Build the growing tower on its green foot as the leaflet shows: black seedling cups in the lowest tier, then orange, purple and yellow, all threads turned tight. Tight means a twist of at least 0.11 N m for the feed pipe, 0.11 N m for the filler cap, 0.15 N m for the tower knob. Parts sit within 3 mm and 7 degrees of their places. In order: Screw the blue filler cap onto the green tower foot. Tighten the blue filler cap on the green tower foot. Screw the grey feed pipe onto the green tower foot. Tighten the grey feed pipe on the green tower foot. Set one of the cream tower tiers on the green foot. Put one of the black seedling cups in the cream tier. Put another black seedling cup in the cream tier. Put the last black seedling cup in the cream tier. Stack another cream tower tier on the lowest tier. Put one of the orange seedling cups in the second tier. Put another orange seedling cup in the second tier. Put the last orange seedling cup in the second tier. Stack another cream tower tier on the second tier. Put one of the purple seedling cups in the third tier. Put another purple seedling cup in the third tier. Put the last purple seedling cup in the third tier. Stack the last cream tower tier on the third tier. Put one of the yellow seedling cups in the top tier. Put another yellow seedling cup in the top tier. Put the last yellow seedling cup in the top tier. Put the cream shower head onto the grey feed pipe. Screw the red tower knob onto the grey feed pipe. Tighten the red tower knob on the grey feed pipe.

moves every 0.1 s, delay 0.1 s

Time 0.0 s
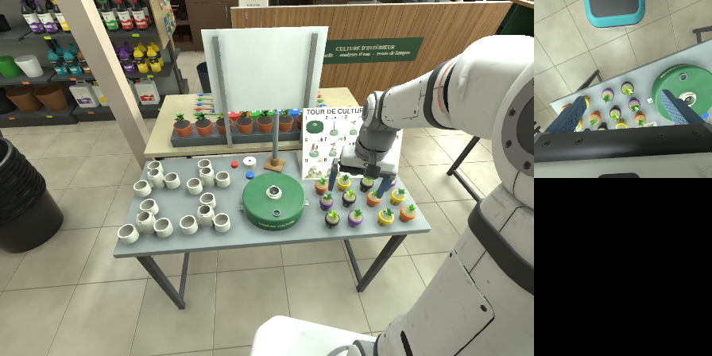C546 R559620356500600501402500521110e549515276

hold
B500500502
B499500508
B498500518
B498500531
R499500499 B498500543
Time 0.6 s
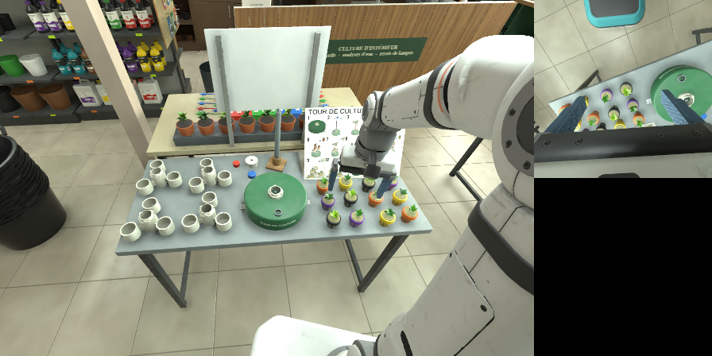C546 R559620356500600501402500521110e549515276

B497500554
R499500500 B496500567
B495501577
B495502587
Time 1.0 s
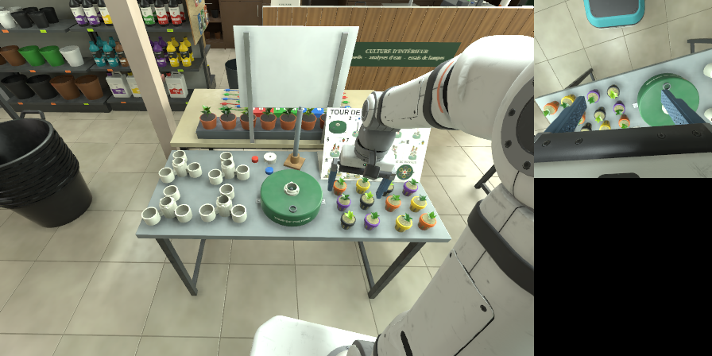C546 R559620356500600501402500521110e549515276

B495502596
R499500500 B494502602
B494503610
R499499500500499500500 B495505616
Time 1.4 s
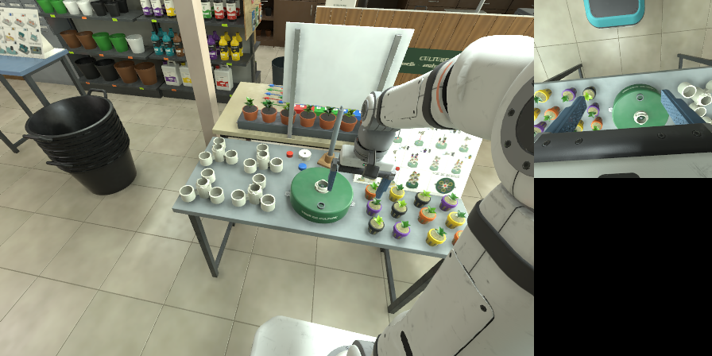C546 R558620356500600501402500521110e549515276

R498501502 B494504620
B491503623
B493506621
B495509616
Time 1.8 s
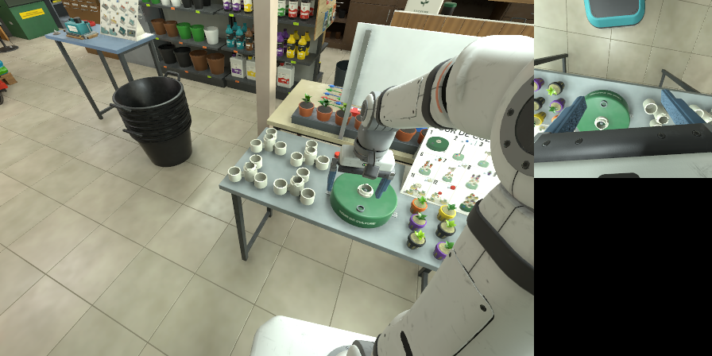C546 R558620356500600501402500520110e549516277

B491504610
B491505611
B494511602
B493509598
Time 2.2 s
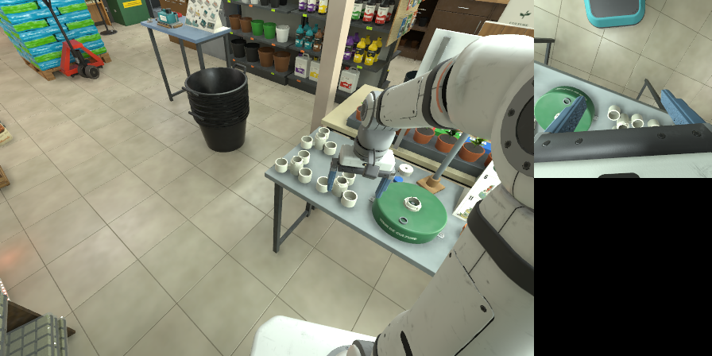C546 R558620356500600501402500520110e549516277

B493507594
B496511587
B498512581
B497509572
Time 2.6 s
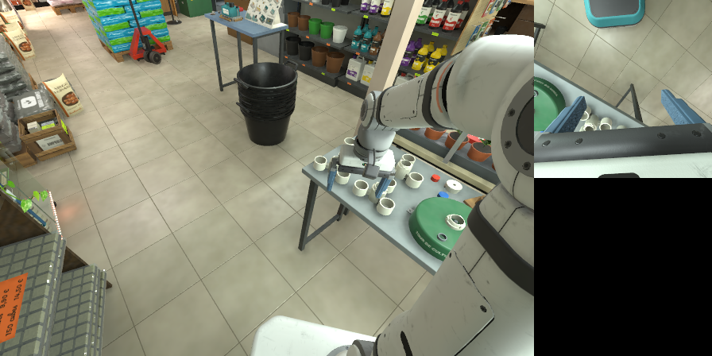C547 R559620355500600500402500520110e550515275

R505497494 B500511564
B502513546
R498503505 B501510530
B501510521
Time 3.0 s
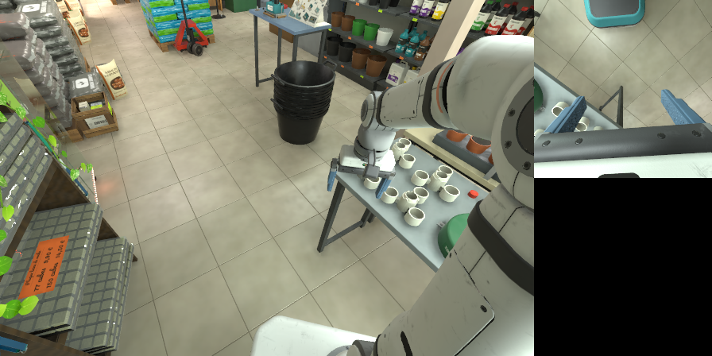C547 R559621355501600500402500520110e550515274

R502499498501501500500 B502511512
R499501503500501500500 B505512507
B512511502
B520511496
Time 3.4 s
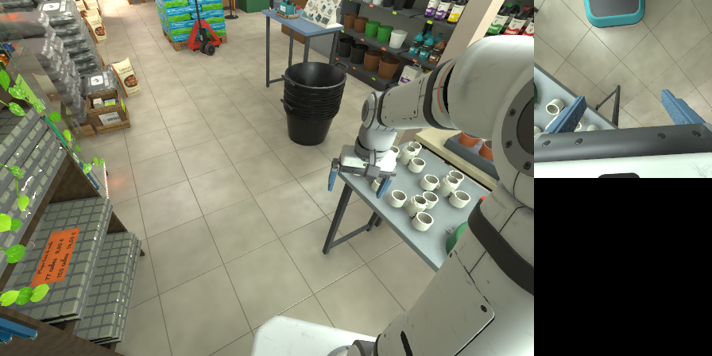C546 R559620356500600501402500521110e549515275

B528510487
B534509483
B539508483
R500500500 B544508483
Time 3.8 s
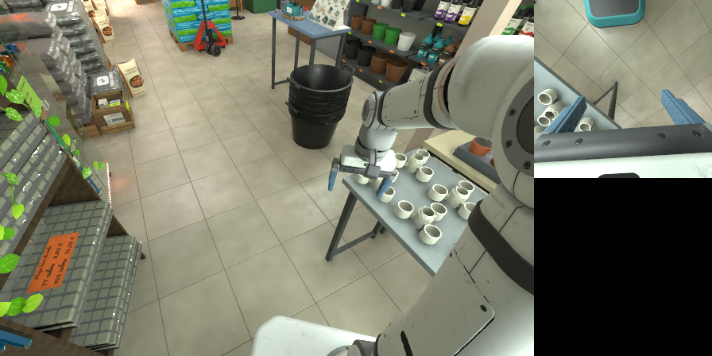C546 R559620356500600501402500521110e548515274

B548507482
B550506482
B552506482
B553505482
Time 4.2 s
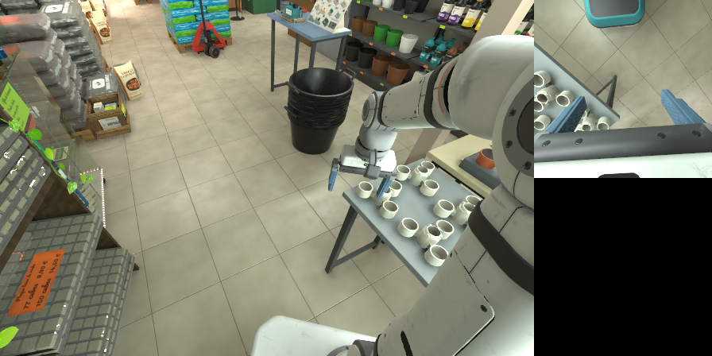C547 R559620356500600501402500521110e548515273

B551504481
B549504481
B546503481
B541503481
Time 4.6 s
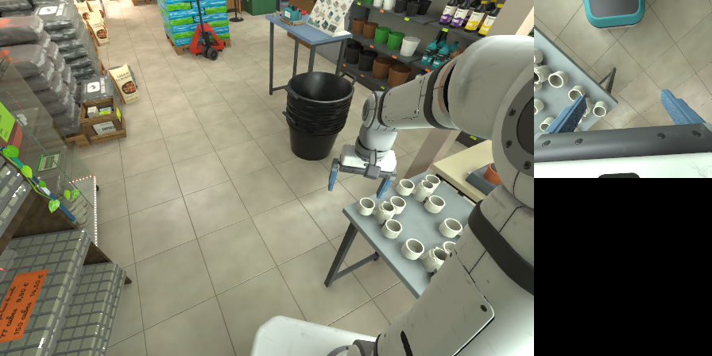C546 R559620356500600501402500521110e548515273

B536502481
B530502481
B522502481
B515501482
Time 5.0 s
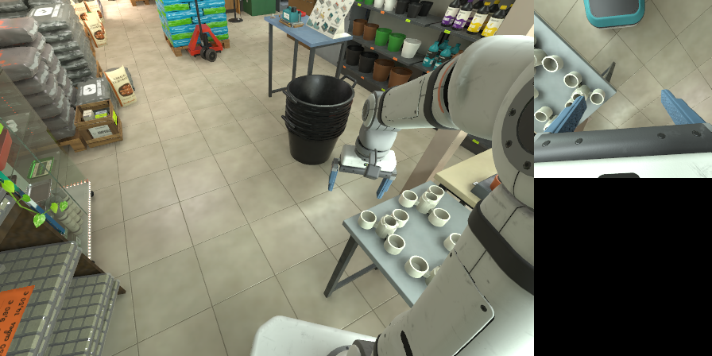C547 R559620356500600501402500521110e548515274

B507501482
B502501481
B501500477
B501500469
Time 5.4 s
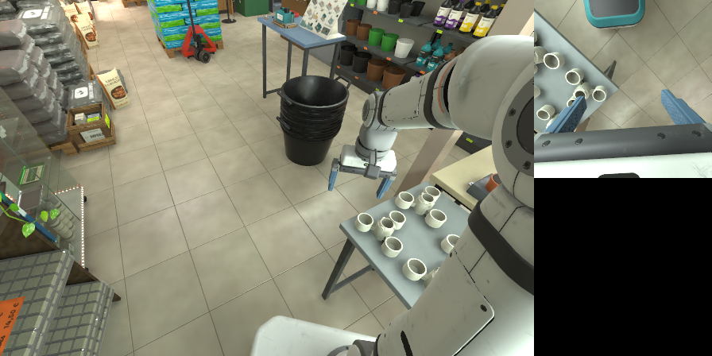C546 R559620356500600501402500521110e549515276

B501500458
R501500499 B503499446
B504499433
B504499420
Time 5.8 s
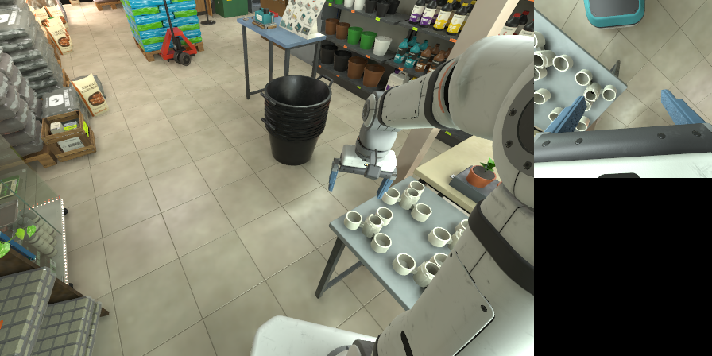C546 R559620356500600501402500521110e548515276

B504499410
R500499499 B506497403
B507496395
B506497388
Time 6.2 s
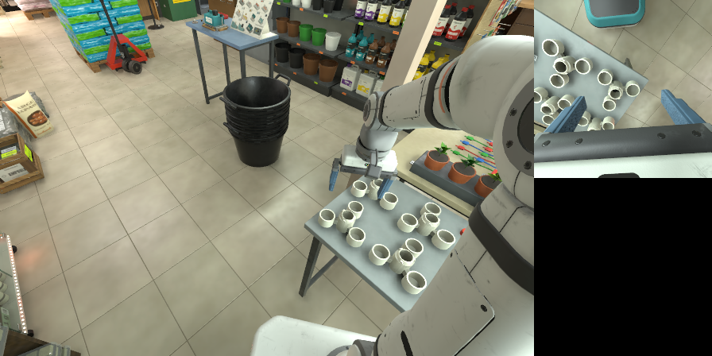C547 R559620356500600501402500521110e547515275

R498499498 B507495383
R501500499500501500500 B508492385
B507494384
B505494385
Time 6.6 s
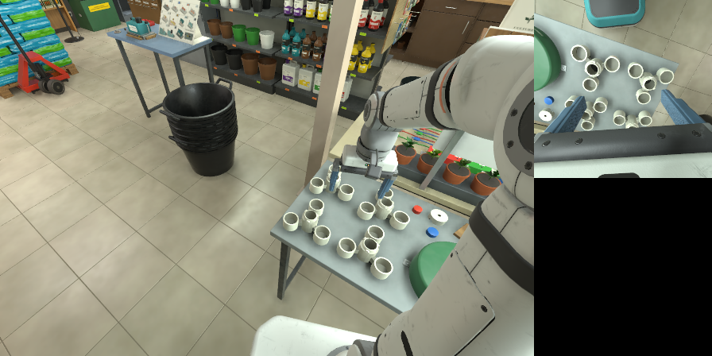C547 R559621355500600500402500522110e546516275

B508488399
B507488409
R500501502 B501492417
B502487429
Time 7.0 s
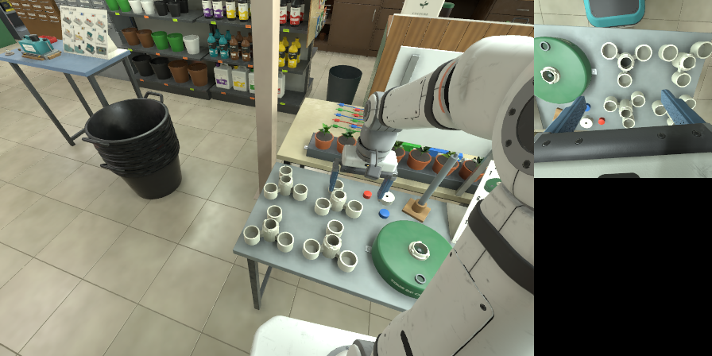C547 R559621355500600500402500522110e547515275

B502484444
R503502502 B499485447
B500484453
R499499500500499500500 B501482466
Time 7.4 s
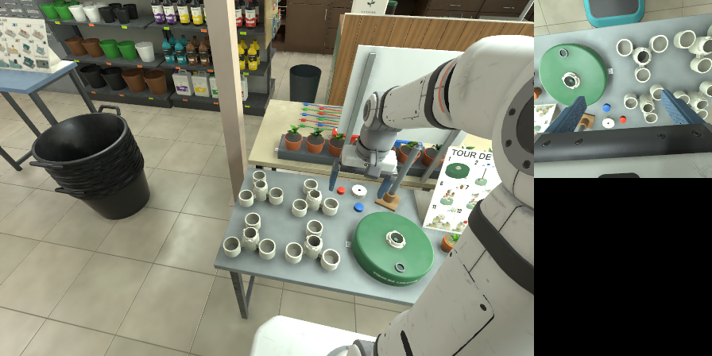C546 R560620356500600501402500522110e549515276

R503501502 B500482477
hold
hold
hold
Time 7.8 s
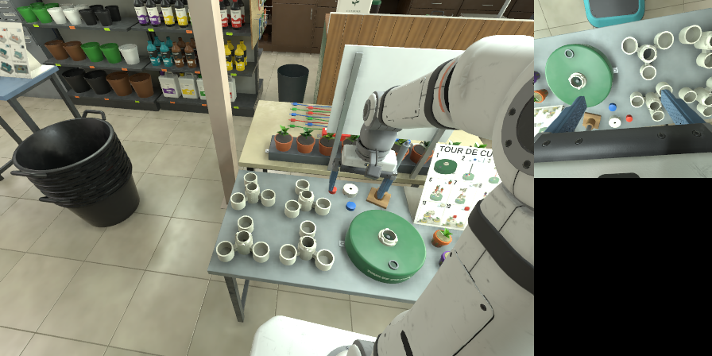C546 R559620356500600500402500521110e549515276

hold
R499500500
hold
hold
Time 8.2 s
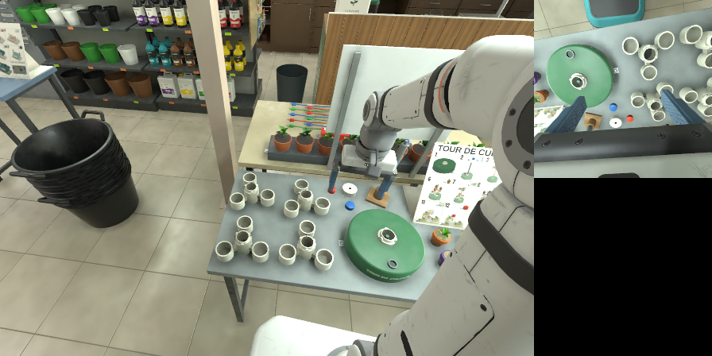C546 R559620356500600500402500521110e549515276

hold
R504509507500497500460 B500500500
R509521515500493500460
R514534525500489500460
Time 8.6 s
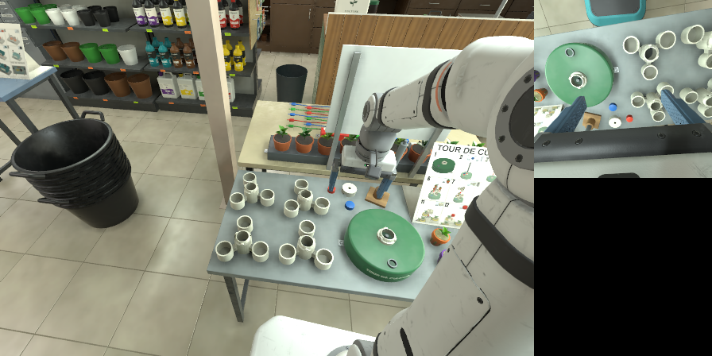C546 R560623358500600500402500518110e549516278

R518542533500486500500
R520548537500485500460
R521550538501484500462
R521551538501483500500
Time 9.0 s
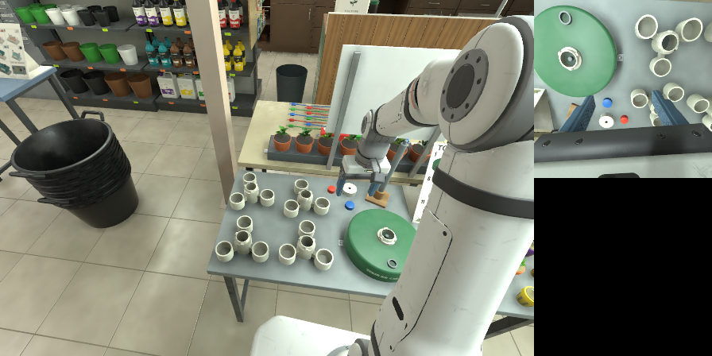C546 R568641371500600500400500498079e554522298

R522551538501483500500
R522551538500483500500
R521550538501483499500
R520548536501484499500
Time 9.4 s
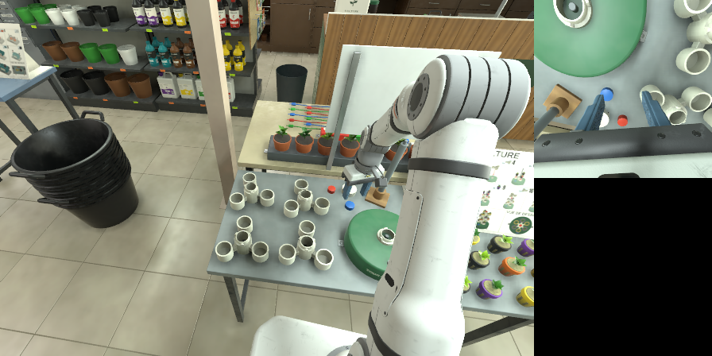C547 R577663387499600499404499473054e561537320

R519543533501486500500
R515533526501489500500
R509522517501493500500
R504510508501496499500
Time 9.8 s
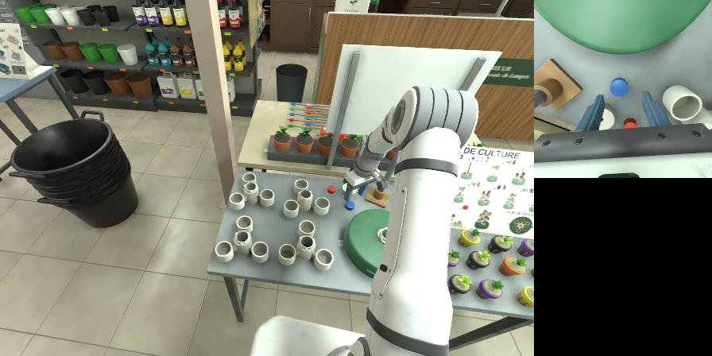C547 R584679399499600499410499456054e567554335

hold
hold
R500499500
hold
hold
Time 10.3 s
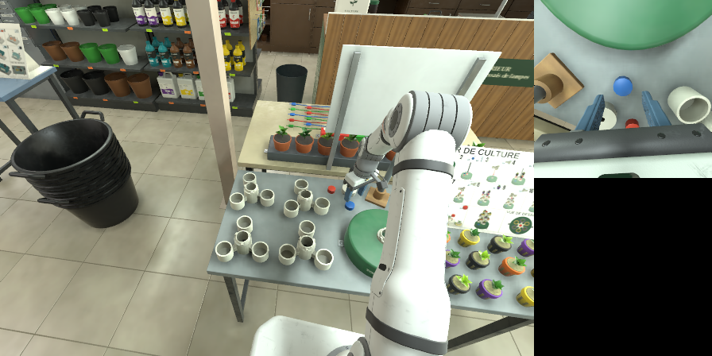C547 R585681401500600500411500454054e567557337

R500510500
R500522501
R500529501
R500529500
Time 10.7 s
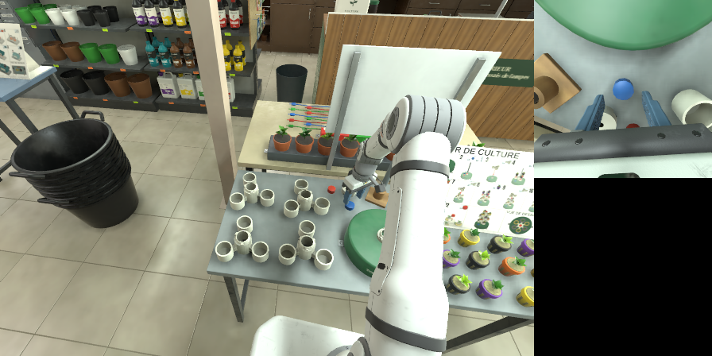C547 R585687401500600500411500454054e568560339

R500523499
R500516500
R500508500
hold
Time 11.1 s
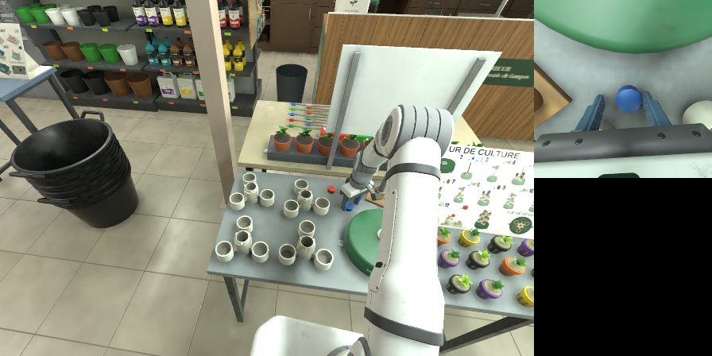C547 R585695401500600500411500454054e569566343

R500500500
R500500500500501500460
R500500500500501500460
R500500500500500500460
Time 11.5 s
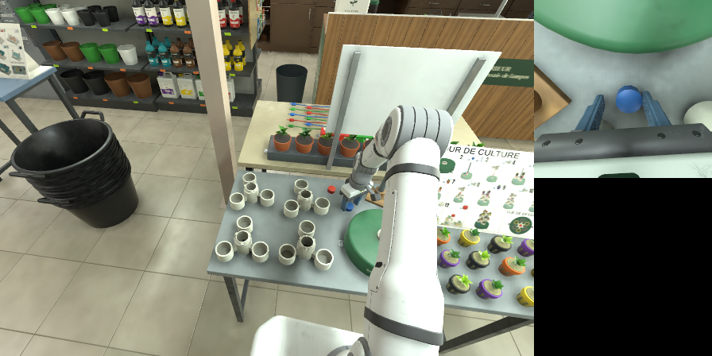C547 R585696401500600500411500455051e569567343

R500500500500500500460
R500500500500500500462
hold
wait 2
R500488499
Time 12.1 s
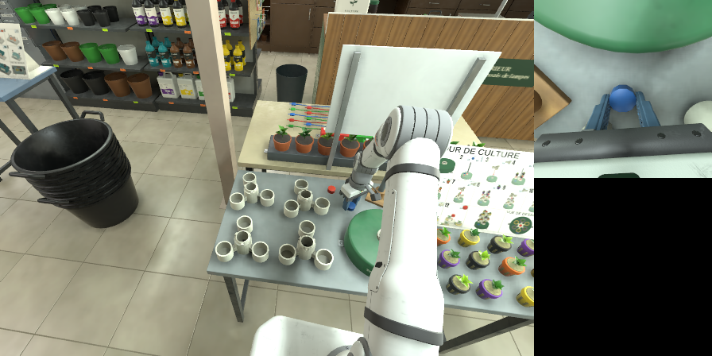C547 R585696401500600500411500455036e569567343

R500475498500498500500
R502459492501494500500
R503452483500487501500
R506453470500476501500
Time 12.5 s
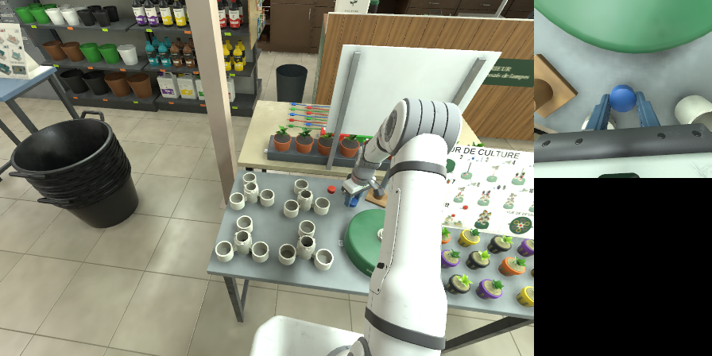C547 R585686400500600501413501451036e568560339

R508460457499466500500
R510470446500459500500
R511478441500455500500
R511482440499453500500
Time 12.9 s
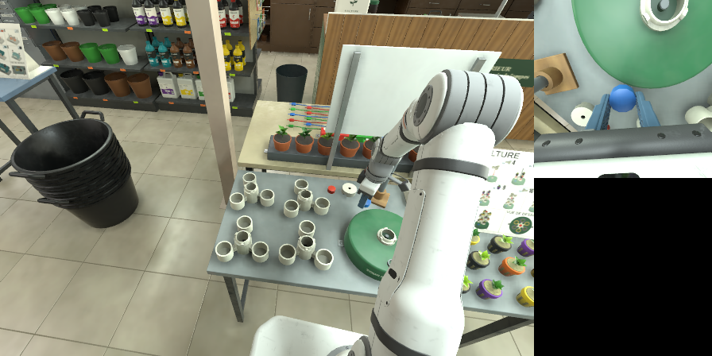C547 R588669383500600501443501418036e569542324

R511482440499452499500
R511482439500452500500
R511483440500452500500
R511484444499455500500
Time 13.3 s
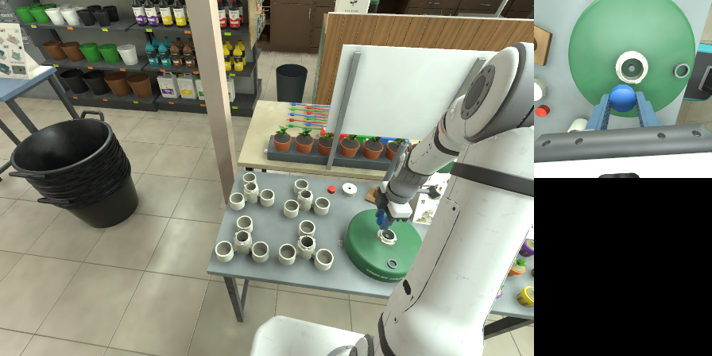C547 R593662358500600501509501400036e569529306

R509486450499460500500
R507489462499470500500
R505493475500480500500
R503497488500489500500
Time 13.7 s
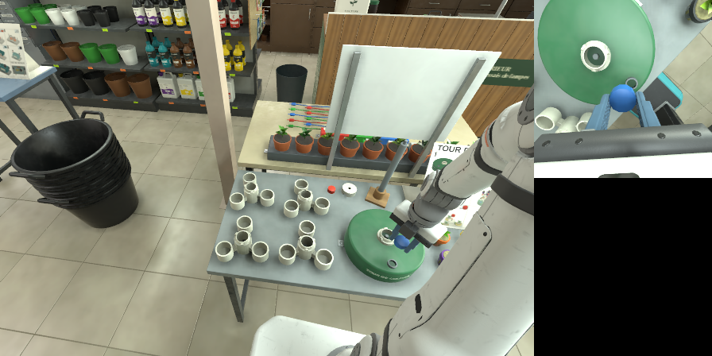C546 R596656337499600501561501421036e568522291

R501499496
hold
hold
hold
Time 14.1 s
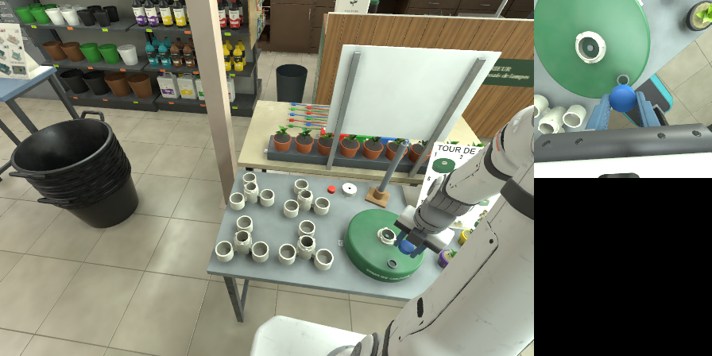C547 R597655334499600501569501427036e567521289

R500512499
R500526499500500499500
R500537499
R499539499
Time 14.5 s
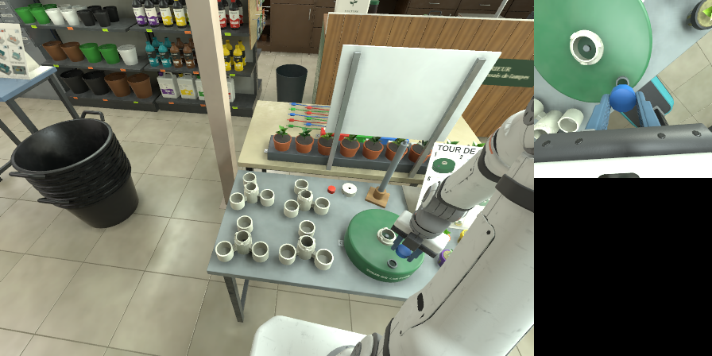C546 R597662333500600501569500427036e570523292

R499532499
R500522499
R500511500
hold
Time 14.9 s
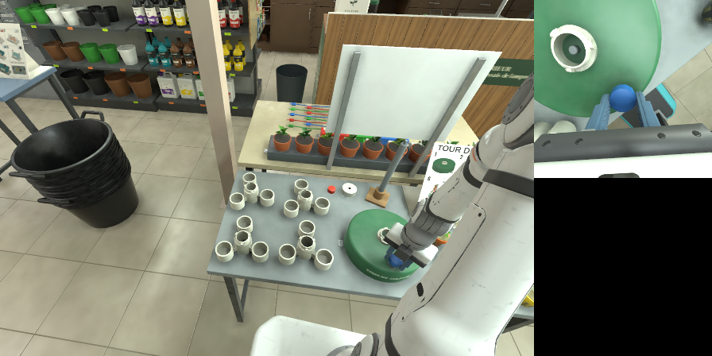C547 R597675333500600501569500427036e577530303

hold
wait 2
R500500499
R500502499
R500504500
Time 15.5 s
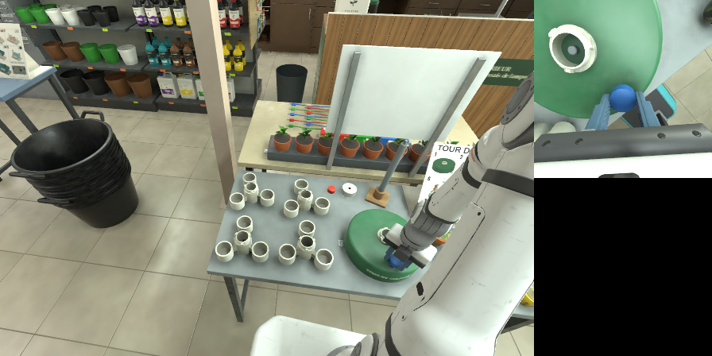C547 R597675333500600501569500427036e577530303

R500505500
R500505500
R500505500
R500500500
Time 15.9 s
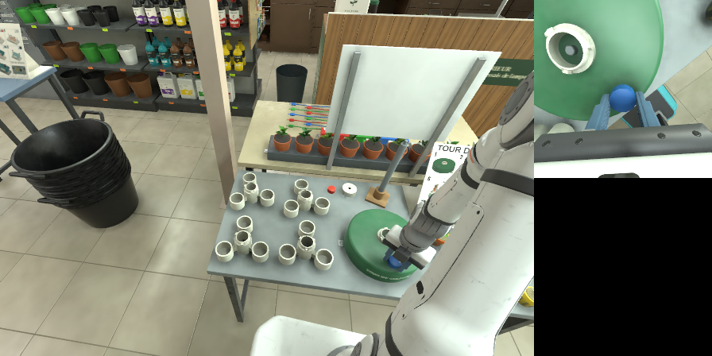C546 R597676333500600501569500427036e578531305

hold
hold
hold
hold
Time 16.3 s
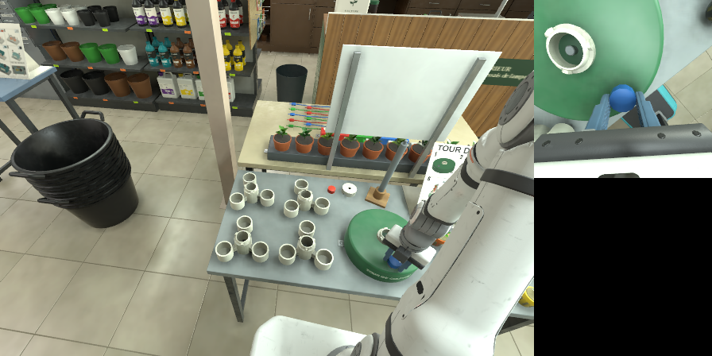C546 R597676333500600501569500427036e578531305

hold
R500500500500509500500
R500500500500527500500
R500501500500542500500
R500501500500547500500
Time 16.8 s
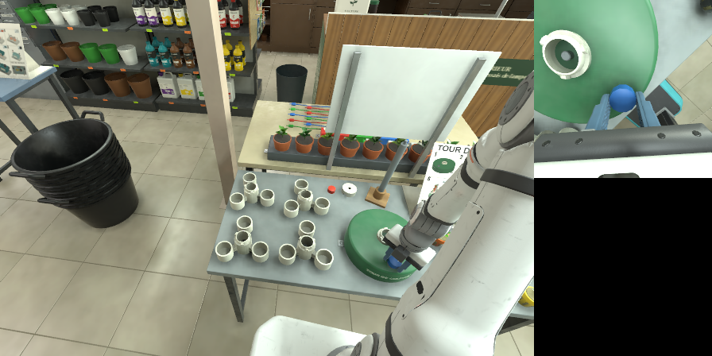C546 R597676333500600501555500416036e578531305

R500501500500547500500
R500501500500547500500
R500501500499547500500
R500501500500547500500
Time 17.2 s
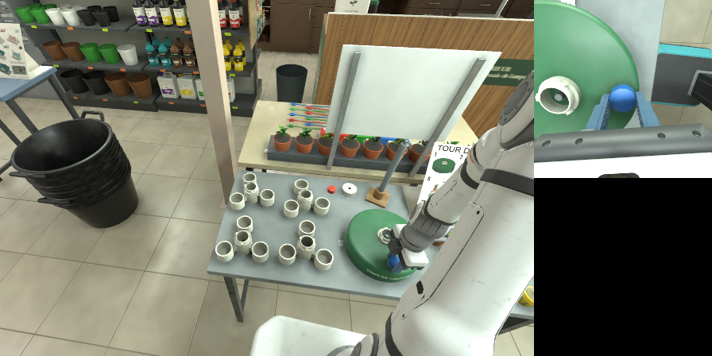C546 R597676333500600501489501401036e578531305

R500501500500548500500
R500501500500548500500
R500501501500547500500
R500501500500547500500
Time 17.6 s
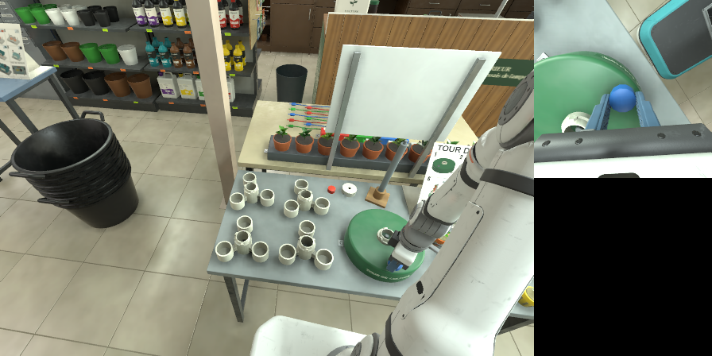C546 R597676333501600501428501431036e578531305

R500501500500548500500
R500501500500548500500
R500501500500547500500
R500501500500547500500
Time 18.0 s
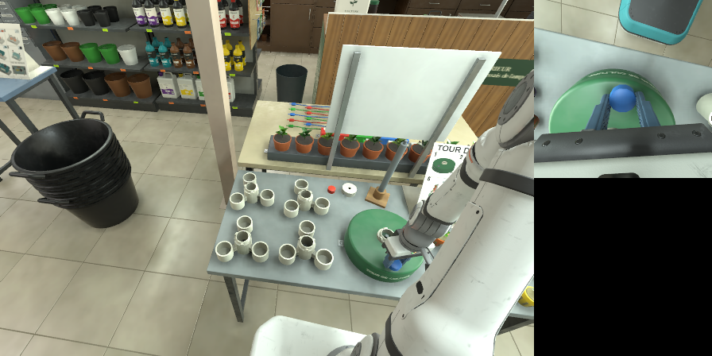C546 R597676333501600500400501493036e578531305

R500501500500548500500
R501501501500548500500
R501501501500547500500
R500501500500547500500
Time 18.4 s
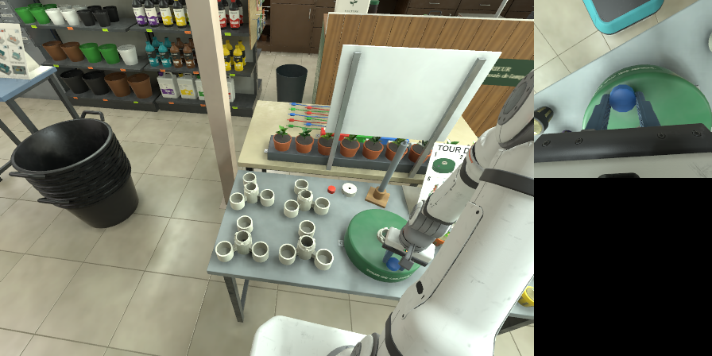C546 R597676333500600500419500559036e578531305

R500501500500547500500
R500501500500548500500
R501501500500548500500
R500501500500547500500
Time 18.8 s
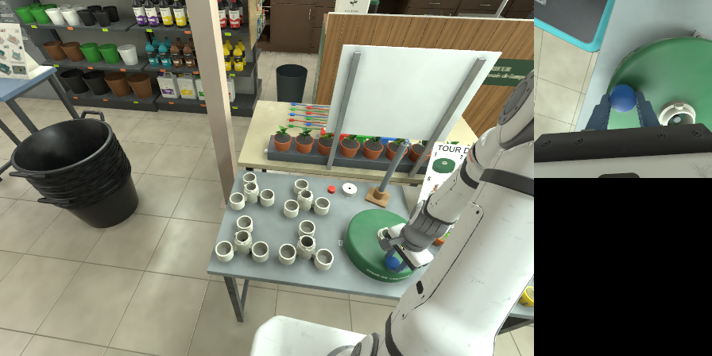C546 R597676333500600500475500597036e578531305

R500501500500547500500
R500501500500548500500
R500502500500548500500
R500501499500547500500
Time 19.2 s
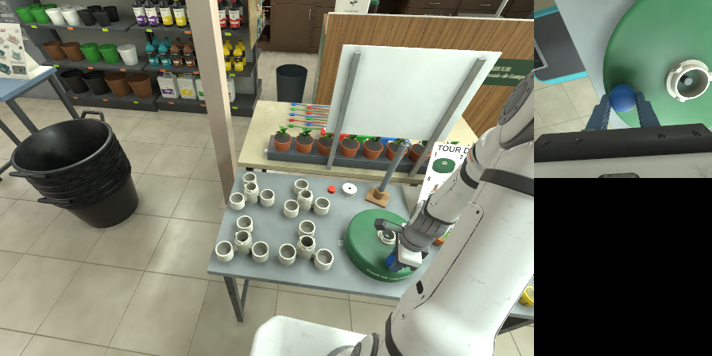C546 R597676333500600501543499590036e578531305

R500501499500547500500
R500501500500548500500
R500502500500548500500
R500501500500547500500
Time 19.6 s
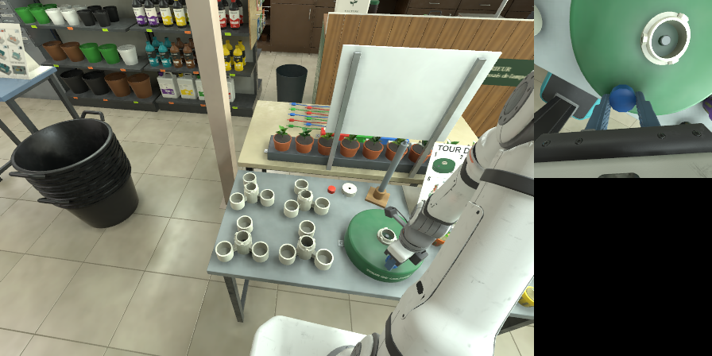C546 R597676333500600501591499542036e578531305

R500501500500547500500
R500501500500546500500
R500501500500532500500
R500501500500514500500
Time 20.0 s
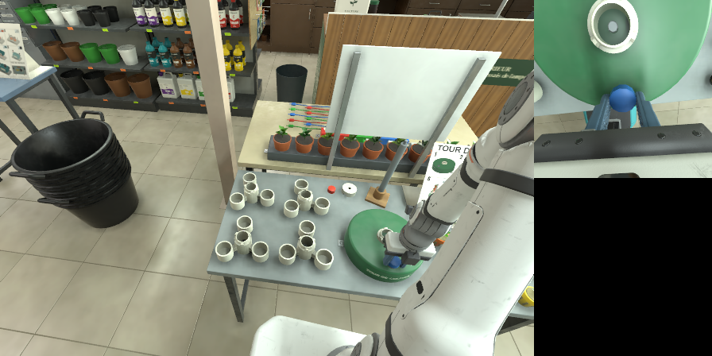C546 R597676333500600500597500475036e578531305

hold
hold
R500497500500496500500
R500493500500492500500
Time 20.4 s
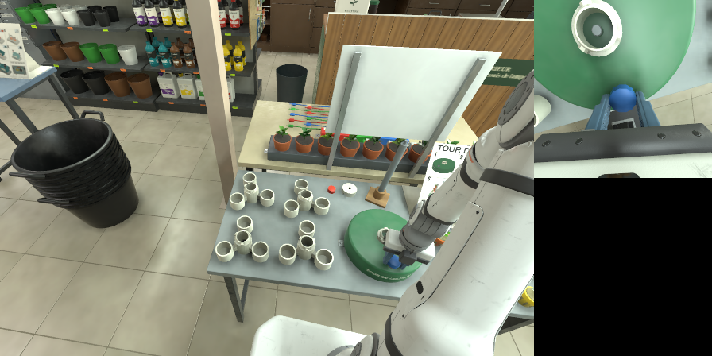C546 R597676333500600500593500463036e578531305

R500493500500487500500
R500497500500483500500
R500500501500482500500
R500500500500482500500
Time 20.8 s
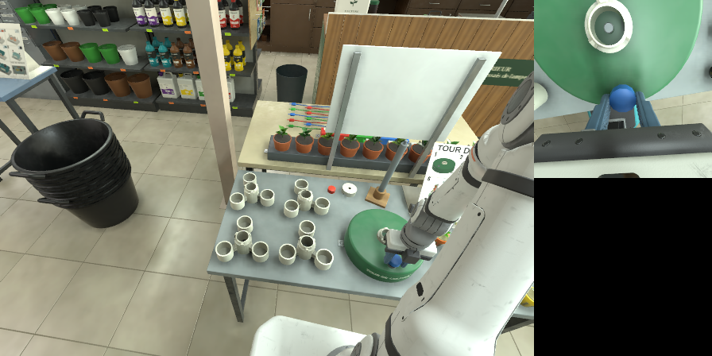C546 R597674333500600500598500479036e577530303

R500500500500482500500
R500500500500481500500
R500500500500481501500
R500500499500482501500
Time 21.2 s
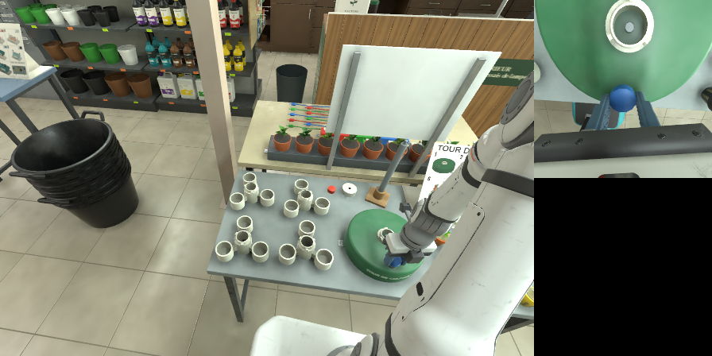C546 R597674333500600500600500506036e577530303

R500500499500482500500
R500500500500482500500
R500500501500482500500
R500500500500482500500
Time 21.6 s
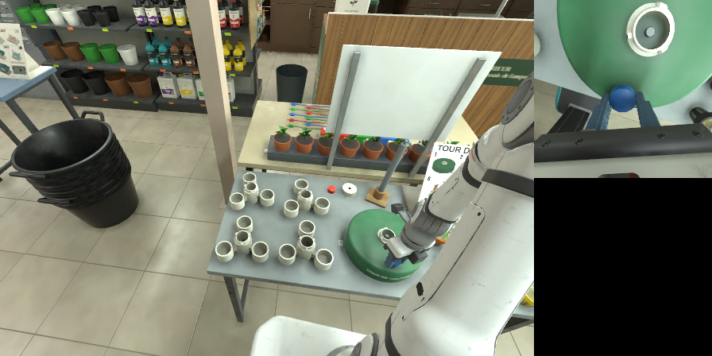C547 R597674333500600500594500533036e577530303

R500500500500482500500
R500499500500482500500
R500499500500482500500
R500500499500482500500
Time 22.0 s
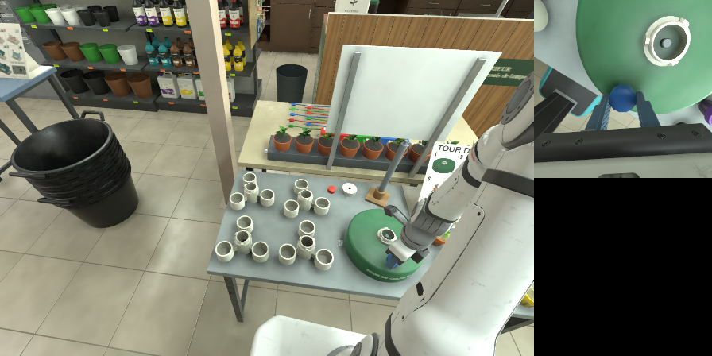C546 R597674333500600500582500557036e577530303

R500500499500481501500
R500500500500481501500
R500500500500482500500
R499500500500482500500
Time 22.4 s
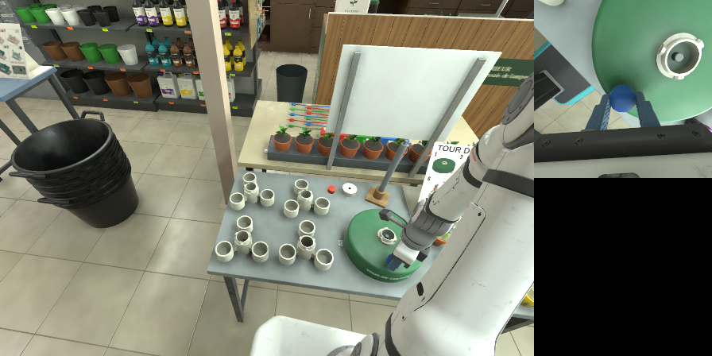C546 R597674333499600500564500577036e577530303

R499500500500482500500
R500500500500482500500
R500500500500482500500
R500499500500482500500
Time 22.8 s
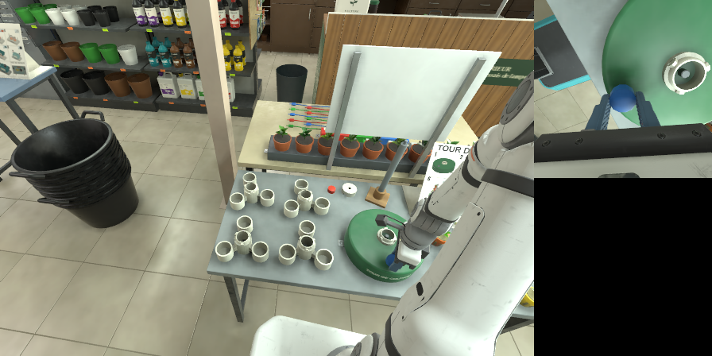C546 R597674333500600500541500591036e577530303

R500499500500482500500
R500500499500482500500
R500500499500482500500
R500500500500482501500
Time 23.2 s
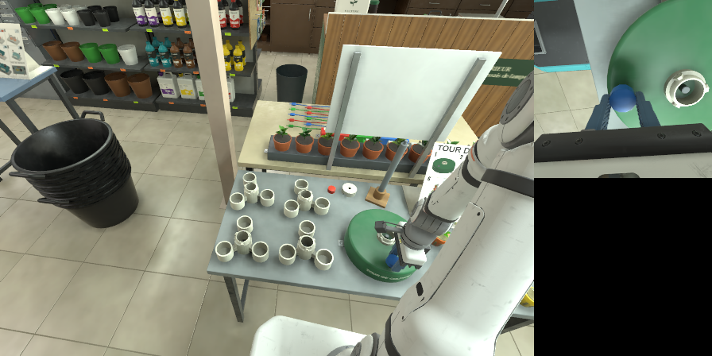C546 R597674333500600500515500599036e577530303

R500500500500481501500
R500500500500481500500
R500500500500482500500
R500500500500482500500
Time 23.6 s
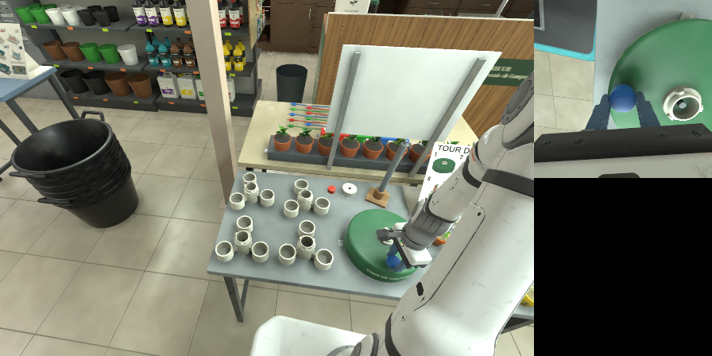C547 R597674333500600500488500599036e577530303

R500500500500482500500
R500499500500482500500
R500499500500482500500
R500500499500482500500
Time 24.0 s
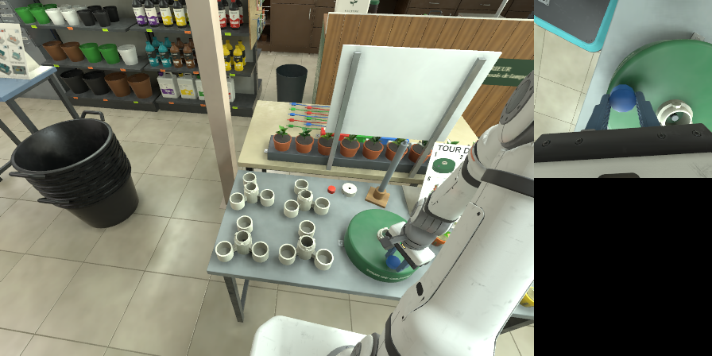C547 R597674333500600499462501592036e577530303

R500500499500482500500
R500500500500482500500
R500500500500482500500
R500500500500482500500
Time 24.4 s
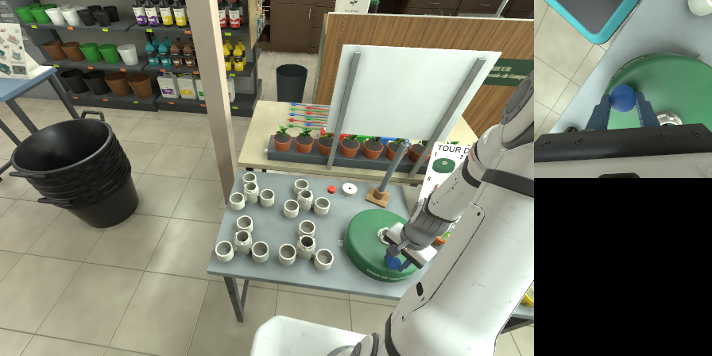C546 R597674333500600499439501579036e577530303

R500500500500481501500
R500500500500481501500
R500500500500482500500
R500499500500482500500
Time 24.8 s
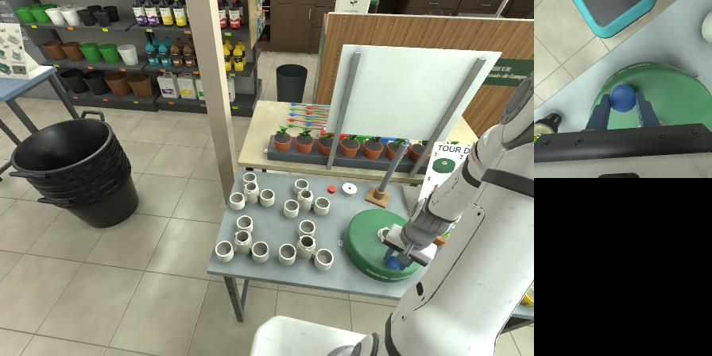C546 R597674333500600499419500559036e577530303

R500499500500482500500
R500500499500482500500
R500500500500482500500
R500500500501482500500
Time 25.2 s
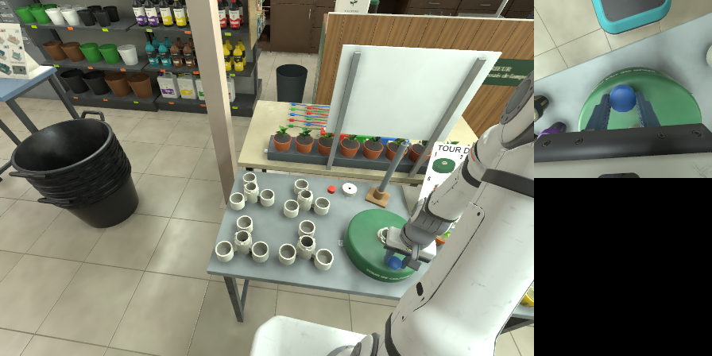C546 R597674333500600499407500536036e577530303

R500500500501482500500
R500500499500482500500
R500500500500482500500
R500500500500481500500
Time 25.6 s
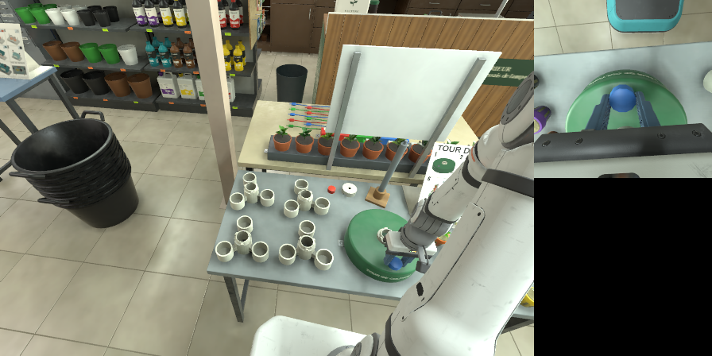C546 R597674333500600500400500510036e577530303

R500499500500481500500
R499499500500482500500
R500500500500482500500
R500500500500482500500
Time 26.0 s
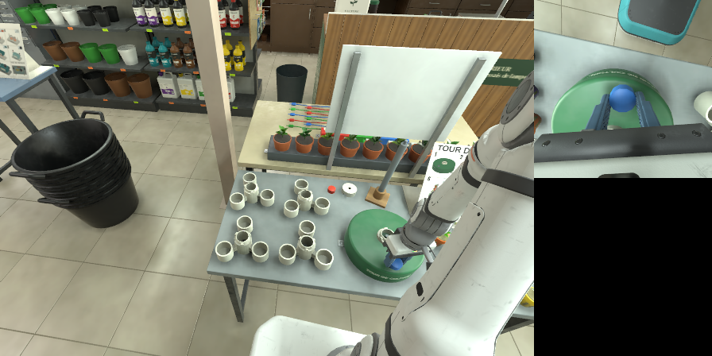C546 R597674333500600500402500482036e577530303

R500500500500482500500
R500500500500482500500
R500500500500482500500
R500500500500482500500
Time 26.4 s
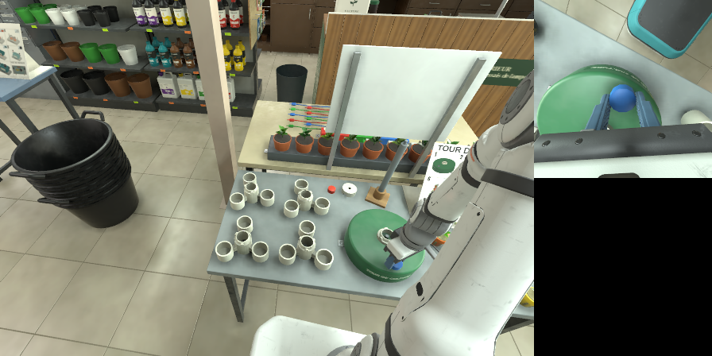C546 R597674333500600500410500457036e577530303

R500499500500482500500
R500499499500482500500
R500500500500482501500
R500500500500482501500
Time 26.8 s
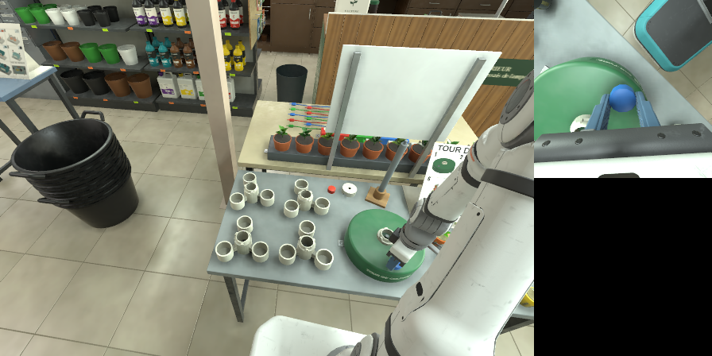C546 R597674333501600500425500434036e576530303

R500500500500481500500
R500500499500481500500
R500500500500482500500
R500500500500482500500
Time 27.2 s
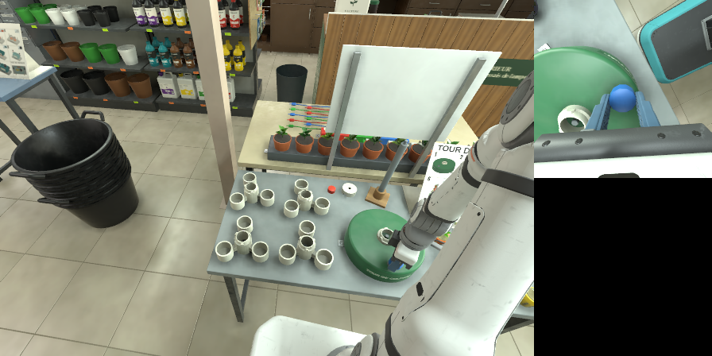C546 R597674333500600500446500416036e577530303

R499500500500482500500
R500500500500483500500
R500499500500489500500
hold
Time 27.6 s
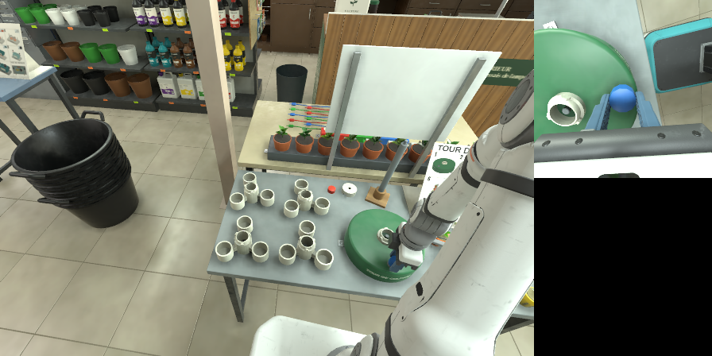C546 R596674333500600500469500405036e577530303

hold
hold
R500500500500493500500
R500500500501485500500
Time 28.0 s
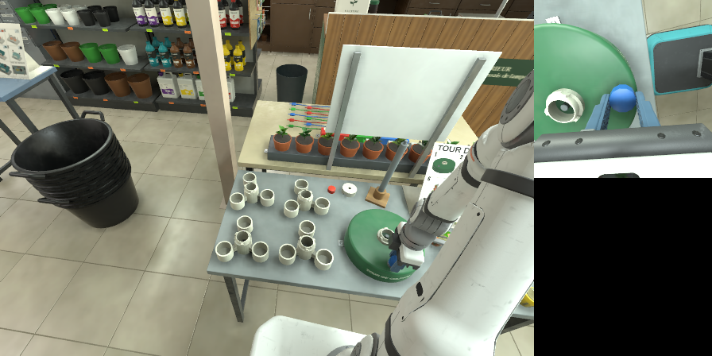C547 R596674333500600500473500404036e576530303

R500500500501482500500
R501500499500482500500
R500500500500482500500
R500500500500481500500
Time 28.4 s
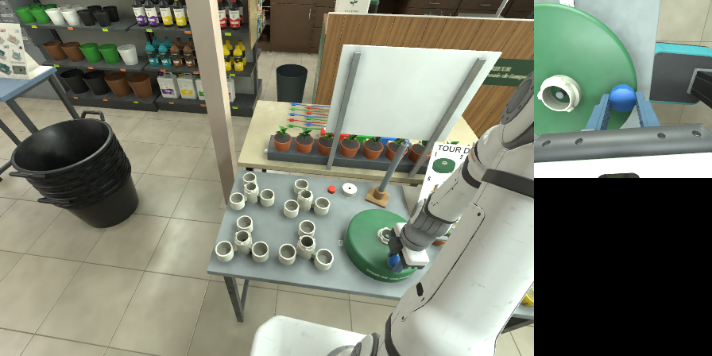C546 R597674333500600500499500400036e577530303

R500500500500481500500
R500500500500482501500
R500500500500482501500
R500500500500482500500
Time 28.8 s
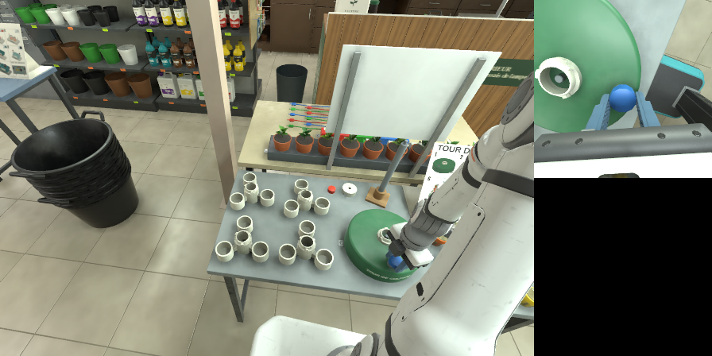C546 R597674333500600500526500404036e577530303

R500499500500482500500
R500499500500482500500
R500500500500482500500
R499501499500482500500
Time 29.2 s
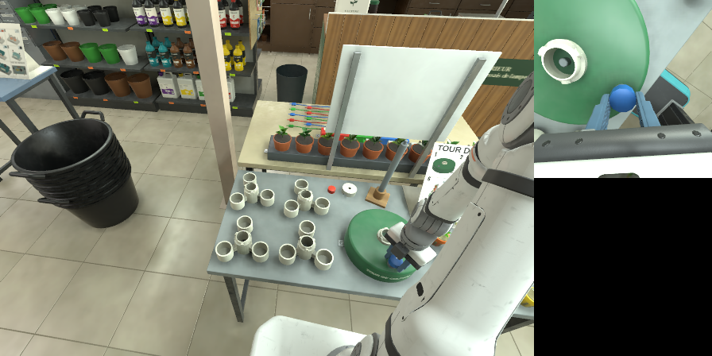C546 R597674333500600500551500414036e577530303

R500502499500485500500
R500503500500489500500
R500503500500494500500
R500501500
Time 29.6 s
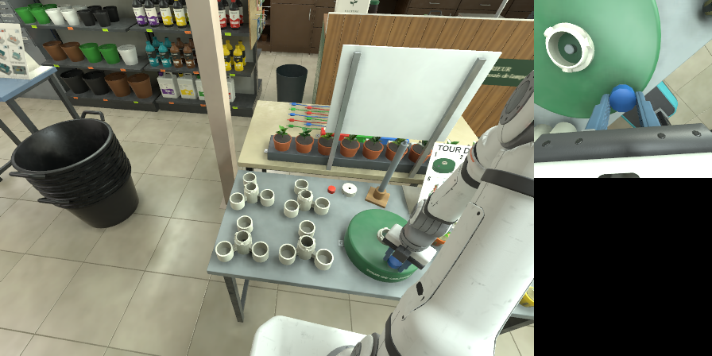C546 R596675333500600500567500426036e577531304

hold
hold
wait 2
R500502500
R500504500
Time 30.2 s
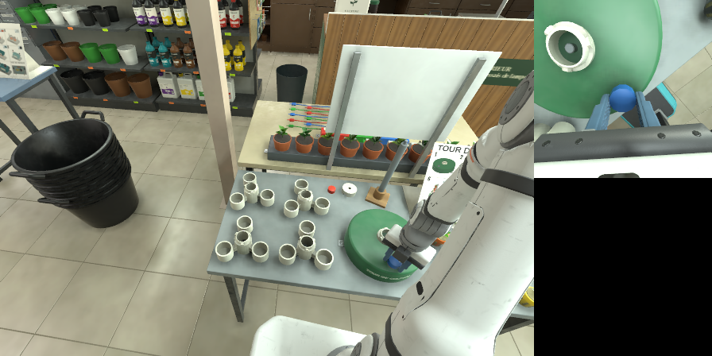C546 R596675333500600500568500426036e577531304

R500505500
R500504500
R500504499
R500500499
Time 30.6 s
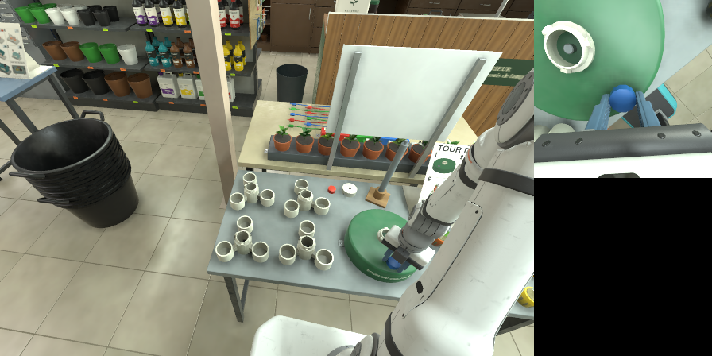C547 R597677333500600500568500426036e578532305

hold
hold
hold
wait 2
R500500499500508500500
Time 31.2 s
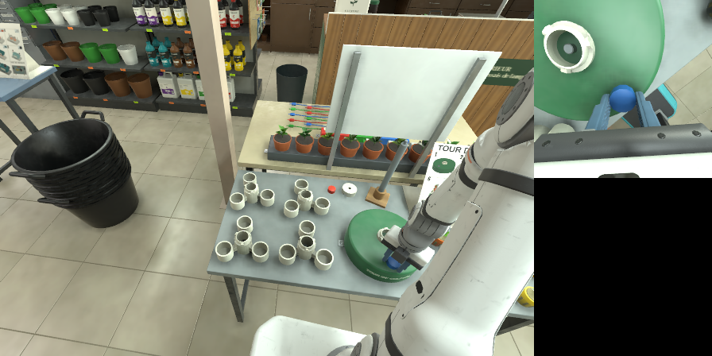C547 R596677333500600500568500426036e578532305

R500500500500526500500
R500501500500541500500
R500501500500547500500
R500501501500548500500
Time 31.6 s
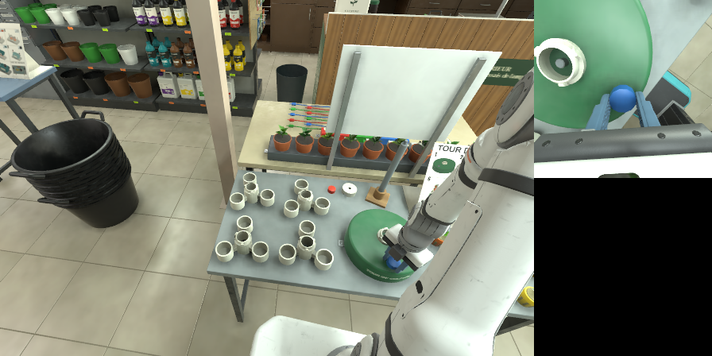C547 R596677333500600500541500409036e578532305

R501501501500548500500
R501501501500548500500
R501501501500548499500
R501501500500548499500
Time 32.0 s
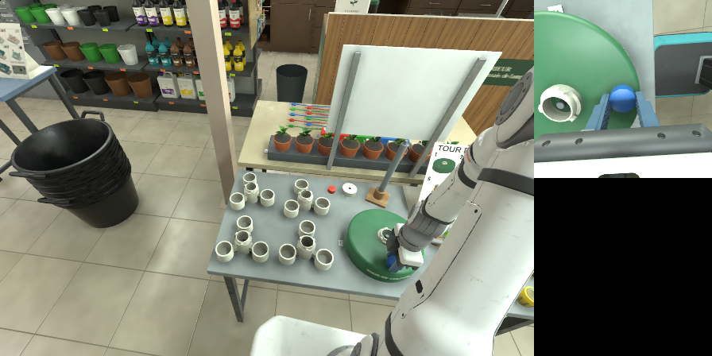C547 R596677334500600500473500404036e578532306

R502501500500548500500
R502501500500548500500
R502501500500548500500
R502501500499548500500
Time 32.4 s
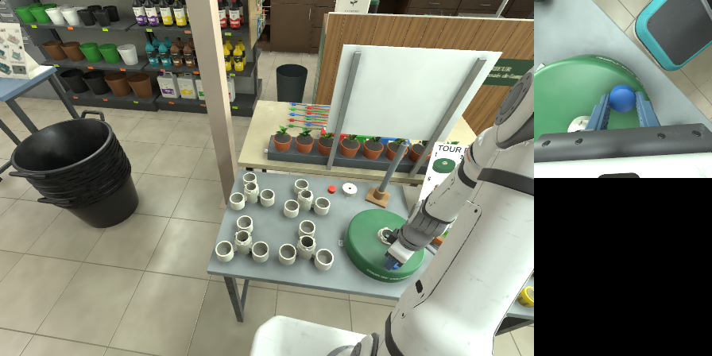C547 R597677334500600500418500443036e578532306

R502501499499548499500
R502500499500548499500
R502501499500548500500
R502501499499548500500
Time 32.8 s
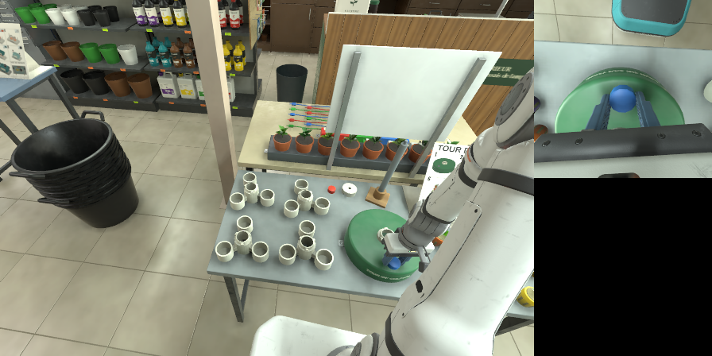C547 R597677334500600500400500509036e578532306

R502501498499548500500
R502500498500547499500
R502501498499547499500
R502501498499548500500
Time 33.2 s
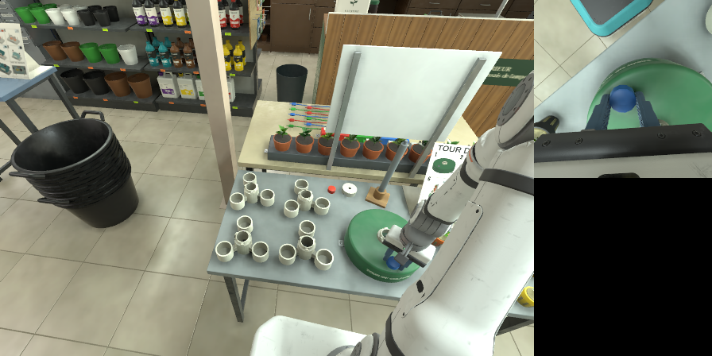C547 R598677334500600501429499570036e579532306

R501501497499548500500
R501500497499548500500
R501501497499548500500
R501501497499548500500
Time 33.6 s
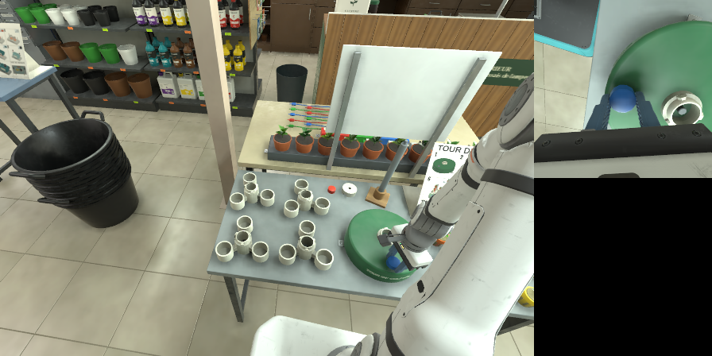C547 R598677334500600501490499599036e579532305

R500501497499548500500
R500501497499548500500
R500501498499547500500
R500501498499547500500
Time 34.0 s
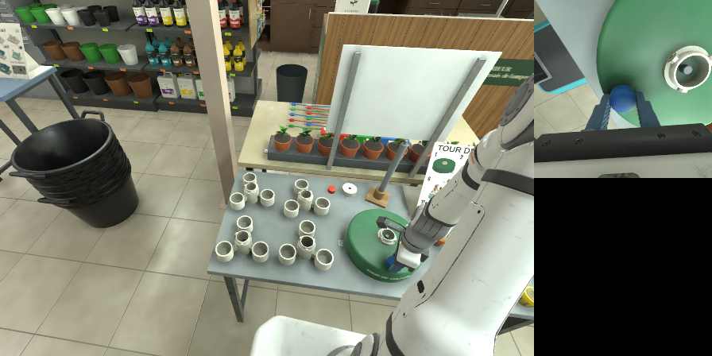C547 R598677333500600501556499583036e579532305

R499501498499548500500
R499501498499548501500
R499501498499548501500
R499501499499548501500
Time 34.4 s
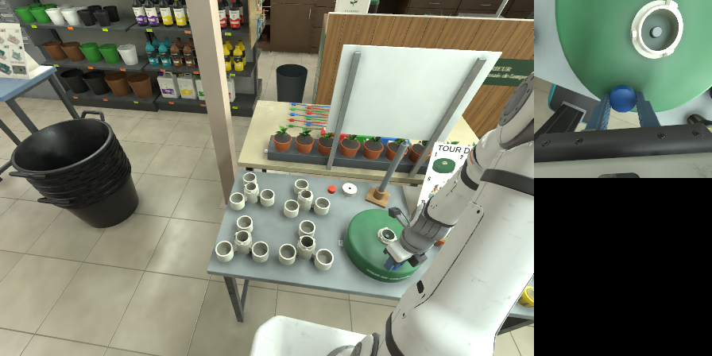C547 R598678333501600501596499529036e579532305

R499501499499547501500
R499500499499532501500
R500500499500514501500
hold
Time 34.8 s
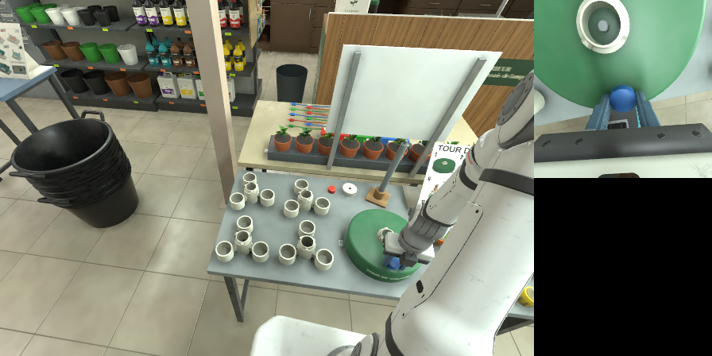C547 R597678333501600500595499469036e579532305

hold
R500500500500500500500
hold
hold
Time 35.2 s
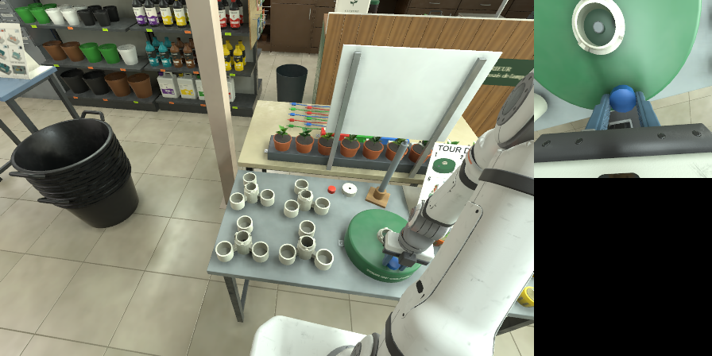C547 R597678333501600500594499466036e578532306

hold
R500500500500500500510
hold
hold
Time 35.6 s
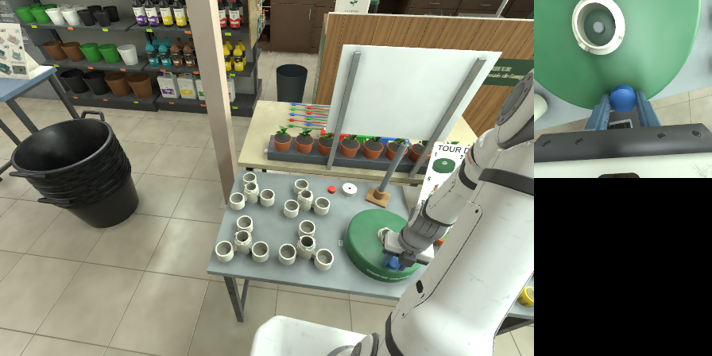C546 R597678333501600500594499466041e578532306

hold
hold
R500500499500486501500
R501500499500463501500
R501499500500448500500
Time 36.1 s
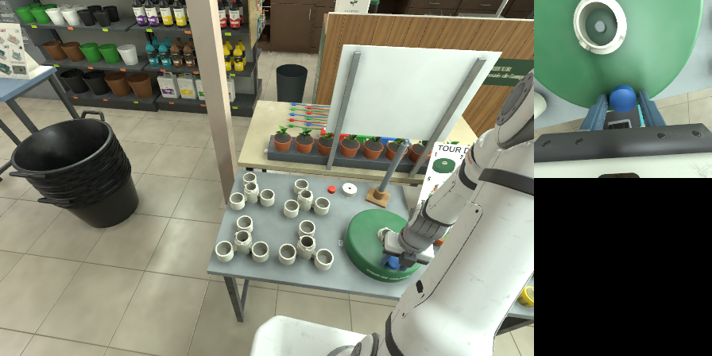C547 R597678333500600500596500473046e579532306

R500499500500444500500
R500499500500443500500
R500500500500443500500
R500499500500443500500
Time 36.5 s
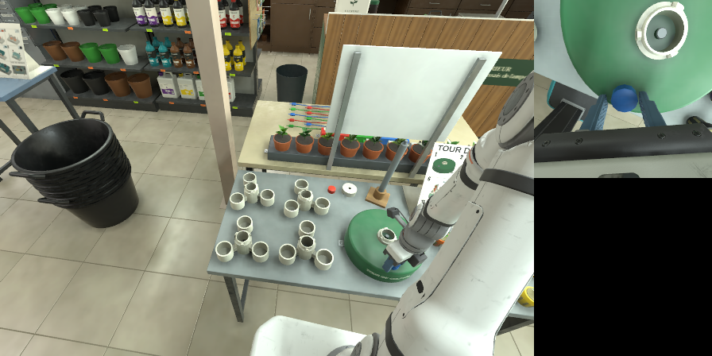C546 R597677332500600500587500550046e579532305

R500499500500443500500
R500499500501444500500
R500500500500444501500
R500499500500443500500
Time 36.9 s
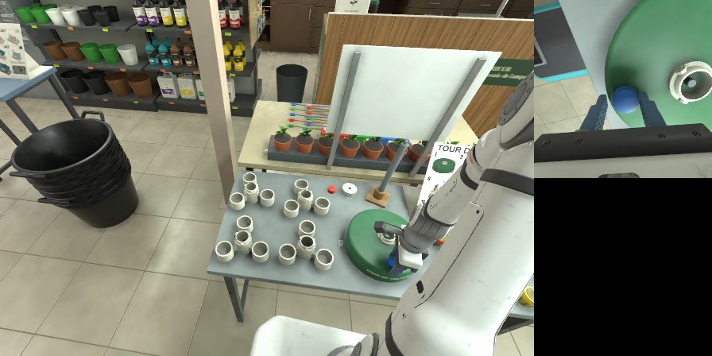C546 R597677333501600501522499598046e578532305

R501499501500443500500
R500499500500443500500
R500500500500443500500
R500500500500443500500
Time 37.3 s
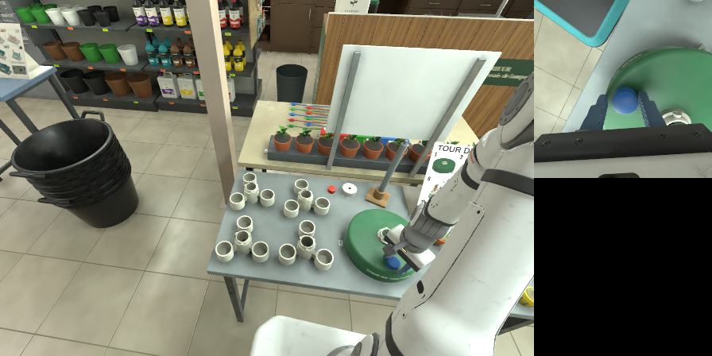C546 R597677333500600501443499582046e578532305

R500499500500443500500
R500499500500443500500
R500499500500443500500
R500499500500444500500
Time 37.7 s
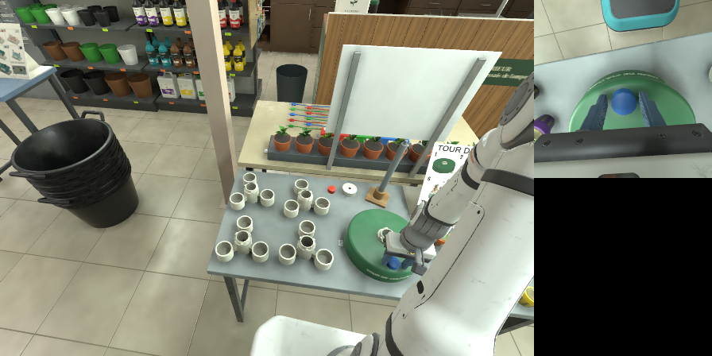C546 R597677333500600501401500513046e578532305

R500499500501444500500
R500499500501443500500
R501500500500443500500
R501500500500443500500
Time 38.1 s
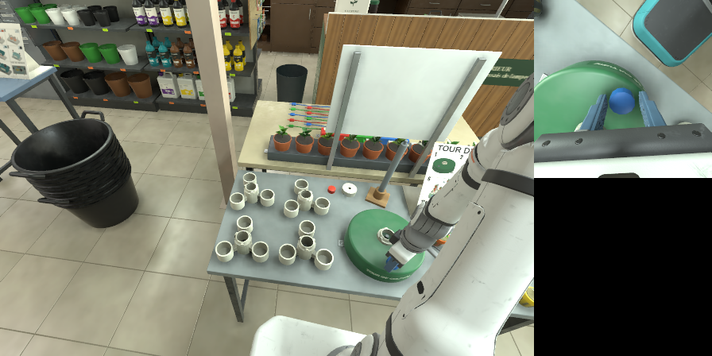C546 R597676333500600501424500435046e578531305

R500499500500443500500
R500499500500443500500
R500499500501443500500
R500499500501444500500
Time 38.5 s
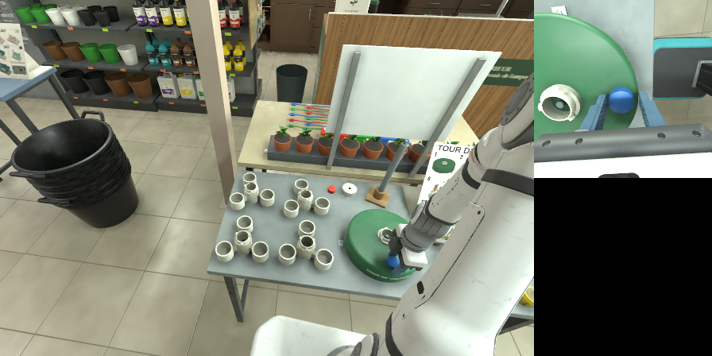C546 R597676333500600500497500400046e578531305

R500499500501444500500
R500499500500458500500
R500500500500480500500
hold
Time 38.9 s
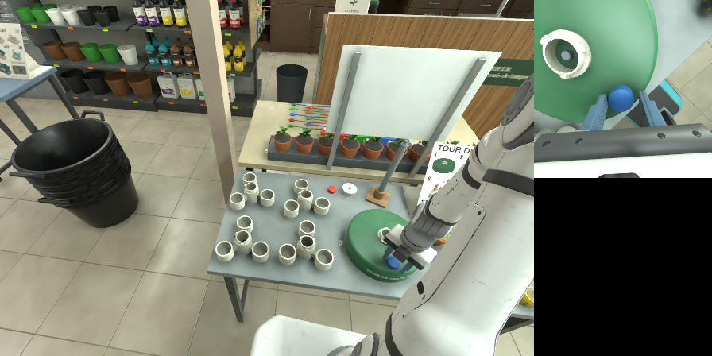C546 R597676333500600500566501425046e578531304

R500500500500499500460
R500500500500500500460
R500500500500500500460
R500500500500500500460
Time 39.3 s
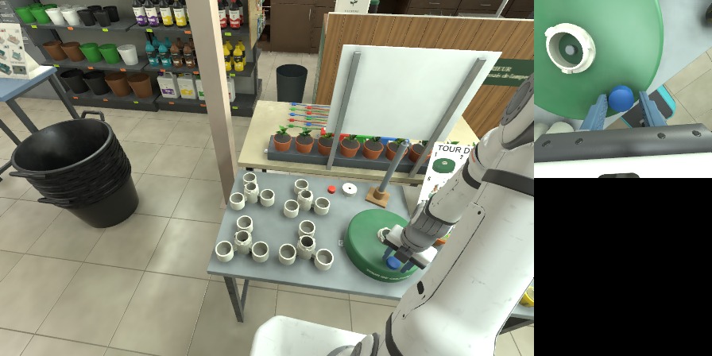C546 R597676333500600500569501428043e578531304

R502500498500501500464
hold
hold
R502500498500514500500
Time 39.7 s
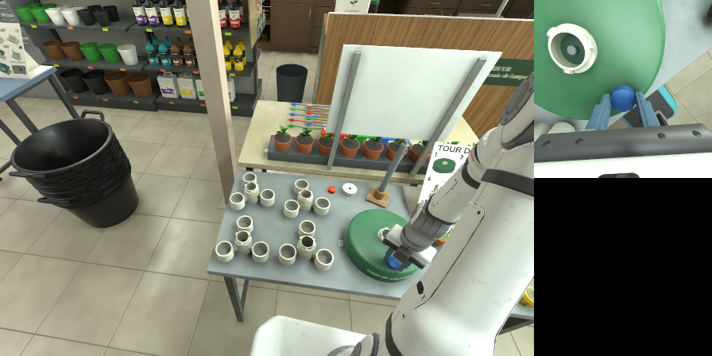C547 R597676333500600501569501428035e578531304

R502500498500537500500
R502500498499552500500
R502500498499557500500
R502500498499558500500
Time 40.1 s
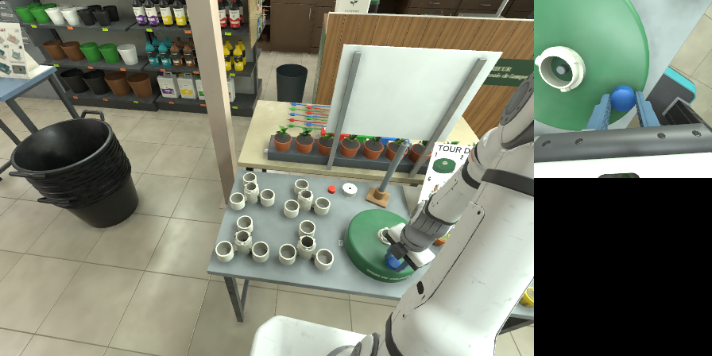C547 R597676333499600501532501405035e578531304

R502500498499558500500
R502500498499558500500
R502500498499558500500
R502500497499558500500
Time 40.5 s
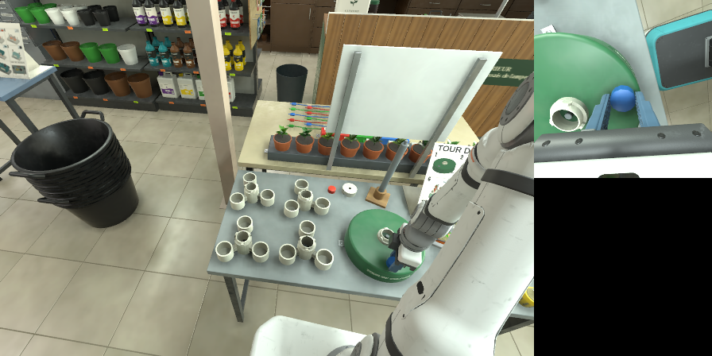C547 R597676333500600501451501413035e578531304

R502500497499558500500
R502500497499558501500
R501500497499557501500
R501500497499557501500
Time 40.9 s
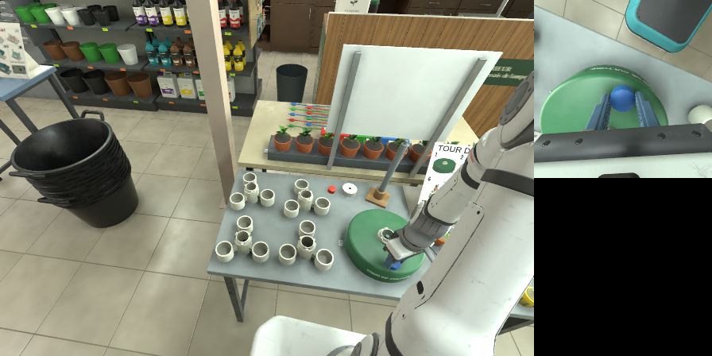C547 R597676333500600502403501478035e578531304

R501500497499558501500
R501500497499558501500
R501500497499558501500
R501500497500558501500
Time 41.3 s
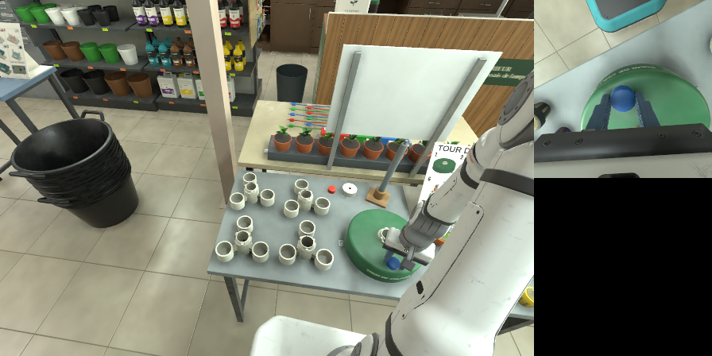C547 R597676333501600501418500557035e578531304

R501500497500558501500
R501500498500558501500
R501500498500558501500
R501500498500558501500
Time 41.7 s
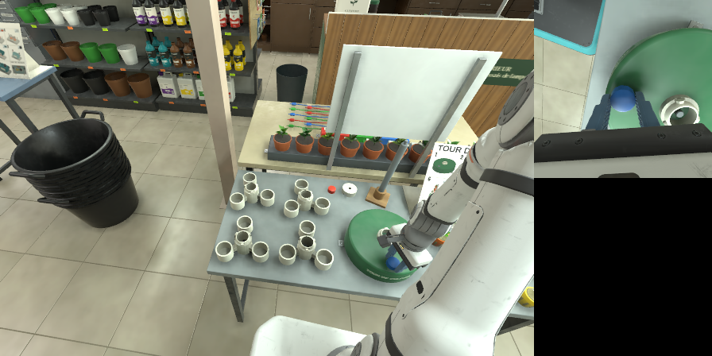C547 R597677333500600500487500599035e578532305

R501500498500558500500
R501500498500558500500
R501500498500558500500
R501500498499557500500
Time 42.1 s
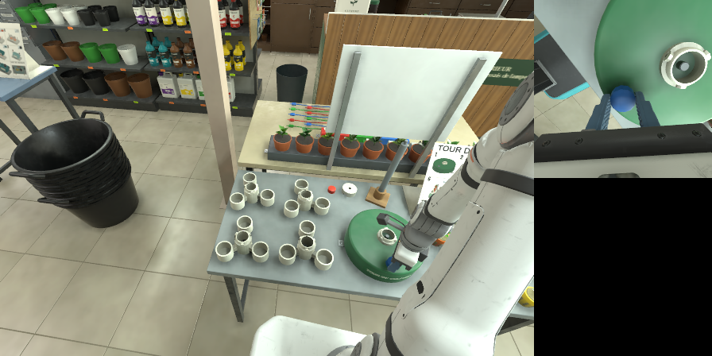C547 R597677333500600501564500576035e578532305

R501500498499557500500
R501500498499558500500
R501500498499558500500
R501500498499543500500
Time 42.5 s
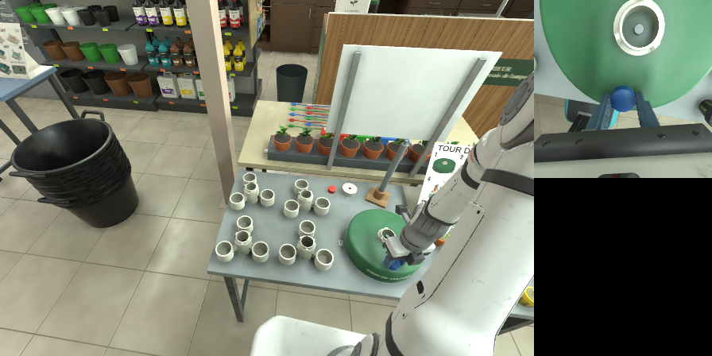C547 R597677333500600501600500504035e579532305

R501500498499521500500
hold
hold
R500500500500500500500
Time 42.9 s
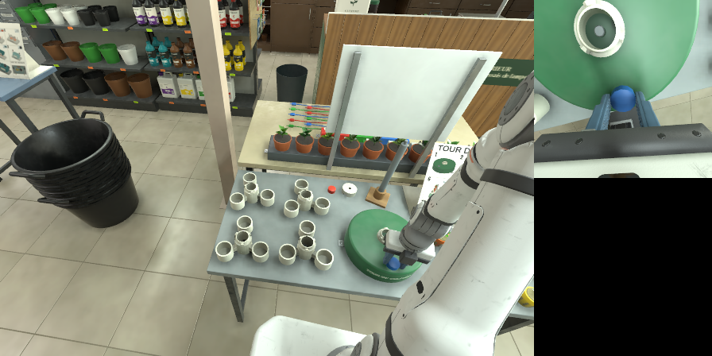C547 R597677333500600501594500466035e578532305

hold
hold
hold
hold
R500500500500500500511
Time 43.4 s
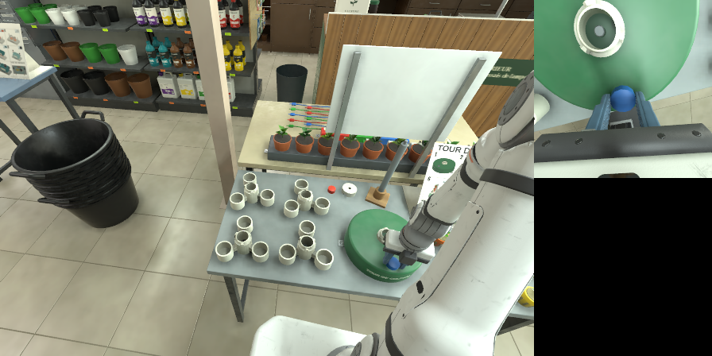C546 R597677333500600501594500466035e578532305

hold
hold
hold
R500499499500490500500
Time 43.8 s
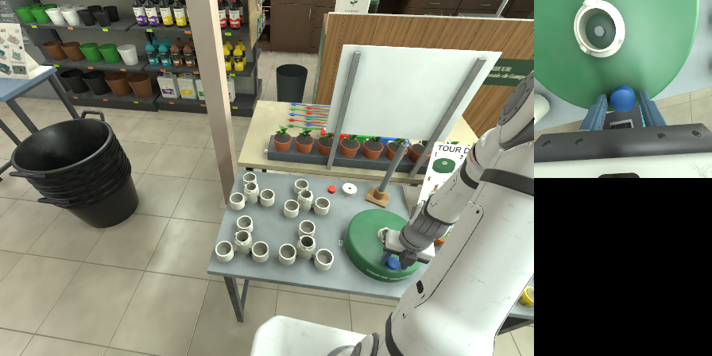C546 R597677333500600501594500466046e578532305

R501499498500469500500
R501500499500452500500
R501500500500446500500
R500500500500445500500
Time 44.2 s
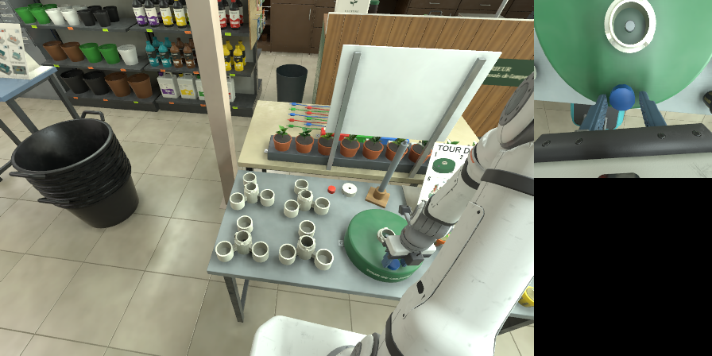C546 R597677333500600501599500515046e578532305

R500500499500445500500
R500500499500444500500
R500500500500444500500
R500500500500445500500
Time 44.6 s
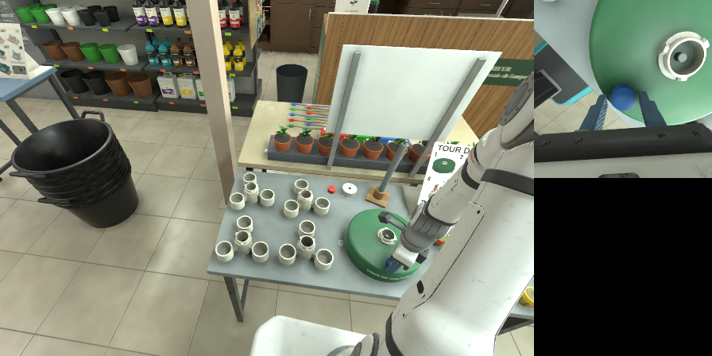C546 R597677333500600500557500582046e578532305

R500500500500445500500
R500500500500445500500
R500499500500444500500
R500499500500444500500
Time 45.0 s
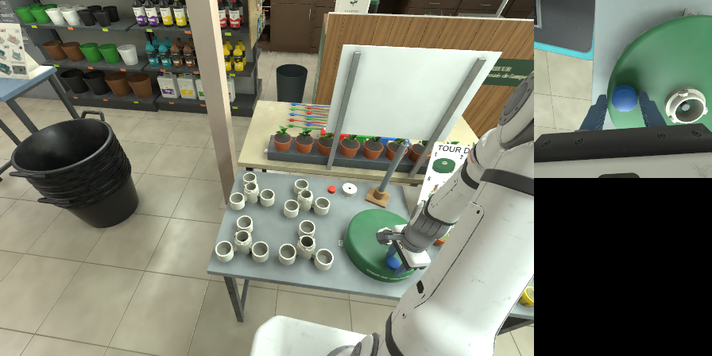C546 R597677333500600500480500598046e578532305

R500500500500445500500
R500500500500445500500
R500500500500444501500
R500500500500455500500
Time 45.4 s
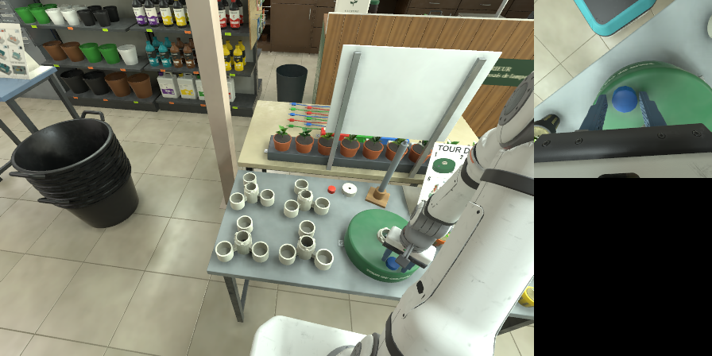C547 R597677333500600500415500553046e578532305

R500500500500476500500
hold
hold
R500500500500500500460
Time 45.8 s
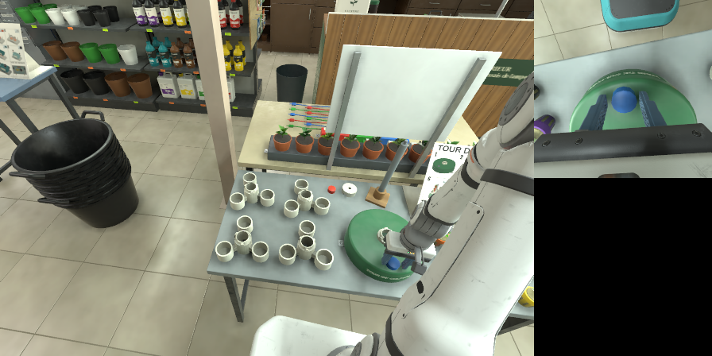C546 R597677333500600500403500524046e578532305

R500500500500500500460
R500500500500500500460
R500500499500500500461
hold
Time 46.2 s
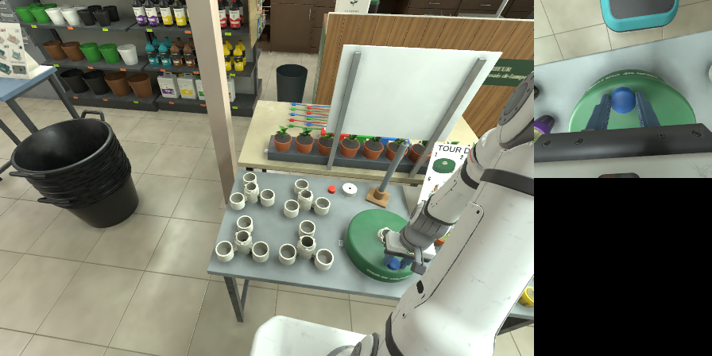C546 R597677333500600500403500524036e579532305

hold
R502500500500508500500
R502500500500525500500
R502500500500538499500
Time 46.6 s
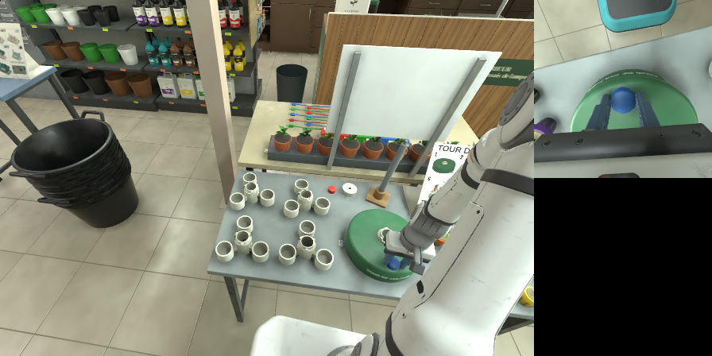C547 R597677333499600500405499532035e579532305

R502500500500542499500
R502500499500543500500
R503500499500544500500
R503500499499541499500
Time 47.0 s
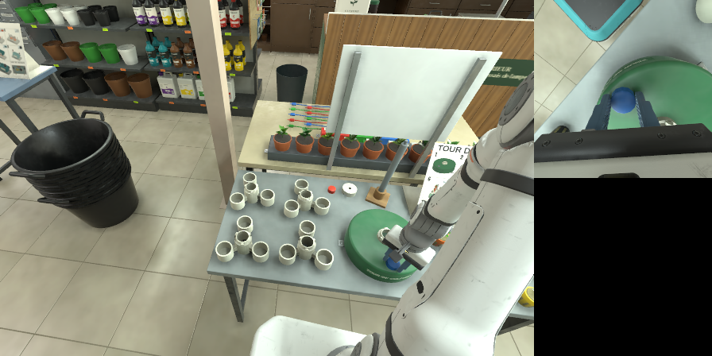C547 R597677333499600501440499580035e579532305

R501500499500493500500
hold
hold
hold
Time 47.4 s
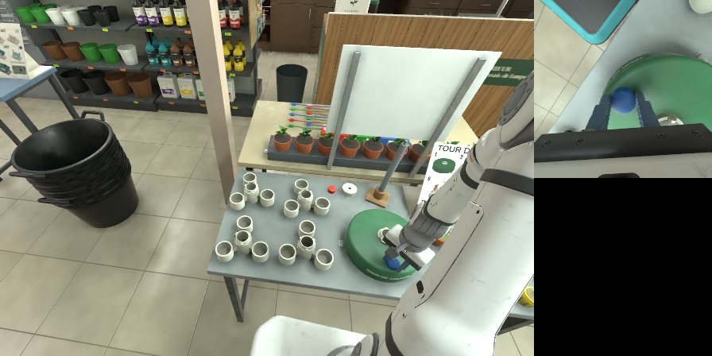C547 R597677333499600501442499581035e578532305

hold
R501500499500505500500
R501500499500511500500
R501500499500514500500
R501500499500514500500
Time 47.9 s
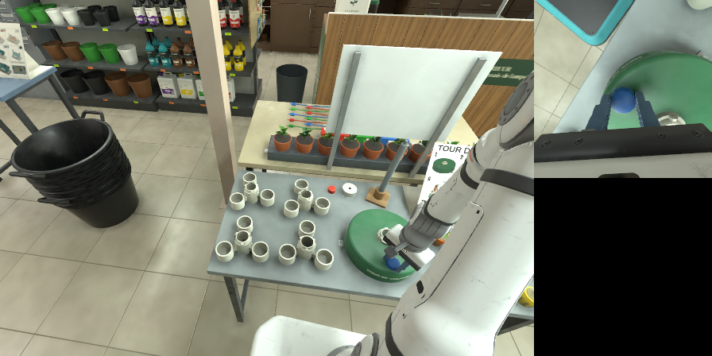C547 R597677333499600501447499585035e579532305

R501500499500510500500
hold
hold
R500500500500500500500
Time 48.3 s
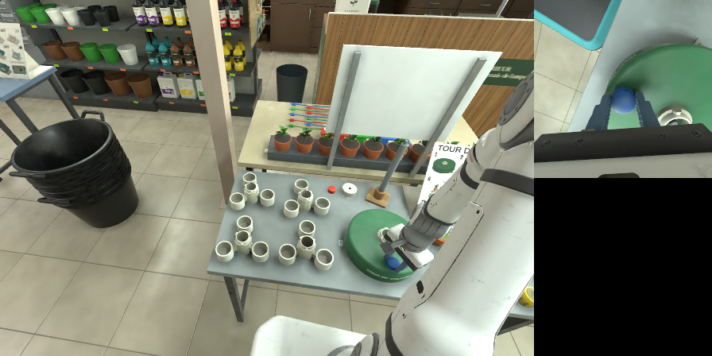C547 R597677333499600501459499591035e578532305

hold
hold
hold
R500500500500500500517
hold
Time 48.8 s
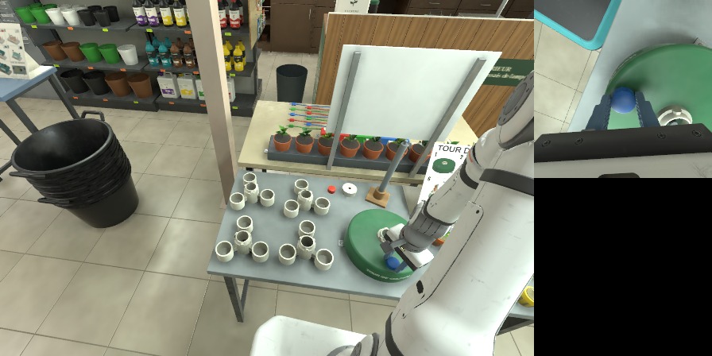C546 R597677333499600501459499591035e578532305

hold
hold
hold
hold
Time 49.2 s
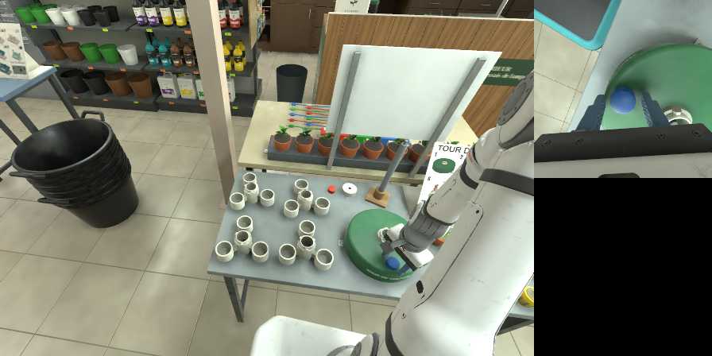C546 R597677333499600501459499591052e578532305

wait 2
R501487500
R501474501500499500488
R503460509500493500500
R505453520500485500500
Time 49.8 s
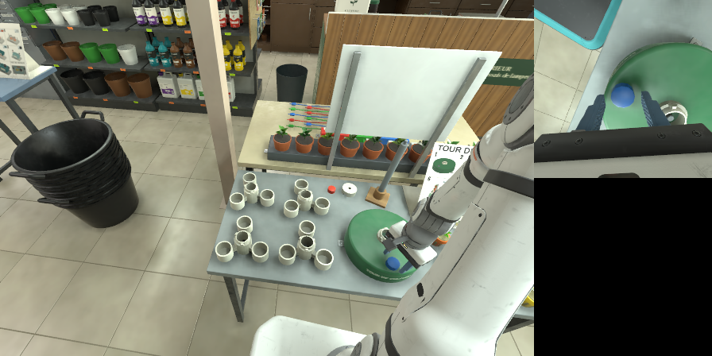C547 R597672333499600501458499591052e576529301

R509454535500475500500
R511460546500467500500
R513464553500462500500
R514466554500461500500
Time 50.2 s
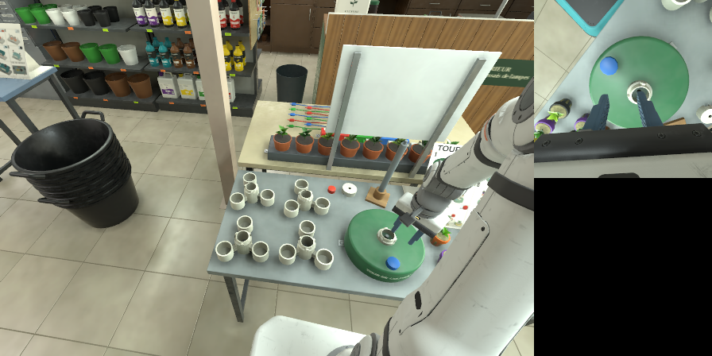C546 R600653347500600501431499572040e569524295

R513466553500461500500
R513466554500461500500
R513466554501460500500
R513466554501460500500
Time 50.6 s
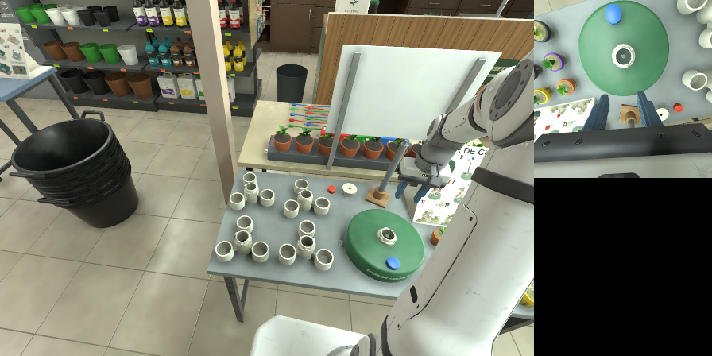C546 R606638369500600500403500523040e570527302

R514466553501461500500
R513467553501461500500
R513468553501462499500
R512470550501464499500
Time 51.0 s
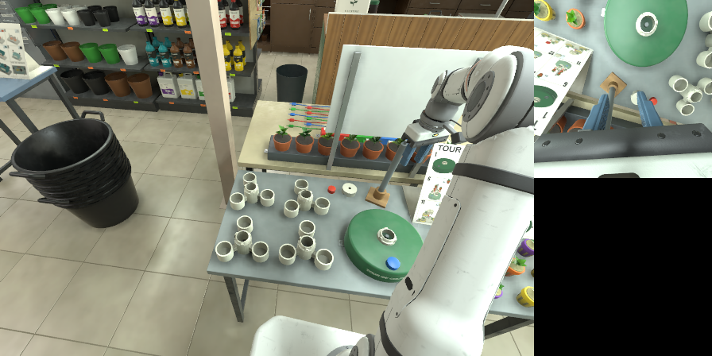C547 R611623392499600500406499465040e573535313

R510479542500470500500
R508491532500476500500
R505505520501485500500
R502513509501493500500
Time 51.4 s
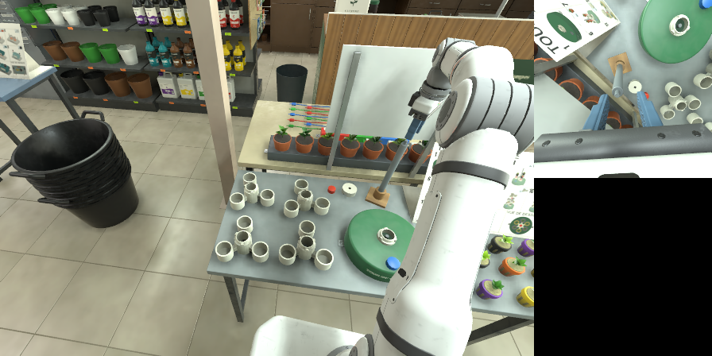C547 R616614409500600500431500428040e577547325

R501511503
hold
hold
hold
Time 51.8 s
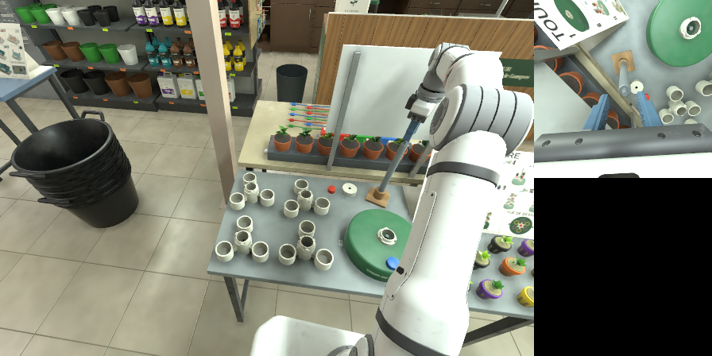C547 R616618412500600500436500423040e578550328

hold
R500509499
R500520498
R499529498
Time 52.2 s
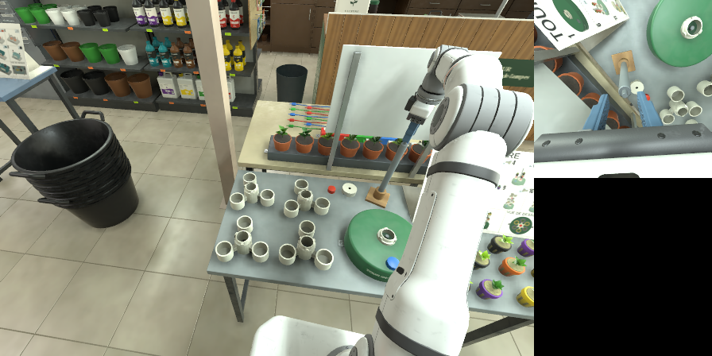C546 R616621412500600501435500424040e578550328

R499532498
R499530499
R500526499
R500521499
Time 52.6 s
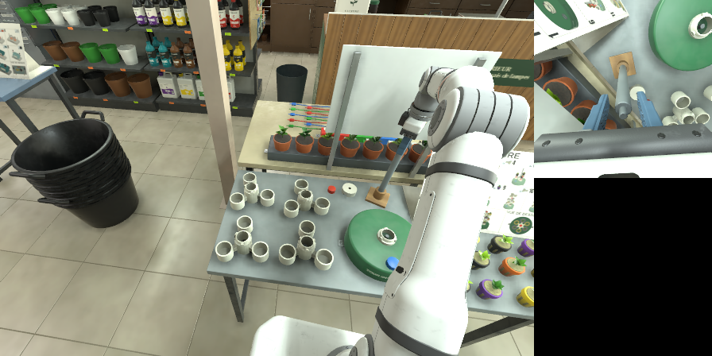C547 R616633412500600501435500424040e579552329

R500515500
R500507500
hold
hold
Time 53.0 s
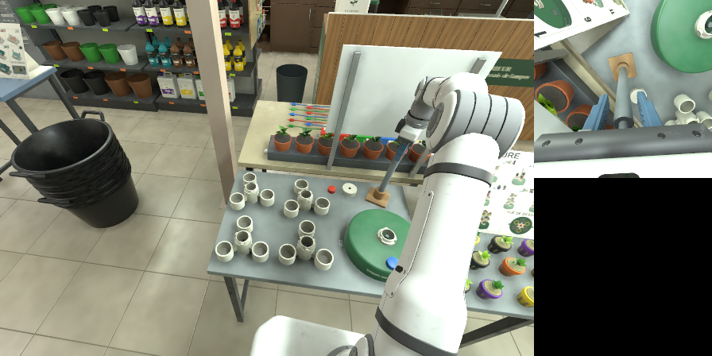C547 R616639411500600501435500424040e579554330

R500500499500500500460
hold
hold
R500499500
hold
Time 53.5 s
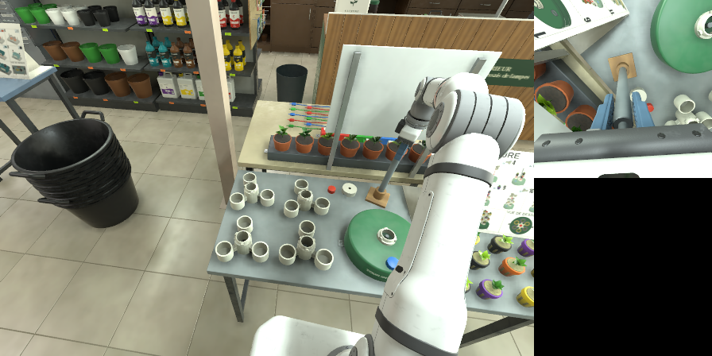C547 R616639411500600501435500424022e579553330

hold
hold
hold
R500489500
R500477500
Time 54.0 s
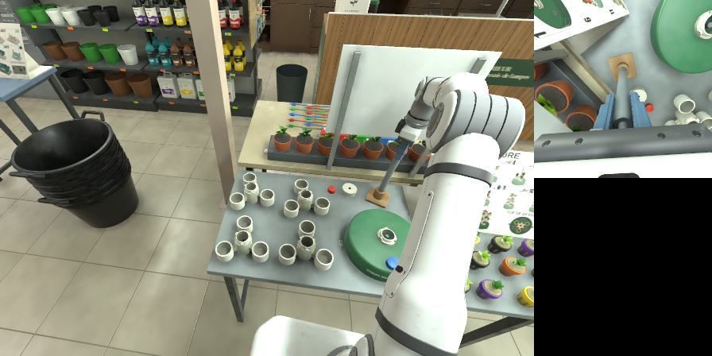C547 R616639411500600500435500424021e579553330

R499468498500499500500
R498466495500496500500
R496472484500487500500
R492480472500477500500
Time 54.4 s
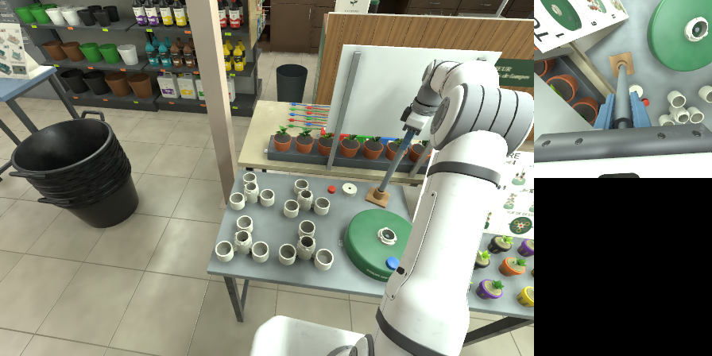C547 R616626410500600501439500421021e578550327

R489482458500468500500
R486481450500461500500
R485480445500457500500
R484481445499456500500
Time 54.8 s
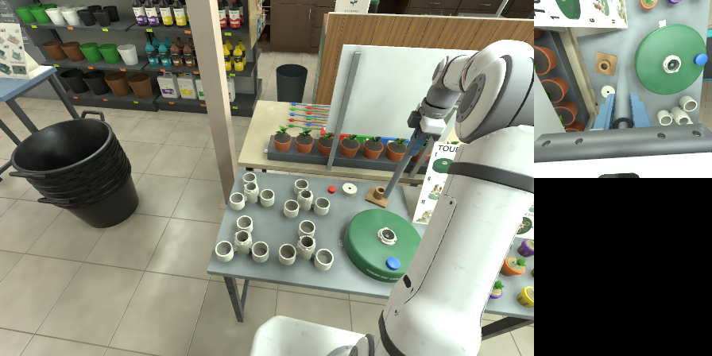C547 R611618392500600501484501401021e573535314

R485481445499456500500
R485481446499456500500
R486482449500460500500
R488484455500465500500
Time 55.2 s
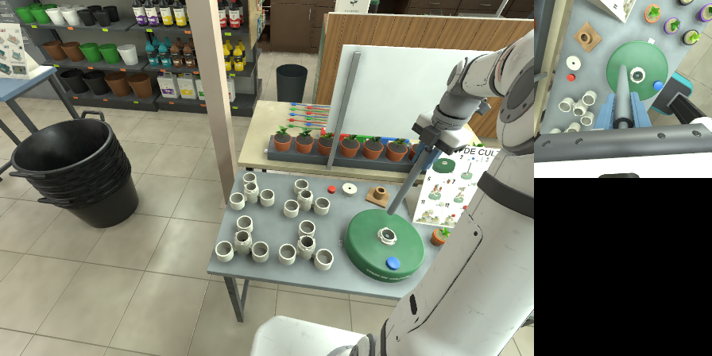C546 R604611369500600501547501412021e565522293

R491488467499473500500
R494492478499482500500
R497496490499491500500
hold
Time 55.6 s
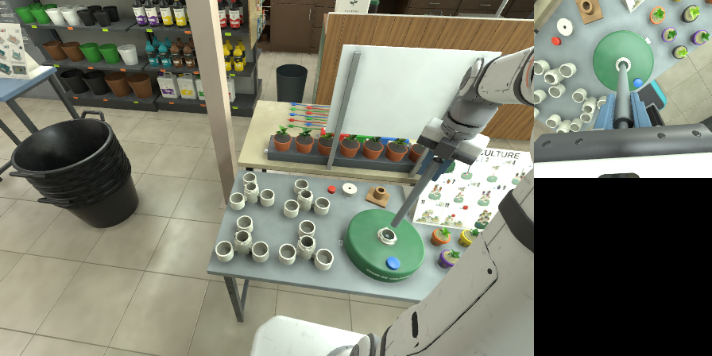C546 R600606356501600501574500433021e558517280

hold
hold
R500509500
R501519500
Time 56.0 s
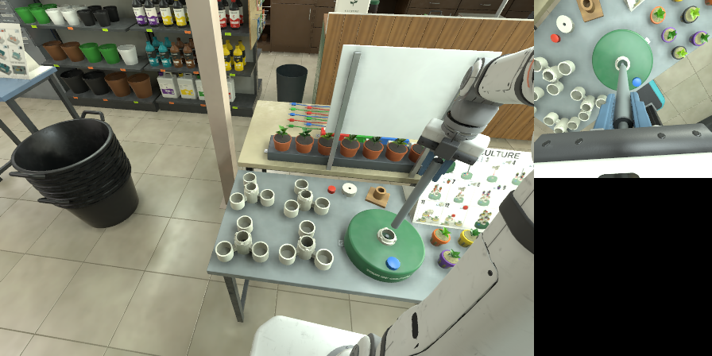C546 R600606356501600500575500433021e558517279

R501526501
R501527501
R500522500
R500515499
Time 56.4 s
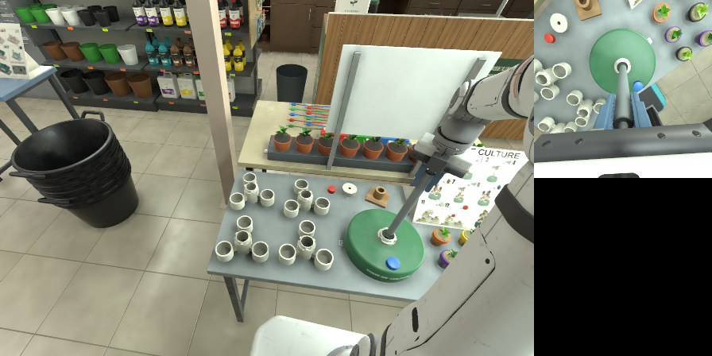C547 R601617356501600500574500433021e560518283

R500508499
hold
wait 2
R500500500
R500502500500499501500
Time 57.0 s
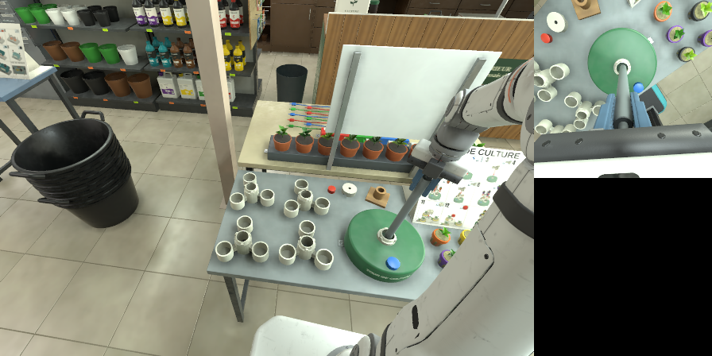C546 R601620356501600500574500433021e561518284

R500505500
R500505500500500500500
R500505500
R501500499
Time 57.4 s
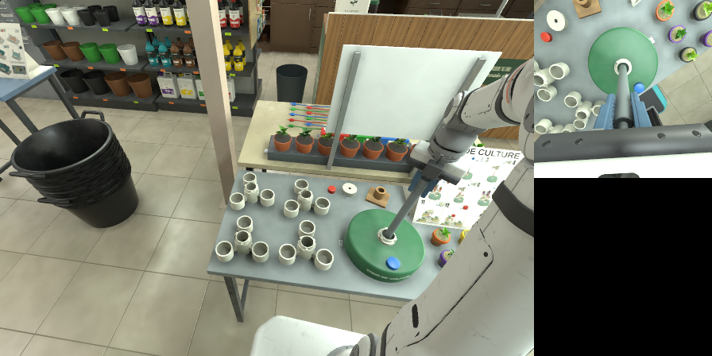C547 R601622356500600500575500434021e562519285

hold
hold
hold
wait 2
R501500500500509500500
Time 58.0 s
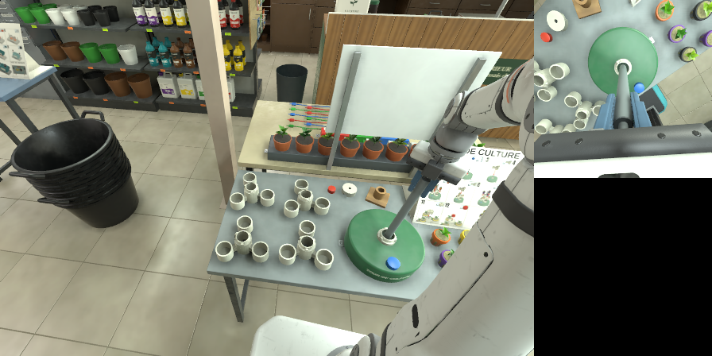C547 R601622356500600500575500434021e561519285

R501500500500527500500
R501500499500541500500
R501501500500547500500
R501501500500547500500
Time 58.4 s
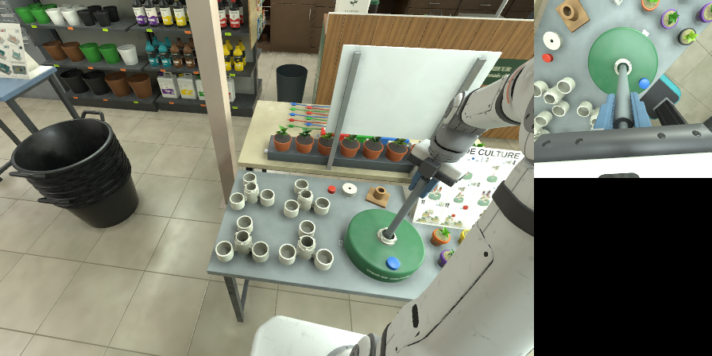C546 R601622356500600500548500413021e561519285

R500501500500547500500
R500501500500547500500
R500501501500548500500
R500501501500548500500
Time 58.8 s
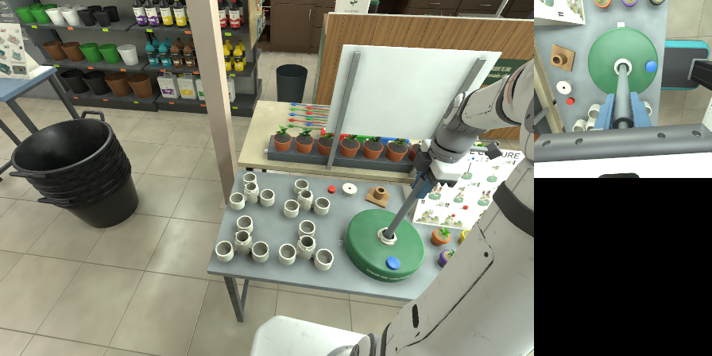C546 R601622356500600500482500402021e561519285

R501501501500547500500
R501501502499547500500
R501501502499547500500
R501501502499548500500
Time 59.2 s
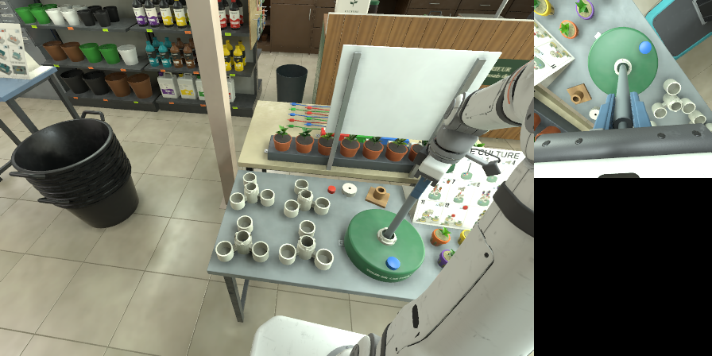C546 R601622356500600501423500436021e562519285

R501501502499548500500
R502501503499547500500
R502501503499547500500
R502501503499547500500
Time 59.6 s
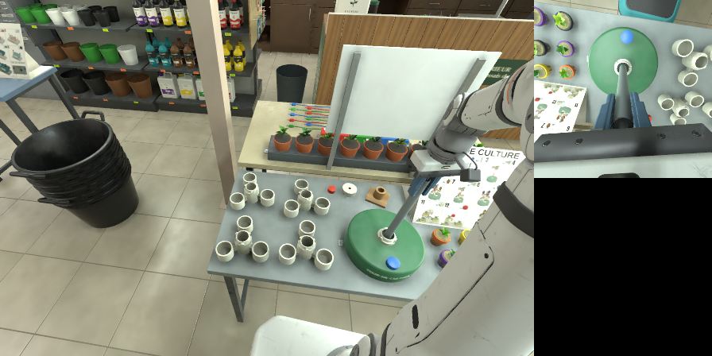C546 R601622356500600501400500501021e561519285

R503501503499548500500
R503501503499548500500
R503501502499547500500
R504501502499547500500
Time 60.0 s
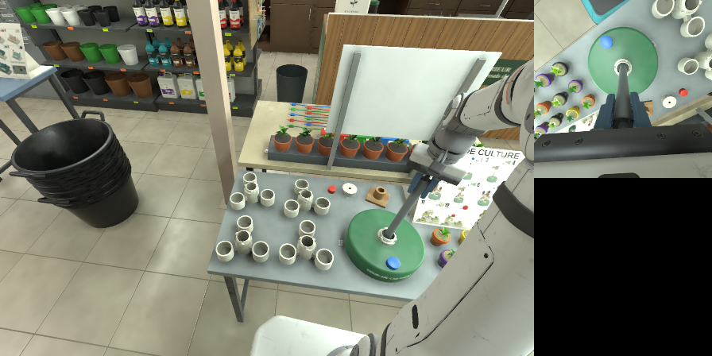C546 R600622356500600501424500565021e562518285

R504501502499547500500
R504501502500548500500
R504501502500548500500
R504501501500547500500
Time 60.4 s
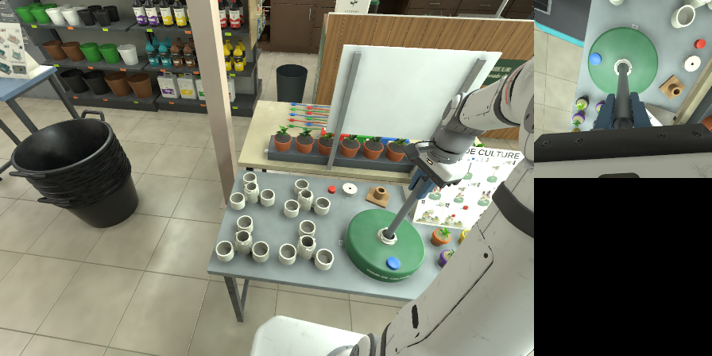C546 R600622356501600501483500599021e562518285

R505501501500547500500
R504501501500547500500
R504500500500548500500
R504501500500548500500
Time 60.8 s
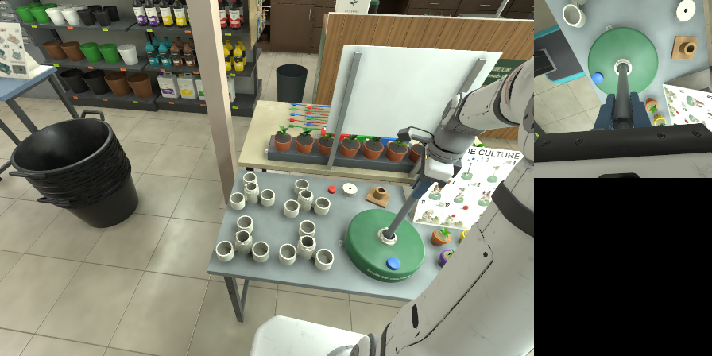C546 R600622356500600500550500587021e562519285

R504501500500547500500
R504501499500547500500
R503501499500547500500
R503501499500548500500
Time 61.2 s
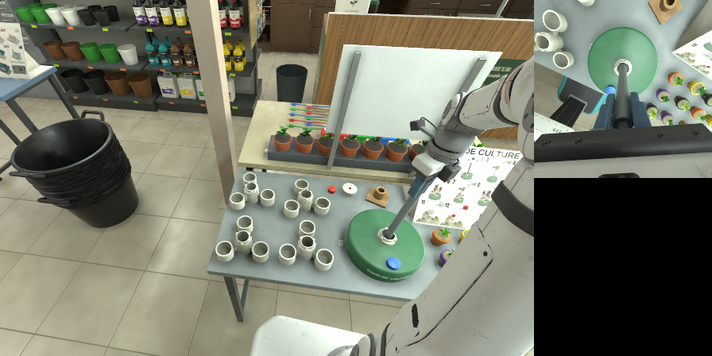C547 R600622356500600500594500535021e562519285

R503501499500546500500
R502501499500532500500
hold
hold
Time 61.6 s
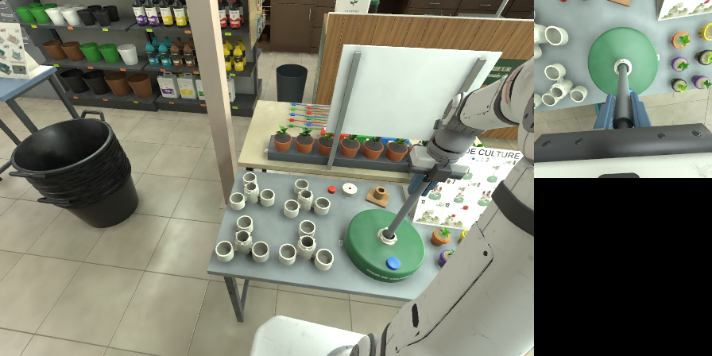C547 R601622356500600500597500475021e562519285

R502500499500500500500
hold
R501500500
hold
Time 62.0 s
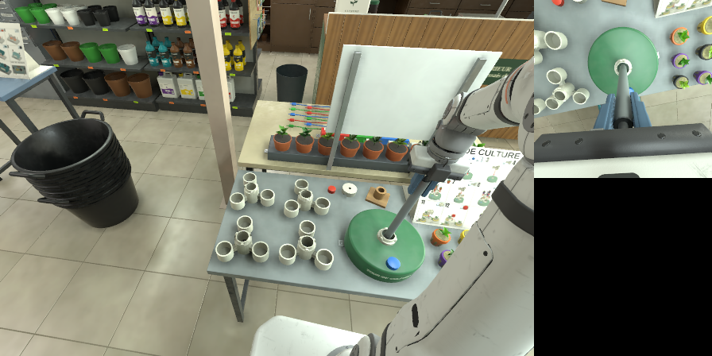C547 R601622356500600500596500472021e562519285

hold
hold
R500500500500500500500
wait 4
R500500500500500500510
hold
hold
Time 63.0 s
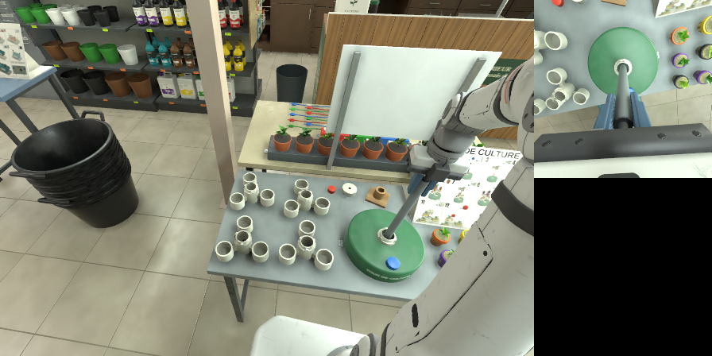C546 R600622357500600500596500472022e561519285

hold
R501500499500489500500
R501500499500467500500
R501500499500450500500
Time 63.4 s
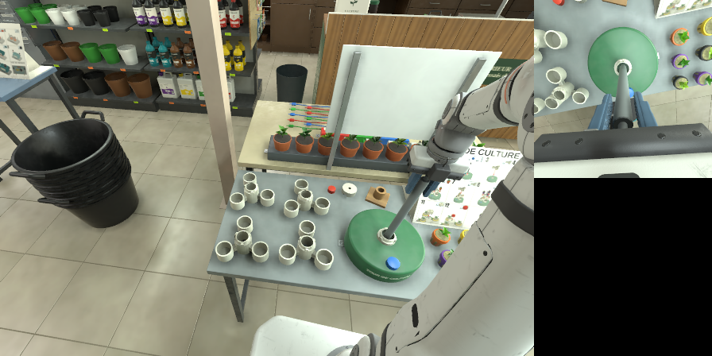C546 R601622356500600500597500477031e561519285

R501500499500444500500
R501500500500443500500
R500500500500443500500
R500500500500443500500
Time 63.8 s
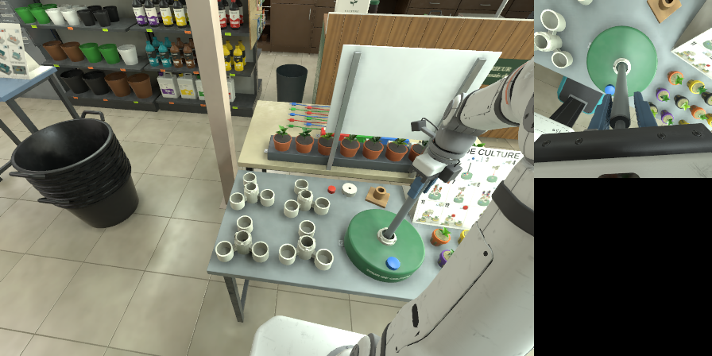C546 R601622356501600500586499552031e561519285

R500500499500443500500
R500499500500443500500
R500499500500443500500
R500499500500443500500
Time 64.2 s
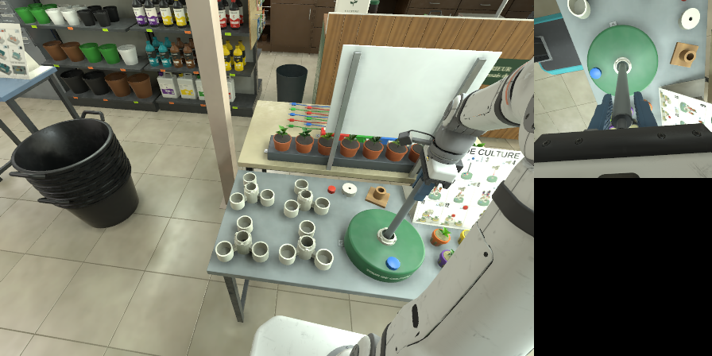C546 R601622356501600500519499598031e561519285

R500500500499443500500
R500500500499443500500
R500500500500443500500
R500500499500443501500
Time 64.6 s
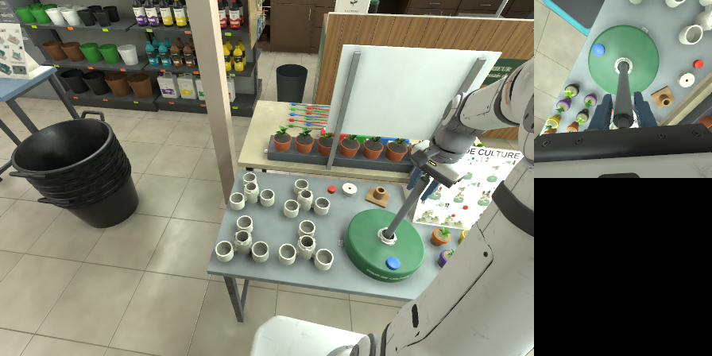C547 R601622356501600500440500580031e561519285

R500500499500443500500
R500500500500443500500
R499499500500443500500
R500499500500443500500
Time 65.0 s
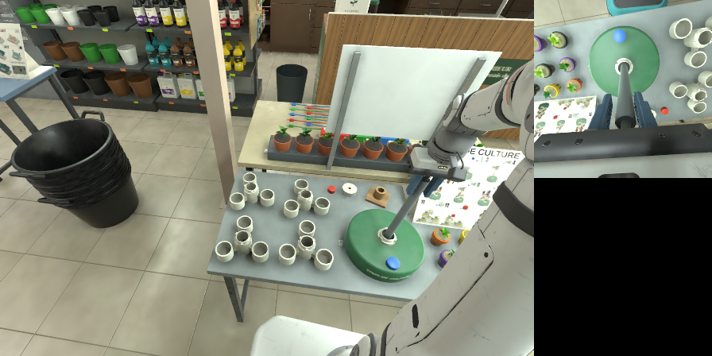C547 R601622356500600501400500509031e561519285

R500500500500443500500
R500500500500443500500
R500500500500443500500
R500499500500443500500
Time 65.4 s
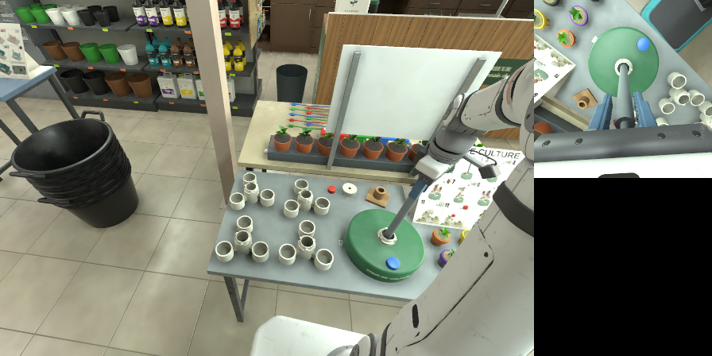C547 R601622356500600501426501433031e561519285

R500500499500444500500
R500500499500444500500
R500500500500443500500
R500499500500443500500
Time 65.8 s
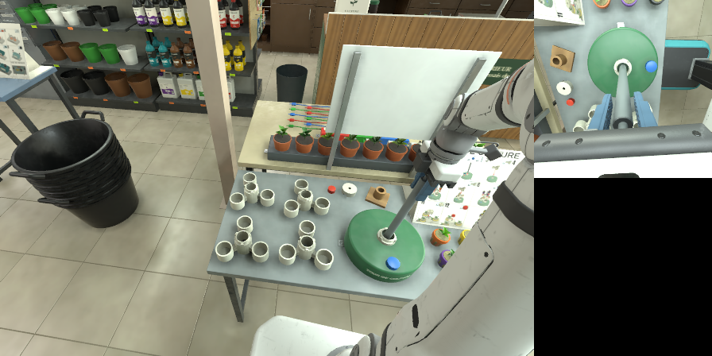C546 R601622356500600500500500400031e561519285

R500500500500443500500
R500500499500453500500
R500500500500475500500
hold
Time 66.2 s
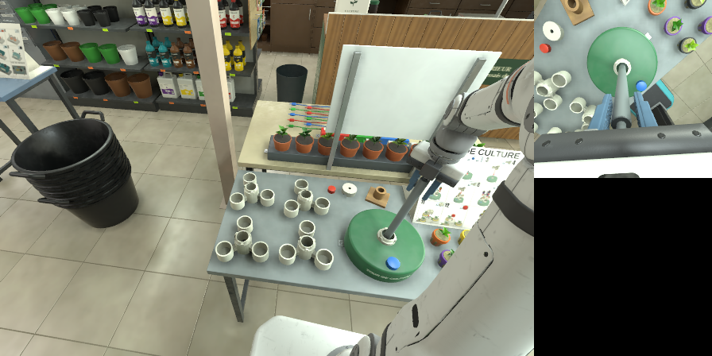C546 R601622356500600500570500429031e561519285

hold
R500500500500500500469
hold
hold
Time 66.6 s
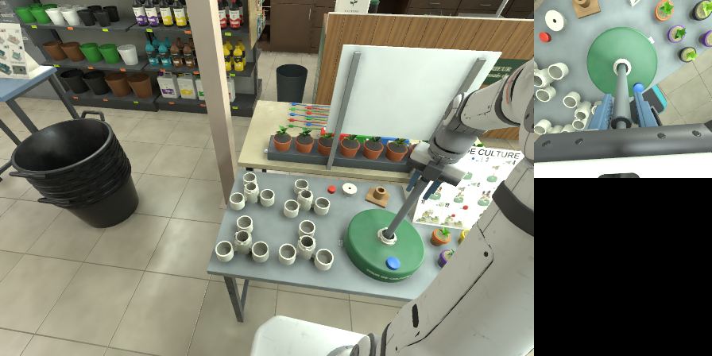C546 R601622356500600500575500434031e561519285

hold
hold
hold
R501500498500511500500
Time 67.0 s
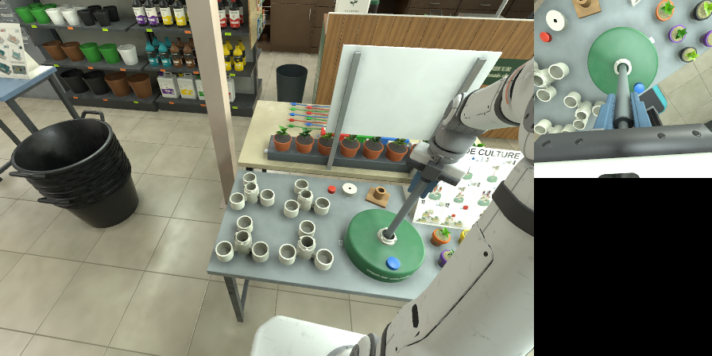C547 R601622356500600500575500434021e562519285

R501500498500533500500
R501500498500550500500
R501500499500556499500
R501500499500557499500
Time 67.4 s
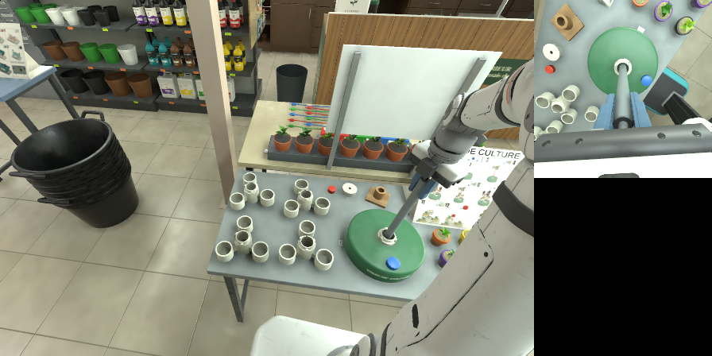C547 R601622356500600500533500406021e561519285

R501500499500558499500
R500500500500558499500
R501500500500557499500
R501500500500556499500
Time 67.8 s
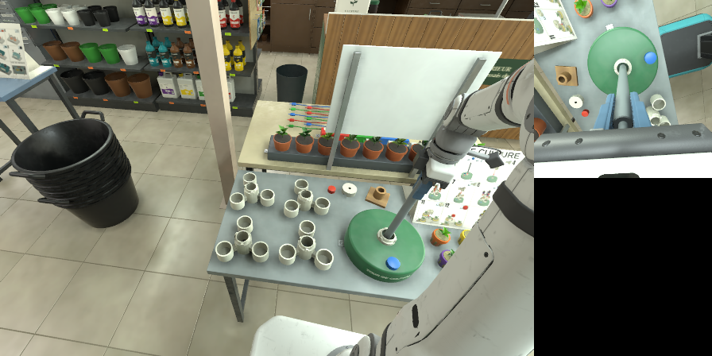C546 R601622356500600500452500412021e561519285

R501500500500557499500
R501500500500557499500
R501500501500557499500
R501500501500557500500
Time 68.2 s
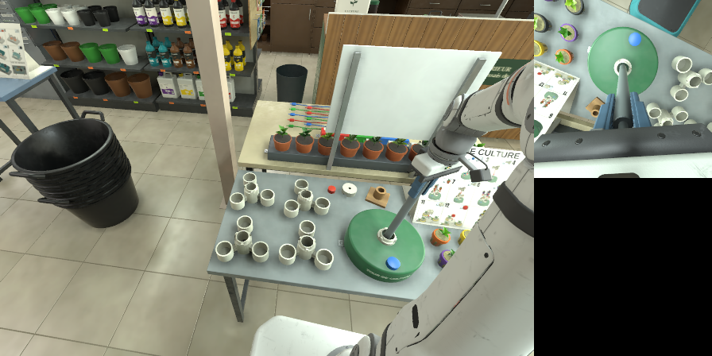C546 R600622356500600501403500476021e561519285

R502500501500557500500
R502500501500557500500
R502500501500557500500
R503500501500557500500
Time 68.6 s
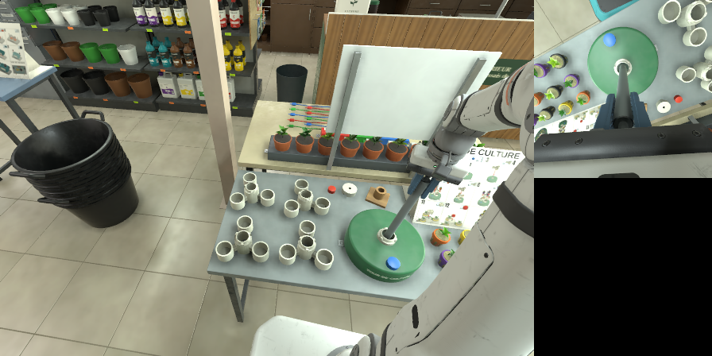C546 R600623356500600501417500556021e562519285

R503500501500557500500
R503500500500557500500
R503500500500557500500
R504500500500557500500
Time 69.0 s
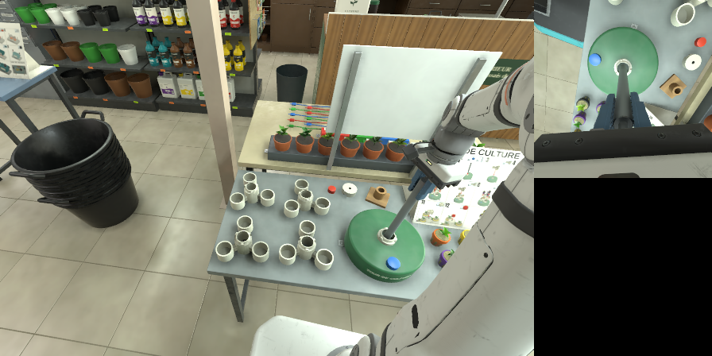C547 R600623356500600501486499599021e561519285

R504500499500556500500
R504500499500556500500
R503500499500557500500
R503500499500557500500
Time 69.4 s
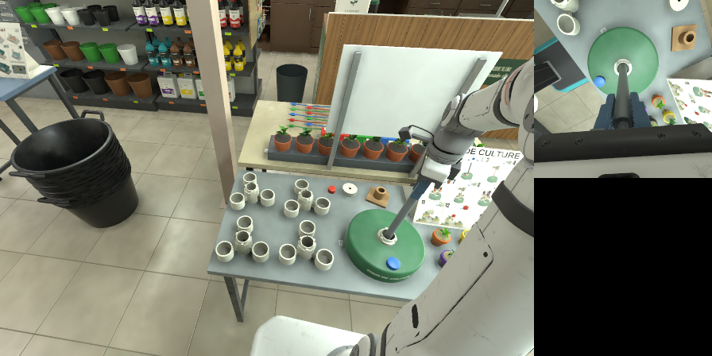C547 R600623356500600500563499577021e562519285

R503500498500557500500
R503500498500557500500
R503500498500557500500
R502500498500547500500
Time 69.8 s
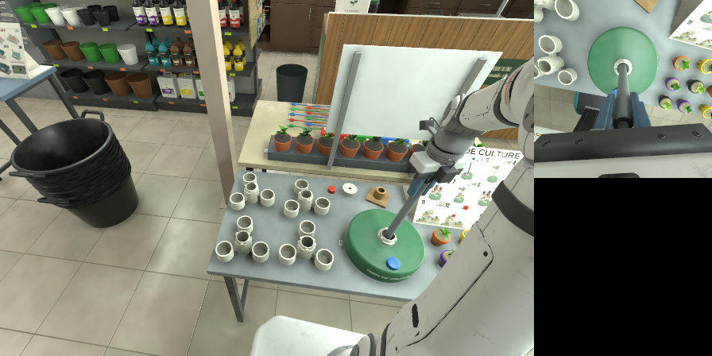C547 R600623356500600500600500505021e562519285

R502500498500525500500
hold
hold
R501500499500500500500
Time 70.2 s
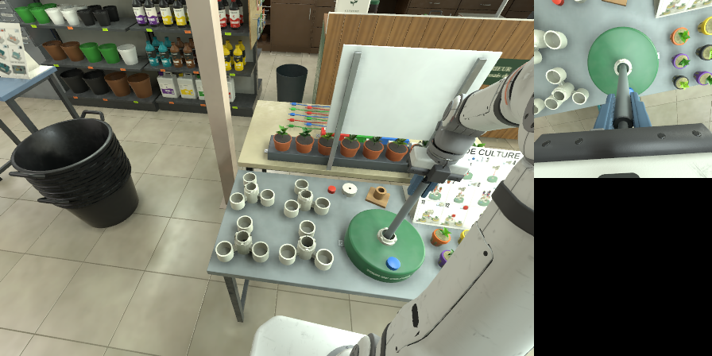C547 R601623356500600500596500472021e562519285

hold
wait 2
R501500499500499500510
hold
hold
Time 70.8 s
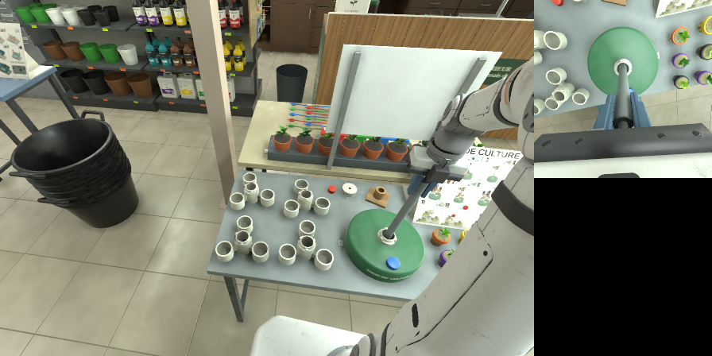C547 R600623356500600500596500472021e562519285

hold
R499500500500499500500
R500499500500483500500
R501499499500461500500
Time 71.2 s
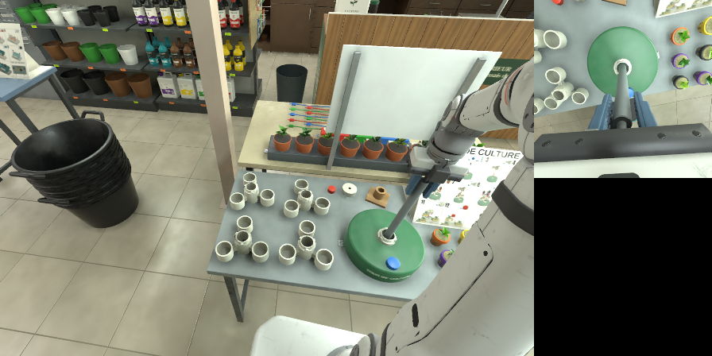C547 R600623356500600500597500475031e562519285

R501500499500447500500
R500500499500443500500
R500500500500443500500
R500500500500443500500
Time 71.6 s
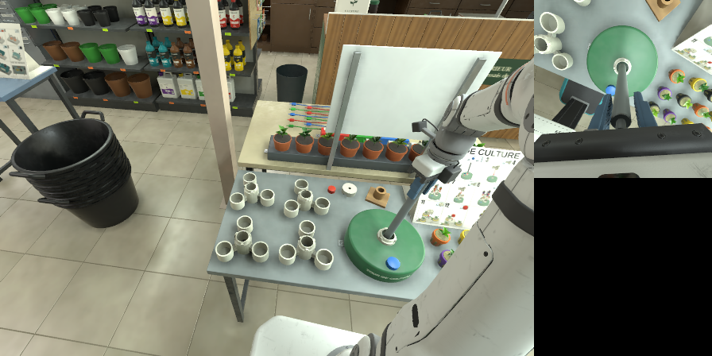C547 R601623356500600500587500549031e561519285

R500500500500443500500
R500499500500443500500
R500499500500443500500
R500500500500443500500
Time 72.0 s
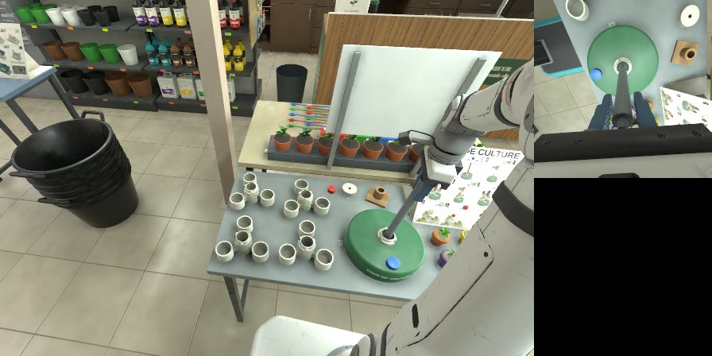C546 R601623356501600500523499597031e561519285

R500500500500443500500
R500500500500443500500
R500500500499444500500
R500500500499444500500
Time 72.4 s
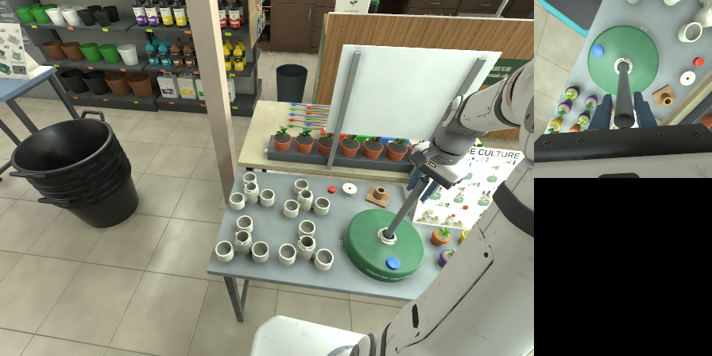C546 R601623356501600501443500582031e561519285

R500500500500443500500
R500500500500443500500
R500499499500443500500
R500499500500443500500
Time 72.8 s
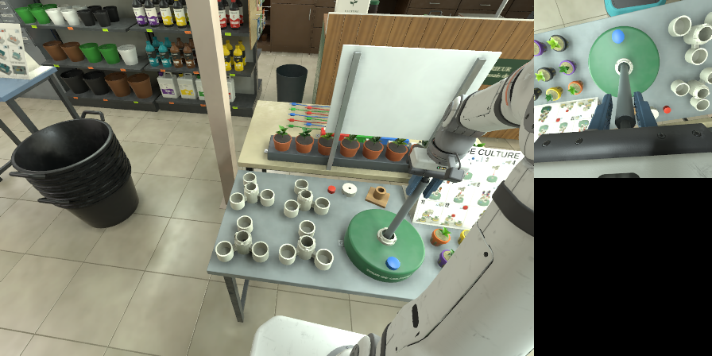C546 R601623356501600501401501514031e561519285

R500500500500443500500
R500500500499443500500
R500500500499443500500
R500500500500443500500
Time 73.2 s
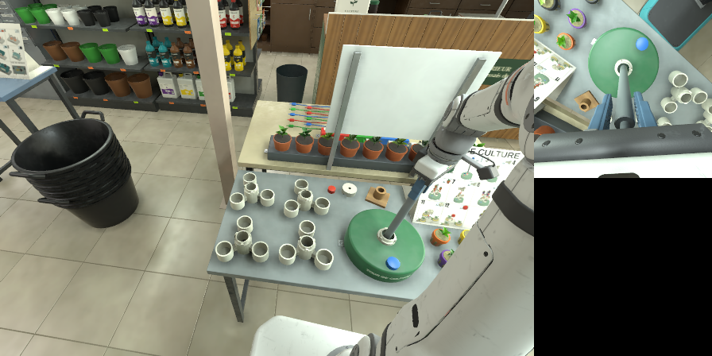C546 R601623356500600500423500436031e561519285

R500500500500443500500
R500500500500443500500
R500500500500443500500
R500500500500444500500
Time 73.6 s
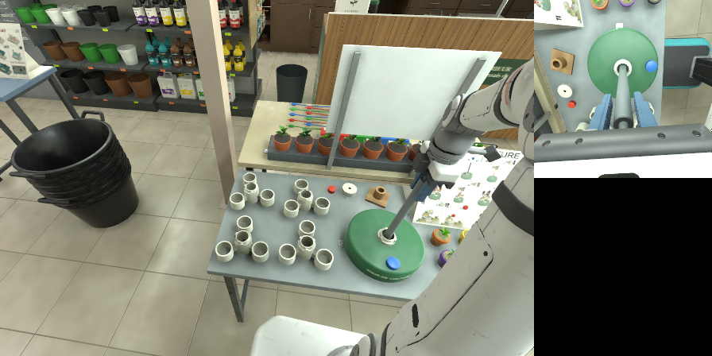C547 R601623356501600500496500400031e561519285

R500499500500444500500
R500499500500444500500
R500500500500459500500
R500500499500482500500
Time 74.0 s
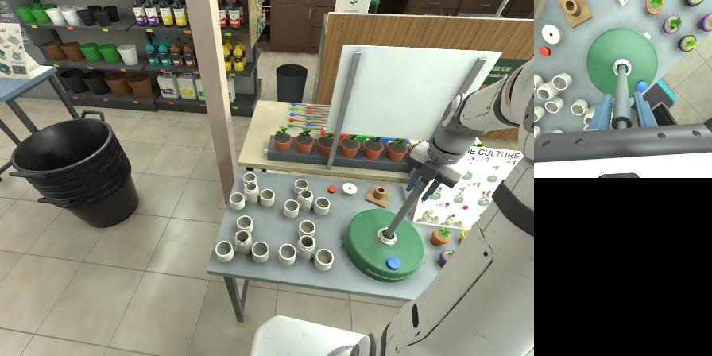C547 R601623356501600500569500428031e561519285

R500500500500496500500
R500500500500500500469
hold
hold
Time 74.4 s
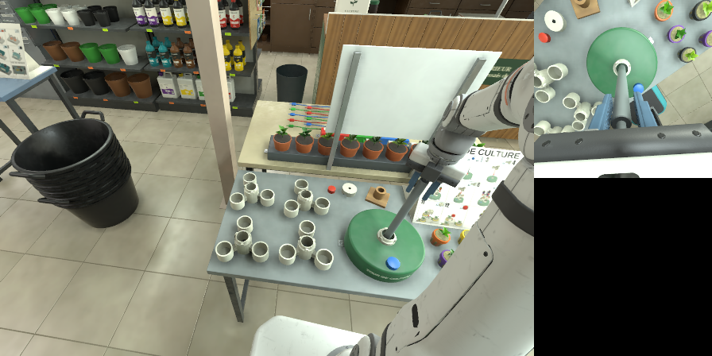C546 R601623356501600500575500433026e561519285

hold
R501500499500501500500
R501500499500517500500
R501500499500539500500
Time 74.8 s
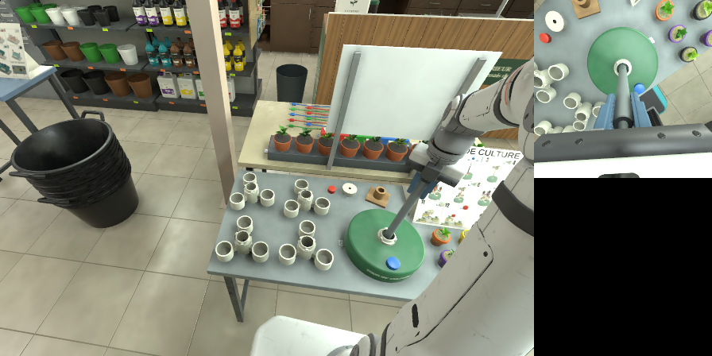C547 R601623356501600500573500431021e561519285

R501500499500553500500
R501500499500557500500
R501500499500557500500
R501500499500557500500
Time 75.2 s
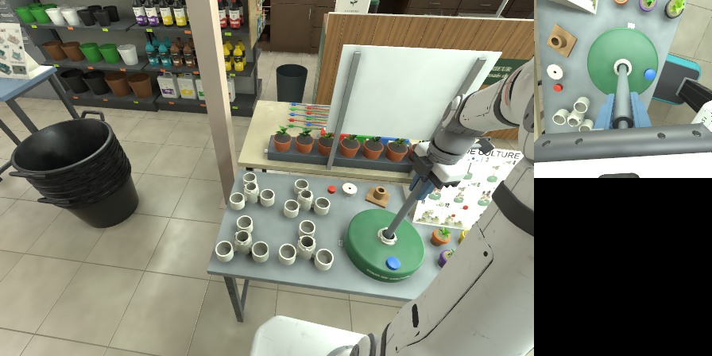C547 R601623356500600500507500400021e562519285

R501500500500558500500
R501500500500558500500
R501500500500557500500
R501500500500557500500
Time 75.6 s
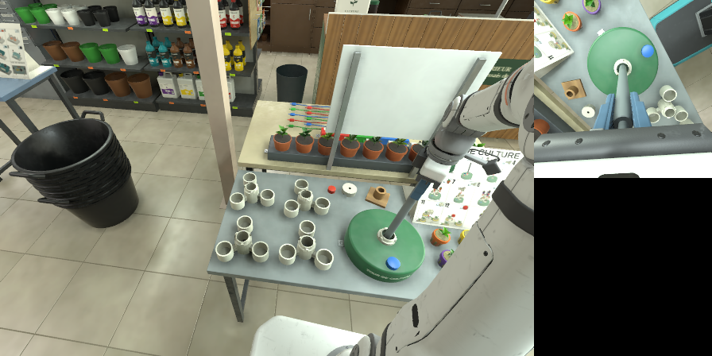C546 R601623356500600500431500428021e562519285

R501500500500558499500
R501500500500558499500
R502500501500558499500
R502500501500557499500
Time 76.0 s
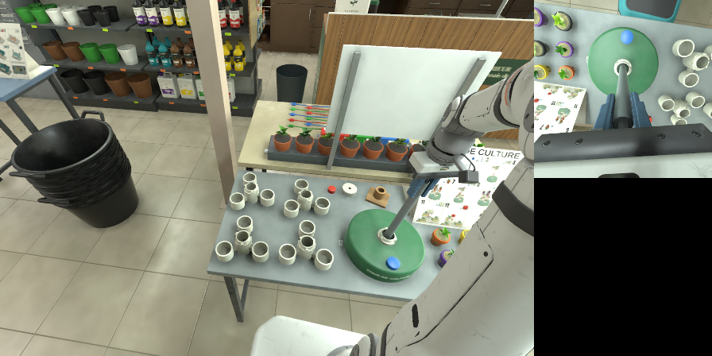C546 R600623356500600500400500503021e562519285

R502500501500557499500
R502500500500558499500
R503500500500558499500
R503500500500557499500
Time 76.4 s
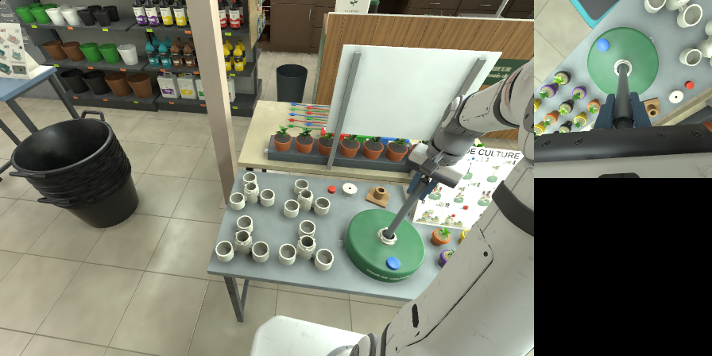C547 R600623356500600500435500576021e562519285

R503500500500557499500
R503500500500558499500
R503500500500558499500
R503500499500557499500
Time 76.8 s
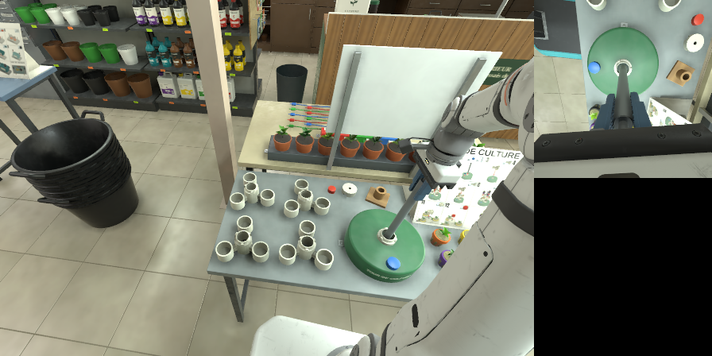C547 R600623356500600501512499599021e562519285

R503500499500557500500
R503500499500558500500
R503500499500558500500
R503500498500557500500
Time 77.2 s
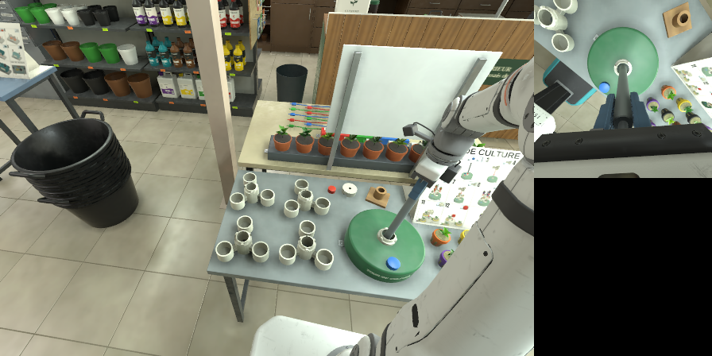C547 R600623356500600501582499557021e562519285

R503500498500557500500
R502500498500557500500
R502500498500541500500
R502500498500519500500
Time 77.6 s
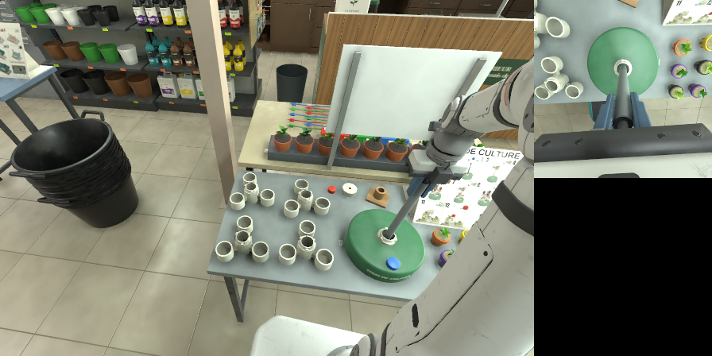C547 R600624356500600501598500481021e562519285

hold
hold
R501500499
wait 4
R500500500
hold
hold
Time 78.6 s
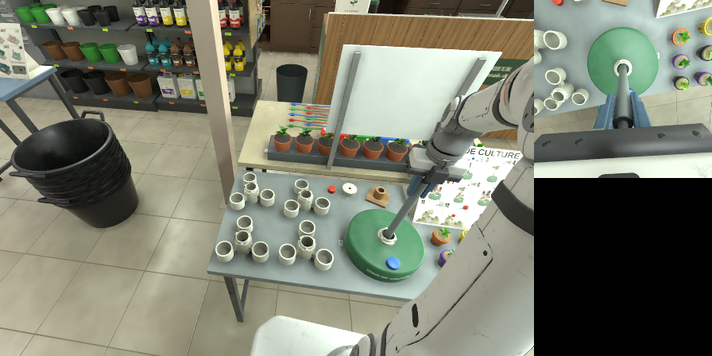C546 R600624356500600501596500473021e562519285

hold
R500500499500500500510
hold
hold
hold
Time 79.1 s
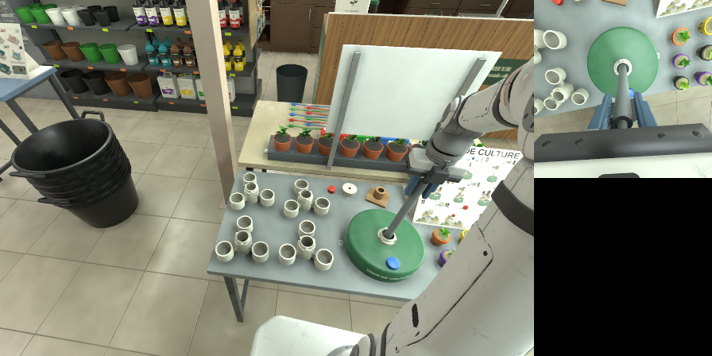C546 R600624356500600501596500473031e561519285

R501499500500491500500
R501499500500470500500
R501500499500452500500
R501500499500444500500
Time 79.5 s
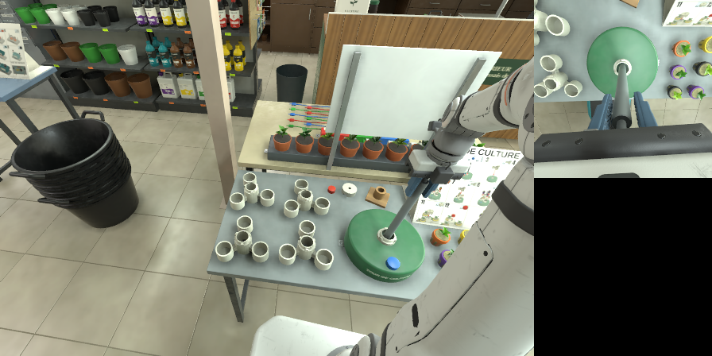C546 R601623356500600501600500501031e562519285

R500500499500443500500
R500500500500443500500
R500500500500443500500
R500500500500443500500
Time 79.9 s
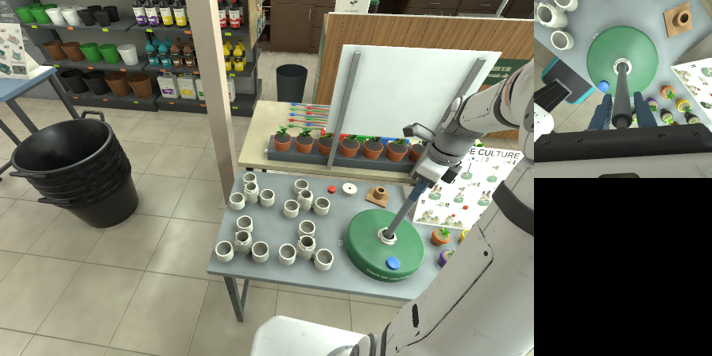C546 R601624356500600501567499575031e562519285

R500499500500443500500
R500499500500444500500
R500500500500444500500
R500500500500443500500
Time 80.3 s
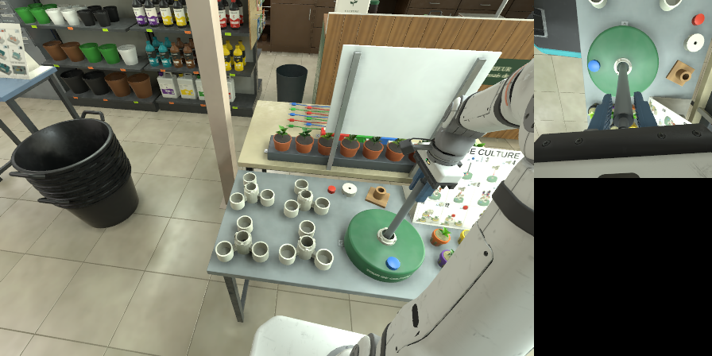C546 R601623356500600501490499600031e562519285

R500500500500443500500
R500500500500443500500
R500500500500443500500
R500500500500443500500
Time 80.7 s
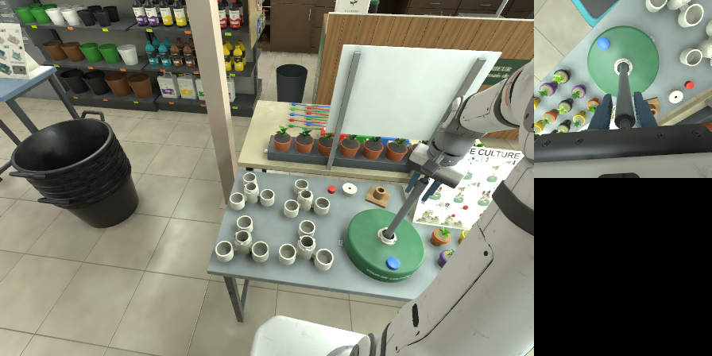C546 R601624356500600501420500560031e562519285

R500500500500443499500
R500500500500443499500
R500499500499443500500
R500499500499443500500
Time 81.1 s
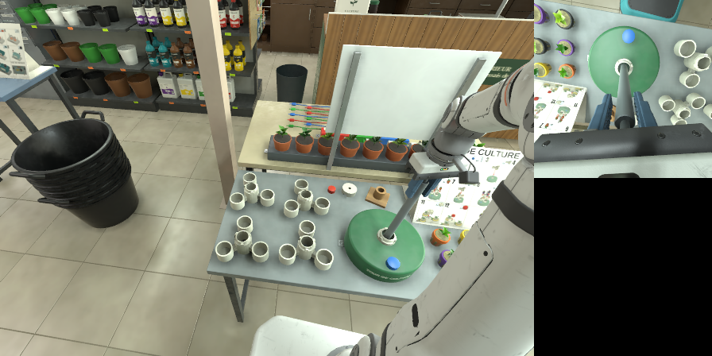C546 R601624356501600501402501481031e562519285

R500500500500443500500
R500500499500444500500
R500500499500444500500
R500500500500443500500
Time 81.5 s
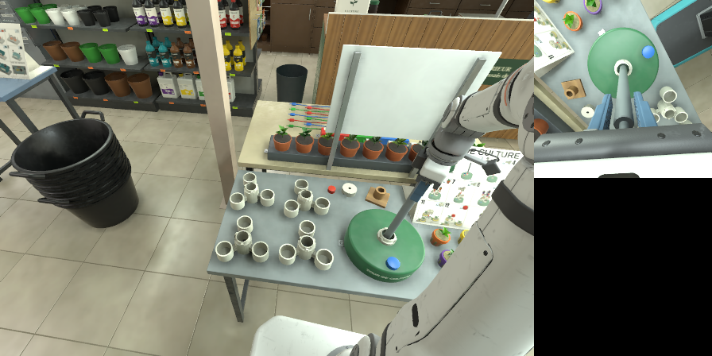C546 R601623356501600500448500415031e562519285

R500500500500443500500
R500500500500443500500
R500500500500443500500
R500500500500443500500
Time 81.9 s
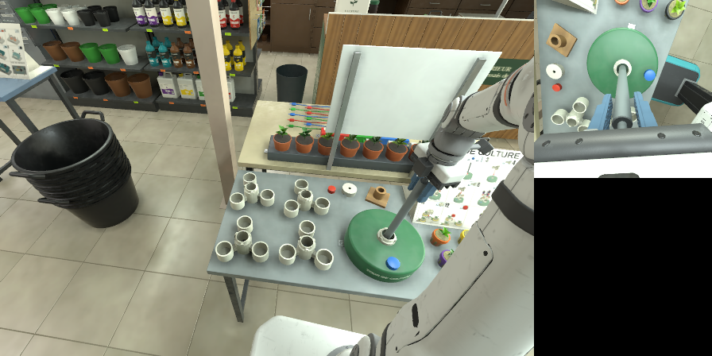C546 R601624356501600500528500404031e562519285

R500500500500452500500
R500499500500473500500
hold
hold
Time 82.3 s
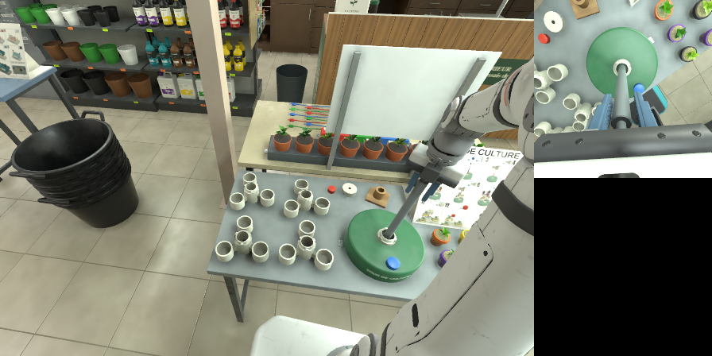C546 R601624356501600500575500433031e562519285

R500500500500500500469
hold
hold
hold
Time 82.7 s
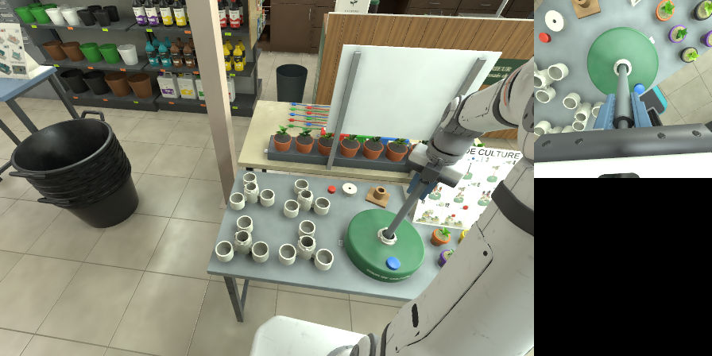C547 R601623356501600500575500434021e562519285

hold
hold
R501500499500509500500
R501500499500530500500
R501500499500549500500
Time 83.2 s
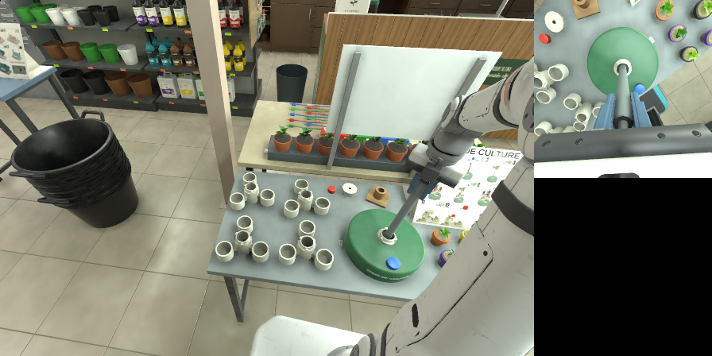C547 R601623356501600501572500430021e562519285

R501500499500557500500
R501500499500558500500
R501500499500557500500
R501500500500557500500
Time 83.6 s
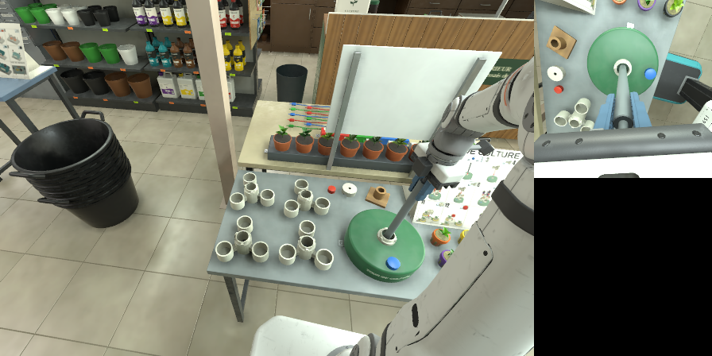C547 R601624356500600500504500400021e562519285

R501500500500558500500
R501500500500558500500
R501500500500558500500
R501500500500558500500
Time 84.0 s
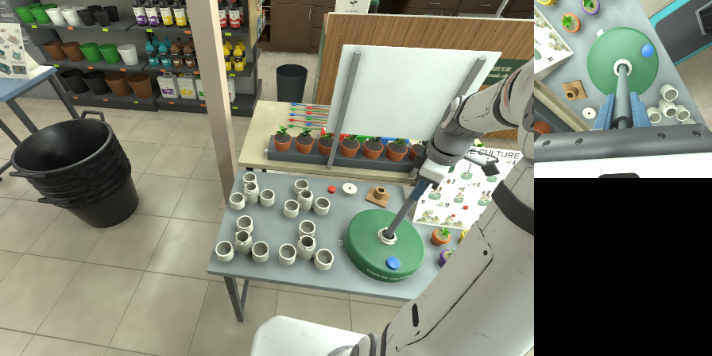C546 R601624356500600500429500429021e562519286

R501500500500558499500
R502500500500558499500
R502500500500558499500
R502500501500558499500
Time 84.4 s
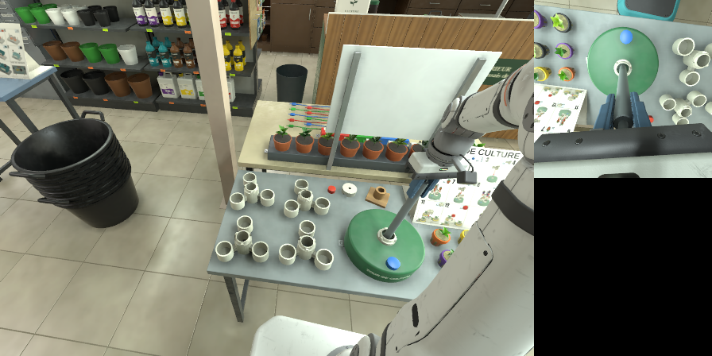C546 R600624356500600500400500505021e562519285

R502500500500557499500
R503500500500557499500
R503500500500558499500
R503500500500558499500
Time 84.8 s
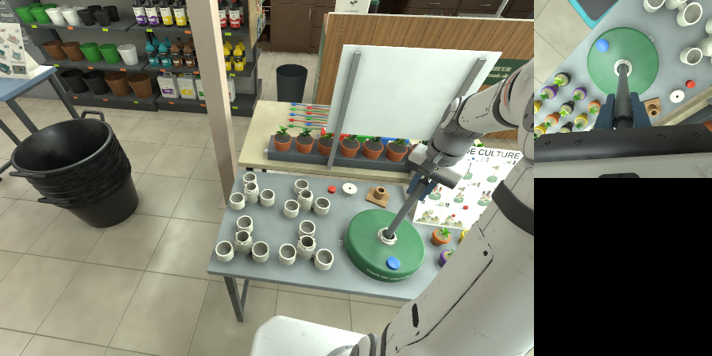C547 R600624356500600500436500577021e562519285

R503500500500558499500
R503500500500558499500
R503500499500558499500
R503500499500558499500
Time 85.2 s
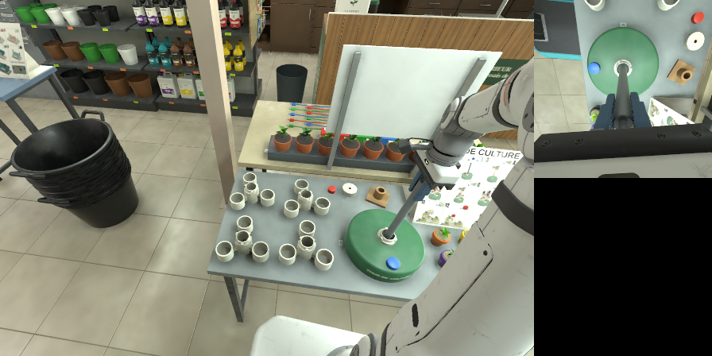C547 R600624356500600501515499599021e562519285

R503500499500558500500
R503500499500557500500
R503500499499557500500
R503500498499558500500
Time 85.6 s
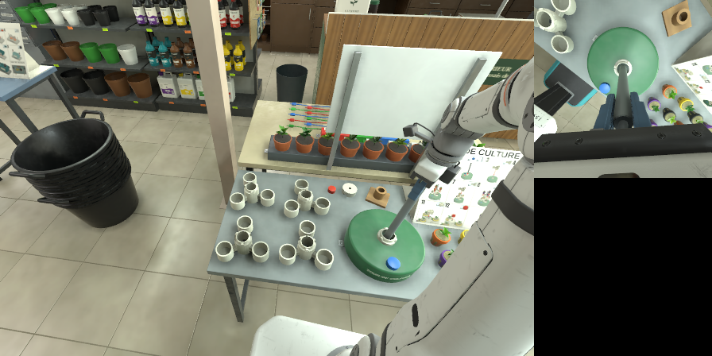C547 R600624356500600501583499556021e562519285

R502500498500558500500
R502500498499549500500
R502500498499528500500
hold
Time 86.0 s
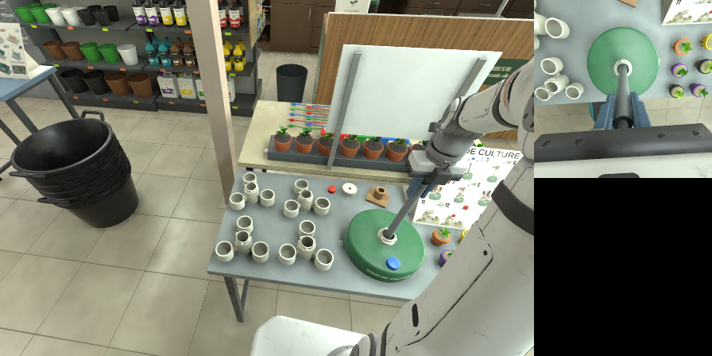C547 R600624356500600501598500481021e562519285

hold
R501500499500500500500
hold
hold
hold
R500500500
hold
hold
hold
hold
R500500500500500500510
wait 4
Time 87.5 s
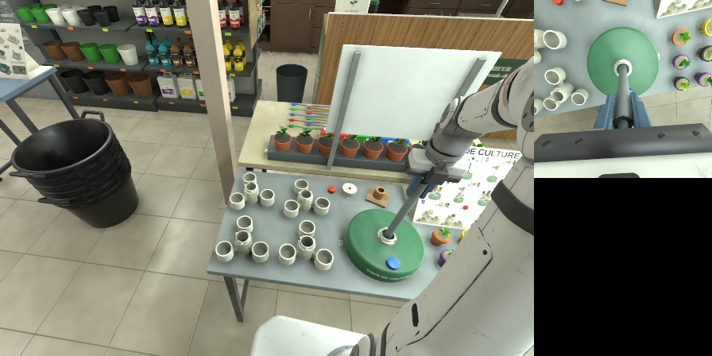C546 R600624356500600501596500473021e562519286

hold
hold
hold
R501500499500491500500
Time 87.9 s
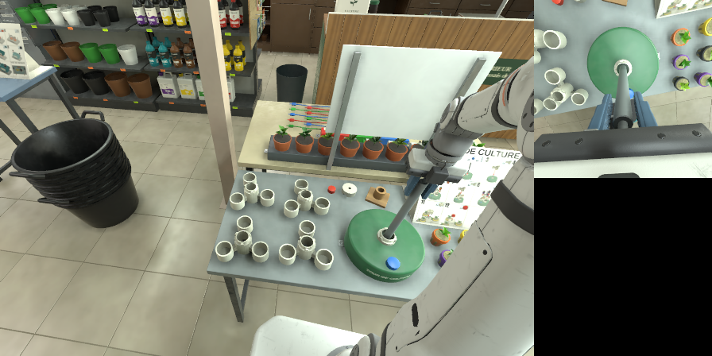C546 R600624356500600501596500473031e562519286

R501500498500471500500
R501500499500455500500
R501499499500449500500
R500500500500448500500
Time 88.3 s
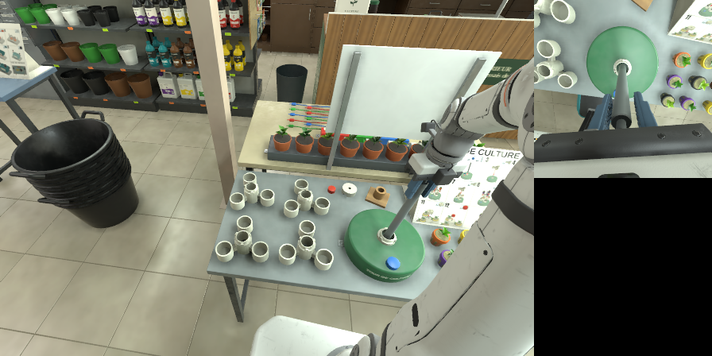C546 R601624356500600501598500519031e562519286

R500500500500448500500
R500500500500448500500
R500500500500448500500
R500500500500448500500
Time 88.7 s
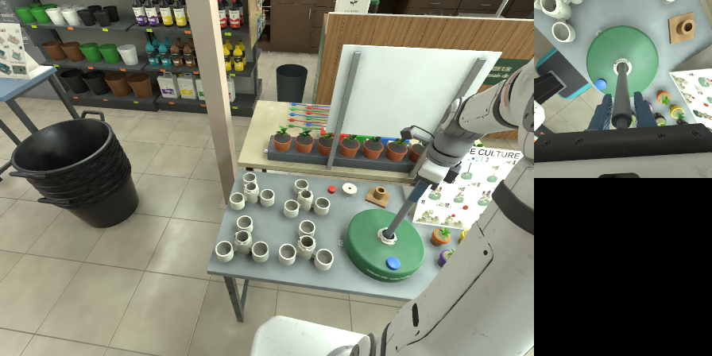C547 R601624356500600501558499581031e562519286

R500500500500448500500
R500499500500448500500
R500499500500448500500
R500500500500448500500
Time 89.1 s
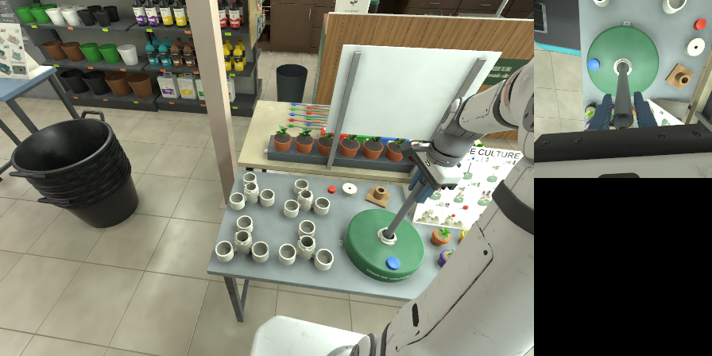C546 R601624356500600501486499599031e562519286

R500500500500448500500
R500500500500448500500
R500500499500448500500
R500500499500448500500
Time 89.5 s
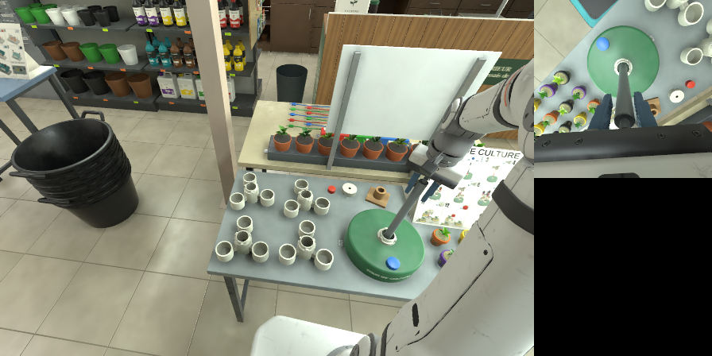C546 R601624356500600501421500562031e562519286

R500500500500448499500
R500499500500448499500
R500499500500448500500
R500500500500458500500
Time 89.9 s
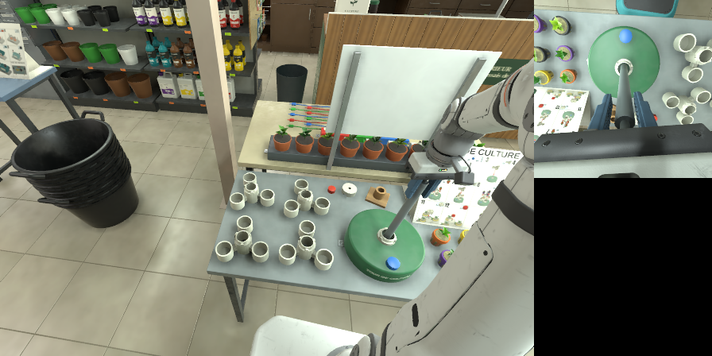C546 R601624356501600501400501490031e562519285

R500500500500478500500
R500500500
hold
R500500500500500500469
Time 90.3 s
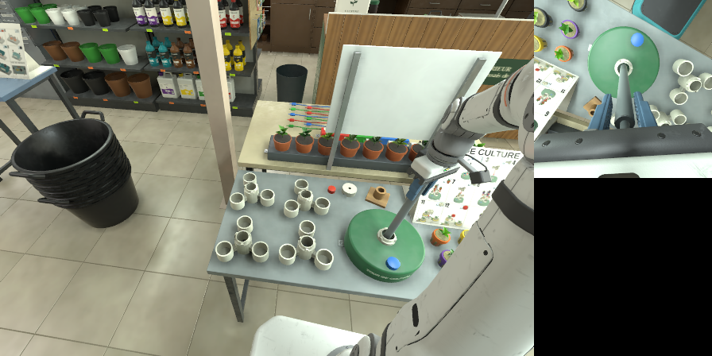C546 R601624356500600501407501462031e562519286

hold
hold
hold
hold
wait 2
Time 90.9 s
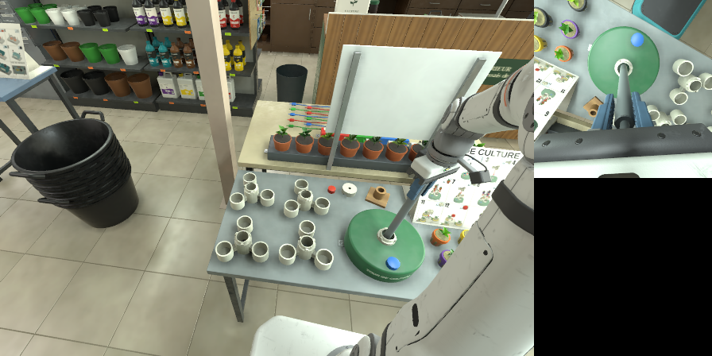C546 R600624356500600501408500462022e562519286

hold
R501500500500509500500
R501500500500528500500
R502500500500544500500
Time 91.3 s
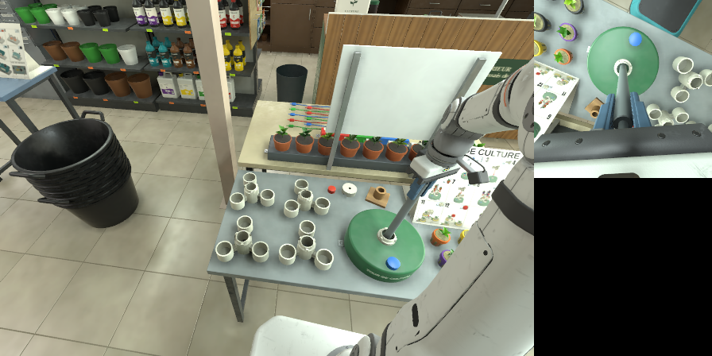C546 R600624356500600501404500471021e562519286

R502500500500550500500
R502500500500550500500
R502500501500550500500
R502500500500551500500
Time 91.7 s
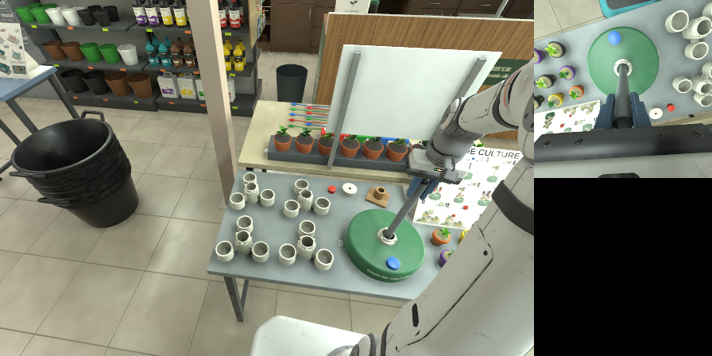C546 R600624356500600501408500540021e562519285

R502500500500551500500
R503500500500547500500
R503500500500539500500
R503500500500532500500
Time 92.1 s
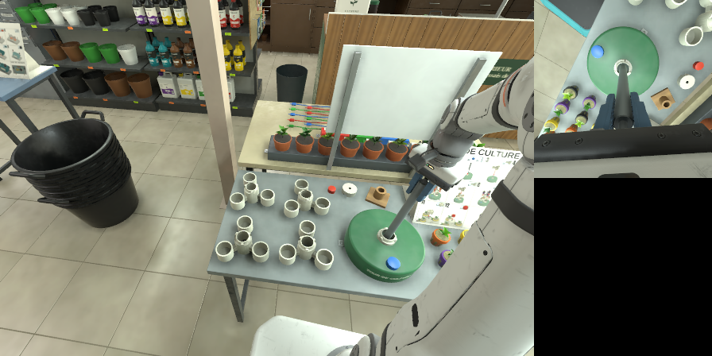C547 R600624356500600501455500589021e562519286

R501500500500499500500
hold
hold
hold
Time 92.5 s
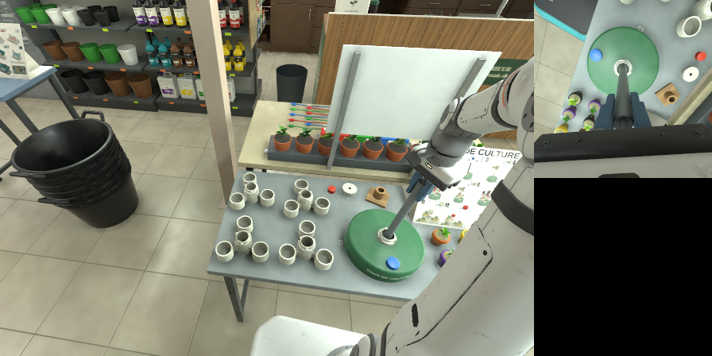C546 R600624356500600501460500592021e562519286

hold
R501500500500506500500
R501500500500513500500
R501500500500518500500
R501500500500517500500
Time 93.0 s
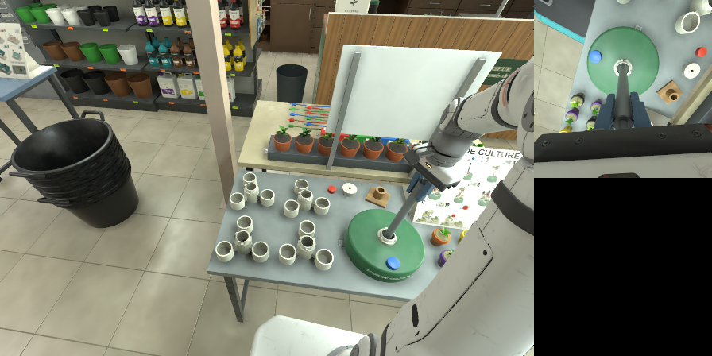C546 R600624356500600501468500595021e562519286

R501500500500511500500
hold
hold
R501500499500502500516
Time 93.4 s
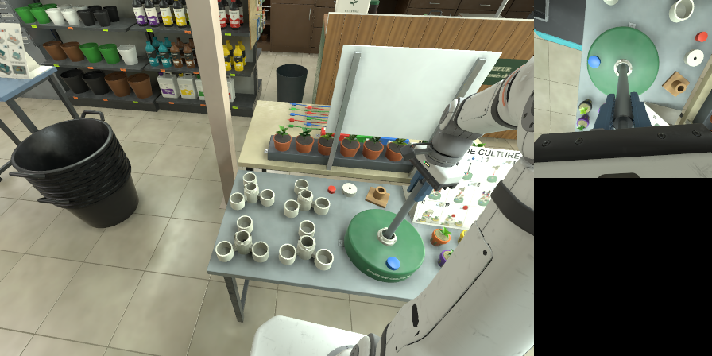C546 R600624356500600500482500598021e562519286

hold
hold
hold
hold
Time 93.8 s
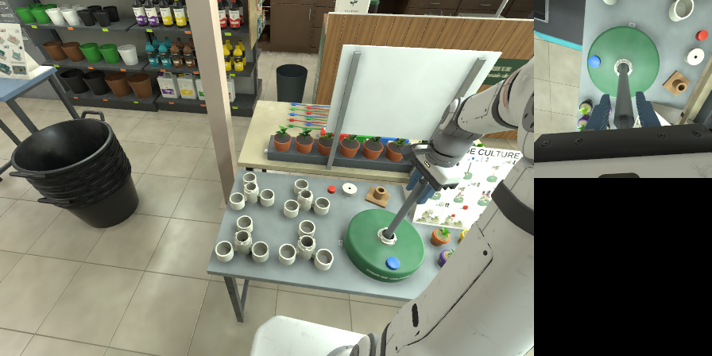C546 R600624356500600501483500599037e562519286

hold
R500488500
R499474500500500500535
R495460499500499500500
R489455498500498499500
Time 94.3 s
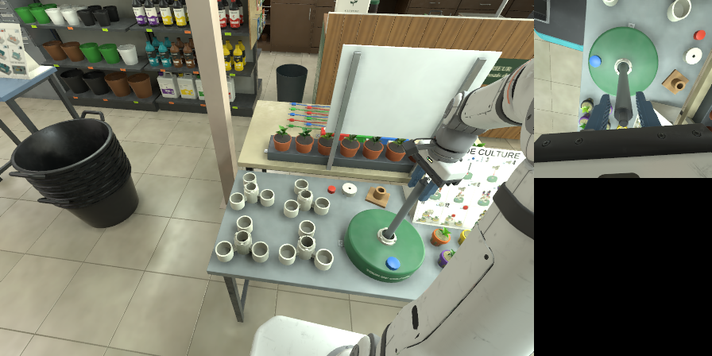C547 R600619356500600501484500599037e560518283

R483464498500497499500
R477480497500497498500
R471495497500496498500
R465504499501494498500
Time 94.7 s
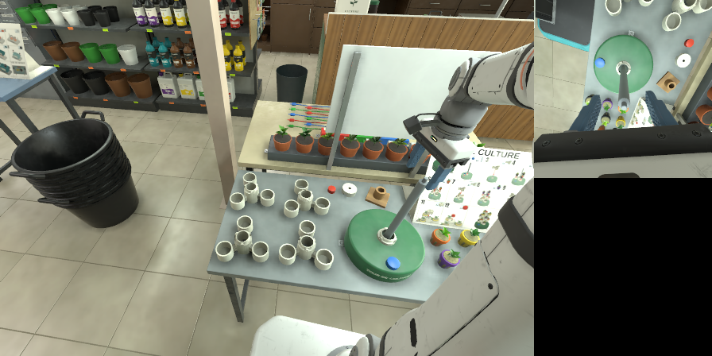C546 R593605355502600501480500598069e555516276

R457514504501493497500
R450524510501492496500
R450533516501491496500
R453538520501492497500
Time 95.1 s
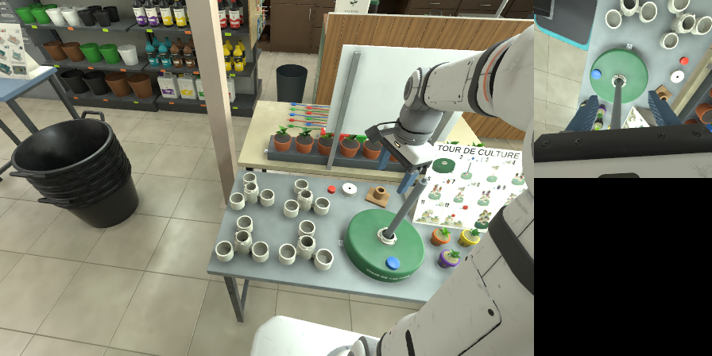C546 R576610357507600502471500596072e550515273

R458542523502492497500
R461545525502492497500
R463547527502493498500
R466548529502494498500
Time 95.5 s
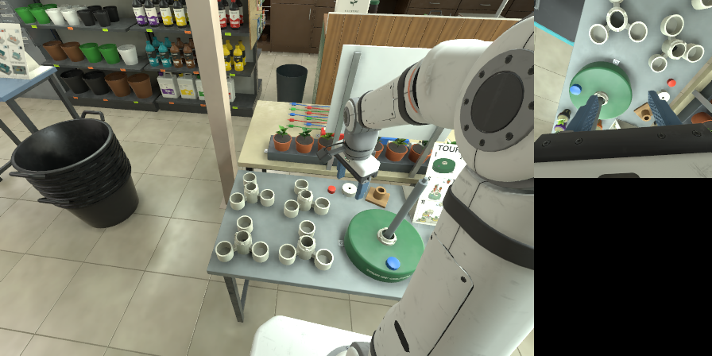C546 R557628366512599505459500591072e547518286

R468549531502494498500
R469549531502494498500
R469549530502493498500
R470549530502493498500
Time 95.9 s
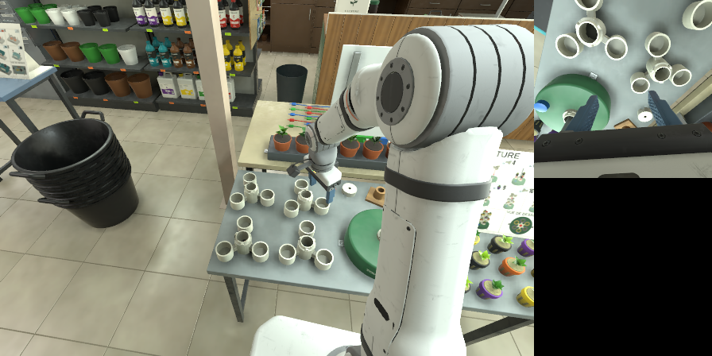C547 R543648378515598508451500587072e541527306

R472546529502494498500
R475541526502495498500
R481531520502496499500
R487521513502497499500
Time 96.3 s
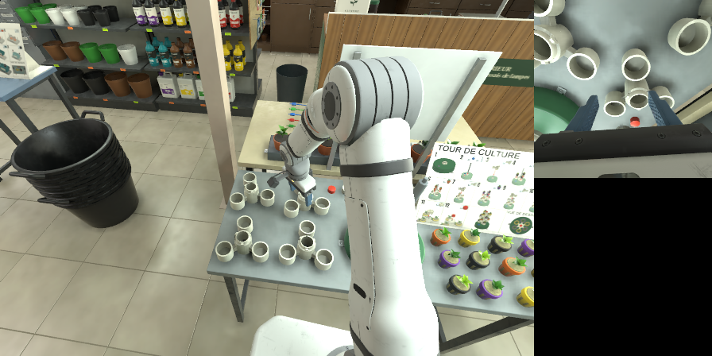C547 R531667390518598512444500583072e533540323

R494511507
hold
hold
hold
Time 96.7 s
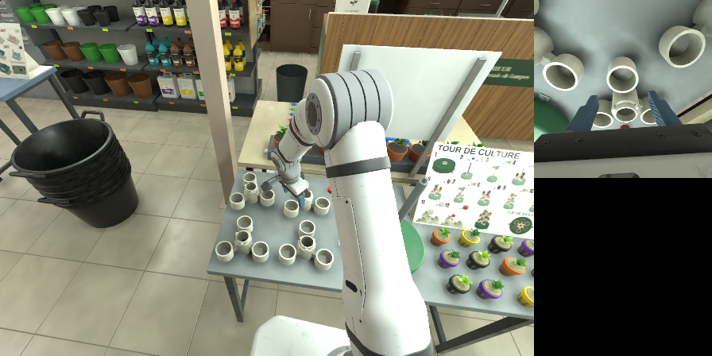C547 R528673394518597514442500581072e530545328

hold
R500509500
R500520500
R500529500
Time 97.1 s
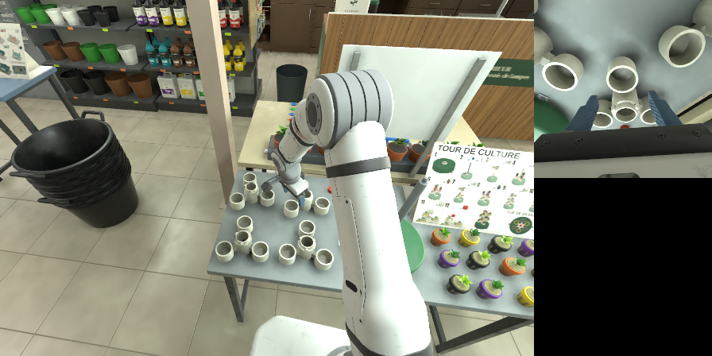C546 R528674394518597514442499581072e530545329

R499532499
R500531499
R500527500
R500521500
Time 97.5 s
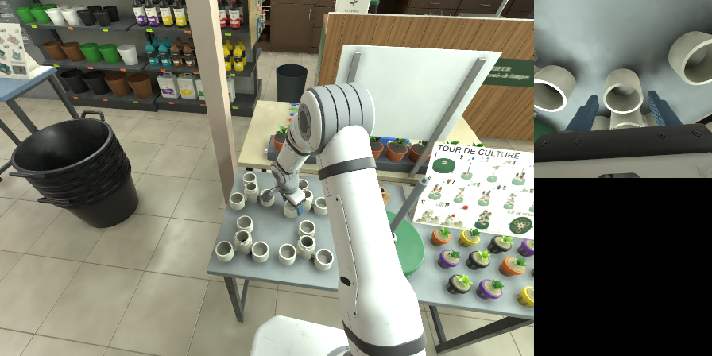C546 R527687394518597514442500581072e528553335

R500515499
R500508499
R500502500
hold
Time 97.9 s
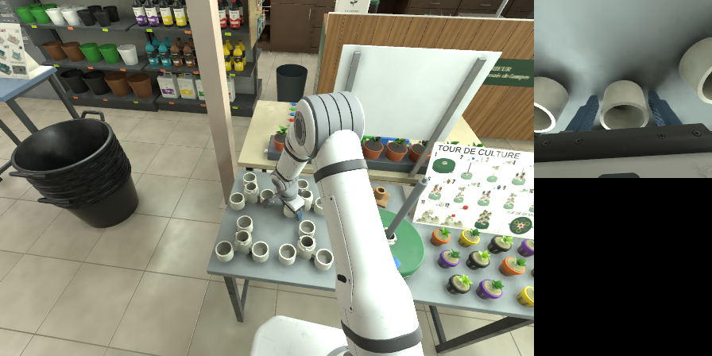C547 R527694394518597514442500581072e527558338

R500499500500500500460
R500500500500500500460
R500500500500500500460
R500500500500500500460
R500499500500500500460
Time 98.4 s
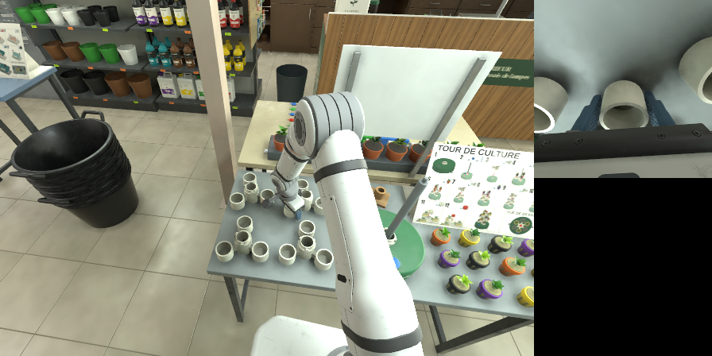C547 R527694394518597514442500581057e527558338

R500499500500500500460
R500499500500500500490
R500499500500500500490
R500500500500500500490
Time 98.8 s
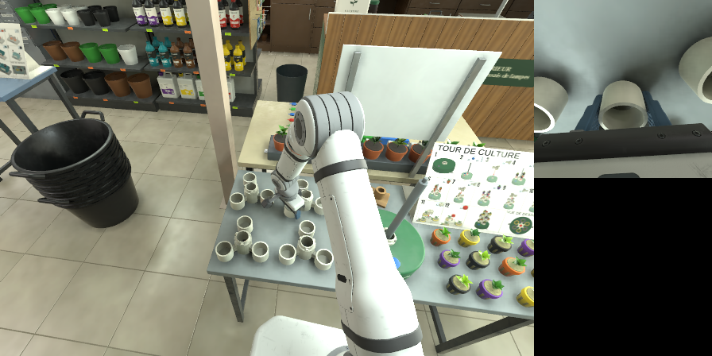C547 R527694394518597513442500581054e527558338

hold
hold
hold
hold
R500487499
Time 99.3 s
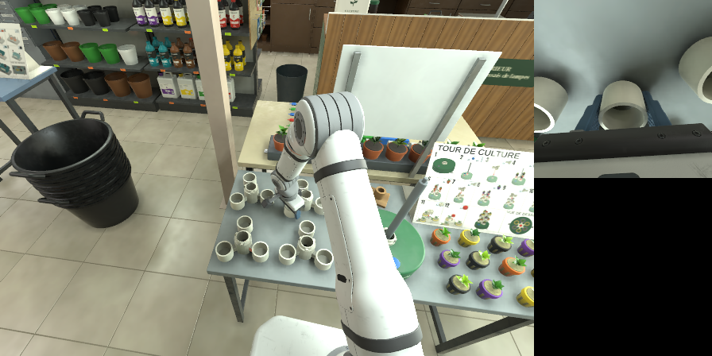C547 R527694394518597514442500581054e527558339

R502473498
R509456494500501500500
R516447488500502500500
R519441486500502500500
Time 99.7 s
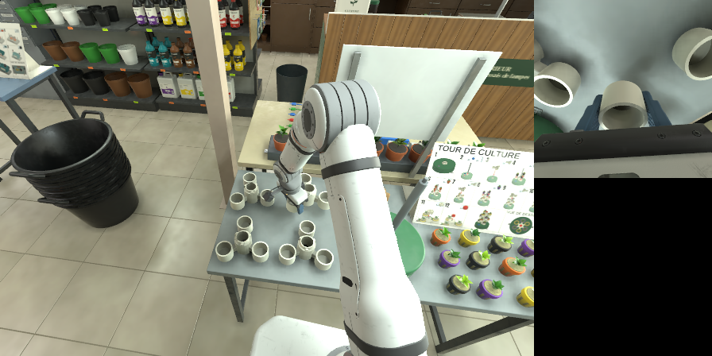C547 R530681392518597513442499582054e530551333

R521439485500503500500
R521438485500503499500
R522438484500503499500
R522438484500503499500
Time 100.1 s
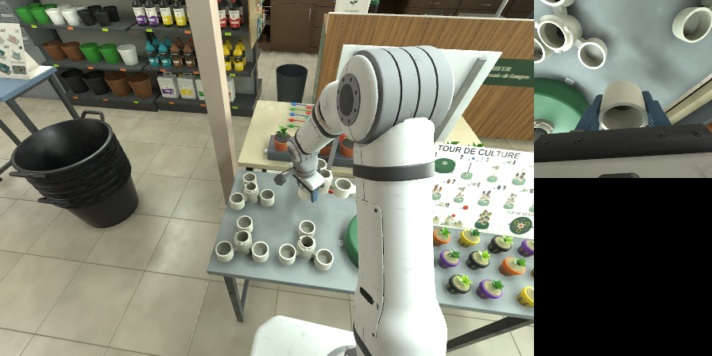C547 R538655386518597513446499584054e537533316

R522438485500503500500
R523439484499503500500
R525439482499503499500
R527441480500503499500
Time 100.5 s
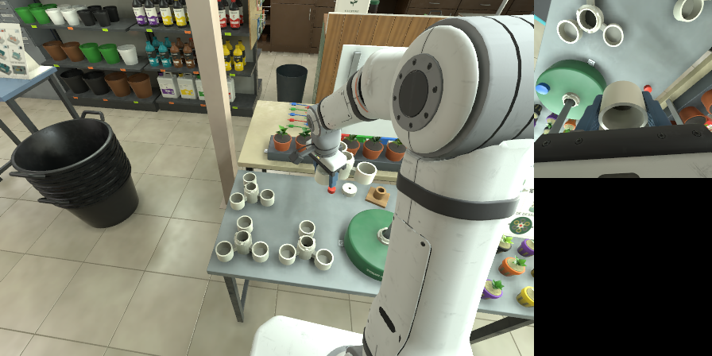C547 R548630379518598512449499586054e542522297

R530443479500504499500
R534447476500504499500
R538451474499505499500
R542458470499505499500
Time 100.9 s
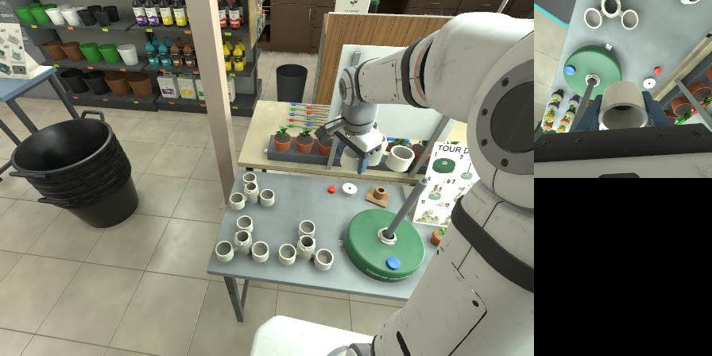C547 R561607369519597511454499589054e546516278

R545466468500506499500
R542477469500505499500
R537488473500505499500
R529500480499504499500
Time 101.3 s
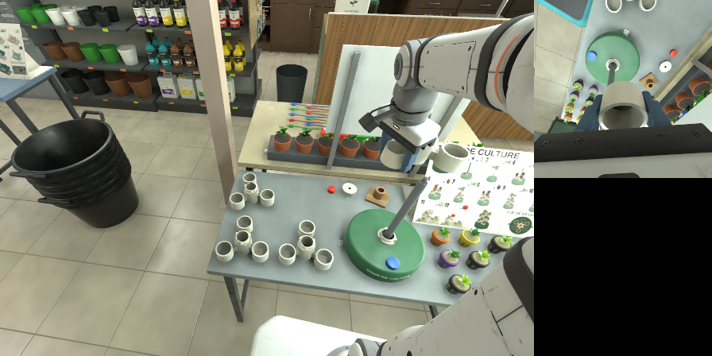C546 R578594356520597510460499592054e547514264

R522509486499503499500
R513516492
R506518495
R503513498
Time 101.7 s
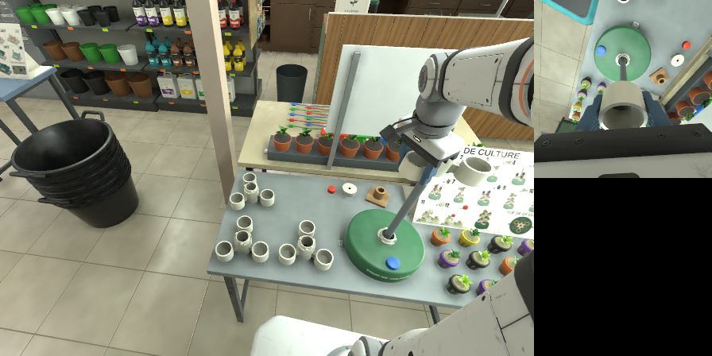C546 R586599350521597508464500593054e547514261

hold
R500500500
hold
R500501500
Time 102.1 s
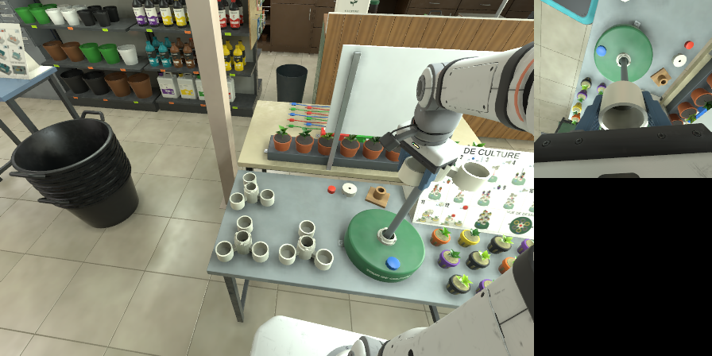C546 R586601350521597508464500593054e548514262

R500511500
R500523500
R499534500
R500541500501500500500
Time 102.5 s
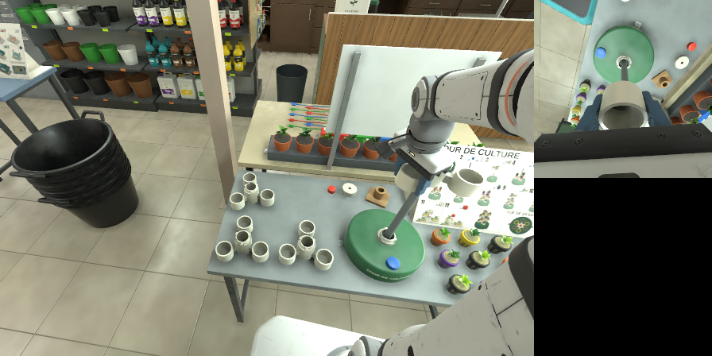C546 R586608350521597508464500593054e548514264

R500550500
R500556500
R499559500
R499558500
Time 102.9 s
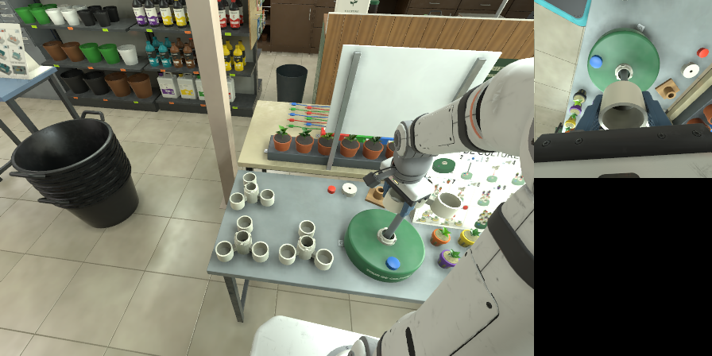C547 R586630350521597509464500593054e551515274

R500558500
R500558500
R500556499
R499551499
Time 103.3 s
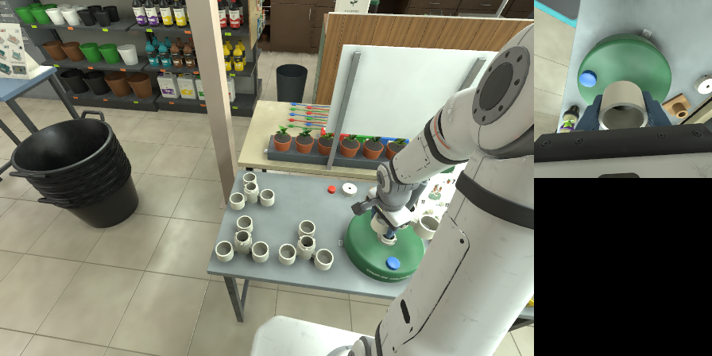C547 R586655350521597509464500593054e557521293

R499539499
R499526500
R500512500
hold
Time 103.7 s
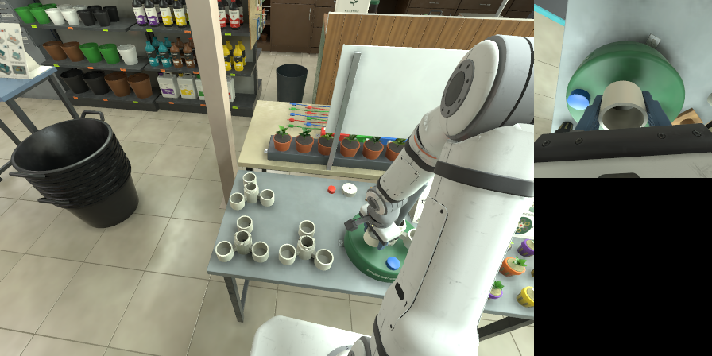C547 R586671350521597509464499593054e562529308

hold
hold
hold
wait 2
R501498500
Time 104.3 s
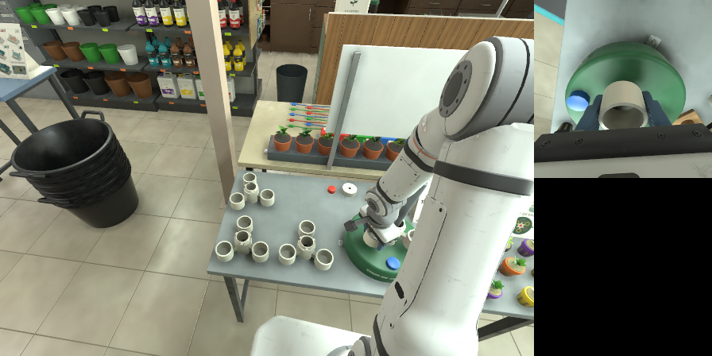C547 R586671350521597509464499593054e562529309

hold
hold
hold
R500501500
R500503500
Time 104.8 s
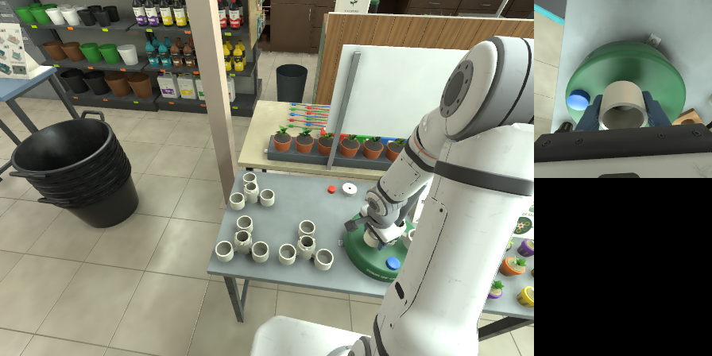C547 R586671350521597509464499593054e562529308

R500504500
R500504500
R500505500
R500506500
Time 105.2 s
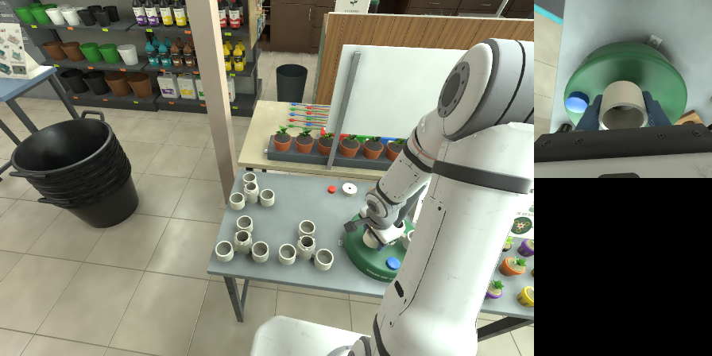C547 R586672350521597509464499593054e563530310

R500504500
hold
hold
hold
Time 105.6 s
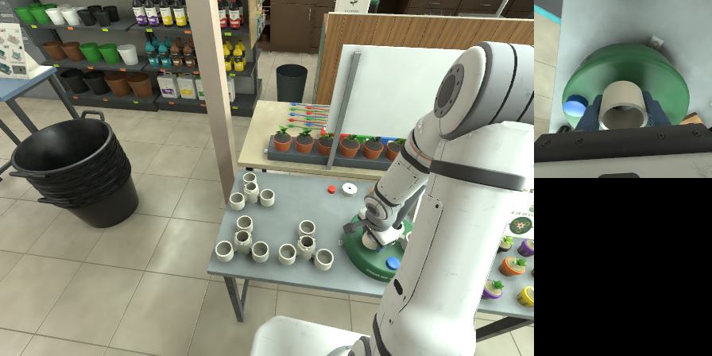C546 R586674350521597509464499593054e563531312

R500500500500500500511
hold
hold
hold
hold
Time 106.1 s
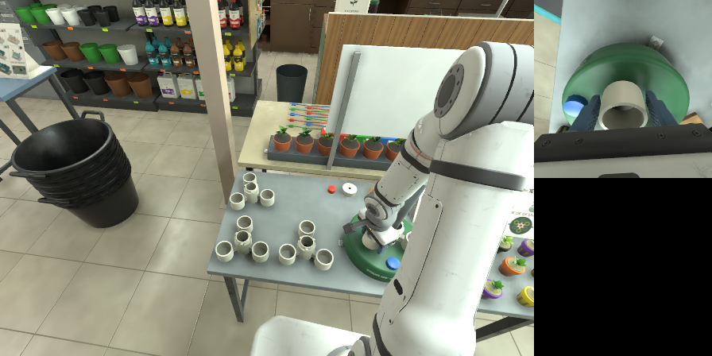C547 R586674350521597509464499593065e563531312

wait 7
R500488500
R500475499
R501466497
R503465493
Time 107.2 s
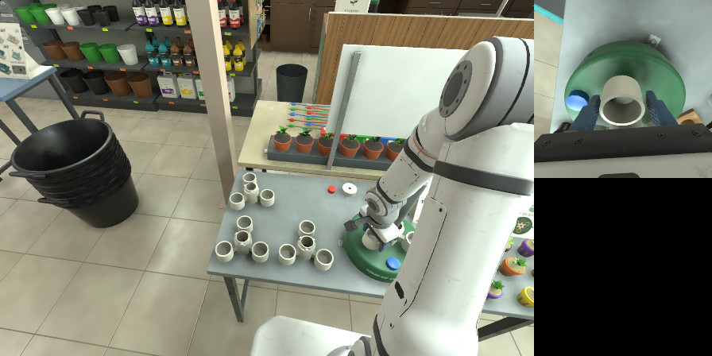C547 R586669350521597509464499593065e562528307

R507473487
R513483480
R524488472
R534488466
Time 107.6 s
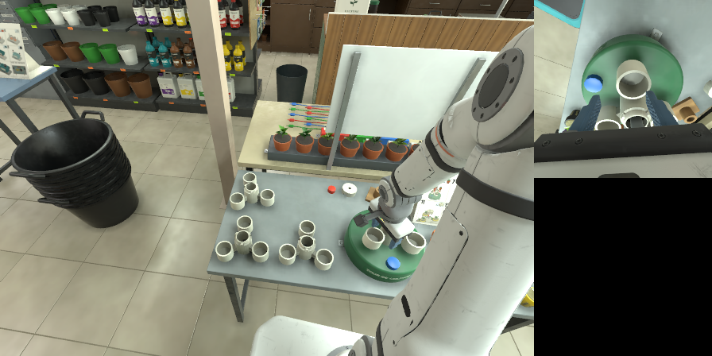C546 R589658345521597509463499593065e560522294

R545492465499500500500
R553498468499499500500
R559505475
R560509479
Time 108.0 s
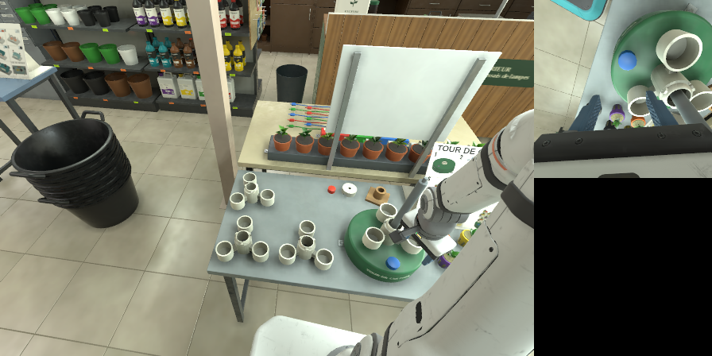C546 R607655331520597509463499593065e566520285

R560512485499500500500
R557514489
R547513493
R536512495500500500500
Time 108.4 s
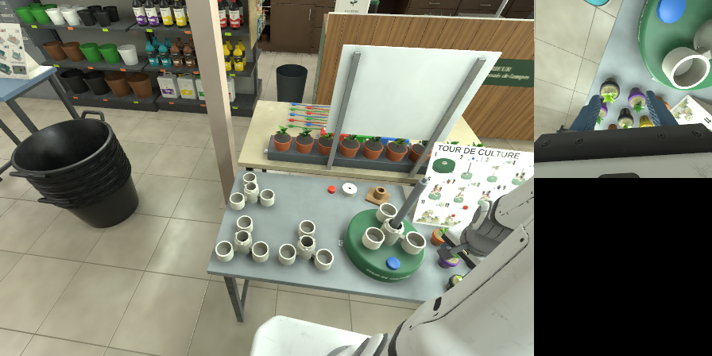C546 R631659324520598508463500593065e581524287

R529515497
R525520498
R516522499
R508520499
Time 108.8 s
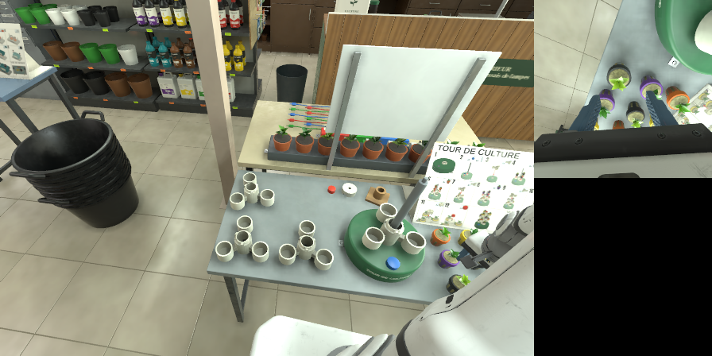C546 R644666322519598508462500593065e592531289

R502512499
R501504500
hold
hold
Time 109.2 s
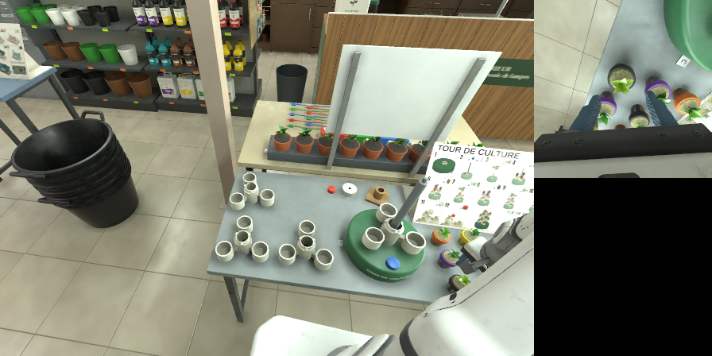C547 R647672322519598508463500593065e596534291

R500511499500498500500
R499521498500496500500
R500528499500496500500
R500527499
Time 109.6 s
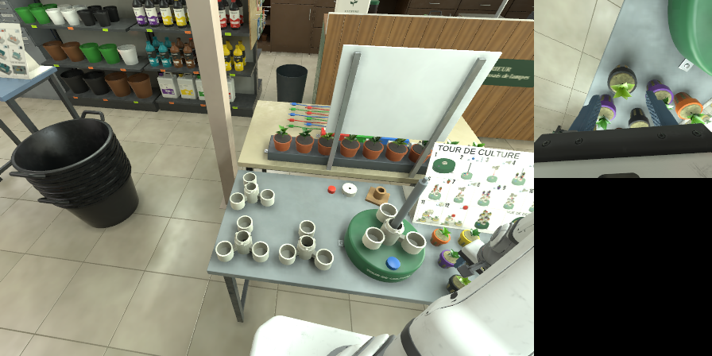C546 R647676322519598509460500592065e599537293

R499523499500499500500
R499516500
R500508500
hold
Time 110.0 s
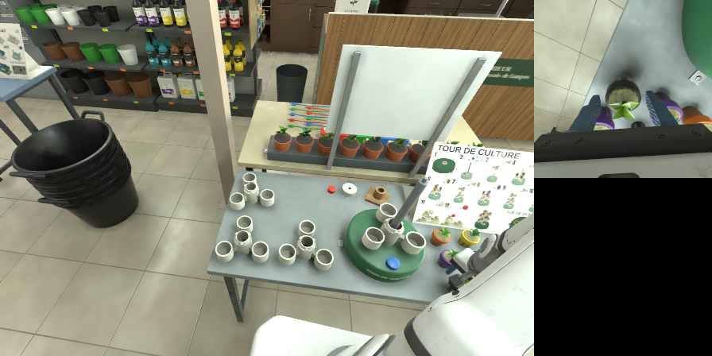C546 R646686322519598509458500591065e605543297

hold
R500500500500500500460
R500500500500500500460
R500500500500500500460
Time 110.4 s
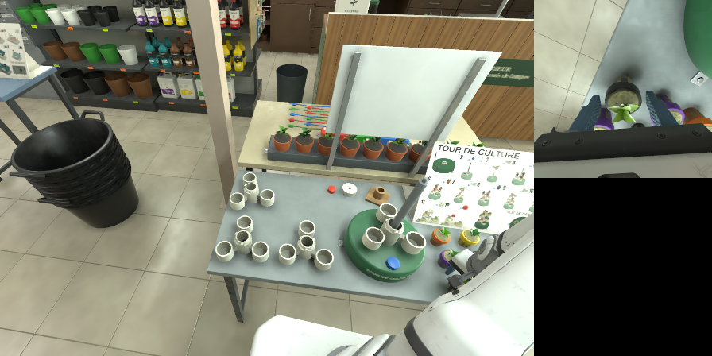C546 R646686322519598509458500591063e606543297

R500499500500500500460
R500500500500500500460
R500500500500500500490
R500500500500500500490
R500500500500500500490
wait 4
R499488500
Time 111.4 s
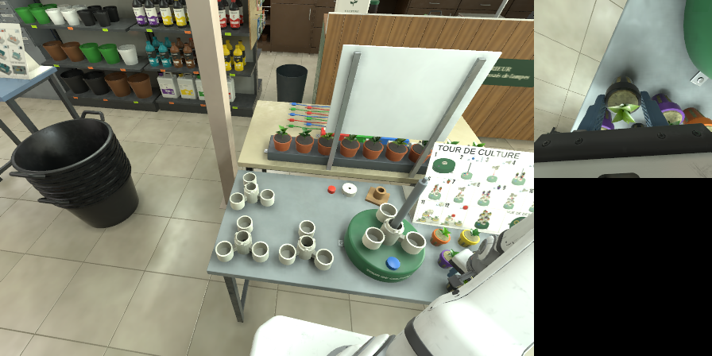C546 R646686322519598509458500591050e606543297

R495476500
R482469502
R467468503
R456465506500501500500
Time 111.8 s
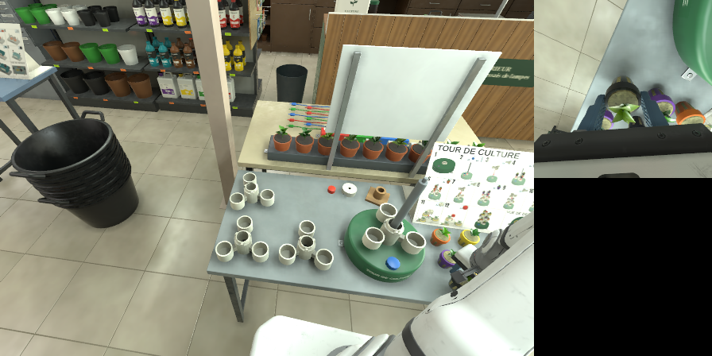C546 R643678322519598509458500591050e599537294

R450463506
R448463507
R447464510500501501500
R446466513
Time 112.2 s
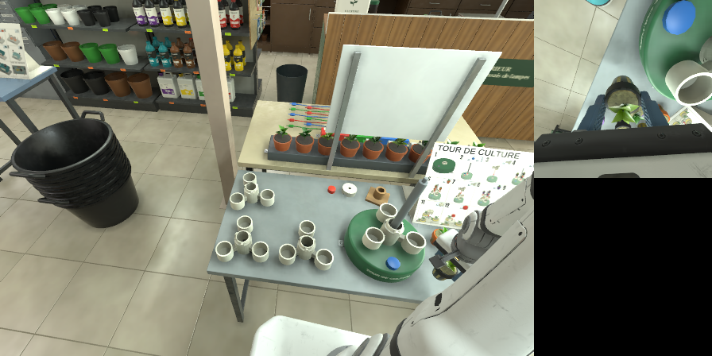C546 R624663325520598509459500591050e579525289

R445469517500501501500
R446475524
R448481530500501501500
R456492537
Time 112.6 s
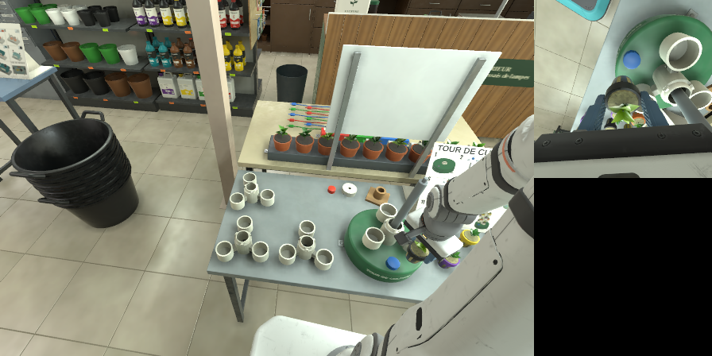C546 R601650332520598509460500592050e561517281

R465503540500501501500
R478509534
R489509525
R496506513
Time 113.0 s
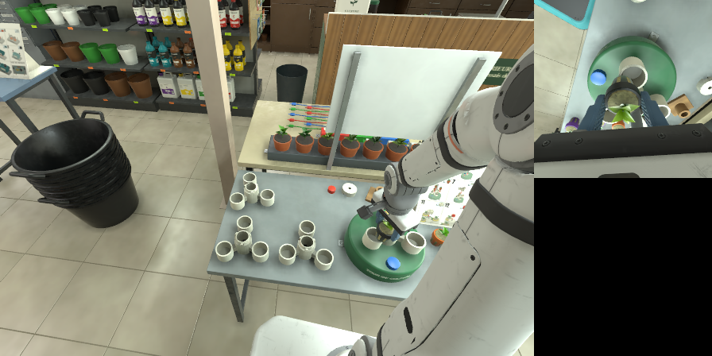C547 R586649346519598508462500592050e556519287

hold
hold
hold
R500508499
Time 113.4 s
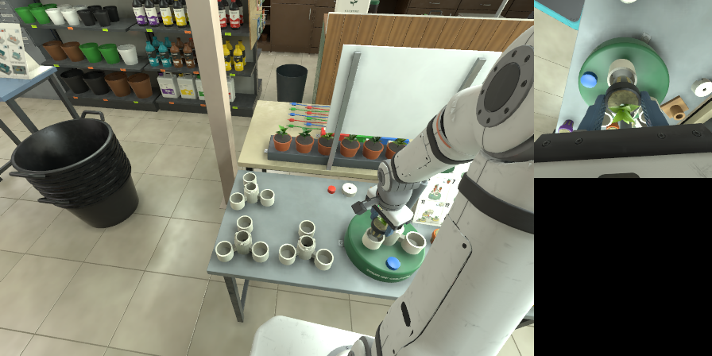C546 R585651350519598509462499592050e557520291

R500516500
R500521500
R500521500
R500517499
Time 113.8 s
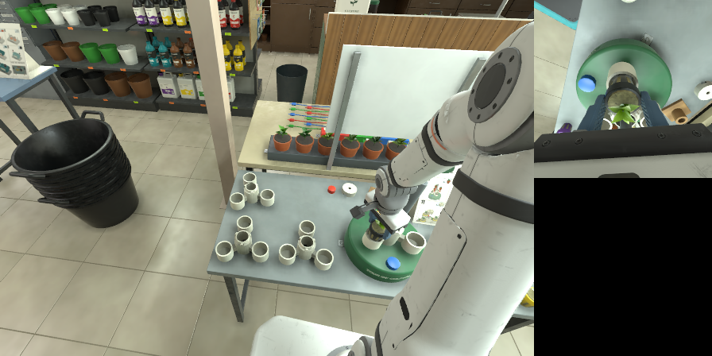C547 R585656350519598508462500592050e558522296

R500512500
R500506500
hold
hold
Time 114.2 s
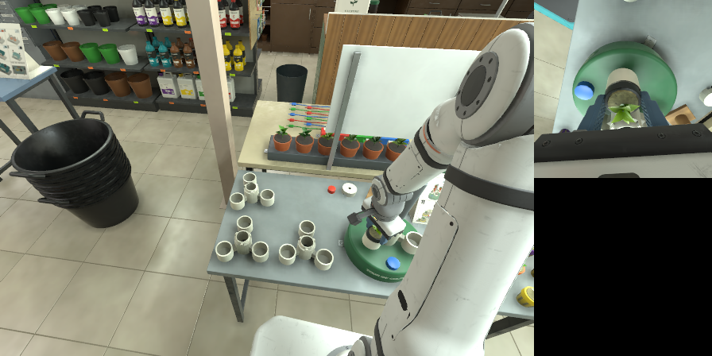C547 R585662350519598508462500592050e560524301

hold
R500500500500501500514
hold
hold
hold
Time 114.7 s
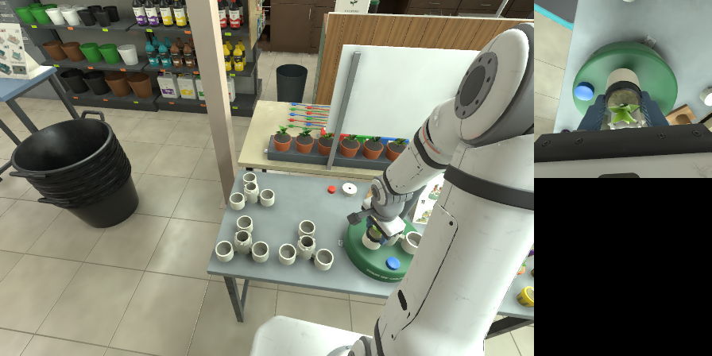C547 R585662350519598508462499593054e560525301

hold
hold
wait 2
R500487500
R501474498500499500503
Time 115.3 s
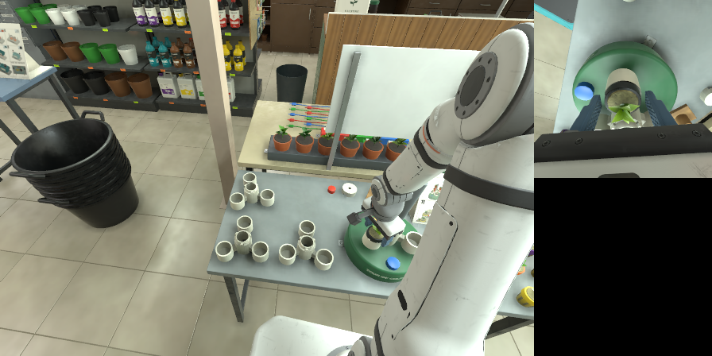C547 R585662350519598508462500593064e560524301

R503468493500498500500
R507470487500497500500
R514477481500495500500
R521484476500492500500
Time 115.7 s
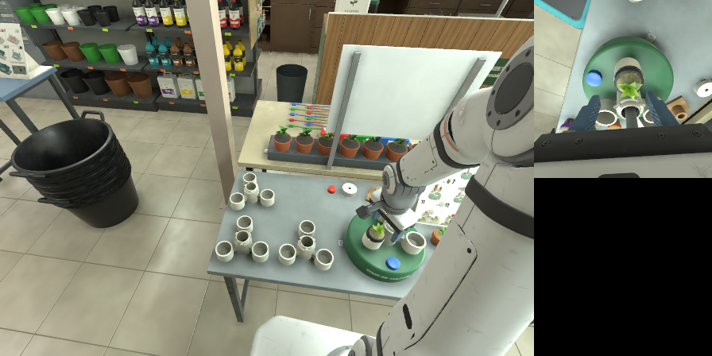C547 R587649346519598509459499591067e557519289

R535491473499488500500
R550496473499485499500
R560504479500483499500
R564511488500483500500
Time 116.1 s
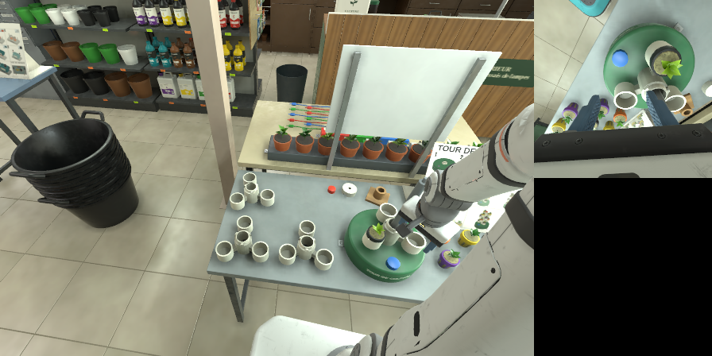C546 R604646335517598512443500582067e560517279

R565517496499484500500
R565521502499484499500
R564524506500485499500
R563526508500486499500
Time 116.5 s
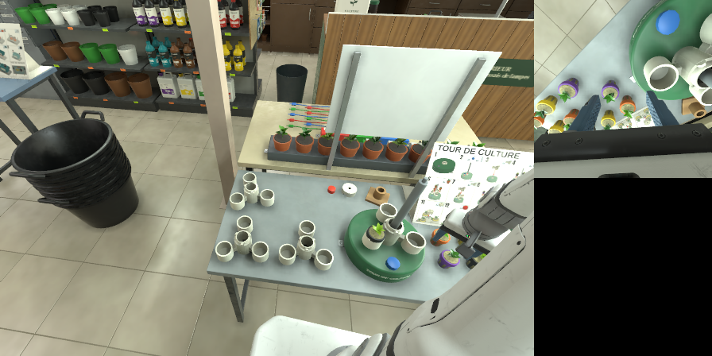C546 R631653334513598516425500566067e576522285

R562528510500486499500
R561528511500486499500
R558526511500487499500
R553524510500488499500
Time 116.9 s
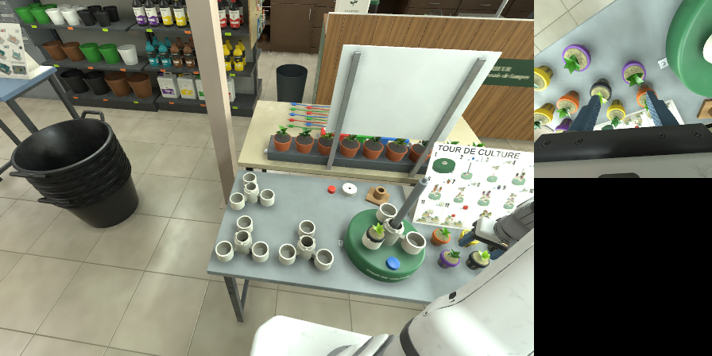C547 R656664337510598518413500550067e597535292

R541519508500491499500
R527513506500494499500
R513506504
R504502502500499500500
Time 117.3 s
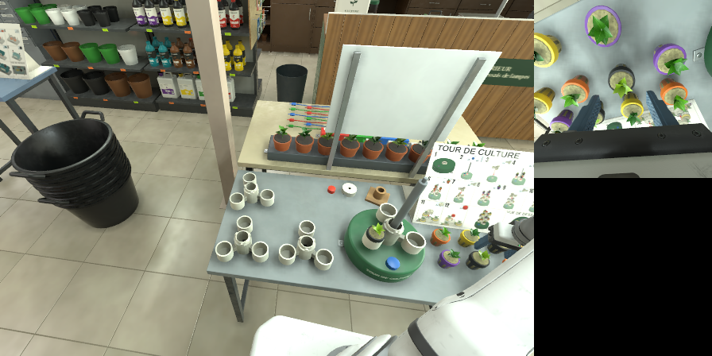C547 R672671340509598519408500539067e610547296

hold
R500500500
R500502500
R500511500500498500500
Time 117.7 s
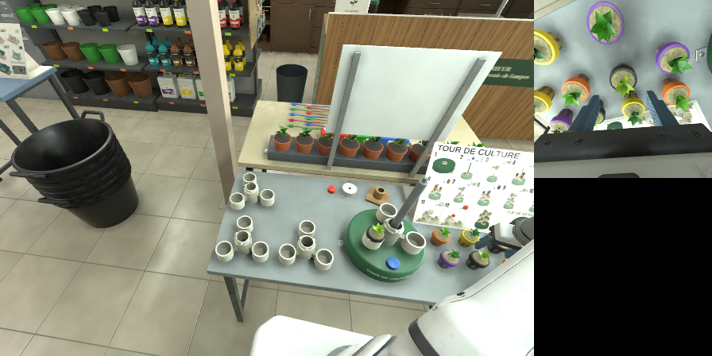C546 R672671341508598519408500539067e611548296

R500521500500497500500
R500528500500497500500
R499528500
R499523500
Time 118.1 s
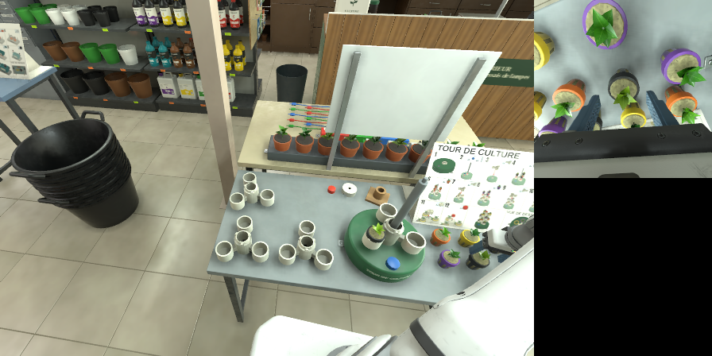C547 R672680341507598519406500535067e614552298

R500516500
R500508500
hold
hold
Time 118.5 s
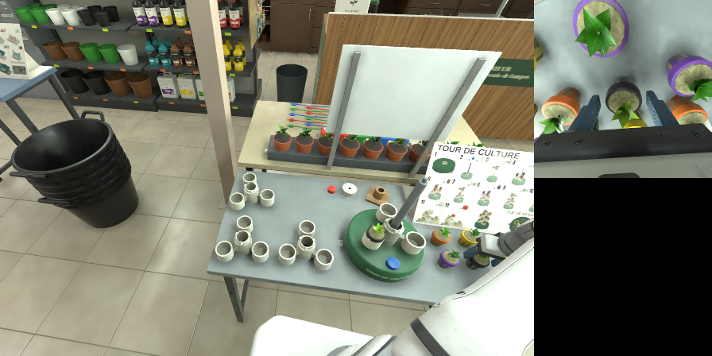C547 R672686341508598519406500535067e617557300

R500499500500499500460
R500500500500499500460
R500500500501500500460
R500500500501500500460
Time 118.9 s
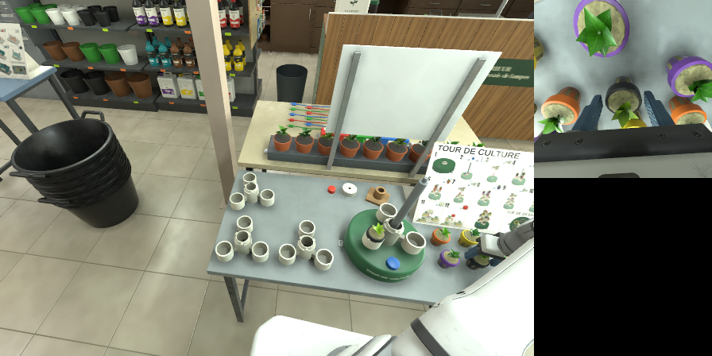C546 R672686341508598519406500534056e617557300

R500499499500500500460
R500499499500500500490
R500500500500500500490
R500500500500500500490
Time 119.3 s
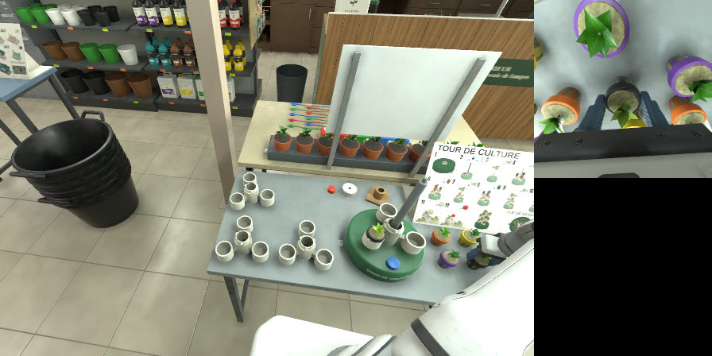C547 R672686340508598520406500534050e617557299

hold
hold
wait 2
R500488500
R499475500
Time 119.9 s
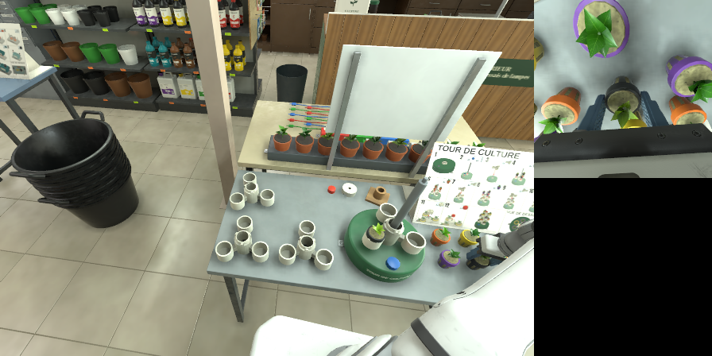C547 R672686340507598520406500534050e617557299

R493461500500497500500
R485453501500494500500
R472452503500488500500
R459457504500482500500
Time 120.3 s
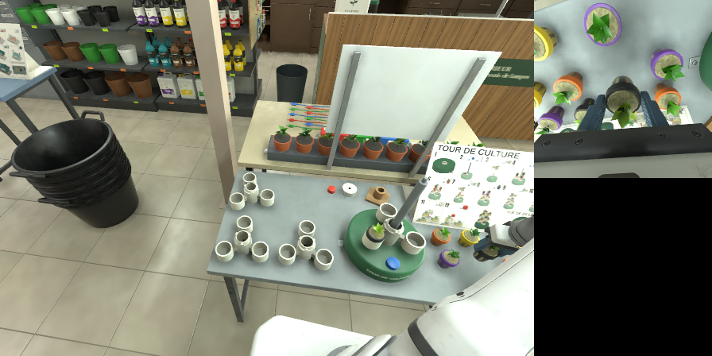C546 R668669341507598521404501528050e610547296

R449465505499478500500
R443472505499476500500
R440477505500475501500
R440478504500474501500
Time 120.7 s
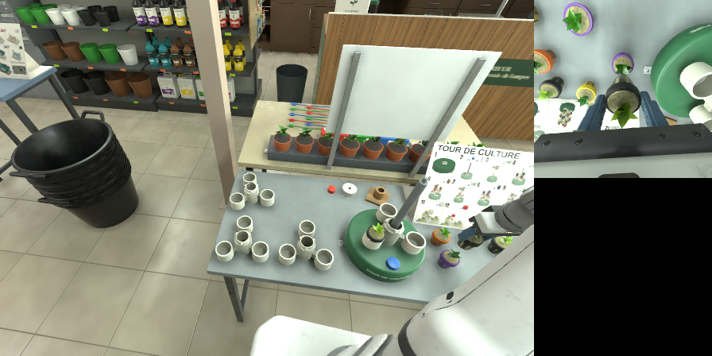C547 R646655343501598521400502497050e595533292

R442478504500474501500
R445480504500476501500
R453488504500480501500
R464498503500484501500
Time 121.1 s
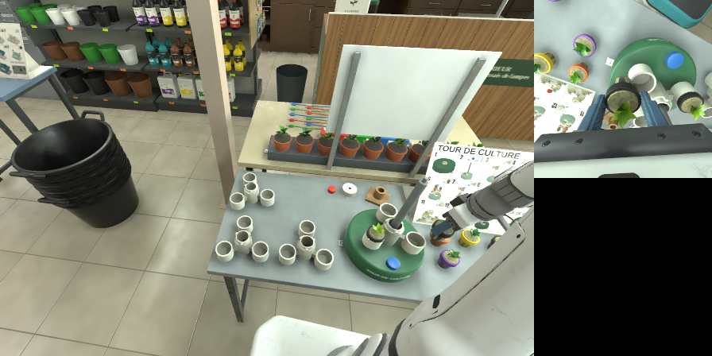C546 R622646345493598520408501462050e580525288

R479509502500490501500
R490515501500495500500
R497512500
hold
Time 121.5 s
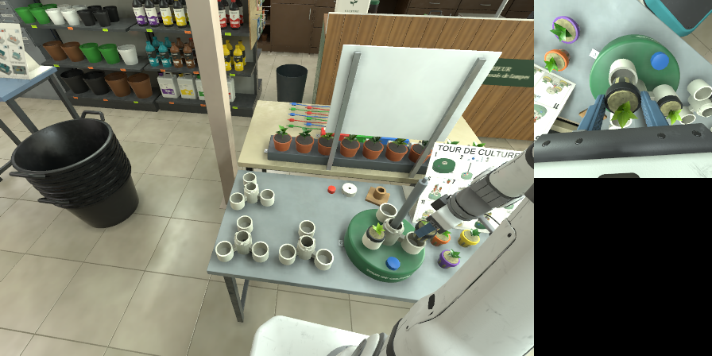C547 R614650346490598518413501450050e576524289

hold
hold
R500508500
R499516500
R500521500
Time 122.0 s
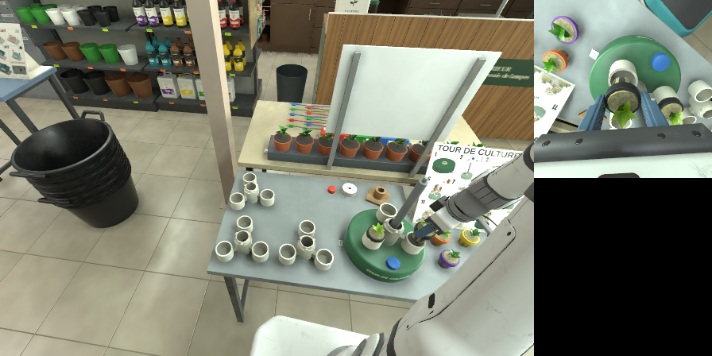C546 R614652346490598518413501450050e578525291

R500521500
R500517500
R500512500
R500506500
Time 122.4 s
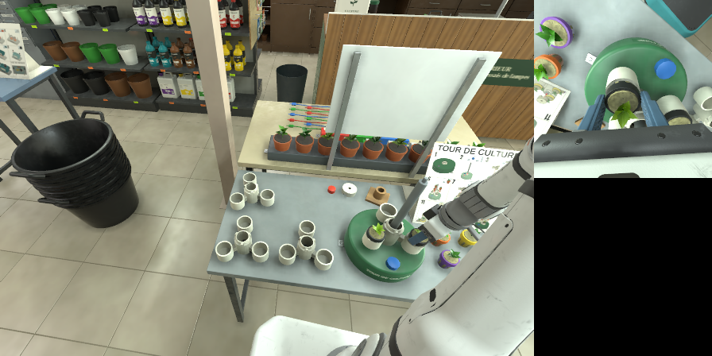C547 R614660346490598518413501450050e582528295

hold
hold
hold
R500500499500500501514
hold
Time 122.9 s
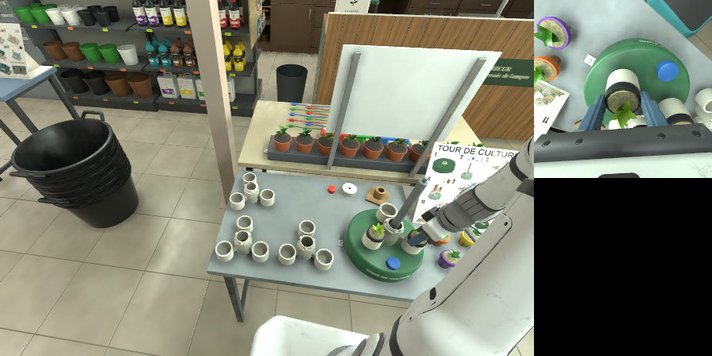C546 R614662346490598518413501450050e583529296

R500500500500500500500
hold
hold
hold
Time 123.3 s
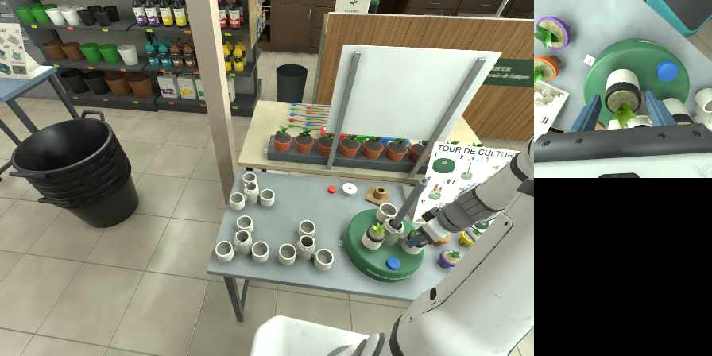C546 R614662346490598518413501450064e583529296

hold
hold
R500488500
R501476500500500500503
R506469500
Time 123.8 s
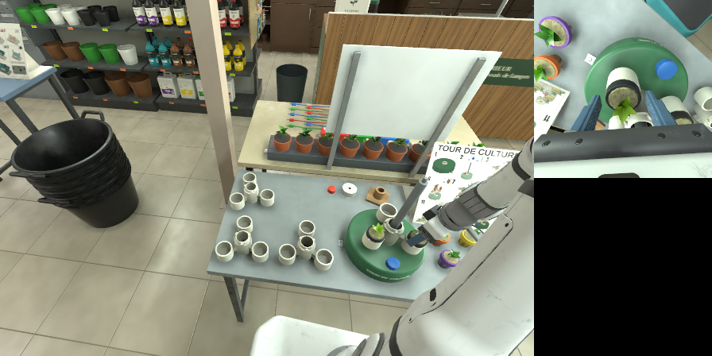C547 R614659346490598518413501450064e582528295

R512470501
R520477503
R527486503
R539492504
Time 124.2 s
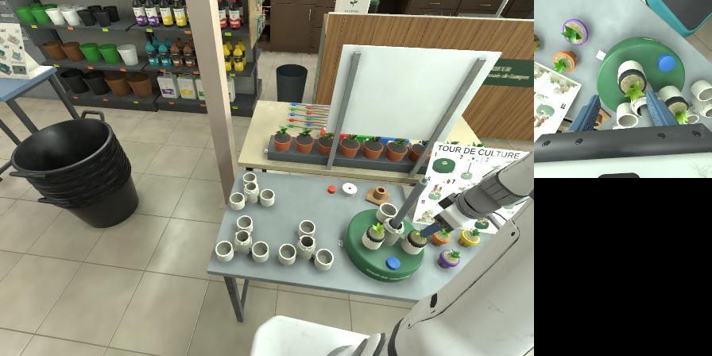C546 R620648346490598518413501450067e579525290

R551495505
R559501507
R561508507
R561514507
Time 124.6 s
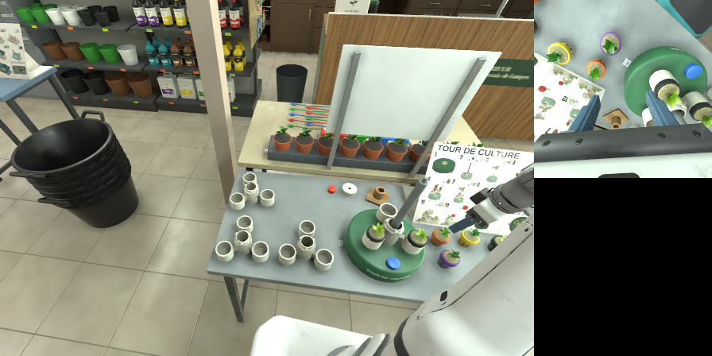C546 R642647349490598518413500450067e589530292

R560518507
R559523507
R558526507
R557528506
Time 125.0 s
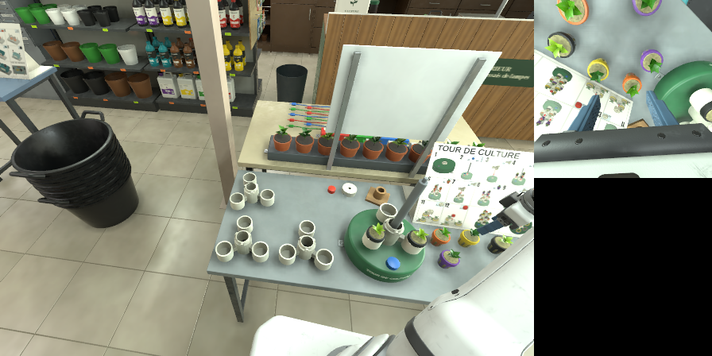C546 R667655351489598518413500450067e606544298

R555529506
R551529506
R545526506
R534520504
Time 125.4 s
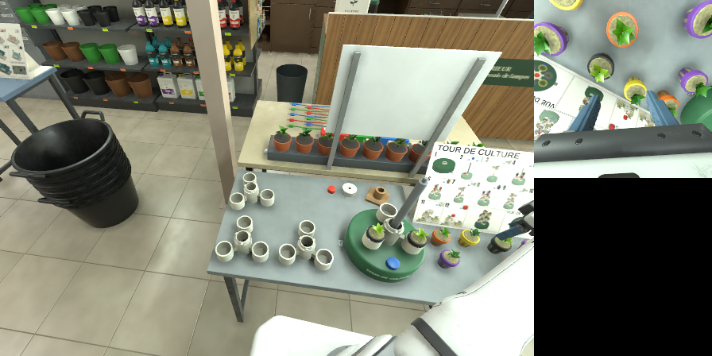C547 R690667353489598518413500450067e622565301

R523513503
R511506502
R504502501
hold
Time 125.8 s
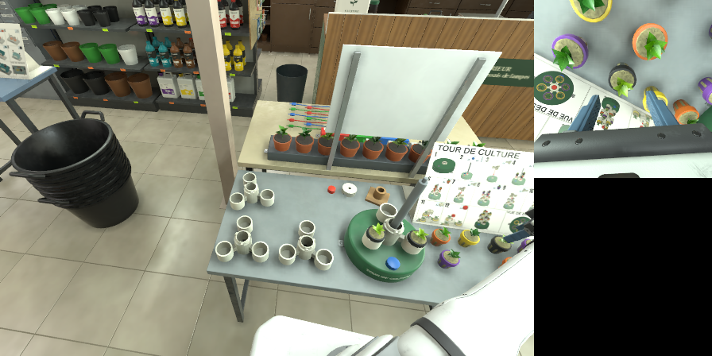C547 R698671354490598518413500450067e629579302

hold
R500510500500499500500
R500521500500497500500
R500528500500497500500
R500527500500498500500
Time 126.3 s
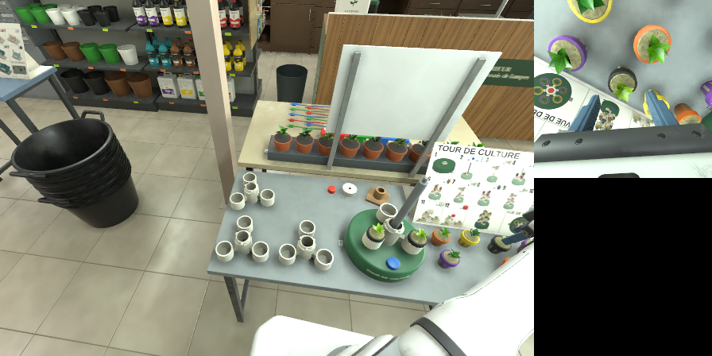C546 R698676354490598518414500449067e630582303

R499522499
R499517499
R500509500
hold
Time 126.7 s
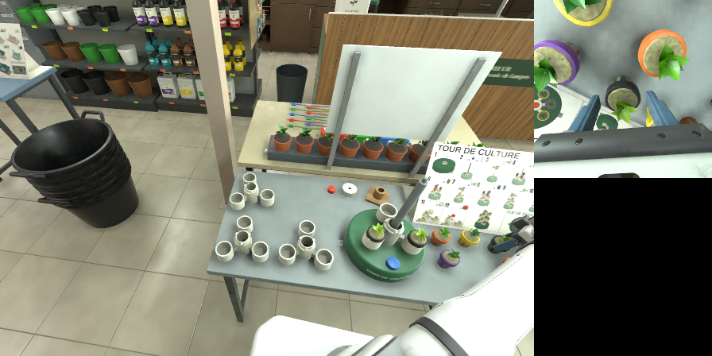C547 R698685354489598518415500447067e631588304

hold
R500499500500499500460
R500499500500499500460
R500500500500500500460
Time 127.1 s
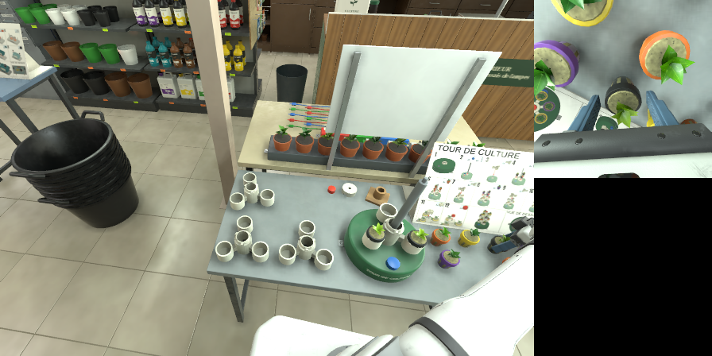C546 R698686354489598518416500446062e631589304

R500500500500500500460
R500499499500500500460
R500499499500500500490
R500500500500500500490
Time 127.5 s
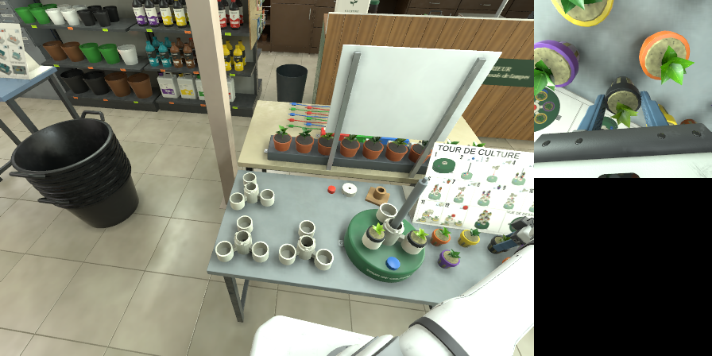C547 R698686354489598518416500446050e631589304

R500500500500500500490
hold
hold
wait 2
R500488500
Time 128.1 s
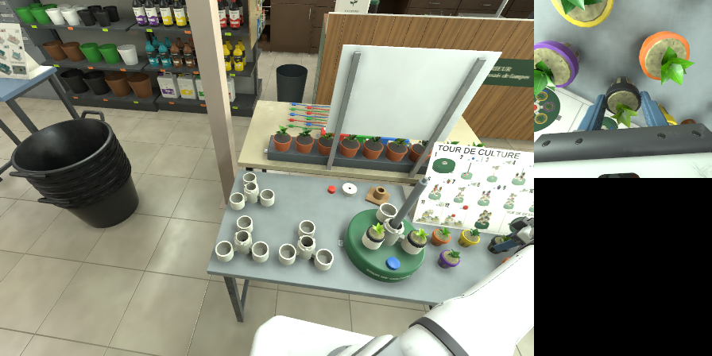C547 R698686354489598518416500446050e631589304

R498474501
R491458501500496500500
R482450502500491500500
R469450505500485500500
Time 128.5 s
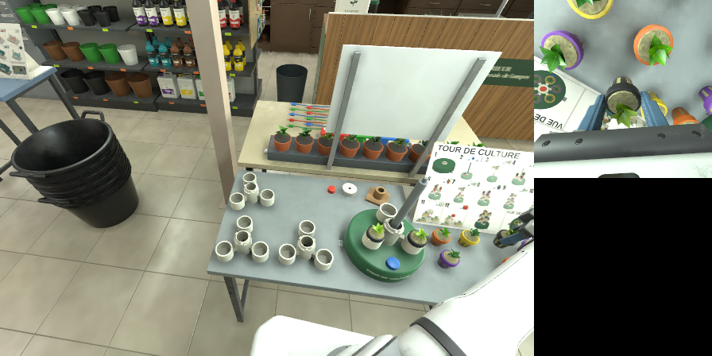C547 R696674355489598517418500443050e629581303

R456456507500479500500
R446466508500474500500
R440473509499471501500
R438478510499470501500
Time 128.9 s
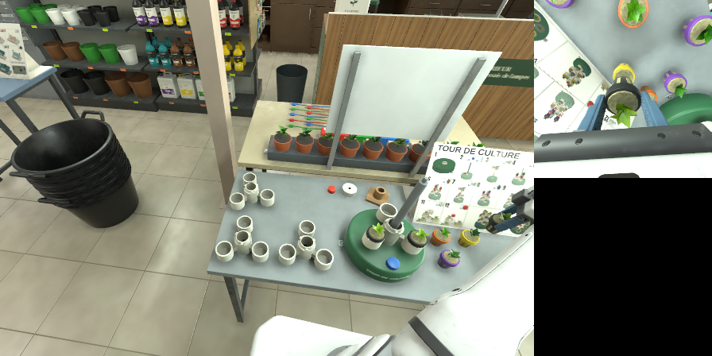C546 R677657358485598513440501420050e618561304

R438479510500469501500
R437481510500469501500
R437484510500469501500
R437489512500468501500
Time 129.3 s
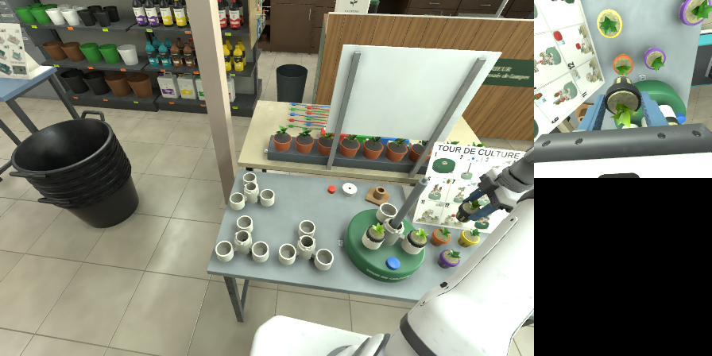C546 R650648362480598504480501402050e603547306

R437492512500468500500
R437496513500468500500
R437500514500468501500
R442506513499470501500
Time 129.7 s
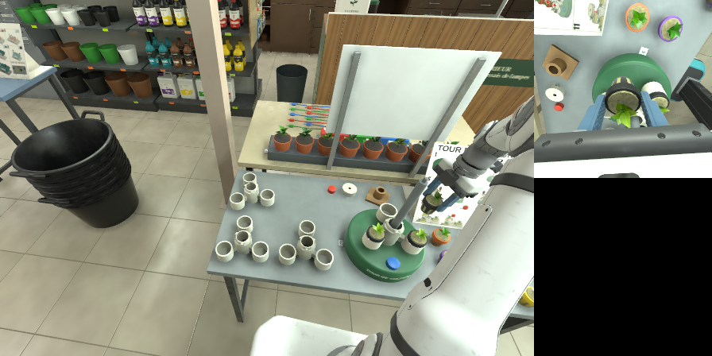C546 R624646367481598495527500404050e589539309

R449510512500474501500
R462511510500481500500
R475509507500487500500
R488505503
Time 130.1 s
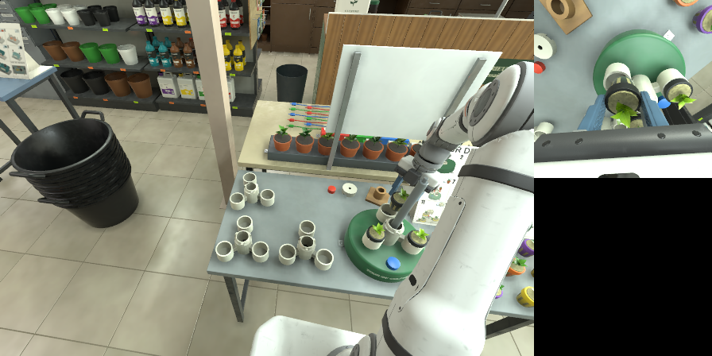C547 R605650372484598488558500418050e578537314

hold
R500500500
hold
R500501500
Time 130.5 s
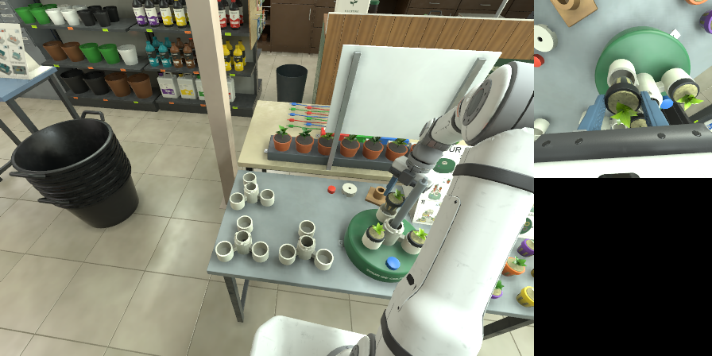C546 R603651373484598488560500420050e577538315

R501508500
R501516500
R500521500
R500520500
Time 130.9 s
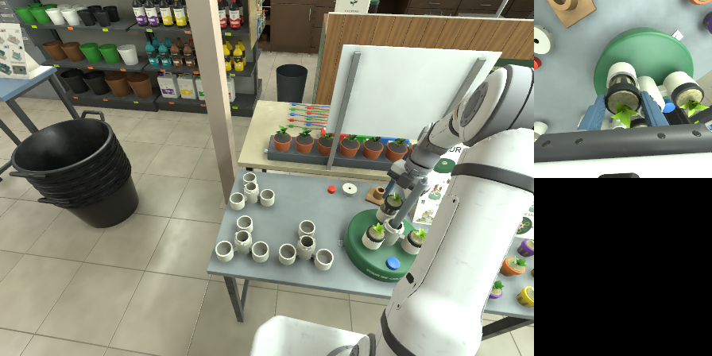C547 R603655373484598487560500420050e578539316

R500517500
R500512500
R500506500
hold
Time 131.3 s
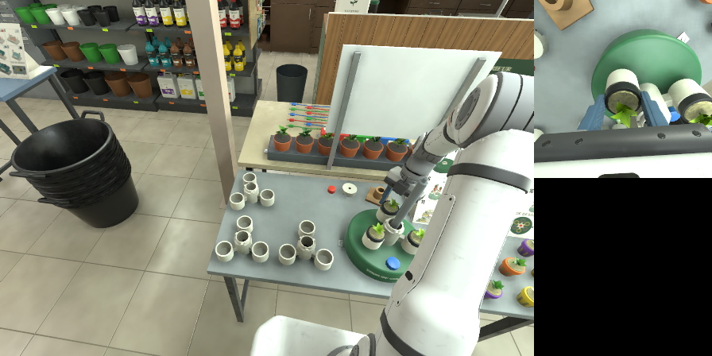C547 R603662373484598488560500420050e579543319

R500500500
hold
R500500499500499500514
hold
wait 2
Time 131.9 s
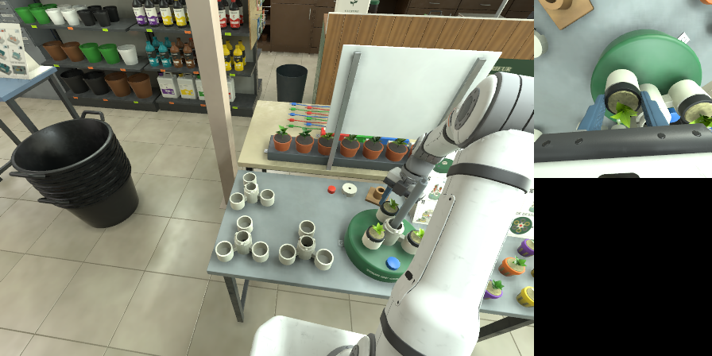C547 R603662373484598487561500421053e580543320

hold
hold
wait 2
R500488501
R499475502500501500508
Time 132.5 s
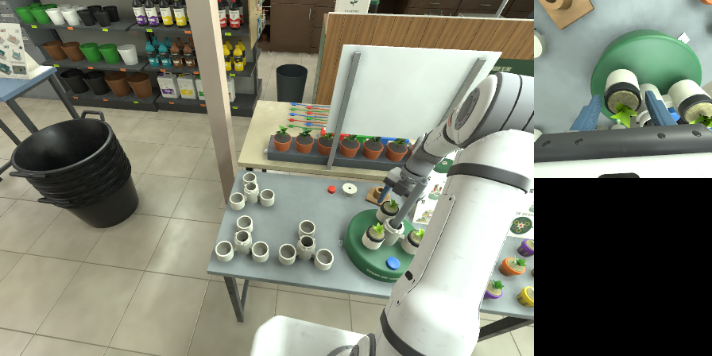C547 R603662373484598487561500421064e580543320

R496462506500506500500
R492458511500511500500
R489467517500516500500
R486481522500520501500
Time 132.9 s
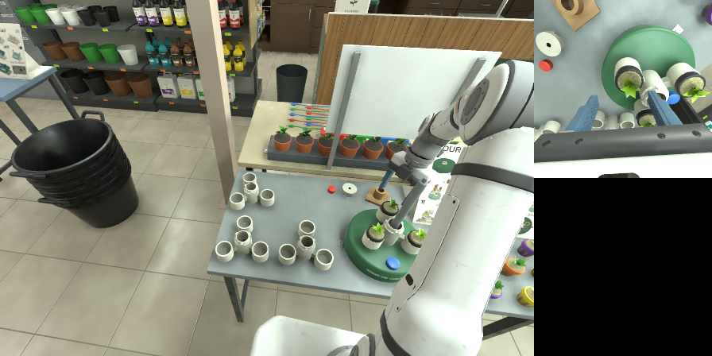C546 R601646376483598490552500414072e576537315

R482493525500524501500
R479500526500528500500
R472504525500536500500
R466506523500544500500
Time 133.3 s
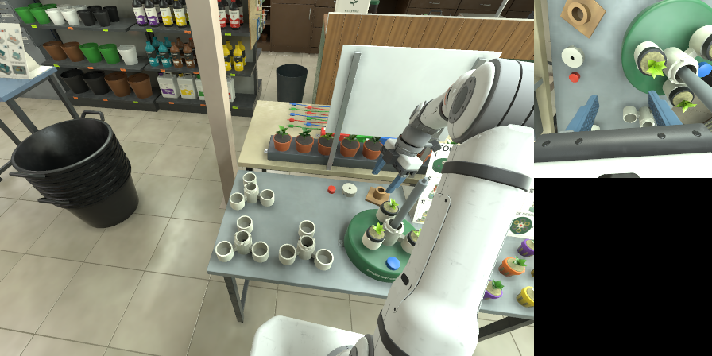C547 R593644387480598497516500401072e573537316

R462508515500549500500
R460510506501551500500
R459512496501551501500
R458515489501551501500
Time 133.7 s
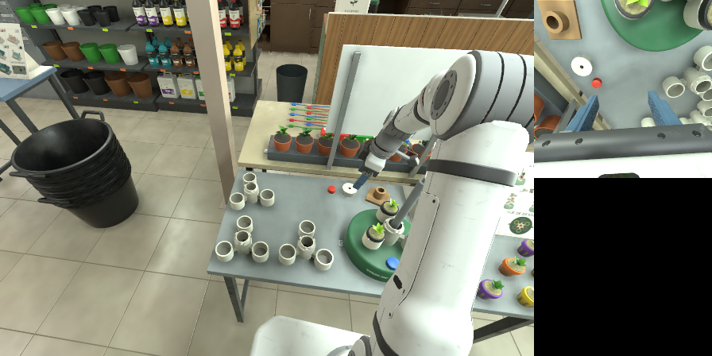C546 R576648392483598512447501415072e566535316

R460516482500548500500
R462515478500546500500
R466514476500541501500
R470513476500536501500
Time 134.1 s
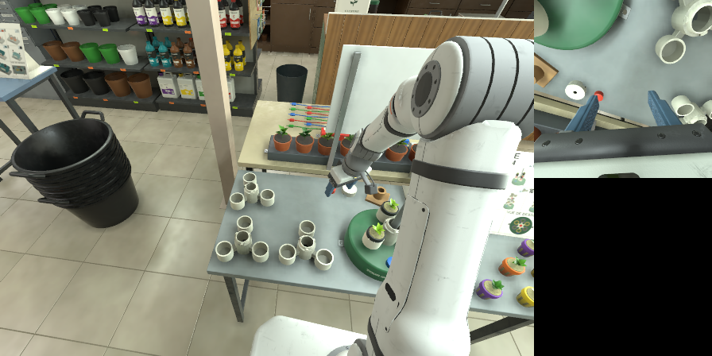C546 R560654385494598521405501468072e555529311

R473512476500532500500
R474512476500531500500
R474512476500530501500
R475512475500529501500
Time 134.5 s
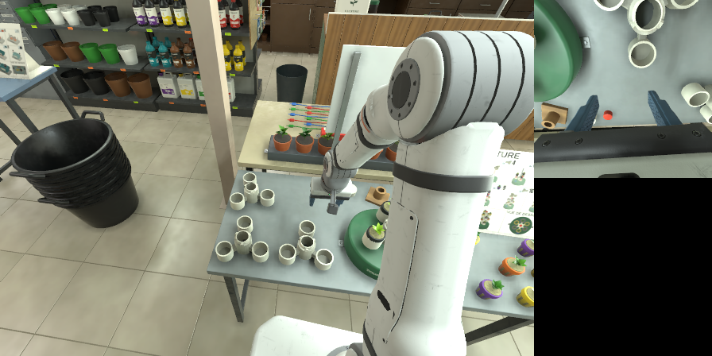C546 R548660375504597522401500515072e547527308

R475512475500528500500
R475512474500529500500
R474513474500530500500
R474513473500531500500
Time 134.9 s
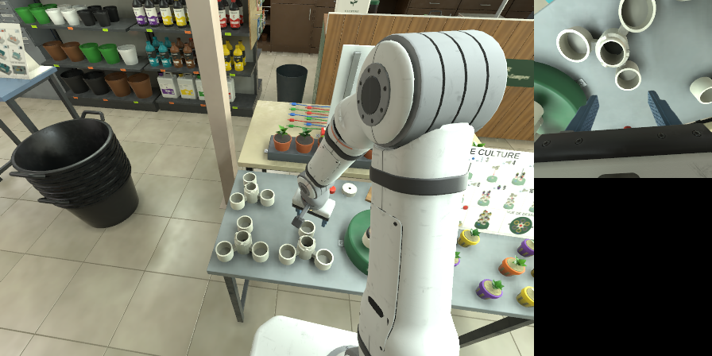C546 R537665364512597519415500553072e539527307

R471514469500534500500
R468515467500537500500
R473513472500531500500
R481510480500522501500
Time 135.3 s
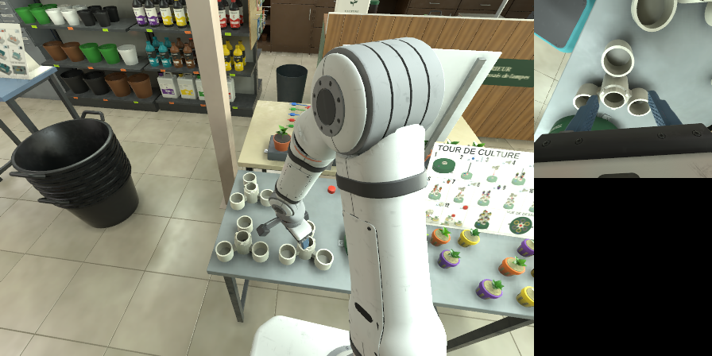C546 R524671351520597512450500587072e528529308

R491505489500512501500
hold
R499500500
hold
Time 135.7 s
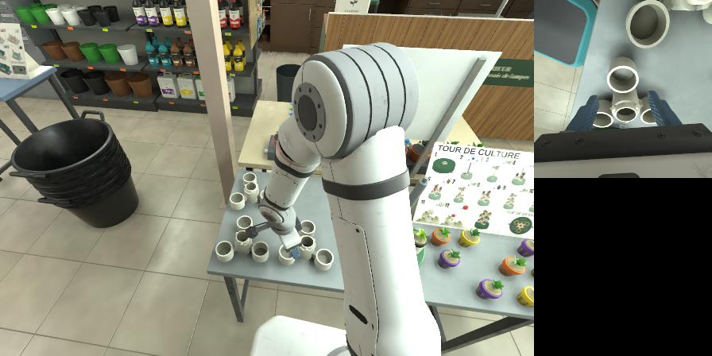C546 R521673347521597509464500593072e523531309

R500501500
R500509500
R500518500
R500527500
R500532500
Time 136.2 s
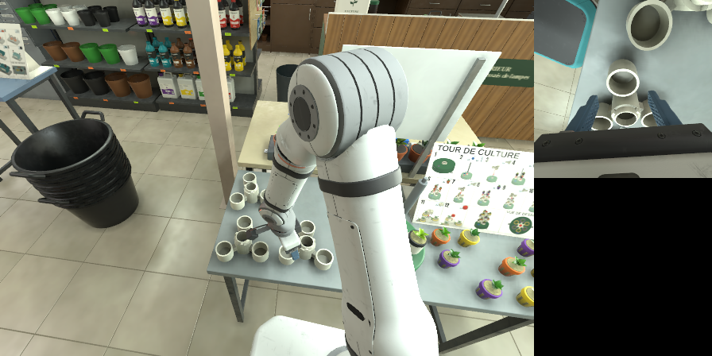C546 R521677347521597509464500593072e522533312

R500532499
R499528500
R499522500
R500516500
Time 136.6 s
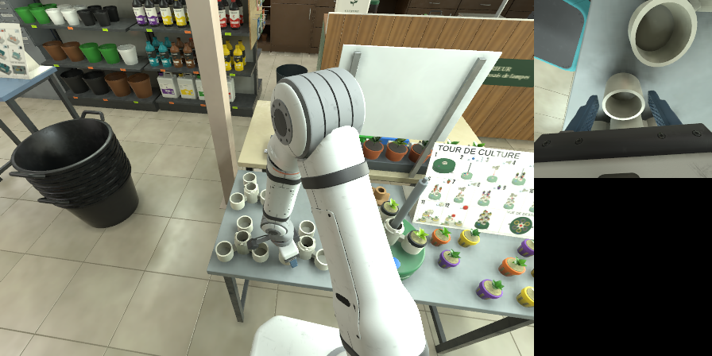C547 R521690347521597508464500593072e517543322

R500508500
R500502500
hold
R500500499500500500460
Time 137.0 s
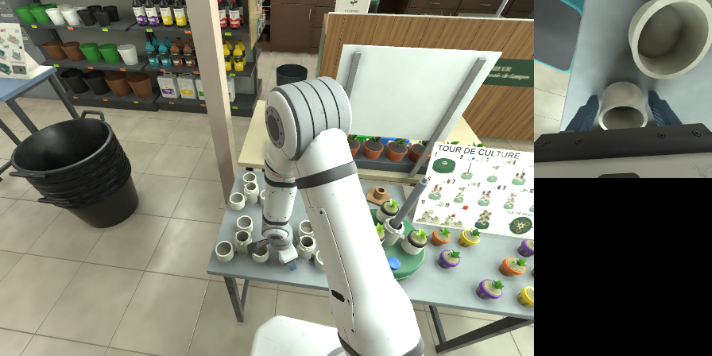C546 R520694348521597509464499593072e516546325

R500500500500500500460
R500500500500500500460
R501499500500500500460
R501499500500500500490
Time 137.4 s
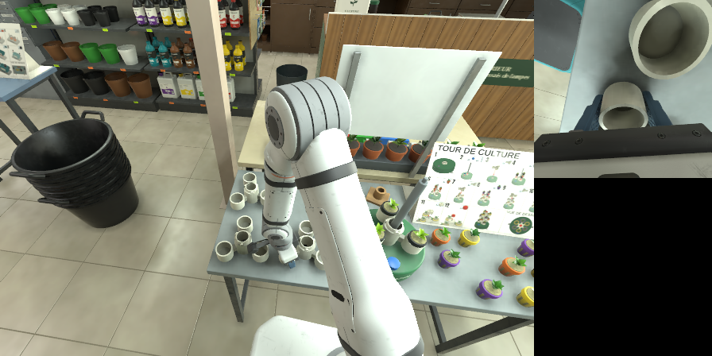C546 R520694347521597509464499593055e516546325

R500500500500500500490
R500500500500500500490
hold
hold
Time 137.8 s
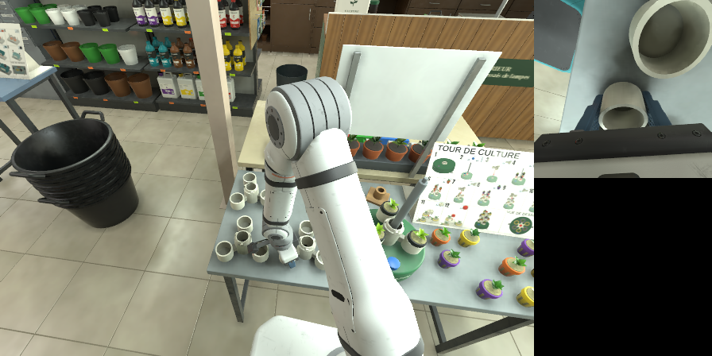C546 R521694348521597509464499593055e516546325

hold
hold
R500488499
R502474499500499500500
R508458498500497500500
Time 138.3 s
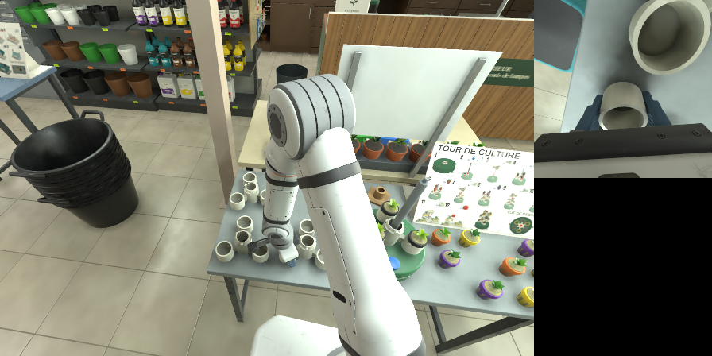C547 R521691347520598508464500593054e517545324

R514448496500494500500
R519442495500493499500
R521440494500492499500
R521439494500492499500
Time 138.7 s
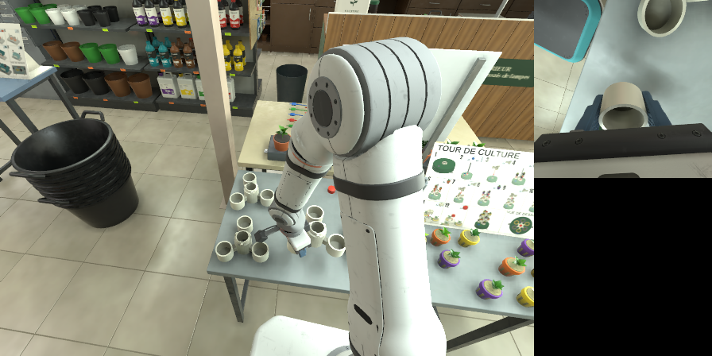C546 R527669346520597511456499590054e527529307

R521439494500492499500
R521439494500491499500
R522439494500491500500
R524440495500491500500
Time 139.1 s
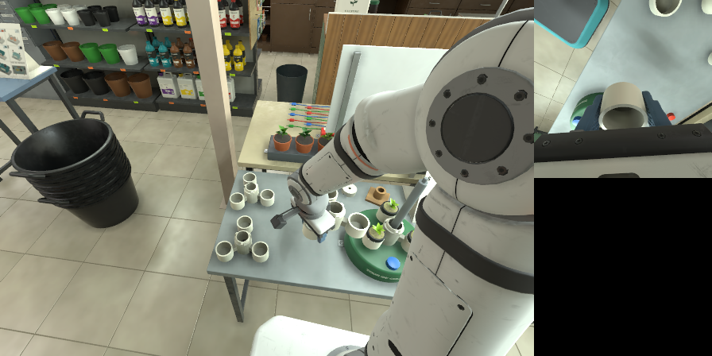C547 R536643343518597513445499583054e540517280

R526441495499490499500
R530443496499488498500
R534445497500486499500
R540449498500485499500
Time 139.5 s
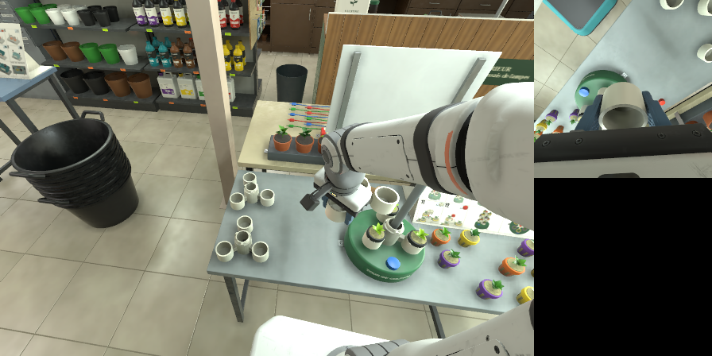C546 R547619340516598515432499574054e547514255

R546453498500483499500
R551460500500481498500
R555466501500479498500
R558475502500478498500
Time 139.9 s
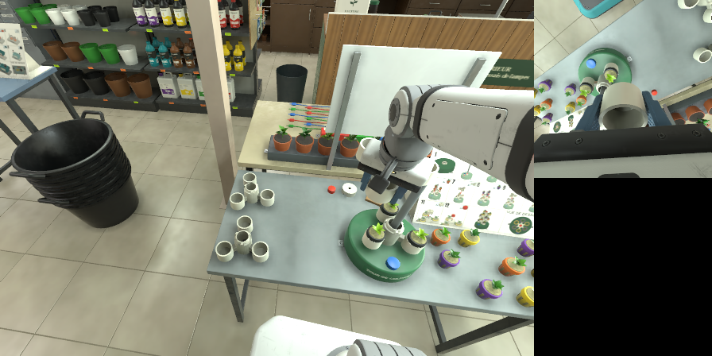C546 R566601339511597519415499553054e544515242

R559482503500478499500
R552490503500482499500
R542497502500485498500
R532505502500488498500
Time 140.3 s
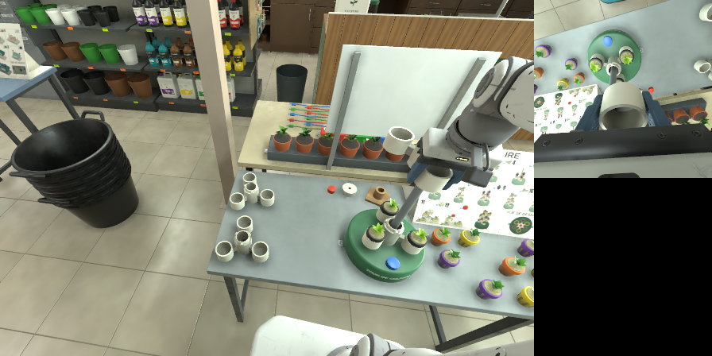C547 R588594340505597522404499527054e541514247

R526511502500490499500
R518516502500494500500
R510518501
R503512500
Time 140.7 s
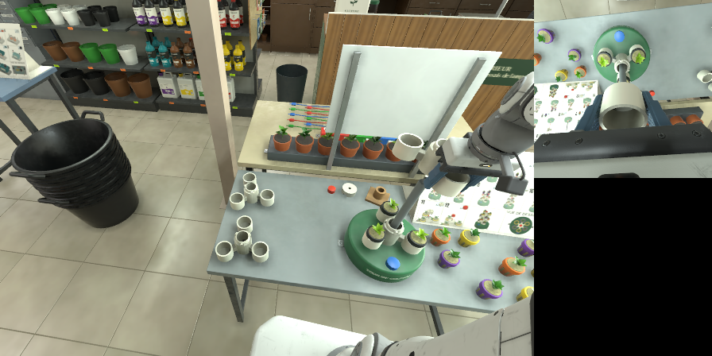C547 R598599340503597522401500514054e544514255

hold
hold
hold
R500511499501499500500
R500523499
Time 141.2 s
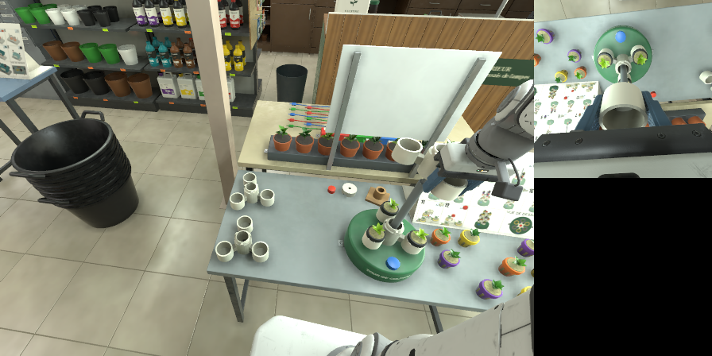C546 R598601340503597522401500515054e545514256

R500533500
R500539500
R500548500
R500554500
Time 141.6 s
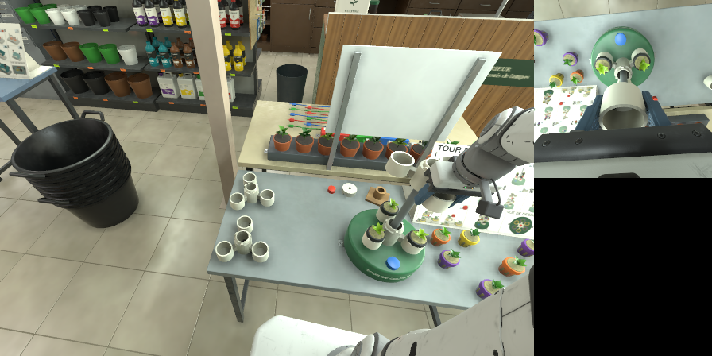C546 R598615340503597523401500514054e549514261

R500557500
R500556499
R500553499
R500549500
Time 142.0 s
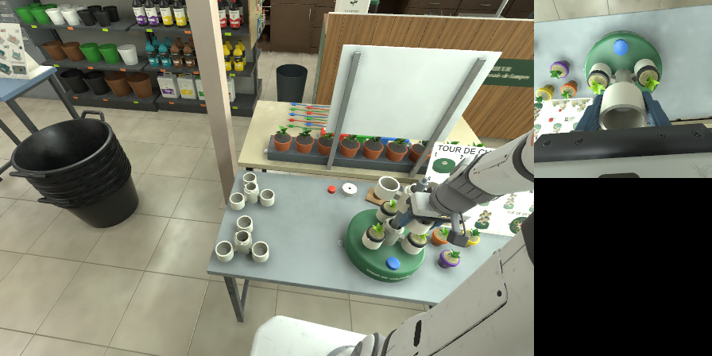C547 R598638340503597523401500514054e558516274

R499538500500500499500
R500525499
R500511499
hold
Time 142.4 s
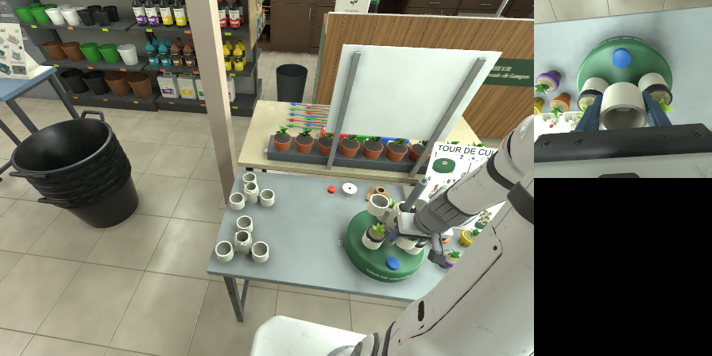C547 R598655340504597522401501514054e567520286

hold
hold
hold
R500500500
R499502500
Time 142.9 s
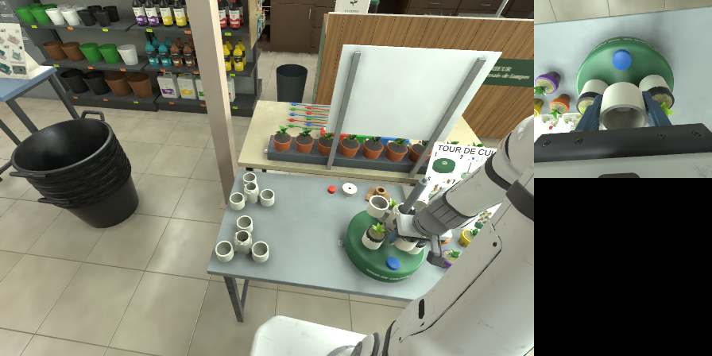C547 R598656340504597522401501514054e567520287

R499504500
R500504500
R500504500
R500505500
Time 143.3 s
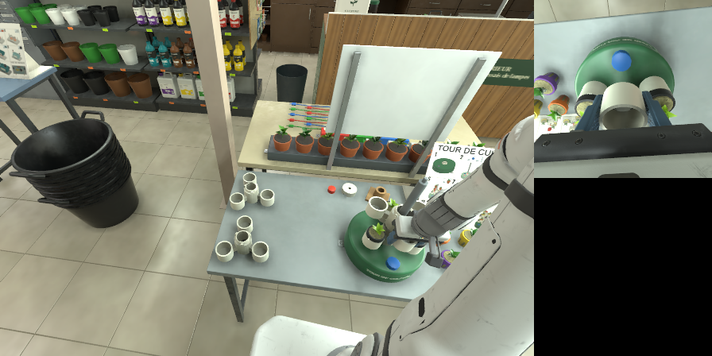C547 R598658340504597523401501514054e568521288

R500505500
hold
hold
R500500500500500500511
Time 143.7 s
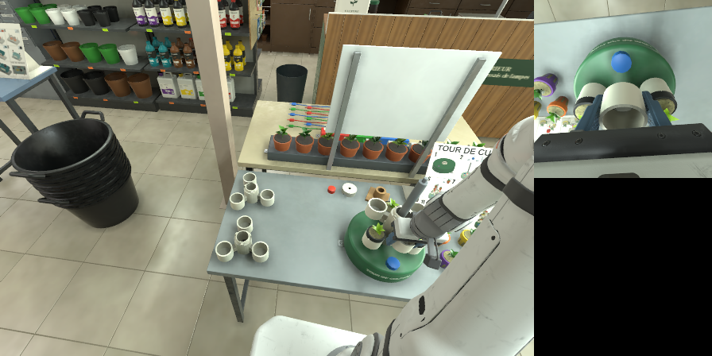C546 R598659340504597523401500514055e569522290

hold
hold
hold
hold
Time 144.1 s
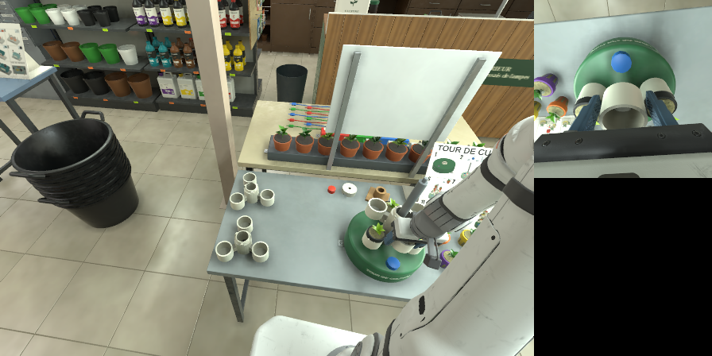C546 R598659340504597523401500514066e569522290

hold
R500488500
R500475500
R503466499
R508465499
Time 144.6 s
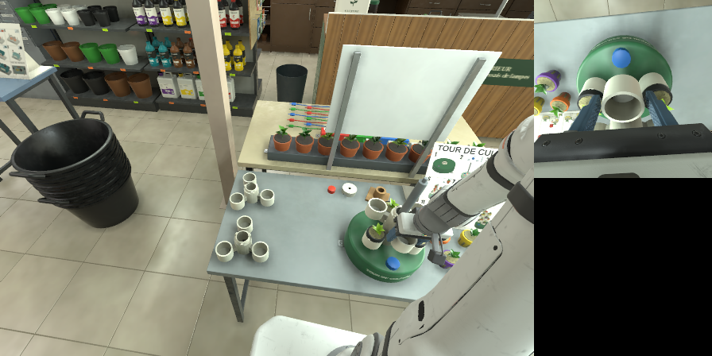C546 R598653340504597523401501514066e566520286

R516473500
R524483500
R538489503
R551491508499500500500
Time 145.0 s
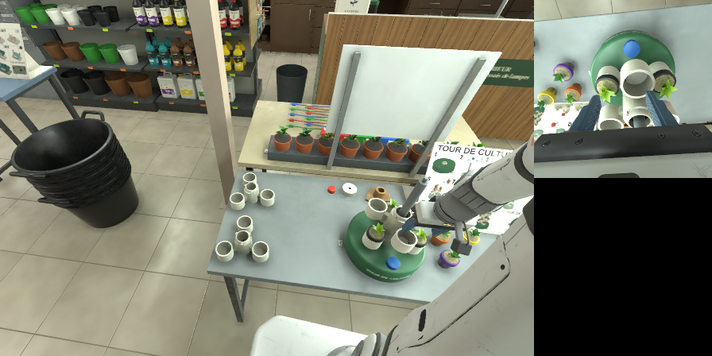C546 R606642340504597523401500514066e563517278

R558497514
R559506520499500500500
R555516525
R550522527
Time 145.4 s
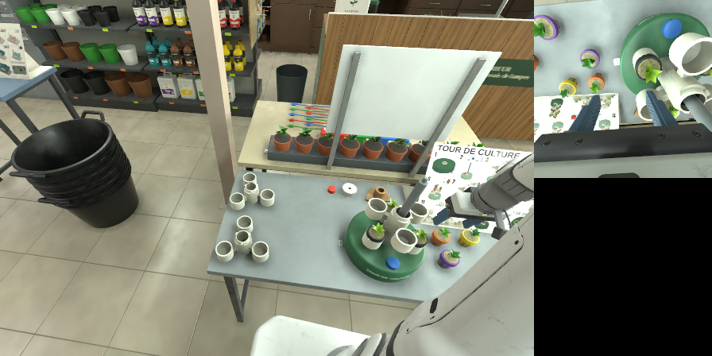C546 R630642347503598521401500514066e576522285

R538522525
R528520521
R521520518500500499500
R518524515
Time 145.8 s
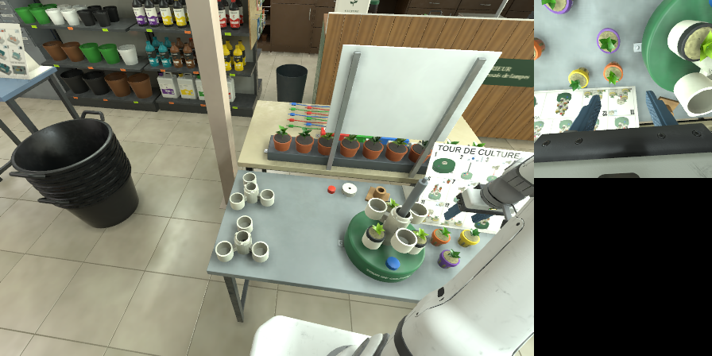C546 R646651356503598521401500513066e590533296

R515534513
R512542510
R507538506
R502527503
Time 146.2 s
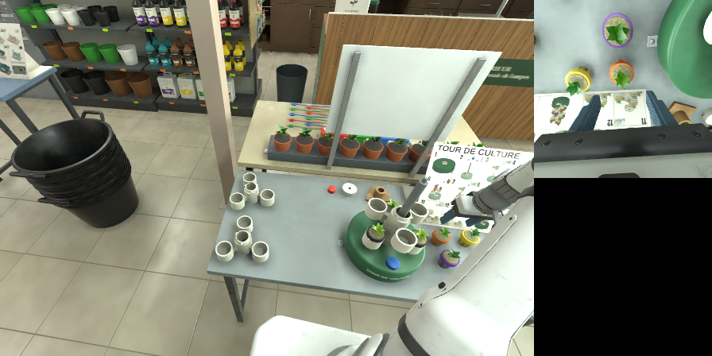C547 R652666361503598521401500513066e599543304

R500513500
hold
hold
hold
R499510500500498500500
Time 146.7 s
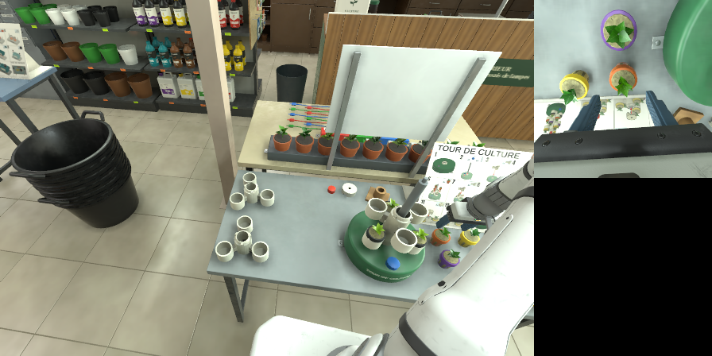C546 R652671362503598521401501513066e602547307

R499521500500497500500
R500528500500497500500
R500528499500498500500
R500523499
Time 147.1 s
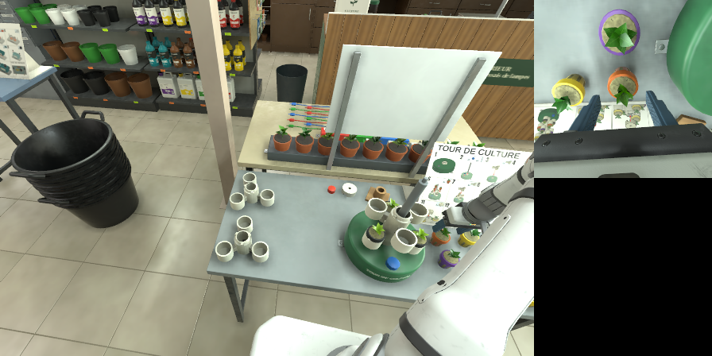C547 R652679362503598521401501510066e605551309

R500516500500499500500
R500508500
hold
hold
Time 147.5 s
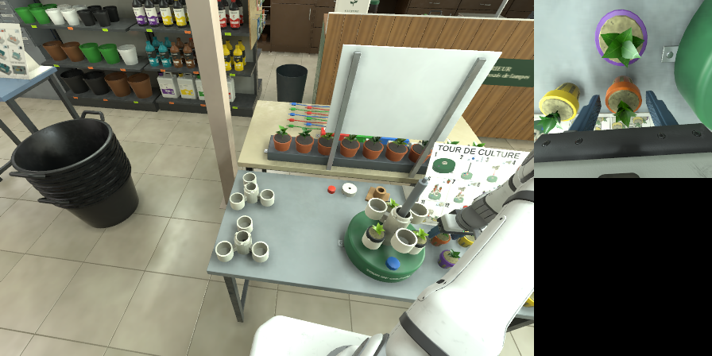C547 R652686362502598521400500509066e608556312

R499500500500500500460
R500500500500500500460
R500500500500500500460
R500499500500500500460
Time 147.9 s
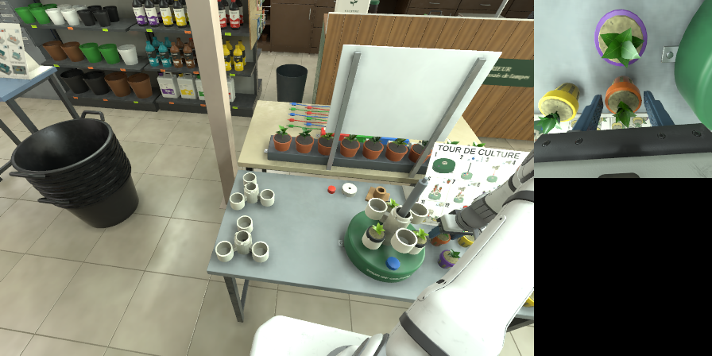C547 R652686362502598521400500509055e608556312

R500500500500500500460
R500500500500500500490
R500500500500500500490
R500500500500500500490
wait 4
R500487500
R499474499
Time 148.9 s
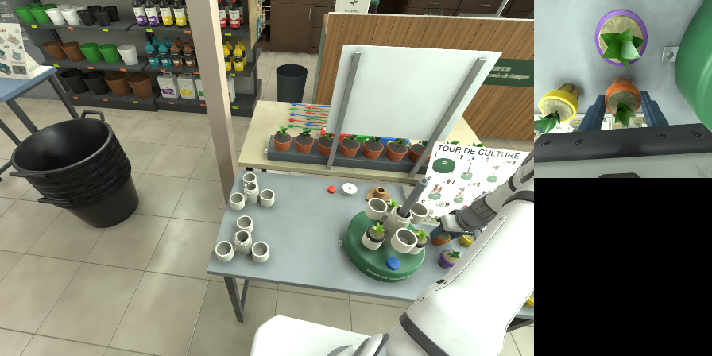C546 R652686362502598521400500509050e608556312

R494458495
R488449490
R481445484500501500500
R474446479
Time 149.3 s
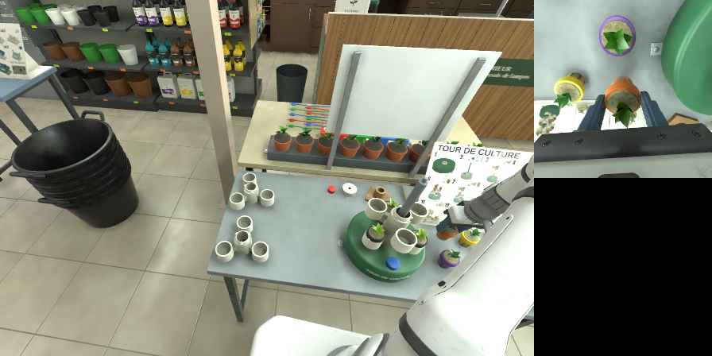C547 R649671360503598521400501509050e601545306

R469449477
R465451476500501501500
R460454477
R456458477499501501500
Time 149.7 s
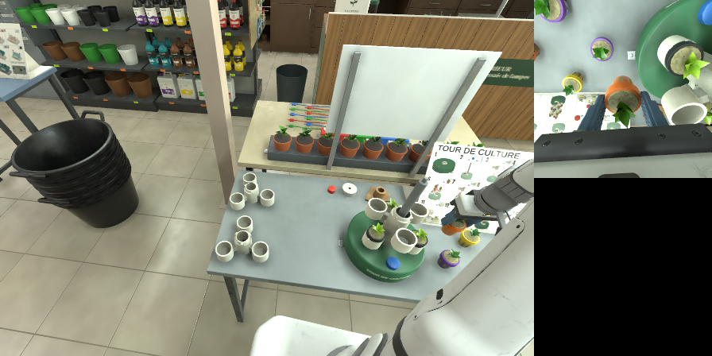C547 R637649351503598522401501510050e585528292

R450466479
R446475482499501500500
R445488487500501500500
R448499491500501501500
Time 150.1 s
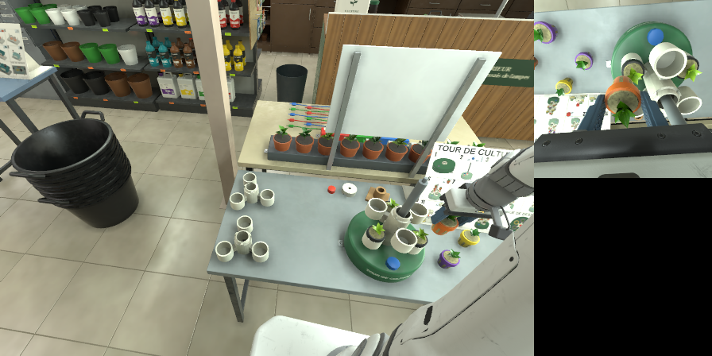C546 R616634342503598521401501512050e565518278

R460506496
R473507499500501501500
R486505500
hold
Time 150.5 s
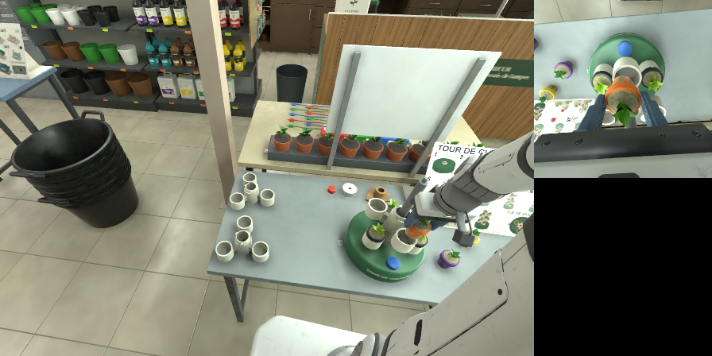C546 R599635340503598521401501513050e557515272

hold
hold
R500508500
R500517500
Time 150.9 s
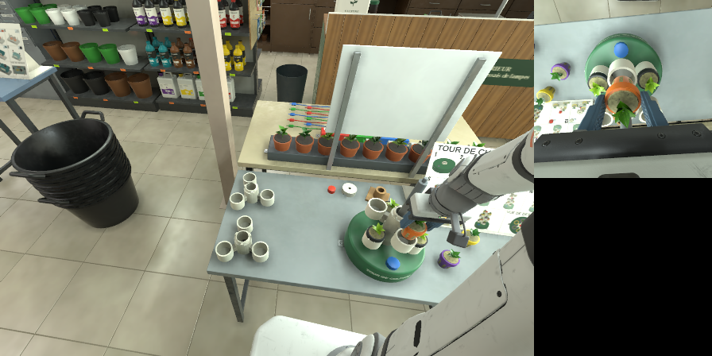C546 R598636340503598521401500514050e557515272

R500522500
R500521500
R500517499
R500512499
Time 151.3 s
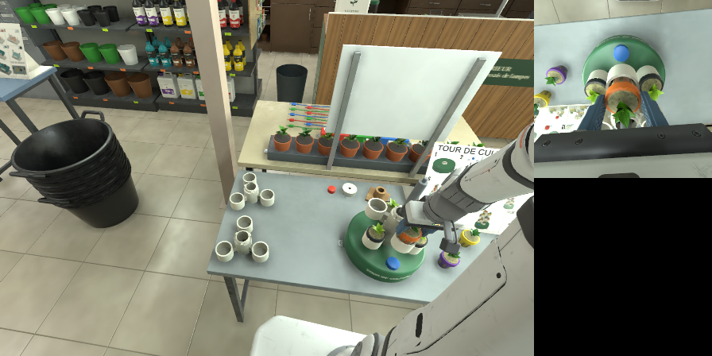C547 R598644340503598521401500514050e561517277

R500506500
hold
hold
R500500500500500500514
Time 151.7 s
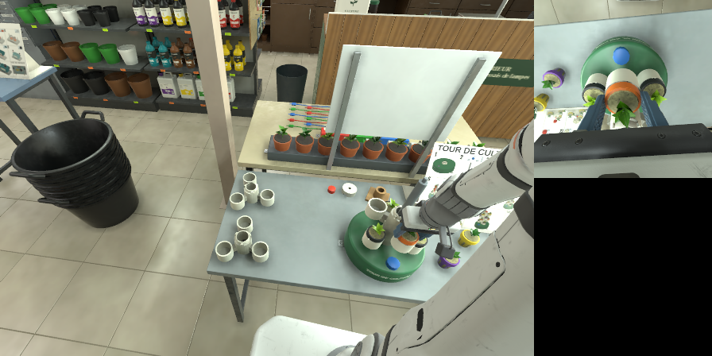C547 R598647339503598521401500514050e562518280

hold
hold
hold
hold
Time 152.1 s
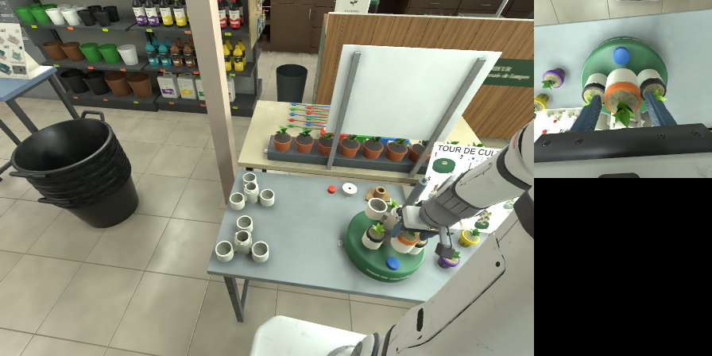C546 R598647340503598521401500514064e562518280

hold
R501487500
R502475500500500500503
R507469499
R513471500
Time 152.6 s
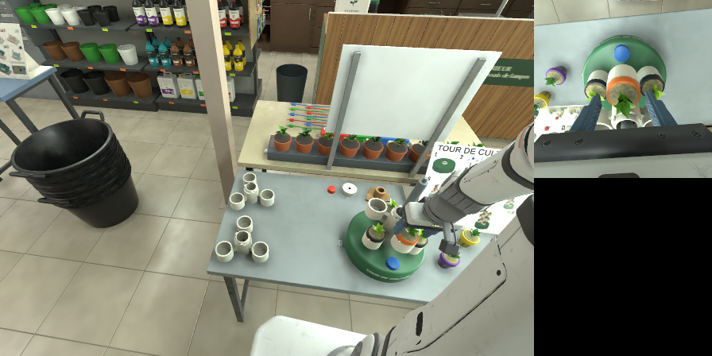C547 R598642340503598521401500514064e560516276

R522478501
R529486499
R542492499
R554497499
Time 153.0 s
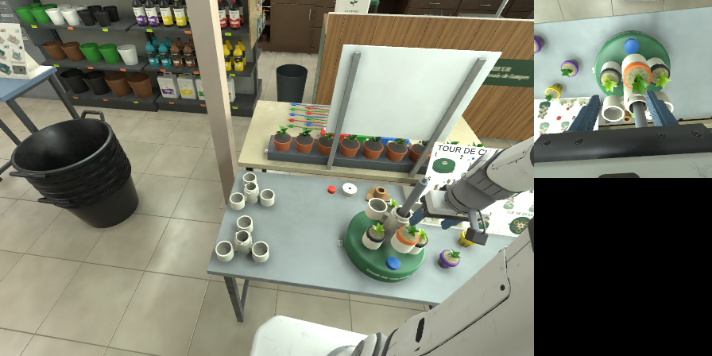C546 R607632339503598521401500514067e559516273

R562505499
R564513498
R562520497
R561524498
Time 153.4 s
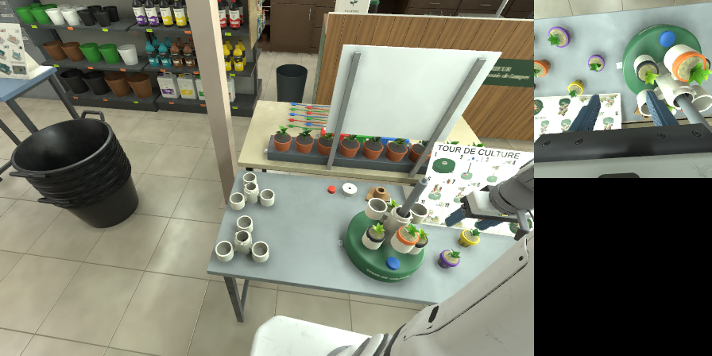C546 R631634339502598521401500513067e573520280

R559528498
R557532498
R556534498
R555536498
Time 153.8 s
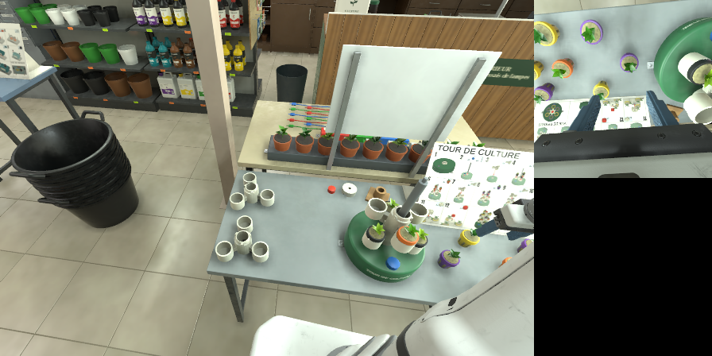C546 R656645337502598521401500513067e593530287

R555537498
R554537498
R551534498
R545531498
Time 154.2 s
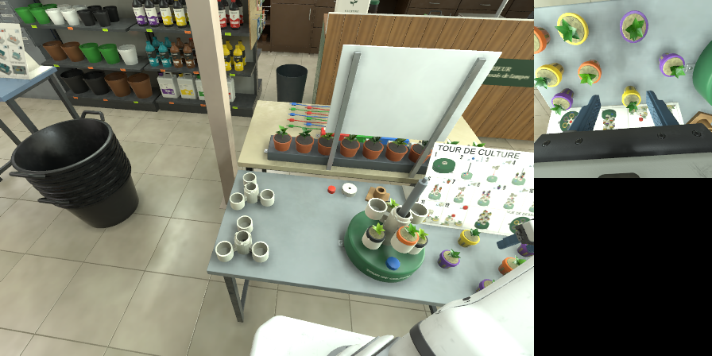C547 R680660336502598521401500513067e612547291

R534524499
R523516500
R512507500
hold
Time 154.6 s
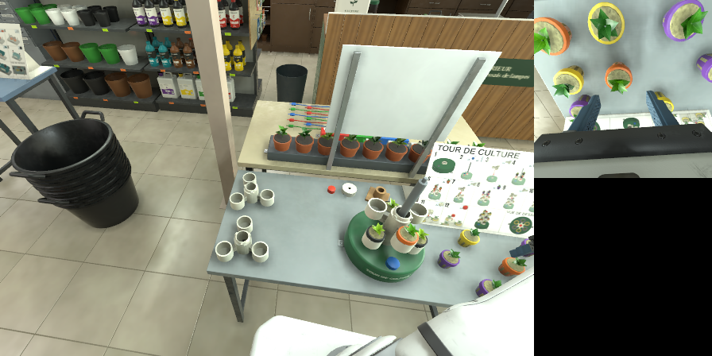C547 R695670335502598521401500513067e623560292

hold
hold
hold
hold
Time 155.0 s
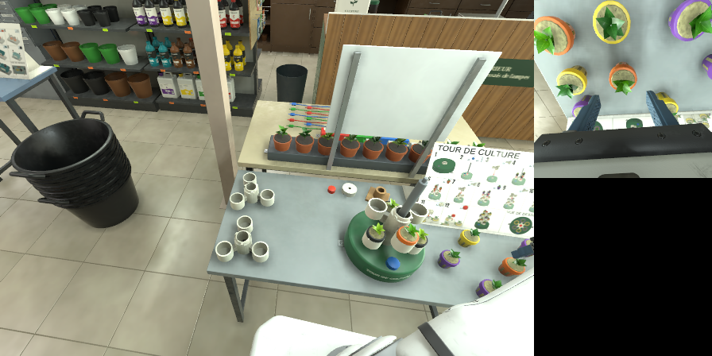C547 R696671335503598521401500514067e624561292

R500511500500498500500
R499522500500497500500
R500529500500497500500
R500528500500497500500
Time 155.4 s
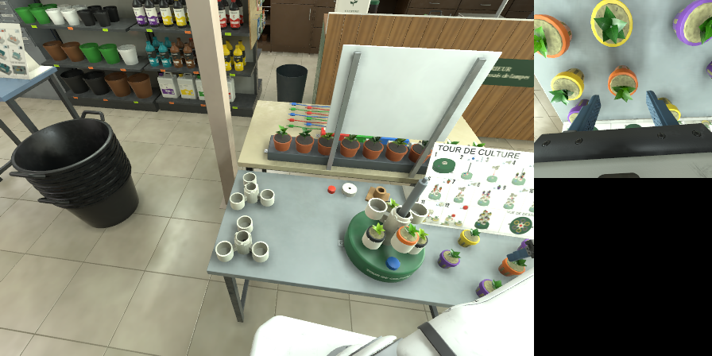C547 R696677335502598521401500511067e625564293

R500523500
R500517500
R500508500
hold
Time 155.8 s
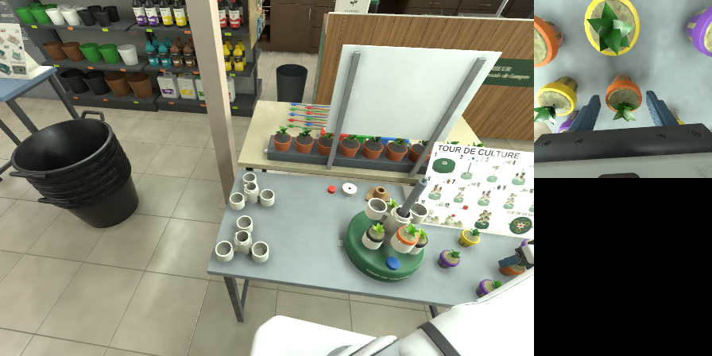C547 R696686335502598521400500509067e629570294

hold
R500500500500500499460
R499500500500500500460
R499500500500500500460
R500500500500500500460
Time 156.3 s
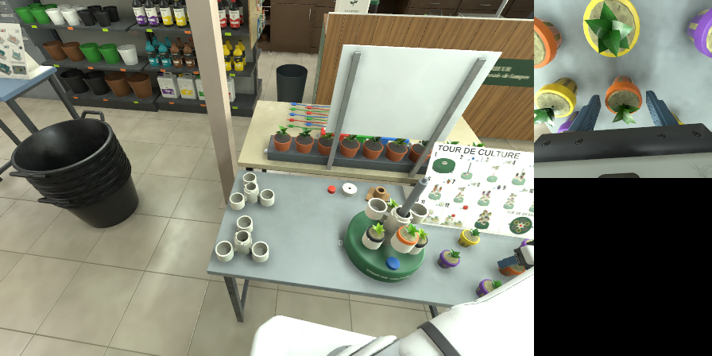C546 R696686336502598521400500509062e629570294

R500499500500500500460
R500499500500500500490
R500499500500500500490
R500500500500500500490
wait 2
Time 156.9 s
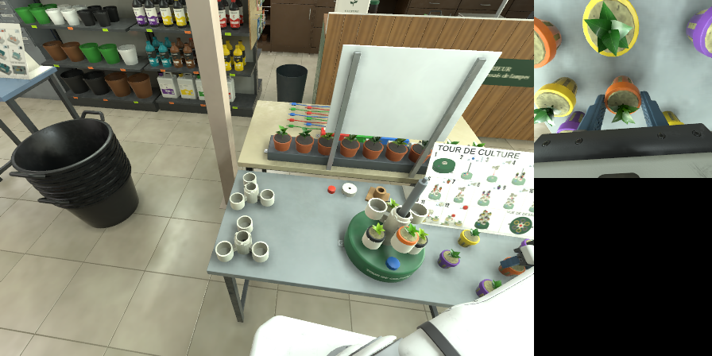C546 R696686336502598521400500509050e629570294

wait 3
R499487500
R495475501500497500500
R482466506500489500500
R467464511500481500500
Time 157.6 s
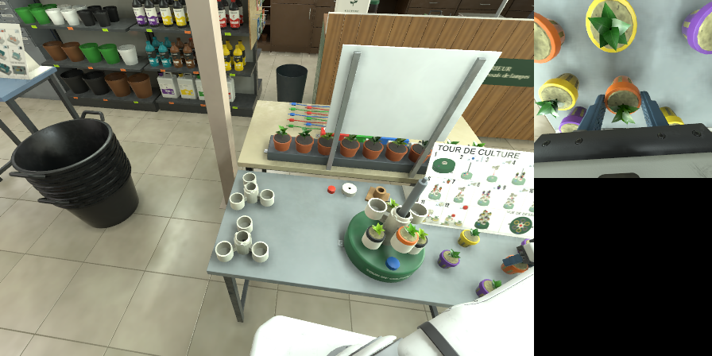C546 R695681336502598521400501507050e627567294

R457459515500475500500
R452457516500472501500
R451456516500471501500
R450457517500471501500
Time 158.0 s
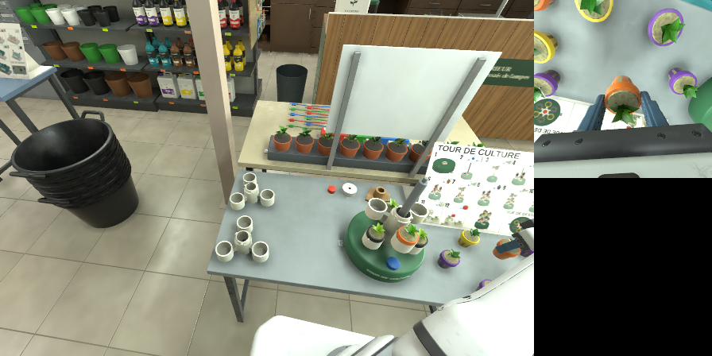C546 R679665341496598520403501474050e616552295

R449458517500470500500
R448459517500469500500
R447461517499469501500
R446464518499468501500
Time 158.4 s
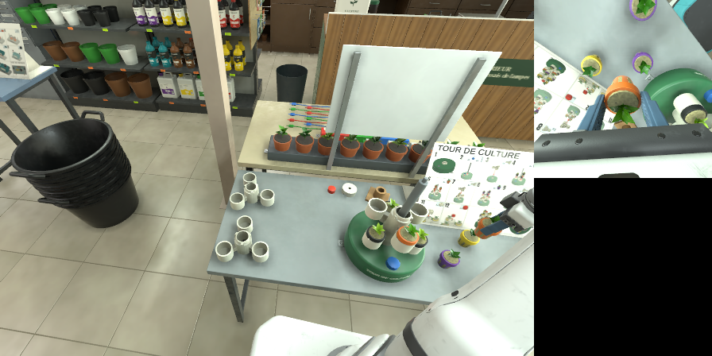C546 R657647349488598517423502436050e601539295

R444469519500466501500
R442475519500465501500
R443486518500466501500
R447498517500468501500
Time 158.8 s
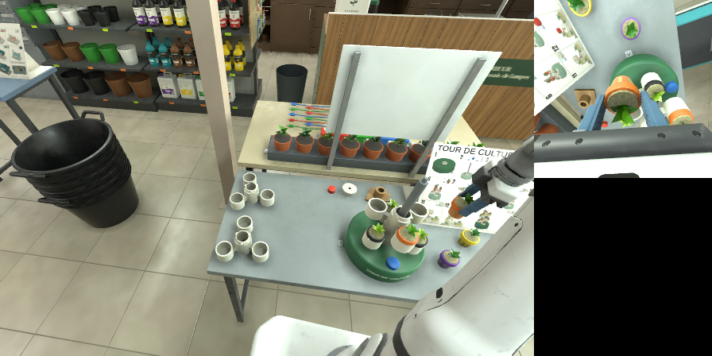C546 R634634356482598508462501407050e586531296

R461506513500476501500
R475509508500484500500
R488506503500492500500
R496502501
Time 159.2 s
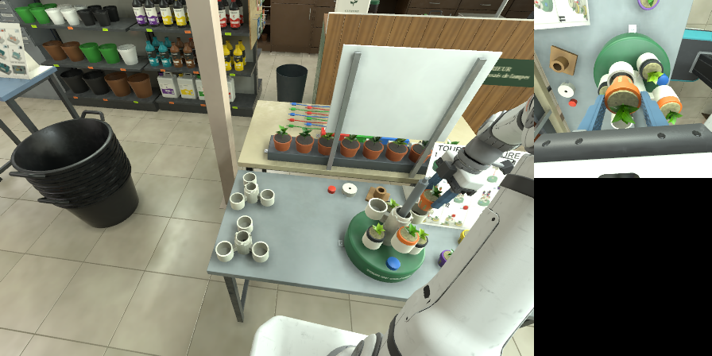C547 R617635362480598501498500400050e580529299

hold
hold
R500508500
R501516500
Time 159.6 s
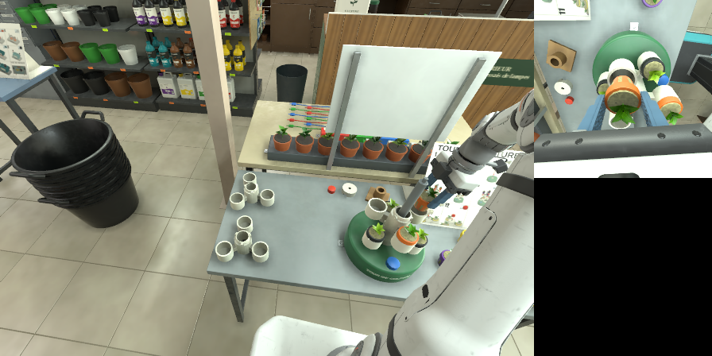C546 R616636362480598500500500400050e579529300

R501521500
R500521500
R500517499
R500513500
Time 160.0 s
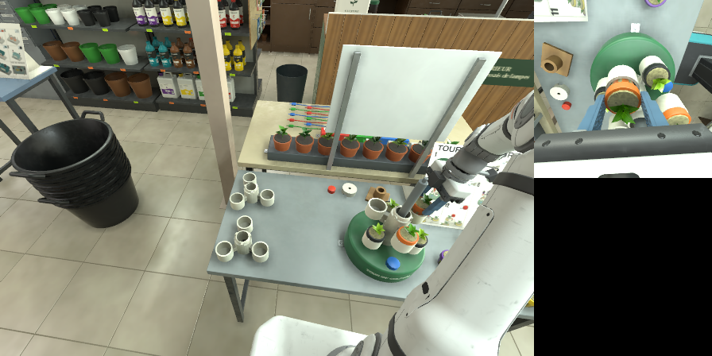C547 R616645362480598500500500400050e582532303

R500507500
hold
hold
hold
R500500500500500500514
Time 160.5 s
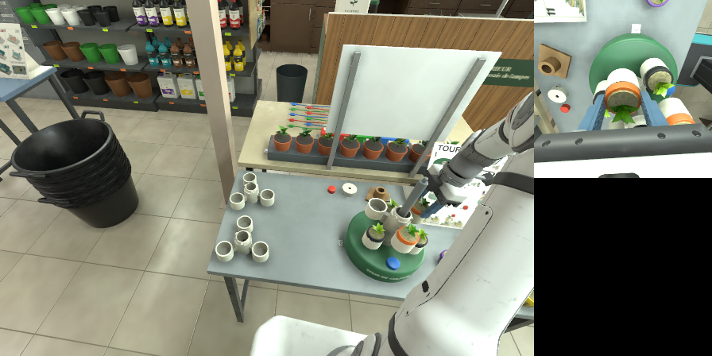C546 R616647362480598500500500400050e583533304

hold
hold
hold
hold
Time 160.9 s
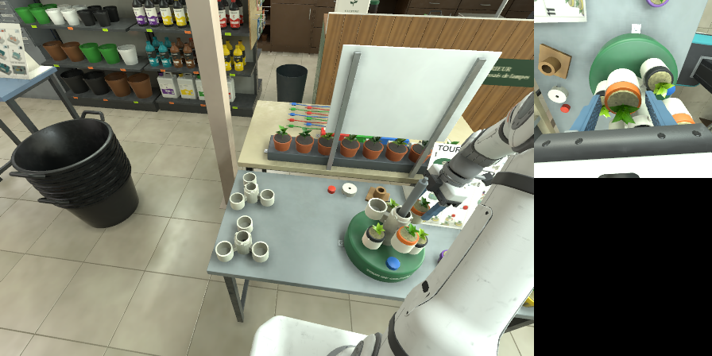C547 R616647362480598500500500400064e583533304

hold
R501487499
R504476499500502500503
R513476497500507500500
R525485496500512500500
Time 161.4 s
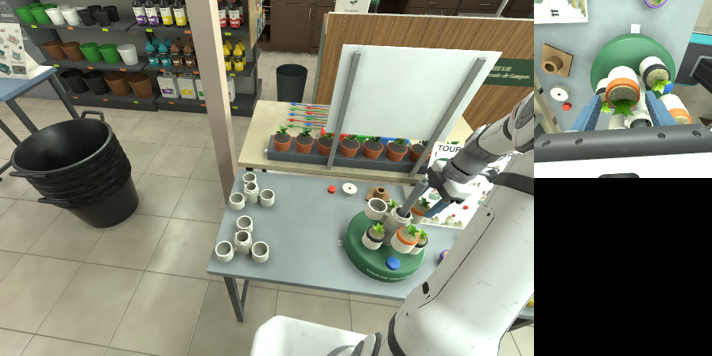C547 R616642362480598501499500400066e581532302

R540499493500519500500
R551511491500525500500
R558518488500529500500
R561519486500530500500
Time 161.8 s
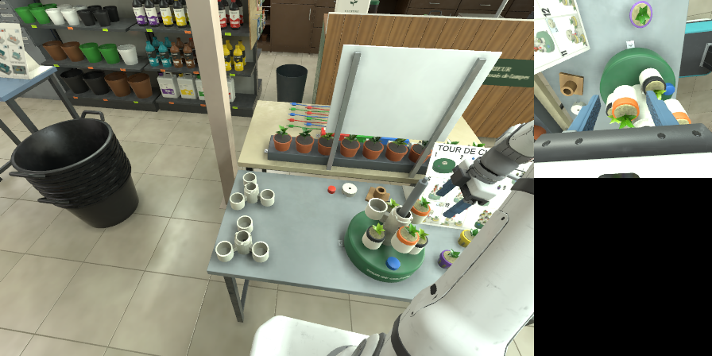C546 R632641359480598506473500404067e589534300

R560519483500531500500
R560519481500531499500
R559520478500531499500
R558520475500532499500
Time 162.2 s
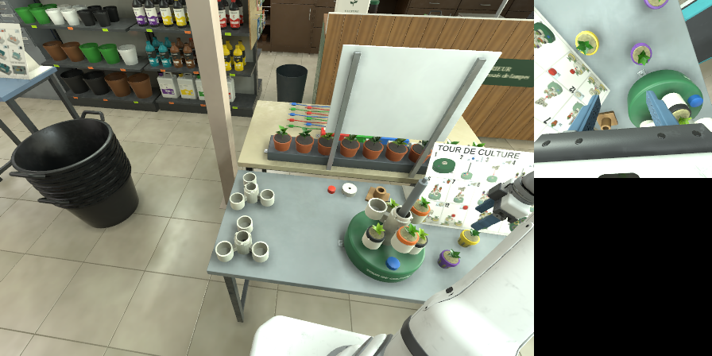C546 R657649352484598514434500425067e603542298

R557520473500532499500
R556520471500531500500
R554520468500531500500
R553520465500532499500
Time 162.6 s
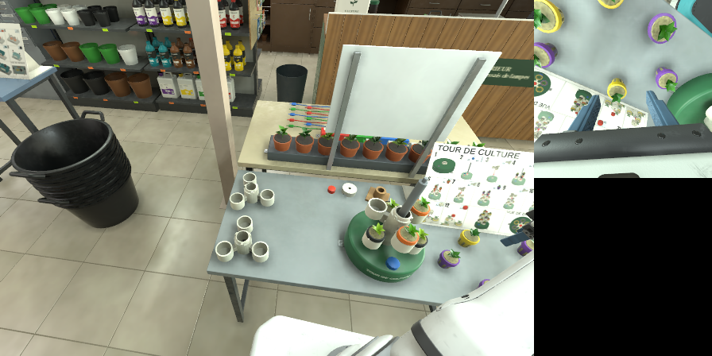C546 R681657341492598519407500463067e616552293

R551519462500531499500
R549519460500531499500
R545518461500529499500
R539516464500525499500
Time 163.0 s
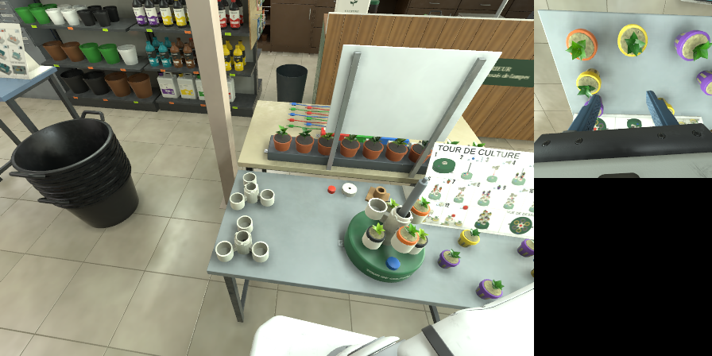C546 R703666325502598521400500508067e627562286

R529511472500519499500
R519508480499513500500
R509504490499507500500
hold
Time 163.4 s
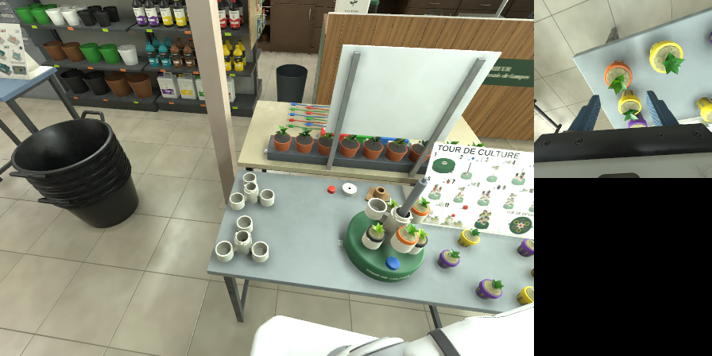C546 R716671313508598520407500537067e633569281

hold
hold
hold
hold
R500510500500498500500
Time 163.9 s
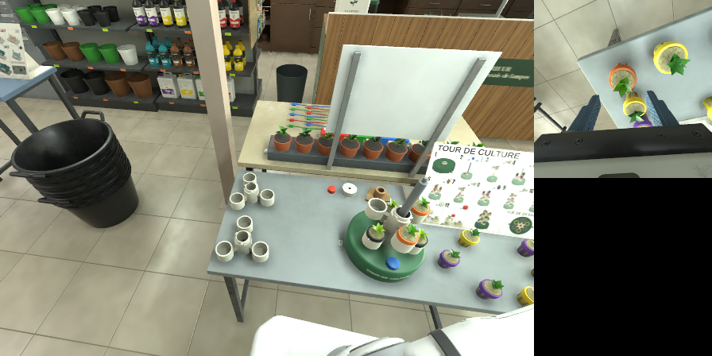C546 R717671312508598519408500539067e633570280

R500521500500497500500
R500529499500497500500
R500527499
R500523499500498499500
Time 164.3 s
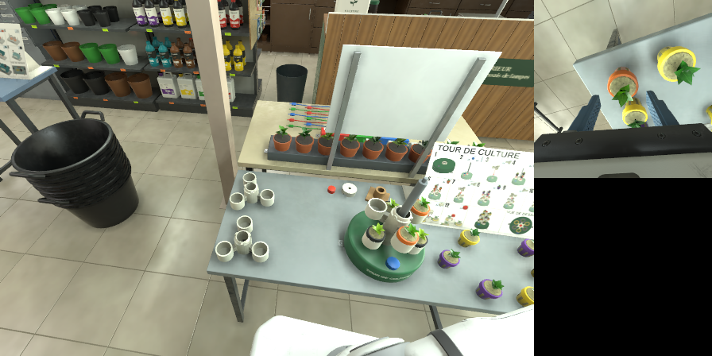C547 R717679312508598519407500536067e635574281

R500516500500499500500
R500508500
hold
hold
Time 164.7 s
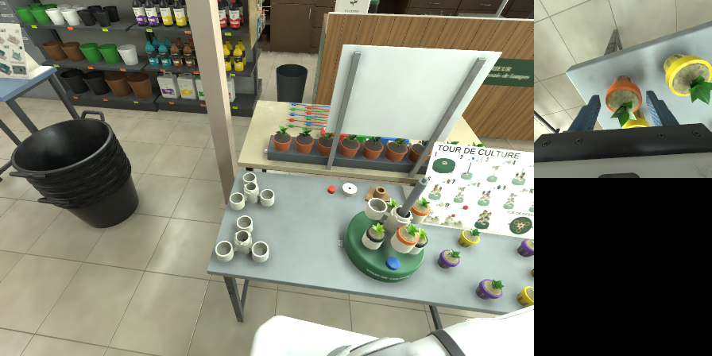C547 R717686312507598519406500534067e637579281

R500500500500500500460
R500500500500500500460
R499500500500500500460
R499500500500500500460
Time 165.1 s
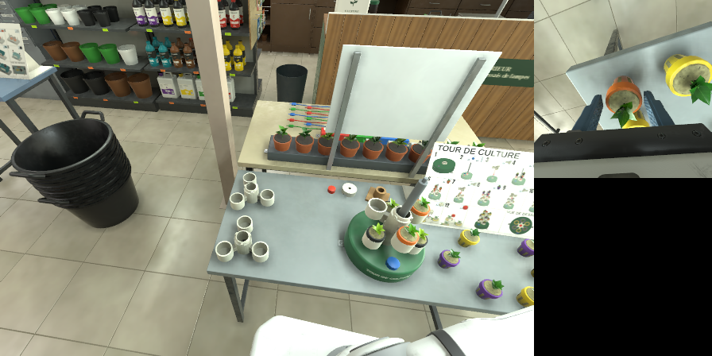C546 R717686312507598519406500535055e637579281

R500500500500500500460
R500500500500500500490
R500500500500500500490
R500500500500500500490
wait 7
R500488500
R499473501
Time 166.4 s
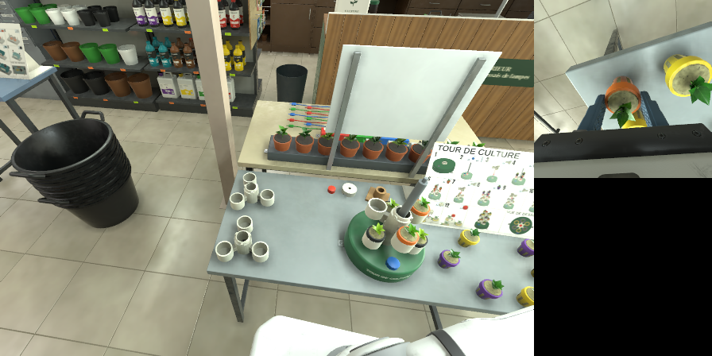C546 R717686312507598519406500535050e637579281

R494457505500502499500
R486449511500505500500
R474450521500508500500
R465457528500511501500
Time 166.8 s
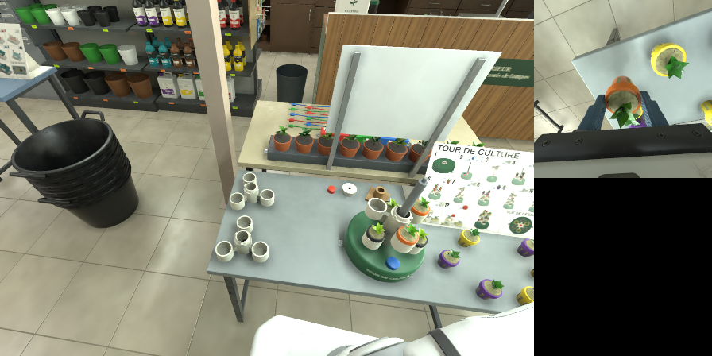C546 R714671314509598519407501538050e631567281

R457466534500514501500
R454473537500515500500
R452477538500515500500
R452477538500515501500
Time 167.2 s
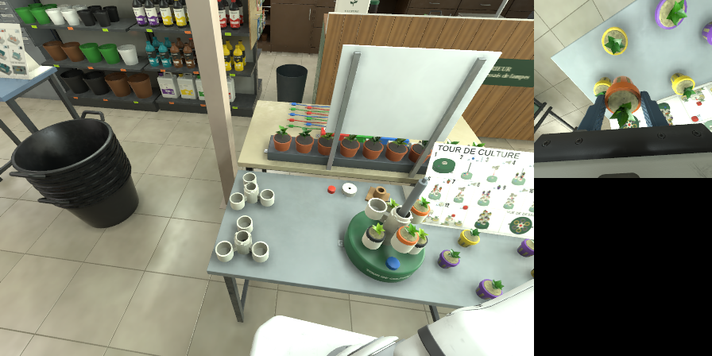C546 R697655328512598517416501555050e617550287

R453477538500515501500
R453477538500515500500
R452477538500516500500
R451477538501516501500
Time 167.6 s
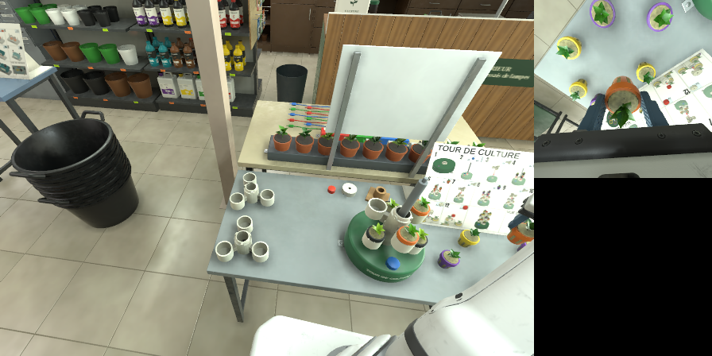C547 R677646344516598514430501572050e602539293

R451477538501516501500
R452478537500516501500
R450479536500516501500
R449479535500516500500
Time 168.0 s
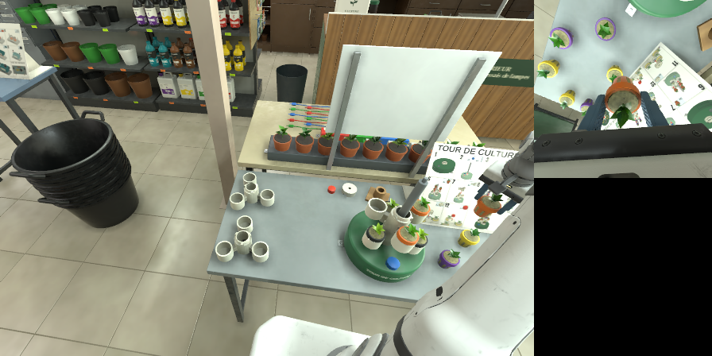C546 R656636360518598511449500586050e588532298

R448480533500516500500
R447480531500516500500
R444483528500516501500
R443485524501516501500
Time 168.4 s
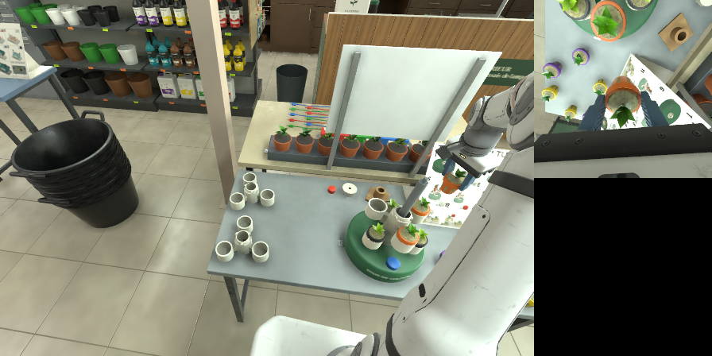C547 R634628374521598506471500596050e576529302

R448490517501515500500
R456494510500513500500
R464498505500510501500
R468501500500509501500
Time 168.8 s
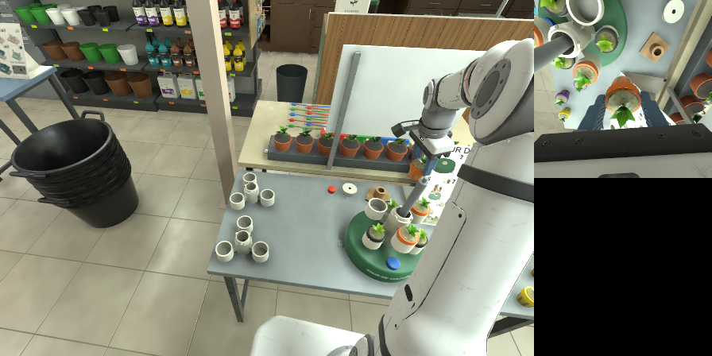C547 R613623382522598502492500600050e566527304

R462507491500511501500
R455513483500514500500
R459519473500516500500
R470524466500515501500
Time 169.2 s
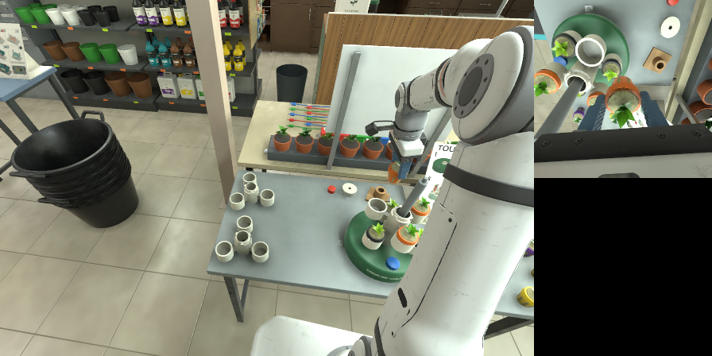C547 R596626379521598499509499600050e560525302

R483522469500511501500
R492516477500507500500
R497508489
R499503496
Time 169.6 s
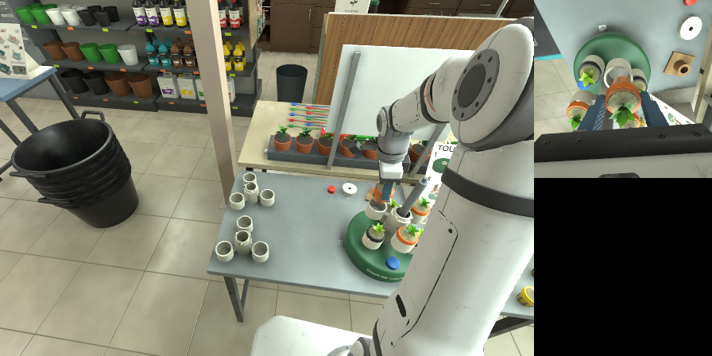C546 R587635367521598496525499597050e557523298

hold
hold
R500508500
R500516501
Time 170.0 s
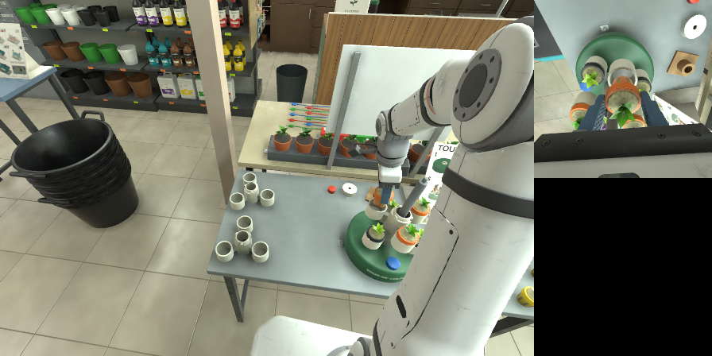C546 R587636366520598495526499597050e556522297

R501521501
R500520500
R500517499
R500512500
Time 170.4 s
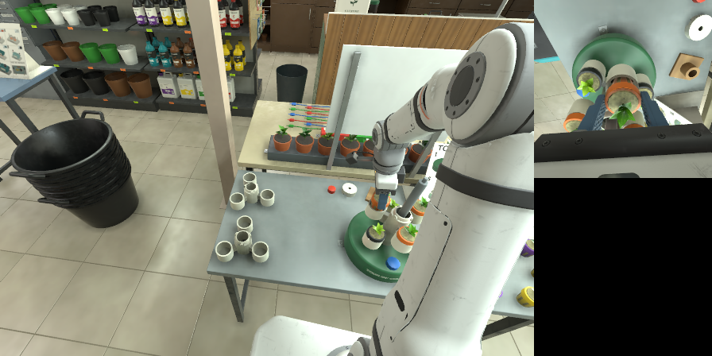C547 R587644366520598495526499597050e558525302

R500507500
hold
hold
hold
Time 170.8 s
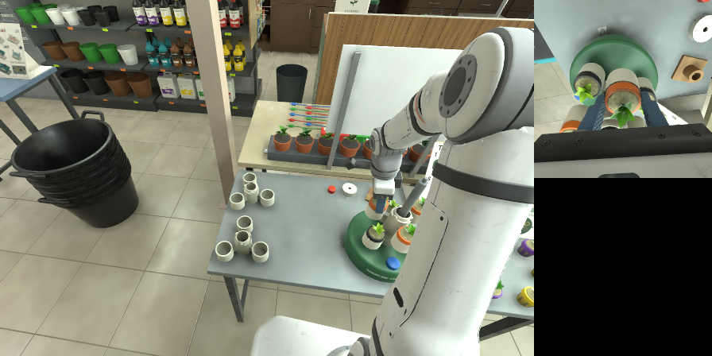C547 R587647366520598495526499597050e558526304

R500500500500500500514
hold
hold
hold
hold
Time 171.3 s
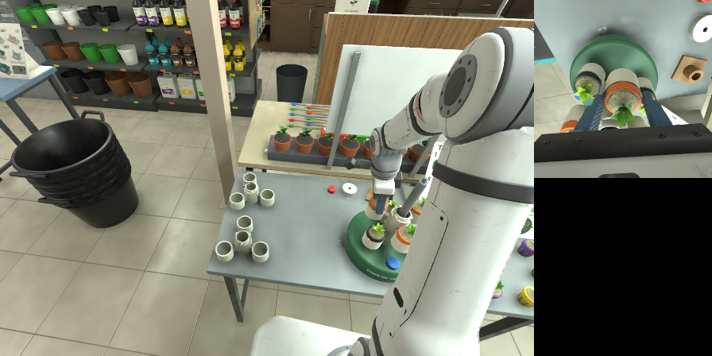C546 R587647366520598495526499597060e558526304

hold
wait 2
R500487500
R498475500500500500508
R490471498500499500500
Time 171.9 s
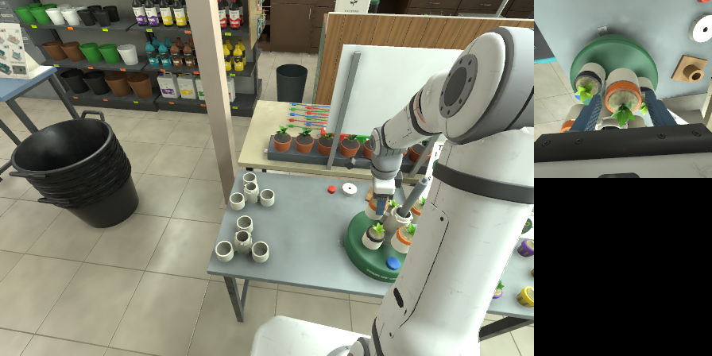C547 R587645366520598495526499597064e558525303

R482477497500497500500
R475487496500495500500
R468497495499494500500
R456503494499492500500
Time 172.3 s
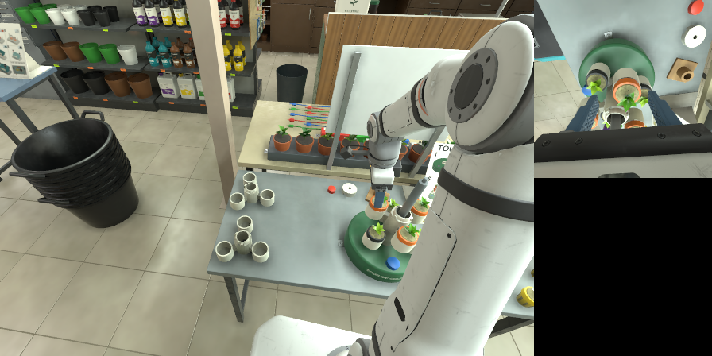C546 R580636365521598496522499598072e554522296

R445507493500490500500
R439510491500488500500
R437513490500488500500
R437516491500488501500
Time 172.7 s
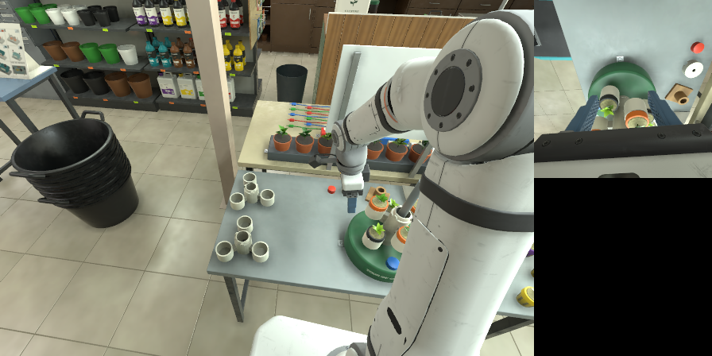C546 R559638363522598499508499600072e546520294

R437518491500488501500
R437520491500488501500
R438522491500489500500
R438524491500489500500
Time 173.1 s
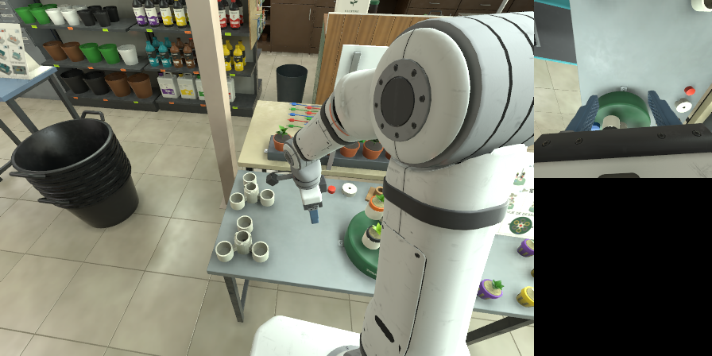C546 R532646359522598503490499600072e536522295

R439525492500489501500
R439527492500488501500
R439527492500488501500
R439527492500489501500
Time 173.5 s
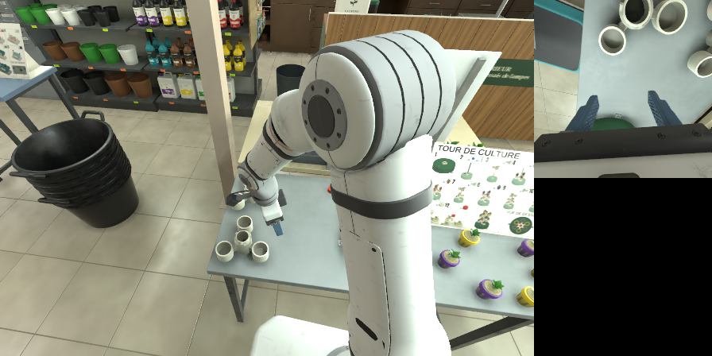C546 R506656355522597506474499597072e522527301

R440527491500489501500
R443526492500490500500
R449523493500491500500
R461518495500493501500
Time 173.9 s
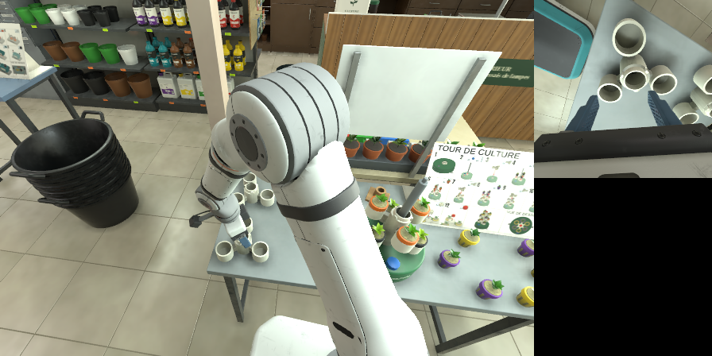C546 R481667352521597510459500591072e505535304

R474512497500495501500
R487506499500497501500
hold
hold
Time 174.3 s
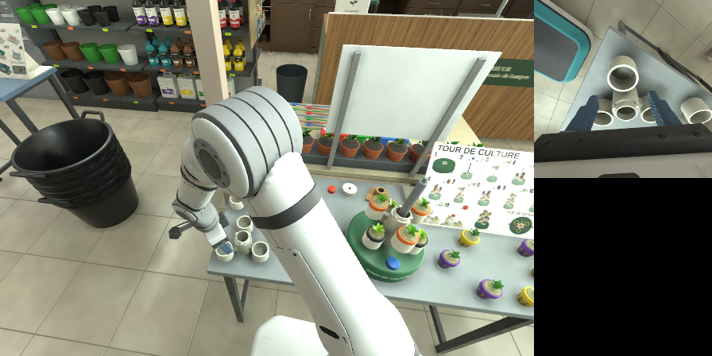C546 R469673350520597511452500588072e497541305

R500500500
R500502500
R500510500
R500519500
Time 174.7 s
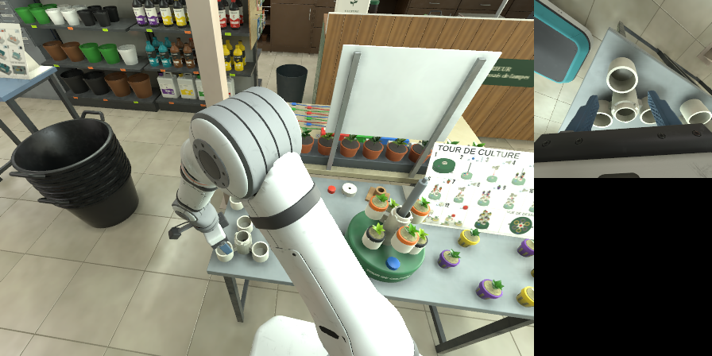C546 R469673350519597512452499587072e497541305

R500528500
R500533500
R500532500
R500527500
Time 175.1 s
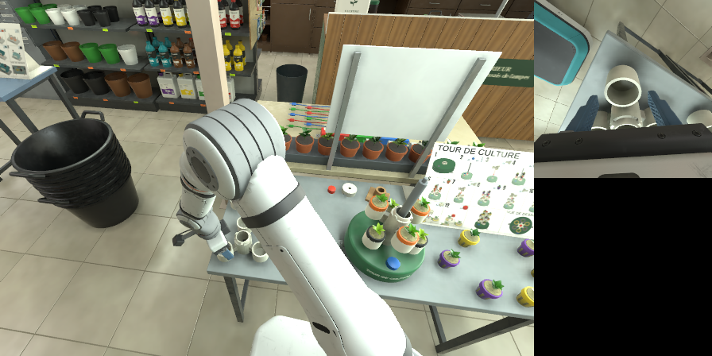C546 R469684350519597511452499588072e492548310

R500521500
R500515500
R500508500
hold
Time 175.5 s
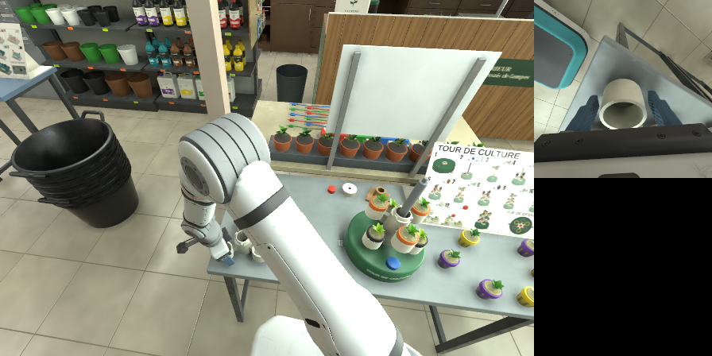C547 R469693351519597511452499588072e488554314

hold
R500499500500500500460
R500499500500500500460
R500500500500500500460
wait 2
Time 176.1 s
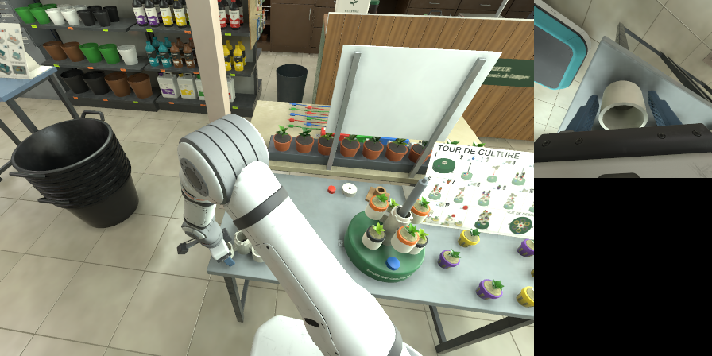C546 R469694351519597511452499588072e488555314

hold
R500499500500500500460
R500499500500500500460
R500499500500500500490
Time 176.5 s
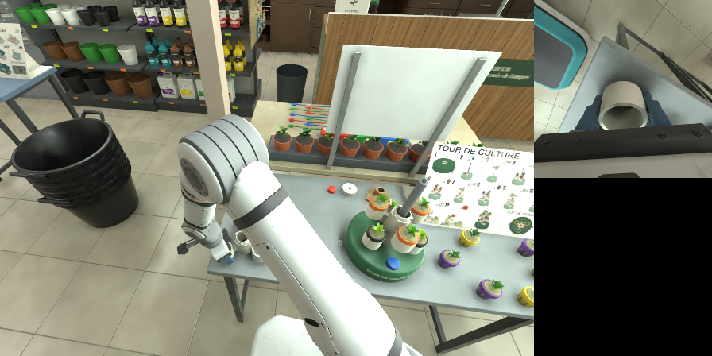C546 R469694350519597511452499588055e488555314

R500500499500500500490
R500500499500500500490
hold
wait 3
R501487500
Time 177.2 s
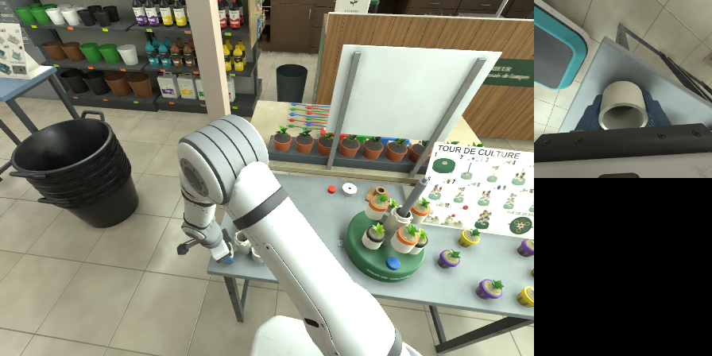C546 R469694350519597511452499587054e488555314

R505475500
R518466500500501500500
R533462499
R543458498500501499500
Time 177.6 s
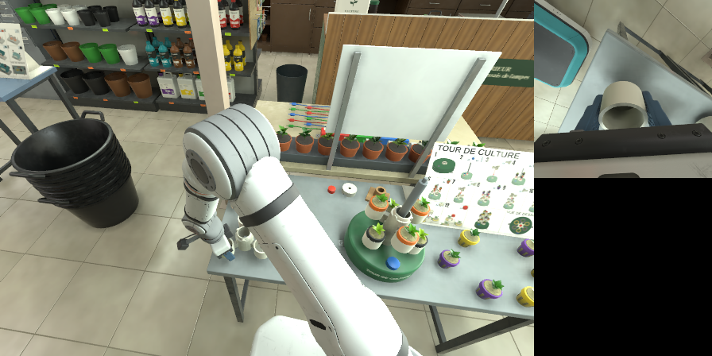C546 R472686350519598511452499588054e493548311

R547456498500502499500
R548456498
R549456498500502499500
R550456498
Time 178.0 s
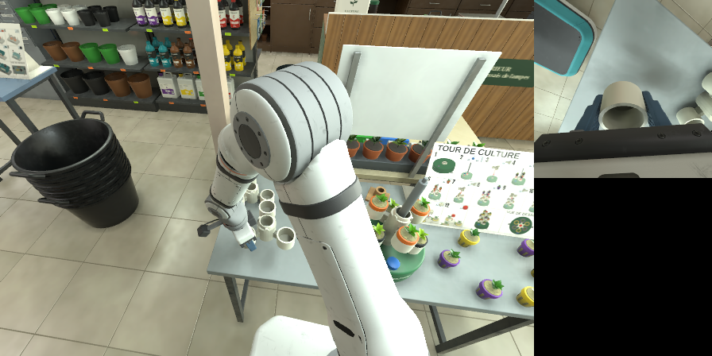C547 R491668349519598511454499589054e511532303

R550455498500502499500
R550455498
R550455498500502499500
R549456498
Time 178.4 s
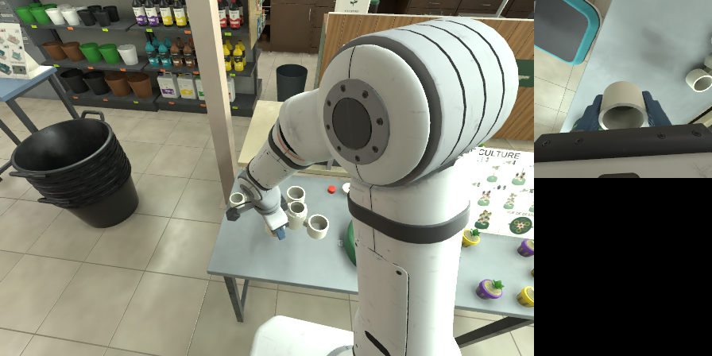C547 R512649348519598511456499590054e529521290

R549456498500501499500
R549455498500502499500
R550455498
R550455499499502498500
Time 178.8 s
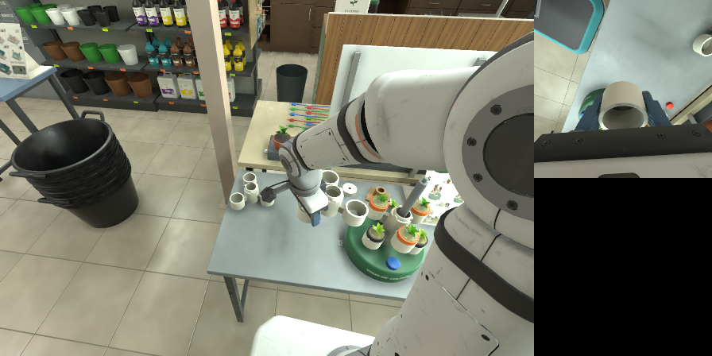C546 R533631347519598510458499591054e542515272

R550456500
R551457501500502499500
R552458501
R553459502500502499500
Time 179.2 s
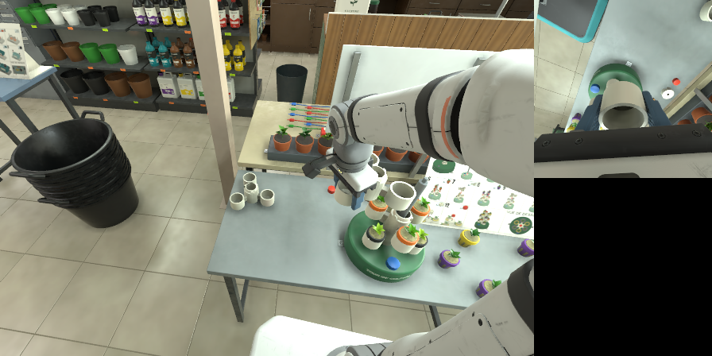C547 R554612347520598509460499592054e546514258

R553461504
R550469506500502499500
R544478507
R532492507500501498500
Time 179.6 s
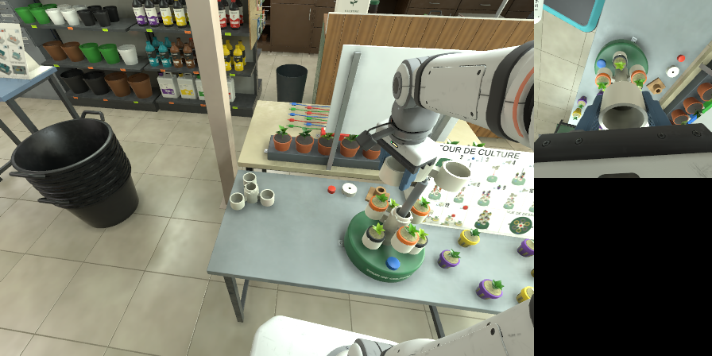C546 R576597347520598509462499593054e546514255

R521505507
R510515505
R504518502
R501512501
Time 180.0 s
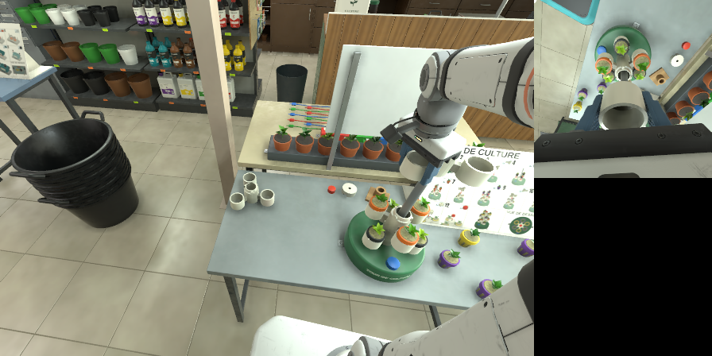C547 R585598350521597509463500593054e547514260

hold
R500500500
hold
R500501500
R501510500
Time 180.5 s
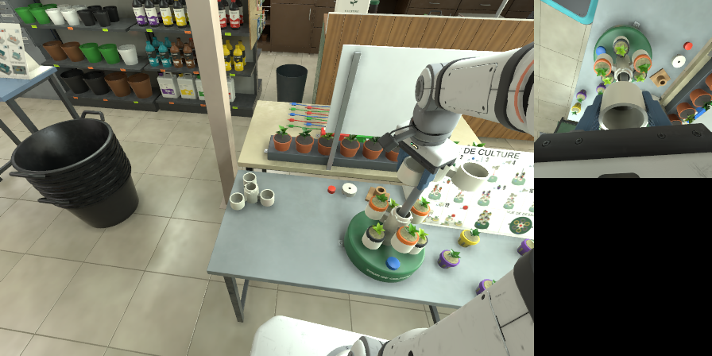C546 R586601350521597509463500593054e547514261

R501521500
R500531500
R500537500
R500544500
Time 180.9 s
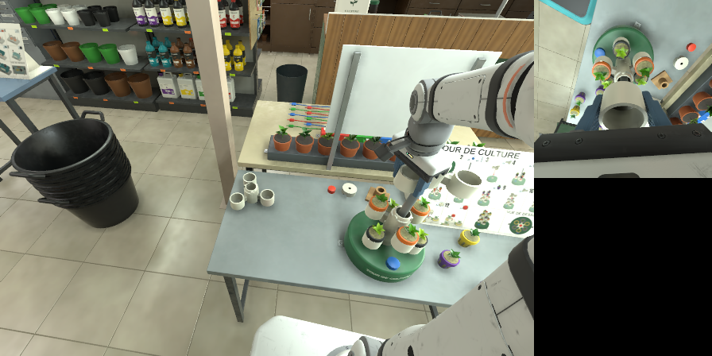C547 R586609350521597509463500593054e548514264

R500550500
R500550500
R499545499
R499534499
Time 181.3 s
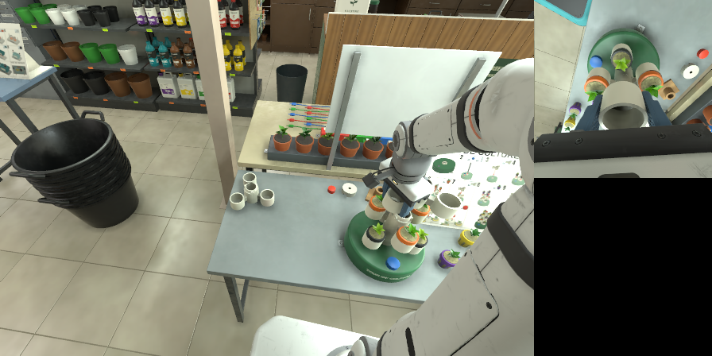C547 R586630350521597509463500593054e552515276

R500523499
R500511500
hold
hold
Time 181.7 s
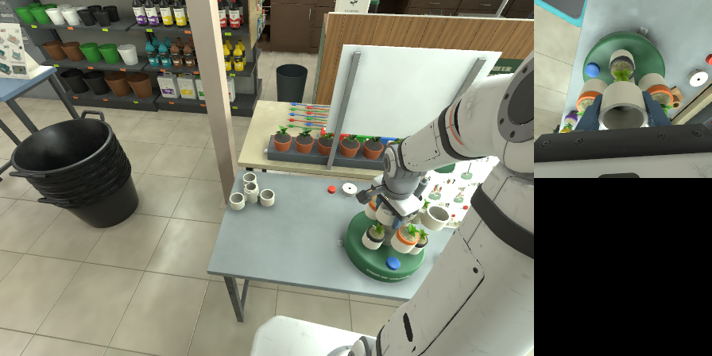C547 R586641350521597509463500593054e554517283

R500499499
hold
R500502500
R500504500
R500505500
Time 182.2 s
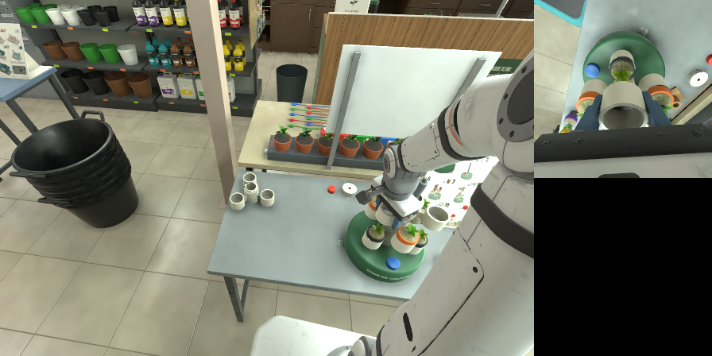C546 R586641350521597509463500593054e554517284

R500504500
R500504499
R500504500
R500503500
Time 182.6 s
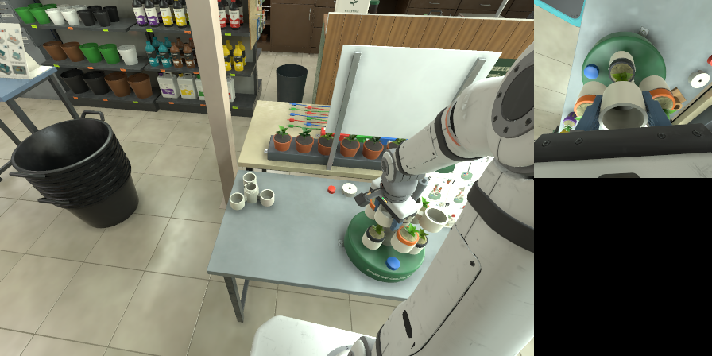C547 R586643350521597509463500593054e555518285

hold
hold
R500500500500501500511
hold
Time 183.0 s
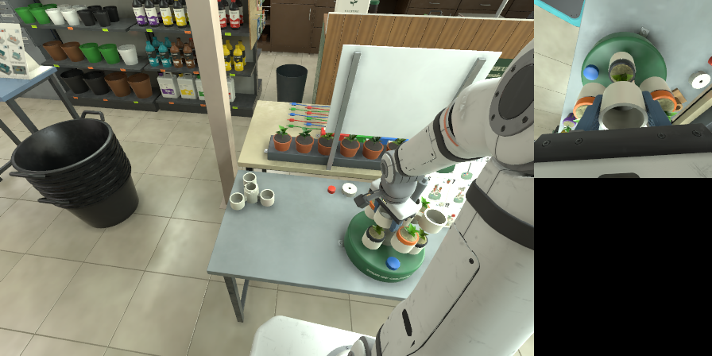C546 R586644350521597509463500593054e555518286

hold
hold
hold
hold
R500487500
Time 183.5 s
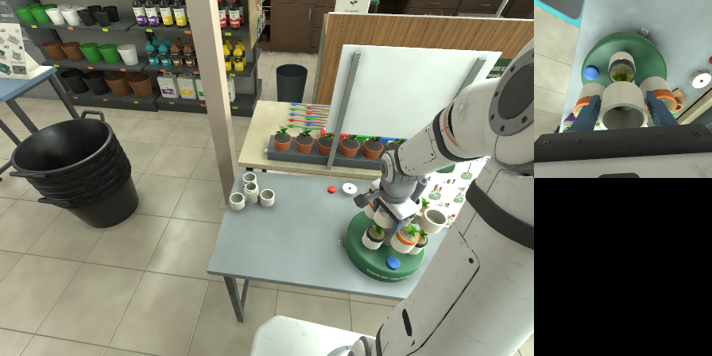C546 R586644350521597509464500593065e555518286

R501474499
R502466496500499501500
R504466492
R508473486499499501500
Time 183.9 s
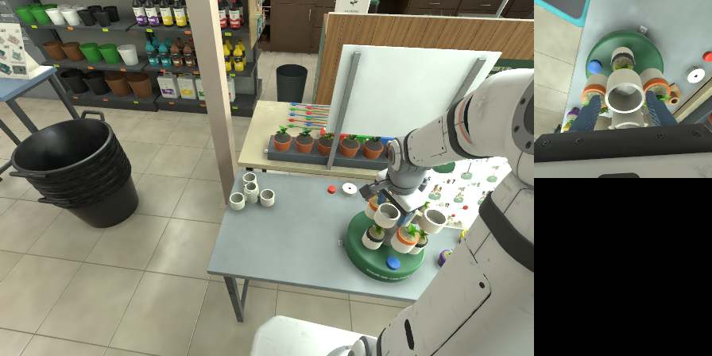C546 R586634349521597509463499593065e553516279

R513481479499499502500
R524484471498498503500
R537484467497497504500
R549489473497496505500
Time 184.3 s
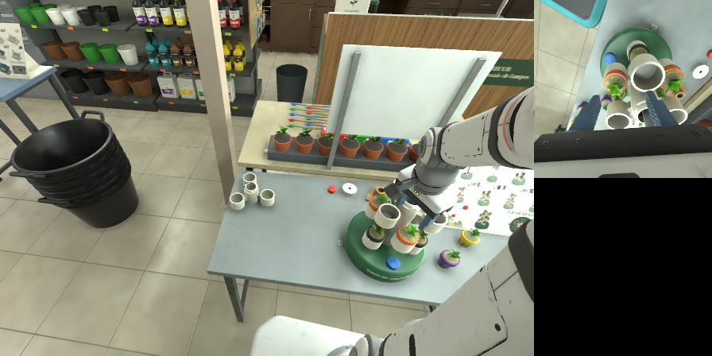C546 R594625339517598508461500592065e551514268

R558495483497496506500
R559502495497497505500
R554506503497497504500
R542508506498497503500
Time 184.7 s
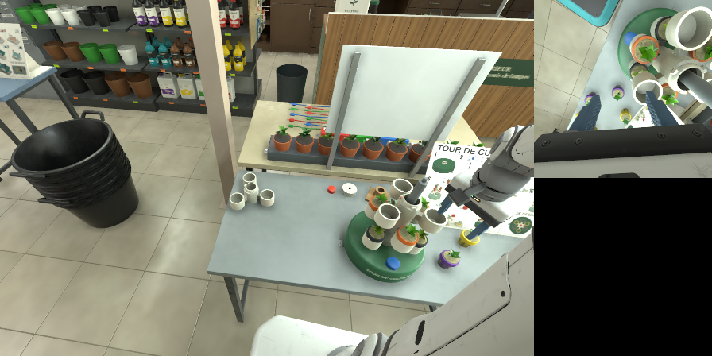C546 R617623333508600505456499590065e557515271

R533509507499498502500
R532513509498499501500
R536521511498498502500
R539535512498498503500
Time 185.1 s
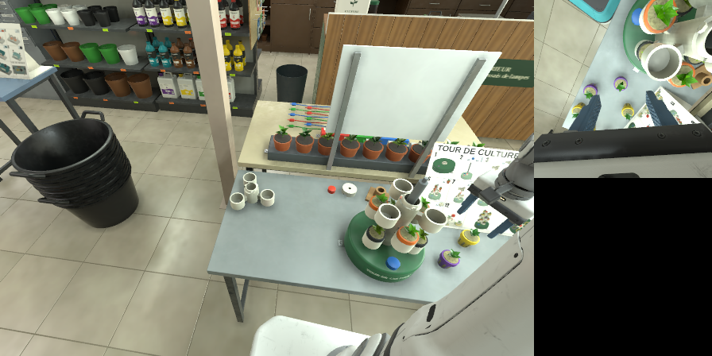C546 R632628337505600502453500588065e571519280

R537547510499498502500
R529557508499499501500
R521561506499499501500
R513561504
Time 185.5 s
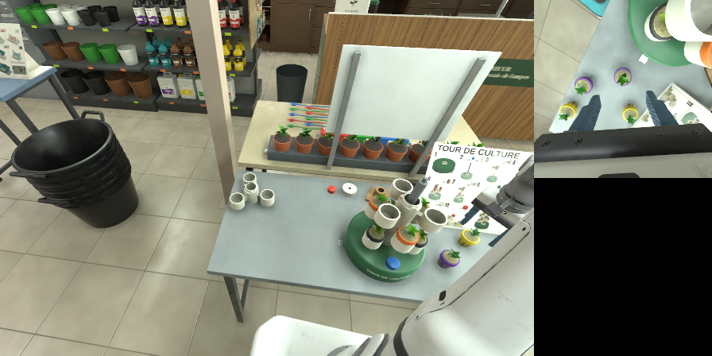C546 R646649340501600500451500587065e588530293

R507555502
R502542501
R500528500
R500514500
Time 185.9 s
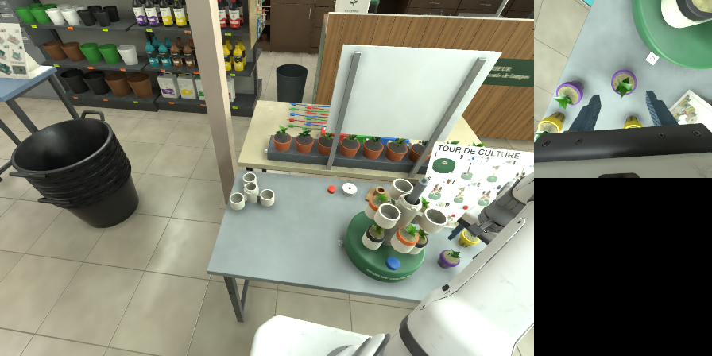C547 R649669341500600500451500587065e600542301

R500505500
hold
hold
R499510500500498500500
R499521500500497500500
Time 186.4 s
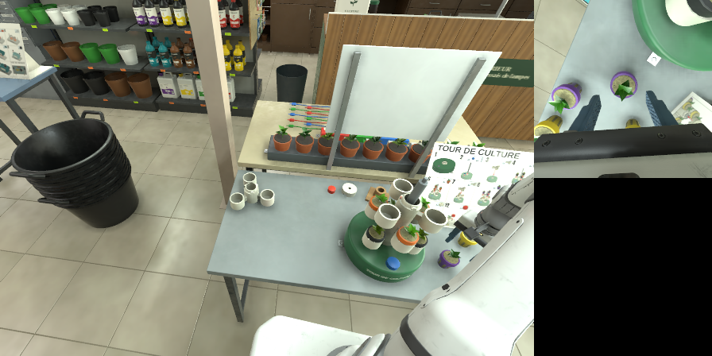C546 R649672341501600500451500587065e601544303

R500528500500497500500
R500528500500497500500
R499523499
R500516500
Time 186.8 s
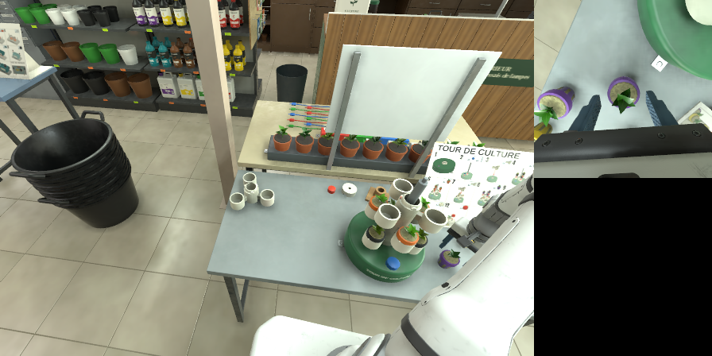C547 R649682341500600500447500585065e606549306

R500508500
hold
hold
R500499500501500500460
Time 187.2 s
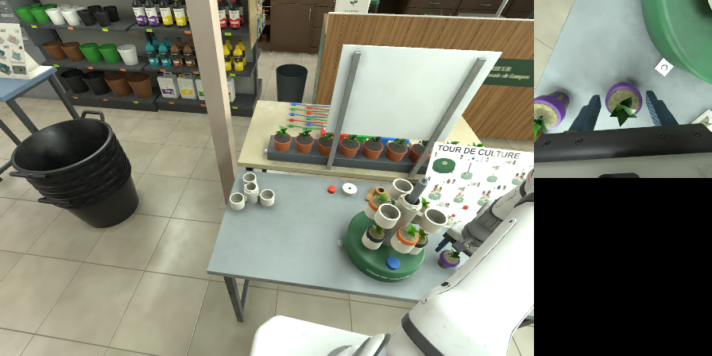C547 R649687341500600500446500584065e607552308

R500500500500500500460
R500500500500500500460
R500500500500500500460
R500499500500500500460
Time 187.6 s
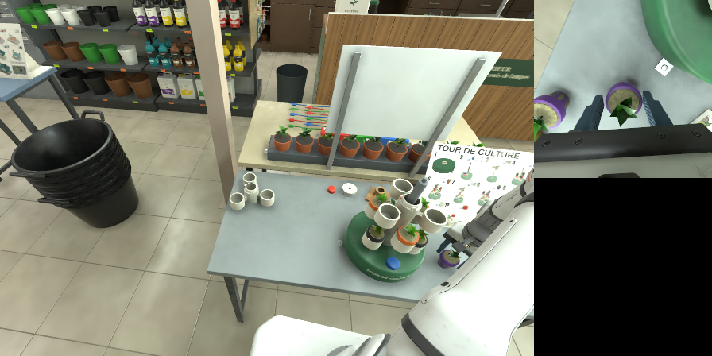C547 R649687341500600500446500584052e607552308

R500499500500500500490
R500500500500500500490
R500500500500500500490
hold
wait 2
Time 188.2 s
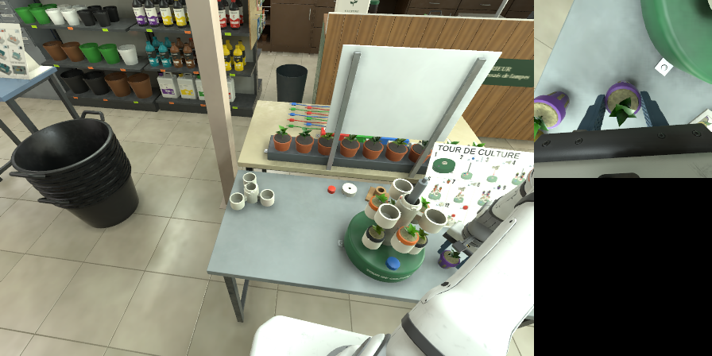C547 R649687341500600500446500584050e607552308

hold
R500487499
R500473499
R499457500500501500500
R497447500500502500500
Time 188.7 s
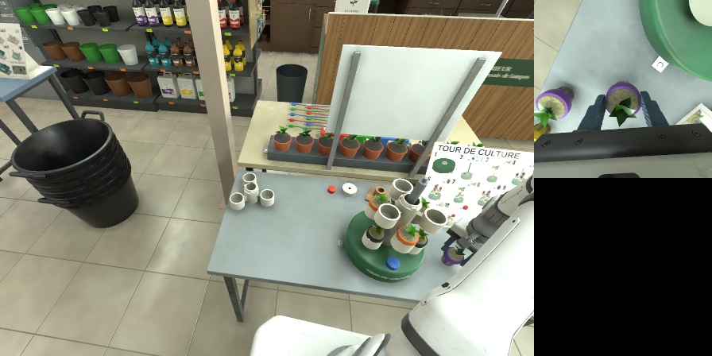C546 R649679341501600500446500584050e605549306

R495439501500504500500
R492436501500506501500
R489439501500507501500
R487446501500508500500
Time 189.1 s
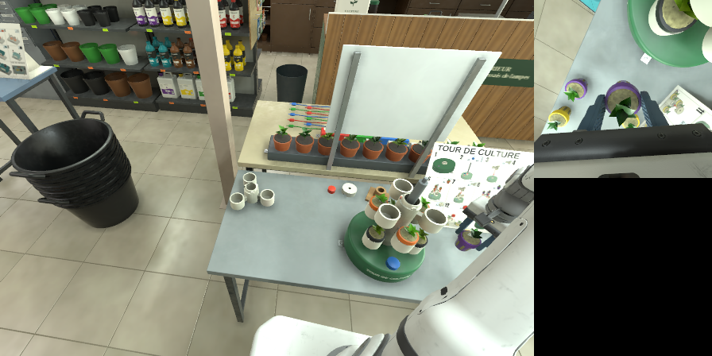C546 R646653342500600501452500588050e594536298

R488458501499508500500
R489468502499508501500
R487469502500510501500
R481463502500513500500
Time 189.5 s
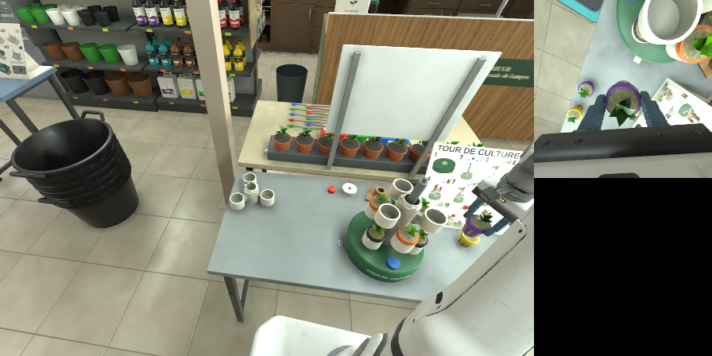C547 R641637342500600500463500593050e584527291

R470457503500519500500
R462458504500525500500
R456472505500530500500
R454489505500531501500
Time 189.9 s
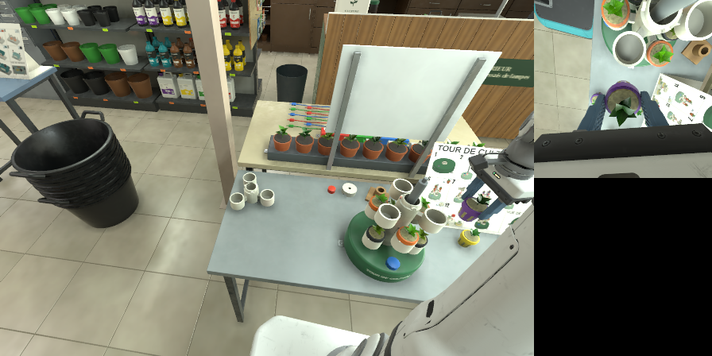C546 R628620344501600500493500600050e572521284

R463503504500525501500
R476509503500517501500
R489508501500508500500
R497503501
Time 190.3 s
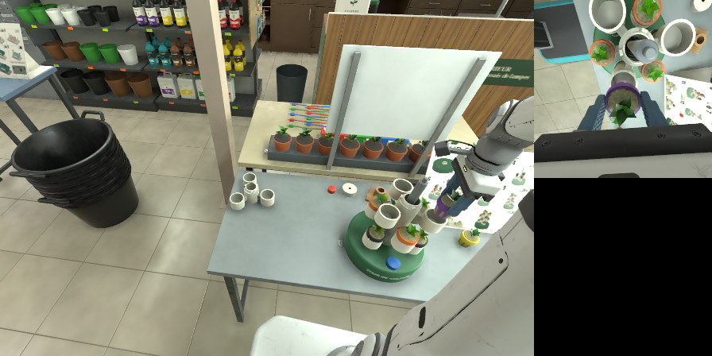C546 R614621345500600500526500597050e564518280

hold
hold
R500508500
R499517500
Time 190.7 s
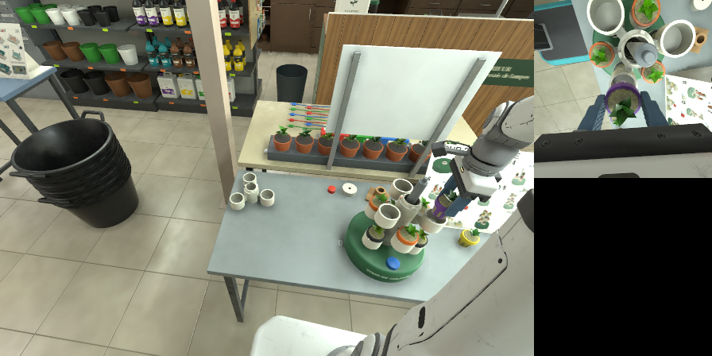C546 R614621345501600500526500597050e564518281

R499522500
R500520500
R500516500
R500512500
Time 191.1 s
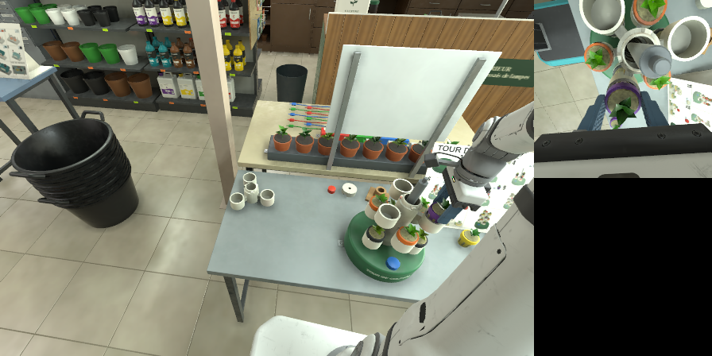C546 R614630345500600500526500597050e566519284

R500507500
hold
hold
hold
R500499499500500500514
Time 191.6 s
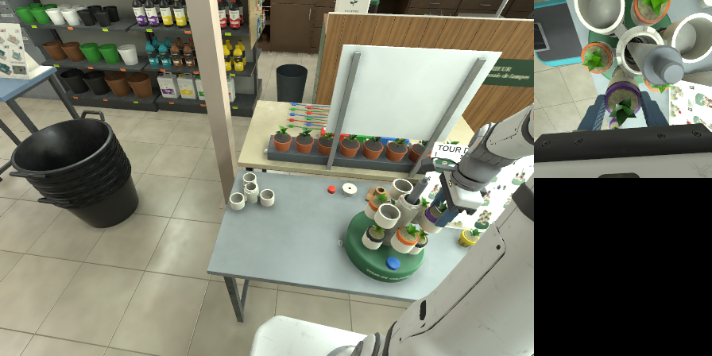C546 R614632345500600500526500597050e568520285

hold
R500500500
hold
hold
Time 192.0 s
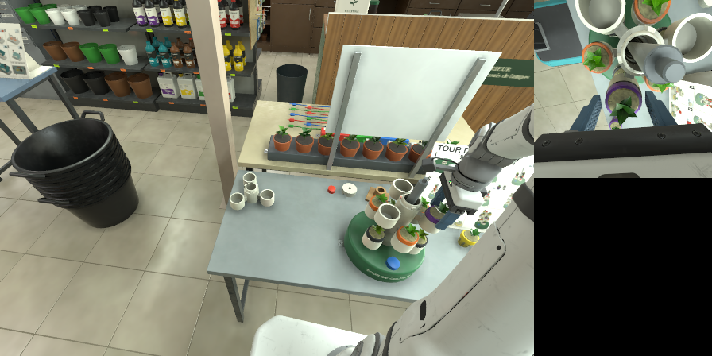C546 R614632345500600500526500597064e567520285

hold
R500488499
R501477499500500500503
R506470497
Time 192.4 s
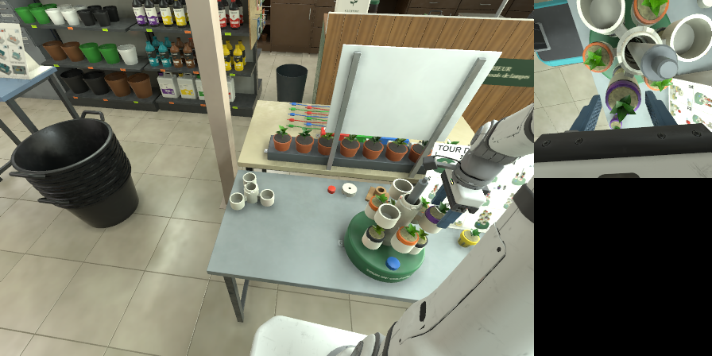C547 R614629345501600500526500597064e567520284

R512474494500499499500
R521490490500497498500
R527509485499496497500
R534527482499495496500
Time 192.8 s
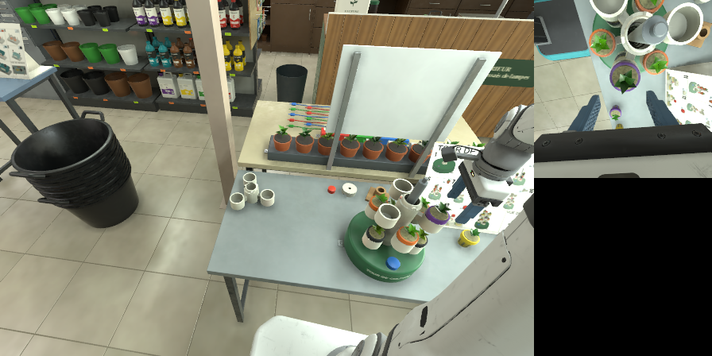C546 R620622342502600500523499597067e565518280

R538538481499495496500
R540543479499494495500
R541544479499494495500
R541544479499494495500
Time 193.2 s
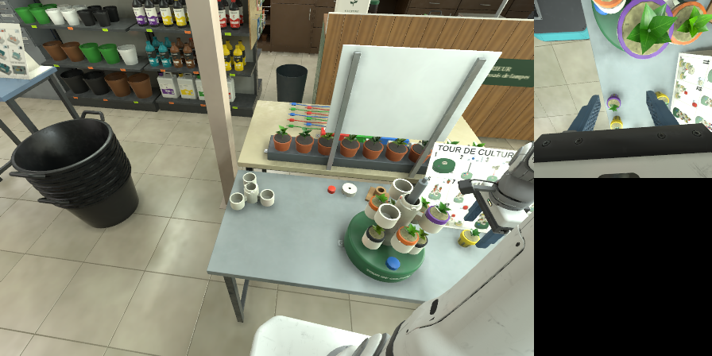C547 R636638334508600499515500599067e575522284

R541544479499494495500
R541544479500494495500
R540543480500495494500
R538540481500495495500
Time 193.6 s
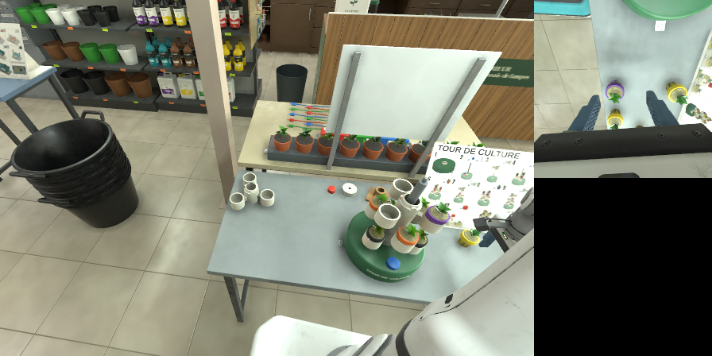C546 R653656325515599499507500600067e590530289

R533536483500495495500
R525527487500496496500
R517518492
R509509496500499499500
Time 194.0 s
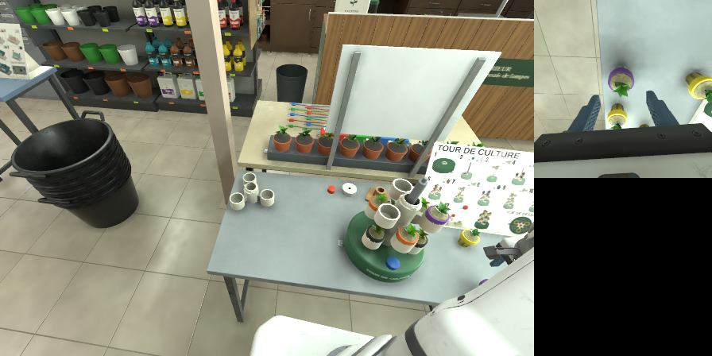C546 R666670318520598500501500600067e603539290

hold
R500499500500500499500
hold
R500500500
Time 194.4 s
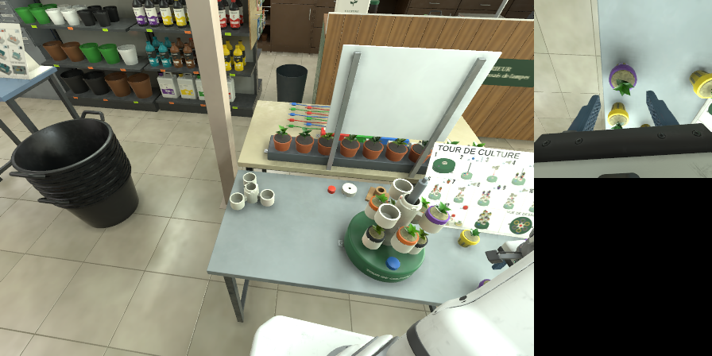C546 R667671318521598500500500600067e606540290

R500502500
R500511500500498500500
R500520500500497500500
R500527500500497500500
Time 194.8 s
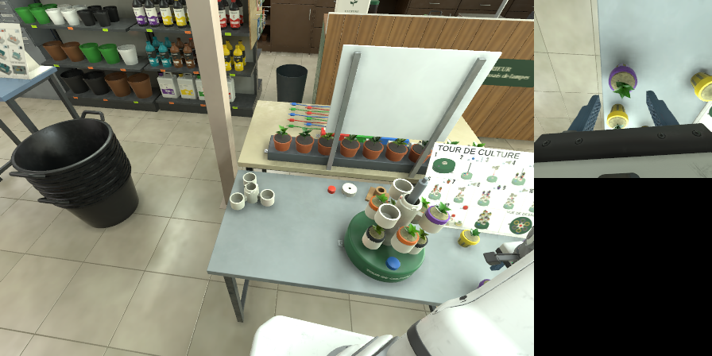C546 R667674318521598500499500600067e607541291

R500528500500498500500
R500523500
R500516500
R500508500
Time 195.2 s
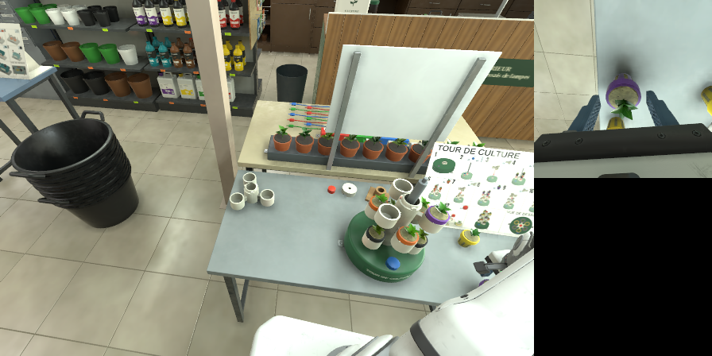C547 R667685318521598501496500600067e612548294

hold
R500500500
R500500500500499500460
R500500500500499500460
R500500500500500500460
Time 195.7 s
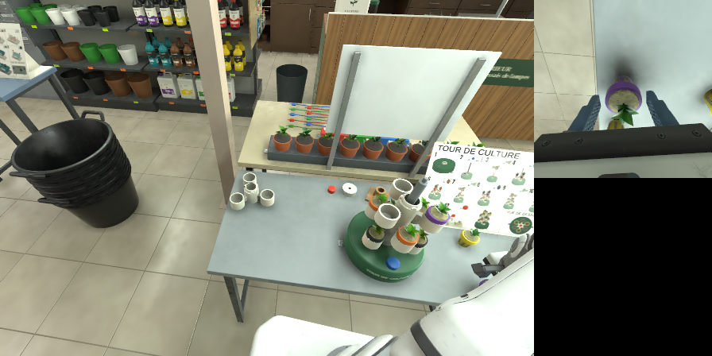C546 R667686318521598501496500600067e613549294

R500499500500500500460
R500499500500500500460
R500500500500500500490
R500500500500500500490
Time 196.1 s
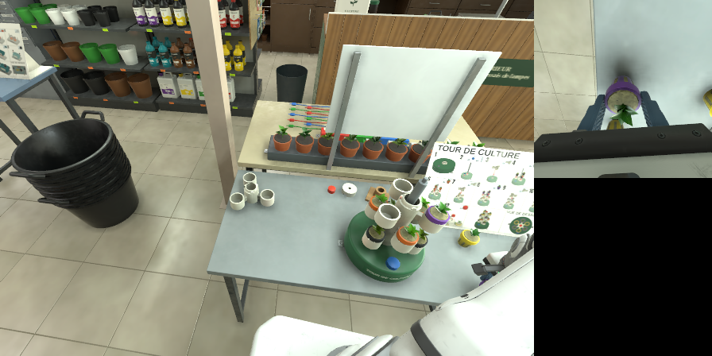C546 R667686318521598501496500600050e613549294

R500500500500500500490
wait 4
R499488500
R495475500
R482465499
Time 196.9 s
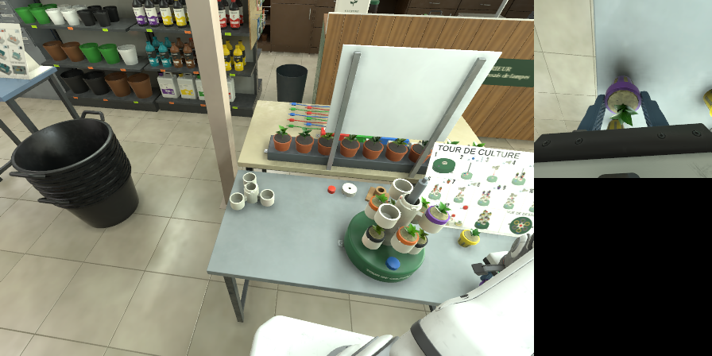C547 R667685318521598501496500600050e612548294

R469462499500501500500
R459459499
R454457499
R452456499
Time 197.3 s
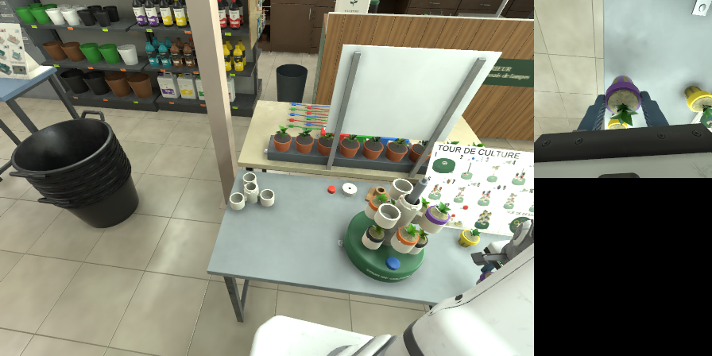C547 R656669318522598501497500600050e599535290

R452456499
R452456498500501501500
R452455499
R452456501
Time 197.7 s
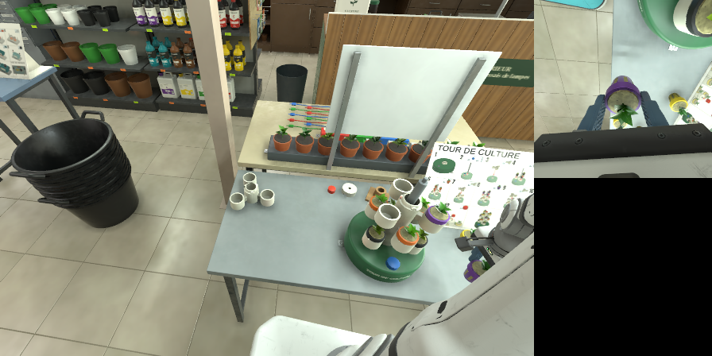C547 R636651317522598501497500600050e577521281

R452457504
R452458509500501501500
R452459513
R452461520500501501500
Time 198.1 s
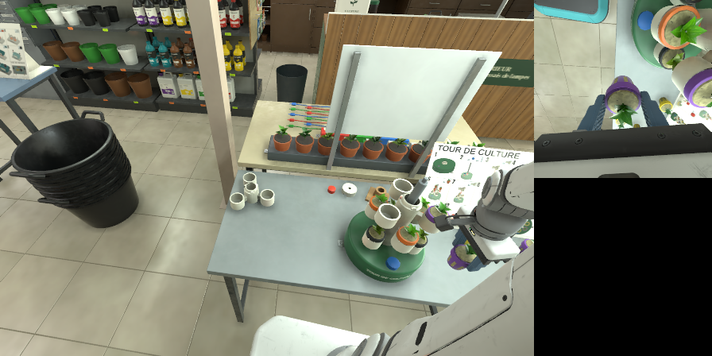C546 R615632319522598501498499600050e555514267

R453464527500501501500
R457471536
R461478542500501501500
R470486543
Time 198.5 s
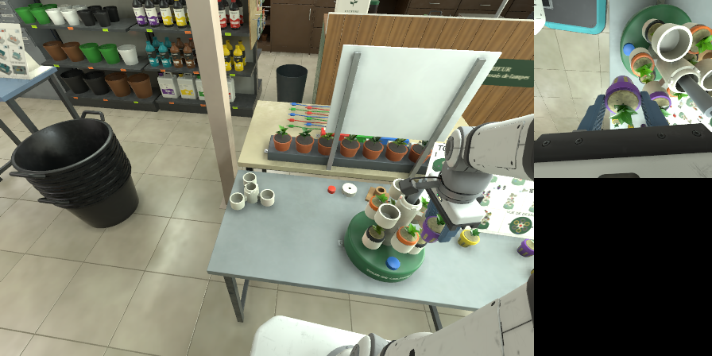C546 R596617330522598501499499600050e547514258

R479494539
R487503531
R492510523
R495516515
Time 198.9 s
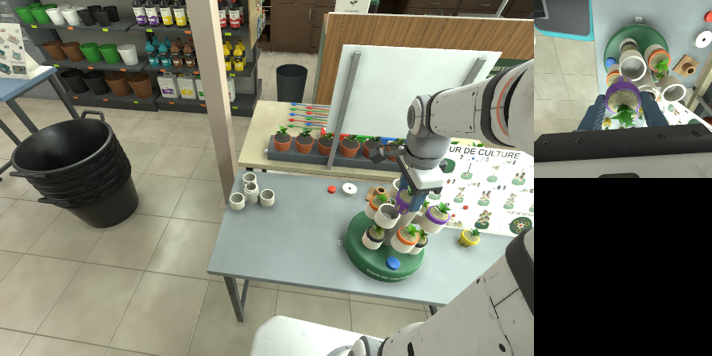C547 R586614345521598500500500600050e549514267

R498519507
R499513502
hold
hold
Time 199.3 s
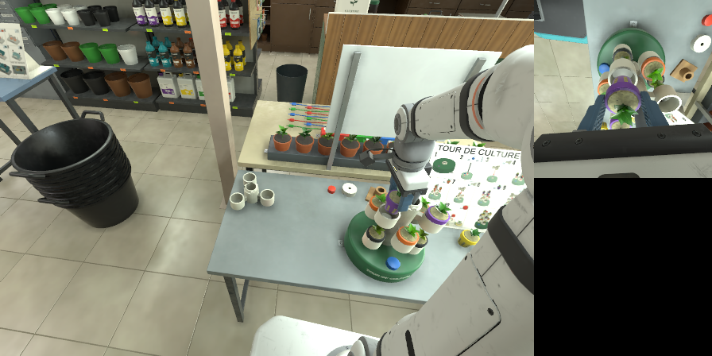C547 R585621349521598501500499600050e551515273

hold
R500508501
R500516501
R500521501
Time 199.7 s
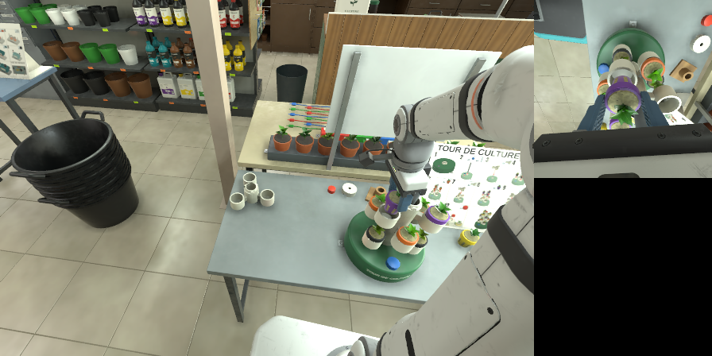C546 R585622349521598501500499600050e551515274

R500521500500501500500
R500517499
R500513500500500500500
hold
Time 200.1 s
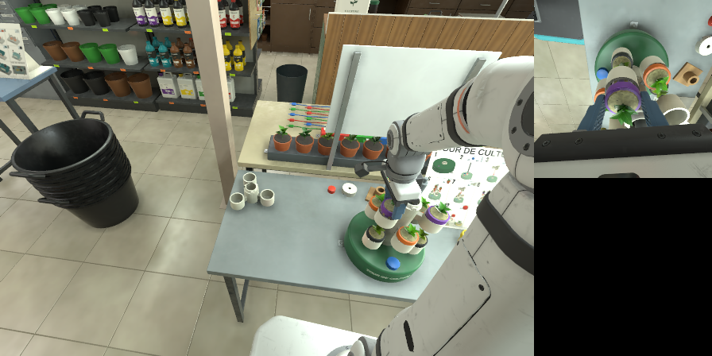C547 R585630349521598500501499600050e552516279

R500502500
hold
hold
R500500499500500500514
hold
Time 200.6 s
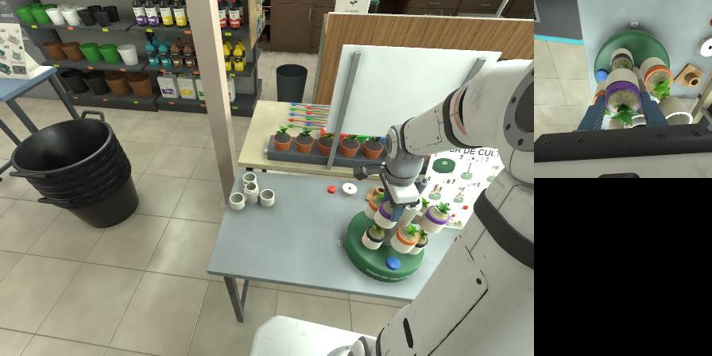C547 R585632350521598500500499600050e553516280

hold
hold
hold
hold
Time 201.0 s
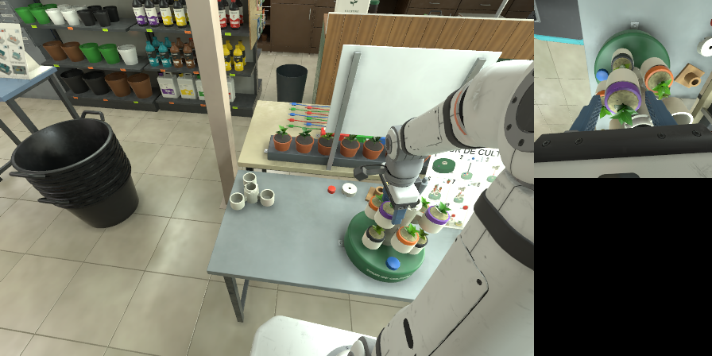C546 R585632349521598500500499600064e553516280

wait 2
R500487500
R501474499500500500503
R503468494
R507471488
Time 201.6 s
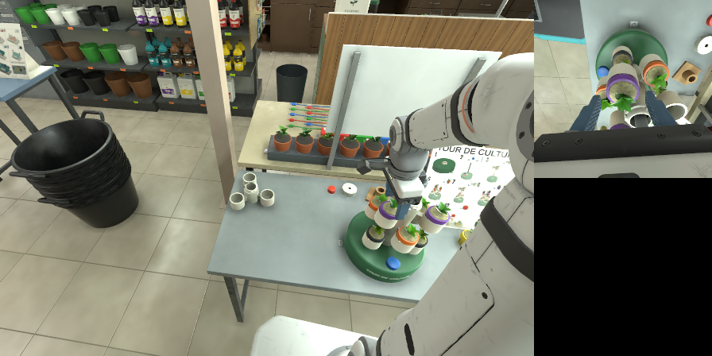C546 R585625349521598501500499600064e552516277

R512476481
R517481475
R527481469
R539479467
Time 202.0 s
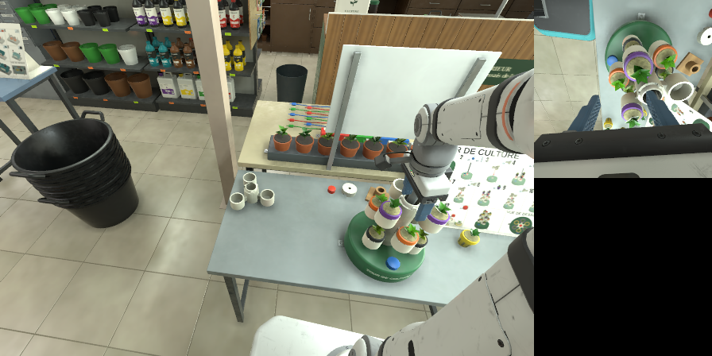C546 R591616340521598501500499600067e549514266

R549482474
R552487486
R545493498
R536498505
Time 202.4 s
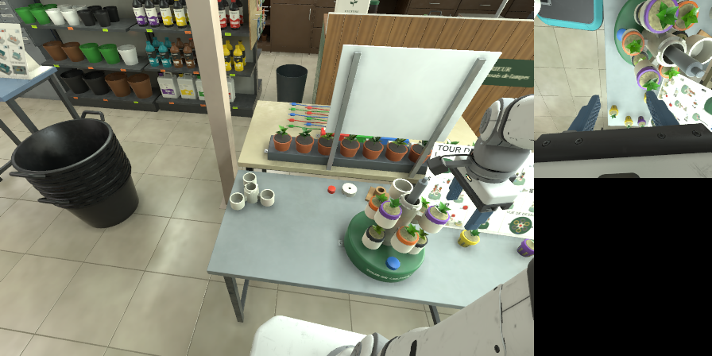C546 R611609331520598501500499600067e549514261

R535503509
R540507511
R550514513
R557521513
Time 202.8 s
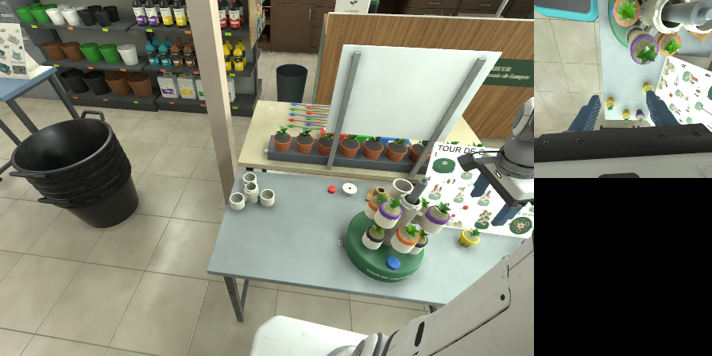C547 R627610335520598500500500600067e557515270

R559527513
R559530512
R558532511
R557535510
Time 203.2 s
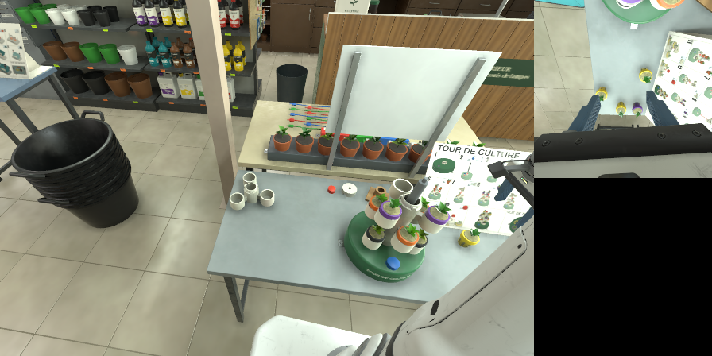C547 R652622340520598500500500600067e575521283

R556537510
R555538509
R554538509
R554538509
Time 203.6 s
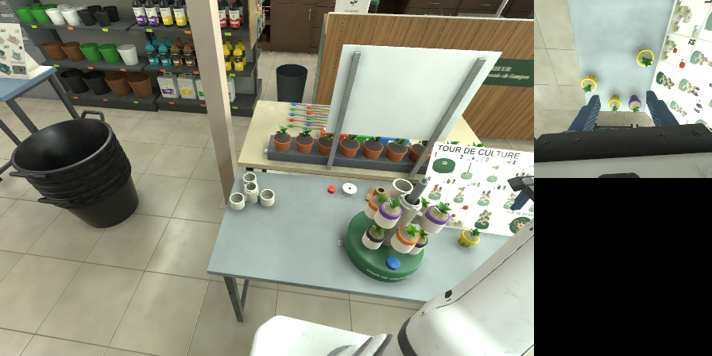C547 R675637343520598500500500600067e595534294

R554539509
R554539509
R554539509
R554539509
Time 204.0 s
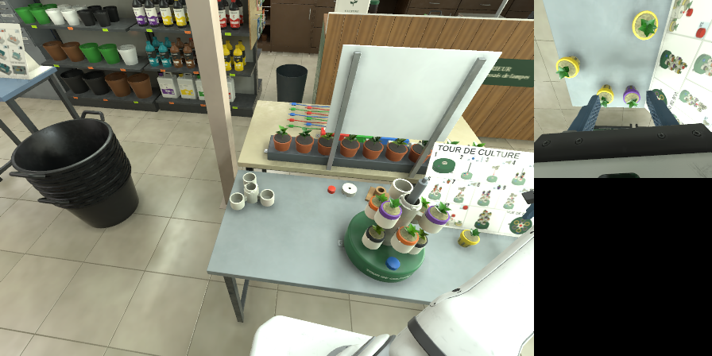C547 R698653347520598500501500600067e613554301

R551537509
R546533508
R535525506
R524517504
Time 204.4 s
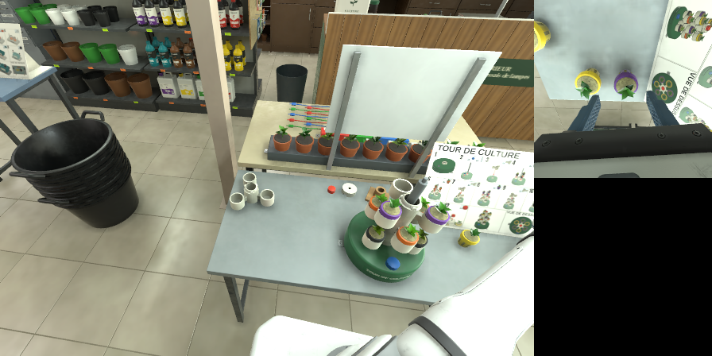C547 R718668350520598500500500600067e628581305

R512508503
hold
hold
R500499500
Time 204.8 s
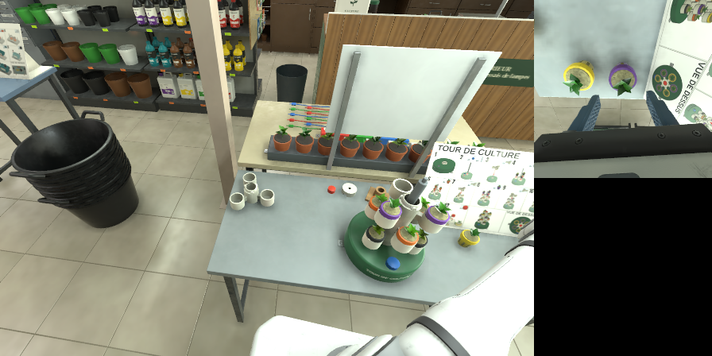C547 R723671351521598500500500600067e632594306

R500502500
R500511500500503500500
R500521499500506500500
R500527500500506500500
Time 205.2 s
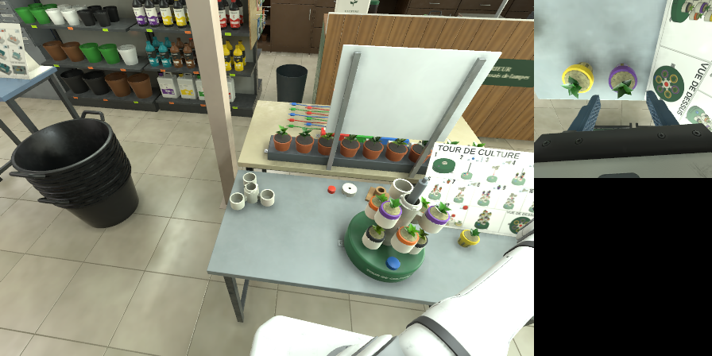C546 R723674351521598500503500600067e632595306

R500527500500505500500
R500523500
R500517500
R500508500
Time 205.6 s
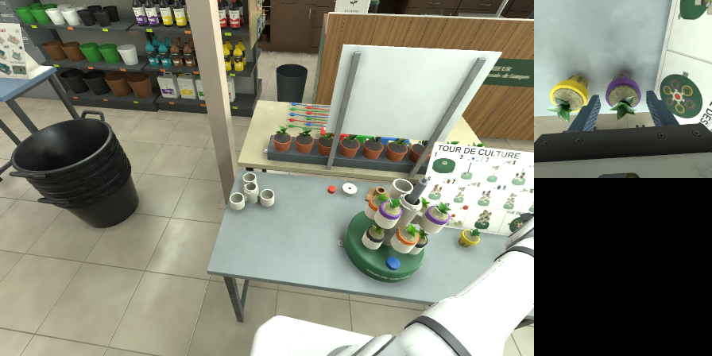C547 R723685351521598498509500600067e633603307

R500502500
hold
R500500499500500500460
R500499500500500499460
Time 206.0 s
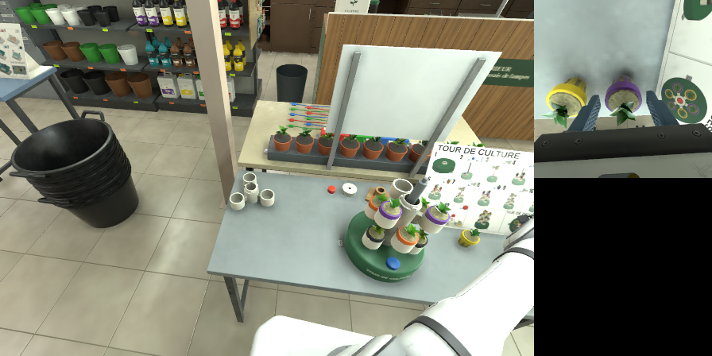C547 R723686351521598498509500600067e633605307

R500499500500500500460
R500499500500500500460
R500501499500500500490
R500500500500500500490
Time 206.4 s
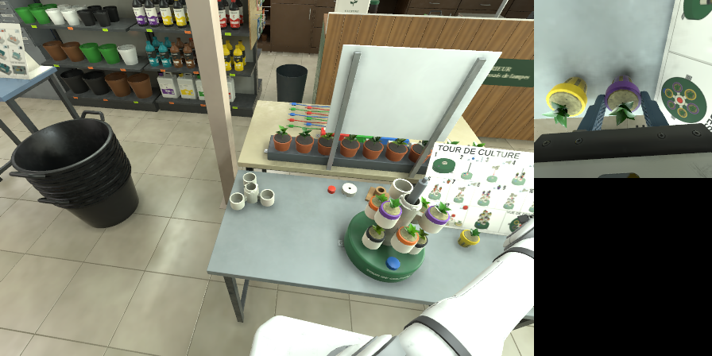C547 R723686351521598498509500600050e633604307

R500500500500500500490
R500500500
hold
hold
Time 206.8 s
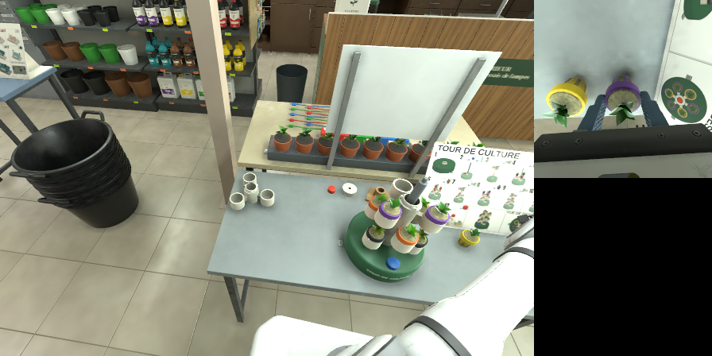C546 R723686351521598498509500600050e633604307

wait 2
R498488500
R495476501500502500500
R482467503500506500500
R467466505500510500500
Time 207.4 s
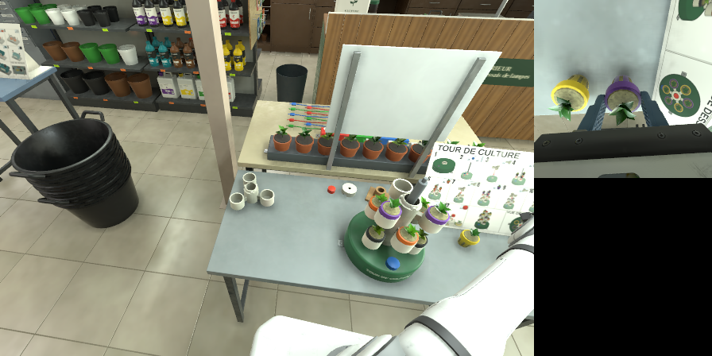C547 R722681351521598498510500600050e632599307

R455462508500513500500
R449461509500514501500
R447460509500515501500
R447460508499516501500
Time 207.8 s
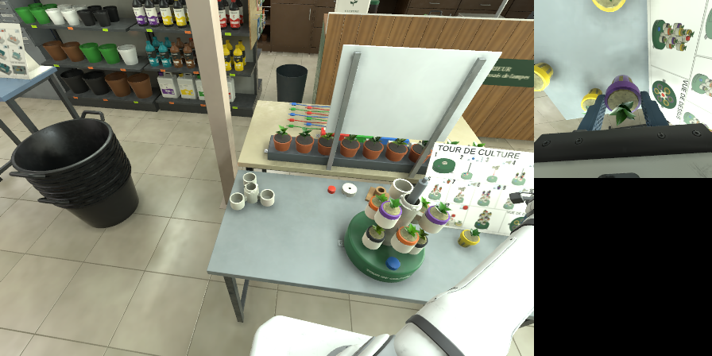C546 R705666354521598495527499596050e622573309

R447460509499516501500
R447460509500515501500
R447460509500515500500
R447460509500516500500
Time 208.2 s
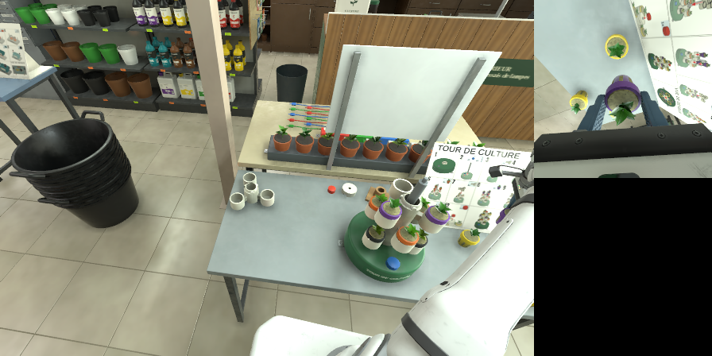C547 R683650358519598491548499588050e607553309

R447461510500516501500
R446461510500516501500
R445463510500516501500
R443465510499517501500
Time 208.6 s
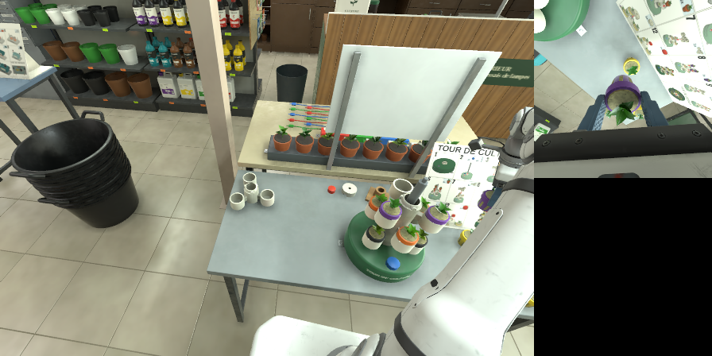C547 R660633362517598487566499575050e592540307

R442470511499518501500
R440474511500518501500
R437480511500518501500
R436487512500519501500
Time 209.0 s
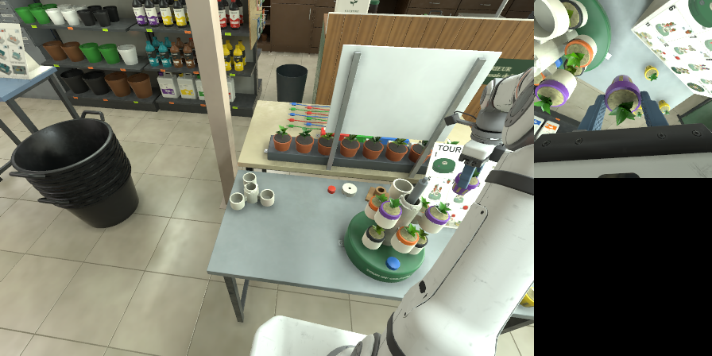C547 R636620366513598483583499556050e579531304

R439497512500518501500
R444504511500516501500
R458508508500512501500
R473508506500508500500
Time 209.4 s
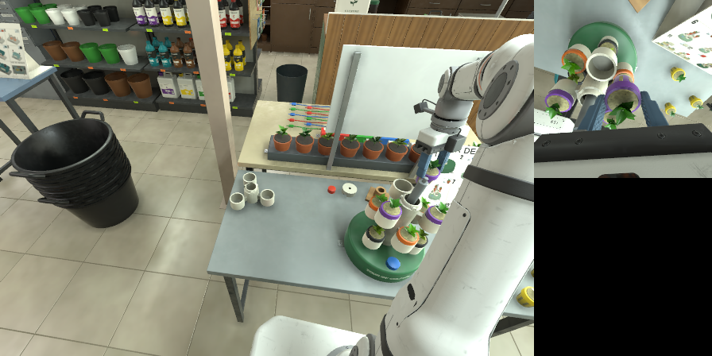C546 R610618370508598481594499533050e568528304

R487505503500504500500
hold
hold
hold
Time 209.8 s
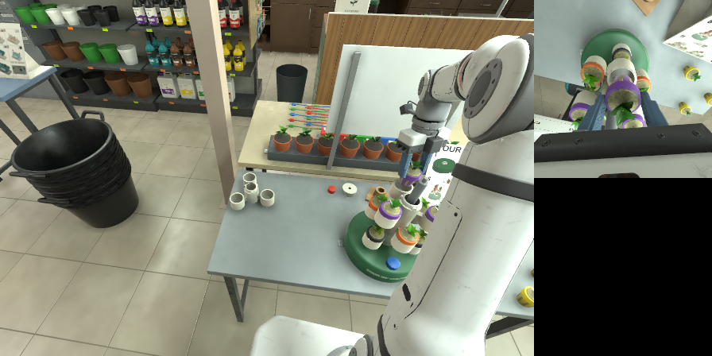C547 R603620372506598480597499526050e566528305

R500500500
R500502500
R500508500
R501516501
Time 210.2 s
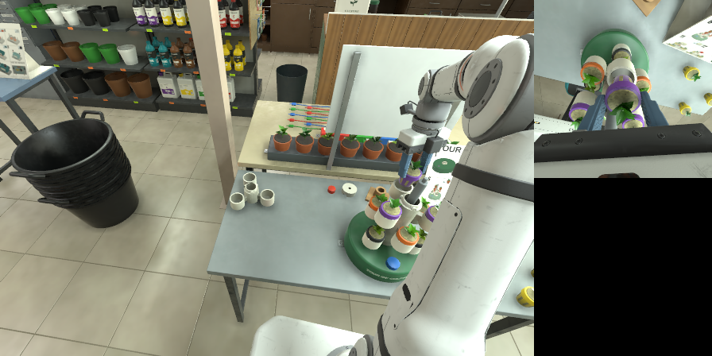C546 R603621372506598480597499526050e566528305

R500520500
R500521500
R500517500
R500512500
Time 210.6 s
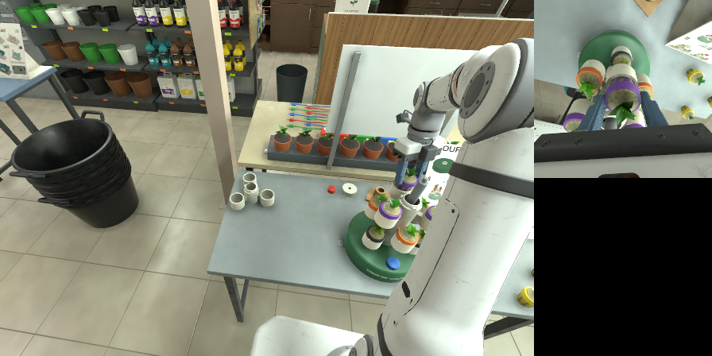C547 R603628372506598480597499526050e567530307

R500507499
hold
hold
hold
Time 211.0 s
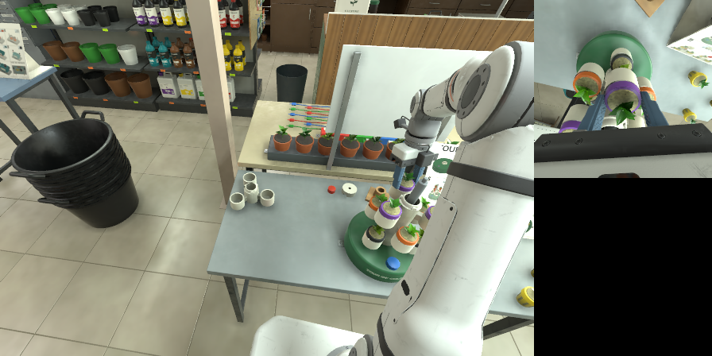C546 R603632372506598480597499526050e568530309

R500500500500500500514
hold
hold
hold
R500499500
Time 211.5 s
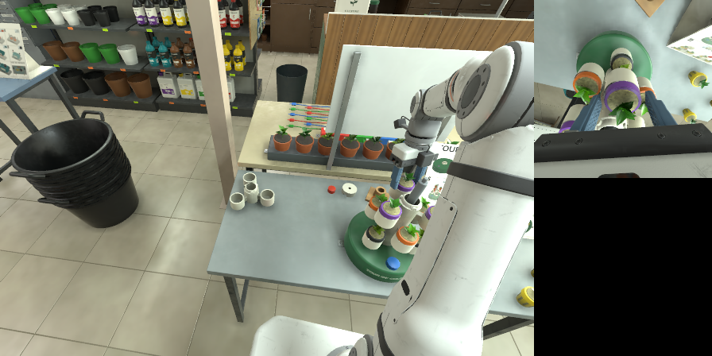C547 R603632372506598480597499526064e568530309

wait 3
R500487500
R500475501500500500508
R500473505500498500500
R499482510500495500500
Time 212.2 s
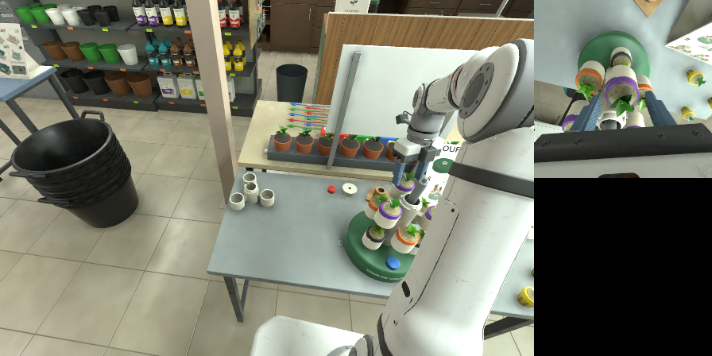C547 R603627372506598480597499526064e567529307

R491498518500489500500
R480512524499482500500
R463522525499476500500
R450526523500473500500
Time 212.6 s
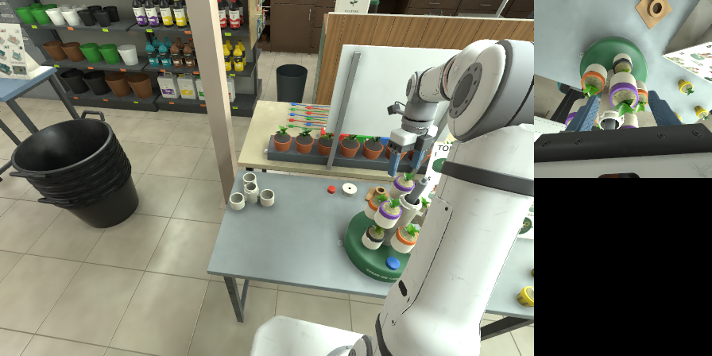C546 R599625379509598481591499541072e565531310

R442526518500472500500
R439525514500472500500
R438524512500473501500
R437524510500474501500
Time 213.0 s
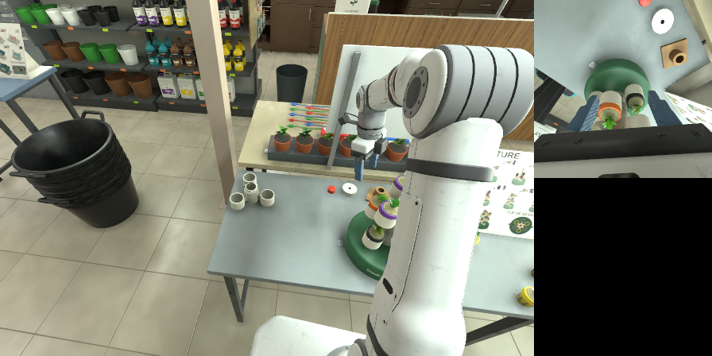C547 R576636388516598486568500574072e555533316

R437523509501474500500
R437523509501474500500
R437523509500475500500
R437524508500475501500
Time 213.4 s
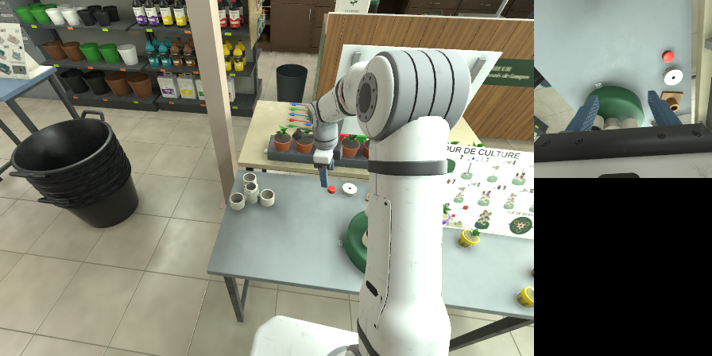C547 R549646392521598493535499594072e542536320

R437523509500475501500
R437522509500475500500
R436523509500474500500
R436524509500474501500
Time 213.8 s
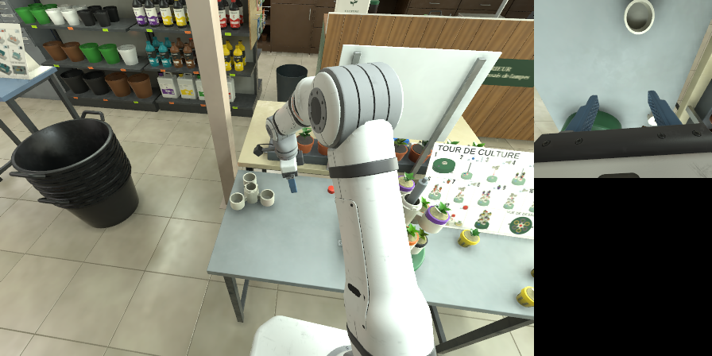C546 R522655396522597501498500600072e528542325

R436523509500475501500
R437522510501475500500
R439522509501476500500
R445520507500478501500
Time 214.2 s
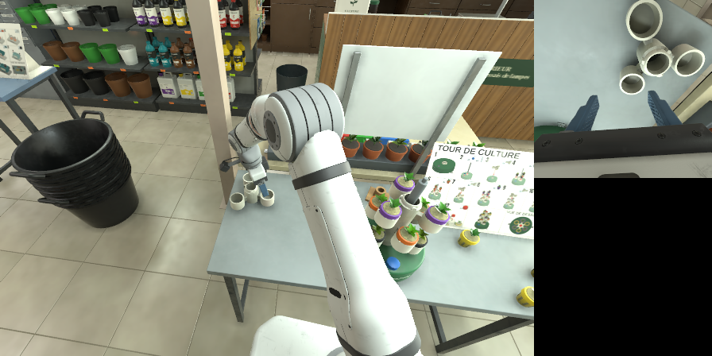C547 R495665400521597509462500592072e513551328

R458515506500483501500
R472510504500489501500
R486505502501494501500
hold
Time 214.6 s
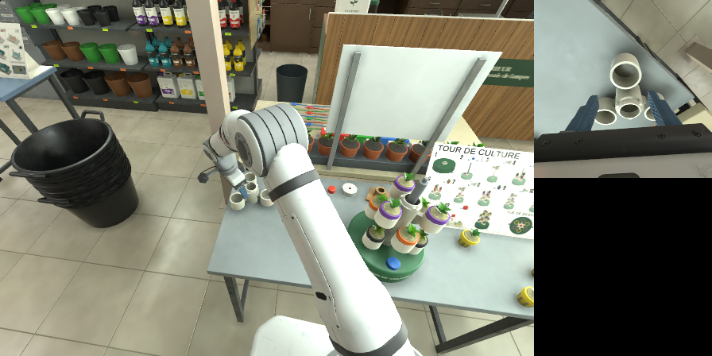C547 R477672403518597514439500580072e504560330

R500499500500500500500
hold
hold
R500509500
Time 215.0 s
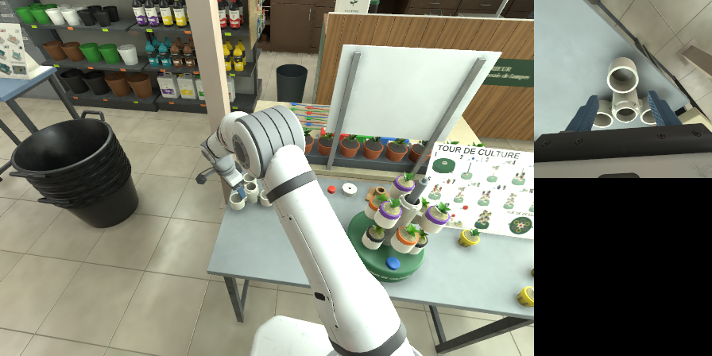C547 R475673403518597514438500578072e503560330

R500520500
R500530501
R500533501
R500531500
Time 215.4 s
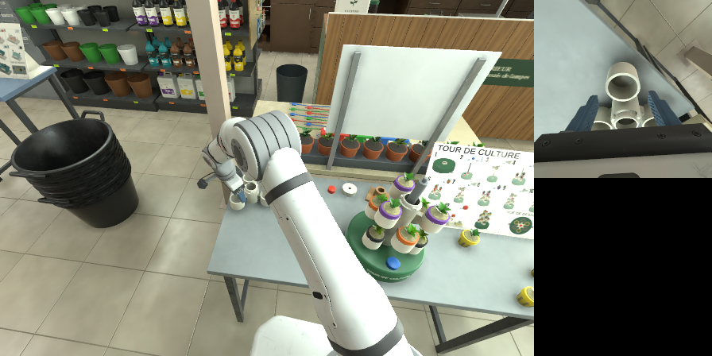C547 R475680403518597514438500579072e502565332

R500527499
R500521499
R500515500
R500507500
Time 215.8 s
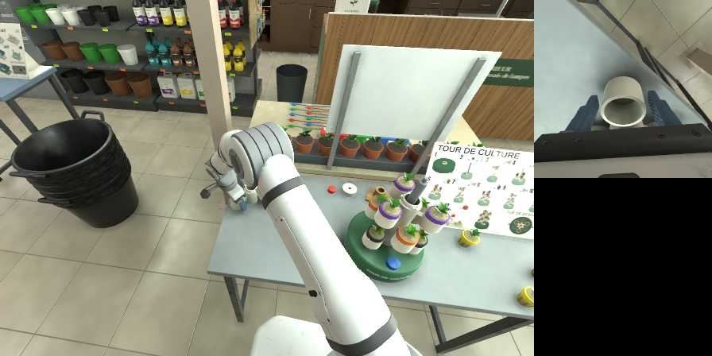C547 R475692403518597514438500579072e500572336

hold
hold
R500500500500500500460
R500500500500500500460
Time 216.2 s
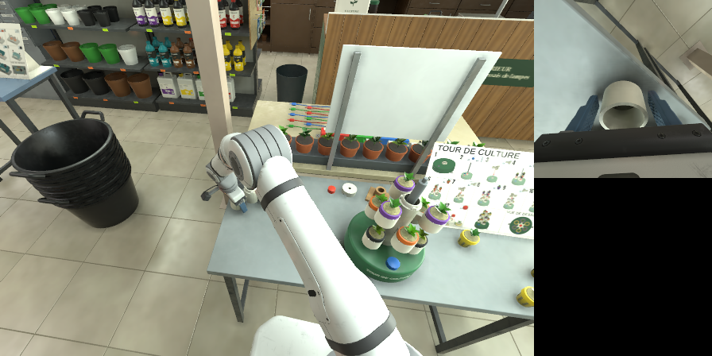C546 R475694403518597514438500579072e499573336

R500500500500500500460
R500499500500500500460
R500500500500500500460
R500500500500500500490
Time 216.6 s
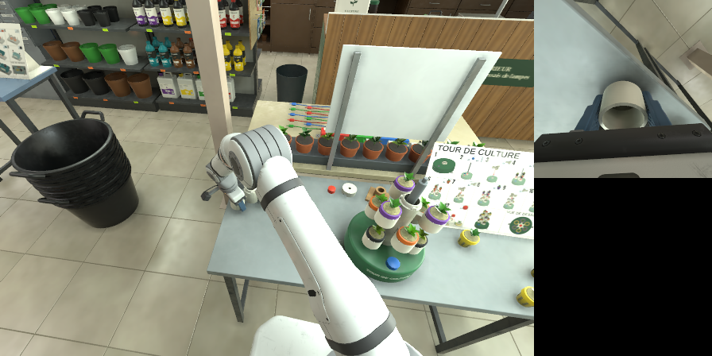C546 R475694403518597514438500579054e499573336

R500500500500500500490
R500500500500500500490
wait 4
R501487499
R505474497500499500500
R518465491500497500500
R531462485500495500500
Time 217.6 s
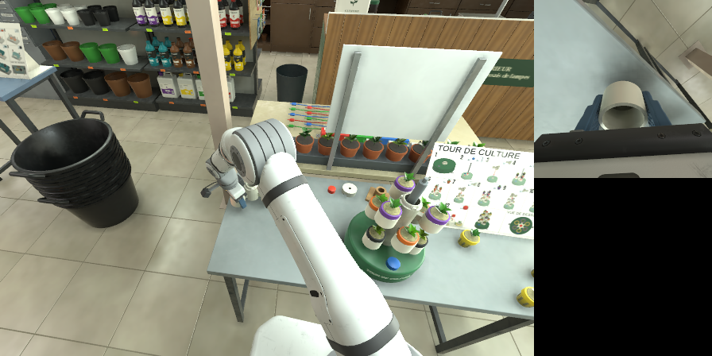C547 R477687402517597514437500578054e501569335

R540458481500493500500
R544456478500492500500
R546456477500492499500
R546456477500492499500
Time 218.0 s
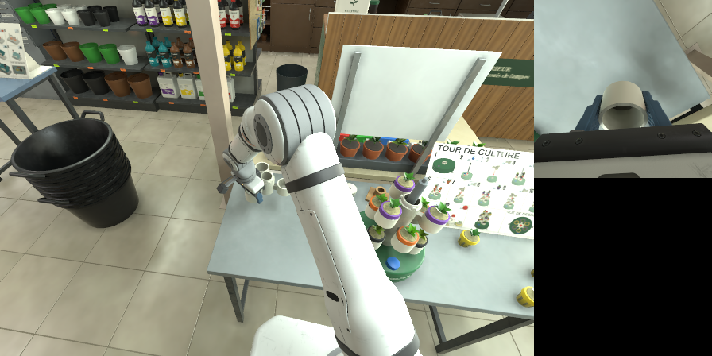C547 R494670394515598517429499571054e512550326

R546456477500492499500
R546456477500492499500
R546455477499492499500
R546455477499492499500
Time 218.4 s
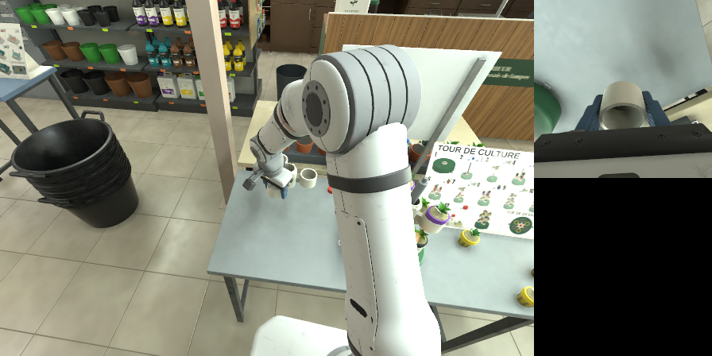C547 R513652384513597519421499562054e526532312

R546456477500492499500
R546456477500492499500
R546455477500492500500
R546455478500492500500
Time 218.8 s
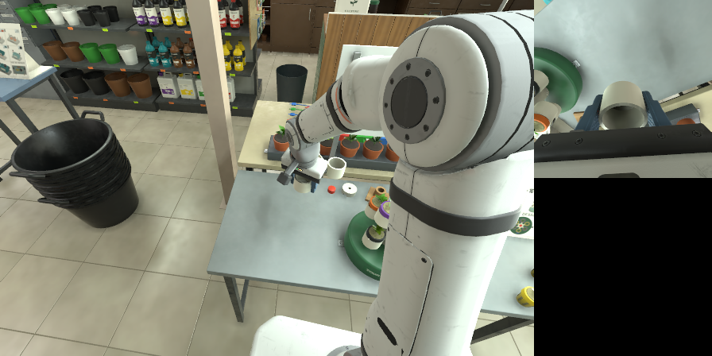C547 R532633374511597520414499552054e538520293

R547456477500492499500
R547457477500492499500
R549459477500492499500
R550461476500492499500
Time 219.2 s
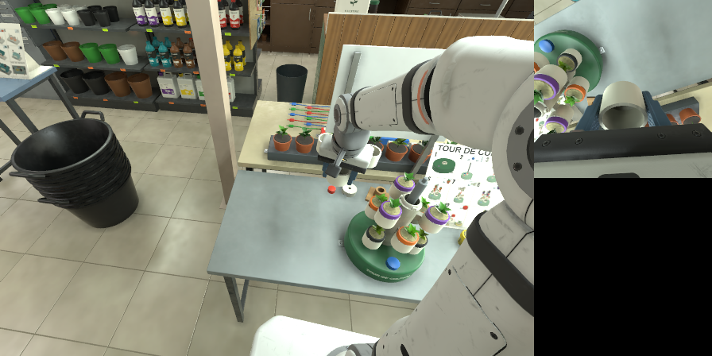C546 R552615364508597522409499541054e546515272

R551463475499491499500
R552465474499491499500
R555469473500491499500
R555474474500491499500
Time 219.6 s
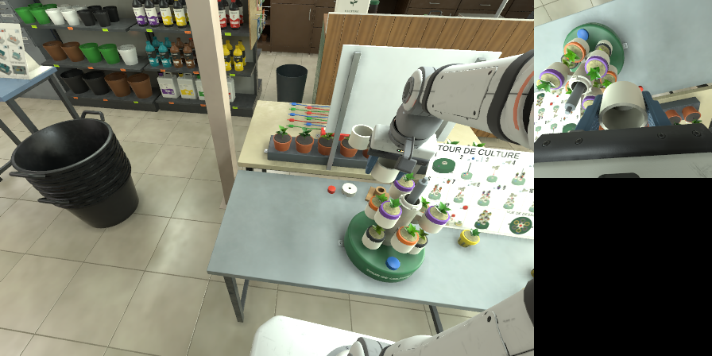C546 R573600353506597522404499529054e546514257

R551482476500491499500
R544490479500492499500
R533499484500494499500
R523508489500496499500
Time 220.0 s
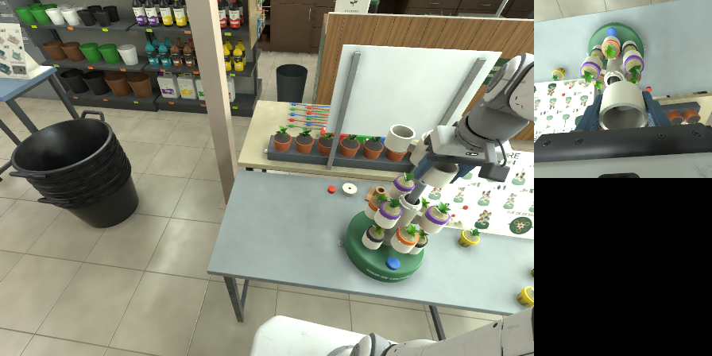C546 R593594342503597523401500517054e543514253

R514516494
R507519498
R502512500500500500500
R500504500
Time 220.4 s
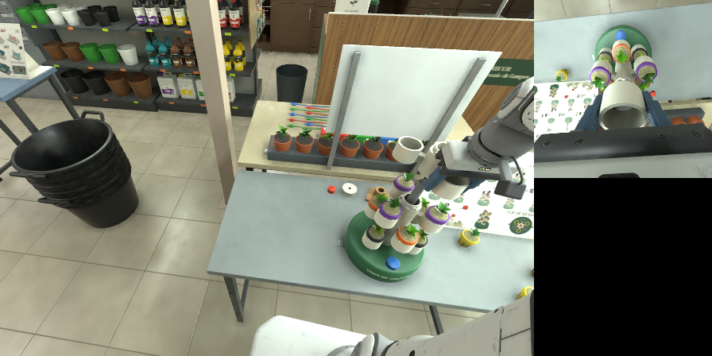C547 R598601340504597523401500514054e545514255

R500500500
hold
R500501500
R500509500
R500518500
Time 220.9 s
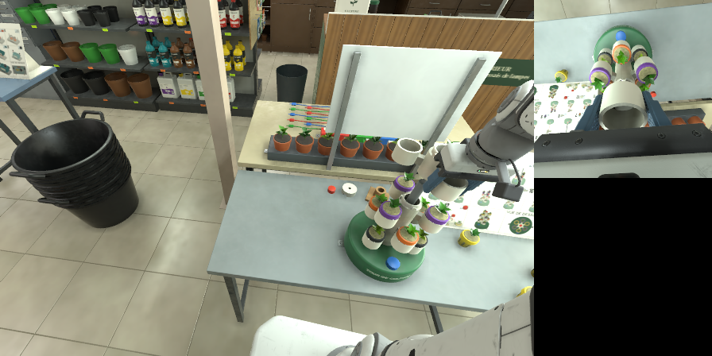C546 R598602340503597522401500514054e545514256

R500527500
R500532500
R500536500
R500537500
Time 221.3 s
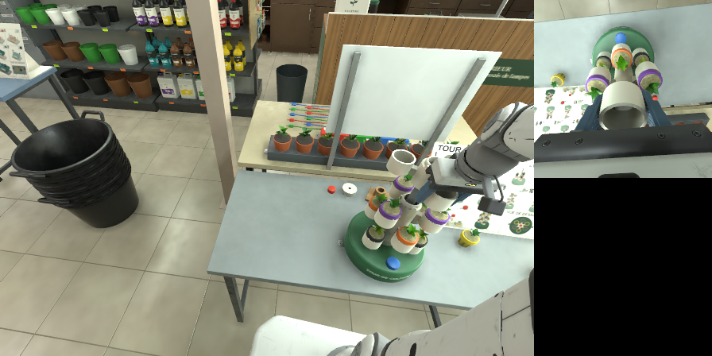C546 R598612340503597522401500514054e548514260

R500530500
R500520500
R500509499
hold
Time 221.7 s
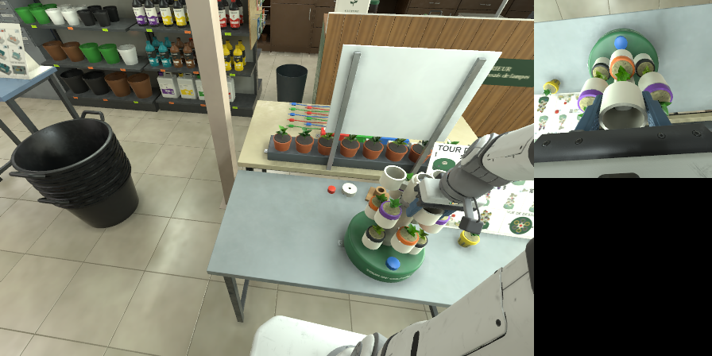C547 R598625340503597522401500514054e552514266

R500499500
hold
R500500500
R500502500
R499504500
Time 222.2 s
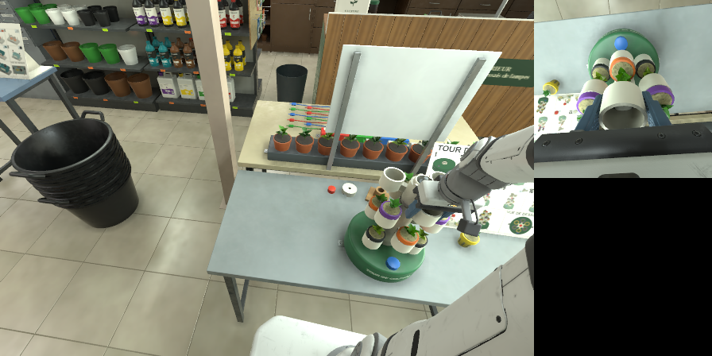C547 R598626340503597522401500514054e553514266

R499505500
R500504500
R500504500
R500504500
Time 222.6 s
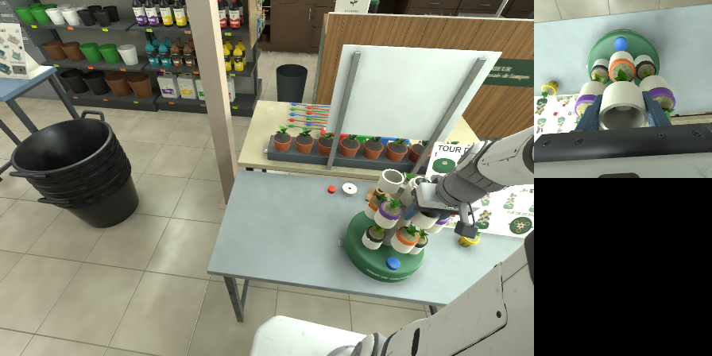C546 R598628340503597522401500514054e553514267

R500503500
hold
hold
R500500500500500500511
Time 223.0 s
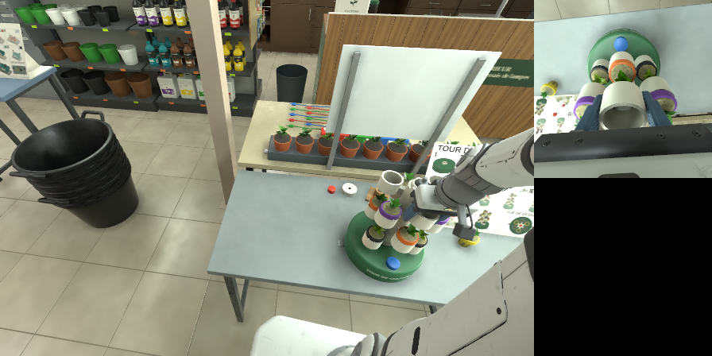C546 R598629341504597523401500514054e554514268

hold
hold
hold
R500500500
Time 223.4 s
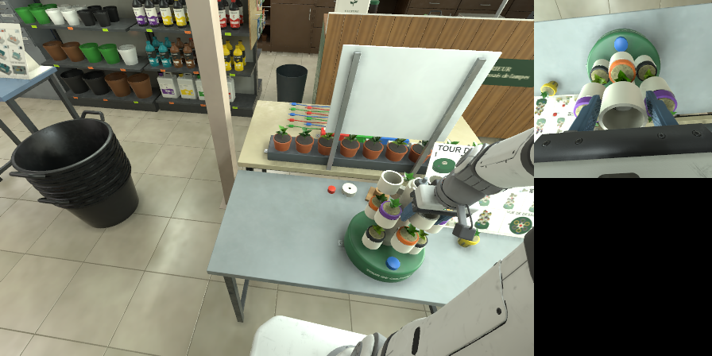C546 R598629341504597523401500514065e554514268

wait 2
R500487500
R501474500
R504465499
R509465499499500500500
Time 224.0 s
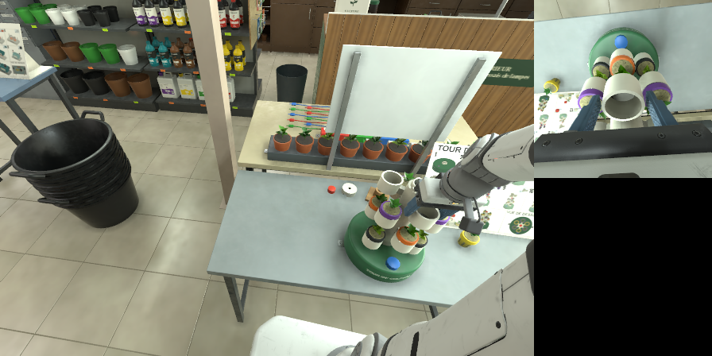C546 R599622340504597523401500514065e552514265

R518474499498501500500
R527485500497503501500
R542494502496504501500
R555500505496505501500
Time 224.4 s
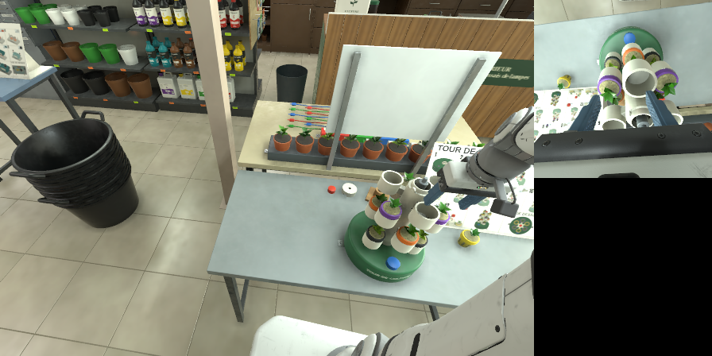C546 R607612340503598520401500517065e551514264

R561510509495506501500
R561520512495506501500
R559529515495505500500
R556535516496505500500
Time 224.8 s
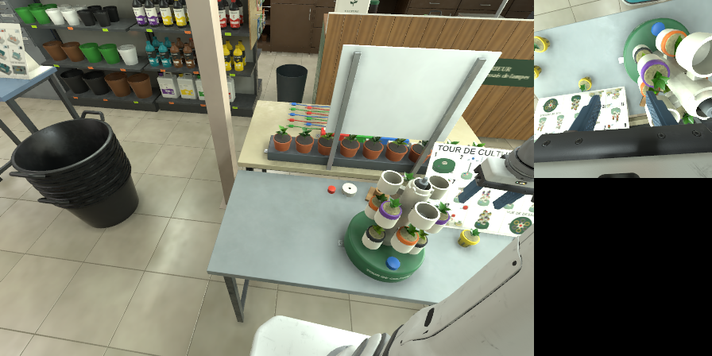C547 R633618344503599513403499525065e567518278

R552540517496505500500
R549543518496505501500
R547546520496505501500
R545548520497505500500
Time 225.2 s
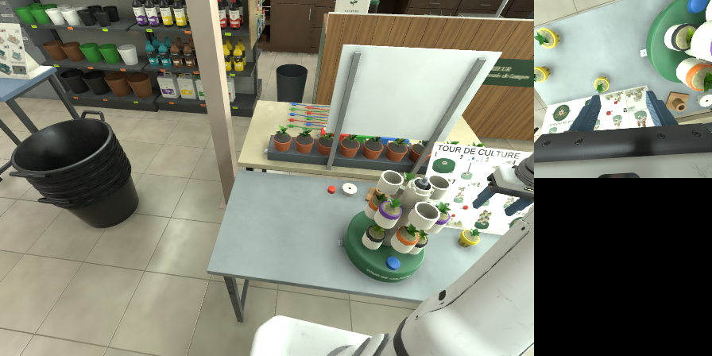C547 R654634351501600506405499532065e588530293

R542550519497504500500
R538551517497504500500
R530553513498503500500
R520553509499502500500
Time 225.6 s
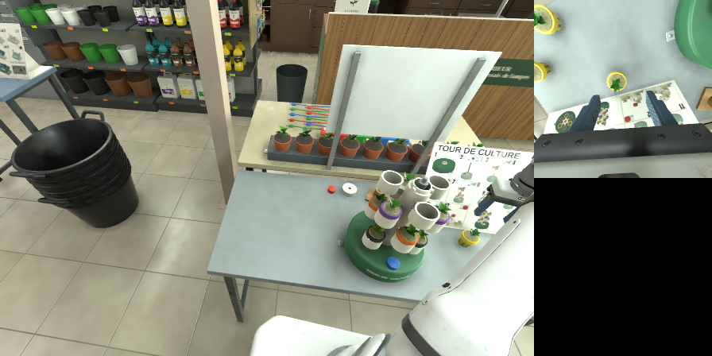C547 R672655358500600501407500537065e606550306

R510543505
R504530503
R500514501
hold
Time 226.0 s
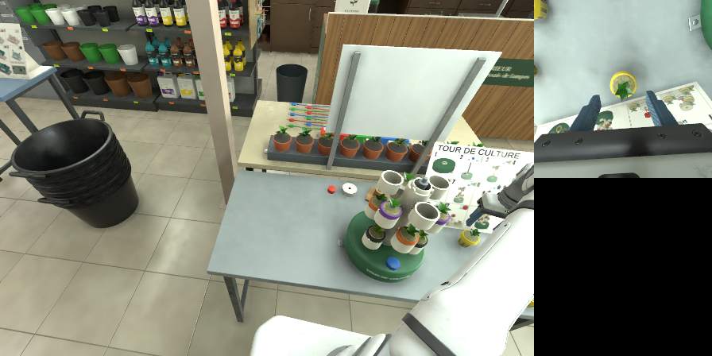C547 R676671360500600500408500538065e614563311

R499500500
hold
R500502500
R500510500500498500500
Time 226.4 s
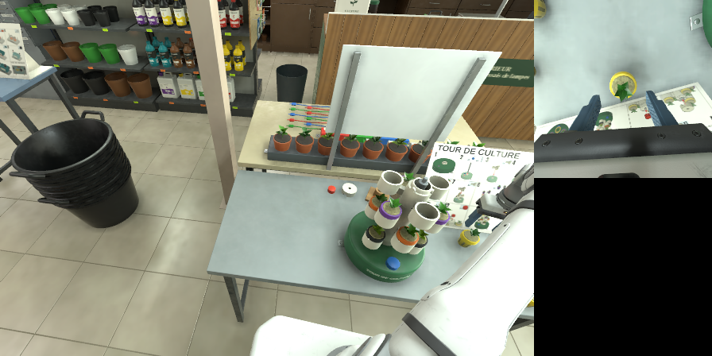C547 R676672360500600501408500538065e614564311

R500520500500497500500
R500528500500497500500
R500528500500498500500
R500523500
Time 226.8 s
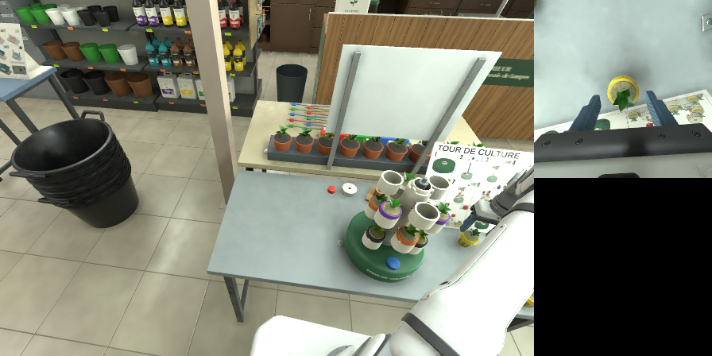C547 R676681360500600500406500535065e616568313

R500516500
R500508500
R500502500
hold
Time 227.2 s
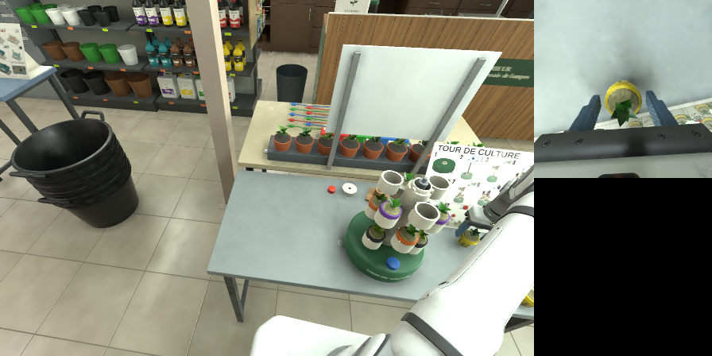C547 R676687360500600500406500535065e618572314

R500500500500500500460
R500500500500500500460
R500500500500500500460
R500499499500500500460
R500499500500500500490
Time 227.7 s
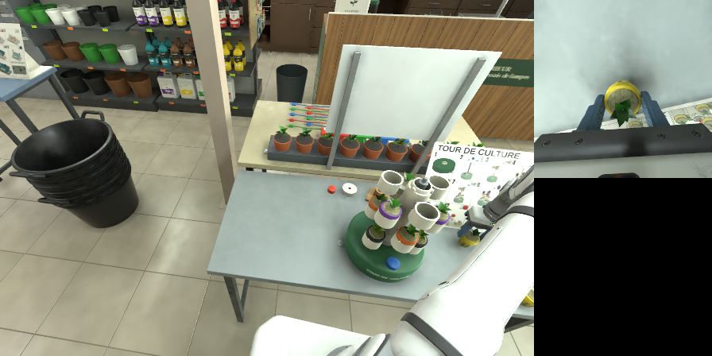C547 R676687360500600500406500535050e618572314

R500500500500500500490
R500500500500500500490
hold
hold
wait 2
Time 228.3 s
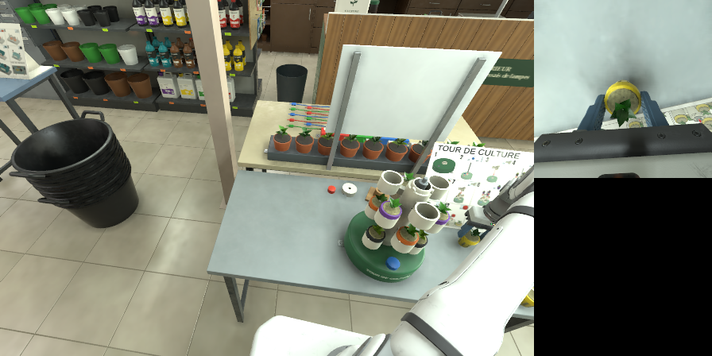C547 R676687360500600500406500535050e618572314

R499488500
R497474501
R489459503
R481452504
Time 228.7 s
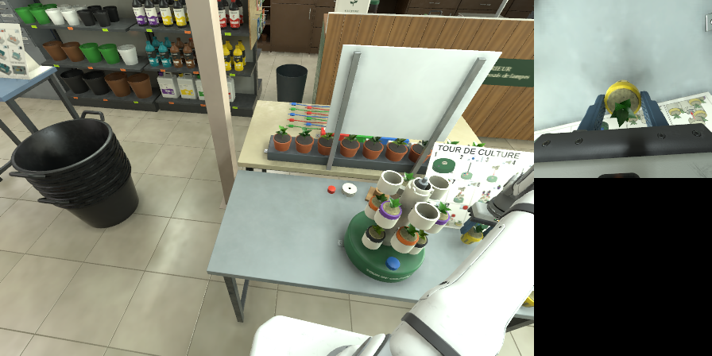C546 R675680361500600501406500535050e616569313

R476445506
R474443507
R473442508
R472442507500501500500
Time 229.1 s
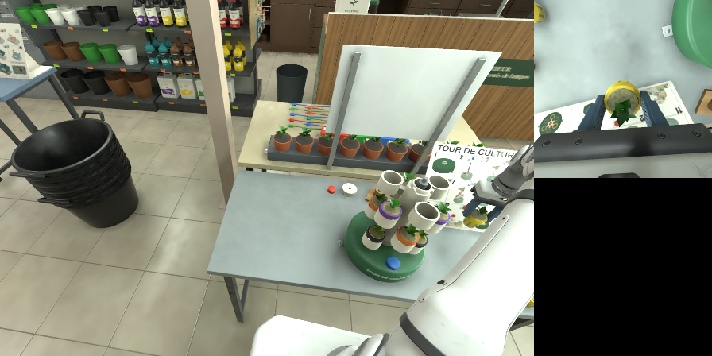C547 R665657363501600501406500535050e606553310

R472442507
R472442506
R471443506499501501500
R468445505
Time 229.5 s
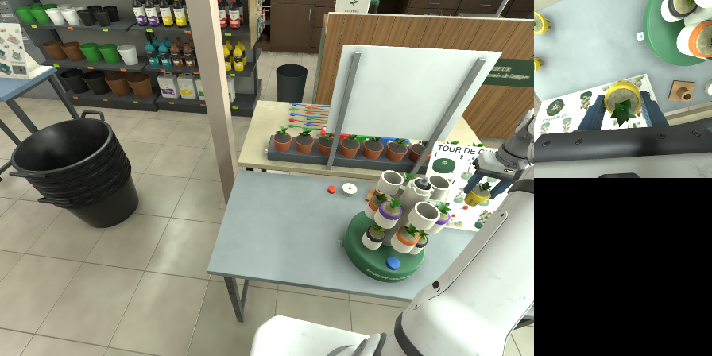C547 R653632366501600501407501536050e594540305

R465446503
R462448501
R459452498500501501500
R456459495
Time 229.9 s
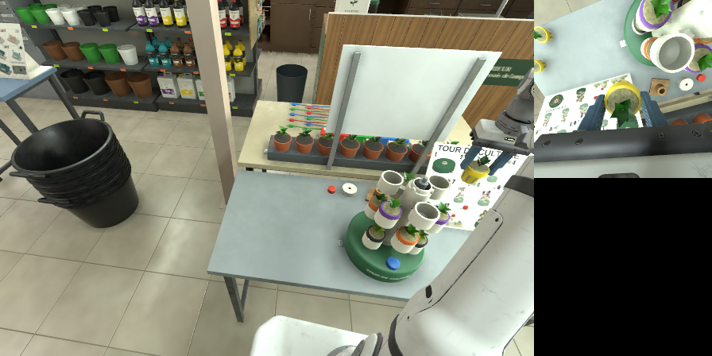C546 R637610367501600500407501537050e581530299

R457471492500501500500
R461483490500501500500
R471498490
R480509493
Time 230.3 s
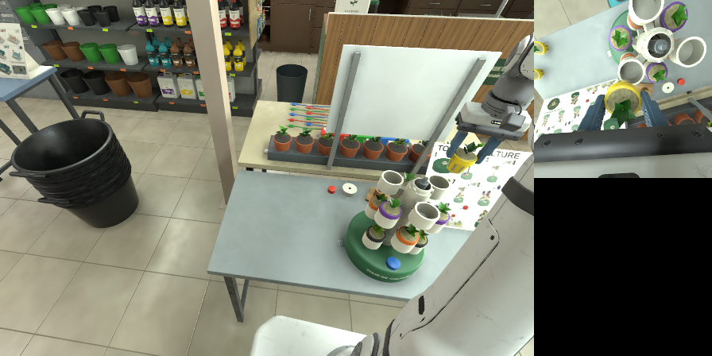C546 R620599364501600501408501538050e569522290

R489517496
R495518498
R499512499
hold
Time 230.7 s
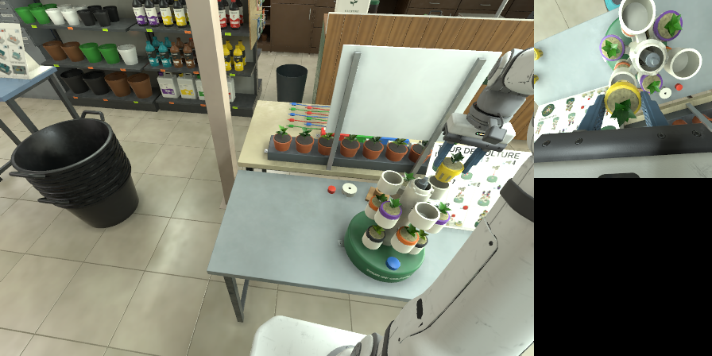C547 R616606362500600500408500538050e566521288

hold
hold
R500508500
R500516500
R500521500
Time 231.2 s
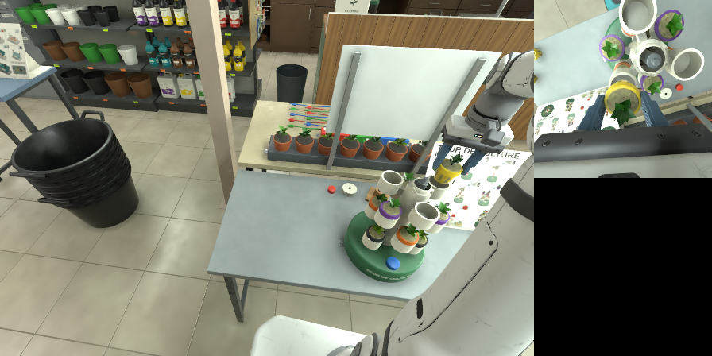C546 R616607362501600501408500538050e567521288

R500521500
R500517500
R500512500
R500506500
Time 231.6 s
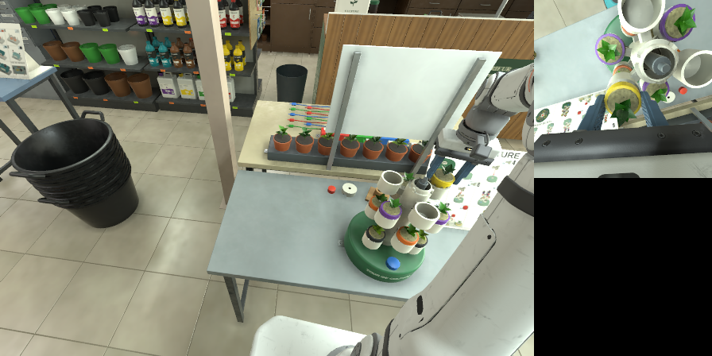C547 R616616362500600500408500538050e568522291

hold
hold
hold
R500500500500500500514
hold
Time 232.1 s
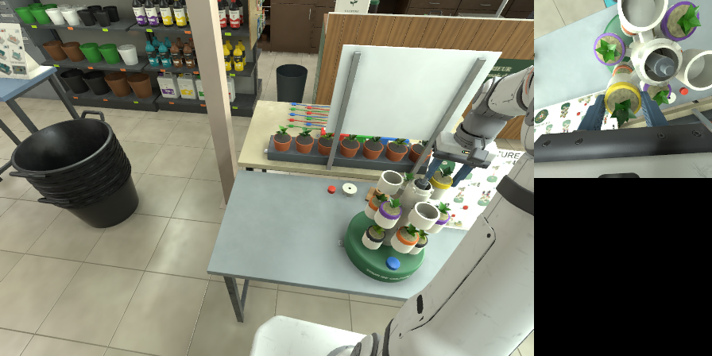C546 R616617362501600501408500538050e569522291

hold
hold
hold
hold
R500488500
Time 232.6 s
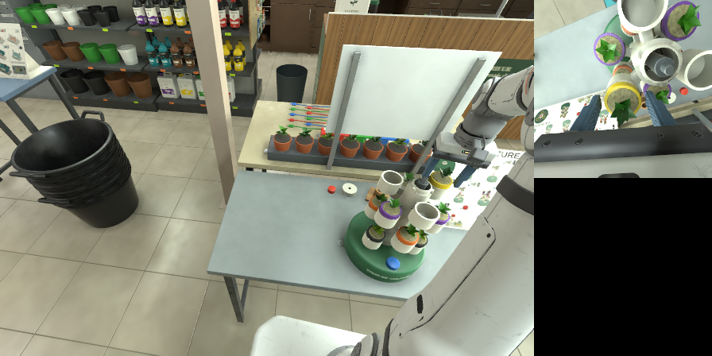C546 R616617362501600501408500538064e569522291

R501475499500500500503
R506468496
R512470493
R520478491
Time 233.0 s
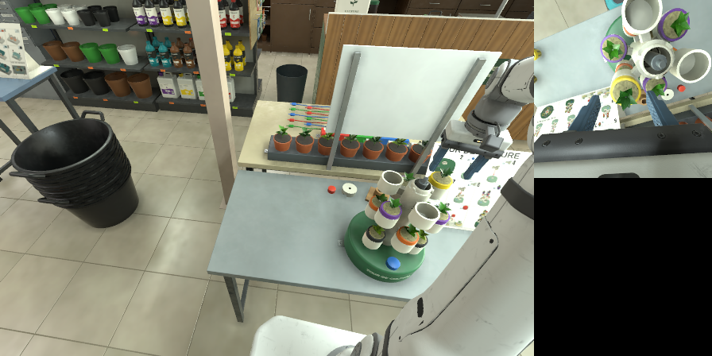C546 R618607361501600501408500538067e568521289

R526487487
R537496480
R547503474
R551514470
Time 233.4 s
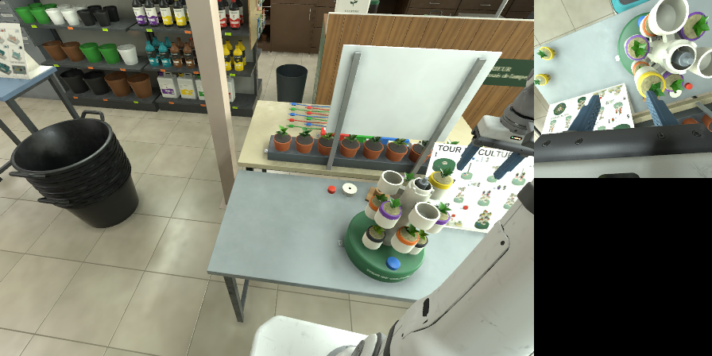C546 R631603354500600501408500538067e571521286

R550524470
R547533471
R544539472
R541543473
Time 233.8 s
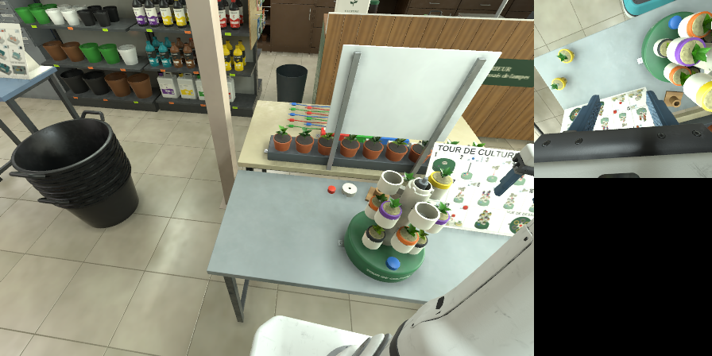C546 R651614342500600501408500538067e581525287

R539545474
R537548475
R535549476
R534550476
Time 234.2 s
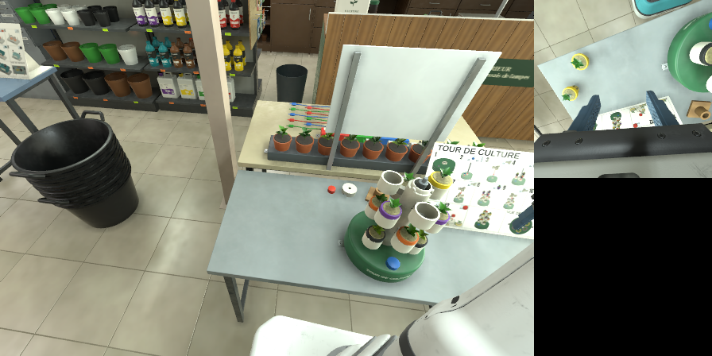C546 R668633331500600500408500538067e595532288

R535550476
R535550476
R534549477
R532546478
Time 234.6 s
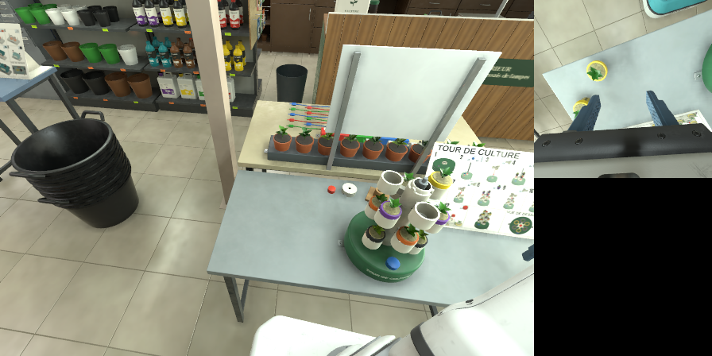C546 R682654320500600500408500538067e610543288

R529542480
R522532485
R514521490
R507510495
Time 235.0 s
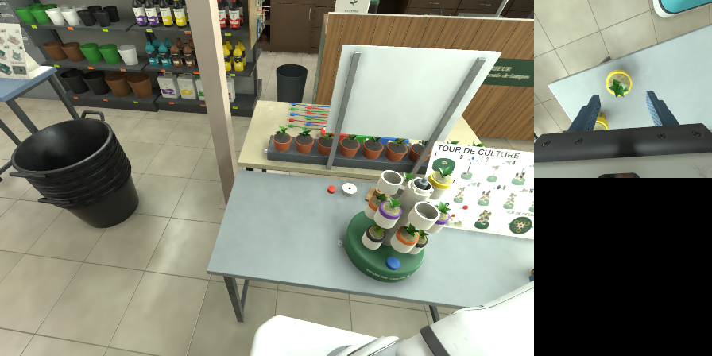C546 R693670313500600500408500538067e622556287

hold
hold
hold
hold
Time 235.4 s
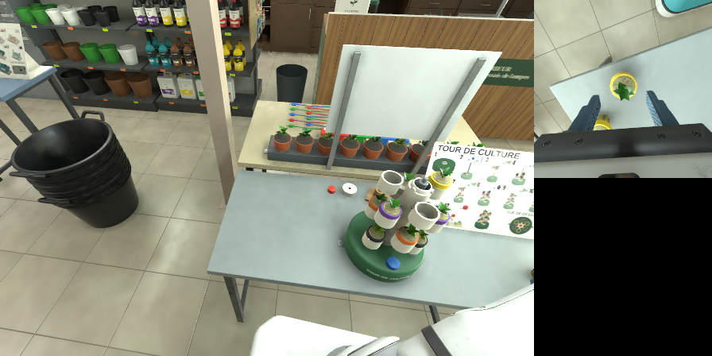C546 R695672312501600500408501538067e624558286

R500510500500499500500
R500521500500497500500
R499529500500497500500
R500528500500498500500
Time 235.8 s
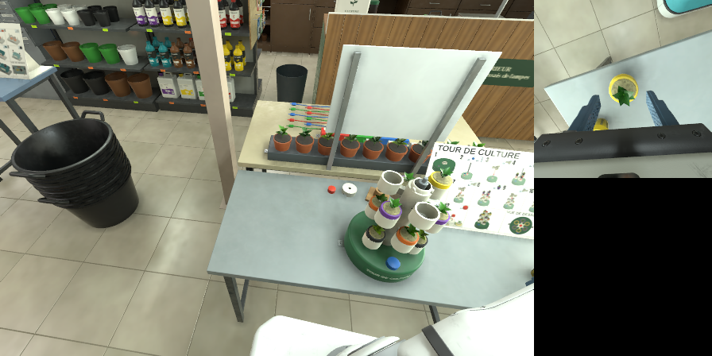C546 R695677312501600500407500536067e626560287

R499523500
R500516500
R499508500
R500502500
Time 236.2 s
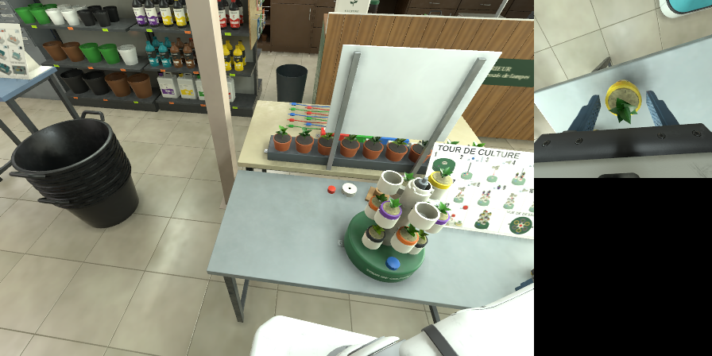C547 R694686312500600500406500535067e629566288

hold
R500500500500500500460
R500500500500500500460
R500500500500500500460
R500500500500500500460
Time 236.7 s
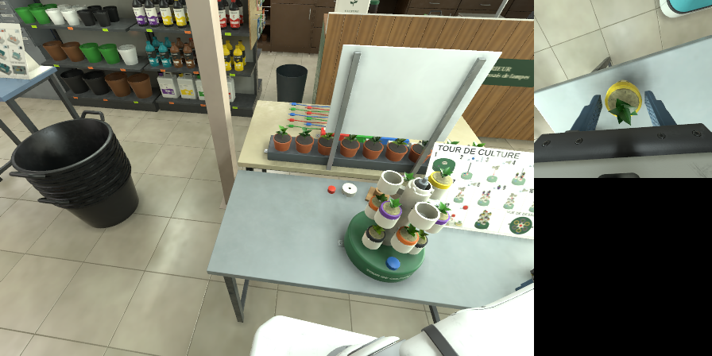C546 R695686312501600500406501535058e629566288

R500500500500500500460
R499500500500500500490
R499500500500500500490
R500500500500500500490
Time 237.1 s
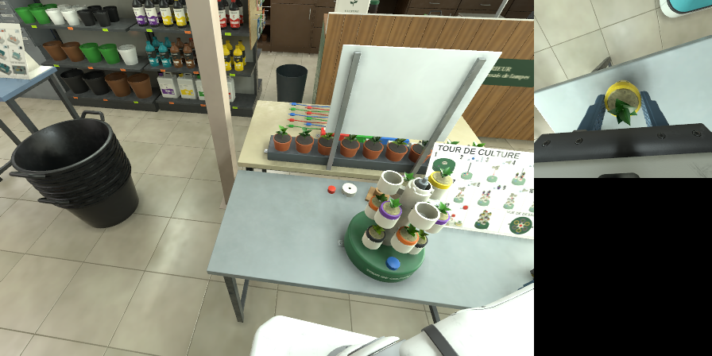C546 R694686312501600500406501535050e629566288

hold
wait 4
R498487500
R495473501
R483461505
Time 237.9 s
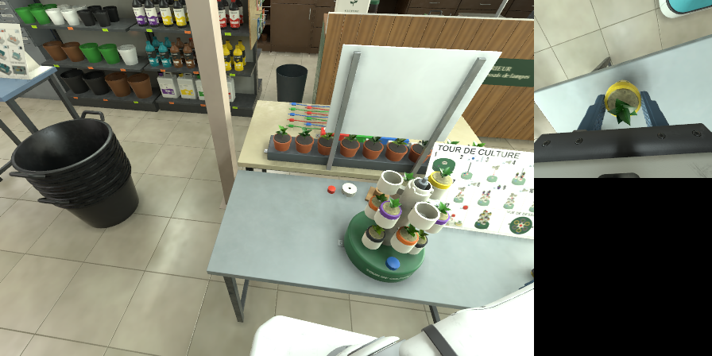C547 R694683312501600500406501535050e628565288

R469457509
R460452511
R456450512
R455450512500501501500
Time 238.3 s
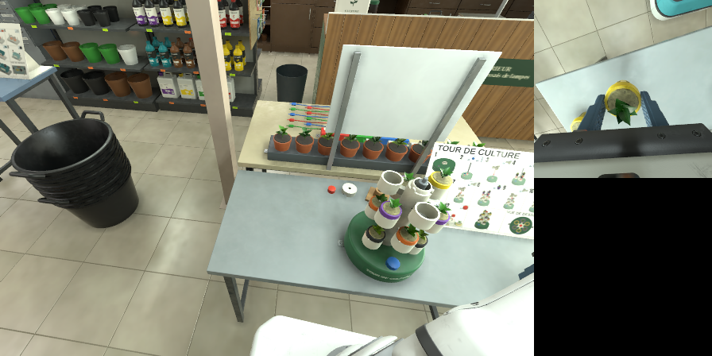C547 R681665316501600500406501535050e617549287

R455450512
R455449512
R455449512
R455449512
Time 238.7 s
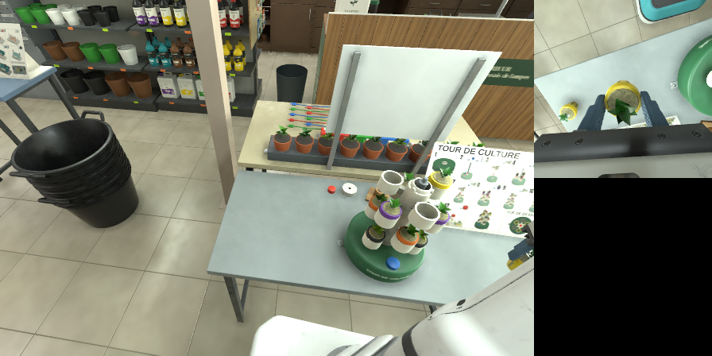C546 R662643321501600500407501536050e598533285

R455450512500501501500
R454451512
R453452513
R451454514
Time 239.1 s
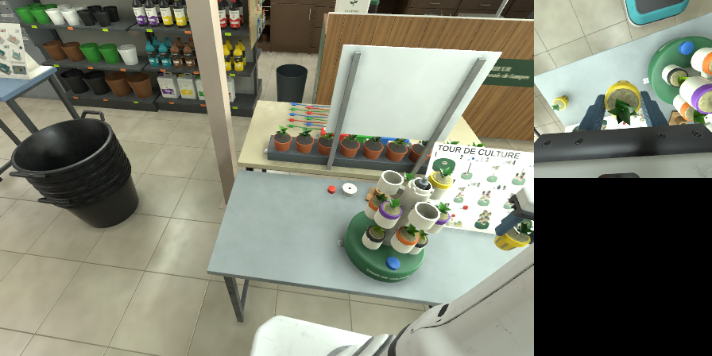C546 R643623326501600501407501537050e578521279

R448458515500501501500
R445464516
R442471516
R442483516
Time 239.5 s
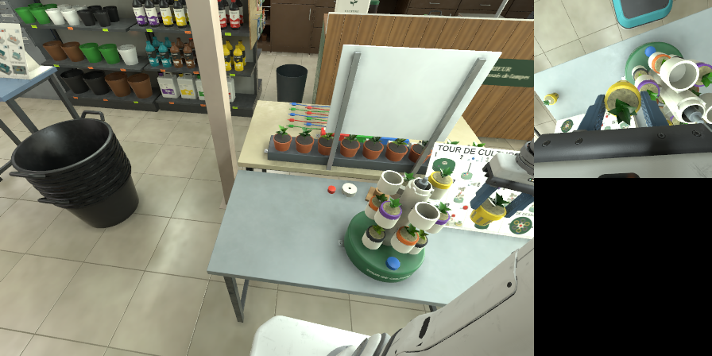C546 R620606333501600501407501538050e561516272

R445495515500501501500
R458504512
R472508508
R487506504
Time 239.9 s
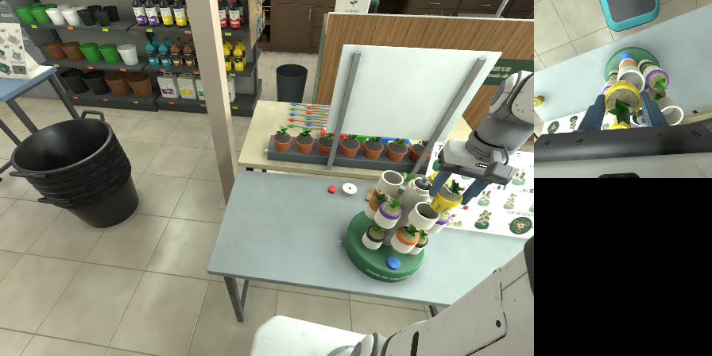C546 R600605338501600500408501538050e552514266

R496502502
hold
hold
R500508500
R499517500
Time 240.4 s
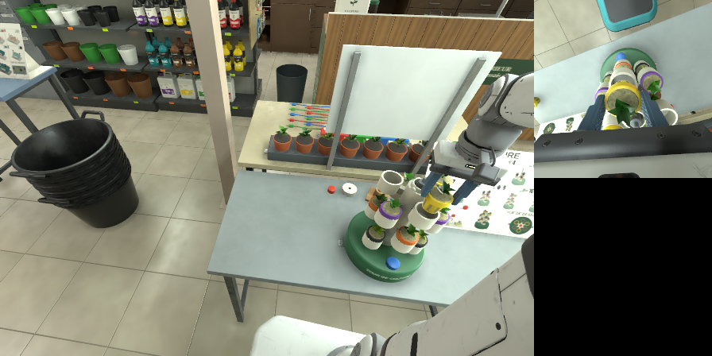C546 R598606339500600501408500538050e551514266

R499521500
R500520500
R500517500
R500513500
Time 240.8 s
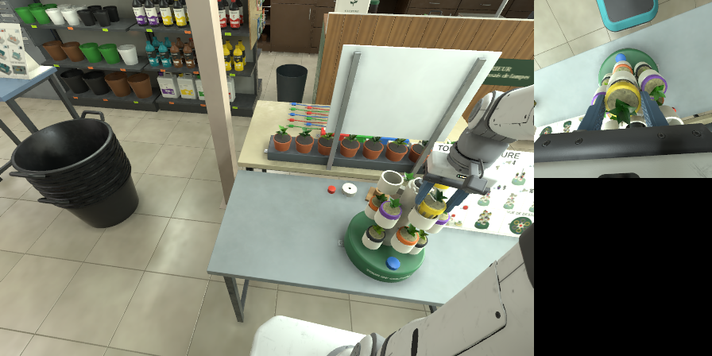C546 R598614339500600500408500538050e553514268

hold
R500502500
hold
hold
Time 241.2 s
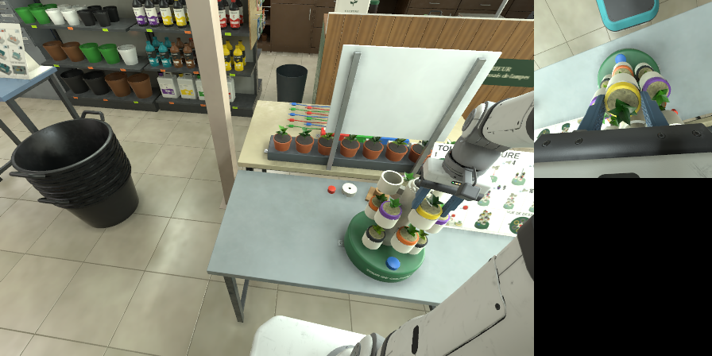C546 R598617339500600501408500538050e554515270

R500500500500500500514
hold
hold
hold
hold
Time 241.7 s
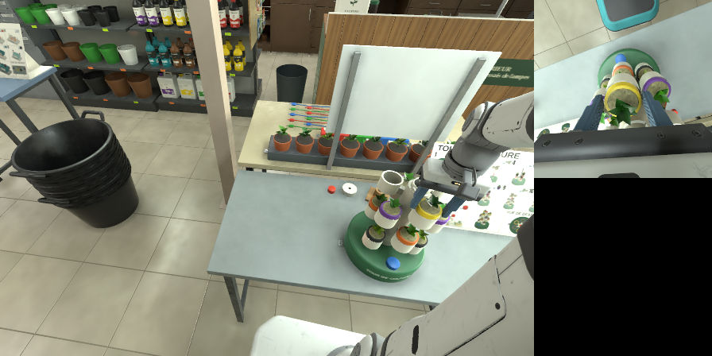C546 R598617339500600501408500538061e554515270

hold
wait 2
R500486500
R502473499500500500503
R507468499
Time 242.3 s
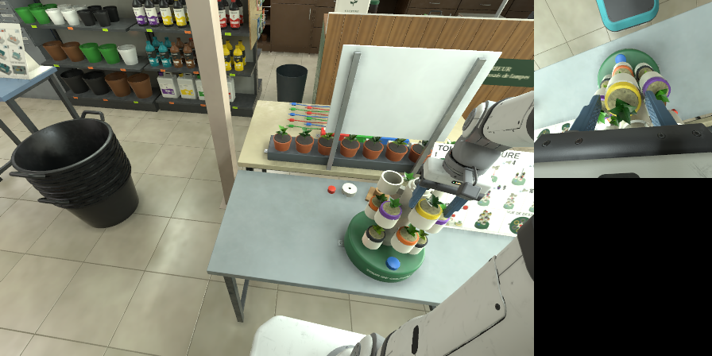C547 R598616339500600500408500538064e553515269

R515471499
R525479499
R534487498
R548495497
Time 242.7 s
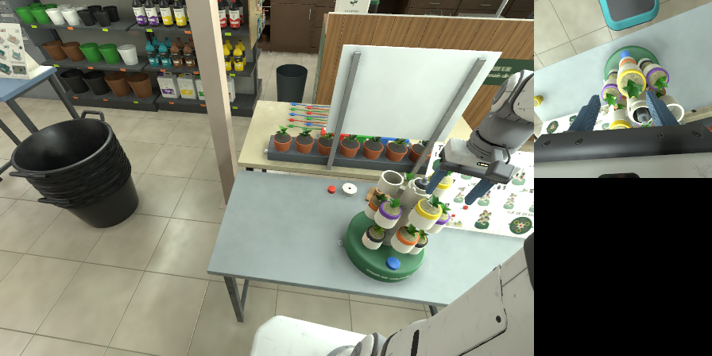C546 R604604339500600501408500538067e553514267

R559502497
R564512497
R565521496
R563528496
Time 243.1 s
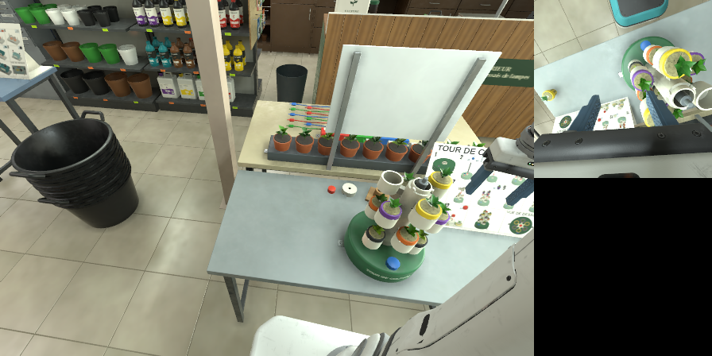C546 R627604337499600501408499538067e564517275

R560533497
R558537497
R556540497
R555543497
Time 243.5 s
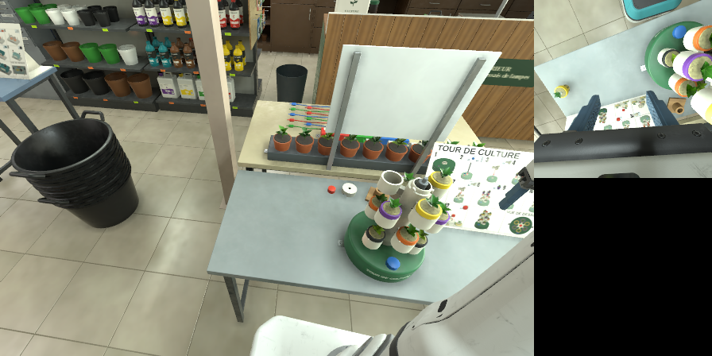C547 R652617336499600500408499538067e583525284

R554544497
R553544497
R553544497
R553544498
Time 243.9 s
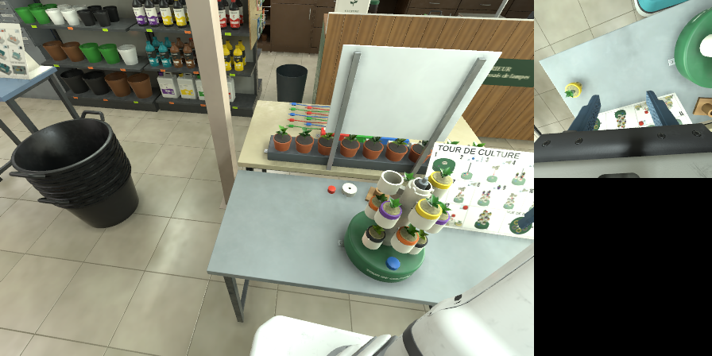C547 R675635334499600500408499538067e603538291

R553544498
R553544498
R553544497
R550542497
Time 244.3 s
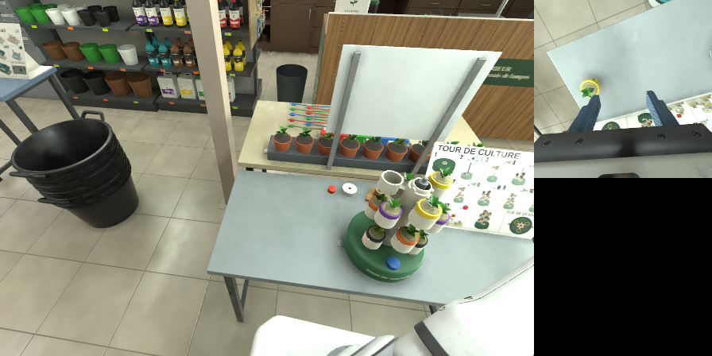C546 R698653333499600500408499538067e621559295

R545538498
R535529499
R524520500
R512510501
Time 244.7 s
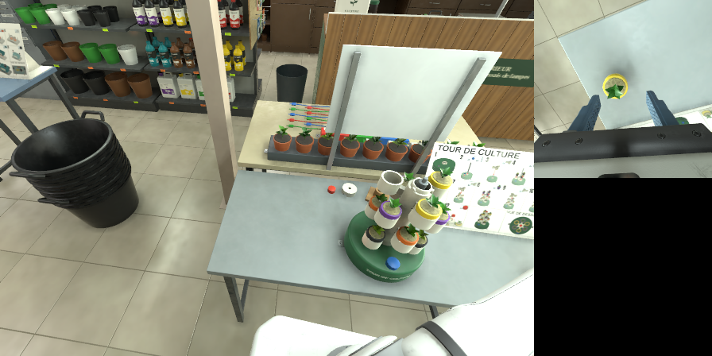C547 R716669331499600500408499538067e634585296

hold
R501500500500500499500
hold
R500502501
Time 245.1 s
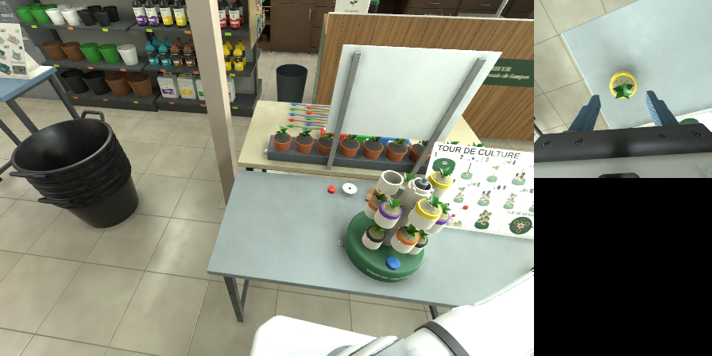C546 R720671331500600500408500538067e636592296

R499511501500498500500
R499521500500497500500
R500527499500497500500
R500528499500498500500
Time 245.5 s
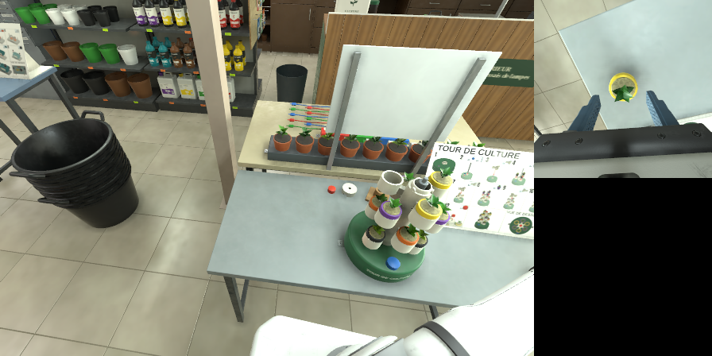C546 R720676331501600500407500536067e637594296

R500523500
R500517500
R500508500
R500503500
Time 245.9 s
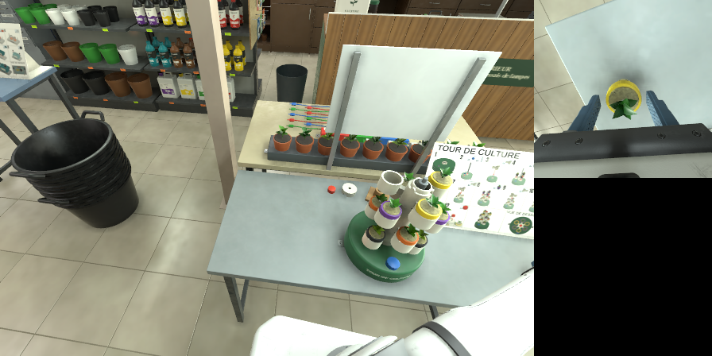C547 R720685331500600500406500534067e637600296

hold
R500500500500500500460
R500500500500500500460
R500499500500500500460
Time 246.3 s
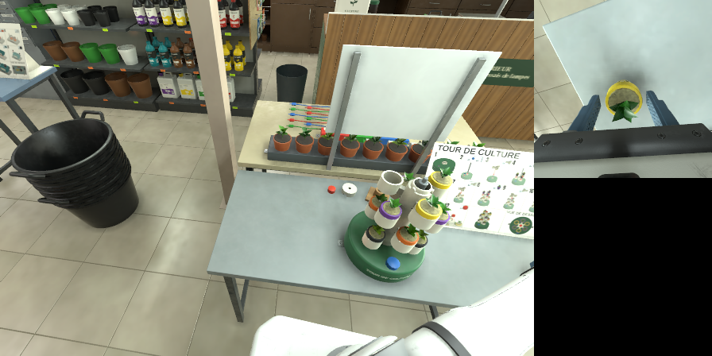C547 R720686331500600500406500534067e638601296

R500500500500500500460
R500500500500500500460
R500500500500500500490
R500500500500500500490
R500500500500500500490
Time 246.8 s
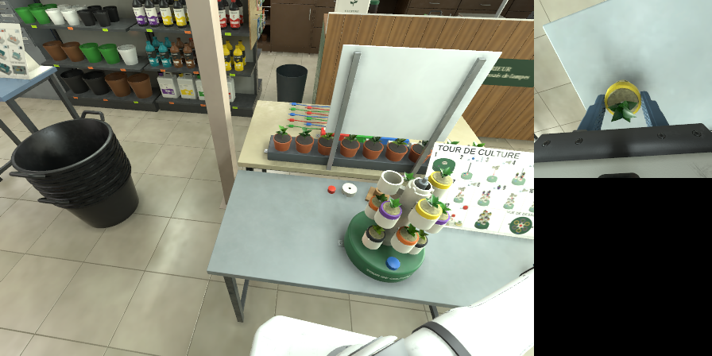C546 R720686331500600500406500534050e638601296

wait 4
R499488500
R495476502500499500500
R485469510500498500500
R473468517500497500500
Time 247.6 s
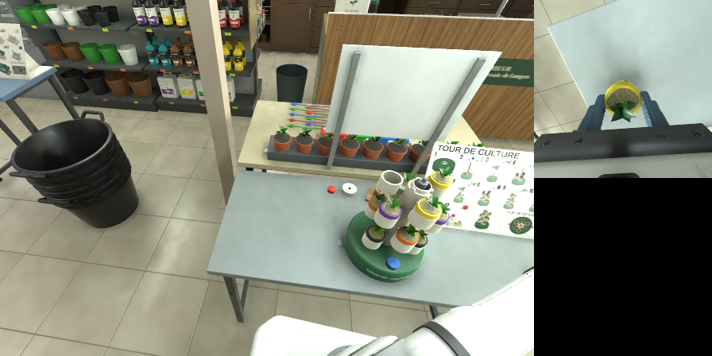C547 R719682332501600500406500534050e637596296

R463466524500496500500
R457463526500496500500
R455462528500496500500
R455462528500496501500
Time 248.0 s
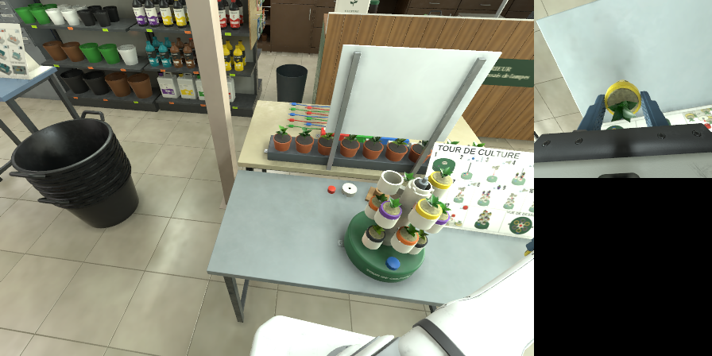C546 R705668341501600500404501529050e628575301

R455462528500495501500
R455462528500495501500
R455462528500495501500
R456462528500496501500
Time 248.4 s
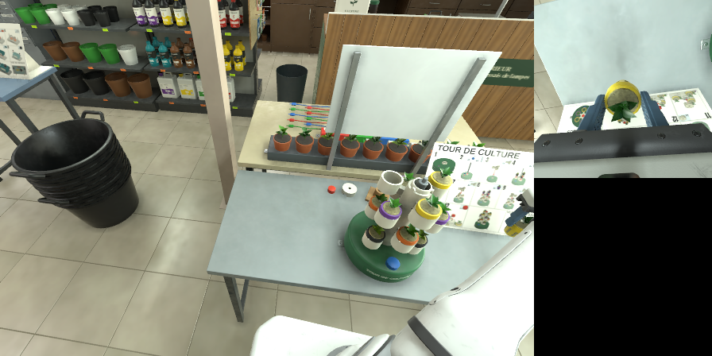C546 R686652353501600501403501523050e614557304

R456462528500496500500
R456462528500495500500
R455462528499495500500
R456463528500496501500
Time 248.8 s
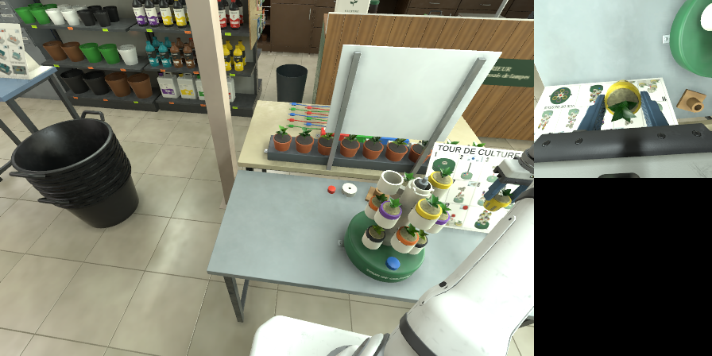C547 R667636365501600501401501516050e601546306

R455463527500496501500
R453463524500495501500
R450464521500494500500
R448466517500495500500
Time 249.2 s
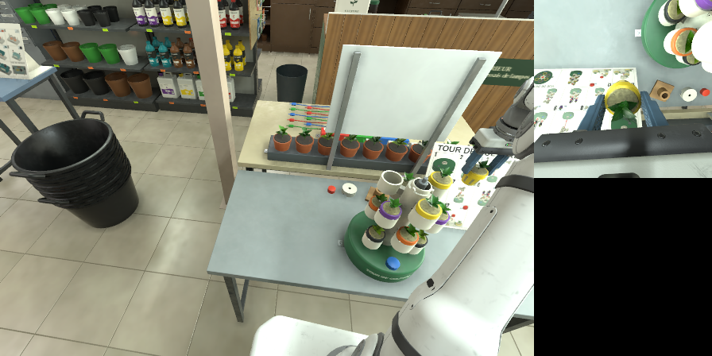C547 R647620376501600500400501509050e589538308

R446468511500495501500
R444470506500494501500
R442474498500493500500
R441478491500494500500
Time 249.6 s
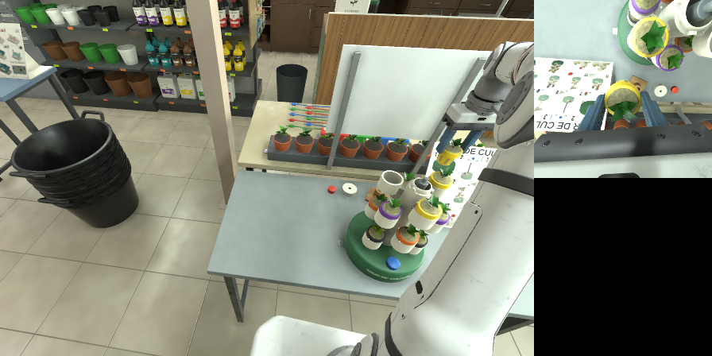C547 R625607381501600500400501501050e576530304

R443483483500494501500
R447488477500494501500
R456493476500495501500
R466498479499496501500
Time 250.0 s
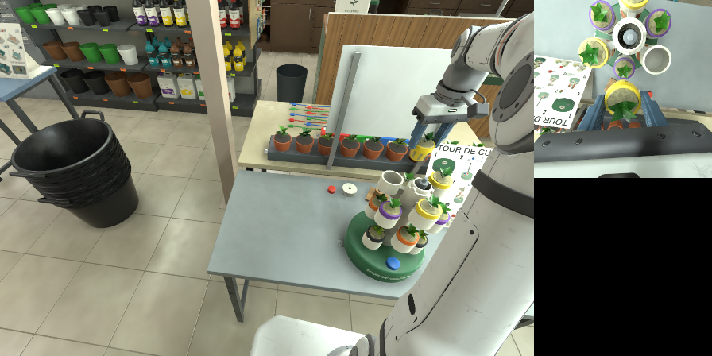C547 R601599375501600501400501492050e562521293

R475505483
R481511485500498500500
R487516489
R493518494500499500500
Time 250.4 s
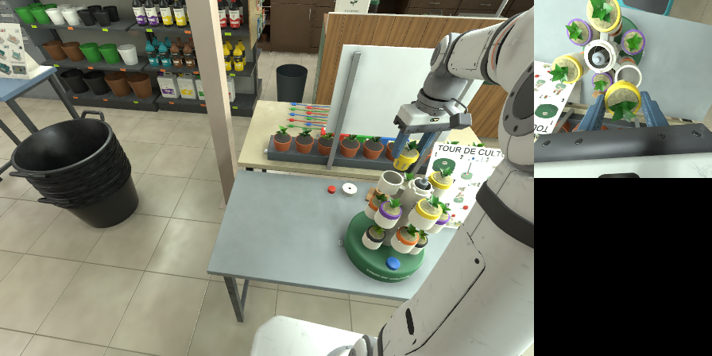C547 R589601368501600500401501488050e556518284

R499513499
hold
hold
R500499500
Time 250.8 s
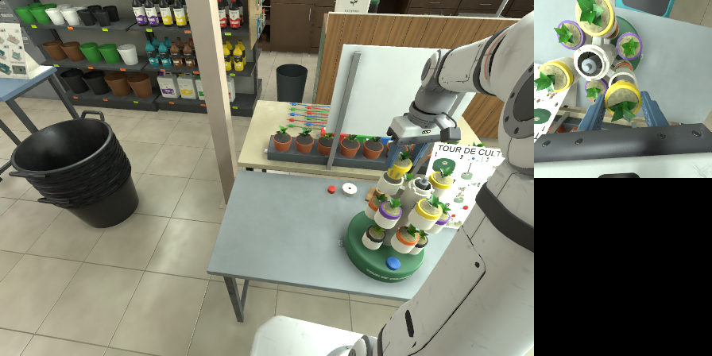C547 R587606366501600500401501487050e556518284

R500501501
R500508500
R500516500
R500520500
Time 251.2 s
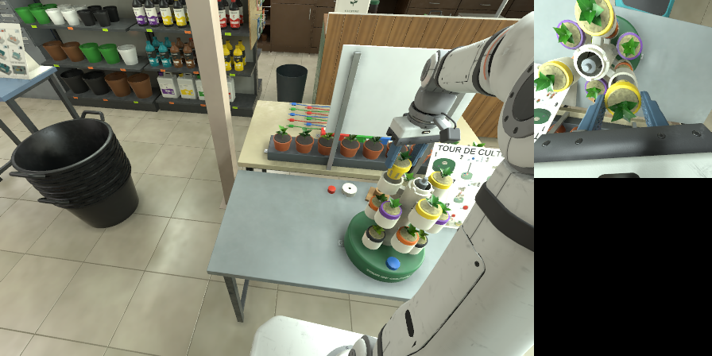C546 R587607366501600500401501487050e556518284

R500521500
R500517500
R500512499
R500506500
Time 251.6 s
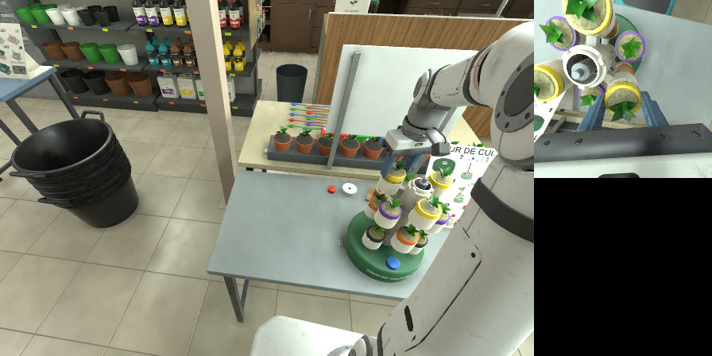C547 R587616366501600500401501487050e557519287

hold
hold
R500500500500500500514
hold
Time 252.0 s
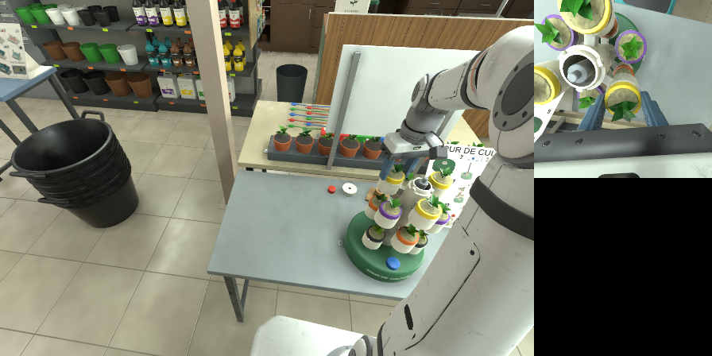C546 R587617366501600500401501487050e557519288

hold
hold
hold
hold
R500489500
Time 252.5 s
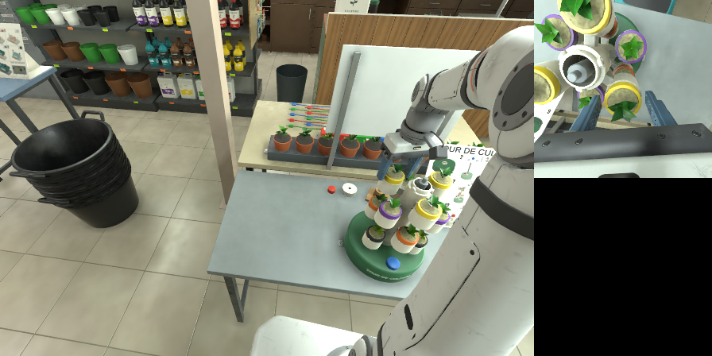C546 R587617366501600500401501487064e557519288

R500477500500501500510
R499472503501503500500
R499476509502505500500
R498490519504510501500
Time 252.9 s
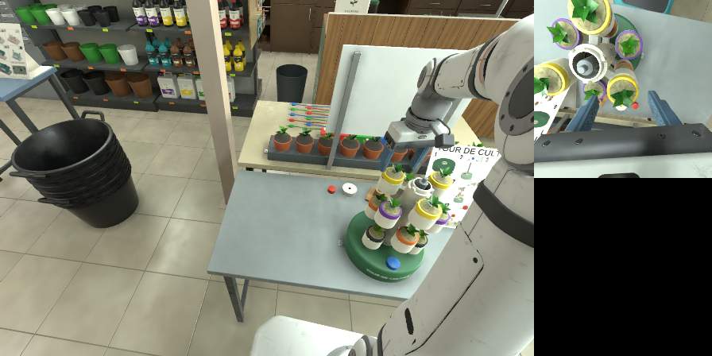C546 R587608368501600501401501490074e556518286

R498505528506516501500
R497522536508521499500
R497535540510524498500
R497545540510524498500
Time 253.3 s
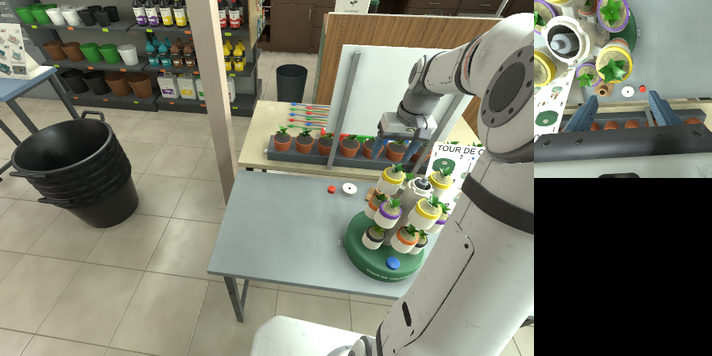C546 R586613380502599510401501515074e557520291

R498550538509523498500
R499553535508522497500
R499554533508520496500
R499554531508519496500
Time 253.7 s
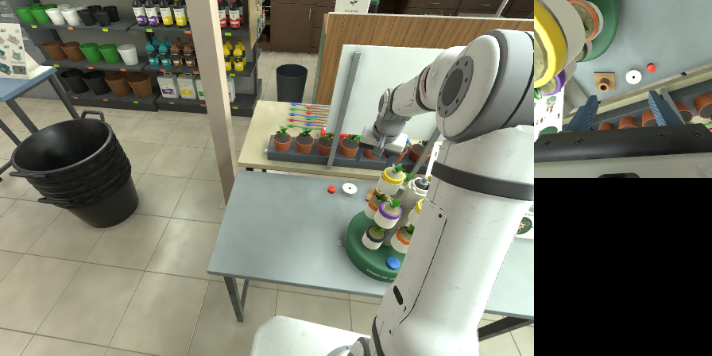C547 R585634396511597520412501547074e559527306

R499555529507518496500
R500556528506518496500
R499556527505517495500
R499552525505516495500
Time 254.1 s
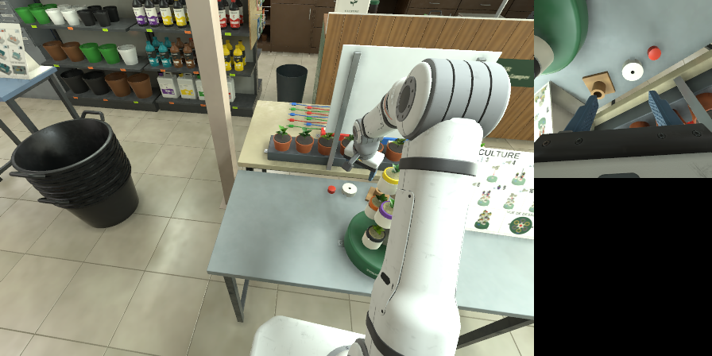C547 R585657408523594524427500569074e559539323

R499546522505514495500
R500535517504511496500
R500523511502507498500
R501511505501503499500
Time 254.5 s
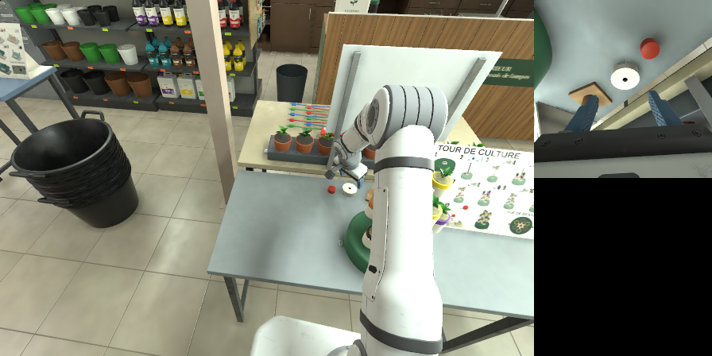C547 R585675417533592523441500581074e557554337

R501503502501501499500
R500500500
hold
R501501500500499500500
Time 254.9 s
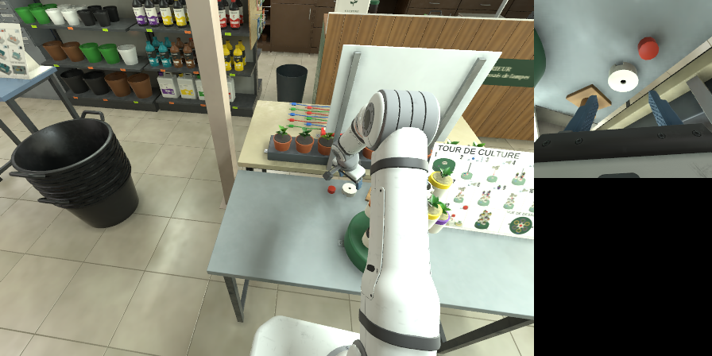C547 R585676418534591524443500582074e557557339

R505506504500494500500
R510512508500489500500
R511520508500488500500
R508526505500490500500
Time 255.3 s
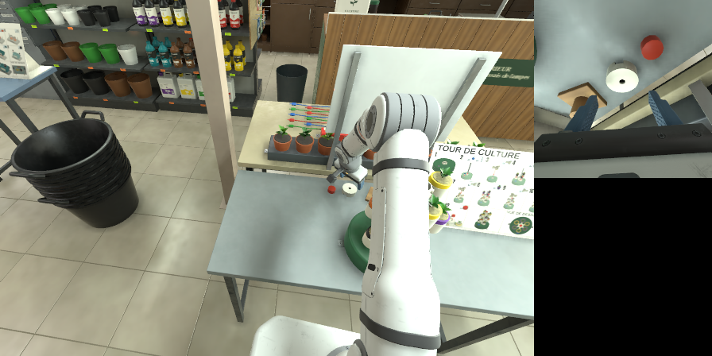C547 R588680420531591527435500576074e559559340

R503527502
R501525501
R500520500
R500514500
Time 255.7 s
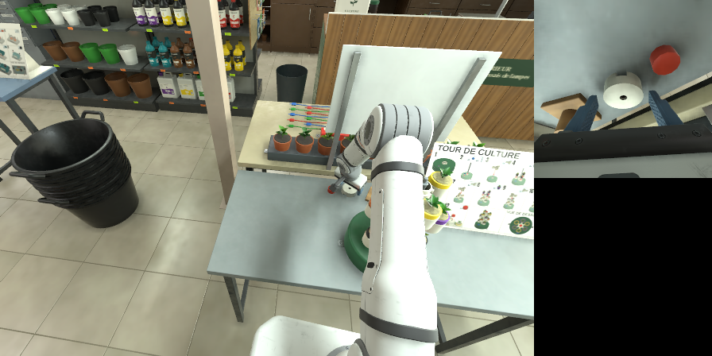C547 R589691421530591529430500571074e561566344

R500507500
R500502500
hold
R500500499500500500460
R500499499500500500460
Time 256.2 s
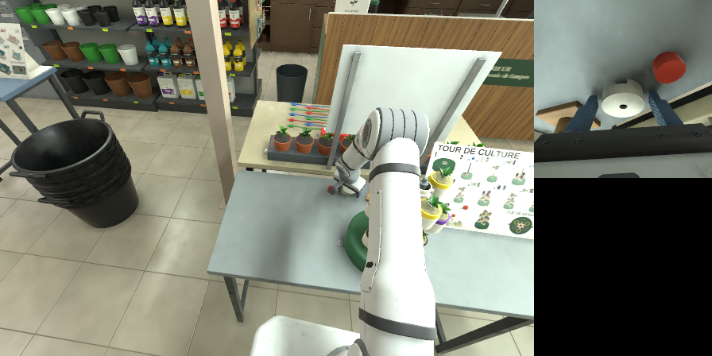C547 R589694421530591529430500571074e562569346

R500499500500500500460
R500500500500500500460
R500500500500500500460
R500500500500500500490
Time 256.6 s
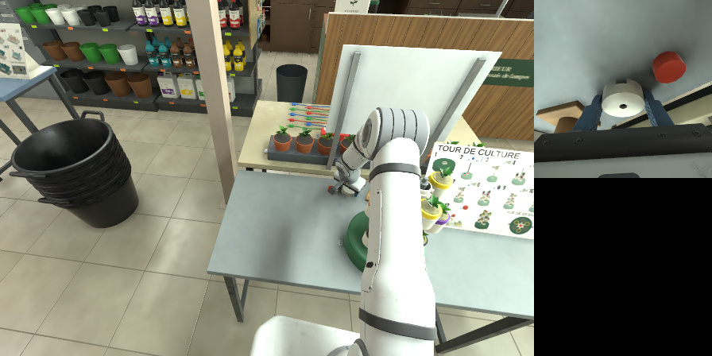C546 R589694421530591529430500571058e562569346

R500500500500500500490
R500500500500500500490
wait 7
R500488499
R500473499
R501456495
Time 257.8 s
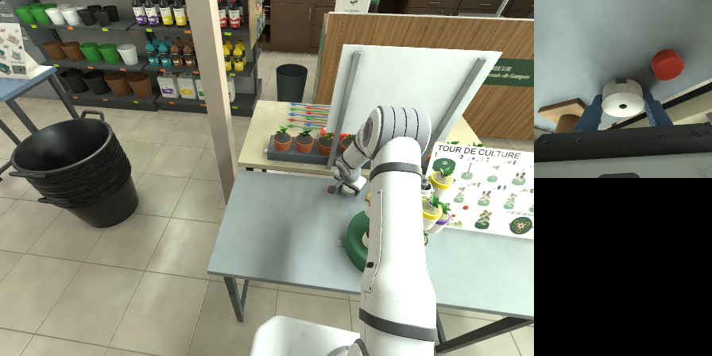C547 R589691420530591529430500571057e561568345

R502446491500502500500
R503440484500503500500
R504438479500504501500
R505438476500504500500
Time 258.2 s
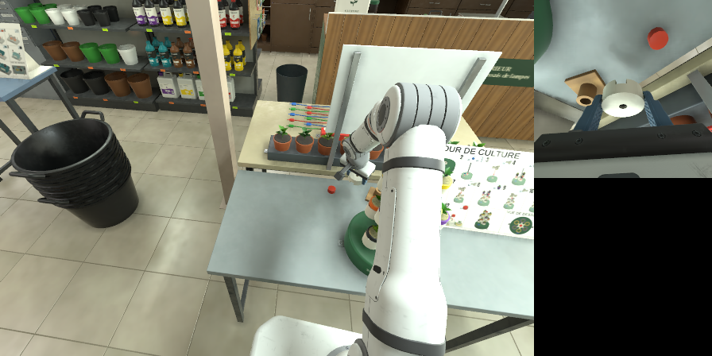C547 R590668416530591529432500573057e560553335

R505439475499505500500
R504439475499505500500
R505439475499504500500
R506439474500505500500
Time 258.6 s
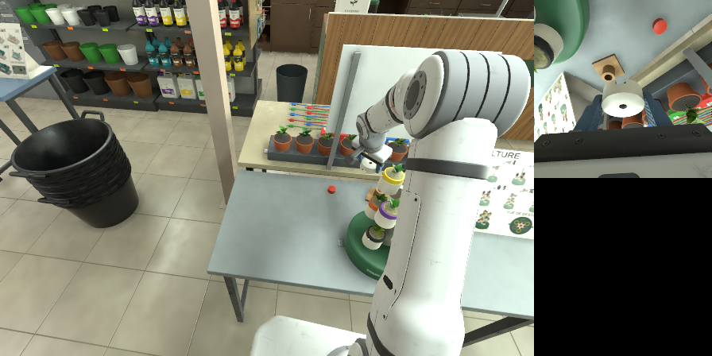C547 R592642405532591526437500577057e559536319

R506440472500505500500
R506441469500506500500
R506443466499506500500
R508447461499507500500
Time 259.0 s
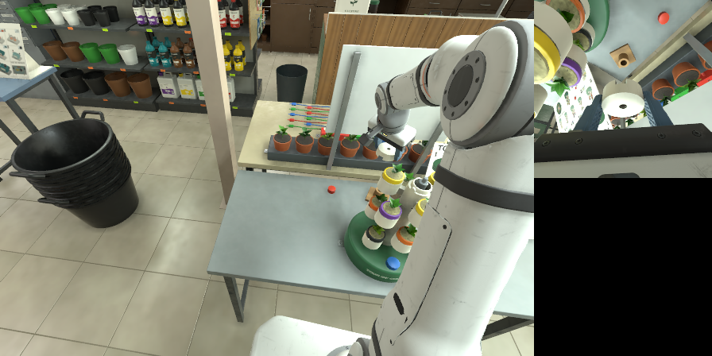C546 R594617393534591524443499582057e556524300

R509450457499508500500
R510457451500509500500
R510464447500510500500
R510476448499509500500
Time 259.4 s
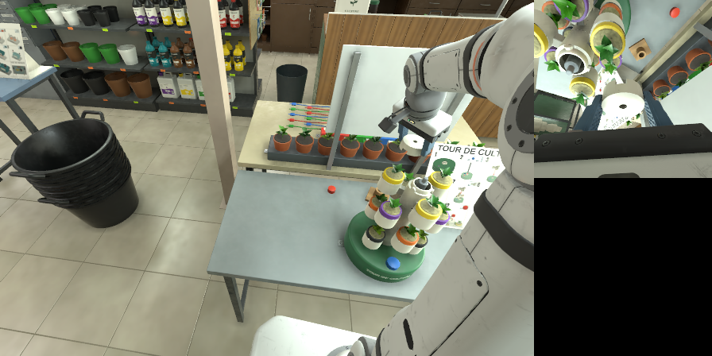C546 R598598374536591521452499588057e552516280

R509487455499508500500
R507498469499506500500
R504504482499504499500
R502505493
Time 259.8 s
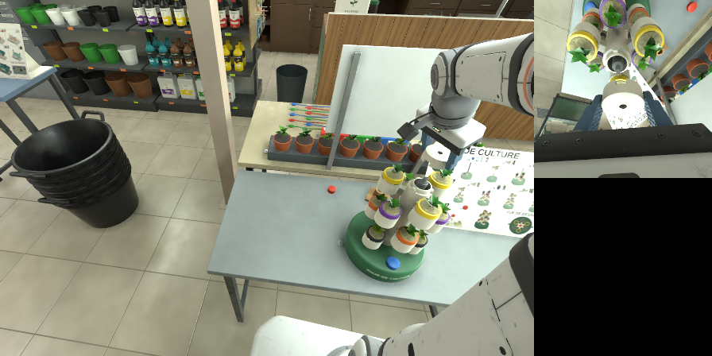C546 R601593357538591516461499592057e549514265

hold
hold
hold
R500510500
R500521500
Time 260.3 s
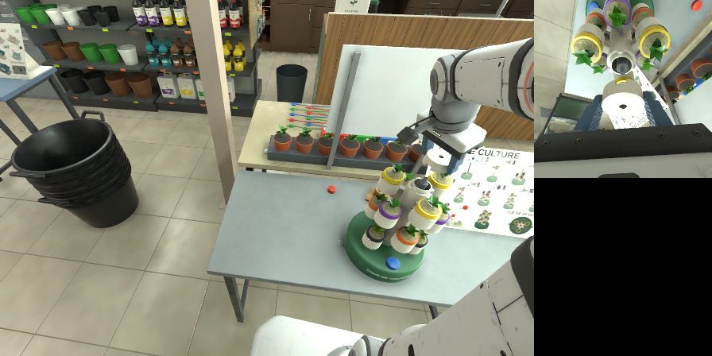C546 R601594356538591515462500593057e548514264

R500528500
R500530500
R500526500
R499520500
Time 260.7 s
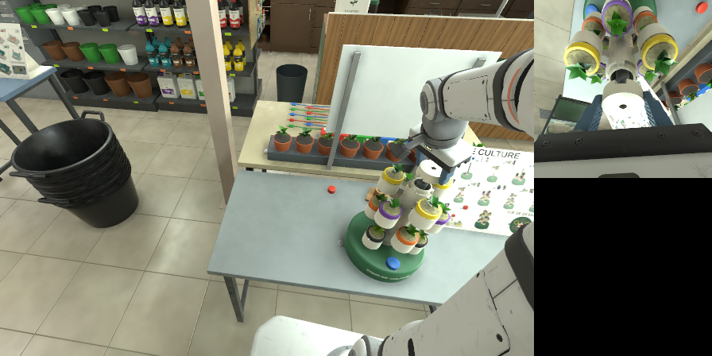C546 R601605356538591515462500593057e550514267

R499511500
hold
hold
hold
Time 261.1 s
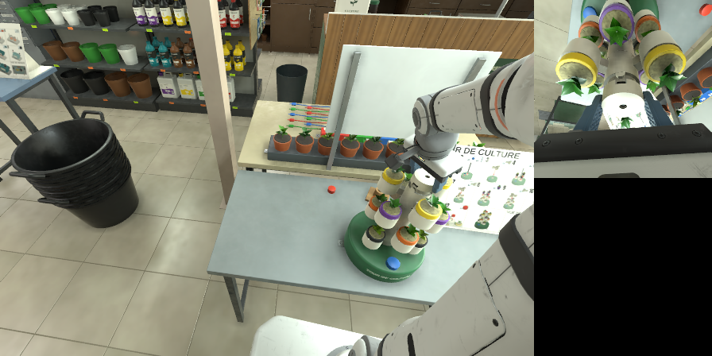C546 R601610356538591516462500593057e551514270

R500501500
R500503500
R500504500
R500504500
R500504500
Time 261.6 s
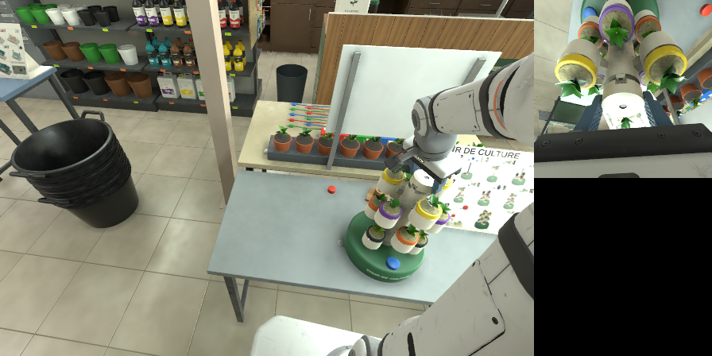C546 R601611356538591516462500593057e551515270

R500504500
R500504500500500501500
R500504500
R500503500
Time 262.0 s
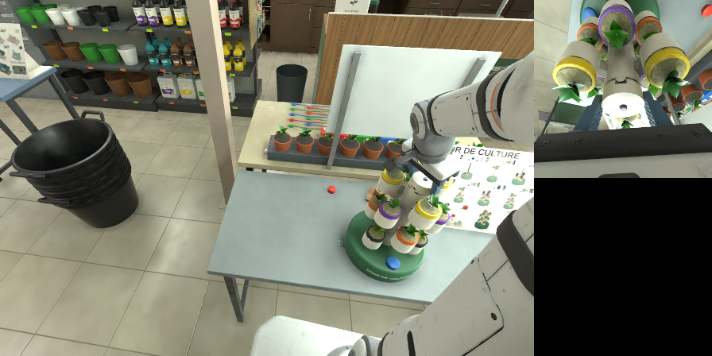C546 R601613356538591515462500593057e551515271

R500502500
hold
hold
R500500500500500500510
hold
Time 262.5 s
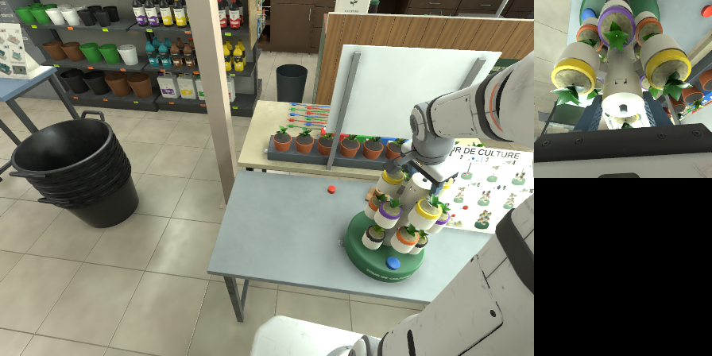C546 R601614356538591516462500593057e551515272

hold
hold
hold
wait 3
R500487500
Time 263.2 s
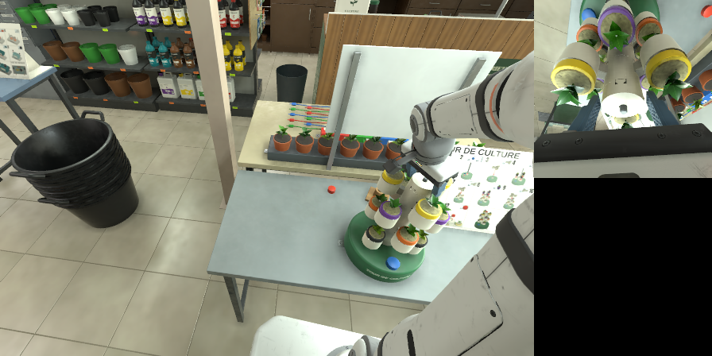C546 R601614356538591516462500593067e551515272

R499474501500499500483
R497470506500495501500
R494475514499490502500
R488483526498483504500
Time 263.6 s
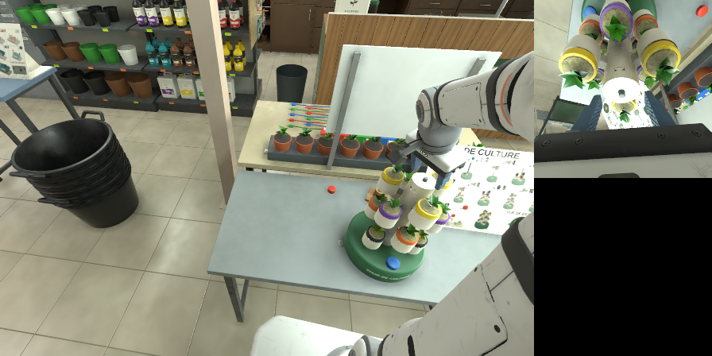C546 R601606357537591517460500591057e550514268

R482491537496475506500
R477504548495466507500
R474518555493461507500
R474531555492461506500
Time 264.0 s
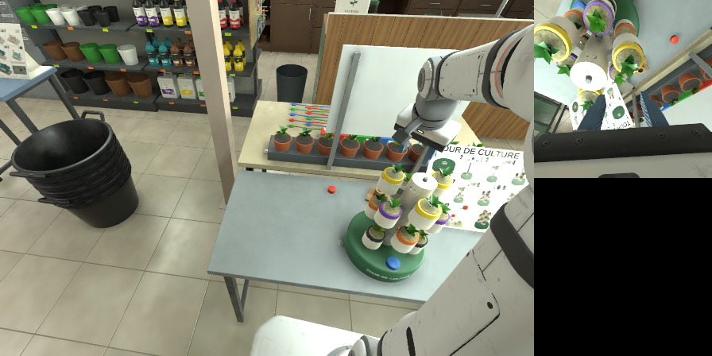C546 R594602372523595522430500572050e552516276

R475540551492462505500
R477546546493465503500
R478549543493467502500
R480552541493469501500
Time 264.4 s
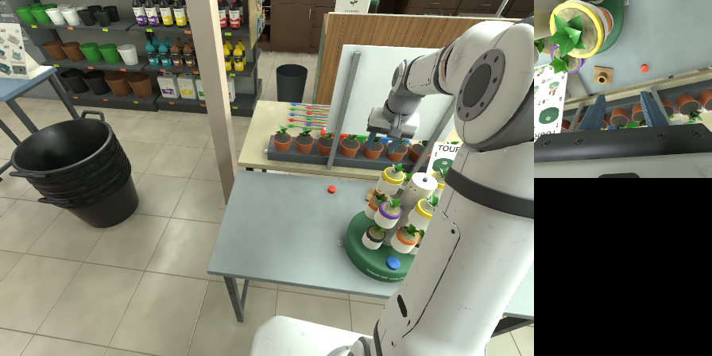C546 R583617393505598518403500525050e558524300

R482554539493471500500
R484557535493473500500
R485559532494475499500
R488562527496479498500
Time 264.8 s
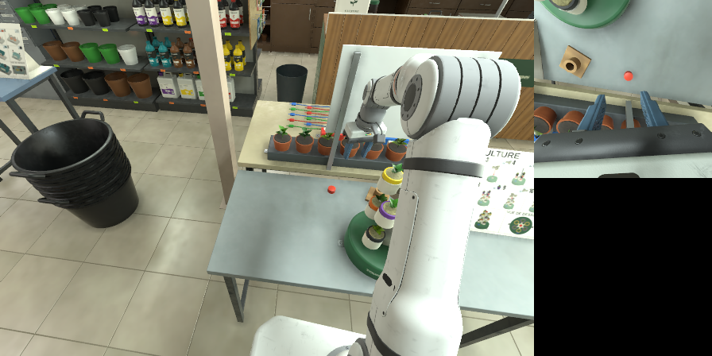C547 R575639410499600507402500482050e560540324

R490563522497483498500
R494562515498488499500
R497558509499492499500
R498545504
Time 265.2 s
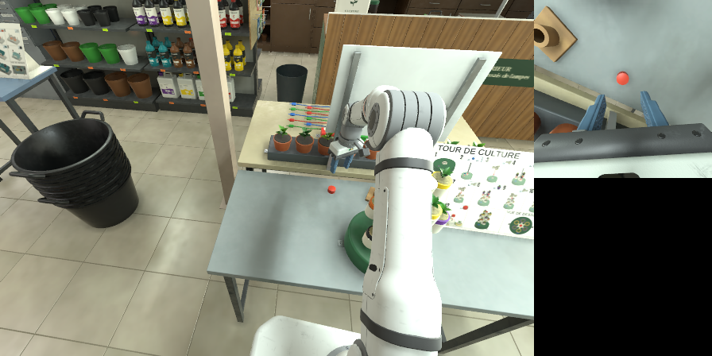C547 R571665420500600501410500457050e559559340

R499530502500499500500
R500514500
R501505500
hold
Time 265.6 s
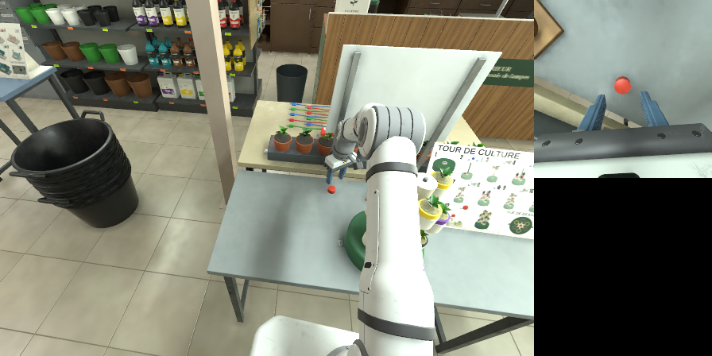C547 R571680421500600500411500454050e559568346

hold
R500510500
R500521500
R500529501
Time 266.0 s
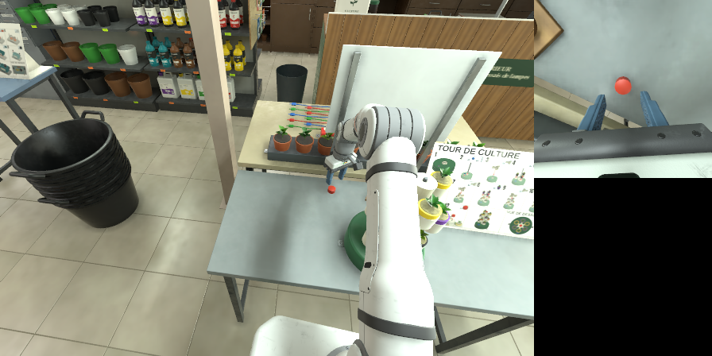C546 R571681422500600501411500454050e559569346

R500528501
R500523500
R500516499
R500509499
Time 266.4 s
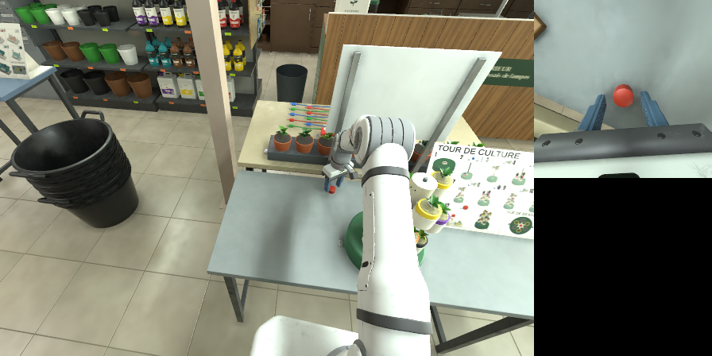C547 R571692422500600500411500454050e560576349

hold
hold
R500499500500500500460
R500499500500500500460
R500500500500500500460
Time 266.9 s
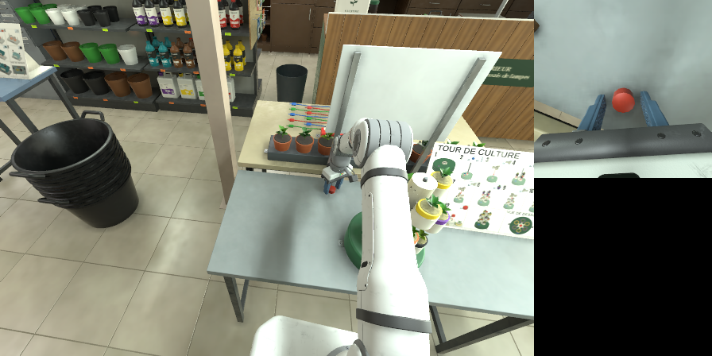C547 R571694422500600501411500454050e560578350

hold
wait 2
R500499500500500500460
R500499500500500500464
hold
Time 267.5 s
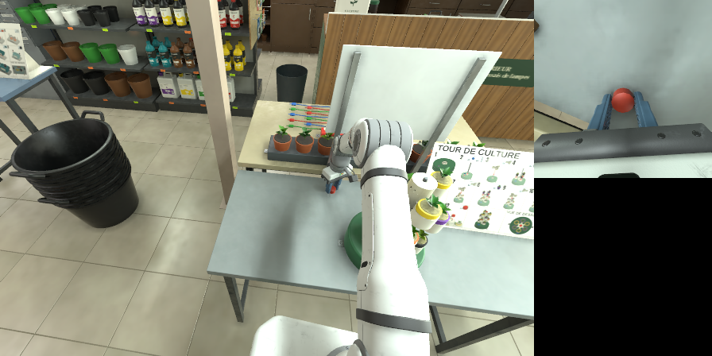C547 R571695422500600501411500454031e560578350

hold
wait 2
R500488499
R501474498500498500500
R505457495500495500500
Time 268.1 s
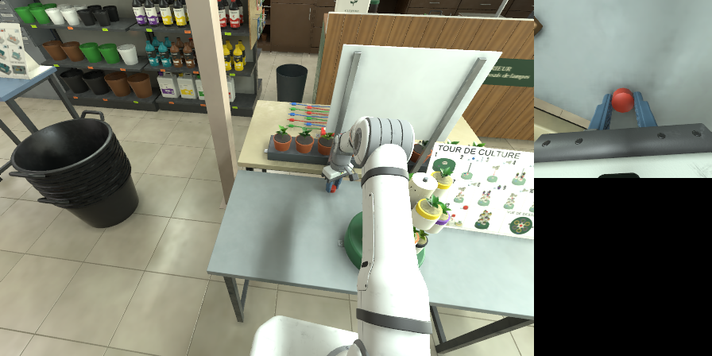C547 R571691421500600501411500454031e560577349

R509449489500491500500
R516444482500484500500
R521444475500479500500
R524445472499476500500
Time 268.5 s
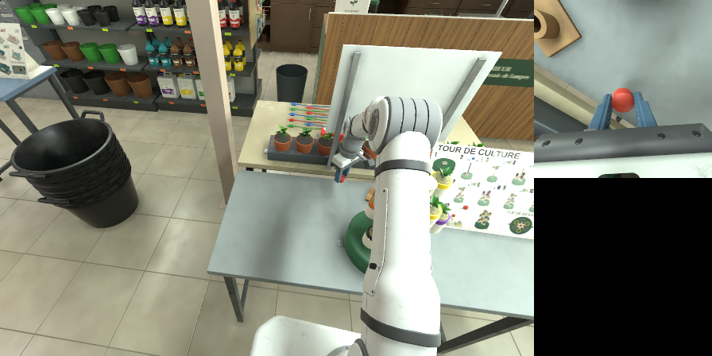C547 R576670416500600501421501439031e561561341

R525446472499475499500
R525446472499475499500
R525446472499475500500
R525446472500475500500
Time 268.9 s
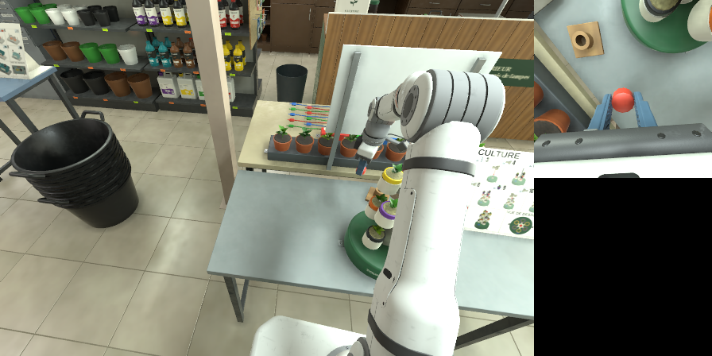C547 R586647404500600501448501415031e564544327

R525447471500474500500
R524446470499474500500
R522447469499473500500
R520448467500471500500
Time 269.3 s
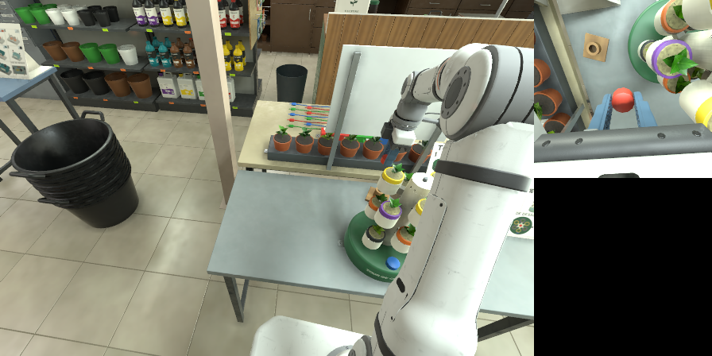C546 R596624391500600501483501401031e566532312

R518449463500468500500
R514452458499465499500
R510456455499463499500
R502464453499462500500
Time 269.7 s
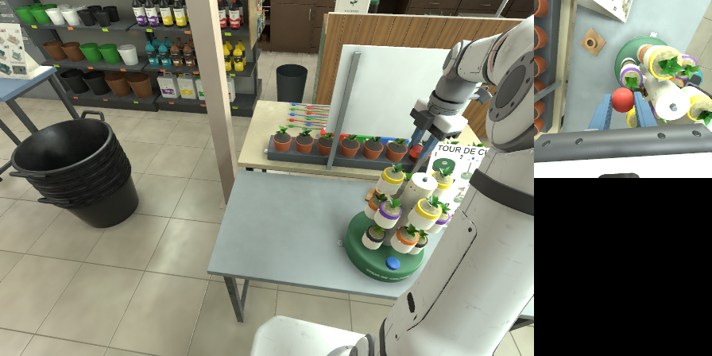C547 R603604375501600501531501405031e564523296

R496474453499463500500
R492486463499471500500
R492494475499480500500
R495499488499490500500
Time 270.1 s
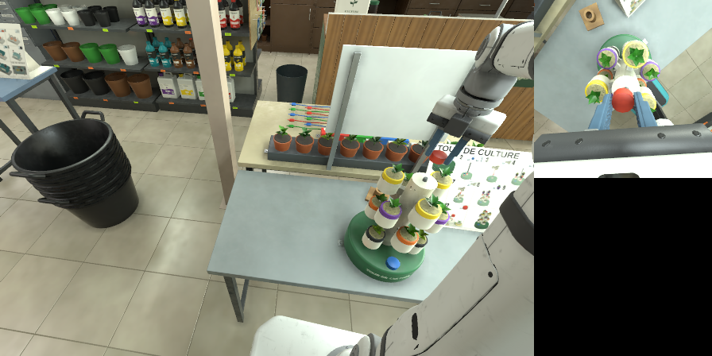C546 R601594358501600501571500429031e558517279

R498500496
hold
hold
R500508500
R500516500
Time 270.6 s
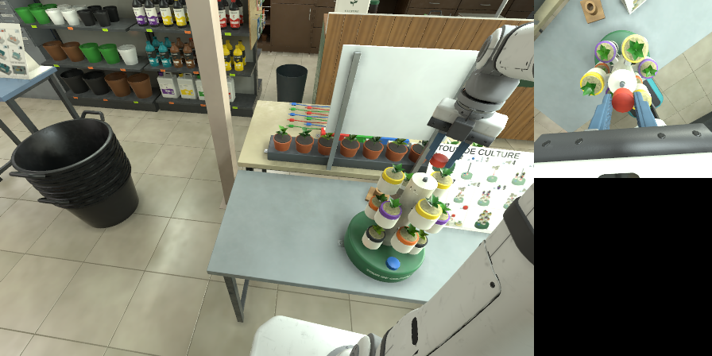C547 R600594356501600500575500433031e556516276

R500521501
R500521501
R500518500
R500513500
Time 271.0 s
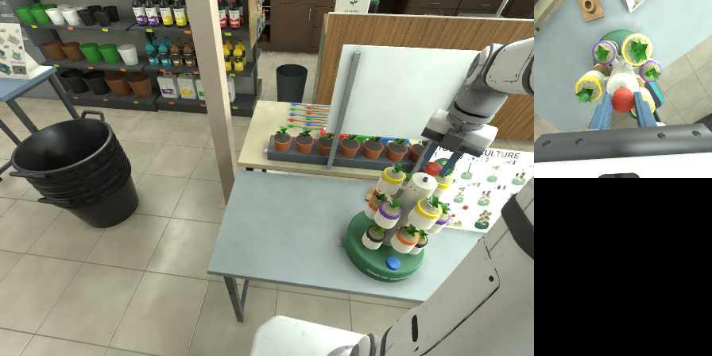C547 R600602356501600500574500433031e557516278

R500506500
R500502500
hold
hold
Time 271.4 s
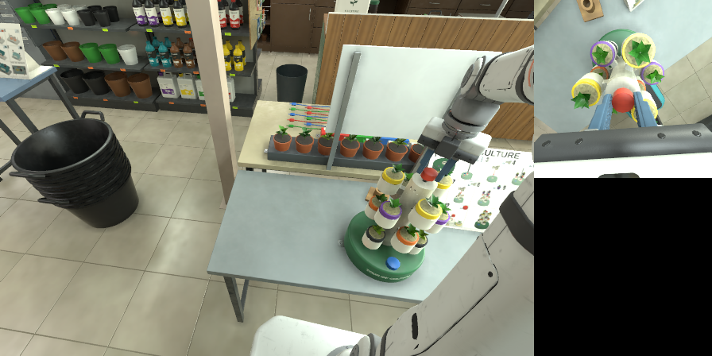C546 R600605356501600500574500433031e558517279

hold
R500502500
R500504500
R500505500
R500505500
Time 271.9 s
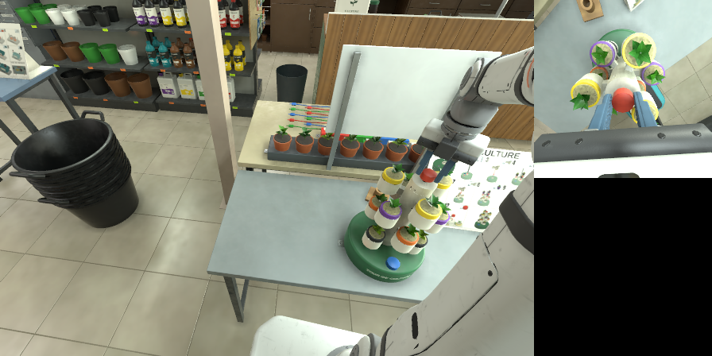C547 R600607356501600500574500433031e558517279

R500500500
hold
hold
hold
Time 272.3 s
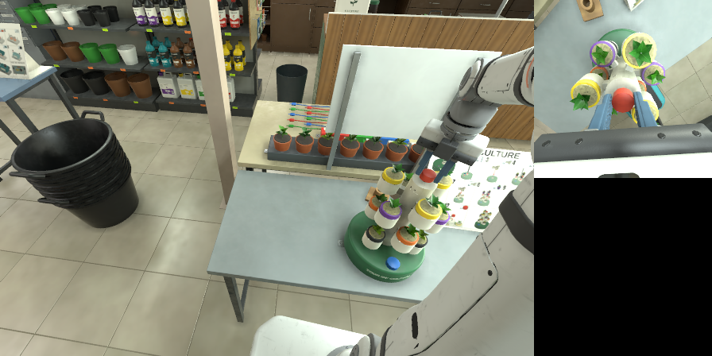C546 R600607356501600500574500433031e558517279

hold
hold
R501500499500505500500
R501500499500522500500
R501501499500539500500
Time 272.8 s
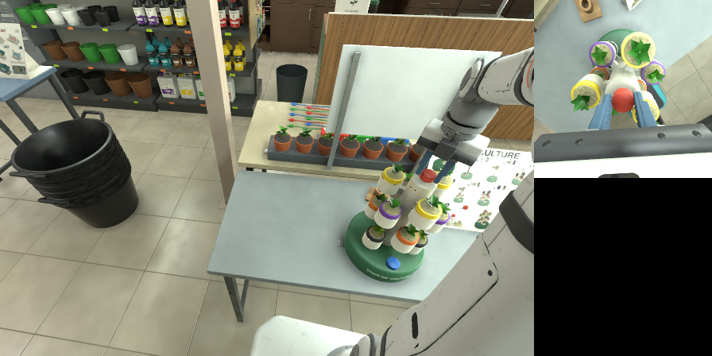C547 R600607356500600500570500429031e558517279

R500501500500547500500
R500501500500548500500
R501501500500547500500
R501501499500547500500
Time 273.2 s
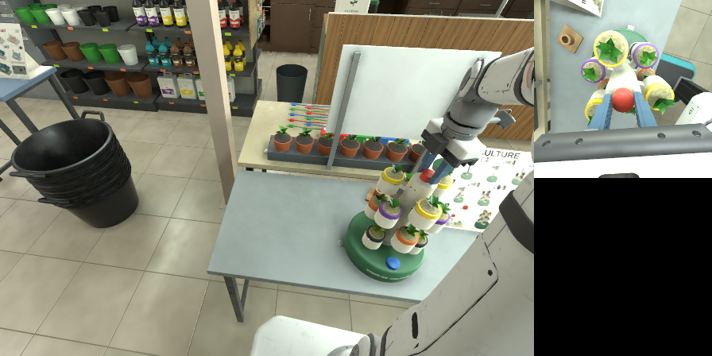C546 R600607356500600500511500401031e558517279

R501501499500548500500
R501501500500548500500
R501501500500547500500
R500501499500547500500
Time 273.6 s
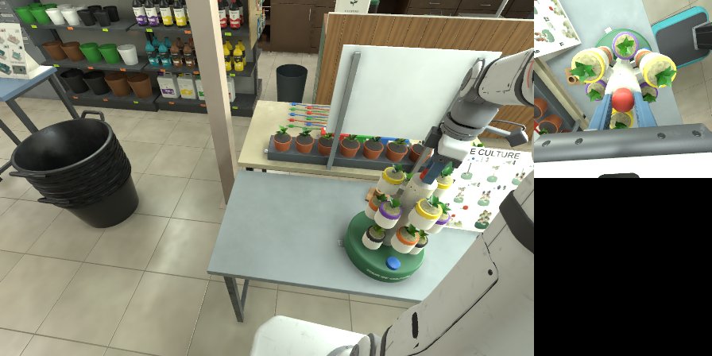C546 R600607356500600500445500417031e558517279

R500501499500548500500
R501501500500548500500
R501501500500547500500
R501501500500547500500
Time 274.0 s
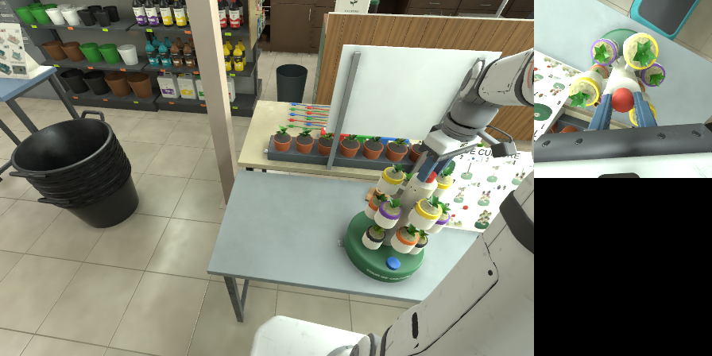C546 R600607356500600501404500471031e558517279

R501501499500547500500
R501501499500547500500
R501501500500548500500
R501501500500548500500
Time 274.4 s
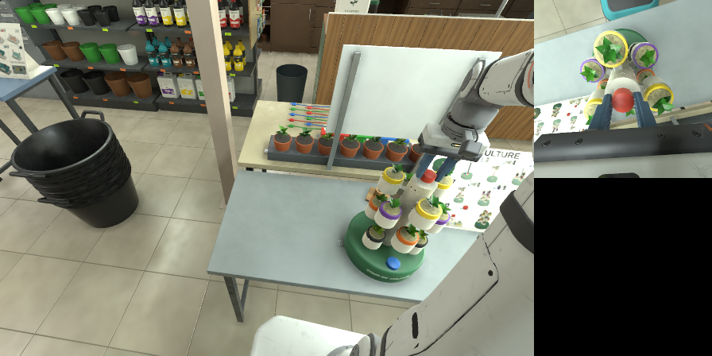C547 R600607356500600501408500539031e558517279

R501501499500547500500
R501501499500547500500
R501501500500547500500
R501501500500547500500
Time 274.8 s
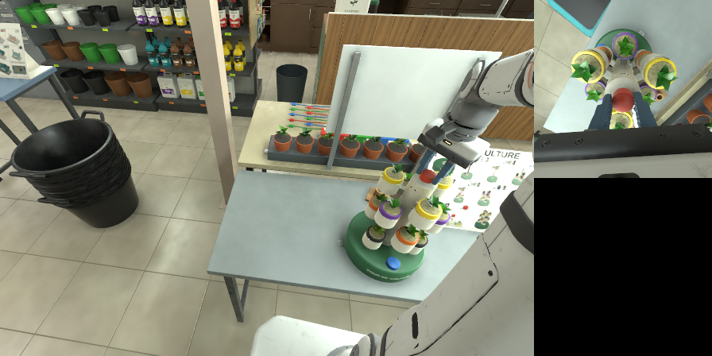C547 R600607356500600501454499589031e558517279

R501501499500547500500
R501501499500548500500
R501501500500548500500
R501501500500547500500
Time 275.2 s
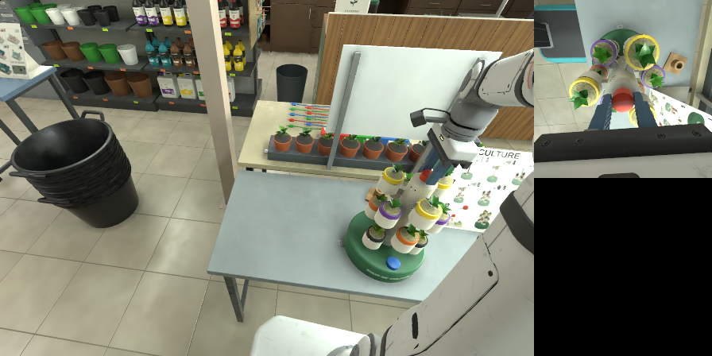C547 R600607356500600501522499598031e558517279

R501501499500547500500
R500501499500547500500
R501501500500547500500
R501501500500547500500
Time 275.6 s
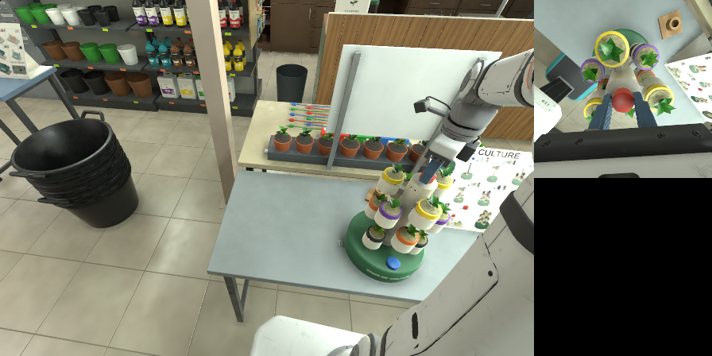C547 R600607356500600501579499562031e558517279

R501501500500548500500
R500501499500548500500
R500501499500547500500
R501501500500535500500
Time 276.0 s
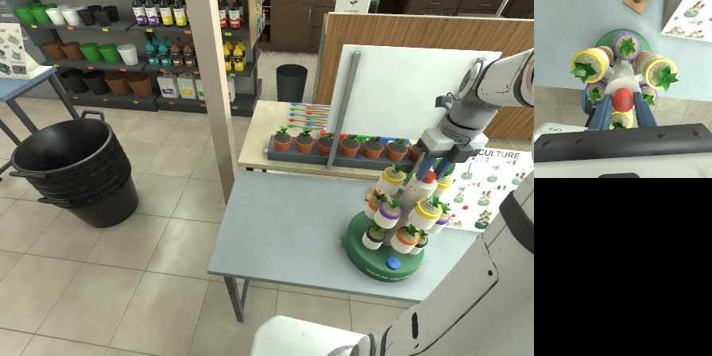C547 R600607356501600501600499497031e558517279

R501501500500517501500
hold
hold
R500500500500500500500
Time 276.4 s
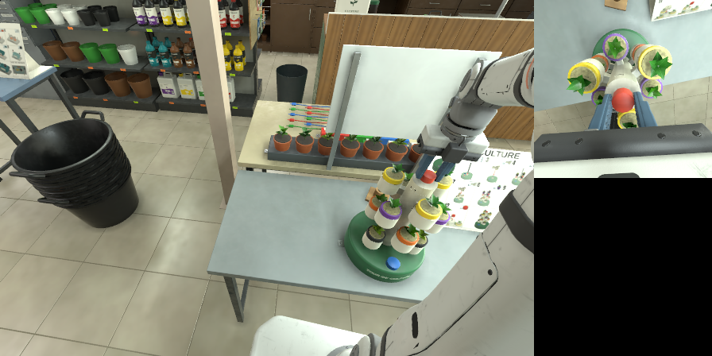C546 R600607356501600500596500473031e558517279

hold
hold
hold
R501500500500500500510
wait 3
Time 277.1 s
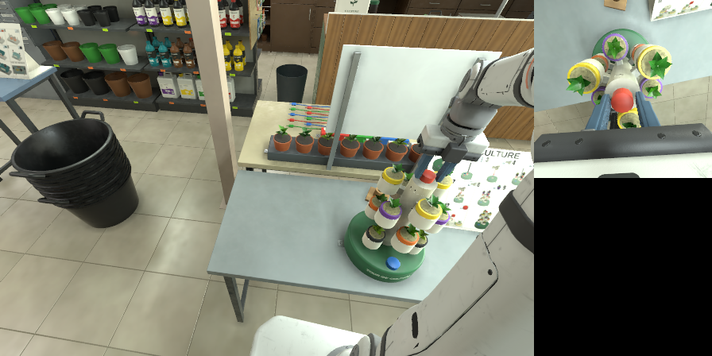C546 R600607356501600500596500473040e558517279

R499500500500497500500
R500500500500478500500
R500500499500457500500
R500500499500446500500
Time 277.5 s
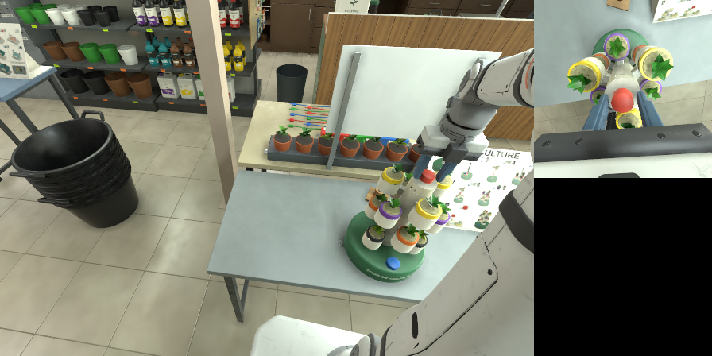C546 R600607356501600500599500485041e558517279

R500500500500443500500
R500500500500443500500
R500500500500443500500
R500499500500443500500
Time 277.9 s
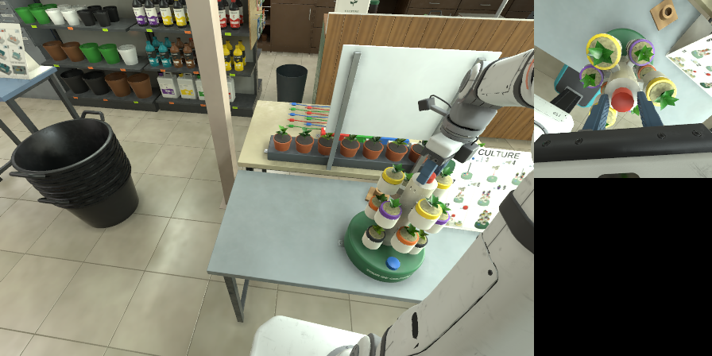C547 R600608356501600501579499561041e558517279

R500499500500443500500
R500500500500443500500
R500500500500443500500
R500499500500443500500
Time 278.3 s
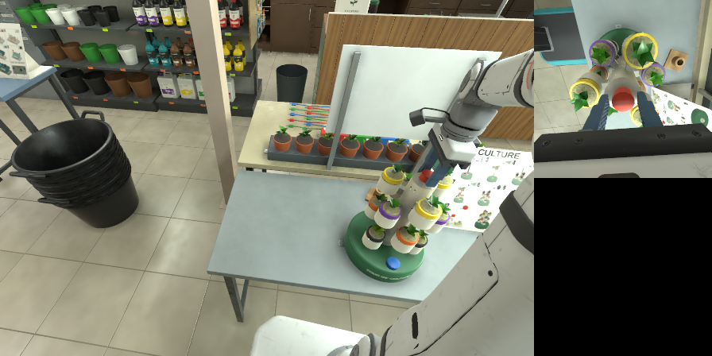C546 R600607356501600501508499600041e558517279

R500499500500444500500
R500500500500444500500
R500500500500443500500
R500500500500443500500
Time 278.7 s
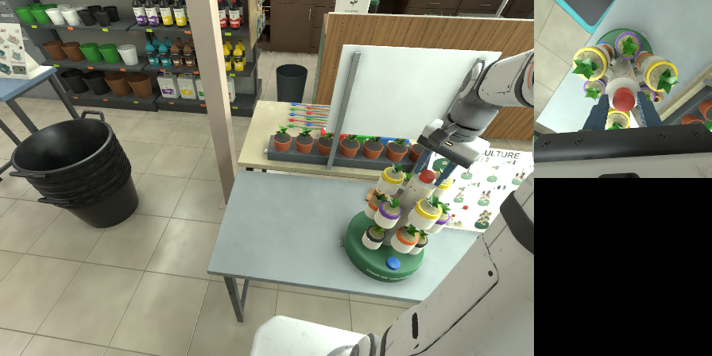C546 R600607356500600501432499573041e558517279

R500499499500443500500
R500499499500443500500
R500499500500443500500
R501500500500443500500
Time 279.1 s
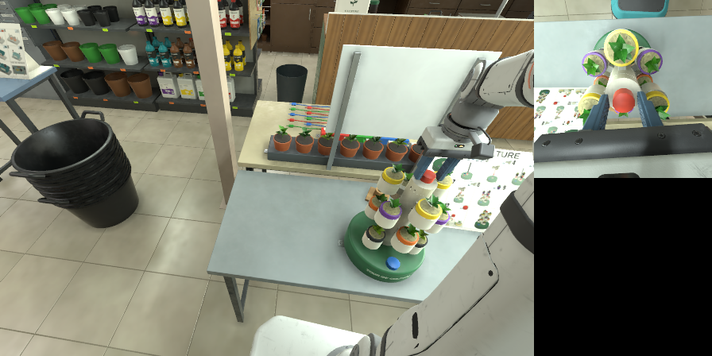C546 R600607356500600501400500498041e558517279

R501500500500443499500
R500500499501443499500
R499500499501443500500
R500499500500444500500
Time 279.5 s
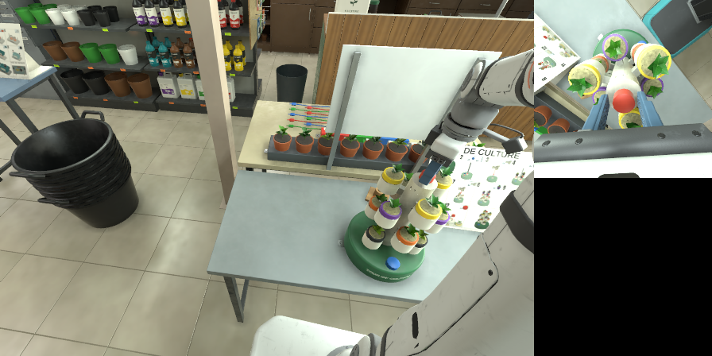C547 R600607356500600501434501425041e558517279

R501499501500444500500
R500500500500443500500
R500500499500443500500
R500499499501443499500
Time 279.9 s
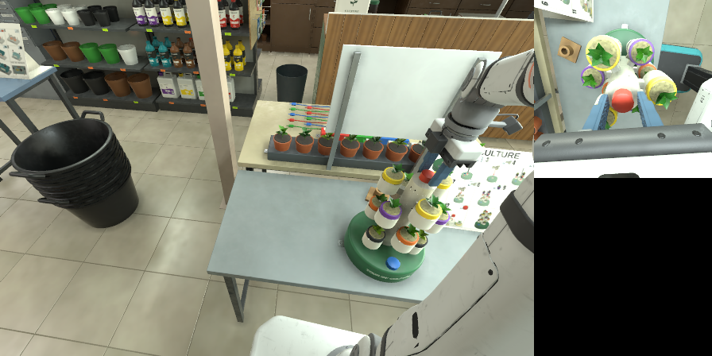C547 R601607356500600501511501401041e558517279

R500499500501446500500
R500500500500464500500
R500500500500485500500
R500500500
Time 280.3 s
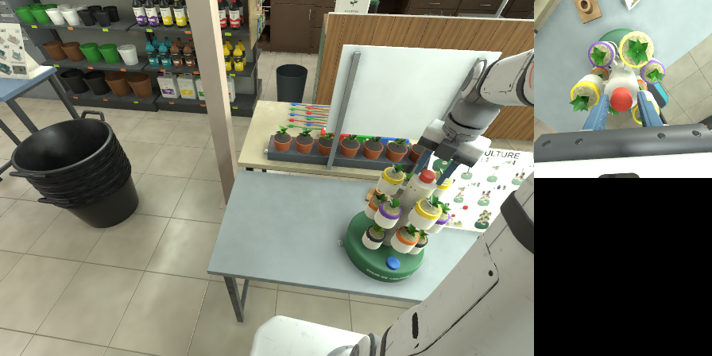C546 R601607356500600501573501432041e558517279

R500499500500501500460
R500500500500501500500
hold
hold
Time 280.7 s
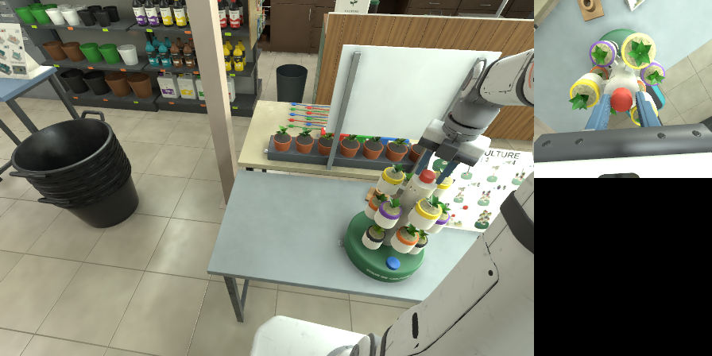C547 R600607356500600501575501434033e558517279

R501500499500503500500
R501500499500521500500
R501501499500542500500
R501501499500554500500
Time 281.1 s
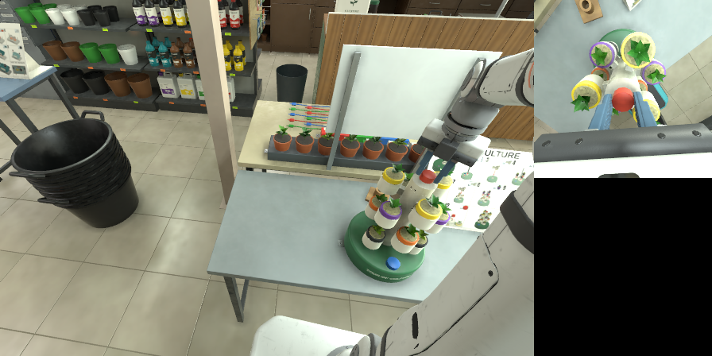C547 R600607356500600501567501426030e558517279

R501501499500557500500
R501501499500558500500
R501501499500558500500
R501501499500558501500
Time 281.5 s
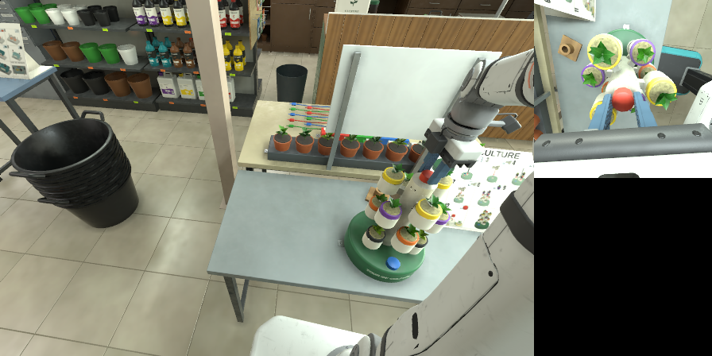C547 R600607356500600501493501400030e558517279

R501501499500558501500
R501501499499558500500
R501501499499557500500
R501501499499557500500
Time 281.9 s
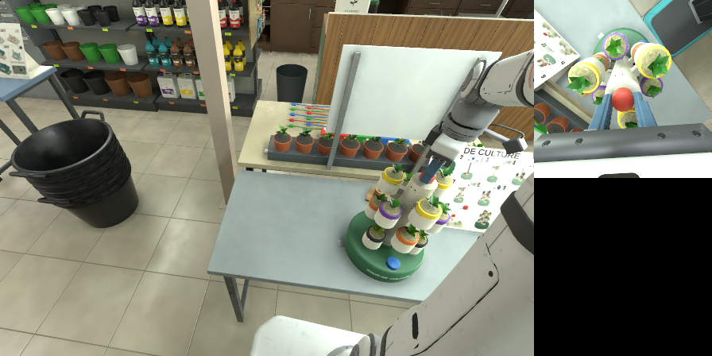C547 R600607356500600501421501438030e558517279

R501501499499558501500
R501501499500558501500
R501501499500558501500
R501501499500558501500
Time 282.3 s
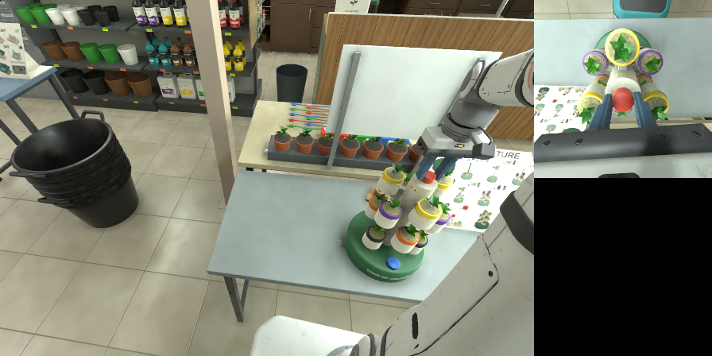C547 R600607356500600501401500516030e558517279

R501501499500558501500
R501501499500558501500
R501501499500557501500
R501501499500557501500
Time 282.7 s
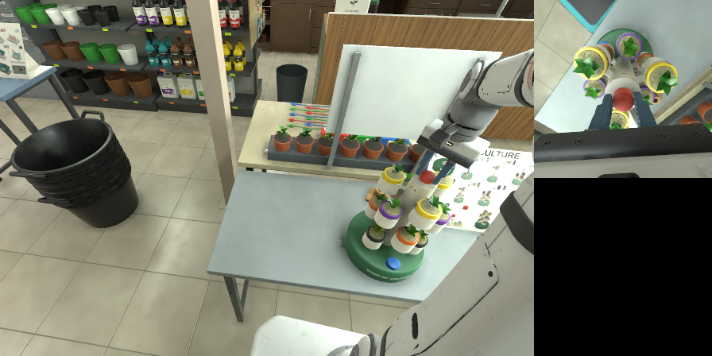C547 R600607356500600501446500584030e558517279

R502501499500558501500
R502501499500558500500
R502501499500558500500
R502501499500558500500
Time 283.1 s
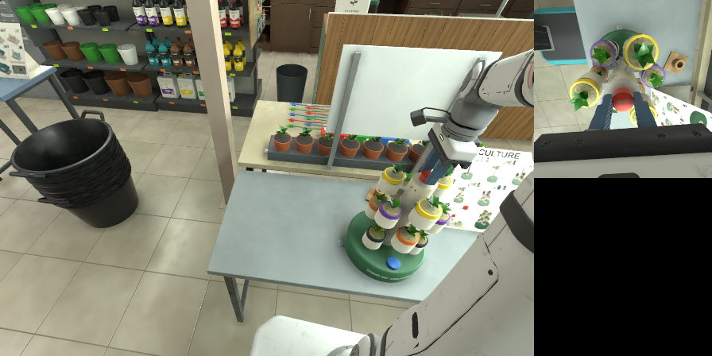C547 R600607356500600501526499597030e559517279

R502501499500558500500
R501501499500558500500
R501501499500558500500
R501501499499557500500
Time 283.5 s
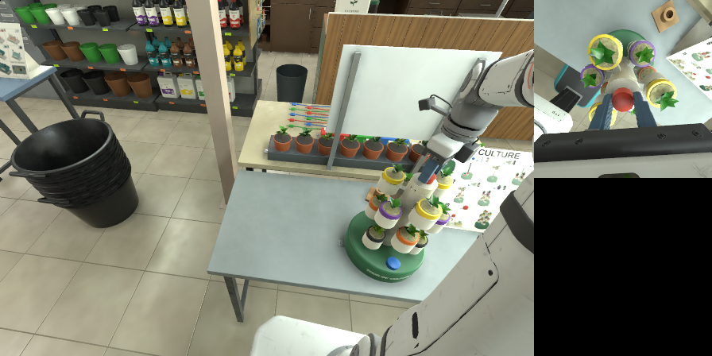C547 R600607356500600501589500546030e558517279

R501501499499555500500
R501500498500537500500
R501500498500515500500
hold
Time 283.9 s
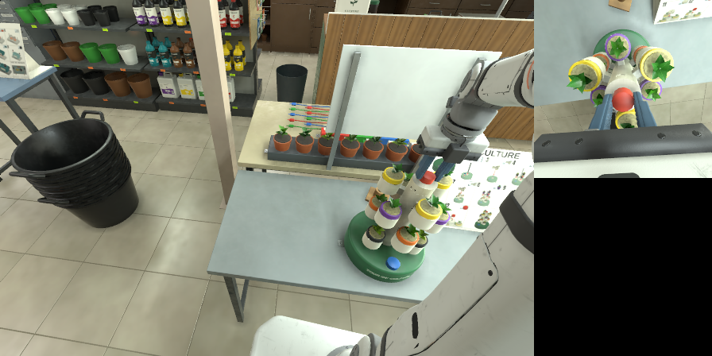C547 R600607356500600501597500476030e558517279

hold
R500500499500500500500
hold
hold
hold
R500500500
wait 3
R500500499500500500511
hold
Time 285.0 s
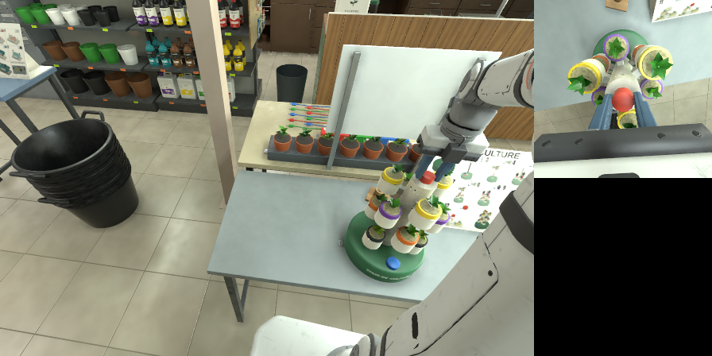C546 R600607356500600501597500474030e558517279

hold
hold
R500500500500496500500
R500500500500478501500
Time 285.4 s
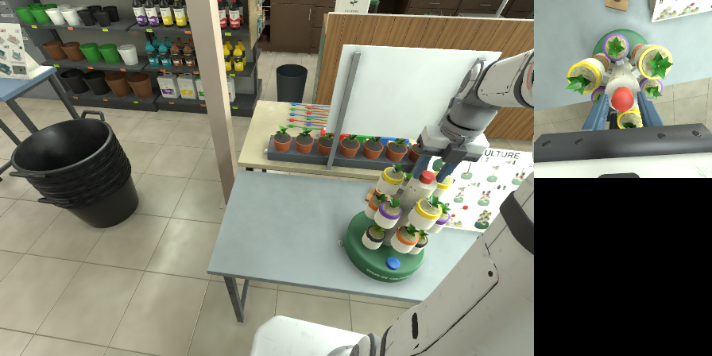C546 R600607356500600501597500474041e558517279

R501500499500457500500
R501500500500446500500
R500500500500443500500
R500500500500443500500
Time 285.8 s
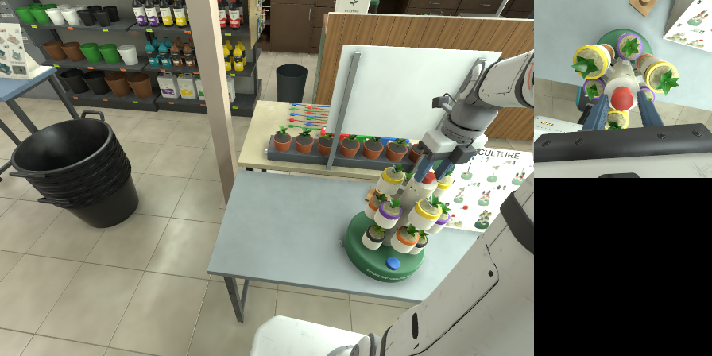C546 R600608356500600501597500526041e558517279

R501500500500443500500
R500499500500443500500
R500500500501444500500
R500500500501444500500
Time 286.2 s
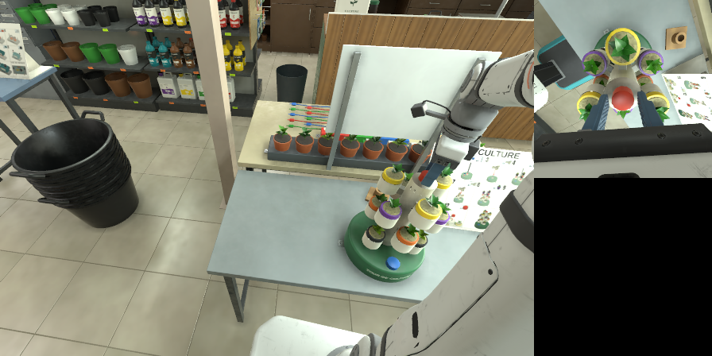C546 R600608356500600501546500589041e558517279

R500500499500443500500
R500500500500443499500
R500500500500443499500
R500499500500443500500
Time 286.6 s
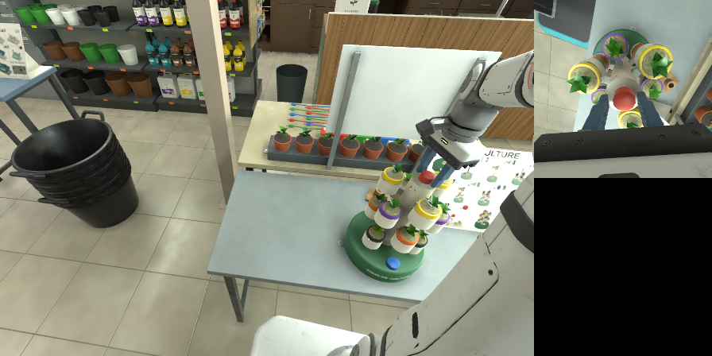C547 R600608356500600501466499594041e558517279

R500499500500444500500
R500500500500444500500
R500500500500443500500
R500500500500443500500
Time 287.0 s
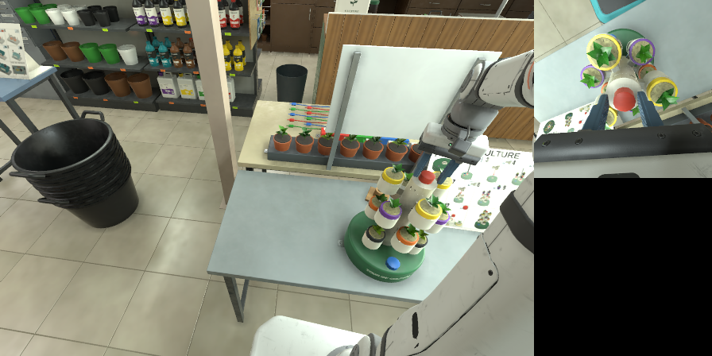C547 R600607356500600501408500538041e558517279

R500500500500443500500
R500500499501443500500
R500500500501444500500
R500500500500444499500
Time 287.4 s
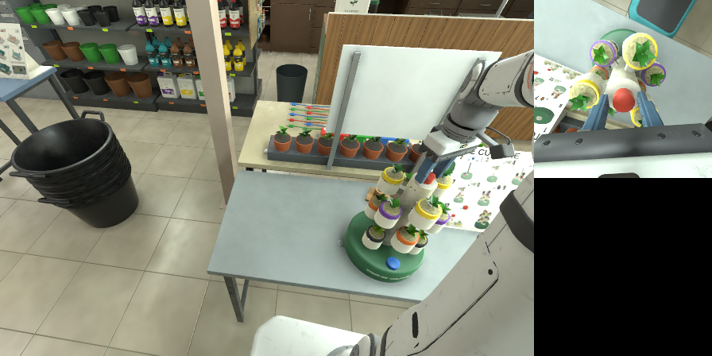C547 R600608356499600501410500457041e558517279

R500500500500443499500
R500500500500443500500
R500499500500443500500
R500499500501443500500
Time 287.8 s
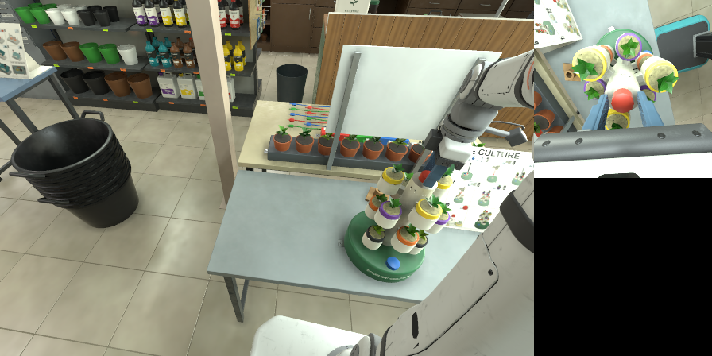C546 R600608356500600501470501404041e558517279

R500500500501444500500
R500500499500444500500
R500500500500447499500
R500500500500466500500
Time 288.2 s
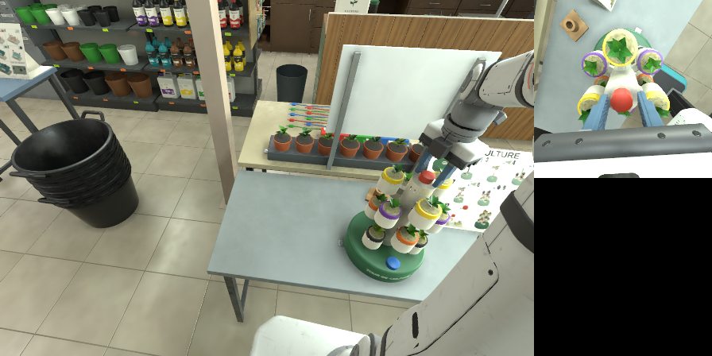C546 R600608356500600501550501414041e558517279

R500500500500487500500
hold
R500500500500500500460
hold
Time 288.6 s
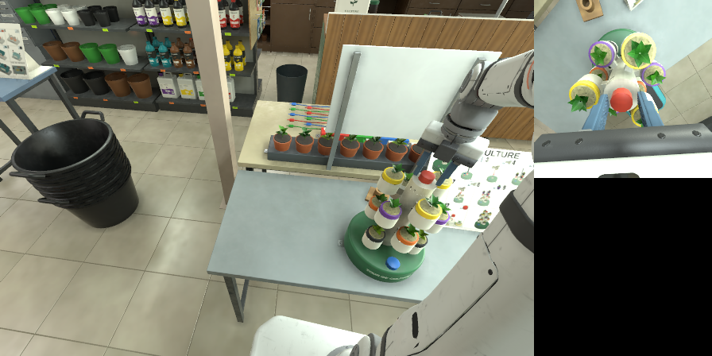C547 R600608356500600501574500433041e558517279

hold
hold
hold
hold
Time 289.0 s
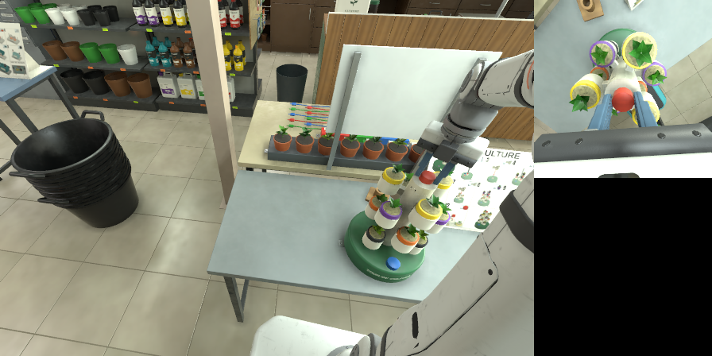C547 R600608356500600501574501433031e559517279

R501499499500504500500
R501500499500523500500
R501500499500544500500
R501500499500555500500
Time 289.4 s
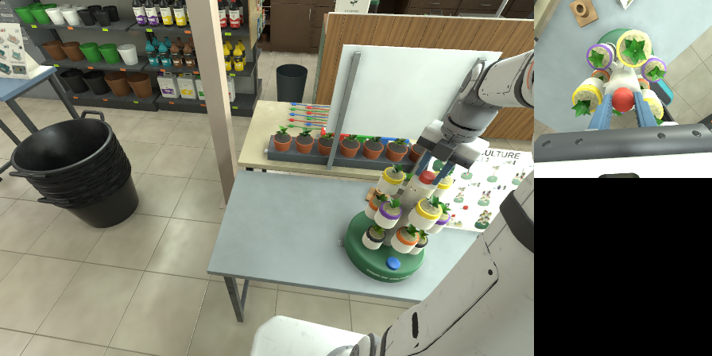C547 R600608356500600501558501418031e558517279

R501500499500558500500
R501500499500558500500
R501500499500558500500
R501500499499558500500
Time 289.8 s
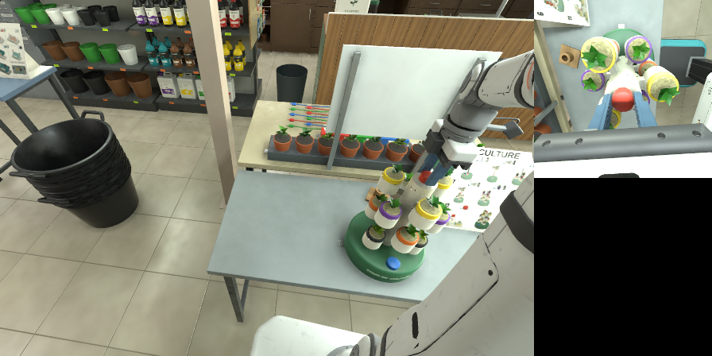C547 R600608356500600501479501402031e558517279

R501500499499557500500
R501500499500557500500
R501500499500558500500
R501500499500558501500
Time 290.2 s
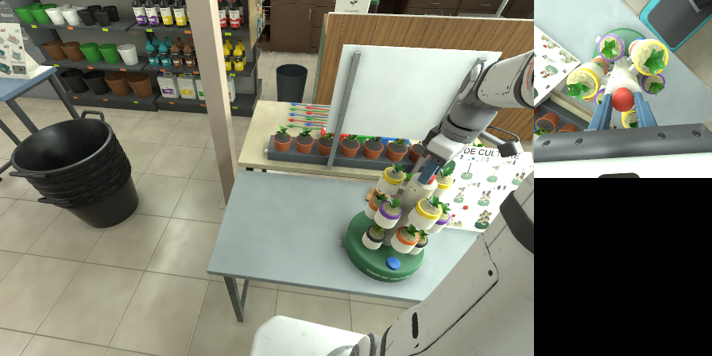C547 R600608356500600501414501450031e558517279

R501500499500558501500
R501500499499558501500
R501500499499558501500
R501500499500557501500
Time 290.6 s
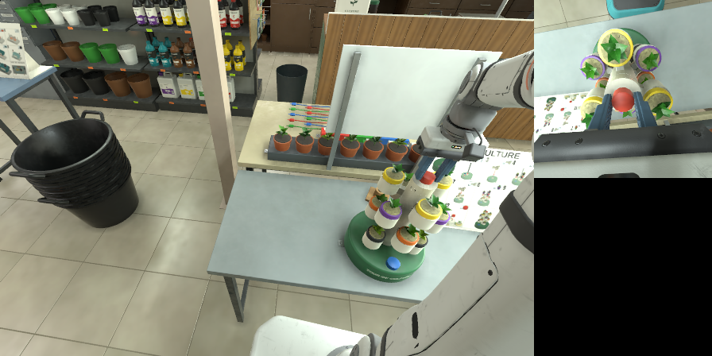C547 R600608356500600501405500531031e558517279

R501500499500557501500
R501500499500558501500
R501500499500558501500
R501500499500558501500
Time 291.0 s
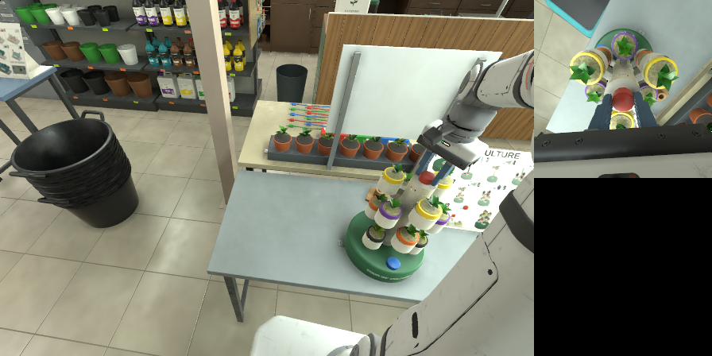C547 R600608356500600501458500591031e558517279

R501500499500558500500
R501500499500558500500
R501500499500558500500
R501500499500557500500
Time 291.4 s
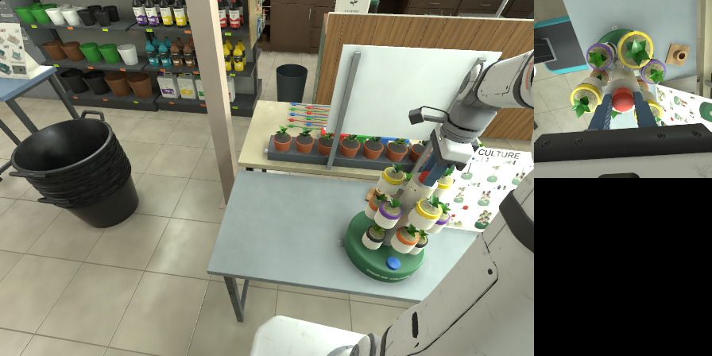C547 R600608356500600501539499592031e558517279

R501500499500557500500
R501500499500558500500
R501500499500558500500
R501500499500558500500
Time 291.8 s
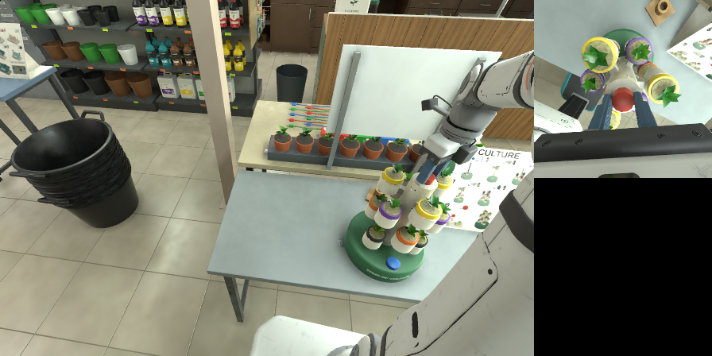C547 R600608356500600501594500533031e558517279

R501500499500554500500
R501500499500535500500
hold
hold
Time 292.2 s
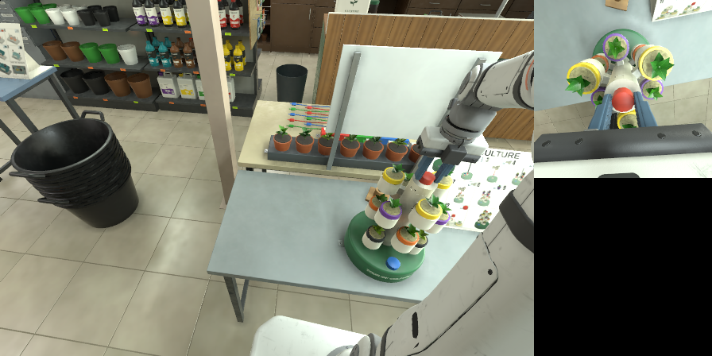C547 R600608356500600501596500473031e558517279

hold
R501499499500501500510
hold
hold
hold
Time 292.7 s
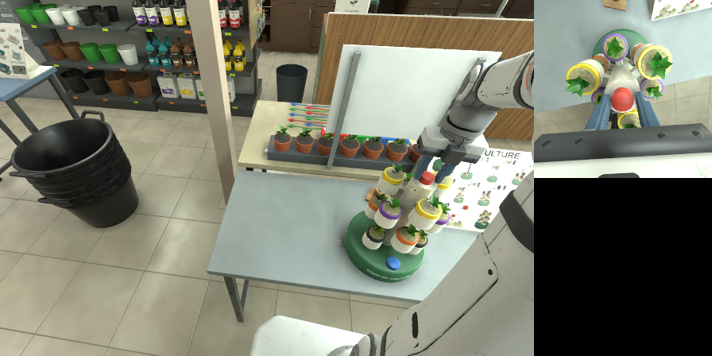C546 R600608356500600501596500471040e558517279

R500500500500488500500
R500500500500468500500
R500500500500454500500
R500500500500450500500
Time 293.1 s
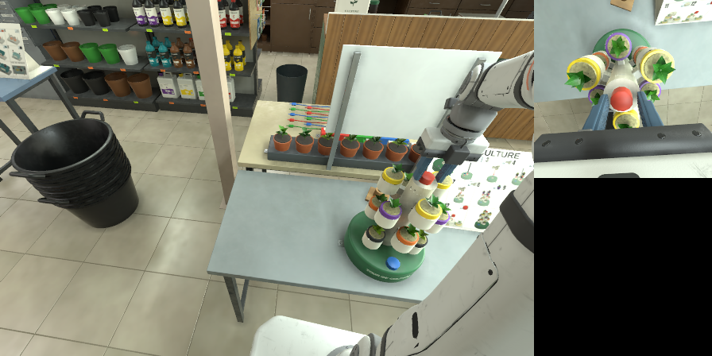C546 R601608356500600501600500492041e558517279

R500500500500449500500
R500500500500449500500
R500500500500449500500
R500500500500449500500
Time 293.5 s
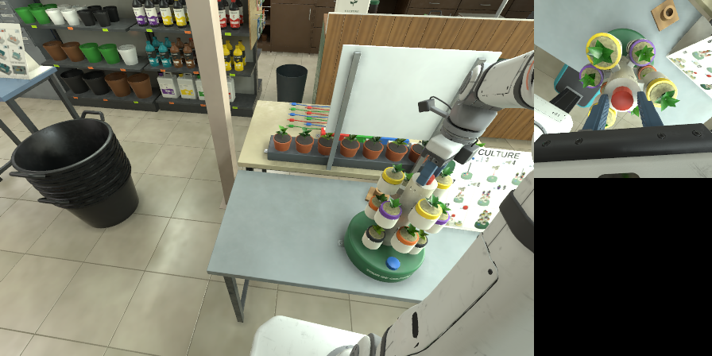C546 R600608356500600501579500561041e558517280

R500500500500449500500
R500500500500449500500
R500500500500449500500
R500500500501449500500
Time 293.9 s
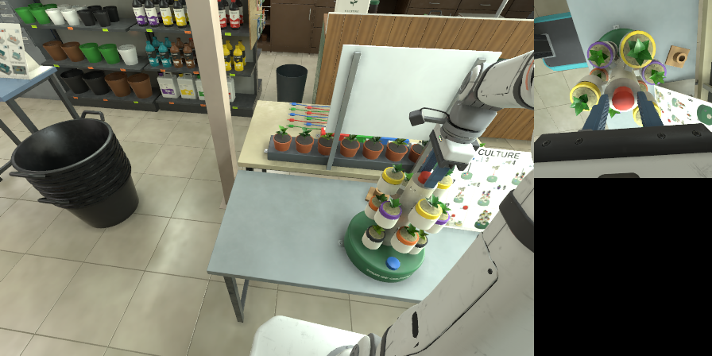C546 R600608356500600501516499599041e558517280

R500499500501448500500
R500499499500448500500
R500500499500449500500
R500500500500449500500
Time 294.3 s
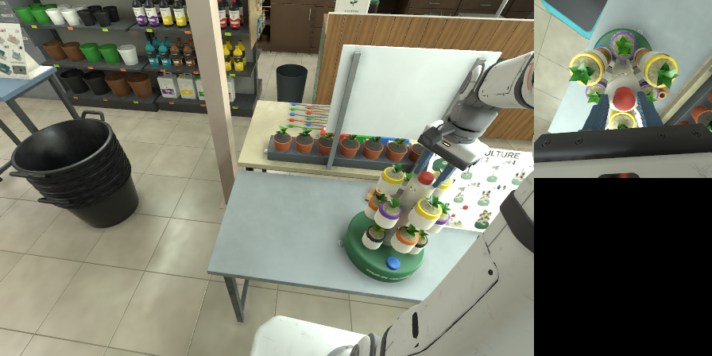C546 R600608356500600501444499583041e558517279

R500500500500449499500
R500500500500449499500
R500500500500460500500
R500500500500480500500
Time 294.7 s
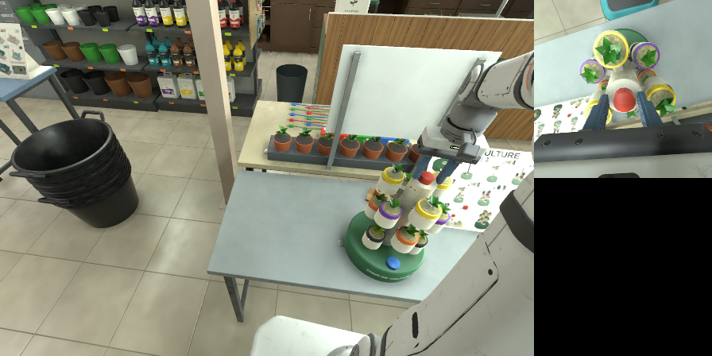C546 R600608356500600501403500523041e558517279

hold
hold
R500499500500500500460
hold
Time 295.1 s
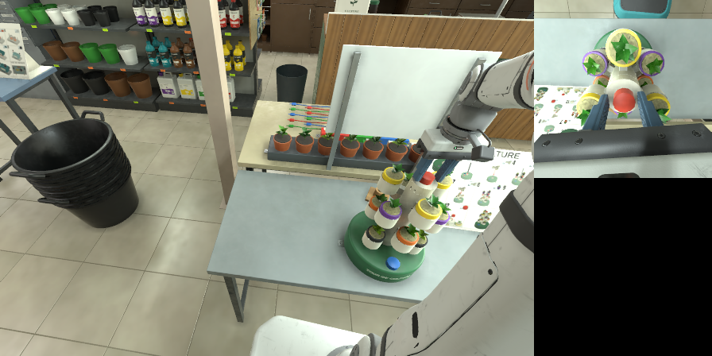C546 R600608356500600501400500505041e558517279

hold
hold
hold
hold
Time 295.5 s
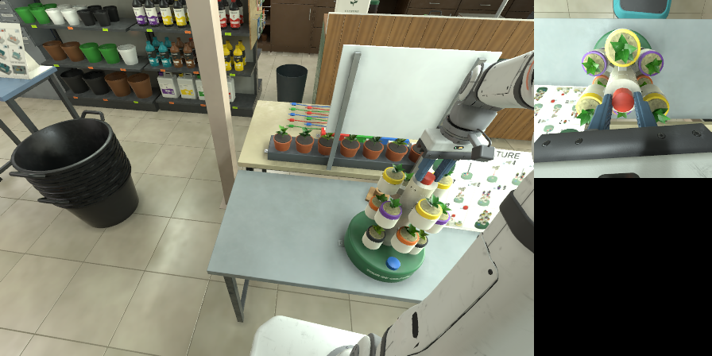C546 R600608356500600501400500505031e559517279

R501500500500510500500
R501500500500528500500
R501500500500542500500
R501500500500547500500
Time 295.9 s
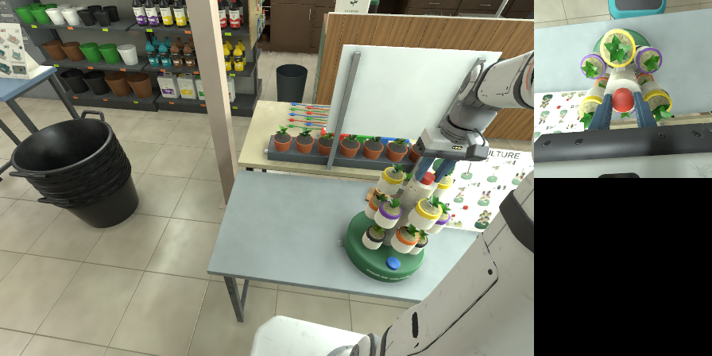C546 R600608356500600501403500522030e559517279

R501500499500547500500
R502500499500547500500
R502500499500543500500
R502500499500537500500
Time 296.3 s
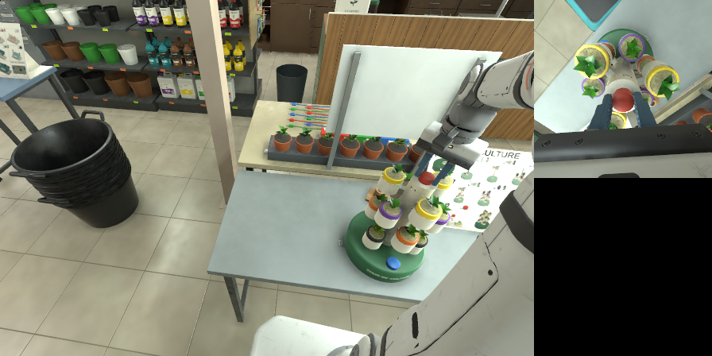C547 R600608356500600501438499578030e558517279

R502500499500532500500
R502500499500530500500
R502500499500530500500
R502500499500530501500
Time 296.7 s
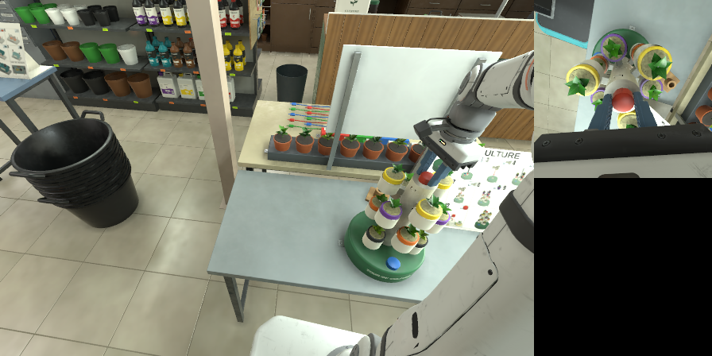C547 R600608356500600501482499598030e559517279

R502500499500526500500
R501500499500494500500
hold
hold
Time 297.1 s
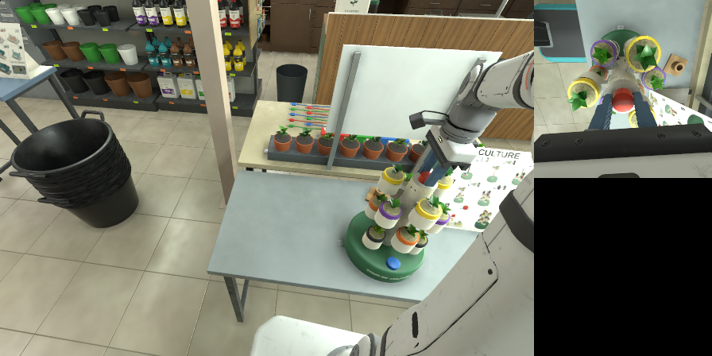C547 R600608356500600501505499600030e559517279

hold
hold
R501500500500506499500
R501500500500512499500
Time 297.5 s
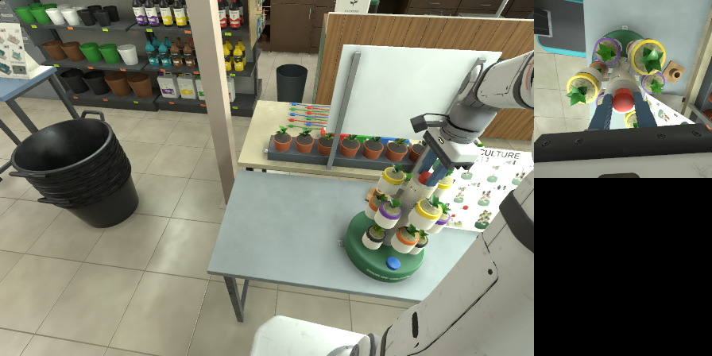C547 R600608356500600501499499600030e559517279

R501500500500515500500
R501500499500516500500
R501500499500516500500
R501500499500516500500
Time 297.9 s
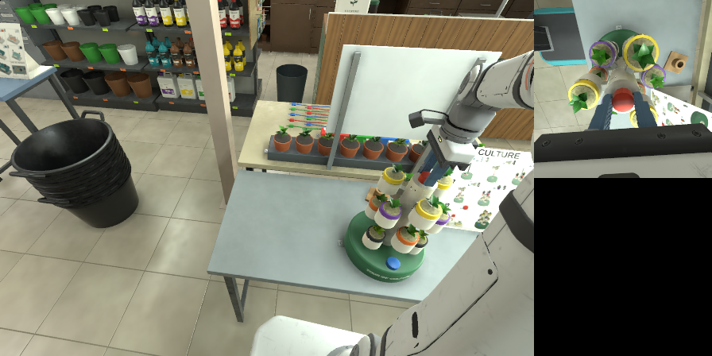C547 R600608356500600501519499598030e558517279

R501500499500511500500
hold
hold
R501500499500501500516
hold
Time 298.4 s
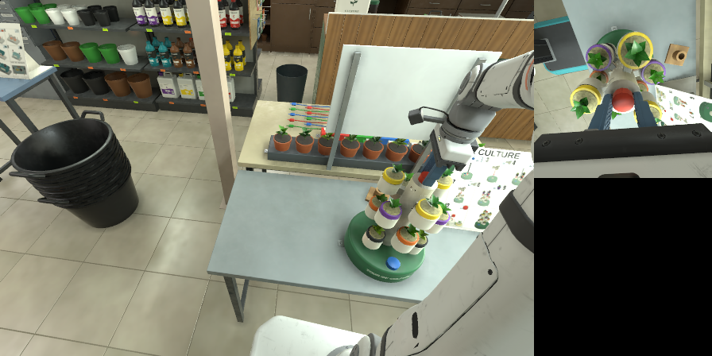C547 R600608356500600501530499595030e558517279

hold
hold
hold
hold
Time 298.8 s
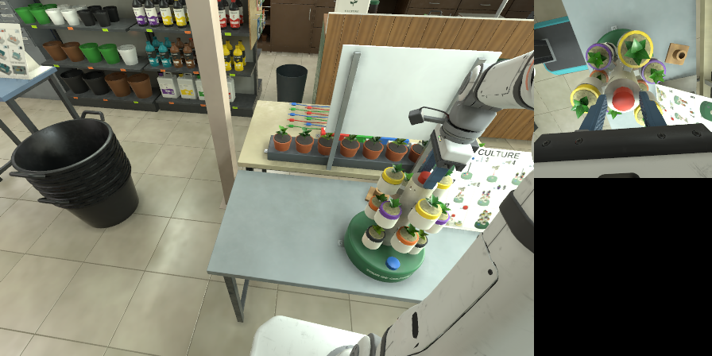C546 R600608356500600501530499595046e558517279

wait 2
R499489500
R499478500
R498467497500497499500
R496465491500491500540
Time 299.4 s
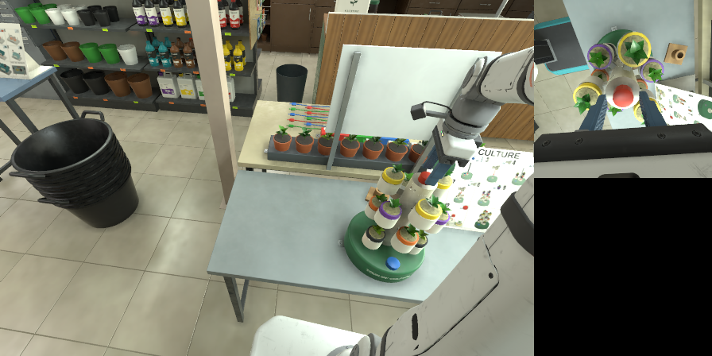C547 R600604356500600501531499595046e557516278

R490471480500481500540
R485482468500470500540
R480491458499461500540
R478496453499456500540
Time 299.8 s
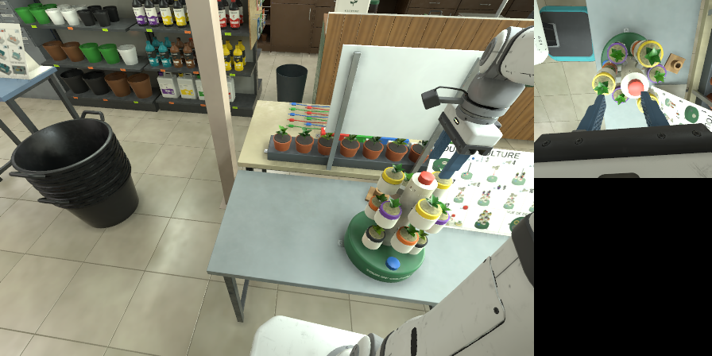C547 R596592348500600501504499600055e552514268

R479498456499458500540
R481498461499463500537
R486499471499472500500
R491500480499481500500
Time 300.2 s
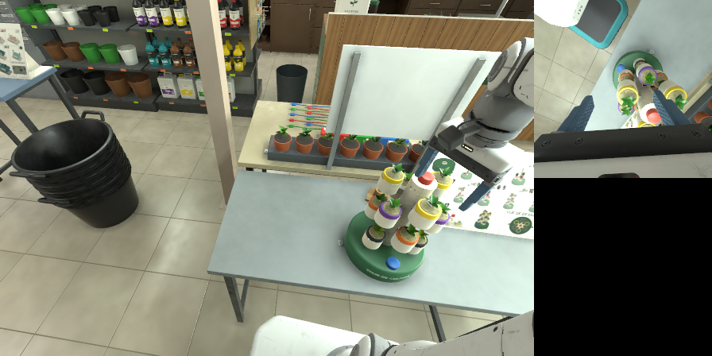C546 R587591330501600501447500585091e542514251

R496500490499490500500
hold
R500500500500500500500
hold
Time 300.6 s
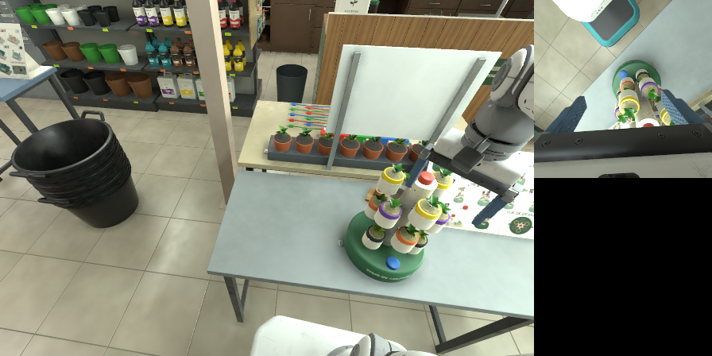C546 R585591324501600500433500574110e539515245

hold
hold
R500500501
hold
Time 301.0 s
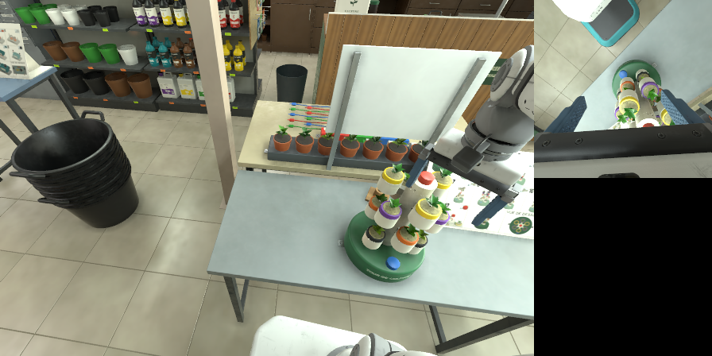C546 R585591324501600500433500574110e539515245

hold
hold
hold
hold
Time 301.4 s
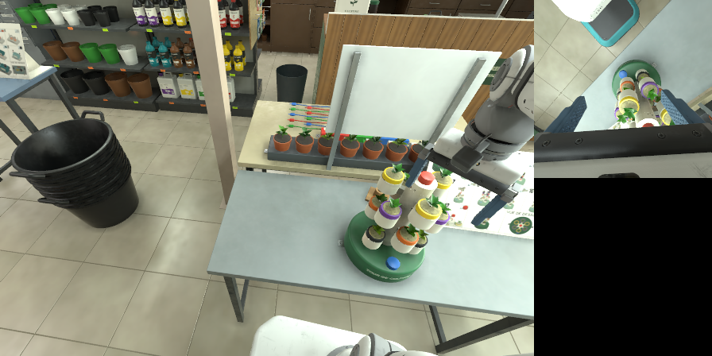C546 R585591324501600500433500574110e539515245

hold
hold
hold
hold
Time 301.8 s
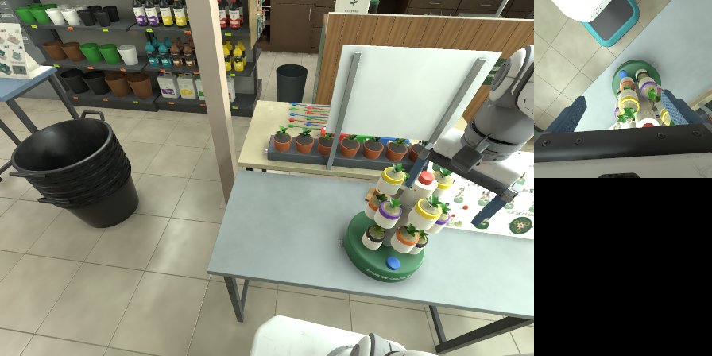C546 R585591324501600500433500574110e539515245

done
